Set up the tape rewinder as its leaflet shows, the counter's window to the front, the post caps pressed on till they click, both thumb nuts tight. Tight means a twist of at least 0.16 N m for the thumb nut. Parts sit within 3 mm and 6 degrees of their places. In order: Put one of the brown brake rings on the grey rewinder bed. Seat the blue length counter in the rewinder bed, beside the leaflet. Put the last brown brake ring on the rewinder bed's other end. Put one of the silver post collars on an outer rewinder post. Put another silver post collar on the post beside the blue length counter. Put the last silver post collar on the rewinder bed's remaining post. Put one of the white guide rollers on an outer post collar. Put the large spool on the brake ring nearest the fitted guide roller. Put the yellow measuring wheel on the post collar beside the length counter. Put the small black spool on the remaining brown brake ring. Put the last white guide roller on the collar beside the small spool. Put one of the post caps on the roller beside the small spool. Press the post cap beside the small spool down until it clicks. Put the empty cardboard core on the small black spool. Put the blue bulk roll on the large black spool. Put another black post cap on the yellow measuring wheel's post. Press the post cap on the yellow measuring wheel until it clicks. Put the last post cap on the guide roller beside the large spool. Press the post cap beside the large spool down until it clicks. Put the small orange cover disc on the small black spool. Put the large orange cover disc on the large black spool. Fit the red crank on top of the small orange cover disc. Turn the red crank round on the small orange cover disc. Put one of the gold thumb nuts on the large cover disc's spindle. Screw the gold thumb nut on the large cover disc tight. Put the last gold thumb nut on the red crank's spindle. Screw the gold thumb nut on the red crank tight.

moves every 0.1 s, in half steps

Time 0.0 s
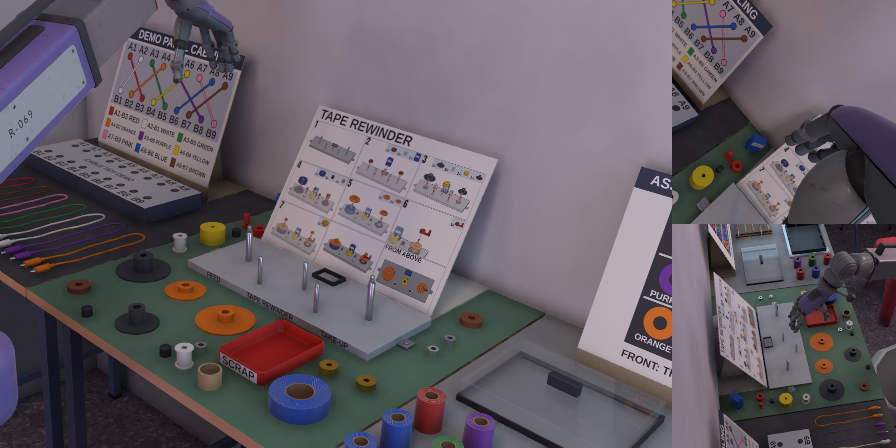C523 R447584612500600500545500589093t515490622i521603619m504605623r487605619l472601598e430544564

R501498497
hold
Ri501500500r500493502l500498501
Ri502500500m501500500r500464501l501481507
Rm502500500r501442485l504457503
Rm502500500r503440464l509440482
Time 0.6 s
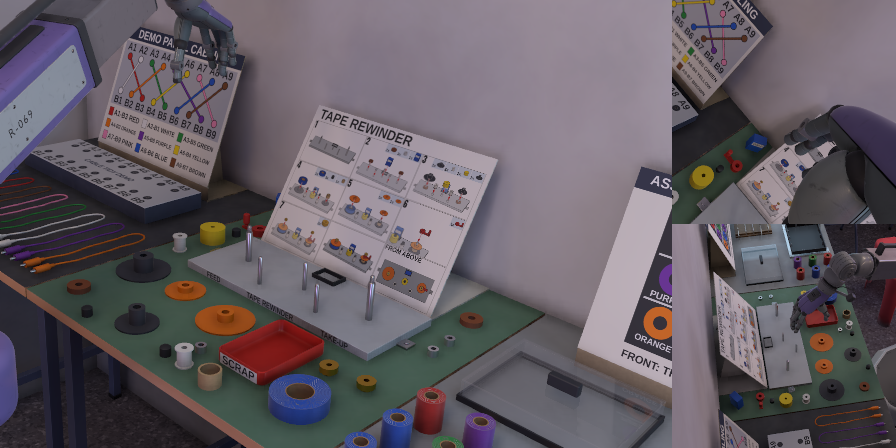C523 R447584612500600500545500589093t515490622i523603619m505605623r487569620l473580605e430544564

Ri501500500r504463462l509453467
Rr503485473
Rl502495488
Rr500499495l501499498
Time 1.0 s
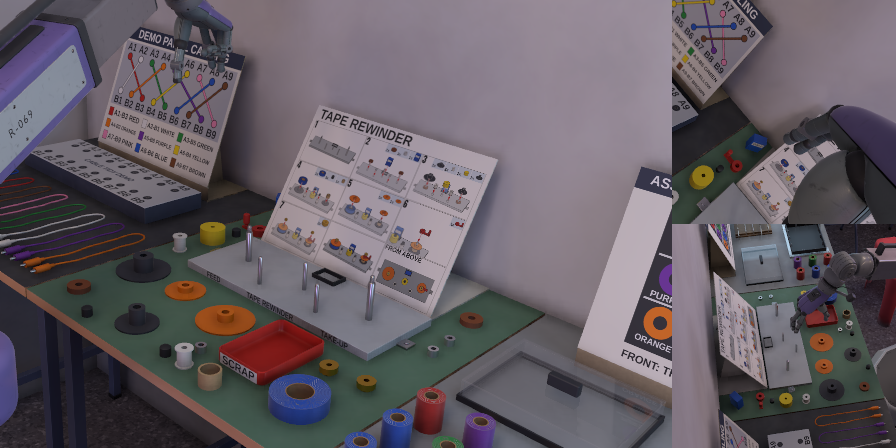C523 R447584612500600500545500589093t515490622i524603619m506605623r491532581l481534574e430544564

R501492497l501499498
R501478497r500500498e500480500
R501460497l501499498e503464501
R501446497l501500498e503450501
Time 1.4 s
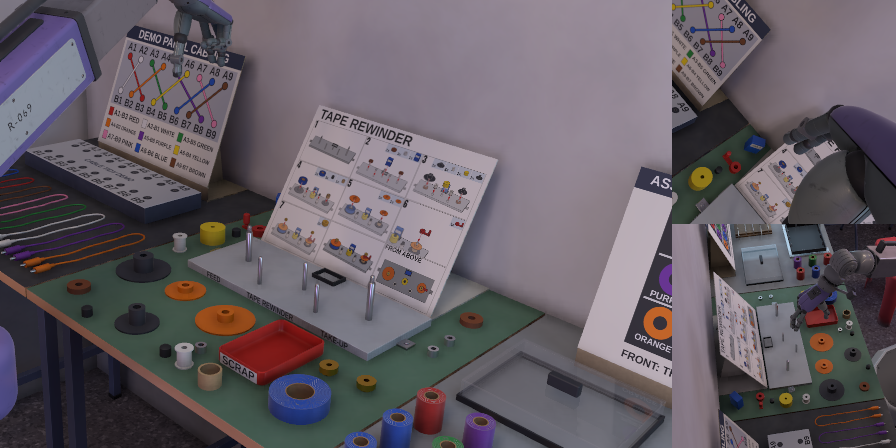C523 R447582612500600500545500589093t515490622i524603619m506605623r491532579l481533572e429540564

R501444497e500446500
R501444497e500446500
R501454497e500454500
R502472496
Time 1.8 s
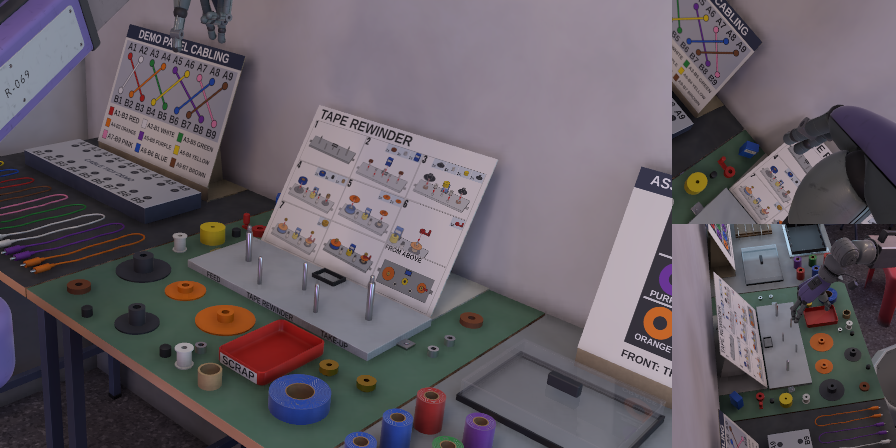C523 R447571612500600500545500589093t515490622i524603619m506605623r491532578l481532571e429530564

hold
hold
hold
hold
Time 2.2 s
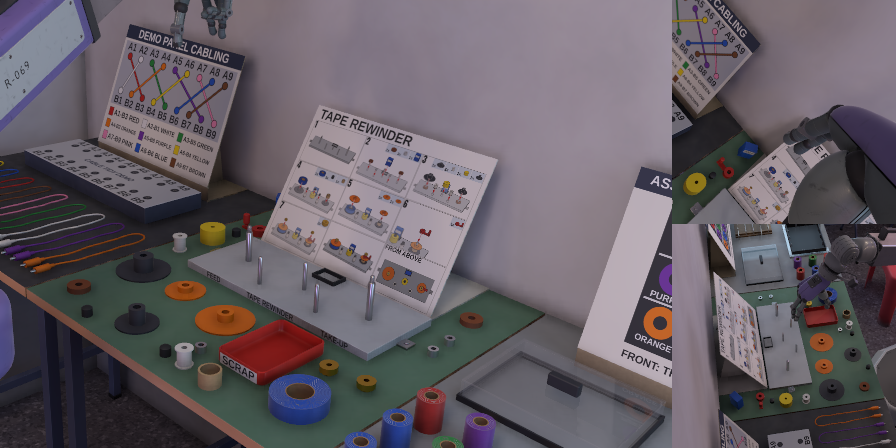C523 R447570612500600500545500589093t515490622i524603619m506605623r491532578l481532571e430529564

R499498498
R493506493500504500500t500504500i500497501m500496500
R485522486500510500500t500507500i500494502m500493500
R471552476500516500500t500510500i500491503m500490500
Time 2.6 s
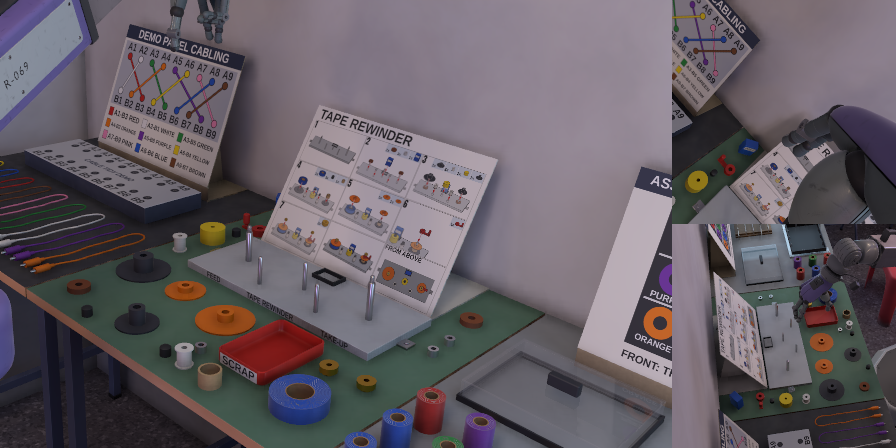C523 R445572611500600500549500587089t515495622i524599621m506600623r491532578l481532570e428531563

R460578469500522500500t500511500i500492502m500489500
R455596466500524500500t500511500i500491502m500489500
R454602464500524500500t500510500i500491501m500495500
R454602464500524500500t500503500i500493501m500495500
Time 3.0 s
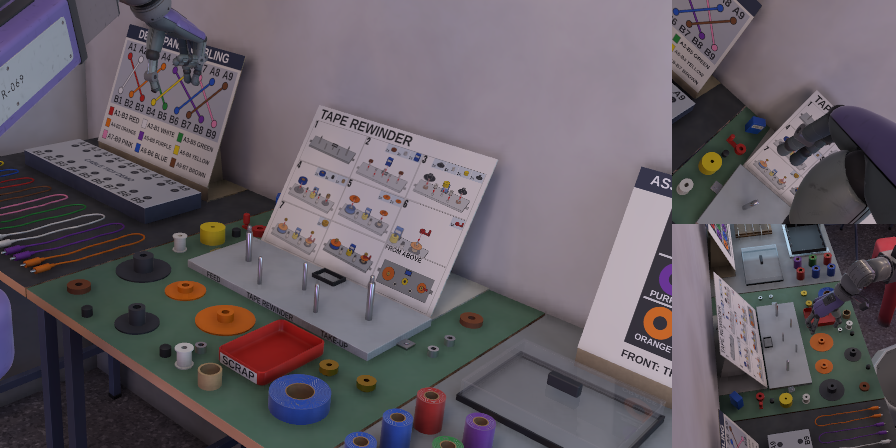C523 R436591605500600500562500579065t515508622i524587623m506589623r491532578l481532570e417546558

R452600465500524500500i500496500m500496500
R454600464500524500500t499500500
R454600464500522500500t500502500
R454602464500522500500i500498500m500498500r500499499
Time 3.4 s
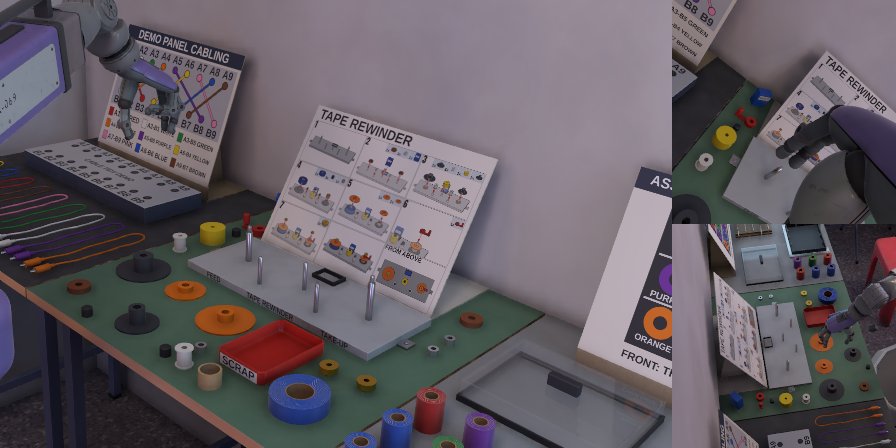C523 R427611599500600500573500568061t515509622i524585623m506585623r491532578l481532570e406562553

R454600464500524500500t501509499i500495500m500495499r500499496l501499498
R455600466500524500500t500501500i500501500m501500500r500500499l501500500
R454600464498524501500m500502500r500500501
R454602464498524501500i500503500
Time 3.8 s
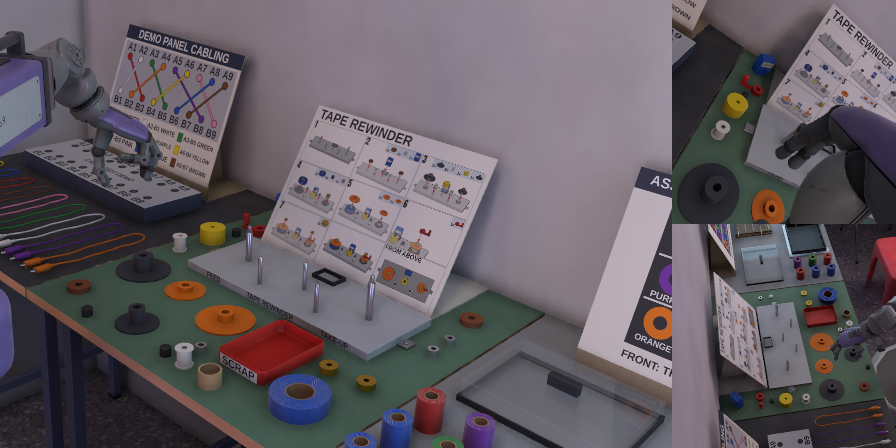C523 R418630592500600500583500556058t515511622i524585623m506585623r492531578l482532570e396578549

R454602464498524501500t500498500m500501500
R455602466500524500500
R455598466500522500500
R455598466500522500500
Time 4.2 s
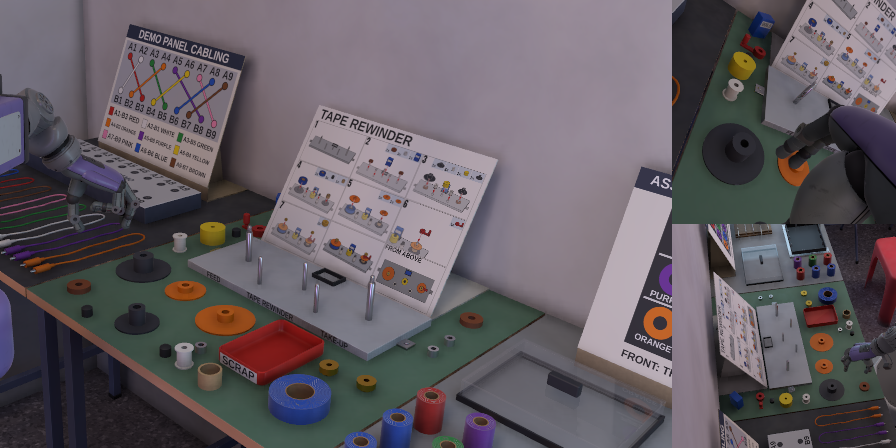C523 R409650586501600501591499542060t515510622i524585623m506585623r492531579l482532570e387594546

R459594468498522501500
R467574474498518501500
R478550481498512501500
R488524489
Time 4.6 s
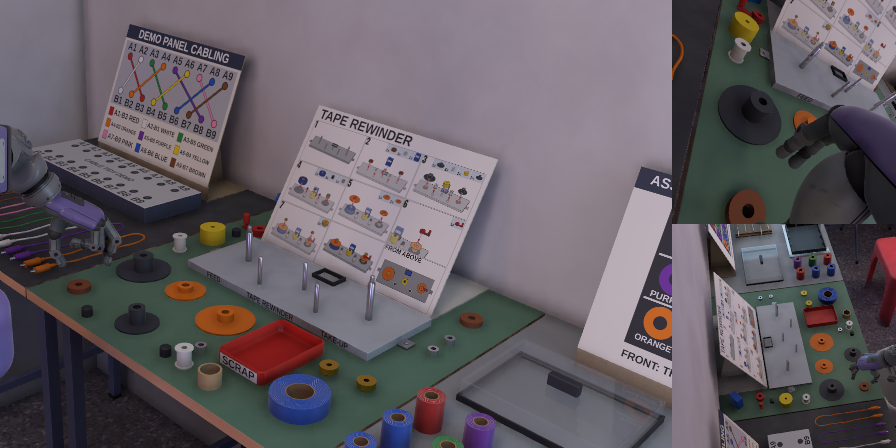C523 R403663581501600500595499532060t515510622i524585623m506585623r492531579l482532570e380606545

hold
hold
hold
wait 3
R503498498
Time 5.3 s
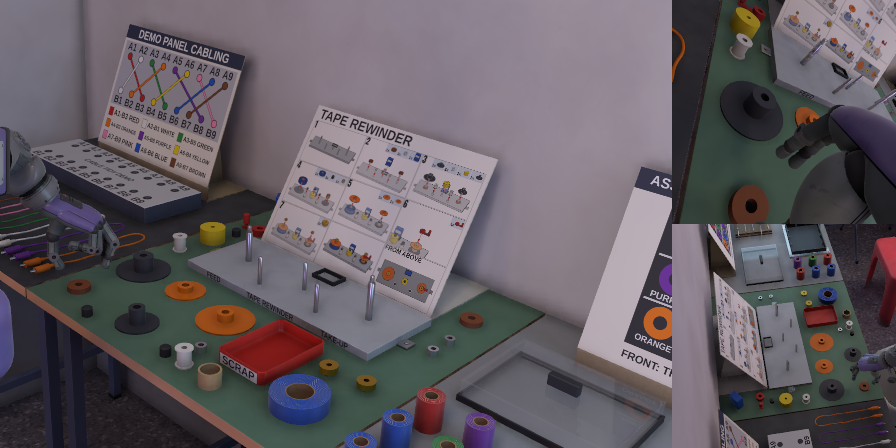C523 R403664581501600500595500532060t515510622i524585623m506585623r492531579l482532570e380607545

hold
hold
hold
R494518499501502502500
R491538497
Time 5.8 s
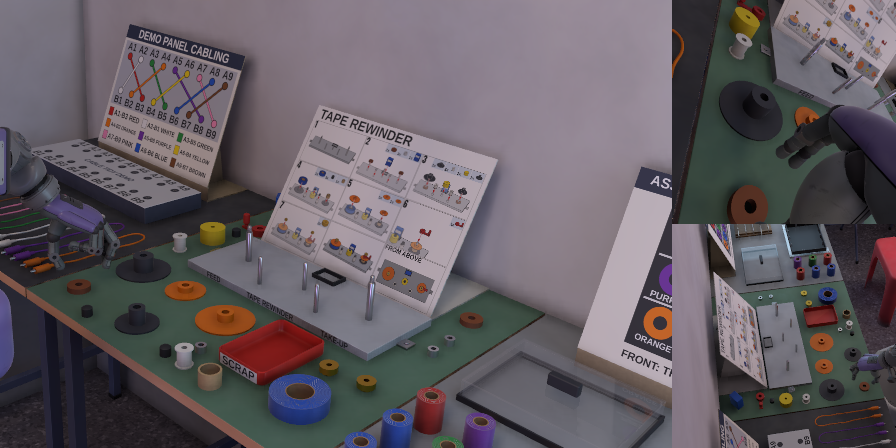C523 R403664581500600500595500532060t515510622i524585623m506585623r492531579l482532570e380607545

R491552497
R496548498
R499530498
hold
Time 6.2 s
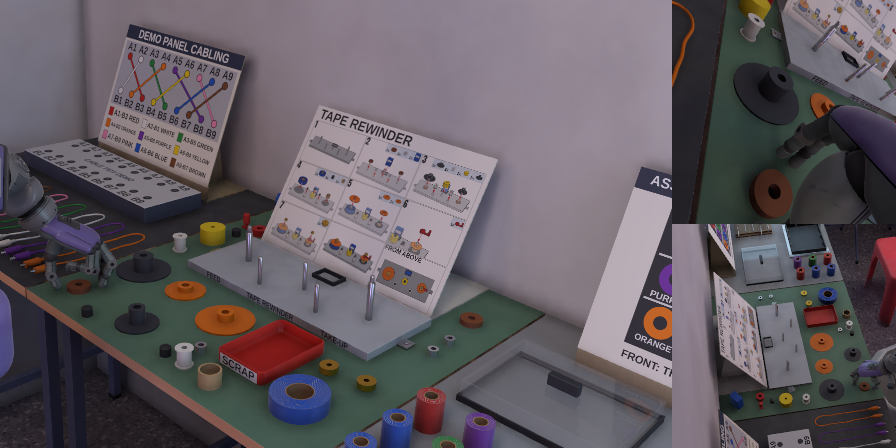C523 R401673581500600500595500531060t515510622i524585623m506585623r492531579l482532570e378615545

hold
hold
R502500499t500504500i500496500m500497500
Rt500507500i500493500m500493500
Rt500510500i500490500m500490500
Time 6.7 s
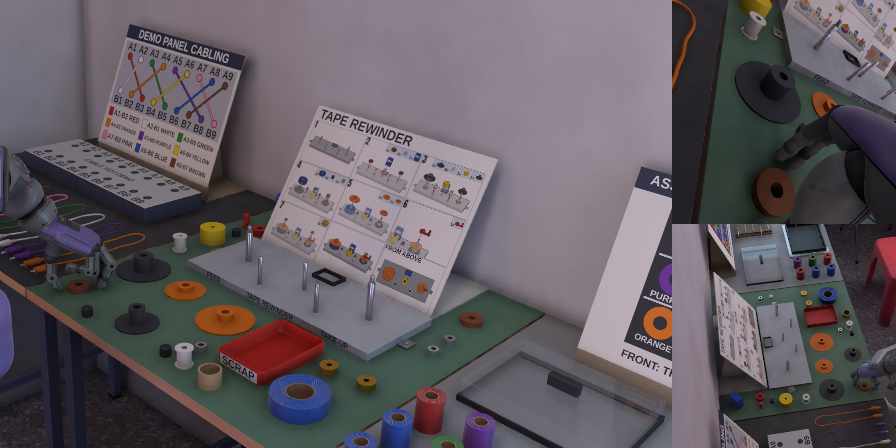C523 R401674581500600500595500531054t515512622i524581623m506582623r492531579l482532570e378615545

Rt500510500i500489500m500489500
Ri500495500m500495500
Rt500505500i500495500m500495500
Rt500505500
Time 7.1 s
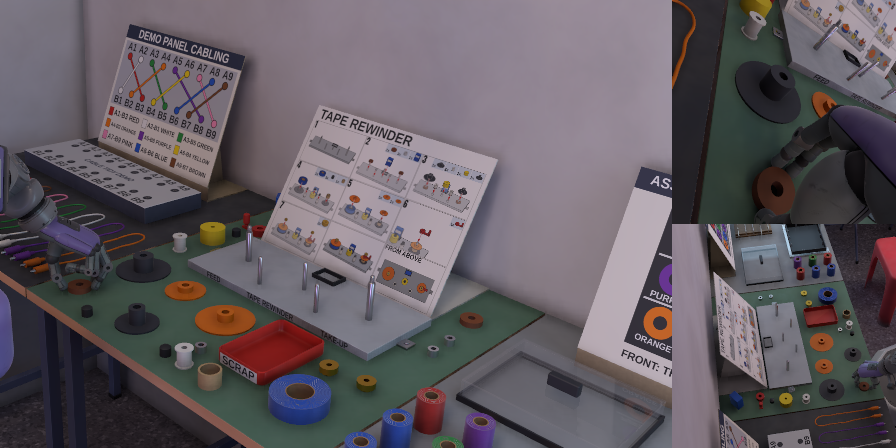C523 R401674581500600500595500531037t515521622i524572623m506572623r492531579l482532570e378615545

Rt500499499i500496499m500497499r500500498
Rt501505498i499495499m500495498r500499496l501499497
Rt501510497i499493499m500493498
R508490502t501511497i499495499r500499496l502499496
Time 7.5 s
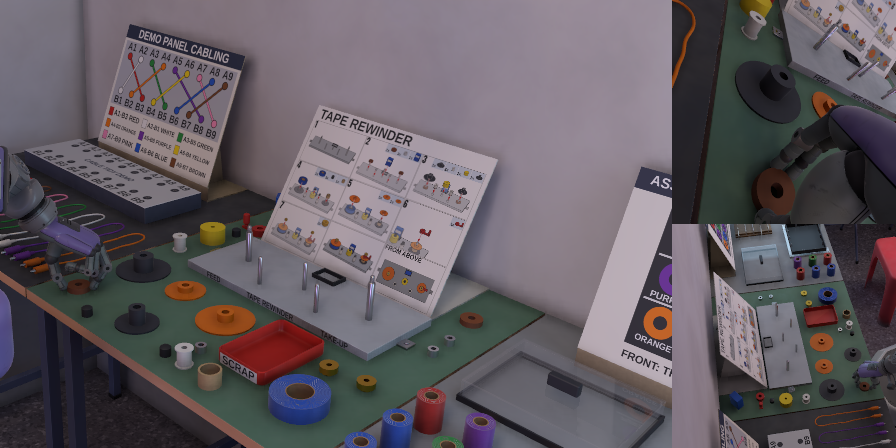C523 R401674581500600500595500531033t515521622i524569623m506569622r492530575l482531567e379615545

R523476509t501514497i499492499m500492499r500499496l502500496
R549462522r500499496l502500496
R578456536i499491499r500499496l501499496
R599454546i499492499r500499496l500499496
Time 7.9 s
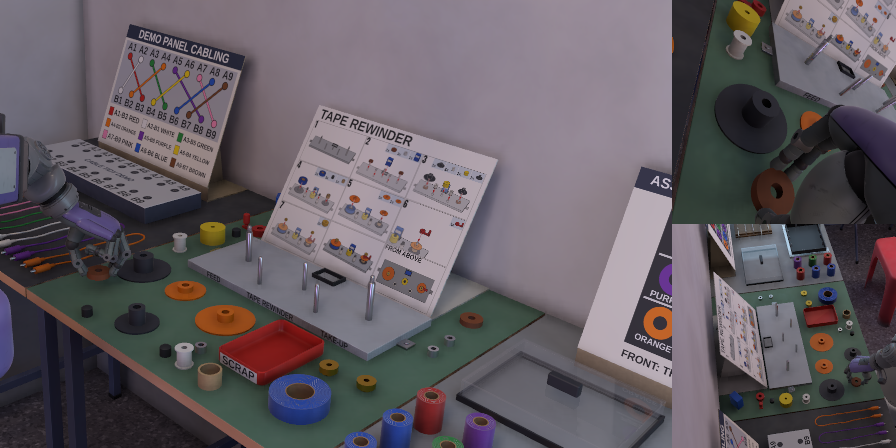C523 R409668585499600500595501531033t515521622i524568623m507569623r492529572l484531563e385611548

R610454548502502499500
R610454548t500511498i499494499m499494498r500499496l500500497
R609456546t500509498i499495499m499495498r500499496
R609454549t500507499m500496499r500500496l501501498
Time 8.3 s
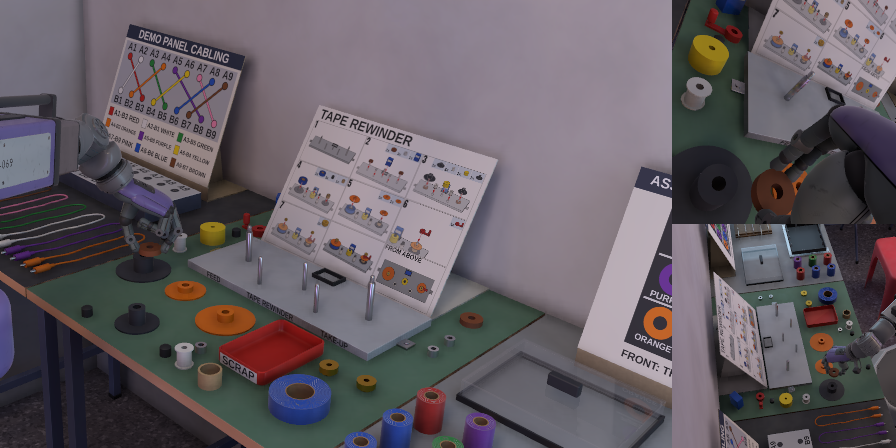C523 R430660594499600500595501530033t515520622i524568623m506569623r492528568l483530558e402604558

R610456548t500506499i500496499
R610456548
R612458550t501509498r500501497
R613464551t501511497i499496499m500495498
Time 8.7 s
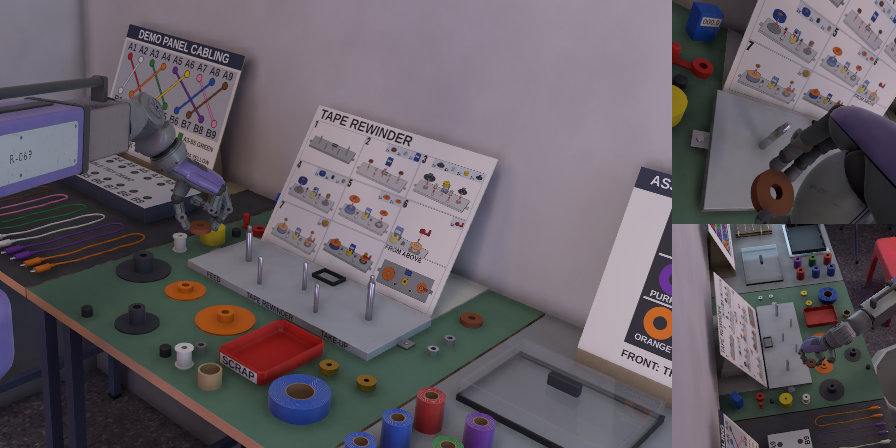C523 R453651605499600500595501531033t515520622i524568623m506569623r492529565l484531557e419598568

R613470551t501512497i499495499
R600486543t501513497i499494499m500494498
R576504533t501514497i499493499m500493498
R547514519
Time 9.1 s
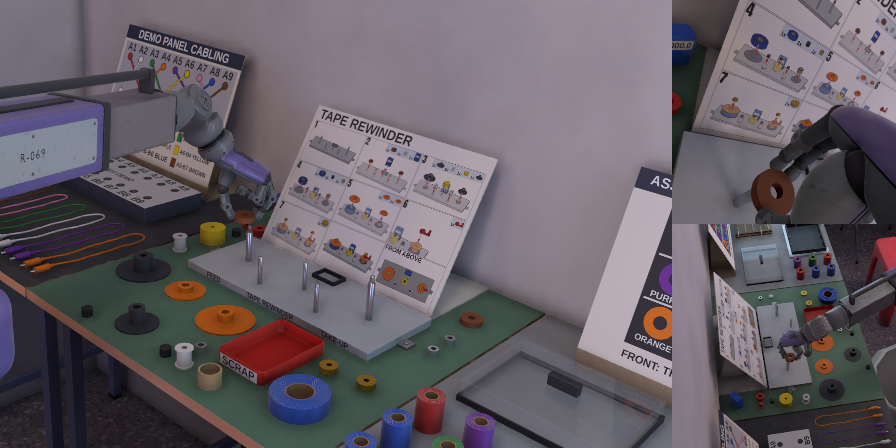C523 R471649613499600500595501530033t515521621i524568623m507569623r492529565l484531557e436596577

R522510507m499492498
hold
hold
Rt501511498m500493498
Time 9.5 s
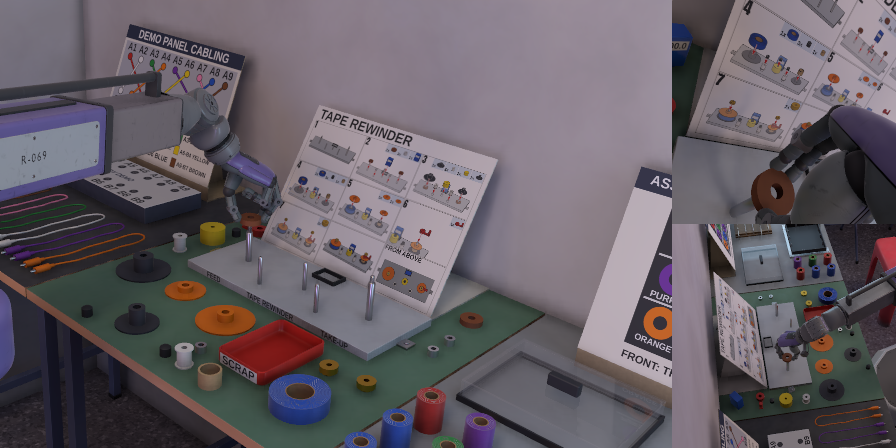C523 R472650614500600500595500530033t515521621i524568623m506568623r492529565l484531557e438597578

hold
R499498498t501510498i499494499m500494498
Rt501509498i499495499m500495498
hold
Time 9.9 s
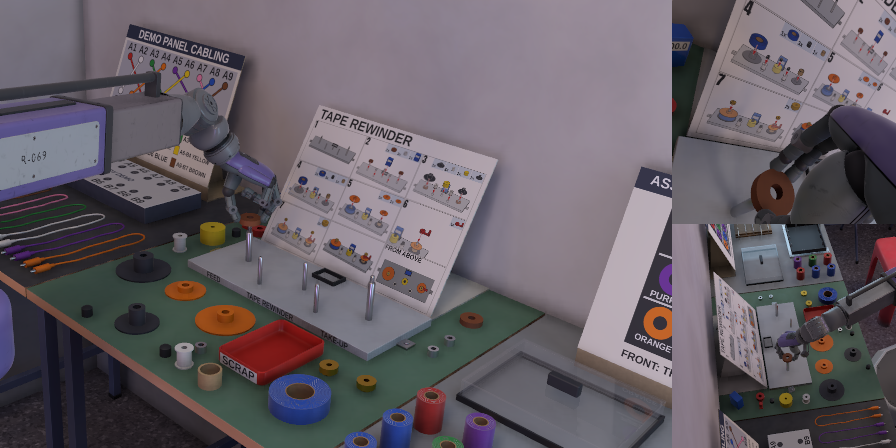C523 R472650614500600500595500530033t515520622i524568623m506568623r492529565l484531557e438597578

hold
R499508498t501512498
R501518497t501514497m500494498
R501524497i499494499
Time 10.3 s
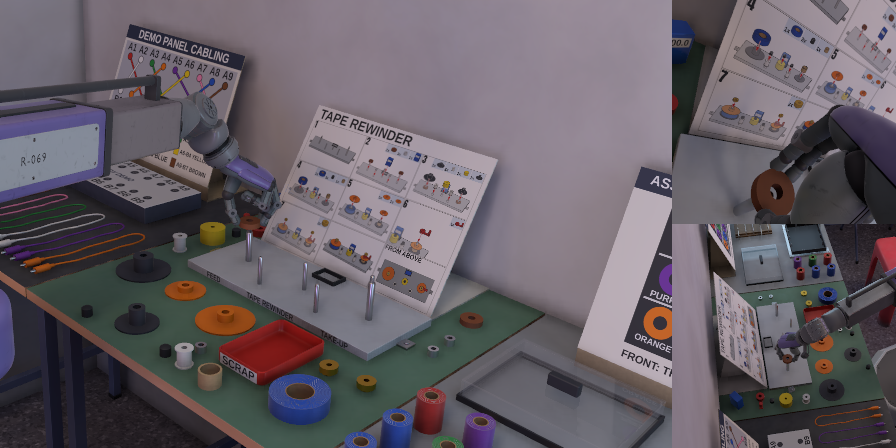C523 R472653614500600500595500530033t515520622i524568623m506568623r492529565l484531557e437599578

R501526497498500501500
R501530497
R501536497t501512498
R501550497t500511498
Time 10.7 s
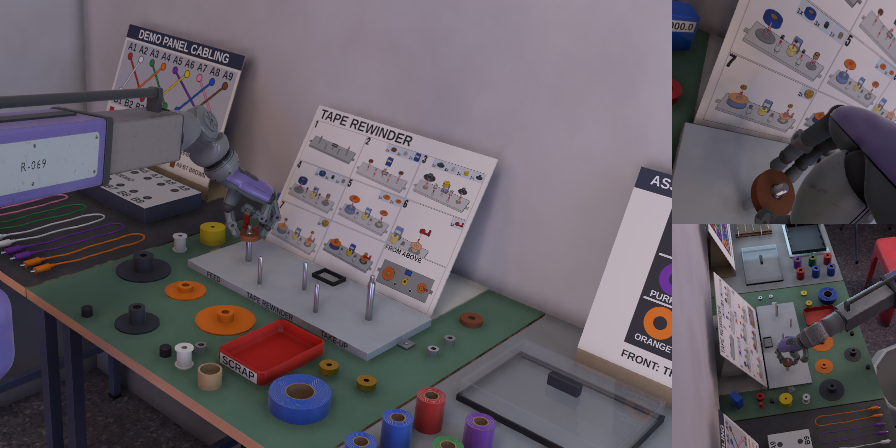C523 R472659614500600500595501530033t515520622i523568623m506568623r492529565l484531557e438604579

R499560498t500510498i500494499m500495498
R499558498i500495499
R501544497
R501522497t501511498
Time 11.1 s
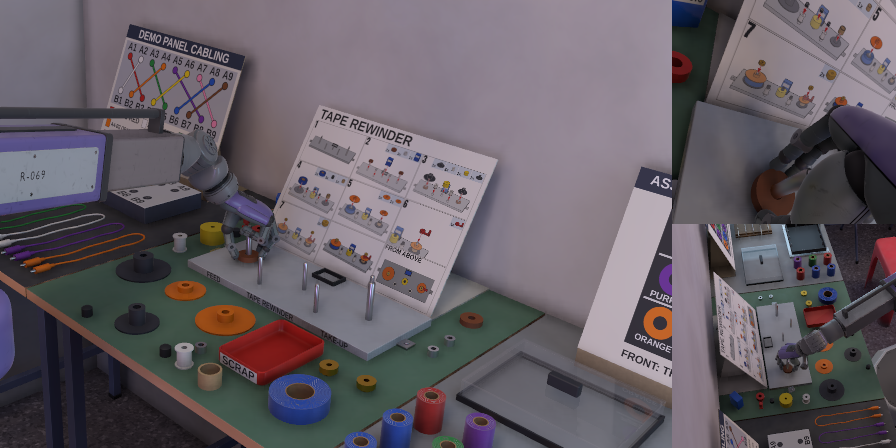C523 R472670614500600500595501530033t515520622i524568623m506568623r492529565l484531557e438613579

hold
Rt501513497i499494499m500494498
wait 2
Rt500507499i499497500m500497499r500500499
R502496499t500499500i500500499m499500500r500500501l500500501
Ri500501500m500501500r499500500l499500500
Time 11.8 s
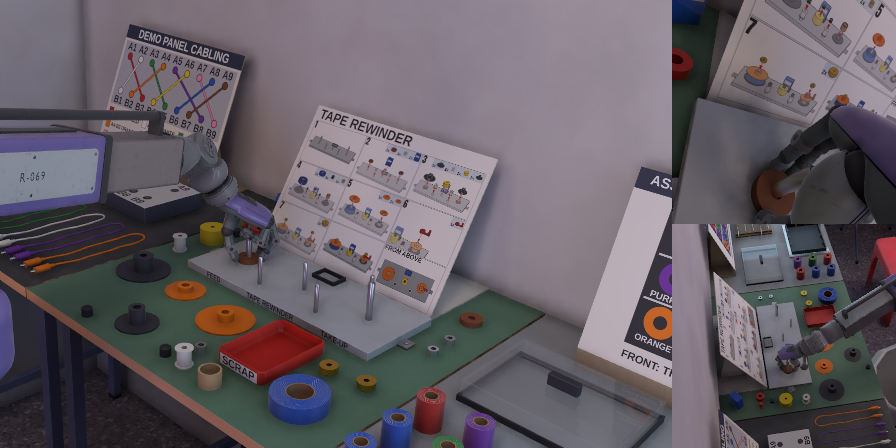C523 R472670614500600500595501530034t515520622i524568623m506569623r493529565l484531557e438614579

Rt500499500r500500499l500500499
Ri500501500m500501500r500500499l501500500
R499492498500498500500t500499500i500501500m500501500l501500500
R499472498500490500500t500495500i500505500m500505500r500500501l500500501
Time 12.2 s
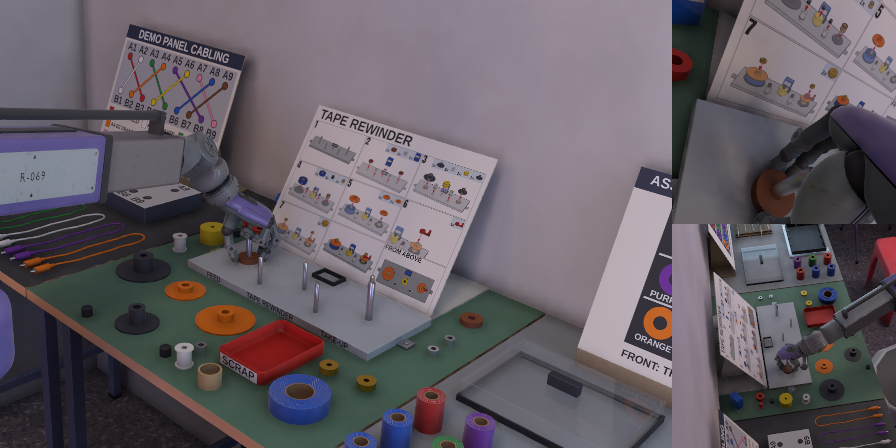C523 R472670614500600500595501531037t515518622i524570623m506570623r492529565l483531556e438613579

R496446498502482499500i500509500m500508500r500500505l500500506
R487416499502470499500t500497500r500499506l500499507
R473398504500462500500t500501500m501504500r499501508l499500506
R450400508500458500500r499502506l499500504
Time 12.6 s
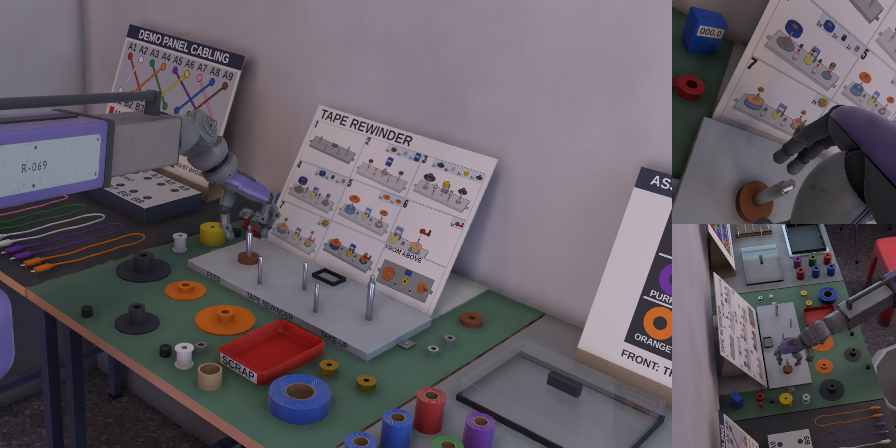C523 R469656614500600500588500547049t515514622i524578623m506578623r492529572l483530563e437602575

R425418515500458500500r499502505l499502507
R404446519501458502500m500501500r500502504l500502507
R397468522501458502500
R412494517501466502500
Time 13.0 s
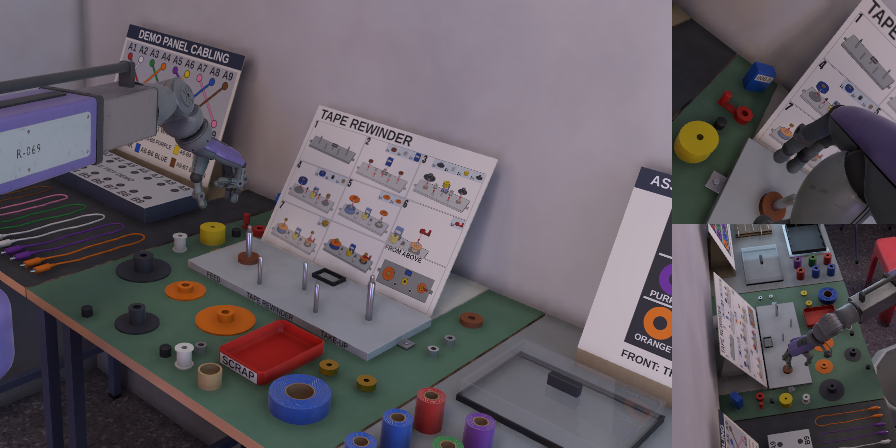C523 R453644618500600500572500569048t515515622i524579623m507579623r492531578l482532570e428592572

R437508511501474502500
R467510505
hold
hold
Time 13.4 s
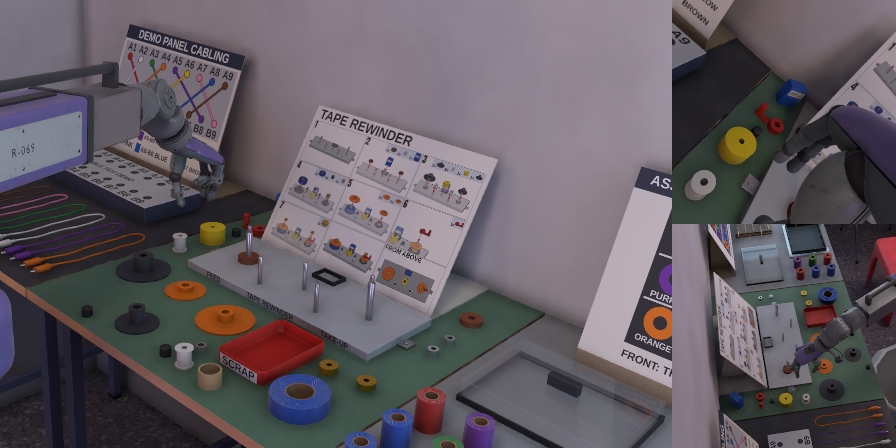C523 R445645620500600500564500577049t515515622i524579623m506579623r492532578l482532570e423593572

R501500497500500500500
hold
R501498497
B502501495
B510505482
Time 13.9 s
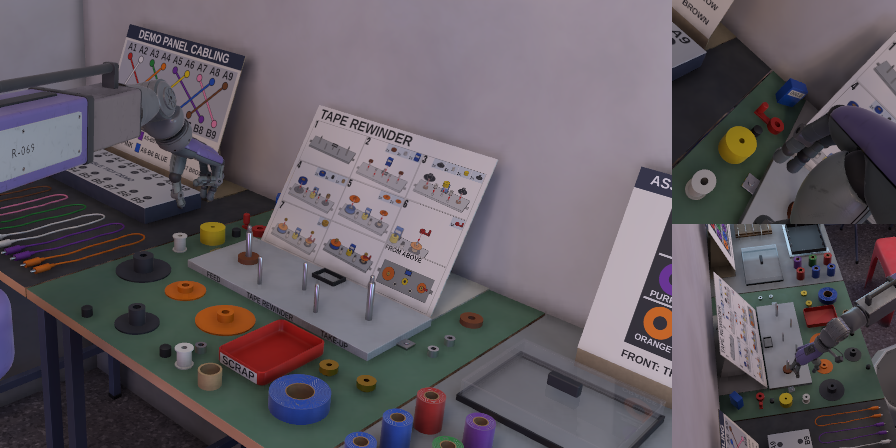C523 R445645619500600500564500577049t515515622i524579623m506579623r492532578l482532570e423593572

B520509464
B528512449
B533514440
B533515439
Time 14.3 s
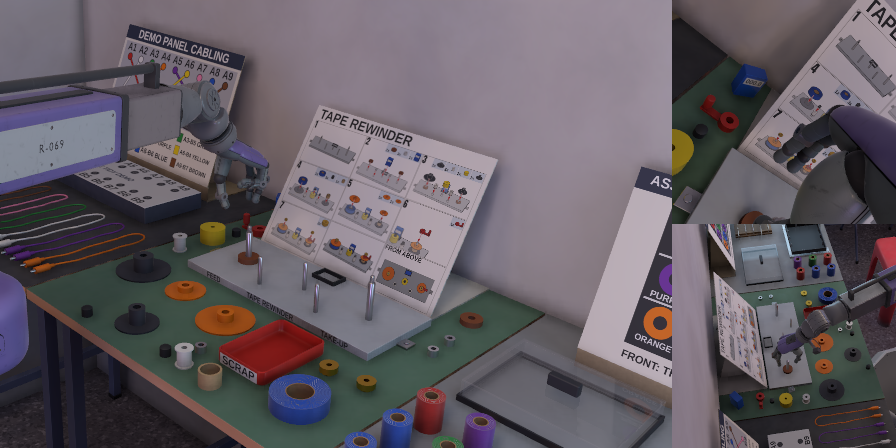C523 R465645621500600500572500569049t515515622i524579623m506579623r492532578l482532570e441593576

B529513446
B522510459
B512505478
hold
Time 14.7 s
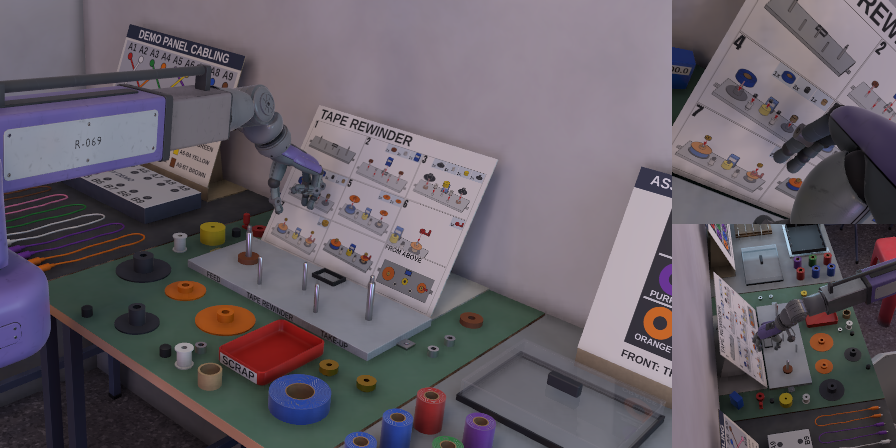C523 R491646619500600500581500559049t515515622i524579623m506579623r492532578l482532570e458593578

hold
hold
hold
R492500503500494500500
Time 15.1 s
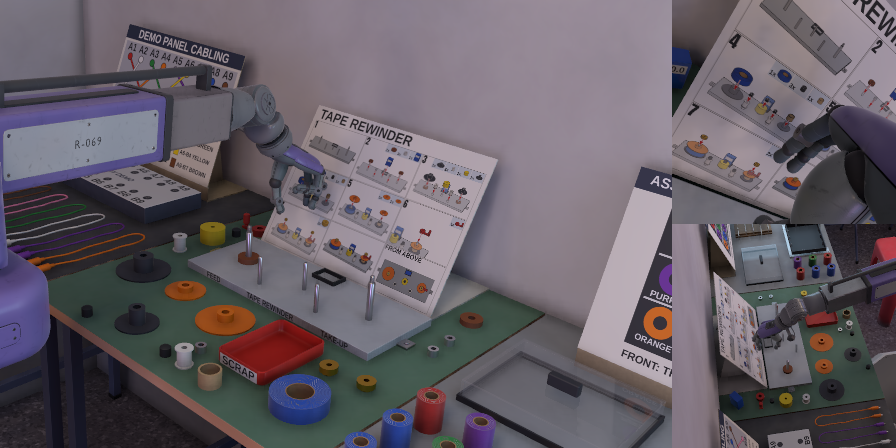C523 R492646619500600500581500558049t515515622i524579623m506579623r492532578l482532570e458593578

R481500507500486500500
R463502515500476500500
R451504523500468500500
R444506528500464500500
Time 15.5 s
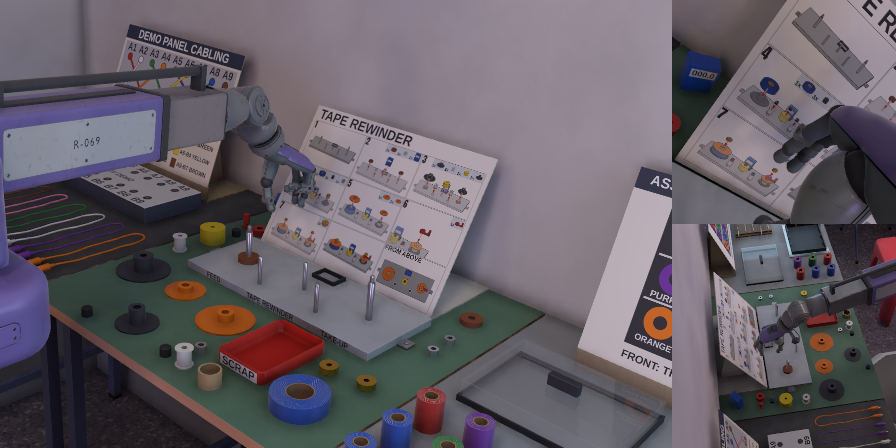C523 R485646622500600500572500569049t515515622i524579623m506579623r492532578l482532570e455594579

R443506530502462501500
R440506530502460501500
R440504530502460501500
R440504530502460501500
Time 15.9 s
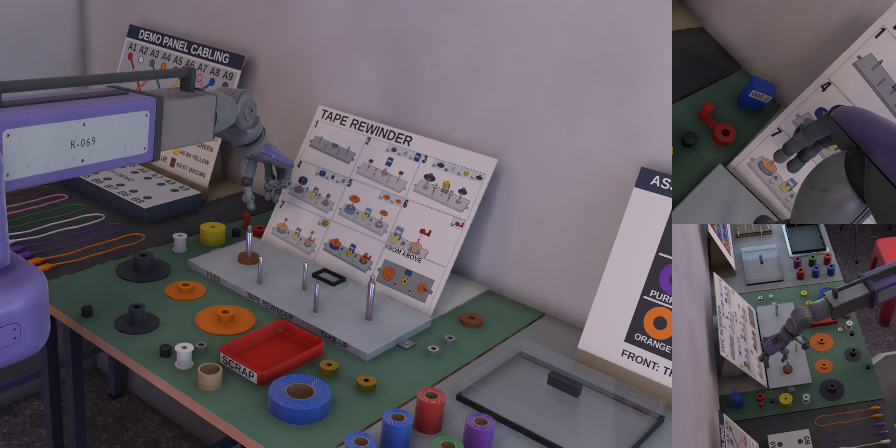C523 R475648627500600499555500583049t515515622i524579623m506579623r492532578l482532570e451595580

R443504530502460501500
R440506530502460501500
R441506528502460501500
R444506528502462501500
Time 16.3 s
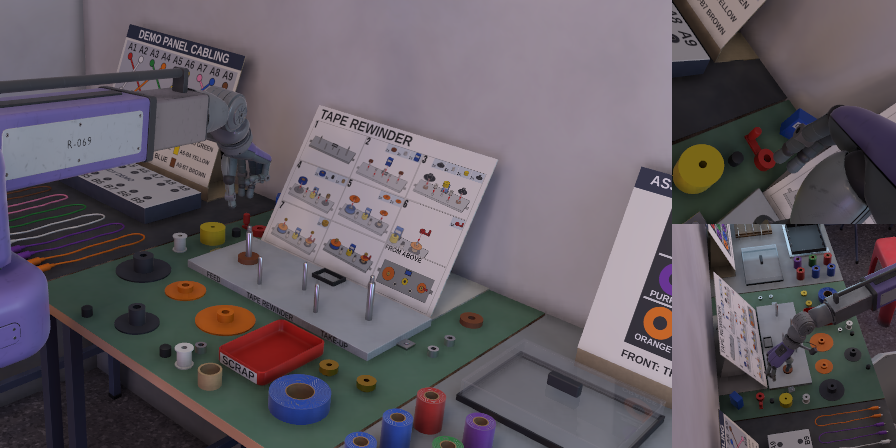C523 R464649633501600500532500595049t515515622i524579623m506579623r492532578l482532570e447596584

R448504526502466501500
R462502520500474500500
R475500510500482500500
R489500504
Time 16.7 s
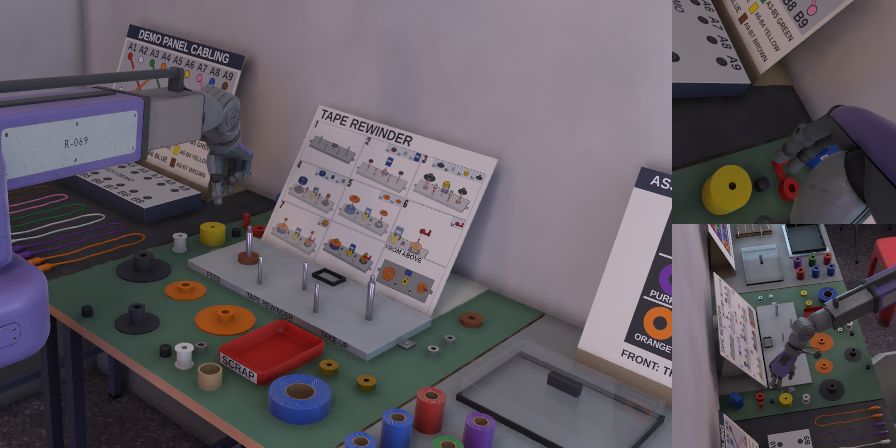C523 R455650639501600500511500599049t515515622i524579623m506579623r492532578l482532570e445597587

hold
R498498499
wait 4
R504498495
hold
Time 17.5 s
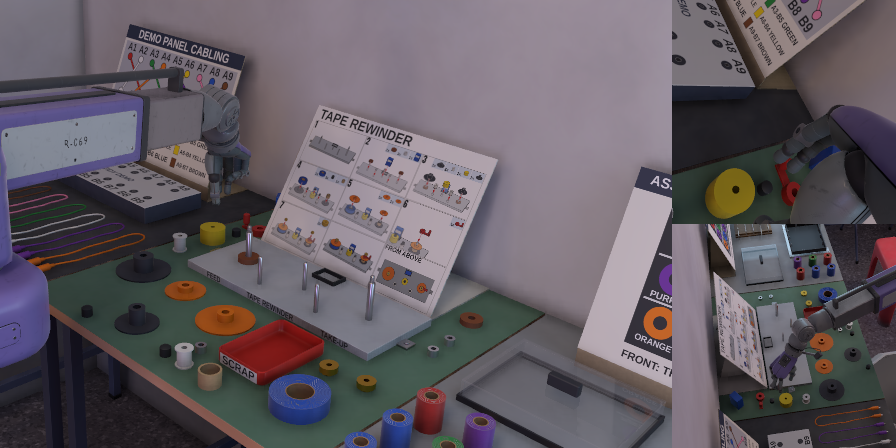C523 R454651639500600500510500600049t515515622i524579623m506579623r492532578l482532570e445597588

hold
hold
R503498500500500497500
R506498505499500492500
R511498512497500482500
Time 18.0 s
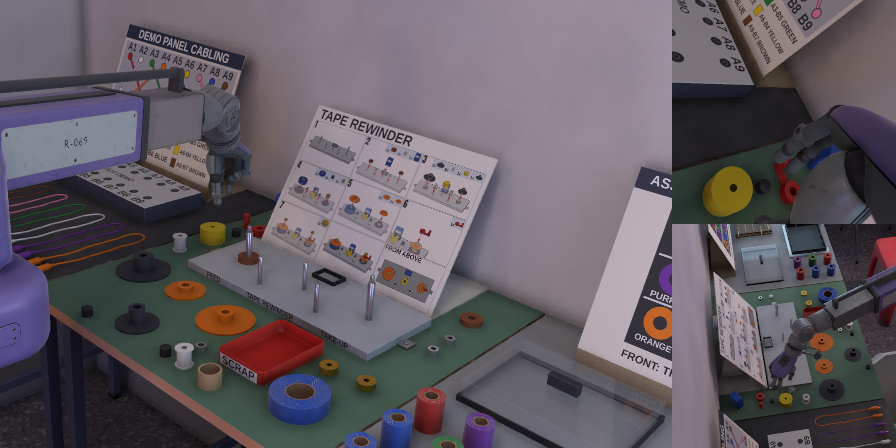C523 R455651639502600500510500600049t515515622i524579623m506579623r492532578l482532570e445597588

R514498517497500473500
R517498520498500466500
R520500523497500463500
R520500525497500461500
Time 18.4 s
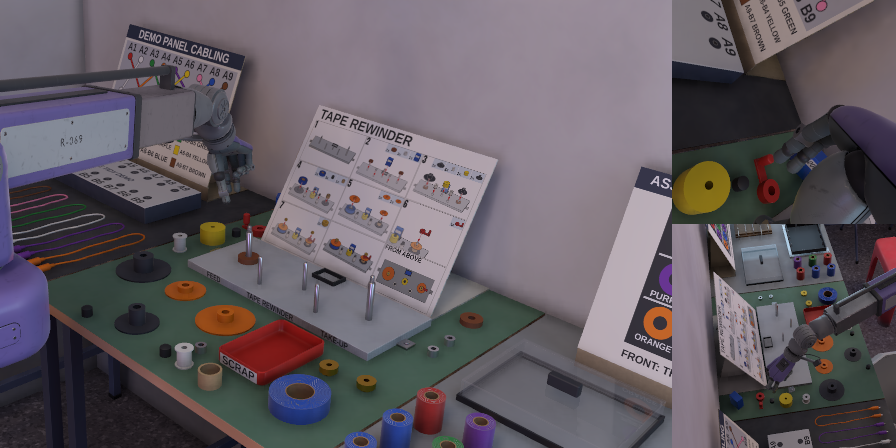C523 R459651643522598498510500600049t515515622i524579623m506579623r492532578l482532570e440598593

R523500528496500462500
R539502544498500472500
R557504563
R571506577500500494500
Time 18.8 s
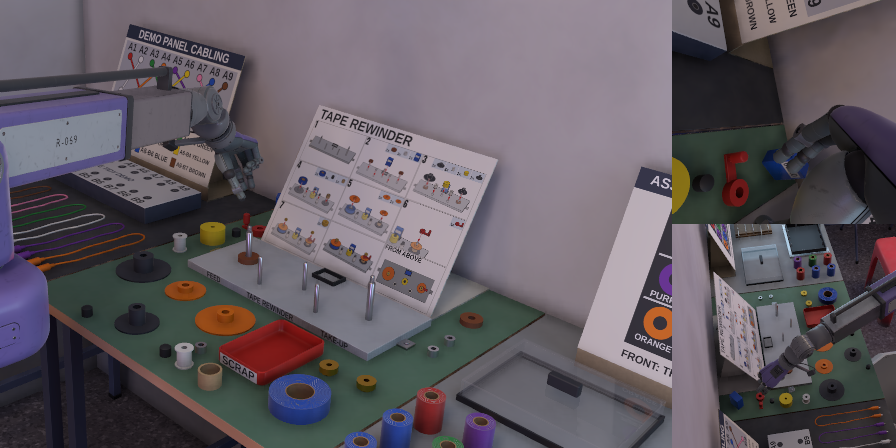C523 R464651650539592496510501600049t515515622i524579623m506579623r492532578l482532570e439600602

R577508582
R574508580
R569506576
R555502558
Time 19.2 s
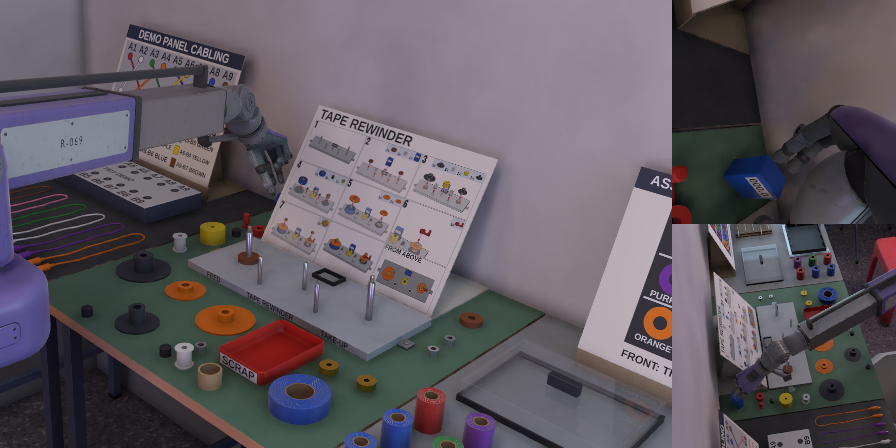C523 R479653665540591495510501600049t515515622i524579623m506579623r492532578l482532570e452602618

R538502541
R518500519
hold
R501496498
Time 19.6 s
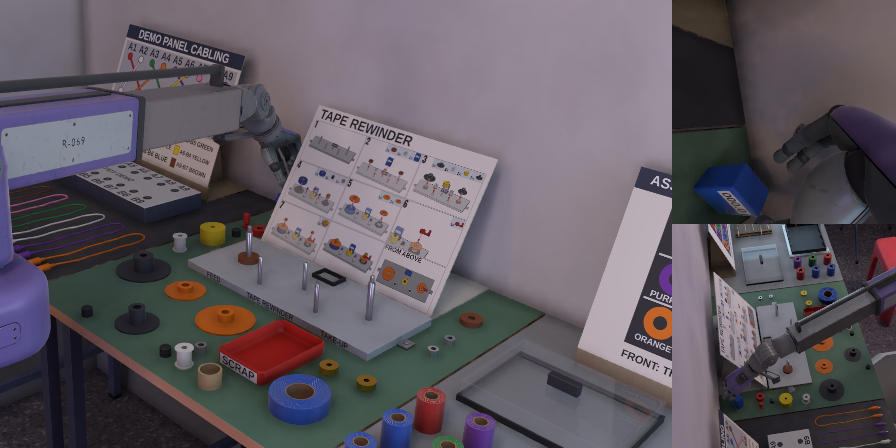C523 R485654673540591495510501600049t515515622i524579623m506579623r492532578l482532570e456603624

hold
hold
R501520496
R501542496503500500500
R501556496
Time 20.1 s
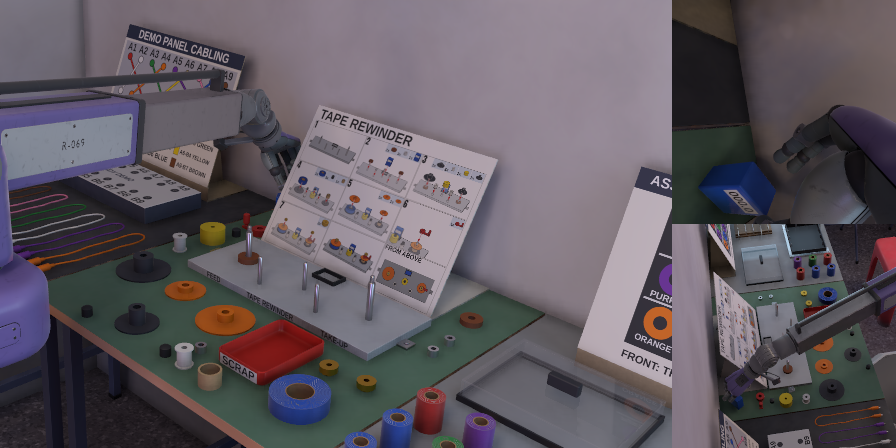C523 R485658673540591496510500600049t515515622i524579623m506579623r492532578l482532570e457606624

R501550498
R500532497
hold
hold
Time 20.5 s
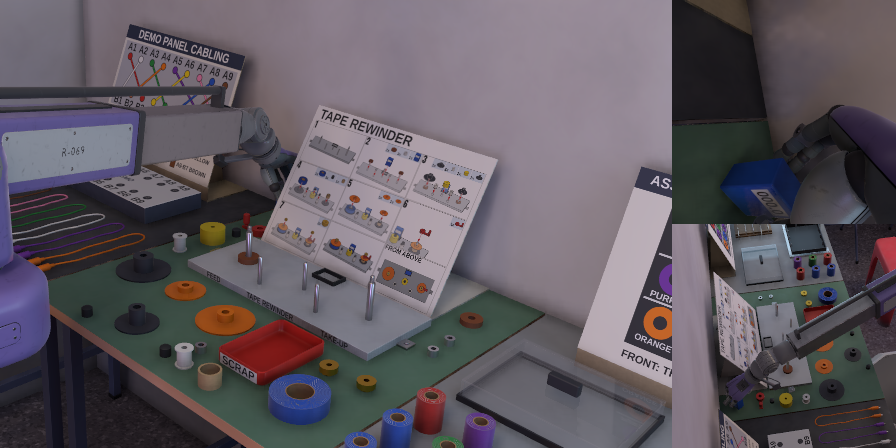C523 R485665673540591496510500600049t515515622i524579623m506579623r492532578l482532570e457613623

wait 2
Rt500503500i500496500m500497500
Rt500507500i500493500m500493500
Rt500510500i500490500m500490500
Rt500509500i500490500m500489500
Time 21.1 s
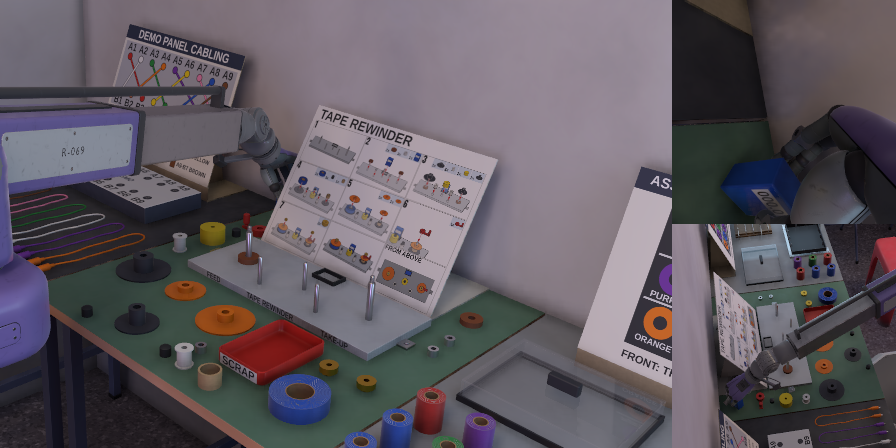C523 R485665673540591496510500600036t515522622i524572623m506573623r492532578l482532570e457613623

Rt500508500i500495500m500495500
Rt500503500i500496500m500496500
Rt500501499
Rt501508497i499494499m500494498r500499497l501499498
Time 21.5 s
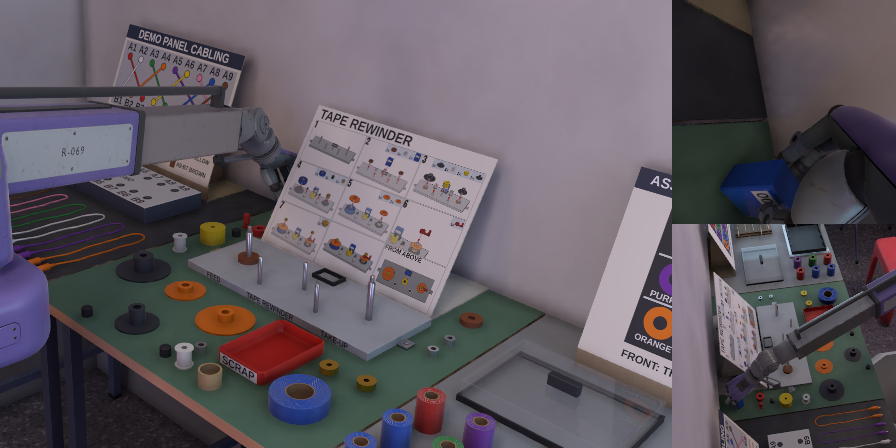C523 R485665673540591496510500600026t515526622i524566623m506566623r492532578l482532570e457613623

Rt502515495i498492498m499492497r500499496l501499496
Rt502517495i498492498m499492497r500499496
R500484497t502518495i499490498m499491497r500499496l501499496
R500462497m500491497r500499496l501500496
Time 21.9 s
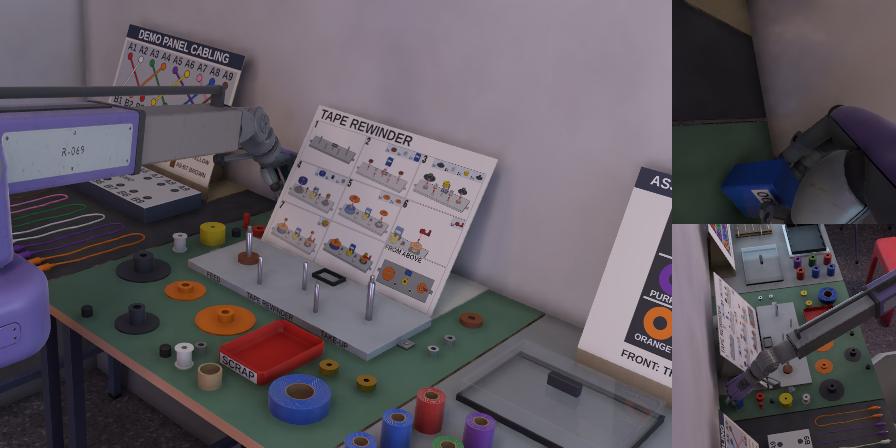C523 R485664673540591496510500600023t515527622i524565623m506565623r492530574l483531565e457612623

R491444486r500499496l501500496
R473436466r500499496l501500496
R450446441t501516495i498491498m500492497r500499496l501500496
R431464421t501515495i498492498r500499496l501500496
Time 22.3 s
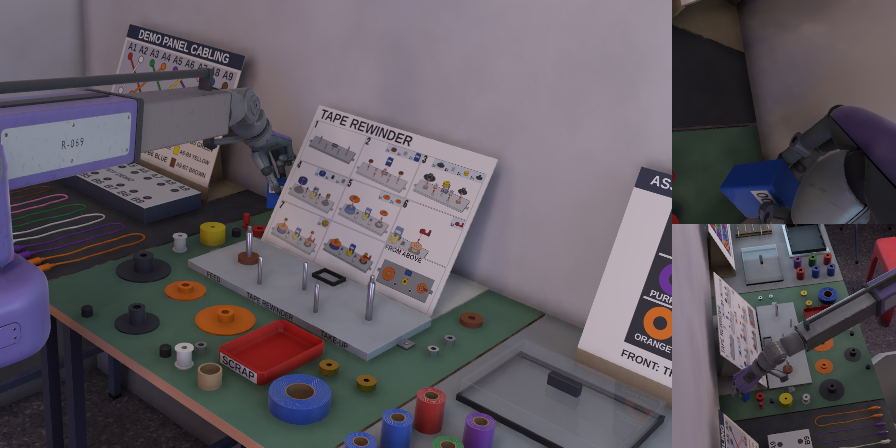C523 R479654666540591497510499600023t515527622i524565623m507565623r492529569l484531560e452603618

R420478409t501514495i499492498m499493497r500499496l500500497
R417486407t501514496m499493498r500500496
R419486404r500500496
R422486401t502517495i499491498m500492497
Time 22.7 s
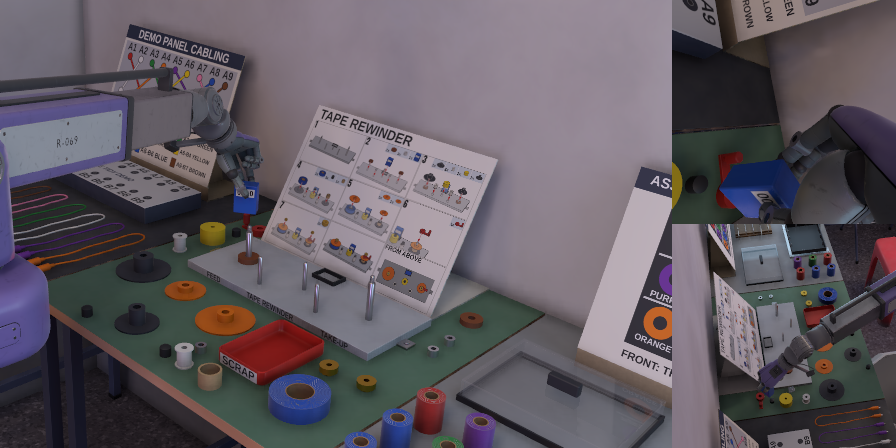C523 R466651651541591497510499600023t515527622i524565623m506565623r492529565l483531557e438600600

R450486401499504502500t502518494
R491486410499514502500
R528486421499524502500
R553486435499528502500
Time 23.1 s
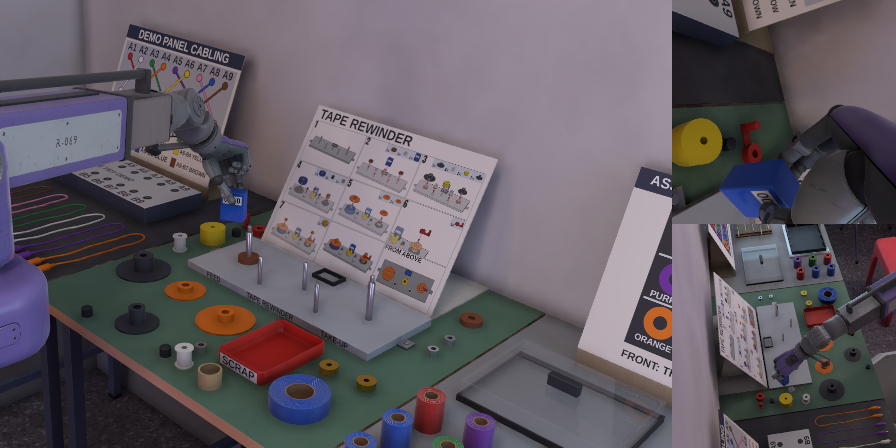C523 R462648632539592493519499598023t515527622i524565623m507565623r492529565l483531557e432598585

R565486443499530502500
R570486447499532502500
R570486447500532500500
R570486447500530500500
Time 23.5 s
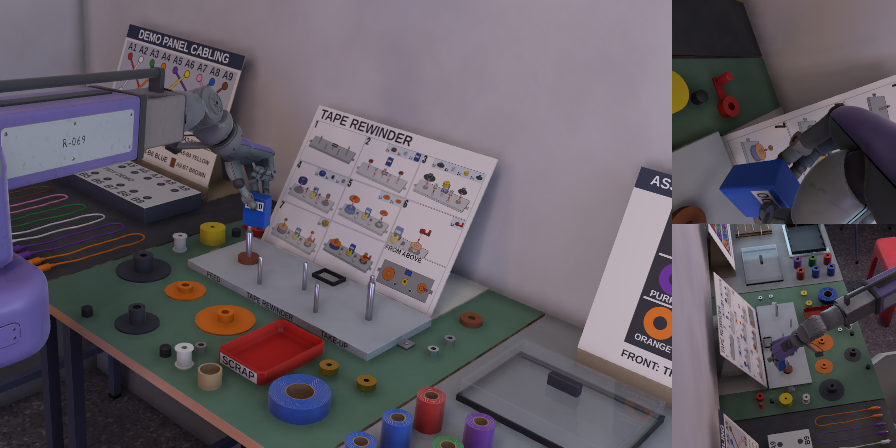C523 R473647623536592486536500593023t515527622i524565623m507565623r492529565l483531557e439596580

R568488445498530499500
R568492445498530499500
R564510450498528496500
R555542458498520496500
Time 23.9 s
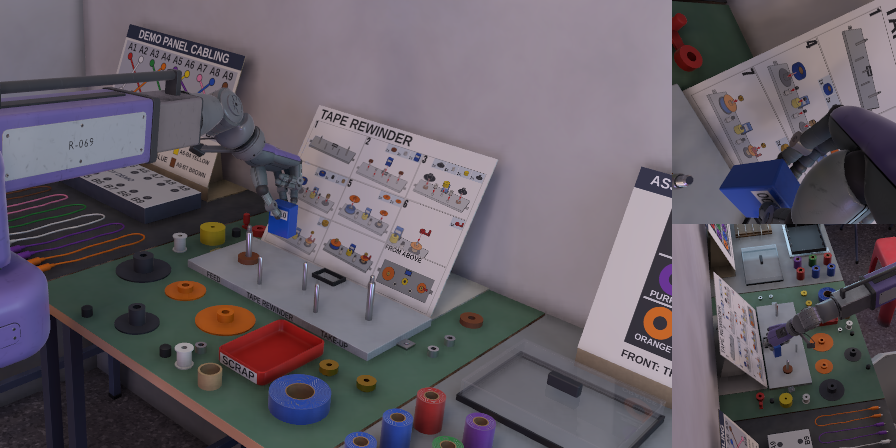C523 R486646613534592479553500585023t515527622i524565623m507565623r492529565l483531557e446595575

R537562469500512497500t502517495
R519562484
R507542492
R500520497
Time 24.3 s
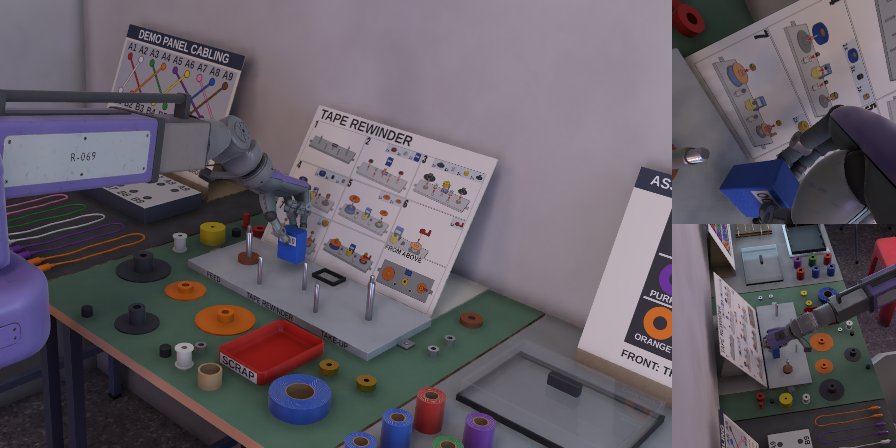C523 R491657609533591477558499582023t515527622i524565623m507565623r492529565l483531557e449605574

hold
hold
hold
R500504500
R500512500501500498500t502516495
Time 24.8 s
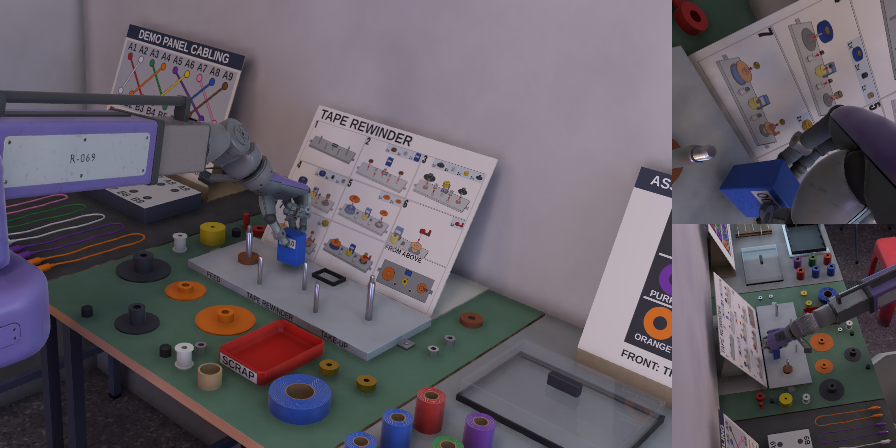C523 R491658609534591477558499582023t515527622i524565623m507565623r492529565l483531557e449606574

R500516500
R500514497
hold
hold
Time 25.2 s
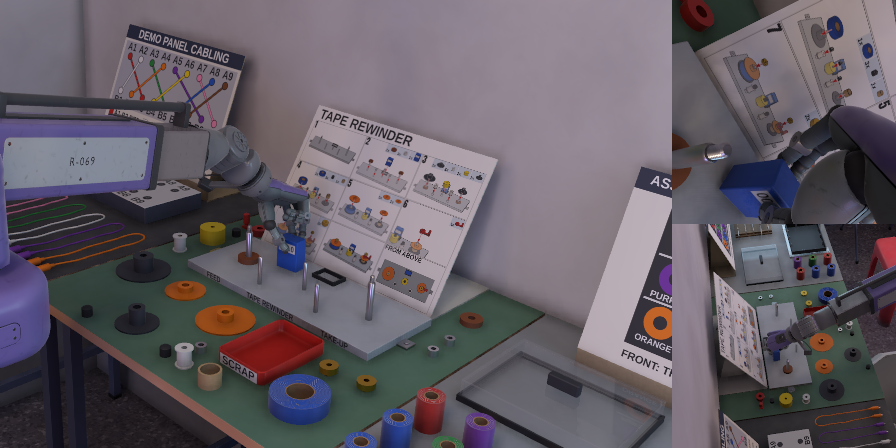C523 R491661609534591478558498582023t515527622i524565623m507565623r492529565l483531557e449608574

hold
Rt501512497i499493499m499494498
R501496498t500504499i500498499m500498499r500500499
Rt500499500i500501500m500501500r500500501
Rr499500500
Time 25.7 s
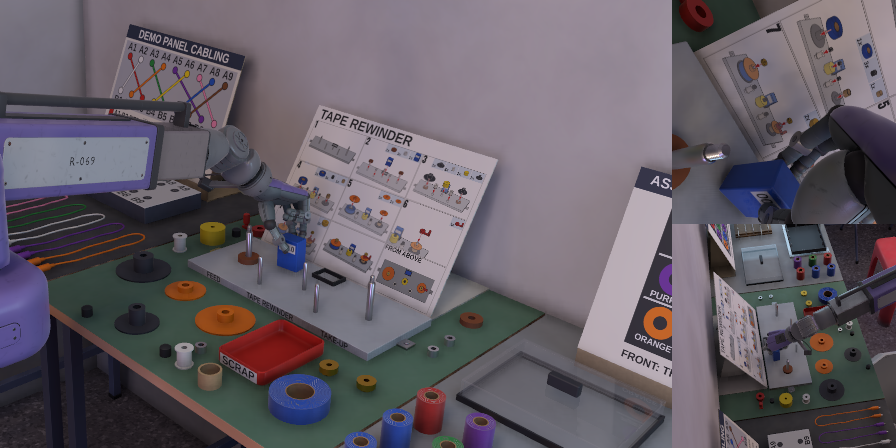C523 R491661609534591478558498582025t515526622i525566623m507566623r492528565l483531557e449608574

Ri500501500m500501500r500500499
Rt500499500i500501500m500501500r500500499
R500496497t500497500i500503500m500503500
R500494497t500493500i500507500m500507500r500500503l500500503
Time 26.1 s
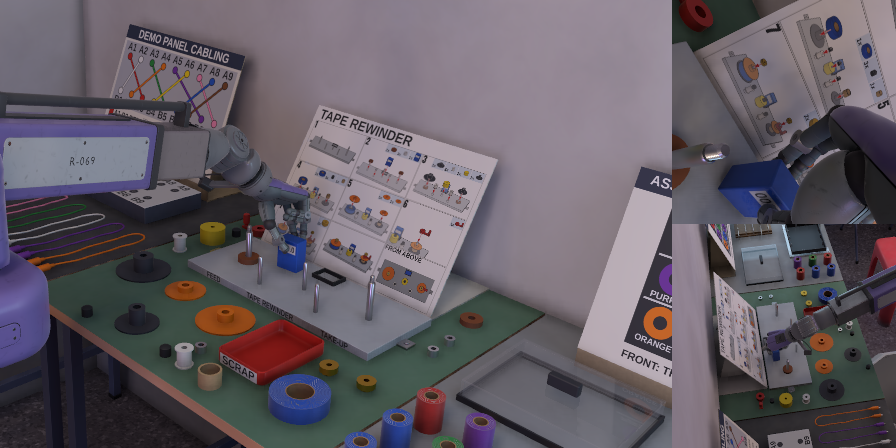C523 R491661609534591478558498582029t515524622i524568623m507568623r492528565l483531557e449608574

R500478497t500491500i500510500m500510500r499501506l499500505
R500464497502500501500i499509500m500509500l499501510
R503458497506500511500t500497500l500501506
R504466495514500520500r500501503
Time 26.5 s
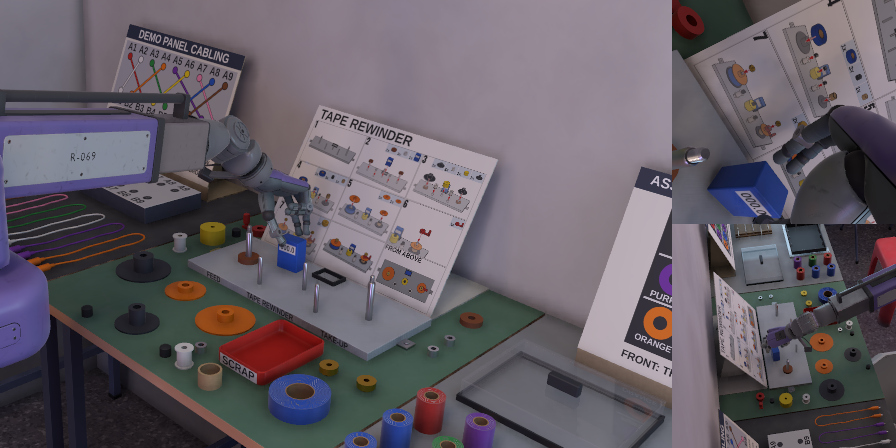C523 R491655609532592479558499582048t515516622i524578623m507579623r492529572l482531565e450603573

R504474495518500529500r500501503l500501502
R504478495521500531500r500501503
R505480497521500531500r500501503l500501502
R507484495519500527500r500501503l500500505
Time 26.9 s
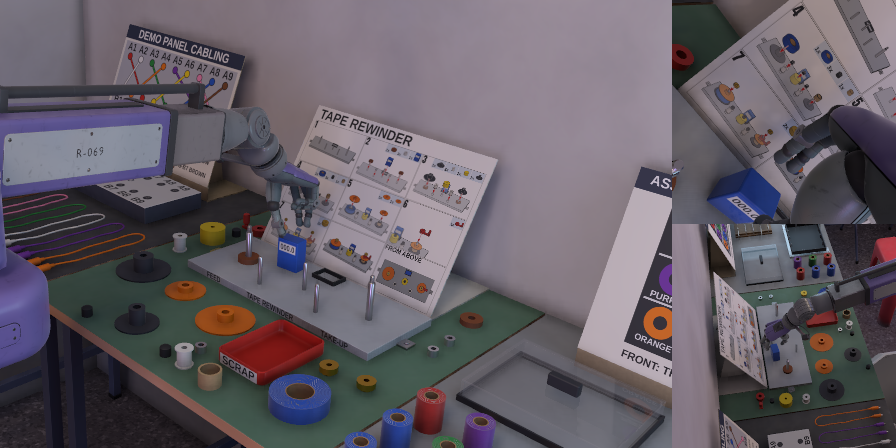C523 R491652609516598489558500582048t515516622i523579623m507579623r492531575l482532566e457598568

R504486495514500520500
R503492497509500514500l500500502
R503494497506500508500l500500501
R503496497503500505500
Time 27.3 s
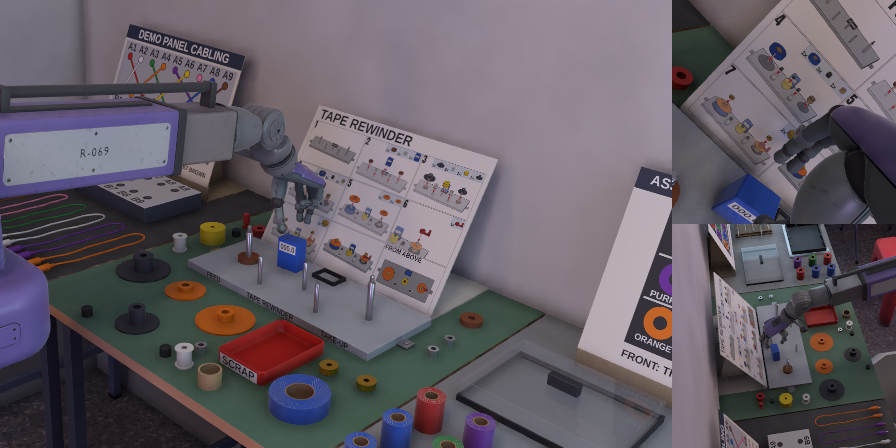C523 R491650609504600498558500582048t515516622i523579623m507579623r492531578l482532570e462597565

R500496497503500505500
R500496497503500505500
hold
hold
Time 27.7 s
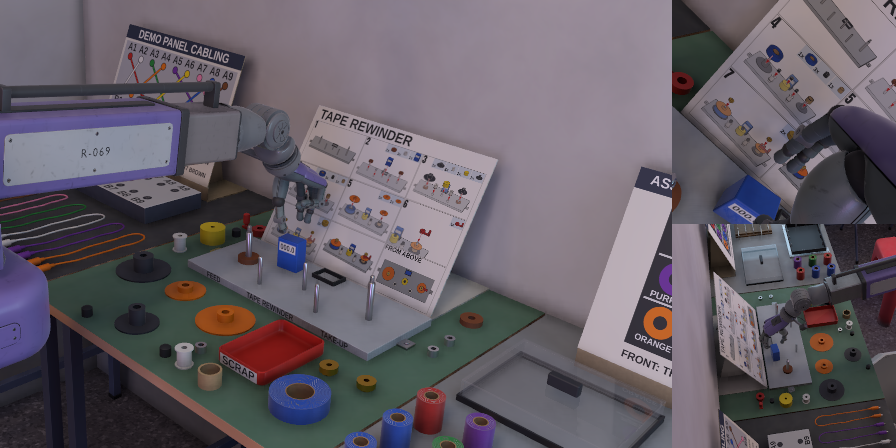C523 R491650609501600499558500582048t515516622i523579623m507579623r492531578l482532570e463596564

hold
R501508496
R501516496
R503516497502498501500
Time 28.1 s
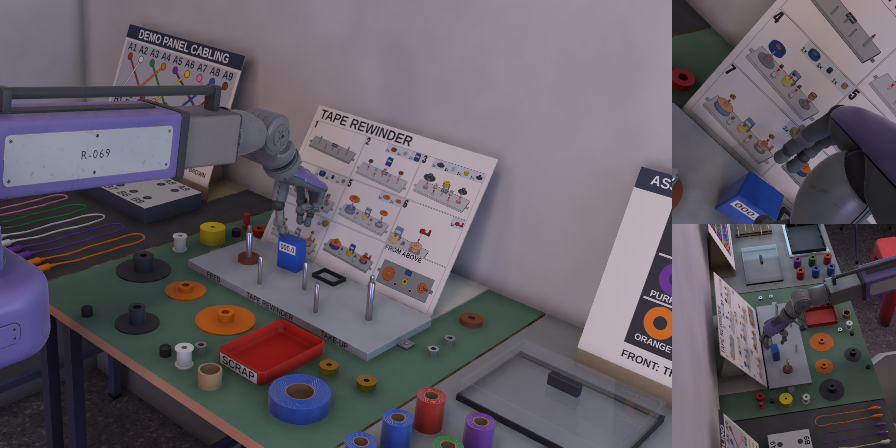C523 R491652609500600499558500582048t515516622i523579623m507579623r492531578l482532570e463597564

hold
hold
hold
R498518496500502500500
R498538496
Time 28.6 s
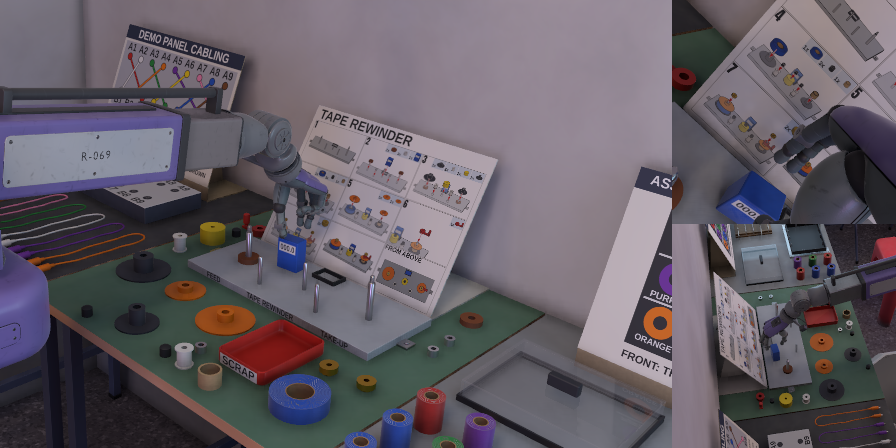C523 R492653609500600500557500582048t515516622i523579623m507579623r492531578l482532570e464599564

R500546497498502499500
R501538498
R500522497
hold
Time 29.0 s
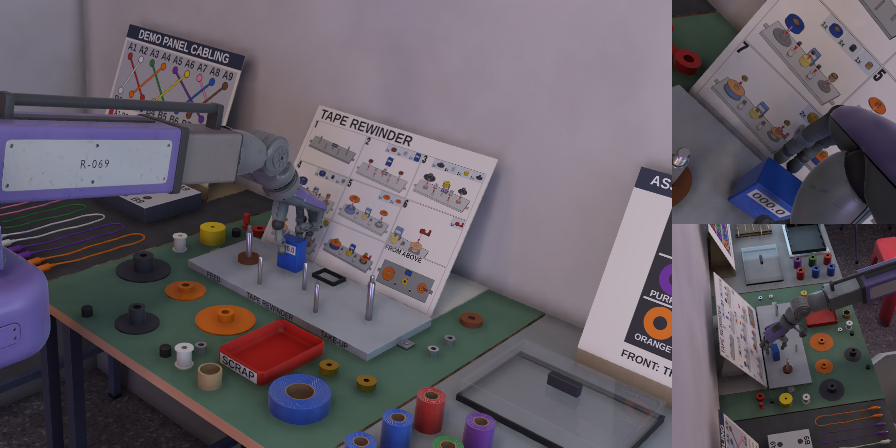C523 R492661609500600499558500581048t515516622i523579623m507579623r492531578l482532570e464605564

hold
hold
Rt500501500i500499500m500498500
Rt500505500i500496500m500494500
Rt500508500i500492500m500491500
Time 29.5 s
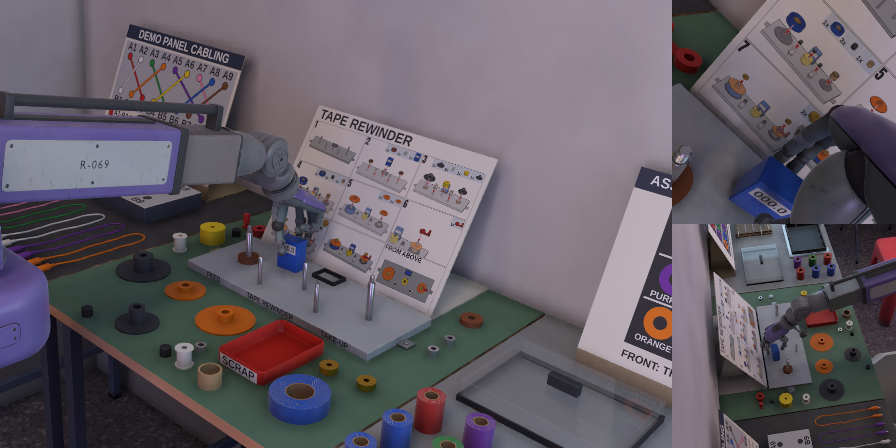C523 R491661609500600499558500581045t515517622i523578623m507577623r492531578l482532570e463606564

Rt500510500i500490500m500490500
Rt500509500i500493500m500494500
Rt500503500i500494500m500495500
Rt500503500
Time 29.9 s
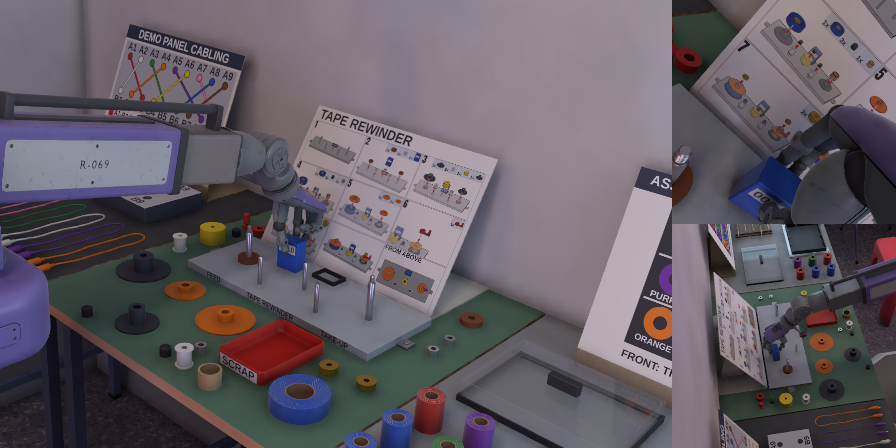C523 R491661609500600499558500581026t515526622i524567623m507567623r492531578l482532570e463606564

Rt501503499i500497499m500497499
Rt501511497i499494499m499495498r500499496l501500497
Rt502517494i499491498m499492497l502499496
R501496498t502517494r500499496
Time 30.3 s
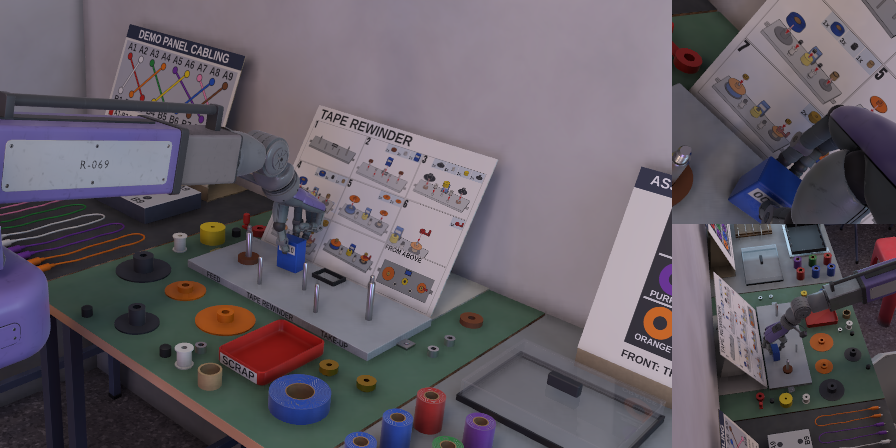C523 R491661609500600499558500581023t515528622i524566623m506566623r492531575l482531567e463606564

R503482497500502500500t502518494i499489498m500490497r500499496l502500496
R510468495500506500500r500499496l502500496
R533464481500508500500r500499496l501499496
R557470468502510501500t501516495i499490498r500499496l501499496
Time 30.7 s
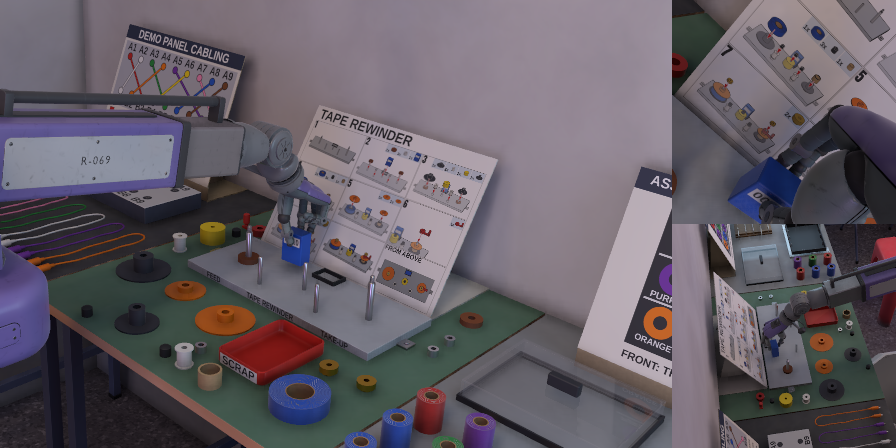C523 R495656607500600499561500579023t515528622i524566623m506566623r492529571l483530562e465602564

R575480459502512501500t501514496i499492498m499492497r500499496l500499496
R577492460500512500500t501512496i499493498m500494497r500499496
R559508469498508499500t501511497i499494499m500495498r500499496l500501498
R537516479498506499500t501510497r500500496
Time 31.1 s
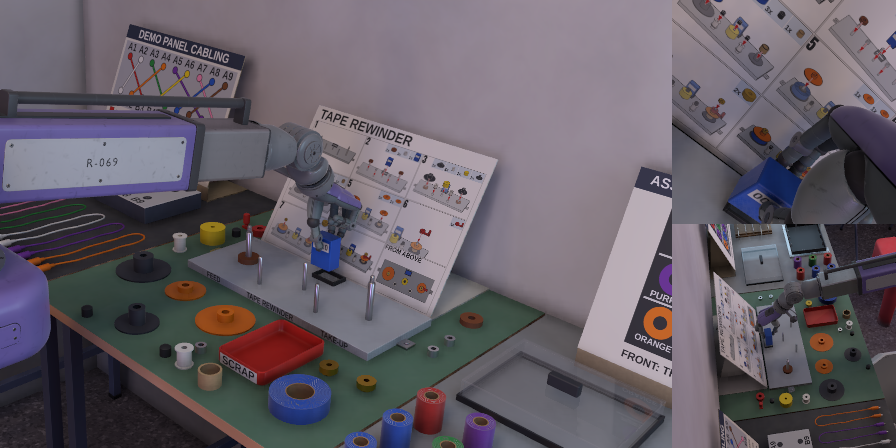C523 R508656600500600499566501575024t515527622i524566623m507566623r492528567l483530558e475601559

R516512488t501515495i499492498m499493497l500501499
R505504494t501515496m499493498r500500497
Rt501513496i499493498r500500497
Rt502515496l501500500
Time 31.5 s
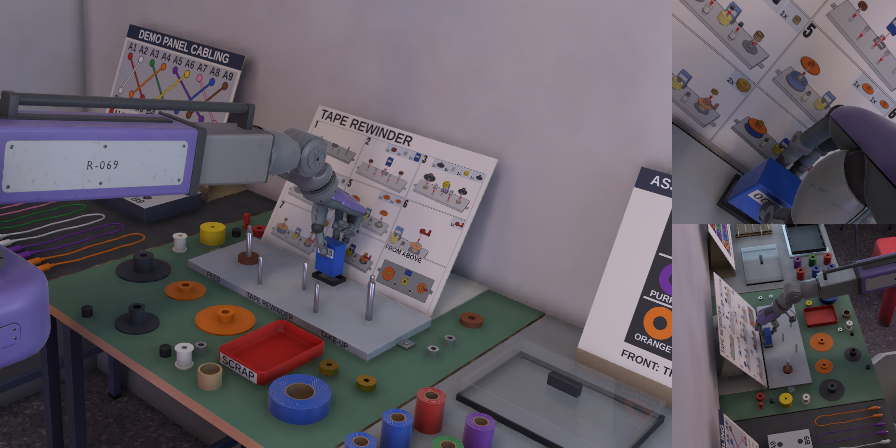C523 R509657599500600499567501574023t514527622i524565623m506566623r492528564l483531557e477602559

Rt502517495i499491498m500492497
Rt502518494m500491496
hold
R500498500497500500500t502517495i498491498m499491497
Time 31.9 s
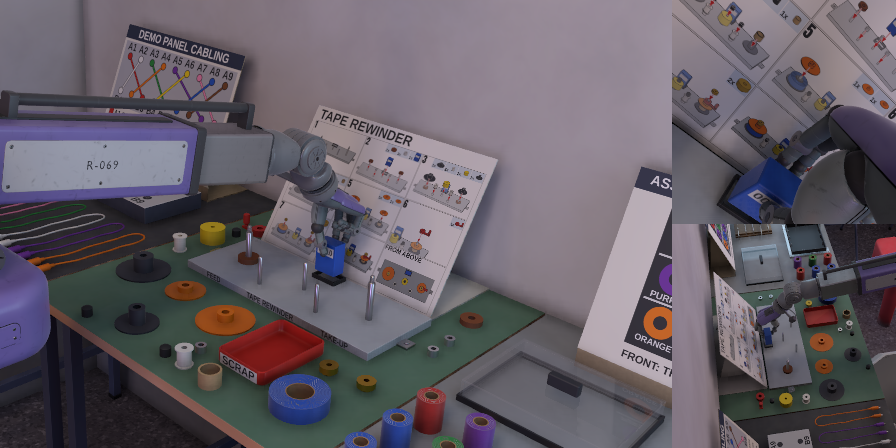C523 R509657600500600499567501574023t515527622i524565623m507566623r493528564l483531556e476602559

R502498501492502501500
R502498507484502500500
R502498507482502500500
R502498507483500501500
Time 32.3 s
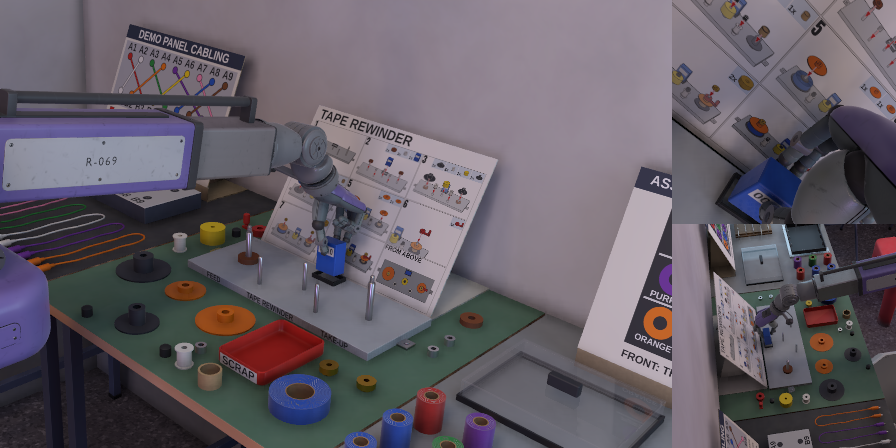C523 R510657601500599489568508573023t515527622i523566623m506566623r493528564l483531556e477601563

R500500503489500501500
R500504500493500499500t502515495m500492497
R498506499i499491498
R500506500
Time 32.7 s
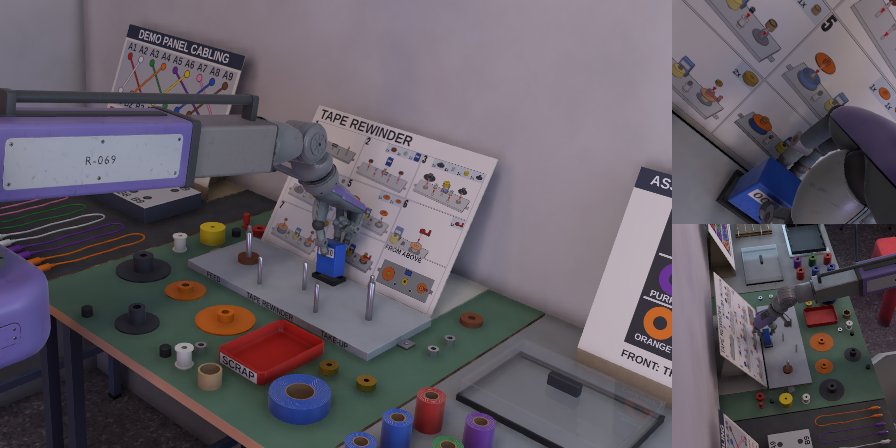C523 R510658601500599485568511573023t515527622i523566623m506566623r493528564l483531556e477601567

R500504503
R499500504
R499498504502500501500
R500498503
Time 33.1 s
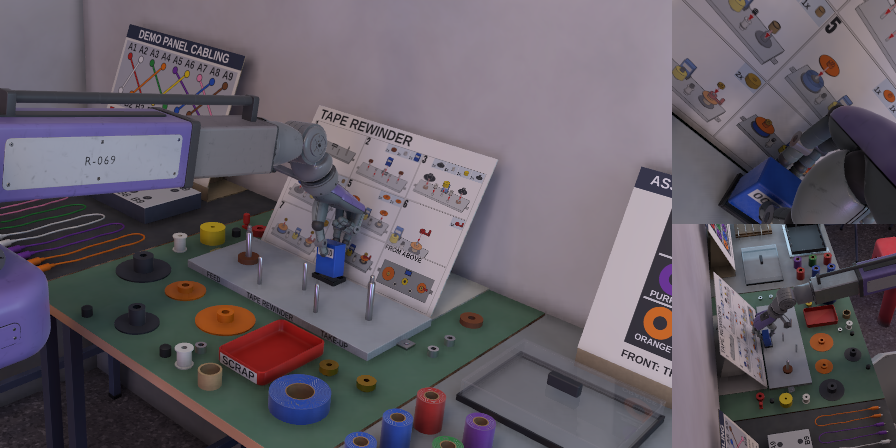C523 R510659602500599485568511573023t515527622i523565623m506566623r493528564l483531556e477602568

R500500500504500501500
R500500497508500499500t502517495
R498500493513500498500
R499502489514500496500t503518494i499491498m500491497
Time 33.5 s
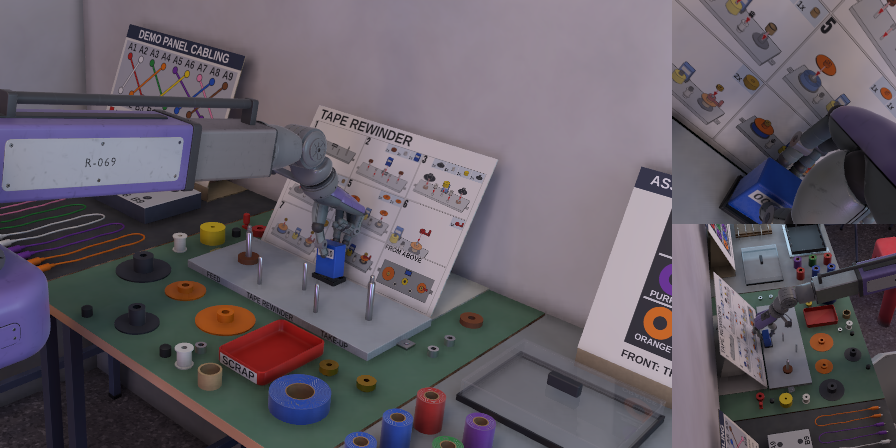C523 R510659602500599489568508573023t514527622i523565623m506566623r493528564l483531556e477602566

R499502489514500496500
R499502489513500498500
R499504492513500498500
R499506492t502517495m499492497
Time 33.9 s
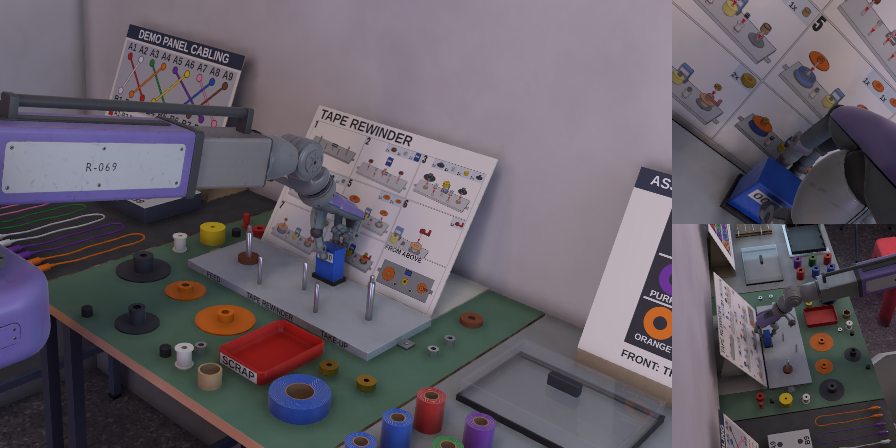C523 R509660600502600498568500574023t515527622i524565623m507565623r493528564l483531556e476605560

R499506492
hold
R500500497
Rt502516495m500492497
hold
Rt502515495i499492498
Rt501508498i499496499m500496499r500500499
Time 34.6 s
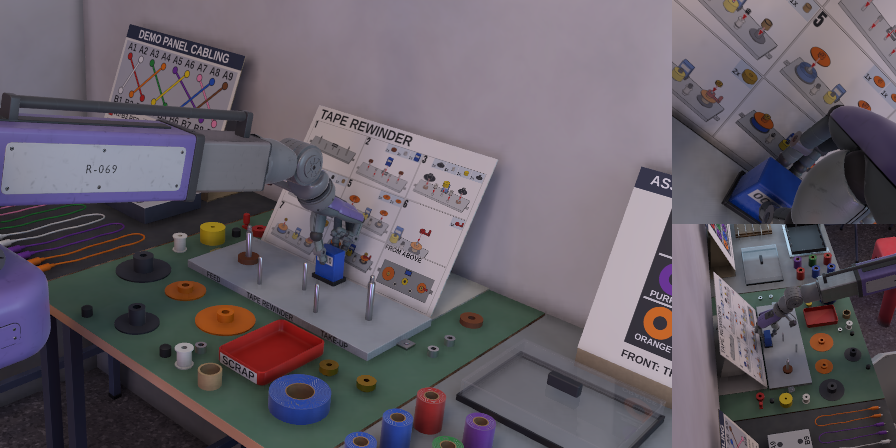C523 R509661600502600499568499574023t515527622i524565623m506566623r493528564l483531556e475606559

R500496497t499500500i500501500m499500500r500500501
Rt500499500m500501500r499500500
Rr500500499
Rt500500499i500501500m500501500r500500499
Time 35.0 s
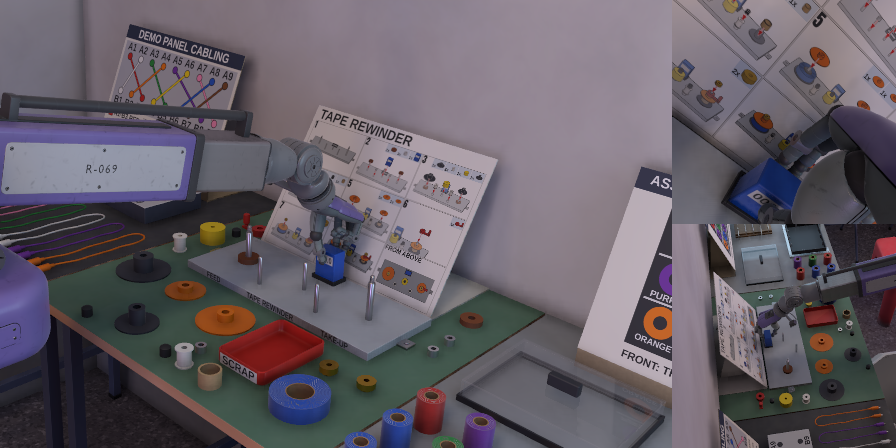C523 R509661600502600499568499574027t514525622i524567623m506567623r492528564l483531557e475606559

Rt500499500m500501500
Rt500495500i500505500m500505500r500500501l500500501
Rt500492500i500509500m500509499r499501506l500500502
R501484498t500490500i500511500m500511499l499500508
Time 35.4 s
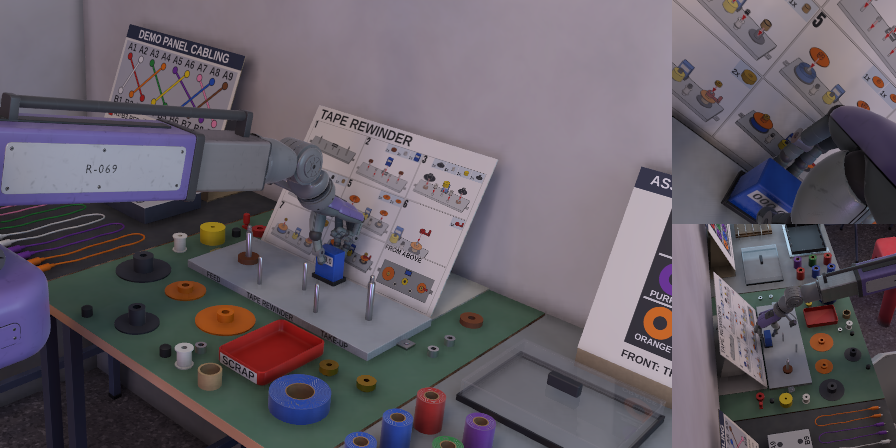C523 R509661600502600499568499574036t514521622i524572623m506572623r493528566l483531557e475606559

R503462497t501490500i500511500m500511500r499503507l500500508
R515440486502504501500t501492500i500509500m500509500r500501504l500501510
R536428468502512501500r500501503
R560436449502518501500t500498500r500501503l500502505
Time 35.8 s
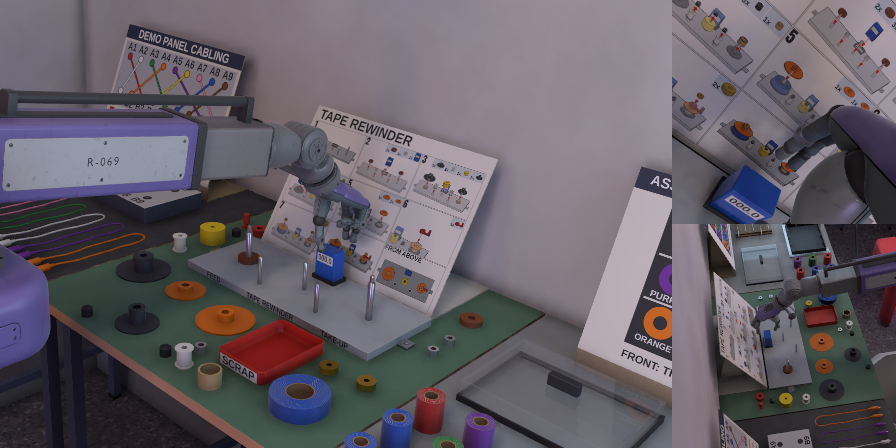C523 R512651597502600500570499571058t515511622i524584623m506584623r492531574l482531567e477598557

R579458436500520500500r499501503l500501502
R588482428500520500500l500501502
R593500427500520500500r500500501
R591512428500520500500
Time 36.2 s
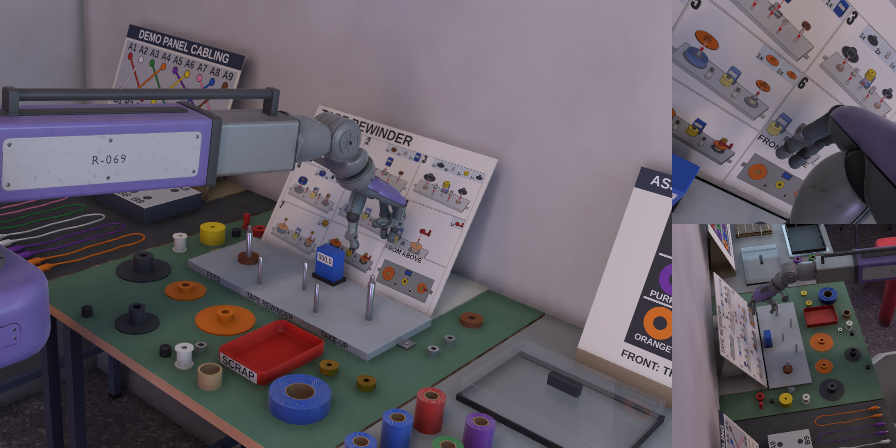C523 R528646585501600500579499562060t515510622i524585623m506585623r491532578l482532570e489594549

R593518430500520500500
R593522432500520500500
R596526435501520498500
R598534448501520498500
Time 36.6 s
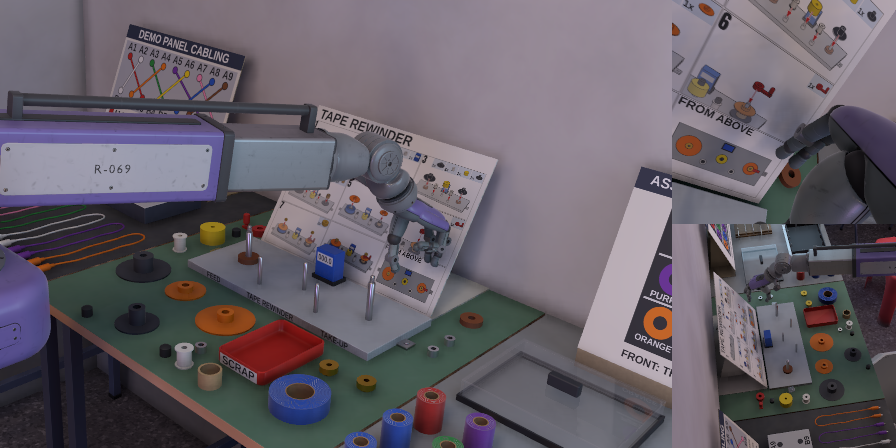C523 R546651572500600500586500551060t515510622i524585623m506585623r492532578l482532570e503597541

R601540460500522500500
R596548487500522500500
R588556515500522500500
R571558535500520500500
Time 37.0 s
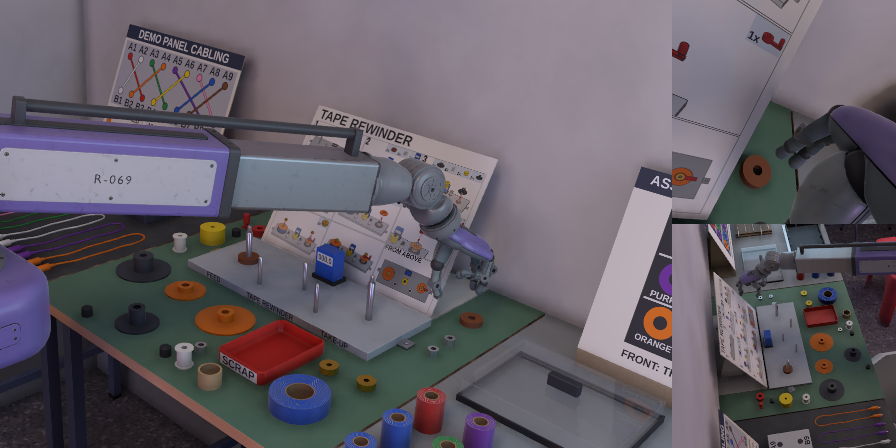C523 R562658568500600501592500540060t515510622i524585623m506585623r492532578l482532570e519605542

R549550535498516499500
R529532525500510497500
R511516512
R503504503501502498500
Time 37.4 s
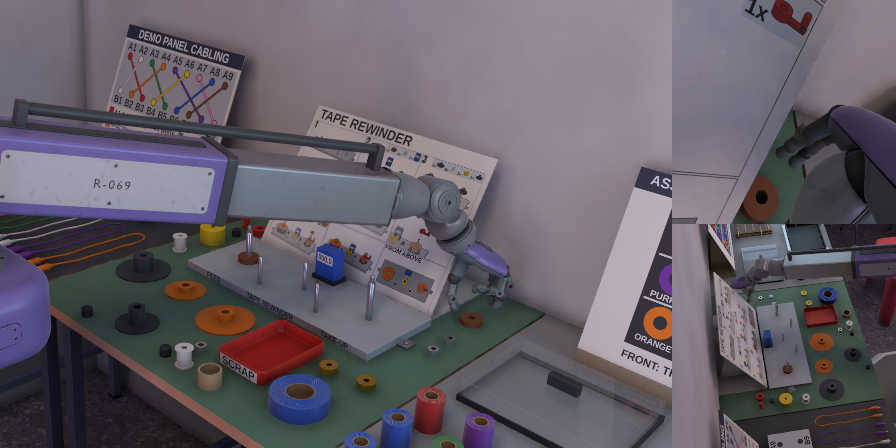C523 R572667574500600500595500531060t515510622i524585623m506585623r492532578l482532570e525612548

R498498499
hold
hold
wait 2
R497498500
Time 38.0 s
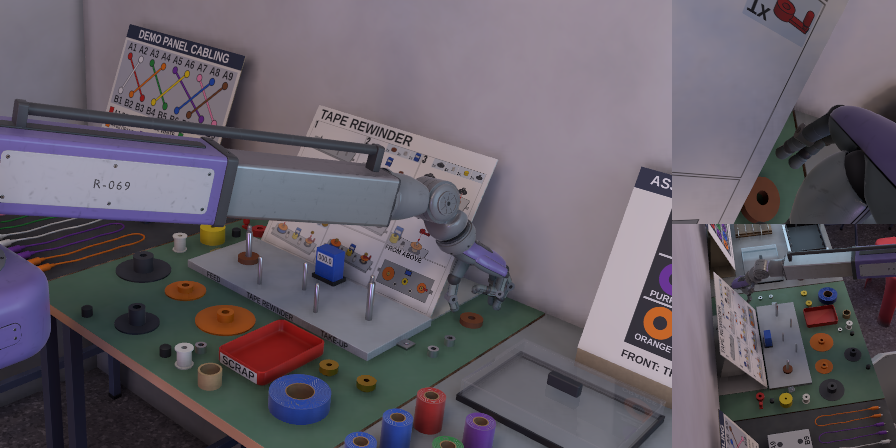C523 R572667574500600501595500531060t515510622i524585623m506585623r492532578l482532570e525612549

hold
hold
hold
R500510497
R501524496
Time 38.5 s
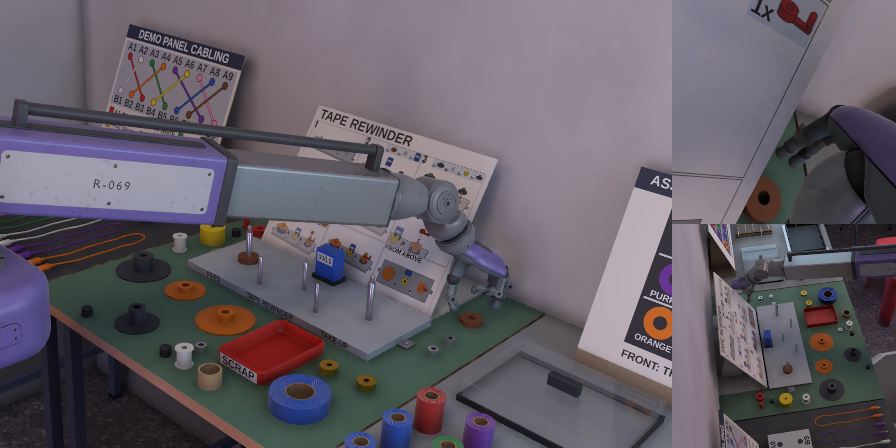C523 R571668574500600501595500531060t515510622i524585623m506585623r492532578l482532570e525613549

R501530496498500499500
R500526497
R498516499
hold
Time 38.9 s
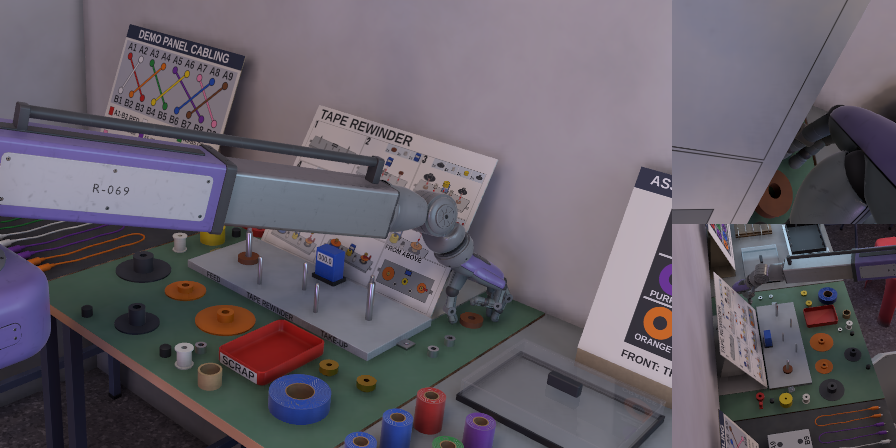C523 R572673574501600500595500531060t515510622i524585623m506585623r492532578l482532570e525617549

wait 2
Rt500503500i500497500m500497500
Rt500506500i500494500m500493500
Rt500509500i500491500m500490500
Rt500510500i500490500m500489500
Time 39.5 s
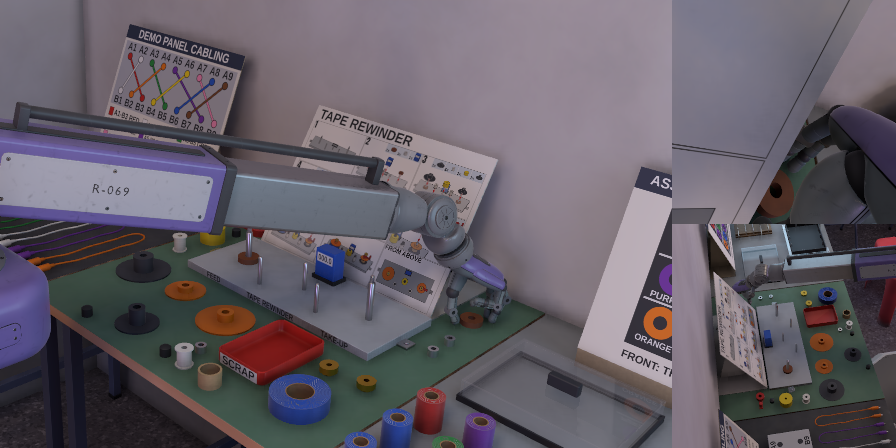C523 R572674574501600500595499531048t515516622i524579623m506578623r492532578l482532570e525618549

Ri500496500m500495500
Rt500505500i500496500m500495500
Rt499500500m501500500
Rt500498499i500495499m500497499r500499499
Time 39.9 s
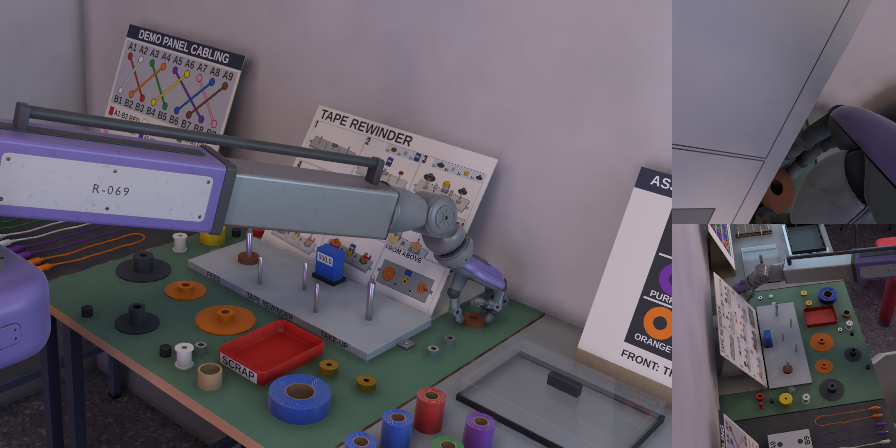C523 R572673574501600500595499531036t515522622i524573623m506572623r492532578l482532570e525618549

Rt501504498i499494499m500495498r500499496l501499497
Rl502499496
R498484499t501509498i500495499m500494499r500499496
R497462497i500495500r500499496l502500496
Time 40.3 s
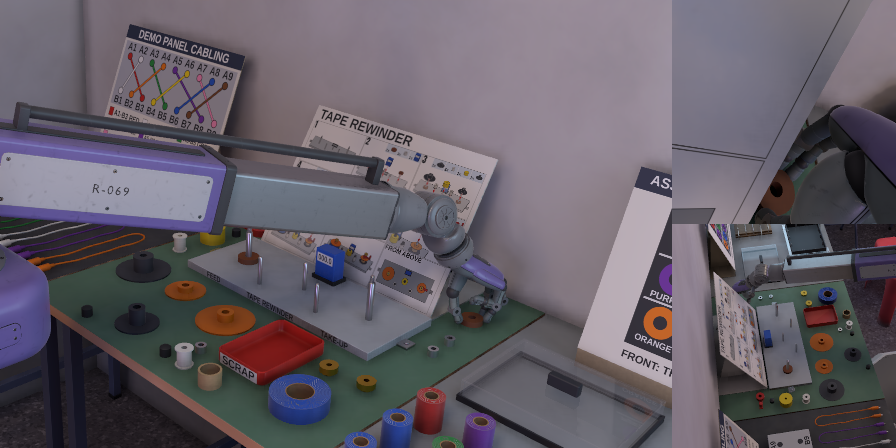C523 R572673574501600500595499531034t515521621i523570623m506569622r492531574l483531566e525617549

R493430496r500499496l501499496
R485404495t500509499i499495500r500499496l501499496
R470390492r500499496l501499496
R450394488499502502500t501510498i499494499r500499496
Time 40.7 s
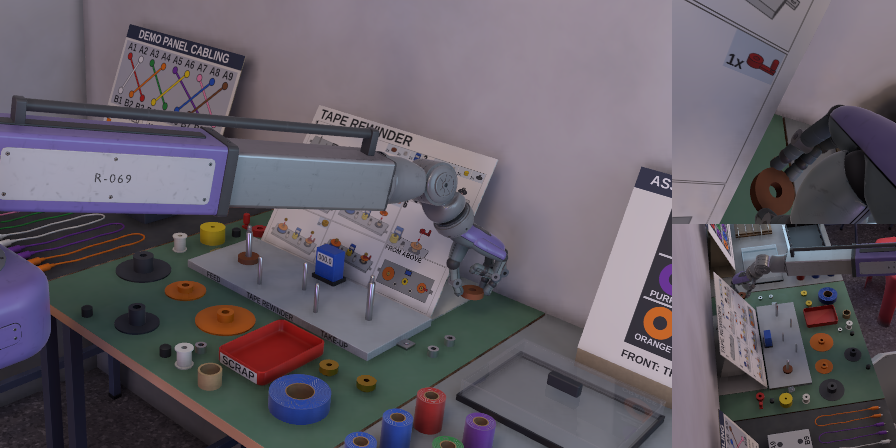C523 R570660573501600500595499531034t515521621i524570623m507569622r492529571l483530562e522603548

R425410483499504502500t501512498m500494499r500499496l501500498
R405430478500508500500t501513497i500493499r500499496l500501498
R391452477500510500500r500500496
R385472474502510501500t501510498i499494499l500501499
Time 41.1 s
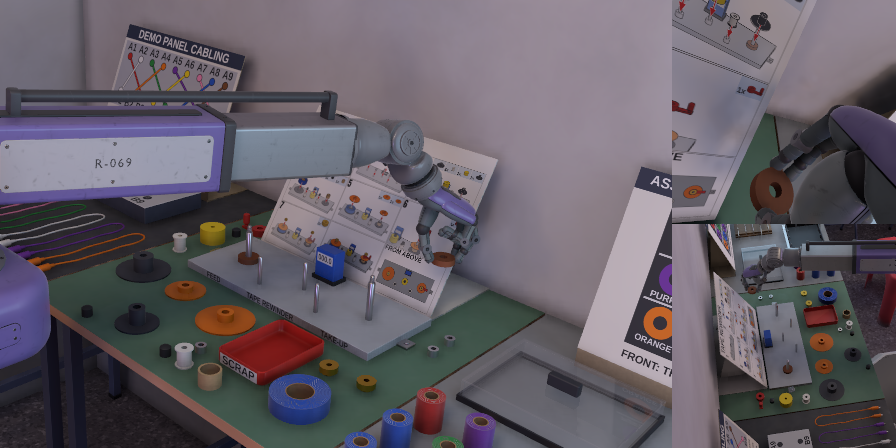C523 R553643569501600500596499526033t515521622i524569623m507569623r492528566l483530558e506591544

R385490474500510503500t501508498i499495499m499495498r500500497
R383504473499510502500t501507498i499496499r499500497
R401518477499508502500t501506499m500496499
R429530484499506502500t501511498i499495499m500496499
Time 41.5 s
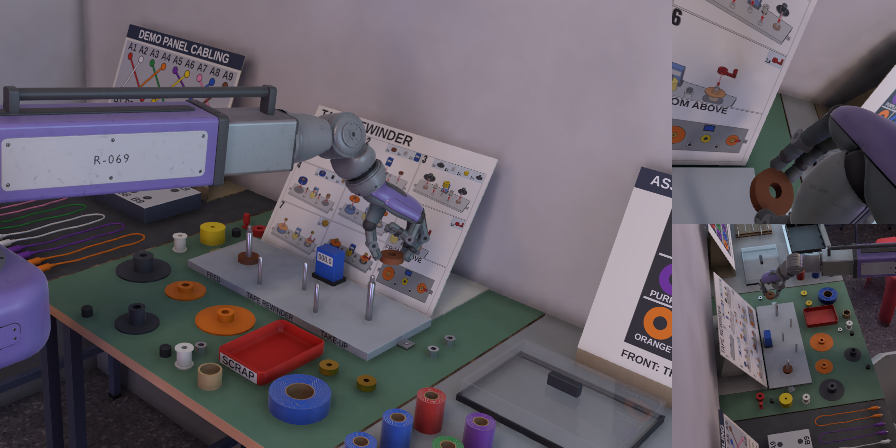C523 R532643565501600500598499520034t516520622i524569623m506568623r492528564l483531557e485591540

R463532491499504502500t501515497i499494499m500495498
Rt501513497i500495499
Rt500509498m500496498
Rm500496499
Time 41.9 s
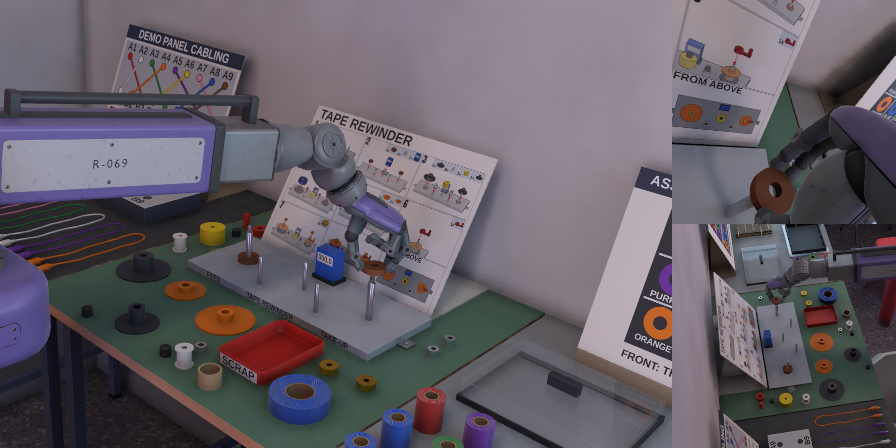C523 R527647564500600499598500519033t516521622i524569623m506569622r492528564l483531557e481594540

hold
hold
hold
R498500499
R500500500
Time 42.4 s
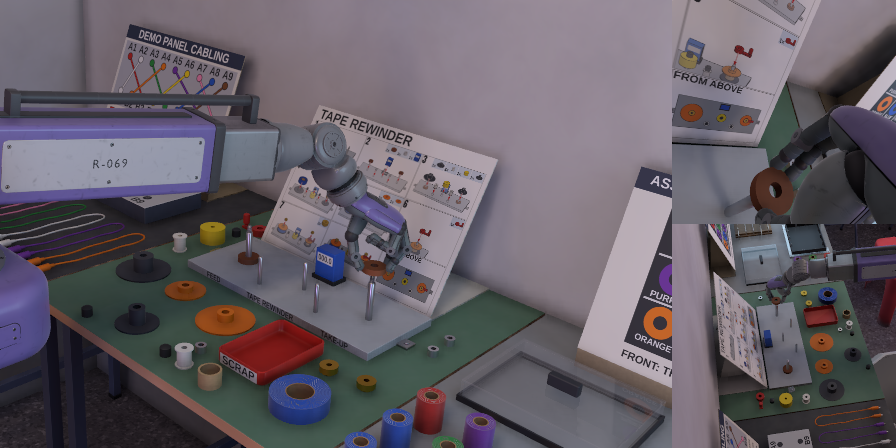C523 R527647564500600499598500519033t515521621i524569623m506569623r492528564l483531557e481594540

hold
hold
hold
R498508496503500500500
R497518497
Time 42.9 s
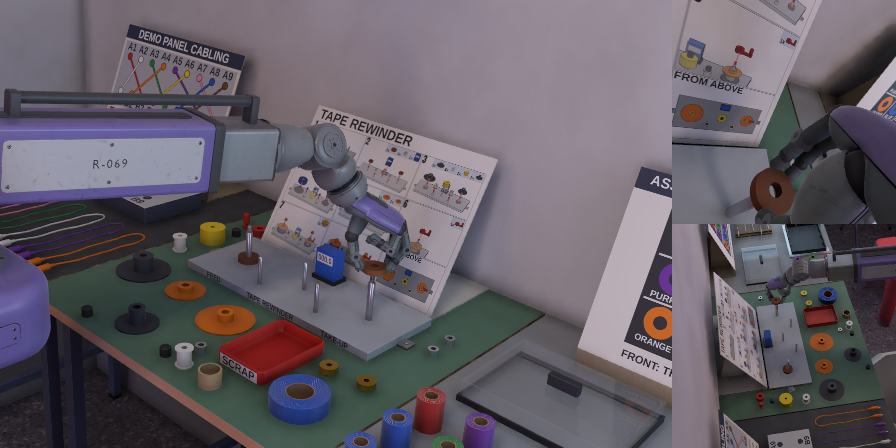C523 R527648564500600500598500519033t515521621i524569623m506569623r492528564l483531557e481595540

R497524497
R498524499
R500524497
R500526497
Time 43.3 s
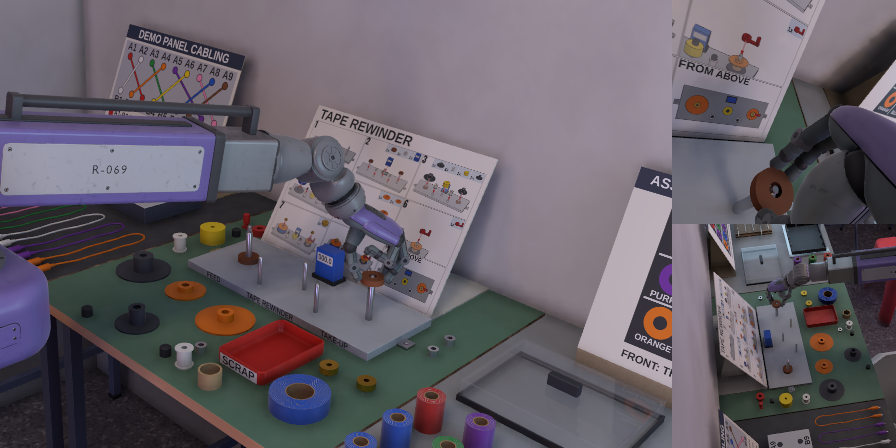C523 R527653564500600500598500519033t515521621i524569623m506569623r492528564l483531557e481599539

R498538499
R498550499
R500560500
R501560498t501509498m500494498
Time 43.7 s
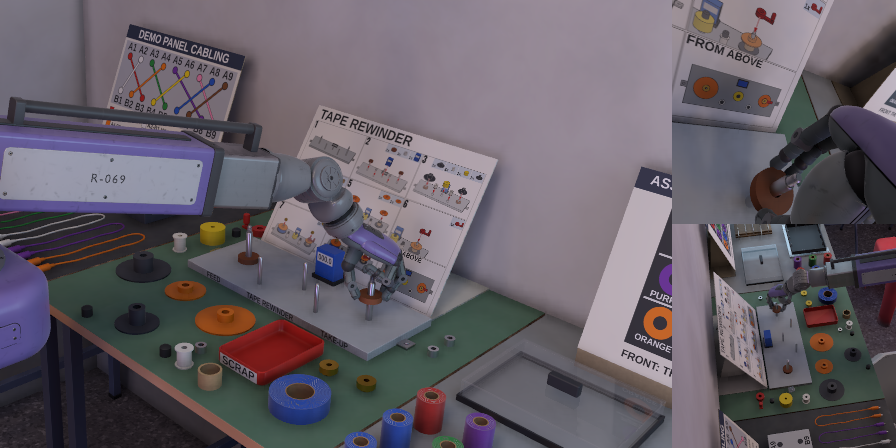C523 R527662564500600500598500519033t515521621i524569623m506569623r492528564l483531557e481606539

R500552497
R500538497
R498520499
hold
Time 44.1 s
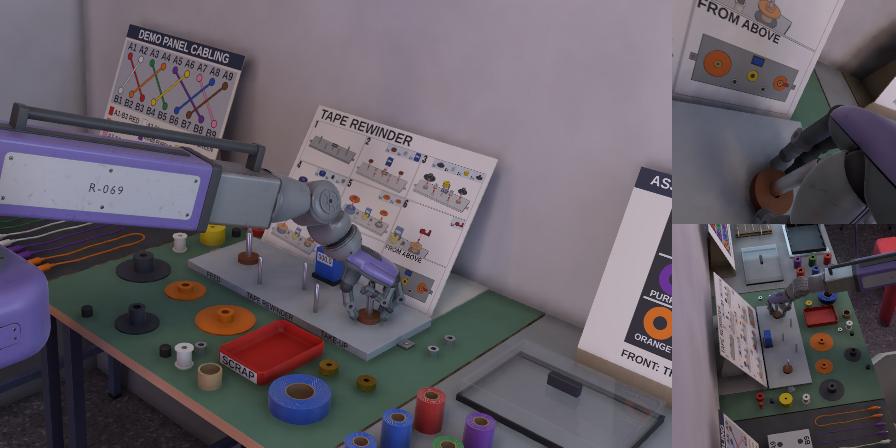C523 R527670564500600500598500519033t515520621i524569623m507568622r492528564l483531557e481613540

hold
Rt501507499i499497500m500496499r500500499
R498498499t500502500i500499500m500499500l501500500
Rt500499500i500501500m500501500r499500500l499500500
R501498498r499500500l500500501
R501498498t500499500i500501500m500501500r500500499l500500501
R501494498t500499500i500501500r501500500l501500500
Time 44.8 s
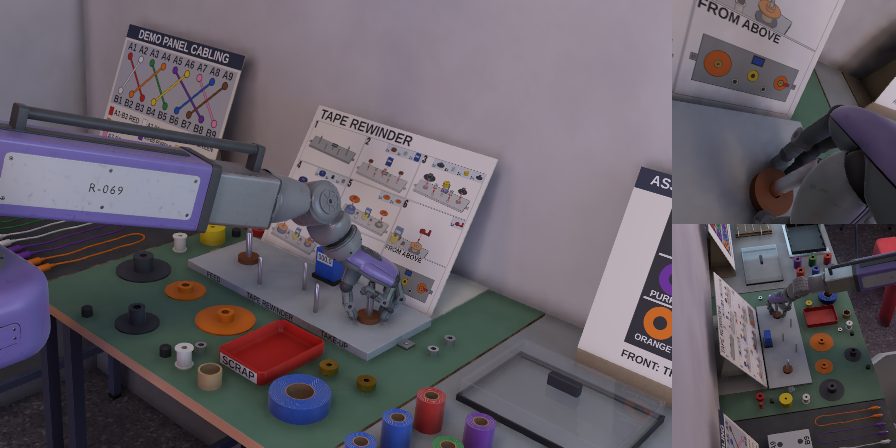C523 R527670564500600500598500519037t515518622i524571623m507570623r491528564l482531557e481613540

R498476499t500497500i500503500m500503500
R501454496t500494500i500508500m500509500r500500503l500500502
R511430491t500493500i500510500m500511500r500499505l500500509
R521420481t500496500r499502508l500500506
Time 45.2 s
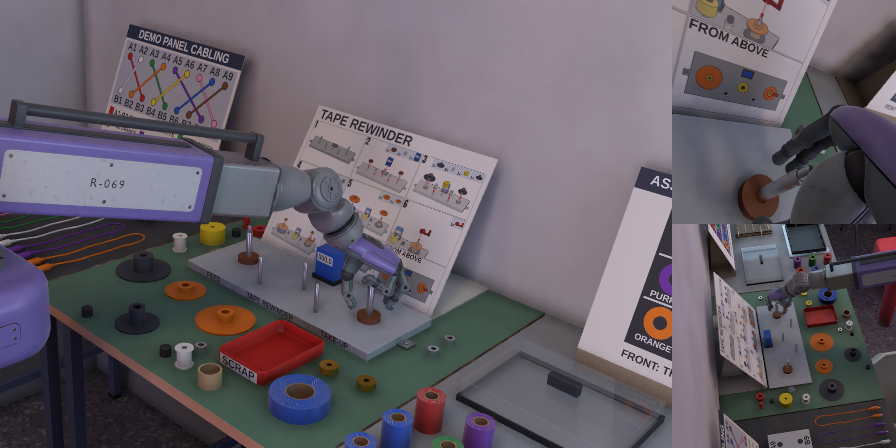C523 R527663563500600500598500519050t516513622i524578623m507578623r492528567l482531560e481607539

R535434472t499500500r499501506l500501508
R540460466l500501506
R532484475t500501500i499501500r500501503l500501506
Rr500501503
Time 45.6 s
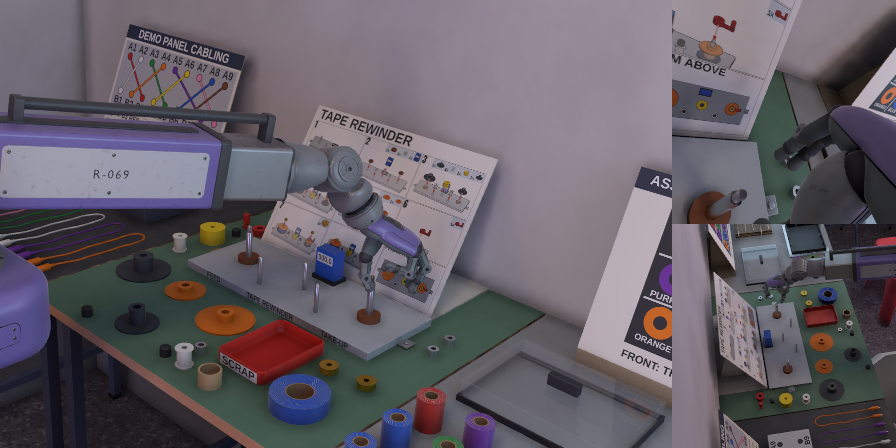C523 R534654558500600501598500519053t515513622i524582623m507582623r491530575l482531567e487599535

hold
Rr500501502l500501502
hold
R505504494t500502500i500497500m499497500
R516512485t500504500i500496500m499495500
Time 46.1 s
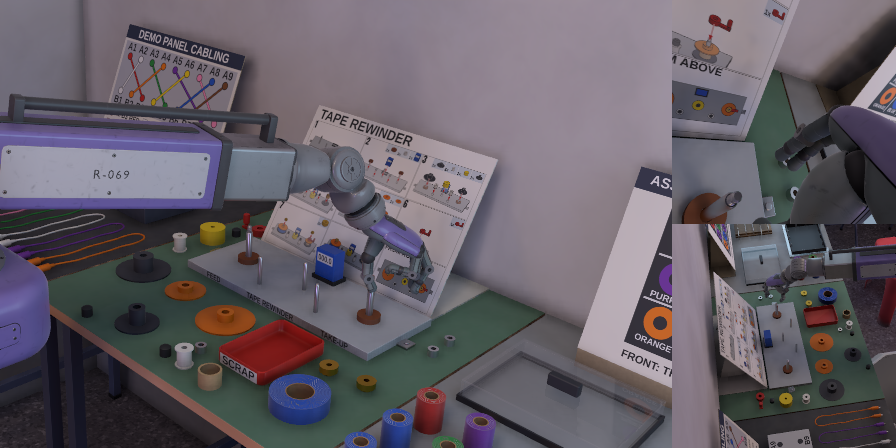C523 R534654558500600500598500519053t515513622i523582623m507581623r492531578l481532570e487600535

R532526472i500496500m500495500
R548538460t500503500i500496500m500495500
R559546453i500495500
R562548450t500502500
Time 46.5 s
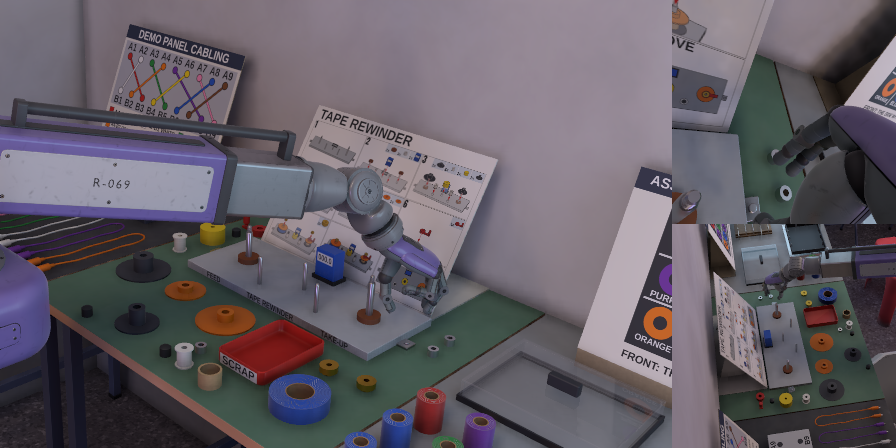C523 R543660551500600500598500519043t515517622i523576623m506575623r492531578l481532570e495605530

R555544455t500502500
R540532466t500503500
R523518480t500502500i500499500m500499500l501500500
R511506491t500507499i500496499m500496499r500499497l501500499
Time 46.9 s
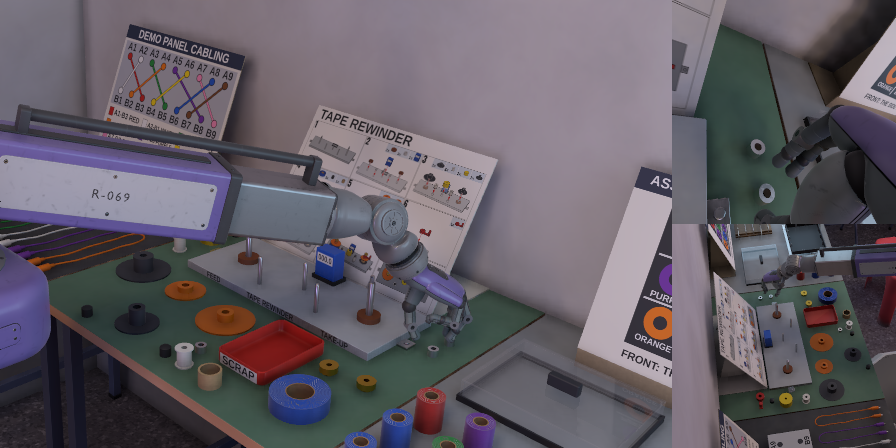C523 R551667545500600501598500519039t515520622i523573623m506574623r492531578l482532570e503611525

Rt499500500i501500500m501500500r500500499l501500501
Rt499500500i500502500m500501500r499500500
Rr500500501
R498500499i500501500
R497512500500502500500
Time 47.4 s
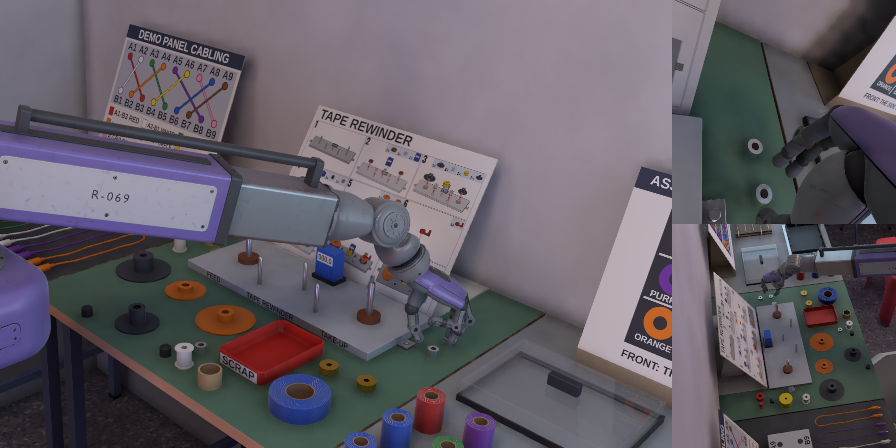C523 R552668545500600500598500519037t515521622i523574623m506574623r491531579l482532571e503612524

R499524502
R499528502
R500524500498500499500
R498514499
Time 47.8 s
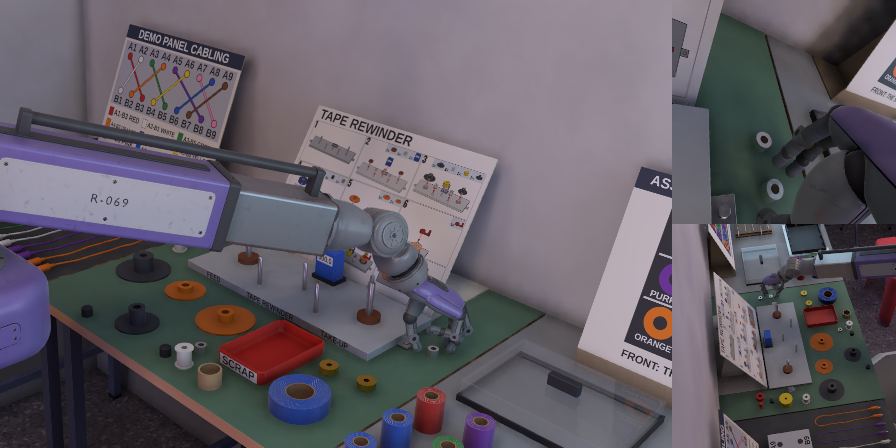C523 R551673545500600500598500518037t515521622i524574623m506574623r492531579l482532571e503616525

hold
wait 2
Rt500503500i500497500m500497500
Rt500507500i500494500m500494500
Rt500510500i500491500m500491500
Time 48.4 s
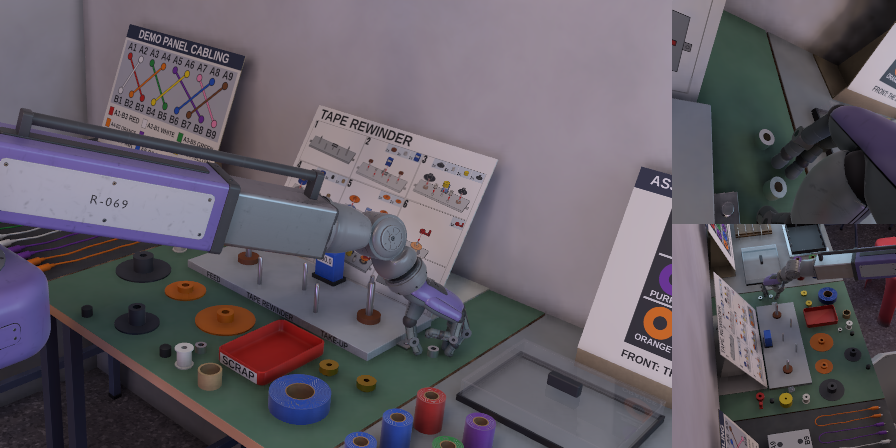C523 R551673545501600500598500518032t515524622i524571623m506571623r492531579l482532571e503616525

Rt500510500i500490499m500490500
Rt501502500i500499500m500499500r500500499l500500499
Rt501506498i499497500m500497499r500499497l501500498
Rt500501500i500500501m500498500r500500499l500501500
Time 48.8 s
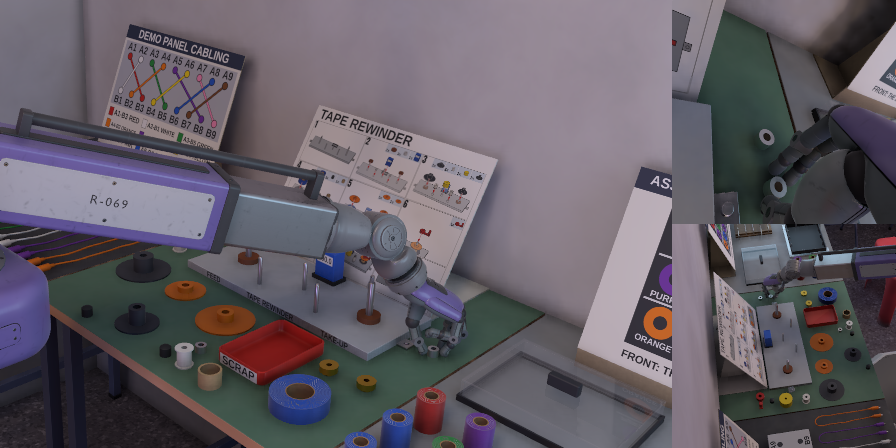C523 R551673545501600500598500518018t515532622i524565623m506564623r492531578l482532570e503616525

Rt500502501i500496500
Rt500501500i500499500m500499500
Rt501506498i499497499m500498499r500499496l501499498
Rt501510496i499496499m500497498l502499496
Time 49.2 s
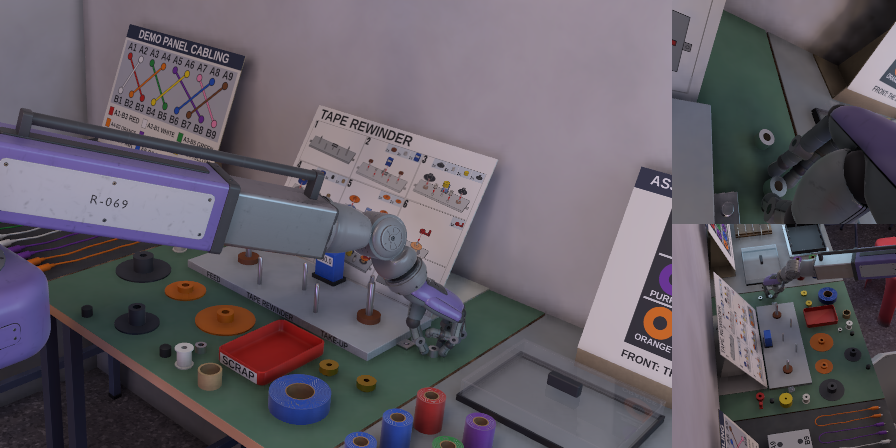C523 R551673545501600500598500518013t516534621i523562623m506562622r492531577l482532570e503616525

Rt501508497r500499496
R500488500t500509497i500494499m500495498r500499496l502500496
R498468499500502500500t500508498r500499496l501499496
R492440503r500499496l501499496
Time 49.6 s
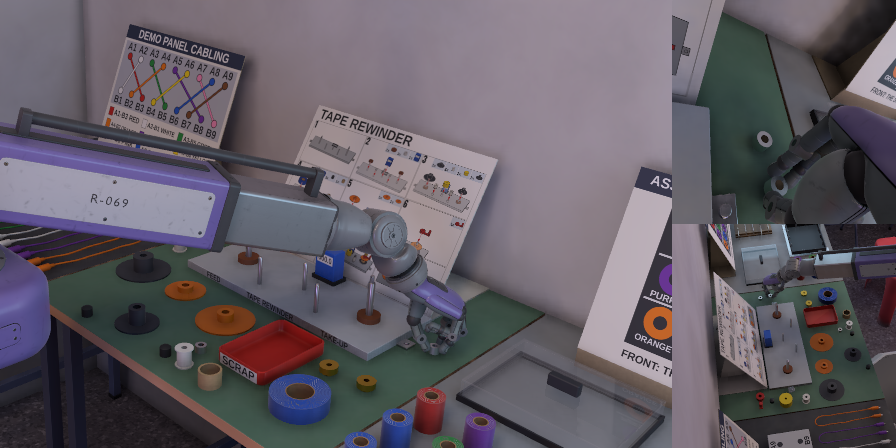C523 R551672545500600500598500518011t515536621i524562623m506561622r492530573l483531565e503615525

R481416507500504500500t501509497i499494498m500494498r500499496l501499496
R462408517500506500500t501511497i499495499m500494499r500499496l501500496
R444412525500506500500t501510497r500499496
R426428534500506500500r500499496l500500498
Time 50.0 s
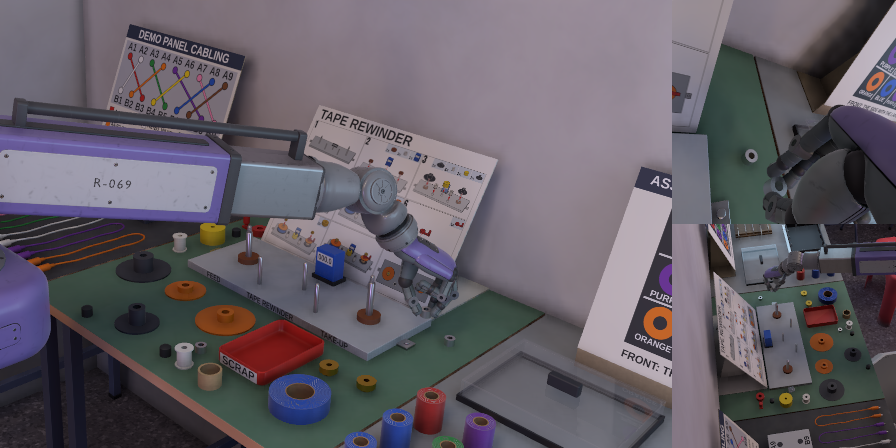C523 R545655548501600500599499514010t515535622i524561623m507561623r492528568l484530559e496601528

R413444539500506500500
R405458542500506500500t501507497i499497499m499496498r500500497l500501499
R403470545502506501500t501505499i499498500m499498499r500501498l501501501
R401482547500504503500t501503499i499499500r499502500l501501503
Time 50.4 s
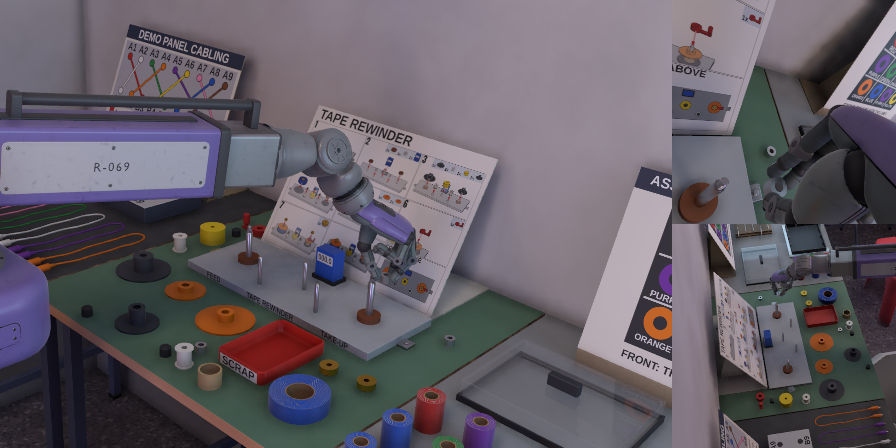C523 R528646556501600500599499510011t515535622i524560622m506561623r492528565l483531557e480594534

R398492547500504503500t501503499i500499500m500499500r499501502l500500505
R403506545499506502500t501503499i500499500r499501503l500500506
R408524542500506500500r500501503l500500505
R429540533
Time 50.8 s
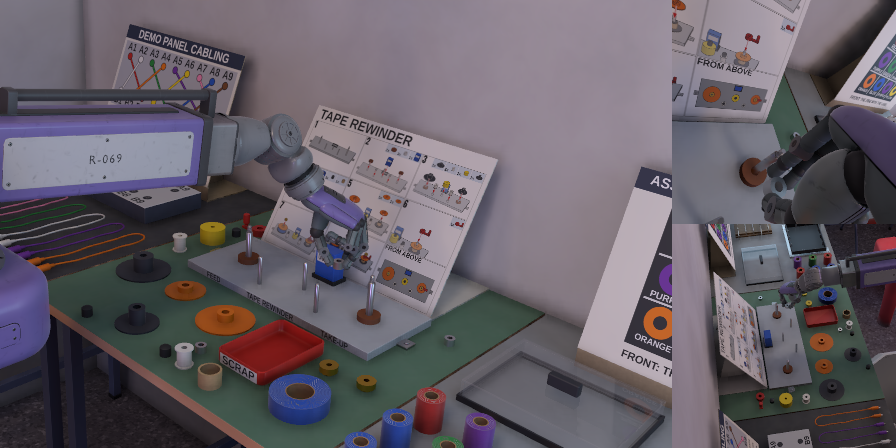C523 R509647564501600499600499506012t515534622i524561623m506561623r492530570l483531562e464594541

R456546520502504501500r500500501
R483536507
R496520502
hold
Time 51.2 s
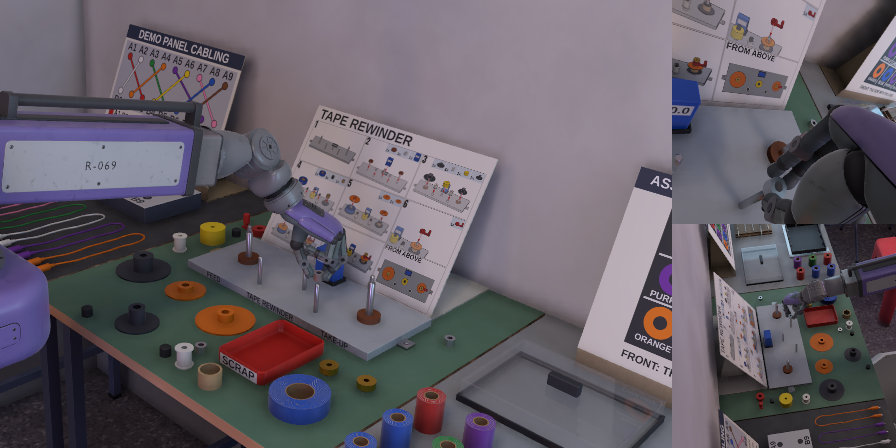C523 R504654567501600500600499504012t515534622i524561623m506561623r492530572l483531564e459600544

hold
R500498497
R500500497
R501508496
R501518496500500503500
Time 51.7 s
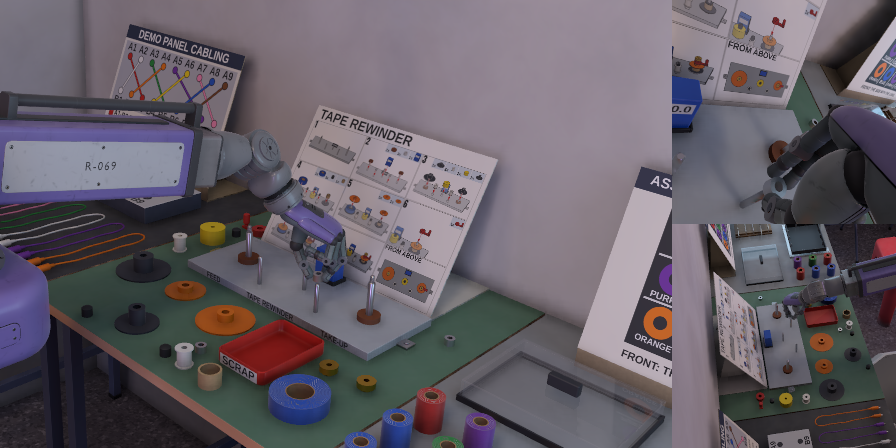C523 R504655567501600500600499505012t515534622i524561623m506561623r492530572l483531564e459600544

R501528496
R500534497
R501546498
R501556498
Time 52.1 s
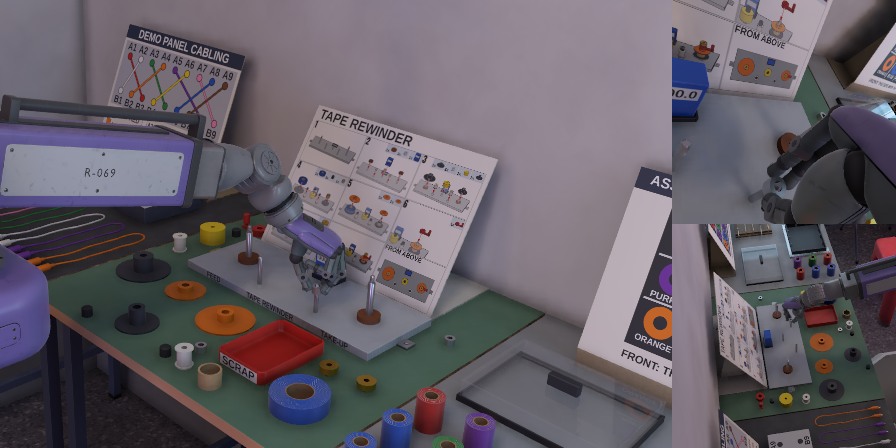C523 R504662567499600500600501505012t516534622i524561623m506561623r492530572l483531564e460605544

R501552498
R498540499
R500520497
hold
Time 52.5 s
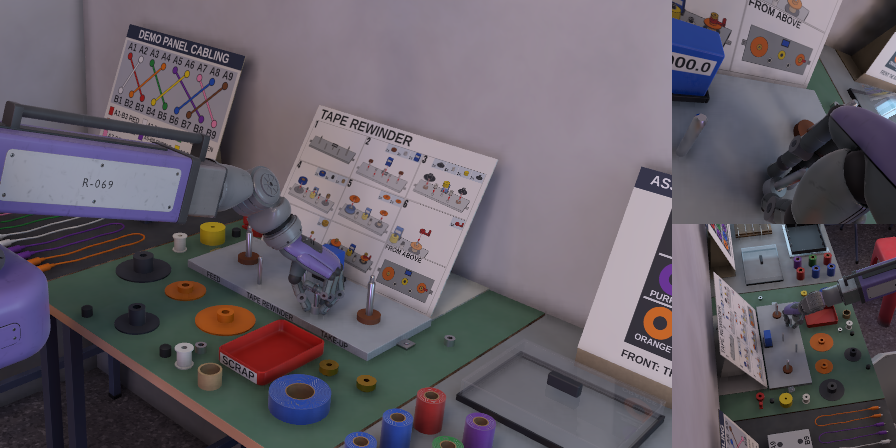C523 R504670567499600500600501505012t516534622i524561623m506560623r492530572l483531564e460612544

hold
Rt499503499m500498499l500500502
Rt499504499
Rt500502500i500499500m500499500l500500501
R500498500t501500500i500501500m500501500l500500499
Rt500499500
Ri500501500m500501500
R500496497t500499500i500501500m500501500
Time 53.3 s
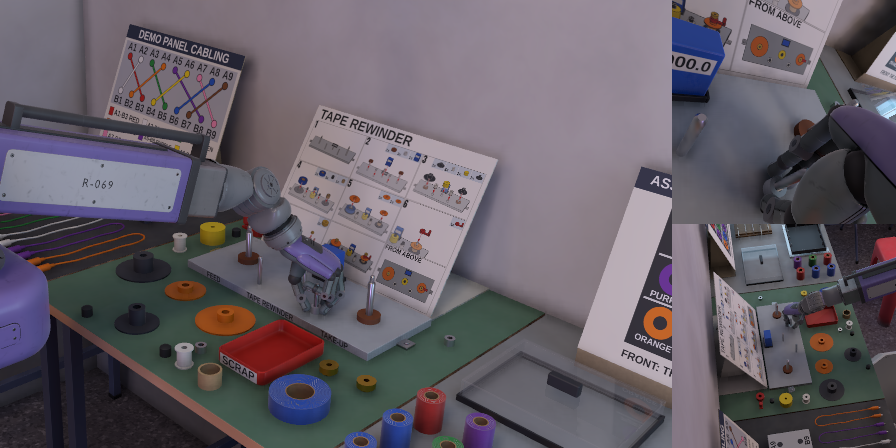C523 R504670567499600500600501505014t516533622i524562623m506561623r492530572l482531564e460612544

Rt500498500i500502500m500502500
R500484497t500495500i500505500m500506500r500500501l501500501
R501464498t500492500i500508500m500509500r500501503l500501502
R505434497t500490500i500510500m500510500l500501505
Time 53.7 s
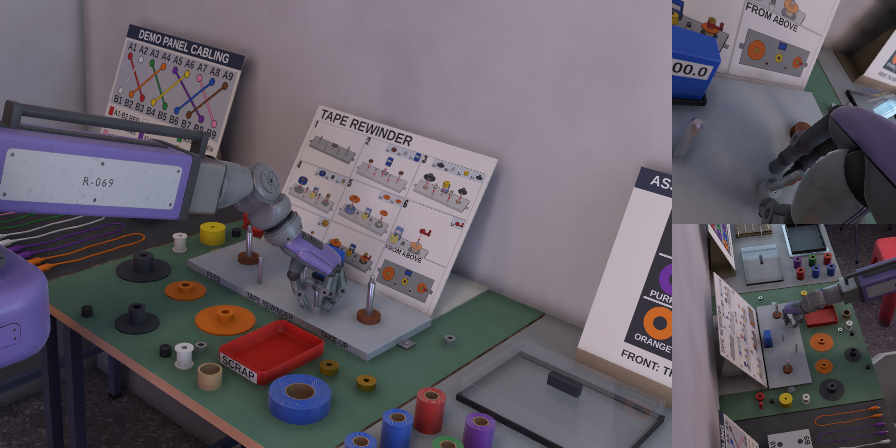C523 R504667567499600500600501505024t516528622i524567623m506567623r492530573l482531564e460610544

R514406496i500507500r500501503l500501505
R531396492t499496500r500501503
R551402486l500501502
R575428480r499500502l500501502
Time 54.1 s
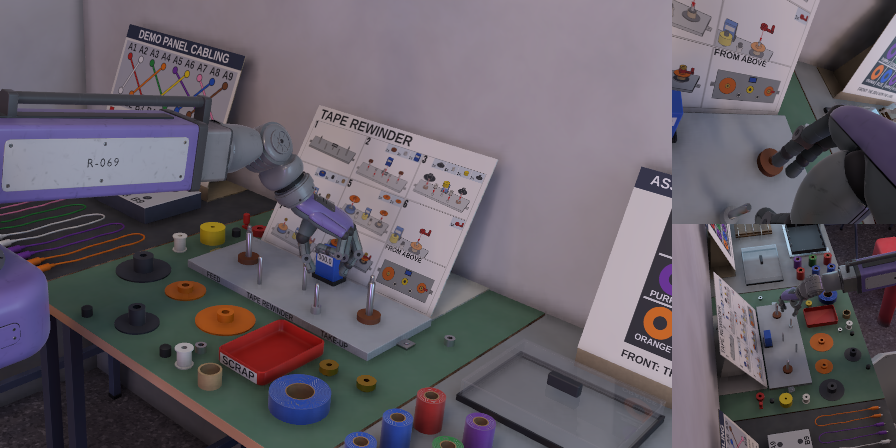C523 R509649566499600500600501505038t515521622i524574623m506574623r492531577l482532569e464595543

R598460476
R613488473498498499500
R617506472
R616514470
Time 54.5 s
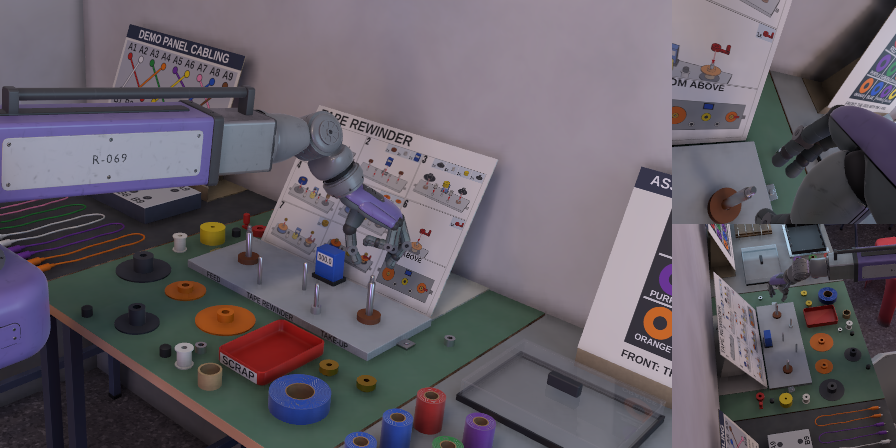C523 R529644561499600499600501506038t515521622i524574623m506574623r491531578l482532570e482592541

R616518470
R611526472
R604542474
R586564477
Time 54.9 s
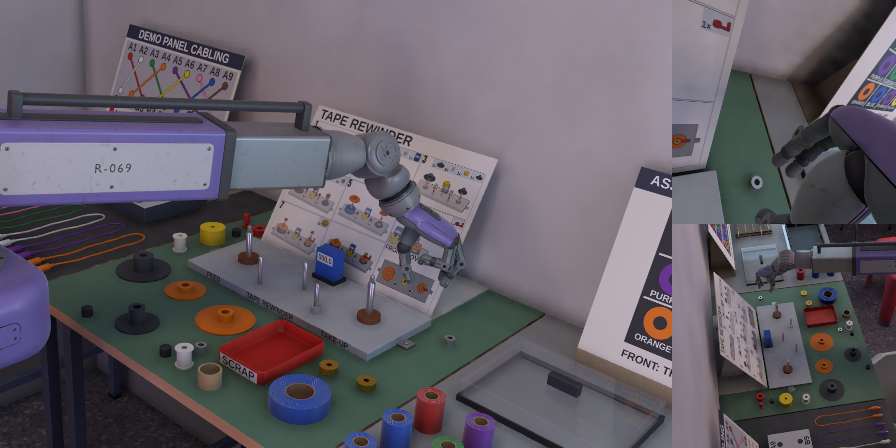C523 R547648557499600499600501506038t515521622i524574623m506574623r491531578l482532570e502596538

R565586483
R539588489501500498500
R518572494
R504544498
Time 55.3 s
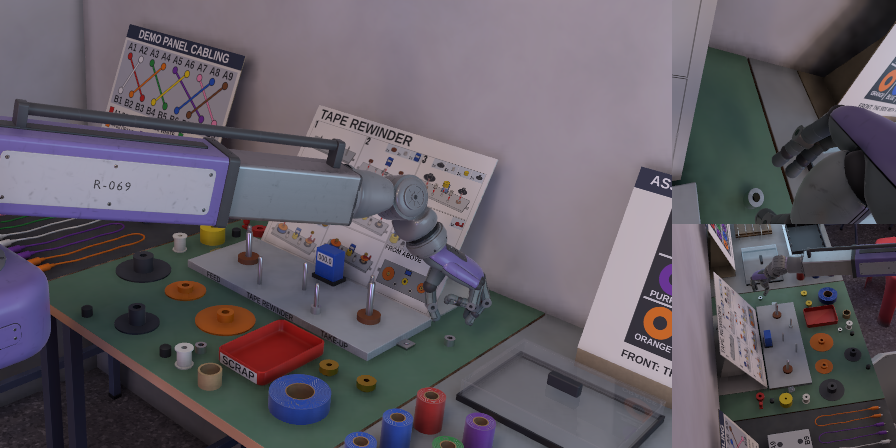C523 R559665554499600500600501506038t515521622i524574623m506574623r491531578l482532570e511609536

R498520499
hold
R498500499
hold
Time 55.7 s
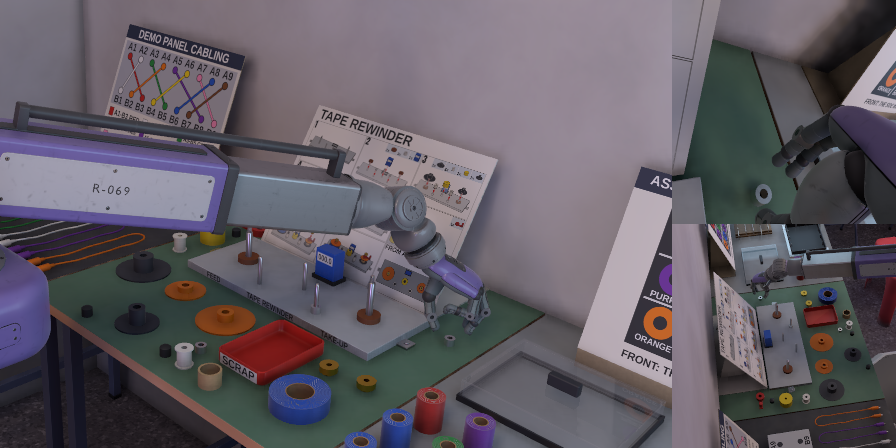C523 R559668554499600500600501506038t515521622i524574623m506574623r491531578l482532570e511612536

R498502499
R498512499
R498524499
R500530500
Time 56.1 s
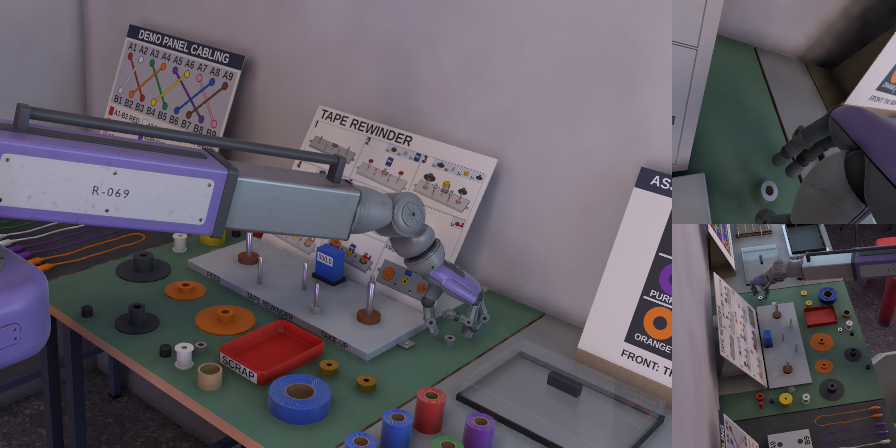C523 R559671554499600500600501506038t515521622i524574623m506574623r491531578l482532570e511614537

R500526500500500497500
hold
R498506499
hold
hold
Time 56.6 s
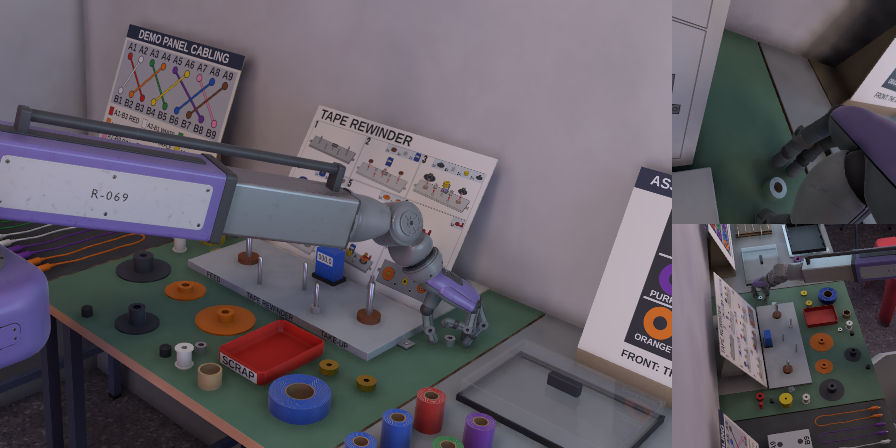C523 R559674554500600500600500506038t515521622i524574623m506574623r491531578l482532570e510617537

Rt500502500i500498500m500498500
Rt500506500i500495500m500495500
Rt500509500i500492500m500492500
Rt500512500i500490500m500490500
Rt500505500i500495500m500495500
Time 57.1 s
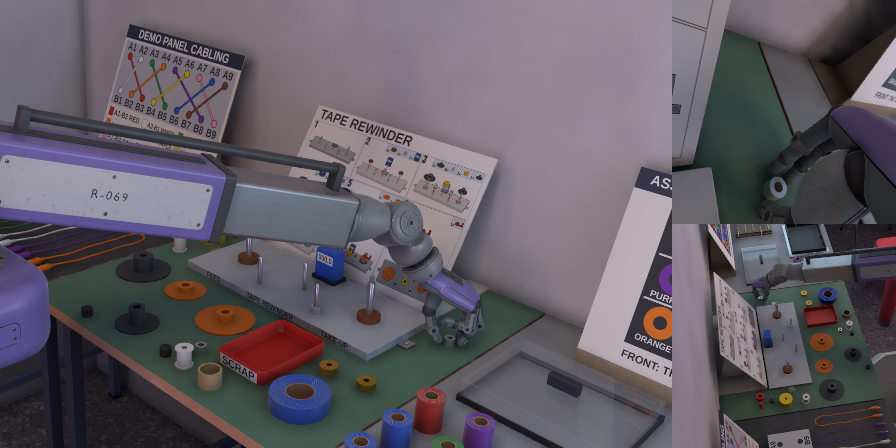C523 R559674554500600500600500506023t515528622i524566623m506566623r491531578l482532570e510617537

Rt500505500i500495500m500495500
Rt501502499i500498500m500499500
Rt501507498i499496499m500496499r500500497l501500499
Rt501512496i499494499m500494498r501499496l502499496
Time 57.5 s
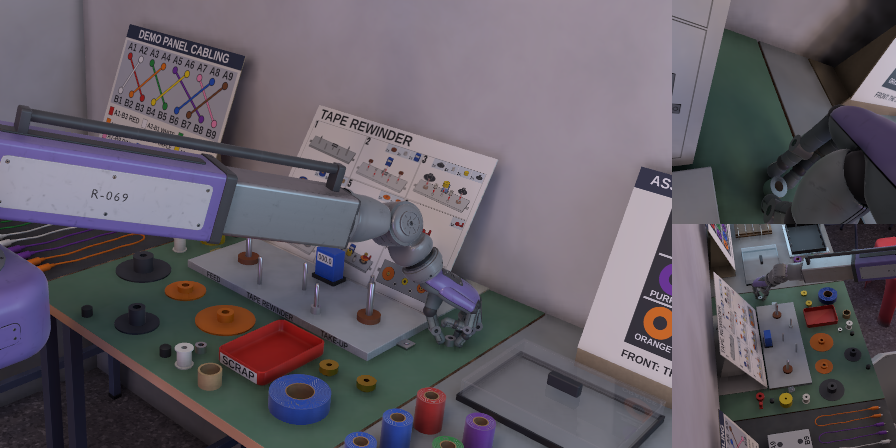C523 R559674554500600500600500506014t515533622i524562623m506562623r491531578l482532570e510617537

Rt501512496i499494498r501499496
R498494499t501510497m500495498r500499496l502499496
R498476499i499494499r500499496l501499496
R497452500r500499496l501499496
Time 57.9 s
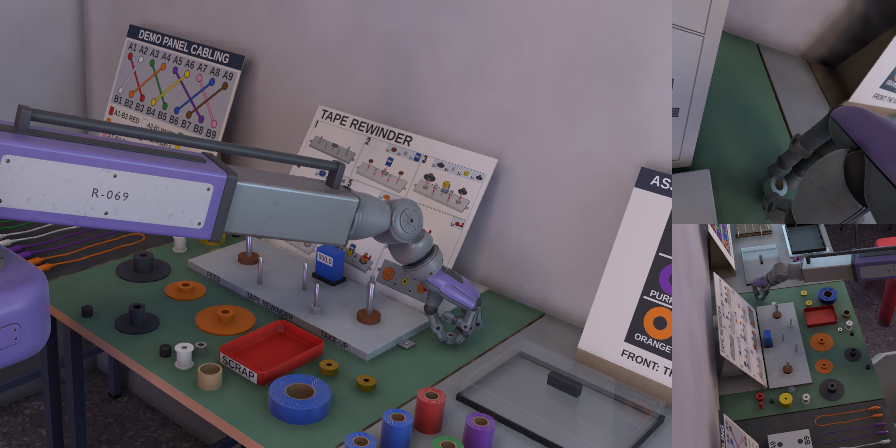C523 R559671554501600500600499506010t515535621i524561622m506560622r492530573l483531564e510616537

R488424505r500499496l501499496
R477406512r500499496l501500496
R455404522t501507497i499496499m500497498r500499496
R436416534t500506498i499497499m500498499r500499496
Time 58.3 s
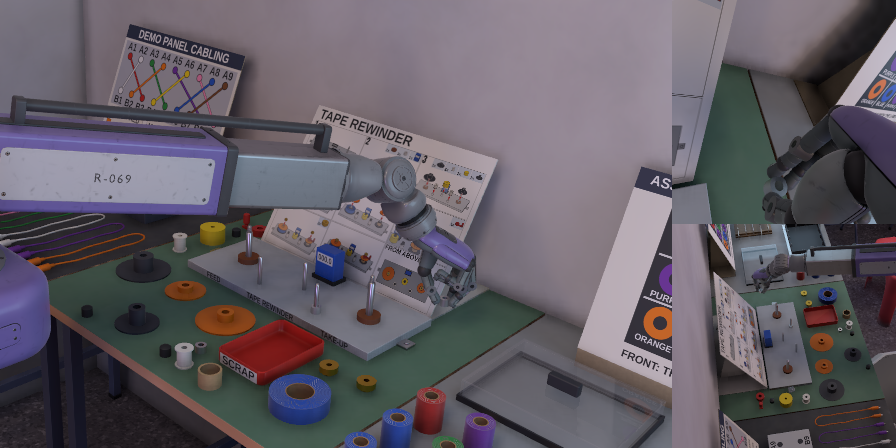C523 R554655557501600500600499506011t515535621i524560622m506560622r492529568l484530559e506603538

R418440543t500505498i500498499r500500496l500501499
R407458549l500501500
R402478552t501507498i499497499m500497499
R399490553t501508498i499496499m500496499r500500497
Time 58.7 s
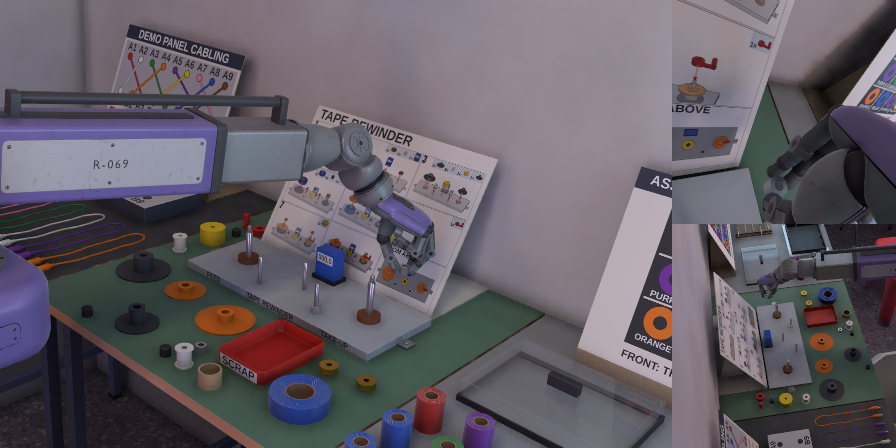C523 R536648567501600500600499505011t515535621i524561622m506560622r492529566l483531558e491595545

R399502553i499495499l501500500
R399508553t501510497i499494499m500495499
R399510555i499493498m500494498r500500497
R399512555t501509497i499495499m500495498
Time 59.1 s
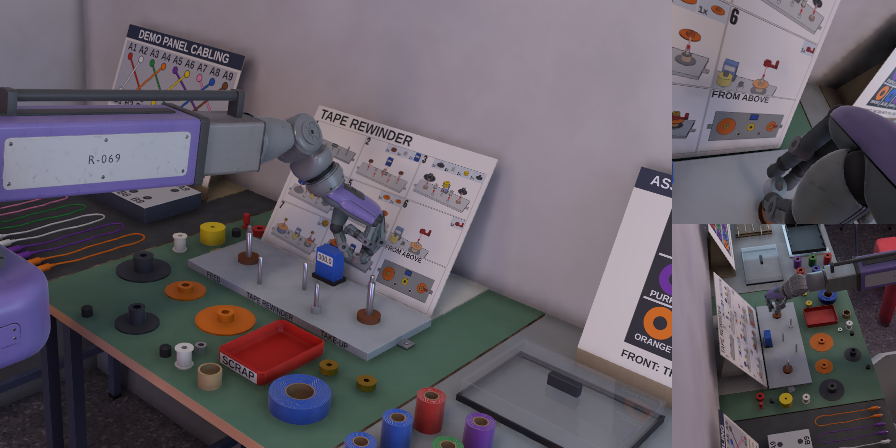C523 R517649577501600500600499505010t515535622i524560622m506560623r492528565l484531557e474596553

R399516553t501506498i499497499m500497499l500500501
R406518548r499501499l500500502
R425520538t500504498i499497499m500498499r499501500l500500503
R447522528t500503499i500498499m500499499r499501502l500500504
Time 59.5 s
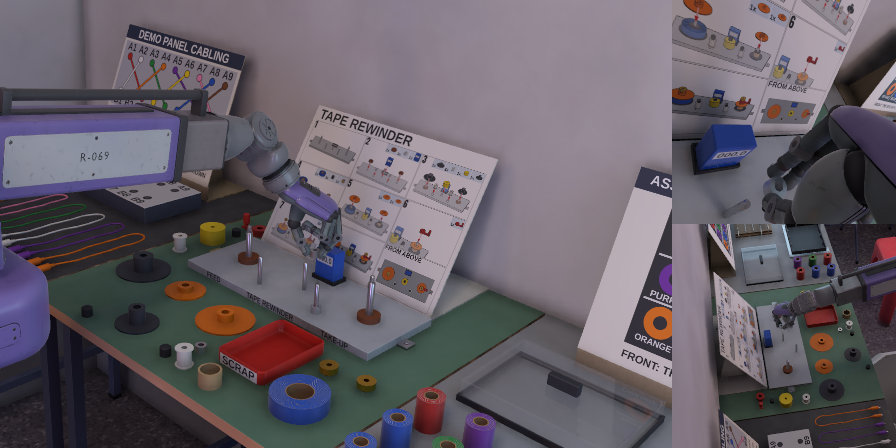C523 R500653586501600499600499505011t515534621i523560622m506560623r492529566l483531558e459599560

R473516513t500503500i500499500r500501503l500500505
R490506505t500504499r500500503l500500505
Rt501505499i500498500
hold
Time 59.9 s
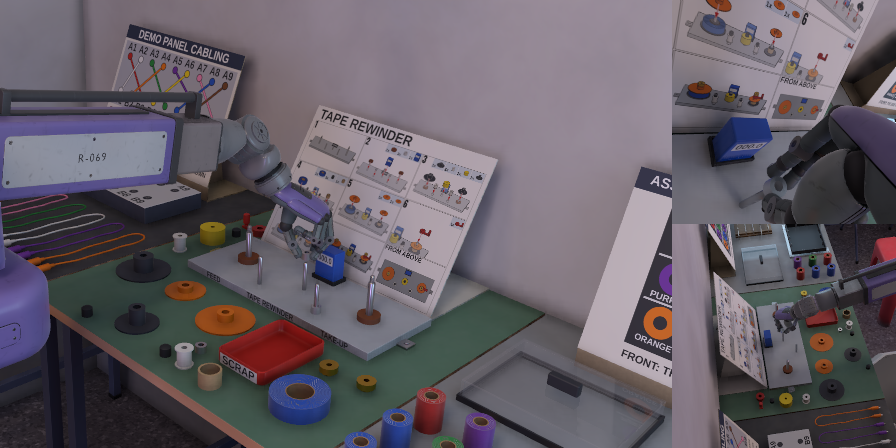C523 R498655587501600500600499506011t515534622i524561623m506560623r492529570l482531563e456600562

Rt500504499
R500502497502500501500t500503499l501500502
R500512497t500502499i499499500r500500501
R500522497500500503500m500499500r500501502l501501503
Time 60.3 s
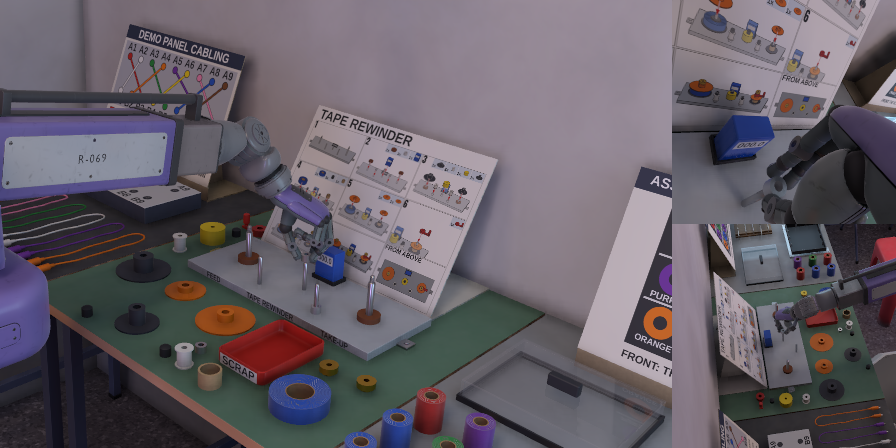C523 R498656587500600500600500506012t515533622i524561623m506560623r492529571l483531564e456601561

R500530497
R500540497t501505499i500498500m500498500
R500552497t501506498i500497499m500497499r500500498l501500500
R501554498r500499496l501500498
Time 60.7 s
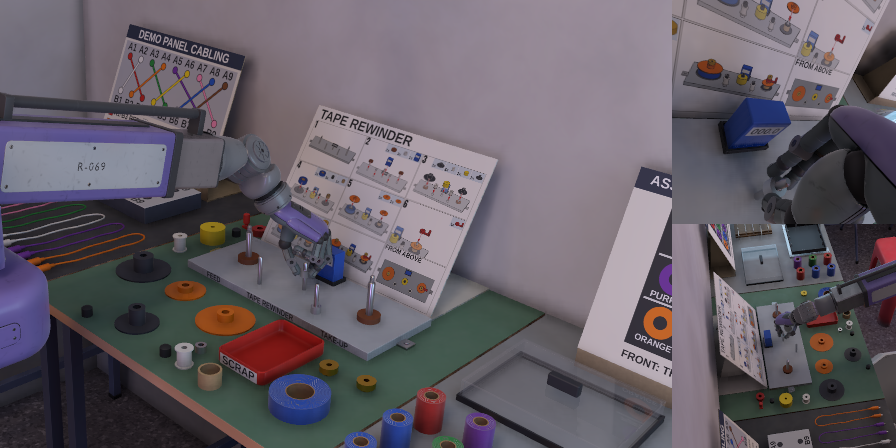C523 R498665587499600500600501506011t515534622i524561622m506560623r492530572l483531565e457607562

R501546498t500505499
R500528497t501508497i499495499m500496498r499499496l500500498
R498512499t501511496i499494499m499495498r499499496l501500497
Rt501512496r500499496l501500497
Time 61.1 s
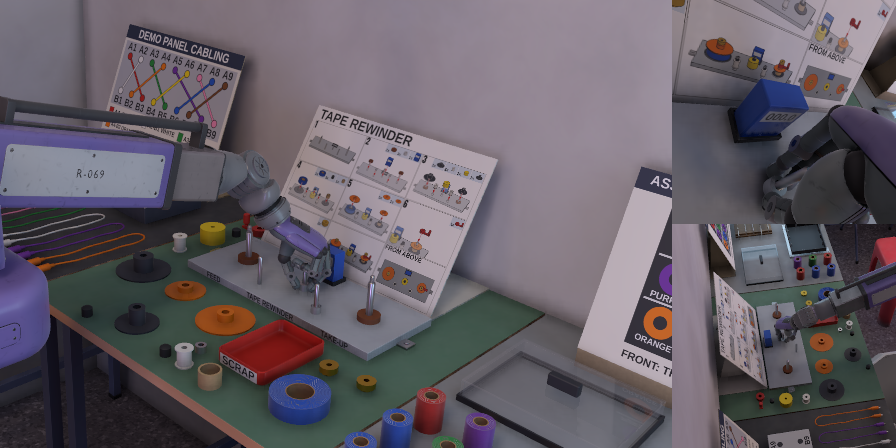C523 R498670587499600500600501506010t515535621i524561623m506560623r492529568l483531561e457613562

Rt501511496r500500496l501500497
Rt501507498i499496499m500497499r500500496
Rt501504498i499498499m500498499r500500498
Rt500502500i500499500m500499500r500500501l500500501
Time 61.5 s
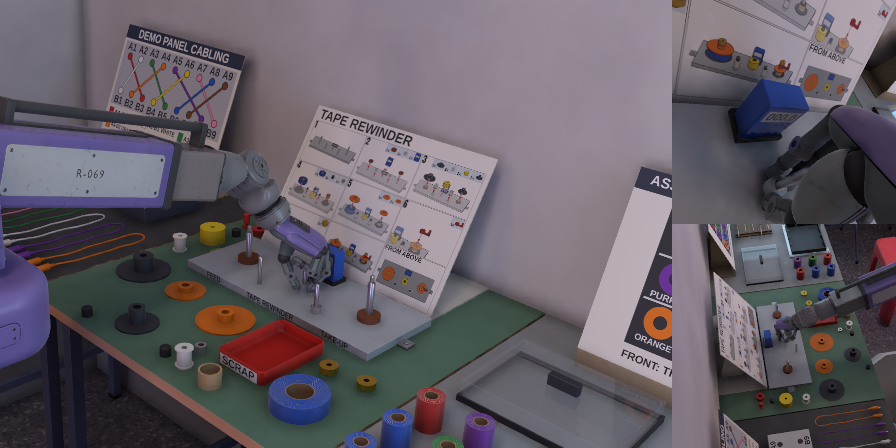C523 R498670587499600500600501506010t515534621i524560622m505559622r492529566l483531558e457613562

R501496498t500501500i500501500m500501500
Rt500500499
Rt500500499i500501500
R500498497t500499500i500501500m500501500
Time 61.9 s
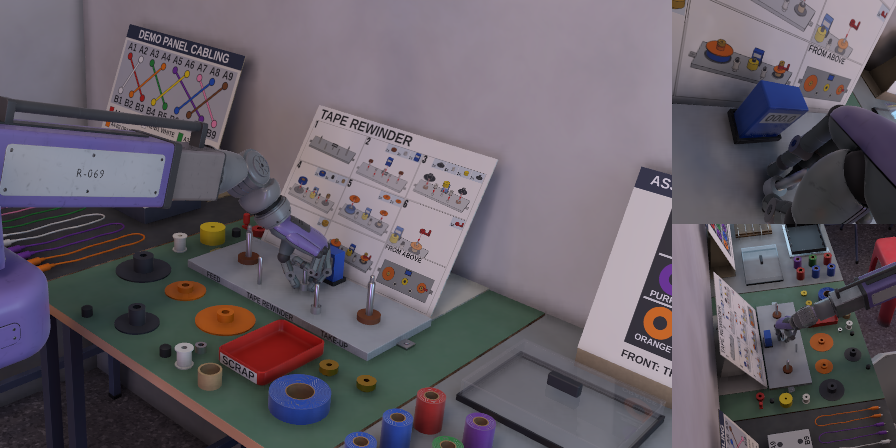C523 R498670587499600500600501506013t515533621i524562623m505561623r492529567l482531559e457612562

R500494497t500497500i500503500m500503500
R501474496501498498500t500493500i500508500m500508500r500500503l500500504
R505450491500496500500t500492500i500508500m500509500r499502505l500500506
R515428471500494500500m501506500r499501506l500501505
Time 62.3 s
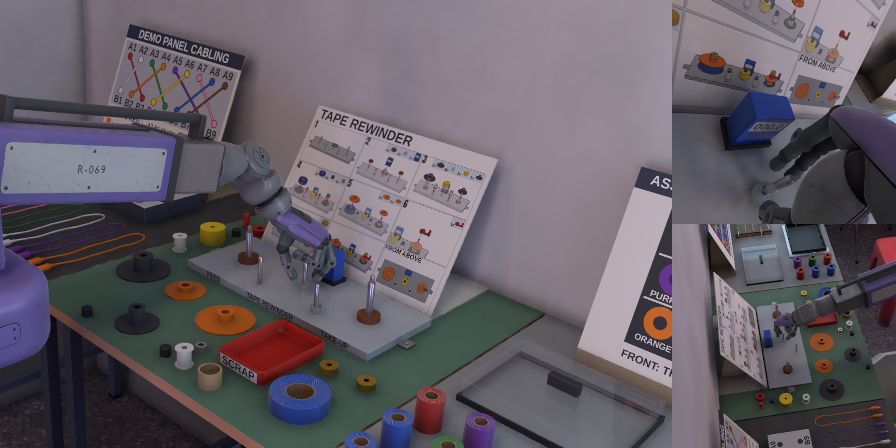C523 R499664586499600500600501507028t515526621i524570623m505569623r492530571l482531563e457609561

R526422449500492500500i499502500r499502505l500502505
R540436423500490500500r500501503l500502504
R550456408500490500500r500501503l500501503
R558478397500490500500
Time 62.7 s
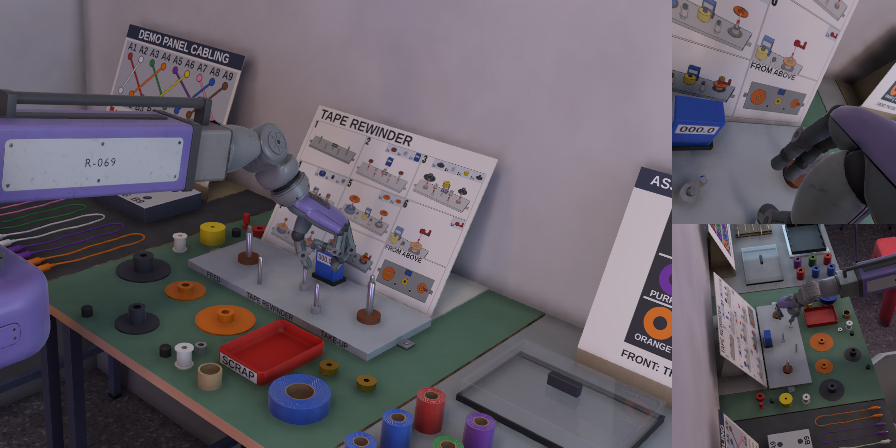C523 R506653572499600500599501513031t515525621i523571623m506570623r491531576l482533567e462599549

R558490394500492500500r500500502l500500502
R558500394500492500500
R555506400501492498500l500500503
R544514419501492498500
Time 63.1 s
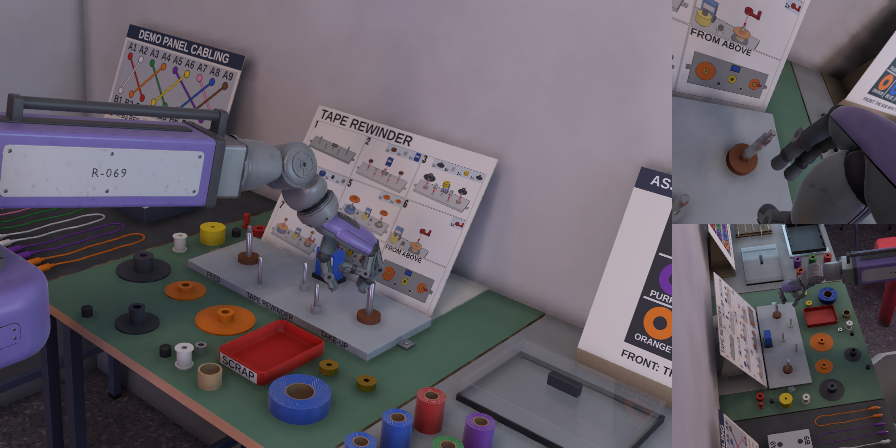C523 R517653553499600501598501519031t515524621i523571623m506570623r491531578l482532570e470598531

R531518442
R516514469498498499500
R506506487
hold
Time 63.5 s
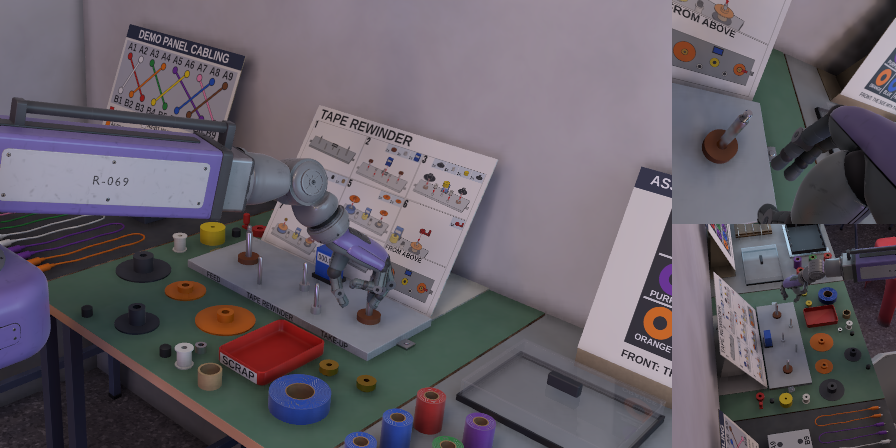C523 R520656547499600500598500521031t515524621i523571623m506570623r491531578l482532570e474600524

hold
hold
B499502499
B495508499
B490517500
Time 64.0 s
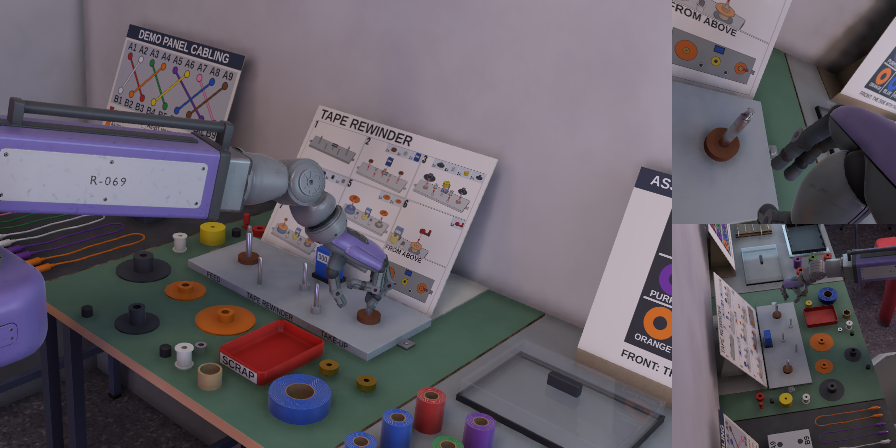C523 R519656547499600500598501521031t515524621i523571623m506570623r491531578l482532570e472600524

B485526500
B480534500
B476542500
B472548500
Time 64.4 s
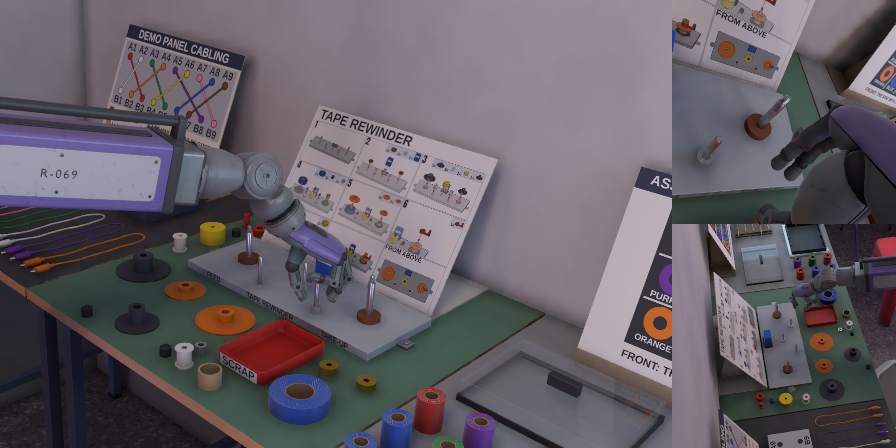C523 R504656550499600500598501521031t515524621i523571623m506570623r491531578l482532570e457600527

B470552499
B469554499
B468556499
B468554500
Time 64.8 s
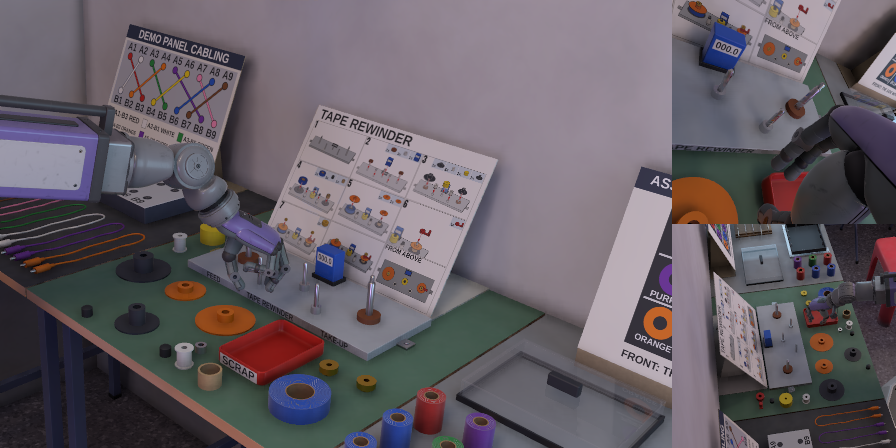C523 R479655555500600500598500520031t515524621i523571623m506570623r491531578l482532570e432600532

B469552500
B472548500
B475543499
B480535499
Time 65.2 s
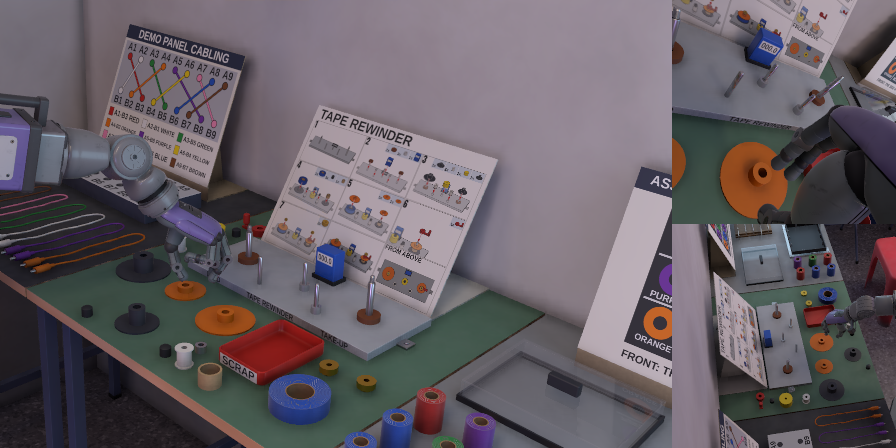C523 R455655560500600500598500520031t515524621i523571623m506570623r491531578l482532570e409600537

B484527500
B489519500
B494510500
hold
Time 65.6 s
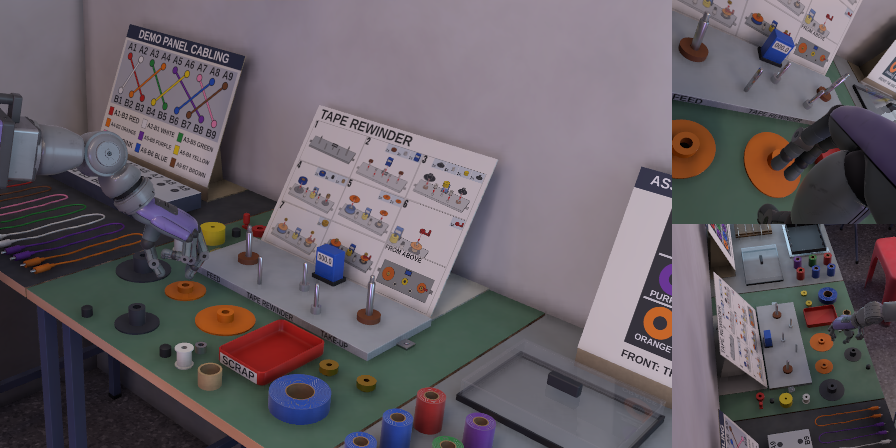C523 R446655562500600500598500520031t515524621i523571623m506570623r491531578l482532570e399600539

hold
hold
hold
hold
hold
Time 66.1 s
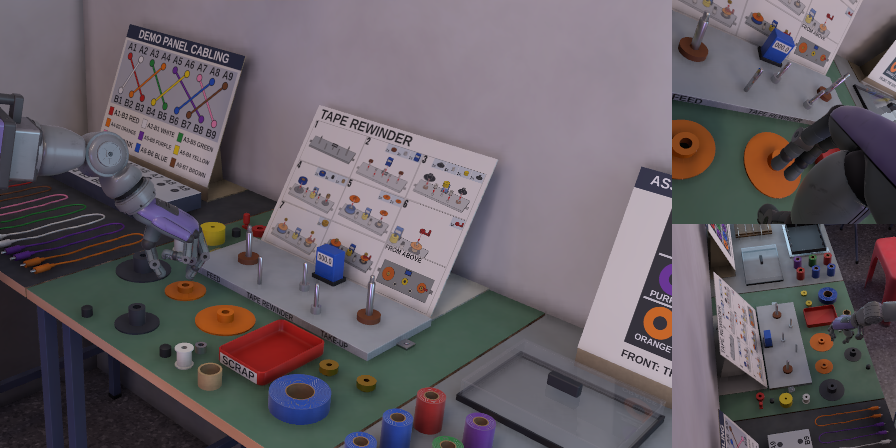C523 R446655562500600500598500520031t515524621i523571623m506570623r491531578l482532570e399600539

R508508481500498500500
R520518462500496500500
R535530435500492500500
R543536419500490500500
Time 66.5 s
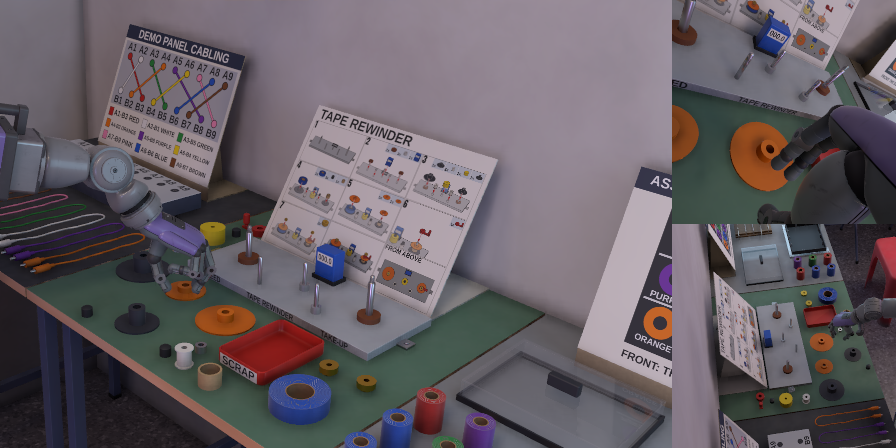C523 R449659556500600500597500523031t515524621i523571623m506570623r491531578l482532570e402603533

R548542410501488498500
R547542411501490498500
R538534428500492500500
R527522450498494499500
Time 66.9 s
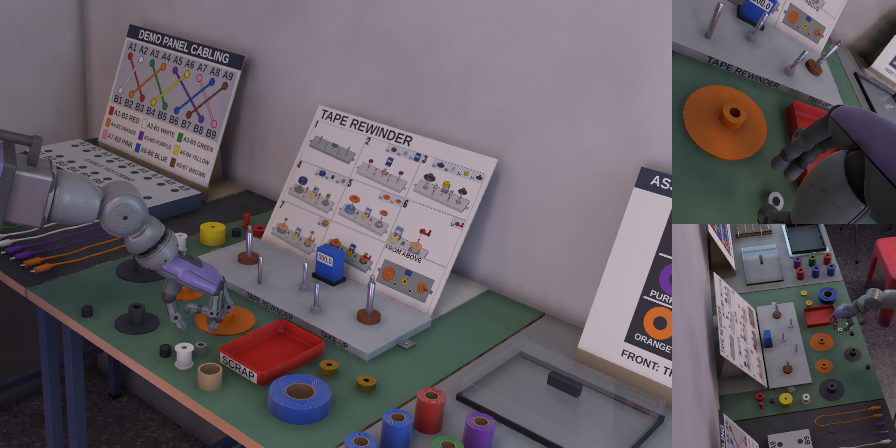C523 R458666540500600501596500530031t515524621i523571623m506570623r491531578l482532570e410609519

R513512472
R505504488
hold
hold
hold
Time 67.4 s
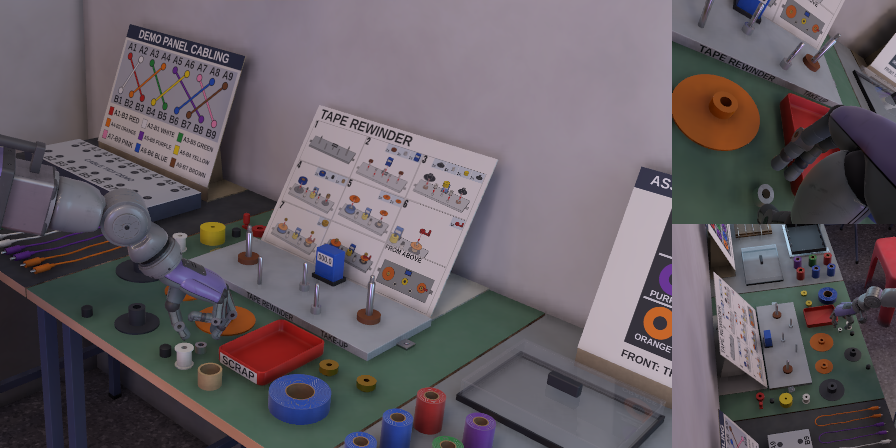C523 R460668537500600500595500531031t515524621i523571623m506570623r491531578l482532570e412611517

hold
hold
R499498502
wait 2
R497500500
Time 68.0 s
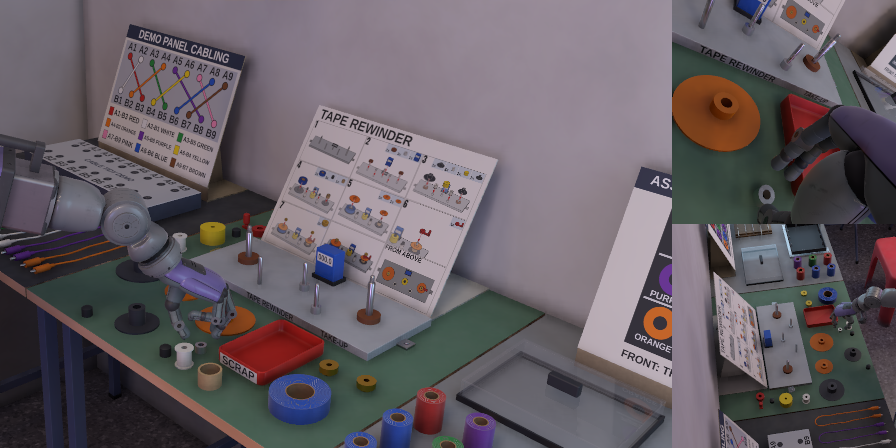C523 R460668537500600500595500531031t515524621i523571623m506570623r491531578l482532570e412611517

hold
hold
R503512497
R504524495
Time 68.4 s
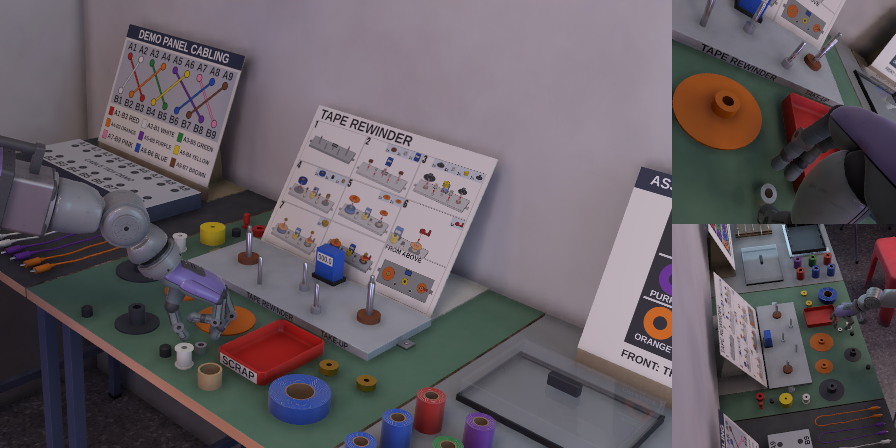C523 R460669537500600500595500531031t515524621i523571623m506570623r491531578l482532570e412611517

R503530497
R500526497
R498516499
hold
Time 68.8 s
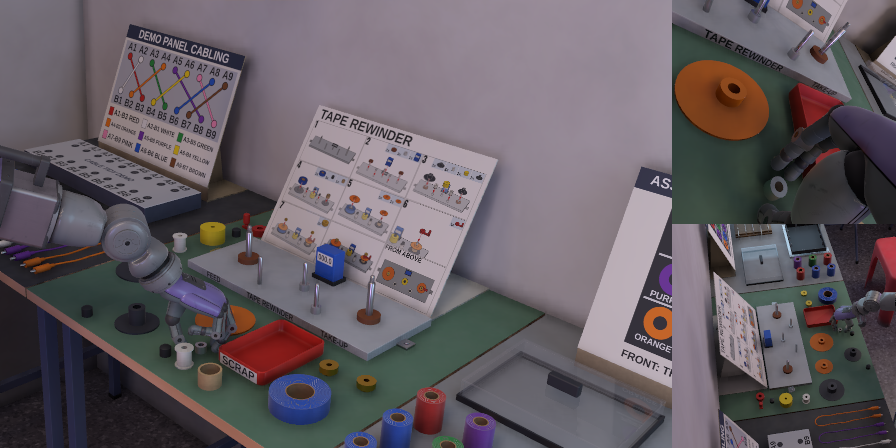C523 R460674536500600500595500531031t515524621i523571623m506570623r491531578l482532570e412615517

hold
Rt500501501i500499500m500499500
Rt500504500i500495500m500495500
Rt500508500i500492500
Rt500505500i500495500m500495500
Rt500504500i500495499m500495500
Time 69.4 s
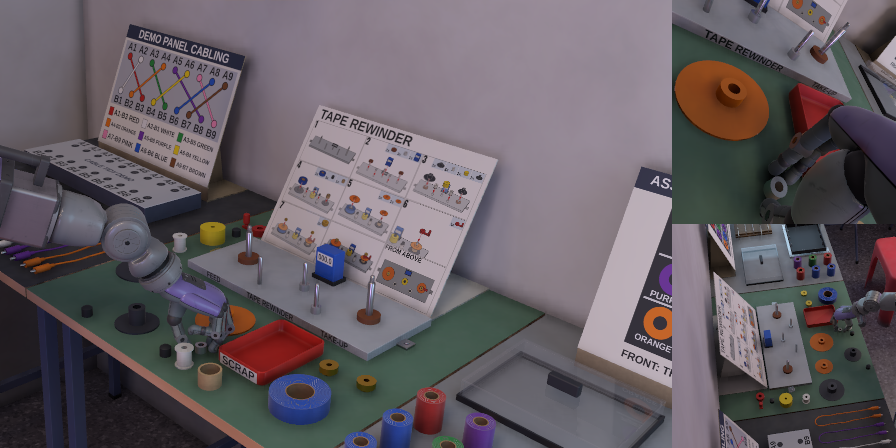C523 R460674536500600500595500531019t515530622i523564623m506565623r491531578l482532570e412615517

Rt500503500m500496500
Rt500504500m500497500
Rt500502499i500501500l501500500
Rt501506498i500498500m500497499r500499497l501500498
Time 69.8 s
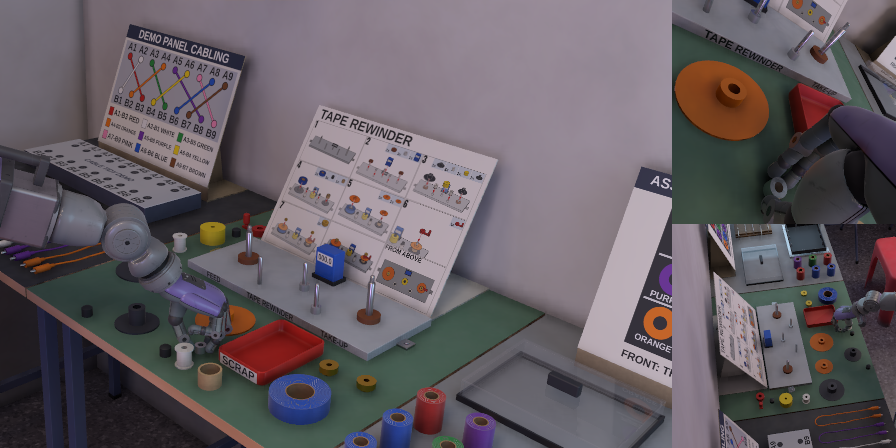C523 R460674536500600500595500531014t515532622i523562622m506561623r491531578l482532570e412615517

Rt501510496i499495499m500495497r500499496l502499496
R502496501t500506498i500497499m500496498r500499496
R505484515500502500500r500499496l502499496
R511468536500506500500i500497500r500499496l501499496
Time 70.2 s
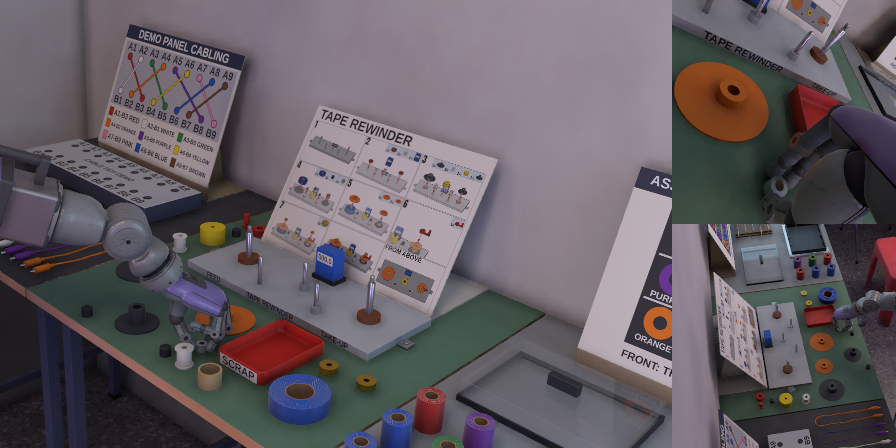C523 R460673537500600500595500531011t515534621i524561622m507560622r492530574l483531566e413615517

R522458569500510500500r500499496l501499496
R531456595500514500500r500499496l501499496
R538456612500516500500t500507498m499496499r500499496l501500497
R539456615500516500500t501508497i499496499m499495498r500499496
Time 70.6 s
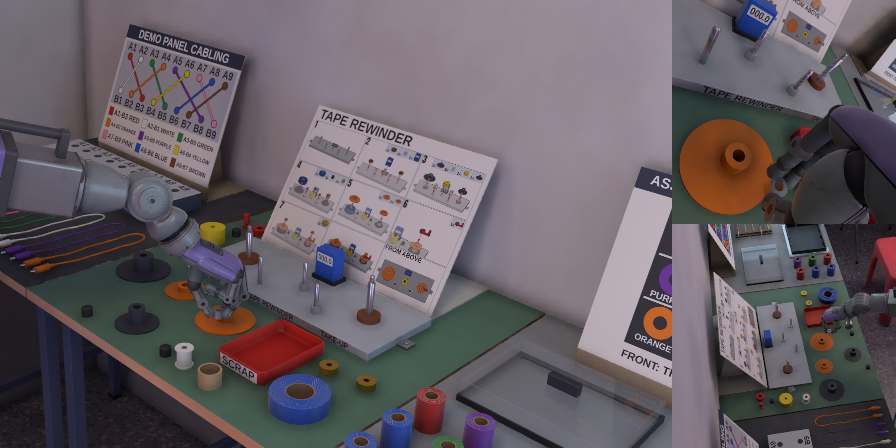C523 R465666551500600500597500524011t515534621i524560622m507560622r492529570l484530561e418609533

R539456615501516498500t501509497r500499496l500501498
R539456615501516498500t501510497i499494499m500494498r500500496
R539460615501514498500r500500496l500501498
R537466611500514500500
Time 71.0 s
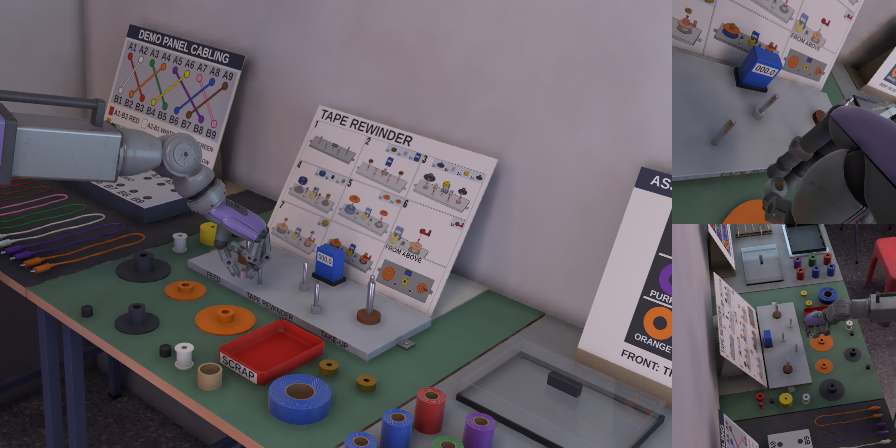C523 R473657575500600500599500512010t515534621i524560622m506559622r492528566l483531558e425603554

R531478595500512500500
R524492571503510500500t500507498i499497499m500496499r500501497
R511498539t500506498i499498499m500497499r500501498
R504498514501502498500t500504499i499499500m500498499r500501499l501500502
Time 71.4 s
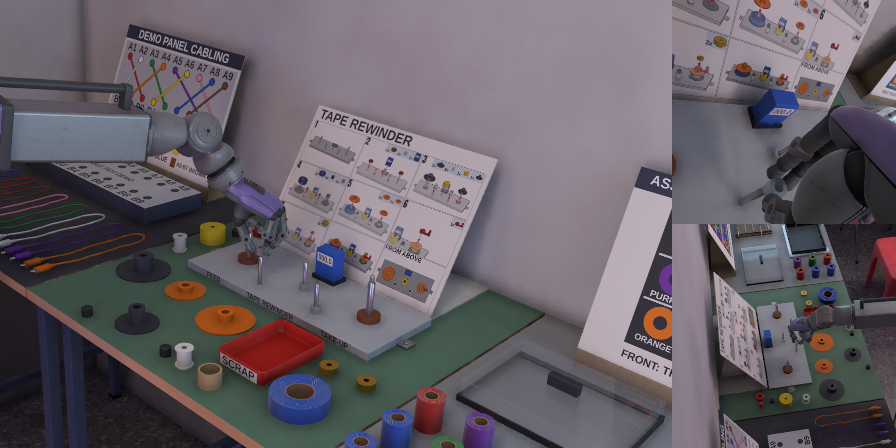C523 R478655590500600500600500506011t515534621i523559622m506559623r492529564l483531556e431601569

Rt500503499m500499499r499501502l501500504
Ri500499500r499500503l500500506
Rt500504499m500498499r499500503
Rt501507498i500498499m500497499
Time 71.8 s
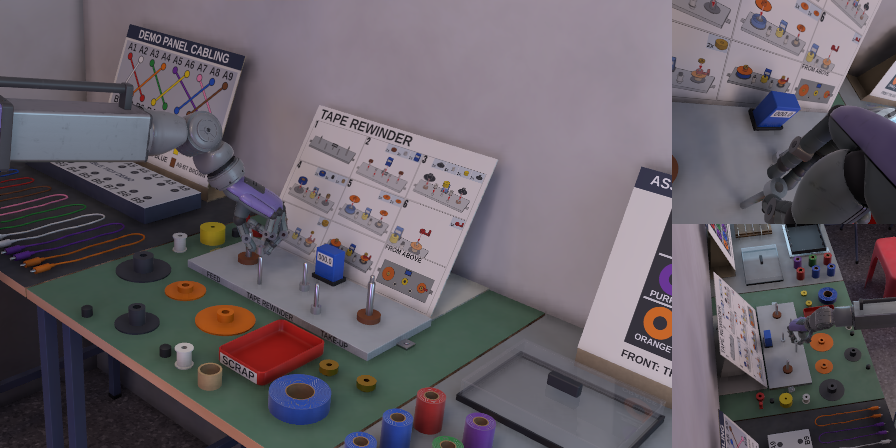C523 R478655590500600500600500506012t515533622i523560622m506560622r492529568l483531560e431601570

R500498497t501508498i500497499m500496499r500500497l501500500
Ri499496499l501500498
Rt501509497i499495499m500494498r500500496l501500497
R500498497t501510497i499494499r500500496
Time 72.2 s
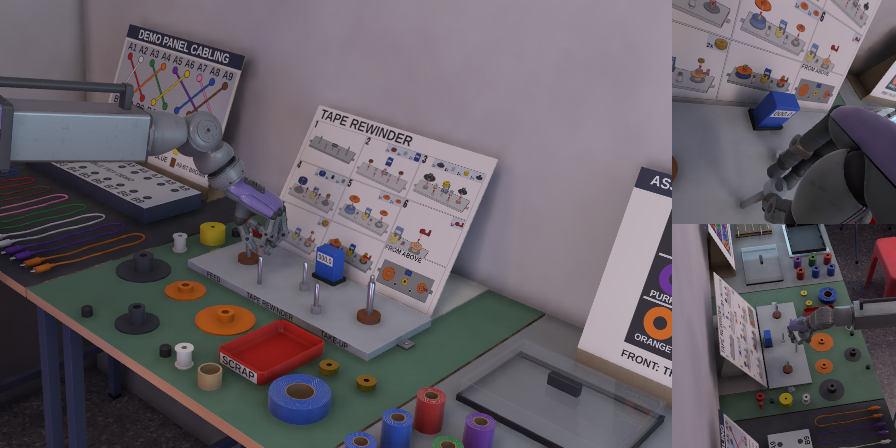C523 R478655590500600500600500506011t515534622i523560622m507560623r492529567l483531559e431601570

Rr500500496l501500499
Rt500509497i499495499
Rt500507498i499497500m499496499l501500500
R498502499t500504499i500499500m499498499r500500499l501500502
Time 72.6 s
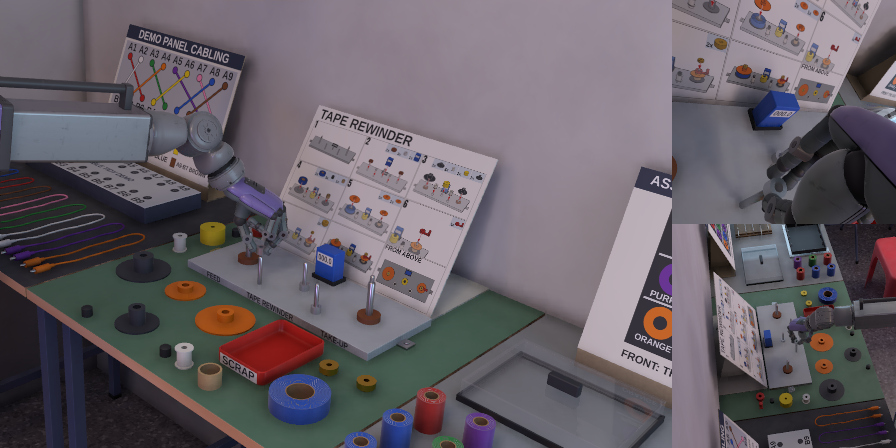C523 R478655590500600500600500506010t515534622i524559622m507559623r492529565l483531557e431601570

R498512499t500502499m500499499r500500501l500500504
R498522499t500502499i500501500r500501503l500500505
R498530499t500501500m500499500r499501504l500500506
R498540499r499501504l500501506
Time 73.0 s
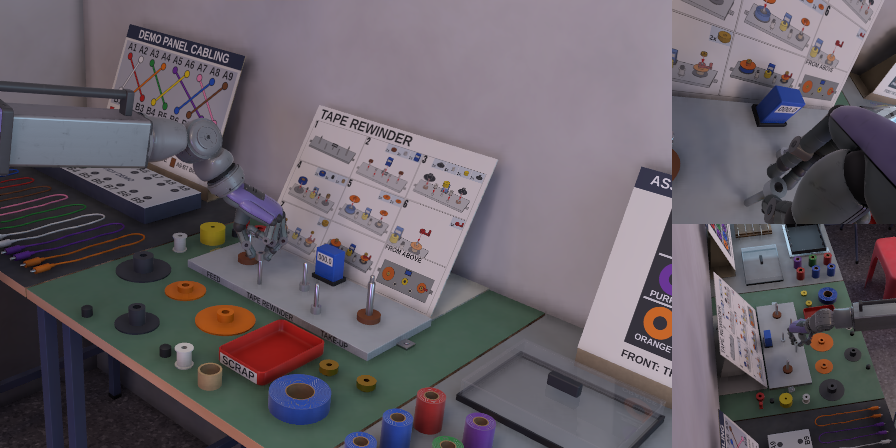C523 R478658590500600500600500506012t515533622i524560622m506560623r492530568l483531560e431604570

R498552499t501504499i500498500m500498500
R500554497m500498499l501500502
R500546497t500504499m500497499
R500528497t500503499m500498499l501500501
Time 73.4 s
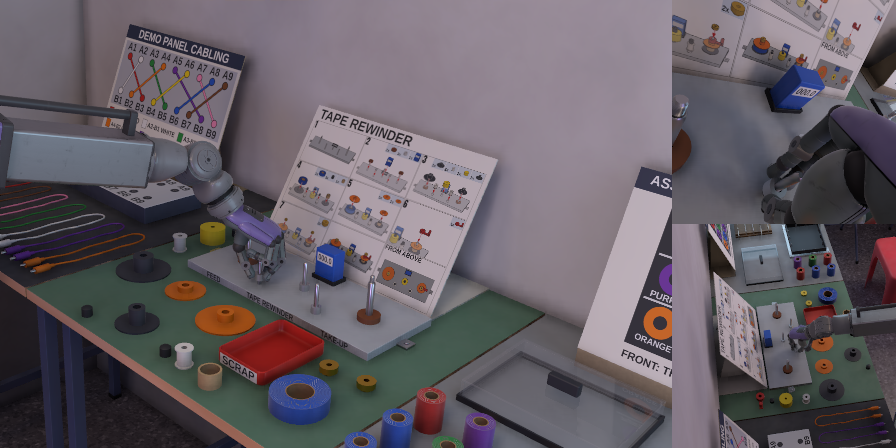C523 R478668590500600500600500506012t515533622i524560622m506560623r491530572l482531564e431613570

Rt500502500r500499500
Rr500500501l500501502
Ri500499500r500500501l500501503
R498500499m500499500r500500501
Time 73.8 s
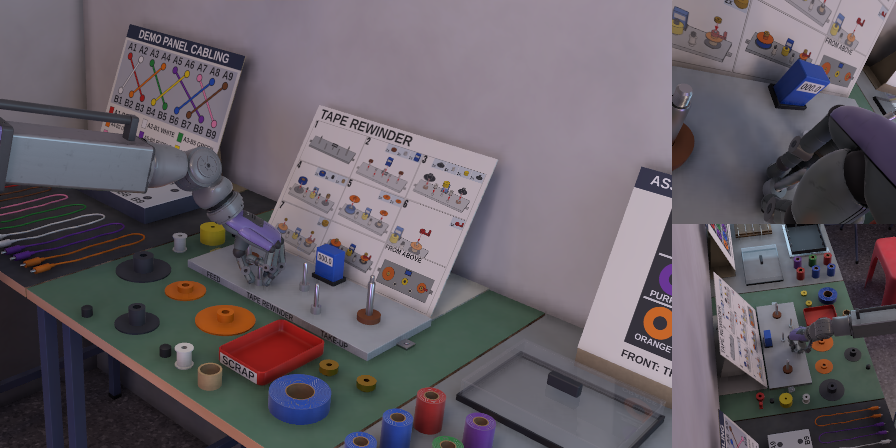C523 R478670590500600500600500506012t515533622i524560622m506560623r492530574l482531566e431614570

R498500499499500502500t500501500r500500501
Ri499500500r500500499l500500499
R498498499t500499500i499500500m500500499
Ri500501500m500501500
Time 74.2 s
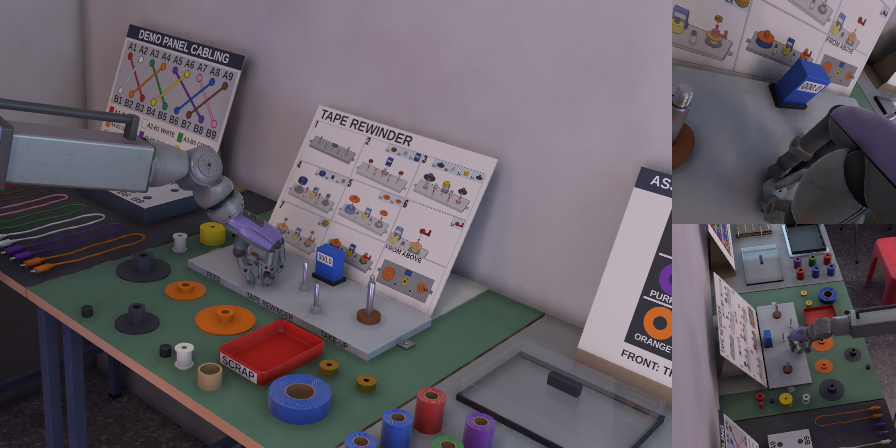C523 R478670590500600500600500506013t515533622i524561623m506561623r492530574l482531566e431614570

Rt500498500
Ri500501500m500501500
R498492499t500496500i500503501m500503500
R498472499t500492500i500507501m500507500r500500501l500500501
R498448499t500490500i500510500m500510500r500501503l500500503
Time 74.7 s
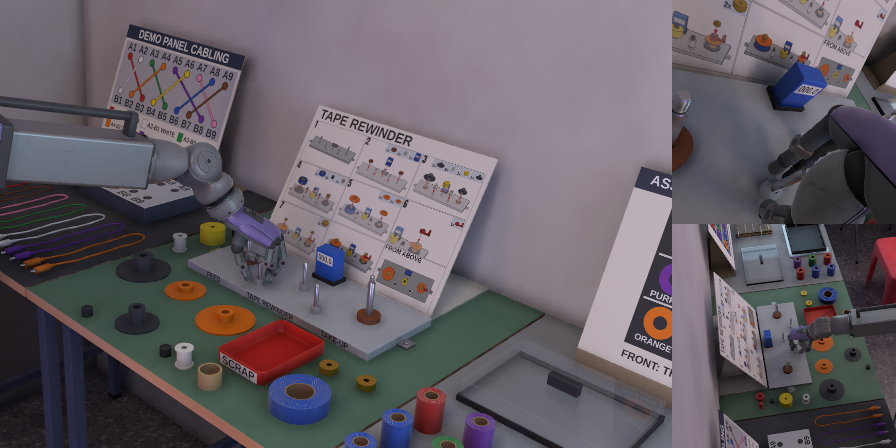C523 R478668590500600499600500506021t515529622i524565623m506565623r492530574l482531566e431612570

R493418505t500490500i500510500m500511500l501501504
R484400513t500491500i500510500m500510500r500501503l501501504
R466404531t500495500
R447428547
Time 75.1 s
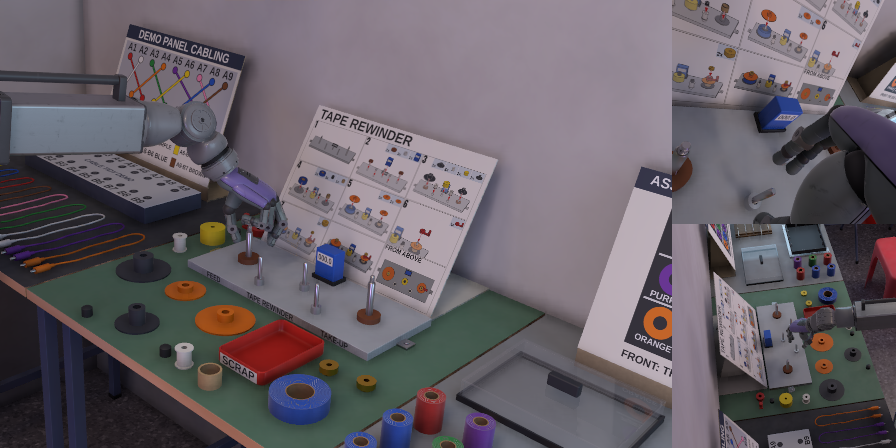C523 R474650594500600500600500506045t515517622i524578624m506578623r492532578l482532570e428598572

R431470562
R422506570
R418532574
R418540574
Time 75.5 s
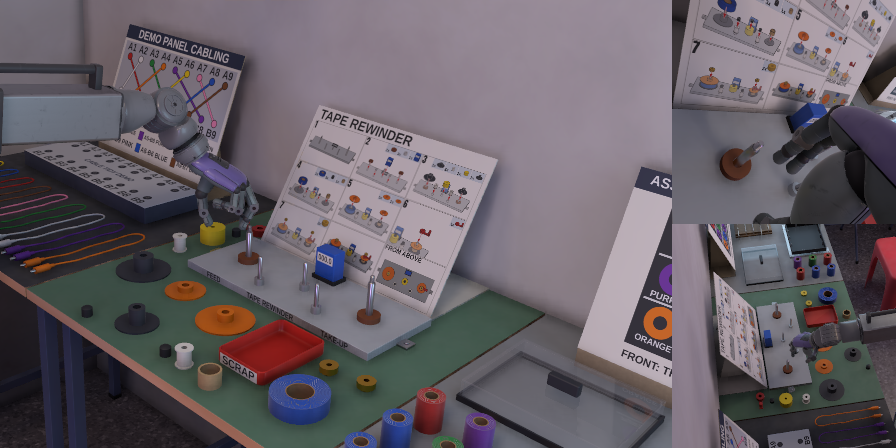C523 R459651607500600499600500505046t515517622i524578624m506578623r492532578l482532570e416597583

R418542574
R419542573
R420540571
R426538565
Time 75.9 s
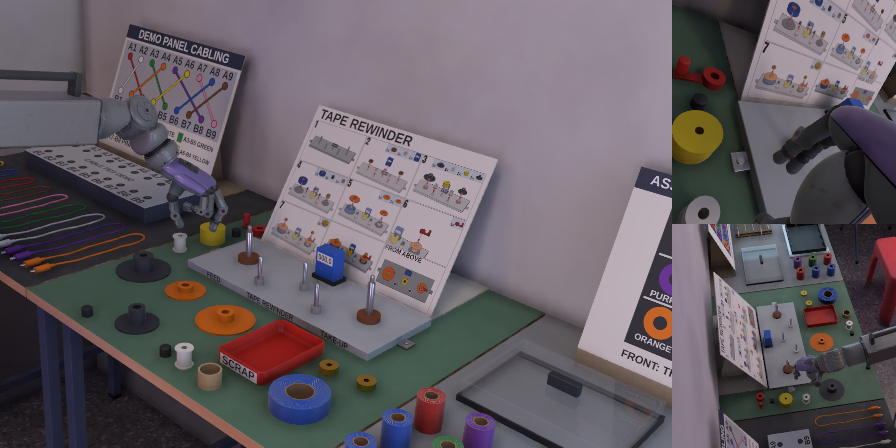C523 R446659620500600499600500506046t515517622i524578624m506578623r492532578l482532570e403604595

R439530553502500501500
R459518536
R479508519
hold
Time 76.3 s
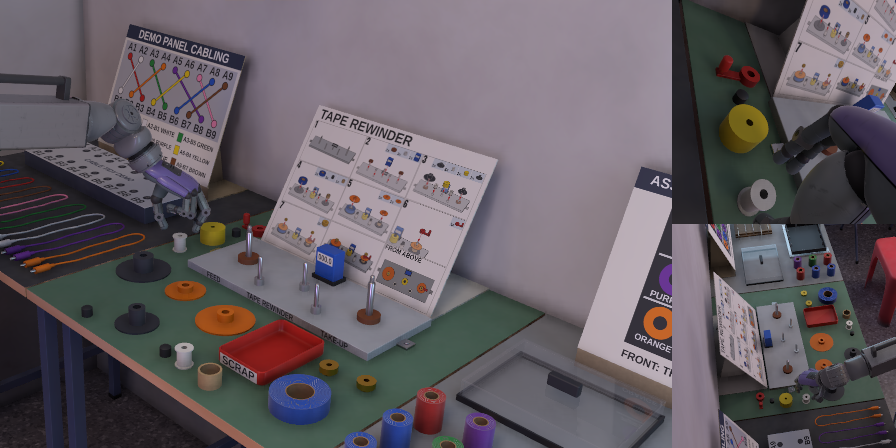C523 R437663628500600500600500505046t515517622i524578624m506578623r492532578l482532570e396608602

R498500499
hold
hold
R503518497
R503536497
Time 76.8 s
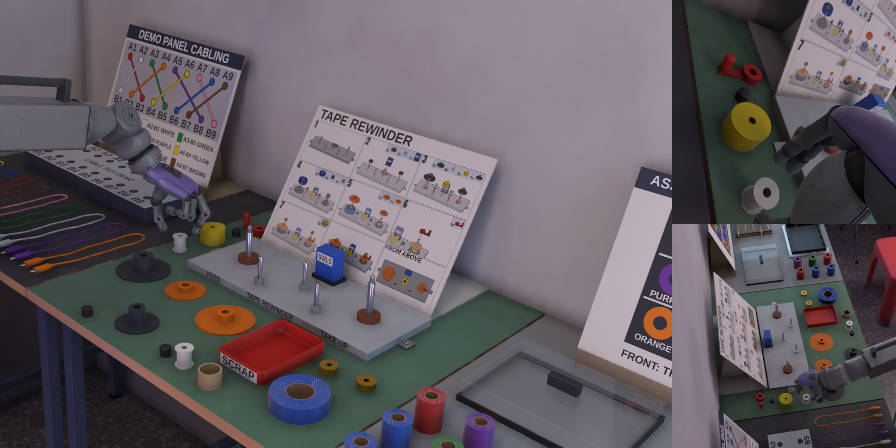C523 R437666628500600500600500506046t515517622i524578624m506578623r492532578l482532570e396609602

R501544498
R500534497501500498500
R500520497
R500506497
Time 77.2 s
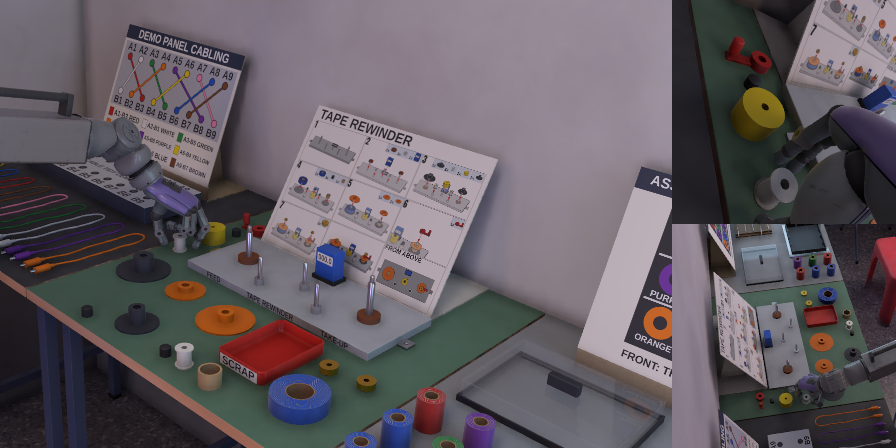C523 R437672628500600500600500506046t515517622i524578624m506578623r492532578l482532570e396616602

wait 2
Rt500505500i500505500m500495500
Rt500509500i500501500m500492500
Rt500511500i500497500m500489500
Rt500511499i500495499m500489499
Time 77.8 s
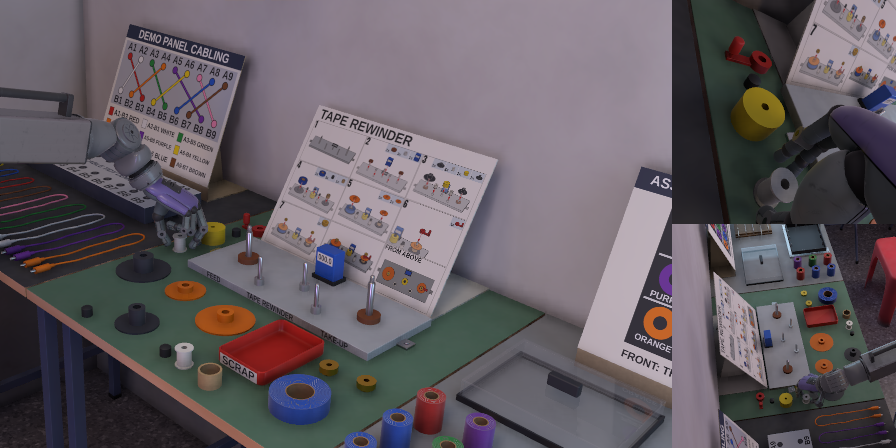C523 R437672628500600500600500506035t515525622i524579624m506570623r492532578l482532570e396616602

Rt500504499m500494499
Rt500503500i500496500m500496500
Rt500502500i500494500m500498500
Ri500491500
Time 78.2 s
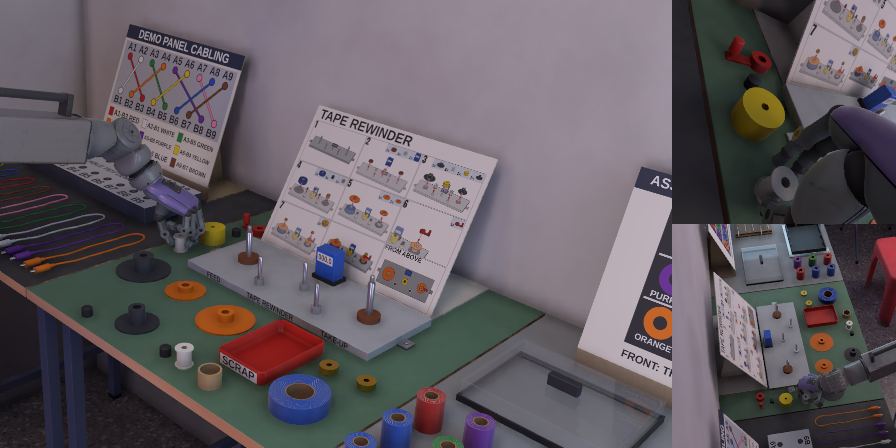C523 R437672628500600500600500506023t515530622i524573623m506563623r492532578l482532570e396616602

Rt500503500i500492500
Rt500499500i500494500
Rt500501500i500498500
Rt500505498i499498499m500497499r500499498l500500499
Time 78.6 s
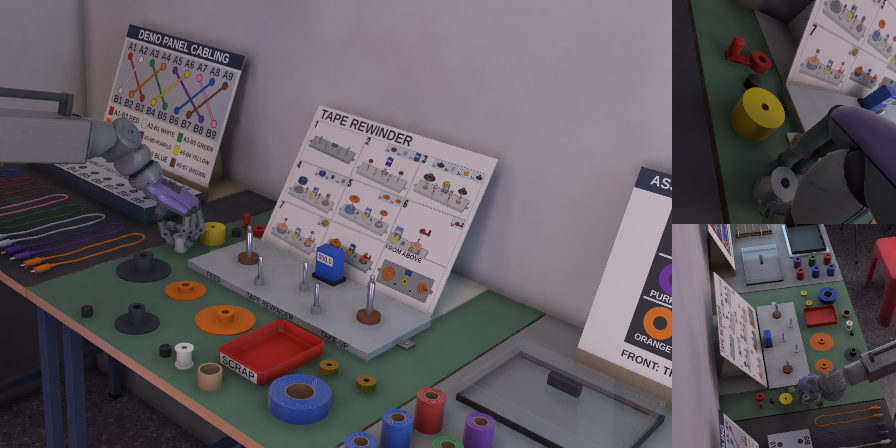C523 R437672628500600500600500506019t515530622i524566623m506563623r492532578l482532570e396616602

Rt501510497i499497499m500495498r500499496l501499496
hold
R501488496t500506499r500499496l502499496
R505468494t500507498i500497500r500499496l501500496
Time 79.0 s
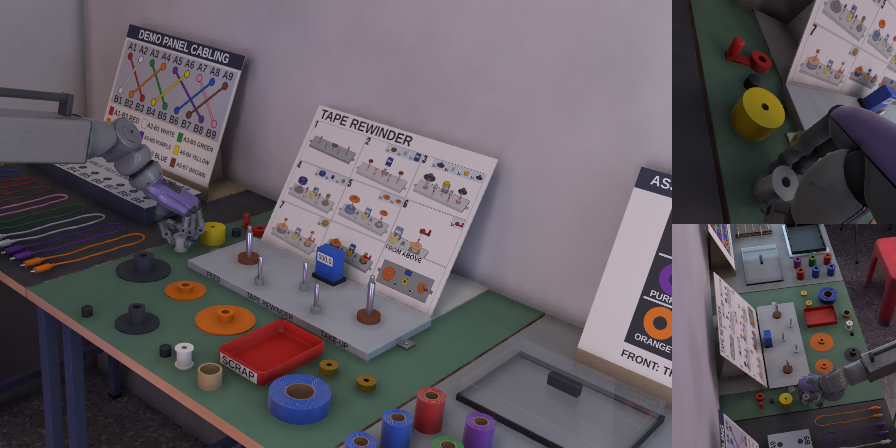C523 R437672628500600500600500506016t516533622i523565623m507562622r492531574l483531566e396615602

R520450480m499495499r500499496l501500496
R544444458r500499496l501499496
R565448437r500499496l501500496
R577454429
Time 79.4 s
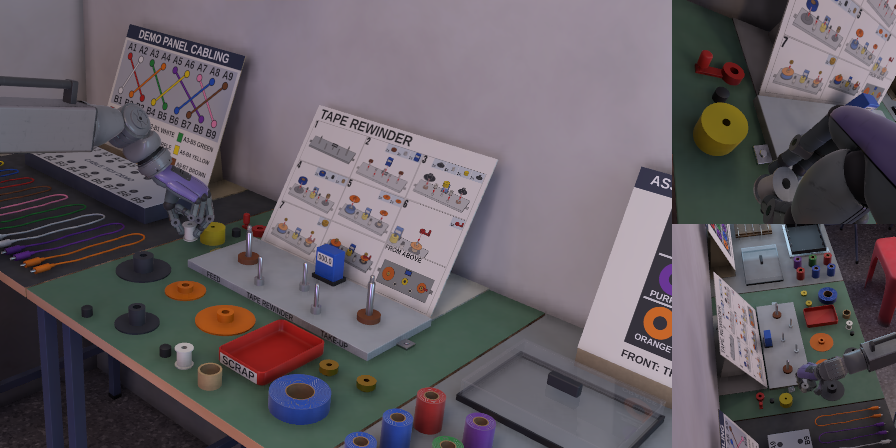C523 R444662622500600500600500506016t515532622i524564623m506561623r492529570l484530560e402607596

R579462426t500507498m500497498r500499496l500501499
R581466424t500506498i500498499
R582470423m500497499r500500497l500500501
R582472423t500507498
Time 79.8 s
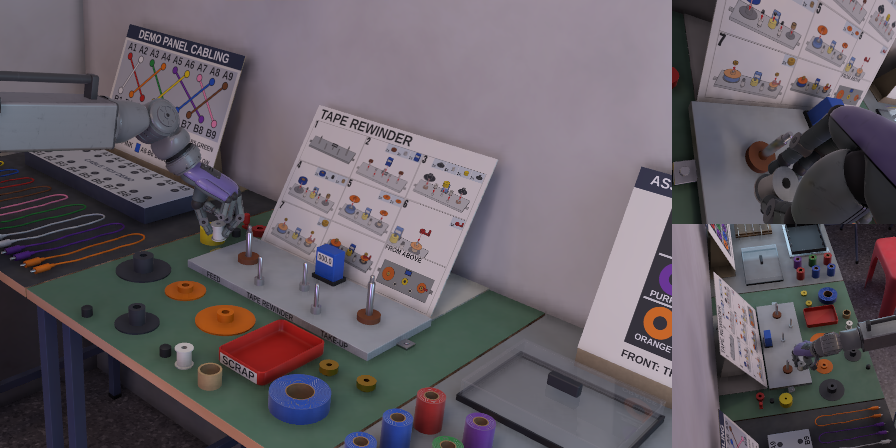C523 R459656608500600500600500506016t515532622i524564623m506562623r492528567l483531559e414602584

R581474424t500510496i499496499m500494498
R579478423t500511496m500493497r500500497l501500500
R570486431i499495499l500500499
R554498446
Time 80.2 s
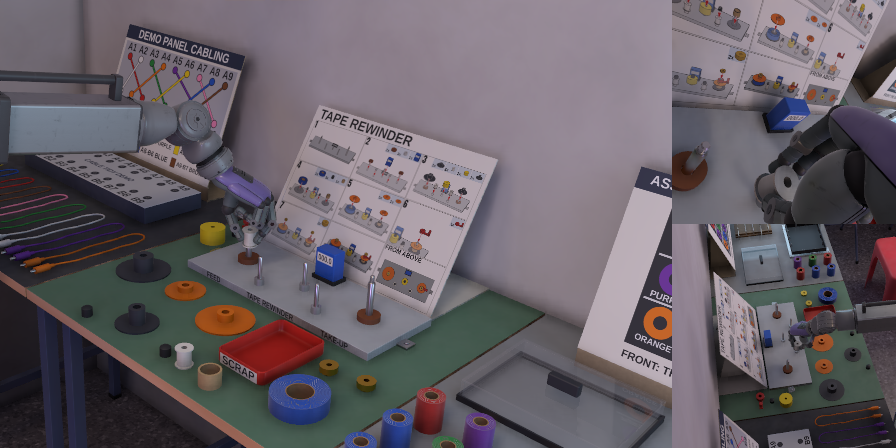C523 R474652594500600500600500506014t515533621i524564623m506562623r492529566l483531558e427599573

R534504466r499500497
hold
R504500495t499507498i499497500m500495498l501500500
hold
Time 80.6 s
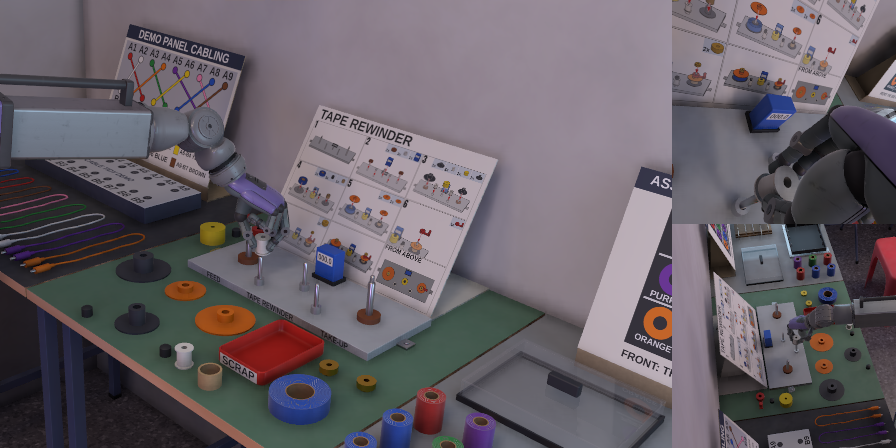C523 R479653590500600500600500506015t515533621i524564623m506562623r492528564l483531557e431599569

hold
R496504499494500500500t500507498i500498499r500501499l501500501
R493510499490500502500t500506498m500496498l501500502
R493516499t500505499m500496499r500501500l501500503
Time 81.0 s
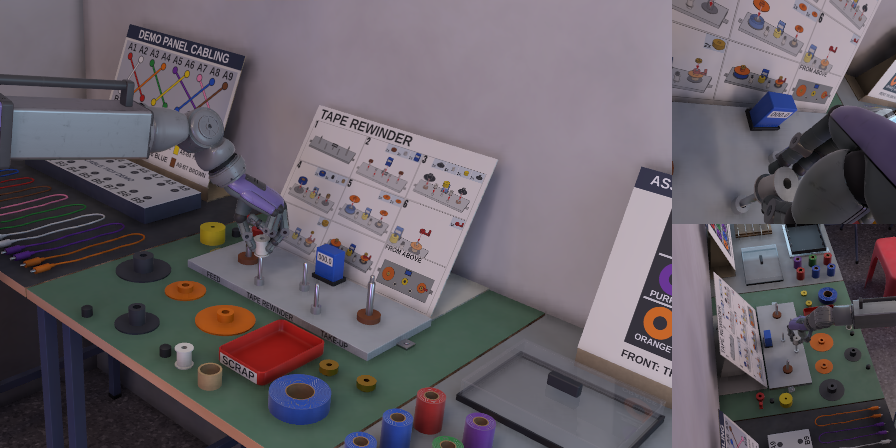C523 R478654590500600497600501506015t515533622i524564623m506562623r492529565l483531557e431600571

R496522499t500507498r500501501
R500536497501500498500r500500499
R500546497504500498500m500495498l500500501
R500546497507500498500m500494498
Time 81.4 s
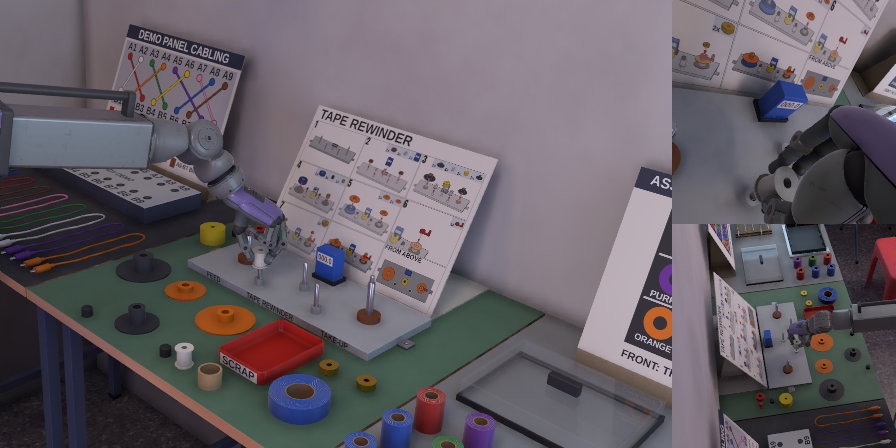C523 R478660590500600497600501506015t515533622i524564623m506562623r492529566l483531558e431606571

R498536499l501500500
R498520499t500508497i499496499m500494497r499500498l501500499
Rt500507498i499497500m500495498
hold
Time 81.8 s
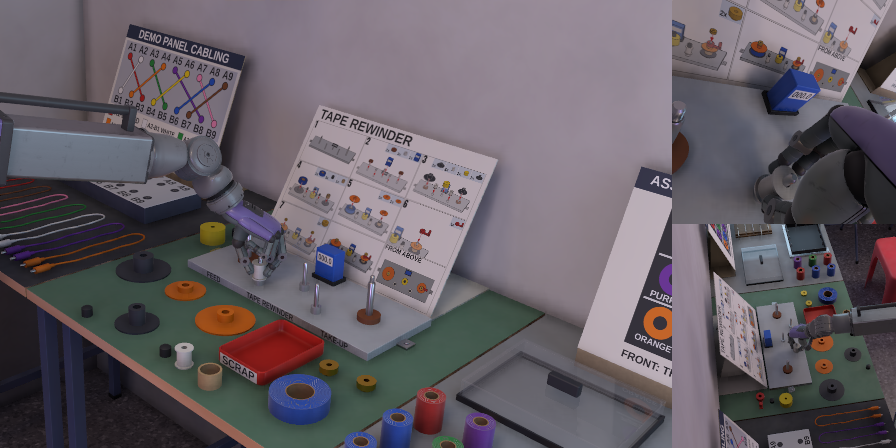C523 R478665590500600499600500506015t515533622i524564622m506562623r492529565l483531558e431610570

hold
Rt500509497m499494498r500500498
Rt500504499i500498500m500497499r500500499
R498498499t500499500i500499500m501500500r500500501l500500501
Ri500501500m501501500r500500501l500500501
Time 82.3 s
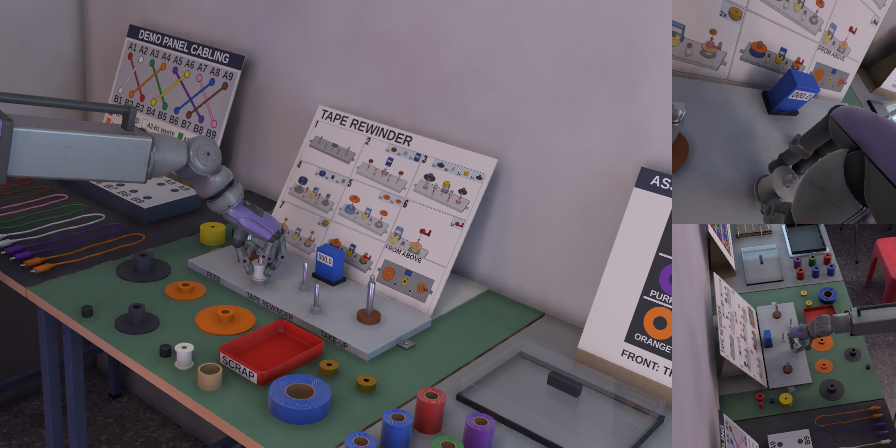C523 R478665590500600499600500506017t515532622i524566623m507563623r492529565l482531557e431610570

Rt500499500m500501500l501500500
Rt500499500i500502500m500501500r500500499l501500500
R500496497t500499500i500503500m500501500
R500484497t500495500i500505500m500505500r499500500l500500501
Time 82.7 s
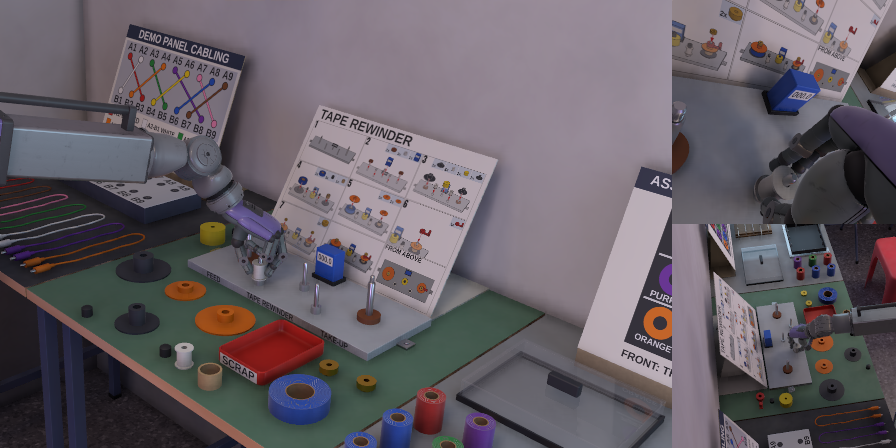C523 R478665590500600499600500506021t515530622i524568624m507564623r492529565l483531557e431610570

R498464499t500492500i500507499m500510499r500500504l500499505
R492438501t500489500i500509499m499511499r499502509l500501509
R478416505t500489500i500510499m499511500l500501506
R455414509t500489500i500510499m500510500r499501506l500501503
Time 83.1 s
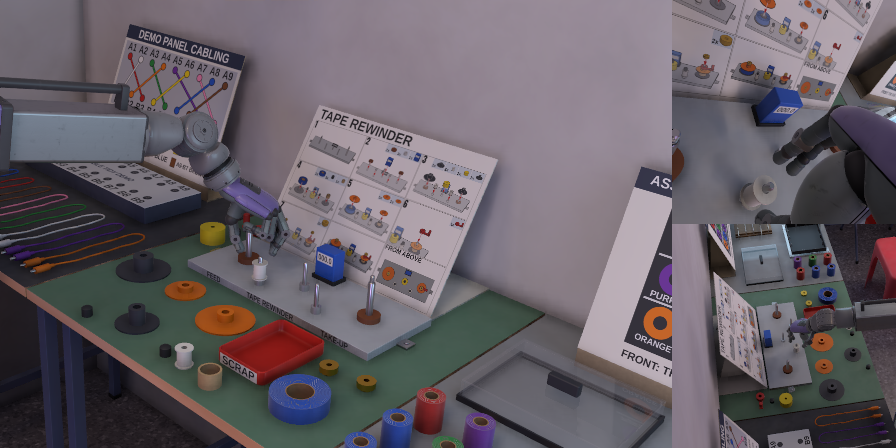C523 R475653591500600499600500506045t515518622i524579624m506578623r491530574l482531565e429601570

R428434517t500492500i500506499m500508500r500501503l500501502
R406468520r500501503l500501506
R395496524502500501500
R393514524r500500502l500501502
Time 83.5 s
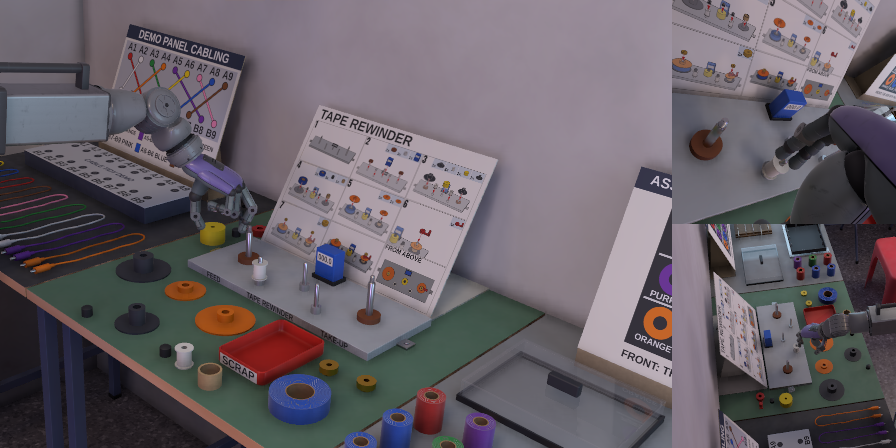C523 R460647594501600499600499506057t515512622i524584623m506584623r491531577l482532569e414595572

R393522524l500501502
R393526524
R393528524
R398532523
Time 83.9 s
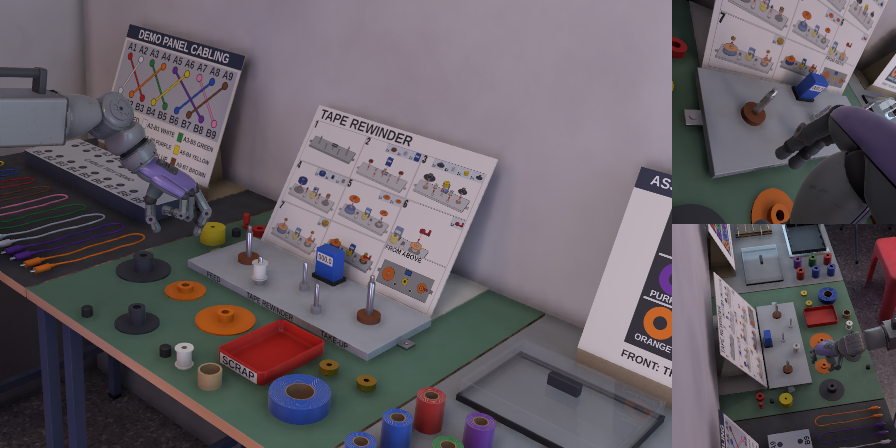C523 R440652599500600500600500505057t515512622i524584623m506584623r491531579l482532570e396599575

R404542523
R425548517
R452546509
R478534505
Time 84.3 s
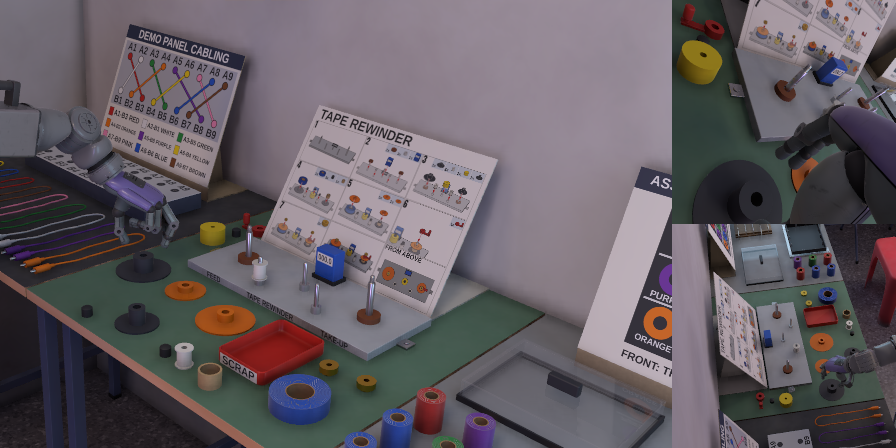C523 R425662603500600500600500505057t515512622i524584623m506584623r491531579l482532570e383605577

R492518501
R498506499500500500500
hold
hold
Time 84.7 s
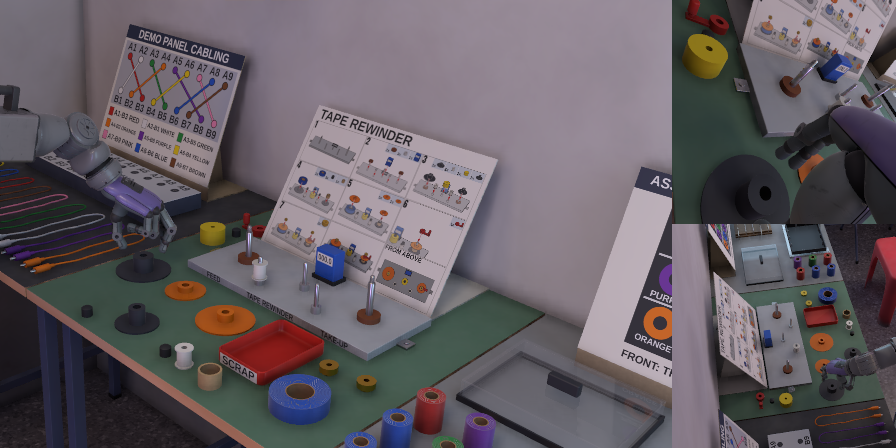C523 R424663603500600500600500505057t515512622i524584623m506584623r491531579l482532570e383608578

R501514498
R501530498
R501536498
R501528498
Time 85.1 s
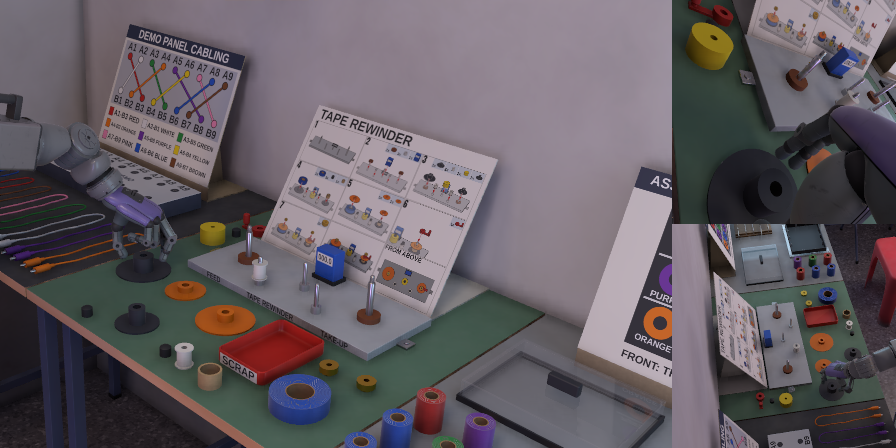C523 R424669603500600499600500505057t515512622i524584623m506584623r491531579l482532570e383611578

R501516498502500501500
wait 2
R500498497
hold
Rt500503500i500496500m500497500
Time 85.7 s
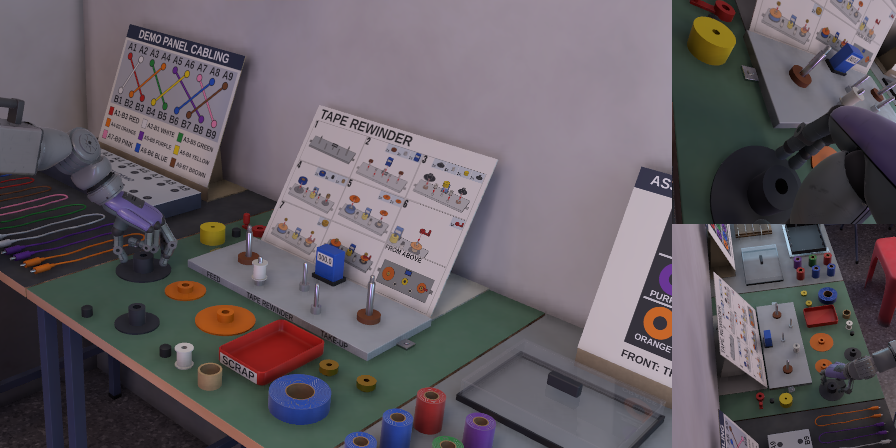C523 R424670603500600500600500505057t515512622i524584623m506584623r491531579l482532570e383613578

Rt500507500i500492500m500493500
Rt500510500i500490500m500490500
Rt500509500i500489500m500489500
Rt500506500i500495500m500496500
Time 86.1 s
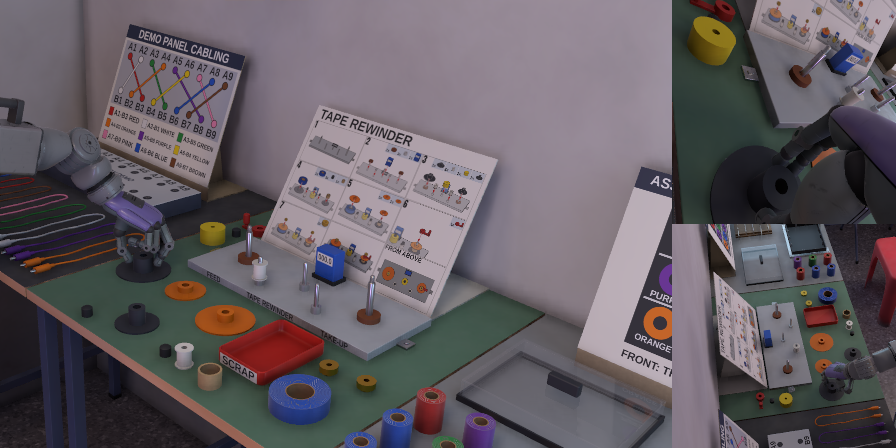C523 R424670603500600500600500505035t515522622i524571623m506572623r491531579l482532570e383613578

Rt500504500i500495500m500496500
Rt500499500m500497500
Rt500500499i499495500m500496500r500500498l501500500
Rt501505498i499494499m500495499r500499496l501499496
Rt501505498i500497499m500497499
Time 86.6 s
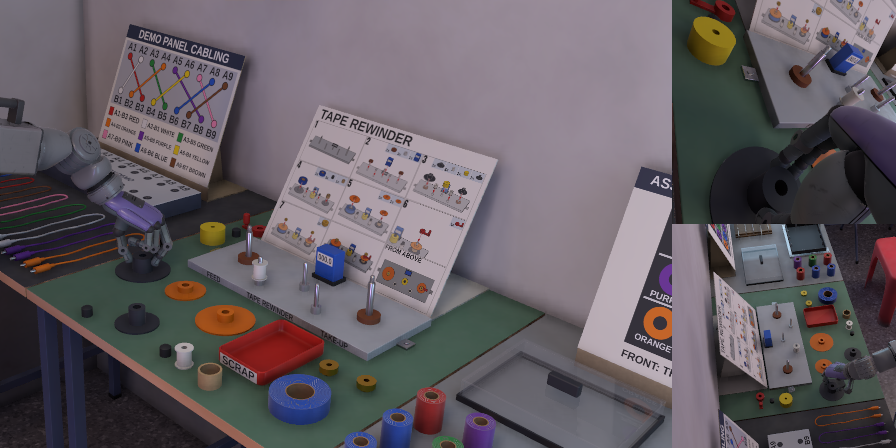C523 R424670603500600500600500505032t515522622i524568623m506568623r491531577l482532569e383613578

R501488498t501509498i500494499m500495499r500499496l502499496
R503468500500502500500t501510498m500495499r500499496l502500496
R516446500500504500500t501511498i499493499m500494499r500499496l501500496
R537428506500506500500r500499496l501499496
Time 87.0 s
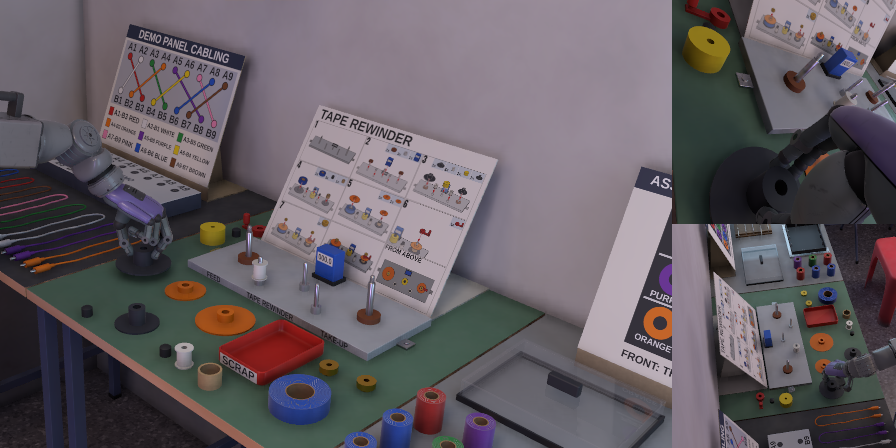C523 R425667603500600500600500505030t515522621i524568623m506567623r492530573l484531564e384609578

R562424511500506500500t501512497i499493499r500499496l500499496
R581430516500506500500r500499496l500500496
R592442518500506500500t501511498r500499496
R598450518500506500500t501510498i499494499r500499496l500501498
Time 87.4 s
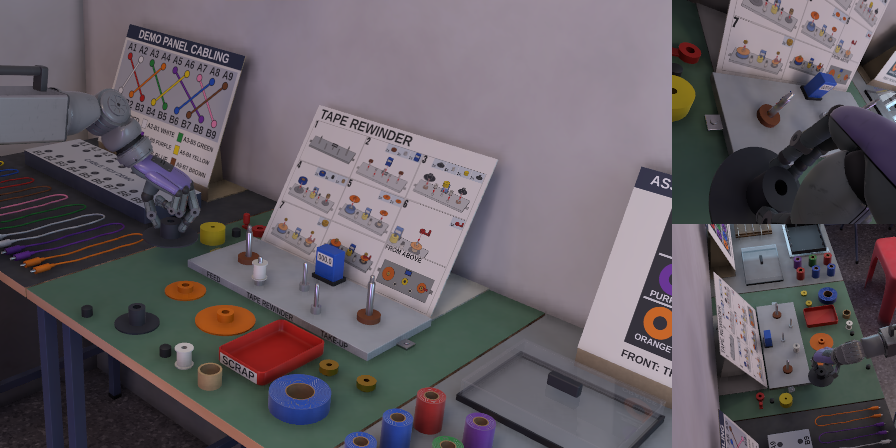C523 R437654606499600500600501501030t515522621i524567623m506567623r492529569l483531559e396599583

R599456519501506498500t501508498r500500496
R602460519500508497500
R601468521500508497500t501507499i499495499m500496499
R602478519501508498500t501509498r500501498
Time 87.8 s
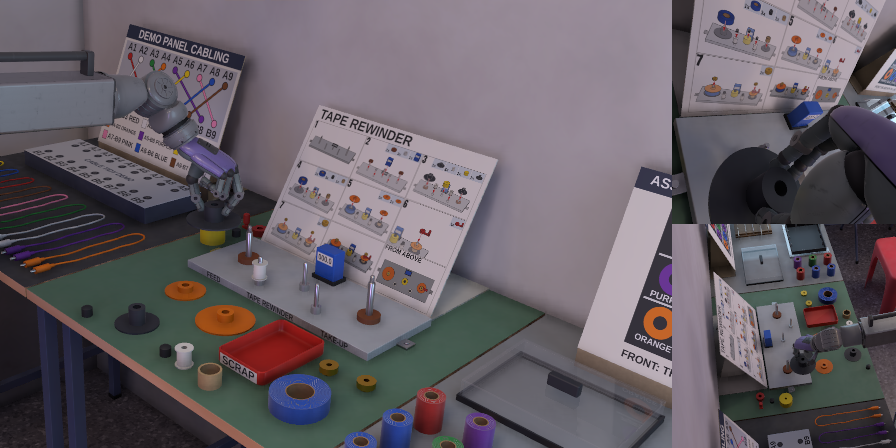C523 R458645610500600499600500495030t515522622i524567623m506567623r492528565l483531557e414593589

R586492516t501511498i499495499
R562510511501504498500m500496498r500501498
R530518505i499494499m500495498r500500498
R511512499t500509498
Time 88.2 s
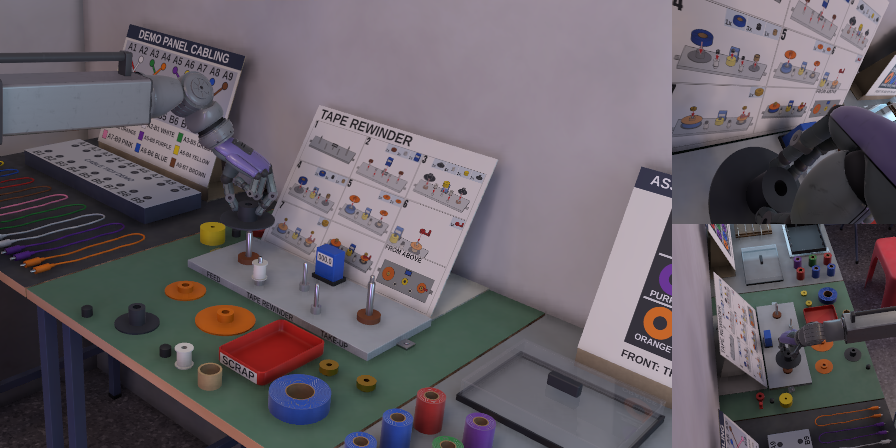C523 R471646613500600500600500493030t515522622i524567623m506567623r492529565l483531557e426594594

R503502497t500507499i499495499m500497499
Rt500506499l501500502
Rt501507499r500501500
R498500499l501500503
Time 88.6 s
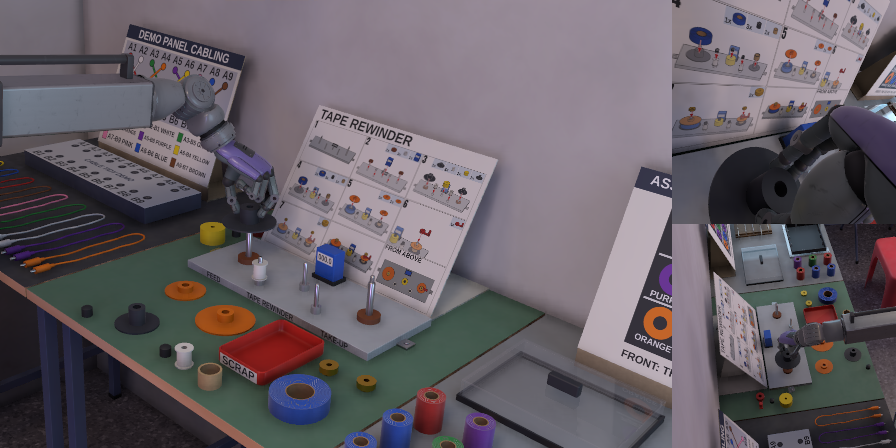C523 R472647613500600500600500493031t515521622i524567623m506567623r492529564l483531557e426594593

R498506499
R500516500t501509498m500496499
R501522498l500500501
R500524497
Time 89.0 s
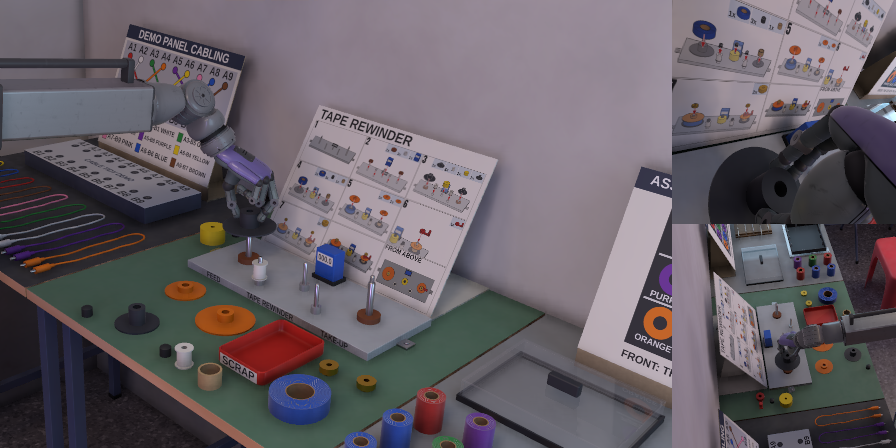C523 R472649613500600500600500493030t515521622i524567623m506567623r492530566l483531558e426597594

R500524497
R500528497
R498540499
R500552497
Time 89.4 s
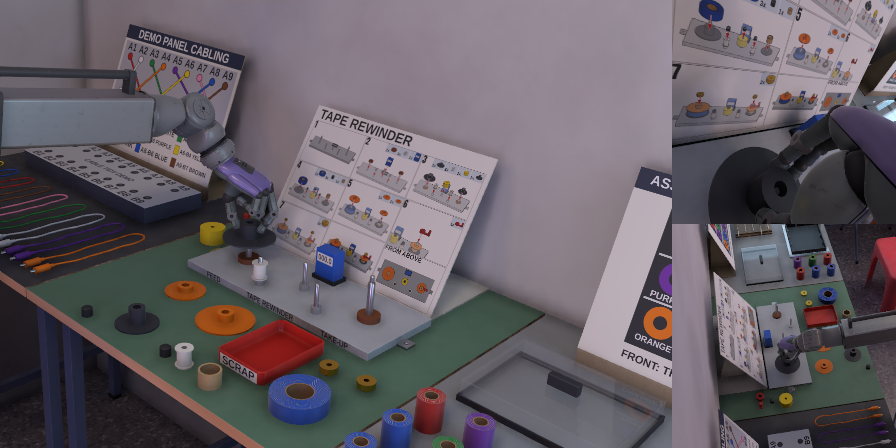C523 R472656613500600500600500492030t515521622i524567623m506567623r492530566l483531558e426602594

R498550499
R500538497
R498520499t501507499
hold
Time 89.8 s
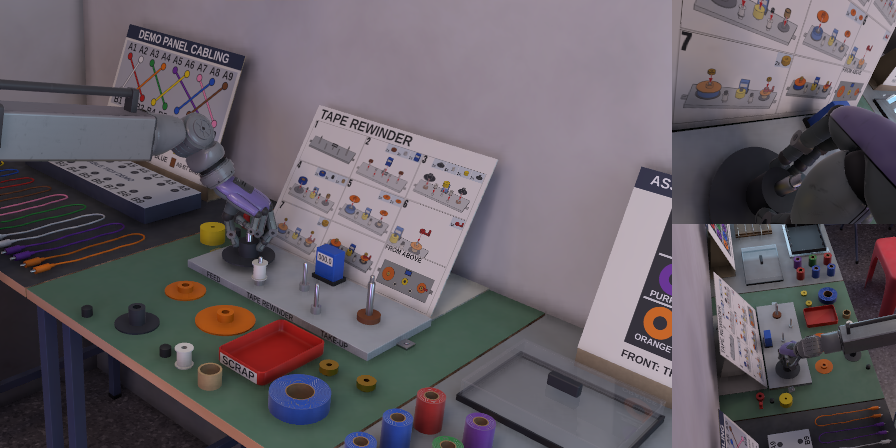C523 R472664613500600500600500492030t515521622i524567623m506567623r492530566l483531558e426609594

hold
R500498497t500506499i500497500m500497499r499500499
Rt500502500i500499500m500499500r500500499
R500496497t500499500i500500499m500501500r501500500l501500500
Ri500501500r501500500l501500500
Rt500499500m500501500l500500501
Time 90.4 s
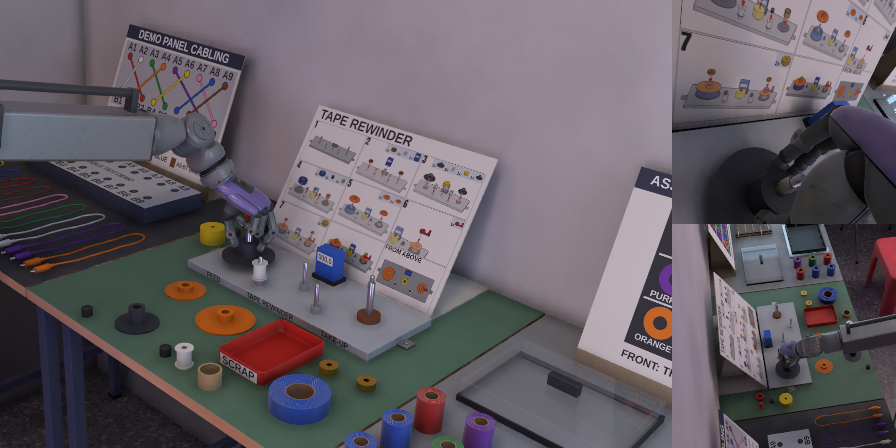C523 R472664613500600500600500492033t515520622i524568623m506568623r493530566l483531558e426609594

R498494499t500499500i500501500m500501500r499500500l499500500
R498476499500502500500t500497500i500503500m500503500
R497452500500504500500t500494500i500508500m500509500r499500503l500500502
R490426512500506500500t500492500i500512500m500512500r500499505l501499506
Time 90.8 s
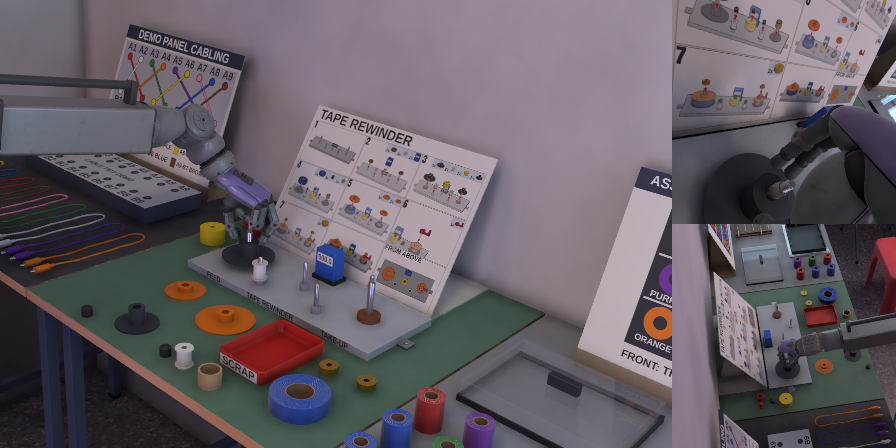C523 R472660613500600500600500491040t515517622i524572623m506572623r492530567l482531559e426606594

R478416526500508500500t500491500i499513500m500513500r500500506l500500505
R461444551500508500500t500490500i499512500m500512500r500500505l500501508
R447486571500508500500t500491500i500509500m500509500r499501503
R439528580500508500500t500495500m500506500r499502505l500501506
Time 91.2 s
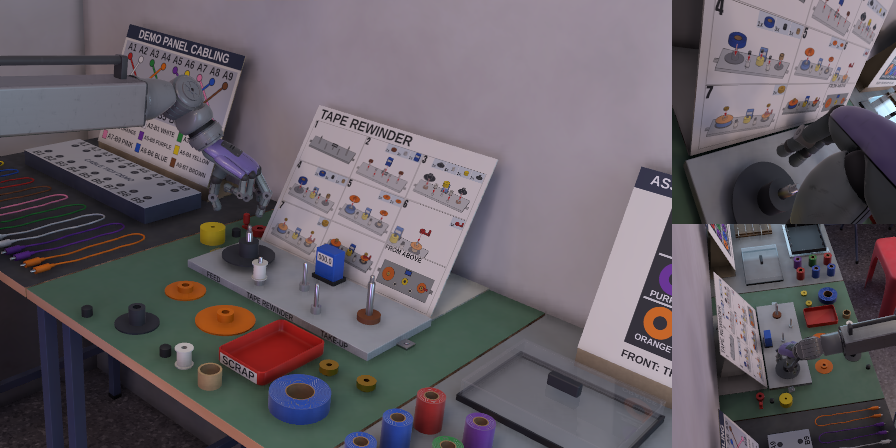C523 R465650622500600500599500486067t515505622i524588623m506587623r492530574l482531567e421597603

R441546578500508500500t500499500r499501503l500501502
R443554575500508500500t500501500i500501500r500501502l500501502
R449552569500508500500
R457540553
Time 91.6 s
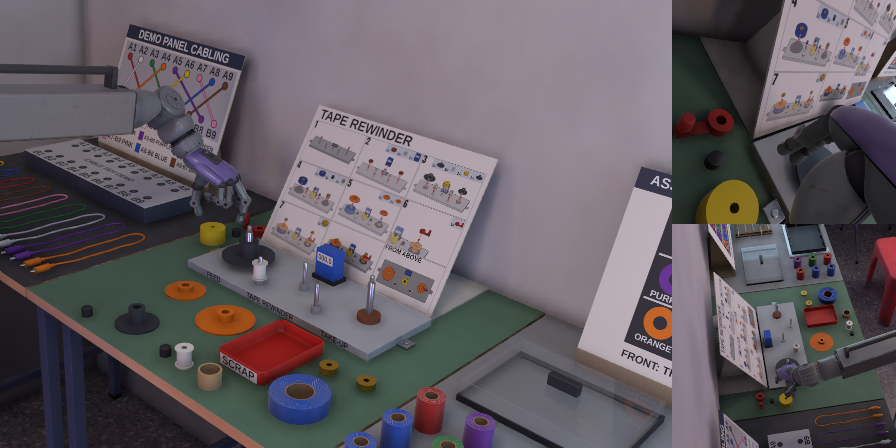C523 R454661638501600500598499480071t515504622i524590623m507590623r492531578l482532570e412606618

R472526536502504501500
R486512517l500500501
R495504506
Rt500501500
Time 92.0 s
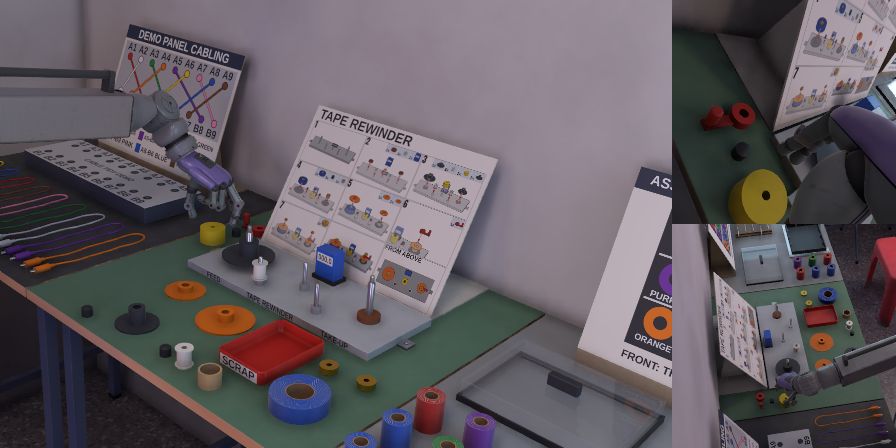C523 R451664642500600500598500479070t515504622i524590623m507590623r492531578l481532570e409609623

R500498497
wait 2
R500514497
R500532494
R500538494
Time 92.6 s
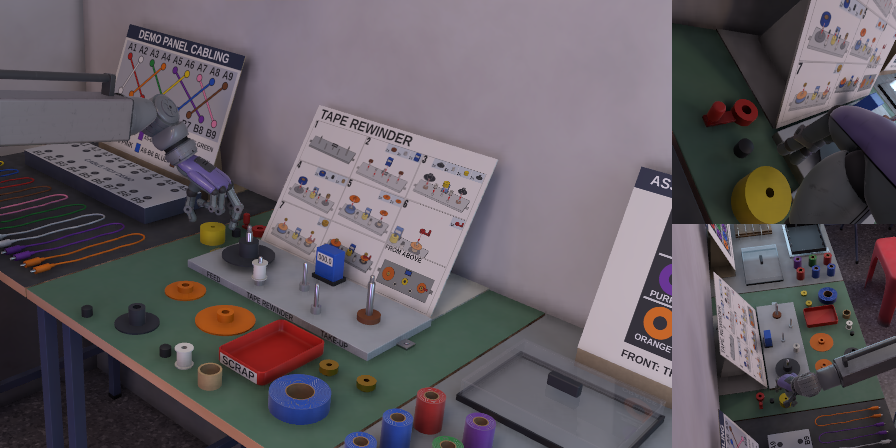C523 R451665642500600500598500479070t515505622i524590623m507590623r492531578l481532570e409612623

R501530496
R500516497
hold
hold
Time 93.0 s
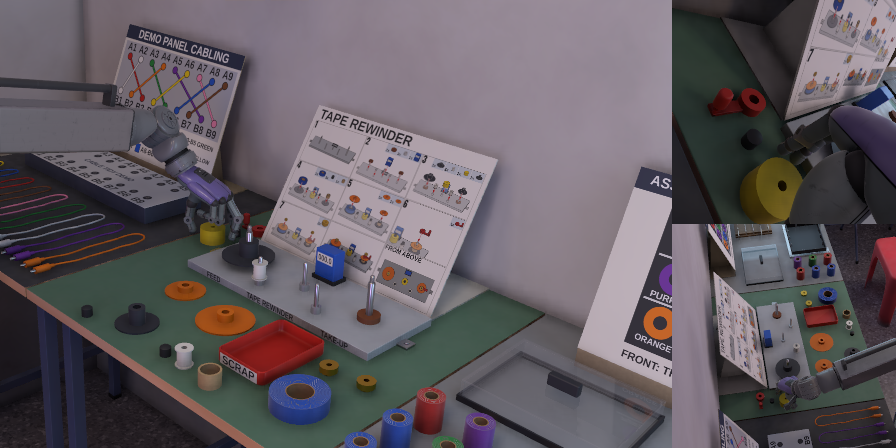C523 R451671642500600500598500479070t515505622i524590623m507590623r492531578l481532570e409615623

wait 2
Rt500502500m500499500
Rt500505500i500496500m500495500
Rt500508500i500493500m500492500
Rt500510500i500490500m500490500
Rt500509500i500490500m500489500
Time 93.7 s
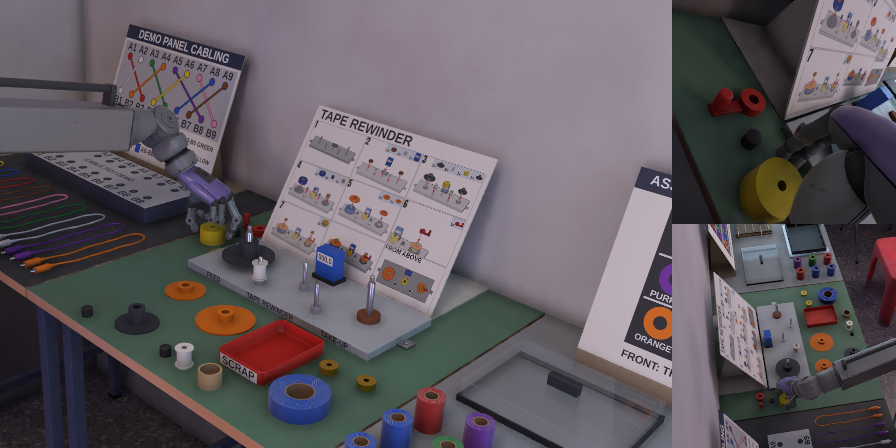C523 R451671642500600500598500479055t515513622i524583623m506582623r492531578l481532570e409615623

Ri500494500m500495500
Rt500505500i500496500m500496500
Rt500498499m500497499r500500499l501500500
Rt501504498i499495499m500494498r500499496l501499497
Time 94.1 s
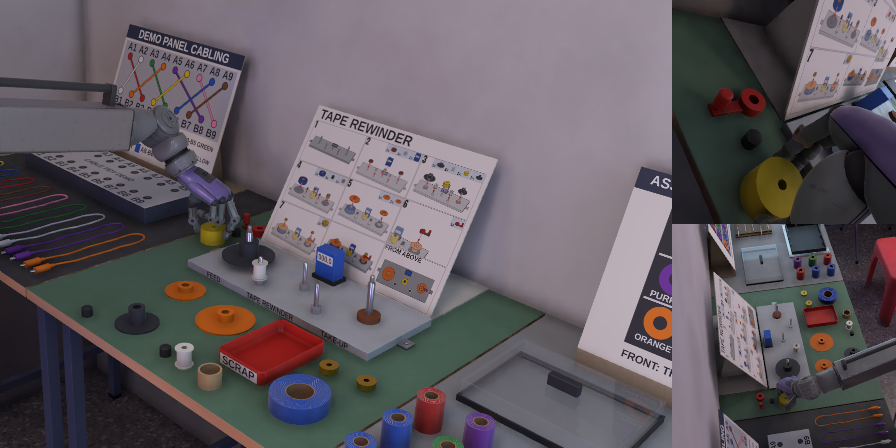C523 R451671642500600500598500479046t515515622i524577623m506576623r492531578l482532570e409615623

Rt501510498i499493500m500493498l502499496
R500494497t501511498i499495500m500495499r500499496
R500476497t501515498i500492500m500492499r500499496l502500496
R503450497498504499500t501515497i500490499m500490499r500499496l502500496
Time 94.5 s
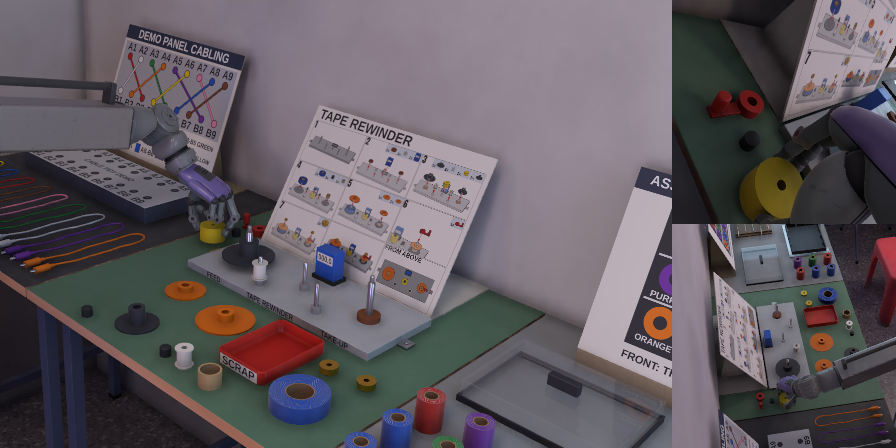C523 R451669642500600500598500479043t515517622i524575623m507574623r492530573l483531565e409614623

R510420488498506499500t501516497r500499496l501499496
R521404476500508500500t500512498i499492499m499492498r500499496l501499496
R536404455500510500500t500509498i499494499m499494498r500499496l500499496
R552416436500510500500t500506499i499495499m500495499r500499496l500500498
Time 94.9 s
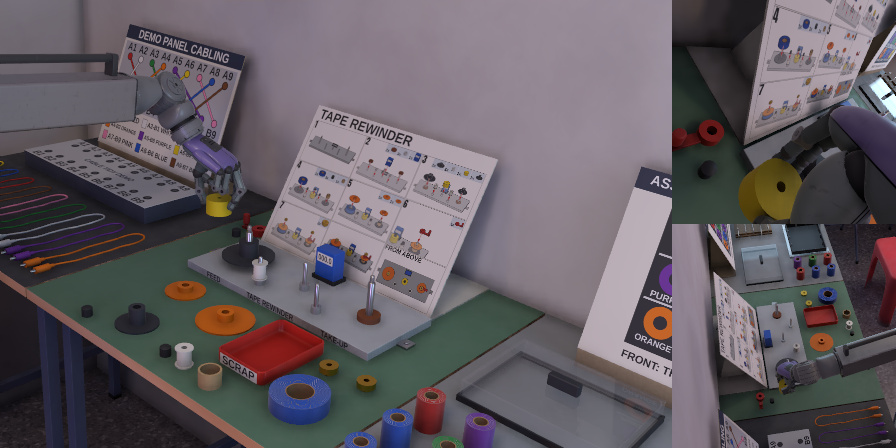C523 R456652636500600500596500473043t515515622i524574623m506573623r492529568l483530559e412600621

R565442424500510500500t500505499i499496499m500496499r500500497l500501500
R573460415500510500500r499501499l500501502
R574480413500510500500t500508499m500495499
R577490410500510500500t500512498i500494500m500494499r500501498l501500501
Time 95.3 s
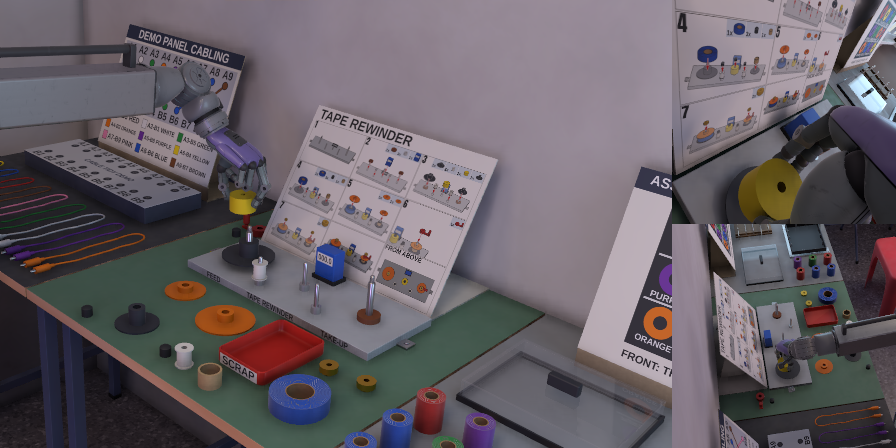C523 R469645621500600500595500467044t515515622i524574623m506573623r492529568l483531560e424593609

R578500409500510500500t500514498r500500496l501500499
R579506407500510500500l501500498
R577508408498510499500t501510498r500500496
R577510408500510497500t501507499i499495499m500495498
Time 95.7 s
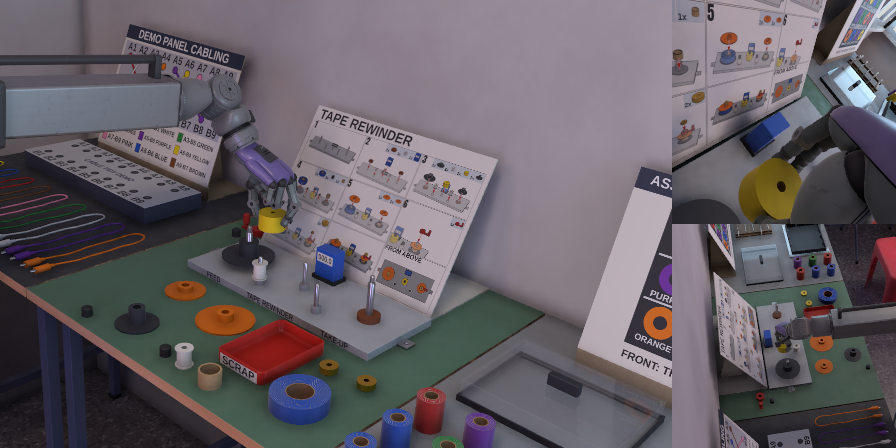C523 R484647604500600500592500461043t515515622i524574623m506574624r492529565l483531557e437594596

R575514409500510497500t501505499i499496499r500500499l501500502
R573516415500510500500t500504500m500496499r499500502l501500504
R559520432500508500500t500505499r499500504l500500505
R542520451500506500500t500511498i499495500m500495499r499501502
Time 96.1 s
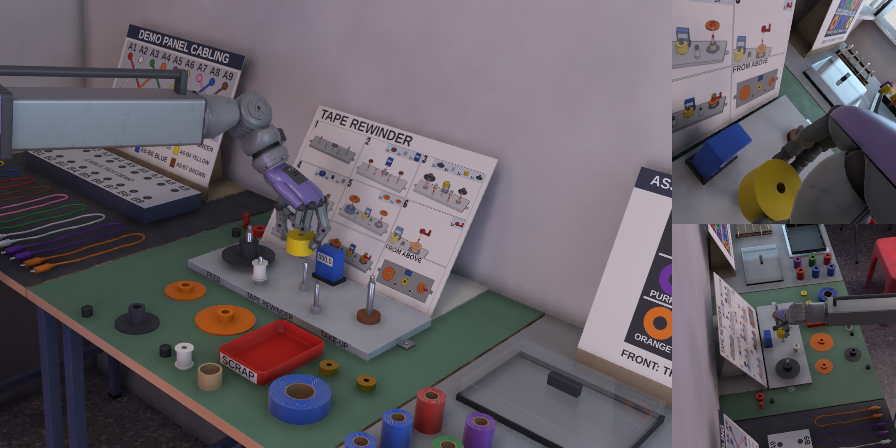C523 R497651589500600500590500456044t515514622i524574623m506573623r492529569l483530561e450597584

R521514473t500515497i499494499m500494498r500500497l501501500
Rl501501498
Rt500511498i500494499l501500497
Rt501510499m500494499r500500496
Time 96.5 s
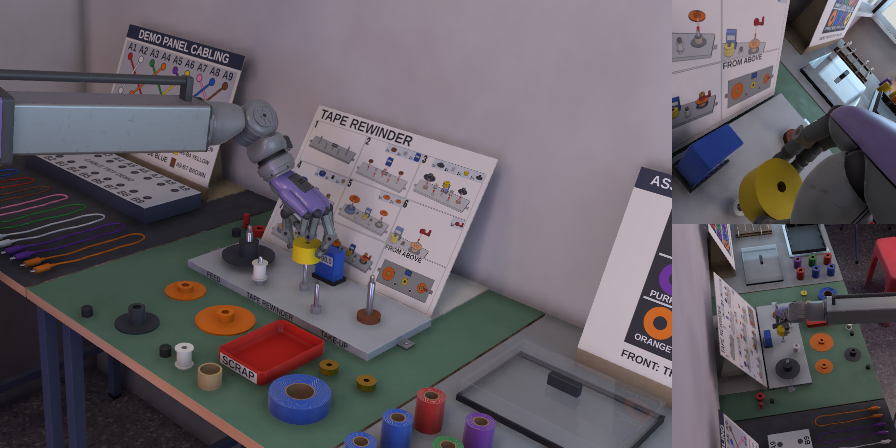C523 R499652587500600500589500455043t515516622i524574623m507573623r492529566l483531559e452599581

Rt501511499
Rt501512498l501500499
R498500499t500511499
R497506497t500510499i499495500
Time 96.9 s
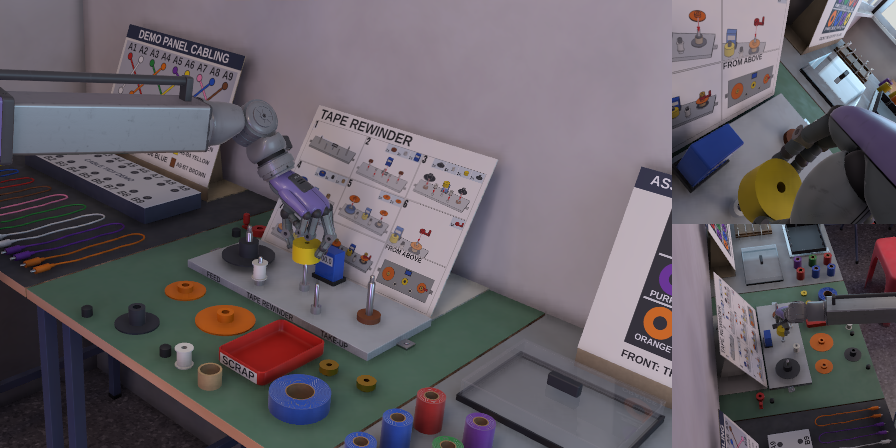C523 R499652587500600500589500455043t515515622i524574623m507573623r492529564l483531557e452599581

R498514496t500509499m500495499
R498520496t501508499l500500501
R498524496t501506499i499496500m500496499r499500500l501500503
R498534499t500505499i500497500r499500502l501500504
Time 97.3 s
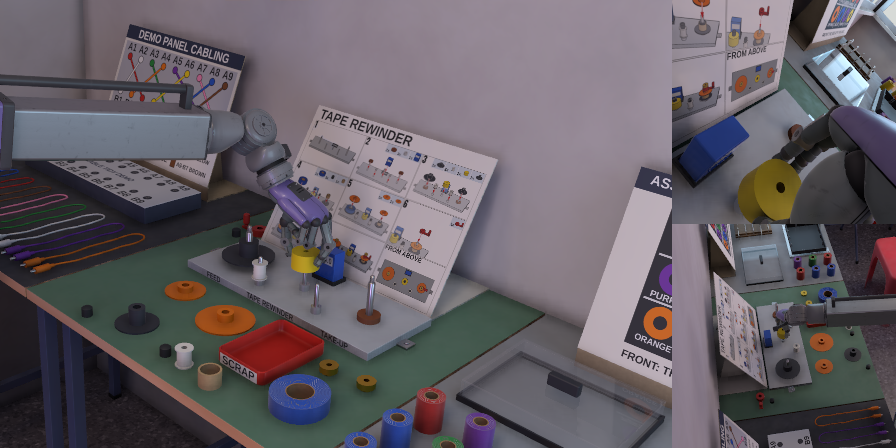C523 R499657587500600500589500455044t515514622i524574623m507573623r492529565l483531558e452602581

R498544499t500504499m500497499r500501504l501500505
R498542499t500503499r500501504l500501506
R498530499r500501504l500501506
R498514499t500502500i499498500r499500504l500501505
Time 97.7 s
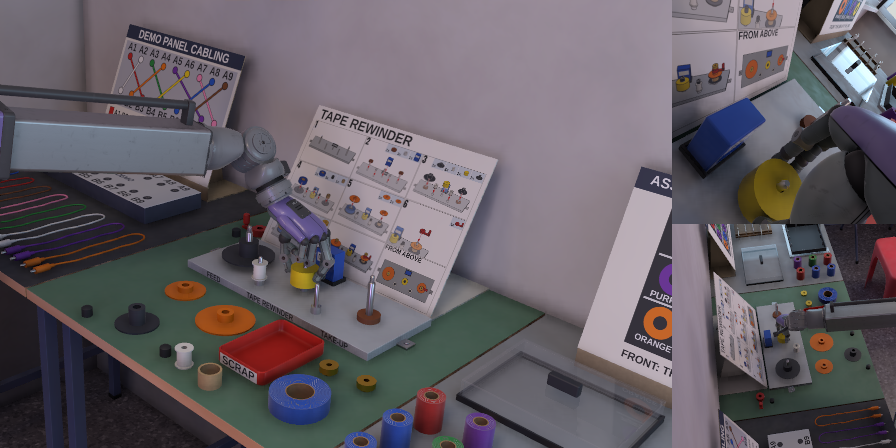C523 R499664587500600500589500455044t515514622i524574623m507573623r492530572l482531564e452609581

Rm500498500l500501504
Rr500500502l500501503
Rr500501502l500501503
hold
Rt500501500i500499500m500499500l500500501
R498498499t501500500i501500500m500500499r500499499l500500499
Rt500499500i500501500m500501500
R498496499t500499500
Rt500498500i499501500m500501500r500500499
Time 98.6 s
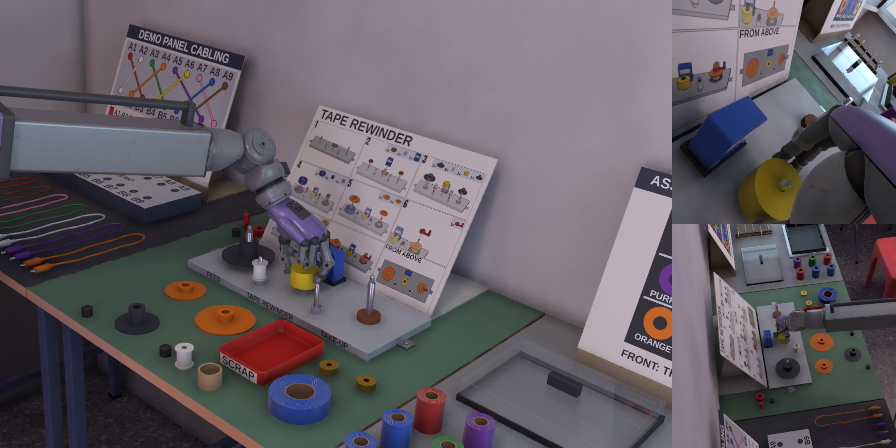C523 R498664587500600500589500455047t515513622i524576624m507575624r492530575l482532567e452610581

Ri500501500m500501500
R500486497501502498500t500495500i500505500m500505500
R497464497501504498500t500494500i500509500m500510500r500500501l500500501
R484442491500506500500t500496499i500508499m500508499r500501502l500500503
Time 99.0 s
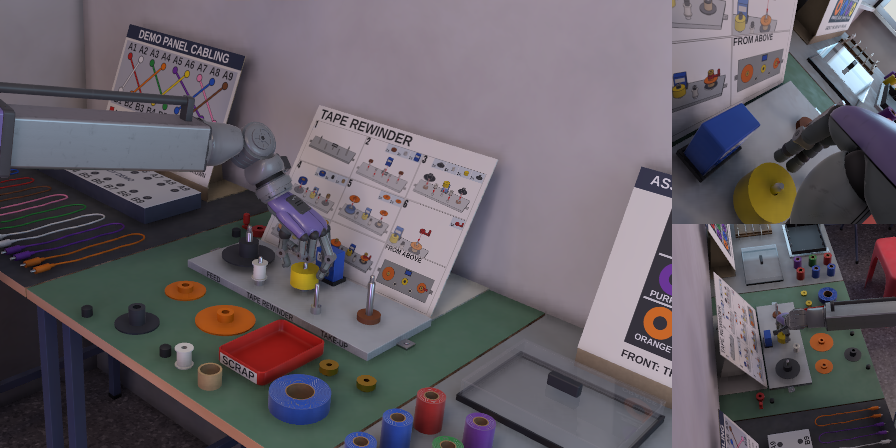C523 R498660587500600500589500454060t515507622i524583624m507582624r492530575l482532567e452607581

R463426482500508500500t500500499i500504499r500501503
R438436468500510500500t500502500l501500503
R416464457500510500500t500503500
R403494451499510502500t500503500
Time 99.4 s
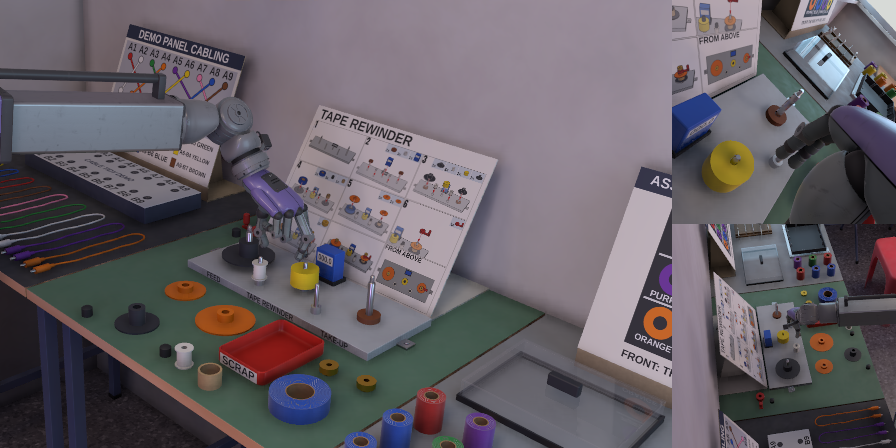C523 R486651581501600500586500448060t515509622i524584623m507584623r492531578l482532570e442598577

R398512450499510502500l500501501
R398522450500510500500
R398524450500510500500
R398524450499510502500
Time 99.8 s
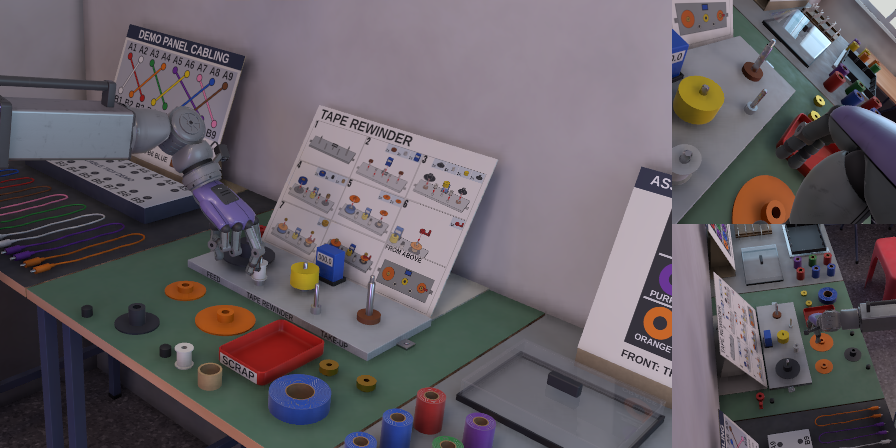C523 R467654571501600500582499443059t515511622i524585623m507584623r492531578l482532570e424600569

R398524450499510502500
R395526450499512502500
R397526448499512502500
R400524451499510502500
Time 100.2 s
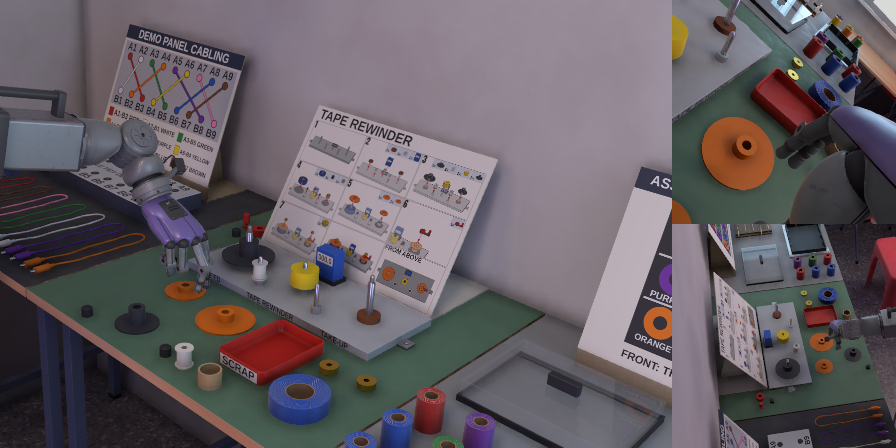C523 R450659563501600500578499438059t515511622i524585623m507584623r492531578l482532571e407604561

R401524452499510502500
R416520457502508501500
R436516467500506503500
R460510479499504502500
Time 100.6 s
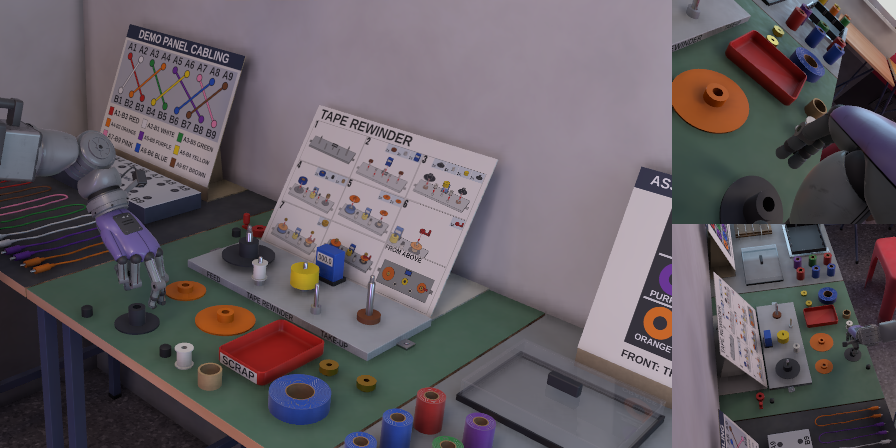C523 R433663555501600500575500434059t515511622i524585623m507584623r492531578l482532571e392606554

hold
hold
hold
hold
hold
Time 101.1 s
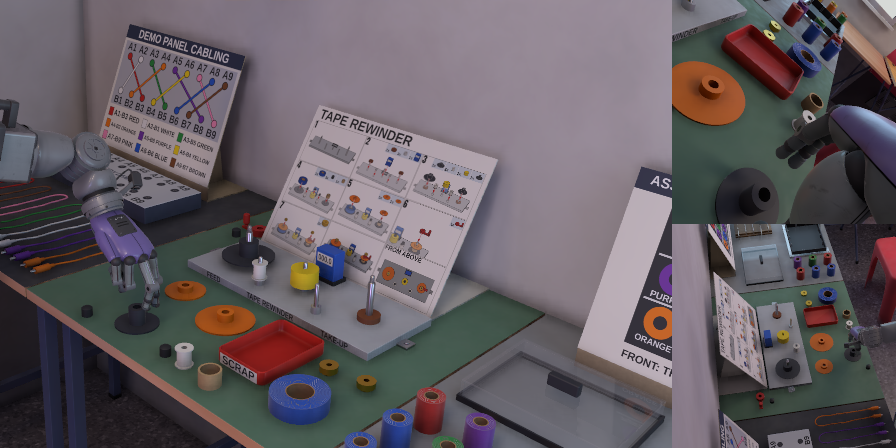C523 R432663554501600499574499433059t515511622i524585623m507584623r492531578l482532571e391607554

R498516499502500501500
R498534499
R500540497
R501532498
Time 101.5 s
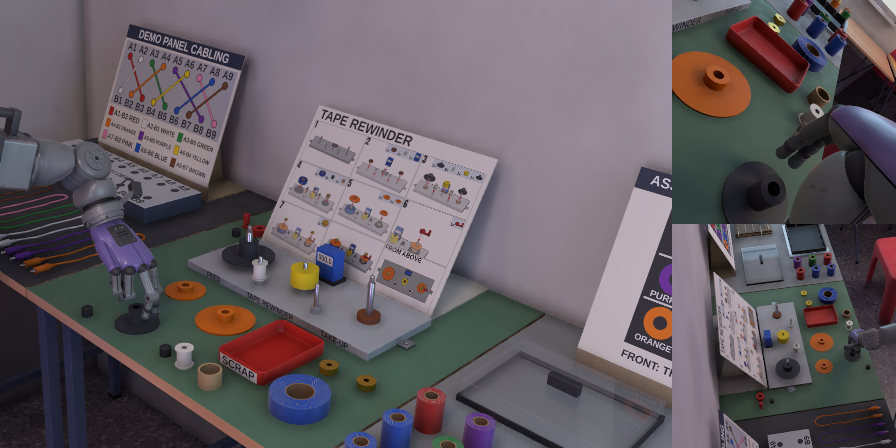C523 R432668554500600500574500433059t515511622i524585623m507584623r492531578l482532571e391611554

R501518498
hold
hold
hold
Rt500502500i500494500m499497500
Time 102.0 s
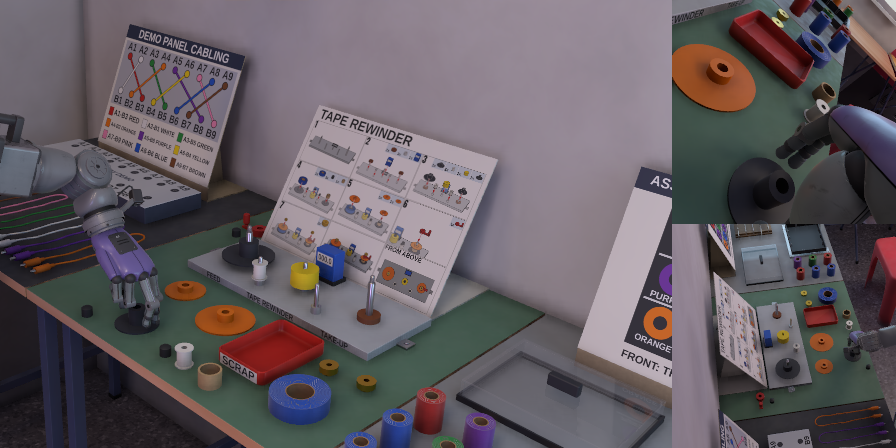C523 R432671554500600500574500433059t515511622i524584623m507584623r492531578l482532571e391613554

Rt500506500i500491500m499493500
Rt500509500i500488500m500490500
Rt500510500i500489500m500489500
Ri500489500m500489500
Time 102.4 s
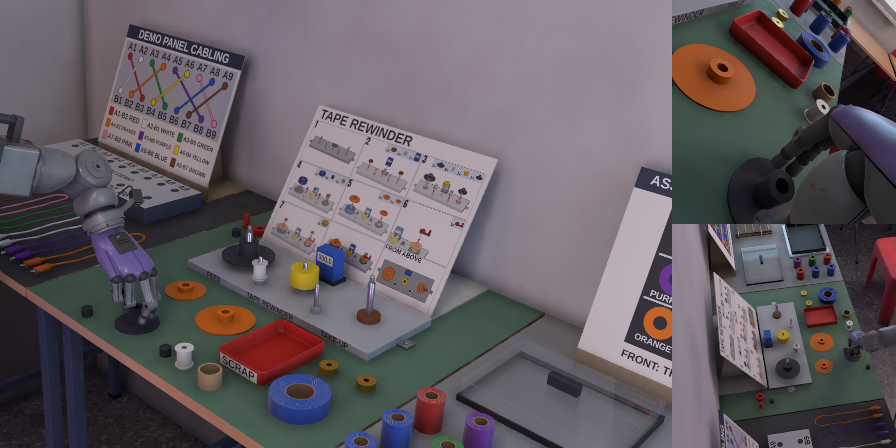C523 R432671554500600500574500433036t516520622i524570623m506573623r492531578l482532571e391613554

Rt499505500i500495500m500490500
Rt499504500i500496500m500496500
Rt500506500i500497500m500497500
Rt500504500i500498500m500498500
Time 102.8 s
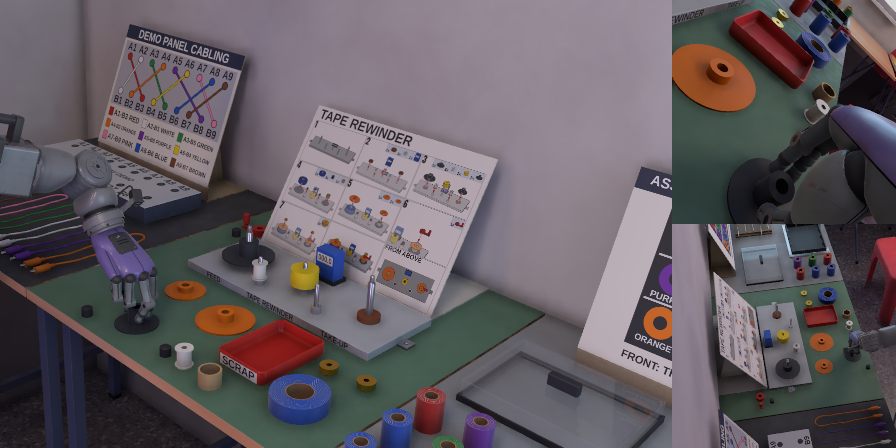C523 R432671554500600500574500433025t515525622i524565623m506566623r492531578l482532571e391613554

Rt500504500
Rt500502500
Rt501506498i499496499m500498499r500499498l501500498
Rt501510497i499494499m500496498r500499496l501499496
Rm500495498l502499496
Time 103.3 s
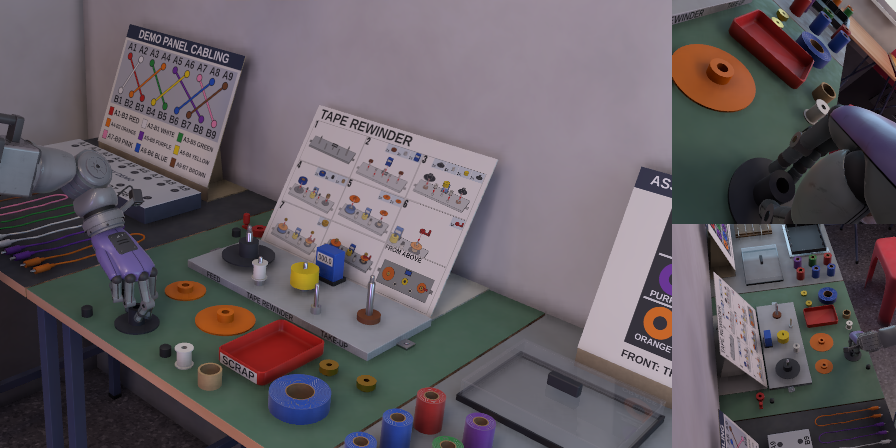C523 R432671554500600500574500433021t515528622i524564623m506564622r492531577l482532568e391613554

R508492499500496500500t501510497i499493499r500499496l502499496
R521478500500490500500m500495499r500499496l502500496
R547468503500484500500t501511497r500499496l501499496
R577462508500476500500r500499496l501499496
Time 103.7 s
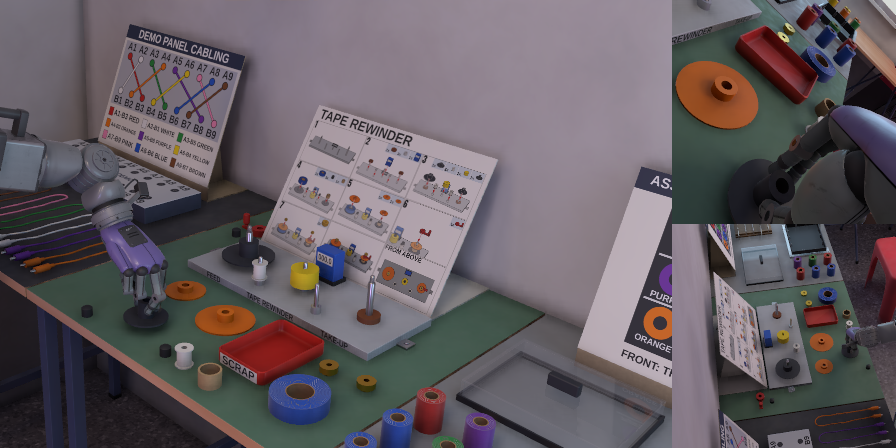C523 R437667555500600500579500439020t515528622i524563623m506563623r492530572l484531562e394610553

R602462511500472500500r500499496l500499496
R613460510501470498500r500499496
R614460508501468498500t501511497r500499496l500500498
R613462510501468498500t501510498i499495499r500499496l500501498
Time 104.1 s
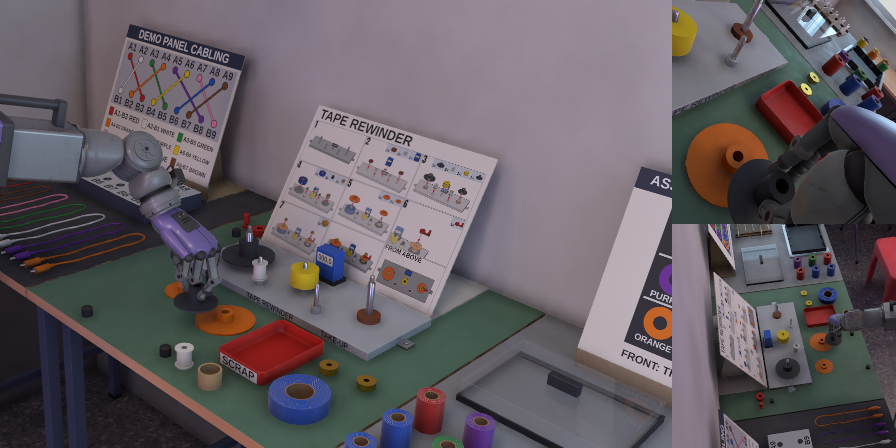C523 R458659557499600500590501456020t515528622i524563623m506563623r492528568l483530558e410605552

R614460511501468498500t501509498m500497499r500500496
R613462510501470498500t501508498i500496499
R613462510501470498500t501507498i500497499m500498499l501500501
R613462510501470498500t500505498m500499499r500501499l501500503
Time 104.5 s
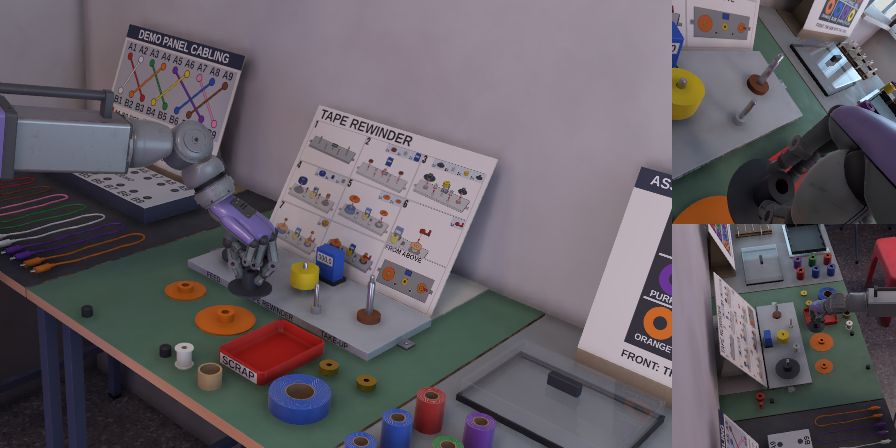C523 R477653559499600500596501472020t515528622i524563623m507563623r492528565l483531557e429599550

R614462511501468498500t500504499i499498500r500501501l500500504
R614464511501468498500r499501502l500500505
R614466511501468498500t501509498i499496499m499497499l500500503
R614466511503470497500t502512497i499495499m499496499r500500498l501500500
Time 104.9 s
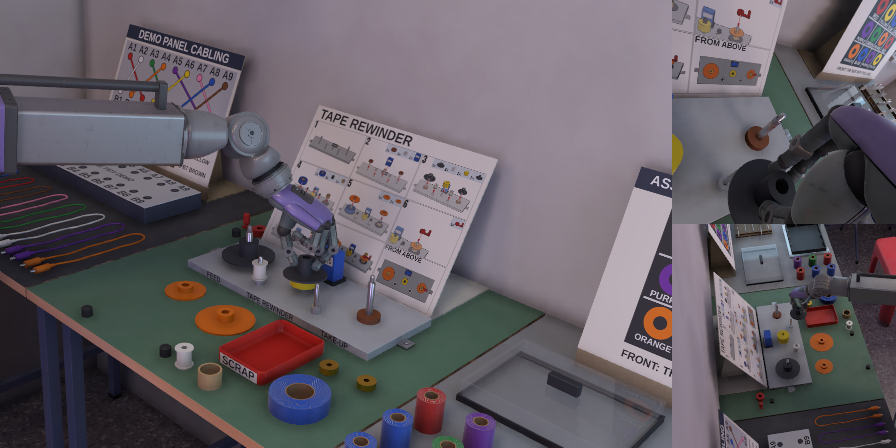C523 R502646561499600500600501495020t515528622i524563623m506563622r492529568l483531560e449594549

R614472511503470497500i499494499m500495499r500500496l501500498
R616476510501470498500t502512496i499493498m500494498
R601490508501472498500t501511496m500495498r500500496l500500498
R576506507501478498500t500509497i499494499m500496498
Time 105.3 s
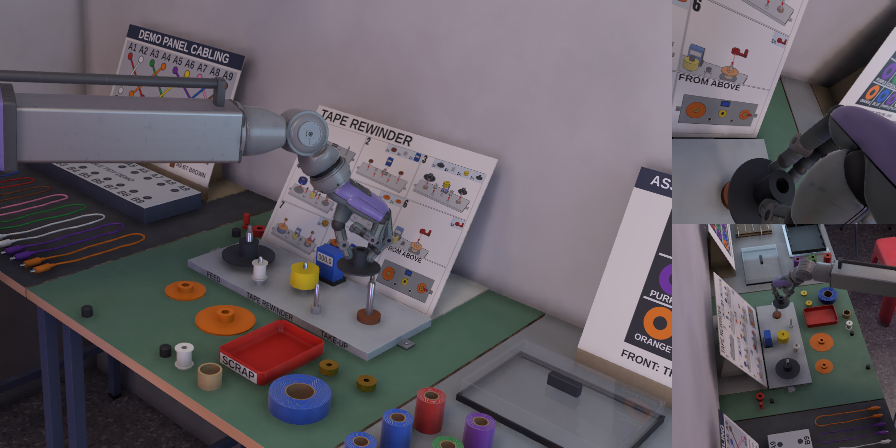C523 R520643563499600500599501511019t515529622i524563623m506563622r492529565l483531558e470591547

R546514505501484498500t500510497
Rt501513496i499492498m500494498
hold
Rt501512496i499493498m500495498
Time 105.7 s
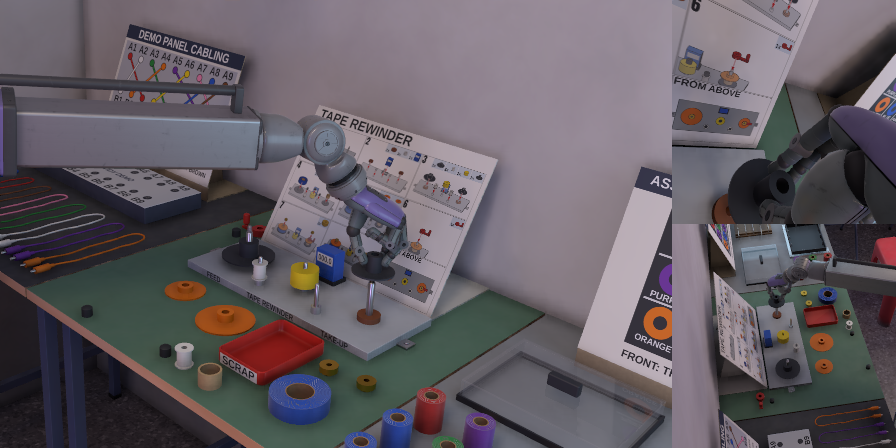C523 R526645564499600500598501519019t515529622i524563623m506563622r492529564l483531557e477592546

R498498499m500495498
R498500499t502514496i499492499m500494498
R500508500
R499518502500500497500
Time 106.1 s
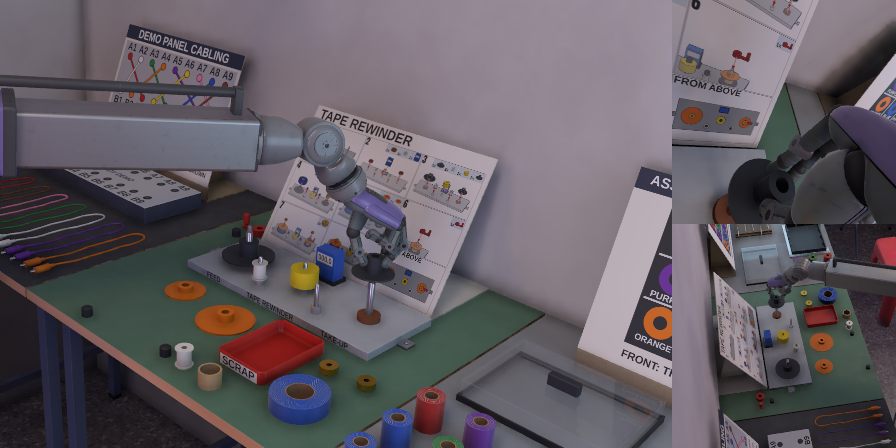C523 R526646564500600500598500518019t515529622i524563623m506563623r492529564l483531557e477593546

R499524502t501512496
R497524500t501510497i499495499m499496498
R498528499t501508498i499496499m500497499
R498536499t501506498i499497499m500498499l501500501
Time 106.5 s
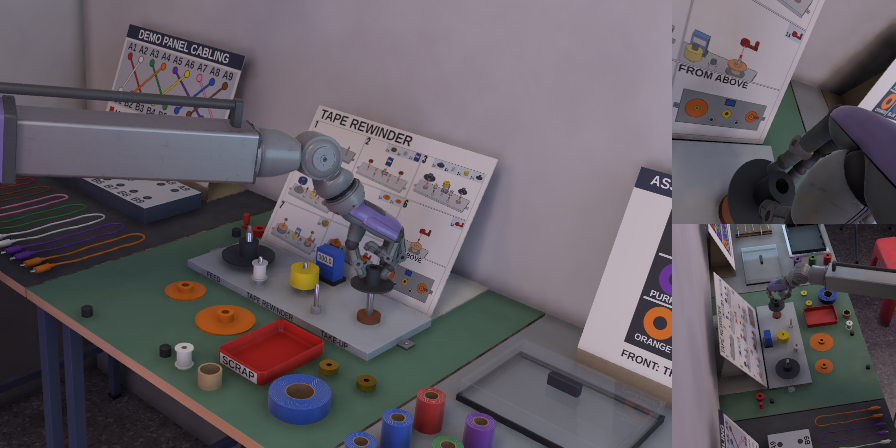C523 R526652564501600500598499518020t515528622i524563623m506563622r492529564l483531557e476598546

R498550499t501506499r499500500l501500502
R498560499t501506499i499498500m500499500r499500501l501500503
R497556497t501507498i499497499m500498499l501500503
R497542497
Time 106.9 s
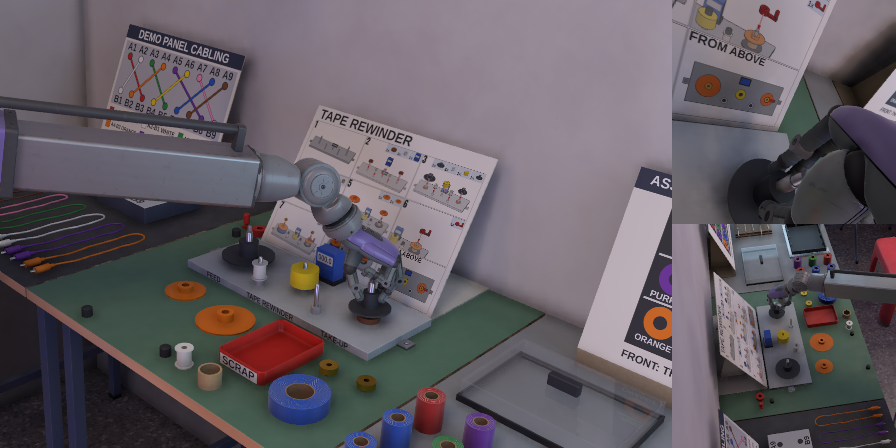C523 R526662564501600500598499518020t515528622i524564623m506563623r492529566l483531559e476607546

R497522497m500498499
Rt501510498i499494499m500496499
Rt502514496i499492498m499494498r500500497l501500500
Ri499491498m499493498
Rl501500499
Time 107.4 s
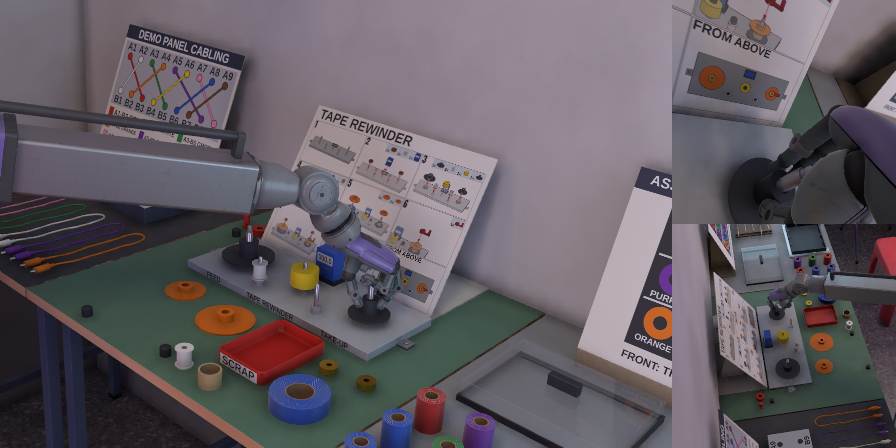C523 R526664564501600500598499518019t515529622i524563623m505563623r492529565l483530557e476610546

Rt501507498i499496499m500497499r500500499
R500496500t500501500i500501500m501501500r500500501l500500501
Rt500499500
Ri500501500m500501500
Rt500499500i500501500m500501500
Rt500499500m500502500
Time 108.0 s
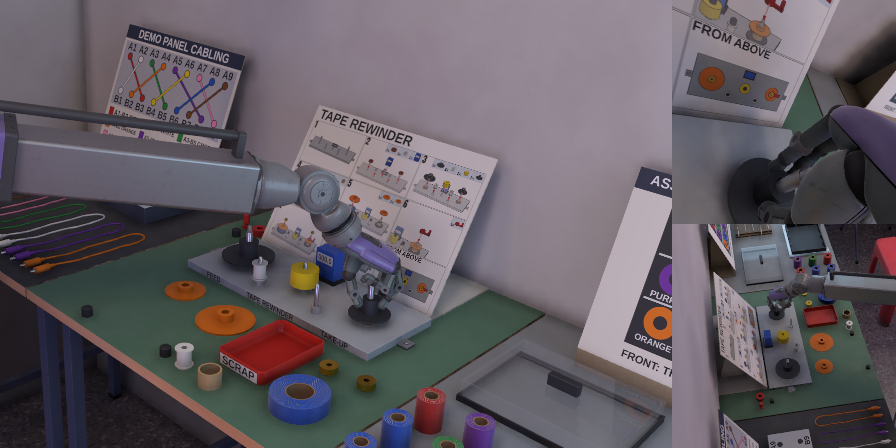C523 R526664564501600500598499518023t515527622i524565623m506565623r492529566l482530558e476610546

R497482497500498500500t500495500i500505500m500505500r500500501l500500501
R496460499500492500500t500492500i500509500m500509500r499501504l500501506
R493430496500486500500t500490500i500511500m500511500r499501506l500500505
R485406493500480500500t500494500r499501506l501500506
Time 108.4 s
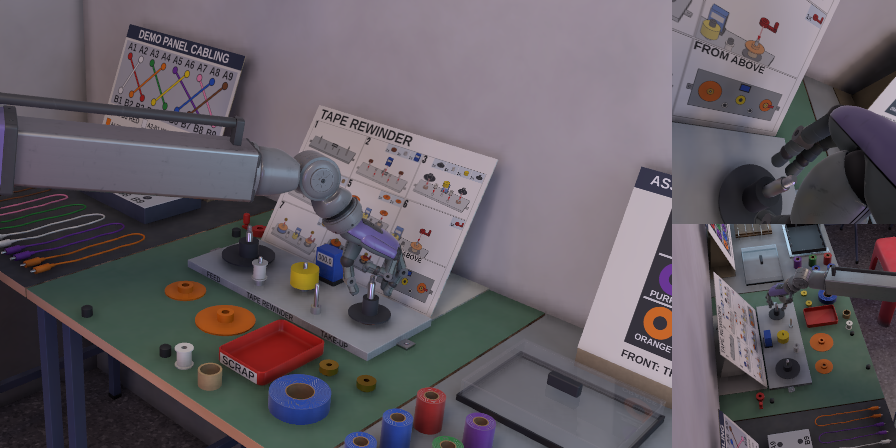C523 R526656564501600500597499524042t515518622i524575623m506575623r491530572l482531563e476604545

R470396482500474500500r500502504l500501507
R444408470500472500500r500501503
R421444456500472500500r500501503l500502504
R405486448502474501500
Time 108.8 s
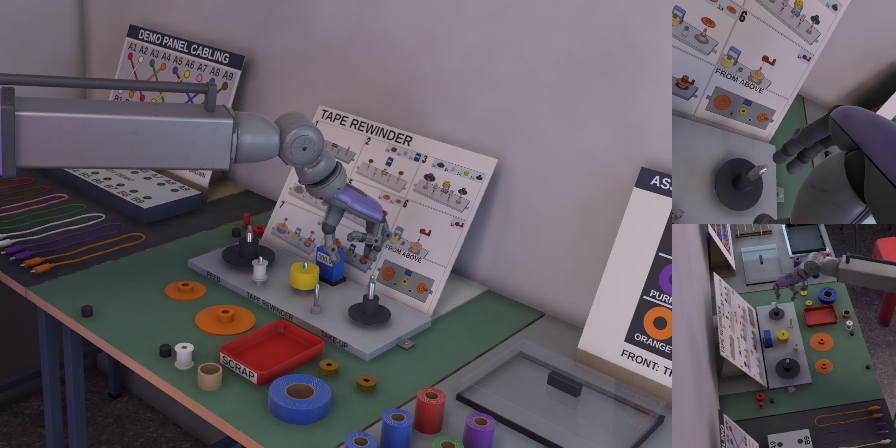C523 R517642559501600500592499539046t515517622i524578623m506578623r491531576l482532569e469590537

R398520444502474501500r500500502l500501502
R398536444500474503500
R398538444499474502500
R398538444499472502500
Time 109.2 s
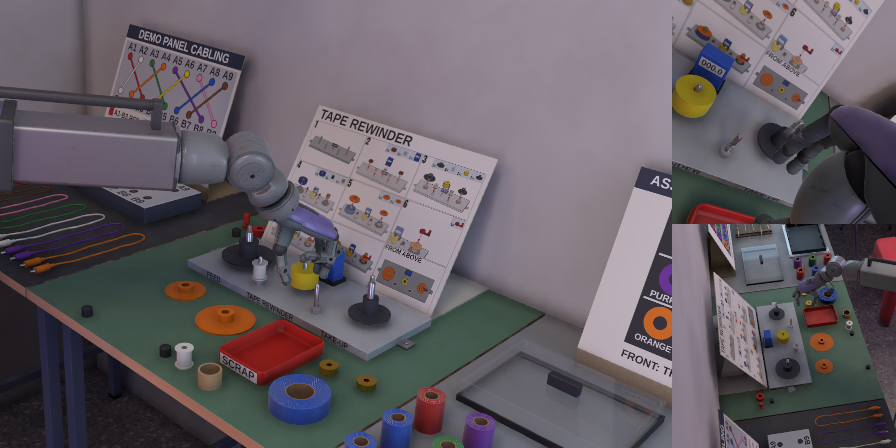C523 R496647548501600500583499556046t515517622i524578623m506578623r491531578l482532570e452594524

R398540444500472500500
R397542446502472501500
R397542446500474503500
R398540444500474503500
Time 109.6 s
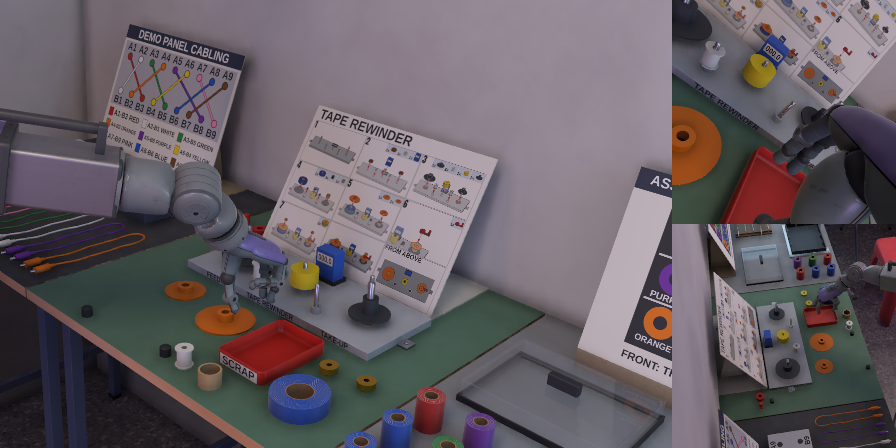C523 R477655538501600500571499570046t515517622i524578623m506578623r491531578l482532570e436600512

R399540445499474502500
R399540445499474502500
R414534453499478502500
R435526465500482503500
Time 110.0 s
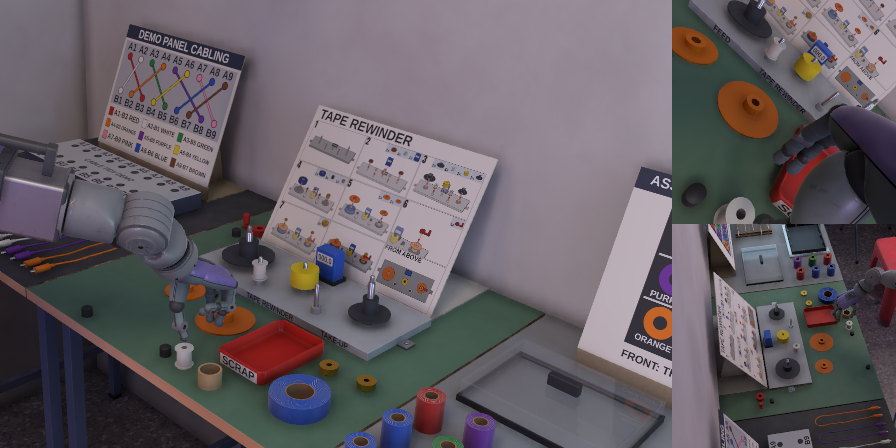C523 R459662528502600500560499580046t515517622i524578623m506578623r491531578l482532570e422605501

R459518478
hold
R494502495499498502500
hold
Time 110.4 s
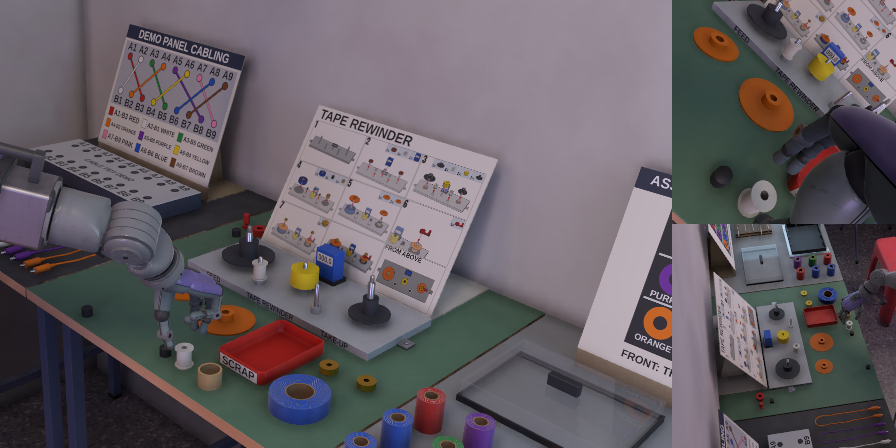C523 R456663526501600500557500582046t515517622i524578623m506578623r491531578l482532570e419607498

hold
R500520500
R500540500
R500546500
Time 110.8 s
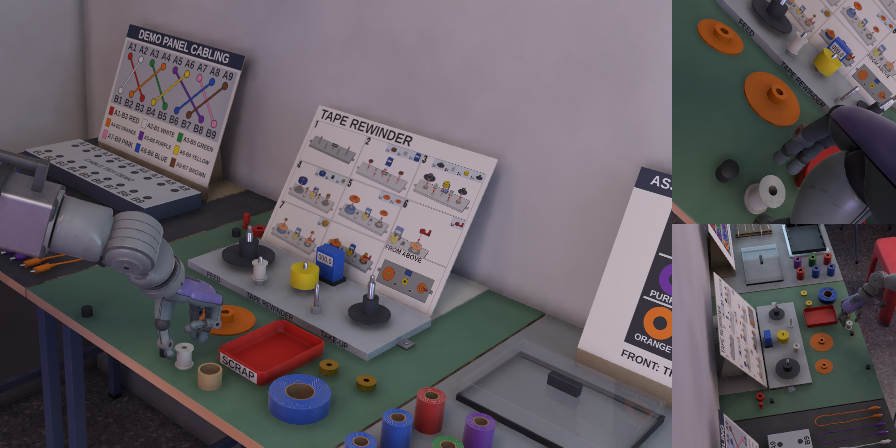C523 R456668526500600500557500582046t515517622i524578623m506578623r491531578l482532570e419610498

R500536500
R498522499
hold
hold
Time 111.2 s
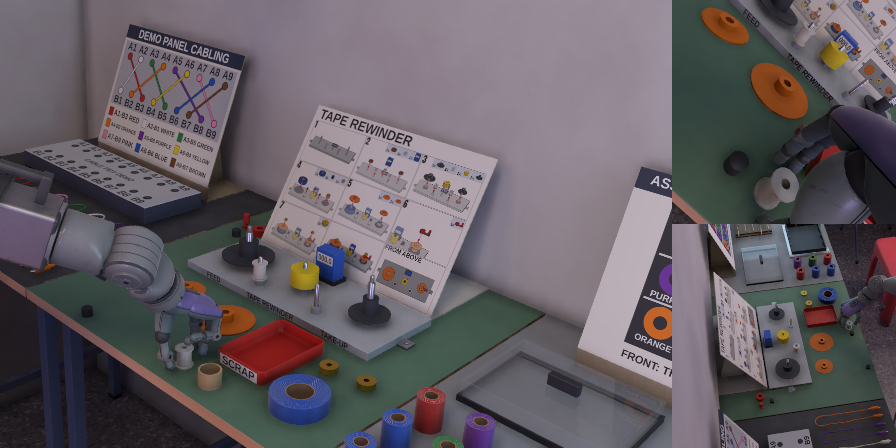C523 R456672526500600500557500582046t515517622i524578623m506578623r491531578l482532570e419614498

R500498500
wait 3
R499500502
hold
hold
R500498500
hold
hold
Rt500504500i499496500m500497500
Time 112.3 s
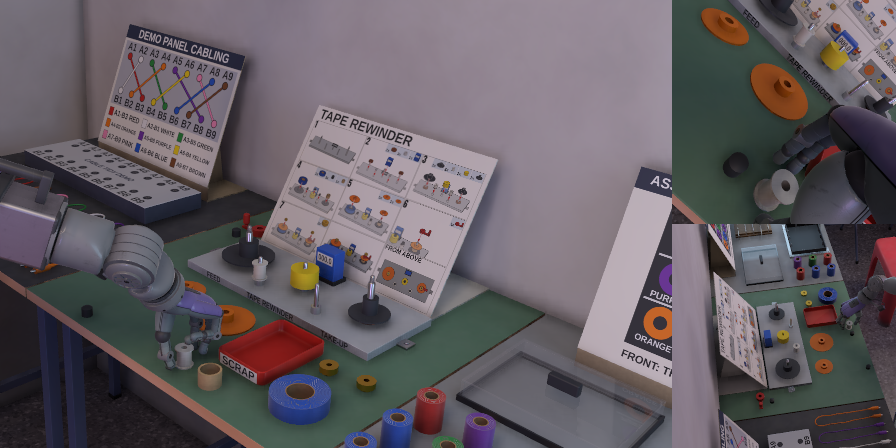C523 R456672527500600500557500582046t515517622i524577623m506578623r491531578l482532570e419614498

Rt500507500i499493500m500493500
Rt500510500i500490500m500490500
Rt500511500i500489500m500489500
Rt500510500i500494500m500495500
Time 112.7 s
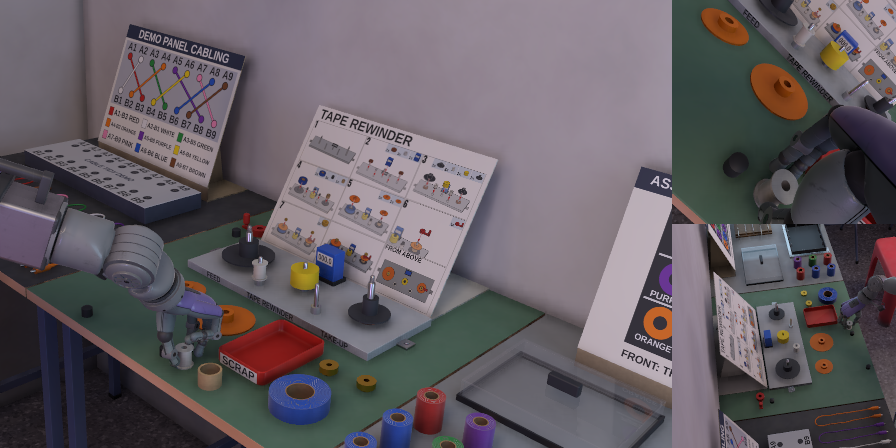C523 R456672527500600500557500582023t515528622i524566623m506566623r491531578l482532570e419614498

Rt500504500i500495500m500495500
Rt500504500
Rt501503498i500496499m500498499r500500499l501500500
Rt501508497i499495499m500497498r500499496l501499497
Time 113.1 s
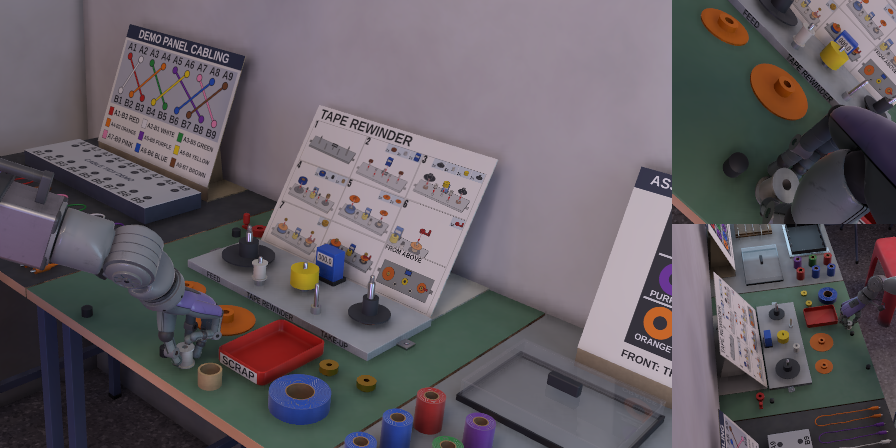C523 R456672527500600500557500582017t515531622i524563623m506563623r491531578l482532570e419614498

Rl502499496
R502486501t501508497i499496499m500497499r500499496
R506464505i499495499r500499496l502500496
R524446521t501508497r500499496l501499496
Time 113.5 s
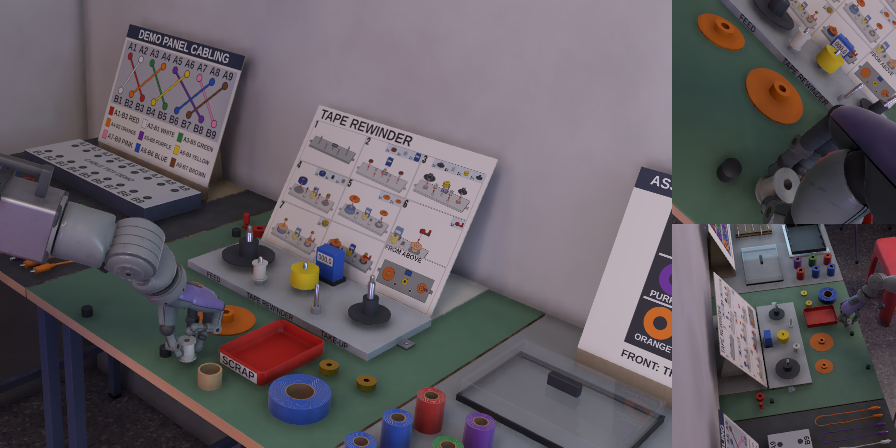C523 R457668527500600500557500582016t515532621i524562623m506562622r492530573l483531565e420612499

R550442543m500497499r500499496l501499496
R574450564t501509498r500499496l501499496
R588460576r500499496l501500497
R591468578500500500500t501510497i499494499m500496499r500499496l500500497
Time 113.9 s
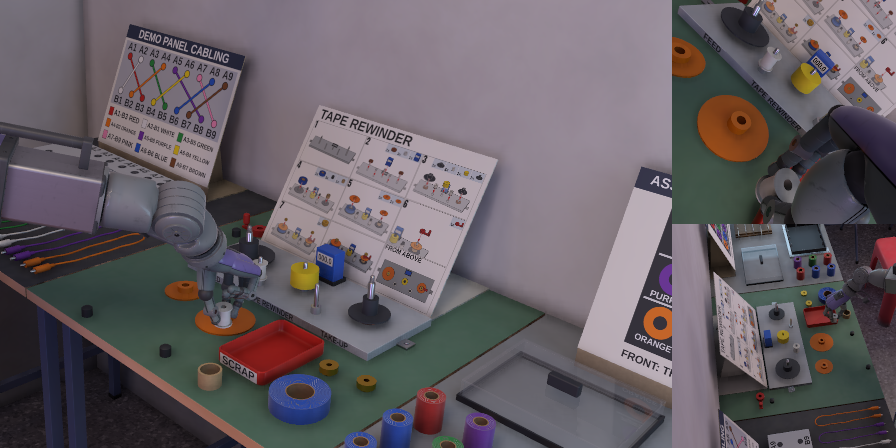C523 R471659539500600499557501583016t515532622i523562623m506562622r492529569l484530560e432605508

R593470579t501511497r500499496
R591472578r500500496l500501498
R593472579
R591474578t501510497r500500497
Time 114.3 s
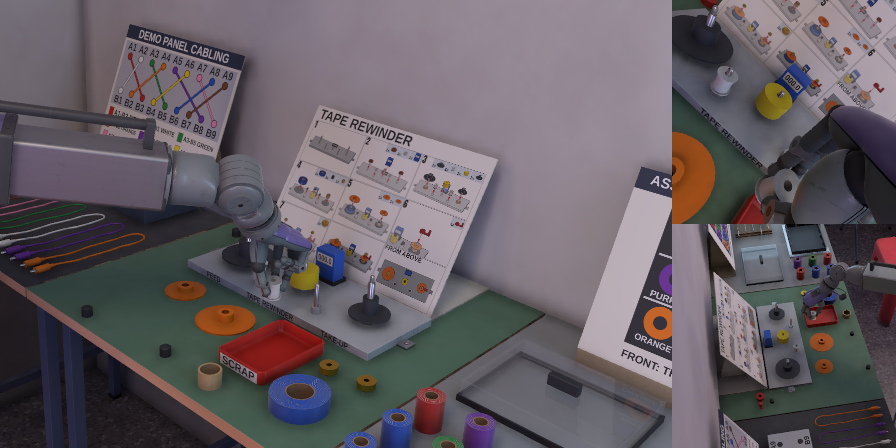C523 R488654554499600499557501582015t515532622i523562623m506562622r492528566l483531557e450601521

R591476578t500509497i500496499m500497499r500500497
R580486569t500508497m500498499
R564500555t500507497i500497499r500501498
R539508534t501506498l501500501
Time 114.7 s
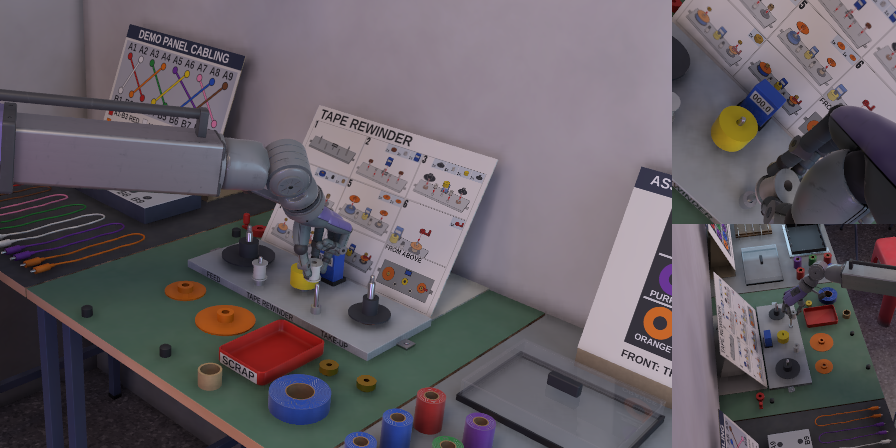C523 R502652566499600499556501583016t515531622i524562623m506562622r492528564l483531557e466599533

Rt501508497
Rt501511497i499495499m500496499
R498498499
Rt501512497i499494499m499495499
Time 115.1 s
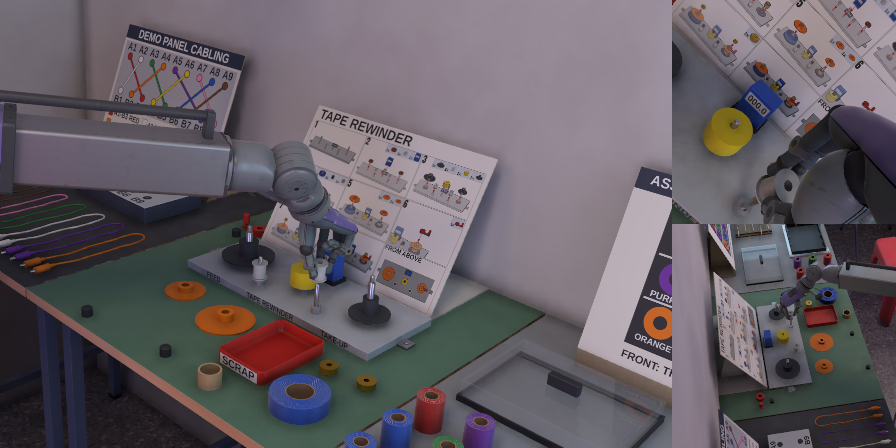C523 R504653568500600499557500582015t515532622i524561623m507562622r492529564l483531557e468600535

hold
R495502496496500499500t501510497i499495499m500496499
R494508495491500498500t501508498i499497500m500498499
R495514496493500496500t501506498r499500499l500500502
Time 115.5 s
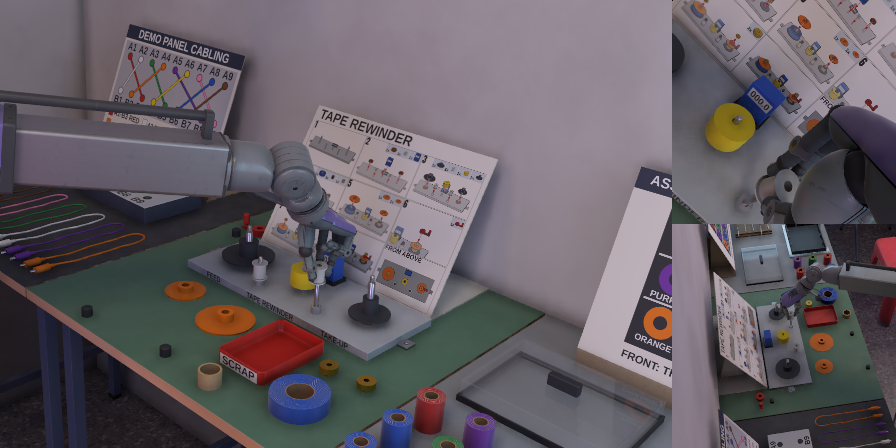C523 R504654567501600496557503582015t515531622i524561623m506562623r492529564l483531557e467600536

R498522499t501504499i499498500m500499500r499501501l500500504
R498534499503500500500t501503499i500499500r499501503l500500506
R498546499506500502500r500501504l500500506
R498546499506500502500t500503499m500500499r500500504l500500506
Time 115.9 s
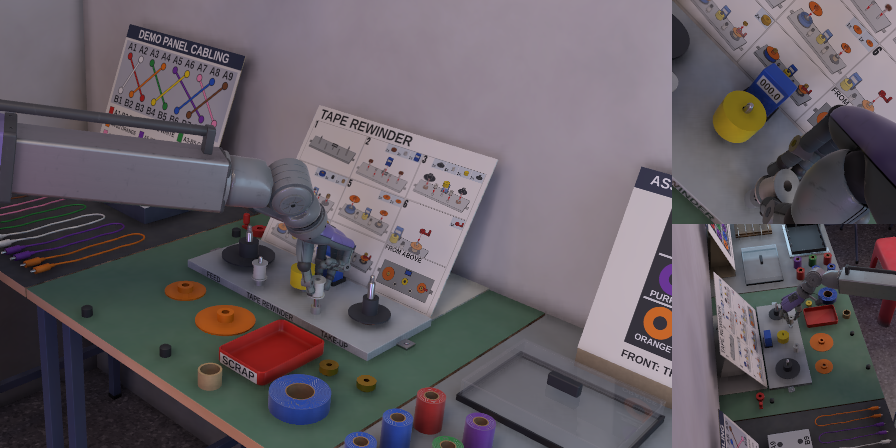C523 R504662567501600498557502582016t515531622i524562623m506562623r492530569l483531562e467606535

R498536499506500502500r500500503l500500505
R498520499t500504499r500500502
R500506497503500500500t501507498i499496499m500497499l501501501
Rt501511497i499494499m500495499r500499496l501500497
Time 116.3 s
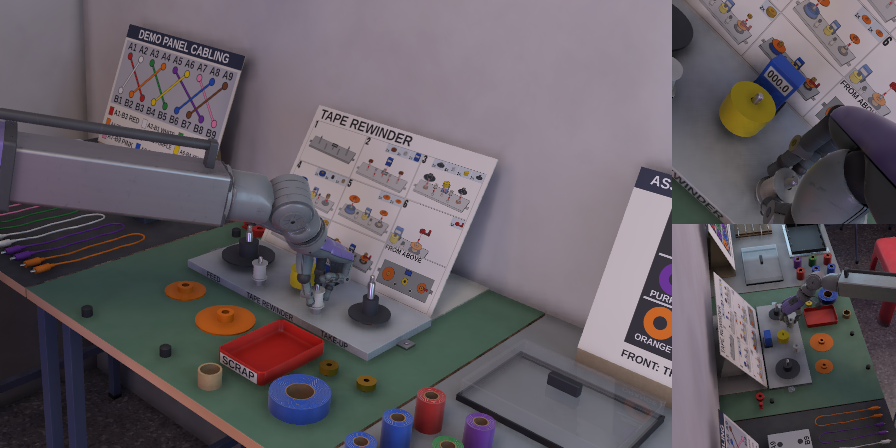C523 R504665567500600500557500583016t515531622i524562623m506563622r492530573l482531565e468610534

Rt501512496m500495498l502500496
R498498499t501512496i499493498m500495498r500499496l501500496
Rt500506498i499497499m500498499r500500499l501500500
R498496499t500499500i500501500m500501500r500501503l499500502
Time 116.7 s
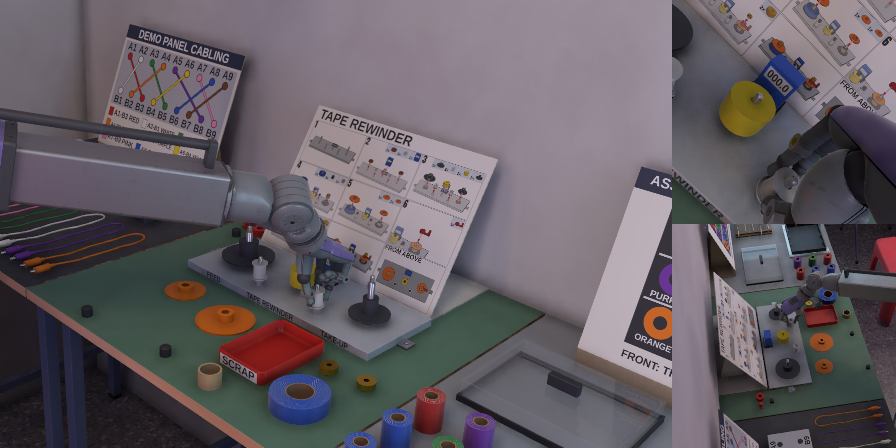C523 R504665567500600500557500582015t515532622i524562623m506562622r492529569l483531561e468611534

Rr500501503
Rt500499500i500501500m500501500l500500502
Rt500499500i500501500m500501500
Rt500498500i500502500m500501500
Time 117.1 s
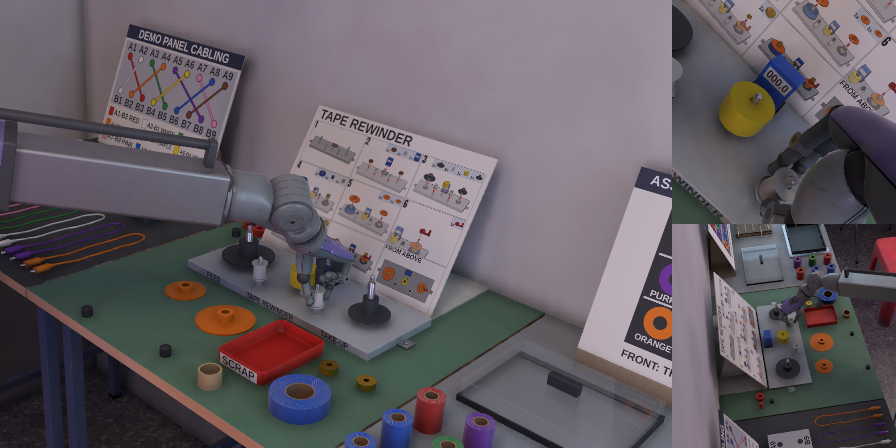C523 R504665567500600500557500582019t515530622i524564623m506564623r492530572l483531563e468610534

R498484499t500495500i500505500m500505500l500500501
R497462497500498500500t500492500i500509500m500508500r499501503l500501502
R490434494t500493500i500508500m500509500
R478410486500496500500r499501503l500501502
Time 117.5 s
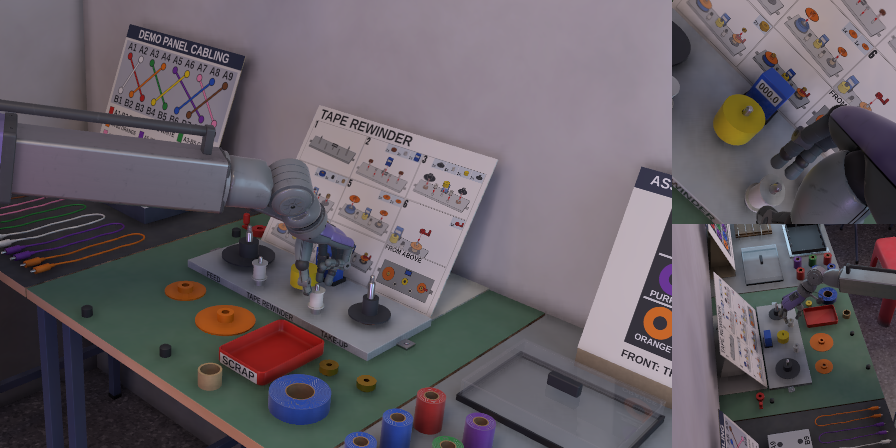C523 R503659567500600500556500583034t515523622i524572623m506571623r491531574l482531565e467605534

R455412472500496500500i499502500r500501503l500501502
R431432457500494500500l500501502
R413464444500494500500r500500502l500501505
R403494441l500500504
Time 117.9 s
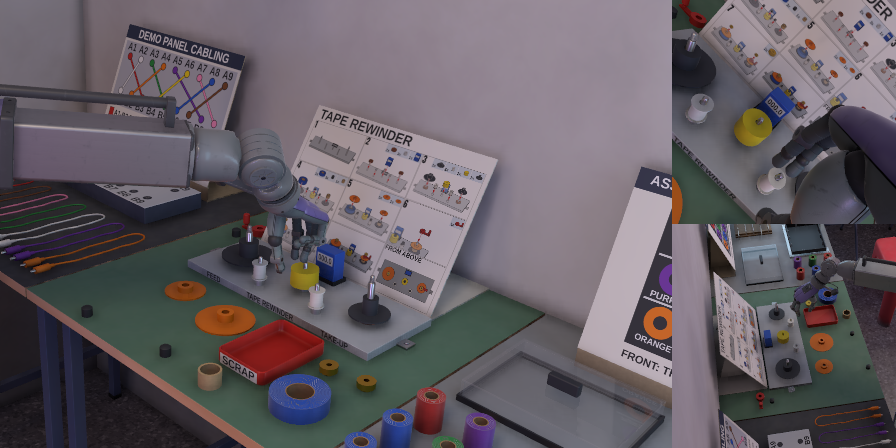C523 R490646559501600500553500585038t515521622i523573623m506574623r491531578l482533569e456594527

R400510438500494500500l500500502
R399520437l500500501
R400520435500494503500l500500501
R399520437500494503500
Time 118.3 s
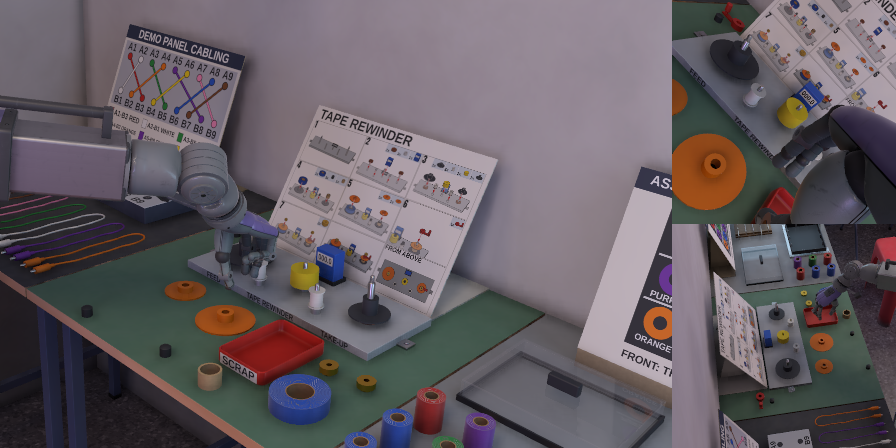C523 R473649548501600500551499586038t515521622i523573623m506574623r491531578l482532570e438596516

R402522437499494502500
R402528439499494502500
R409542443499494502500
R423560452
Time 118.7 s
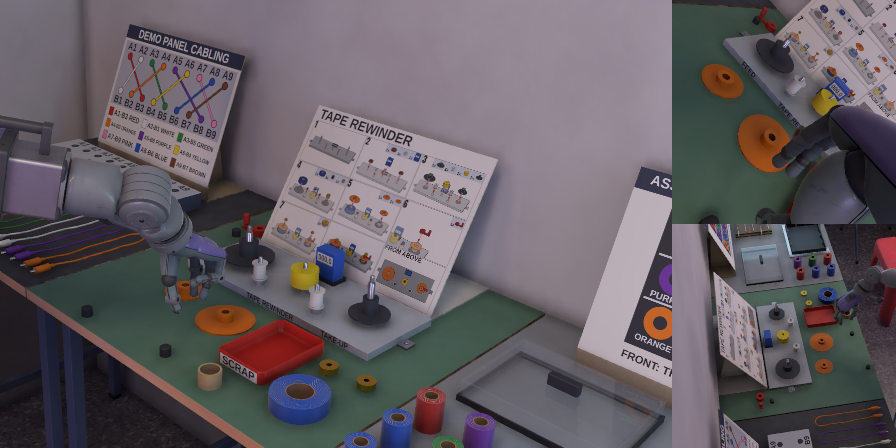C523 R453656536501600500547499588038t515521622i523573623m506574623r491531578l482532570e421600505

R443570465499496502500
R470562480499496502500
R488544492
hold
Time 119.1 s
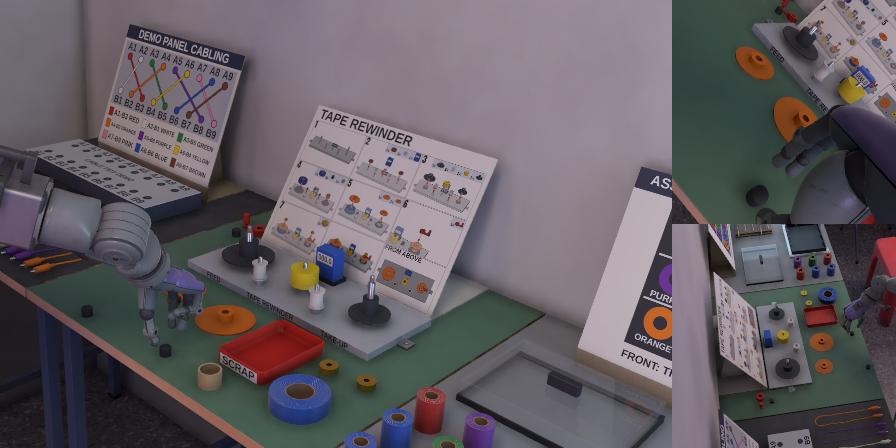C523 R448666532500600500545500589038t515521622i523573623m506574623r491531578l482532570e415609501

hold
hold
R497516500
R497530500
R497536500
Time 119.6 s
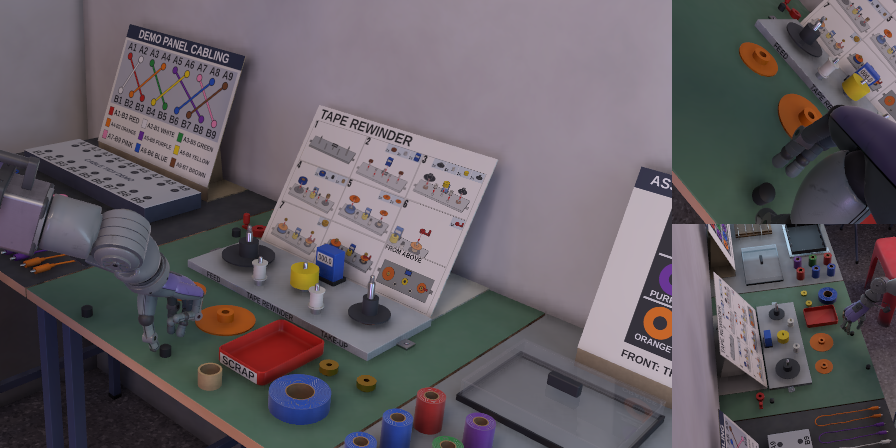C523 R447669532500600500545500589038t515521622i523573623m506574623r491531578l482532570e415612502

R500528500
R500518500
hold
hold
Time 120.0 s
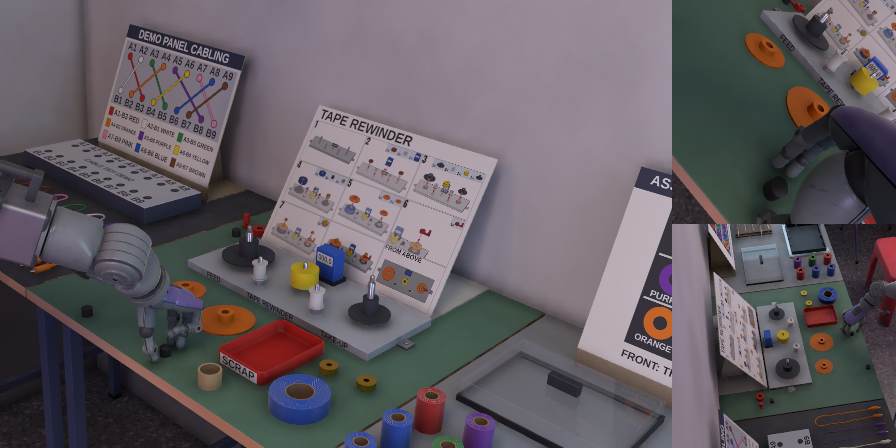C523 R447674532500600500545500589038t515521622i523573623m506574623r491531578l482532570e415615502

hold
Rt500503500i500498500m500497500
Rt500507500i500495500m500494500
Rt500510500i500491500m500491500
Rt500510500i500490500m500490500
Rt500503499i500499500m500499500r500500499
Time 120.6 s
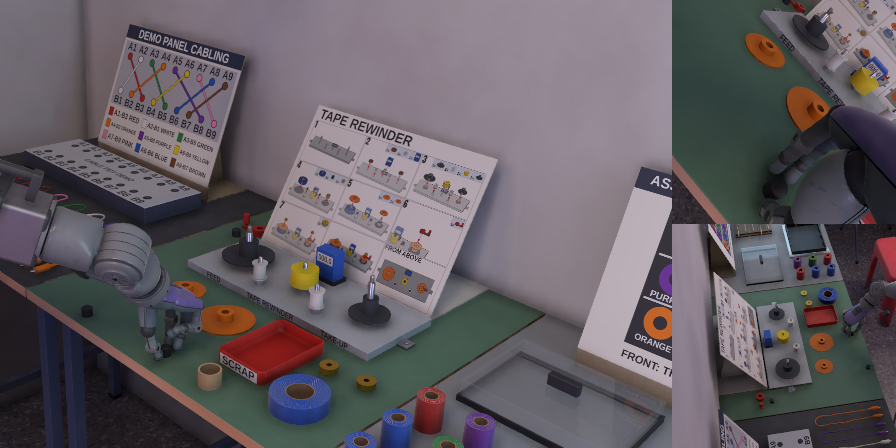C523 R447673532500600500545500589019t515531622i523565623m506565623r491531578l482532570e415615502

Rt501507498i500497499m500496499r500499496l501500498
Rt500501500m500498500r500500499l500500501
Rt500498500i500498499m500500501
Rt500502499i500497500m500499500r500500499l500500501
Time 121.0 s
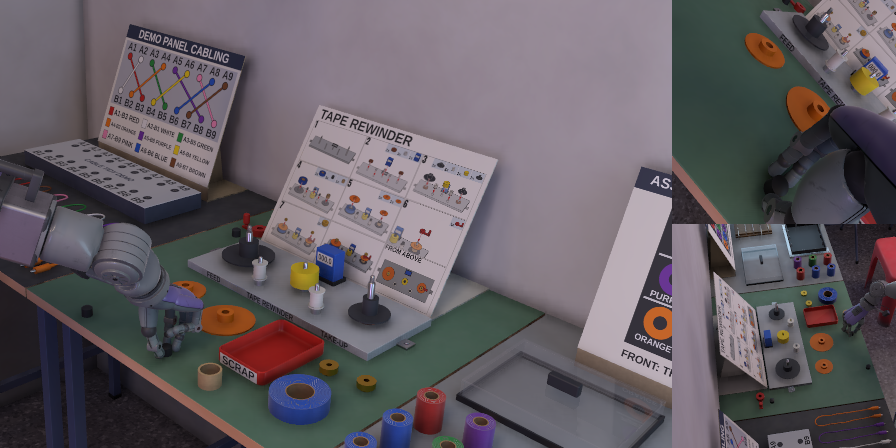C523 R447673532500600500545500589015t515533621i523563622m506563623r491531578l482532570e415615502

Rt501508497i499495499m500497498r500499496l501499497
R507492504500502500500t501510497i499494499m500495498l502499496
R519478511500508500500t501507498m500497499r500499496l502500496
R543466526500514500500r500499496l502500496
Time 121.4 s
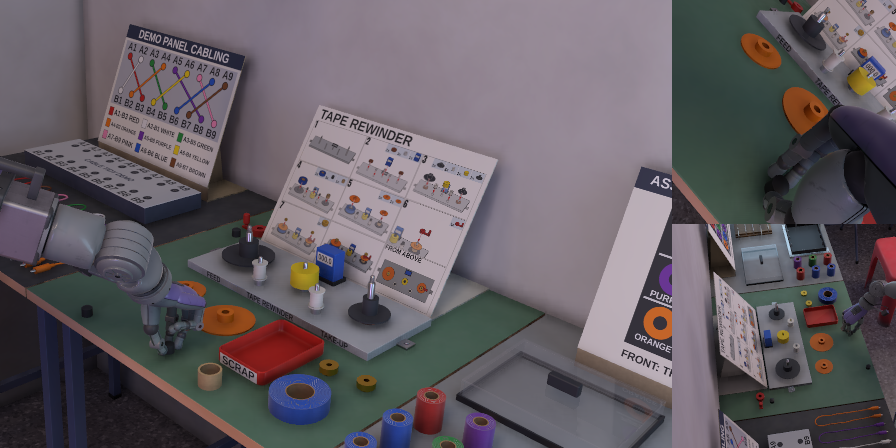C523 R449672533500600500547500588011t515535620i523561623m506562622r492530574l483531566e416614503

R570462544500520500500r500499496l501500496
R591462557500524500500m500497499r500499496l501499496
R600464562500526500500t501507498i499494499r500499496l501500496
R601462563501528498500t501508498m500496499r500499496l501500497
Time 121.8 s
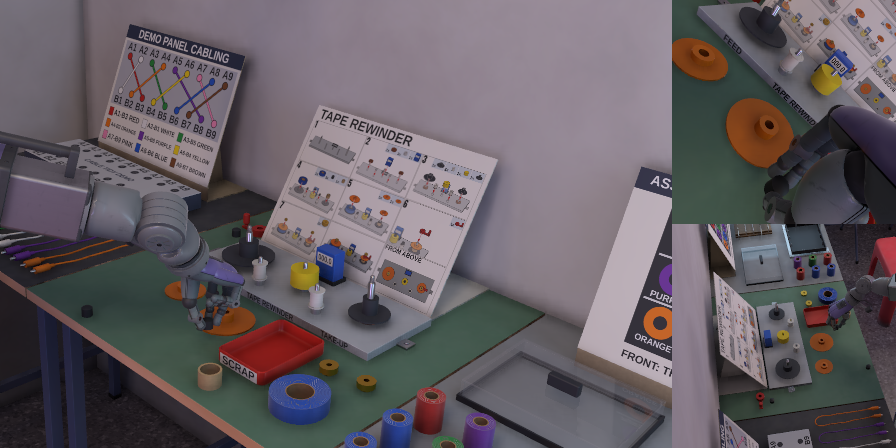C523 R464665543499600499559501581011t515535621i523561623m506561622r492529570l483530561e427609512

R601462563501528498500r500499496l500500497
R601462563501526498500t501510497i500494499r500500496l500500498
R601464563500526497500r500500496
R601468563500526497500
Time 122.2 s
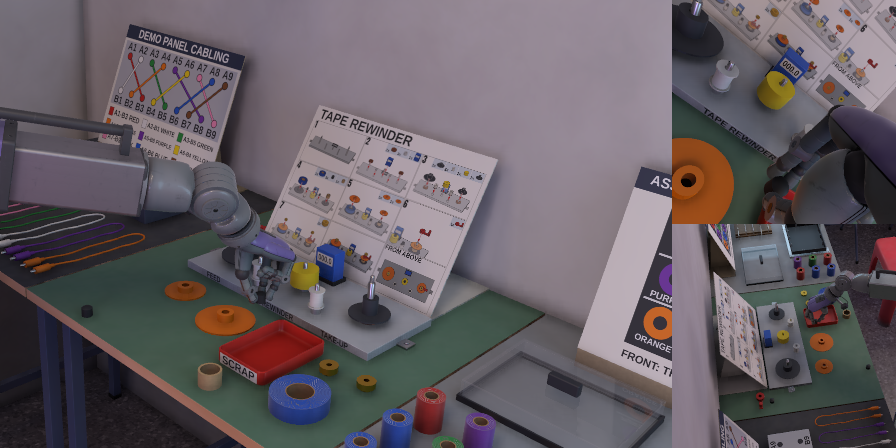C523 R483658555499600500572501569010t515535621i524560622m506561622r492528566l483531557e443604525

R601468563500526497500
R591478557501524498500t501508497i499496499r500501497
R574490545501520498500t501507498m500497499
R548500528501514498500t500506498i499497499m500498499
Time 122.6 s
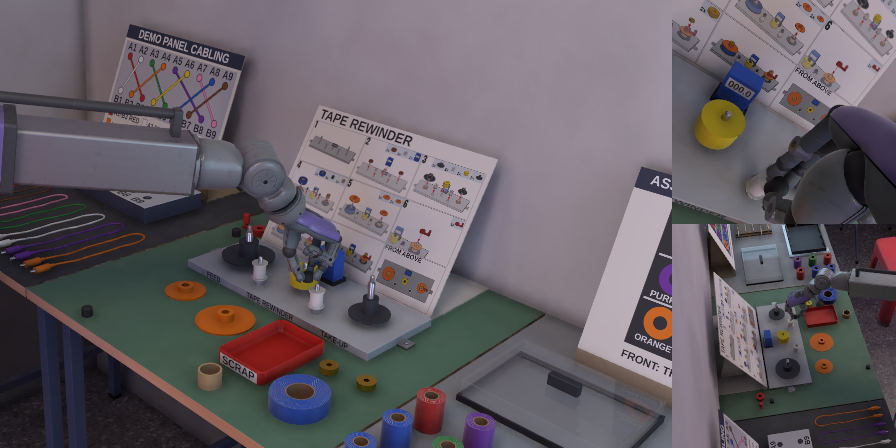C523 R501654566499600500582501557011t515535621i524560622m506561622r492529564l483531557e457600538

R521500513r500500499
Rl501500502
R498498499t501506498
Rt501507498
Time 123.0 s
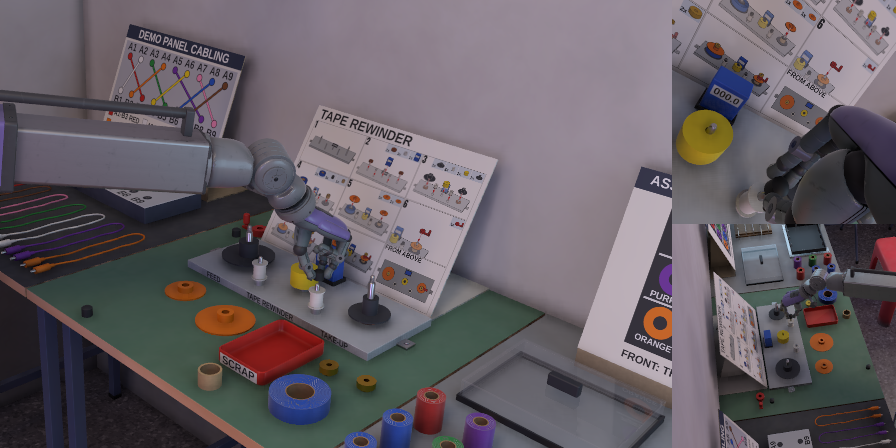C523 R504654567500600500584500555011t515534621i524560622m507561622r492529564l483531557e459601540

hold
hold
R497498497
hold
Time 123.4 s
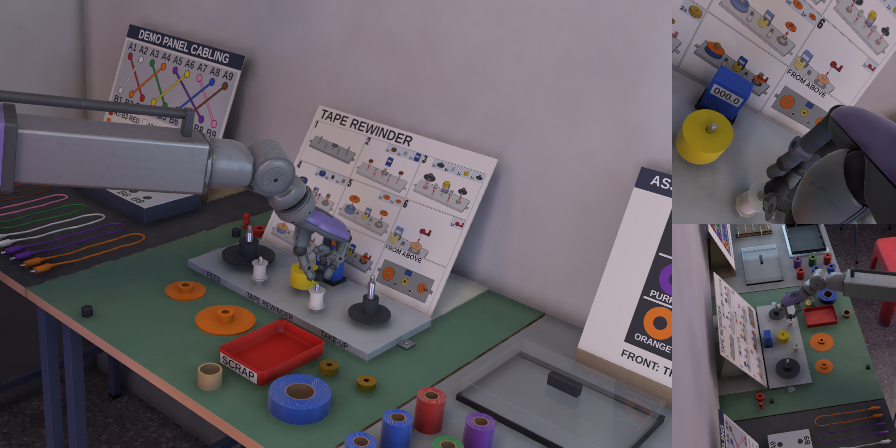C523 R504655567500600500584500555011t515534621i524560622m507561622r493529565l483531557e459601540

hold
hold
R498506499498500499500
R498516499t502508497l500501500
R497520500
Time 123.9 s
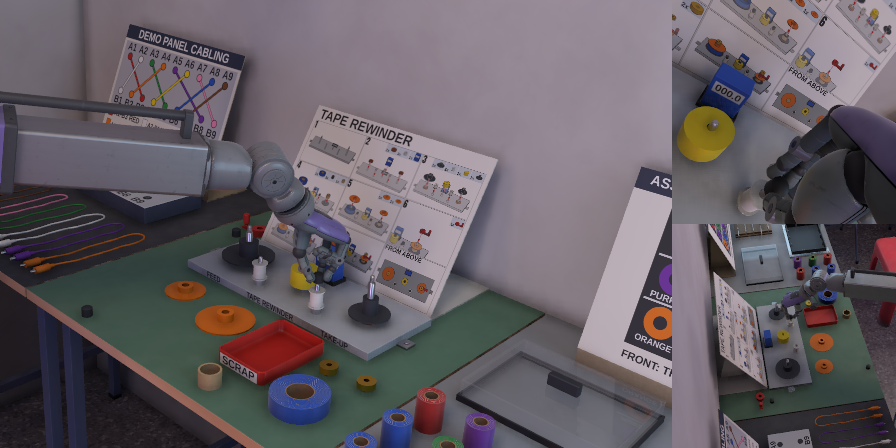C523 R504655567500600500584500555011t515534621i524560622m507561622r493529565l483531557e459602540

R498518499
R498510499i499496499l501500501
Rt502509497i499495499m499496499
Rt502510497i499493499m499495499
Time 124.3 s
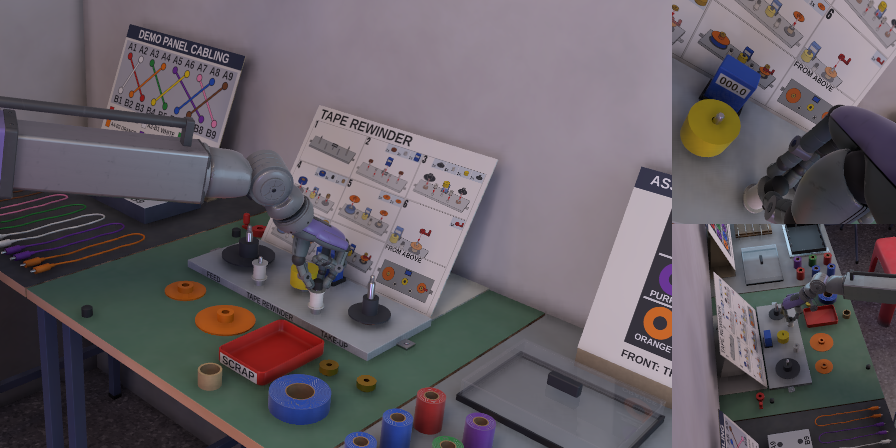C523 R503659567500600500584500555011t516535621i524561622m506561622r492529564l483531557e459605540

Rl501500500
hold
Rt501506498i499497499m500498499
Rt500501500i500501500m500501500r500500501l500500501
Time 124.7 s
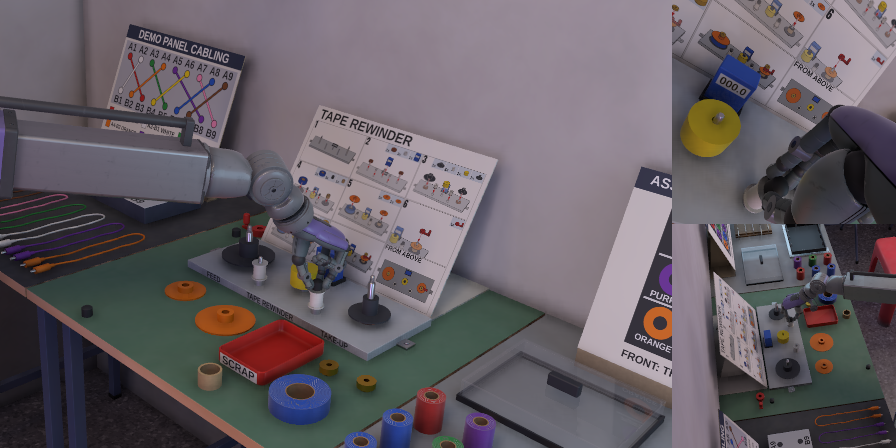C523 R503659567500600500584500555010t516535621i524559622m506560623r493529564l483531557e459605540

R498496499t500500499r500500501
Rt500499500i500501500m500501500r500500499
Ri500501500m500501499r500500499
Rt500499500i500502500m500502500
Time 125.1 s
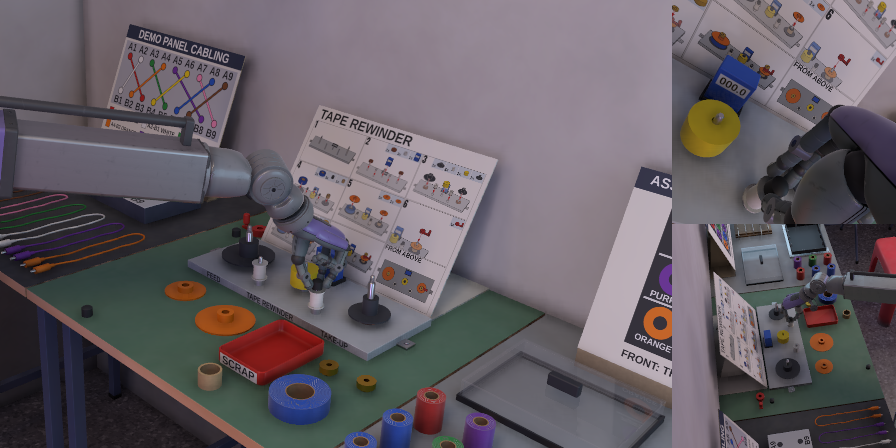C523 R503659567500600499584500555014t516533621i524561623m506562623r493529565l483531557e459604540

R498488499t500496500i500505501m500505500r500500501
R500472500t500492500i500508500m500507500r499500503l500501504
R509464505t500494500i499507500r499501509l500500508
R524474512t500496500i499504499l500501510
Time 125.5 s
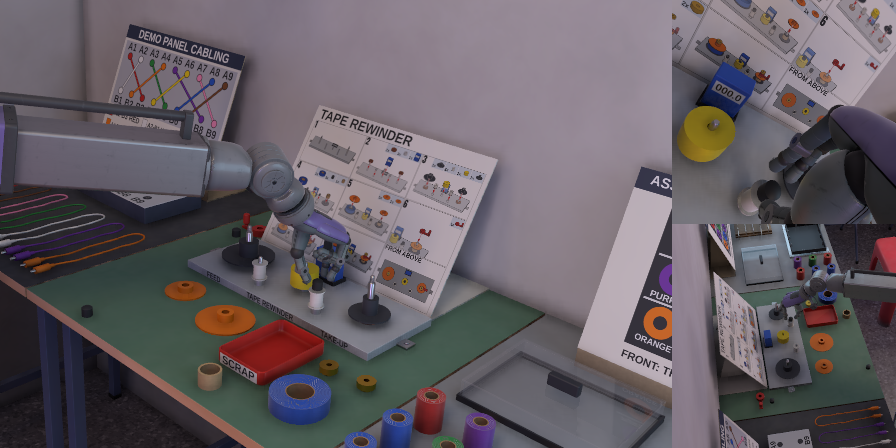C523 R504655568500600500584500555027t516527621i524569624m506569622r492529569l483531561e459601540

R528492516i500502499m501501500r499501506l500500505
R524510512i500500499r500501503l500501504
R512518508r500501503
R504520501
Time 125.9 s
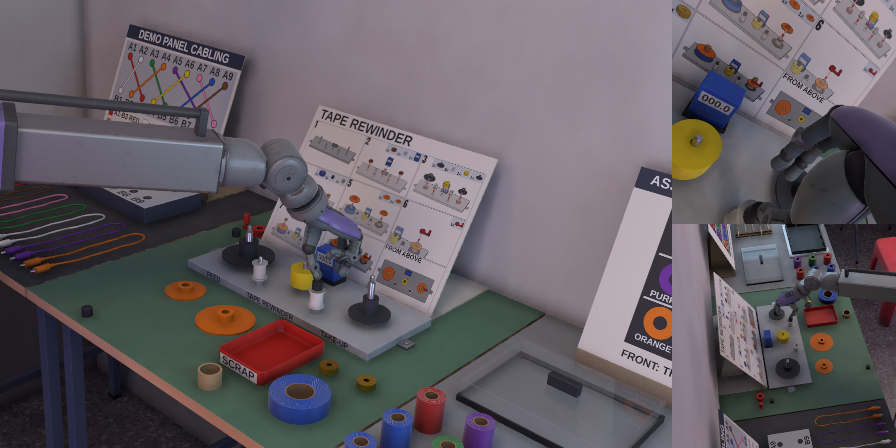C523 R508655570500600499584500555030t516525621i524570623m507570622r492531576l482532567e464601543

R500520500t499500501l500501502
Rl500500503
Rl500500502
hold
Rt499500502
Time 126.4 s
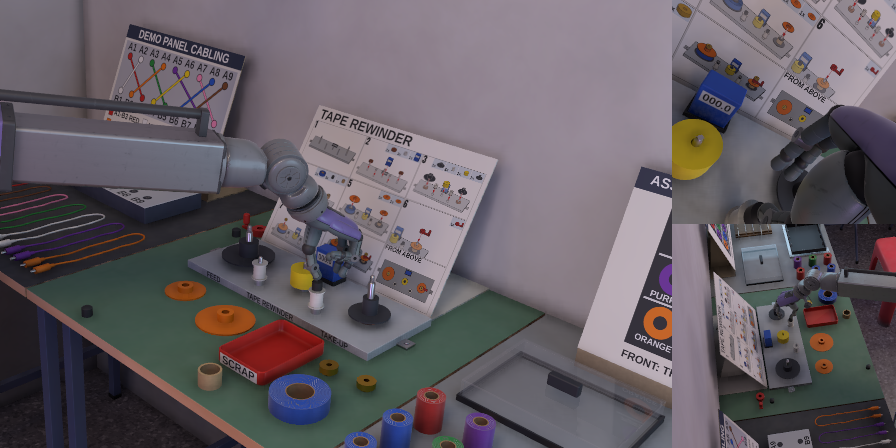C523 R508655570499600499584501555030t515525621i524570623m507570622r492531578l482532570e465602543

Rt499496502i500504500m500504500
Rt499491502i500507501m500508501
R501514498t499486501i500510500m500510500
R500496497501506498500t499482501i500509500m500509500
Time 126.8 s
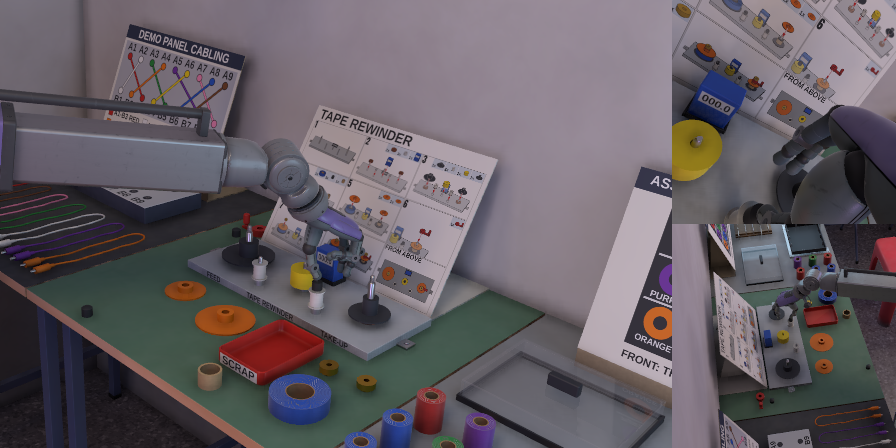C523 R509655570499600499584501555041t515523621i524578623m507579623r492531578l482532570e465602543

R493480489501514498500t499481501
R472476462501522498500
R448486432500528497500t500501500
R434504411500534497500t501506500
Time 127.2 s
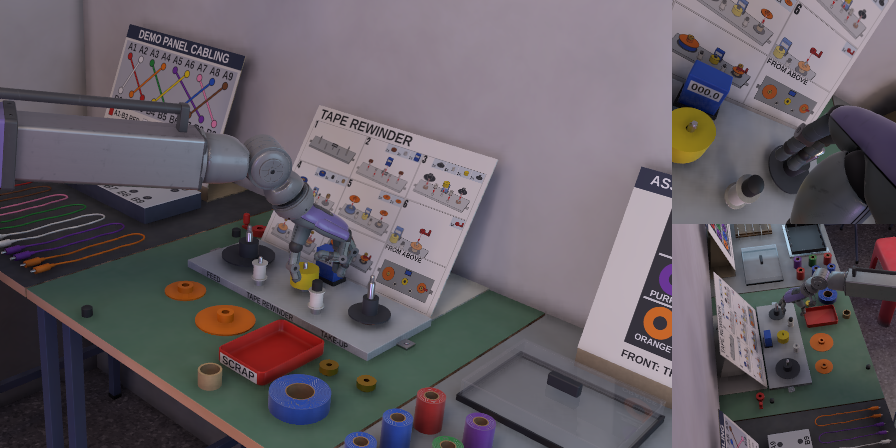C523 R503653562500600500591500541059t514508622i524582623m507582623r492531578l482532570e458599540

R429514408500536497500
R429520408500536500500
R429522408499534502500
R429524405499534502500
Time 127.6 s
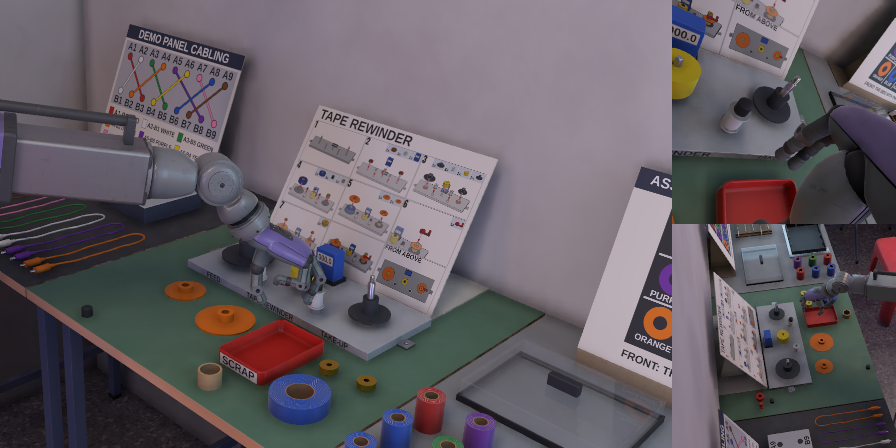C523 R490657545501600500598499519055t515512622i524582623m507582623r492531578l482532570e441602529

R429524405499536502500
R429524408500536500500
R430524406499536502500
R431524409499534502500
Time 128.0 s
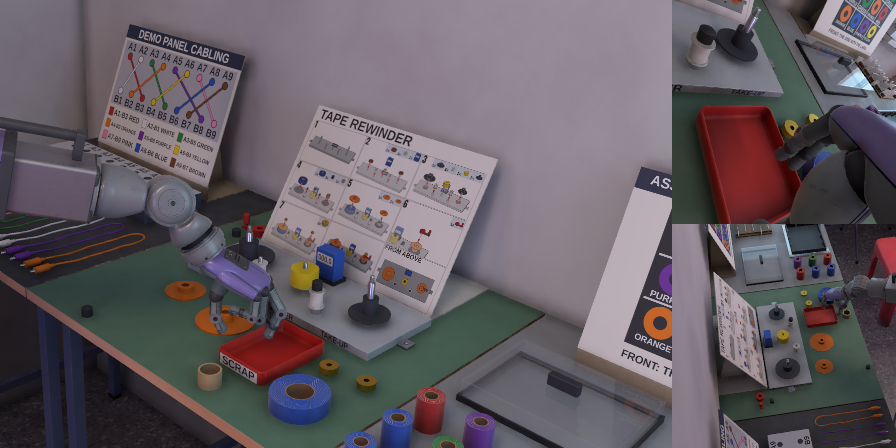C523 R476661527501600501600499496055t515512622i524582623m507582623r492531578l482532570e426606518

R437520414497532500500
R446518430497526500500
R464512450499520502500
R480508475
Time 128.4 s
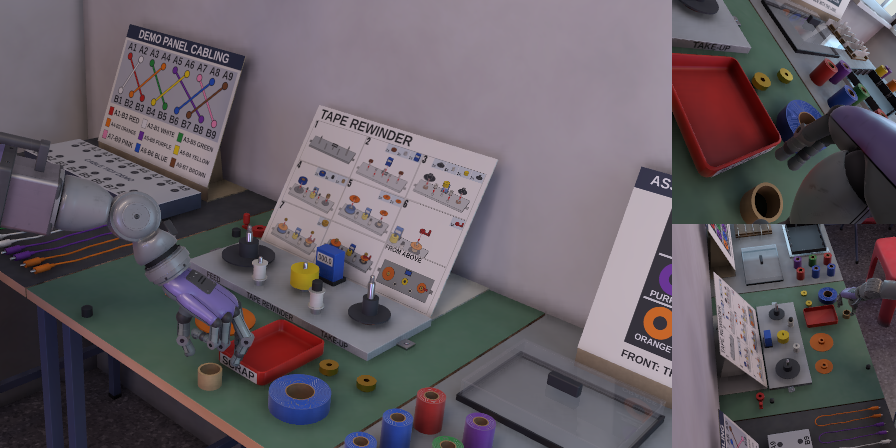C523 R468664516501600500598499481055t515512622i524582623m507582623r492531578l482532570e416608511

R493502489
hold
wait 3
R500500500
hold
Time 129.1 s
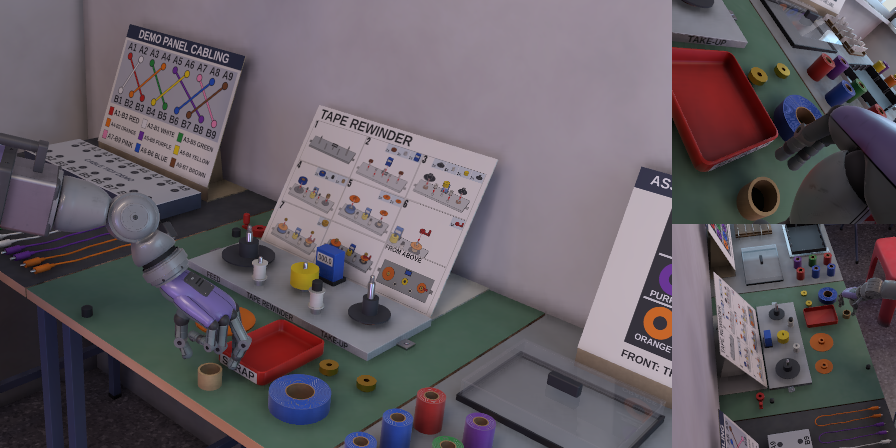C523 R467665514500600500598500479055t515512622i524582623m507582623r492531578l482532570e416608510

hold
R500516500
R500530500
R500536500
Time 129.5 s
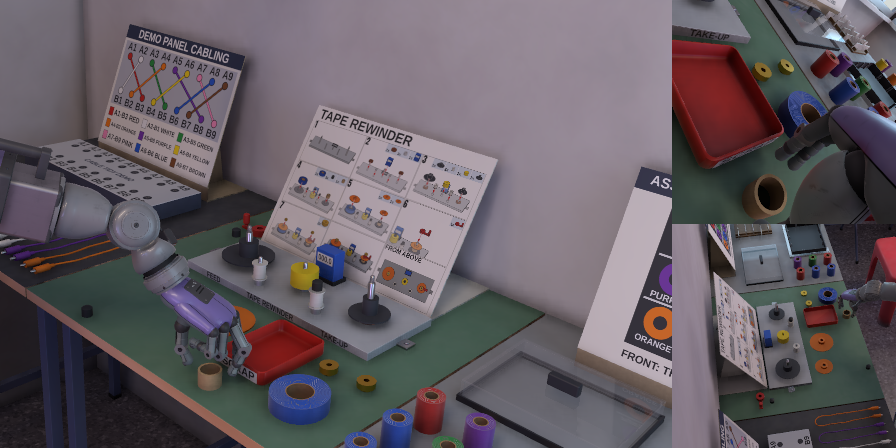C523 R467668515500600500598500479055t515512622i524582623m507582623r492531578l482532570e416610510

R498530499
R498518499
hold
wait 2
Rt500502500i500497500m500497500
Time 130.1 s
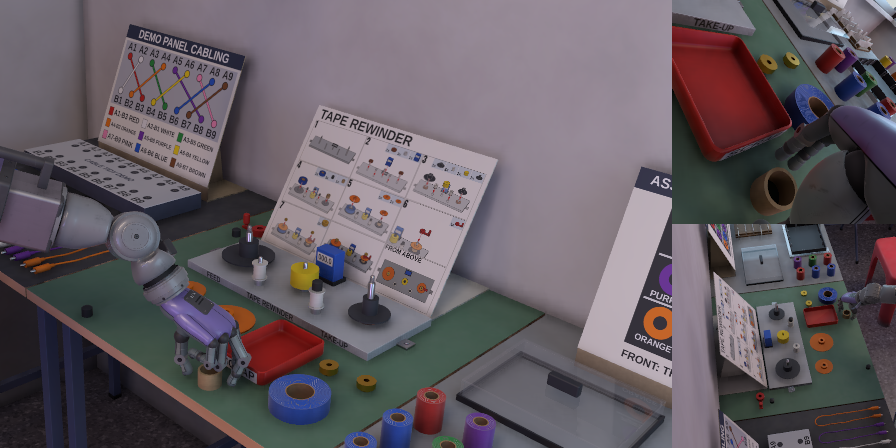C523 R467672515500600500598500480055t515512622i524582623m507582623r492531578l482532570e416614510

Rt500506500i500493500m500493500
Rt500509500i500490500m500490500
Rt500510500i500489500m500489500
Ri500495500m500495500
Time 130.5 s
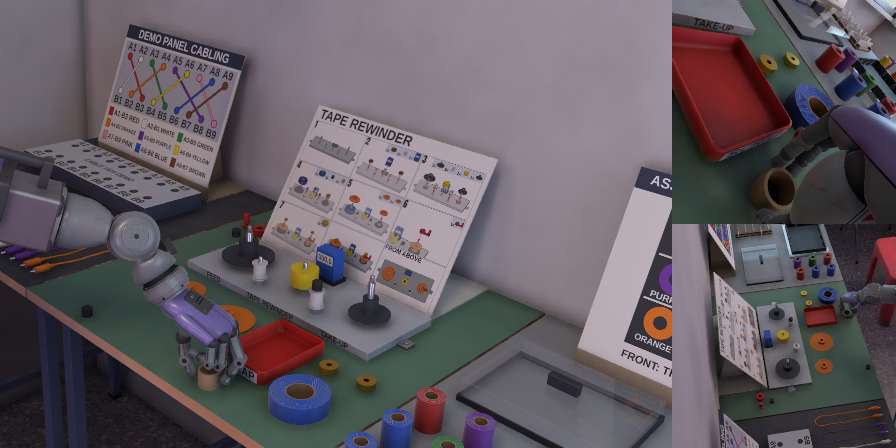C523 R467672515500600500598500480034t515522622i524571623m507571623r492531578l482532570e416614510

Rt500505500i500496500m500496500
hold
Rt500500499m500499500
Rt500506498i500496499m500497499r500500499
Rt501512496i499494499m499495498r500499496l501499497
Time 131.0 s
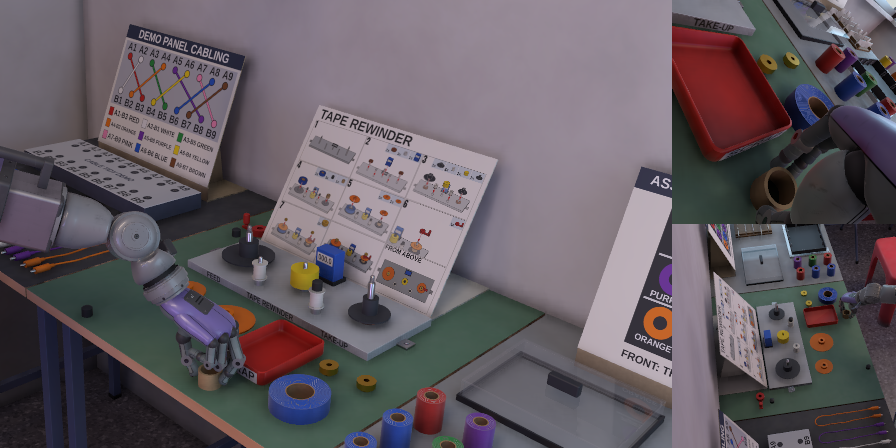C523 R467672514500600500598500480031t515523622i524569623m507569623r492531578l482532570e416614510

Rt501516496i499493499m499493498l502499496
Rt501514496r500499496
R500486500t501514496i499491498m500492497r500499496l502500496
R503462503500496500500r500499496l501499496
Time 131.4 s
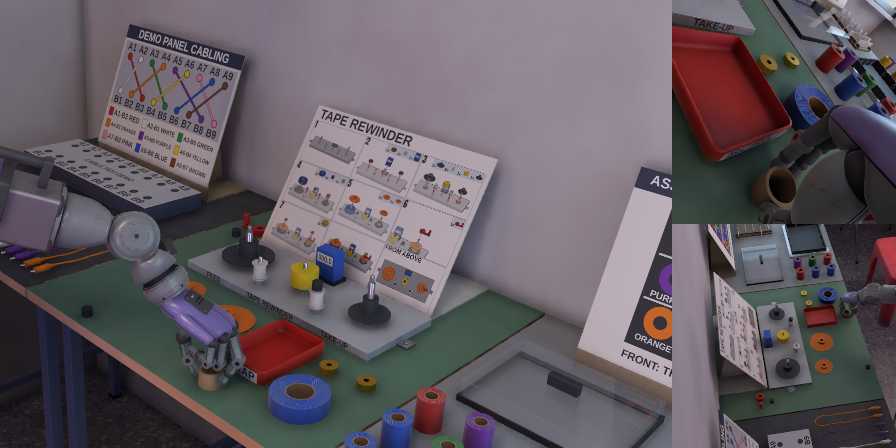C523 R467671515500600500598500479028t515526621i524568623m506569623r492530574l483531565e416613510

R515434513500492500500r500499496l501499496
R536416531500490500500m500493498r500499496l501499496
R561416549500488500500r500499496
R577428564500486500500i499493499r500499496l500500498
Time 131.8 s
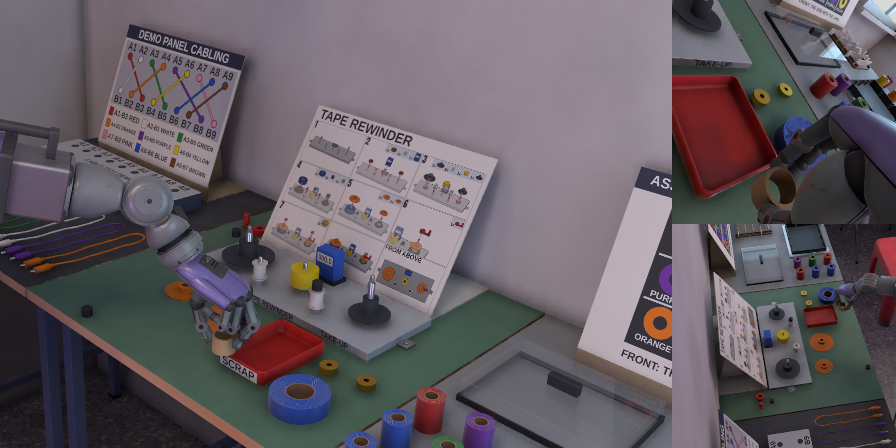C523 R473657520500600500599500485028t515525621i524567623m506568622r492528569l484530560e421602513

R586444571500486500500r500499496
R591450575501486498500
R591452575501486498500i499492498r500500497l500501499
R588454575501486498500
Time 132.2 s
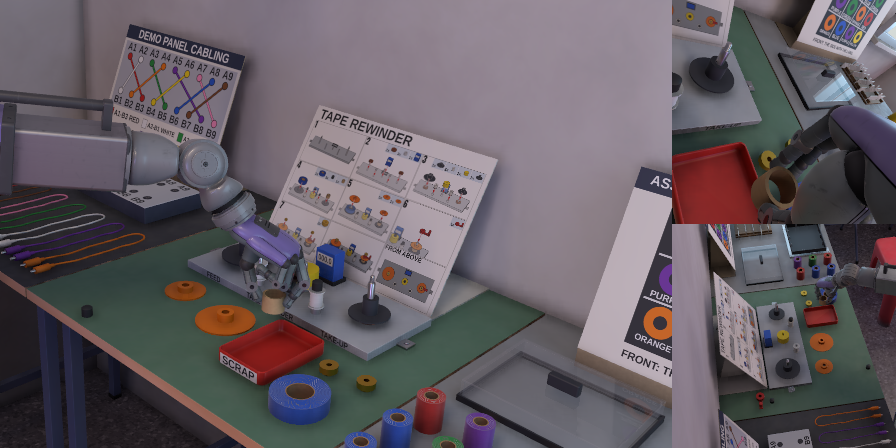C523 R490647533500600499600500494028t515525621i524568623m506568622r492528566l483530558e438594524

R590454577501486498500
R588454575501488498500
R589454574501488498500r499501498l501501500
R591454575501486498500
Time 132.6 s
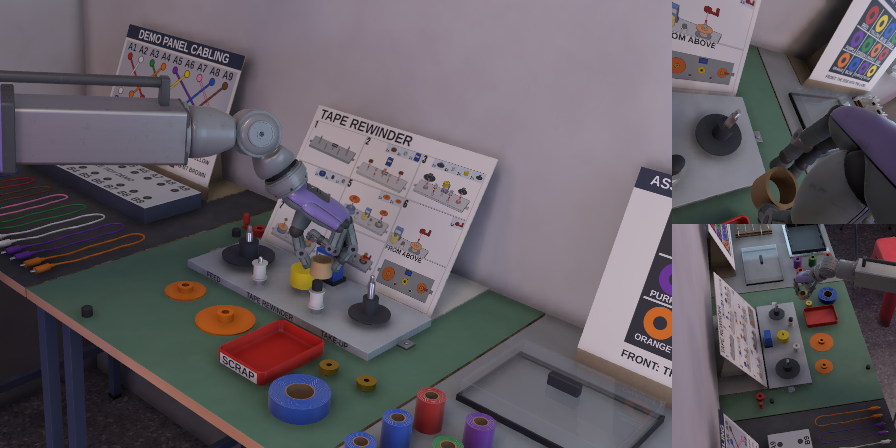C523 R507639548500600499600500503028t515525621i524568623m506568622r492528565l483531557e456587535

R589474574501486498500
R585510570501486498500
R568552559501486498500
R546588539501486498500
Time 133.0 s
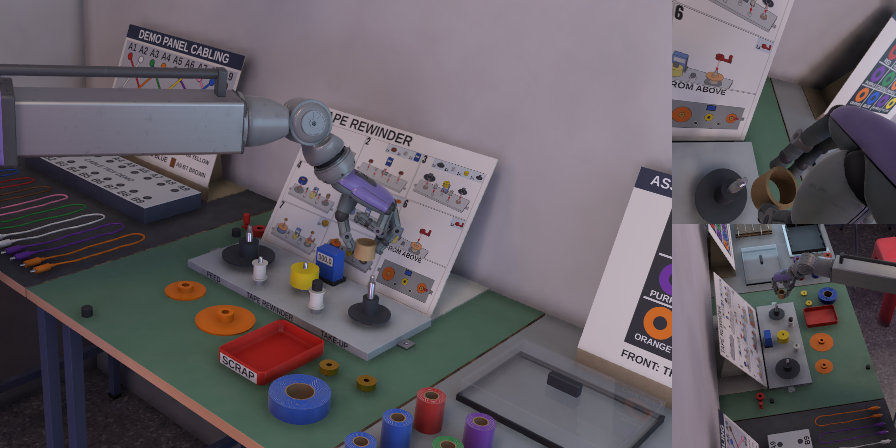C523 R522638560500600499599501511028t515525621i524568623m506568622r492529564l483531557e473588545

R521596518501490498500
R506580505501492498500
R500548497
R497522497
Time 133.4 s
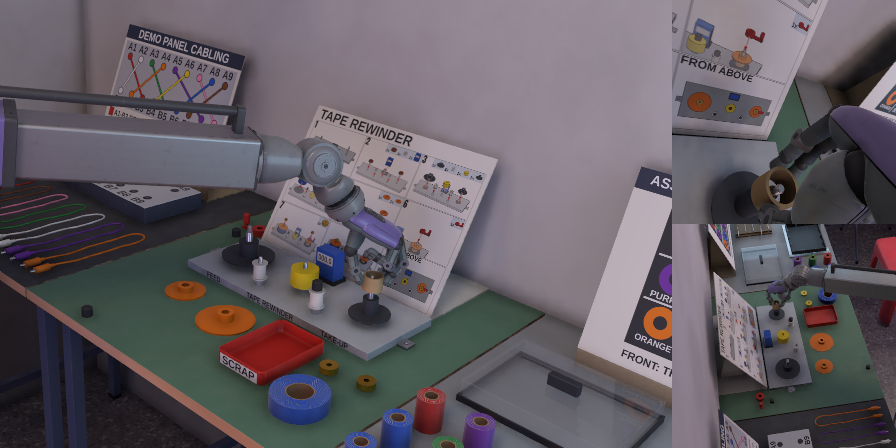C523 R527655564500600500598500518028t515525621i524568623m506568622r492529564l483531557e477601546

hold
hold
R498498499
Rt503514497r500500498
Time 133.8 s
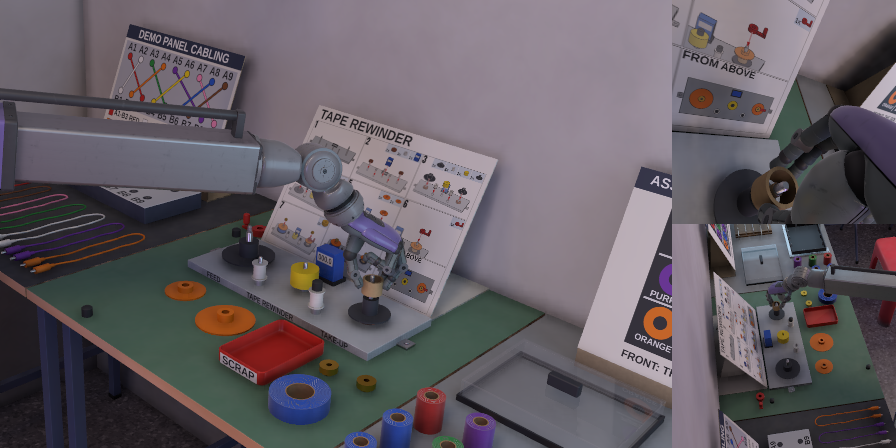C523 R526655564500600500598500518028t515525621i524568623m506568622r492529564l483531557e476602546

hold
hold
R497496497
hold
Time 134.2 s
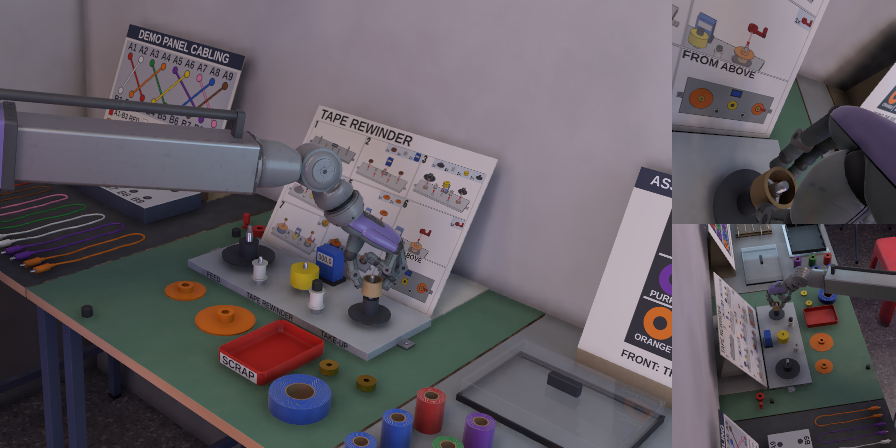C523 R526655564500600500598500518028t516525622i524567623m506568622r492529564l483531557e476602546

Rt500513496m500494498
hold
Ri499493499
hold
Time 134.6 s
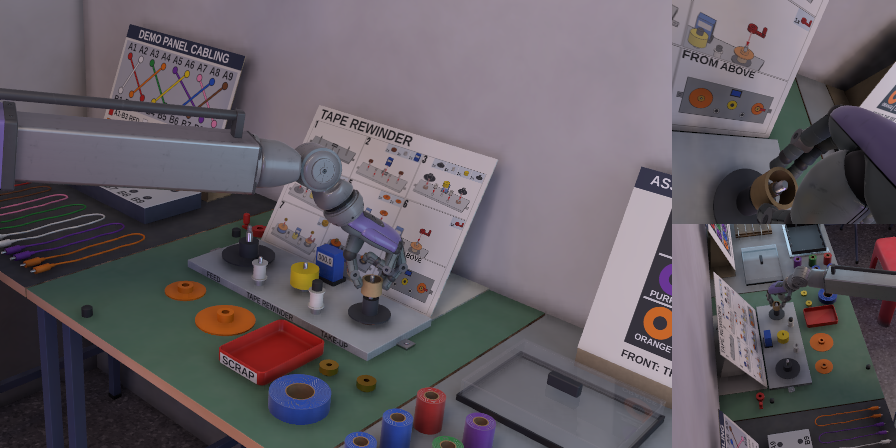C523 R526655564500600500598500518028t515525622i524567623m506568622r492529564l483531557e476602546

R499498502496500499500t501514496
R497500503491500498500t501513496
R498502509483500496500t501512497
R497504510477500493500t501511498m500495499
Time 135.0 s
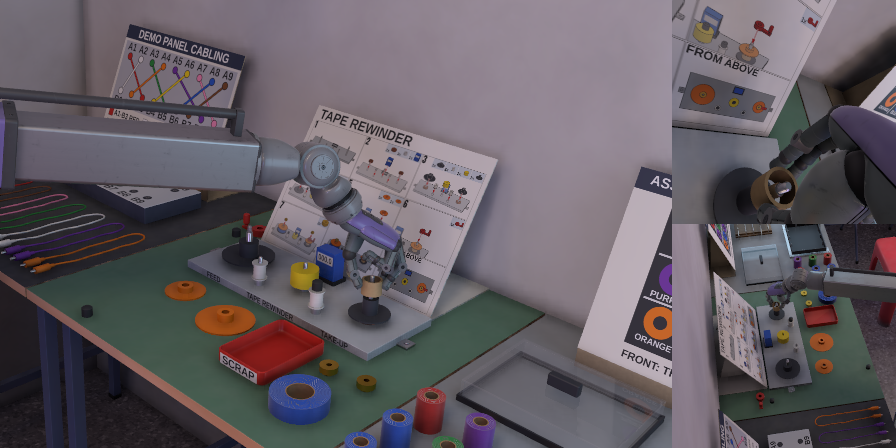C523 R526656565502600492598500518028t515525622i524567623m506568622r492529564l483531557e476602549

R497502510478500495500i499494499
R496502507484500497500t501510498
R497504503491500498500t501509498i499495499m500496499
R497506500t501507498i499496499m500497499
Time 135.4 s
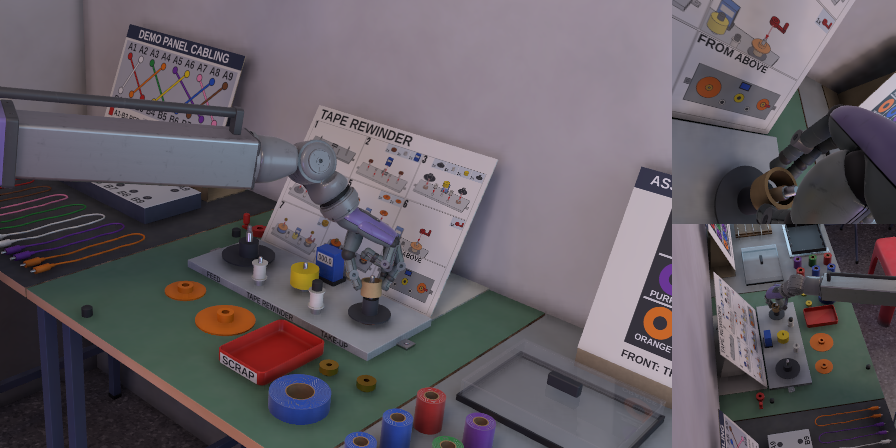C523 R526657566504599483598499518028t515525622i524568623m507568623r492529564l483531557e475603555

R497506497t501505498i499497499m500498499r500501500l501500502
R500502494t500504499r500501502l501500504
R501500493503500500500t501507499m500497499
R501500493507500501500t501512497i500494499m500495498
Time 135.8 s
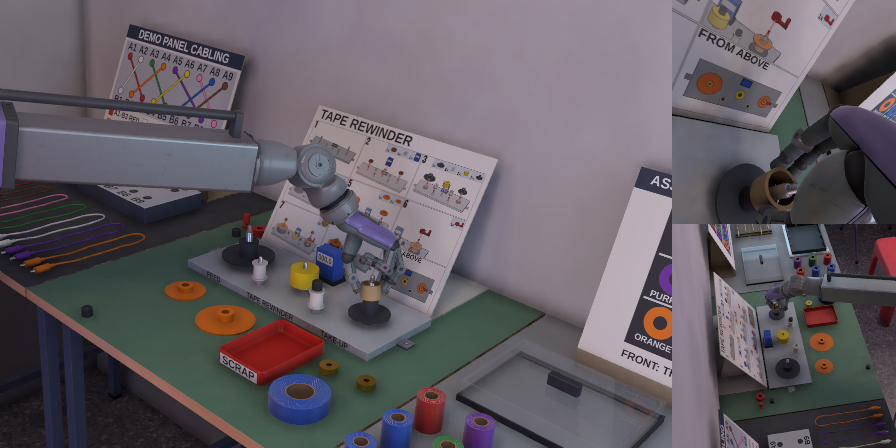C523 R526658565504599484598499518029t515524622i523568623m507568623r492529567l483531559e475605555

R499502492516500503500t501516496i499493499m500493498r499500497l501500500
R501504490523500504500i499492499l500500499
R501504490523500504500r500500496
R500502494519500503500t501514496l500500499
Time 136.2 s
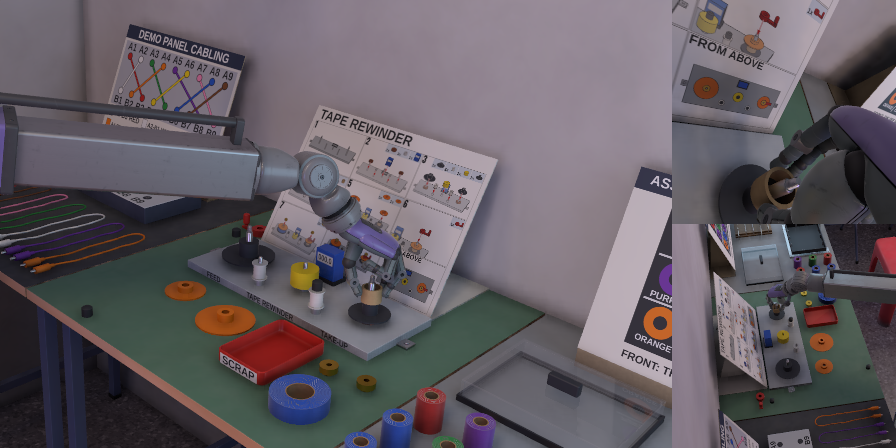C523 R526659564502600497598499518028t515525622i523568623m507568623r492529565l483531558e476605549

R498500496t501512497i499493499m499494498
R498498499504500501500t501509498i499494499m499495499
R498498499t501508498i499495499m500496499l501500500
Rt501506499i500496499m500497499l501500501
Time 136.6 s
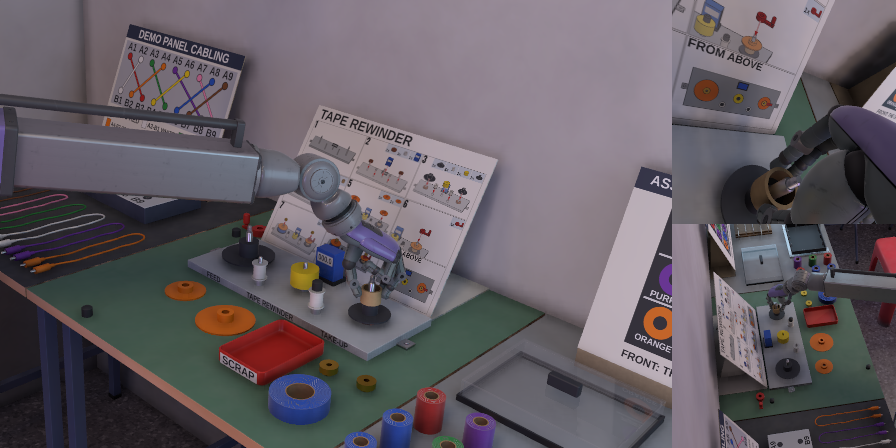C523 R526660564501600500598499518028t515525622i523568623m506568623r492529564l483531557e476606547

Rt501505499i500497499r499500500l501500503
R498504499t500504499m500498499r499500503l501500505
R498516499t500507498m500497499
R497524500t501511497i499495499m500495498r499500500l501500502
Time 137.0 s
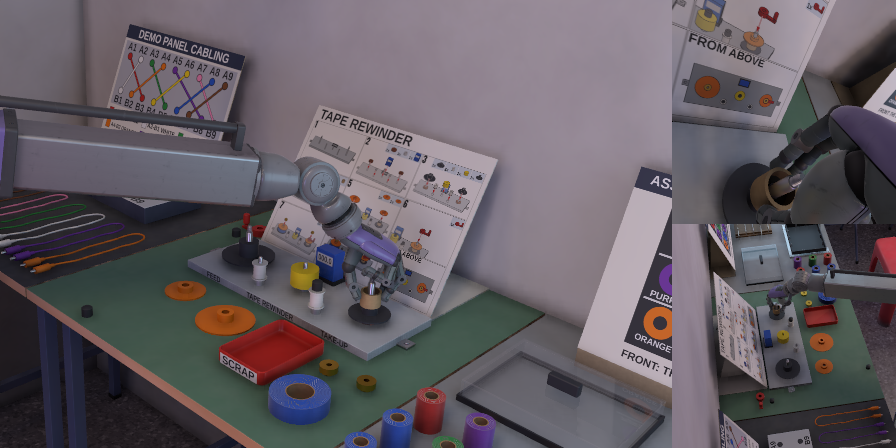C523 R526662564501600500598499518029t515524622i524568623m506568623r492529568l483531560e476607546

R497524500t501515496i499493499m500494498r500500497l501500499
R497516500t501516496i499492499m500493498r500500496
R498508499r500500496l500500498
Rt501514496
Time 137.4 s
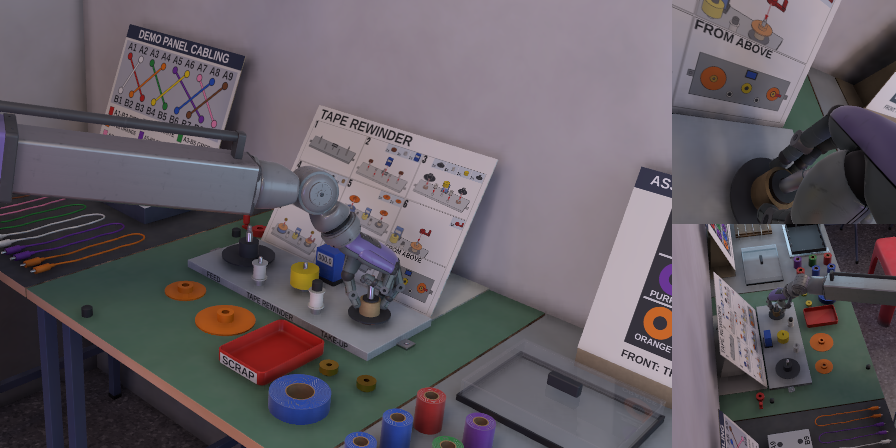C523 R526665564501600500598499518028t515525622i524567623m506568623r492529565l483531558e476610547

Rt501511497i499493498m500494498r500500497
Rt501509498i499494499m500495499
Rt501506499i499496499m500497499r500500499l501500500
R498496499t500502500i500499500m500499500
Rt500501500i500501500m500501500r500500501l500500501
R498496499t500500499
Ri500501500m500501500
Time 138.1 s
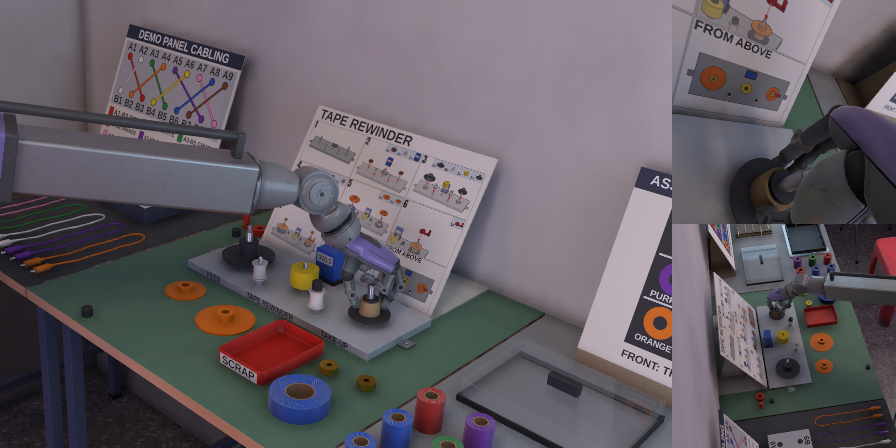C523 R526665564501600500598499518031t515524622i524569623m507569623r492529565l482531557e476610547

R498496499t500499500i500501500m500501500
R498494499t500497500i500503500m500503500
R498480499t500494500i500508500m500506500r500500503l500500503
R497462497t500492500i500510500m500509500r500499505l500501505
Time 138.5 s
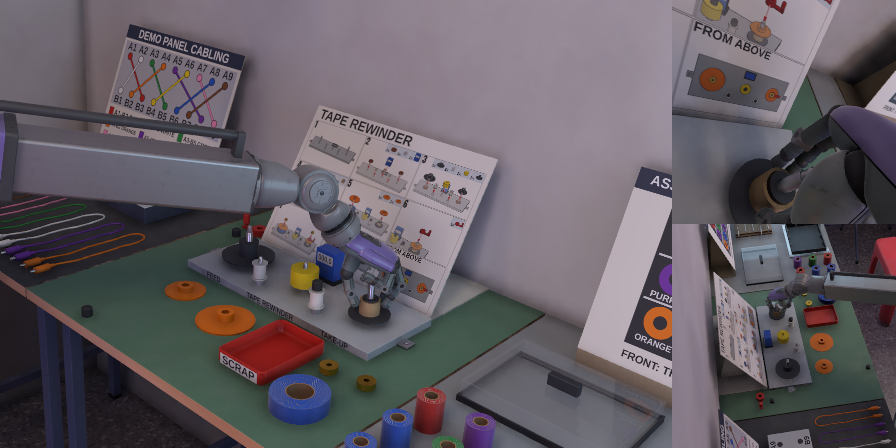C523 R526664564501600500598499518038t515520622i524573623m507573623r492529566l482531558e476609547

R497438492t500490500i500511500m500511500r499501509l500501508
R492424485t500489500i500510500m500511500l500501504
R490428475t500489500i500510500m500511500r499501504l500501504
R484446470t500489500i500510499m500511500r500502504l500501505
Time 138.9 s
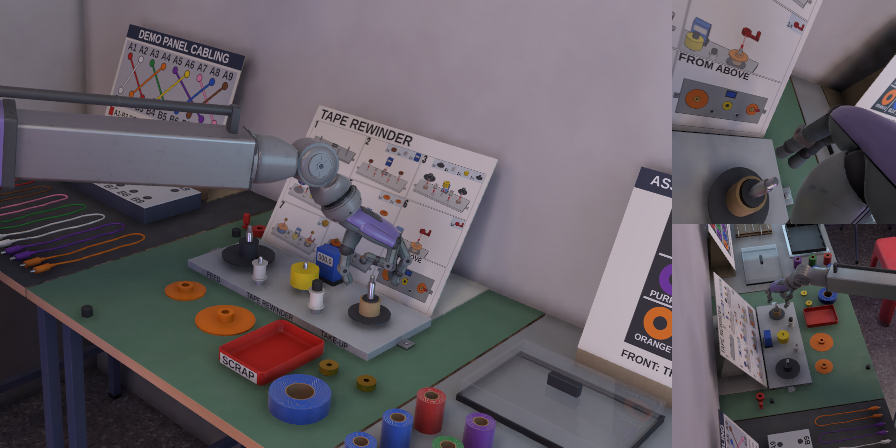C523 R525651562501600500598499518064t515508622i524587623m507587623r491530574l482532565e475599544

R490470478t500489500i500510498m500511500
R493486489t500489500i500510498m500511500l500500504
Rt500489500i500510497m500511500l500500501
Rt500493500l500500501
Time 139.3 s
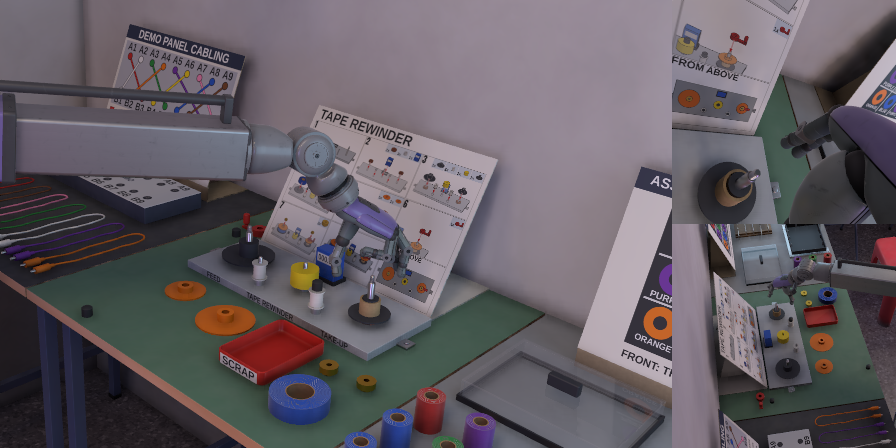C523 R524648559501600500598499518091t515494622i524599620m507601623r492531578l482532570e473595542

hold
R495500488
R487506473i500501500
R476514448
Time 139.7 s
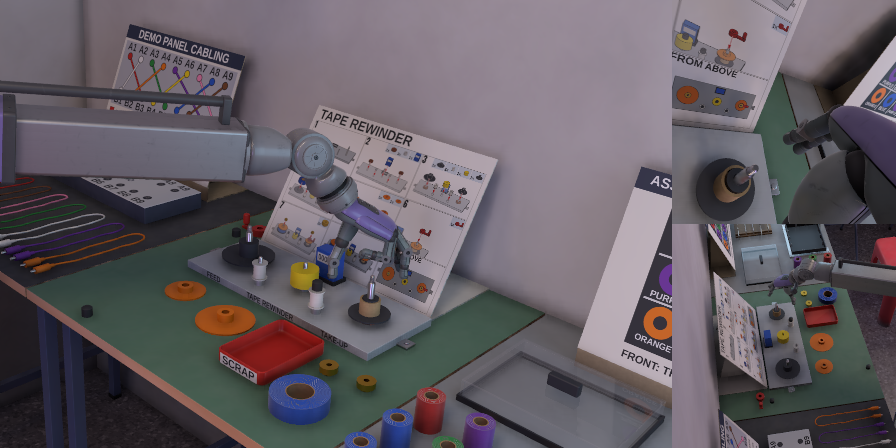C523 R523648557501600500598499518093t515490622i524603619m507605623r492531578l482532570e472596540

R466522423
R459526407502500501500
R456528401
R454528400
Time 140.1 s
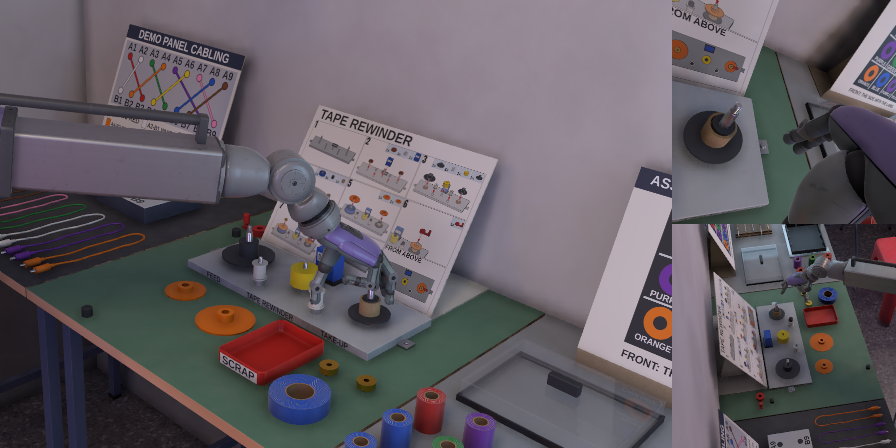C523 R516653542501600500598499518093t515490622i524603619m507605623r492531578l482532570e465600526

R454530397
R455530396
R454530397
R454530400
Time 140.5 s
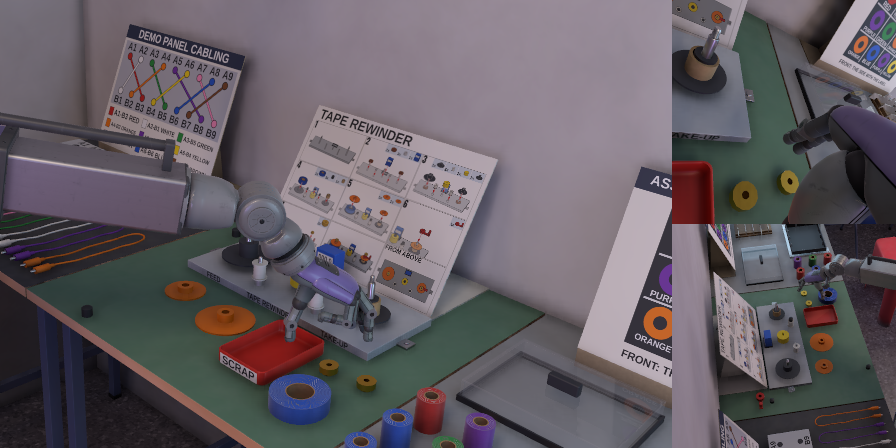C523 R508659522501600500598499518093t515490622i524603619m507605623r492531578l482532570e456605509

R456528404
R464522416
R471518436
R483510462
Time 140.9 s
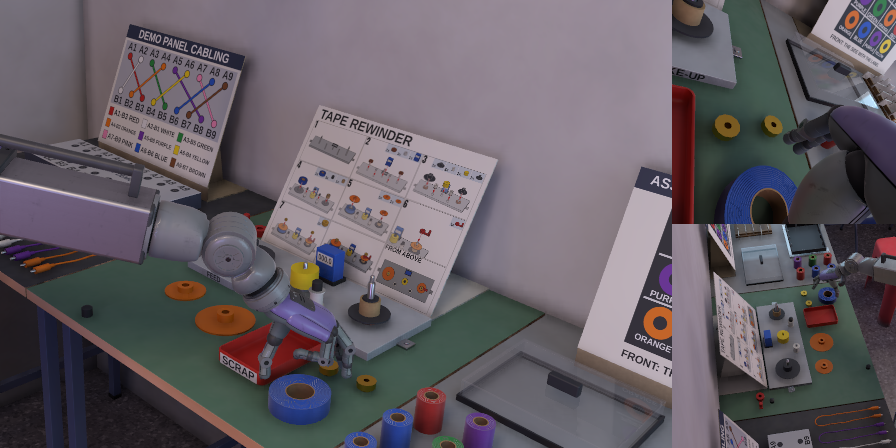C523 R501664506501600501598499518093t515490622i524603619m507605623r492531578l482532570e449609495

R492504482
hold
hold
hold
R499514502499498502500
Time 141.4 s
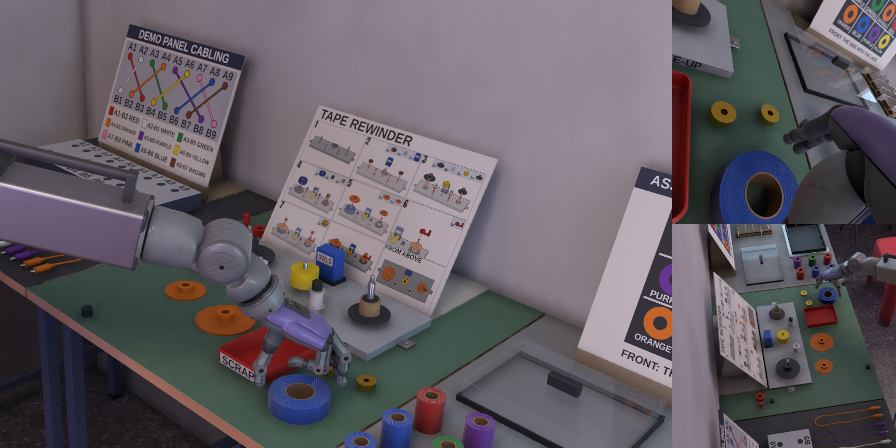C523 R500665504500600500598500518093t515490622i524603619m507605623r492531578l482532570e448609493

R498528499
R498538499
R498532499
R500520500
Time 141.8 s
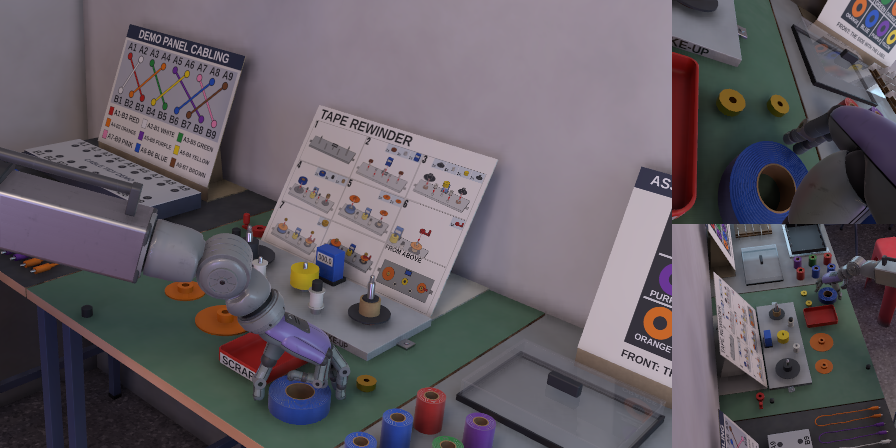C523 R500671504500600500598500519093t515490622i524603619m507605623r492531578l482532570e449614493

hold
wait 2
Rt500502500i500499501m500499500
Rt500505500i500495502m500495500
Rt500508500i500492502m500492500
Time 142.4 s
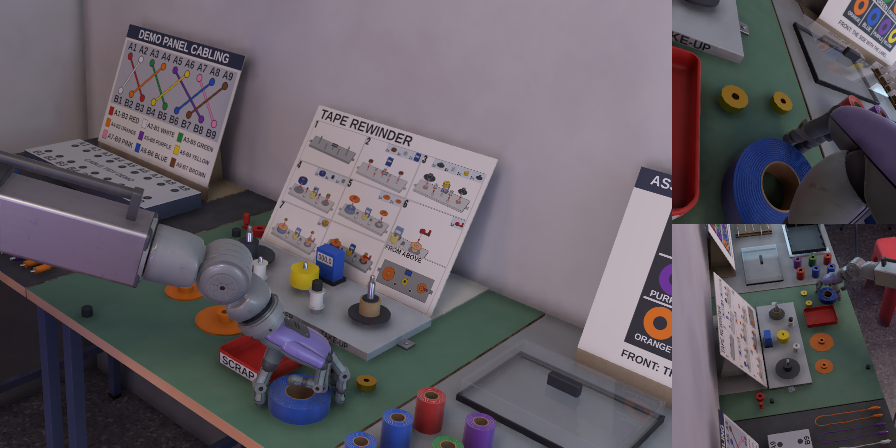C523 R500672504500600500598500519093t515491622i524603619m507604623r492531578l482532570e449615493

Rt500509500i500496502m500490500
Rt500504500i500497501m500496500
Rt500498500i500503499m500496500
Rt500507501i499498501m500498500r500500499l501500500
Rt501517501i499494502m500494500r500499496l501499497
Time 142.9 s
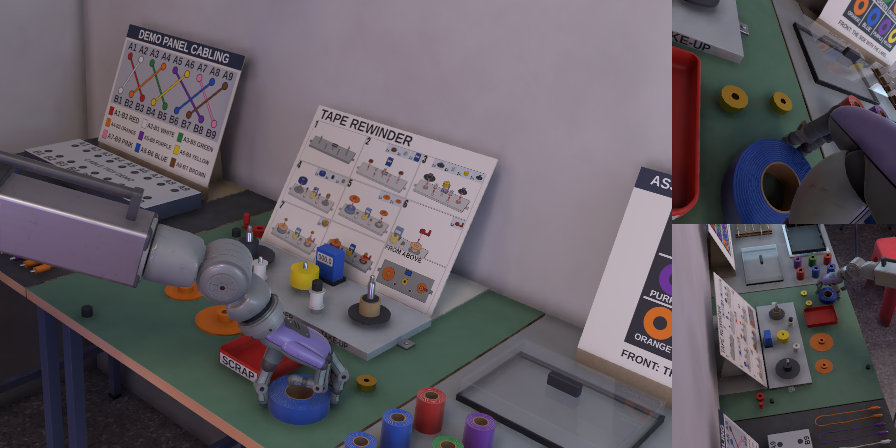C523 R500672504500600500598500519085t515497622i524599621m507595623r492531578l482532570e449615493

R499494502t501525500i499491502m500491500l502499496
R497476503500496500500m499490500r500499496
R496454507500490500500t501523499i499490502m499488500r500499496l502500496
R490432531500482500500r500499496l501499496
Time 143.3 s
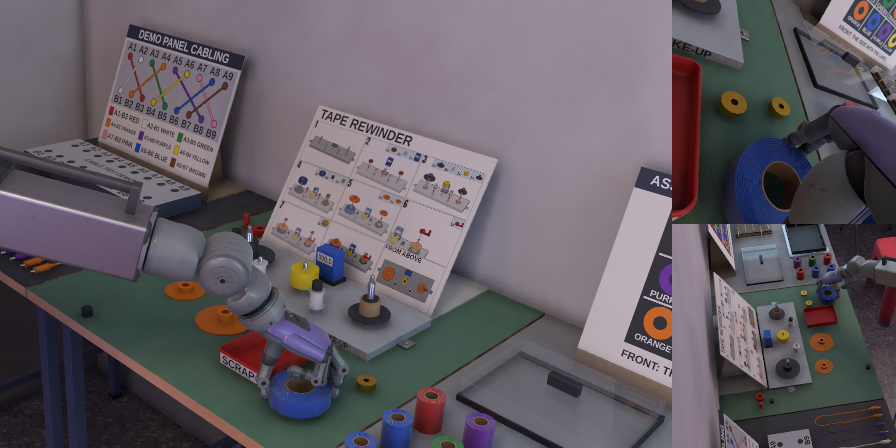C523 R500670504500600500598500521082t515500623i524598621m506595623r492530574l483531566e449612493

R485424558500476500500r500499496l501499496
R477434588500474500500r500499496l501499496
R472452603500474500500m501488500r500499496l501500497
R470466611500474500500t500522499i500491502r500499496l501500498
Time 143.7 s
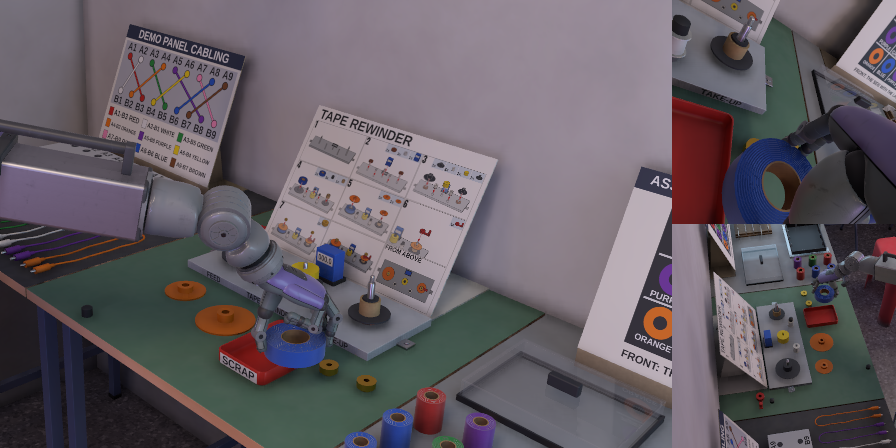C523 R496656519500600499593500537081t515500622i524598621m506595623r492529569l484530560e447602502

R469474613500472500500r500499496l500501498
R469476613502472501500
R469476613502472501500
R470476612502474501500r500500497l500500499
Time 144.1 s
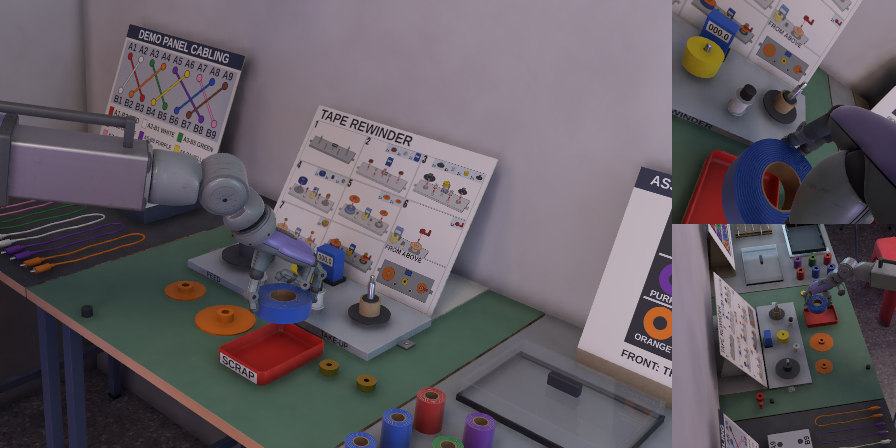C523 R490652540500600499585501553081t514500622i524597621m507595623r492528566l483531558e445598517

R469476613502474501500
R470476612503474500500
R469474613503472500500
R470476612502472501500
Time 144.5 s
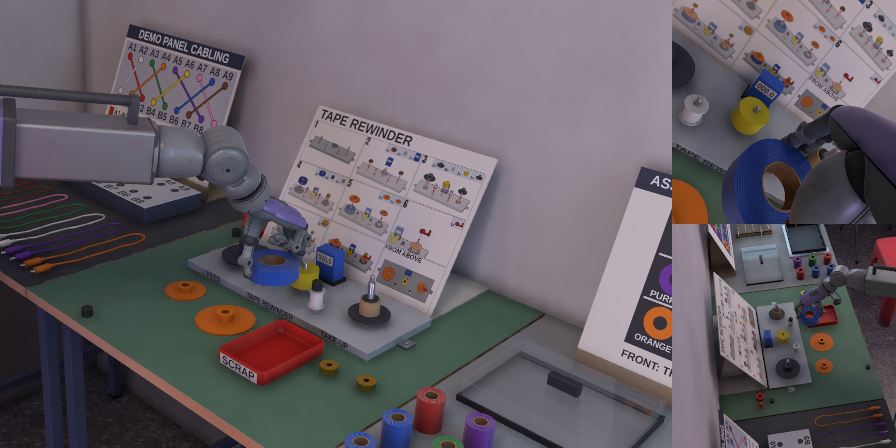C523 R485648559500600499576501565081t514499622i524597621m507595623r492528564l483531556e443594532

R470476612502474501500
R470476612502474501500t502523500r499501499
R469474613501474498500
R470474612501472498500
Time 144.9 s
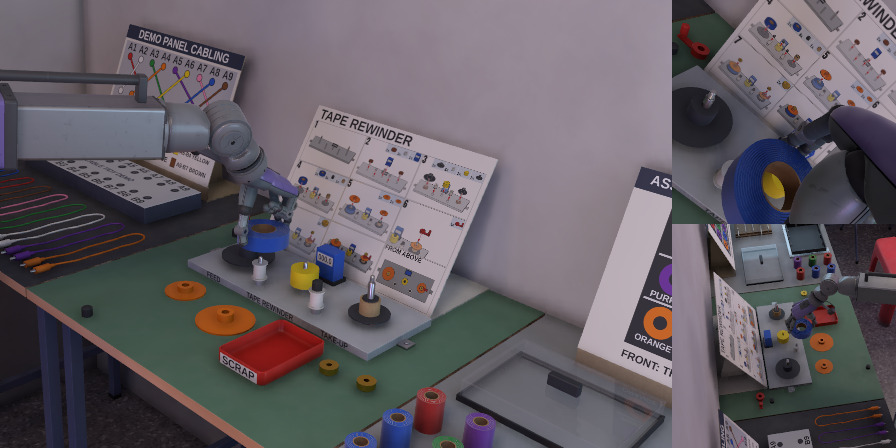C523 R479643583500600499562501579081t514499622i524597621m507595623r492529564l483531556e443591548

R469478613502472501500
R469492610502474501500
R470512606502474501500
R475544584503474500500
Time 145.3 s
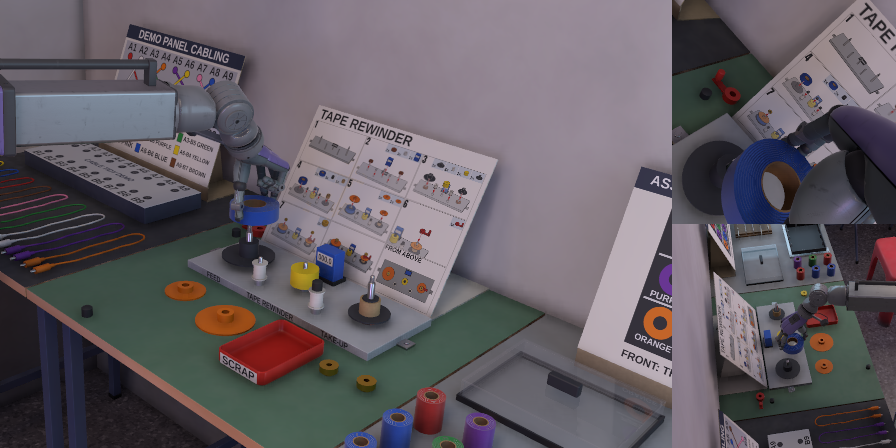C523 R473642605500600498546501589081t515499622i524597621m507595623r492529564l483531556e443590565

R483570559503476500500
R491574532502480501500
R497558510500486500500
R500530500
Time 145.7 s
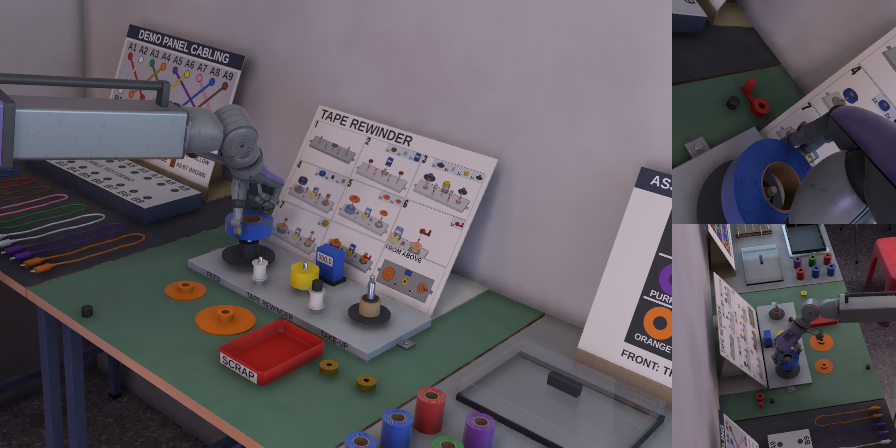C523 R471654613500600499534501594081t515499622i524597621m507595623r492529564l483531556e445600572

hold
R500500497
hold
hold
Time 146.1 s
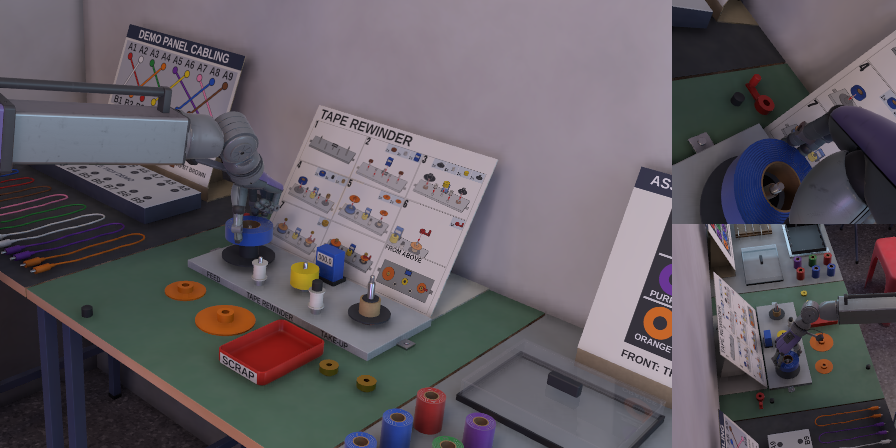C523 R471656613500600499533501594081t515499622i524597621m507595623r492529564l483531556e445602572

R496498499501500496500
R494500500499500489500
R490502502499500486500
R492502503499500486500
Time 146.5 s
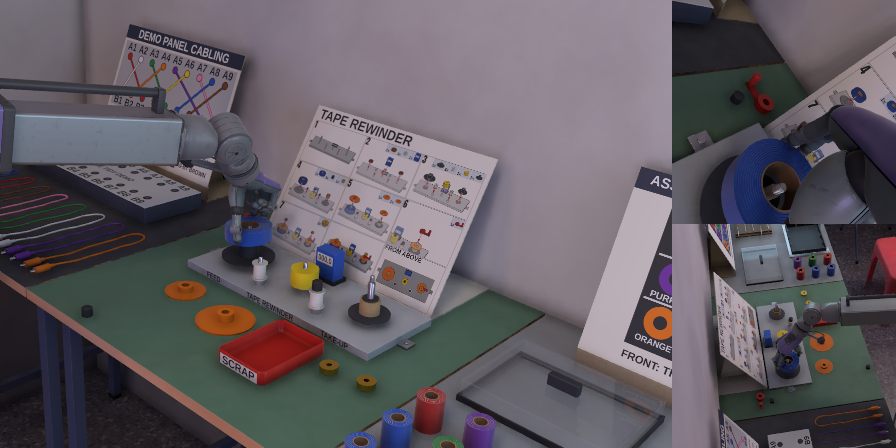C523 R471656613504600499533500594081t515499622i524597621m507595623r492529564l483531556e442603572

R494506500
R497508500498500496500
R500506497
R503502497t503523499i498492501
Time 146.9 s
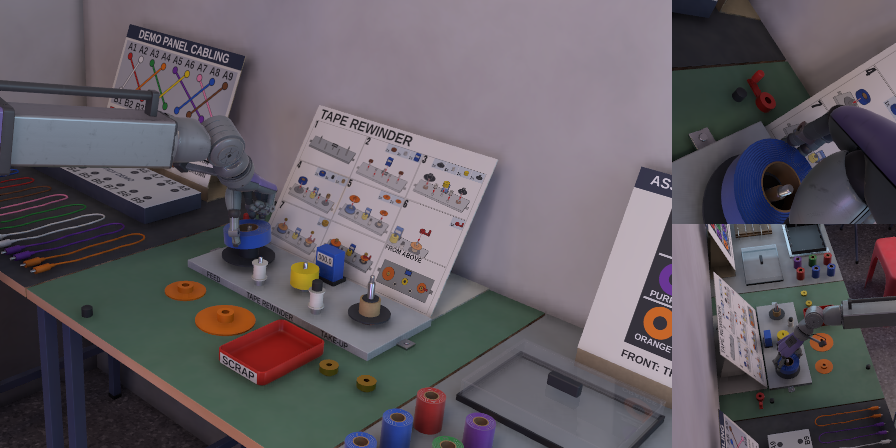C523 R470658614509600498533499594081t515499622i524597621m507595623r492529564l483531556e440604573

R504500495
R507500495502500501500
R504502495503500505500
R504504495505500512500t499517500i500495502m500492500
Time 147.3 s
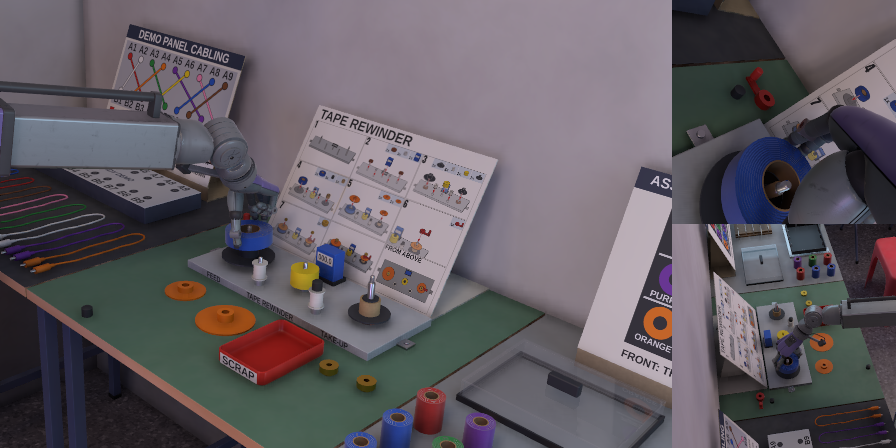C523 R471659613508600498533499594081t517500622i523597621m507595623r492529564l483531556e441605572

R501506498505500515500t498513500i500497501m500494500
R501506498505500512500t498509500i500498501m500495500
R500504497503500508500t499515500i499493502m500491500l501500502
Rt500522500i499490502m500488500
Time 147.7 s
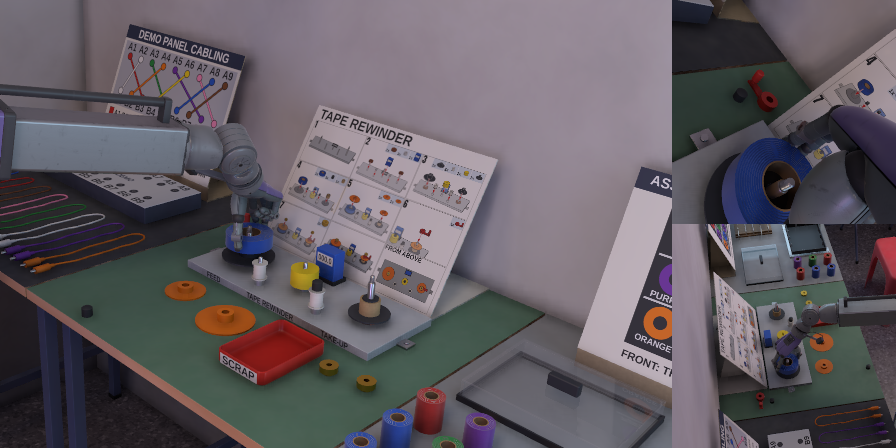C523 R471660614500600501533499594082t515500622i524598621m506596623r492529564l483531556e445606571

Rl501500501
Rt501524499i499490502m500487499
hold
R498504499
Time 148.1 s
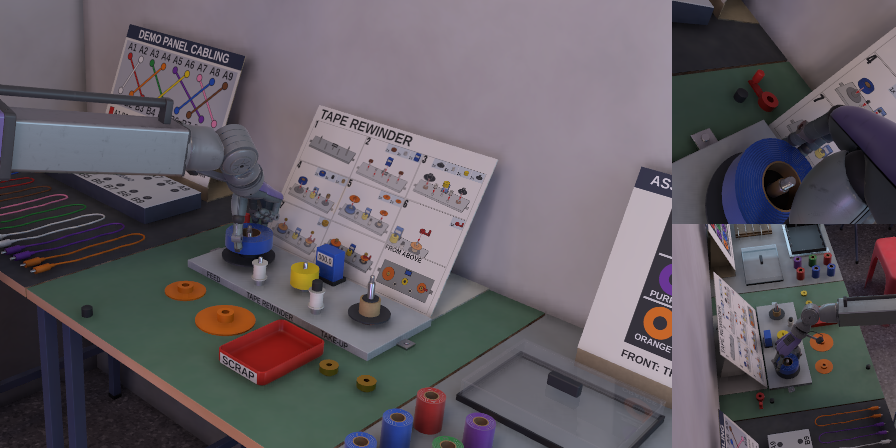C523 R471660613499600501533499594081t515500622i524597621m506595623r492529564l483531557e445606571

R500516497498500499500
R500524497
R500524497
R498516499
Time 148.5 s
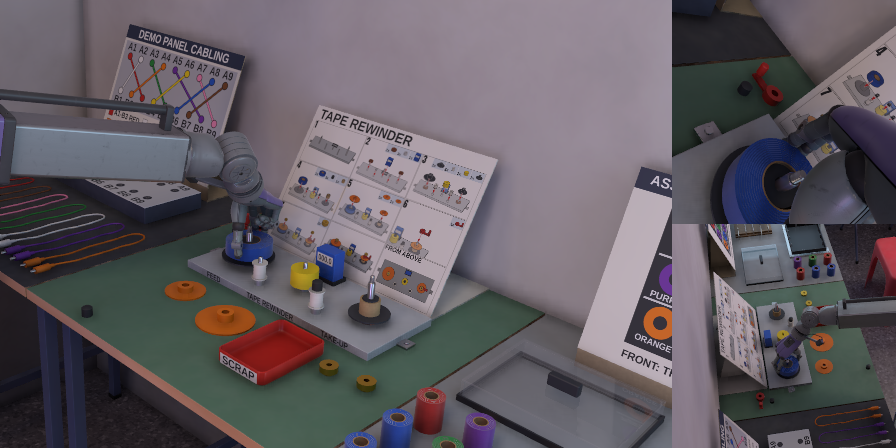C523 R471664613500600501533499594081t515500622i524598621m506595623r492529564l483531557e445609571

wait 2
Rt500518500i500493502m500491500
R498498499t500506500i500498500m500497500r500500499
R500496497t500499500i499500500m500501500r500500501l500500501
Ri499500500r499500500l499500500
Rt500499500i500501500r500500499l500500499
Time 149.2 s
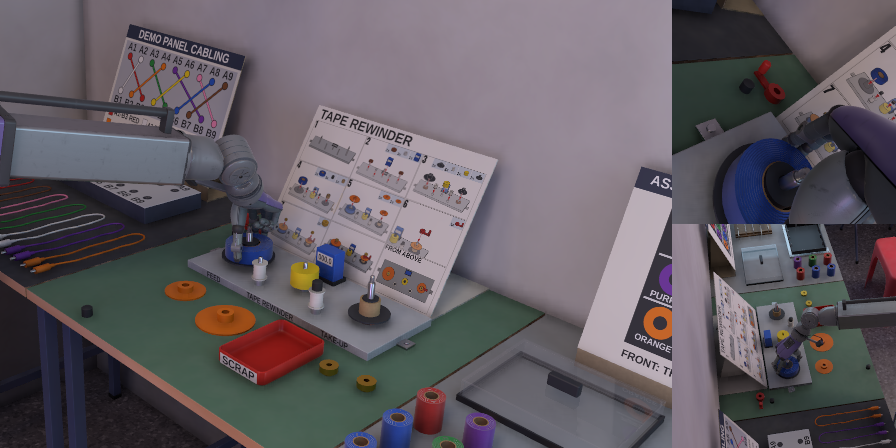C523 R471665613500600501533500594085t515498622i523599621m506597623r492529565l482530557e445610571

R498494499500498500500m500501500r500500499l501500500
R498480499500494500500t500497500i500502499m500503500l501500500
R495460496500488500500t500492500i500503499m500509500r500500503l500500502
R486438485500482500500i500503499l500501509
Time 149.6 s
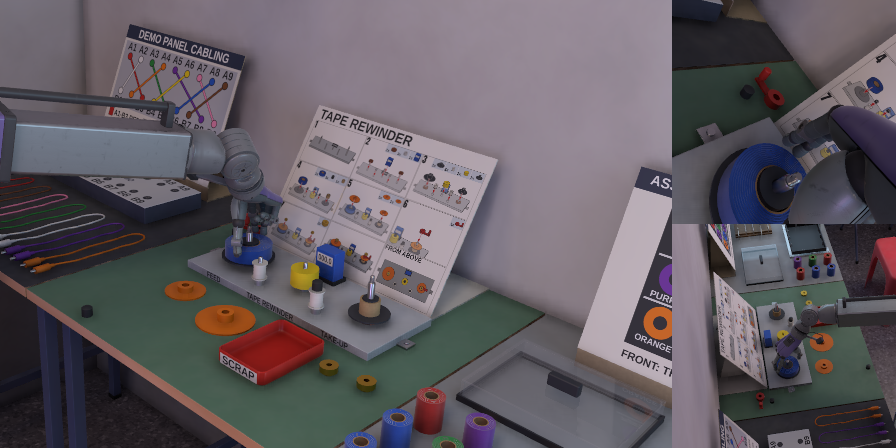C523 R471661613500600500528500596093t514492622i524602620m506603623r492529566l482530558e446608571

R472428474500476500500m500505500r500502509l500500507
R453442457500474500500m500501500l500501509
R439466445500474500500i500501500r499501504
R439492445500476500500r499501503l500502506
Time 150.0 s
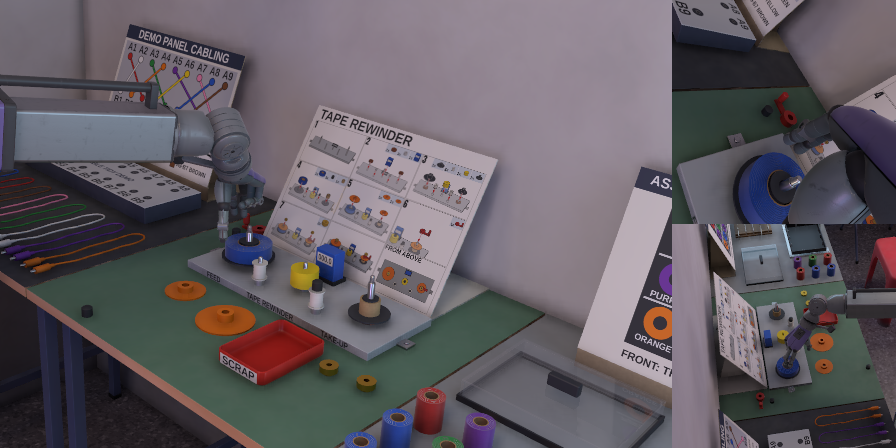C523 R462651605501600500512499599093t514490622i524603619m506605623r492530574l482531567e442598564

R450504454500480500500r499501503l500501502
R471506472r500501503l500501502
Rl501501502
hold
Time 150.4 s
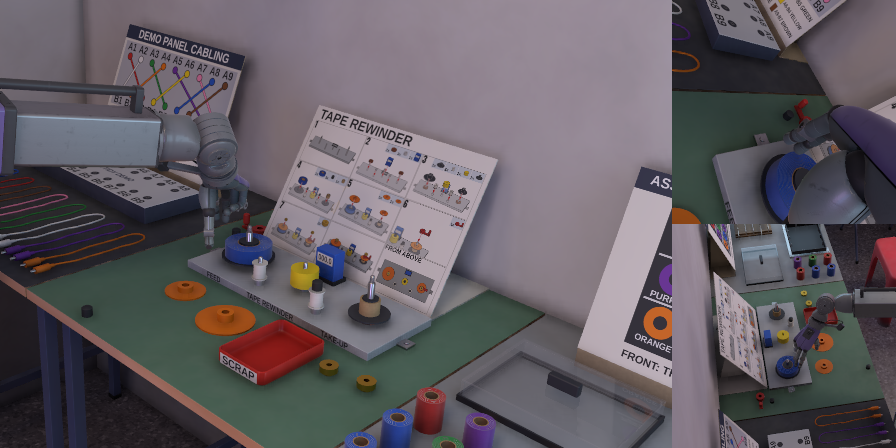C523 R457652600501600501505499600093t514490622i524603619m506605623r491532578l482532570e438599559

hold
R498498499
R495498496500498500500t501502500i500498501m500498500
R483502486500494500500t501506500i500495502m500495500
R468508470500488500500t500509500i500493502m500492500
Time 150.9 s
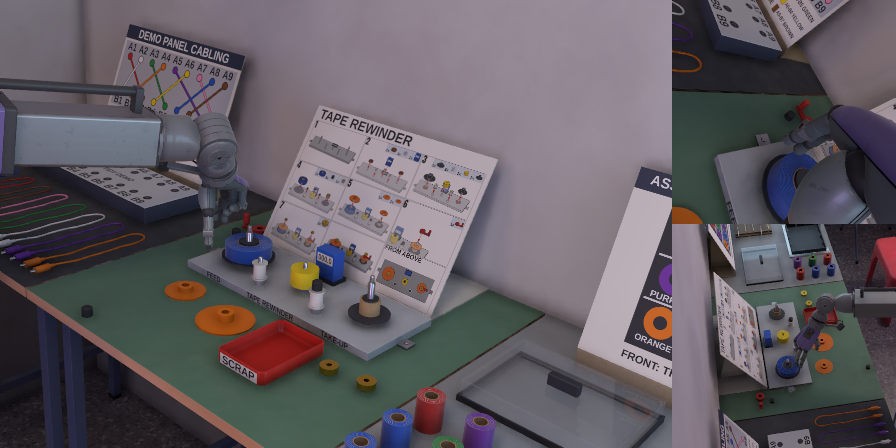C523 R456653600500600500504500600093t515492622i524601620m506603623r491532578l482533570e437599558

R446516449500478500500t500510500i500491502m500490500
R428520433500472500500t500510500i500490502m500489500
R419524425500468500500t500511500m500489500
R415524421499468502500t500511500i500492501m500489500
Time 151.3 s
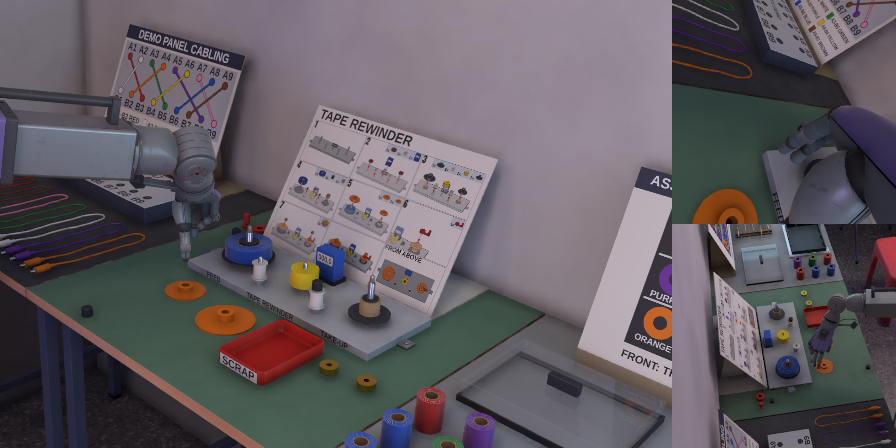C523 R444656589501600501488499599070t515505622i524590622m506590623r491532578l482533570e429602549

R415526421499466502500t500509500i500491501m500489500
R415524421499466502500t500506500i500490500m500489500
R416524423499466502500t500505500i500489500m500495500
R415524424499466502500t500505500i500496500m500495500
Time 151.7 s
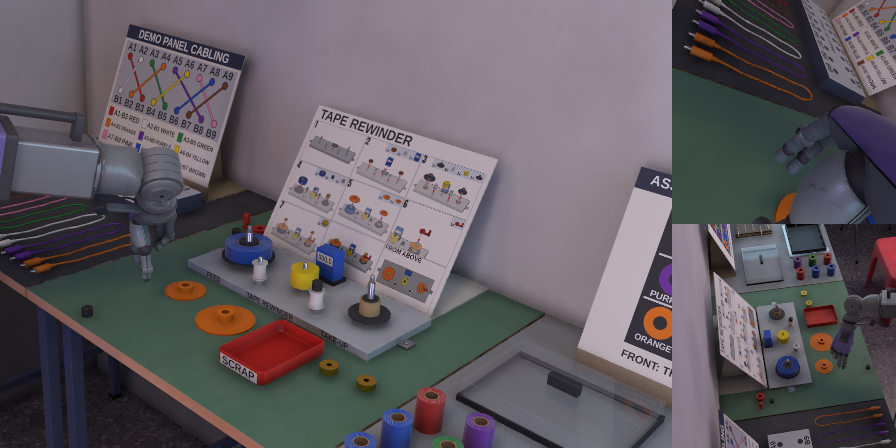C523 R428661574501600501467500594048t515515622i524578623m506577623r491532578l482533570e419606537

R416524426499468502500t500506500i500497500
R422524428499470502500t500497500i500498500
R439518442499476502500t500504499i499493500m500495499r500499497l500499499
R457512461499482502500t500499500i500498500m500499500r500500499l500500501
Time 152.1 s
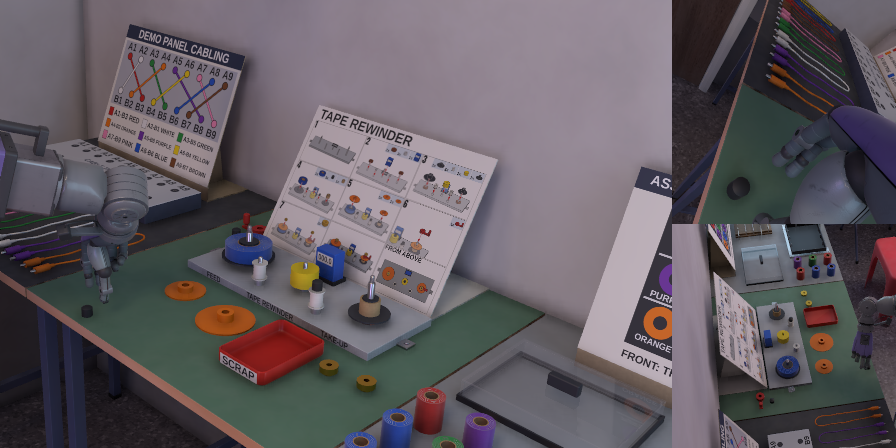C523 R415665562501600501451500587043t515517622i524575623m506574623r491532578l482532570e409609528

R479506479499490502500t500503500l500500501
Rt500502500m500502500
Ri500501500
hold
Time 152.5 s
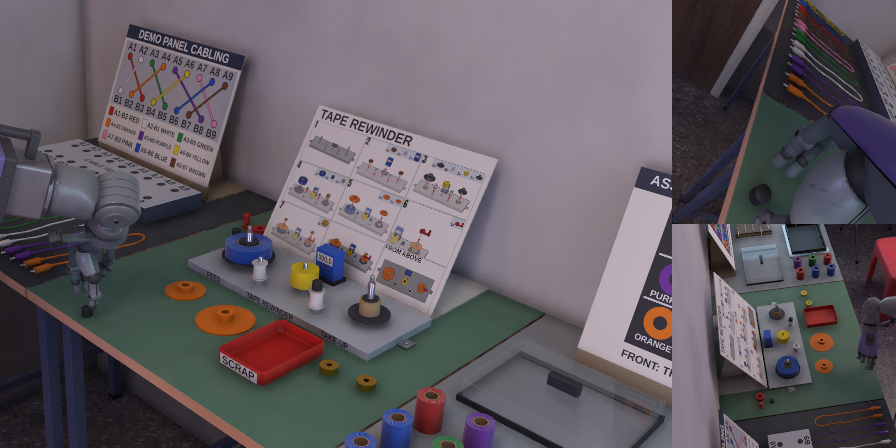C523 R411667559500600501445500584038t515520622i524574623m506574623r491532578l482532570e407610527

R498498499
R498508499
R497522500
R499534502
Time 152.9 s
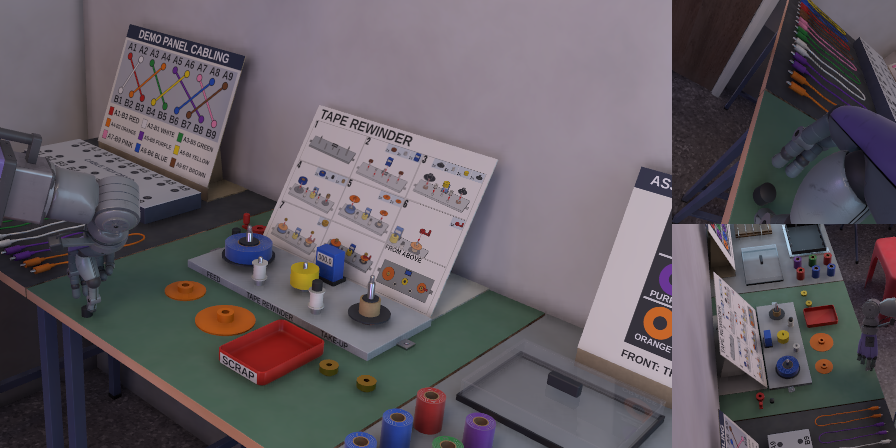C523 R410669559500600500445500584038t515521622i524574623m506574623r491532578l482532570e407611527

R499532502
R500524500
hold
hold
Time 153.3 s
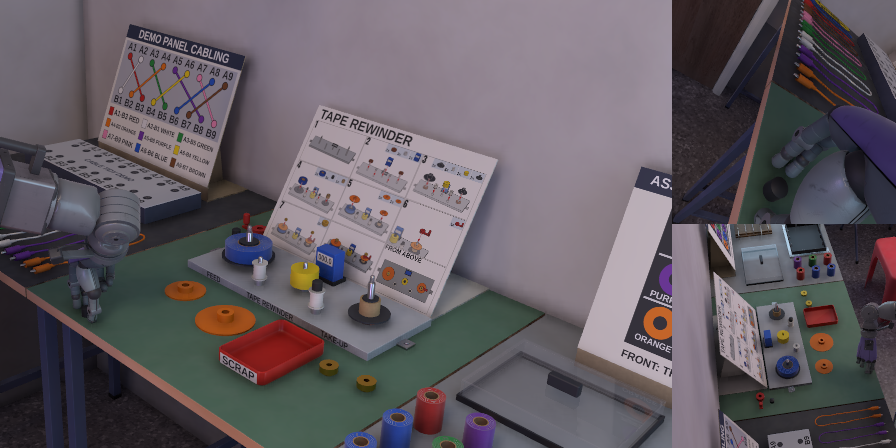C523 R410674559500600500445500584038t516521622i524574623m506574623r491532578l482532570e407615527

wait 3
Rt499502500i500497500m500499500
Rt499505500i500494500m500495500
Rt500508500i500491500m500492500
Rt500510500i500494500m500490500
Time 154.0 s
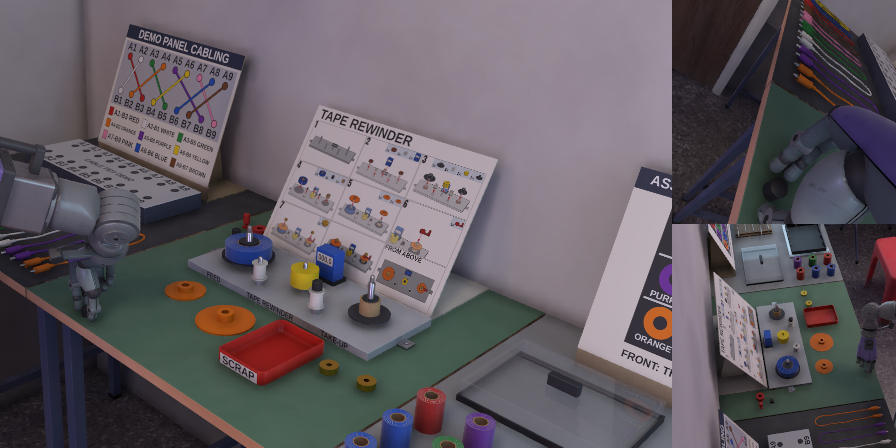C523 R410674559500600500445500584025t515527622i524566623m506568623r491532578l482532570e407615527

Rt500509500i500493499m500496500
Rt500504500m500495500
Ri500498500m500498500
Rt500503499i500499500m500497500r500499499l501500500
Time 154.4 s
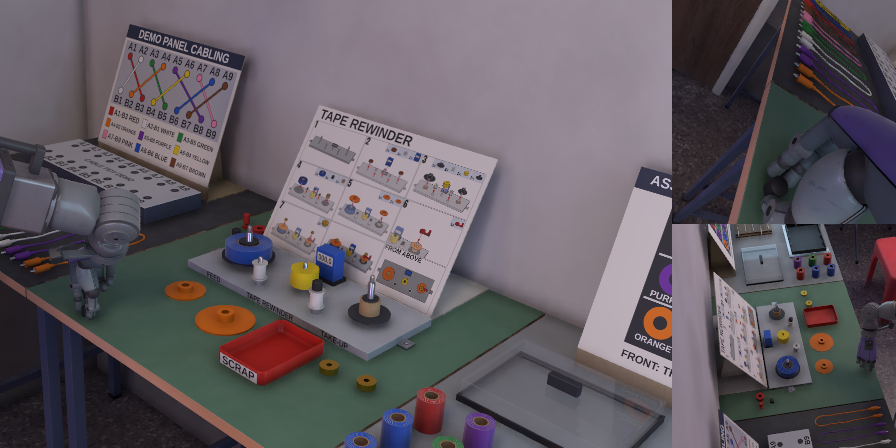C523 R410674559500600500445500584015t515532622i524562623m506562623r491532578l482532570e407615527

Rt501509497i499496499m500496498r500499496l501500497
Rt501510497i499495499m500496498l502499496
R500496500i499495499m500496498r500499496
R500478500i499494499r500499496l502500496
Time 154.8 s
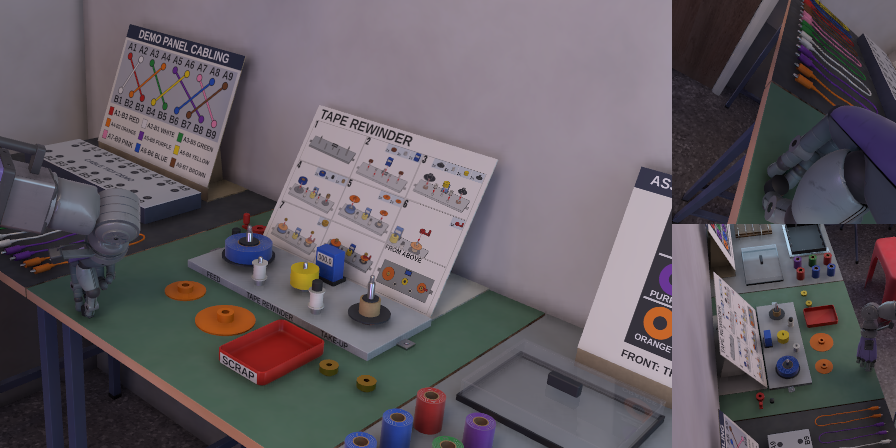C523 R410673559500600500445500584011t515535621i523561623m506561622r492531575l483531567e407615527

R498458499m500495499r500499496l501499496
R498432499t501509497r500499496l501499496
R498420499499500502500t501510497i499494499r500499496l501500496
R501428498r500499496l501500497
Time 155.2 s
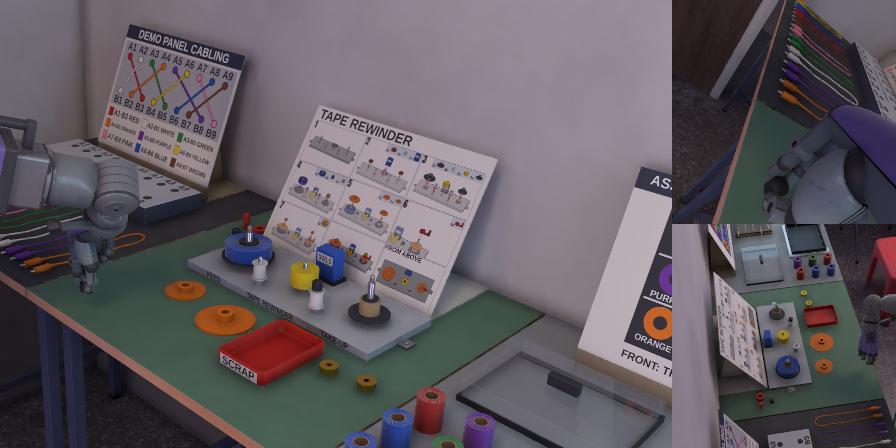C523 R410660559500600500445500584011t515535622i523560622m506560622r492529570l483530561e407606527

R501450498t501508497i500496499m500497499r500499496l501500497
R501474498t500507497m500498499r500499496l500500498
R500488500t500506498i500497499r500500496l500501499
Rt500504499i499498500m500499500r500501498l500501501
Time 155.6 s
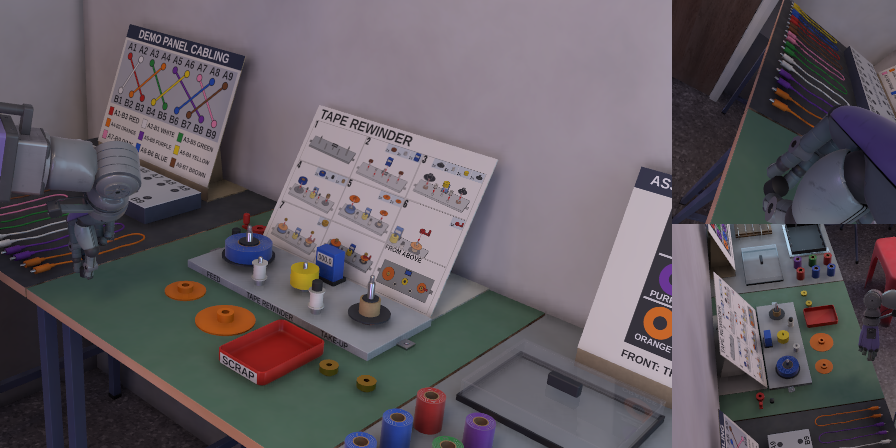C523 R410656559500600500445500584011t515534621i524560622m506561622r492529566l483531558e407601527

Rr500501500l501501503
Rt501504499i500499500r500501501l501500504
Rt501504499r499500502
Rl500500503
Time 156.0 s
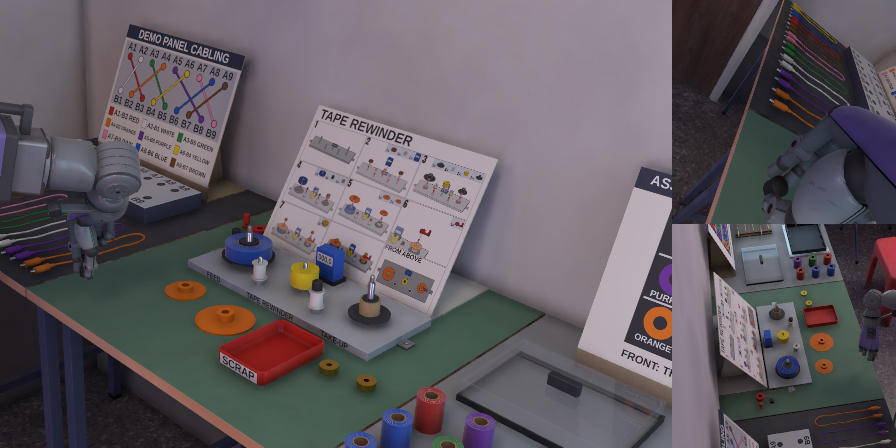C523 R410656559500600500445500584012t515534622i524561623m506561623r492529569l483531561e407601527

Rt501503499m500499499r499500501l500500503
R501500498r500500501l500500503
Rt501502500i499499500r500500501l501501503
Rt501504499r500500501l501501503
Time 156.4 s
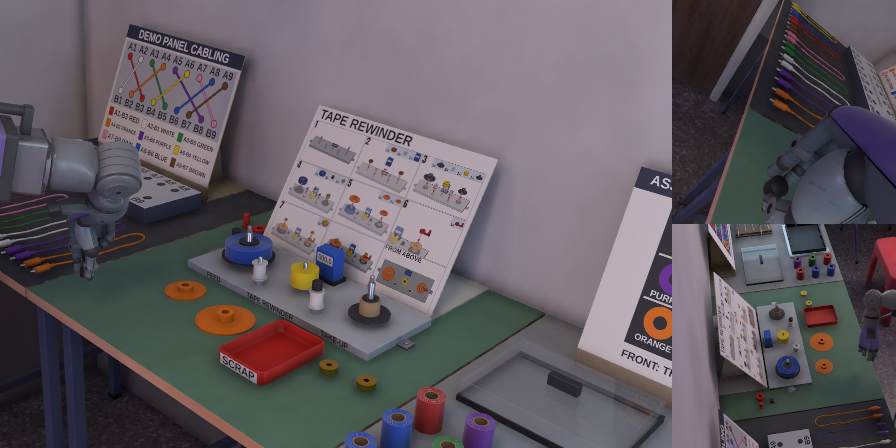C523 R411656559499600500445500584012t515533622i524561623m506561622r492530571l483531563e407601527

R498500499t501506498i499497499m500498499r500500499l501500501
Rt501507497r500500497l501500499
Rt501508497i499495499m500497499r500499496l501500497 B503499500
Rt501510497i499494499m499495499r500499496l501500497 B513495500
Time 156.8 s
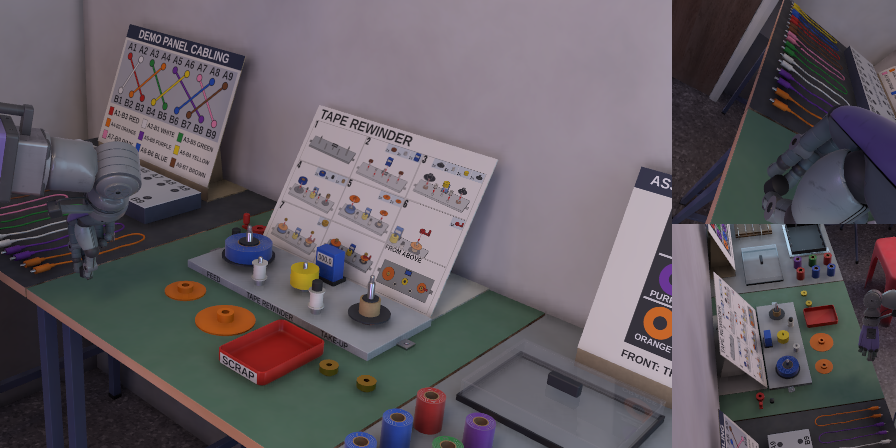C523 R411656559500600500445500584011t516535621i524561623m507561622r492529570l483531561e407601527

Rr500499496l501500497 B527488501
Rt500510497i499493498m500495498r500499496l500500497 B541483501
Rt500509497i499495499m500496498r500500496 B549479501
Rt500507498i500496499m500497499 B553478501
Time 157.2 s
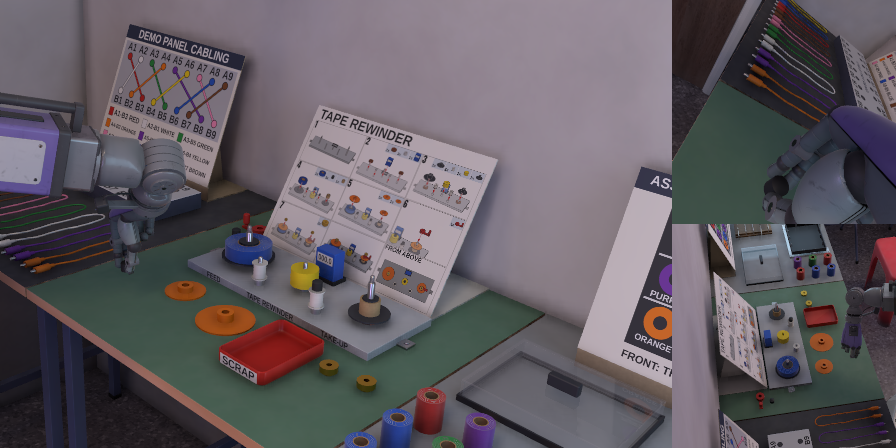C523 R428656568500600500445500584010t515535622i524561623m506560622r492528565l483531558e422601535

Rt501508497i499495499l501500500 B553477502
Rr500501498 B548480501
Rt501506498i499497499m500498499l501500501 B538484501
Rt501504499i500498500r499501500l501500503 B525490501
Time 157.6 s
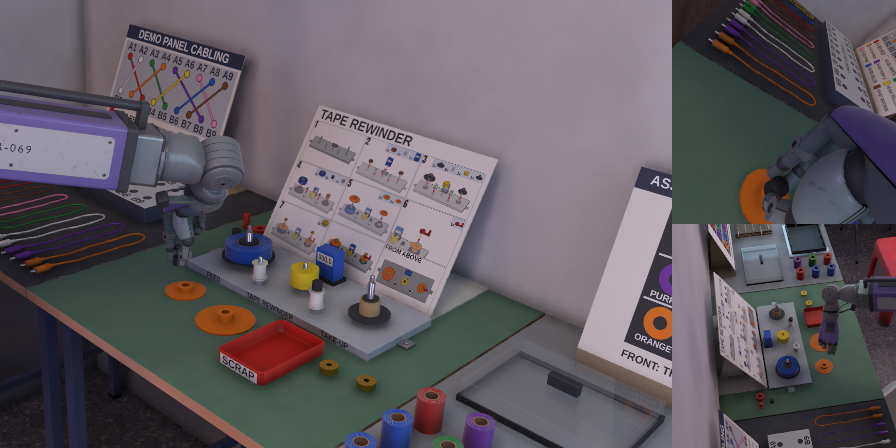C523 R446656577499600500445500583011t515534622i523560622m506560623r492529565l483531557e441601544

Rt500503499m500499499r499500502l501500504
Rr499500504l500500505
Rt500503499i500499500r500500503l500500505
Rt501504499r500501502
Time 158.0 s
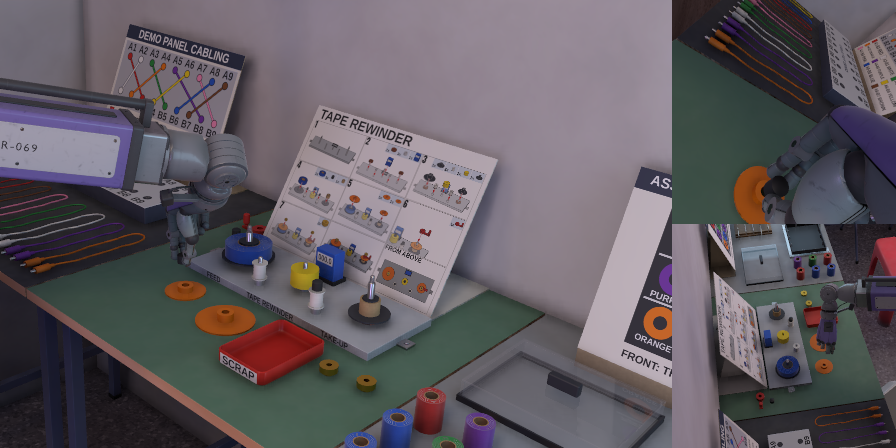C523 R446656577500600500445500583012t515534622i524561622m506561622r492529570l483531562e443601545

Rt501505499i499498500
Rt501506498m500498499r500500499
Ri499497499r500500497l501500500
Rm500497499l501500499
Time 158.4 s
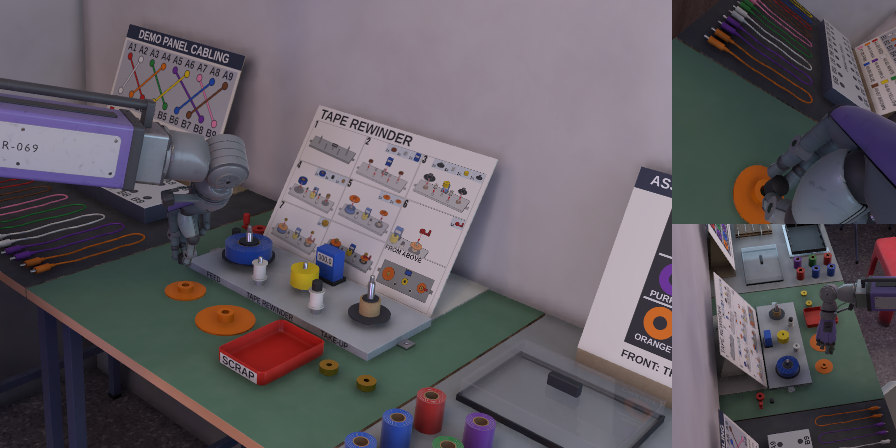C523 R447656577499600500445500583011t515535622i524561623m506561622r492530570l483531563e443601545

Rt501507498i500495499m500496499r500500496l501500498
Rt501510497i499494499m500495499r500499496l501500498
Rt501511496i499493498m500495498r500499496l501500497
Rr500500496
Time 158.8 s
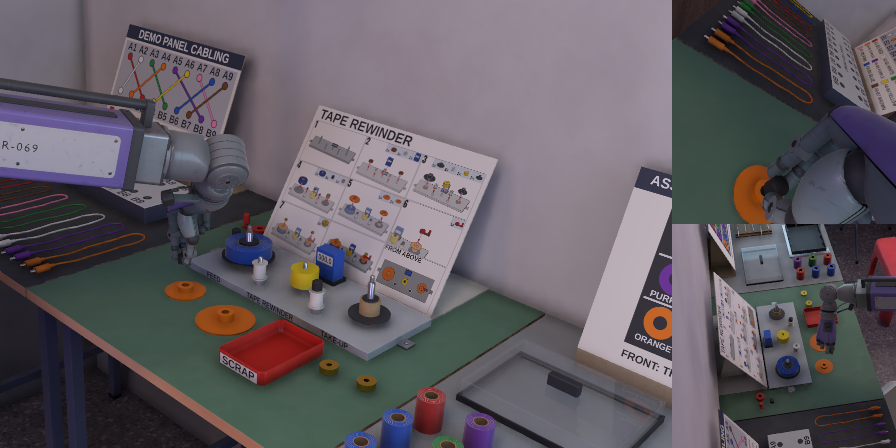C523 R447656577500600500445500583010t515535621i524560622m506560622r492529566l483530559e443601545

R514496502500504500500t501508497i499495499m500496498l501501498
R537490506500508500500t501510497i499495499r499500497
R569488512500516500500t501511496i499494498m500495498
R593490518500522500500
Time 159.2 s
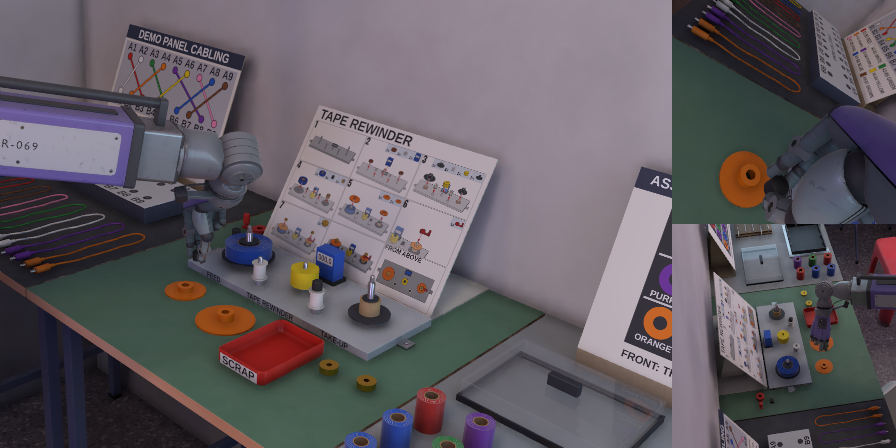C523 R455654579499600500451500587010t515535621i524560622m506560622r492529564l483531557e448600546

R609494521501524498500t501508498i499495499m500496499
R616498522501526498500t501510497m499495498
R616500522501526498500i499494499m499494498
R616500522500526497500
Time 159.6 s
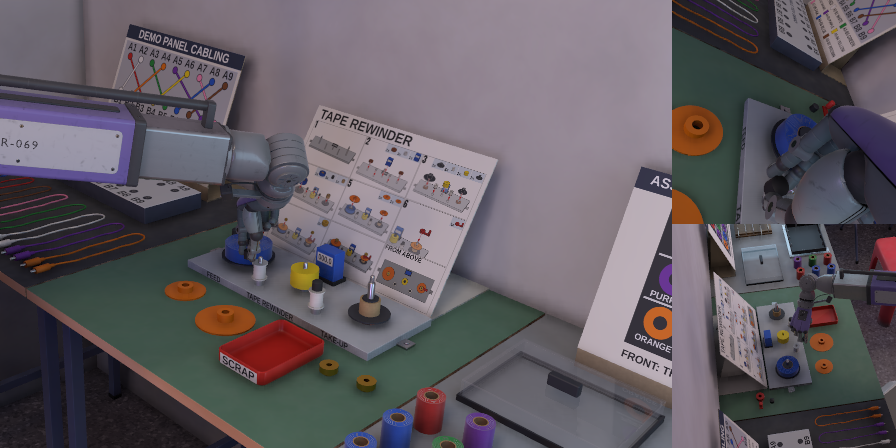C523 R477654583499600500465500594010t515535622i524560622m506560623r492529564l483531557e465600548

R612500521500526497500t501507498i499496499m500496499
R608502519500524497500t501505498i499497499m500498499r500500499l501500502
R585502515501520498500t501504499i499498500r500500501l501500503
R559500511501514498500t501503499i499499500m500499500r500501504l501500505
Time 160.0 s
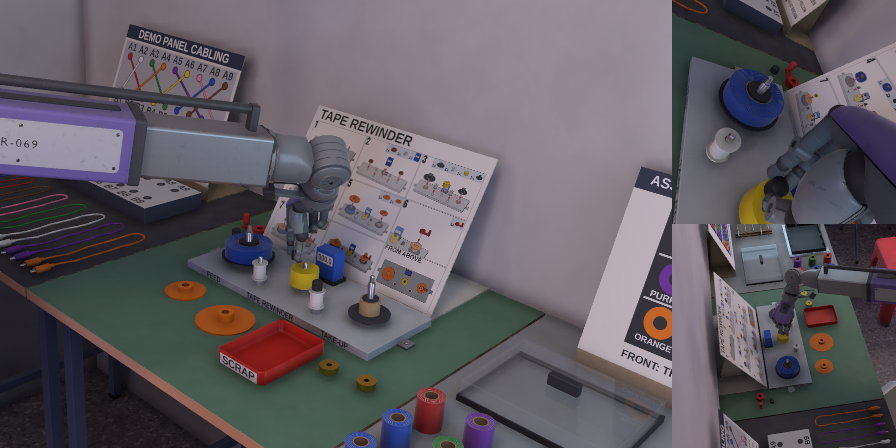C523 R495655587499600500479500598011t515534622i524560622m506560623r492529566l483531558e481601551

R530498505i500499500r499501505l501500506
R511498502t500502499i500499500m501500500r499501505l500501506
Rr499500504l500501505
Rr500500503l500501504
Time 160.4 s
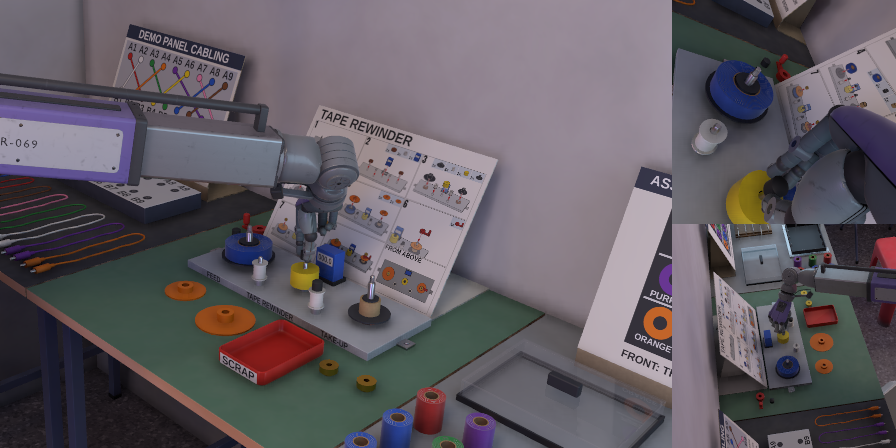C523 R498655587500600500481500598012t515533622i524560622m507561623r491530573l482531565e484601552

Rt500502500i500499500r500500502l500501504
R500500500t500503499
R500508500t501504499m499498499l501500501
R501516498r500500499
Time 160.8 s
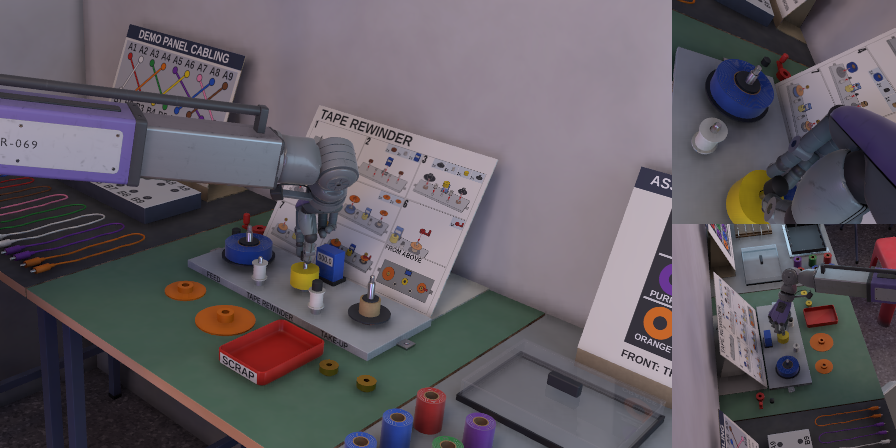C523 R498655587500600500481500598012t515534622i524561623m507561623r492530575l482532567e484602552

R501520498t501503500
R500518497m500499500
R498510499t500504499i499498500
Rt500503499
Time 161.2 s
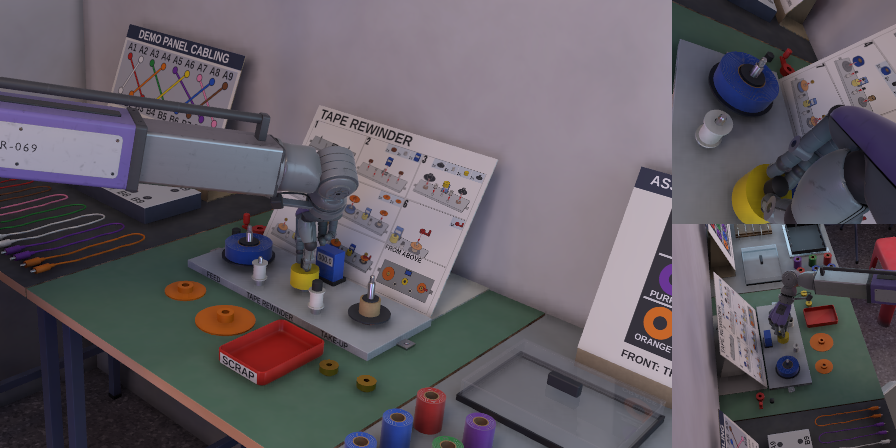C523 R498659587500600500481500598012t515534622i524561623m506561623r492530575l482531567e484605552

Ri499499500
Rt500502499i500499500
Rr499500500l500500501
Rt500501500m500500499r499500500
Rt500500501i499500500m500501500r501500500l501500500
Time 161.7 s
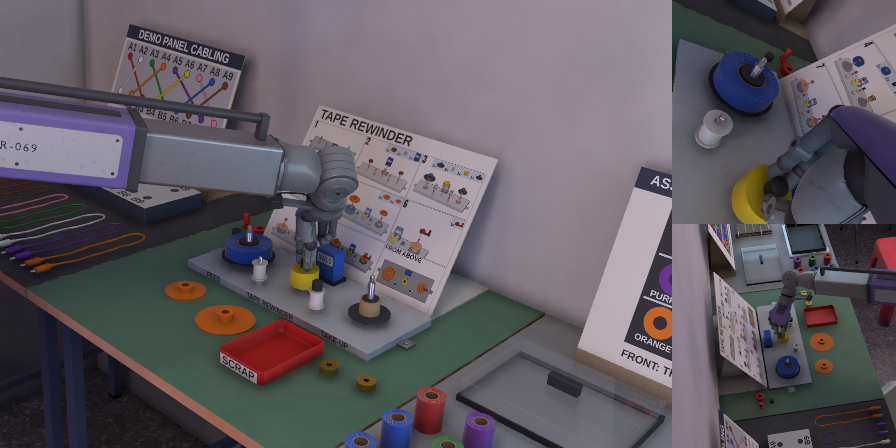C523 R498659587500600500481500598012t515533622i524561623m506561623r491530575l482531567e484604552

R498496499t500499500i500501500r501500500l501500500
hold
Rt500499499i500502500m500501500
Rt500498500i500502500m500502500
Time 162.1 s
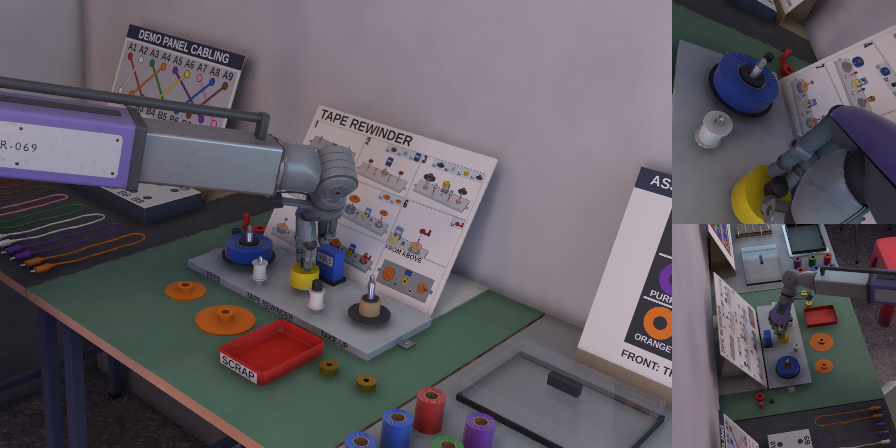C523 R498659587500600500481500598015t515532622i524562623m506562623r492530575l482531567e484604552

R500488500t500495500i500505500m500506500
R499470502t500493500i500507500m500508500r499500501l500501502
R498466511i500506500r499501502
R493476529l500501502
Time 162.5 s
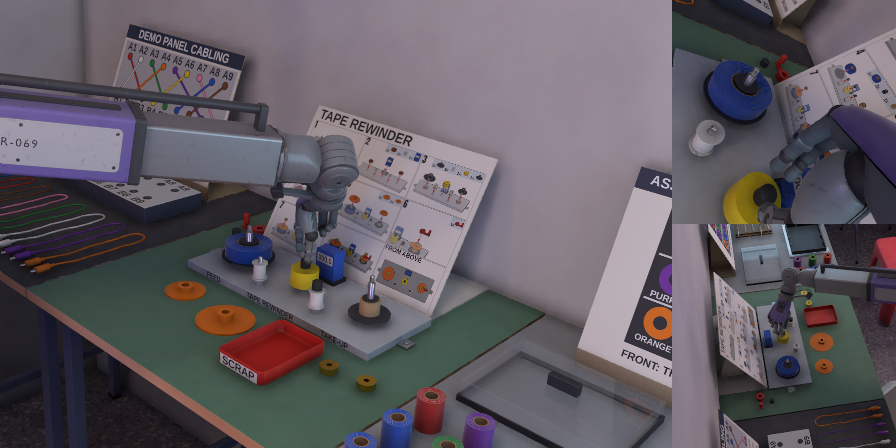C523 R498655588500600500481500598028t515526622i524569623m506569623r491531576l482532568e484601552

R492496533l500501502
R493510526r500500501
R498518511
R499520504l500500501
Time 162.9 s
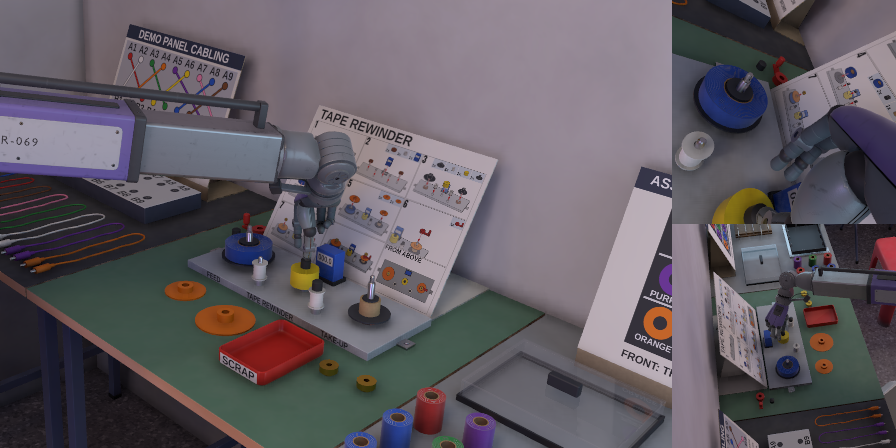C523 R497655593500600500481500598033t515522622i524570623m506570623r491531578l482533570e483601557

R499520502t501503500
Rt501505500
hold
R502518501503500500500t502506500
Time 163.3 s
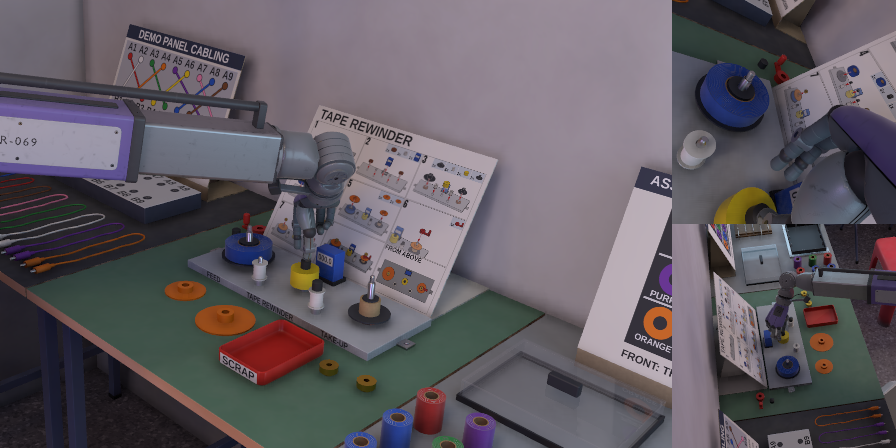C523 R497656593501600499481501598033t514522622i524570623m506570623r491531578l482532570e483602557

Rt502507500
hold
R500516503t502503500i500504500m500504500
hold
R499510504t503502500
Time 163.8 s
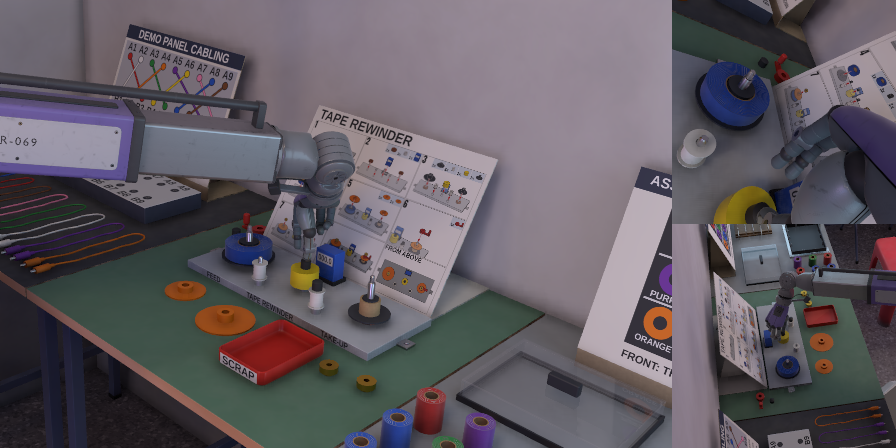C523 R497656593501600498481502598036t514522622i524573623m506573623r491531578l482532570e483602557

R499492504504498501500
R494478513503494503500t503503501
R475476541502488501500
R455484570502486501500t499500500
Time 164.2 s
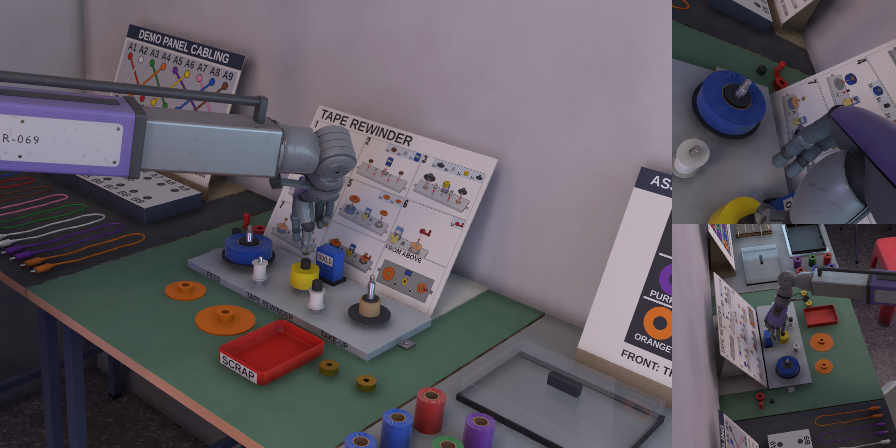C523 R497653595500600499479501598035t517523622i524574623m506574623r491531578l482532570e483599560

R441498589501484498500t498498500
R437506596503484500500t498497500
R436512598502482501500
R439512595502482501500
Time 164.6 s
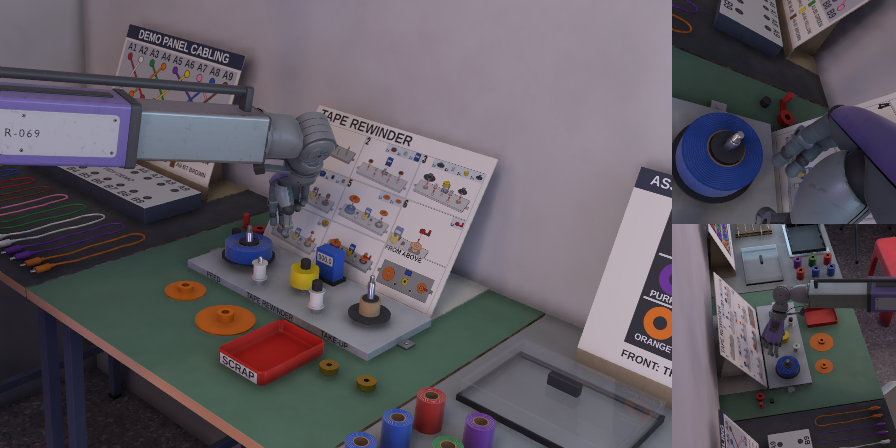C523 R485654614501600500467500595037t515522622i524574623m506574623r491531578l482532570e476600576

R439514595500482500500
R439516595500484500500
R439518595502484501500
R441522592503484500500
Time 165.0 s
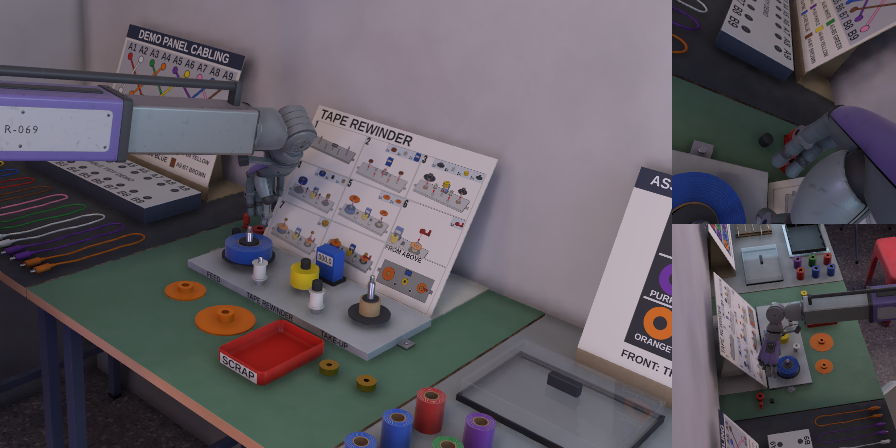C523 R473657632500600499457501590038t515521622i524574623m506574623r491531578l482532570e469603593

R441530589503482500500
R446536580500484500500
R462540559502488501500
R477536536502492501500
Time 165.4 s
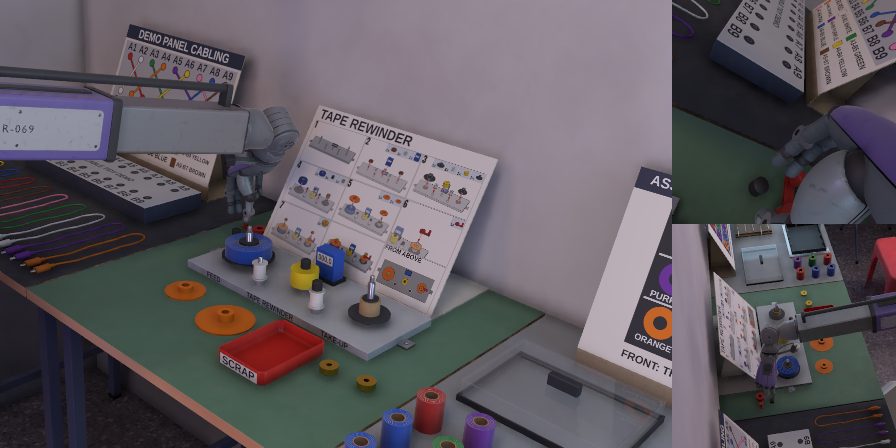C523 R464663647500600499448501586038t515521622i524574623m506574623r491531578l482532570e463609609

R490522515503494500500
R495508503
hold
hold
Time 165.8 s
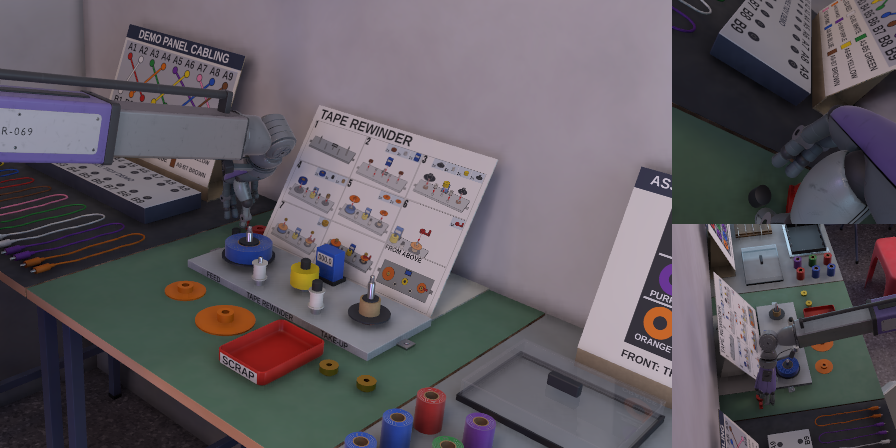C523 R462667650501600500445500584038t515521622i524574623m506574623r491531578l482532570e462612611

hold
hold
hold
R500496497
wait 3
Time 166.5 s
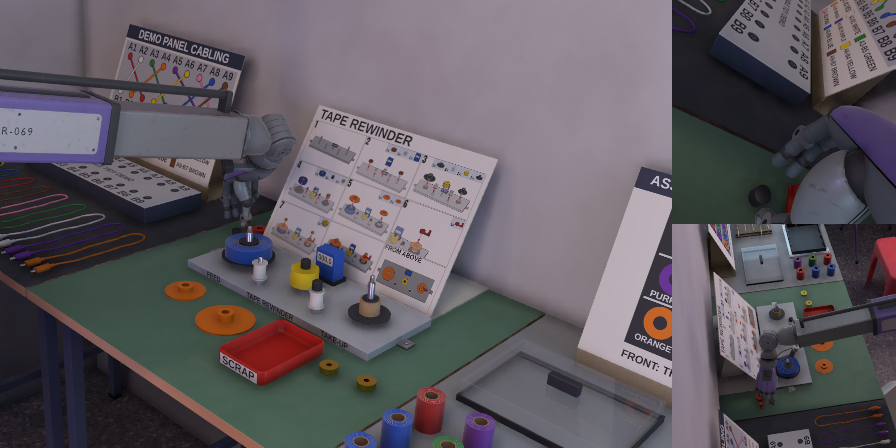C523 R462667650500600500445500584038t515521622i524574623m506574623r491531578l482532570e462611611

R500514497
R500528497
R501534498499500502500
R501528498
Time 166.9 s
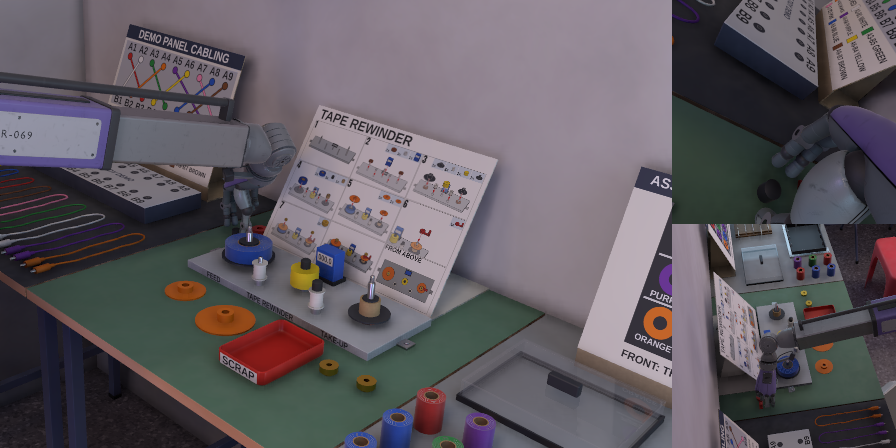C523 R462672650500600500445500584038t515521622i524574623m506574623r491531578l482532570e463615611

R500516497
hold
R498498499
hold
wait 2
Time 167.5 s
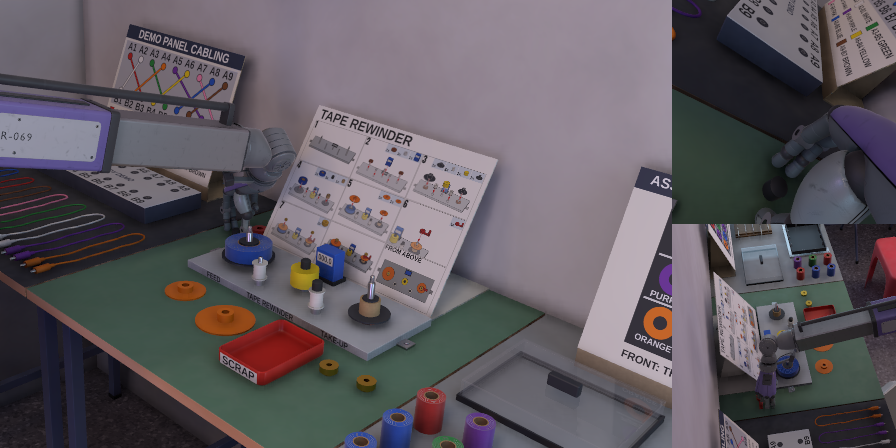C523 R462673650500600499445500584038t515521622i524574623m506574623r491531578l482532570e463617611

Rt500503500i500499500m500498500
Rt500506500i500496500m500495500
Rt500509500i500493500m500491500
Rt500511500i500490500m500490500
Rt500505500i500491500m500495500
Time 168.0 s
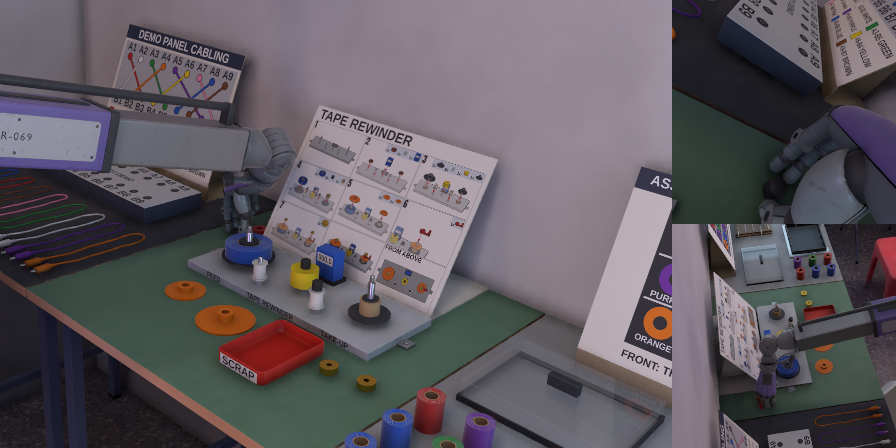C523 R462673650500600499445500584025t515528622i524568623m506567623r491531578l482532570e463617611

Rt500505500i500496500m500495500
Rt500501499m500499500
Rt501507498i499498500m500496499r500500498l501500499
Rt501511496i499494499m500494498r500499496l501499496
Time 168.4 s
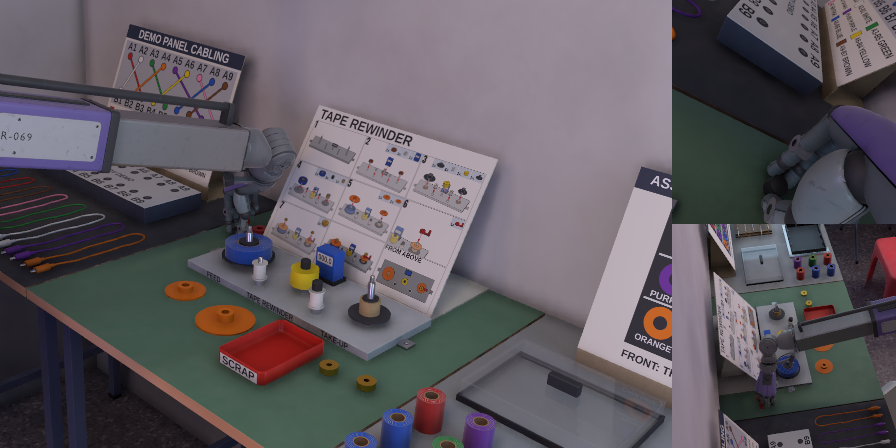C523 R462673650500600499445500584013t515534622i524563623m506562623r491531578l482532570e463617611

Rt501512496i499493499r500499496l502499496
R500494497m500494497r500499496l502499496
R501474496m500495498r500499496l502500496
R501448493t501509497i499496499m500496498r500499496l501499496
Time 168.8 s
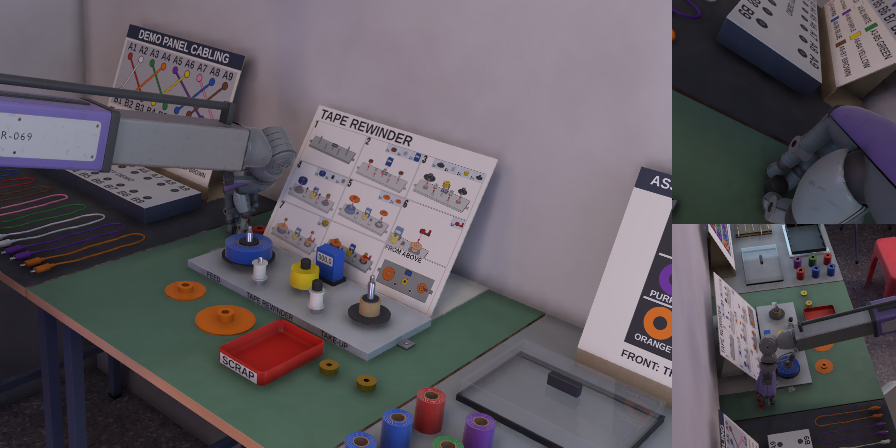C523 R462673650500600499445500584010t515535622i524561623m506560622r491530574l483531565e463616611

R506418478t501508497m500497499r500499496l501499496
R511404457t501507498i500497499r500499496l500499496
R518408431500504500500t501506498i500498499m500498499r500499496l500500498
R525420410500510500500r500500496
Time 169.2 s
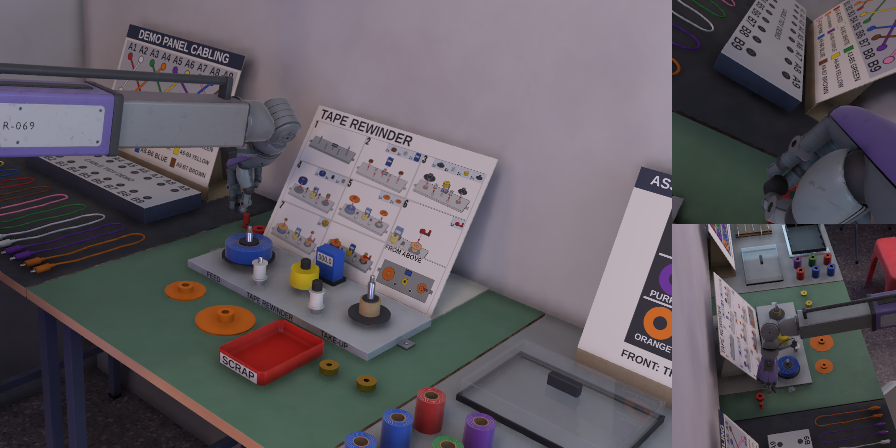C523 R464656643500600500446500584011t515535622i524561623m506561623r492529569l483530559e464602604

R528440395500512500500t501505498l500501501
R532456387500514500500l500501502
R531470382500514500500t501506498i499496499m500497499
R533478380499516502500t501508498m500496499r500500497l501500500
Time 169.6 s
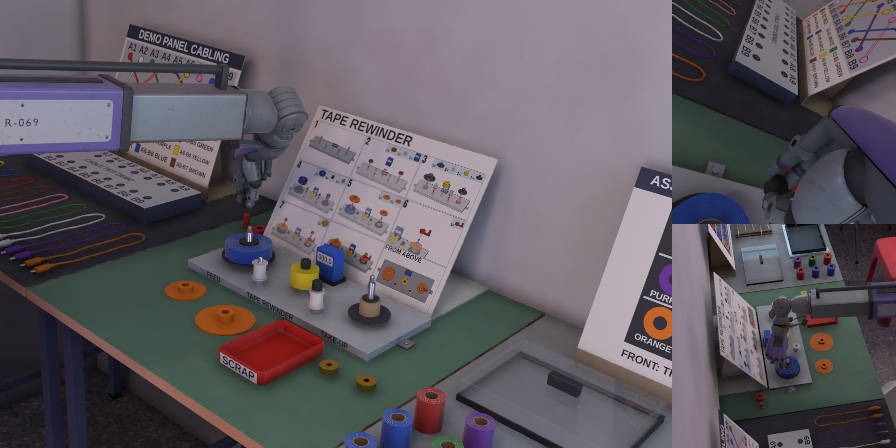C523 R469647626500600500453500588011t515535621i524562623m506561622r492529568l483531560e465594585

R534488379499516502500t501510497i499495499m499495499l501500499
R533496380497516500500t501511496i499494499m499495498r500500496l501500498
R532514384498514499500
R529530393498514499500t501509497i499495499r500500497
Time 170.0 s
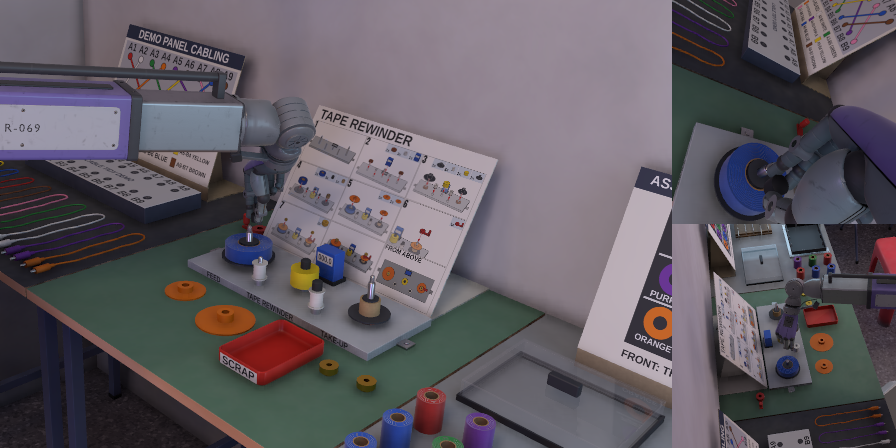C523 R476646600500600500463500593010t515536621i524561623m506560623r492529565l483531557e467593564

R522544423500512500500t501507498i499497499m500497499
R512546455499510502500t500506498l500500501
R503532484t500505498i500498499m500498499r499501499l500500502
Rt500504499r499501501l500500504
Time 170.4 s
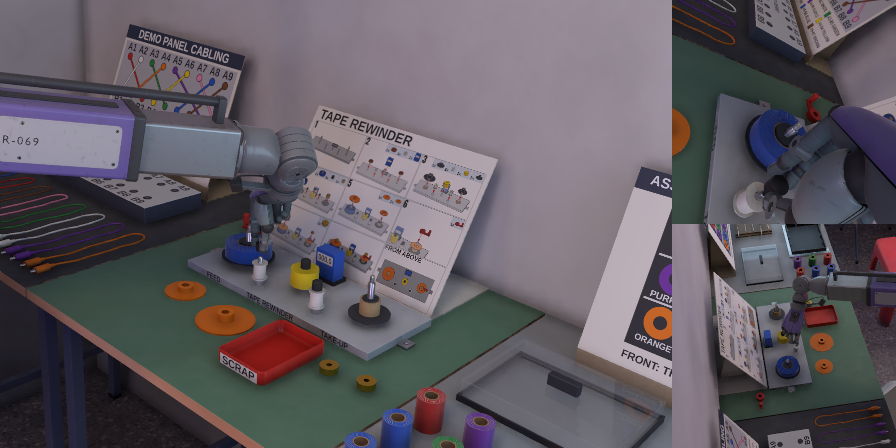C523 R479654590499600500469500595011t515535622i524562623m506561623r492529565l483531557e468600554

R498500499498500499500r500501502l501500504
Rt501508497i499495499m500496498r500500501
Rt501512496i499494499m500495498r500500498l501500500
R498504499r500500496l501500499
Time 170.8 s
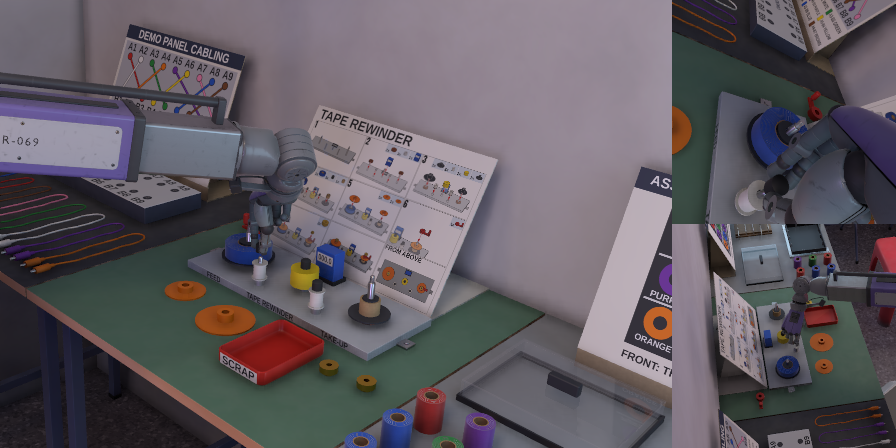C523 R478654590500600500469500595010t515535621i524561622m506560622r492530568l483531560e468600554

R500514497501500498500l501500498
R500520497
R500522497t501510496r499500497
R498516499
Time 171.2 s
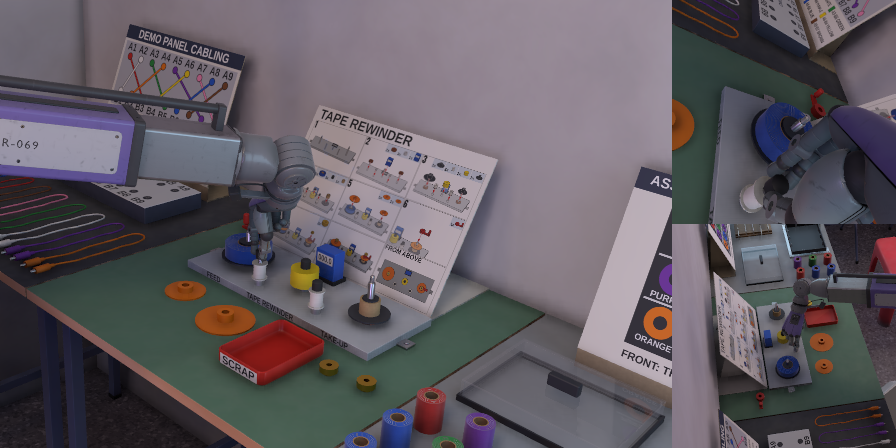C523 R479657590500600500469500595010t515536621i524561623m506561622r492529565l483531557e468603554

hold
R498502499
hold
hold
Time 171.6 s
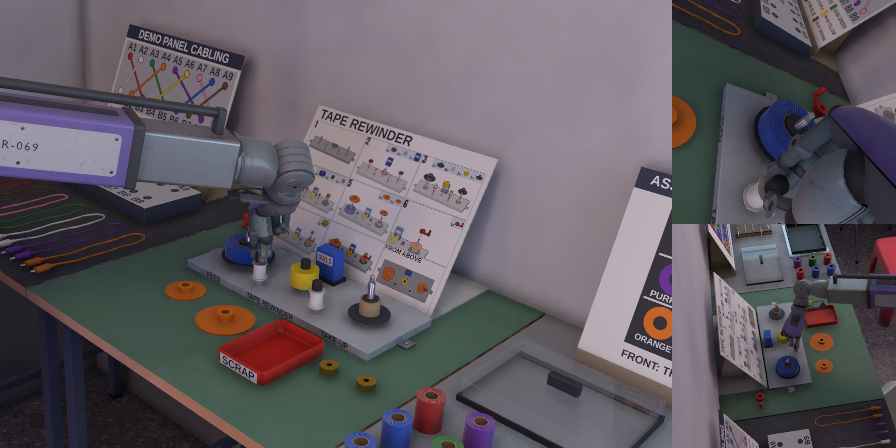C523 R478659590500600500469500595010t515536621i524561623m506560622r492529565l483531557e468604554

hold
hold
R500500500
hold
hold
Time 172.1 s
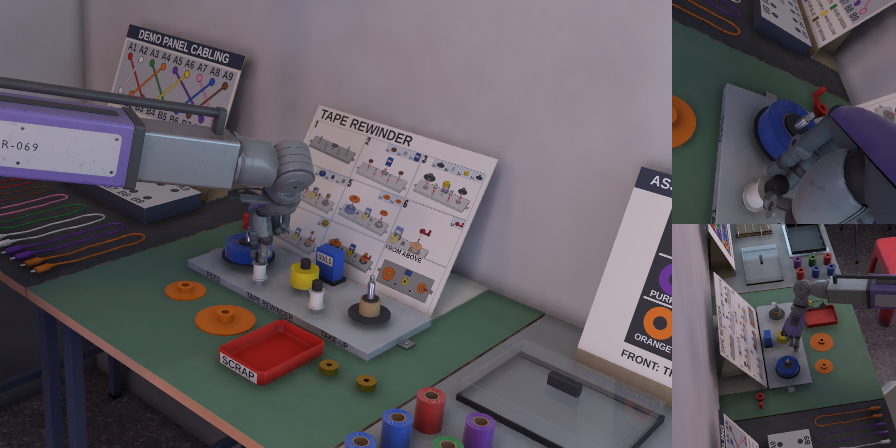C523 R478659590500600500469500595010t515536621i524561623m506560622r492529565l483531557e468604554

hold
Rt501505498i499497499m500497499r500500499l501500500
R498498499t500500501i500501500m499500500r500500501l500500501
Rt500499500m500501500r499500500l500500501
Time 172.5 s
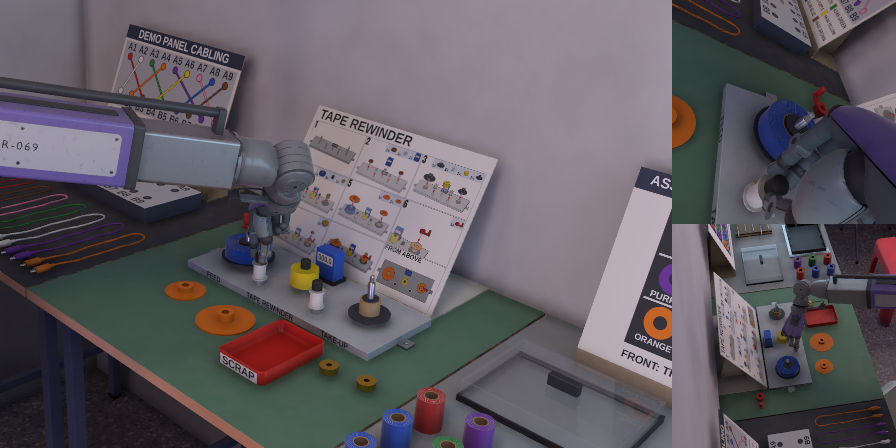C523 R478659590500600500469500595012t515534622i524562623m505561623r492529565l483531557e468604554

Ri500501500r500500499l501500500
R500498500t500500499i500501500m501501500r500500499l501500500
R500494500t500499500i500501500m500502500
R499480502t500495500i500505500m500506500r500500501l500500501
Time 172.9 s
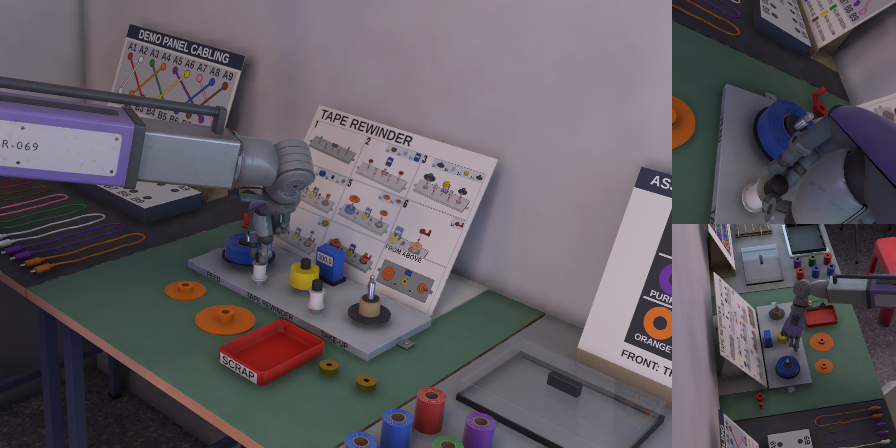C523 R478658590500600500469500595015t515533622i524563623m506563623r492529565l483531557e468604554

R497466503t500491500i500507500m500507500r500500503l500500502
R493468518t500493500r500499506l500500508
R489484531r499501509l500500506
R490504533l500501509
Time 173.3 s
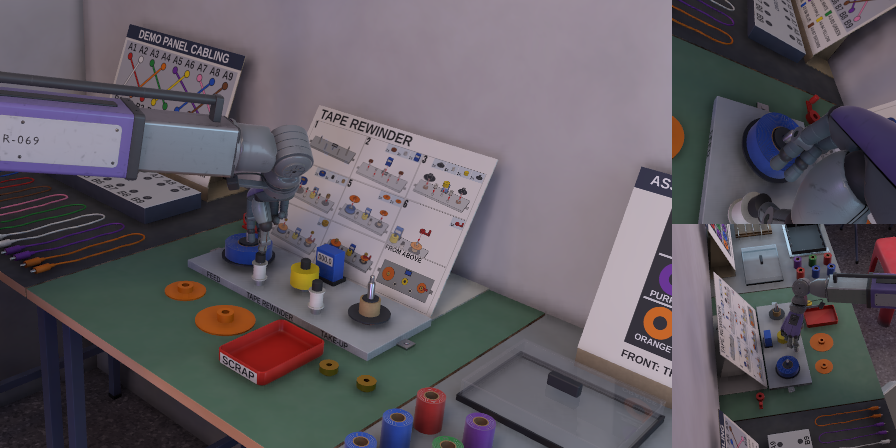C523 R477654594500600500469500595029t515526622i524570623m506569623r492529573l482530564e467600557

R494514522i499500500r499502505
R496520510l500501503
R497522503m500501500r500501502l500501502
Rl500501502
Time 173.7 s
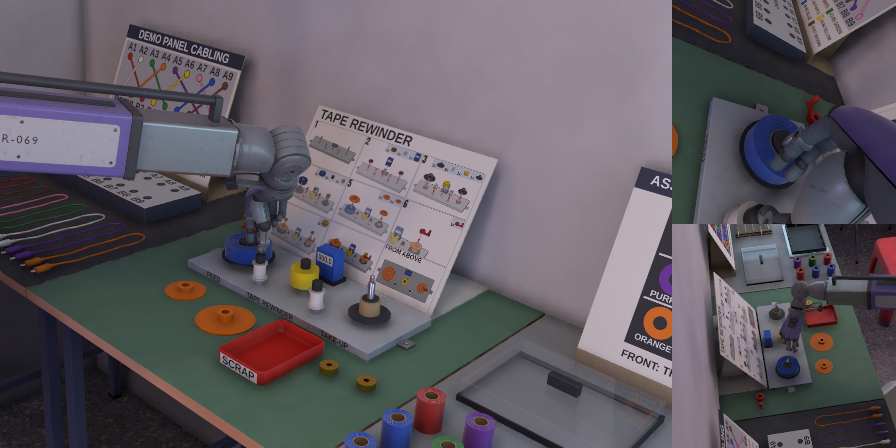C523 R477655596501600499470501595032t514523621i523570623m506570623r491531577l482532568e467601559

R500520500t501502501l500501502
Rl500501502
R500520500t501503502
hold
Rt502496502i500506500m500506500
R502518501t502491502i500509500m500509500
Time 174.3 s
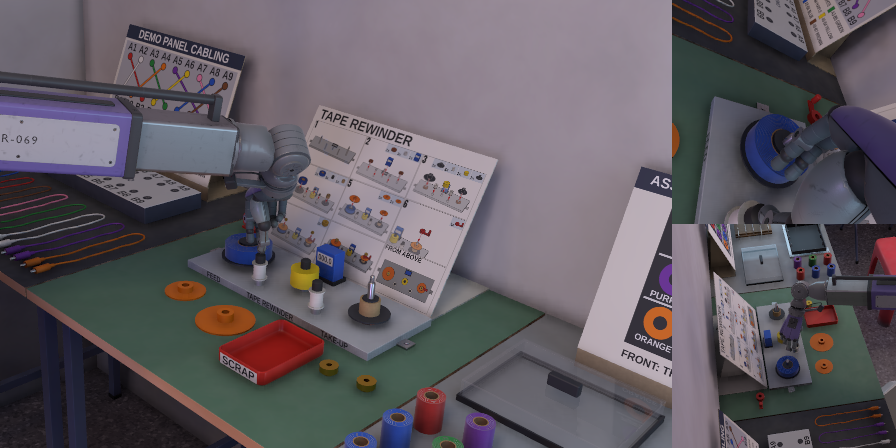C523 R477655595501600498470502595031t514524621i523570623m506571623r491531578l482532570e466601560

R497512500504498501500t502490502
R493498496504496501500t502489502
R472500489503494503500t503489502
R440516477502492501500t503490501
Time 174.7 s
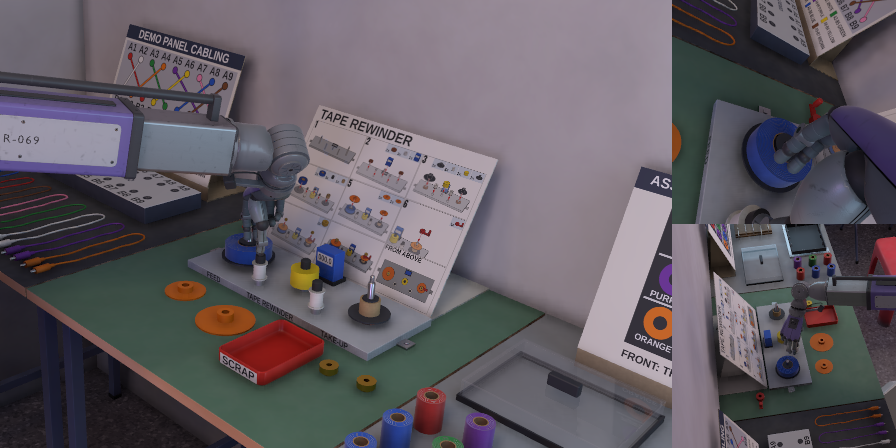C523 R475655595501600499467501594050t516514623i523579623m506579623r491531578l482532570e465601559

R413530469502490501500t500500499
R401540464501488498500t498504499
R403540466502488501500
R410538469500490500500
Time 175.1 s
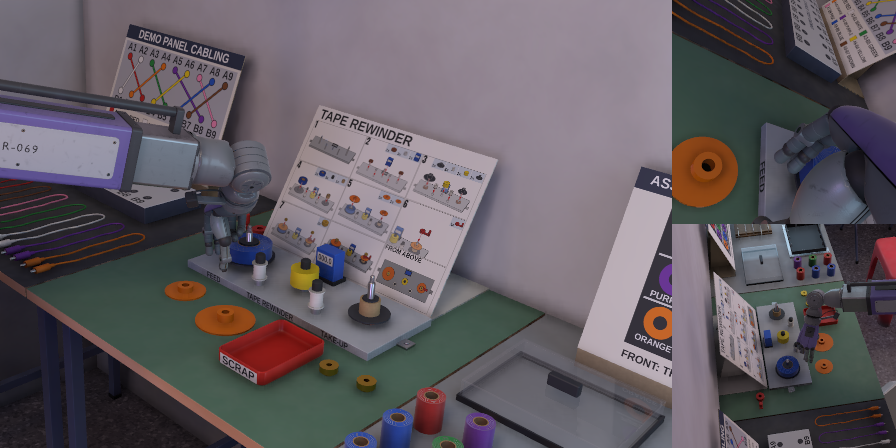C523 R458662589501600500461501592049t515515622i523579623m506579623r491531578l482532570e450606554

R426530475499492502500
R448520484500494500500
R471512491
hold
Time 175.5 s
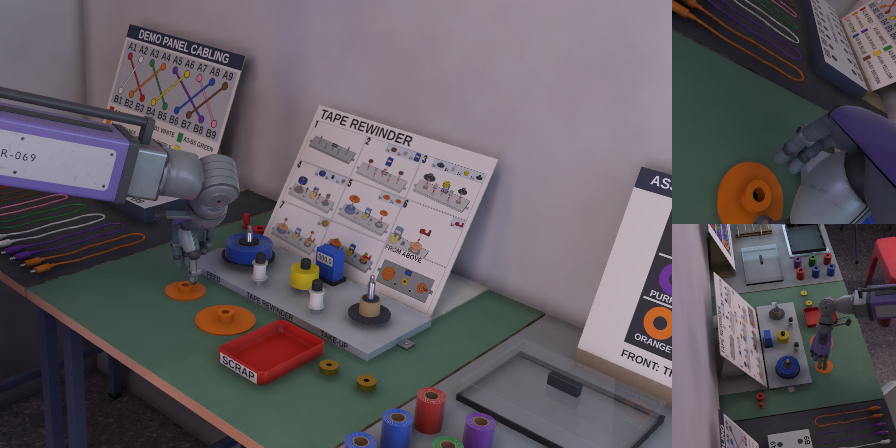C523 R447666586501600500457501590048t515516622i523579623m506579623r491531578l482532570e440609551

hold
hold
R500514497499498502500
R500526497
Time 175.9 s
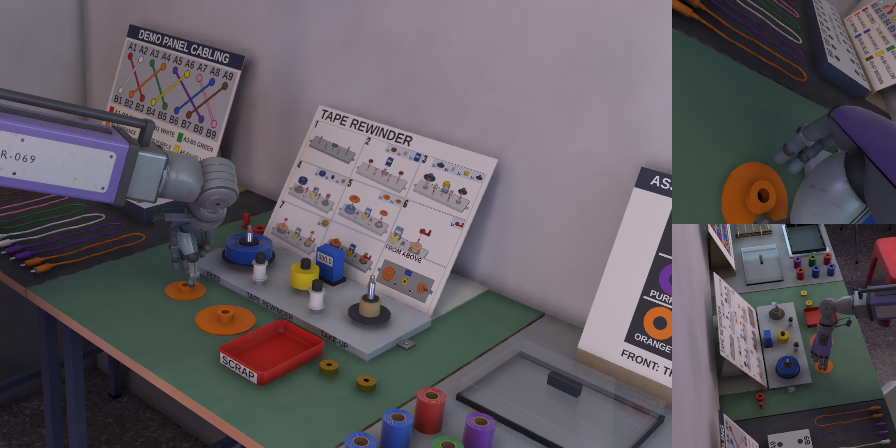C523 R446669586501600500456501590048t515516622i523579623m506579623r491531578l482532570e440610551

R500532497500500503500
R501524498
R500514497
R500506497
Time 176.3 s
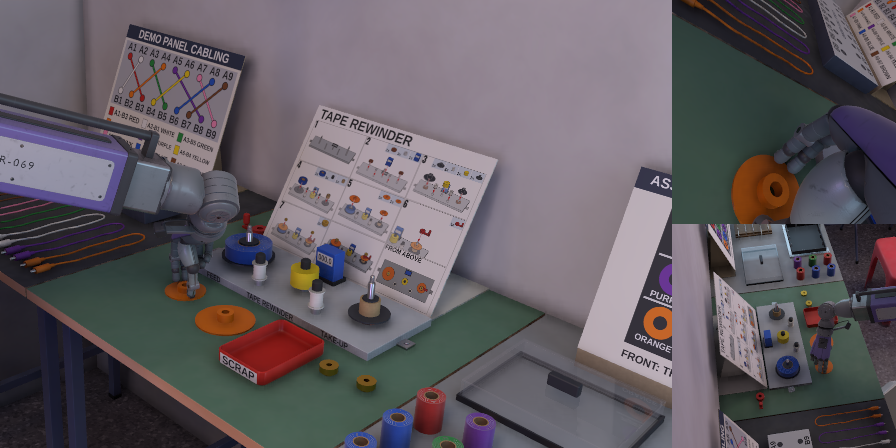C523 R446673586500600500457500590048t515516622i523579623m506579623r491531578l482532570e441615551

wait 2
Rt500502500i500497500m500497500
Rt500505500i500493500m500493500
Rt500508500i500490500m500491500
R500500500t500510500i500489500m500490500
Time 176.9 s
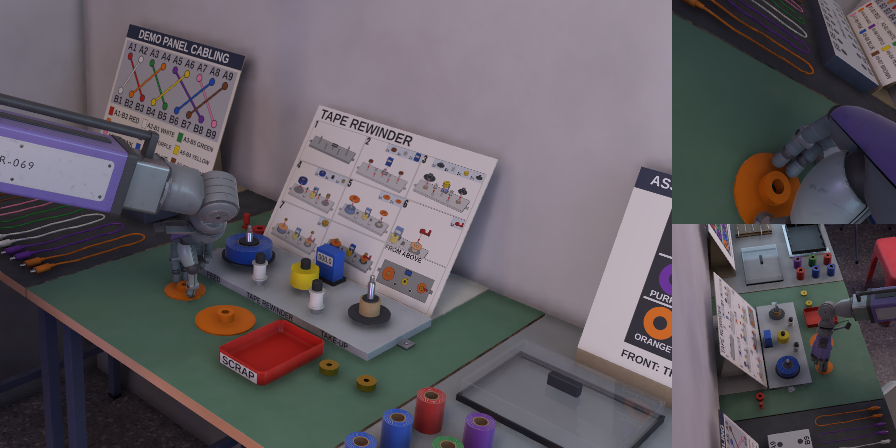C523 R446673585500600500457500590038t515520622i523572623m506573623r491531578l482532570e441615550

Rt500509499i500494500m500495500
Rt500504500i500502500m500495500
Rt500504500m500501500
Rt500503500
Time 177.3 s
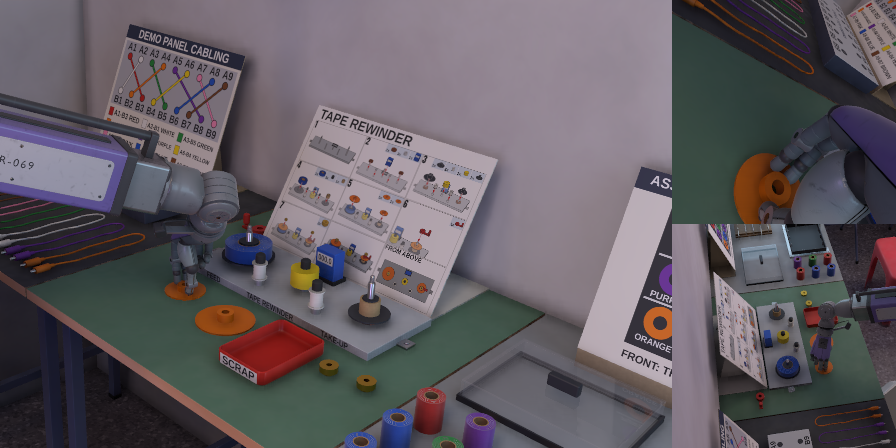C523 R446673586500600500457500590027t515527622i524570623m506567623r491531578l482532570e441615551

Rt501503499i500497500m500498499
Rt501508497i500493499m500494498r500499496l501499498
Rt502513496i499490499m500491498l501499496
Rt501512496m500492498r500499496l502499496
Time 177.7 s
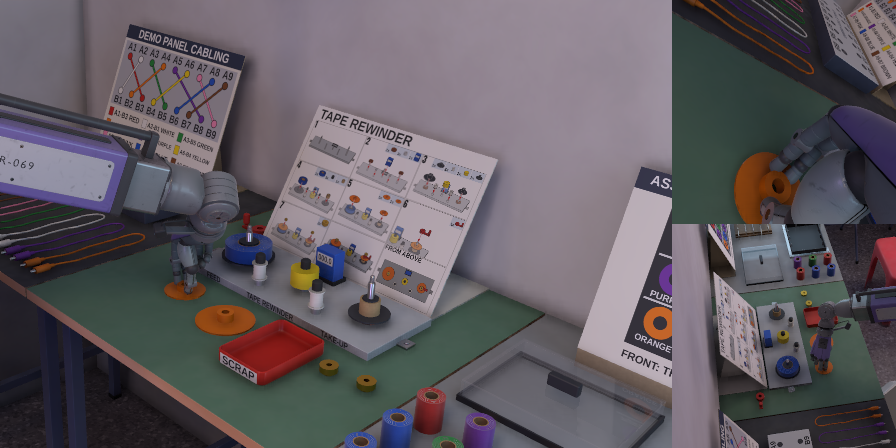C523 R446673586500600500457500590022t515530621i524567623m506567622r491531577l482532569e441615551

R501484498500502500500t501512496r500499496l502500496
R501460498500506500500t501513496i499493499m500492498r500499496l501500496
R515434495500510500500r500499496l501499496
R539414489500514500500r500499496l500499496
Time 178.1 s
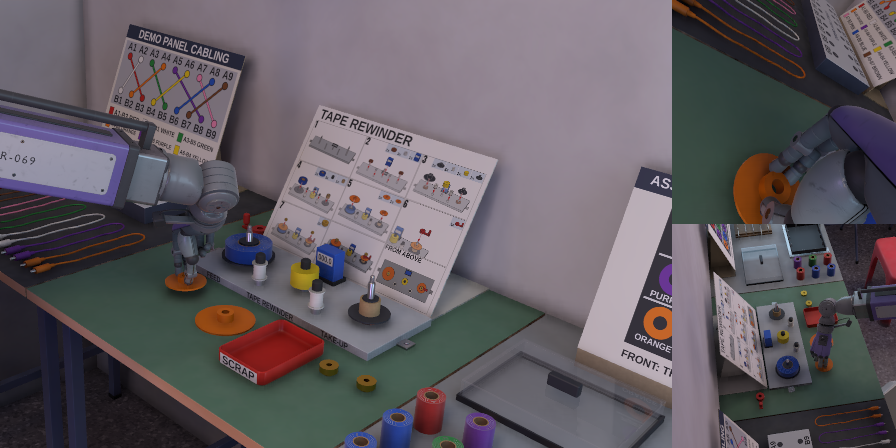C523 R446668586500600500459500591020t515530621i523566623m506565623r492530572l483531563e441609550

R567412481500518500500r500499496l500500496
R588424475500520500500t500511496i499494498m500493497r500499496
R604442471500520500500t500510497i499495499r500499496l500500498
R617456469500520500500m500494498r500500496
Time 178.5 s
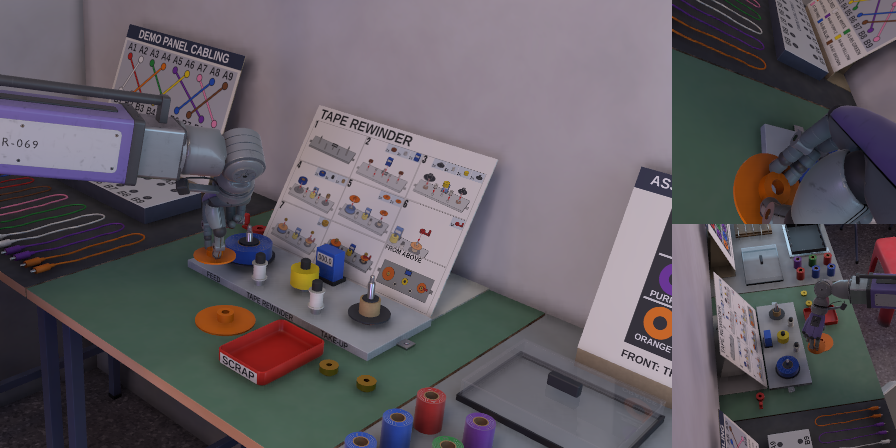C523 R462652581500600500471500596020t515530621i523566623m506565623r492528567l483531558e451598546

R620468469500520500500t501513496m500493498l501500499
R621476467500520500500i500494499r500500497
R622482466498520499500
R622488466498520499500t501512496r500501497
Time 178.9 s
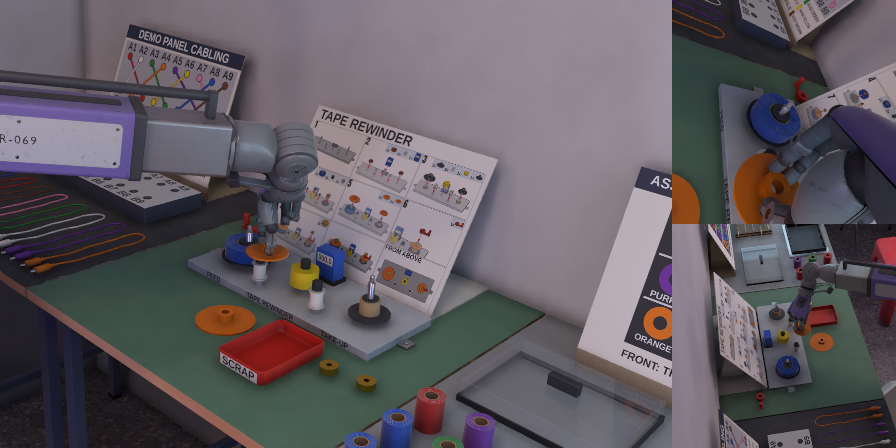C523 R485647575499600500484500599020t515530621i524566623m506565623r492528565l484531557e470594541

R621490467498520499500t501511497i499495499r500501498
R621492467501520498500t500510497i499496499m500493497
R621494467500520497500t500509497m500494497l500500501
R622496466500520497500
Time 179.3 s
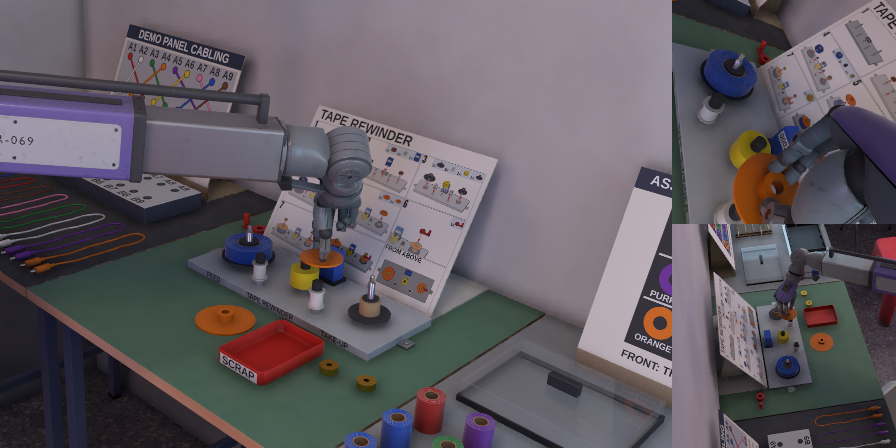C523 R505646570499600500495500600020t515530621i524566623m507565623r492529565l484531556e489593535

R608500470498518499500t501511497
R585508476498516499500t501513496i499495499m499493498
R553510485
R525506493501506498500t501514496i499494499m499491498
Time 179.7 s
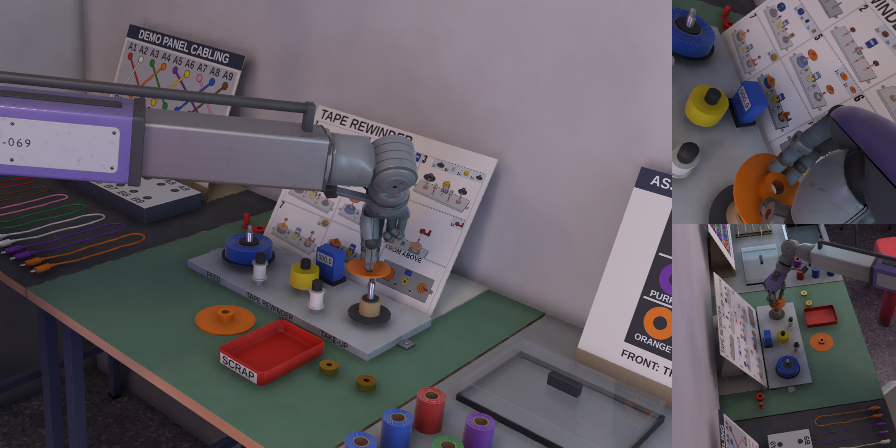C523 R525647565499600499507501600020t515530621i524566623m506565623r492529564l483531556e503594532

R507500498501502498500m500491497
hold
Rt501511497m500492497
Rt501509497i499495499m500494497
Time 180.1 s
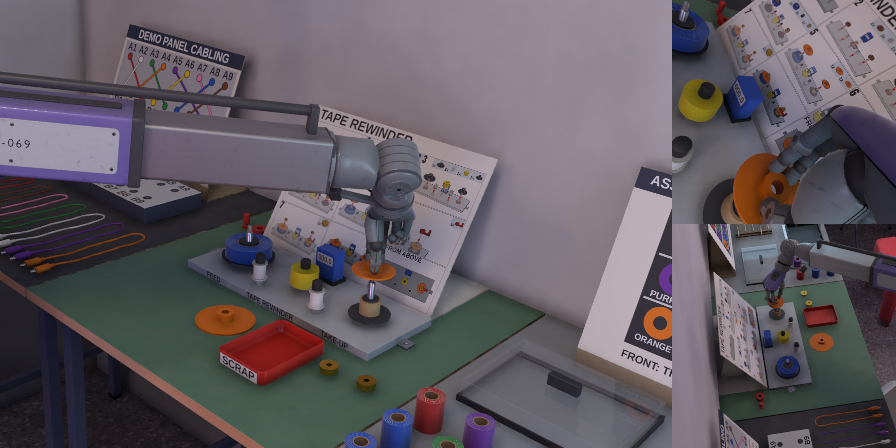C523 R526647564499600500507500600020t515530622i524566623m506565623r492529564l483531556e504594532

Rt501508498i499497499m500495498
R497504497t500506498
R495514496500500497500t500508497
R495522496t501511496i500495499m500494498
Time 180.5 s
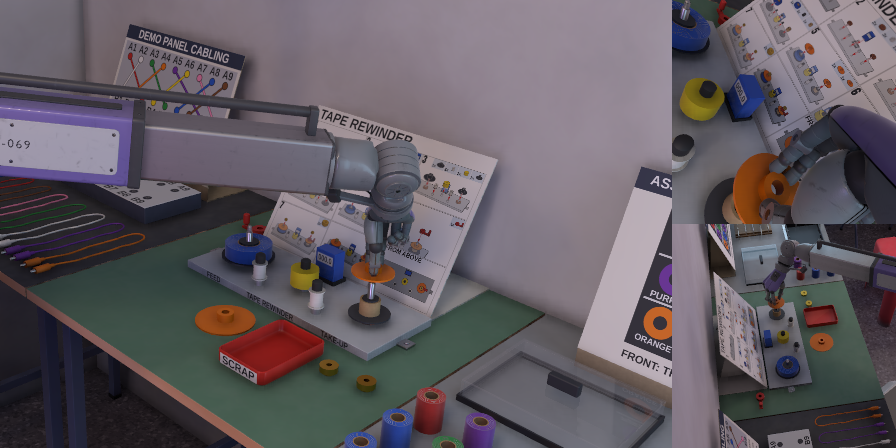C523 R526648564500600500507500600021t515529622i523566623m506565623r492529564l483531556e503595531

R497524497t501514495i499494499m500493497
R500526500t501514496i499494499m500492497
R500530500
R498532499
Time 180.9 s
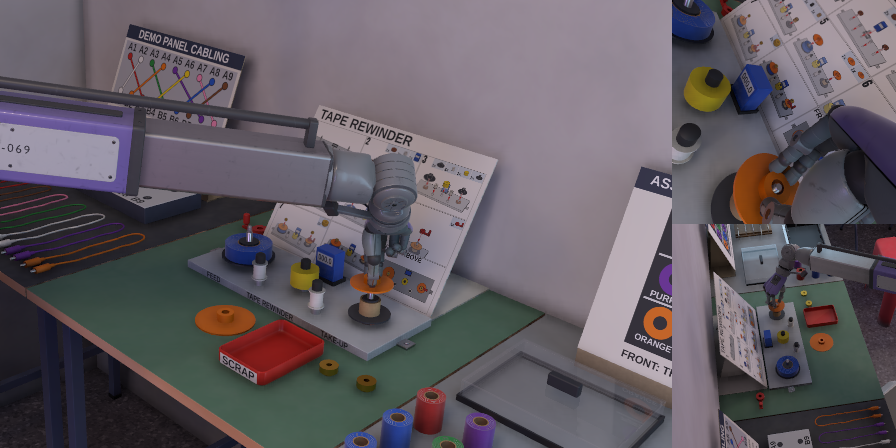C523 R526654564500600500507500600020t515530621i524566623m506565623r492529564l483531556e503600531

R498534499
R498528499
hold
hold
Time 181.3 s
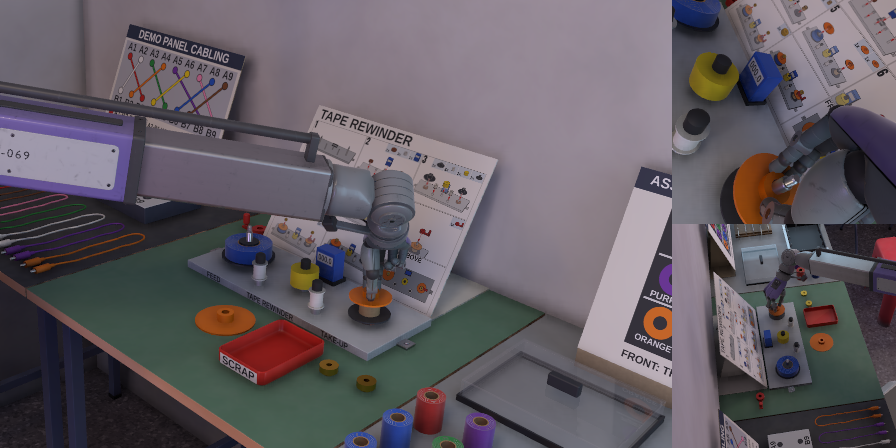C523 R526659564500600500507500600020t515530622i524566623m506565623r492529564l483531556e503605531

Rt501512496
hold
Rt500509497i500496499m500494498
Rt500503499i500499499m500498499r500500499
R498496499t500499500i500501500m500501500r500500501l501500500
Rr499500500l499500500
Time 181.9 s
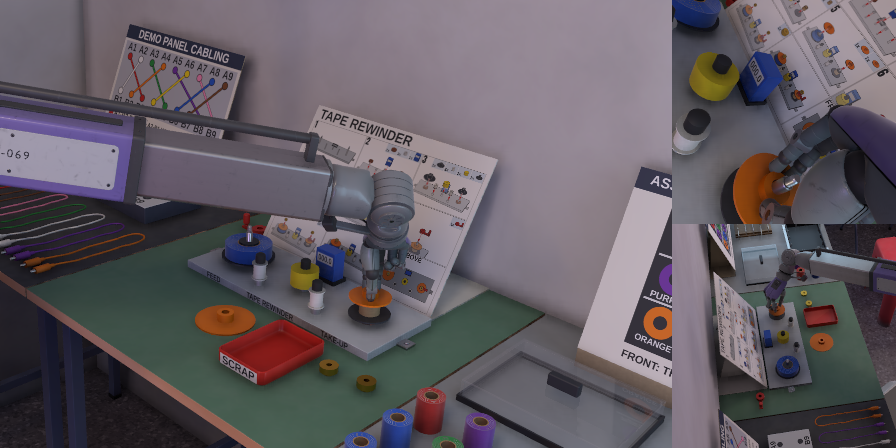C523 R526659564500600500507500600022t515529622i524566623m506566623r492529565l483531556e503605531

Ri500501500m500501500r500500499l499500500
Rt500499500i500501500m500501500r500500499l500500501
R497494500t500497500i500503500m500503500l501500500
R494472500500498500500t500493500i500506500m500507500r500500503l501500502
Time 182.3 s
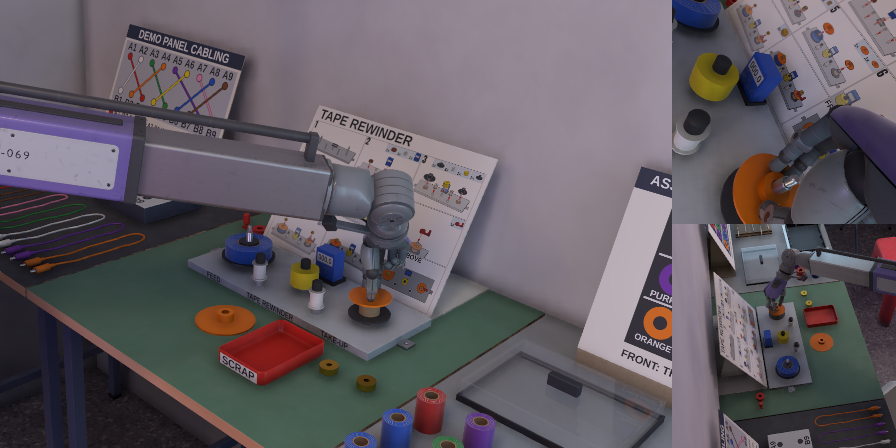C523 R526659564500600500507500600026t515527622i524568623m506568623r492529564l483531557e503604531

R484452500t500491500i500509500m500509500l500500508
R452446498500496500500t500491500i500509500m500509500r499501509l500500506
R413458496500494500500l500501509
R385484495500492500500
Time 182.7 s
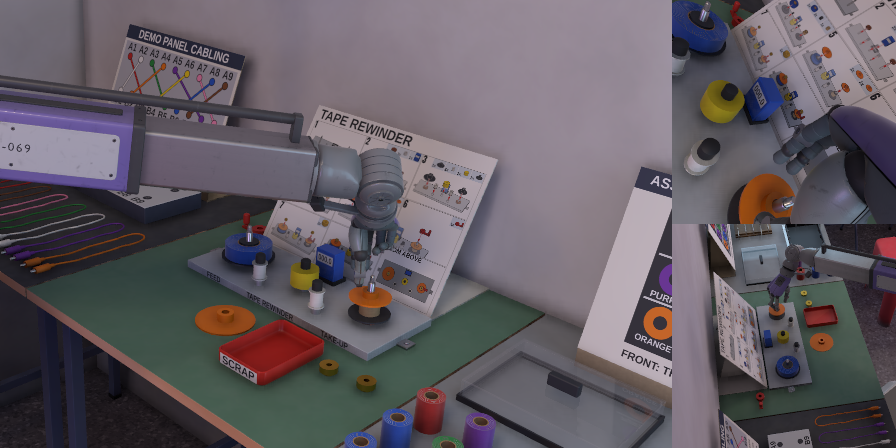C523 R518650564500600499505500600046t515517622i524578623m506578623r492529573l482531564e495597531

R379506496500494500500r500501503l500501504
R376522496502494501500r500501503l500501502
R376524496502494501500l500501502
R376526496499492502500r500501502l500501502
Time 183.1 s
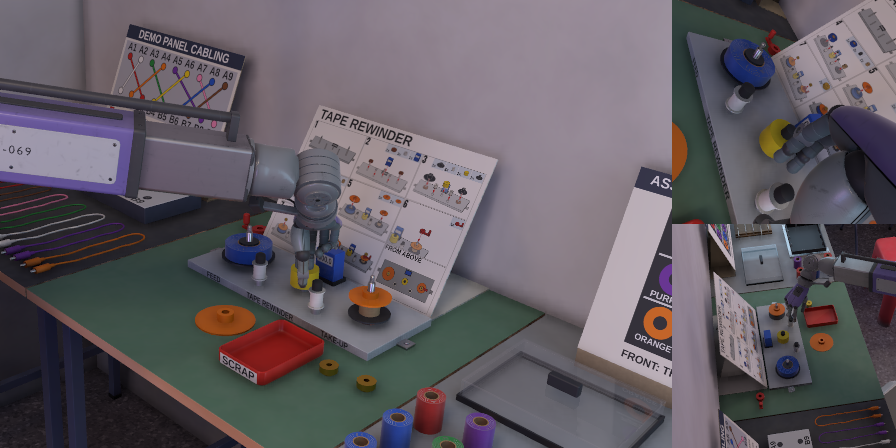C523 R495653563501600500501500600048t515516622i524579623m506579623r491531577l482532568e474599529

R378528494499492502500l500501502
R382538495499492502500
R395546496502494501500
R422550498502494501500l500500501
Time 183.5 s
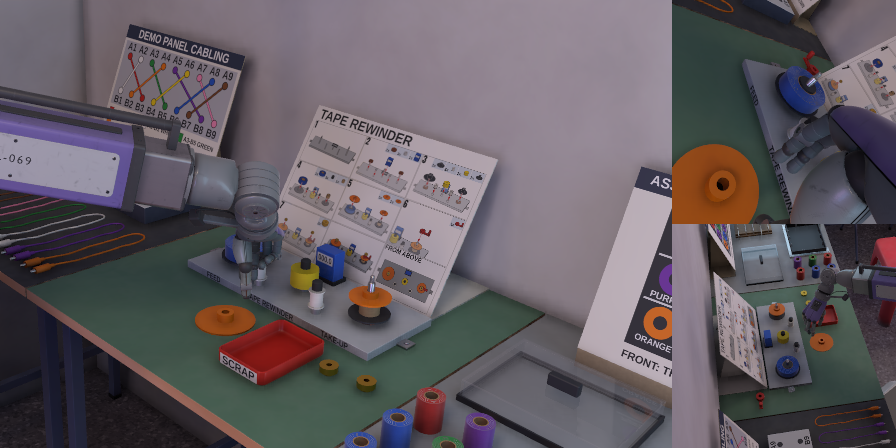C523 R475659562501600499497501600048t515516622i524579623m506579623r491531578l482533569e453604528

R454548497
R483532498l500500501
hold
hold
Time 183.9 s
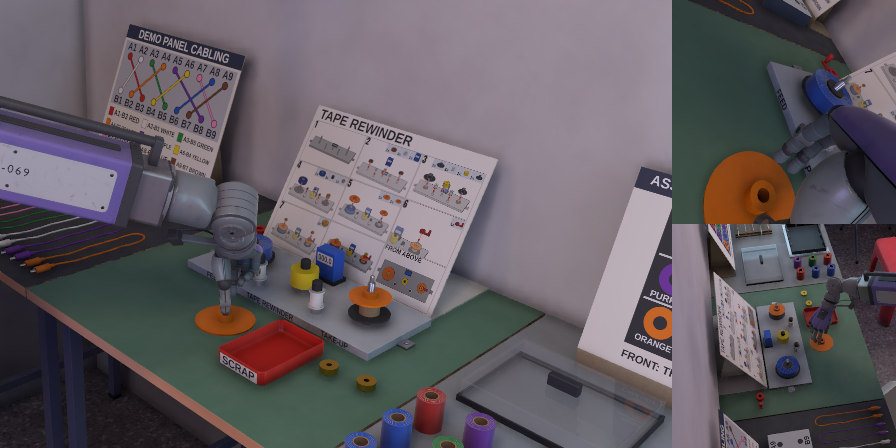C523 R467667562501600500495500600048t515516622i524579623m506579623r491531578l482532570e449609528

R498498499
hold
R498506499
R500520500499500502500
R500530500
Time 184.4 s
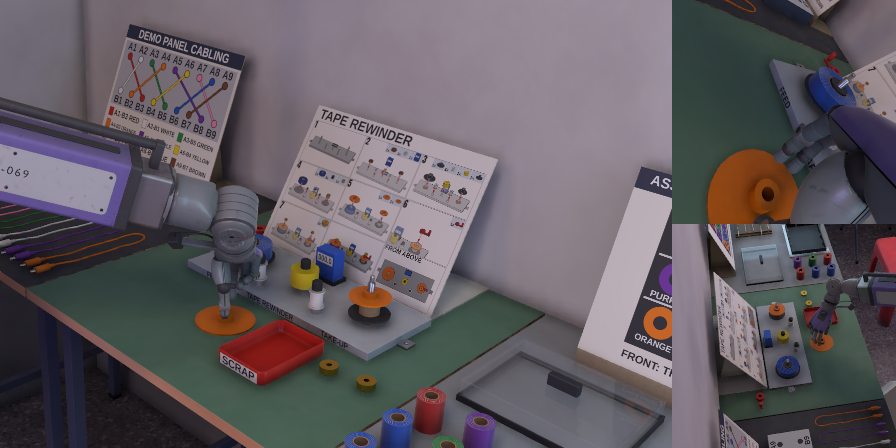C523 R467669562500600500495500600048t515516622i524579623m506579623r491531579l482532570e449611528

R500528500
R500520497
hold
hold
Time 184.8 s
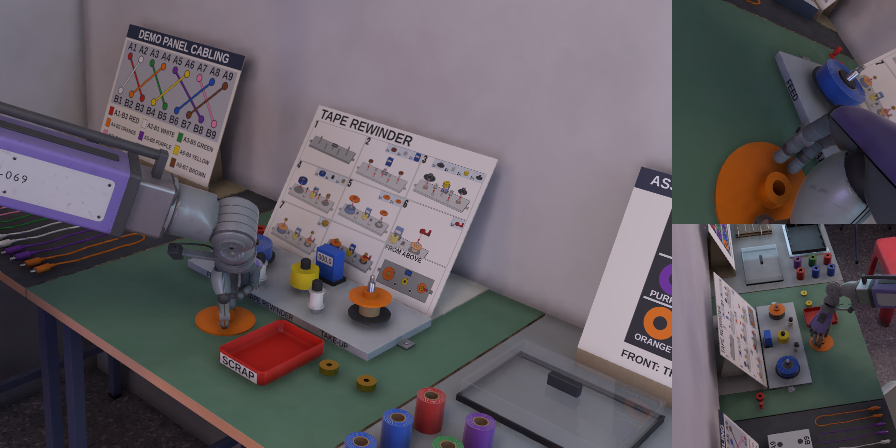C523 R467673562500600500495500600048t515516622i524579623m506579623r491531579l482532570e449614528

hold
Rt500501500i500498500m500498500
Rt500505500i500495500m500494500
Rt500508500i500492500m500491500
Rt500510500i500490500m500490500
Rt500509500i500490500m500495500
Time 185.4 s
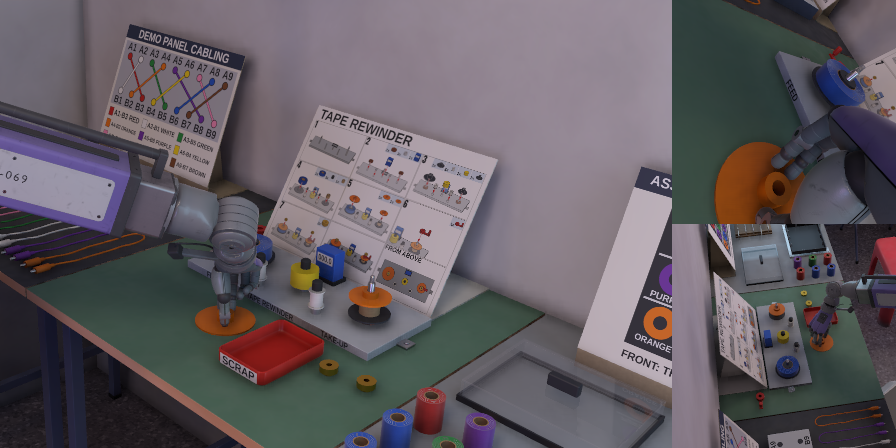C523 R467672562500600500495500600032t515523622i524571623m506570623r491531579l482532570e449614528

Rt500504500i500496500m500495500
Rt500503500i500497500
Rt500499500i499500500m500499500
Rt500505499i499497500m500498499r500500498l501500500
Rt501511497i499494499m500495498r500499496l501499496
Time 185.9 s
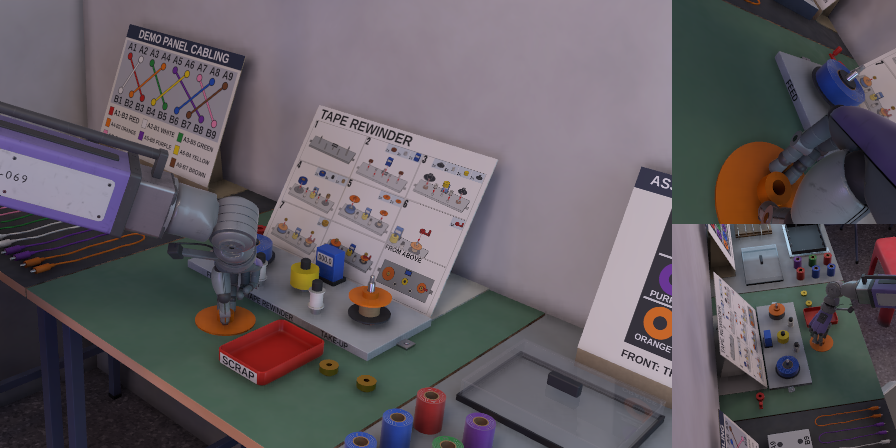C523 R467672562500600500495500600024t515527622i523566623m506566623r491531578l482532570e449614528

R500496500t501514495i499492498m500493497
R500478500r500499496l502499496
R500454503t502514495i499491498m499492497r500499496l502500496
R500428516t502514496r500499496l501500496
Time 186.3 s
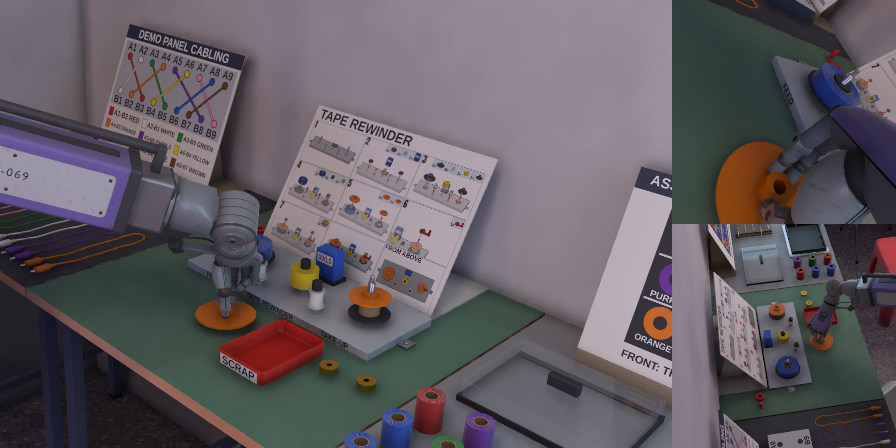C523 R467670562500600500495500600021t515529621i523565623m506565622r492530574l483531565e449611528

R502412531500502500500r500499496l501499496
R504414551500508500500m500493498r500499496l500499496
R506428569500518500500r500499496l500499496
R507448583502528501500r500499496
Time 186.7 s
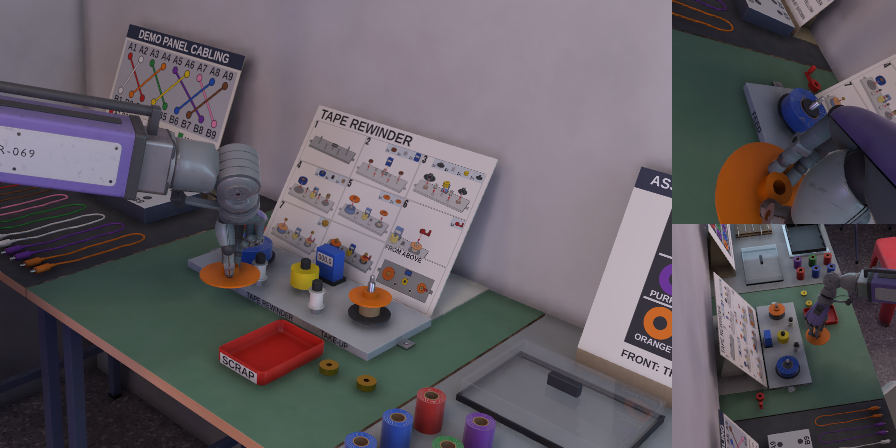C523 R467653570500600499500501600020t515529621i524564623m506564622r492529569l483530559e448599535

R508462592502536501500r500499496l500501498
R507474596501540498500
R508482597501540498500r500500497
R507490599501540498500
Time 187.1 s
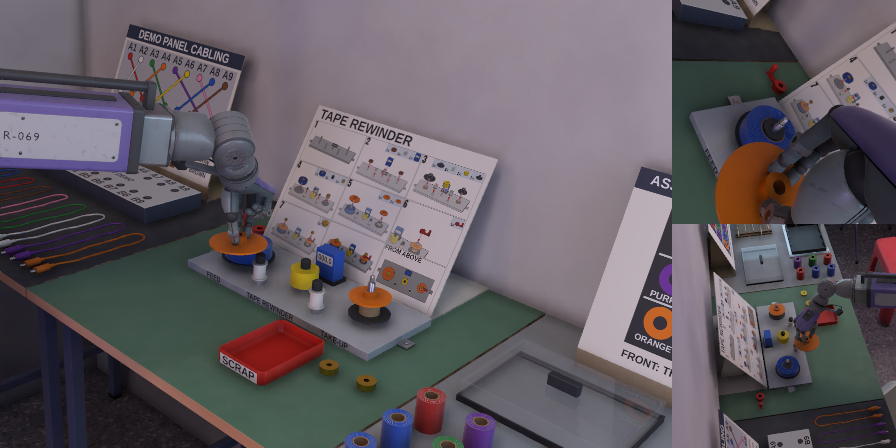C523 R469648588500600499524501597020t515529621i524564623m506564623r492528566l483531557e444594549

R508494597501538498500
R508496597501538498500
R509500593501538498500t502513496m500494498r500501498
R507508575501532498500
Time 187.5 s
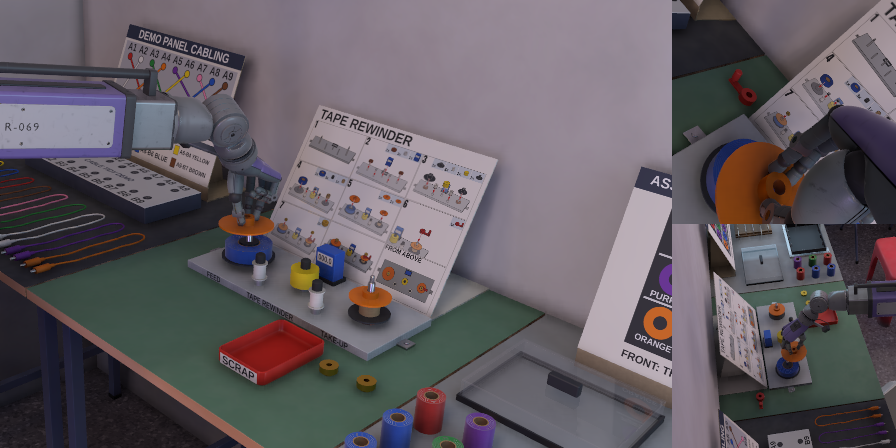C523 R471647607499600499547502588020t515529621i524564623m506564623r492528565l483531557e441594566

R502512552501522498500
R502510525501512498500
hold
R500500500
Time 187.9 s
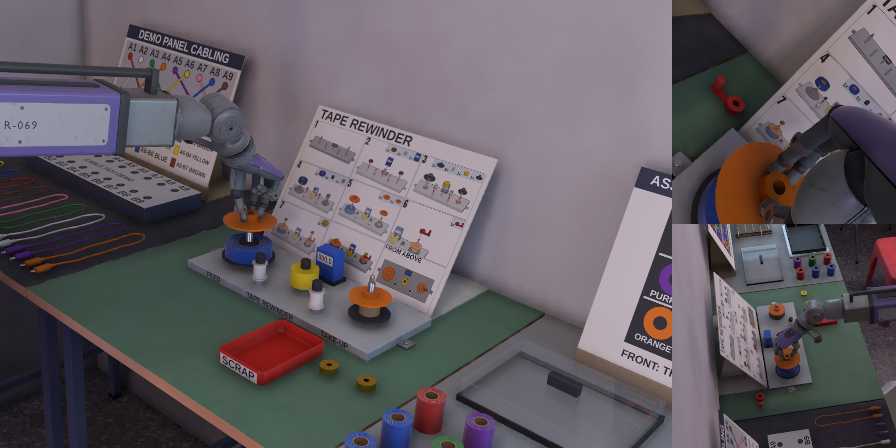C523 R471649614500600499556501583020t515529621i524564623m506564623r492529564l483531556e440595573

hold
hold
R498508496503500500500
R498518496
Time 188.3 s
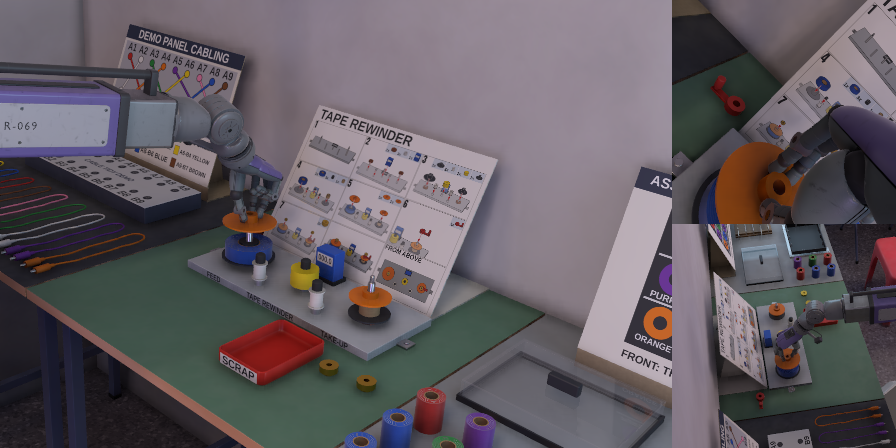C523 R471650614500600500556500583020t515529621i524564623m506564623r492529564l483531557e440596573

R498522496
R500522497
R500522497
R501524498
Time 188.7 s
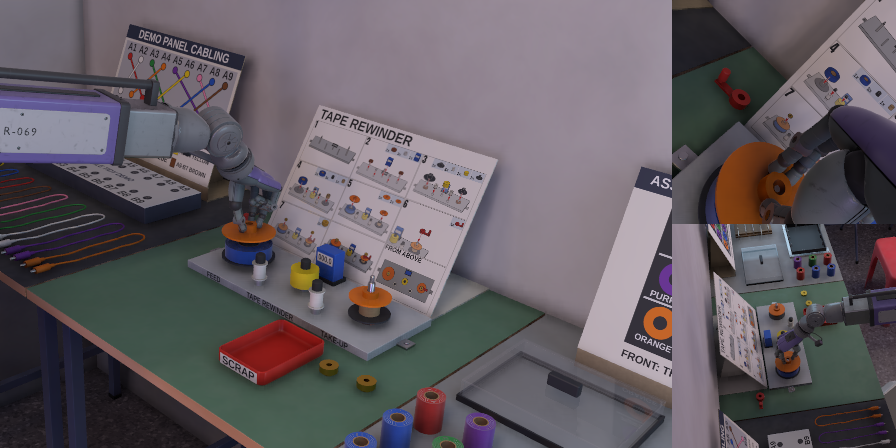C523 R471654613500600500556500583020t515529621i524564623m506564623r492529564l483531557e440600572

R501524498
R500524497
R498516499
R498506499
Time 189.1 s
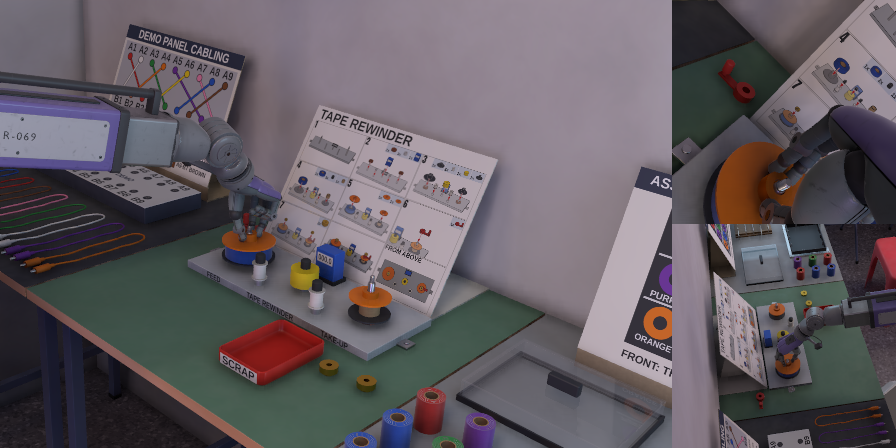C523 R471659613500600500556500583020t515529621i524564623m506564623r492529564l483531557e440603572

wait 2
Rt501507498i499496499m500497499
R500498500t500499500i500499500m500499500r500500499
Ri500501500m500501500r500500501
Rr499500500
R500498497t500500499i500501500m500501500r500500499
R500492497t500499500i500502500m500502500r500500499
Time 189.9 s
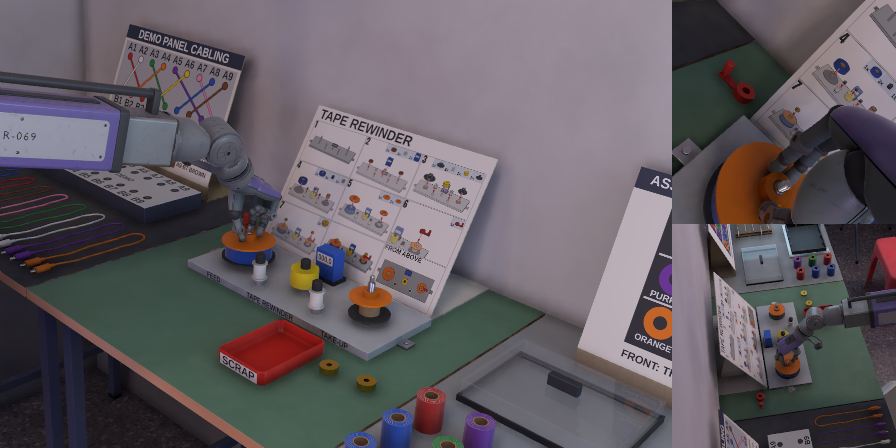C523 R471659613500600500556500583024t515527621i524566623m506566623r492529565l483531557e440603572

R500472500500506500500t500495500i500506500m500506500r501500500
R499450507500514500500t500492501i500509500m500509500r500500503l499501504
R495446536500524500500t500490500i500511500m500511500r499499506l499500506
R492456567500530500500t500489500i500511500m500511500r499502509l500500510
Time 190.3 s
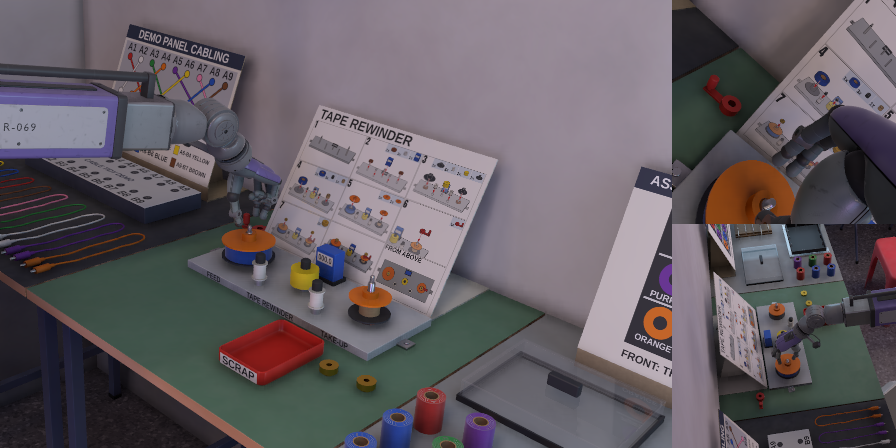C523 R471651616500600500563500578040t515520622i524575623m506575623r492528568l482532560e438597575

R488484599500532500500t500489500i500511500m500511500r499502507l500500506
R488508611501532498500t500488500i500511500m500511500r500502505
R487524619501532498500t500489500i500511499m500511500r500501503l500501502
R487532613501532498500t500489500i500510498m500511500r500501503l500501505
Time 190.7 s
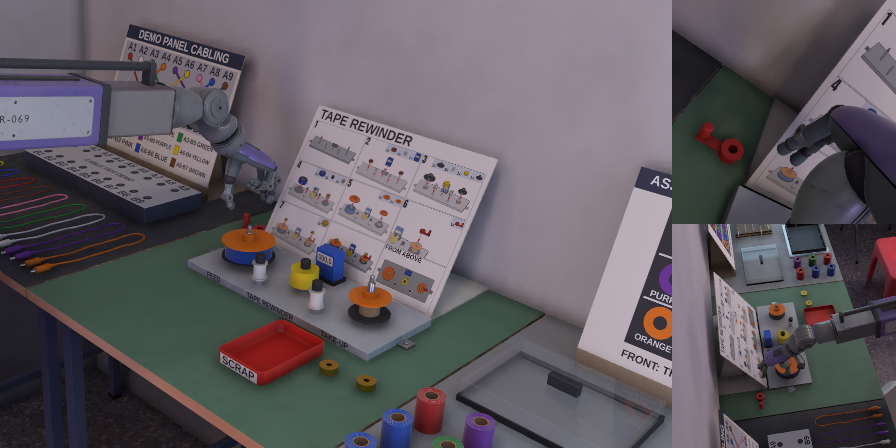C523 R469651636500600500578500563069t515505622i524589623m506589623r492531576l482532566e434598596

R488554593500532500500t500489500i500510498m500511500
R490574566500530500500t500489500i500510497m500511500
R495572533501524498500
R498554514503516500500
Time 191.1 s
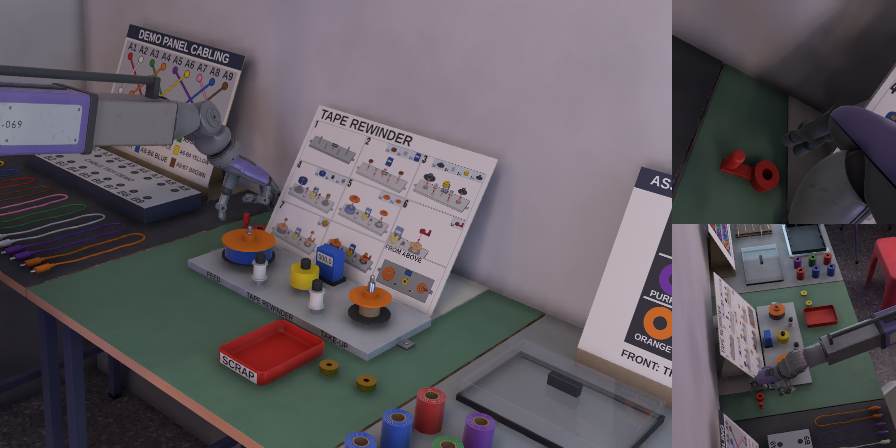C523 R467665650500600500589500545093t515492622i524602620m506603623r492531579l482532570e430608613

R499528502503508500500
R500510497m500501500
hold
hold
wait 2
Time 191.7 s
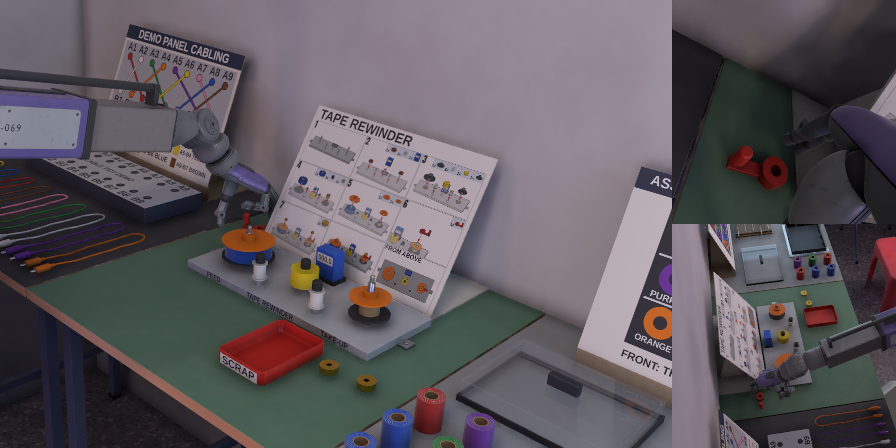C523 R467667651500600501590500543093t515491622i524602620m506604623r492531579l482532570e430612614

hold
hold
R501496496
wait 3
R500512500498500499500
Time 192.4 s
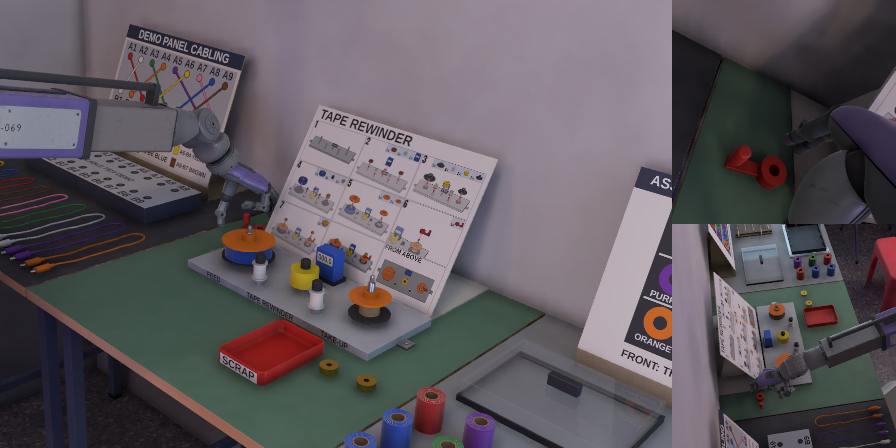C523 R467667650500600501590500543093t515491622i524602620m506604623r492531579l482532570e430612614

R500526500
R500532500497500500500
R501524498
R500514497
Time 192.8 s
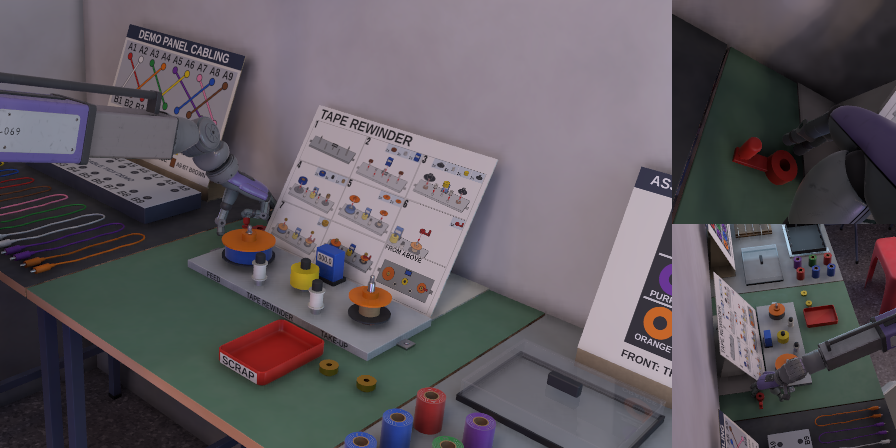C523 R467672651500600499590500543093t515491622i524602620m506604623r492531579l482532570e430616615

hold
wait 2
Rt500502500i500499501m500499500
Rt500505500i500495501m500495500
Rt500508500i500492502m500492500
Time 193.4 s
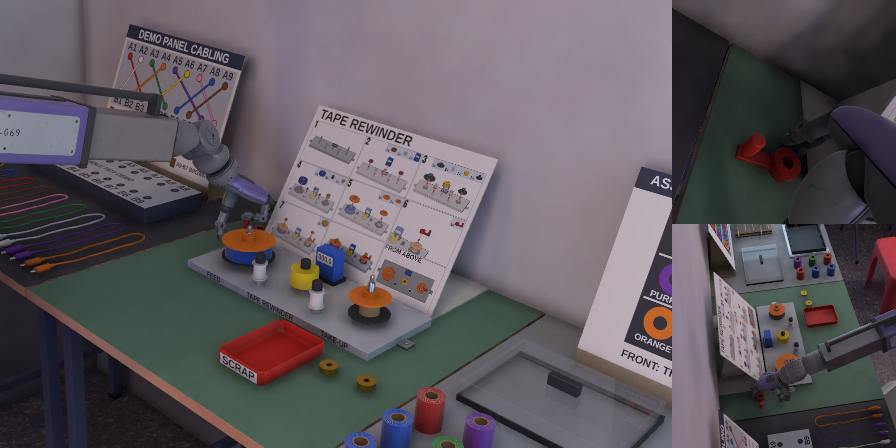C523 R467673650500600499590500543093t515493622i524600620m506602623r492531579l482532570e430617615

Rt500510500i500491502m500490500
Rt500511500m500490500
Rt500511500i500493502m500489500
Rt500510500i500492501m500489500
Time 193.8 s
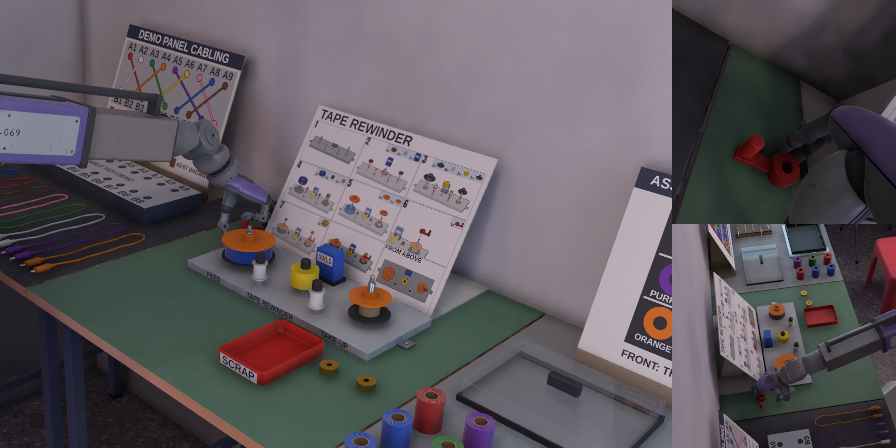C523 R467673650500600499590500543069t515506622i524591622m506590623r492531579l482532570e430617615

Rt500508500i500490501m500489500
Rt500506500i500489500m500489500
Rt500505500i500489500m500489500
Rt500505500i500491500m500489500
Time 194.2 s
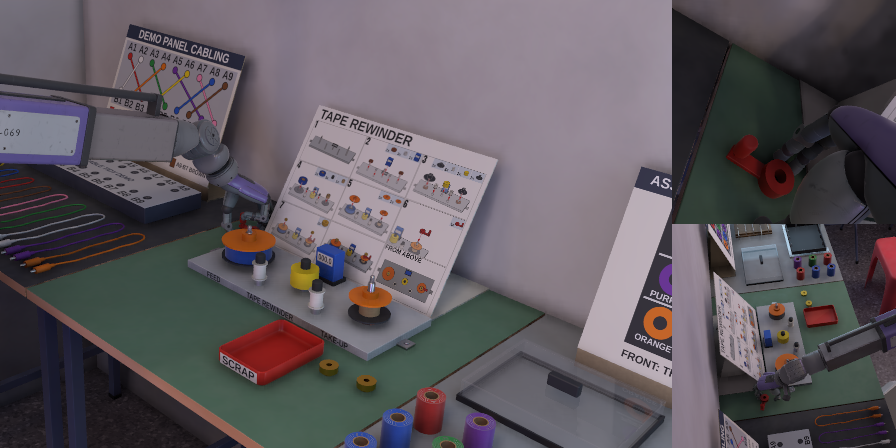C523 R467673650500600499590500543046t515515622i524578623m506575623r492531579l482532570e430617615

Rt500506500i500491500m500494500
Rt500507500m500494500
Rt500507500i500494500
hold
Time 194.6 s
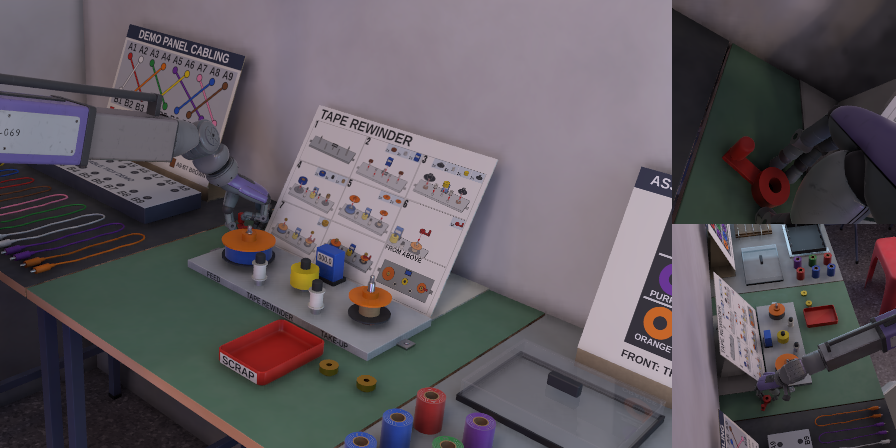C523 R467673650500600499590500543030t515523622i524568623m506567623r492531579l482532570e430617615

Rt500505500
Rt500502499i499497499m500498499
Rt501507498i499494499m500495499r500499498l500500499
R501494498t501513496i499491498m500493497r500499496l501499496
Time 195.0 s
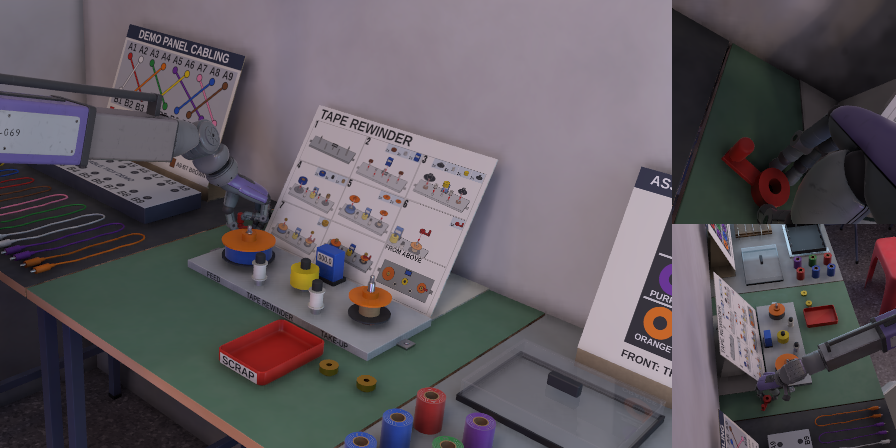C523 R467673650500600499590500543026t515525622i524567623m506564623r492531578l482532570e430617615

R501474498t502516495i499490498m500493497l502499496
R500448497m500495498r500499496l502499496
R504416490t502509498i499493499m500498500r500499496l501499496
R510394482r500499496l501499496
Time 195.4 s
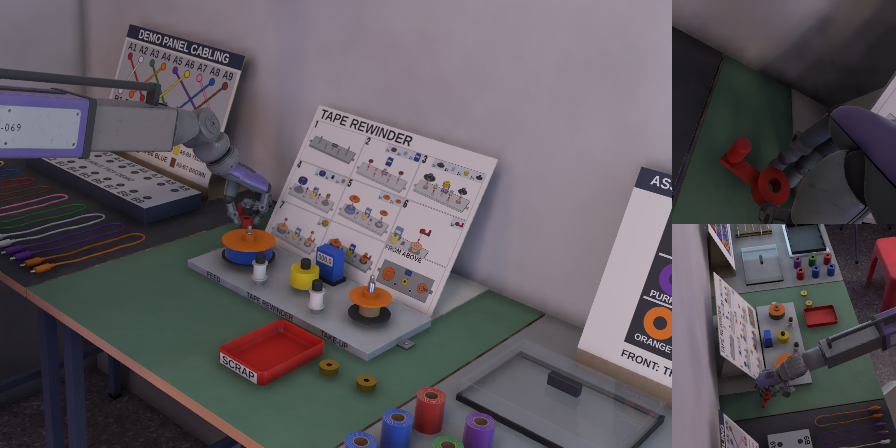C523 R467668650500600499590500543023t515526621i524566623m506562622r492530574l483531565e430610614

R523388467500494500500t501508498m500498499r500499496l501499496
R532400451500486500500i498493499r500499496l501500496
R549428429500476500500t501507498m500499499r500499496
R559456411500470500500t501506499i499494499r500499496
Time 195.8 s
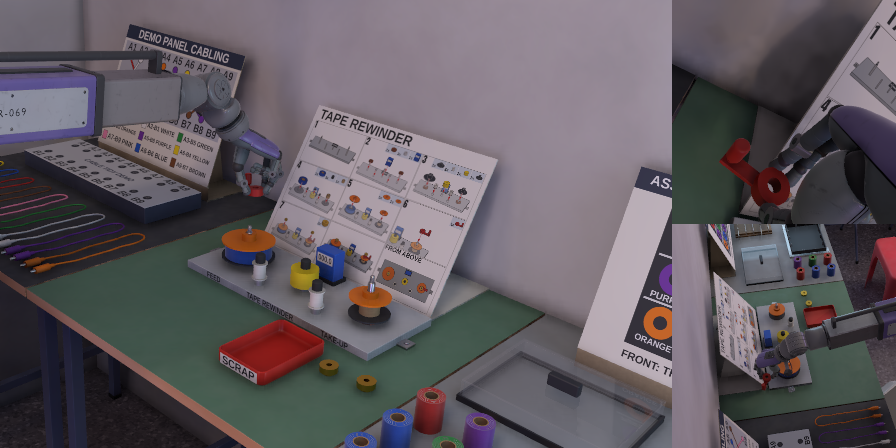C523 R473647642500600499586500550024t515526622i524566623m506563622r492529569l484530559e435594605

R567480402500466500500t502505499i499495499r500500496l500501499
R568490397500464500500m501500500l500501501
R570496399500464500500i499496499r500501498
R571496397500464500500t501506499l500500503
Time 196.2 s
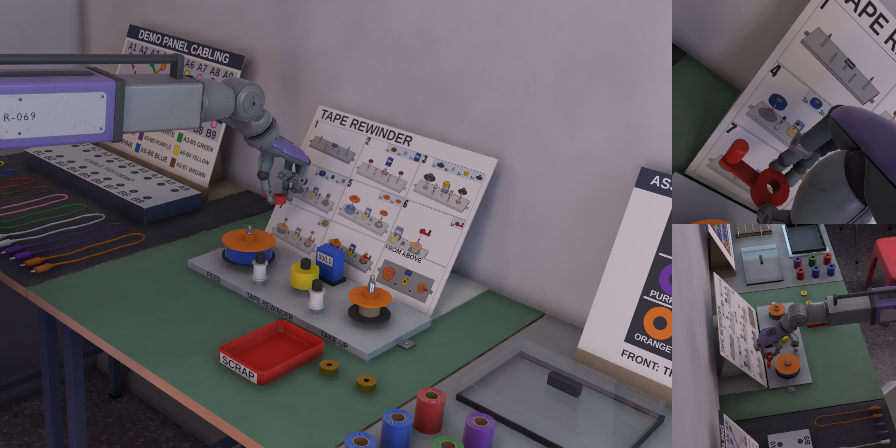C523 R486644623500600499573500569025t515525622i524566623m507563622r492529567l484531559e449592585

R568498397500466500500r500501499
R568498397500466500500m499500500
R567498399500466500500r499500499
R568498400500464500500
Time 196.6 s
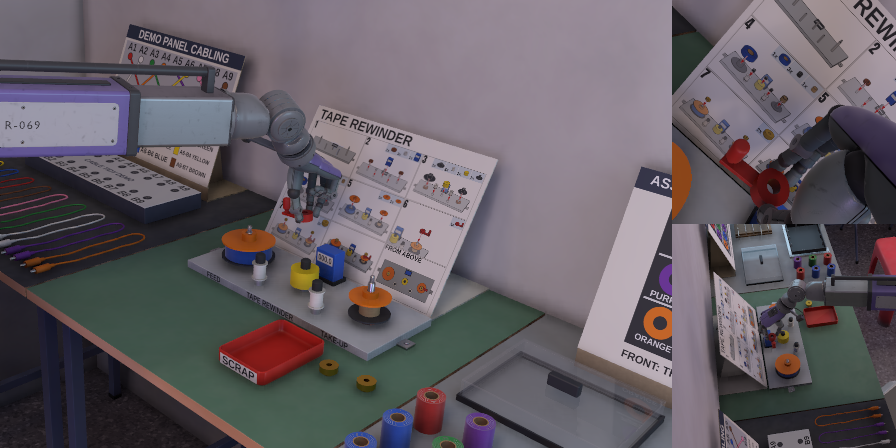C523 R499644604500600500555500583025t515525622i524566623m506563622r492530568l483531560e465592566

R570498399500464500500
R570498399499464502500
R568496397499466502500
R567496399500466500500t501505499r500501500l501500502
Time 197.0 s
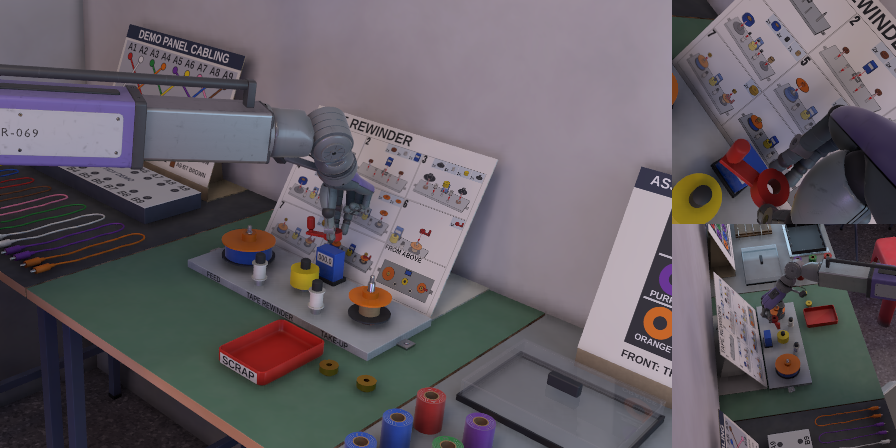C523 R510644588500600500537500593025t515525622i524566623m506563622r492529568l483531560e483592549

R567500399500466500500
R564506405500466500500
R552514426500472500500
R536520446497480500500
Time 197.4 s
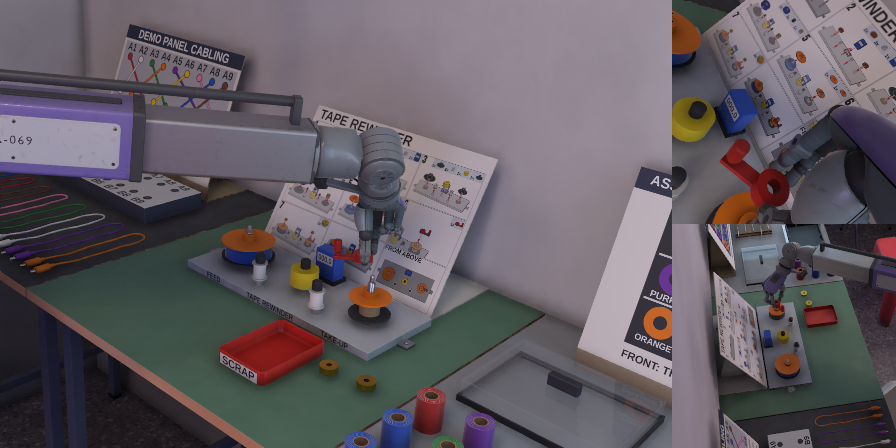C523 R524645568500600500513500599025t515525622i524566623m506563622r492530569l483531561e500593534

R518514473497490500500
hold
hold
R497498500500500500500
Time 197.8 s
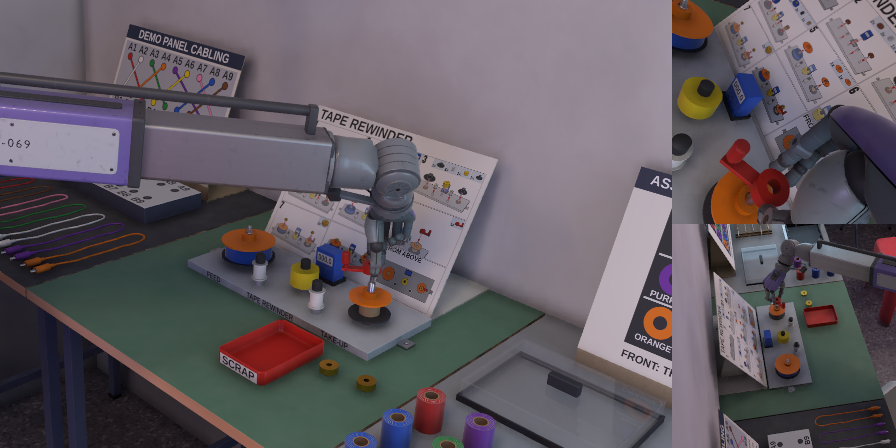C523 R527647564500600499508501600025t515525622i524566623m506563622r492530569l483531561e503594531

hold
R500502500502500501500
R502510501503500503500
R503518503502500504500
R500522503
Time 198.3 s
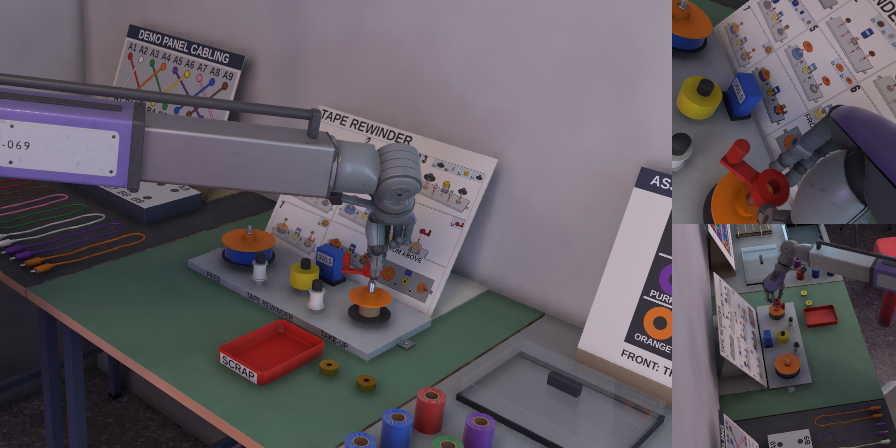C523 R527649565498600500508500600025t515525622i524566623m506563622r492530569l483531561e505596531

R499522502
R498522499
R498522499500500497500
R498522499501500496500
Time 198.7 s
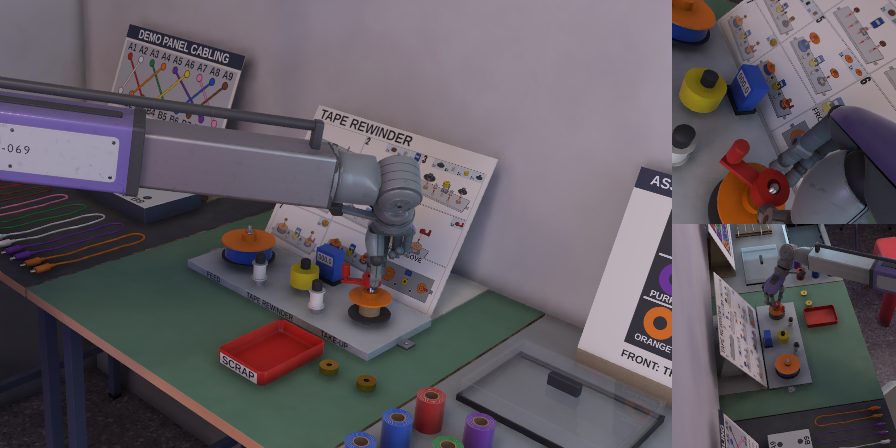C523 R527654565498600500508500600025t515525622i524566623m506563622r492530569l483531561e505600532

R498518499500500494500
hold
hold
hold
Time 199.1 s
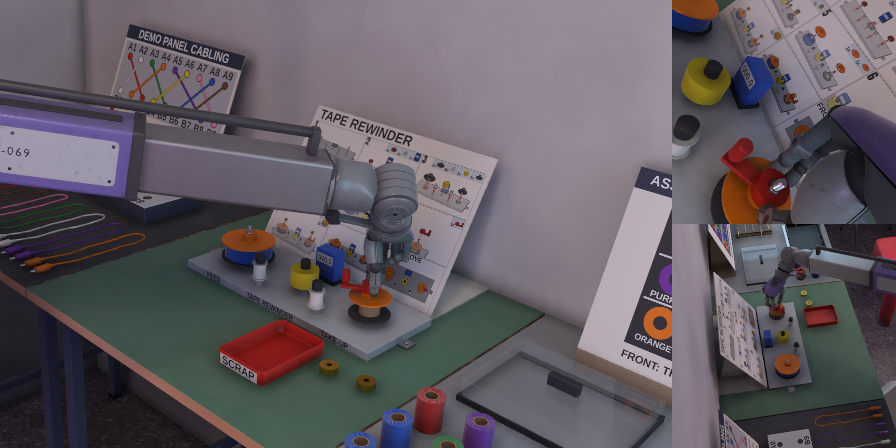C523 R527656565500600500508500600025t515525622i524566623m506563622r492530569l483531561e504602532

hold
Rt500506498i500496499r500499498
R499500502
hold
Rt501508498i499495499
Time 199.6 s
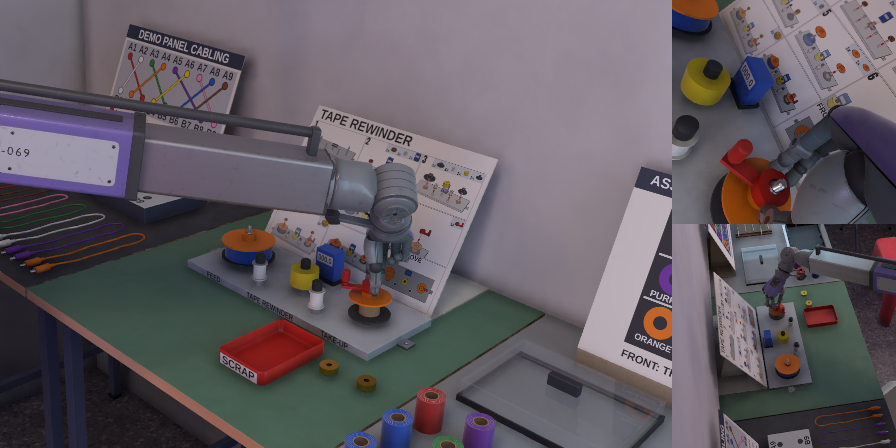C523 R527656565501600500508500600025t514525622i524566623m506563622r492529569l483531561e504602532

Rt502510498i499494499m500498500r500500497l501500499
Rt502511497i499493498r500500496l501500498
Rt503513497i499492498m500496499l500500498
Rt501506499i499496500m500498500r500500499
R497496500t500499500i500500501m500501500r500500502l500500502
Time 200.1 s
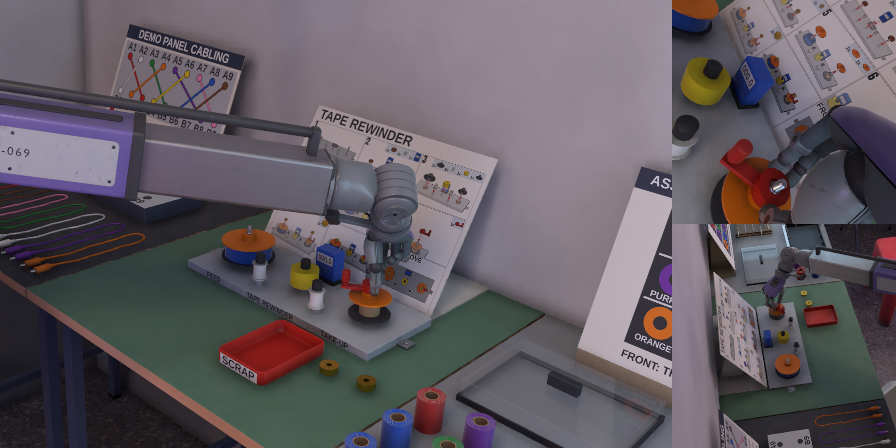C523 R527656565501600500508500600024t514525622i524566623m506562622r492529566l483531558e504603532

Ri500501500
Rt500499500i500501500m500502500
Rt500499500i500501500m500502500
Ri500502500m500502500
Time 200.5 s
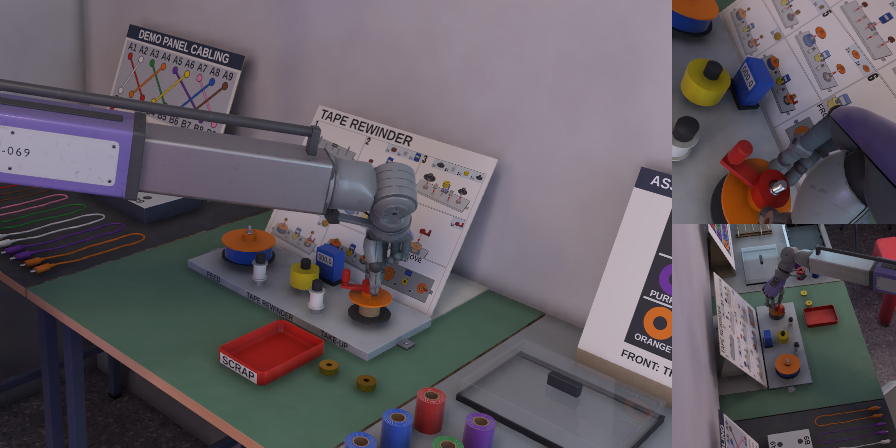C523 R527656565501600500508500600028t513523622i524567623m506565623r492529568l483530560e504602532

R498488499500498500500t501495500i500506500m500505500
R498474499500494500500t501493500i500513500m500511500r499500503l500501504
R498468499500486500500t501493500m500511500l500501505
R496474499500476500500t501496500i500506499r499501503
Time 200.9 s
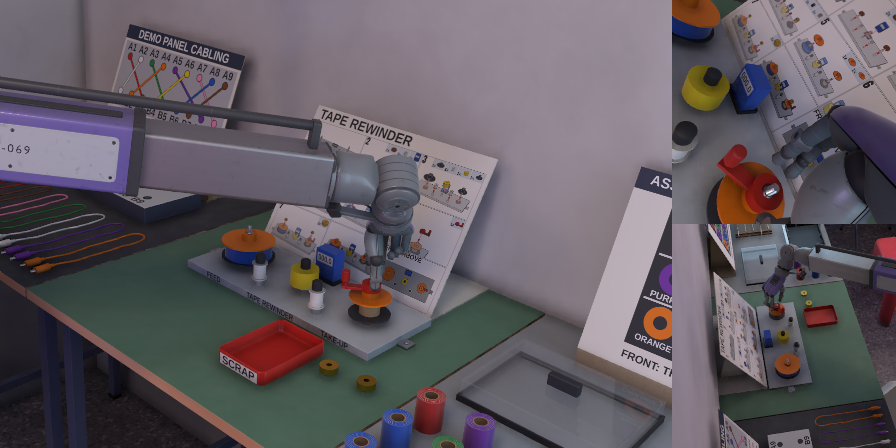C523 R527653565501600500506500600042t514518622i524576624m506573623r492529570l482531562e505599532

R496486499500470500500t501499500i499500499r500501503
R496492499500470500500t500501500r500501503l500501502
R498494499502476501500r500501503l500501502
R498494499502484501500t500501500r500501503l500501502
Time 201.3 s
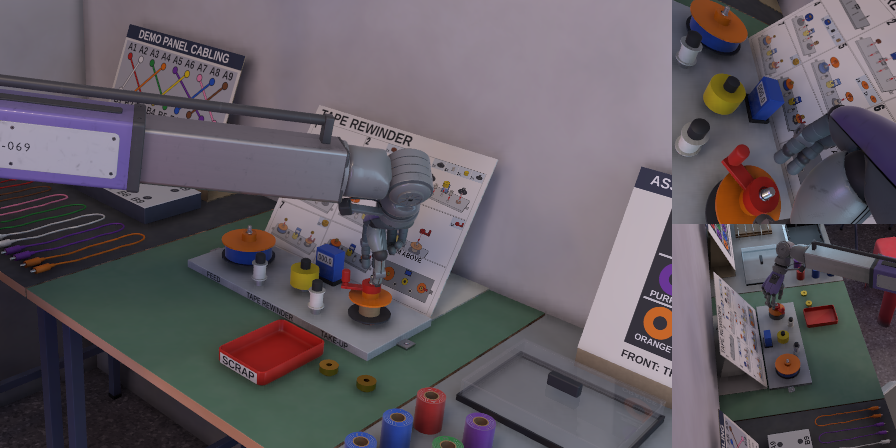C523 R526651565501600500487500599047t515516622i523578623m506577623r492530575l482532565e509598533

R498496499500490500500r500501503l500500505
R496498499500494500500
R497498500500494500500l500500503
R498498499500492500500
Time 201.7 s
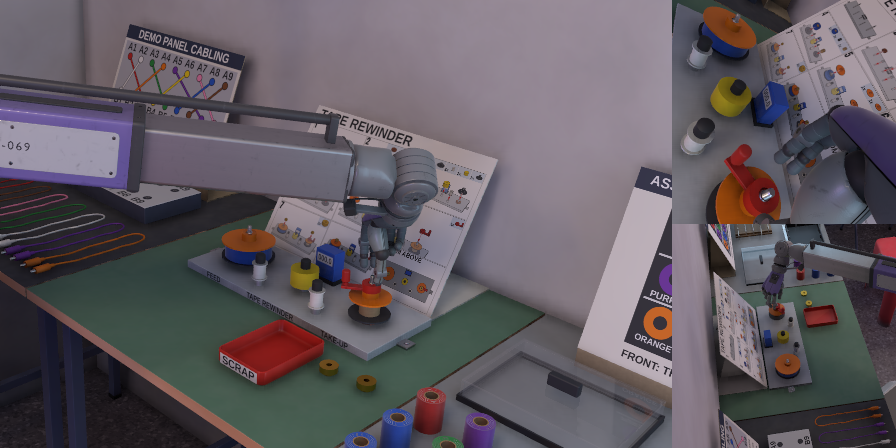C523 R526650565500600501480500598046t515517622i523578623m506578623r492532578l482532570e510598533

R498496499
hold
hold
hold
R498512499
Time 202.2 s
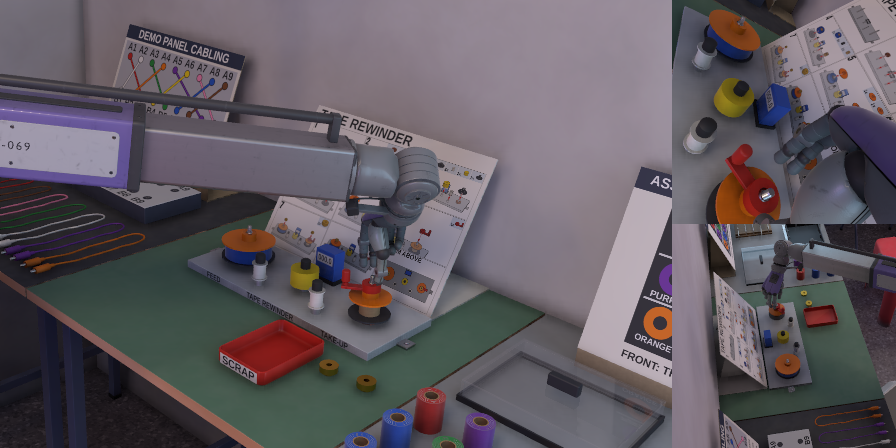C523 R526650565500600500478500597046t515517622i523578623m506578623r492532578l482532570e511597533

R498524499499500502500
R498530499
R500526500
R498516499
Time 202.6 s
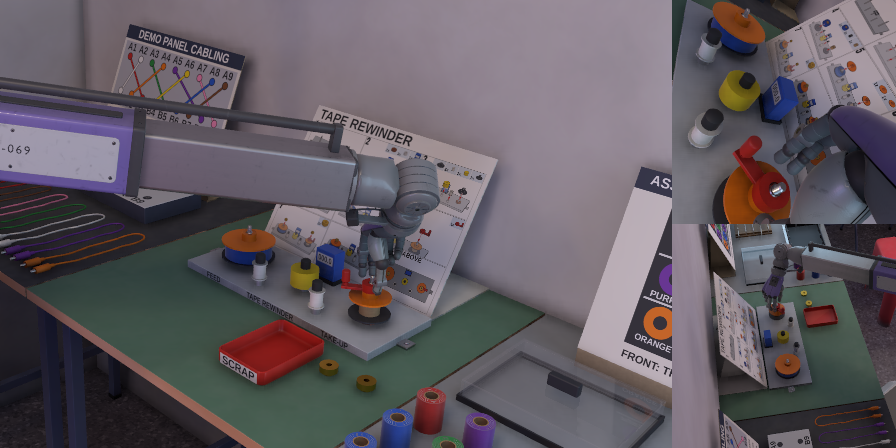C523 R526655565500600500478500597046t515517622i523578623m506578623r492532578l482532570e512602533

hold
R498500499
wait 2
Rt500503500i500497500m501497500
Rt500506500i500493500m501494500
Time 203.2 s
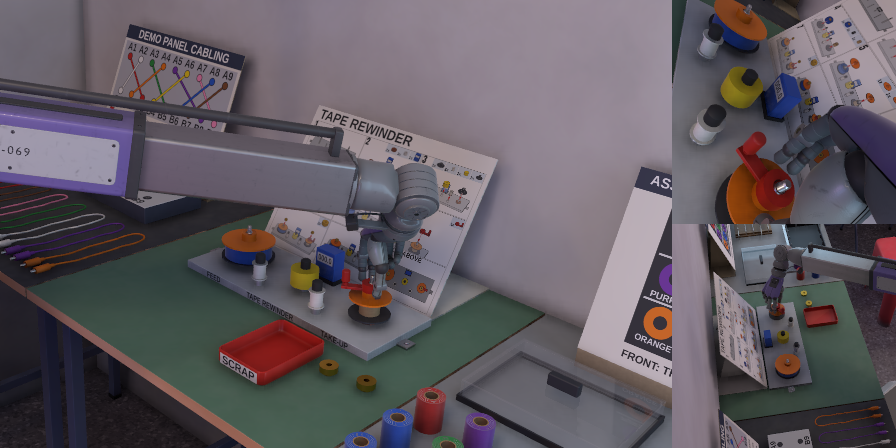C523 R526656564500600500478500597045t515517622i523578623m506577623r492532578l482532570e512603533

Rt500509500i500490500m500491500
Rt500510500i500491500m500496500
Rt500503500i500496500m500495500
Rt500499500i500501500m500500501
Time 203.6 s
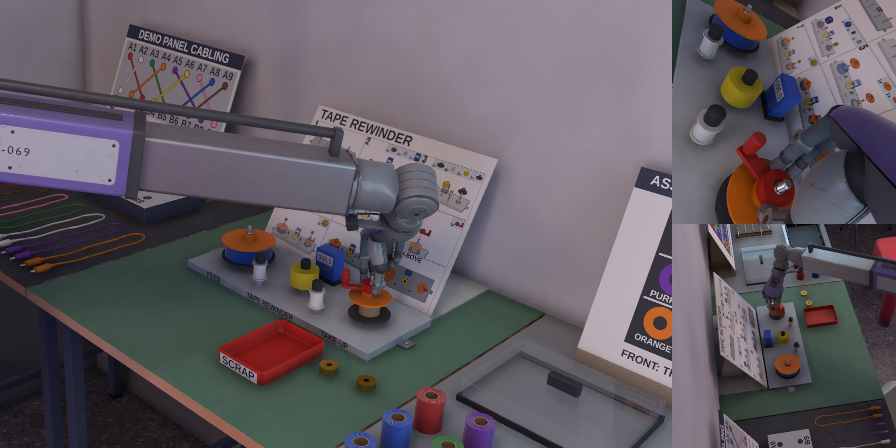C523 R526656564500600500478500597028t515525622i523568623m506569623r492532578l482532570e512603533

Rt501504499i500499500m500498500r500499498l500500499
Rt501509497i500496499m500496498r500499496l501499497
R498498499500522500500t501511497i500494499m500494498l502499496
R498498499500562500500t501511497i499494499m500494498r500499496l502500496
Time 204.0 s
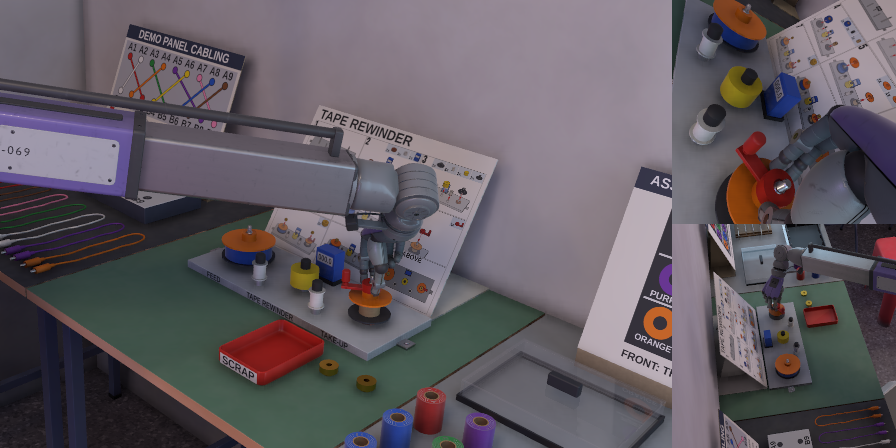C523 R526656564500600500478500598026t515526621i524567623m506568622r492531576l482531568e511603533

R498498499500596500500r500499496l502500496
R497496500498612499500t501512497i499494499m499494498r500499496l501499496
R497496500500616497500t501513496i499493498r500499496l501499496
R497496500500614497500t502514496i499493499m500493498r500499496l500499496
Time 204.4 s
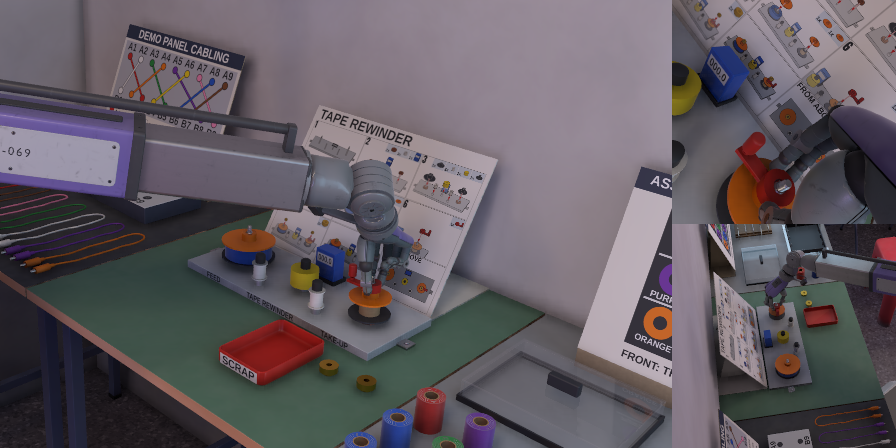C523 R526656564499600499546501589025t515527621i524567623m506567622r492530572l484530562e493602533

R497498500500616497500r500499496
R497498500500614497500i499492499r500499496l500500498
R499498502498614496500t501514496r500499496
R499498502497614497500
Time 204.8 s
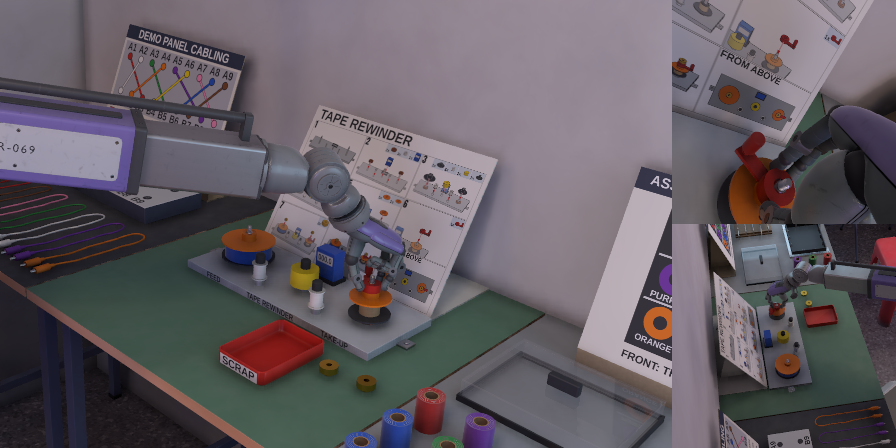C523 R526656564498600500591501542025t515527621i524567623m507567623r492529568l483530559e478602543

R499498502497614497500i499492498r500500496l500501499
R499498502497614497500
R500498500497616497500
R500498500497616497500
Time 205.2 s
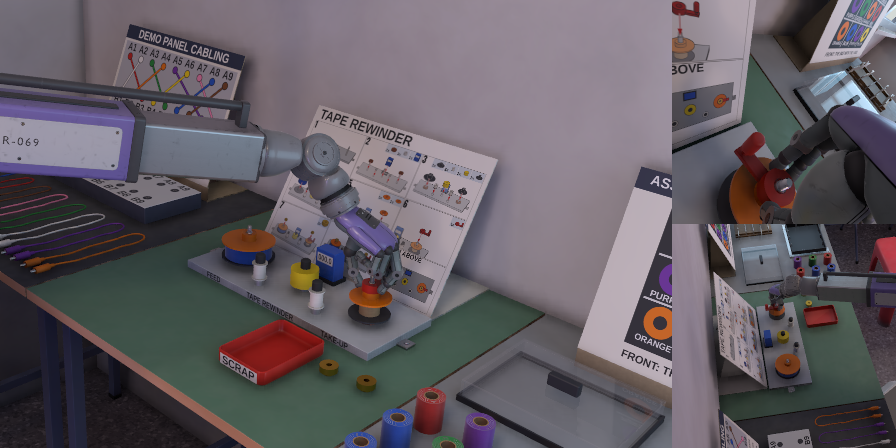C523 R526656564499600501595501470024t514527621i524567623m507567623r492528565l483531557e477602561

R500498500497616500500
R500498500497616500500
R500498500497614500500
R500496500497614500500t503514496r500501498
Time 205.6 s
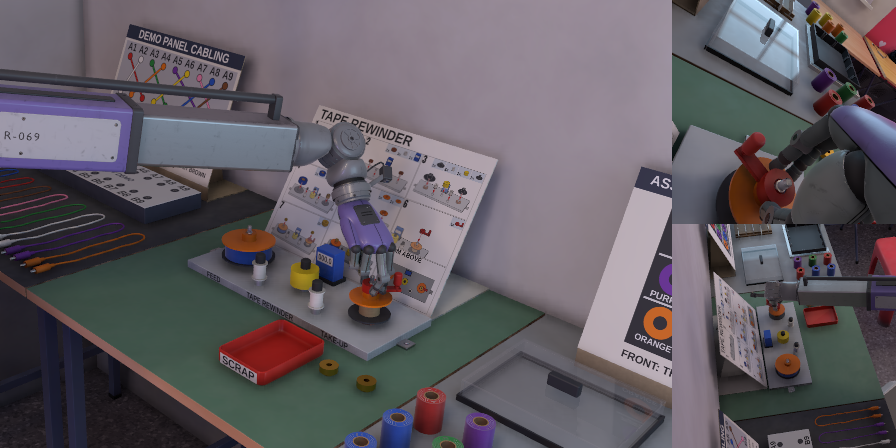C523 R526656564501600501540500408024t514527621i524566623m507567623r492528565l483531557e489603576

R500496500499614502500
R500498500500614503500
R500498500499592504500
R500498500497552503500
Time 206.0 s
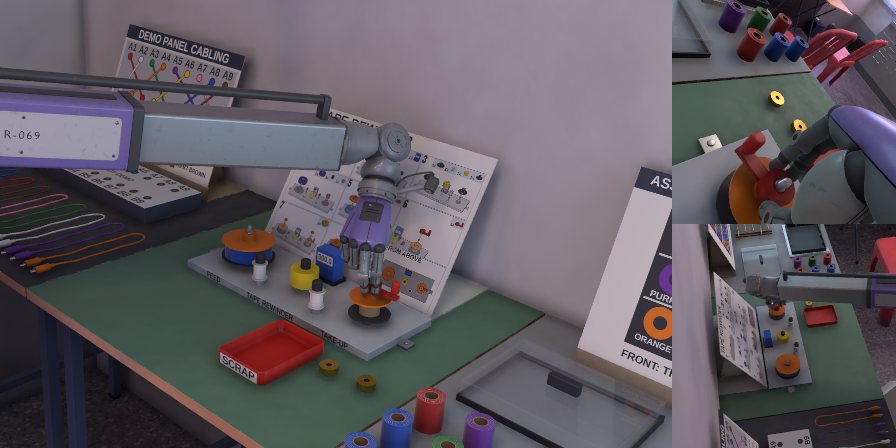C523 R526656564501600500477501403025t515527621i524567623m507567623r492529564l483531557e508603580

R498496499499518502500
R497498500
hold
Rt502510497i499494498m499495498
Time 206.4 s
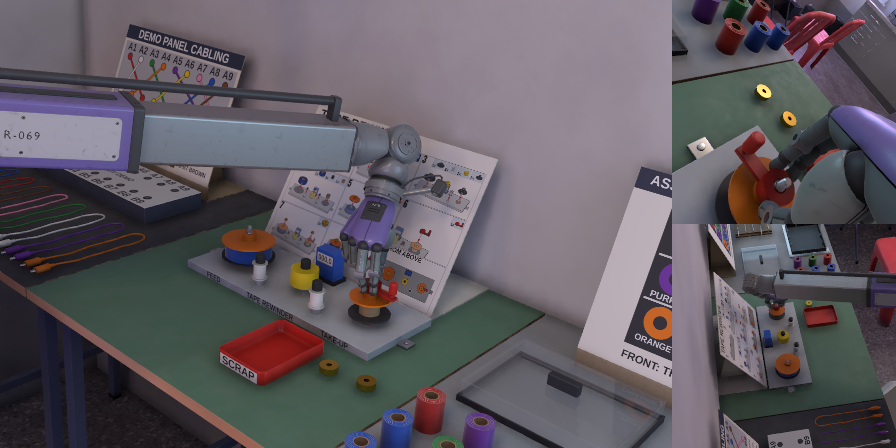C523 R526656564500600499463500407025t515527621i524567623m507567623r492529564l483531557e510603581

R498496499t500503499i500498499m500498499r500500499
Rt500499500i500501500m500501500r500499500l500499500
Rr499500500l500500499
R498496499i500501500m500501500r500501500l500501500
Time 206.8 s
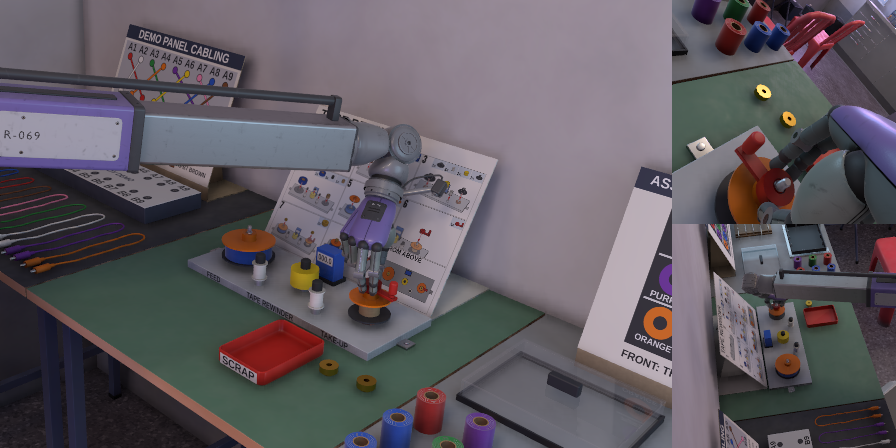C523 R526656564500600499463499407028t515526622i524568623m506568623r492528564l483530556e511603580

Rt500499500i500501500m500501500r500501500l500501500
R498492499t500497500i500503500m500503500
R498476499500492500500t500493500i500507500m500507500r500500503l500499504
R499454492500482500500t500490500i500510500m500510500r499501505l501499507
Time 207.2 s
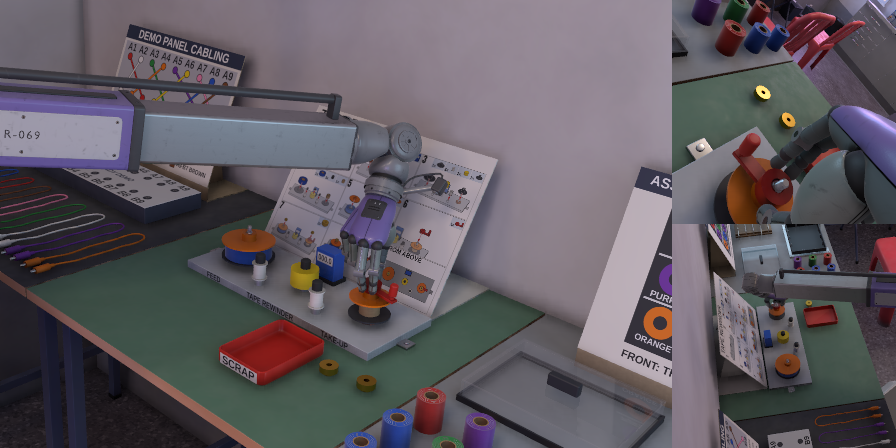C523 R526655564500600500464499407034t515523622i524572623m506572623r492529565l482531557e510601581

R498442469500470500500r499502506l500500506
R496446441500464500500r499501506l500501509
R494480418500460500500
R495516405500458500500i499501500r500501503l500501504
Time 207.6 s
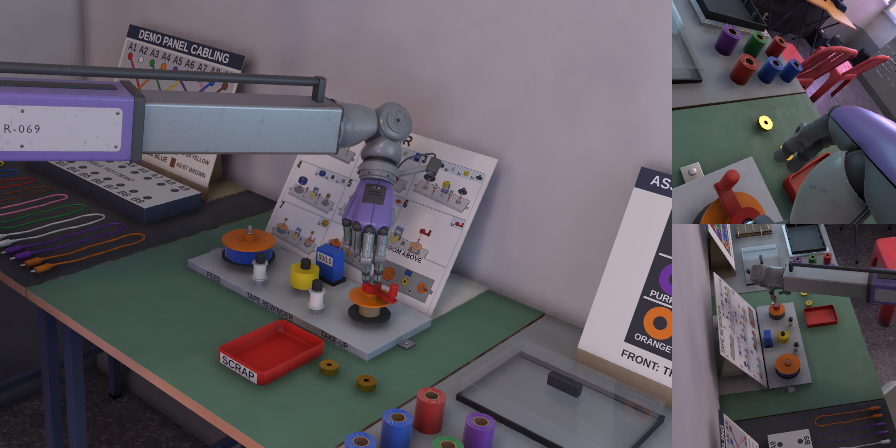C523 R526646558500600500482500402049t515515622i524579623m506580623r491531573l482531565e504594573

R495544403500456500500r500501503l500501502
R492554403500456500500l500501502
R493558404498458499500l500501502
R493556404500458497500r500500501l500501502
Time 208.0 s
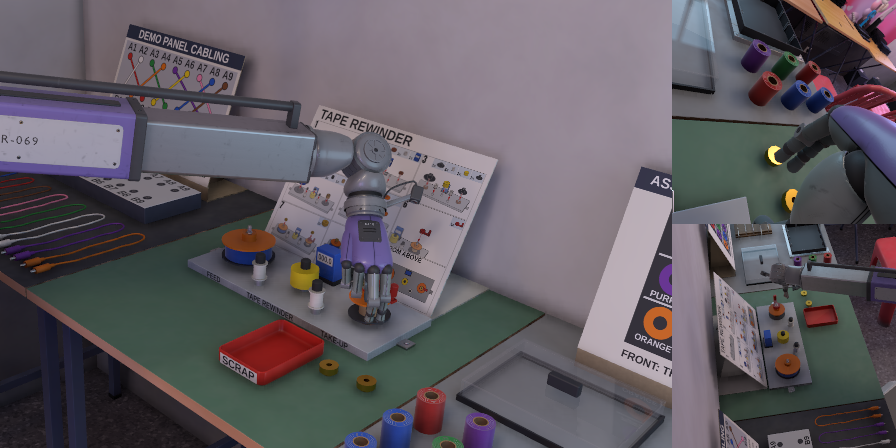C523 R525655537499600500514500401050t515515622i523580623m506580623r491532577l482532569e494602555

R494556407500458497500
R494552410500460500500
R495542429500468500500
R496530449500478500500
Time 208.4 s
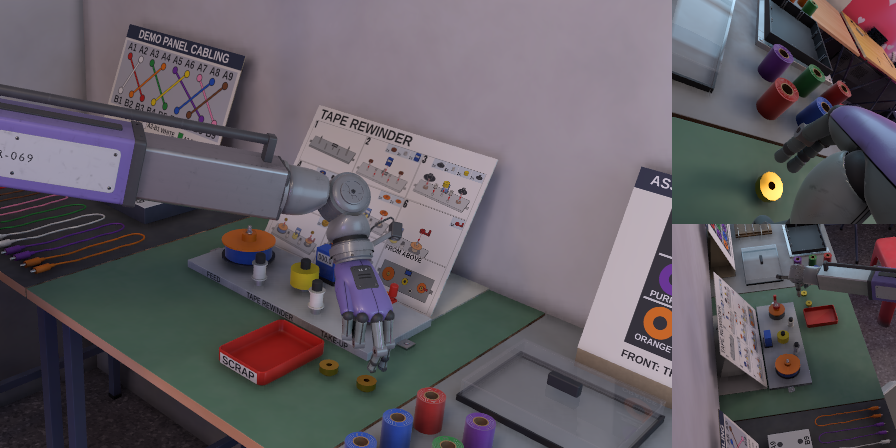C523 R524665521499600500539500408050t515515622i523580623m506580623r491532578l482533570e487610539

R497516473
hold
R498500499500500497500l501500501
hold
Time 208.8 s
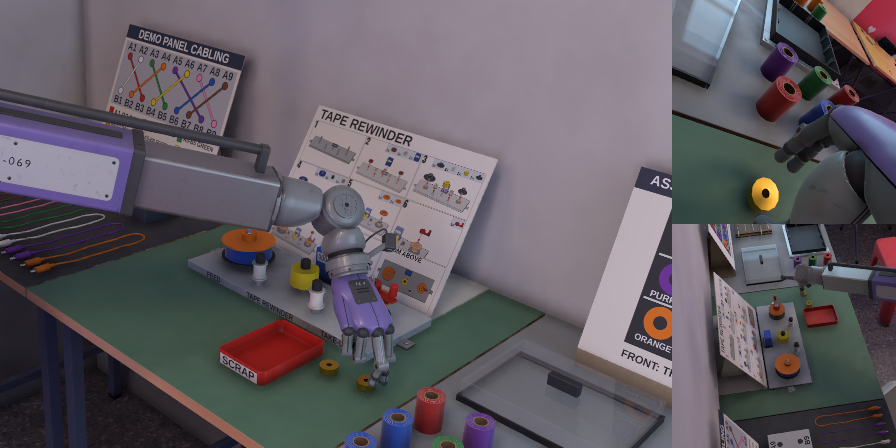C523 R524667518499600500543500410050t515515622i523580623m506580623r491532578l482533570e485612535

hold
Rl500500501
R500506500
R500520497
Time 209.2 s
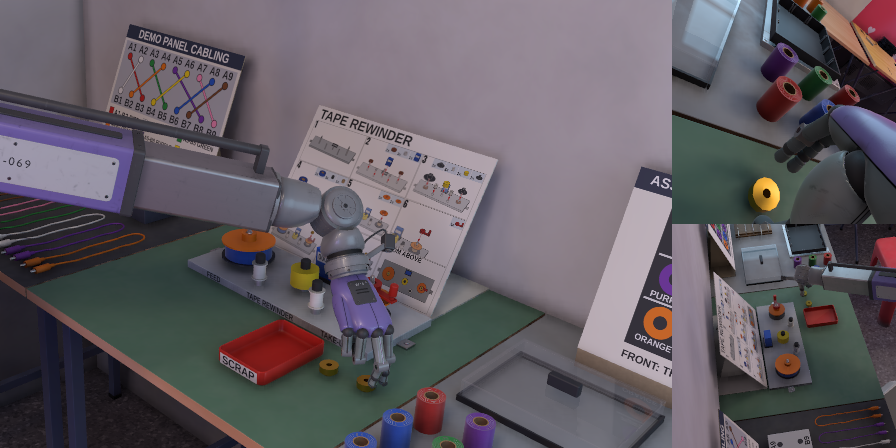C523 R524668518500600500543500410050t515515622i523580623m506580623r491532578l482532570e485612535

R500530497
R500530497
R498520499
hold
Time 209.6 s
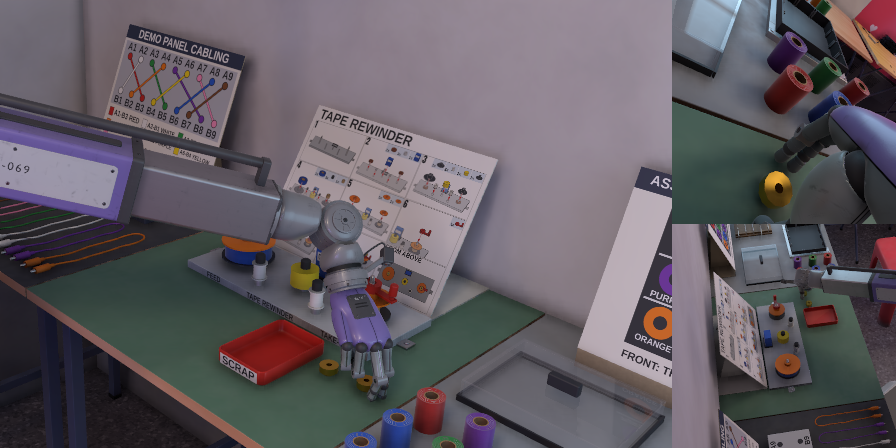C523 R524673517500600500543500410050t515515622i523580623m506580623r491532578l482532570e485617535

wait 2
Ri500497500m500498500
Rt500503500i500494500m500495500
Rt500507500i500491500m500492500
Rt500510500i500490500m500490500
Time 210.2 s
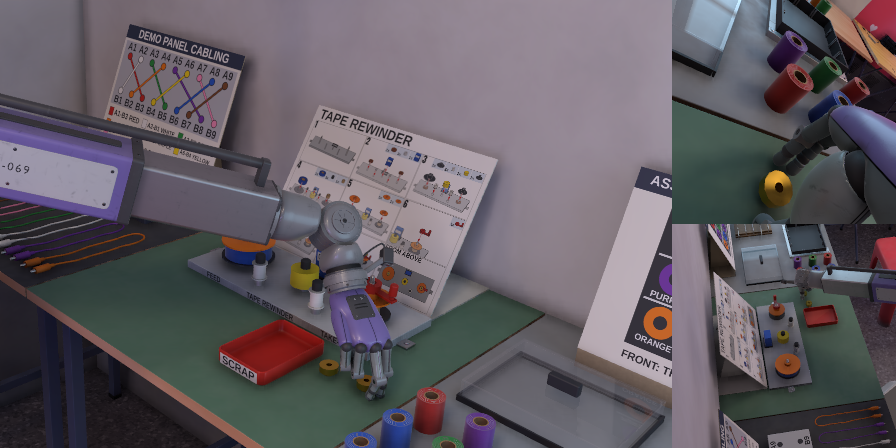C523 R524673517500600500543500410045t515516622i523576623m506576623r491532578l482532570e485617535

Rt500509500i500491500
Rt500506500i500496500m500495500
Rt500502500i500497500m500496500
Rt500499500i501500500m500499500
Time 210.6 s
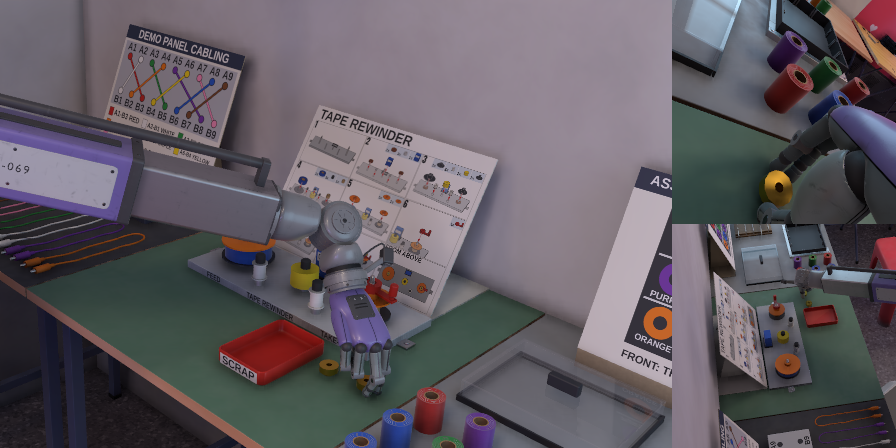C523 R524673517500600500543500410026t515525622i523567623m506566623r491532578l482532570e485617535

Rt500505499i500497500m500497499r500499498l501500499
Rt501513497i499493499m500494498r500499496l501499496
R500496500500498500500t501517495i499491498m499492497l502499496
R499478502500492500500r500499496l502499496
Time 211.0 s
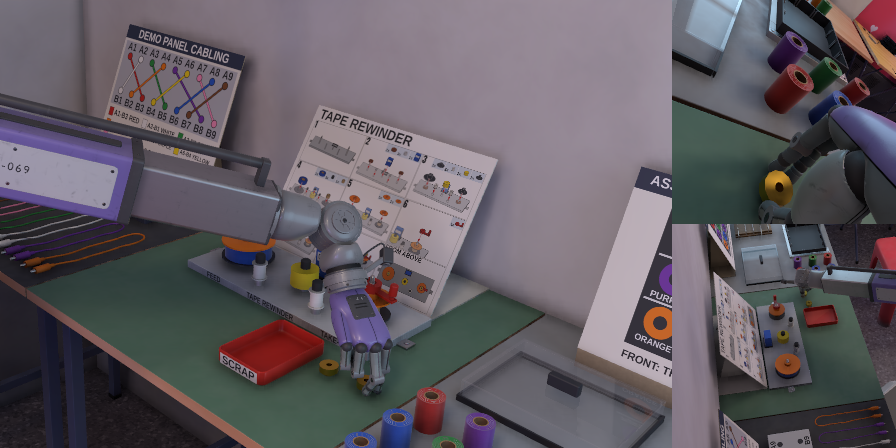C523 R524673517500600500544500410022t515528621i524565623m506565622r492531575l483531567e485617535

R495456509500482500500t502517495i499489498m500490497r500499496l502500496
R482436530500472500500r500499496l501499496
R468430555500464500500m500491497r500499496l501499496
R456436575500458500500t502516495i498491498m499492497r500499496l501499496
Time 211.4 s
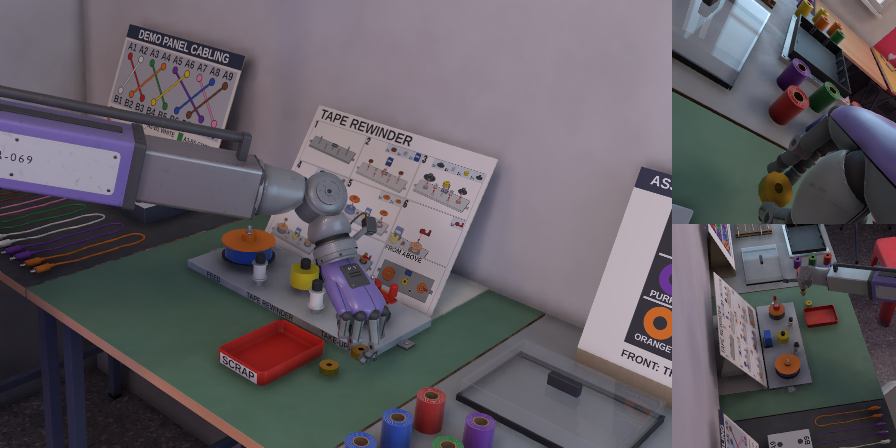C523 R520662524500600499560500420022t515527622i524563623m506564623r492530571l484530561e479608537

R451450587500456500500t502513496i498494498m499495498r500499496
R448462593502456501500t502510498i499496499m500496499r500499496
R447470594502458501500t502508498i499496499m500497499r500499496l500501499
R446474596502458501500t501509498i499495499r500500496
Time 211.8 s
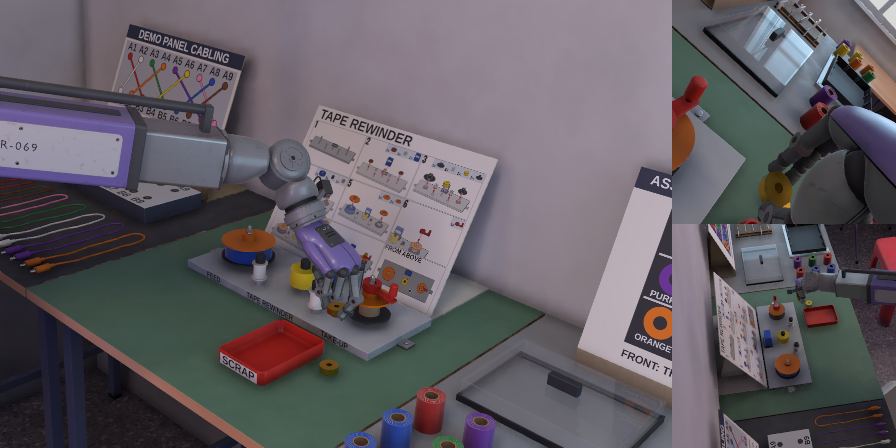C523 R510655542500600499580500440023t515527622i524565623m506565623r492528567l484530558e465601545

R446480596501456498500m500496498l500501499
R446484599502456501500t501510497i499494499r500500497
R444486597502458501500
R446488599502458501500t501511497
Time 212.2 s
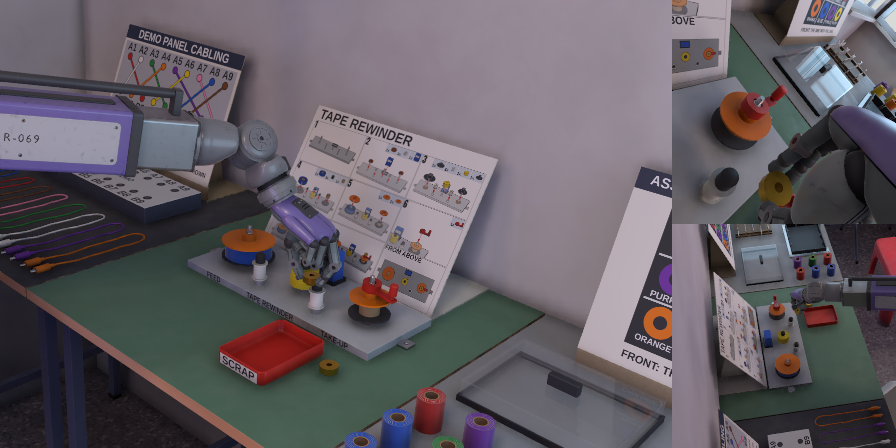C523 R501652558500600499593500462023t515527622i524565623m506565622r492529565l483531557e452598554

R444488597503456500500i499493498m500495498
R446490599503456500500t501512496
R446490599502456501500
R445490600502456501500t501514495i498492498m500494498
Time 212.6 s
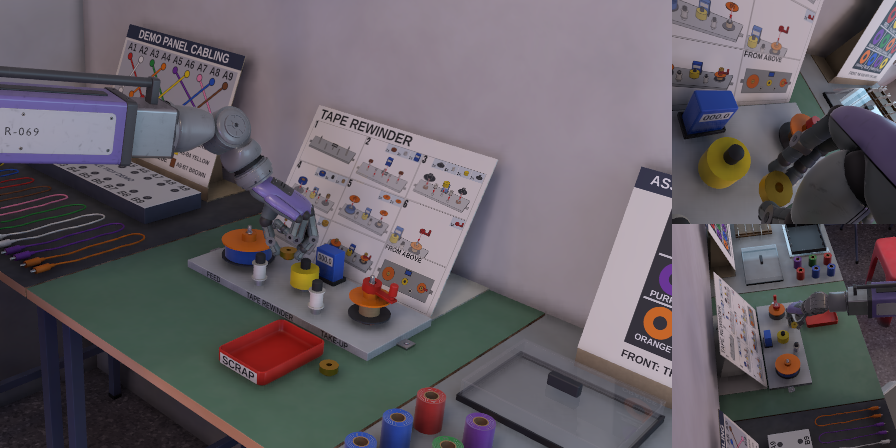C523 R491650577500600499599500490022t515527622i524565623m506565622r492528565l483531557e442596563

R446490599502458501500t502517495i498490498m500492498
R446492599502458501500
R446494599502458501500t502517495m500491497
R446496599502456501500t502516495m500492497
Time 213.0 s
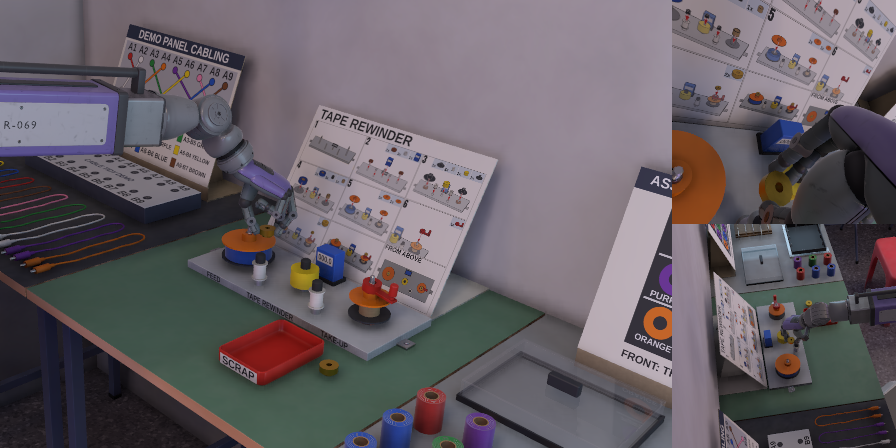C523 R479648598500600498598500521022t515527622i524565623m506564623r492528565l483531557e435595572

R449498596502458501500t502514496i499491498m500493497
R457504580503464503500t501512496i499492498m500494497
R469510557504472501500t501511497i499493499m500495498
R481508531
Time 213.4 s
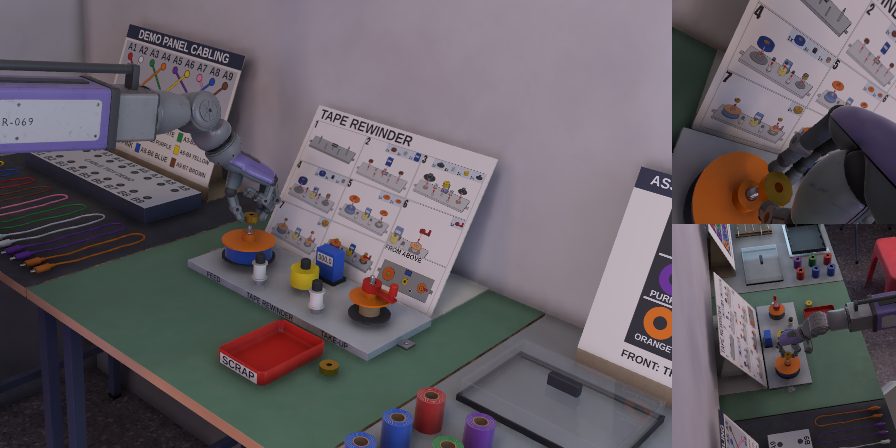C523 R472650613500600499591500542023t515527622i524564623m506564623r492528565l483531557e431596579

R492504512502494501500t501513496m500494498
hold
Rt502511497m500495498
Rt502510498i499495499m500496499
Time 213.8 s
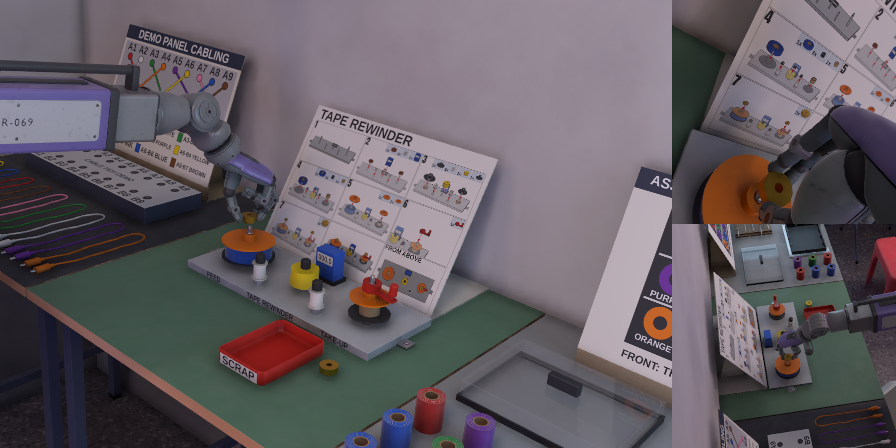C523 R471650613500600499590500543022t515527622i524564623m507564623r492528565l483531557e431596580

Rt502509498
Rt501508498i499496499m500497499
R503498497
Rt501507498m500498499r499501499l501500502
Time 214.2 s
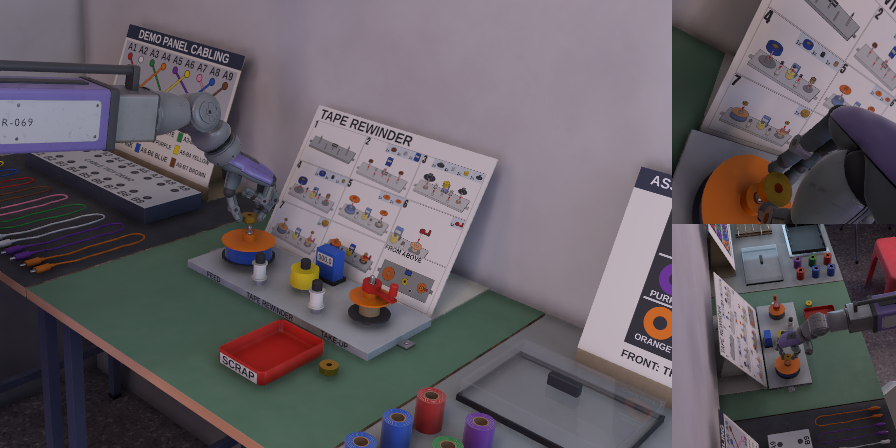C523 R471650613500600500590501543023t515526622i524564623m507565623r492528565l483531557e431596580

Ri499497499r499501500l501500503
hold
Rt501509498i499496499m499497499
Rt502510497i499495499m499496499r500500498l500500501
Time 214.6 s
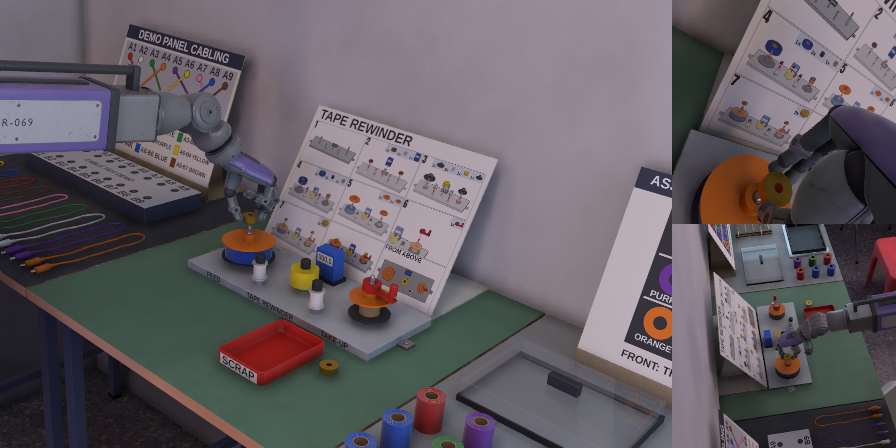C523 R471650613500600500590501543023t515526622i524565623m506565623r492529566l483531558e431596580

R500502497t502511497i499494499r500500497l501500500
R501510498501500498500t502513496i499493498m500495498
R501516498i499491498m500494498l501500499
R501520498t501512497i499492498
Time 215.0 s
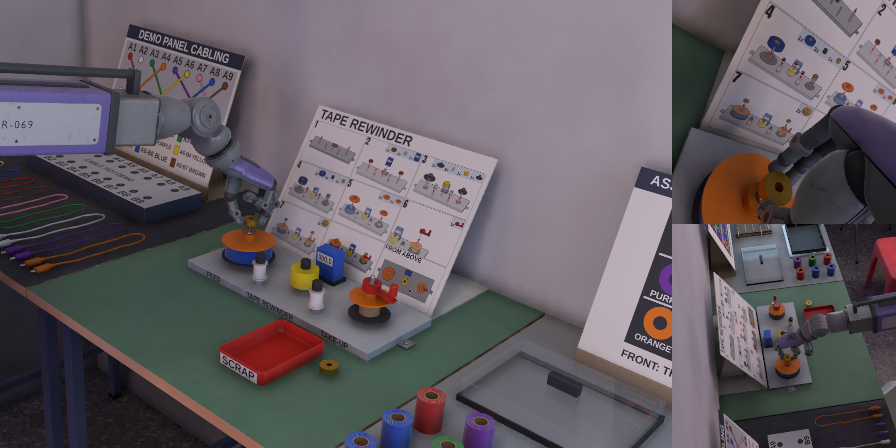C523 R472652613500600500590500543022t516527622i524564623m506564623r492529565l483531557e431598580

R500514500t501514496i498491498m500494498
R501508498t501515496m500494498
hold
Rt501515495i499492498m500495498
Rt501514496i499493499
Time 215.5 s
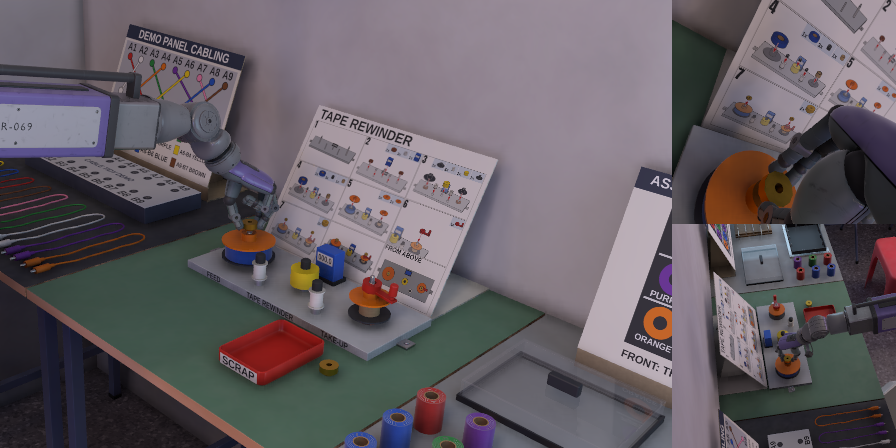C523 R472654613500600500590500543022t515526622i524564623m506563622r492529565l483531557e431599580

R501500498500506500500t501513496m500496498
R501500498500538500500
R501502498500574500500t501512497m500497499
R500500500500598500500t501511497i499495499
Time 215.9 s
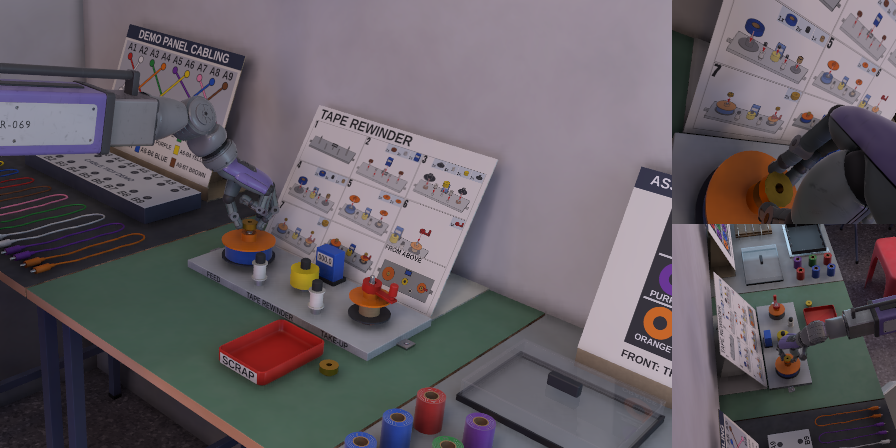C523 R472654613500600500597500523022t515526622i524564623m506564622r492529565l483531557e429599585

R501500498500606500500
R501500498498606499500t502510497m500497499
R501500498497608500500i499496499
R500500500497606500500m500498499
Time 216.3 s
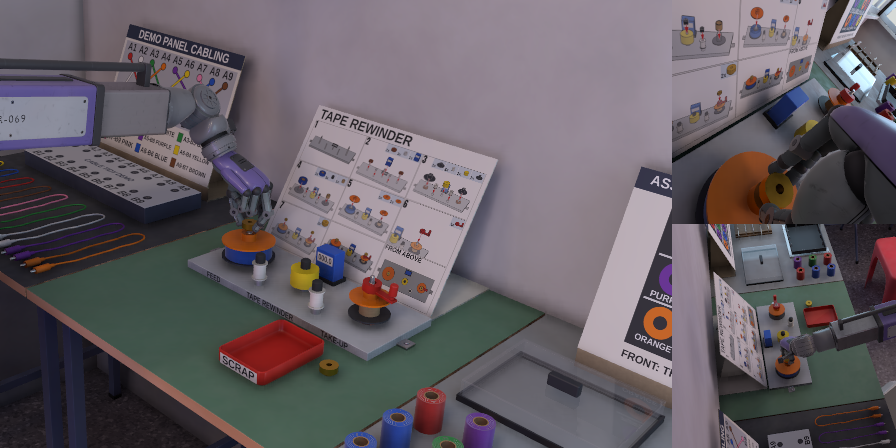C523 R472654613500600501586500449023t514526622i524563623m506564622r492529564l483531557e430600602

R500500500499608502500
R500500500499606502500t503512497i499495499m500497499
R501500498499606502500t504513497i499494499m500495499
R503500500499606502500t504514496i499493498
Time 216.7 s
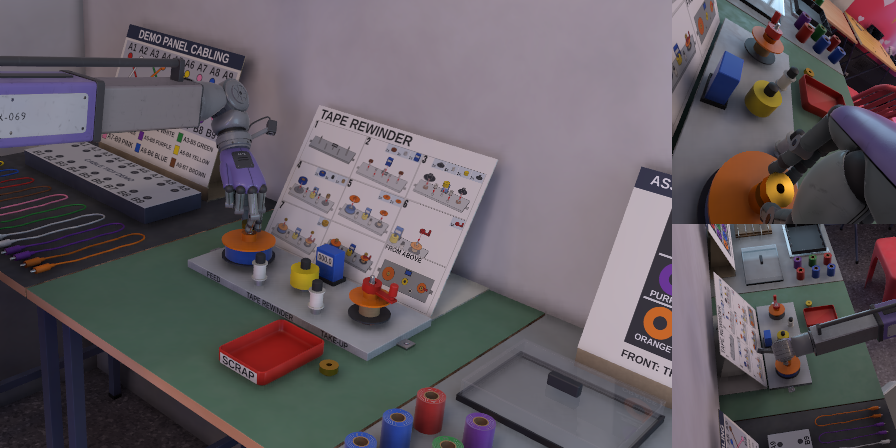C523 R471654613500600501541500409022t513527621i524564623m506565623r492529564l483531557e442600617

R503500500499600502500m500494498
R503500500499568502500t504512496
hold
Rt505514496i499491498m500492497
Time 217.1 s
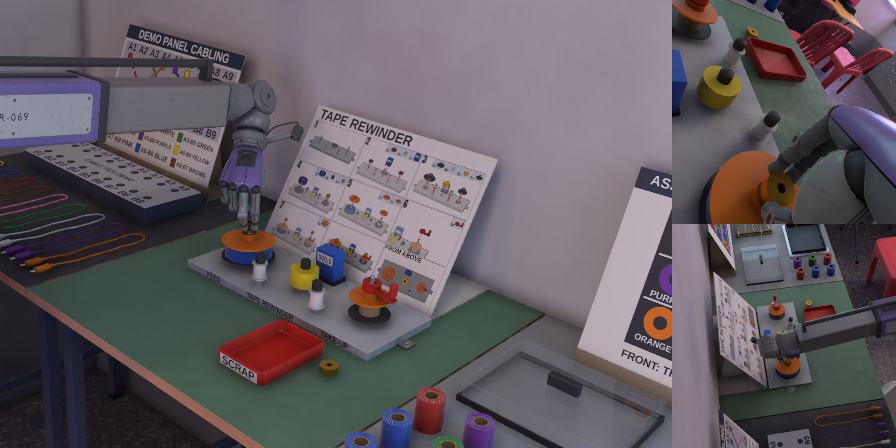C523 R472654613500600500495500400022t513528621i524564623m506565623r492529564l483531557e453600622

Rt506516495m500491497
Rt506517495i498490498
Rt503509498i499495499m500495499r500500499
R501498498t499500500i500500499m500501500r500500499l501500500
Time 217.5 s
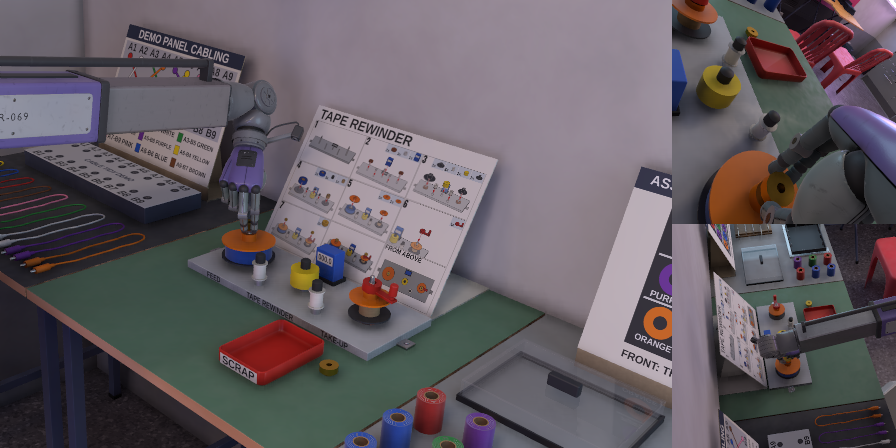C523 R472654613500600499495499400023t513527621i524564623m506565623r492529564l483531557e453601622

Rt500499500i500501500r499500500l499500500
R501498498r499500500l500500501
R500490500t501499500i500501500m500501500r500501500l500500501
R498478499t500499500i500501500r501500500l501500500
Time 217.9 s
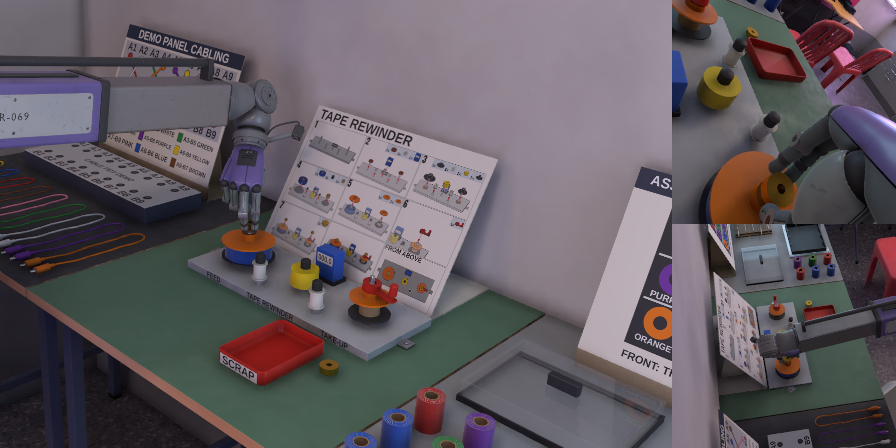C523 R472653613500600500495500400026t513526621i524566623m506568623r492529565l482531557e454600622

R497474497500478500500t500495500i500505500m500505500l501500501
R498482496500438500500t501495500i500507500m500507499r500500503l500501504
R500492497500404500500t501497500m500505499r499500503l500500505
R500498497501388498500r499501509l500501509
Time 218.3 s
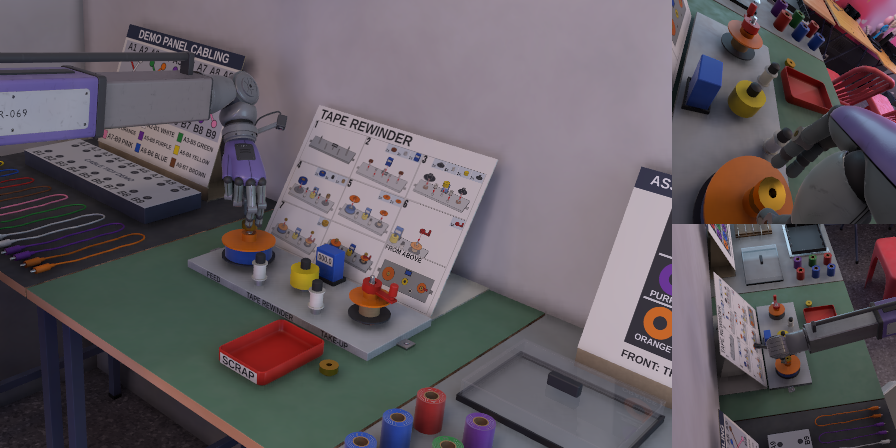C523 R472650613499600500528500404037t514521621i524572623m506574623r492529568l482531560e445597619

R498498499501382498500t501500500l500500505
R497498497501382498500r499501506
R497498497501384498500l500501502
R500498497501384498500m501500501r500501503l500501506
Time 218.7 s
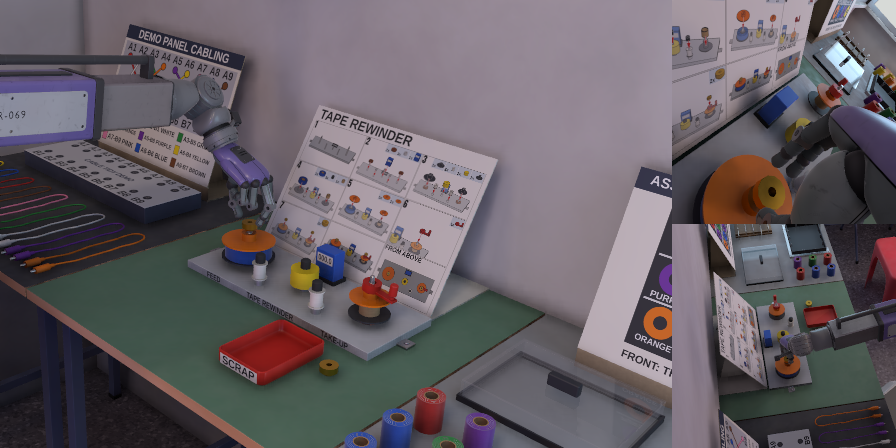C523 R471650613499600500591501458037t515521621i524573623m506574622r491530576l482531566e431597604

R500498497501384498500
R500498497501384498500l500501502
R498498496501384498500l500501501
R500498497503384500500
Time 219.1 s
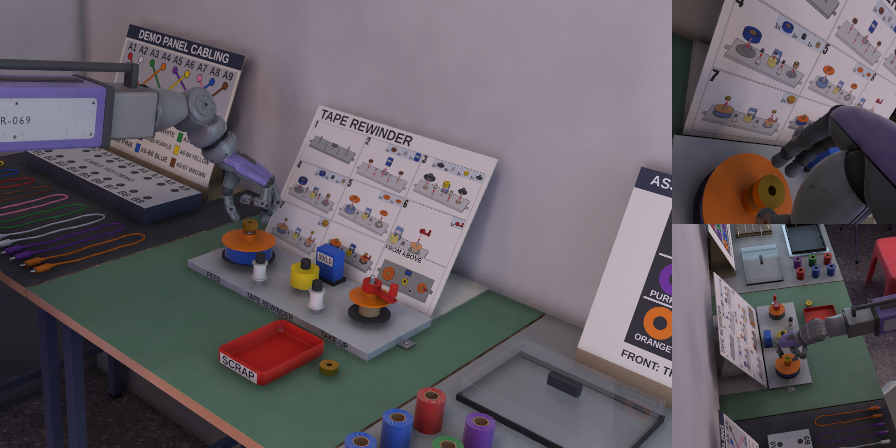C523 R471650613499600498597501523037t515521621i524573623m507574623r492531578l482532569e429596585

R501498496503384500500
R503496497504386501500l500500501
R503496497504386501500
R501496498504384501500
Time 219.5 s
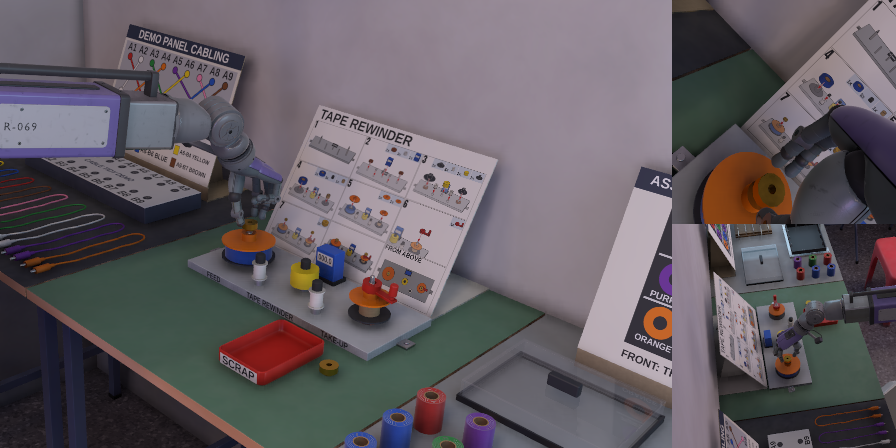C523 R471650613500600498556502583037t515521621i524573623m507574623r492531578l482532570e440596573

R503498500504382501500
R503498500504382501500
R503498500503384503500
R501498498500384503500
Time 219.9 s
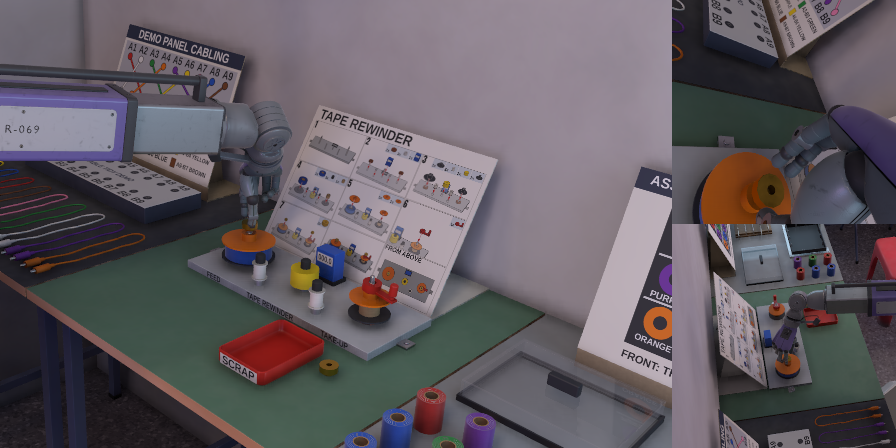C523 R471650613501600500474501596037t515521621i524573623m507574623r492531578l482532570e459597573

R501498498500384503500
R501498498500384503500
R500498500500382503500
R500498500499382502500
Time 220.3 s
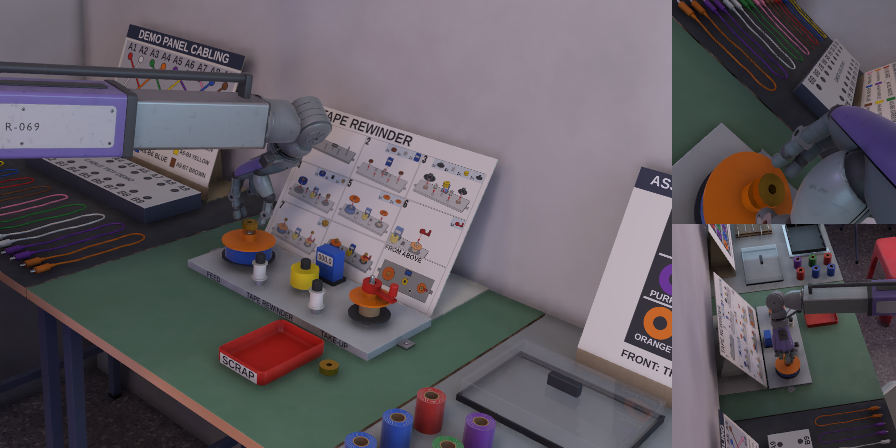C523 R471650613501600501420501560037t515521621i524573623m507574623r492531578l482532570e475597585

R500504500499406502500
R501518498497448503500
R498524499
hold
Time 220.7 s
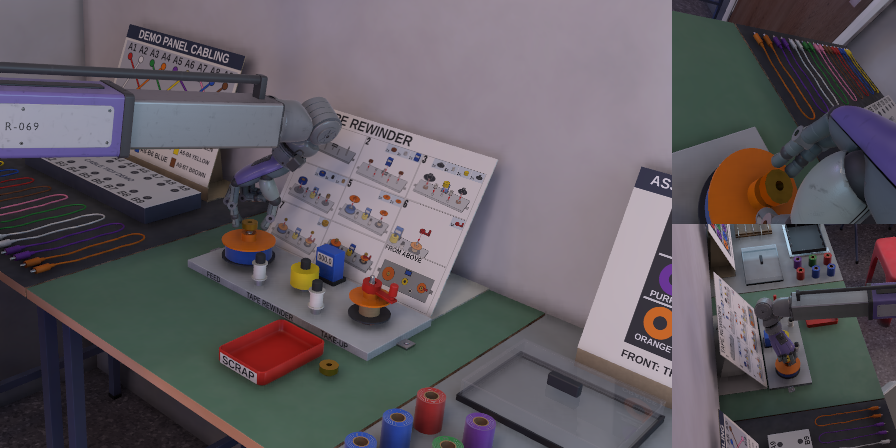C523 R472654613500600500402500521037t515521621i524573623m507574623r492531578l482532570e480600596

R498504499500500500500
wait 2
R500498497t500501501i500498500m500497500
Rt500504501i500495500m500494500
Rt500504500m500494499
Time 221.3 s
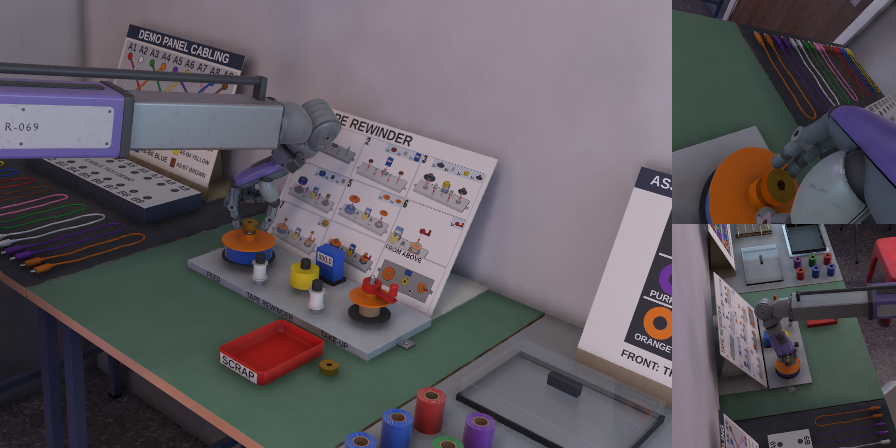C523 R472654613500600500402500521034t515522622i524571623m507571623r492531578l482532570e480601596

Rt500505500i500495500m500494500
Rt500505500i500496500
Ri500499500m499500500
Rt500503499i499497500m499497499
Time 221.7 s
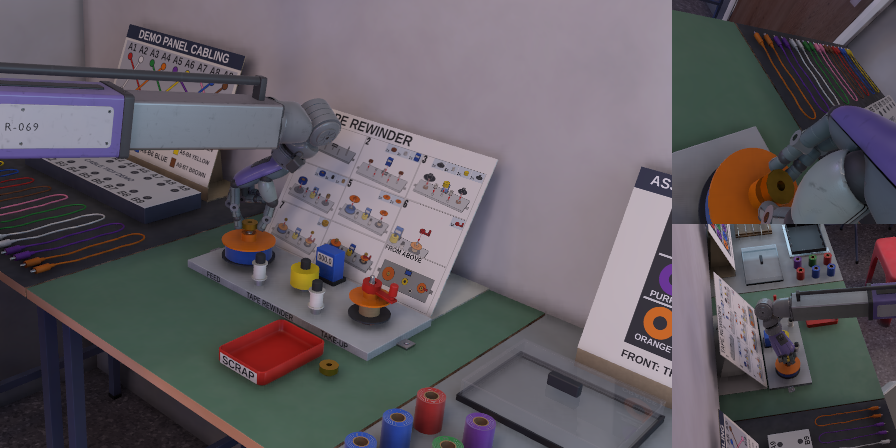C523 R471654613500600500402500521025t515527622i524568623m506568623r492531578l482532570e479600596

Rt501510496i499494498m499493497r500499496l501500497
Rt502516494i498490498m500490496l502499496
Rt502515495r500499496
R500498497500508500500t502516495i499490498m500490497r500499496l501499496
R500498497500542500500r500499496l501499496
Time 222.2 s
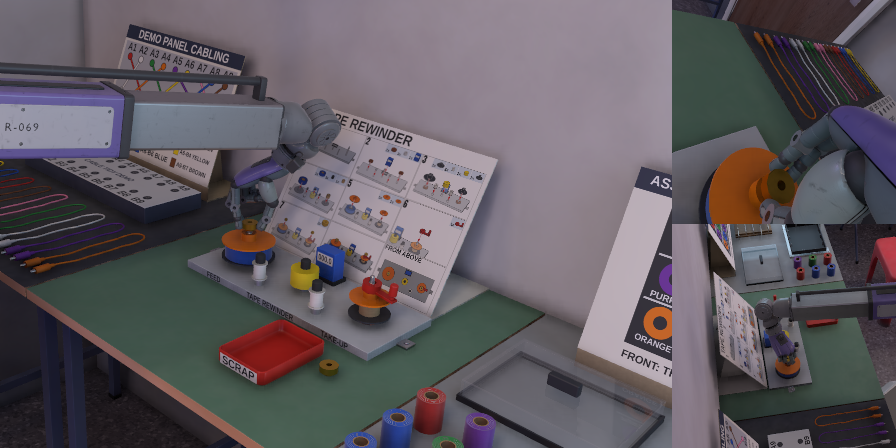C523 R471654613500600500403500523023t515529621i524567623m506566623r492530574l483531565e479601595

R500498497500582500500r500499496l501499496
R500498497501608498500i498490498r500499496l501500496
R500498497501616498500r500499496l501500497
R500498497501616498500r500499496l501500497
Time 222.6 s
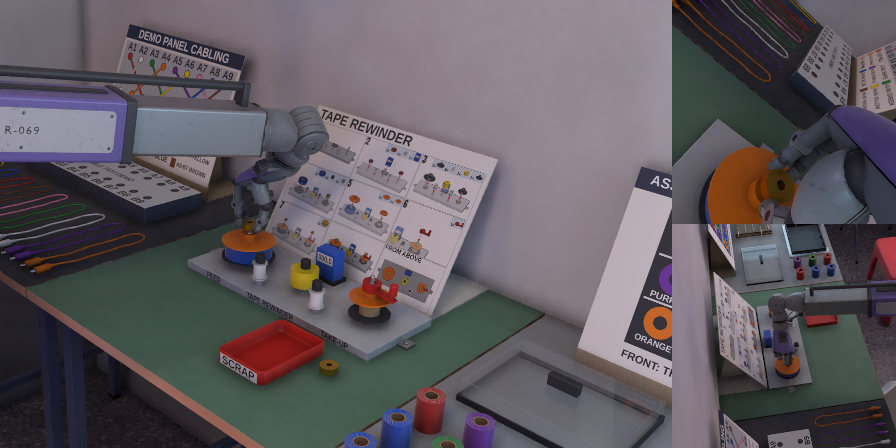C523 R471654613500600499433501574022t515529621i524566623m506566623r492529569l484530560e472600581

R500498497503616500500t501515495r500499496l500500498
R500498497501616498500
R500498497501618498500t501513496i498491498m500492497r500500497l500501499
R500498500501618498500
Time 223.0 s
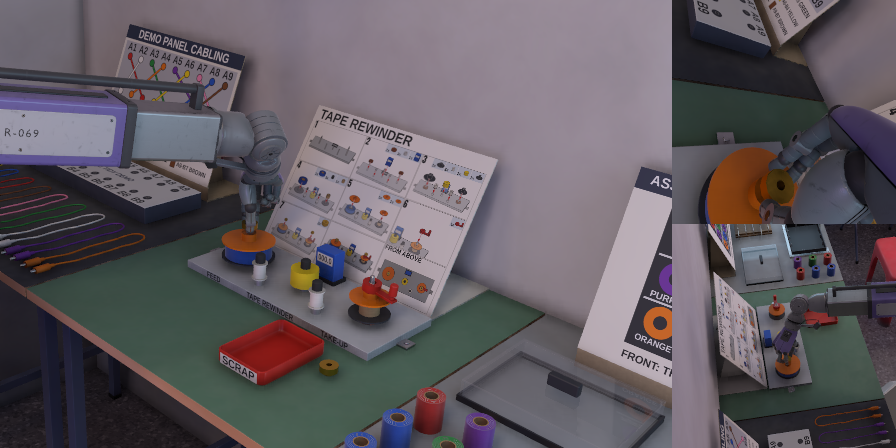C523 R471654613499600499492501600022t515529621i524566623m506566623r492528566l483530558e455600571

R501498498501616498500i498492498r500501498
R500498497500612497500t501513496r500501498
R500498497500612497500
R498498499500612497500t500515495i499491498r499500498
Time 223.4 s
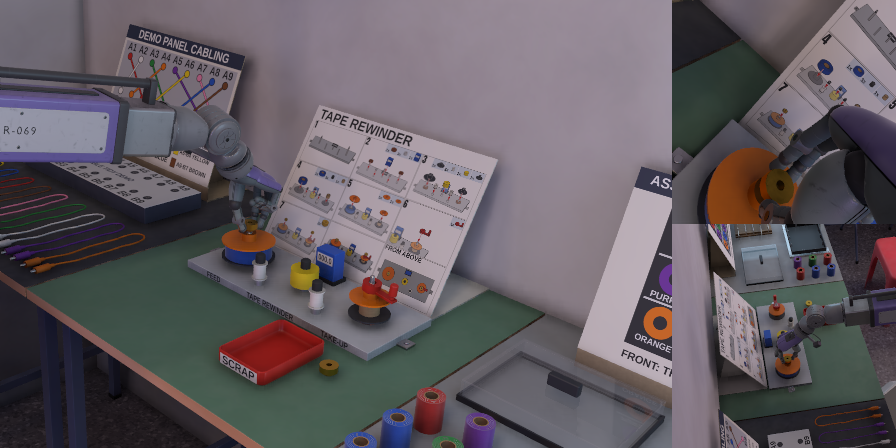C523 R471654613499600500563501578023t515528622i524567623m507566623r492529565l483531557e437600574

R500498500500614497500t500516495i499490498m499492497
R500496500498614496500m499491497
R501496498497616497500t501517494
R501498498497618497500
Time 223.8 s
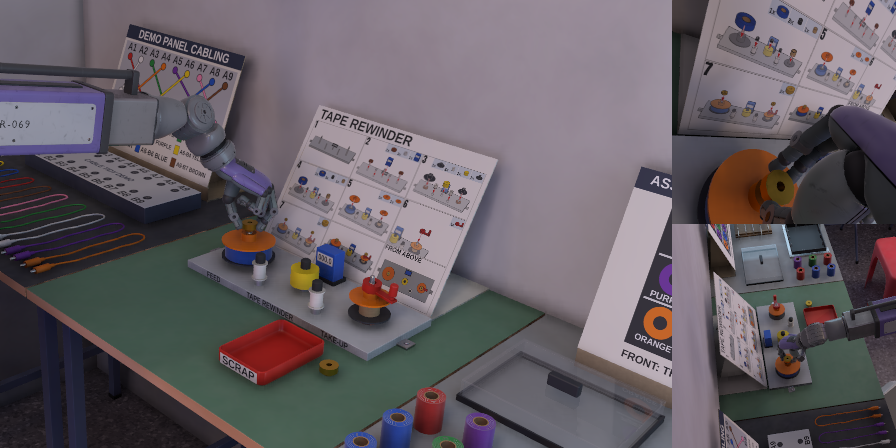C523 R471654613499600501600501506022t514528622i524566623m506565623r492528564l483531557e428600589

R503498497498616499500t502516495i498492498m500492497
R501496498498616499500
R501496498497616500500t502515495m500493497
R501496498497616503500
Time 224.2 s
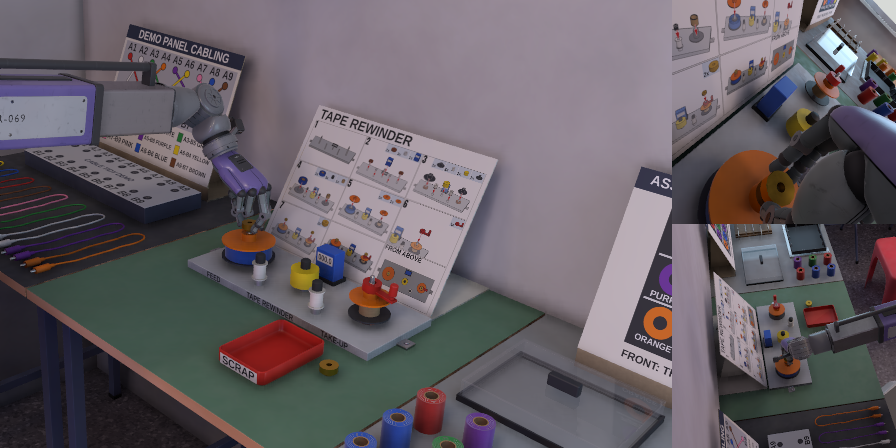C523 R471654613501600501576500435023t514527622i523565623m506565623r492528564l483531557e433600608

R501496498497616503500
R500496497499616502500t503518494
R500496497499612502500
R500496497497580503500
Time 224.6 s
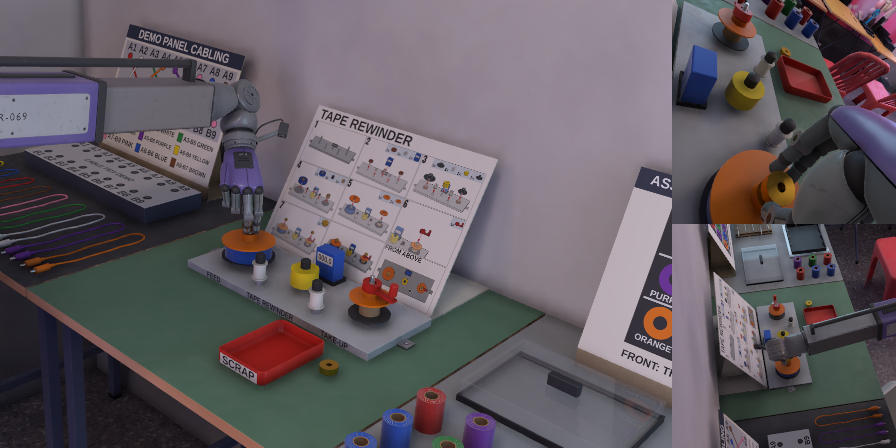C523 R471654613502600501511501401023t513528622i523565623m506566623r492528564l483531557e448601620

hold
hold
hold
R500494497502500501500t504514496i499493499m500493498
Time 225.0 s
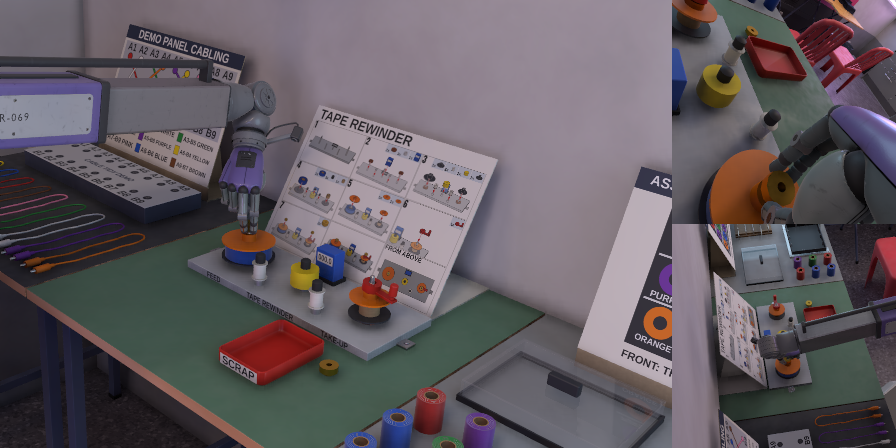C523 R471654613500600500495500400023t513528621i523565623m506566623r492528564l483531557e453601622

Rt501505499i500497500m500497500r500500499
Rt499500500i500500499m500501500r500501500l500501500
R500492497t499500500i500501500r499500500l499500500
R498484499t500500499m500501499r500500499l500499500
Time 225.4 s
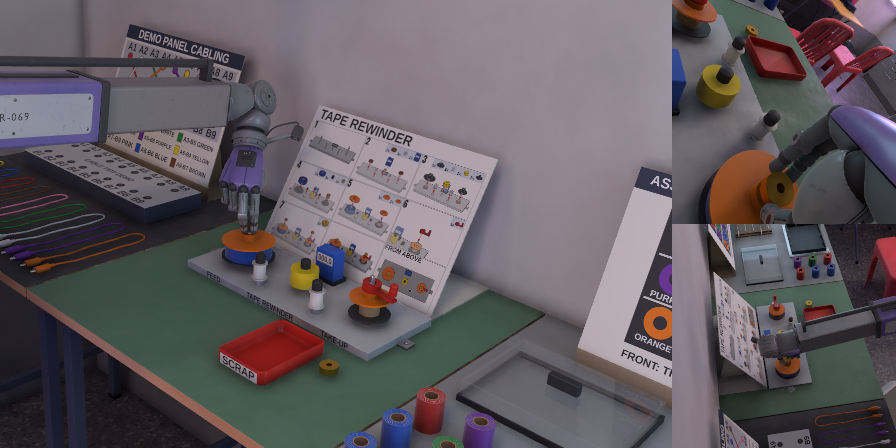C523 R471654613500600500495500400026t512526622i524567623m506567623r492529565l482532556e453600622

R496476502500494500500t500500499i500501500m500501500r500499500l501500500
R496480502500458500500t500498500i500503500m500503500l501500500
R497488500500418500500t501495500i500505500m500506500r500500503l501500503
R498496496500392500500i500505500r500501506l500500504
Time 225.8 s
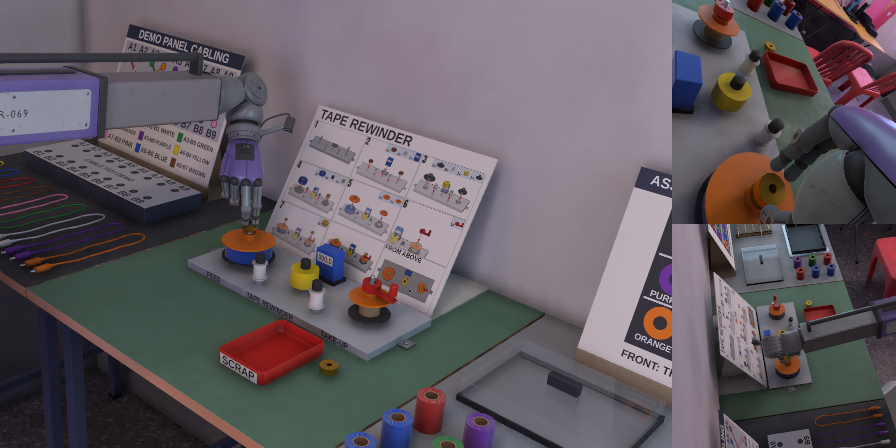C523 R471651614500600500519500402031t513524622i524570623m506571623r492528565l483531557e447597620

R498498496500384500500t502497500r500501506l500500506
R498498496501382498500r499502508l500501509
R500498497501382498500i500501500r499502507l500501509
R498498499501384498500l500501507
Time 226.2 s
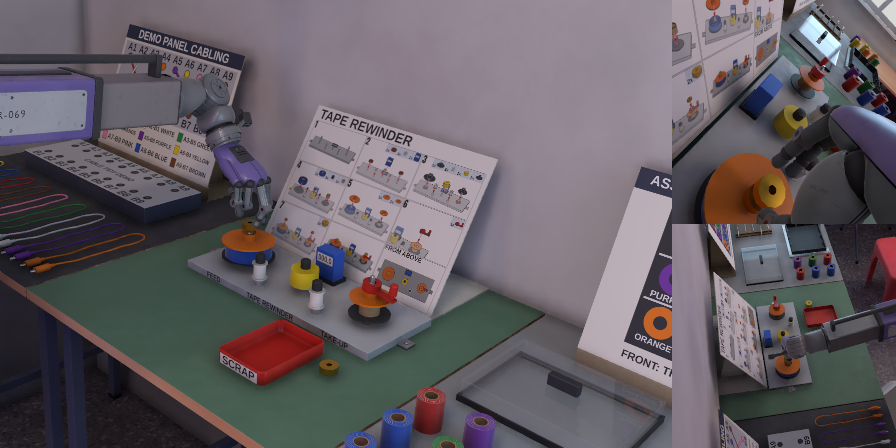C523 R471651614499600500575501434037t514521621i524573623m506574623r491530574l483531565e432597607

R498498499501384498500r500501502
R498498496501384498500
R498498496503382497500l500501502
R500498497504382498500
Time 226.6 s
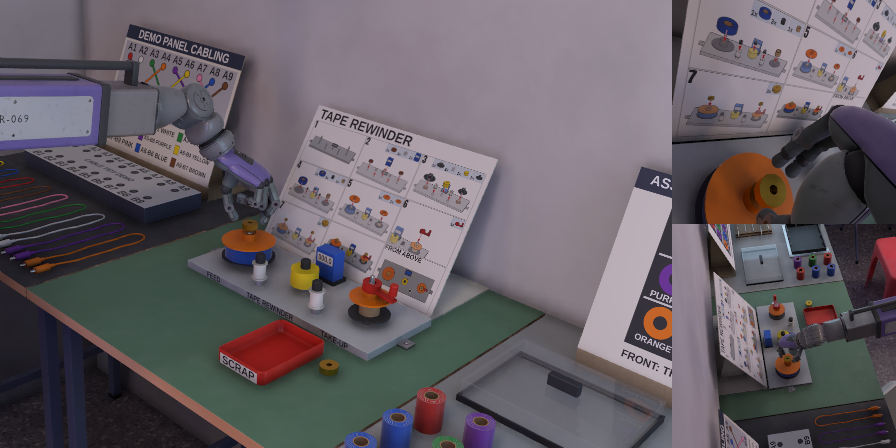C523 R471651614499600499599501513037t514521622i524573623m506574623r491531578l482532569e428597588

R500498497503382500500
R503496497503384500500
R503496497503386500500l500500501
R503496497504384501500
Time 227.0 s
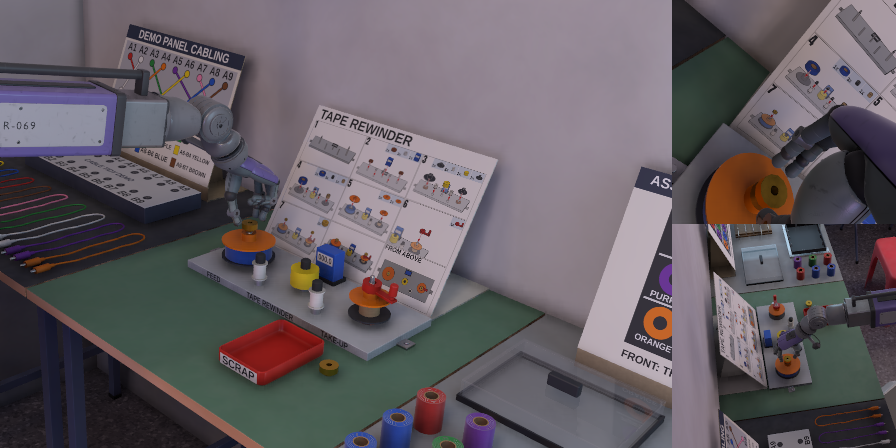C523 R471651613500600498563502578037t514521622i524573623m506574623r491531578l482532570e437597574

R501498498504382501500
R503498500504382501500
R503498500503384503500
R501496498502384501500
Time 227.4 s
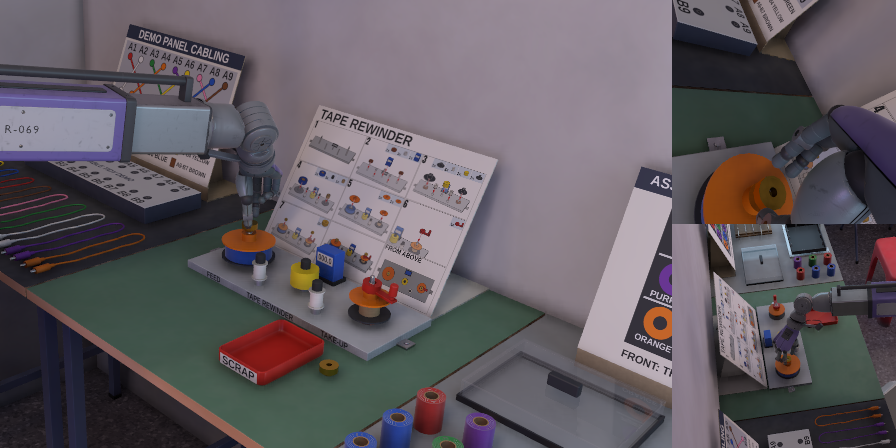C523 R471651614501600499492501600037t514521622i524573623m506574623r491531578l482532570e456597572

R501498498502384501500
R500498500500382503500
R501498498499384504500
R501498498499382502500
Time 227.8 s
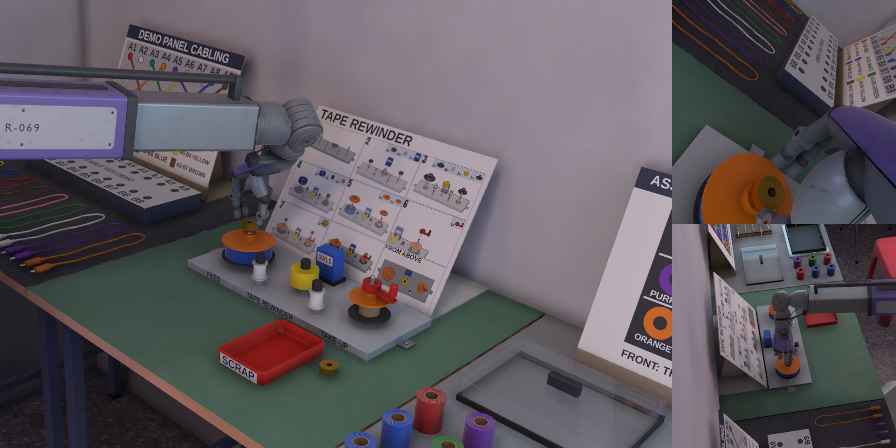C523 R471651613501600500426501567037t514521622i524573623m506574623r491531578l482532570e473597583

R501500498499390502500
R500512500499426502500
R500524500497466503500
R498520499
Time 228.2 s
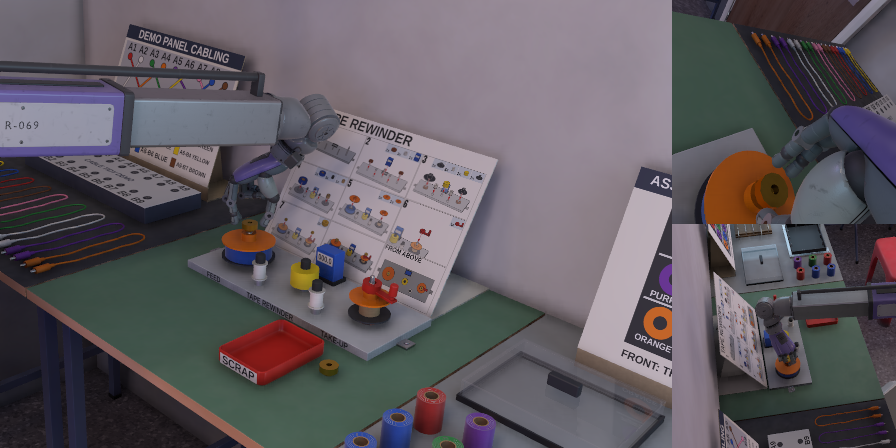C523 R471653614501600500402501521037t514521622i524573623m506574623r491531578l482532570e479599596

R498510499
hold
hold
hold
Rt501503500i500496500m500497500
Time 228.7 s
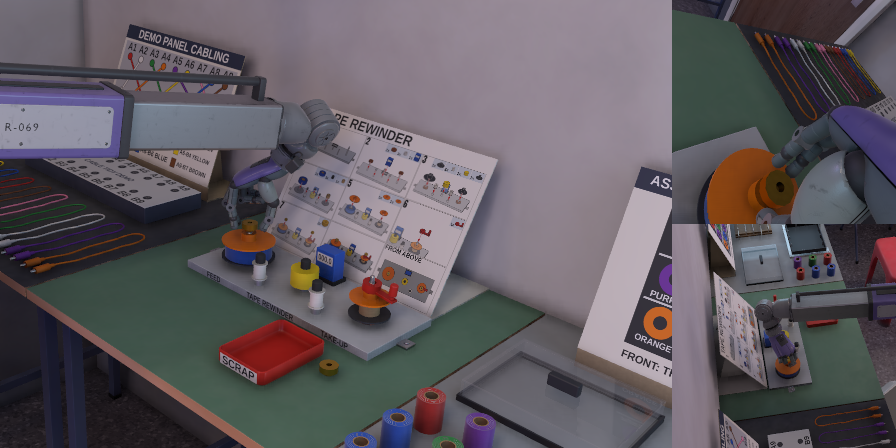C523 R471654614500600500402500521037t514521622i524573623m506574623r491531578l482532570e479601596

Rt501504500i500495500m500495500
Rt500504500i500495500m500495500
Rt500504500i500495500m500495500
Rm500496500
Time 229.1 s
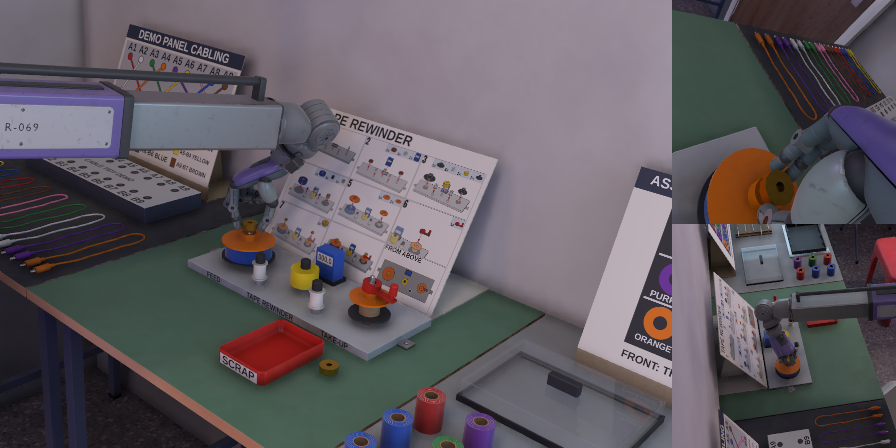C523 R471654614500600500402500521028t515525622i524567623m506568623r491531578l482532570e479601596

Rt500501500i500499500m500499500
Rt501506498i500497499m500498499r500499497l501500499
Rt501509498i499496499m500497499r500499496l501499496
R500498497500522500500t501506498i499497499m500498499r500499496l502499496
R500496497500562500500t500508498i499496499m500496499r500499496l502499496
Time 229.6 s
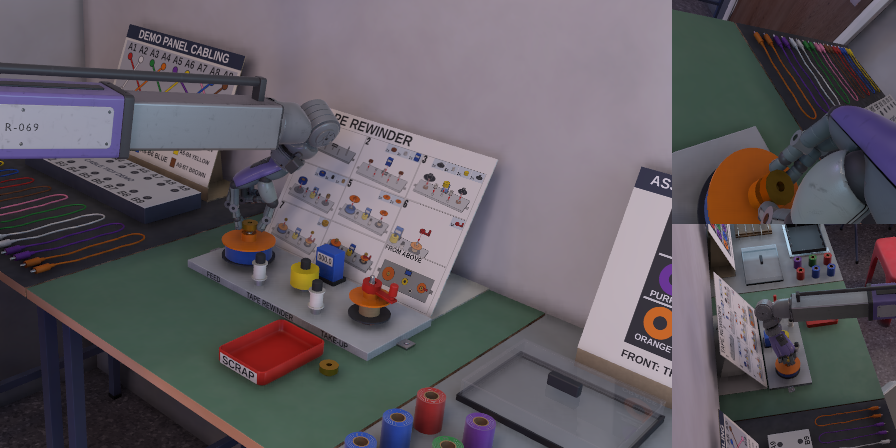C523 R471654614500600500402500521024t515526621i524566623m506566622r491531576l482531567e479601595

R498496499501598498500t501510498i500495499r500499496l502500496
R498496499503614500500t501511497i499493499m500495498r500499496l501499496
R497496497503616500500t502513497i499493499m500494498r500499496l501499496
R500498497503616500500t503515496i499493499m500494498r500499496l500500497
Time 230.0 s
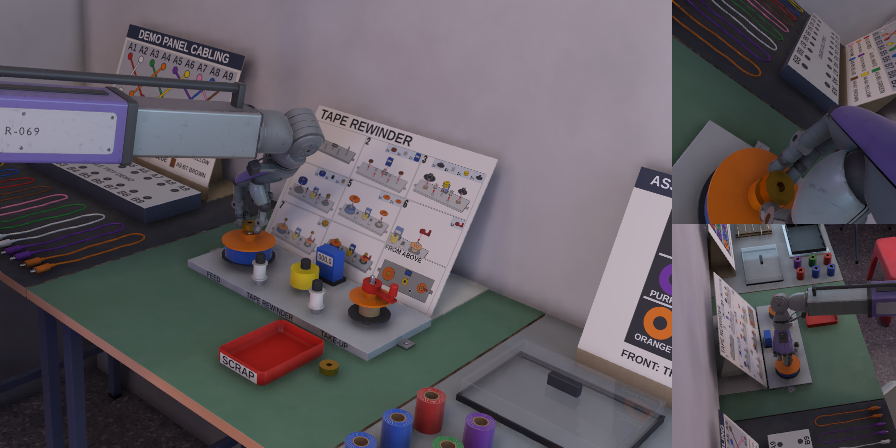C523 R471654614500600499433500574023t514527621i524565623m506565622r492529572l484530562e470601580

R498498499501616498500t504517495i499492498m500493497r500499496l500500498
R498496499501616498500r500499496l500500498
R497496497501616498500t504518494i498490498m499491497r500500496l500501498
R497498497501616498500r500500496
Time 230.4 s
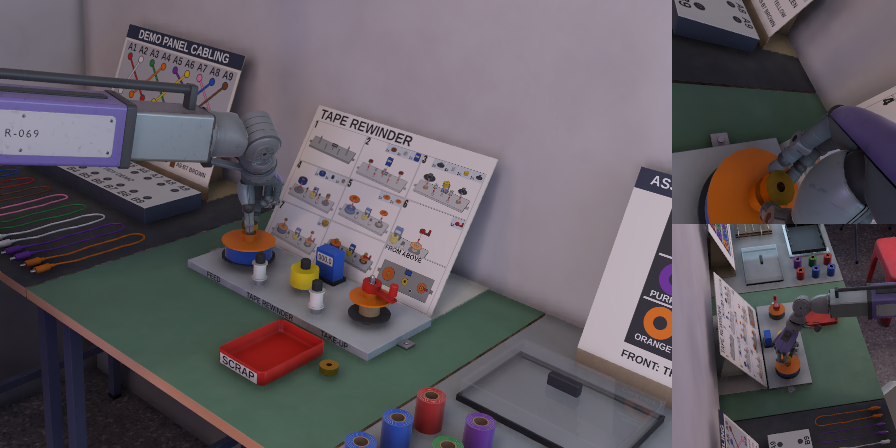C523 R471654613499600499511501599022t514528621i524565623m506565622r492528567l483530558e452600571

R497498497500616497500
R497498500500614497500t504517495r500500497
R497496500500612497500t504514496m500492497l501500500
R497496500500614497500t504513496i499490497
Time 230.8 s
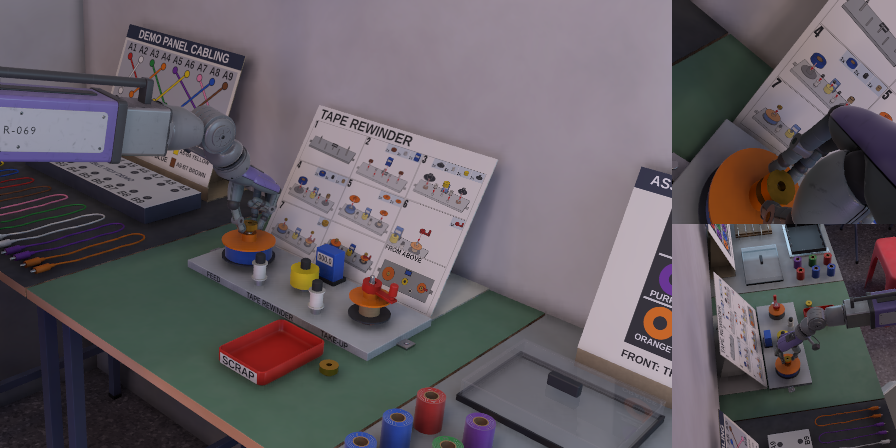C523 R471654613498600500576501565022t514528621i524565623m505565623r492528565l483531557e435600576

R497498500500614497500t504512497i499491498m500493498
R497498500498618496500t504511497
R497496500497618497500
R499496502498618499500
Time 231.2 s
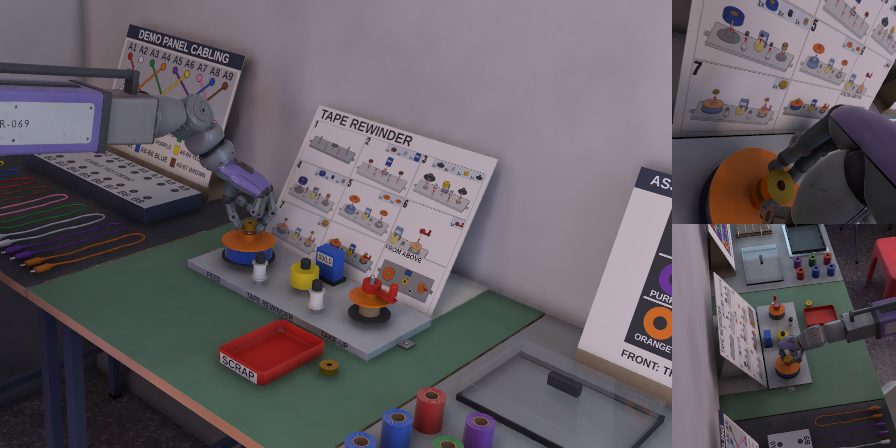C523 R471654613499600501600501497022t515529621i524566623m505566623r492528565l483531556e428600591

R500498500498618499500t503510497
R500498500497618500500i498491498
R500496500497616500500t503509498m500494498
R499496502499616502500i498492498
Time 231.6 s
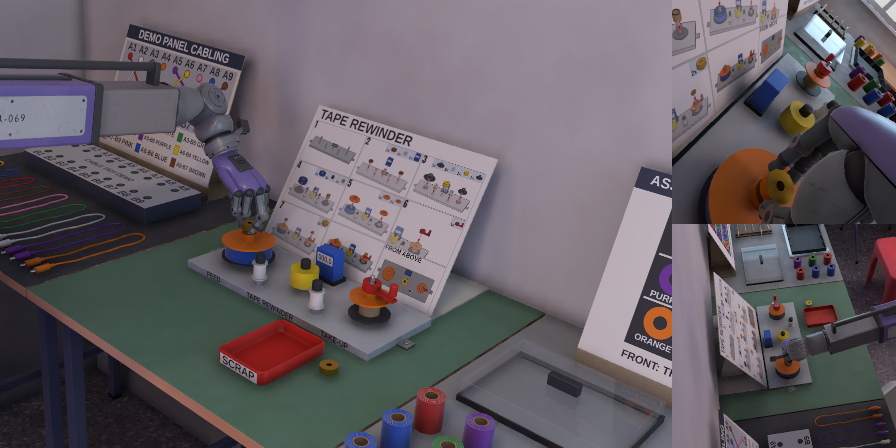C523 R471654613500600501576501435022t515528622i524565623m505565623r492528565l483531556e434600610

R499496502499616502500
R499498502497616503500m501495498
R500496500497598503500t502509497
R500496500497558503500
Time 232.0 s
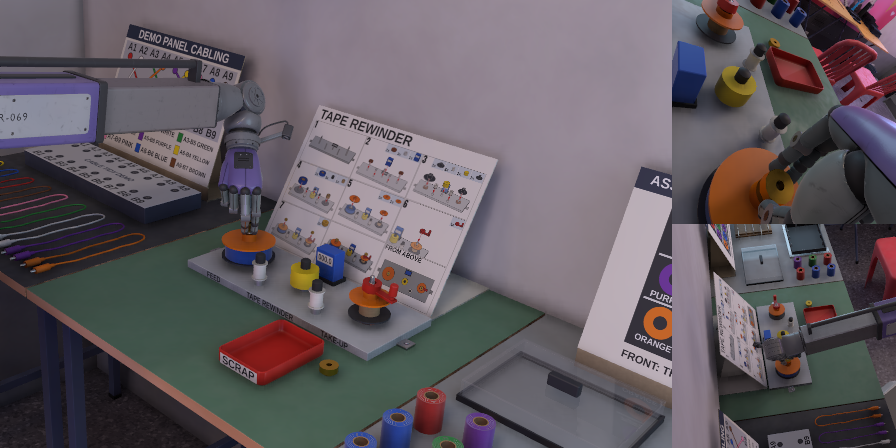C523 R471654613501600500505500400023t516528622i524566623m506565623r492528565l483531556e450601621

R500496500499522502500
Rt502511497m499493497
Rt502512496i499490498m499492497
Rt502510497i499492498m500494498
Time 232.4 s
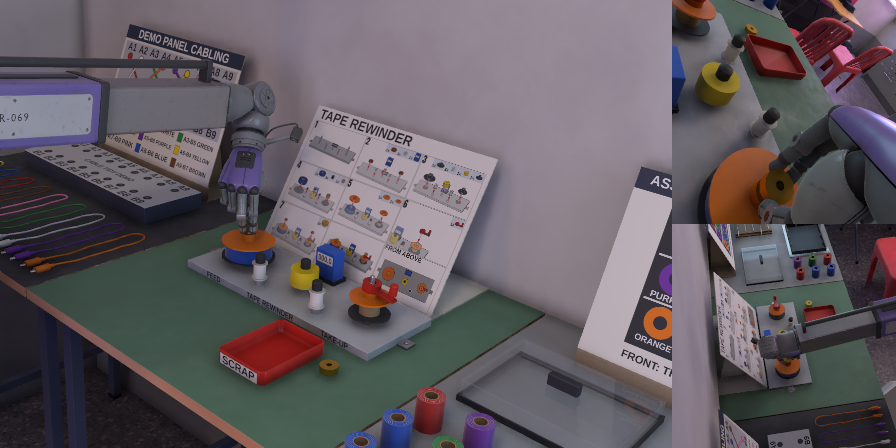C523 R471654613500600500495500400022t516528622i524566623m506565623r492528565l483531556e453601622

Rt501504499i499497499m501498499r500500499
R498494499t500499500i499500500m501501500r500500499
Ri500501500r499500500
R500492497t500499500m500501500r499500500
R501484498t500499500i500501500r500500499
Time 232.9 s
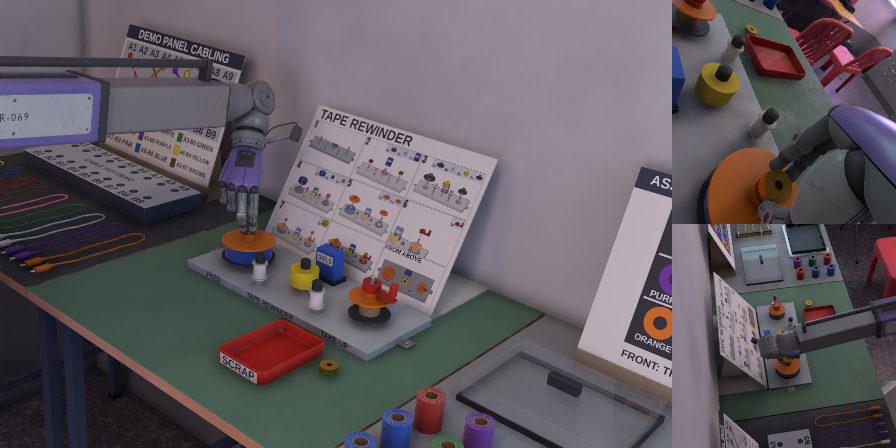C523 R471654614500600500495500400026t515527622i524568623m507567623r492528565l483531556e453601622

R501476498500496500500t500497500i500502500m500502500r500500499
R498478499500462500500t500494500i499506500m500507500r500500503l500500502
R498488499500422500500t500496500r500500505l499500508
R500494497500394500500i500503500m500504500r500502509l499500506
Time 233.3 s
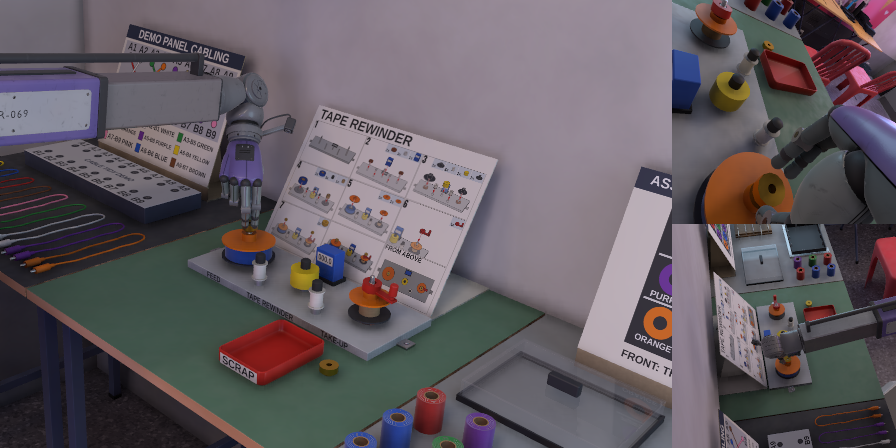C523 R471651614500600500517500402036t515522622i523573623m507573623r492528568l483531559e447598621

R500496497501386498500l499501509
R500498497501382498500r499502505l500501506
R497498497501382498500m500499500r499501504l500501506
R497498497501382498500l500501502
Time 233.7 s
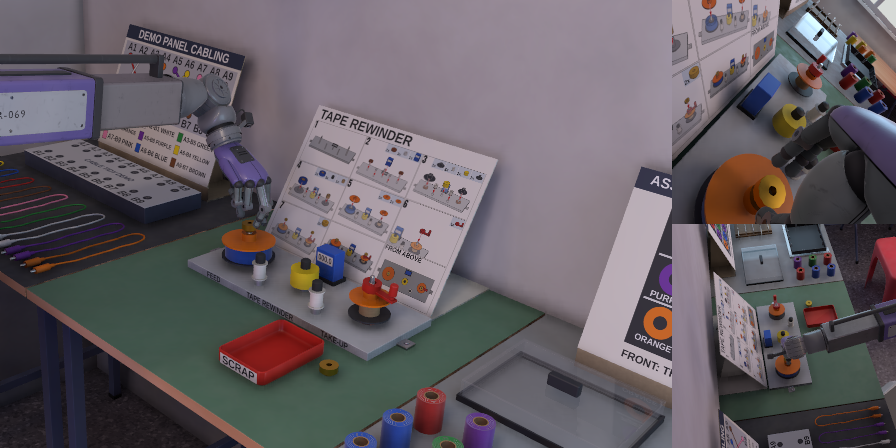C523 R471651614499600500580501439037t515522622i524574623m507574623r491531576l482532568e433597607

R498498496501382498500l500501502
R500498497501384498500r500501500l500501502
R500498497501386498500
R500498497503384500500
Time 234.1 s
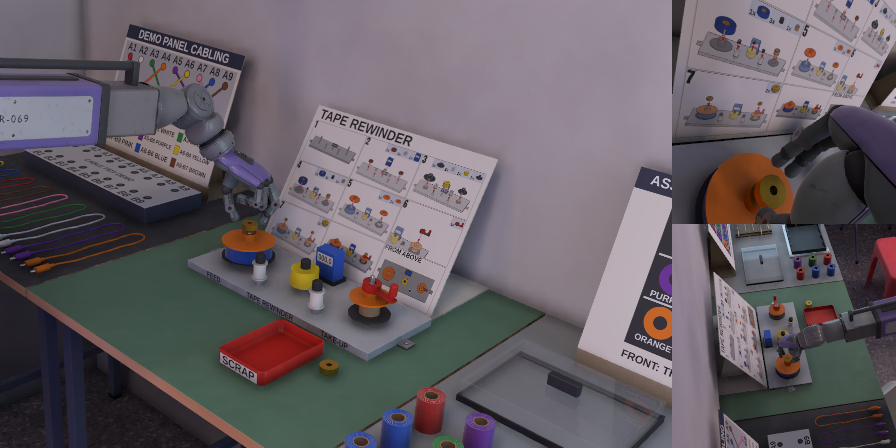C523 R471651614499600499599501511037t515522622i524574623m507573623r491532578l482533570e428597588

R500498497503384500500
R500496497504384498500
R503496497504384498500
R503496497504384501500
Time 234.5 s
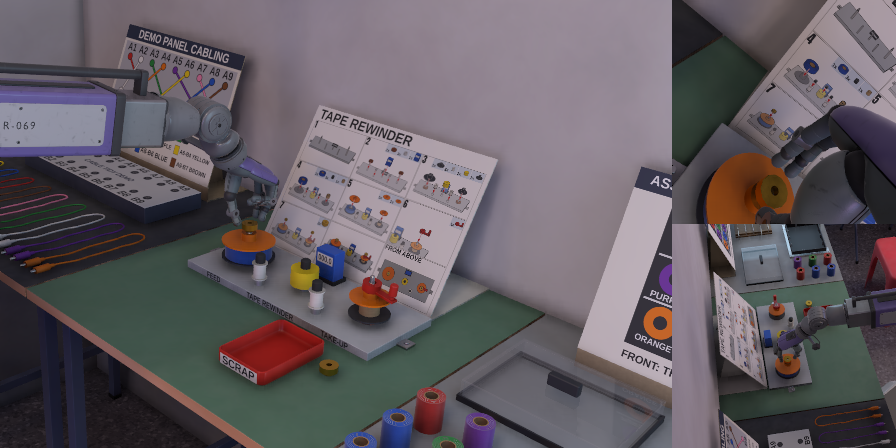C523 R470651613500600498564501576037t515522622i524574623m507573623r491532578l482533570e437597574

R504498498504384501500
R501496498503384503500
R501496498503384503500
R500496500502384501500
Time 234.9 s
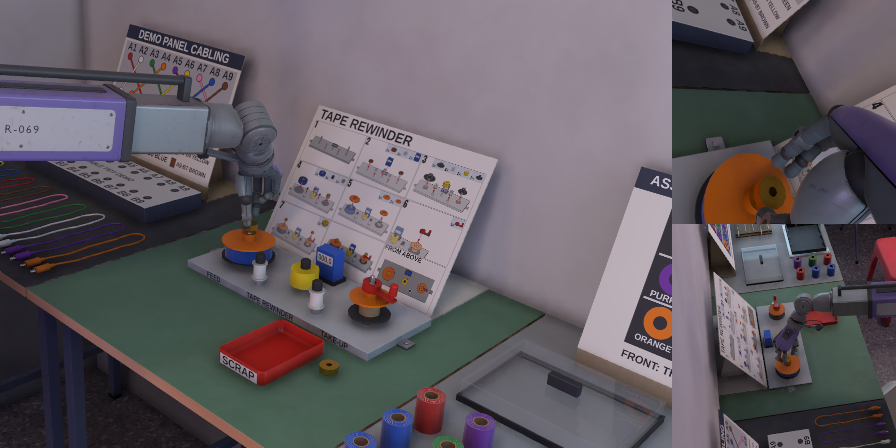C523 R471651613501600499504501600037t515522622i524574623m507573623r491532578l482533570e455597572

R501500498502384501500
R501500498500382503500
R501498498500382503500
R500498500500382503500
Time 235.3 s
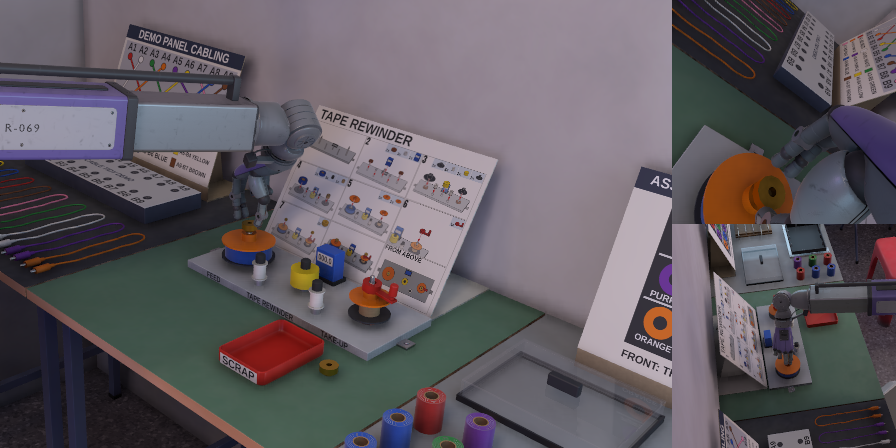C523 R471651613501600500435501576037t515522622i524574623m507573623r491532578l482533570e472597582

R500498500500388503500
R500510500499422502500
R500522500499462502500
R500522497
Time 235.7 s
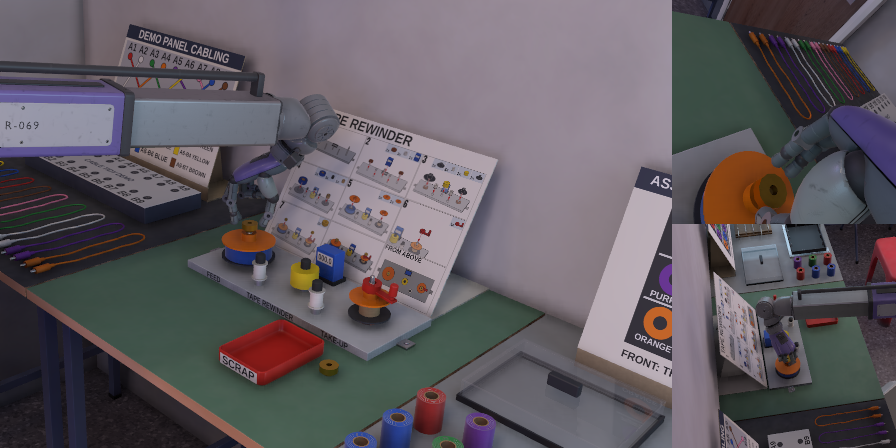C523 R471652614501600501403500524037t515522622i524574623m507573623r491532578l482533570e479599595

hold
hold
hold
Rt500503500i500495500m500496500
Rt500504500i500493500m500494500
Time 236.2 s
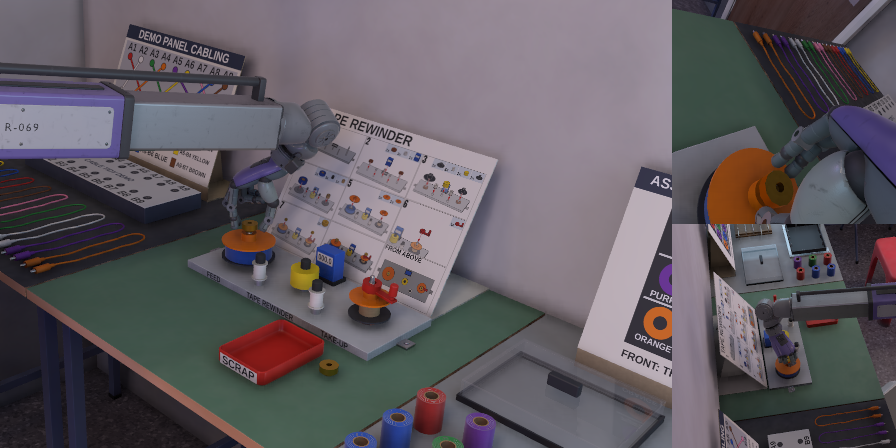C523 R471654613500600500402500522035t515522622i524573623m507572623r491532578l482533570e479601596

Rt500504501i500493500m500494500
Rt500504501m500495500
Rt500504500i500498500
Ri499496499m500498499
Rt500510497i499493499m499495498r500499497l501499498
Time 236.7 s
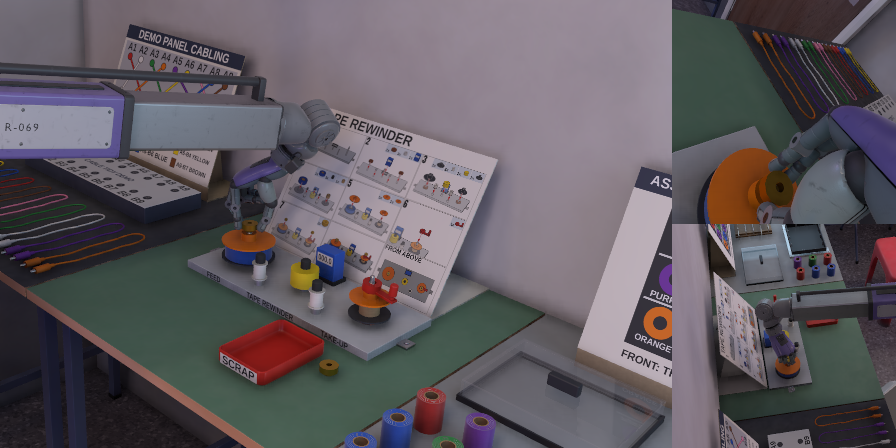C523 R471654613500600500402500522025t515526623i524566623m507566623r491532578l482533570e479601596

Rt501515495i499491498m499493497r500499496l501499496
R498498499500518500500t501513495r500499496l502499496
R498498499500558500500t501513496i499491498m500493498r500499496l502500496
R498498499500594500500r500499496l502500496
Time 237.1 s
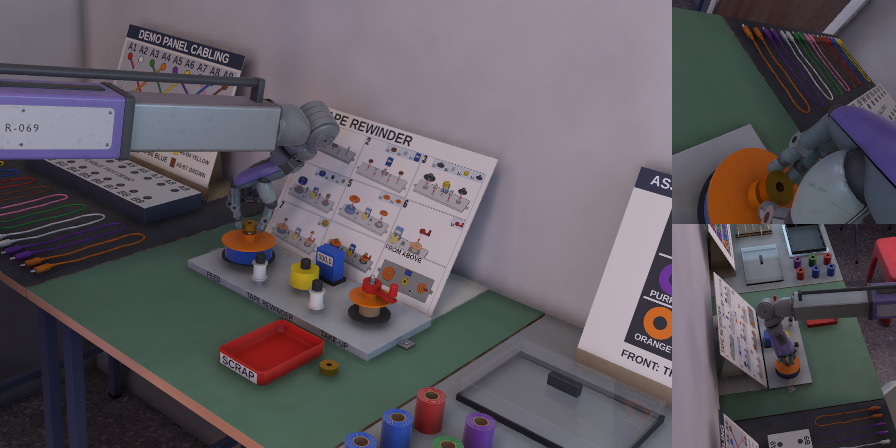C523 R471654614500600500407500536022t515527622i524565623m506565622r491531574l483531565e478601592

R498498499502612501500t502516495i498490498m500492498r500499496l501499496
R498498499502616501500i498491498r500499496l500499496
R500498497501618498500t502514496i498492498m500494498r500499496l500499496
R498498499501616498500t502512497i499493499m500495498r500499496
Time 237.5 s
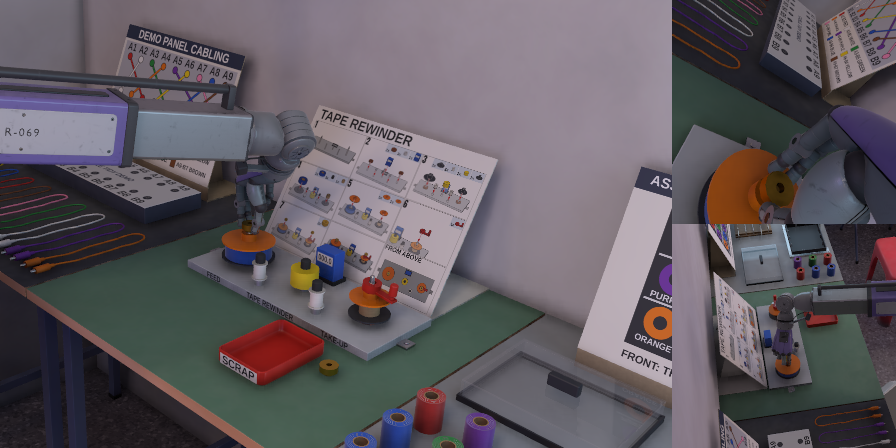C523 R471654614499600500455500589022t514527622i524564623m506564623r491529570l483531560e467601577

R498498499501616498500t502511497i499494499m500496498r500499496l500500498
R497498497501614498500t502510498r500500496l500501498
R497498497500616497500t503508498i499495499m500496499r500500496l500501500
R497498497500616497500t503507498i499496499m500497499r500501498l501500502
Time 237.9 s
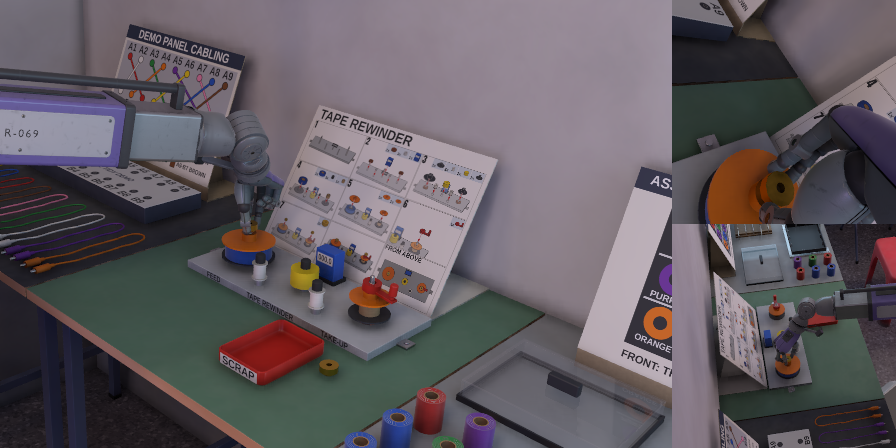C523 R471654614499600500520500598023t514527622i524564623m506565623r492529566l483531557e447600571

R497498497500612497500t503506498i499496499r500501500l501500504
R497498497501612498500t503504499i499496499m500497499r500501502l500500505
R497498500500612497500t503505499i499494499m500496499r500500502l500500505
R497498500498614499500t503509498i498492499m499493498r499500500l500500503
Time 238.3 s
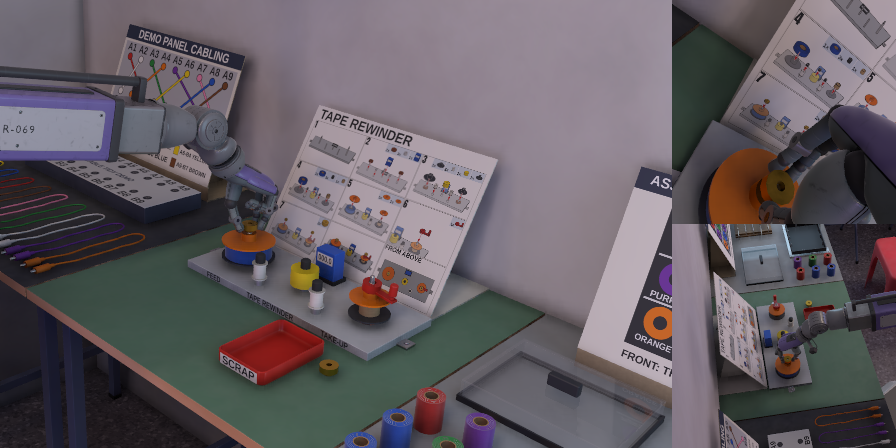C523 R471655613499600501581501559024t515527622i525566623m507566623r492530568l483531560e432600578

R497498500498616499500t503513496i498489498m499491497r500500497l501500500
R498498499498618499500t503512497i498490498r500499496l501500498
R498498499497616497500t502510497i498491498m500493497l501500497
R498498499496618499500t502509498i498492499m500494498r500500496
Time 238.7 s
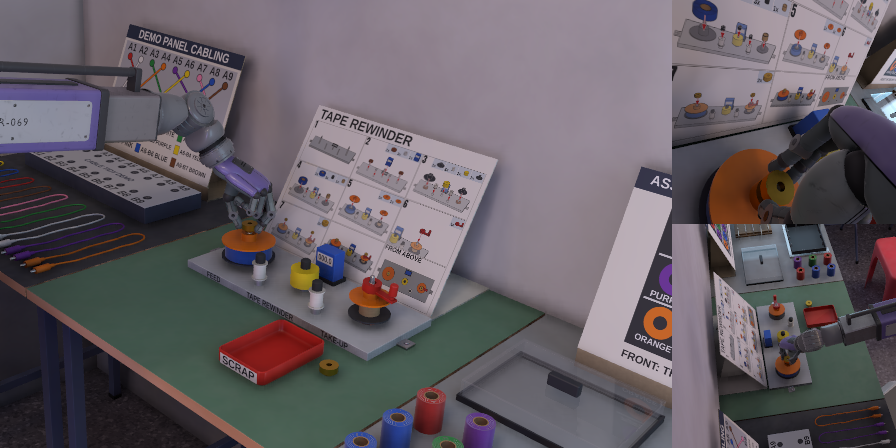C523 R471654613499600502598501479022t516528622i524565623m506565623r492529567l483531559e428600595

R497498500497618500500t501508498
R497498500497616500500i499493499r500500497
R497498500499616502500
R497498500497614503500t501508498
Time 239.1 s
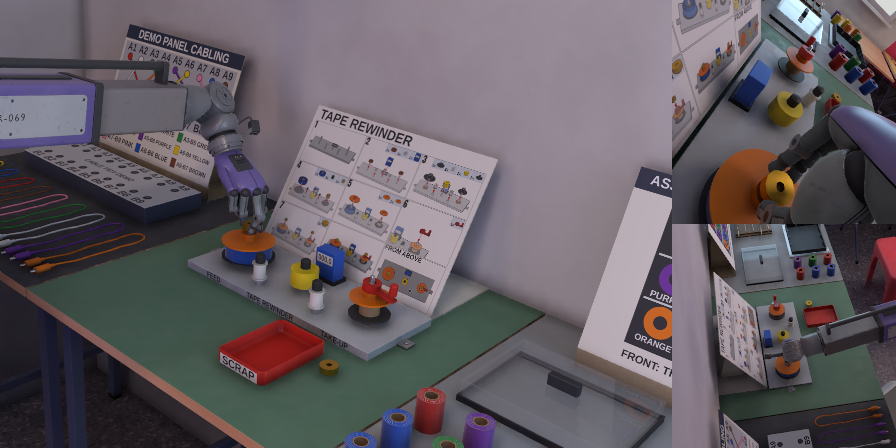C523 R471655613501600501556501417023t516527622i524565623m506565623r492529565l483531557e437601613

R499498502497616503500l501500501
R499496502497600503500m500495499r500501499l501500502
R499496502497562503500t500507499r499501500
Rm500495499
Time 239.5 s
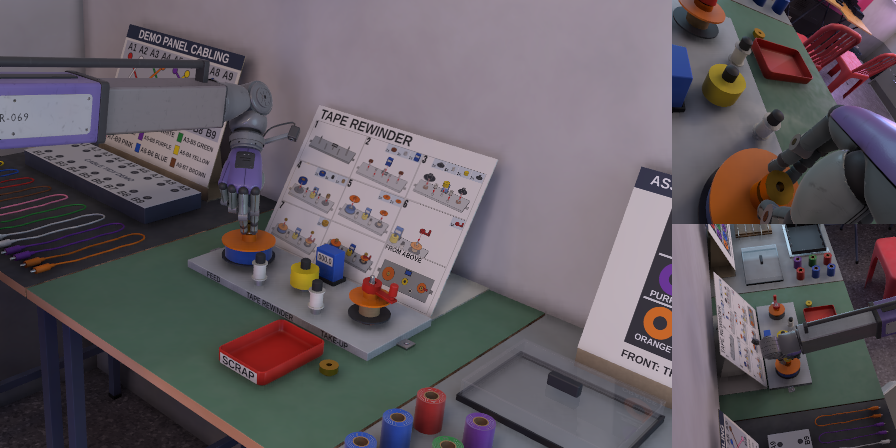C523 R471654613501600500497500400023t516527622i524565623m506566623r492529565l483531558e452601622

Rt500506499i498494499m500496499r499500500l500500503
Rt500504499i499495499r500500501l500500503
Rt500503499i499496499m500497499r500500502
Rt500501500i500498500m500499500r500501500l501500500
R497496500t500501500i500499500m500501500r500500498l500500498
Rt500499500i500501500
R498494499
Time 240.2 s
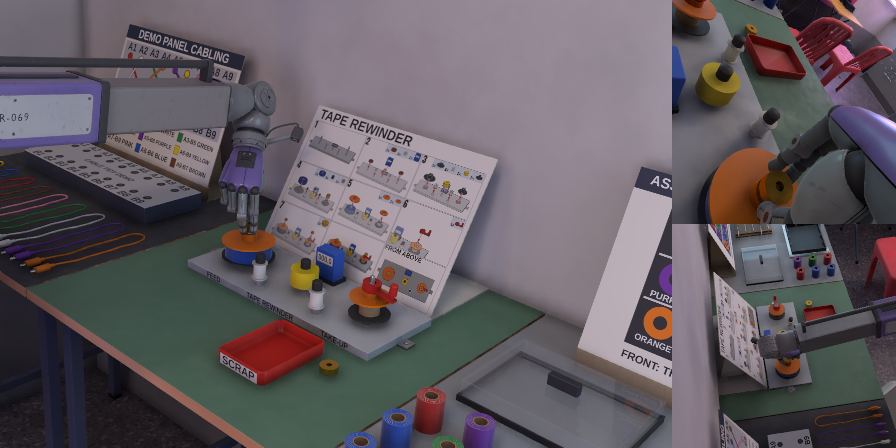C523 R471654613500600500495500400025t516526623i525566623m506567624r492530567l482530559e453601622

R498486499t500498500i499501500m500501500
R498478499500498500500t500497500i499502500m500502500
R497478500501466498500t500495499i499506499m500506499r500500502l501500502
R498488499501426498500t500495500i500509499m500506499r500501507l501500505
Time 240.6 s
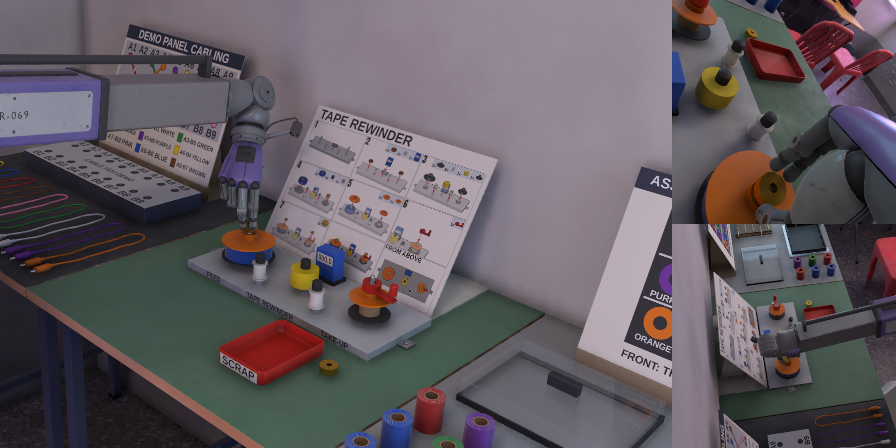C523 R471652614500600500496500400030t516524622i524569624m506569624r492529566l482530558e451598622

R498494499501394498500t500498500i500505499l500501509
R500498497500386500500i500501500m500501500r499501507
R500496497500384500500i500498500l500501504
R500498497500384497500r499501503l500501502
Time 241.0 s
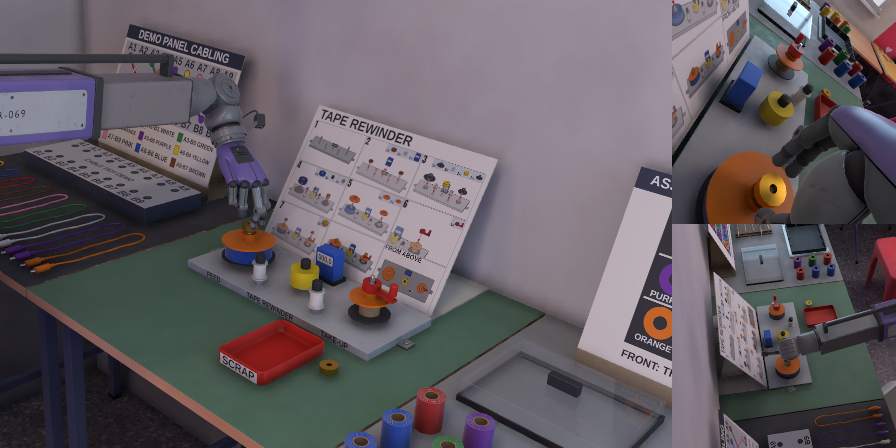C523 R471651614499600500566501425038t515521622i524574623m506574623r491530575l482531567e436598612

R498498499501384498500r500501502l500501502
R497498497501382498500l500501502
R498498496501384498500r500500501l500501502
R498498496503384497500l500500502
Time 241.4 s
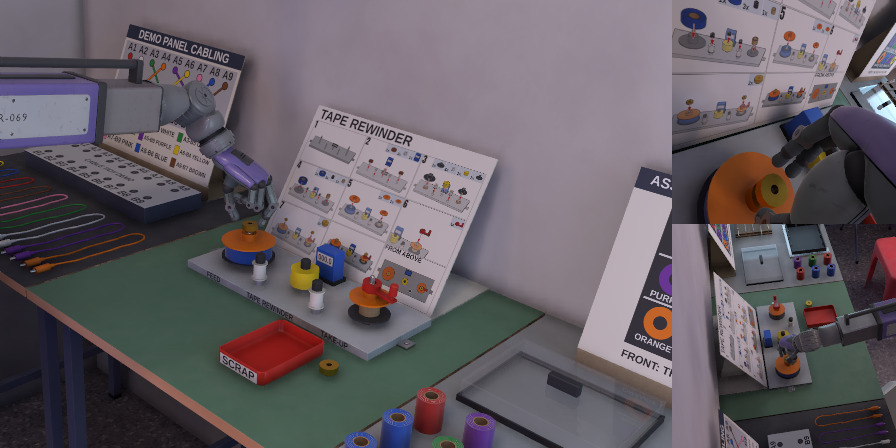C523 R471651614499600499600501491038t515521622i524574623m506574623r491531578l482532569e428597594

R500498497504386498500l500500502
R500496497504384498500
R503496497503384500500
R503496497503384500500
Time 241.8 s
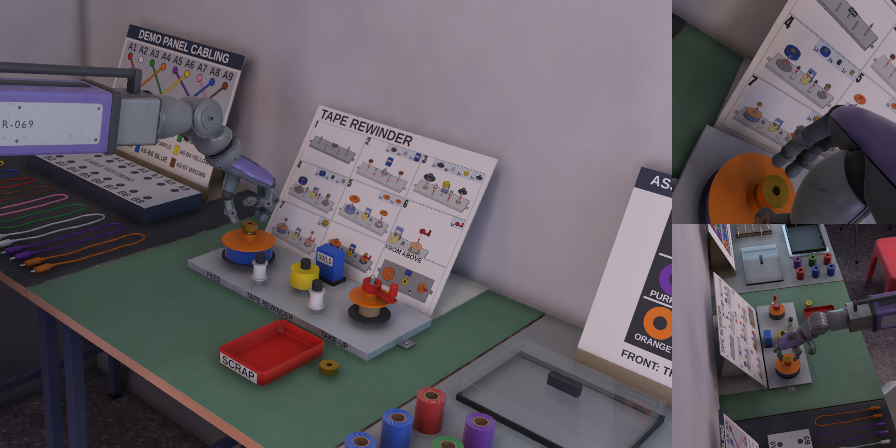C523 R470651614499600499579501561038t515521622i524574623m506574623r491531578l482532570e433597577

R503498497503384500500
R503498497504382501500
R504496498504382501500
R503496500504382501500
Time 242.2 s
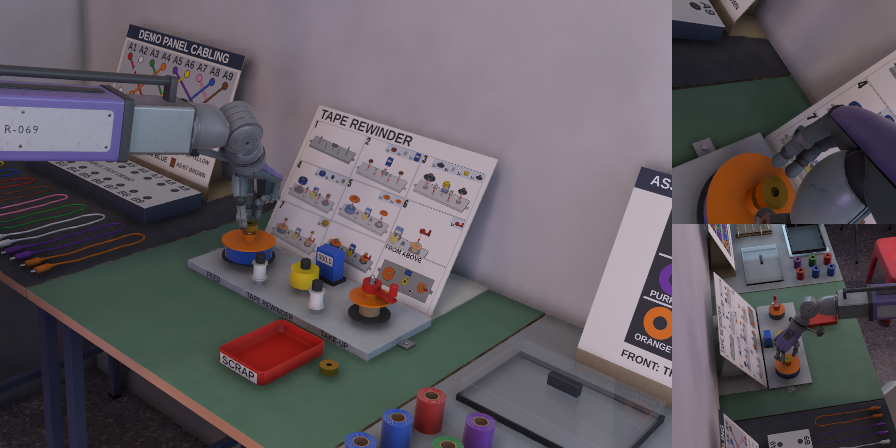C523 R471651614500600499515501599038t515521622i524574623m506574623r491531578l482532570e450597571

R501496498503384503500
R501498498502384501500
R501498498500384503500
R500498500500382503500
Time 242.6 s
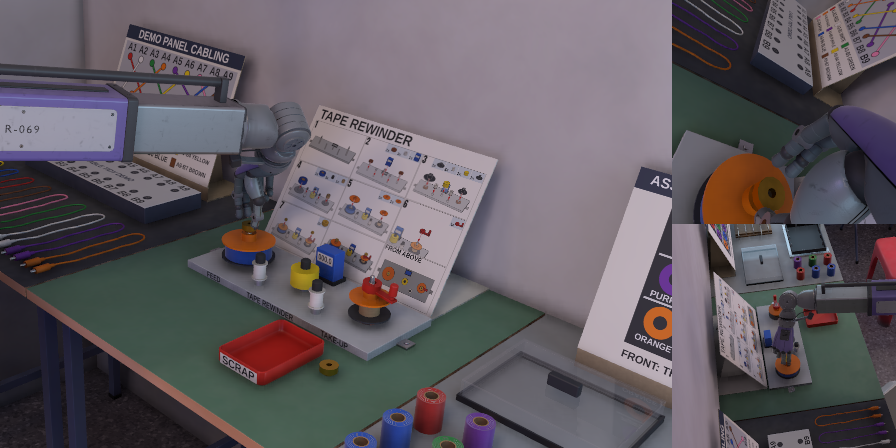C523 R471651614501600500443500582038t515521622i524574623m506574623r491531578l482532570e468598579

R500498500499384502500
R500500500499386502500
R501510498499418502500
R500522500497458503500
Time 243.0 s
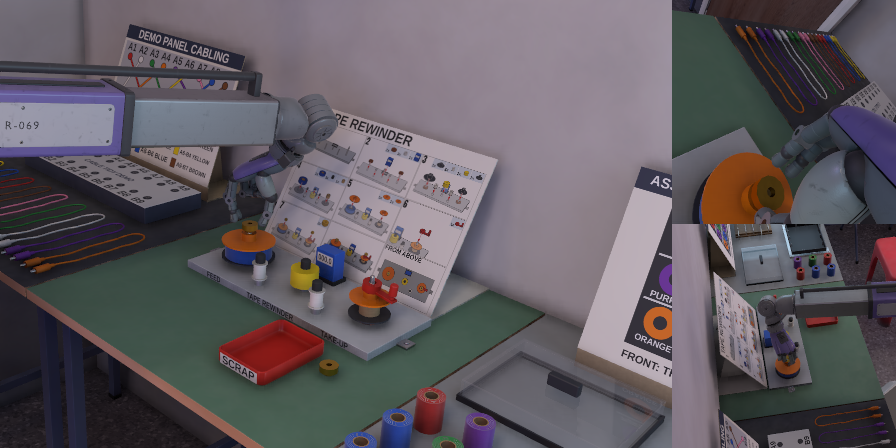C523 R471652614501600501404500527038t515521622i524574623m506574623r491531578l482532570e478599594

R500522497
hold
R501502498500500500500
hold
hold
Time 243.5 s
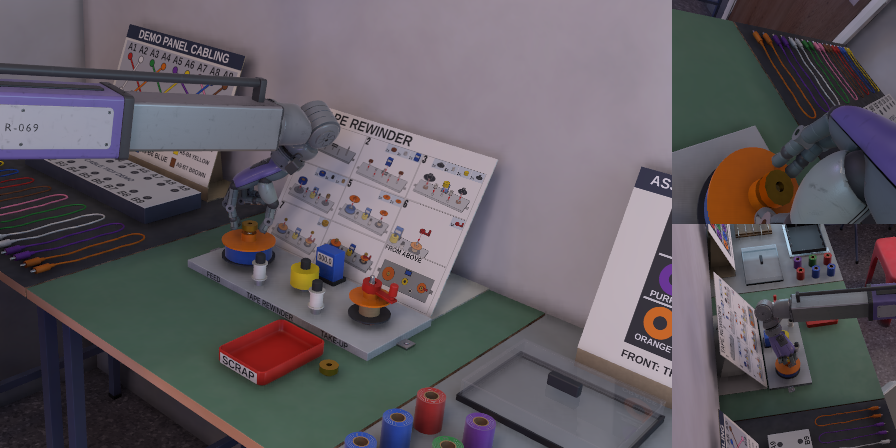C523 R471655614500600500402500522038t515521622i524574623m506574623r491531578l482532570e479601596

Rt500503500i500498500m500497500
Rt500506500i500496500m500494500
hold
Rt499505500i500496500m500494500
Rt499500500i500496500
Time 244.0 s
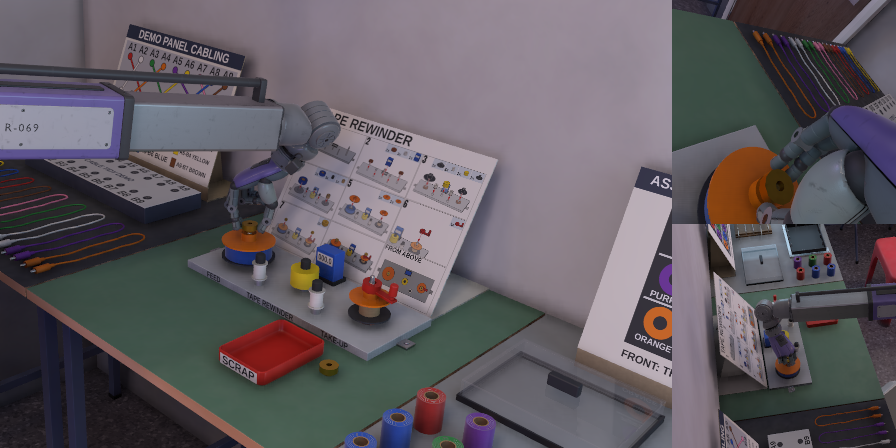C523 R471655614500600500402500522028t515526623i524569623m506567623r491531578l482532570e479601596

Ri500496500
Rt500505499i499500500m500498499
R498498499t501511497i499499499m500496498r500499497l501500498
Rr500499496l502499496
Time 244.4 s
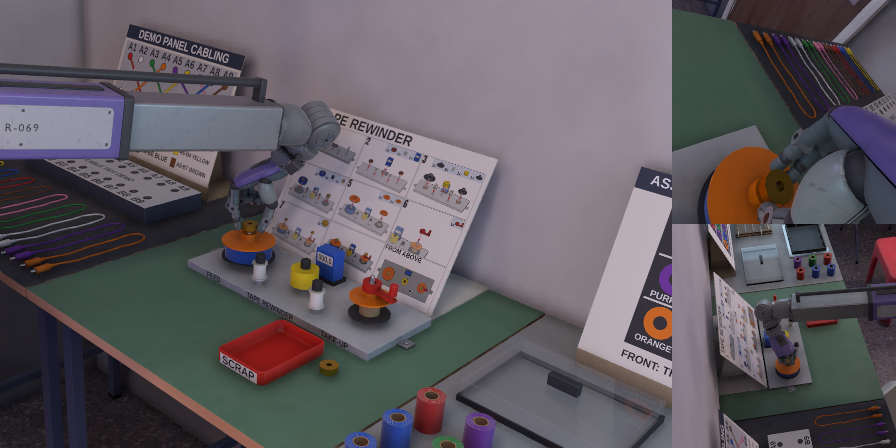C523 R471655614500600500402500522024t515527622i523567622m506565623r491531577l482532569e479601596

Rt501510497i500498499m500496498r500499496
R497496497500516500500t501512497i500497500m500495499r500499496l501499496
R497496497500554500500t501513496i500496500m500494498r500499496l501499496
R497496497500590500500t501515495i499495499m500493498r500499496l501499496
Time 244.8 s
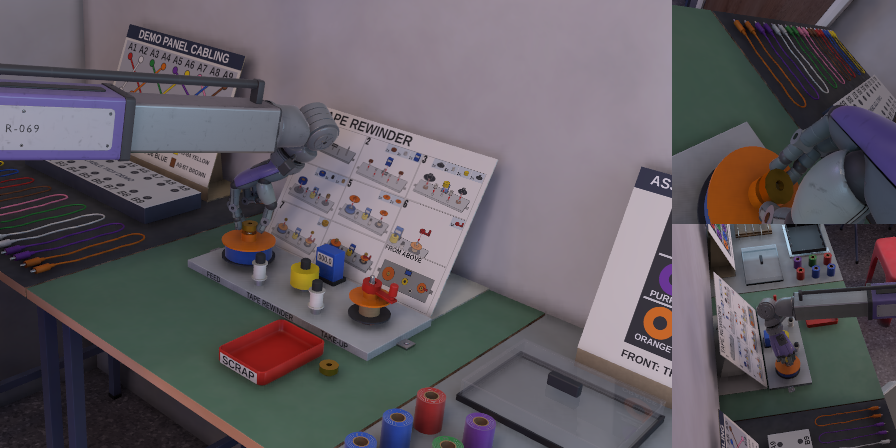C523 R471655614500600499409500541023t514527622i524566623m506564623r491530573l483530563e478601593

R497498497500610500500t503517495i499495499r500499496l501500496
R497498497501616498500t504519494i499494499m500492497r500499496l501500497
R497496497501616498500r500499496l500500498
R496496499501618498500r500499496l500500498
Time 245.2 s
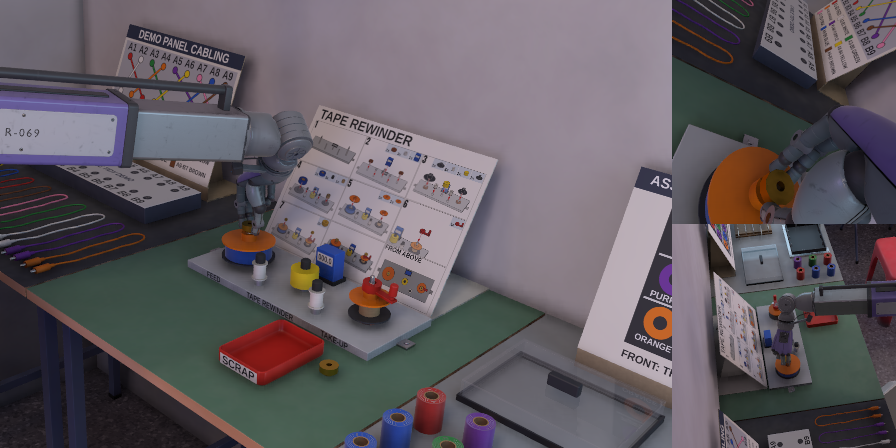C523 R471655614499600499461501592022t513527622i523565623m507564623r492528569l483530559e467601578

R496496499501618498500t505519494m499492497r500500496
R496496499501618498500
R496498499501618498500t506518494i499495499m499493497r500500497l500501499
R496498499500616497500
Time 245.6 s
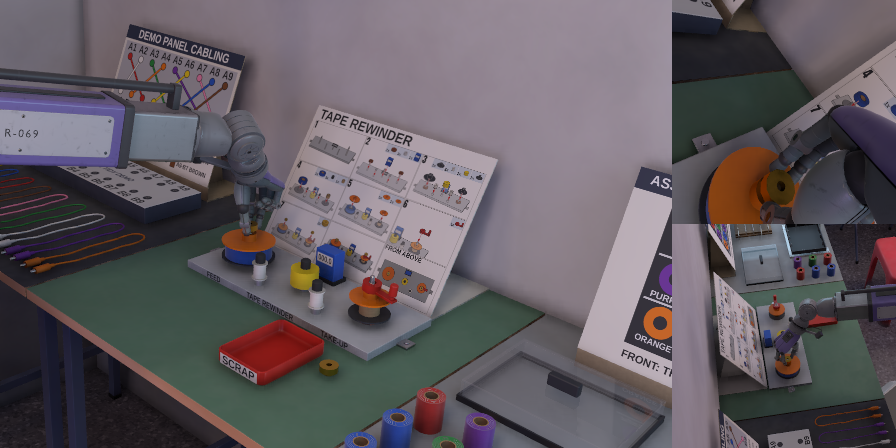C523 R471655613498600499536502593022t514528622i523566623m505564623r492528566l483531557e448600571

R494496500500614497500t505516495i499495499r500500497
R496496502501610496500
R496496502500612497500r500501498
R496498502500614497500
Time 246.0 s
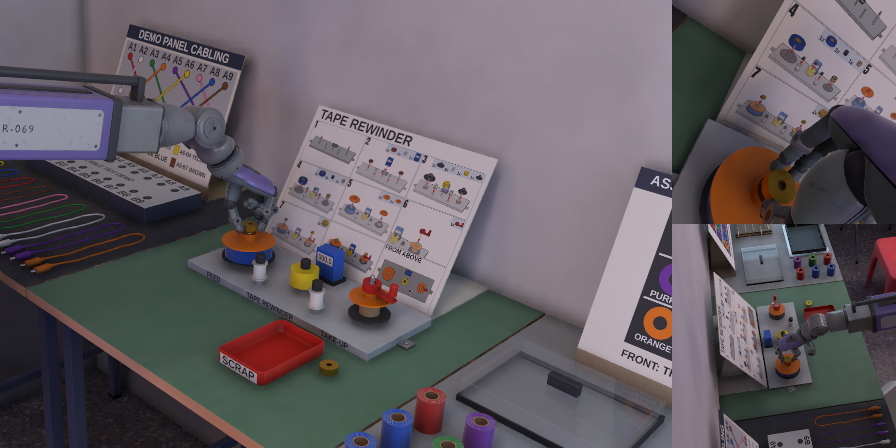C523 R471655613498600500589502545022t515529622i523567623m505566623r492529564l483531556e433600578

R499496502500616497500
R499496502498616496500
R499496502497616497500
R499496502498618499500
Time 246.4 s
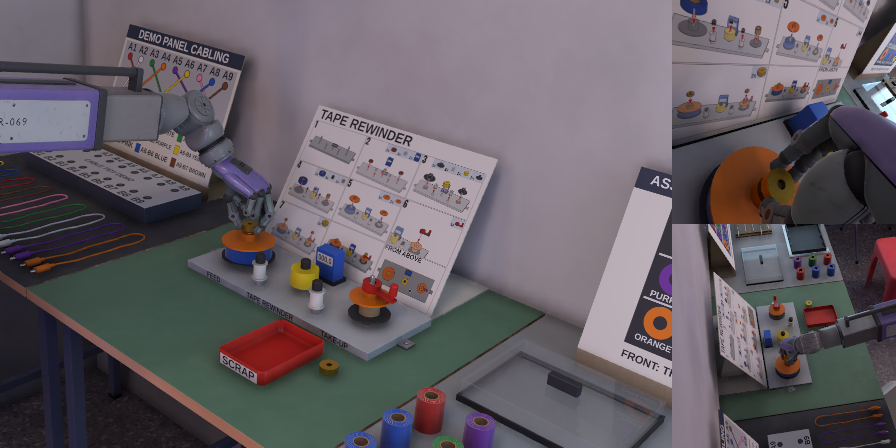C523 R471655613499600500598501481022t515529622i523567623m505566623r492529564l483531556e428600595

R499496502498616499500t503513496i499492498m501491497
R500496503497618500500
R500496503497616500500
R502496501497618500500
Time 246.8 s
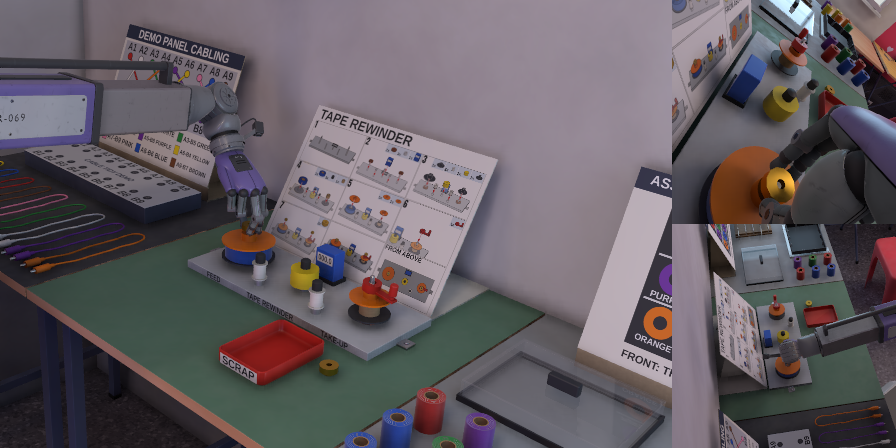C523 R471655614500600500550500414022t516529622i523567623m506566623r492529564l483531556e437601613

R500496500499618502500t503515495i499491498m499489496
R500496500499604502500t502515495
R500496500499564502500
hold
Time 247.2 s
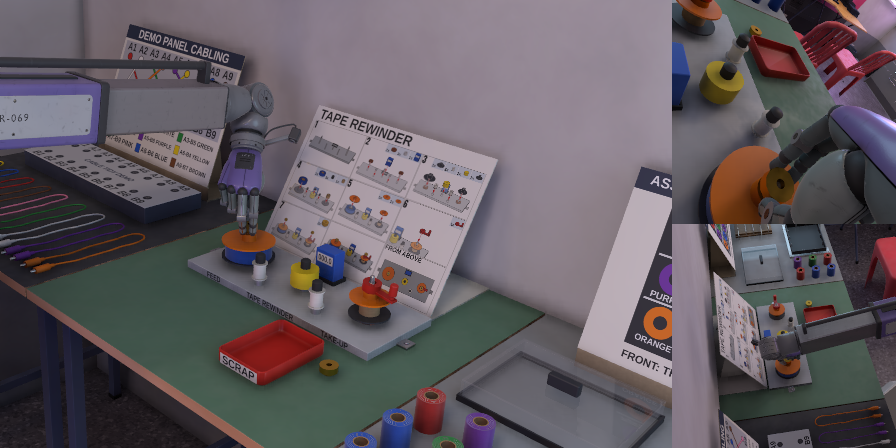C523 R471655614500600500496500400022t516529622i524567623m506565623r492529564l483531556e452601622

hold
R500496497500502500500
hold
Rt501514495m500491497
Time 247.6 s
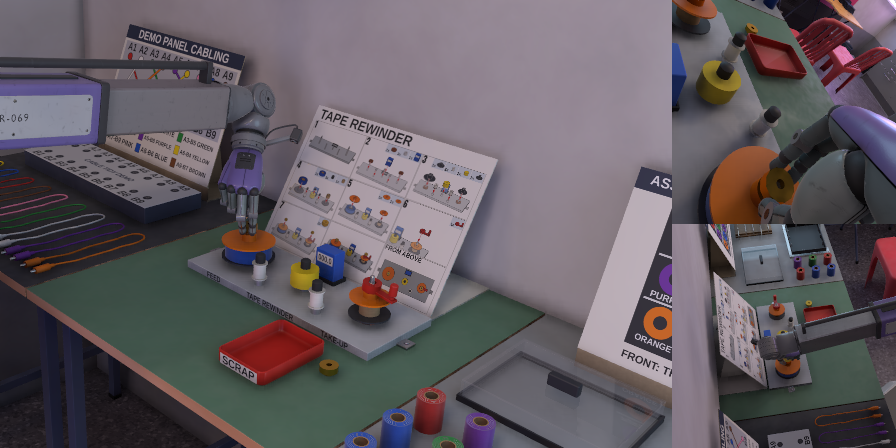C523 R471655614500600499495499400022t516529622i524567623m506565623r492529564l483531556e453602622

Rt501510497i499494499m500493498
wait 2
R498494499t500509498m500493498
hold
Rm500494498
Rt500510497
Rt500509497
Ri499495499
Rt500504499i499498500m500497499
R498494499t500499500i500501500m500501500r500499500
Rr500499500
R500494497t500499500m500501500r500500499
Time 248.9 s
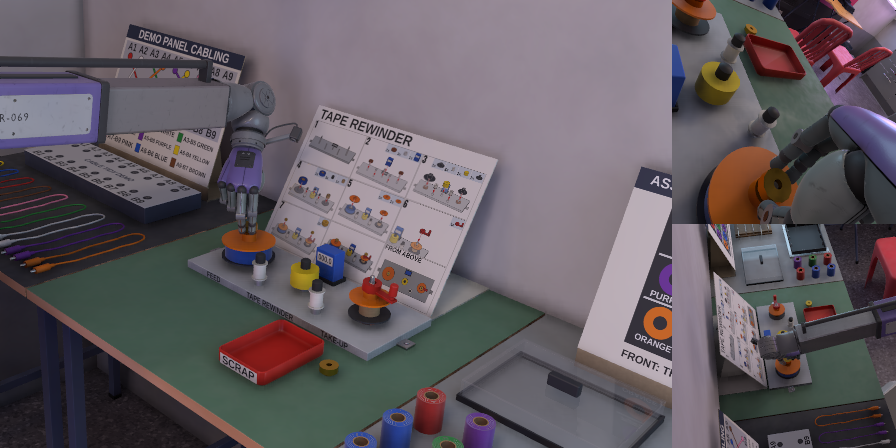C523 R471654614500600499495499400026t516527622i524569623m506567624r492528565l483531556e453601622

R500488497t500499500i500501500m500501500r500501500
R500476497500498500500t500498500i500502500m500502500
R500476497500468500500t500495500i500505500m500506500r500500502l500500502
R500484497502424501500t500495500i500505500m500506499r500500503l500499505
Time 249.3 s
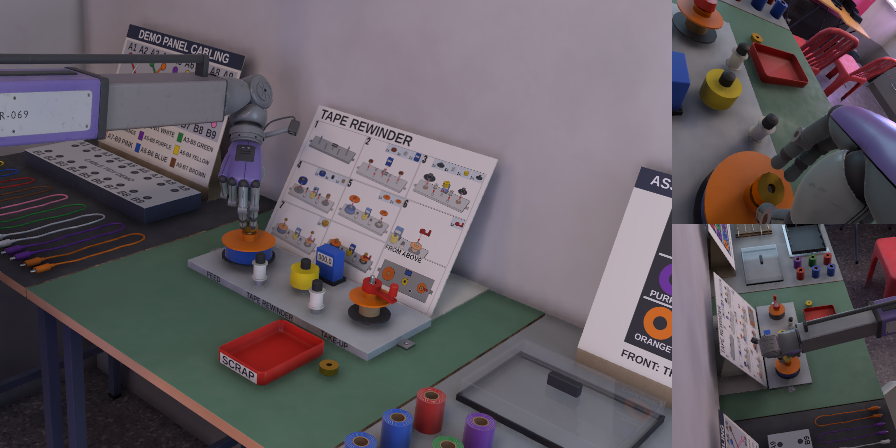C523 R471651614500600499501499400031t516525622i524572623m506570624r492529565l483531557e451598622

R500494497502390501500i500503500r500499506l500499507
R498496499500374500500i499500500r499502508l500500506
R500498497501374498500t499499500i500499500l500501504
R500498497501372498500r499502505l500501503
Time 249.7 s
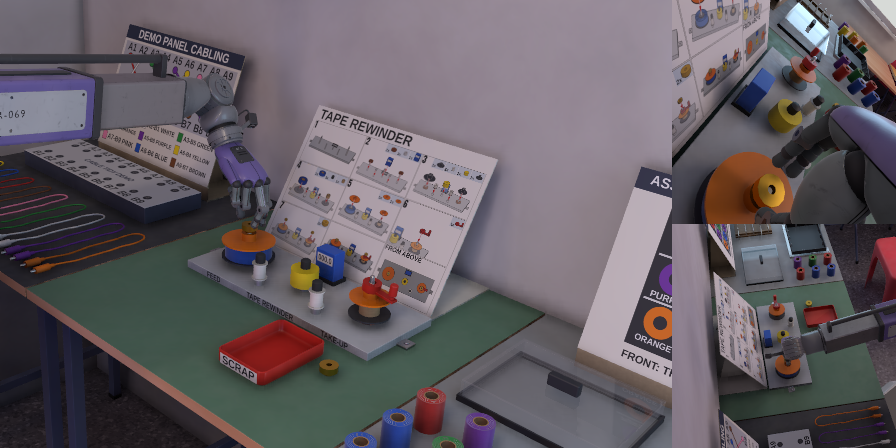C523 R471651614498600499569501428037t515522622i523574623m506574623r492530574l483531564e435597611

R500498497501374498500m501500500r500501504l500502506
R498498499503372497500l500501506
R497498497504374498500l500501502
R498498496503374500500l500501502
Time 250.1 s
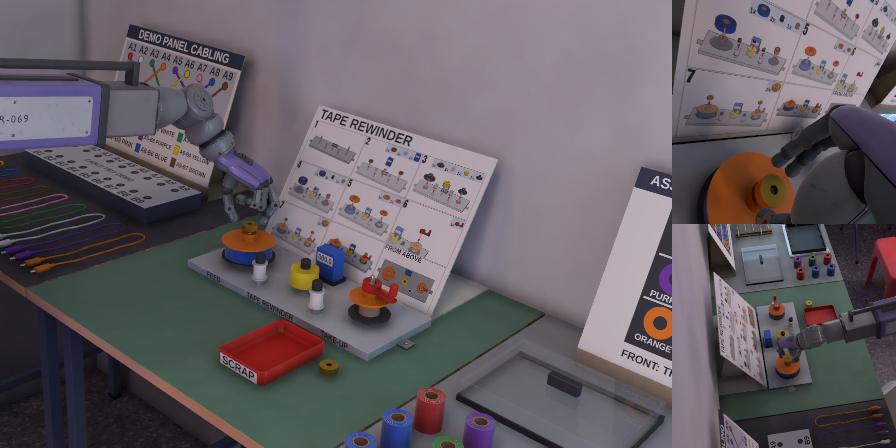C523 R471651614499600499599502512037t515521622i524574623m507574623r492531578l482532569e428597591

R501496496503378500500
R503496497504382498500
R503496497506384500500l500500501
R501498498504384501500
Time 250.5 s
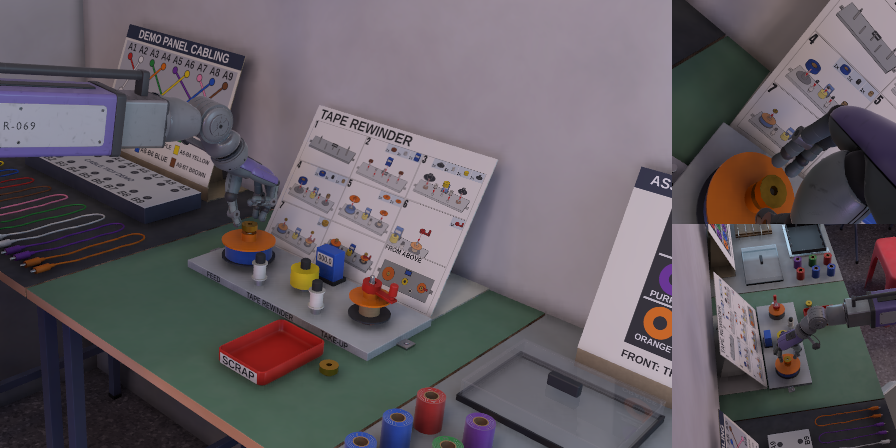C523 R471651613500600498563502577037t515521622i524574623m507574623r492531578l482532570e436597575

R501498498504380501500
R503496500504376501500
R503496500504374501500
R503496500503374503500
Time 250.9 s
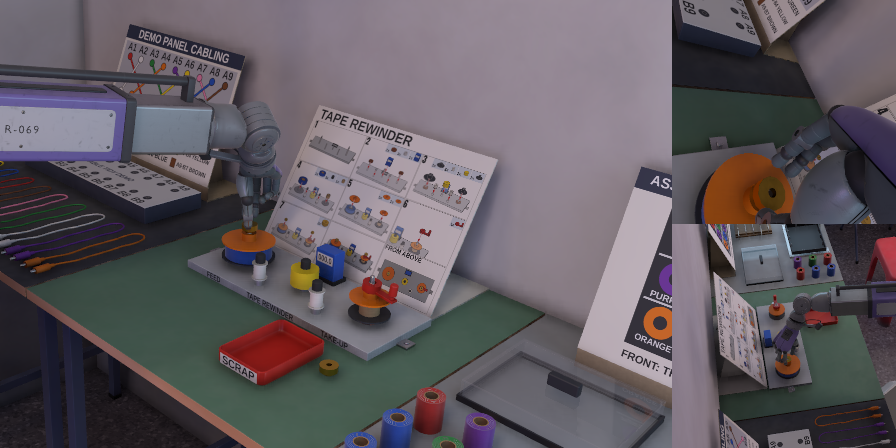C523 R471651614501600499488501599037t515521622i524574623m507574623r492531578l482532570e454597572

R501498498502374504500
R501498498500374503500
R501498498500374503500
R500498500500372503500
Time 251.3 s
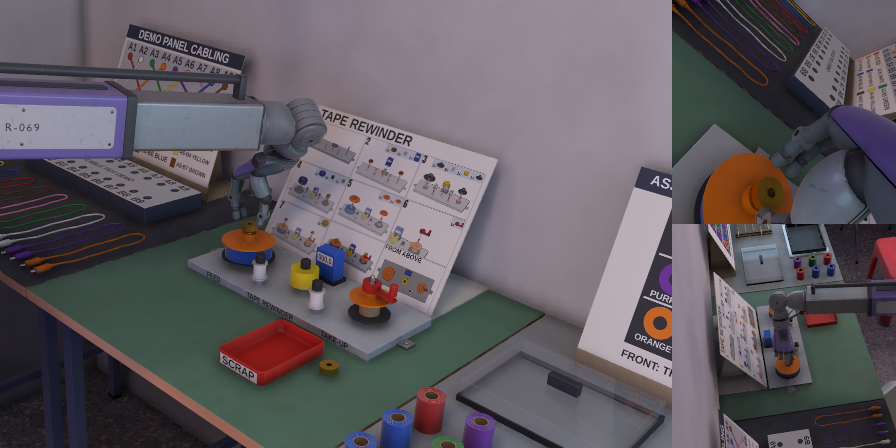C523 R471651613501600500426501567037t515521622i524574623m507574623r492531578l482532570e473598583

R500504500500394503500
R500518500499438502500
R498524499
R500516497499496502500
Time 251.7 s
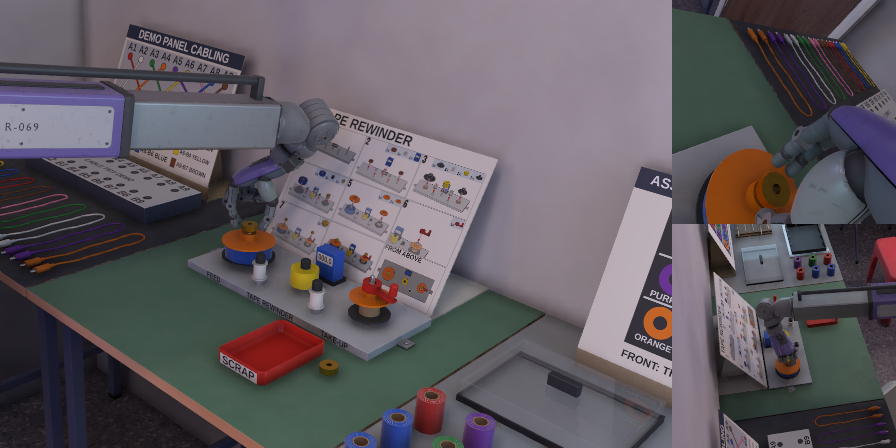C523 R471654614501600500403500525037t515521622i524574623m507574623r492531578l482532570e479600595

hold
hold
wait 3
R498500499
hold
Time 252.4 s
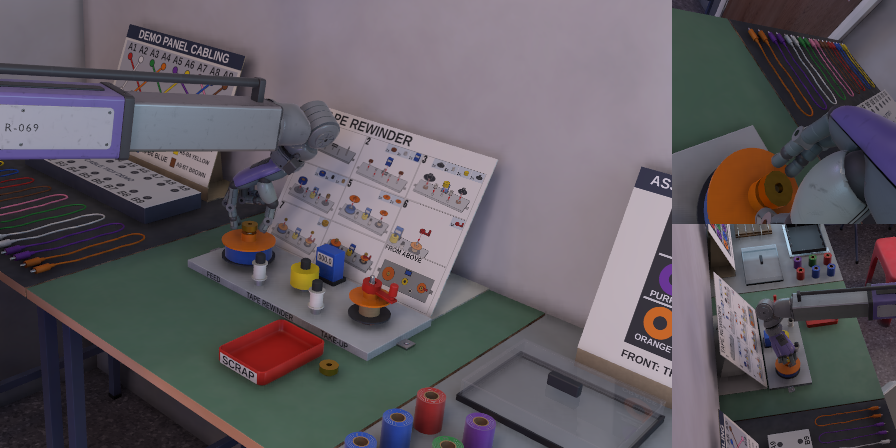C523 R471655614500600500403500525037t515521622i524574623m507574623r492531578l482532570e479601595

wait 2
Rt500504500i500496500m500497500
Rt500506500i500495500m500495500
Rt500506500i500494500
Rt500505500i500495500m500495500
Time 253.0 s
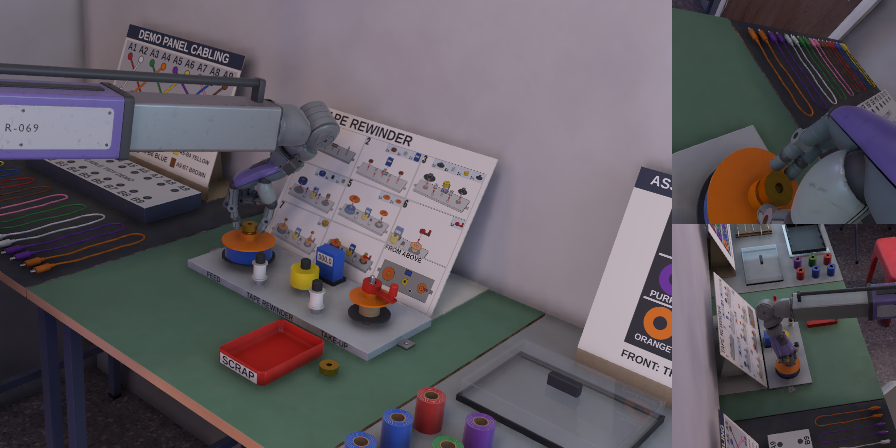C523 R471655614500600500403500525029t515525623i524569623m507570623r492531578l482532570e479601595

Rt500502499i500499500m499500500
Rt501506498i499498499m500499499r500500498l500500499
Rt501513496i499495499m500496498r500499496l501499497
Rt502519493i499492498m500492497l501499496
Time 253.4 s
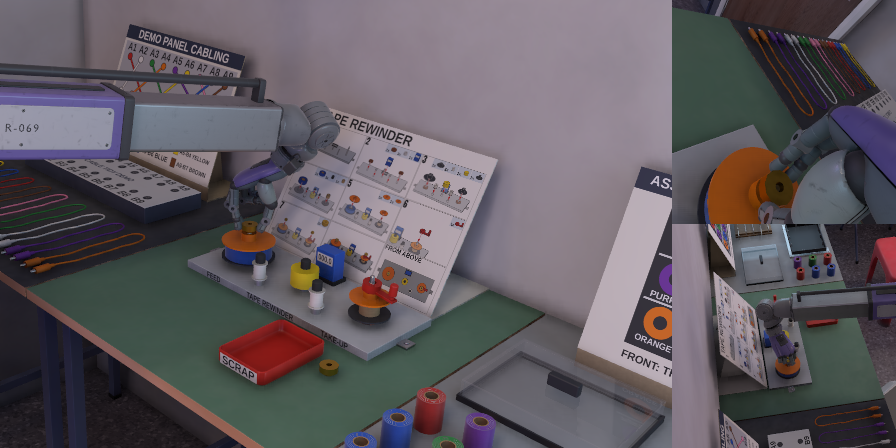C523 R471655614500600500403500525024t515527622i523566623m506566621r492531576l482532568e479601595

R498498499500520500500t502518494r500499496l502499496
R498498499500564500500t502518494i499491498r500499496l502500496
R497498497501602498500r500499496l501500496
R497498497501622498500r500499496l501499496
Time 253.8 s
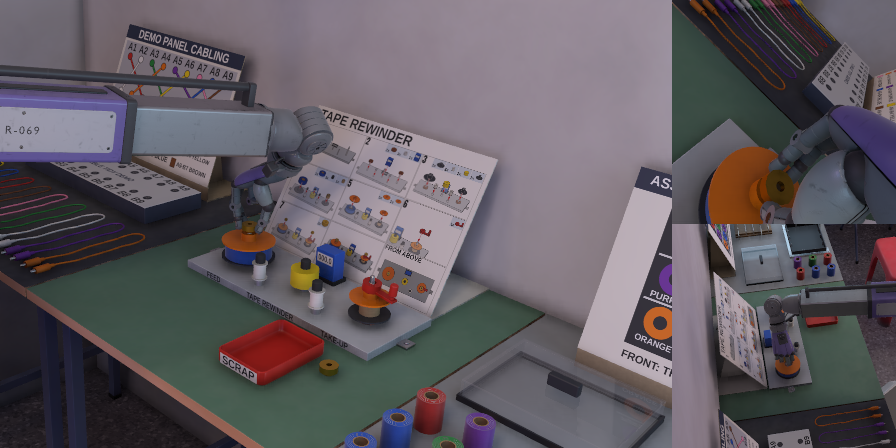C523 R471655614500600500423500564022t513528621i524565623m506565621r492529572l484531563e476601587

R496498499501626498500t504518494r500499496l500499496
R497496500503628500500r500499496l500500496
R497496500503626500500r500499496
R496498499501626498500r500499496l500500498
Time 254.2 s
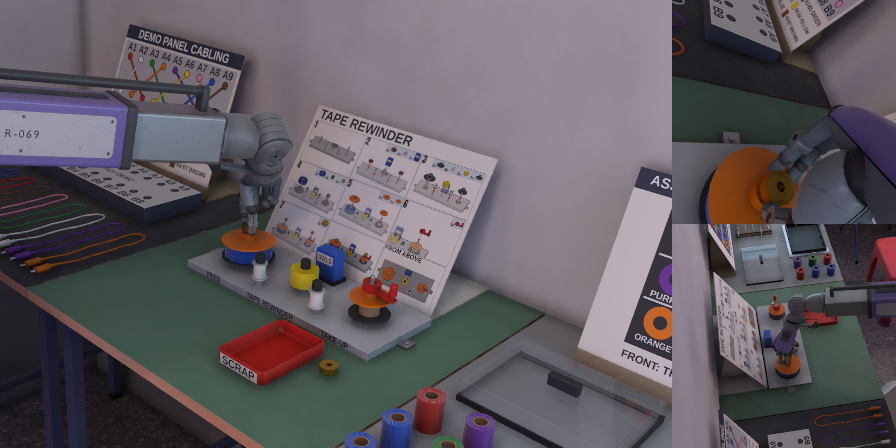C523 R471655613499600499484501599022t513528622i524565623m506565621r492528568l483531558e459601573

R496498499501626498500
R496498499501622498500t505518494m500494498r500500497
R497496500501616498500
R497496500500612497500
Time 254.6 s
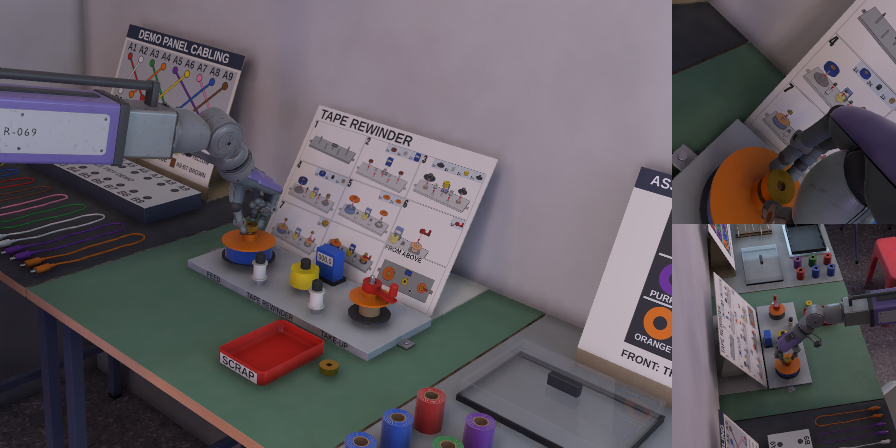C523 R471655613498600500566501575022t513529621i524566623m507566622r492528565l483531557e439600573

R496496502500610497500t506516495m499493498r500501498
R496498502500614497500
R497498503500620497500
R499496502498626496500
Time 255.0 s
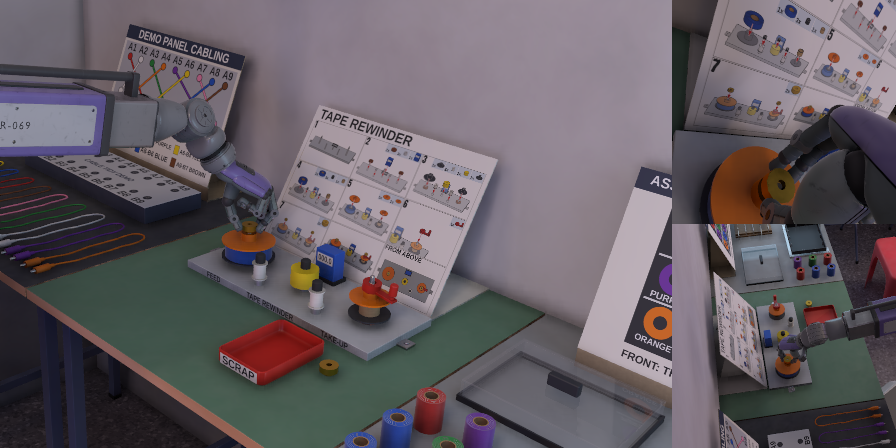C523 R471655613499600501600501509022t515530621i524567623m505566622r492529564l483531557e429600585

R499496502497626497500
R499496502498628499500
R499498502498626499500t503515495i498489497
R500498500497628500500
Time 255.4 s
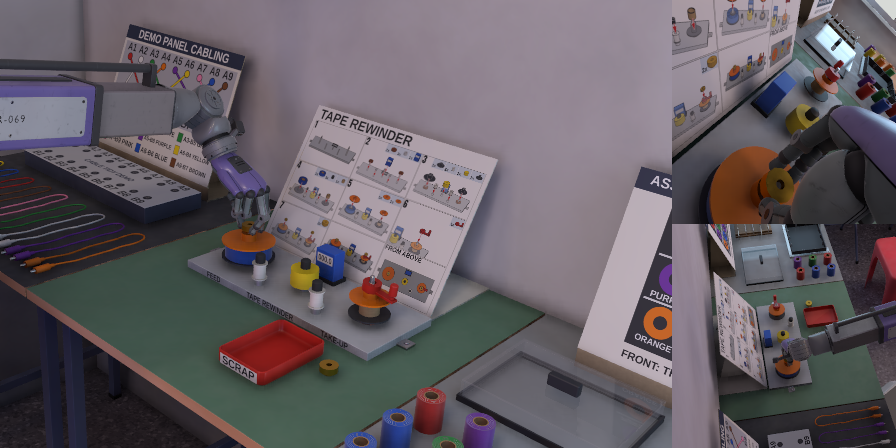C523 R471655613500600501574500433022t516529621i524567623m505566622r492529564l483530557e431601606

R500496500499626502500
R500496500499626502500
R500496500499620502500t501515495
R500496500499584502500
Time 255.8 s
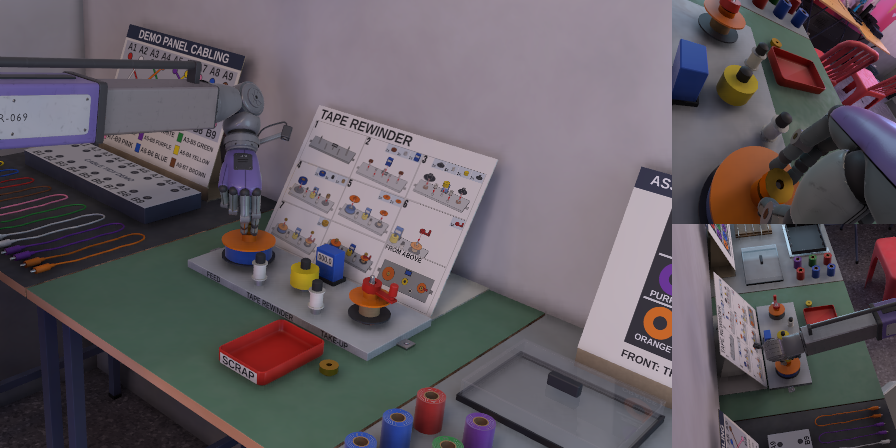C523 R471655614501600500504500400022t517529622i524567623m505565622r492529564l483530557e448601620

R500496500499540502500
hold
hold
R498494499t500512496i498491498m500495498
Rt500505499i499497500m500498500
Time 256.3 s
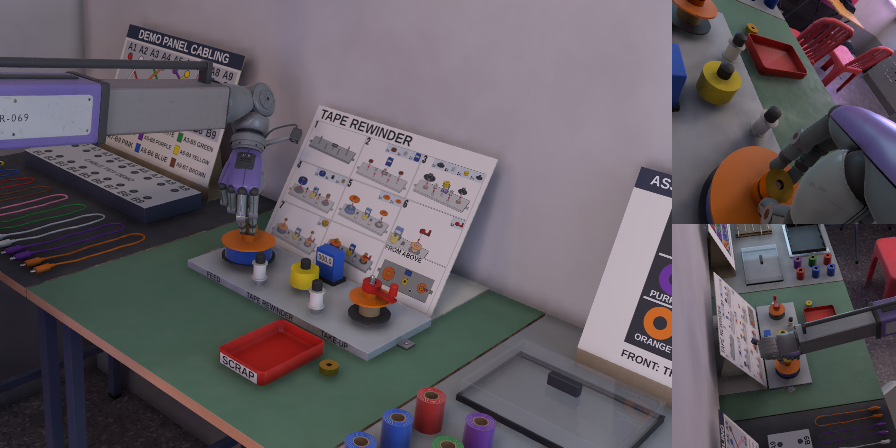C523 R471655614500600500495500400022t516529622i524567623m505566622r492529564l483530557e453601622

Rt500499500i500501500m500501500r500500499
R500492497r500500499
R500484497t500499500r499500500
R501478498500494500500i500500499m500501500r499500500
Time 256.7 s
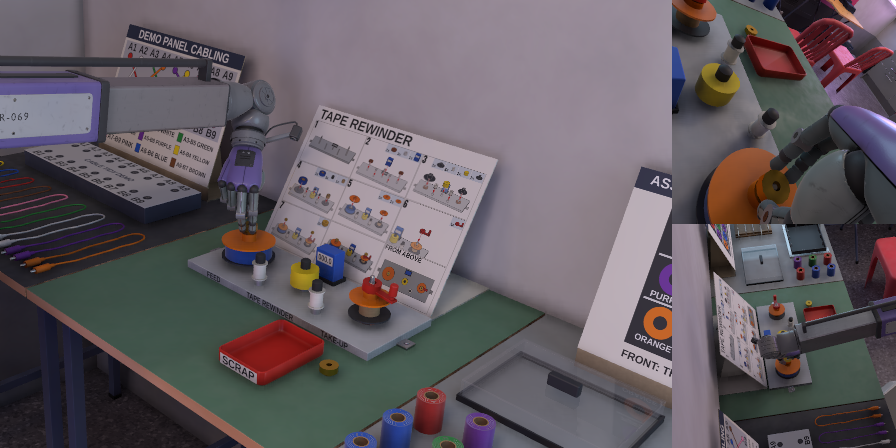C523 R471653614500600500495500400026t516527622i524569623m505567622r492529565l483530557e453600622

R501482498500460500500t500498500i500502500m500503500r500500499
R500490497500420500500t500496500i500504500m500504500r500500501l500500501
R498496496500392500500t500495500m500504500r500500503l500500502
R497498497501386498500t499496500r499502509l500501508
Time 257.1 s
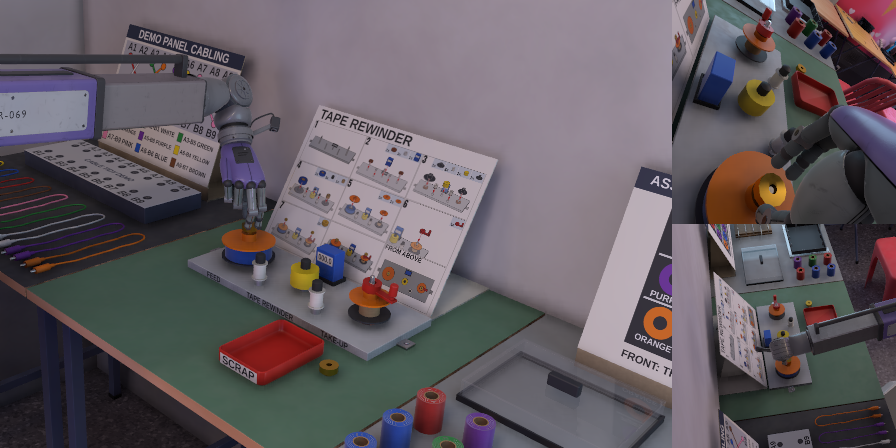C523 R471652614499600500545500411034t516523622i524572623m505571622r492529567l483530558e443598618

R498498499501384498500m501502501l500500506
R500498497501386498500i500501500r500501506l500501509
R500498497501384498500r500501504
R498498496501384498500m500501500r500501503l500501505
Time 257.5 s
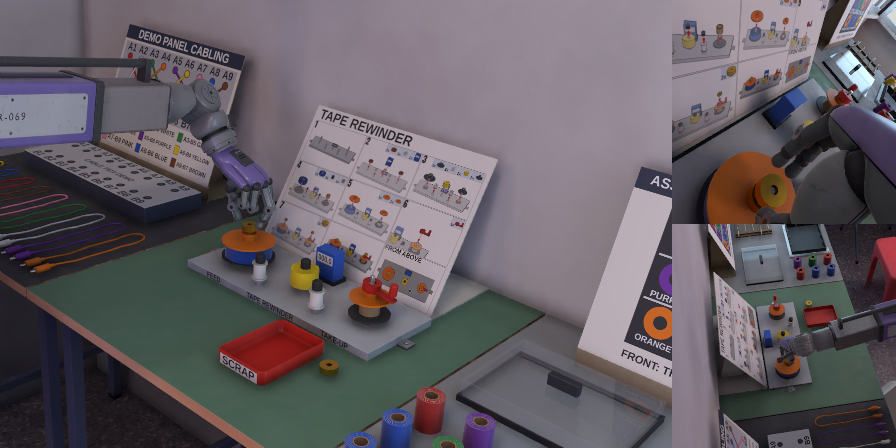C523 R471652614499600500594501465036t515522622i524573623m506573623r492531576l482531568e430598603

R497498497501384498500r500501502
R498498499501386498500l500501502
R500498497504386498500l500501502
R501498496504386498500
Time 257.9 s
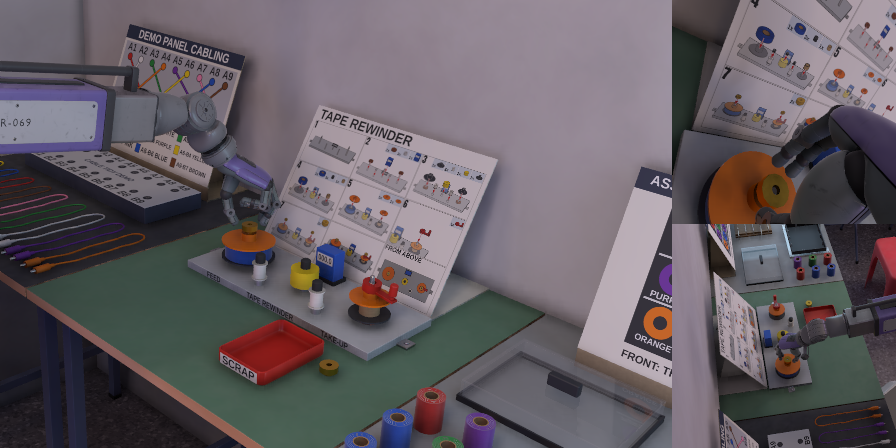C523 R471652614499600499592501539037t515522622i524573623m506574623r492531578l482532570e429598584

R501496496504386498500
R503496497503386500500
R503496497503386500500
R503498500504386501500
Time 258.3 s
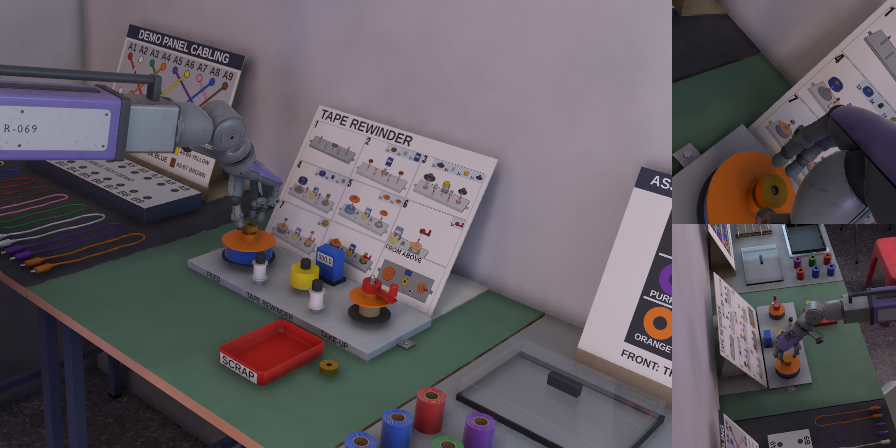C523 R471652613501600498542501591037t515522622i524573623m506574623r492531578l482532570e441598572

R503498500504384501500
R503498500503390503500
R501508498502426501500
R501518498502466501500
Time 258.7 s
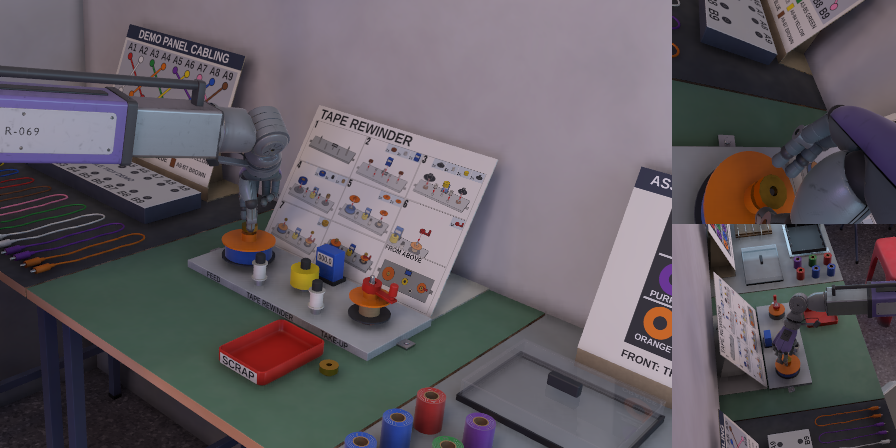C523 R471652614501600500485500599037t515522622i524573623m506574623r492531578l482532570e458599573

R498516499
R498506499
R498500499
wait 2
R501500498t500503500i500498500m500497500
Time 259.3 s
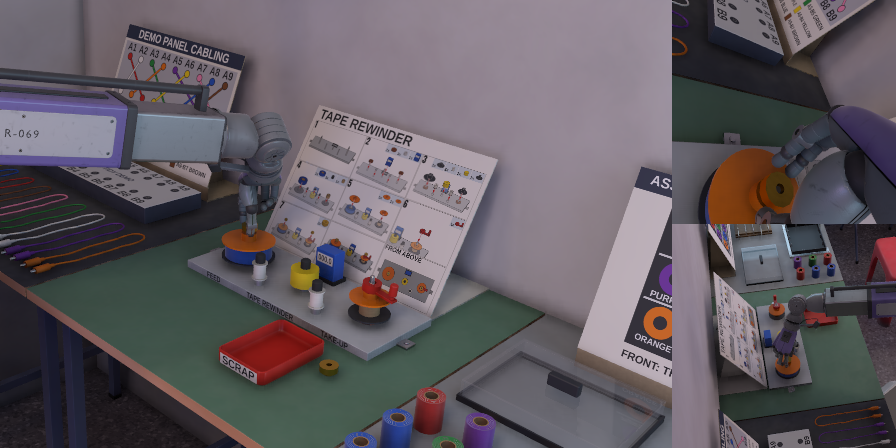C523 R471655614501600500482500598037t515522622i524573623m506574623r492531578l482532570e459601573

R503500500499500502500t500507500i500495500m500493500
Rt500510500i500491500m500490500
Rt500511500i500490500m500490500
R498500499t500499500i500492500m500495500
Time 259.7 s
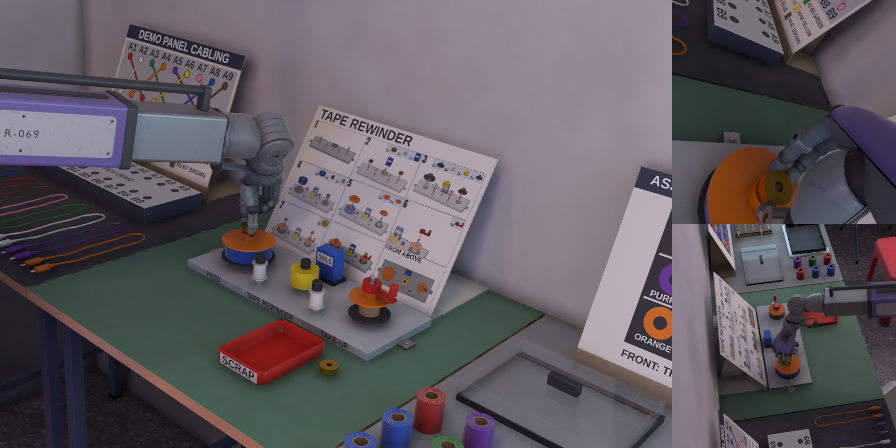C523 R471655614500600500482500598024t515527623i524566623m506566623r492531578l482532570e460601573

Rt500507498i499499500m500497499
Rt501521492i498493498m500491495r500499497l501500498
R501502498500504500500t503533486i497487496m499485493r500499496l501499496
R501502498500516500500t504536483i498484495m499483492r500499496l502499496
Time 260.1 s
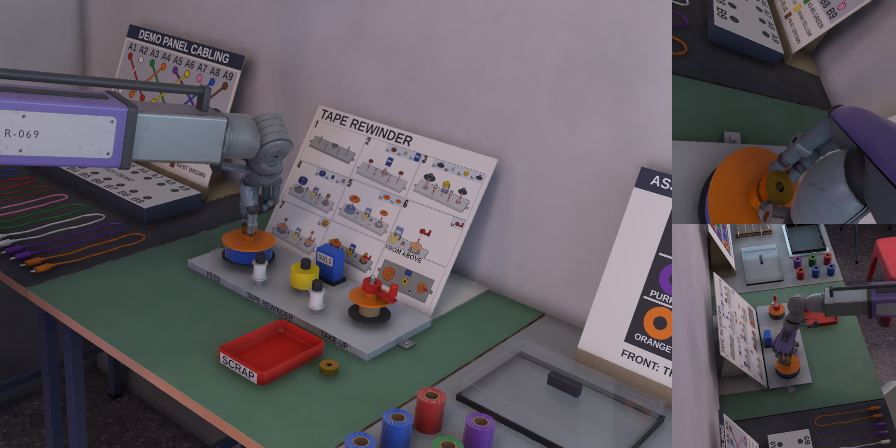C523 R471655614500600500482500598022t516528622i524565623m506564623r492531576l482532568e459601573

R500500500500530500500m499482492r500499496l502499496
R500500500500540500500i498484495r500499496l501500496
R500500500500542500500t504534484i497484495r500499496l501499496
R500500500501544498500r500499496l501499496
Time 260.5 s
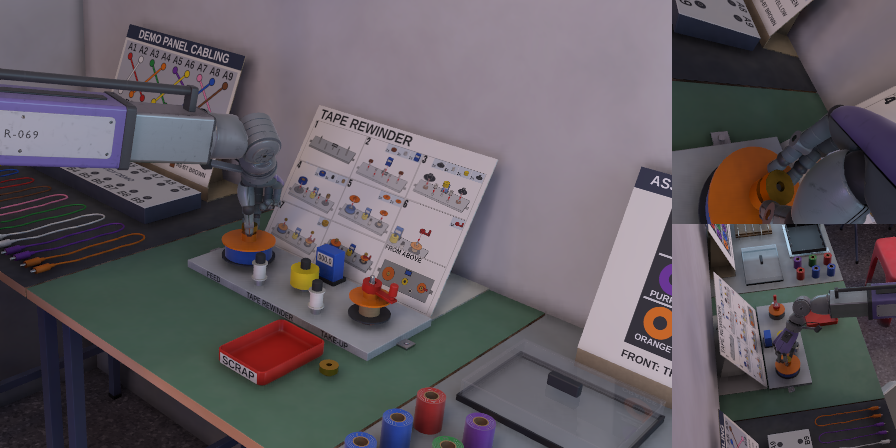C523 R471655613499600499505501600020t514528622i525564623m506564622r492530572l483531562e454601572

R500500500501544498500r500499496l501500496
R500500500501544498500t506534484r500499496
R500500500500542500500r500499496
R500500500500544500500r500500496l500500498
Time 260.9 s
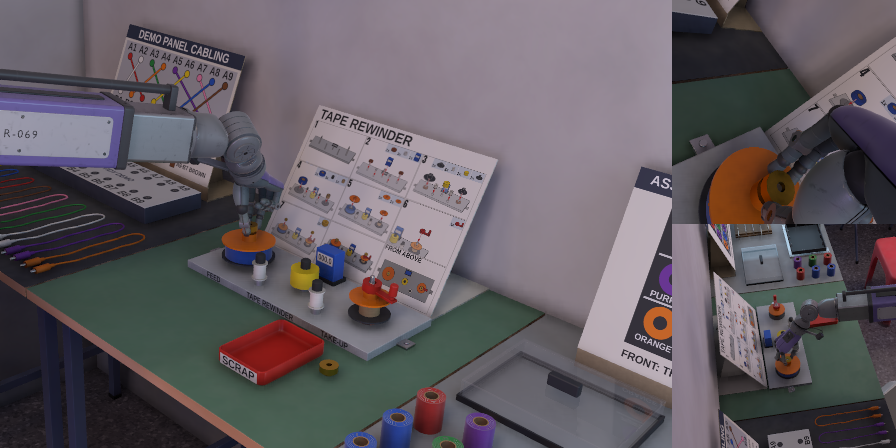C523 R471655614499600500533500595020t513528622i525563622m506564623r492528567l484531558e446601571

R500500500498544499500
R500500500498544499500
R501500498500542500500t510534484r500500497
R501500498501542498500
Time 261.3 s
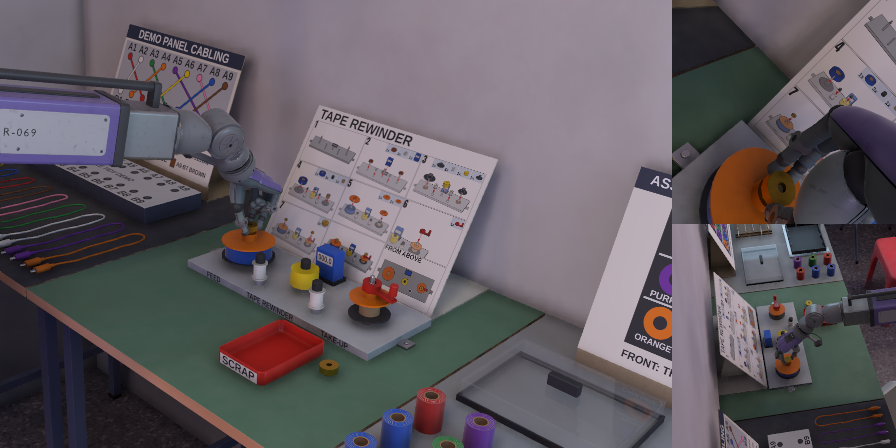C523 R471655614499600500557501582020t510529622i525563622m506565623r492528565l484530556e440601573

R501500498501544498500t513534484
R501500498498544499500
R501500498498544499500
R501500498500544500500t515534483i496485495m499481491
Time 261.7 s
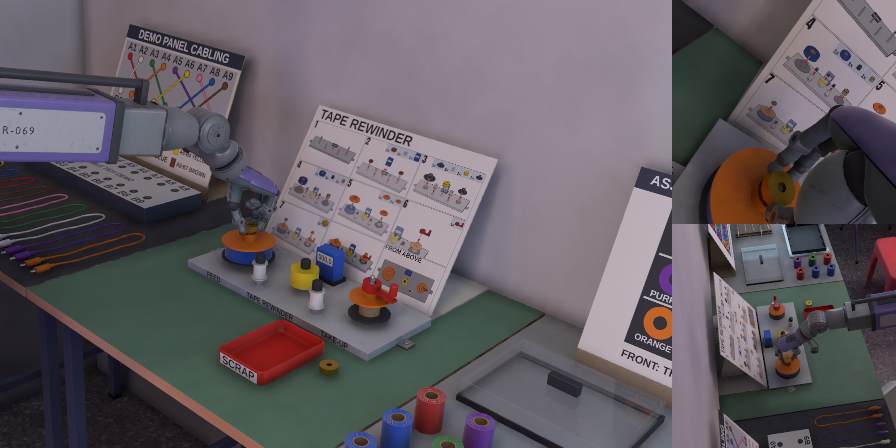C523 R471655614500600500578500563020t509529621i525563622m506565623r492528564l483530556e434601576

R500500500500544500500
R501500498500544500500
R501498498500542500500t517534484i496484495
R500498503500530500500i497482494m501485493
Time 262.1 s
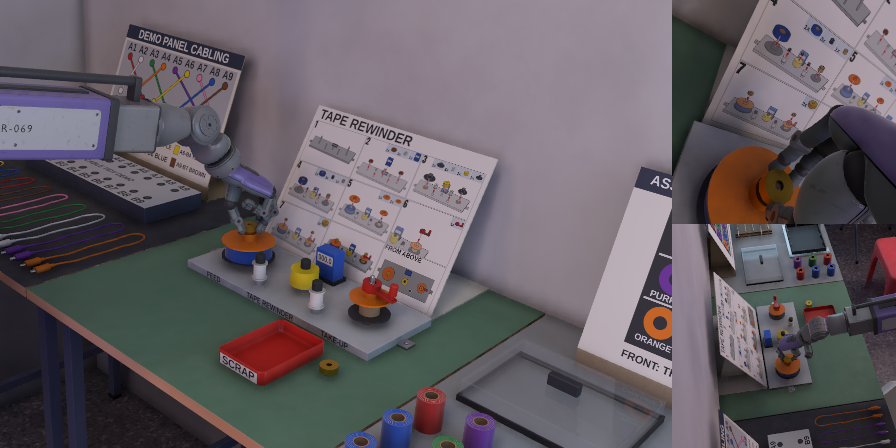C523 R472655613500600500592500539018t510530621i524565623m504562622r492528564l483530556e430601581

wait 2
Rt518534483i496482494m500486494
hold
Rt510518494i497491498m500493497r500500499
R496498505t499500500i501500500m499500500r500500501
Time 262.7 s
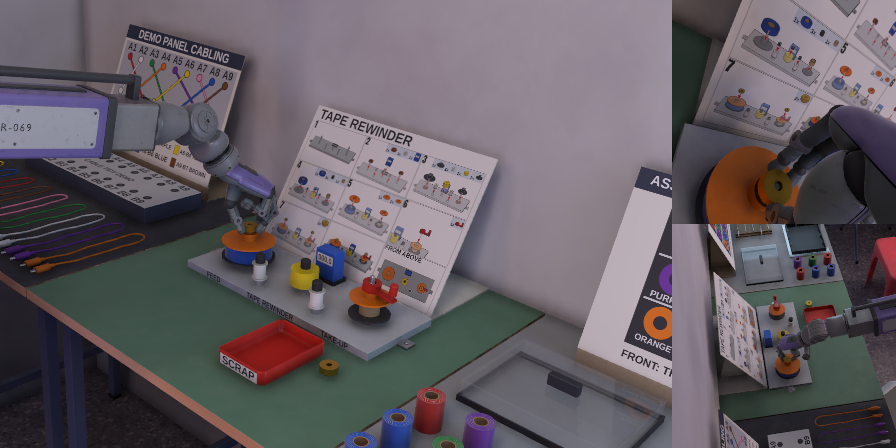C523 R472655613500600500594500534019t510529621i525564623m506562622r492528564l483530556e430601582

R496496505t500499500r499500500
Ri500501500m500500499r500500499
Rt502500500m501500499r500500499
R499498502t502500500i500501500m501500499
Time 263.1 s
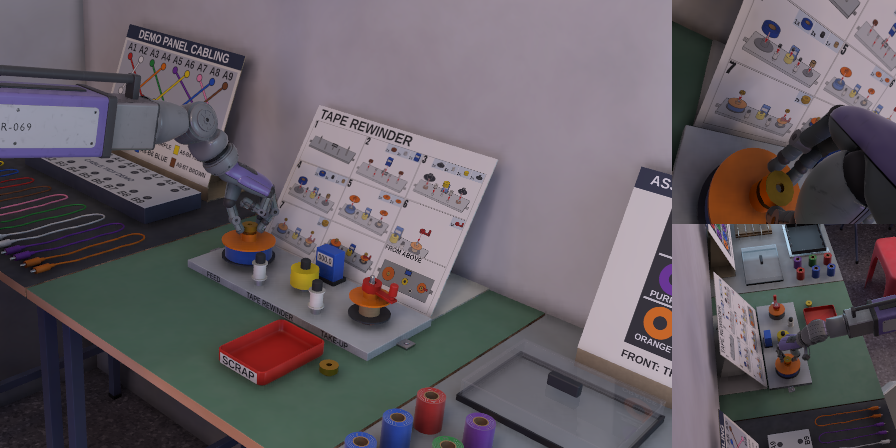C523 R471655613500600500594500533023t508527622i525566623m505565622r493528565l483530556e430600583

R500486500500498500500t503496500i500505500m500504500r500500501l500500501
R501464496500496500500t505492500i500509500m500509500r499501506l500500505
R510448477500492500500t507489499i499512500m500513500l500499507
R523444446500488500500t504490500i499512500m501512500r499502509l499501509
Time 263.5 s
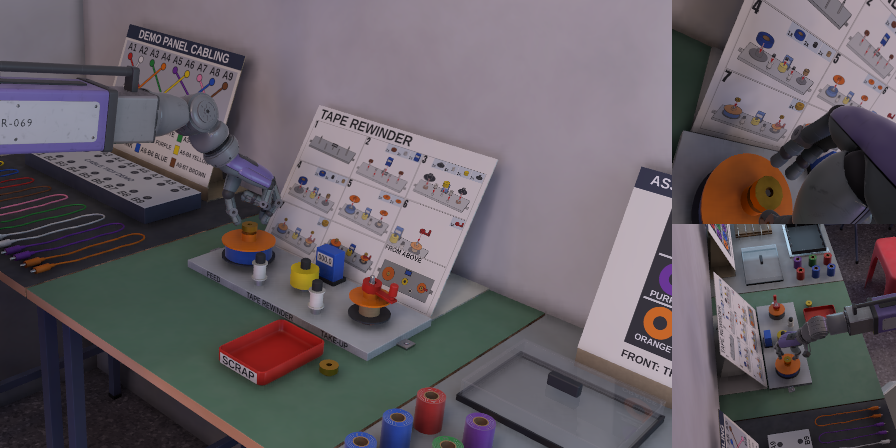C523 R472650612500600500594500535040t513519622i525575623m506574622r492529570l483530560e430596581

R535458417500486500500t502495500m501506500
R543482399502484501500i499503500r500502504l500501504
R548502393500484500500i499499500r500501503l500501502
R549510392500484500500l500501504
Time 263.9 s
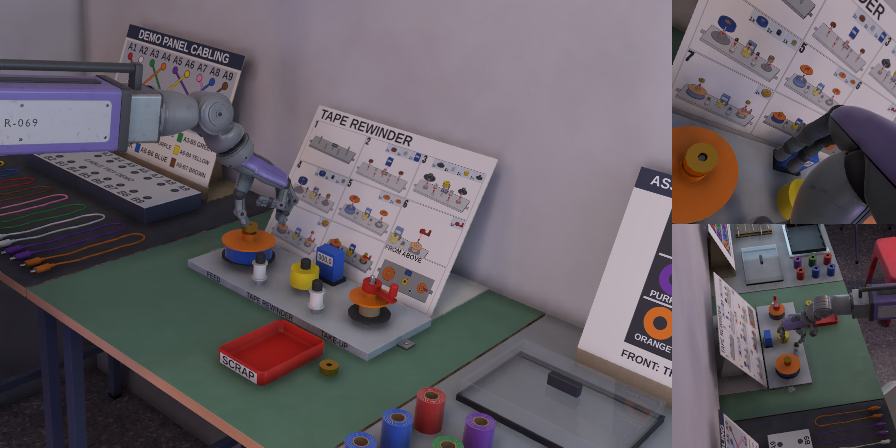C523 R479645595500600500589500545051t515514622i524582623m507580622r492531577l482531567e437592564

R548514390500486500500
R546514392500486500500l500501503
R546514392500486500500
R548514393498484499500
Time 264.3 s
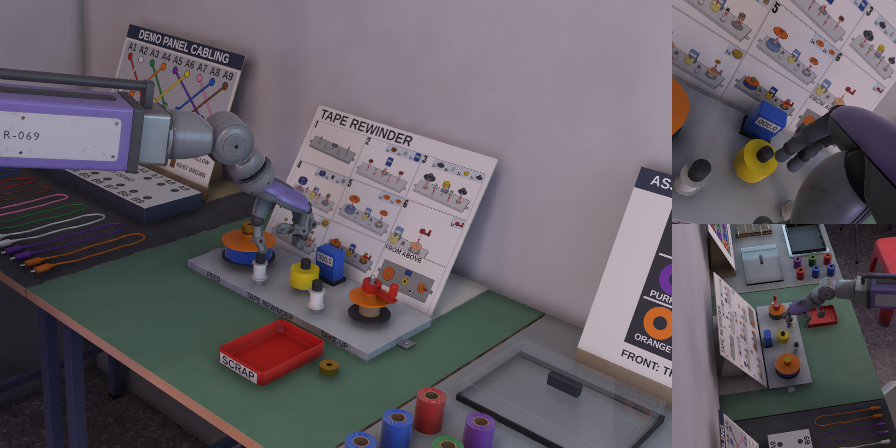C523 R487648578500600500585500552051t515515622i523581623m507580622r491531578l482532570e445594546

R548514393498484499500
R548514393498486499500
R548514393500486500500
R548514393500486500500
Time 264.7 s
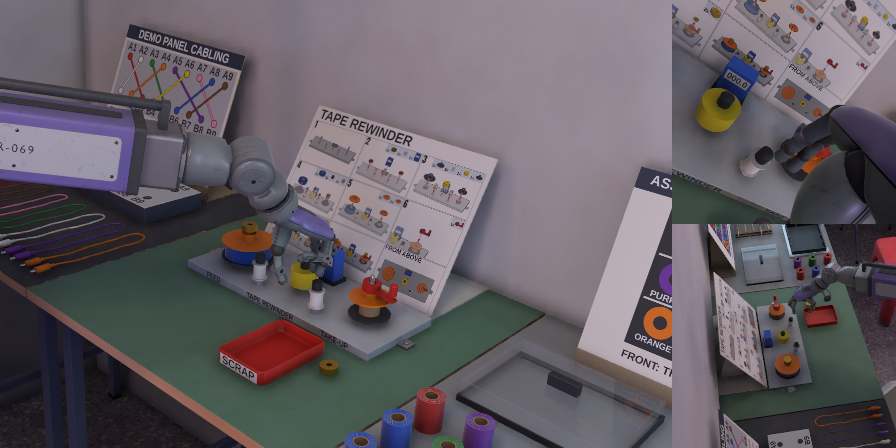C523 R497650558500600500580500560051t515515622i523581623m507580622r491531578l482532570e454597528

R547518395499484502500
R547522395497484500500
R541536404498486499500
R537556415500486500500
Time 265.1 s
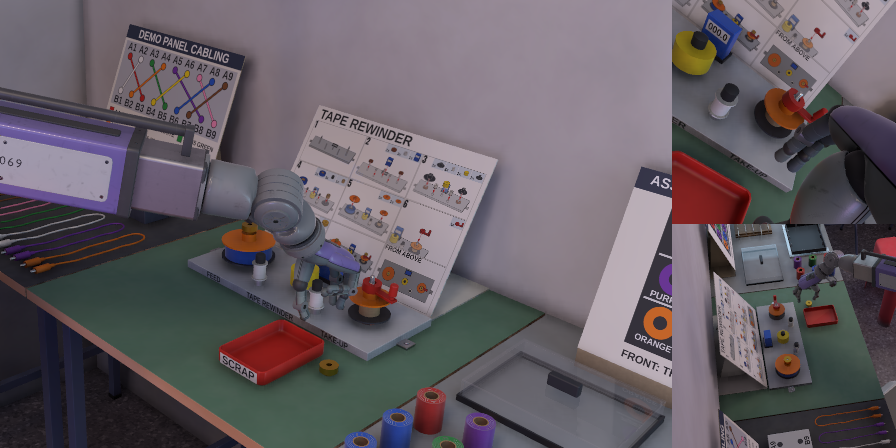C523 R507655535500600500572500569051t515515622i523581623m507580622r491531578l482532570e465601511

R526566440500488500500
R515560465499490502500
R505540488498494499500
R500520497
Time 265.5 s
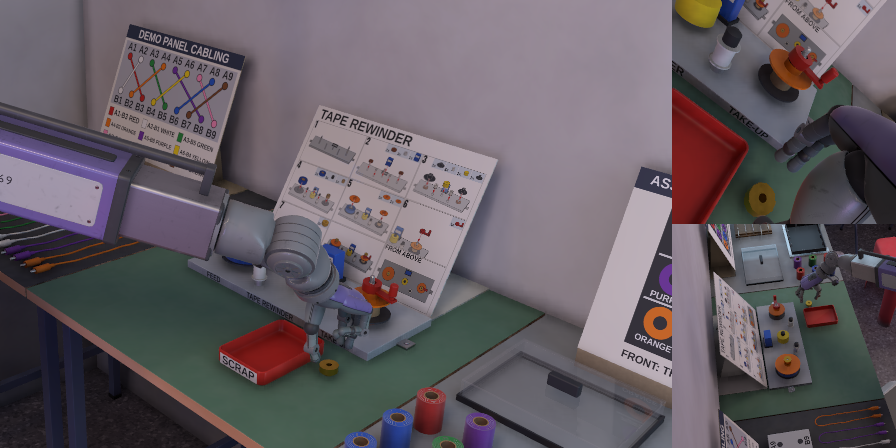C523 R510667527499600500567500574051t515515622i523581623m507580622r491531578l482532570e470610504

hold
hold
hold
R500498500
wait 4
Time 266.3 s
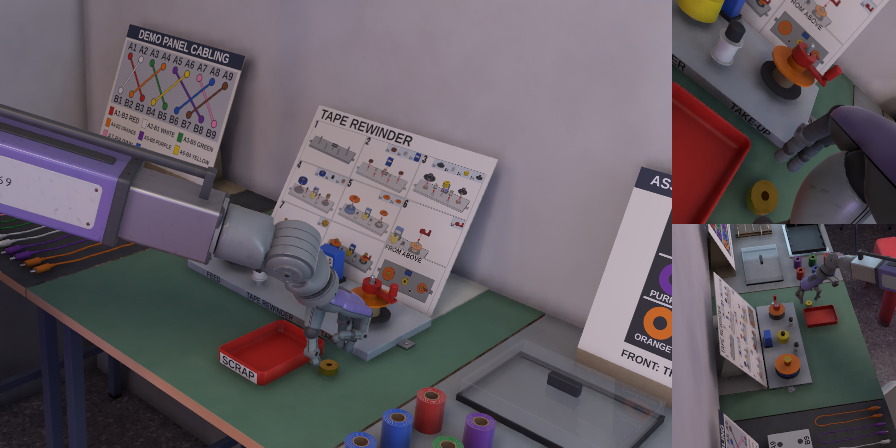C523 R510667527500600500567500574051t515515622i523581623m507580622r491531578l482532570e470611504

R500512500
R500526500
R500532500
R500526500
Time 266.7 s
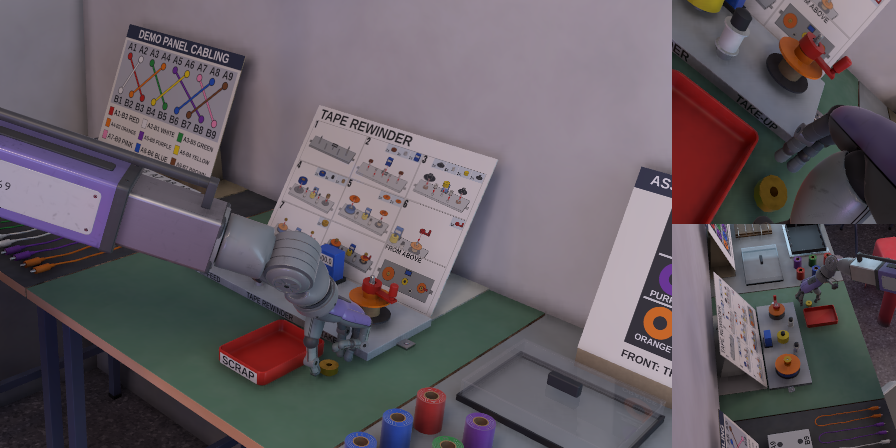C523 R510672527500600500567500574051t515515622i523581623m507580622r491531578l482532570e470614504

hold
R498506499
hold
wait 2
Rt500502500i500496500m500497500
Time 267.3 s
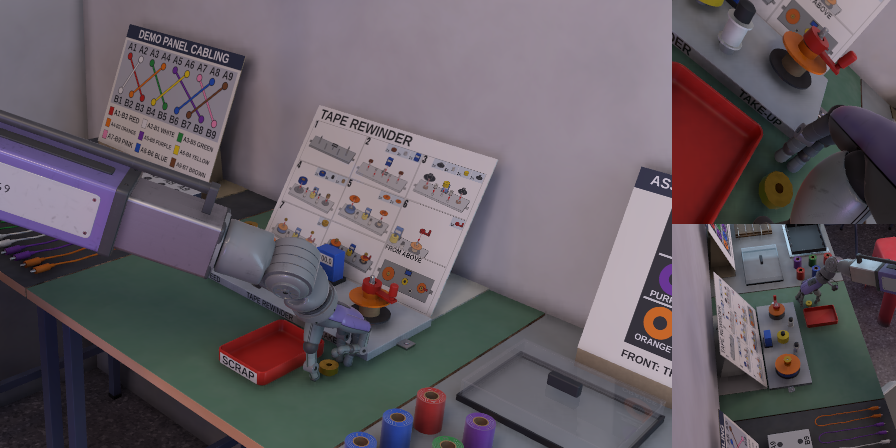C523 R510673527500600500567500574051t515515622i523580623m507580622r491531578l482532570e470616503

Rt500505500i500492500m500494500
Rt500509500i500490500m500491500
Rt500509500i500489500m500490500
Rt500507500i500496500m500494500
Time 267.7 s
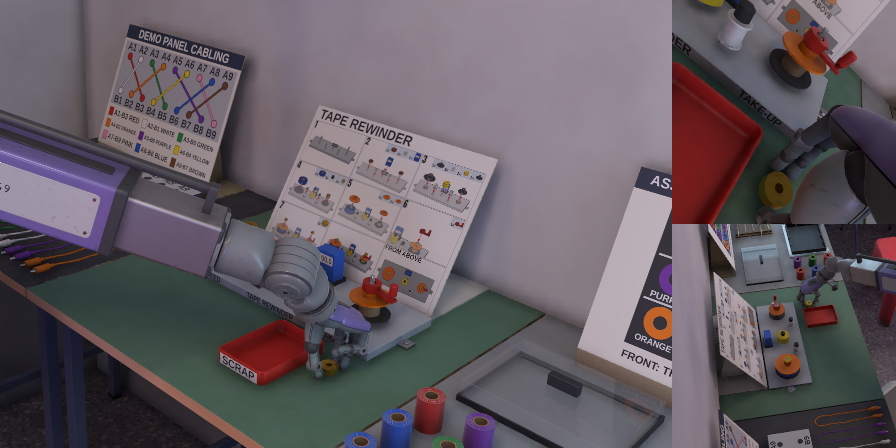C523 R510673527500600500567500574030t515523622i523568623m507569622r491531578l482532570e470616503

Rt500506500i500496500m500496500
Rt500502500i500497500m500497500
Rt500503500
Rt500503499m500499500
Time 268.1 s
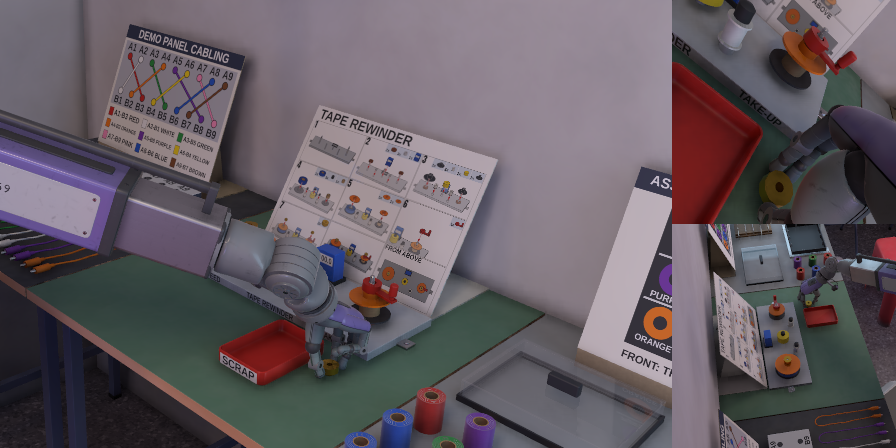C523 R510673527500600500567500574026t515526622i524566623m507567623r491531578l482532570e470616504

Rt501510497i500496499m499497499r500499496l501500498
Rt502517494i499492498m499493497l501499496
Rm499492497r500499496l502499496
R500486500500496500500t502516495i498490498m500491497r500499496l502499496
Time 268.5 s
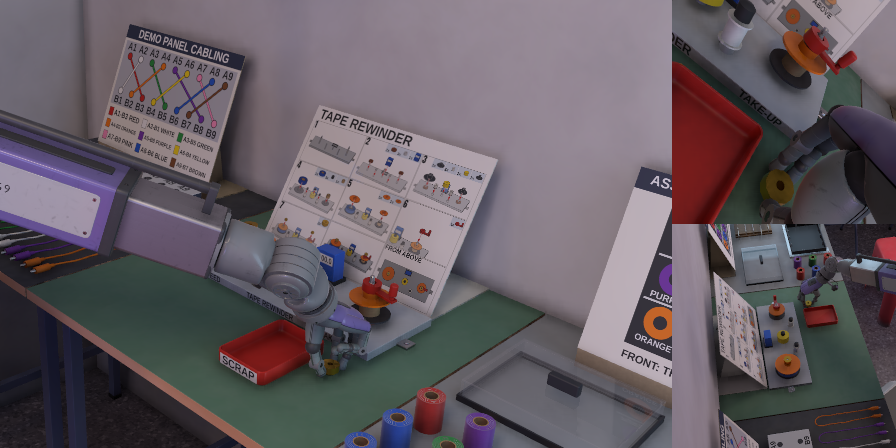C523 R510673527500600500567500574022t515529621i524566623m506566622r492530575l483531566e470616503

R500464503500488500500r500499496l501499496
R504436511500478500500r500499496l501499496
R512414526500470500500t501516495m500492497r500499496l501499496
R522408548500464500500r500499496
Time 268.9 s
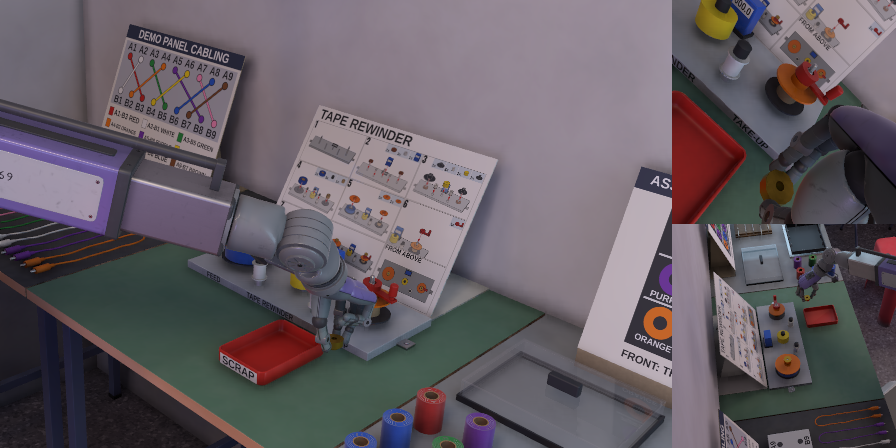C523 R511663529500600500558500582022t515528621i523566623m506565622r492529571l484530561e474608504

R530418572500460500500r500499496l500500498
R536438590500460500500r500499496
R541452599502460501500
R545462603502460501500r500500496l500501499
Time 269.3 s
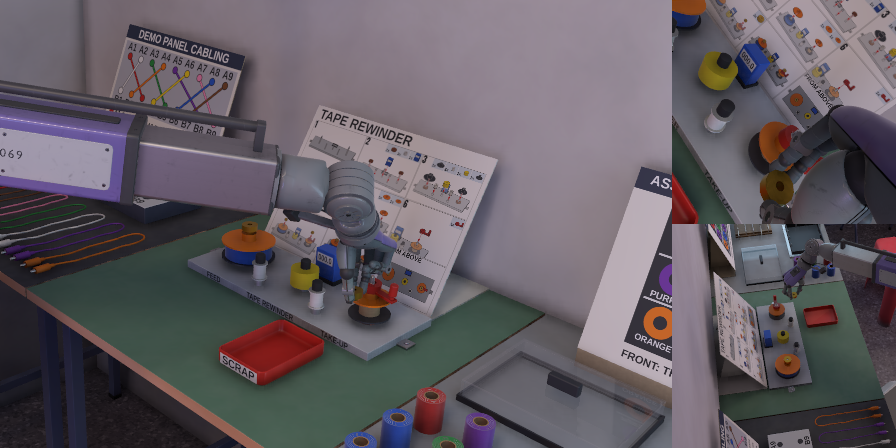C523 R519649547500600499531501595022t515528621i523566623m506565622r492528567l483530559e487597515

R544470605502460501500
R539480592500466500500
R529494573500472500500
R517504544503482500500
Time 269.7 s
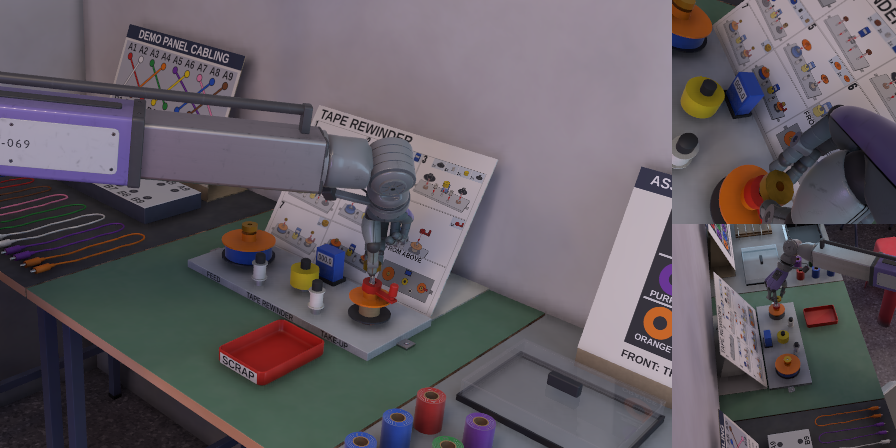C523 R526647563500600499510501600022t515528621i523566623m506565622r492528565l483531557e502594530

R507504519503492500500
Rr500501498l501500500
hold
hold
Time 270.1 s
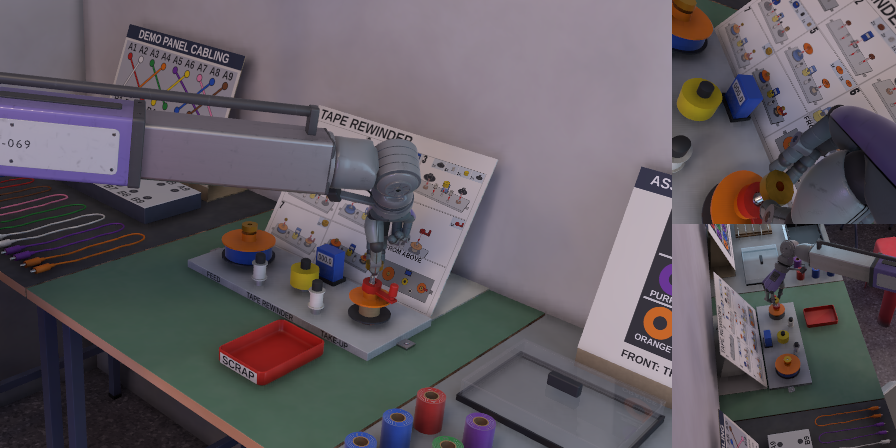C523 R527647565500600500508500600022t515528621i523566623m506565622r492529565l483531557e504595532

hold
hold
hold
R497498497
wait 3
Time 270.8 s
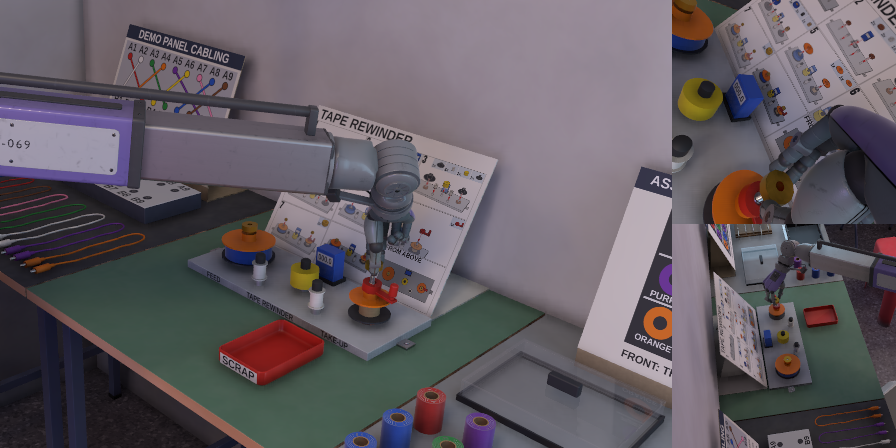C523 R526647565500600500508500600022t515528621i523566623m506565622r492529565l483531557e503595532

R498506499
R498514499
R498520499
R498518499
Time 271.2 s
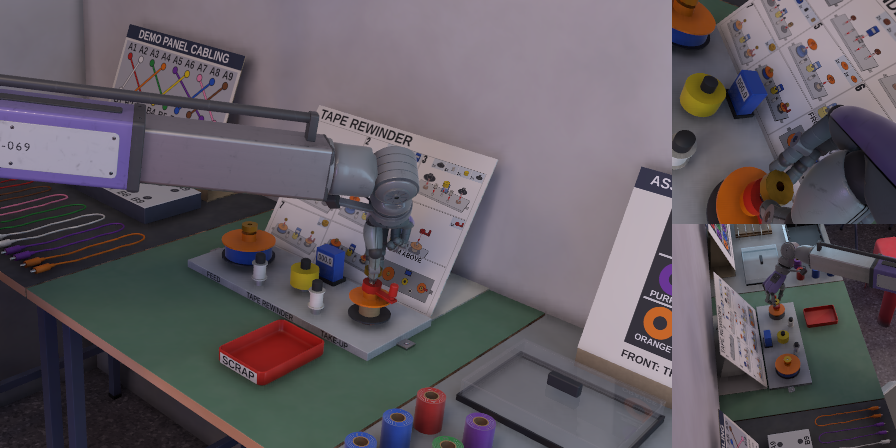C523 R526650564500600500508500600022t515528621i523565623m506565622r492529565l483531557e503597531

R498510499
hold
R500500500
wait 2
R500500500498542499500
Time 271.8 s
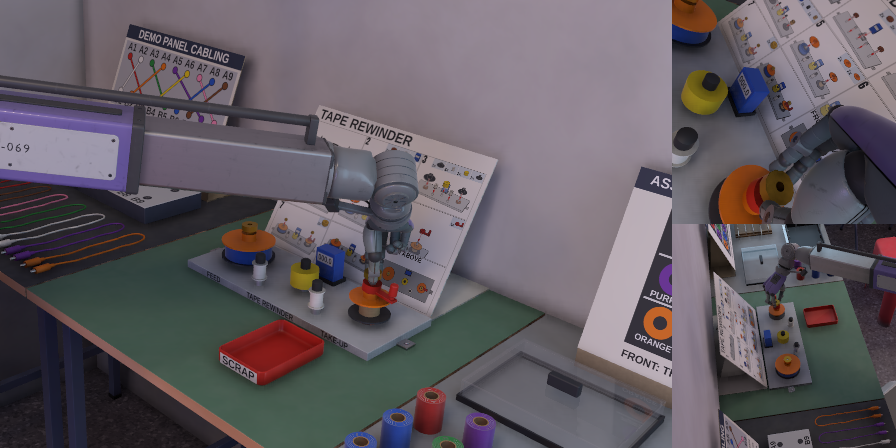C523 R526651564500600500509500600022t515528621i523565623m506565622r492529565l483531557e503598531

R500500500498586499500
R498500499498612499500
R498500499501616498500
R499500502500618497500
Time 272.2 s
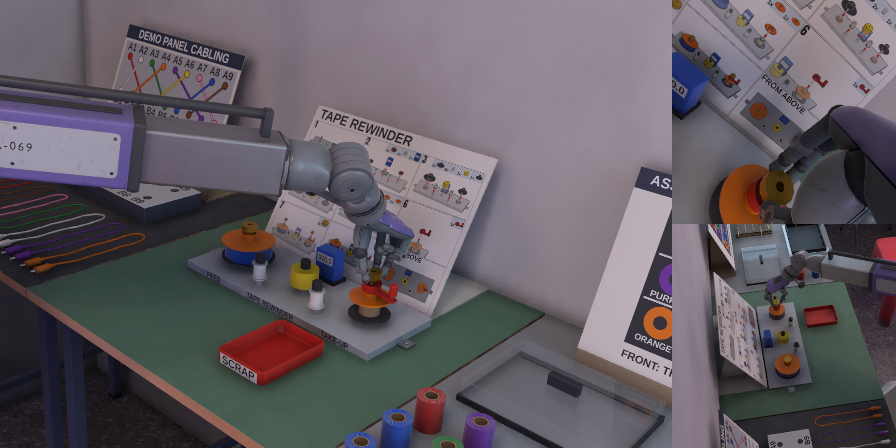C523 R526651564499600500571501570022t515528621i523565623m506565622r492529565l483531557e488598535

R499500502500620497500
R499500502500618497500
R499500502500618497500
R500500500498618499500
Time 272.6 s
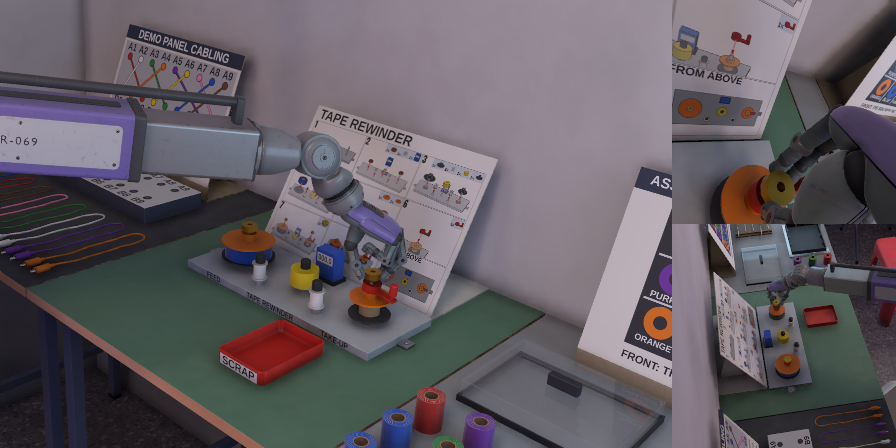C523 R526651564499600501600501510022t513528621i523565623m506565622r492529565l483531557e476598548

R500500500497618497500
R500500500497618497500t504516496i499491498m500493498r499500498
R500500500498618499500
R500500500497620500500
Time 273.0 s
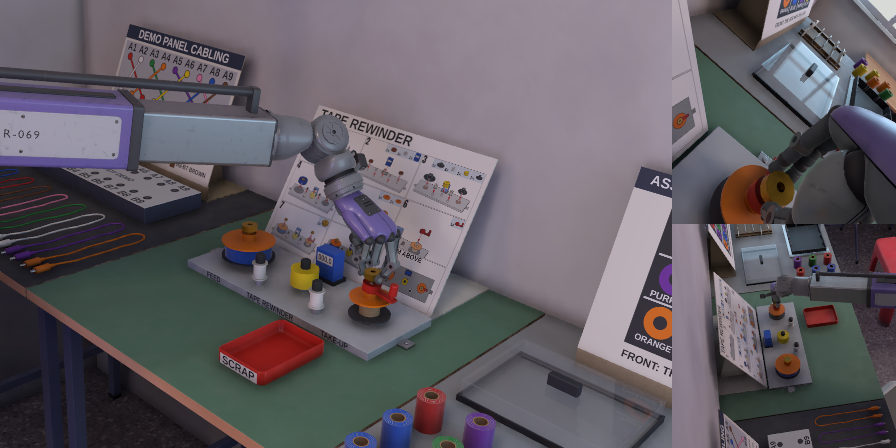C523 R526651564500600501572500431022t513528622i524565623m506565622r492529564l483531557e480598566

R500500500497618500500
R500500500499620502500t505514496m500493498
R500500500499620502500t505513496i498492498m500494498
R502500501499618502500t505512496i498493498
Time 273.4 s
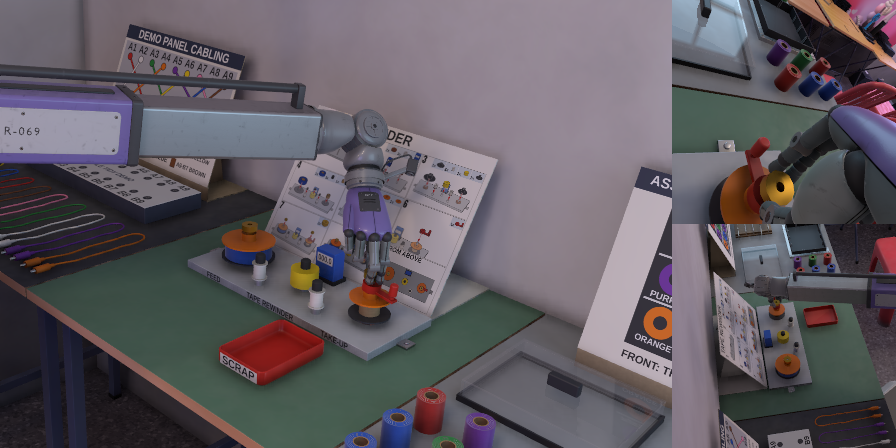C523 R526651564501600500503500400022t514528622i523565623m507565622r492529564l483531557e496598579

R502500501499612502500m500495498
R502498501499576502500i499492498
R501498498500536503500t503514496i499490498m499492497
Rt504515496i499489498m499491497
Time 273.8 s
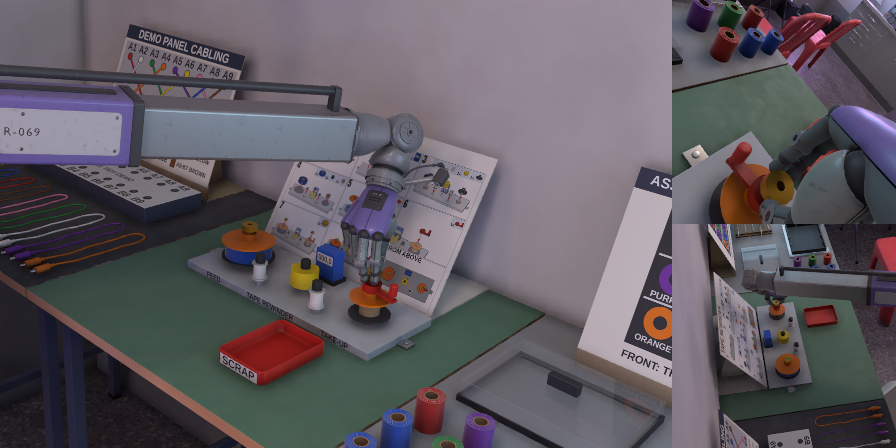C523 R526651564500600499461500408022t515529621i524566623m506566622r492529564l483531557e511599580

Rt504515495
hold
Rt502508498i499495499m500496499r500500499
R500498500t499500500i500501500m500501500r500500501l501500500
Rt500499500r499500500l499500500
Ri500501500m500501500r500500499l499500500
R500490500t501499500r500500499l501500500
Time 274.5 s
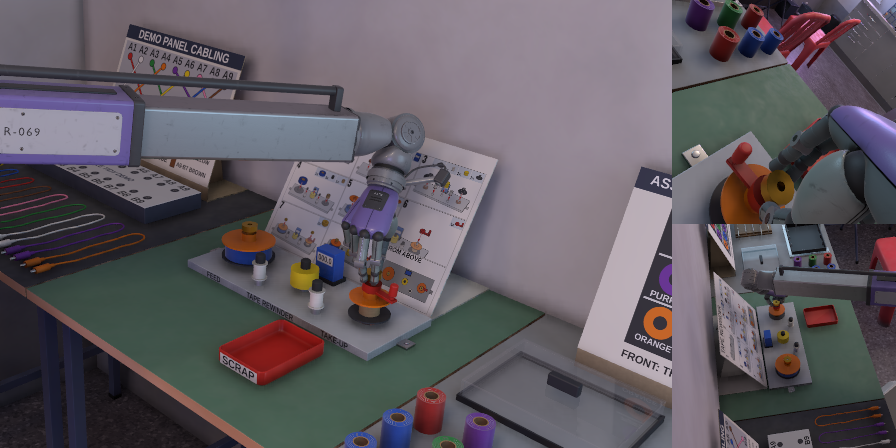C523 R526651564500600500461500408025t514527622i524567623m506567623r492529565l482531556e511599580

R500478500i500501500m500501500l501500500
R500474500500478500500t500495500i500505500m500505500r500500501l501500501
R497482500500436500500t500495500i500507499m500506499r500501505l500500506
R497492500500400500500i500505500m501504500r500501506l500499507
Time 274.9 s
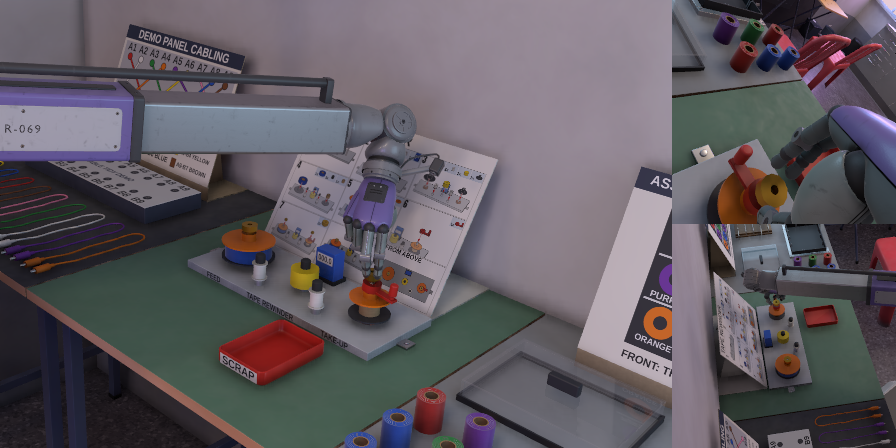C523 R527648565499600500485500401035t514523622i524573623m506573623r492529568l483530559e508596581

R496496499500384500500l499501507
R497498497500382497500r499501503l500501505
R498498499500380497500i500499500r499501503
R498498499500380497500r500501503l500501502
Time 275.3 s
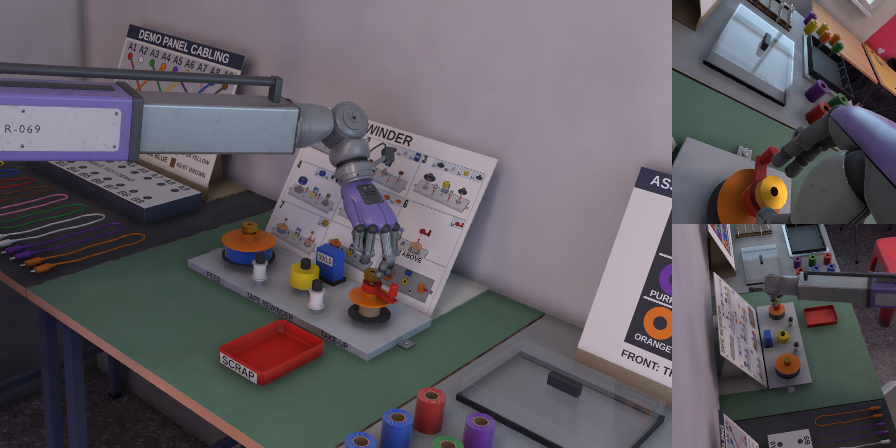C523 R527648565499600500558500419037t514522622i524574623m507574623r491530573l482531565e488595575

R498498499500382500500r500501503l500501502
R497498497501382498500r500501503l500501502
R497498497501380498500r500501503l500501505
R497498497501380498500
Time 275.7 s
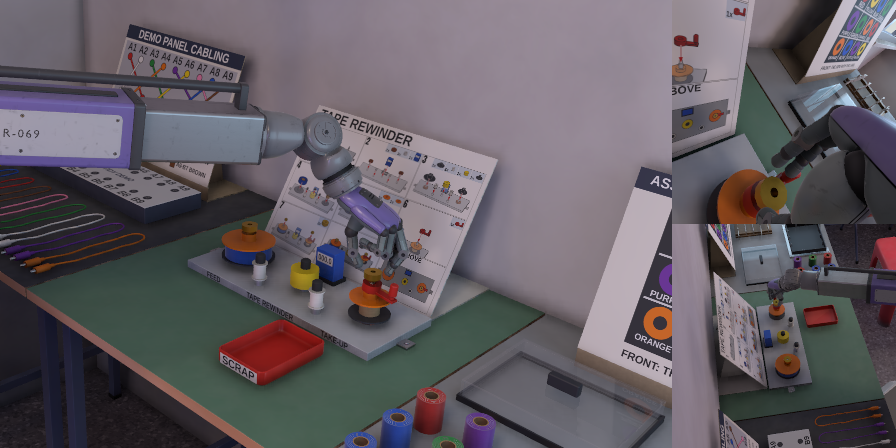C523 R526648565499600499599501483037t514522622i524573623m507574623r492532577l482532569e476595558

R498498496501382498500l500501502
R501496496503382500500l500500501
R501496496504382498500
R501496498504380501500
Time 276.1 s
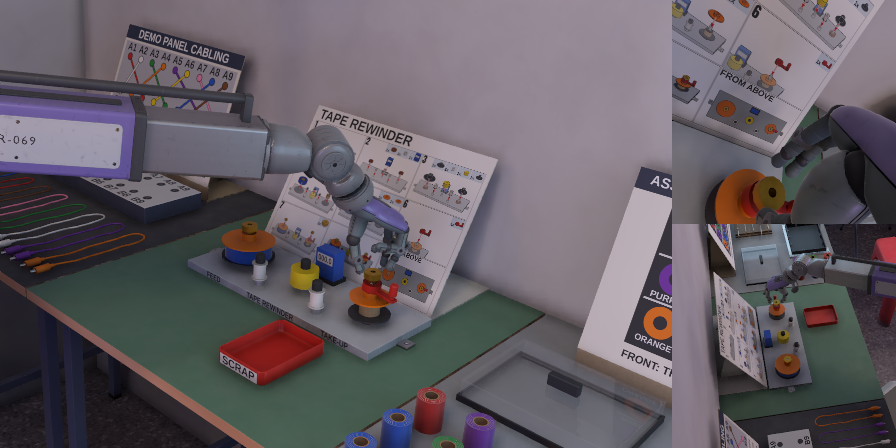C523 R526648565499600498587502549037t515522622i524573623m507574623r492532578l482532570e480595541

R500498497504382501500
R501498498504382501500
R501498498504380501500
R501498498503380503500
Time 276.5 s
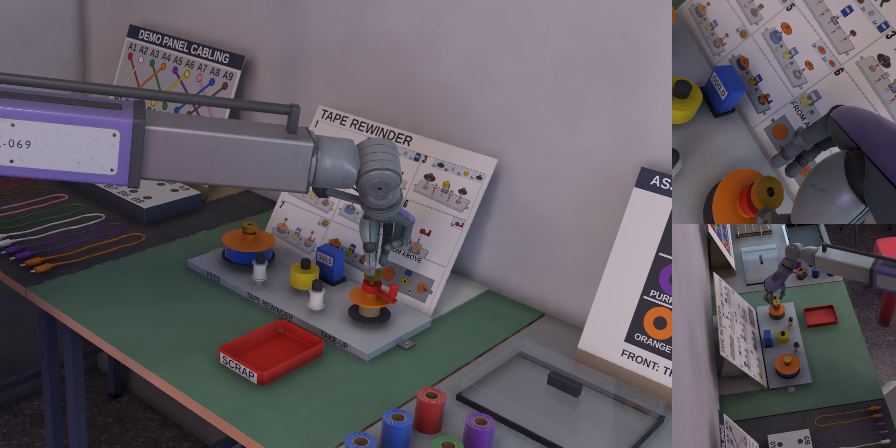C523 R526648565501600499519501598037t514522622i524573623m507574623r492532578l482532570e497595532

R500498500500382503500
R500498497500382503500
R498496499500382503500
R498504499502404504500
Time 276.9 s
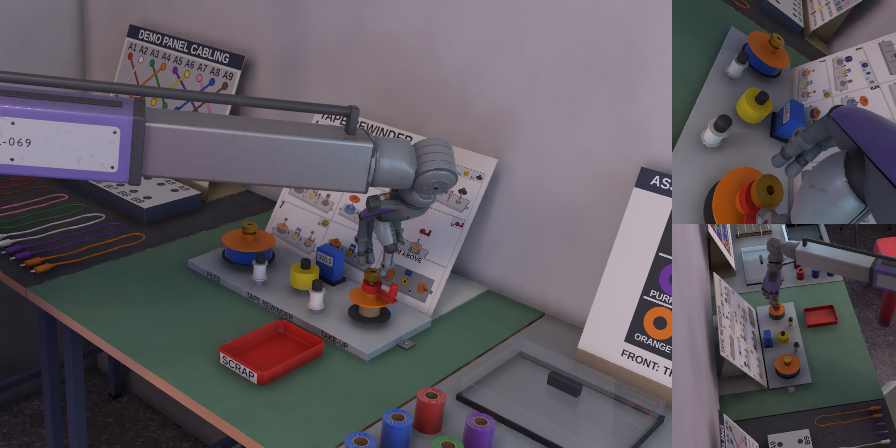C523 R526648564502600499446501584037t514522622i524573623m507574623r492532578l482532570e517595537

R500518500500446503500
R500524500
R498516499
hold
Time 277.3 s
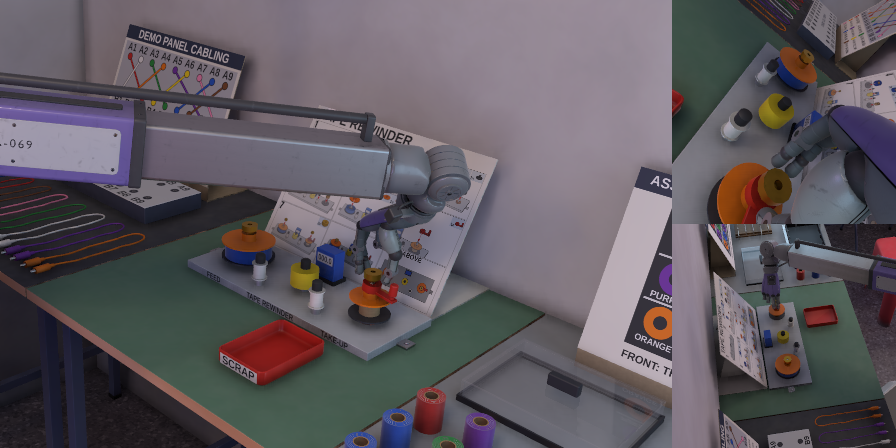C523 R527652565501600500434501575037t514522622i524573623m507574623r492532578l482532570e523598541

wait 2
Rt500503500i500495500m500496500
Rt501505500i500493500m500495500
Ri500493500m500495500
Rt500504500m500495500
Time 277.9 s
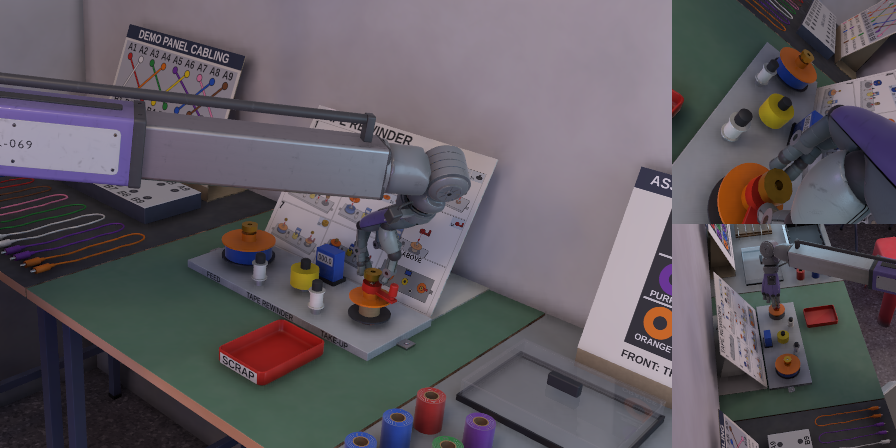C523 R527652565500600499434501575029t515525622i524568623m507570623r492532578l482532570e523599541

Rt500504500
Rt500502499i499495499m500499499
Rt501507498i499493499m499498499r500499497l501500498
Rt501510497i499492498m499496498r500499496l502499496
R498498499500522500500r500499496
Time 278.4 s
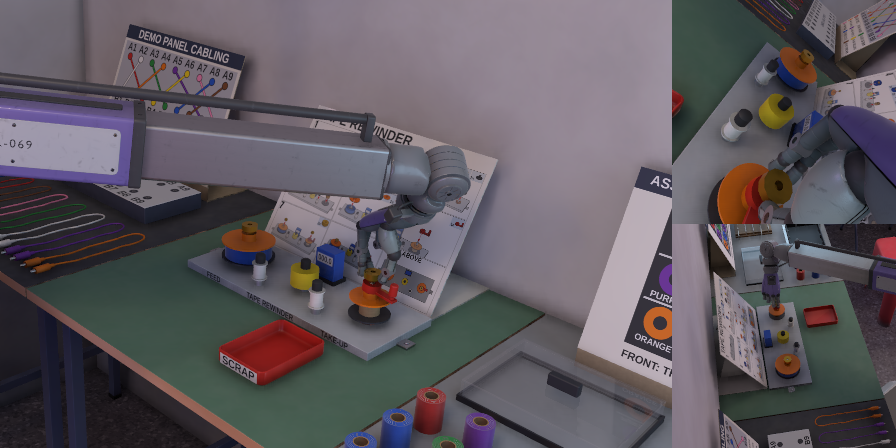C523 R526652565500600499434501575023t515527622i524566623m506565622r492531575l482531568e523599541

R498498499500564500500t501512497i499490498m500496499r500499496l502500496
R498498499500600500500i498490498r500499496l502500496
R498498499501616498500t502513496m500496499r500499496l501499496
R498498499501618498500t503515495i498489498m500495498r500499496l501499496
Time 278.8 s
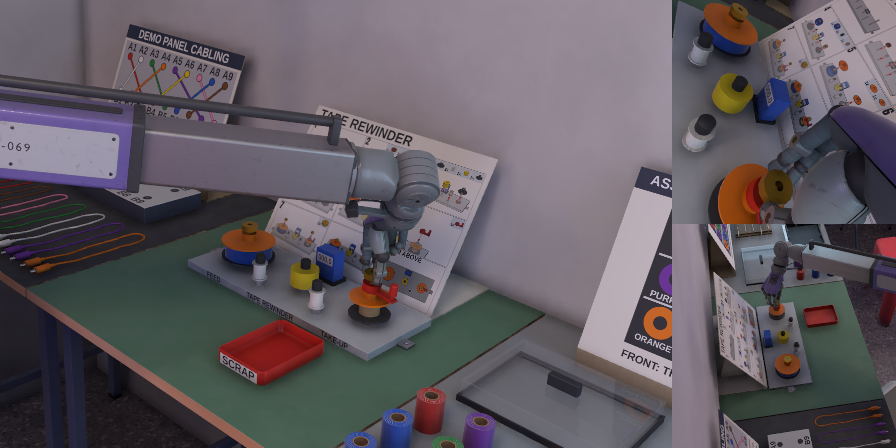C523 R527652564499600499491501600022t514527622i524565623m506564622r492530571l483531562e511598533

R498498499501620498500t504517495m500495498r500499496l500499496
R497498500500618497500r500499496
R497498500500620497500t504515496r500499496l500500498
R497498500500620497500t504514496i498492498m500497499r500500496l501501498
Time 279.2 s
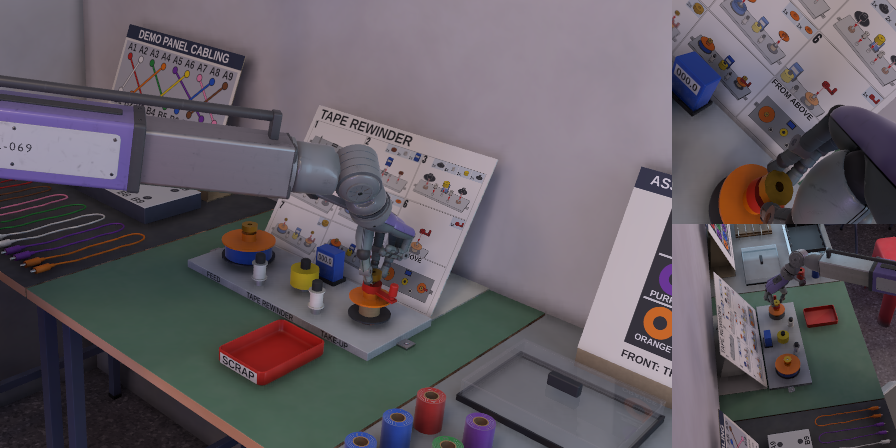C523 R527652564499600499555501583022t513527622i525564623m506564622r492529567l483530559e491598534

R499498502500618497500t504512497i498493499
R497498503498618496500t505510497i498494499m500498500r499500497
R497498503498618496500t505509498m500499500
R497498503498618496500i499495499
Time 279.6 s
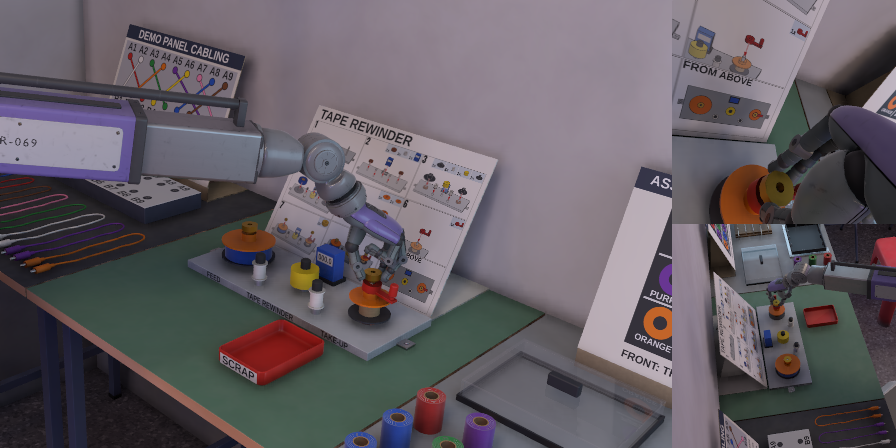C523 R526652564499600500599501511023t514527622i524564623m506565622r492529565l483531557e477598546

R499498502498618499500t504508498i499495499l500500501
R500498503498618499500r500501499
R500498503497618497500l500500502
R500498503496618499500l501500502
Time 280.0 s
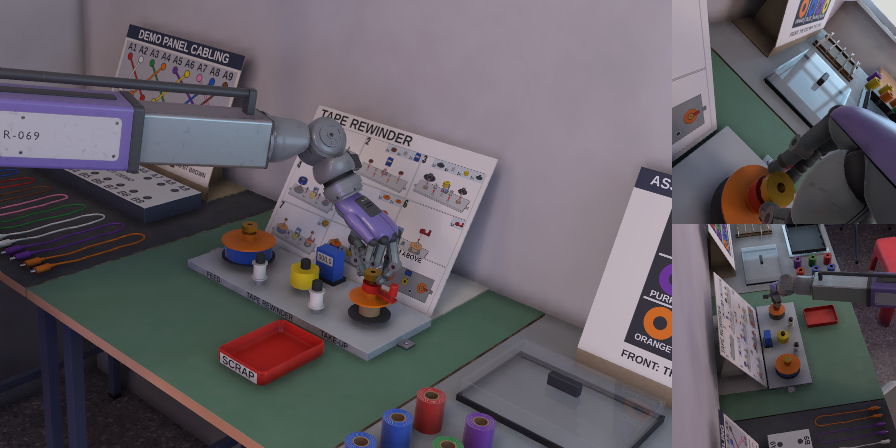C523 R526652564500600501584501446023t514527622i524564623m506565623r492529565l483531557e479598564

R500498503497618500500t504508498
R500498503497618500500t504509498m500497499
R500498503497620500500m500496499l501500500
R500498503499620502500t504510498i499494499r500500498
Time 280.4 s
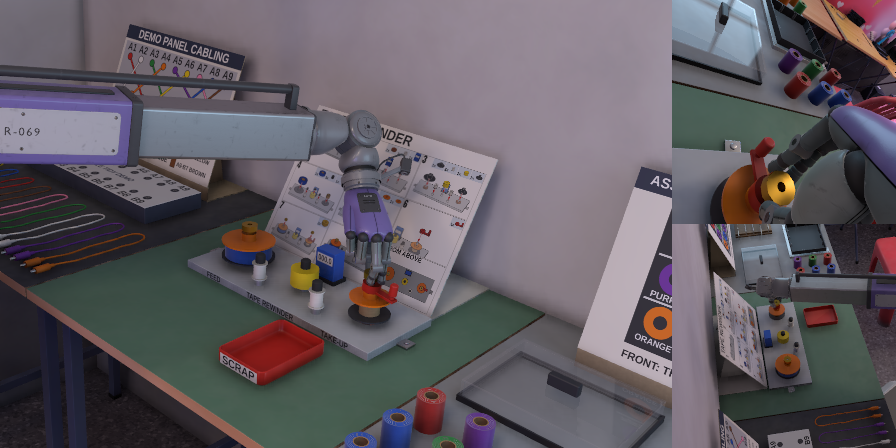C523 R526652564501600500523500403023t515527622i524565623m506566623r492529565l483531558e494599578

R502496501500618503500
R502496501500596503500t504508498
R502496501499556502500t503507498m500496499
R500498500499520502500t503506498i498494499m500497499
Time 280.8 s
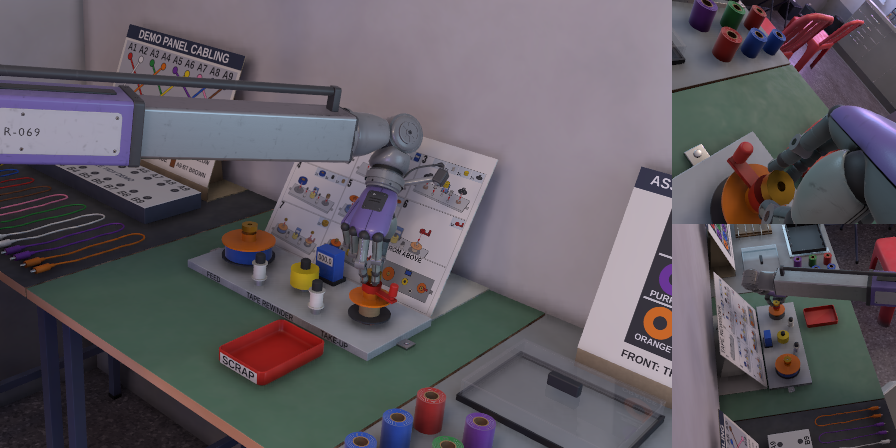C523 R526652564501600500462500408023t515528622i525565623m506566623r492529565l483531557e510599580

Rt503505499r499500500l501500502
Rt503504499i499495499r499500501l501500503
R500496503t502504499i499496499l500500502
Rt501502500i500499500m500499500r500500499l500501500
Rt499500500i500499500m500501500l500500499
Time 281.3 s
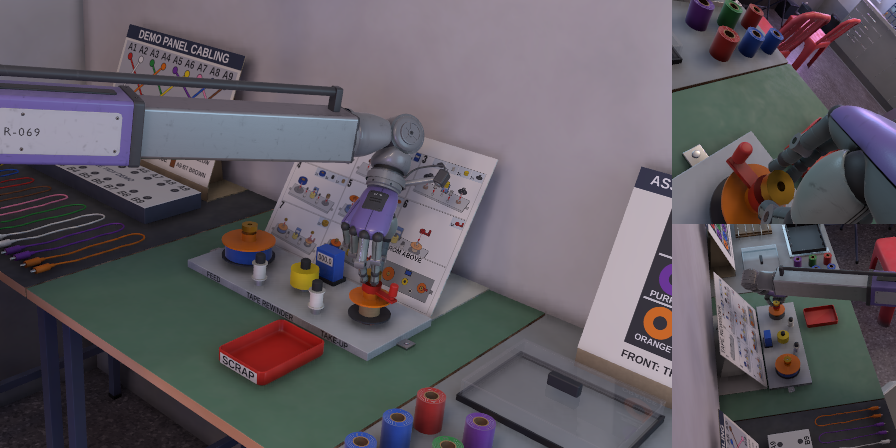C523 R526652564500600499461500408024t515527622i524566623m506567623r492529566l483530559e511599580

R500494500t500499500i500499500
R500494500t500499500i499500500m500501500
R497484500t500498500
R496476499500492500500t500496500i500504500m500502500l501500500
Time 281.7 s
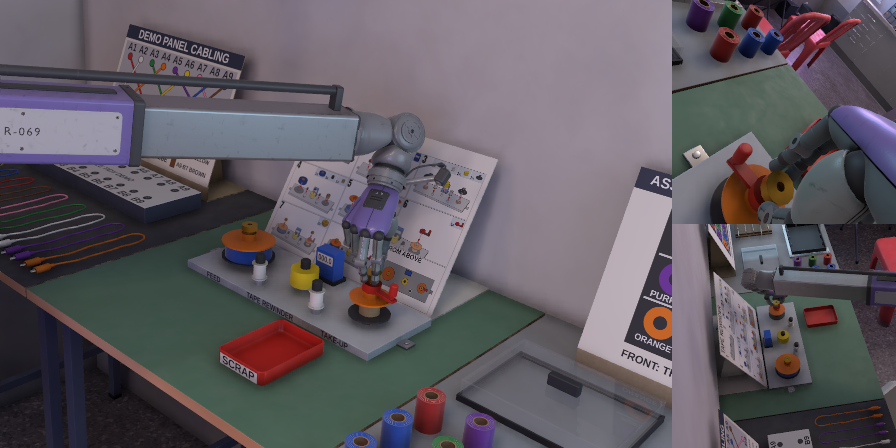C523 R527651564500600499461500408027t515526622i524568624m506569623r492529565l482530557e511598580

R496478499500456500500t500494500i500508499m500506499r500500503l501500503
R497488500500416500500t500496500i500508499r500499505l501499505
R497496500500390500500i500504499m500503500r499502509l500501509
R497496497500382500500i500499500r499502507l500501506
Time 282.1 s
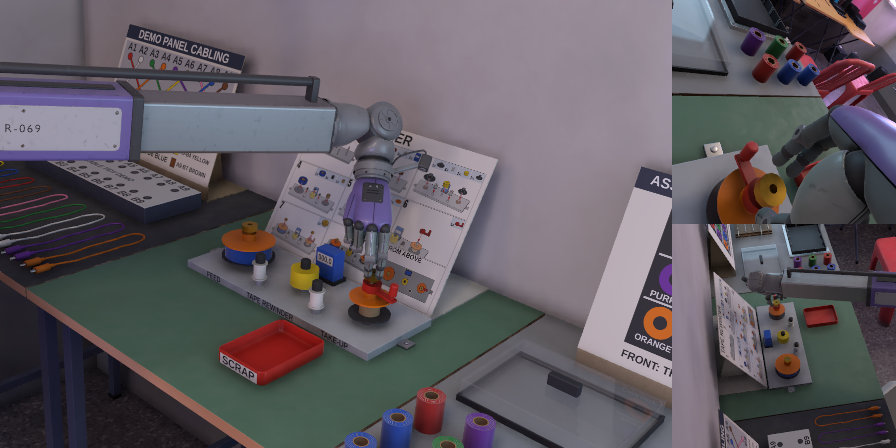C523 R526648565500600500495500400038t515521622i524575623m506574623r492529569l483530561e499596580

R497498497500382500500i500498500m501499500
R497498497498382499500r500501503l500501502
R497498497500382497500l500501502
R497498497501382498500r500500502l500501502
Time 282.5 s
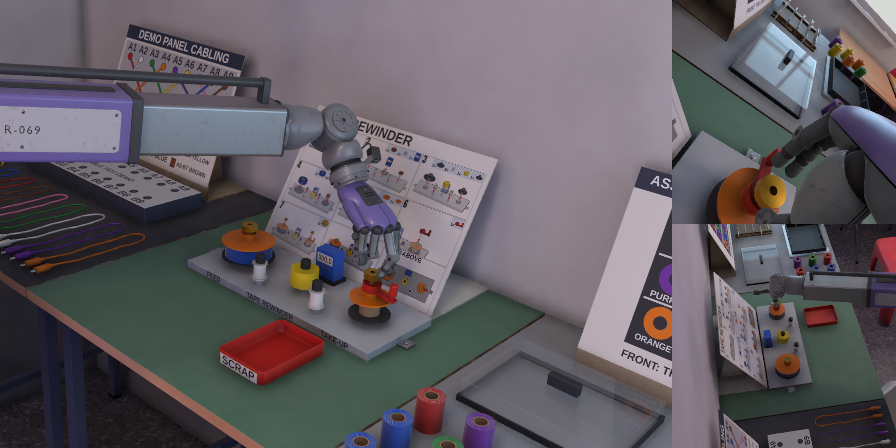C523 R526648565499600499573500432037t515521622i524573623m507574623r492531576l482531567e482595569

R497498497501382498500l500501504
R500498497501380498500r500500501
R500496497501382498500
R500496497503382500500
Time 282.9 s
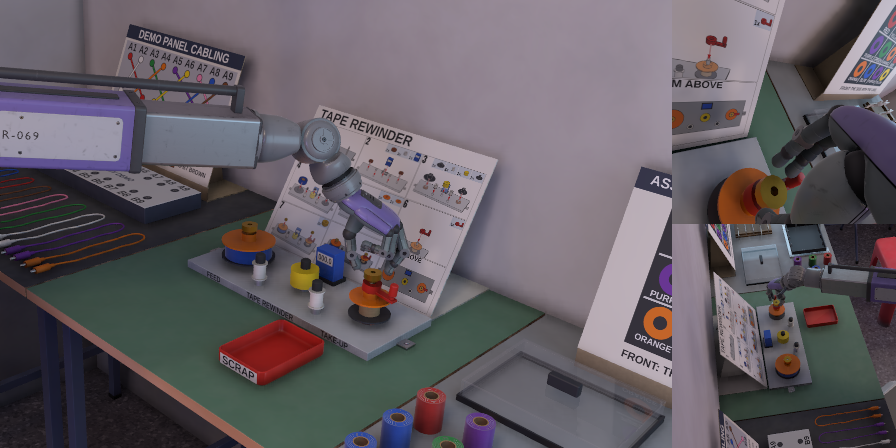C523 R526648565499600498600501502037t515521622i524573623m507574623r492531578l482532570e476595552

R498496496504382498500
R501498496504382498500
R501498496503382500500
R501498498503382500500
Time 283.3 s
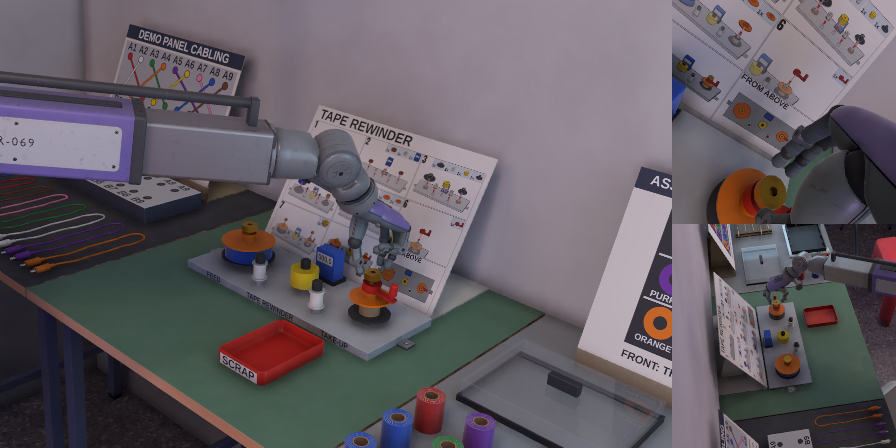C523 R526648564500600498577501564037t515521622i524573623m507574623r492531579l482532570e485595537

R501496498504380501500
R501498498503380503500
R501498498503380503500
R500498500500382503500
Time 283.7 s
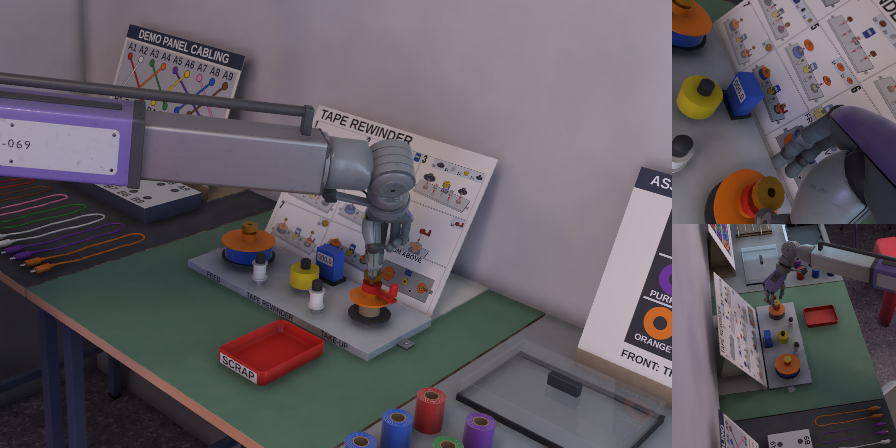C523 R526648565501600499500501600037t515521622i524573623m507574623r492531579l482532570e504595532

R500498497500380503500
R500500497500388503500
R501512498502424504500
R500522500
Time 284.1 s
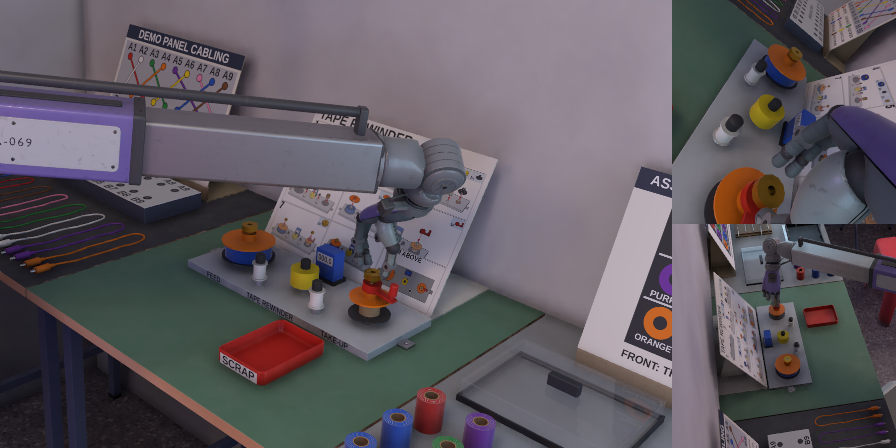C523 R526648564501600500440501580037t515521622i524573623m507574623r492531579l482532570e522596540

R498520499
hold
R498500499
hold
hold
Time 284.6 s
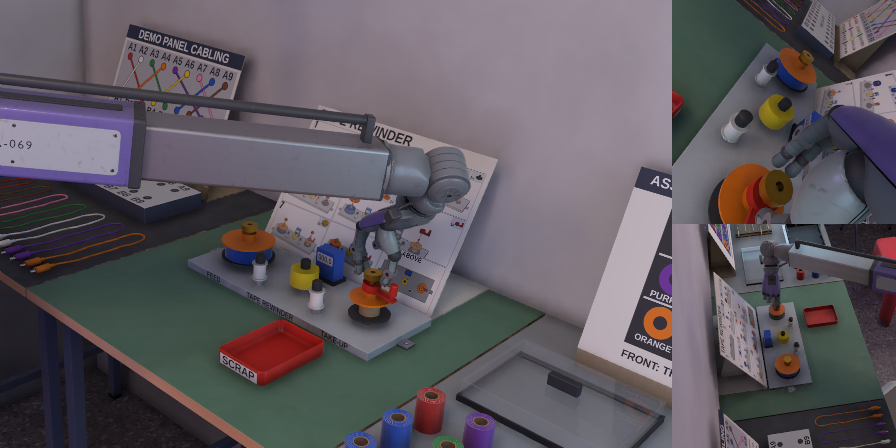C523 R526652564500600500434500575037t515521622i524573623m507574623r492531579l482532570e523599540

Rt500504500i500498500m500497500
Rt500505500i500496500m500495500
Rt500505500
Rt500505500i500496500m500495500
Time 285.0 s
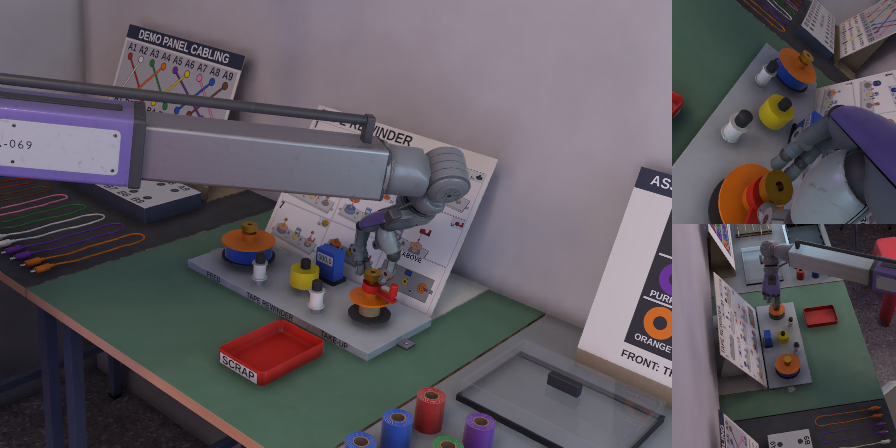C523 R526652564500600500434500575029t515525622i524570623m507569623r492531579l482532570e523599540

Rt500504500i500496500m500496500
Rt500499500i500496500
Rt500504499i499500500r500500499
Rt501512496i499497499m499496498r500499496l501500498
Rt502519494i499494499m499493497l501499496
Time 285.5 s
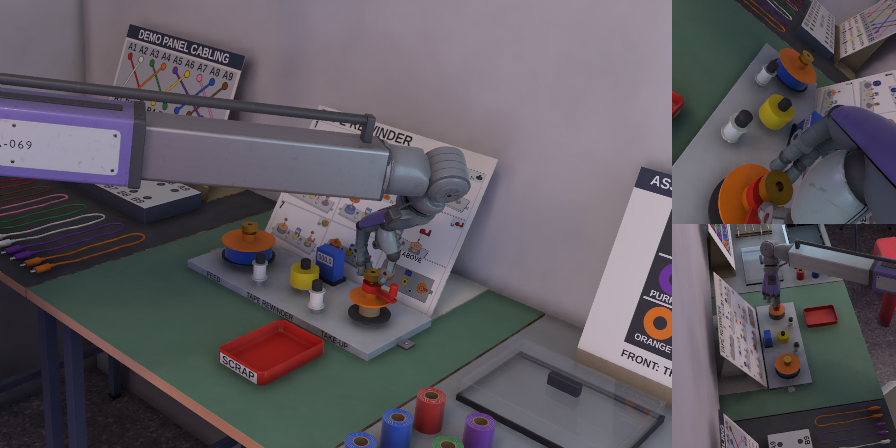C523 R526652564500600500434500575025t515527622i523567623m507566623r492531578l482532570e523599540

Ri499493498m499492497r500499496
R497498500500522500500t502518494i499492498m500492497r500499496l501499496
R497498500500564500500r500499496l501500496
R497498500500600500500r500499496l501500496
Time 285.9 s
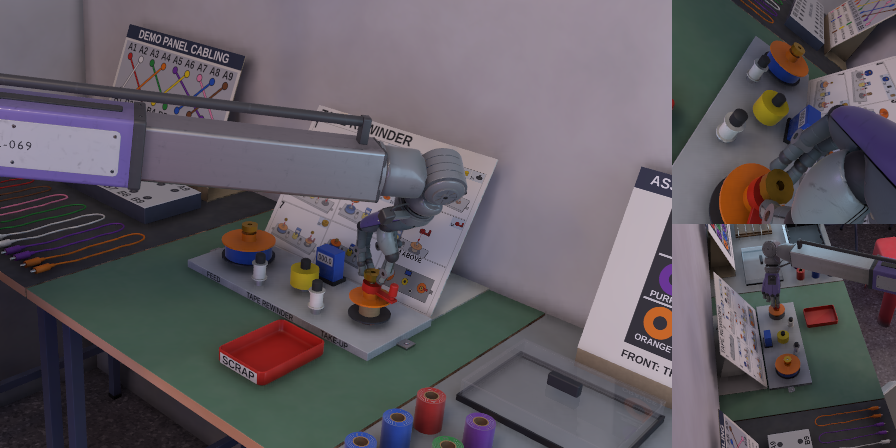C523 R526652564500600500441500581022t515529622i523566622m506565622r492530574l483531565e520599538

R497498500500616500500r500499496l501500496
R497498500501618498500r500499496l501500496
R497498500500620497500r500499496l500500496
R497498500500620497500r500499496
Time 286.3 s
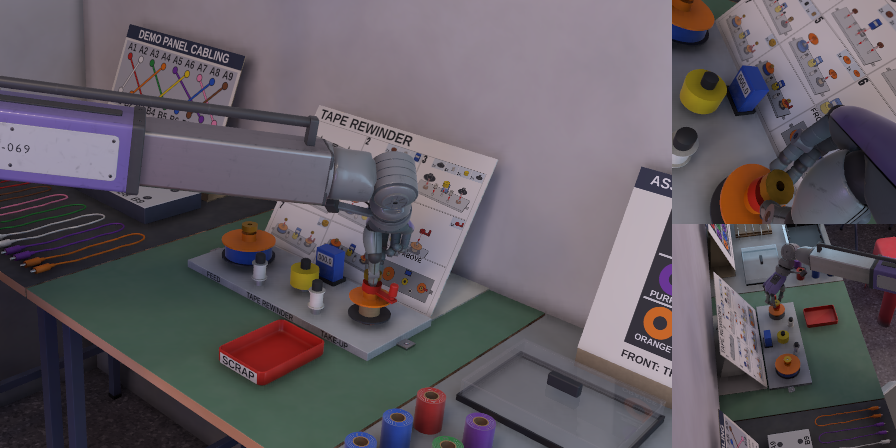C523 R526652564499600499519501598022t514528622i523566622m506565622r492529568l484531559e501599531

R497498500498620499500r500500496
R497498500500620497500
R497498503500620497500
R497498503500618497500r500500497
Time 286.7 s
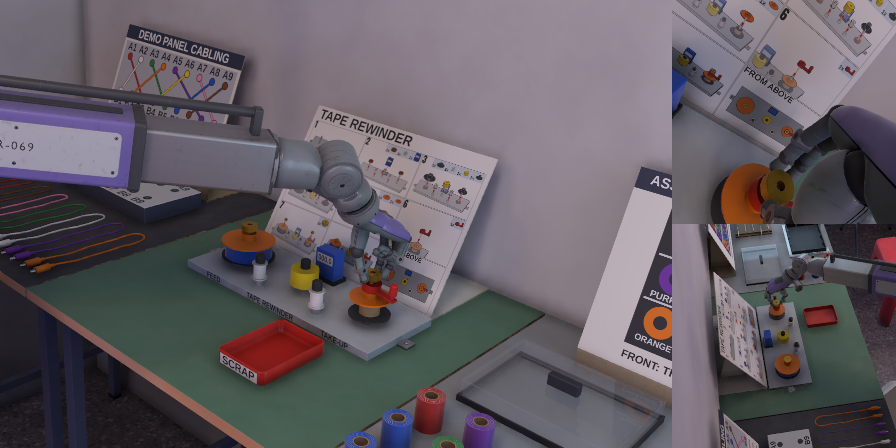C523 R526652564498600500583501556022t514529622i523566622m506565622r492528566l483531557e482598539

R497498503498618499500
R499498502497618497500
R499498502497618497500
R500496503497618497500
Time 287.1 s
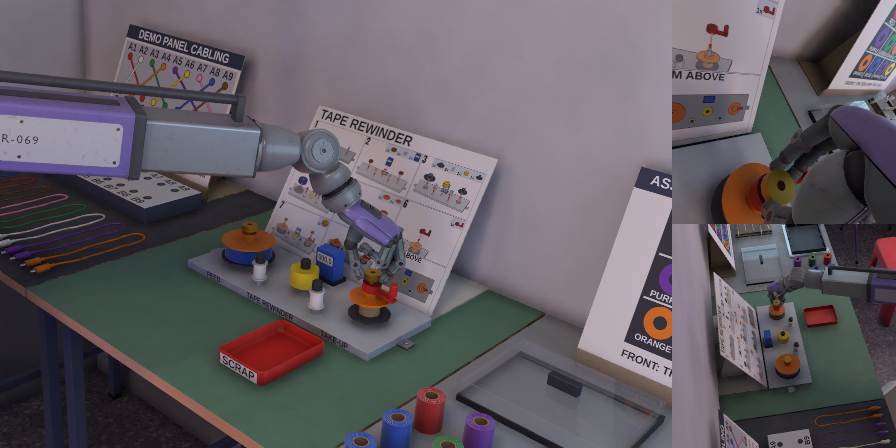C523 R526652564498600501598502482022t513529621i524567622m506566622r492528564l483531557e476598555

R500496503496618499500
R502498501497620500500
R500498500497622500500
R500496500497620500500t505517495m500490497
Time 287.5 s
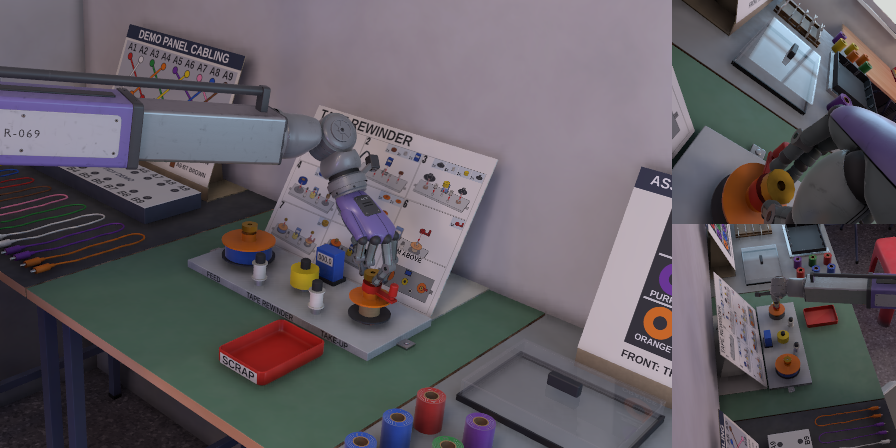C523 R526652564499600501566501425022t513529621i524567622m506566622r492528564l483531557e485598572

R500496500497618500500
R500496500499618502500
R500496500499618502500
R502496501497598503500
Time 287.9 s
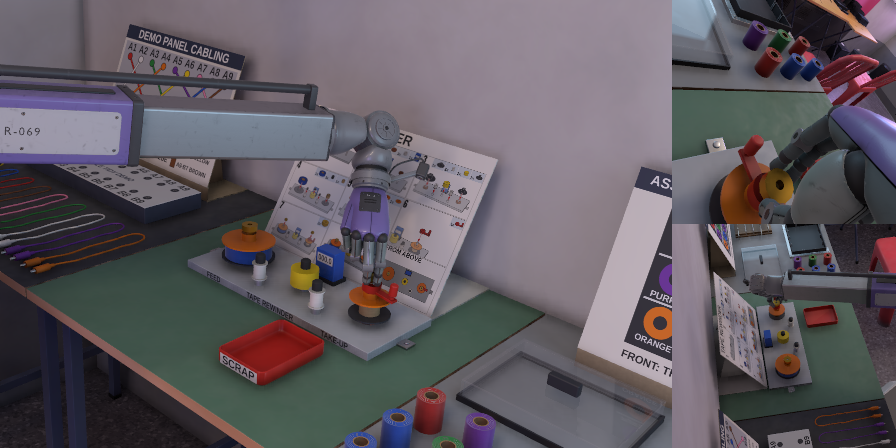C523 R526652564501600501484501401022t516529622i524567622m507566623r492528564l483531557e504599580

R501496498497554503500
hold
hold
hold
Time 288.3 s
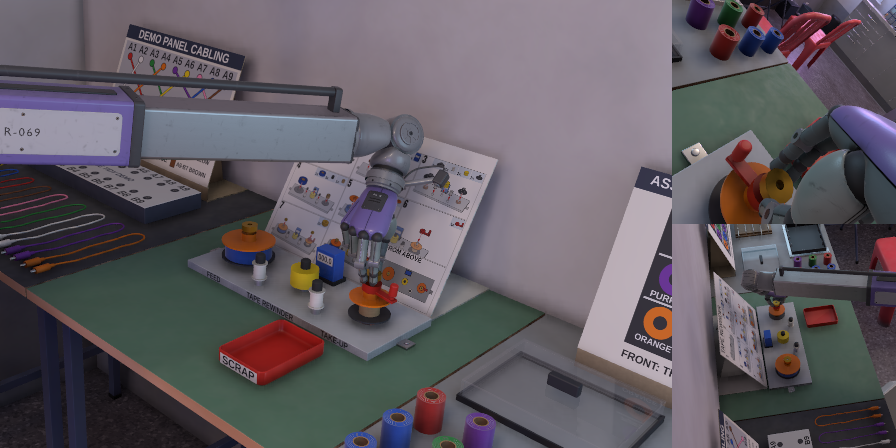C523 R526652565500600500462499408022t516529622i524567622m507566623r492528564l483531557e511599580

Rt501508497i499496499m500495498r500500499
R500494500t501500500i500501500m500499500r500500499
Rt500499500m500501500r499500500
R498492499r499500500
R498484499t500499500i500501500m500500499r500500499
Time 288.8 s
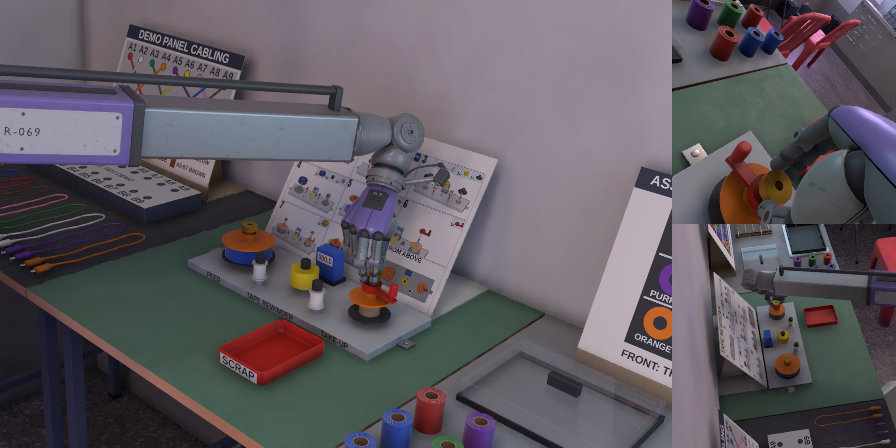C523 R526651564500600500462499408026t516527622i524569623m507568623r492528565l483531557e511599580

R498476499500494500500m500501500r500500499
R498480499503458500500t500495500i500505500m500505500r500500501l500500501
R498490499503416500500t500494500i500506500m500506500r500501506l500500502
R496496499500388500500i500504500l500500509
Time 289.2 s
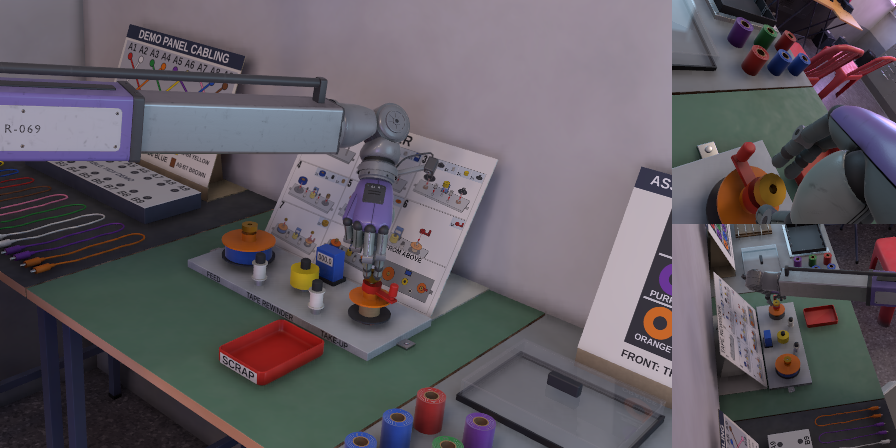C523 R526648565499600501495501400036t515523622i524574623m507573623r492529568l483531558e505596580

R497498497498380499500r499502509l500500506
R498498499500380497500i500499500r499501504l500500506
R498498499501380498500r500501503l500500505
R496498499501380498500r500501503l500502506
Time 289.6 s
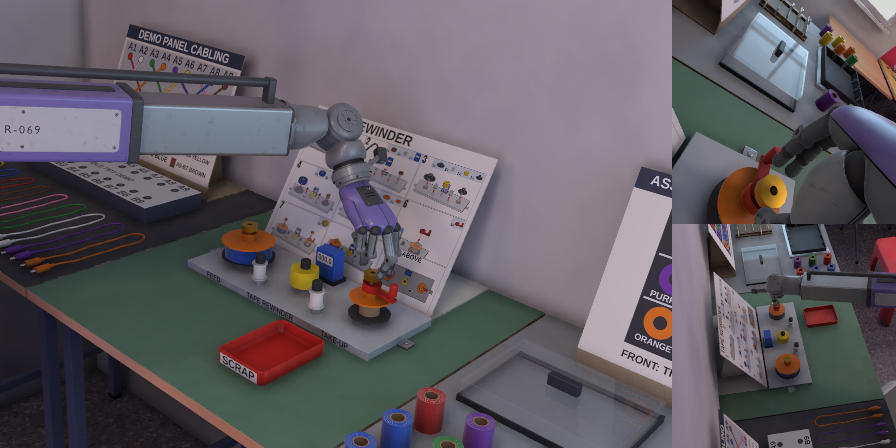C523 R526648565498600500567501426038t515521622i524574623m507574623r492530575l482531567e486595573

R497498497501380498500r500501503
R497498497503380497500l500501502
R497498497503380497500l500500502
R498498496503382497500
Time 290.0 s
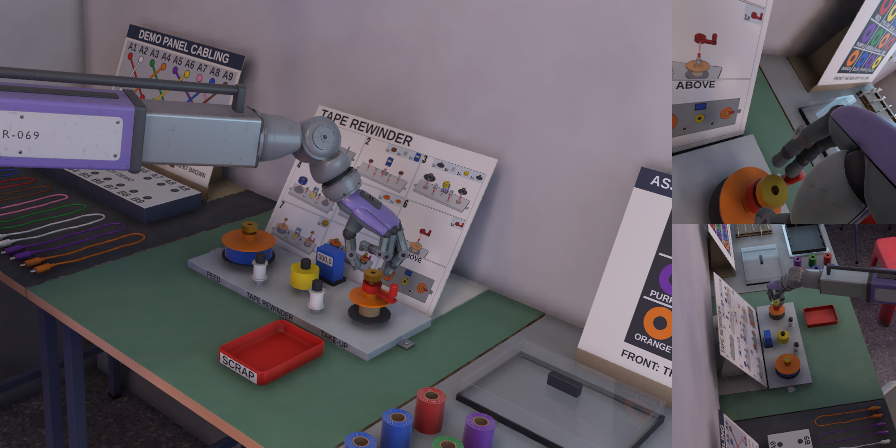C523 R526649565498600499600502495038t515521622i524574623m507574623r491531578l482532570e476595556

R500496497504380498500
R501496496504382498500
R503496497504382498500
R503498497503380500500
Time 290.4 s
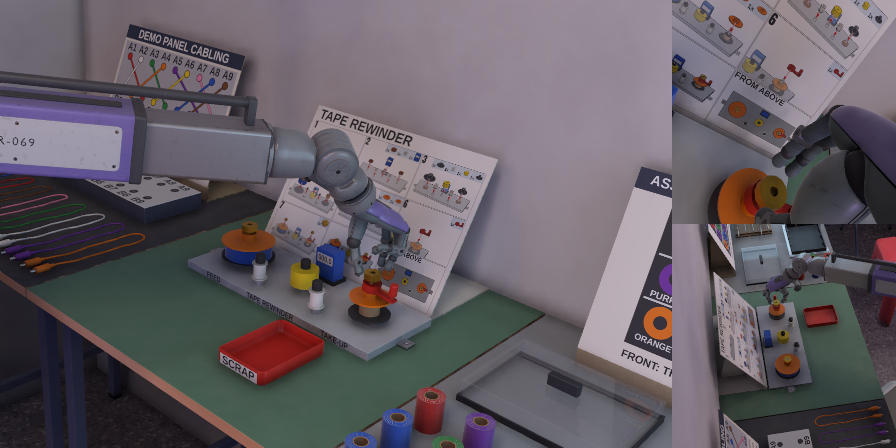C523 R526648565499600498575501566038t515521622i524574623m507574623r491531578l482532570e482595539

R501498498504380501500
R501498498504378501500
R498496499504378501500
R500496500503378503500
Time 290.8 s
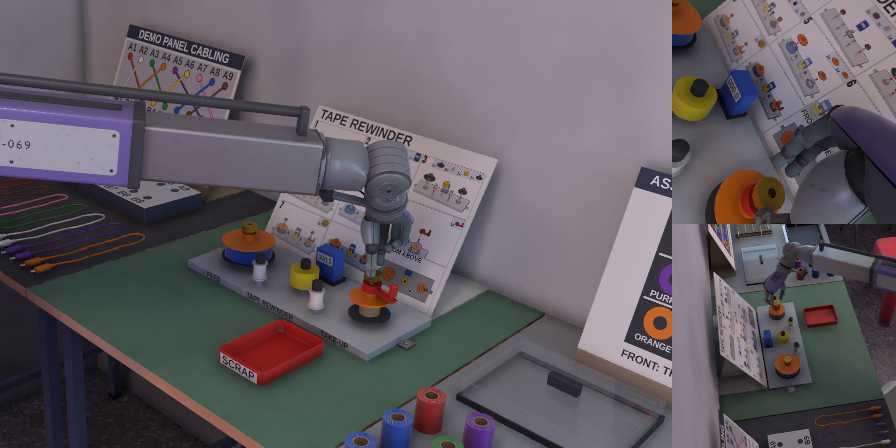C523 R526648565500600499516501599038t515521622i524574623m507574623r491531578l482532570e500595532

R500498497503380503500
R501498498502380501500
R500500497500388503500
R500512500500424503500
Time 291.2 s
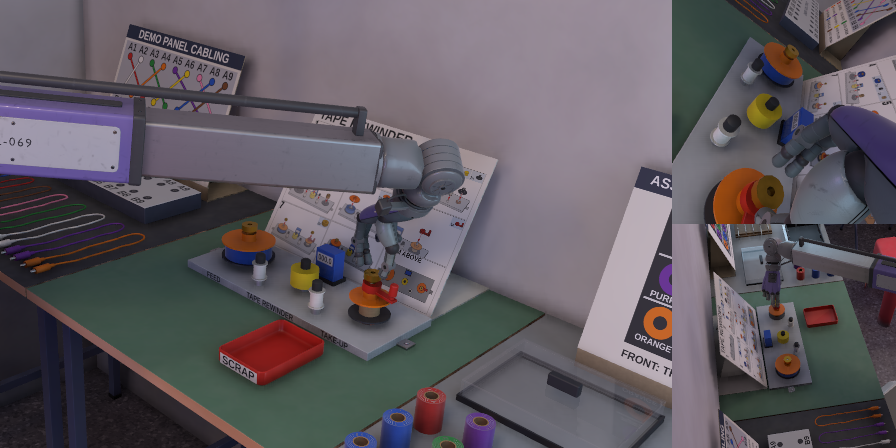C523 R526648564501600500437500578038t515521622i524574623m507574623r491531578l482532570e520596538

R500524500
R498522499
hold
hold
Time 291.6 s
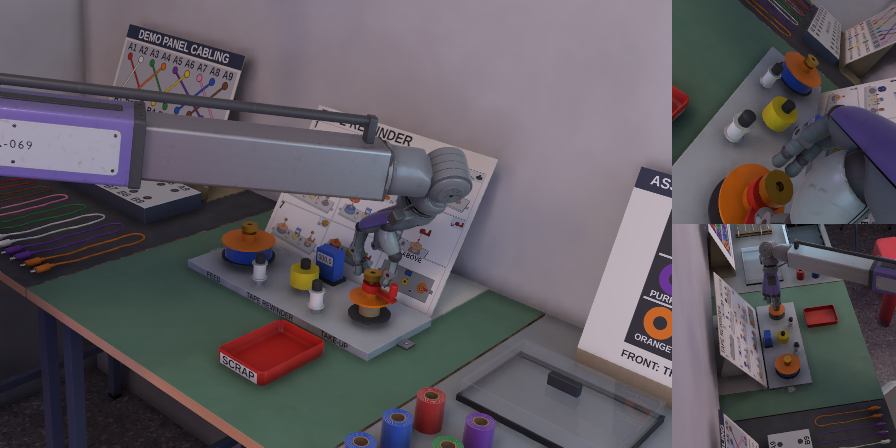C523 R526652564500600500431500572038t515521622i524574623m507574623r491531578l482532570e524599541

hold
Rt500504500i500498500m500496500
Rt500505500i500495500m500495500
Rt499505500i500496500m500495500
Rt499505500m500495500
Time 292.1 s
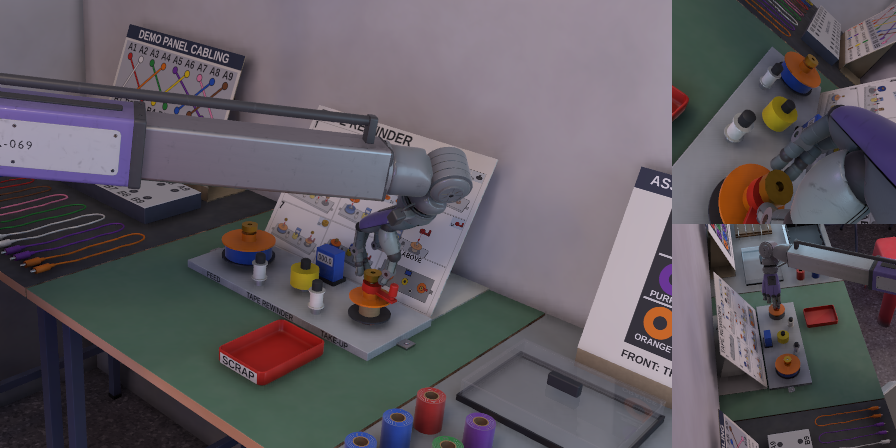C523 R526652564500600500431500572028t515526622i524569623m507569623r491531578l482532570e524599541

Rt499500500i500497500m500496500
R497498500t500499500
hold
Rt500503499i500502500
Rt501510498i500499500m500496499r500500498l500500499
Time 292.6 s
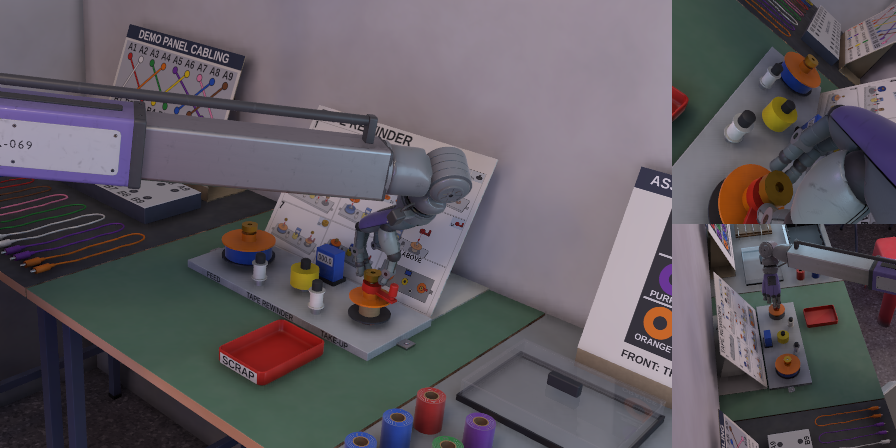C523 R526652565500600500431500572026t515525622i524568623m506566623r491531578l482532570e524599541

Rt501517495i499495499m499493497r500499496l501499497
Rt502519494i499492499m499491497l502499496
Rr500499496l502500496
R497498500500522500500t502518494m500491497r500499496l502500496
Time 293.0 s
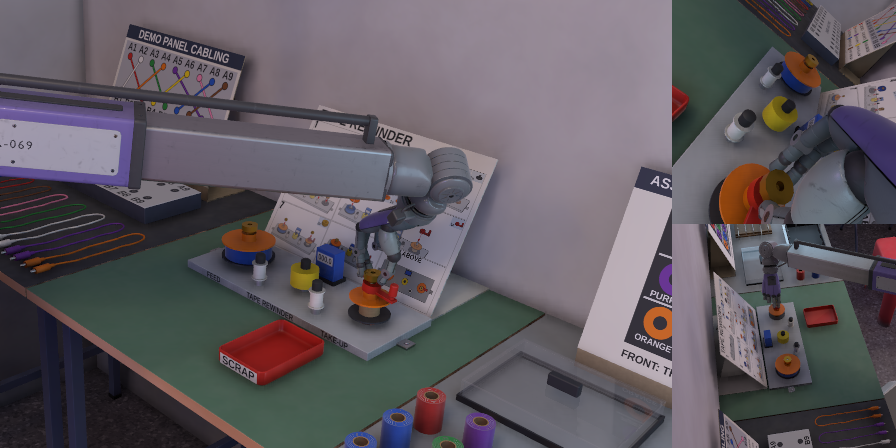C523 R526652564500600500431500573022t515528622i524566623m506564623r492530574l483531565e524599541

R497498500500564500500r500499496l501499496
R497498500500600500500t501518494i499494498r500499496l501499496
R497498500500618500500r500499496l501499496
R497498500500620500500m500492497r500499496
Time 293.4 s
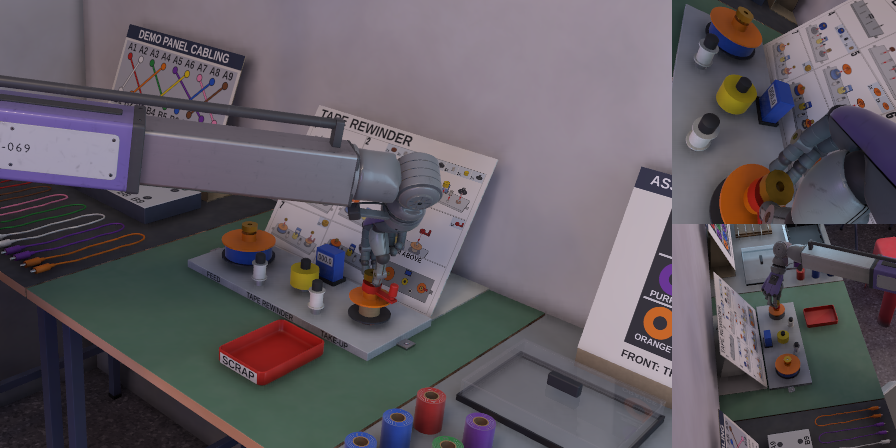C523 R526652564499600500478500597022t514528622i524565622m506564623r492529570l484530561e512599533

R497498500500620497500i499495499r500499496l500500498
R497498500500620497500t503518494r500499496l500501499
R497498500500622497500
R496498502500620497500i499494499r500500497l500501499
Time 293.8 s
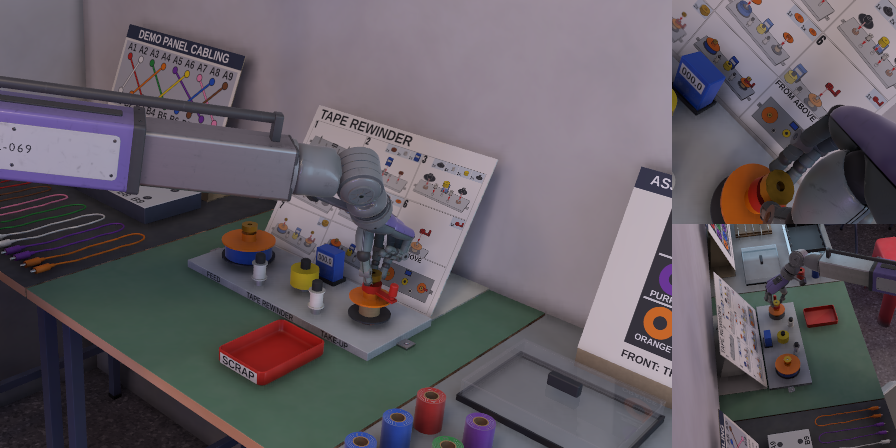C523 R526652564499600500561501579022t514528622i524565622m506564623r492528566l483530558e491599533

R496498502498620499500
R496498502498620499500
R497498503498620499500t505517494m499490496r500501498
R497498503498620496500
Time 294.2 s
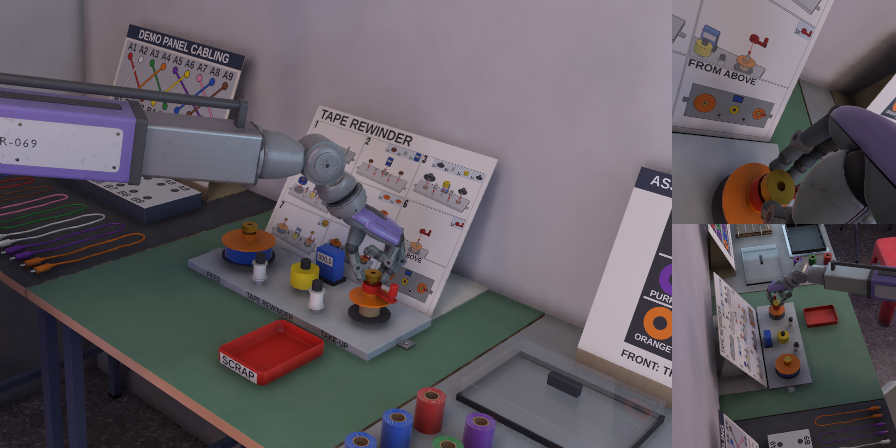C523 R526652564498600501599502514022t514529622i524566623m506565623r492528565l483531557e477598546

R497498503497620497500
R499498502497620497500
R500496503497620500500
R500496503497622500500
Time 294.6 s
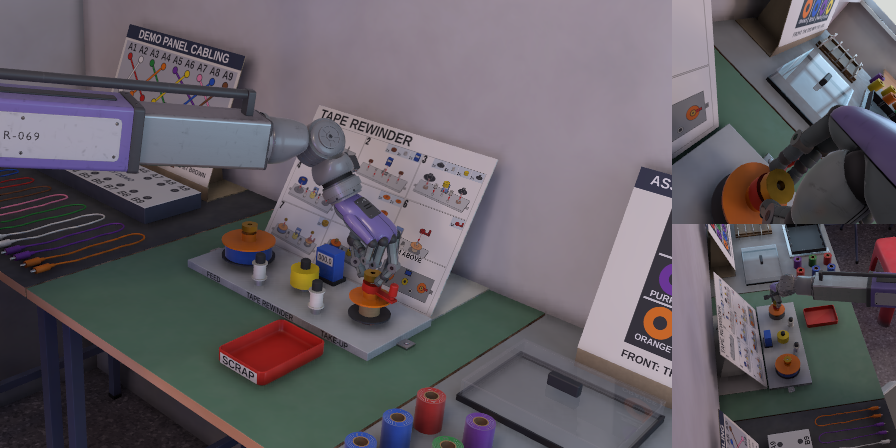C523 R526652564499600501580501440022t515529621i524566623m505565623r492529565l483531557e478598564

R500498503497622500500
R500498503497620500500
R500496503497620500500
R502496501499620502500
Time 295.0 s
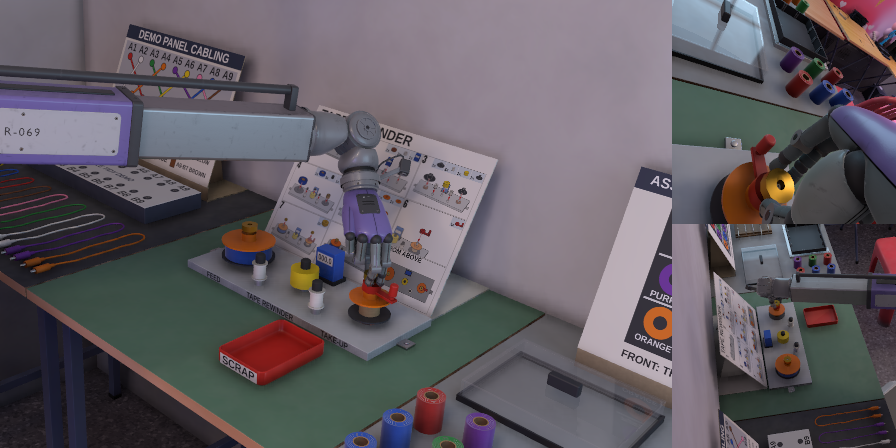C523 R526652564501600501514501401022t515529621i524567623m505565623r492529564l483531557e494599578

R500496500499620502500
R500496500499598502500t502516495i499492498r499500498
R500496500497556503500
hold
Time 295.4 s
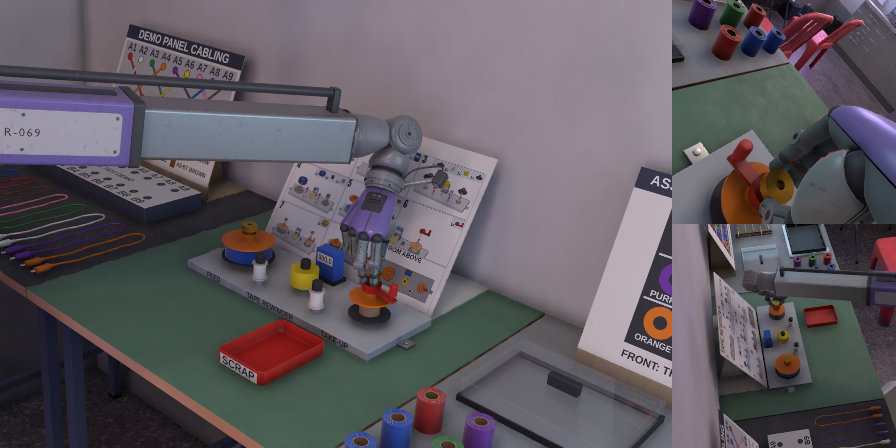C523 R526652564500600499462499408022t515529622i524567623m505565623r492529564l483531557e510599580

hold
R500496500502500501500
hold
hold
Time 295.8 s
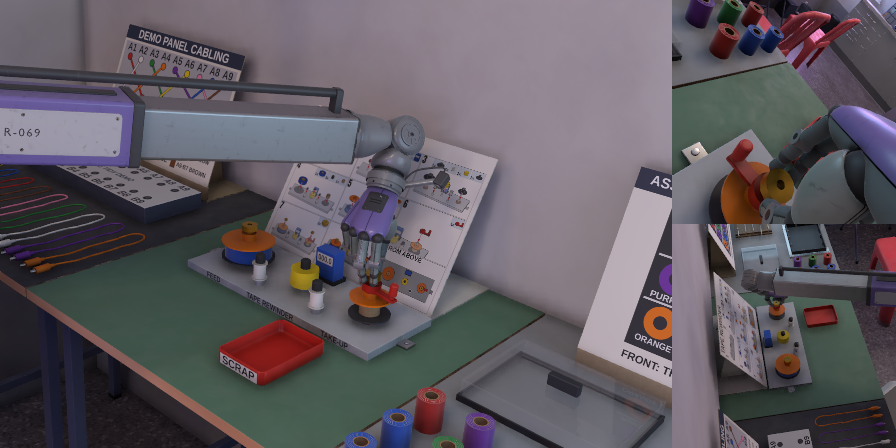C523 R526652565499600500461499408022t515529622i524567622m506565623r492529564l483531557e511599580

Rt501512496i499494498m501492497r500500499
R498494499t500504499i500498500m500497499
Rt500499500i500501500m499500500r499500500
R498492499m499500500r499500500
R498482499t500499500i500501500m500501500r500500499
R498474499501492498500i500501500r500500499
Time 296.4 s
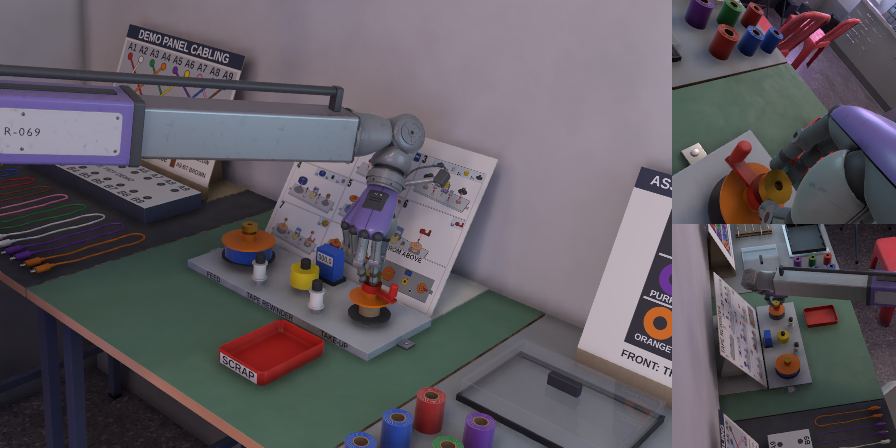C523 R526651565499600500461500408025t515527622i524569623m505567623r492528565l483531557e511598580

R498478499501458498500t500497500i500503500m500503500
R498490499501418498500t500495500i500505500m500506500r500500503l500500503
R497496500500390500500t500495500m501506500r500499505l500500505
R497498497498382499500i500502500r500502509l500501510
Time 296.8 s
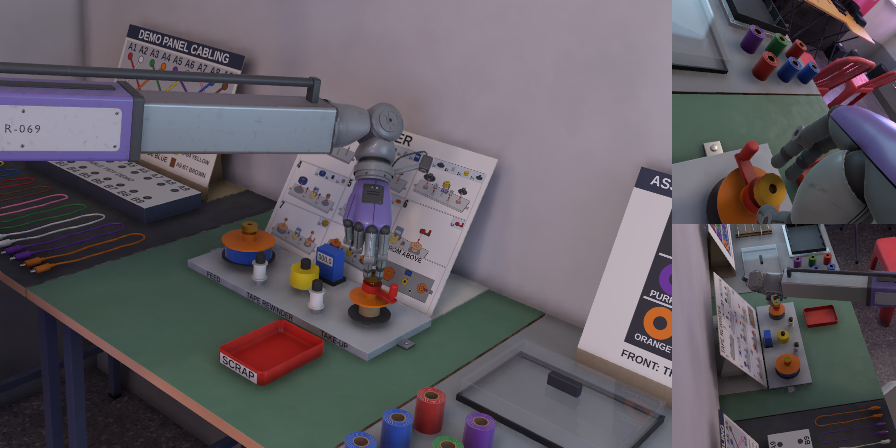C523 R526649565499600501503501400035t515523622i524573623m505572623r492528568l482531559e500596580

R497498497498380499500l500501506
R497498497500380497500r500501504
R497498500501380498500r500501503l500501502
R497498497501380498500r499501503l500501505
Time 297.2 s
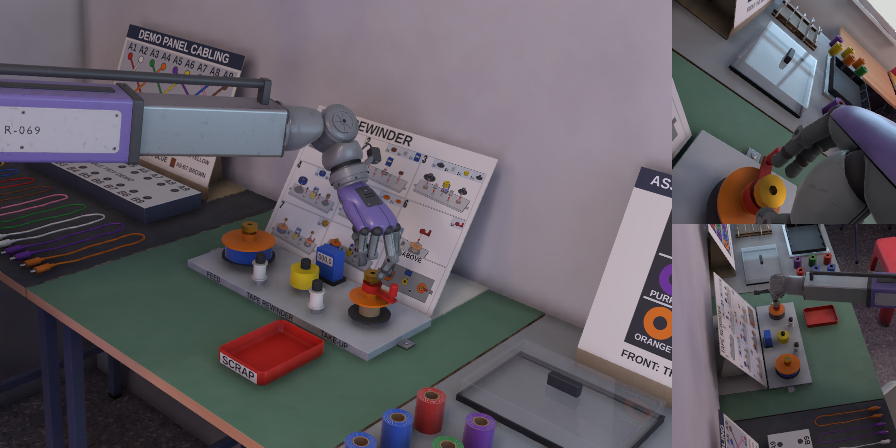C523 R526649565498600500573501431037t515522622i524573623m506574623r492530575l482532565e482595569

R497498497501380498500r499501503
R498498496503382497500l500500504
R500498497504382498500l500500502
R500496497504382498500
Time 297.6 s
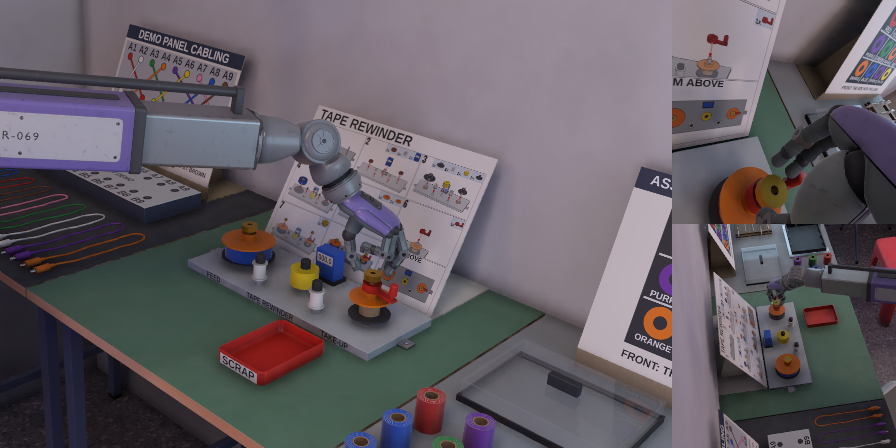C523 R526649565498600499600502493037t515522622i524573623m506574623r491531578l482532570e476595551

R500496497504382498500
R501496496504380498500
R501498496504382498500
R501498498503382500500
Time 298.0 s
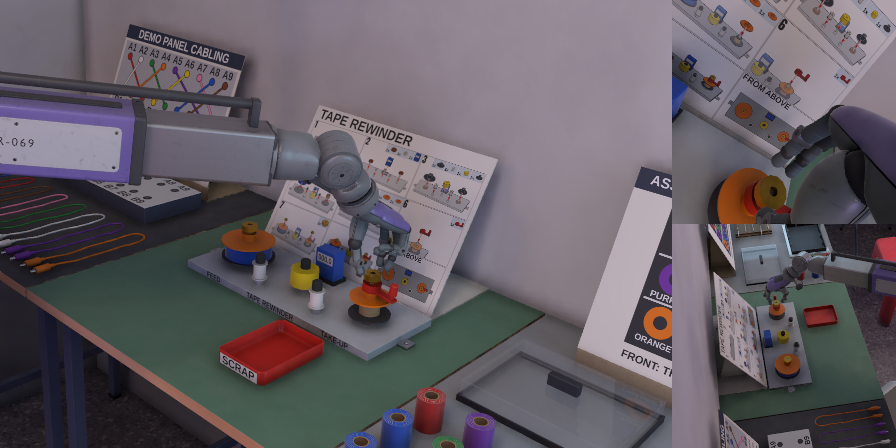C523 R526649564500600499570501571037t515522622i524573623m506574623r491531579l482532570e485595536

R501498498504380501500
R501496498503380503500
R501498498503380503500
R500498500502380501500
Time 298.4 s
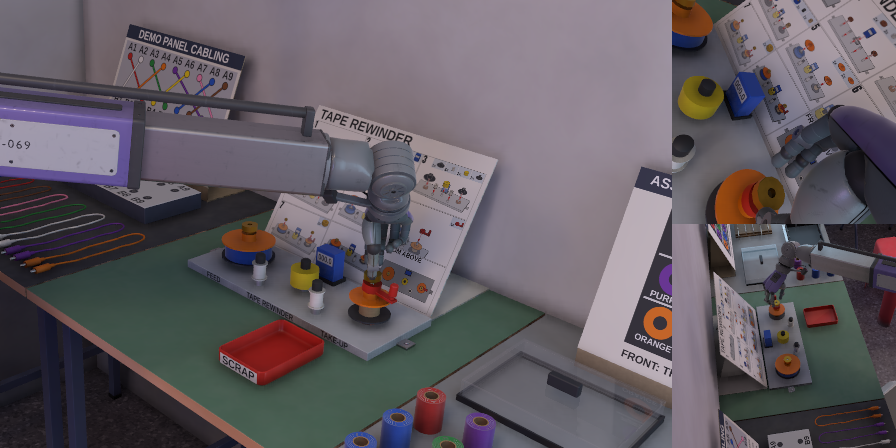C523 R526648565501600499500501600037t515522622i524573623m506574623r491531579l482532570e505595532

R500498500502380501500
R498500499500388503500
R500512497500424503500
R498524499
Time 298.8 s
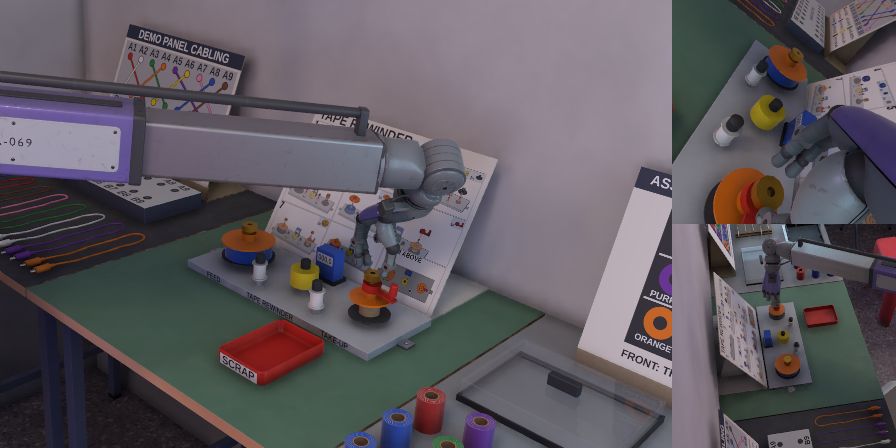C523 R526649565501600500436500577037t515522622i524573623m506574623r491531579l482532570e522596540

R498522499
hold
hold
hold
Rt500501500m500497499
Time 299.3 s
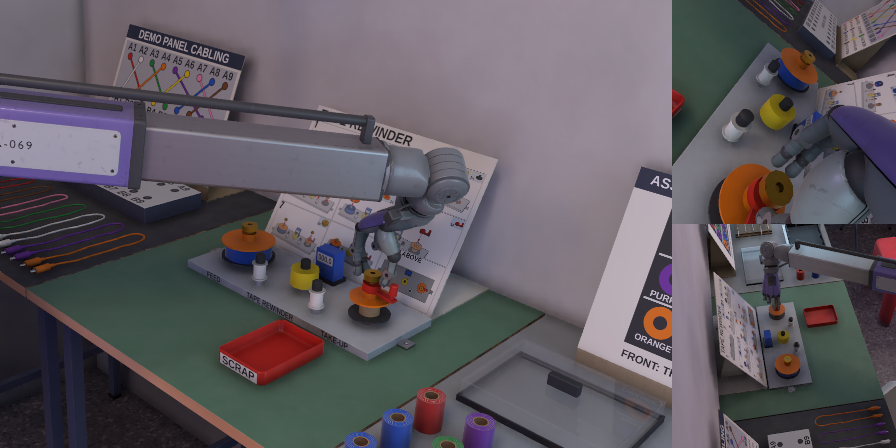C523 R526652565500600500434500575037t515522622i524573623m506574623r491531579l482532570e523599541

Rt500505500i500497500m500494499
Rm500495500
Rt500504500i500497500m500496500
Rt500499500i500497500m500496500
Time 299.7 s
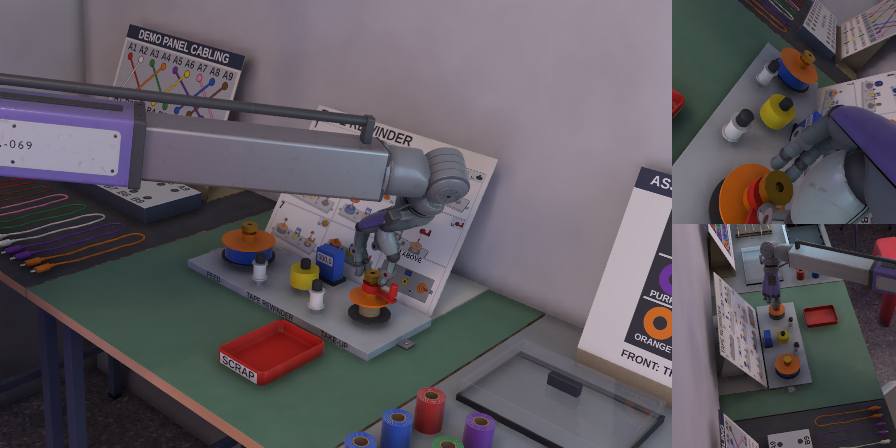C523 R526652564500600500434500575029t515525622i524570623m506568623r491531579l482532570e523599540

Ri500497500m500497500
Ri500496500
hold
Rt501507499i499499500m500497499r500500498
Rt501512497i499498499m500495498r501499496l501499497
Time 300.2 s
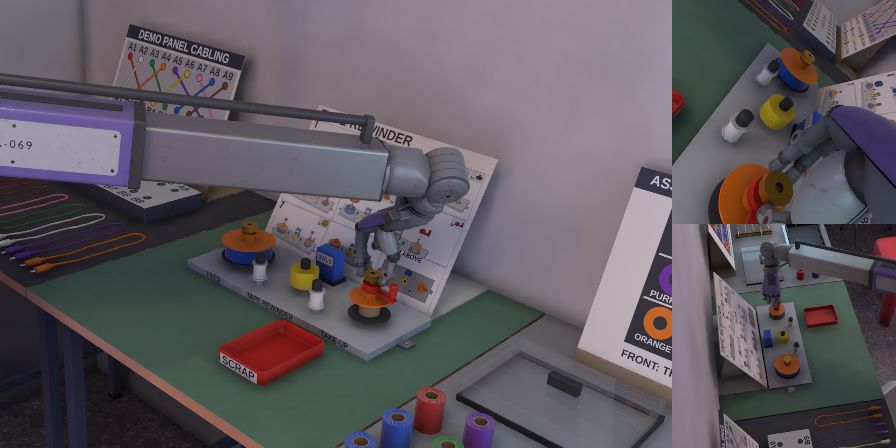C523 R526652565500600500434500575026t515525622i524566623m506565623r491531578l482532570e523599541

R498498499500506500500t501509498m500496499l502499496
R498498499500542500500t501509498i500497500m500495499r500499496
R497498500500582500500t501510497m500494498r500499496l502499496
R496498499500610500500t501512497i499495499m500494498r500499496l501499496
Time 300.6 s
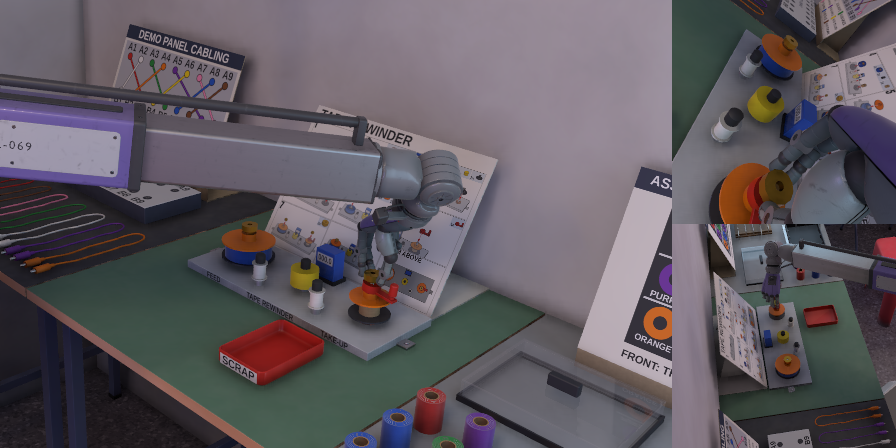C523 R526652565500600499454500589023t514527622i524566623m506564623r492530574l483531565e518599537

R496498499500618500500t502514496m500493497r500499496l501499496
R496498499501620498500t503516495i499495498m499492497r500499496l501500497
R497498500500620497500t504518495i499494499m499491497r500499496l500500497
R497496500500618497500i499494499r500499496
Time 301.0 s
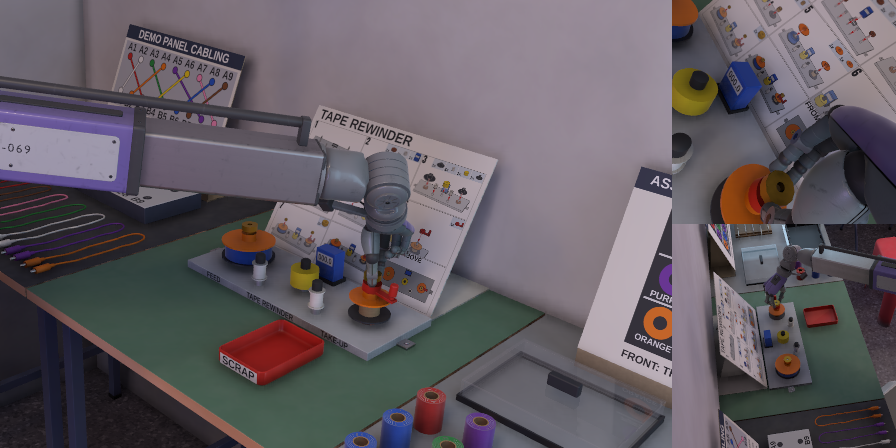C523 R526652564499600499528501596022t513527621i523565622m506564622r492529570l484530560e498599532

R497496500500620497500r500499496l500500498
R496498502500620497500r500500496l500501498
R496498502500618497500t504516495
R496498502500618497500
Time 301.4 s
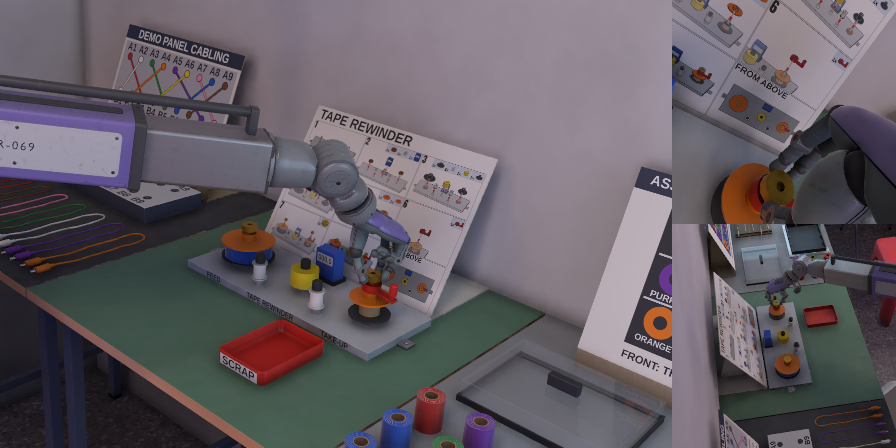C523 R526652564499600500582501557022t514528622i523566623m505564623r492528566l483530557e481598540

R496498502498620499500t504513496m500491497r500500497
R497498503498618499500i499494499m500492497
R497498503497620497500t504512497
R497498503497620497500t503511496r500501498
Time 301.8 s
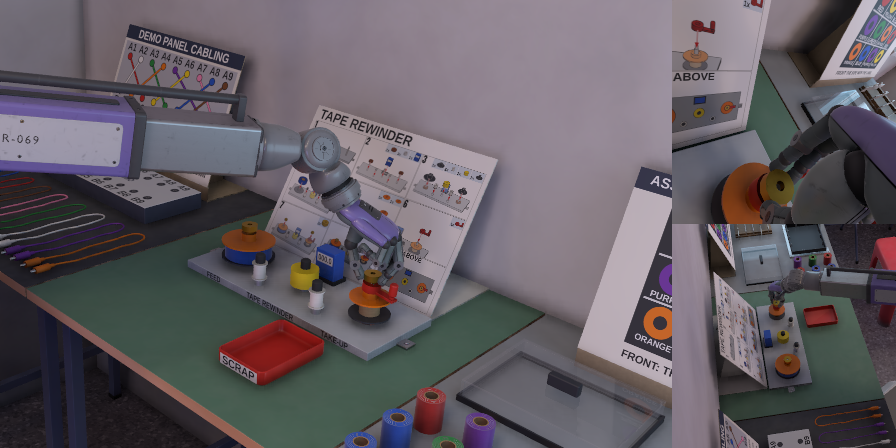C523 R526652564499600501596502474022t514528622i523566623m505565623r492528565l483531557e476598557

R500498503496620499500t503510497m500492497
R500498503497618500500i499494498m500493497
R500498503497618500500m500492497
R500498503497618500500
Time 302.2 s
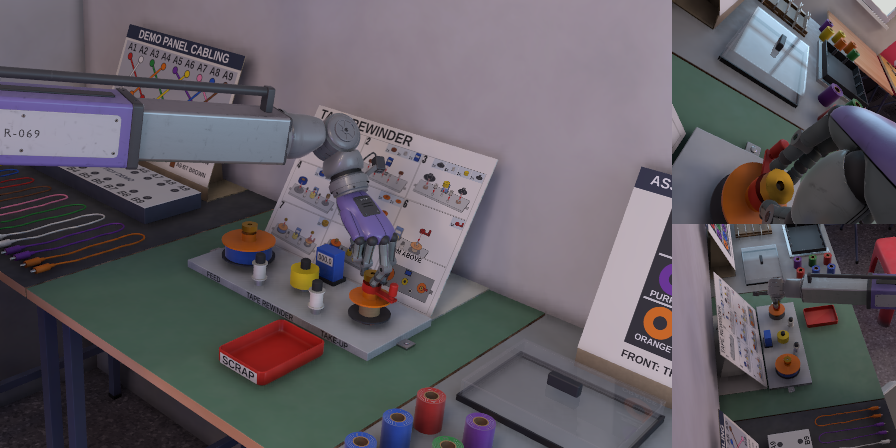C523 R526652564500600501550501413022t515528622i523566623m505565623r492529564l483531557e487599574

R500496503499618502500t503514495i499492498m500491496
R500496503499620502500t503515495m500490496
R500496503499614502500i499491498
R500496500499576502500t502515495
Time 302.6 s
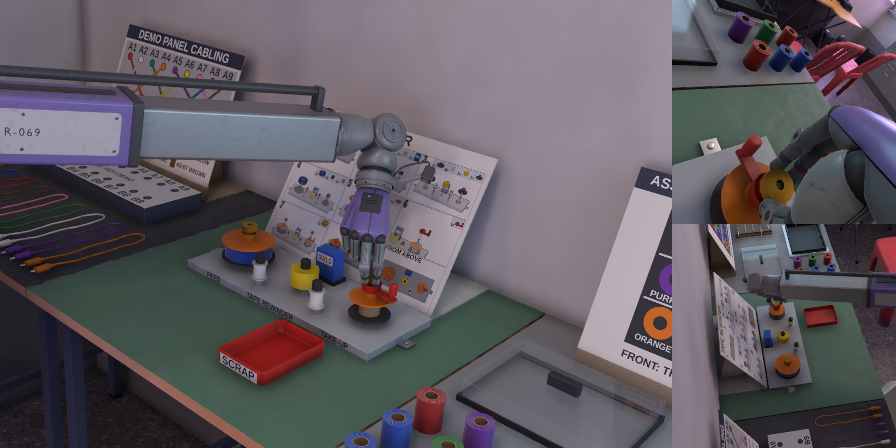C523 R526652564501600500476500403022t515529621i524567622m505565623r492529564l483531557e506599581

R500496500
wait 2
R500494500t501511497i499493499m500492497
Rt500504499i500498500m500497499r500500499
Rt500499500i500501500m500501500r500500499l500500499
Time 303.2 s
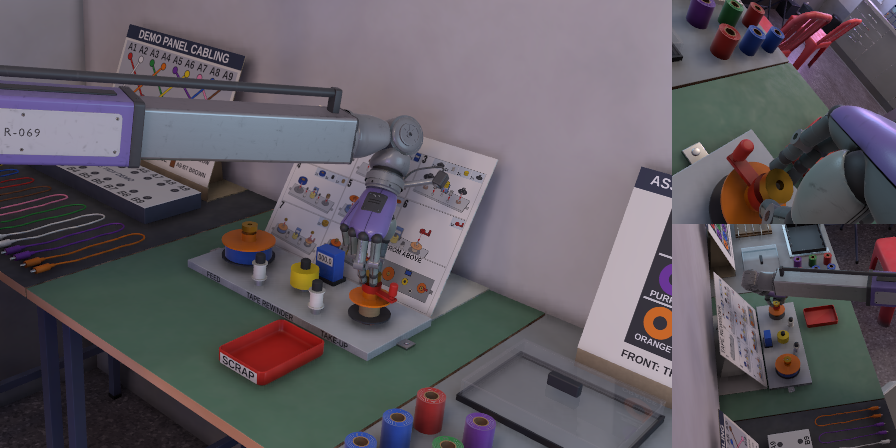C523 R526652564500600500462500408023t515528622i524567623m505565623r493529564l483531557e511599580

R500492500r499500500l499500500
R498482499t500499500i500501500r499500500l500500501
R498474499500494500500m500500499r500500501l501500501
R498478499500458500500t500497500i500503500m500502500r501500500l501500500
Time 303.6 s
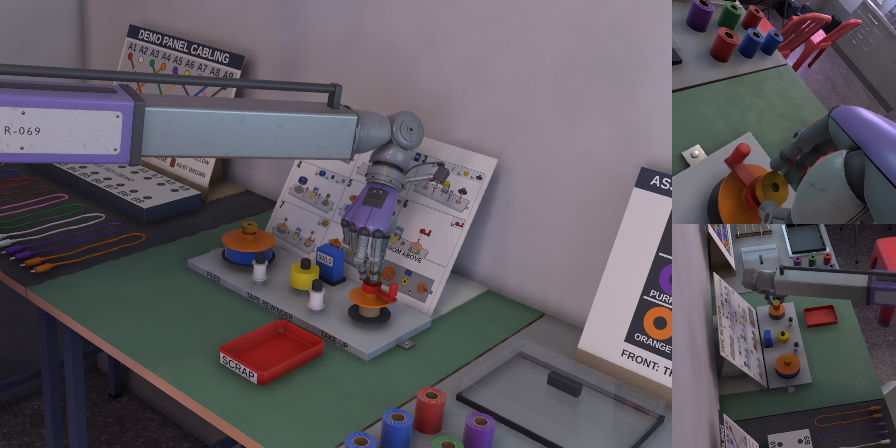C523 R526650564500600500463500407026t515527622i524569623m505567623r492529565l482531557e511597580

R498490499500418500500t500495500i500505500m500507500r500500503l500500502
R497496497500390500500r499501507l500500508
R497498497500384500500i500502500m501504500r499501505l500500506
R498498499500382500500r500500503l500501509
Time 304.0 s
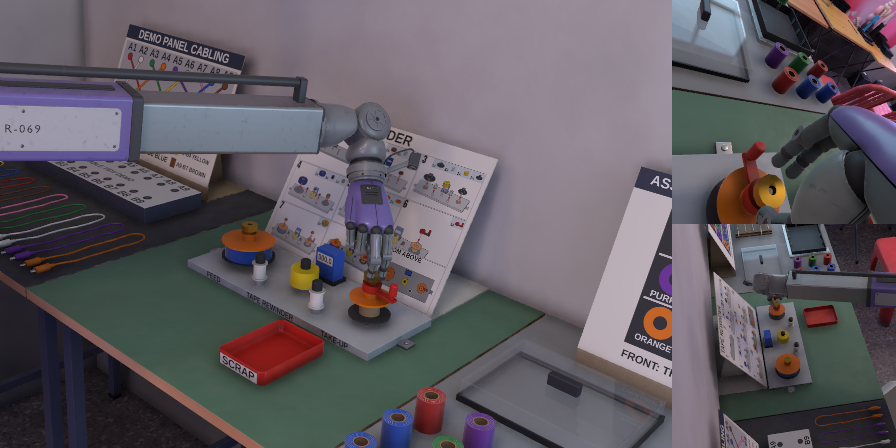C523 R526649564499600500523501403036t515522622i524573623m506573623r492529571l482531562e495596578

R497498500500382497500r500501503
R497498497501380498500r500501503l500501506
R497498497501382498500r499501503
R497498497501384498500r499501503
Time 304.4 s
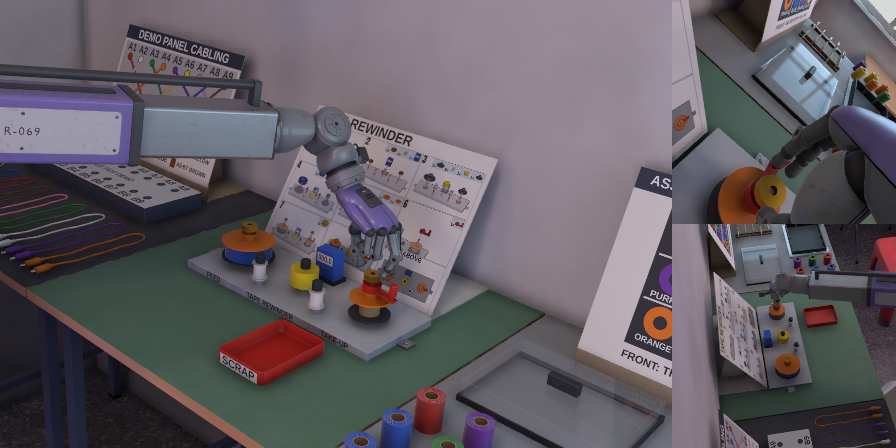C523 R526649565498600500579501439036t515522622i524573623m506573623r492530575l482531568e479595565

R497498497503384497500r499501503l500501502
R498498496503384497500
R500498497504382498500r500500501
R500498497503382500500
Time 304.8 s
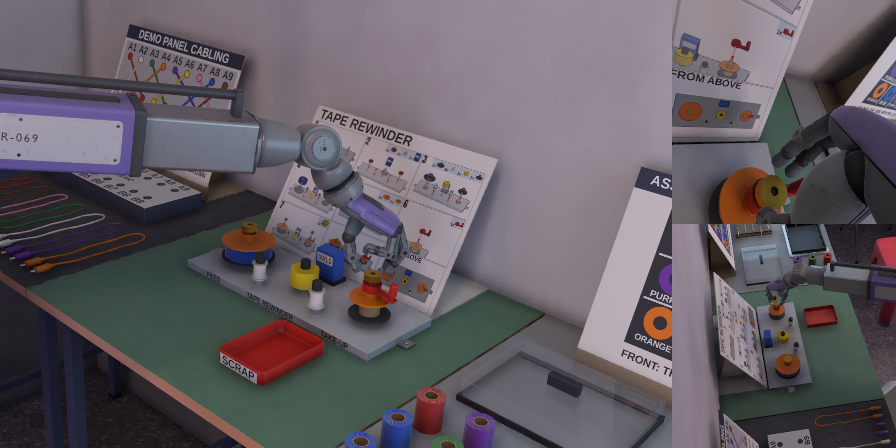C523 R526649565499600499599501510036t515522622i524573623m506573623r491532578l481532570e476595547

R501496496503382500500
R501496496504382498500
R501496498506382500500
R501498498504382501500
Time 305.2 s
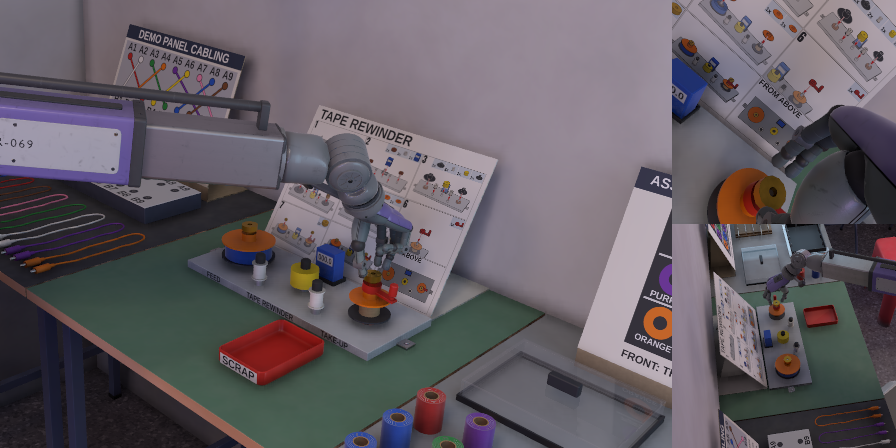C523 R526649564500600498557501582036t515522622i524573623m506573623r491531578l481532570e489595534

R501498498502382501500
R501498498502380501500
R500498500503382503500
R498498499502382504500
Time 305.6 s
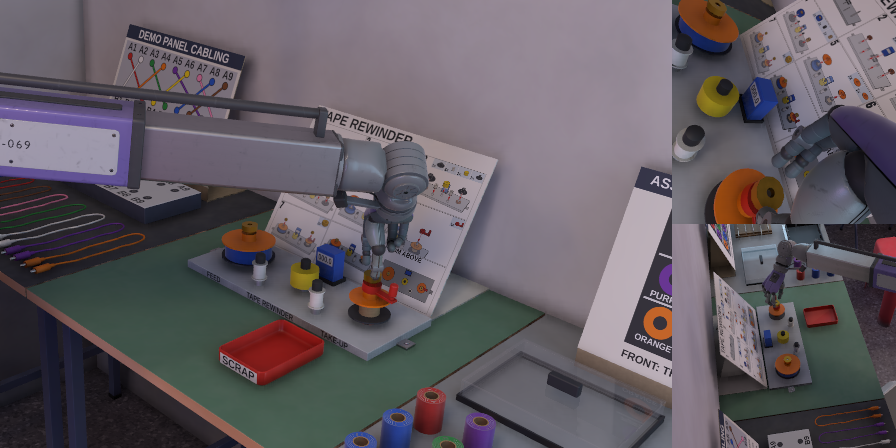C523 R526649565501600499484501599036t515522622i524573623m506573623r491531578l481532570e509596533

R498500499500388503500
R500512497500424503500
R500524500
R498522499
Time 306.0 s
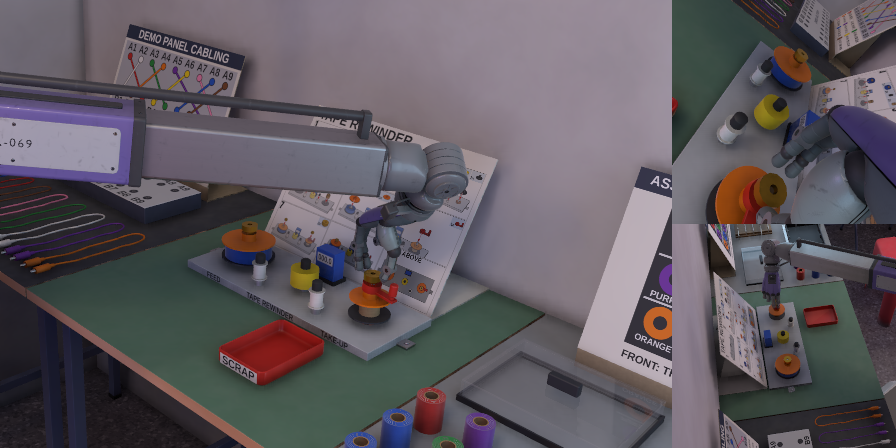C523 R526651564500600500436500577036t515522622i524573623m506573623r491531578l481532570e522598540

hold
hold
hold
Rt500503500i500497500m500496500
Rt500504500i500496500m500495500
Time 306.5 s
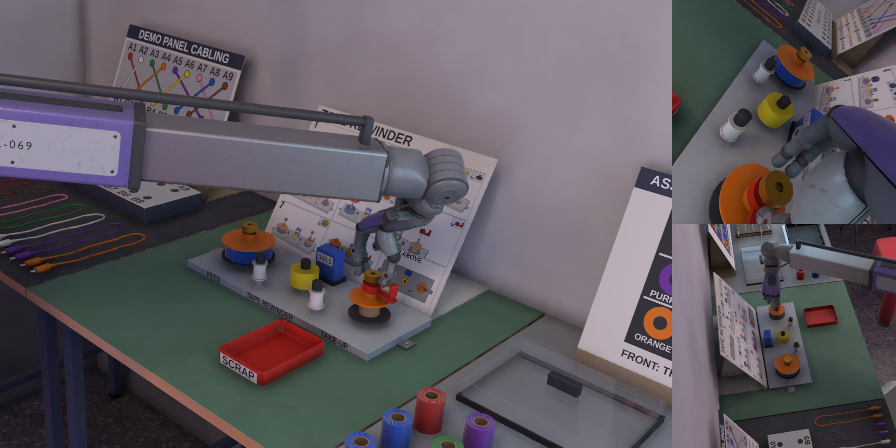C523 R526652565500600500436500577035t515523622i524573623m506573623r491531578l481532570e522599540

Ri500496500m500495500
Rt500503500i500496500m500495500
Rt500499500i500496500
Rt501500500i500501500m500499500
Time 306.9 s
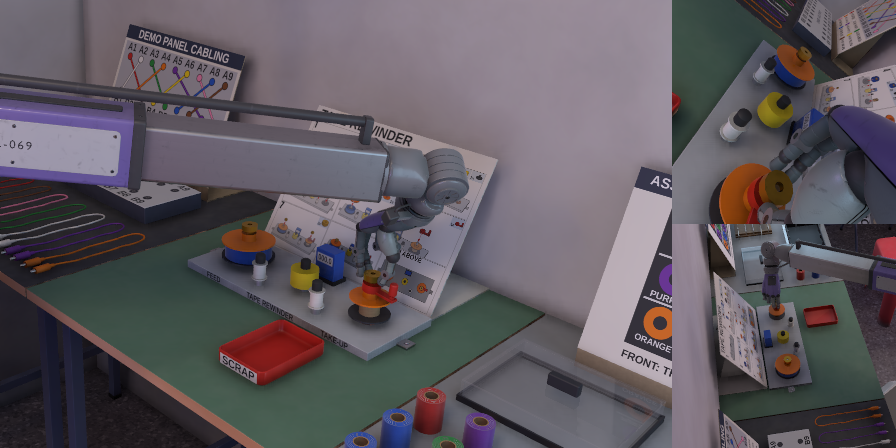C523 R526652564500600500436500577026t515525622i524567623m506566623r491531578l481532570e522599540

Rt501506499i499499500m500498499r500500498l501500499
Rt501513497i499495499m500494498r500499496l502499496
R498498499500522500500t501513497r500499496
R497498500500562500500t501513497i500494499m500493498r500499496l502499496
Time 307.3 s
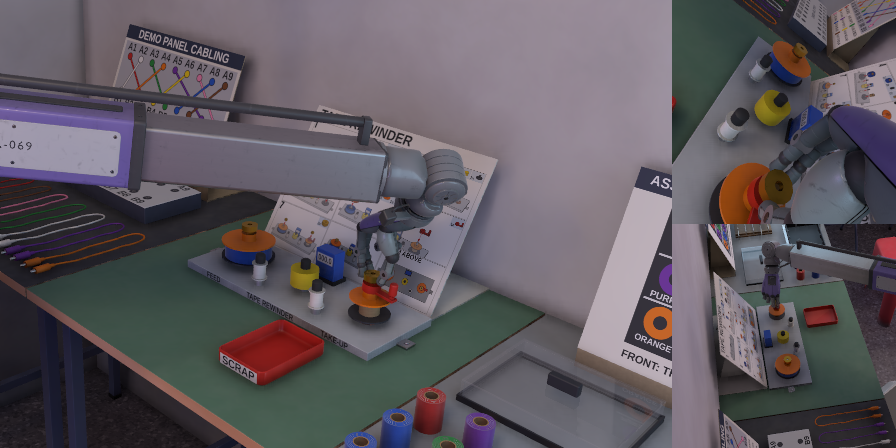C523 R526652564500600500443500582023t515528622i524566623m506565623r491531575l483531566e522599539

R496498499500598500500t501513496r500499496l502500496
R497498500500614500500t502515495i499494498m499492497r500499496l501499496
R497498500501618498500t503517495i499494499m499492497r500499496l501499496
R497498500500618497500t504518494m499491496r500499496l500499496
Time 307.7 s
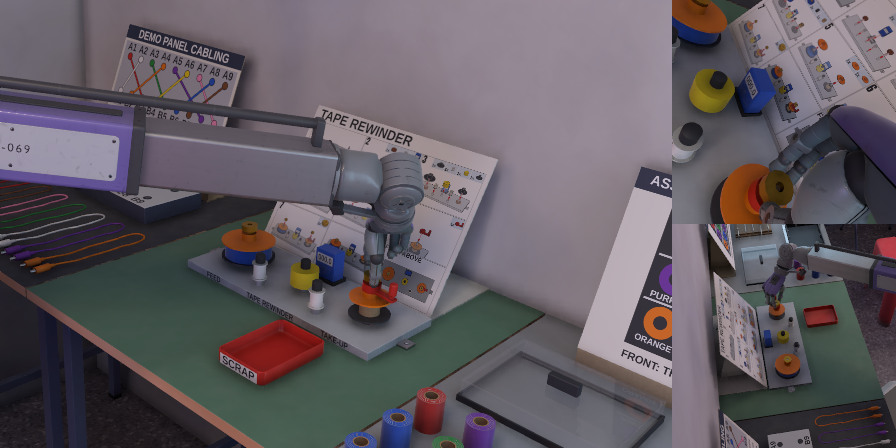C523 R526652564499600499512501599022t514527622i524565623m506564622r492529571l484530561e505599532

R496498499500620497500i499493499m500492497r500499496
R497498500500618497500r500499496
R497498500500618497500r500500496l501501499
R496498502500618497500
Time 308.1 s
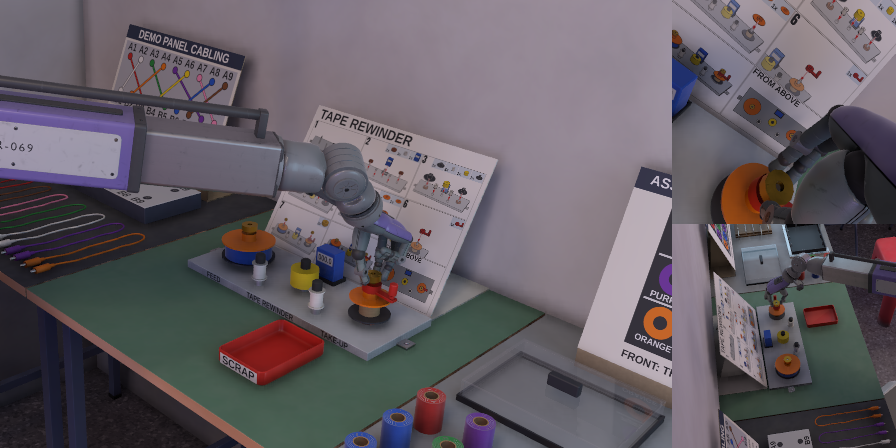C523 R526652564498600500572501570022t514528621i524565623m506565623r492528568l483530558e486599536

R496498502498618499500t504517495r500500496l500501499
R497498503498616499500
R497498503498618499500t504515495
R497498503497618497500t504514495i498493498r500500497
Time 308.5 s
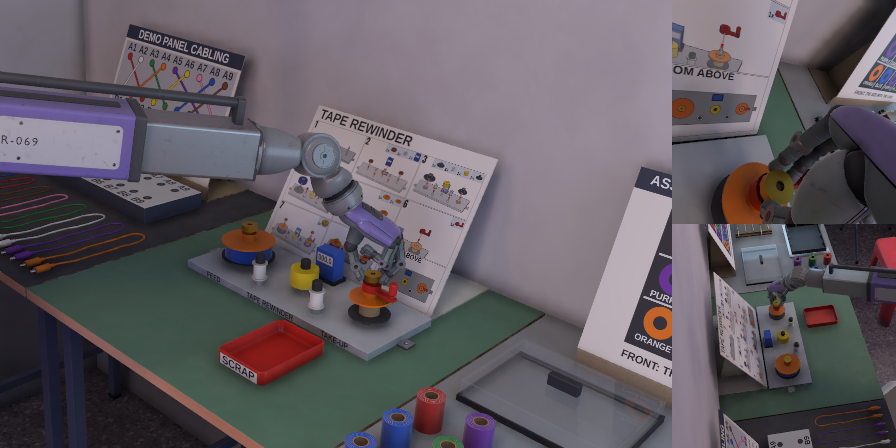C523 R526652564498600501600502491022t514529621i524566623m506565623r492528565l483531557e476598550

R497498503497620497500t504513496m500492497
R500498503496618499500i499493498
R500498503497618500500t504515495i499492498m500491496
R500498503497618500500t504516495m499490496
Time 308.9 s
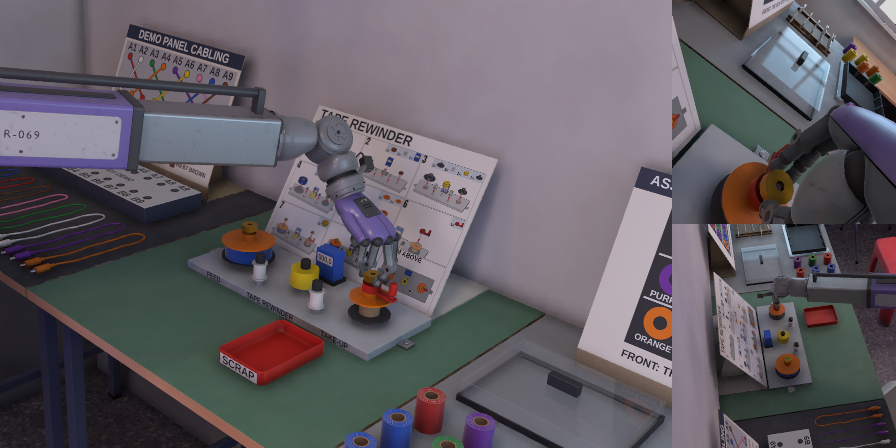C523 R526652564500600501565501424022t515528622i524566623m506565623r492528564l483531556e482599569

R500498503497618500500i498492498
R500496503496618502500
R500496503497618503500i499491498
R500496500499618502500
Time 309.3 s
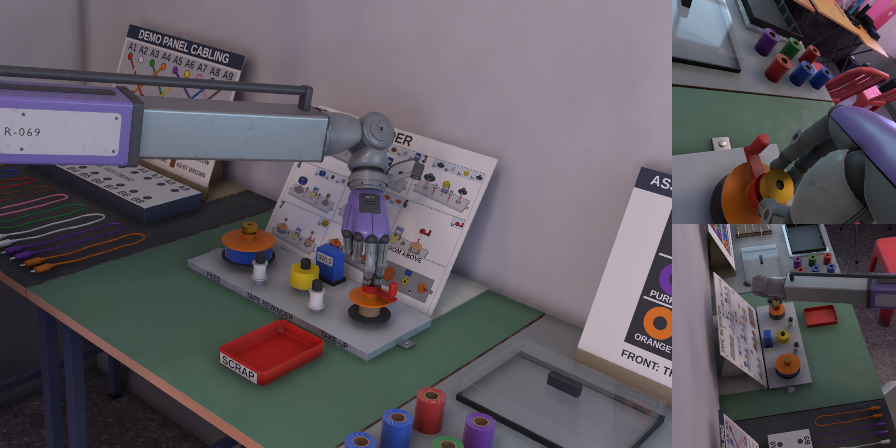C523 R526653564500600500503500400022t516529622i523567623m505565623r492528564l483531556e499599580

R500496500499594502500
R500496500499554502500
R500496500
hold
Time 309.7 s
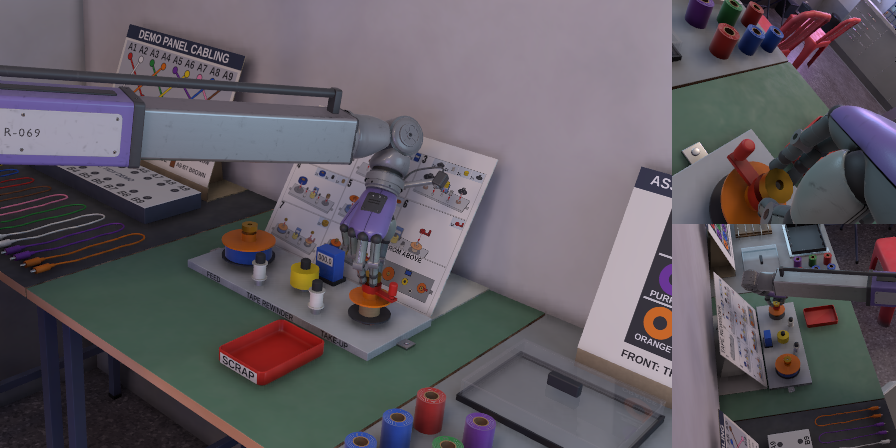C523 R526652565500600500461500408022t516529622i524567623m505565622r492528564l483531556e511600580

Rt501516495i498490498
Rt501512496i499493498m500493497r500500499
Rt500504499i500497499m500498499l501500500
R500494500t501500500i501500500m500501500r499500500l500500499
Rt501499500i500501500r499500500l499500500
R498494499r500500499l500500501
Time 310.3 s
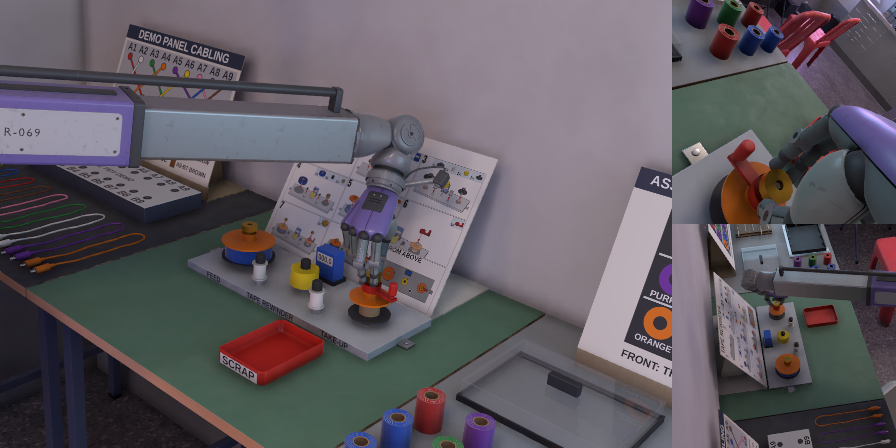C523 R526652565500600500461500408025t517528622i524569623m505567623r491528564l482531556e511599580

R498486499t500499500i499501500m500500499r501500500
R500478497500492500500t500497500i500503500m500502500
R500480497502454501500t499494500i500505500m500507500r500500503l500500502
R498490499502412501500t499495500m501506500r499499505l500500508
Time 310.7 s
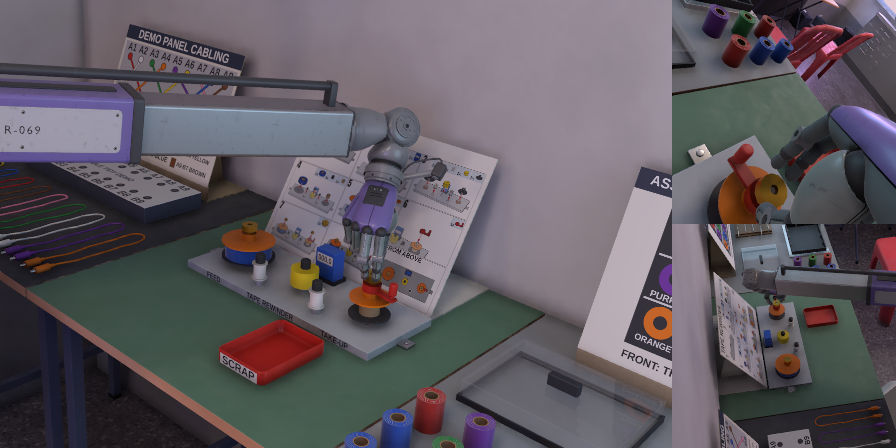C523 R527649564500600500470500405031t516525622i524571623m505570623r492528565l483531557e509597580

R496496499500384500500r499502508l500499508
R497498497500376497500t499499500r499501506l500501506
R497498497501374498500r500501504l500501503
R497498497501374498500r500501503l500501502
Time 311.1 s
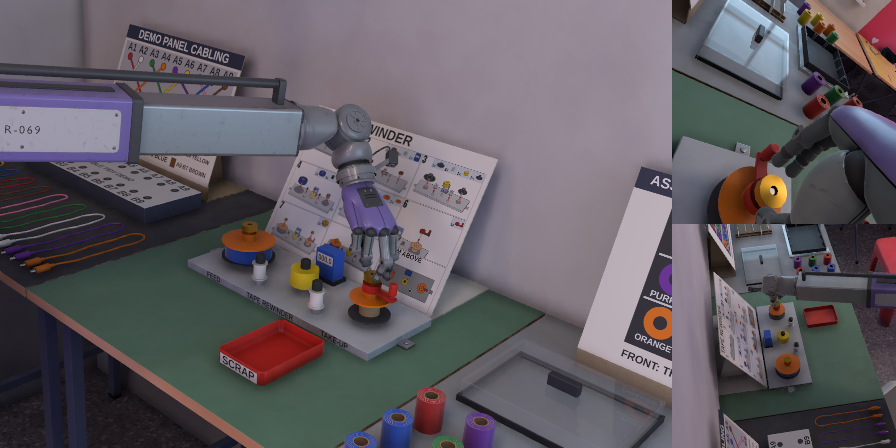C523 R526649565498600500554501416037t515522622i524574623m506574623r492529574l482531565e489596575

R497498497501374498500r500501503l500501502
R497498497501374498500r500502504l500501505
R497498497503372497500l500501505
R497498497503374497500
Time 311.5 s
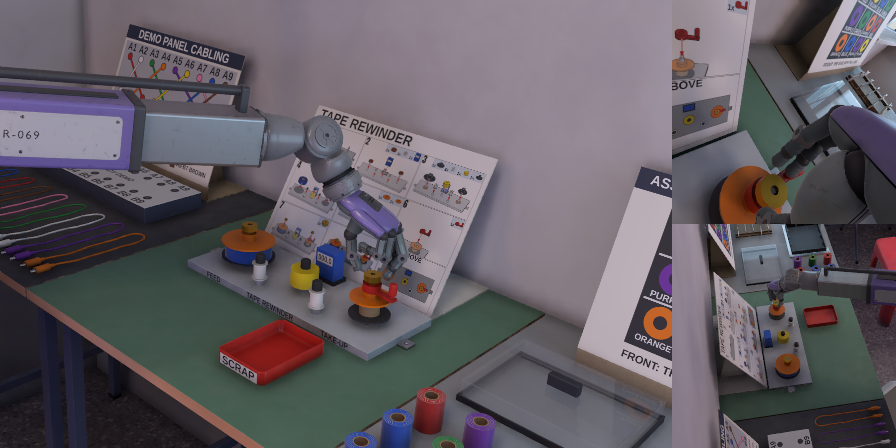C523 R526649565498600499599502483037t515522622i524574623m506574623r492531578l482532570e477596558

R498496496503378497500
R500496497503380497500
R501496496504378498500
R501498498504376501500
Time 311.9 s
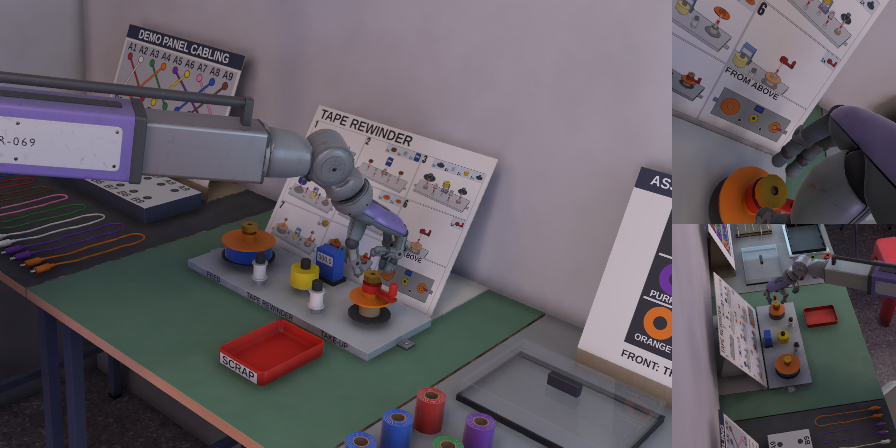C523 R526649564499600498586502550037t515522622i524574623m506574623r492532579l482532570e480596541

R501496498504376501500
R501496498504374501500
R501496498504372501500
R501500498504378501500
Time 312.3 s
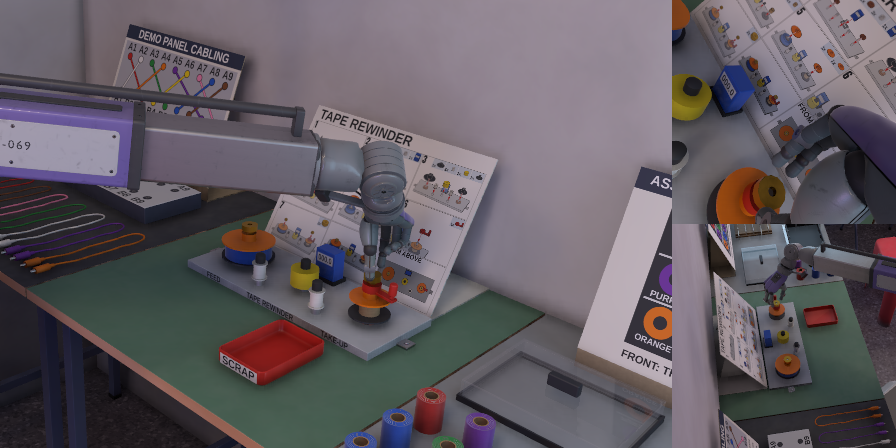C523 R526649564500600499513501599037t515522622i524574623m506574623r492532579l482532570e499596532

R500508500503416503500
R498518499503458503500
R497518497
hold
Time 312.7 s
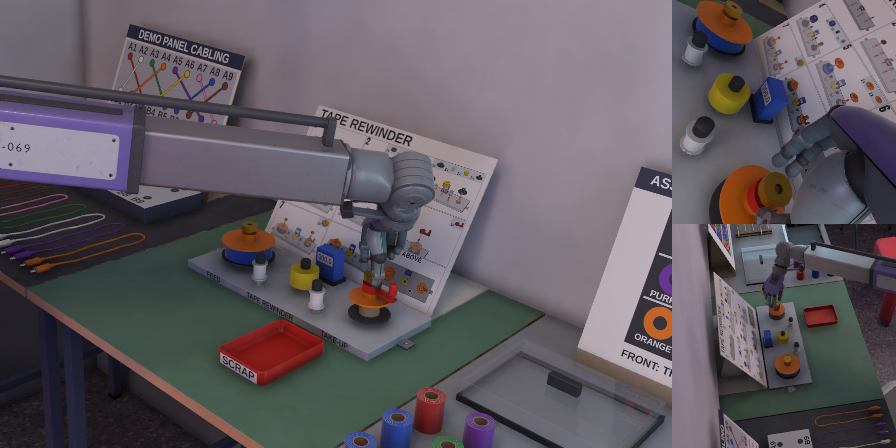C523 R526652564500600500485500599037t515522622i524574623m506574623r492532579l482532570e509599533

hold
hold
R500498500t500503500i500498500m500498500
R502500501t500506500i500495500m500494500
Rt500509500i500492500m500491500
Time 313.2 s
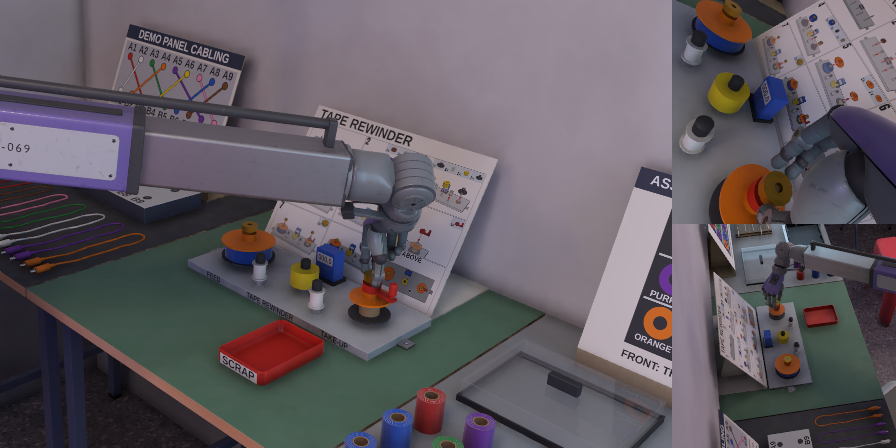C523 R526652565500600500485500599030t515525622i524570623m506570623r492532579l482532570e510599533

R500500500t500511500i500490500m500490500
R498500499t500502499i500498500m500501500r500500499
Rt501513495i499498499m500498498r500499497l501500498
R498502499t502525489i498491497m499491495r500499496l501499496
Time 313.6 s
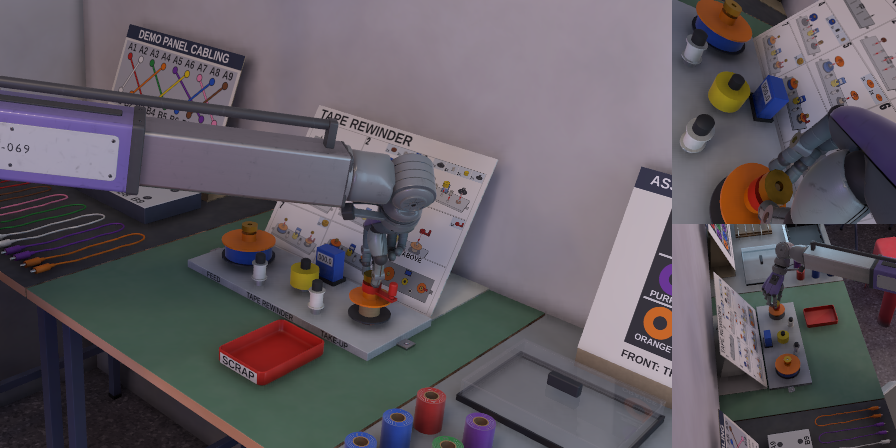C523 R526653564500600500485500599023t515528621i524567623m506566622r492531577l482532569e510599532

R499502502500502500500t504531486i498486495m499486494r500499496
R499500502500516500500t503529487r500499496l502499496
R499500502500530500500t503531486i497484495m500485494r500499496l502500496
R499500502500540500500m500486495r500499496l501500496
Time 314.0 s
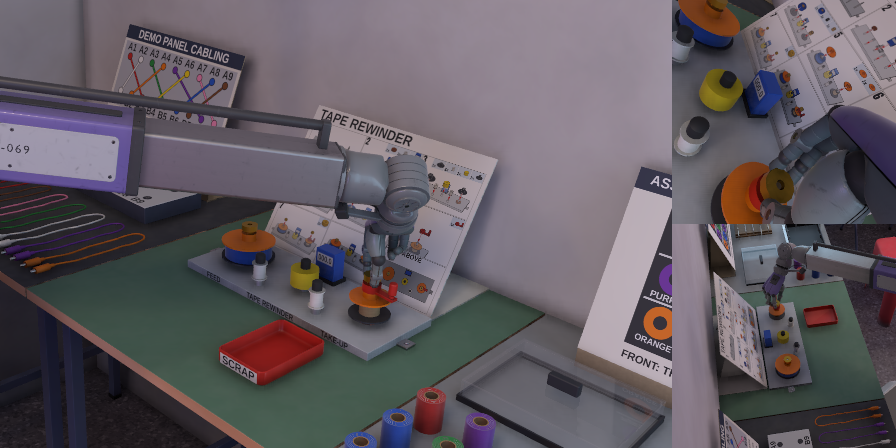C523 R526653564499600500494500600021t515529621i524566622m506565621r492530573l483531564e508600532

R499500502500544500500t504531486r500499496l501499496
R499500502498546499500r500499496l500499496
R500500503498544499500i498484496r500499496
R500500503501544498500r500499496l500500498
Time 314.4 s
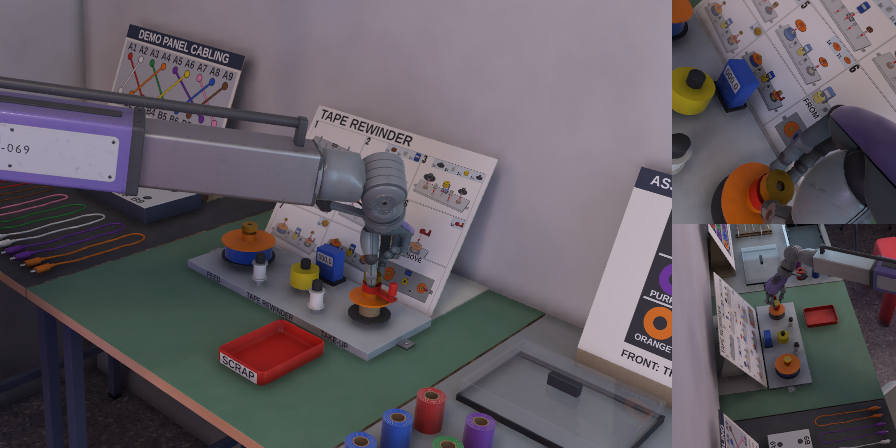C523 R526653564499600499525501597021t514529621i523565622m506564622r492529568l483530559e500599532

R500500503501544498500r500499496l500501498
R499500502501544498500
R502500501500544500500
R502500501500546500500t509532485m500485493r500501498
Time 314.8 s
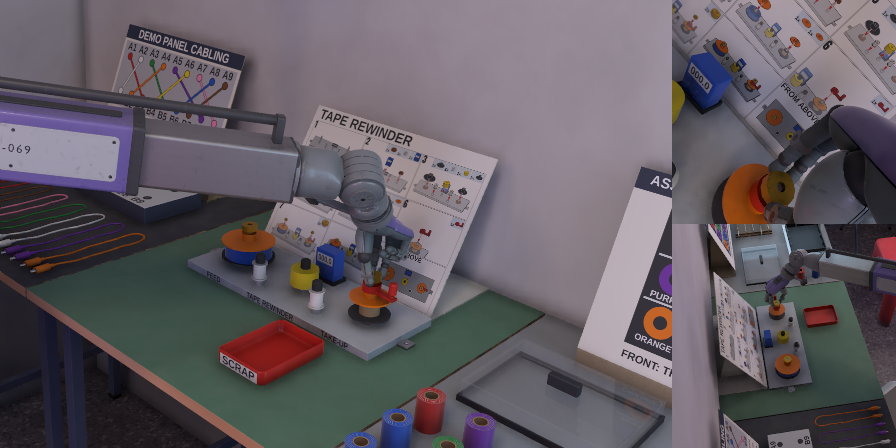C523 R526653564499600500551500586020t510529621i524564622m506565622r492528565l483531557e492599533

R502500501498546499500
R502500501498544499500
R502500501498544499500t512532485i498487496r499500498
R503500500500546500500
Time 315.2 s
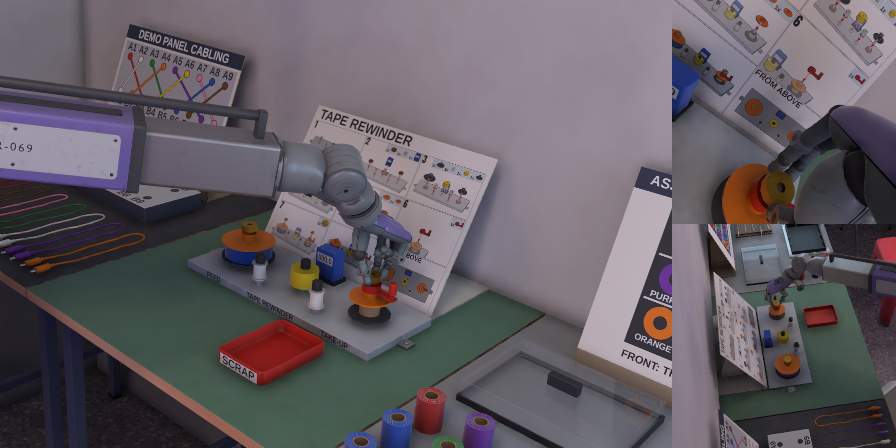C523 R526653564499600499573501568020t509529621i524564622m508565622r492529564l483531557e485599536

R500500500501546498500t515532485i497486496m498484493
R499500502501546498500
R497498503498544499500
R499498504498544499500t516531485i497484495m499487494
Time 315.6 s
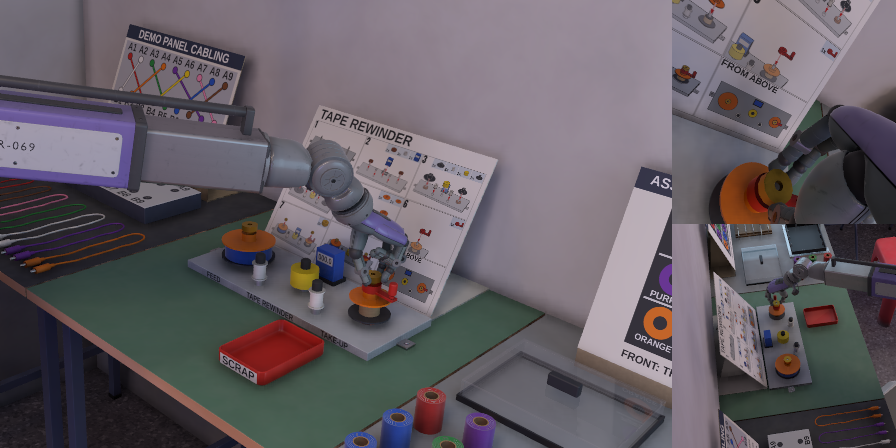C523 R527653564499600500588500548019t508530621i524565623m507563621r492528564l483531557e480599540

R499498504500542500500
R497498503500530500500t519531485
R496498507
Rt519531485i497483494m499491496
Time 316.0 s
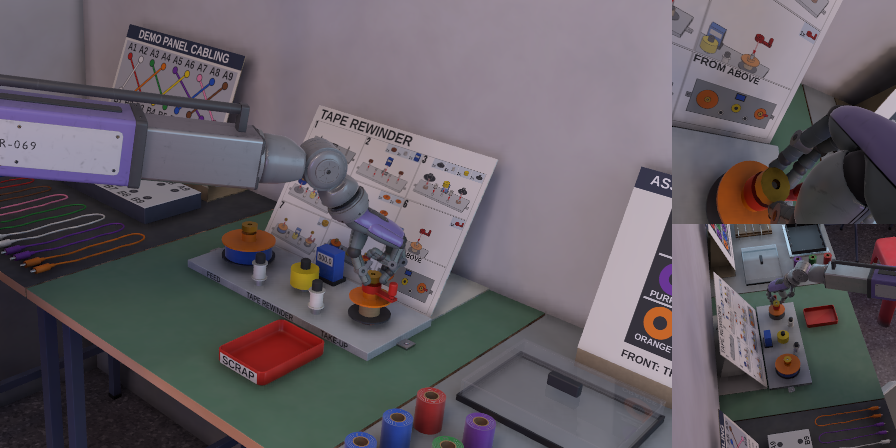C523 R527653563499600500596501530016t509532620i524565623m506560620r492528564l483531557e478599544

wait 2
Rt511516495i499491498m500496499r500500499
R496496510t500499500i501500500m501500500r500500501
Rm500501500r499500500
R496494507i500501500r500500499
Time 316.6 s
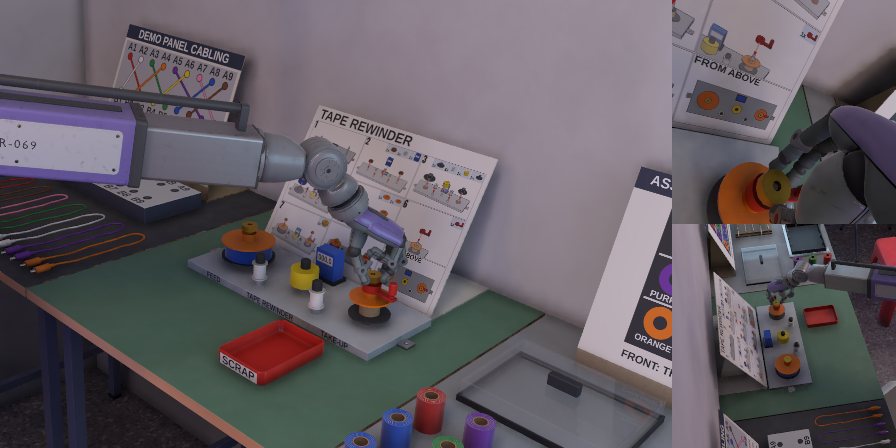C523 R527653564500600500596501529020t506529621i524566622m506562621r492528565l483531557e478599544

R495484506t503500499m500500499r500500499
R496474505500494500500i499502500m501500499
R497478503500458500500t504497499i500505500m501503499r500500501l500500501
R498488499500418500500t505492501i500509501m500509501r500500504l500500502
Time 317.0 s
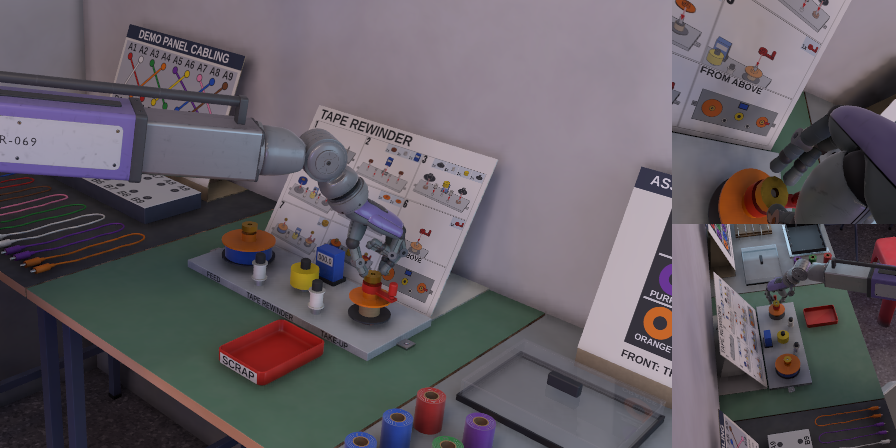C523 R526649565499600499593501538024t509528620i524568622m507564620r492528565l483531557e478596543

R500496497502394501500t505493502m500509502r500502509l500500508
R500496497503384500500i500504500l500501510
R501498498503382500500t503500501i500500499r499502507l500501509
R501498498503390500500i500498500l500501506
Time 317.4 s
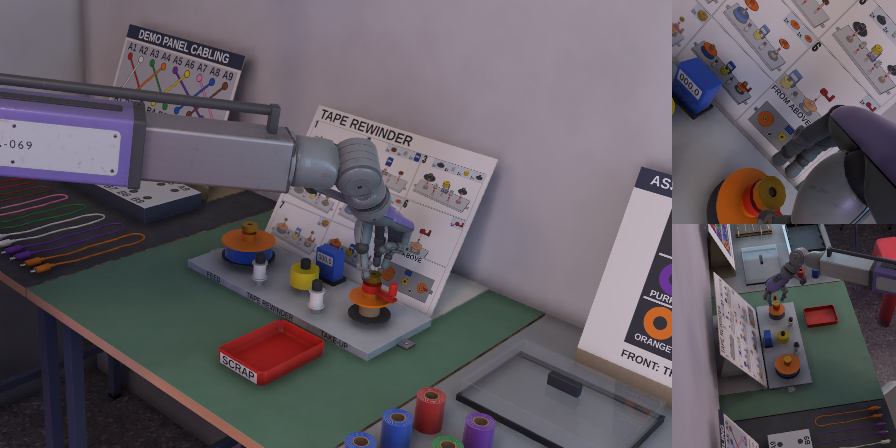C523 R526649564500600499545501589038t514521622i524575623m507573622r492530575l483532566e492596533

R501508498503426503500r500501503
R500518500503466503500
R498518499l500501502
hold
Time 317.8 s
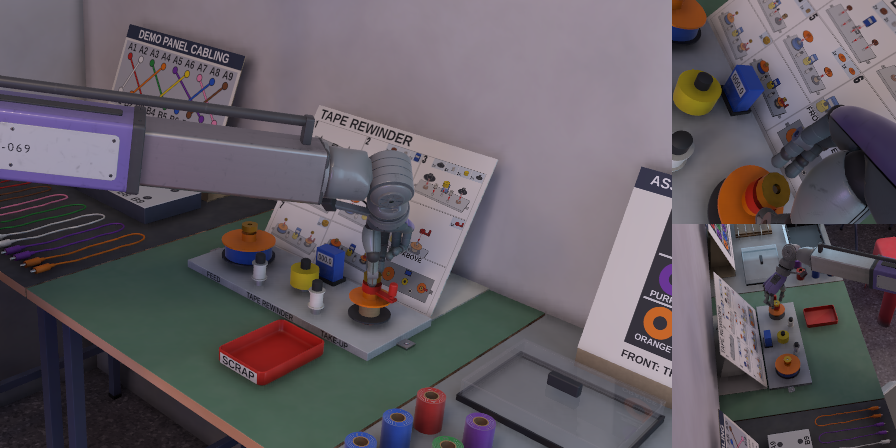C523 R526652565500600500514500599037t515521622i524573623m507573622r492531578l482532569e502599531

R498500499500500500500
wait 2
R498500499t500504500i500494500m500497501
R498500499498500499500t500507500i500491500m500494501
R498500499t500510500m500491500
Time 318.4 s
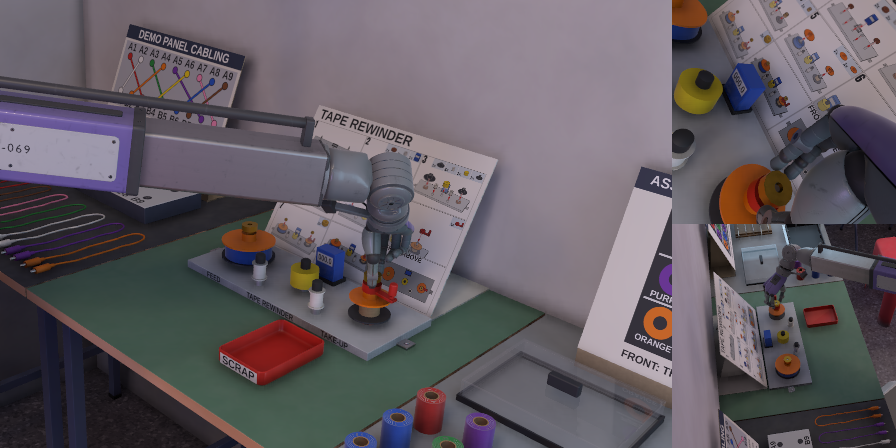C523 R526652564500600500514500599029t515525622i524568623m507570623r492531578l482532570e502599531

R498500499t500510500i500493499m500494500
Rt500499500i500497500m500494500
Rt501507497i499493499m499496498
R500502500t503521492i498487497m499490495r500499496l501499498
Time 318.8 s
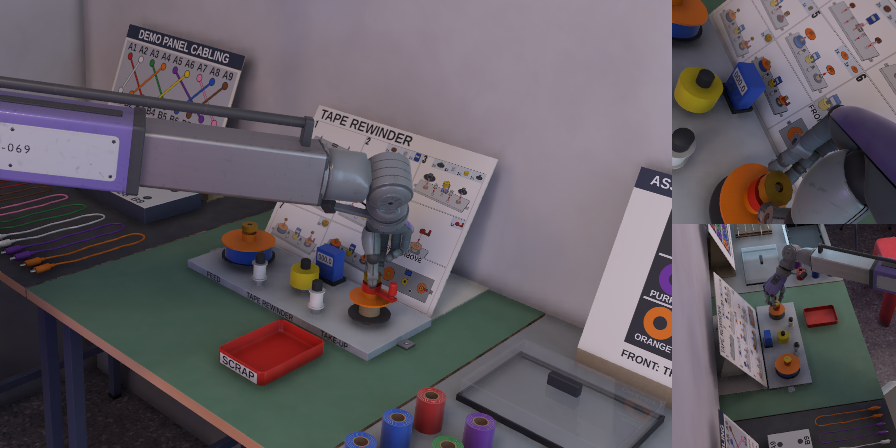C523 R526653564500600499514501599023t515527622i524565623m506565623r492531578l482532570e502599532

R498502499500502500500t504533486i497481495m499485493l501499496
R498500499500516500500t505535484i497480494m499484493r500499496
R498500499500530500500r500499496l502499496
R500500500500540500500r500499496l502500496
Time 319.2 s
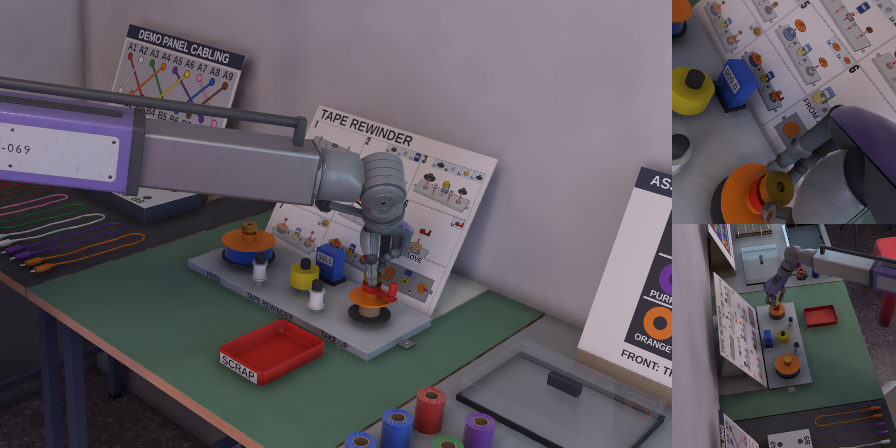C523 R526653564500600499523501597020t512528622i525563623m505564622r492530574l483531566e499599532

R500500500500542500500m500484493r500499496l501500496
R500500500500544500500t509534484r500499496l501499496
R497500500501544498500i495481494r500499496l500499496
R497500500500542497500t512533484i495481494r500499496
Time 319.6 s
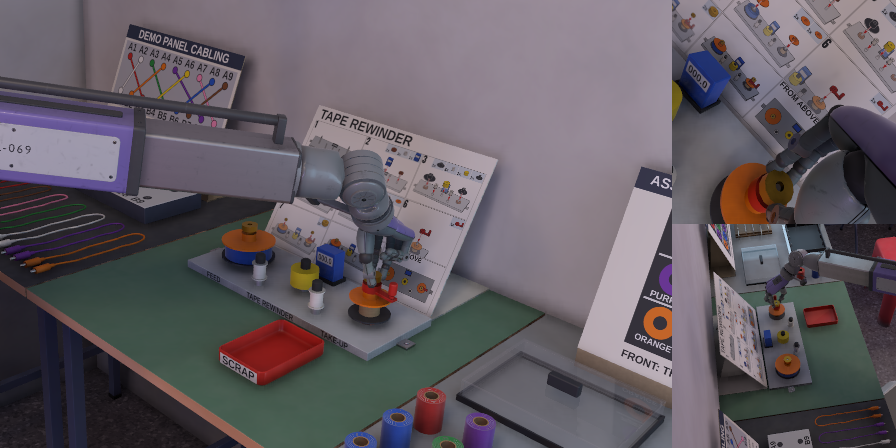C523 R526653564500600500552500586019t508530621i526563623m506563622r492529569l484530559e492599533

R497500500498542499500i495481494r500499496
R497500500498542499500t515533484r500500496l500501498
R497498500500544500500
R497498500500544500500t518532485i495481494r500500497
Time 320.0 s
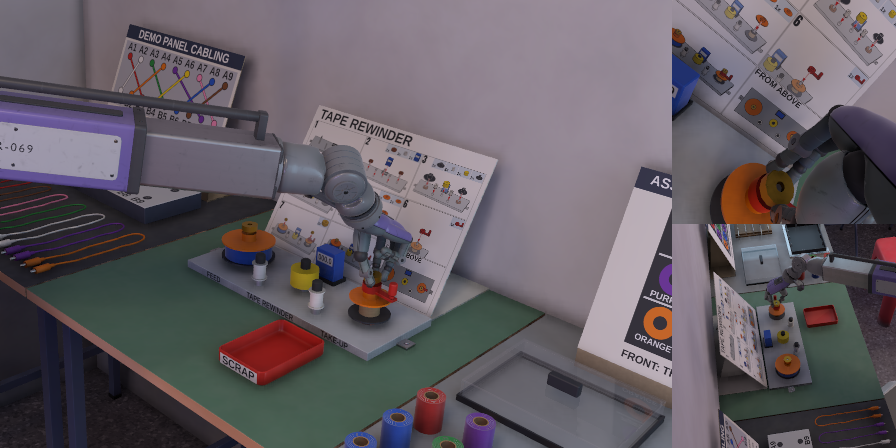C523 R526653564500600500570500571018t506531620i526563623m506564623r492529566l483531557e485599536

R499498502500542500500
R497498500498528499500t521531485r500500498
R497498500498514499500
Rt521530486m499487494
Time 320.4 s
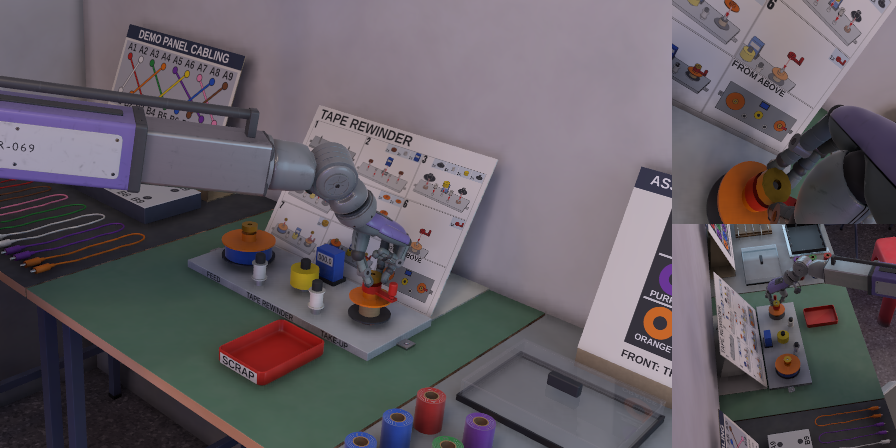C523 R527653563500600500583500556017t508531621i525564623m506560621r492528564l483531556e482599538

Rt520528487m499491496
Rt519527488m500492497
Rt510515496i497489498m500496499
Rt495502499i500499500m500499500r500500501
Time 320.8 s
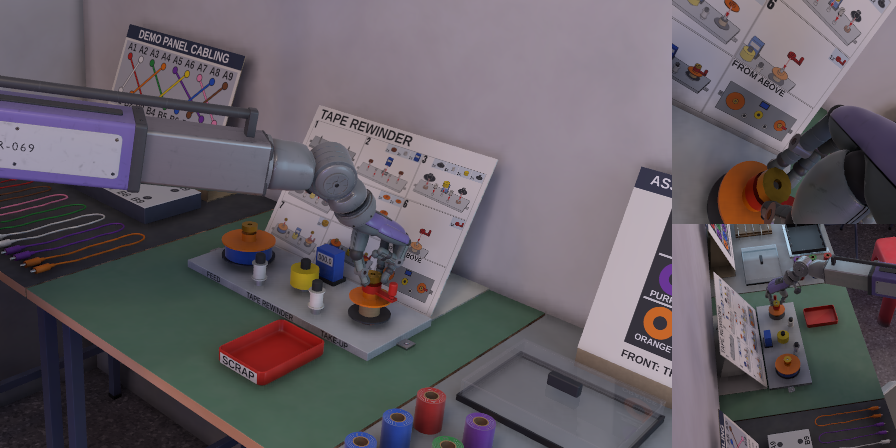C523 R527653564500600499583500556020t513528622i525565623m506561622r492528564l483531556e482599538

R495496506t495501499i501500500m500500499r500500501
Rt497501499i500501500r500500499
Rt499501499i500501500m501500499r500500499
Rt500501499i500502500
R496484502t501497499i500505500m500503499r500500501
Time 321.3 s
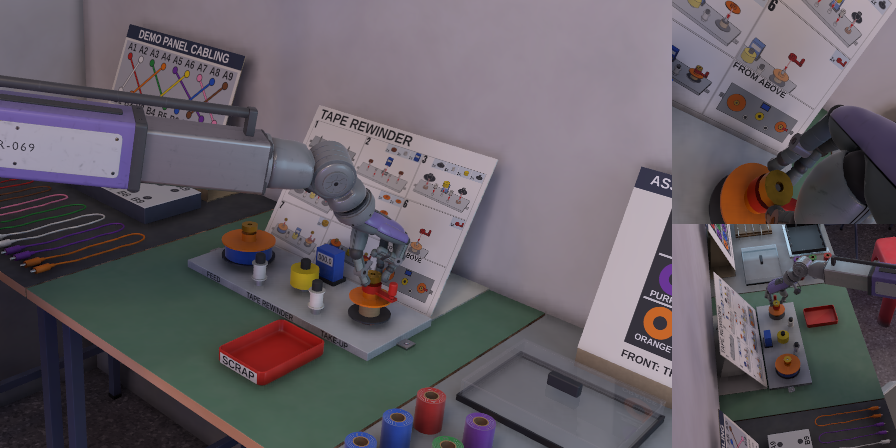C523 R526653564500600499583500556024t508527621i526567623m506564622r493528565l483531557e481599539

R494464498t504493500i499507500m500509500r499501506l500500502
R482442484t506490500i499509499m500514500l499500509
R463430460t505491501i499509499m501514501r499502509l499500507
R446434440t503491501i499510500m500511501r500501504l500501506
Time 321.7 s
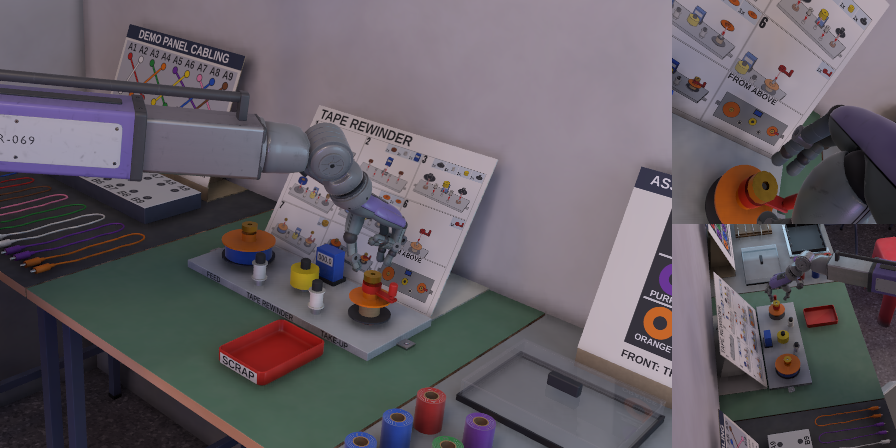C523 R523644561500600499583500556044t514518621i525576623m506578622r492530572l482531563e478591536

R435446428t501492501i499509500m500508501r500501503
R440464432m500504500r500501504l500501506
R454480449i500502500r500501503l500501502
R474490469r500501502l500501502
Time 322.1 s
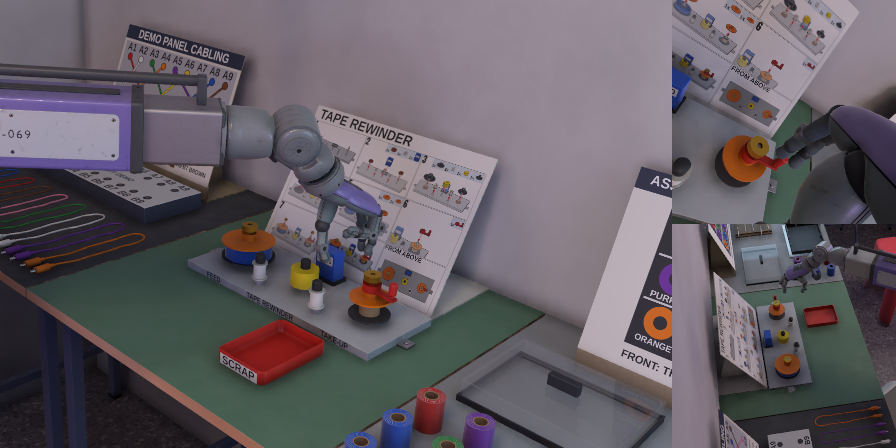C523 R513636549501600500583500556060t515510622i524585623m506585623r492531577l482532568e467585526

R488496487l500501503
Rl500500503
hold
hold
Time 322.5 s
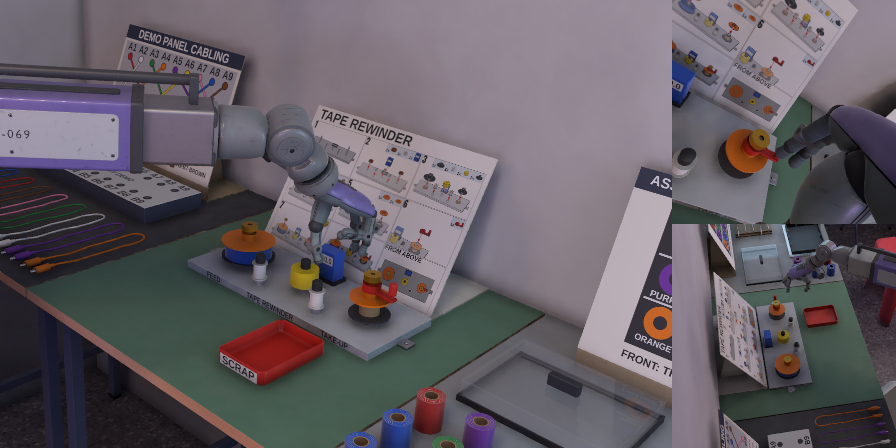C523 R511636548500600499583500556060t515510622i524585623m506585623r492532578l482532570e466585524

hold
hold
hold
hold
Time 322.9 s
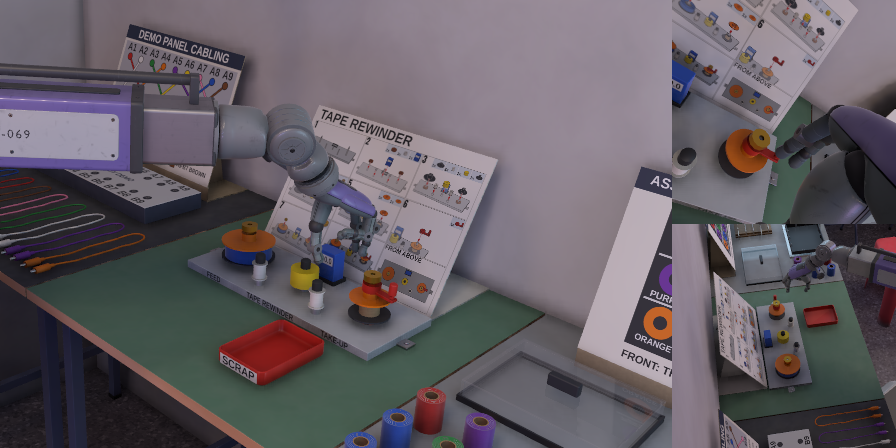C523 R511636548500600499583500556060t515510622i524585623m506585623r492532578l482532570e466585524

hold
hold
hold
hold
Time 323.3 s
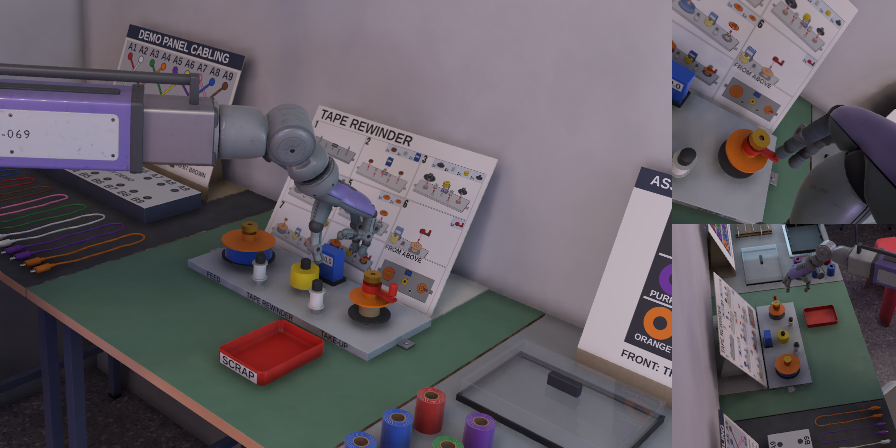C523 R511636548500600499583500556060t515510622i524585623m506585623r492532578l482532570e466585524

done
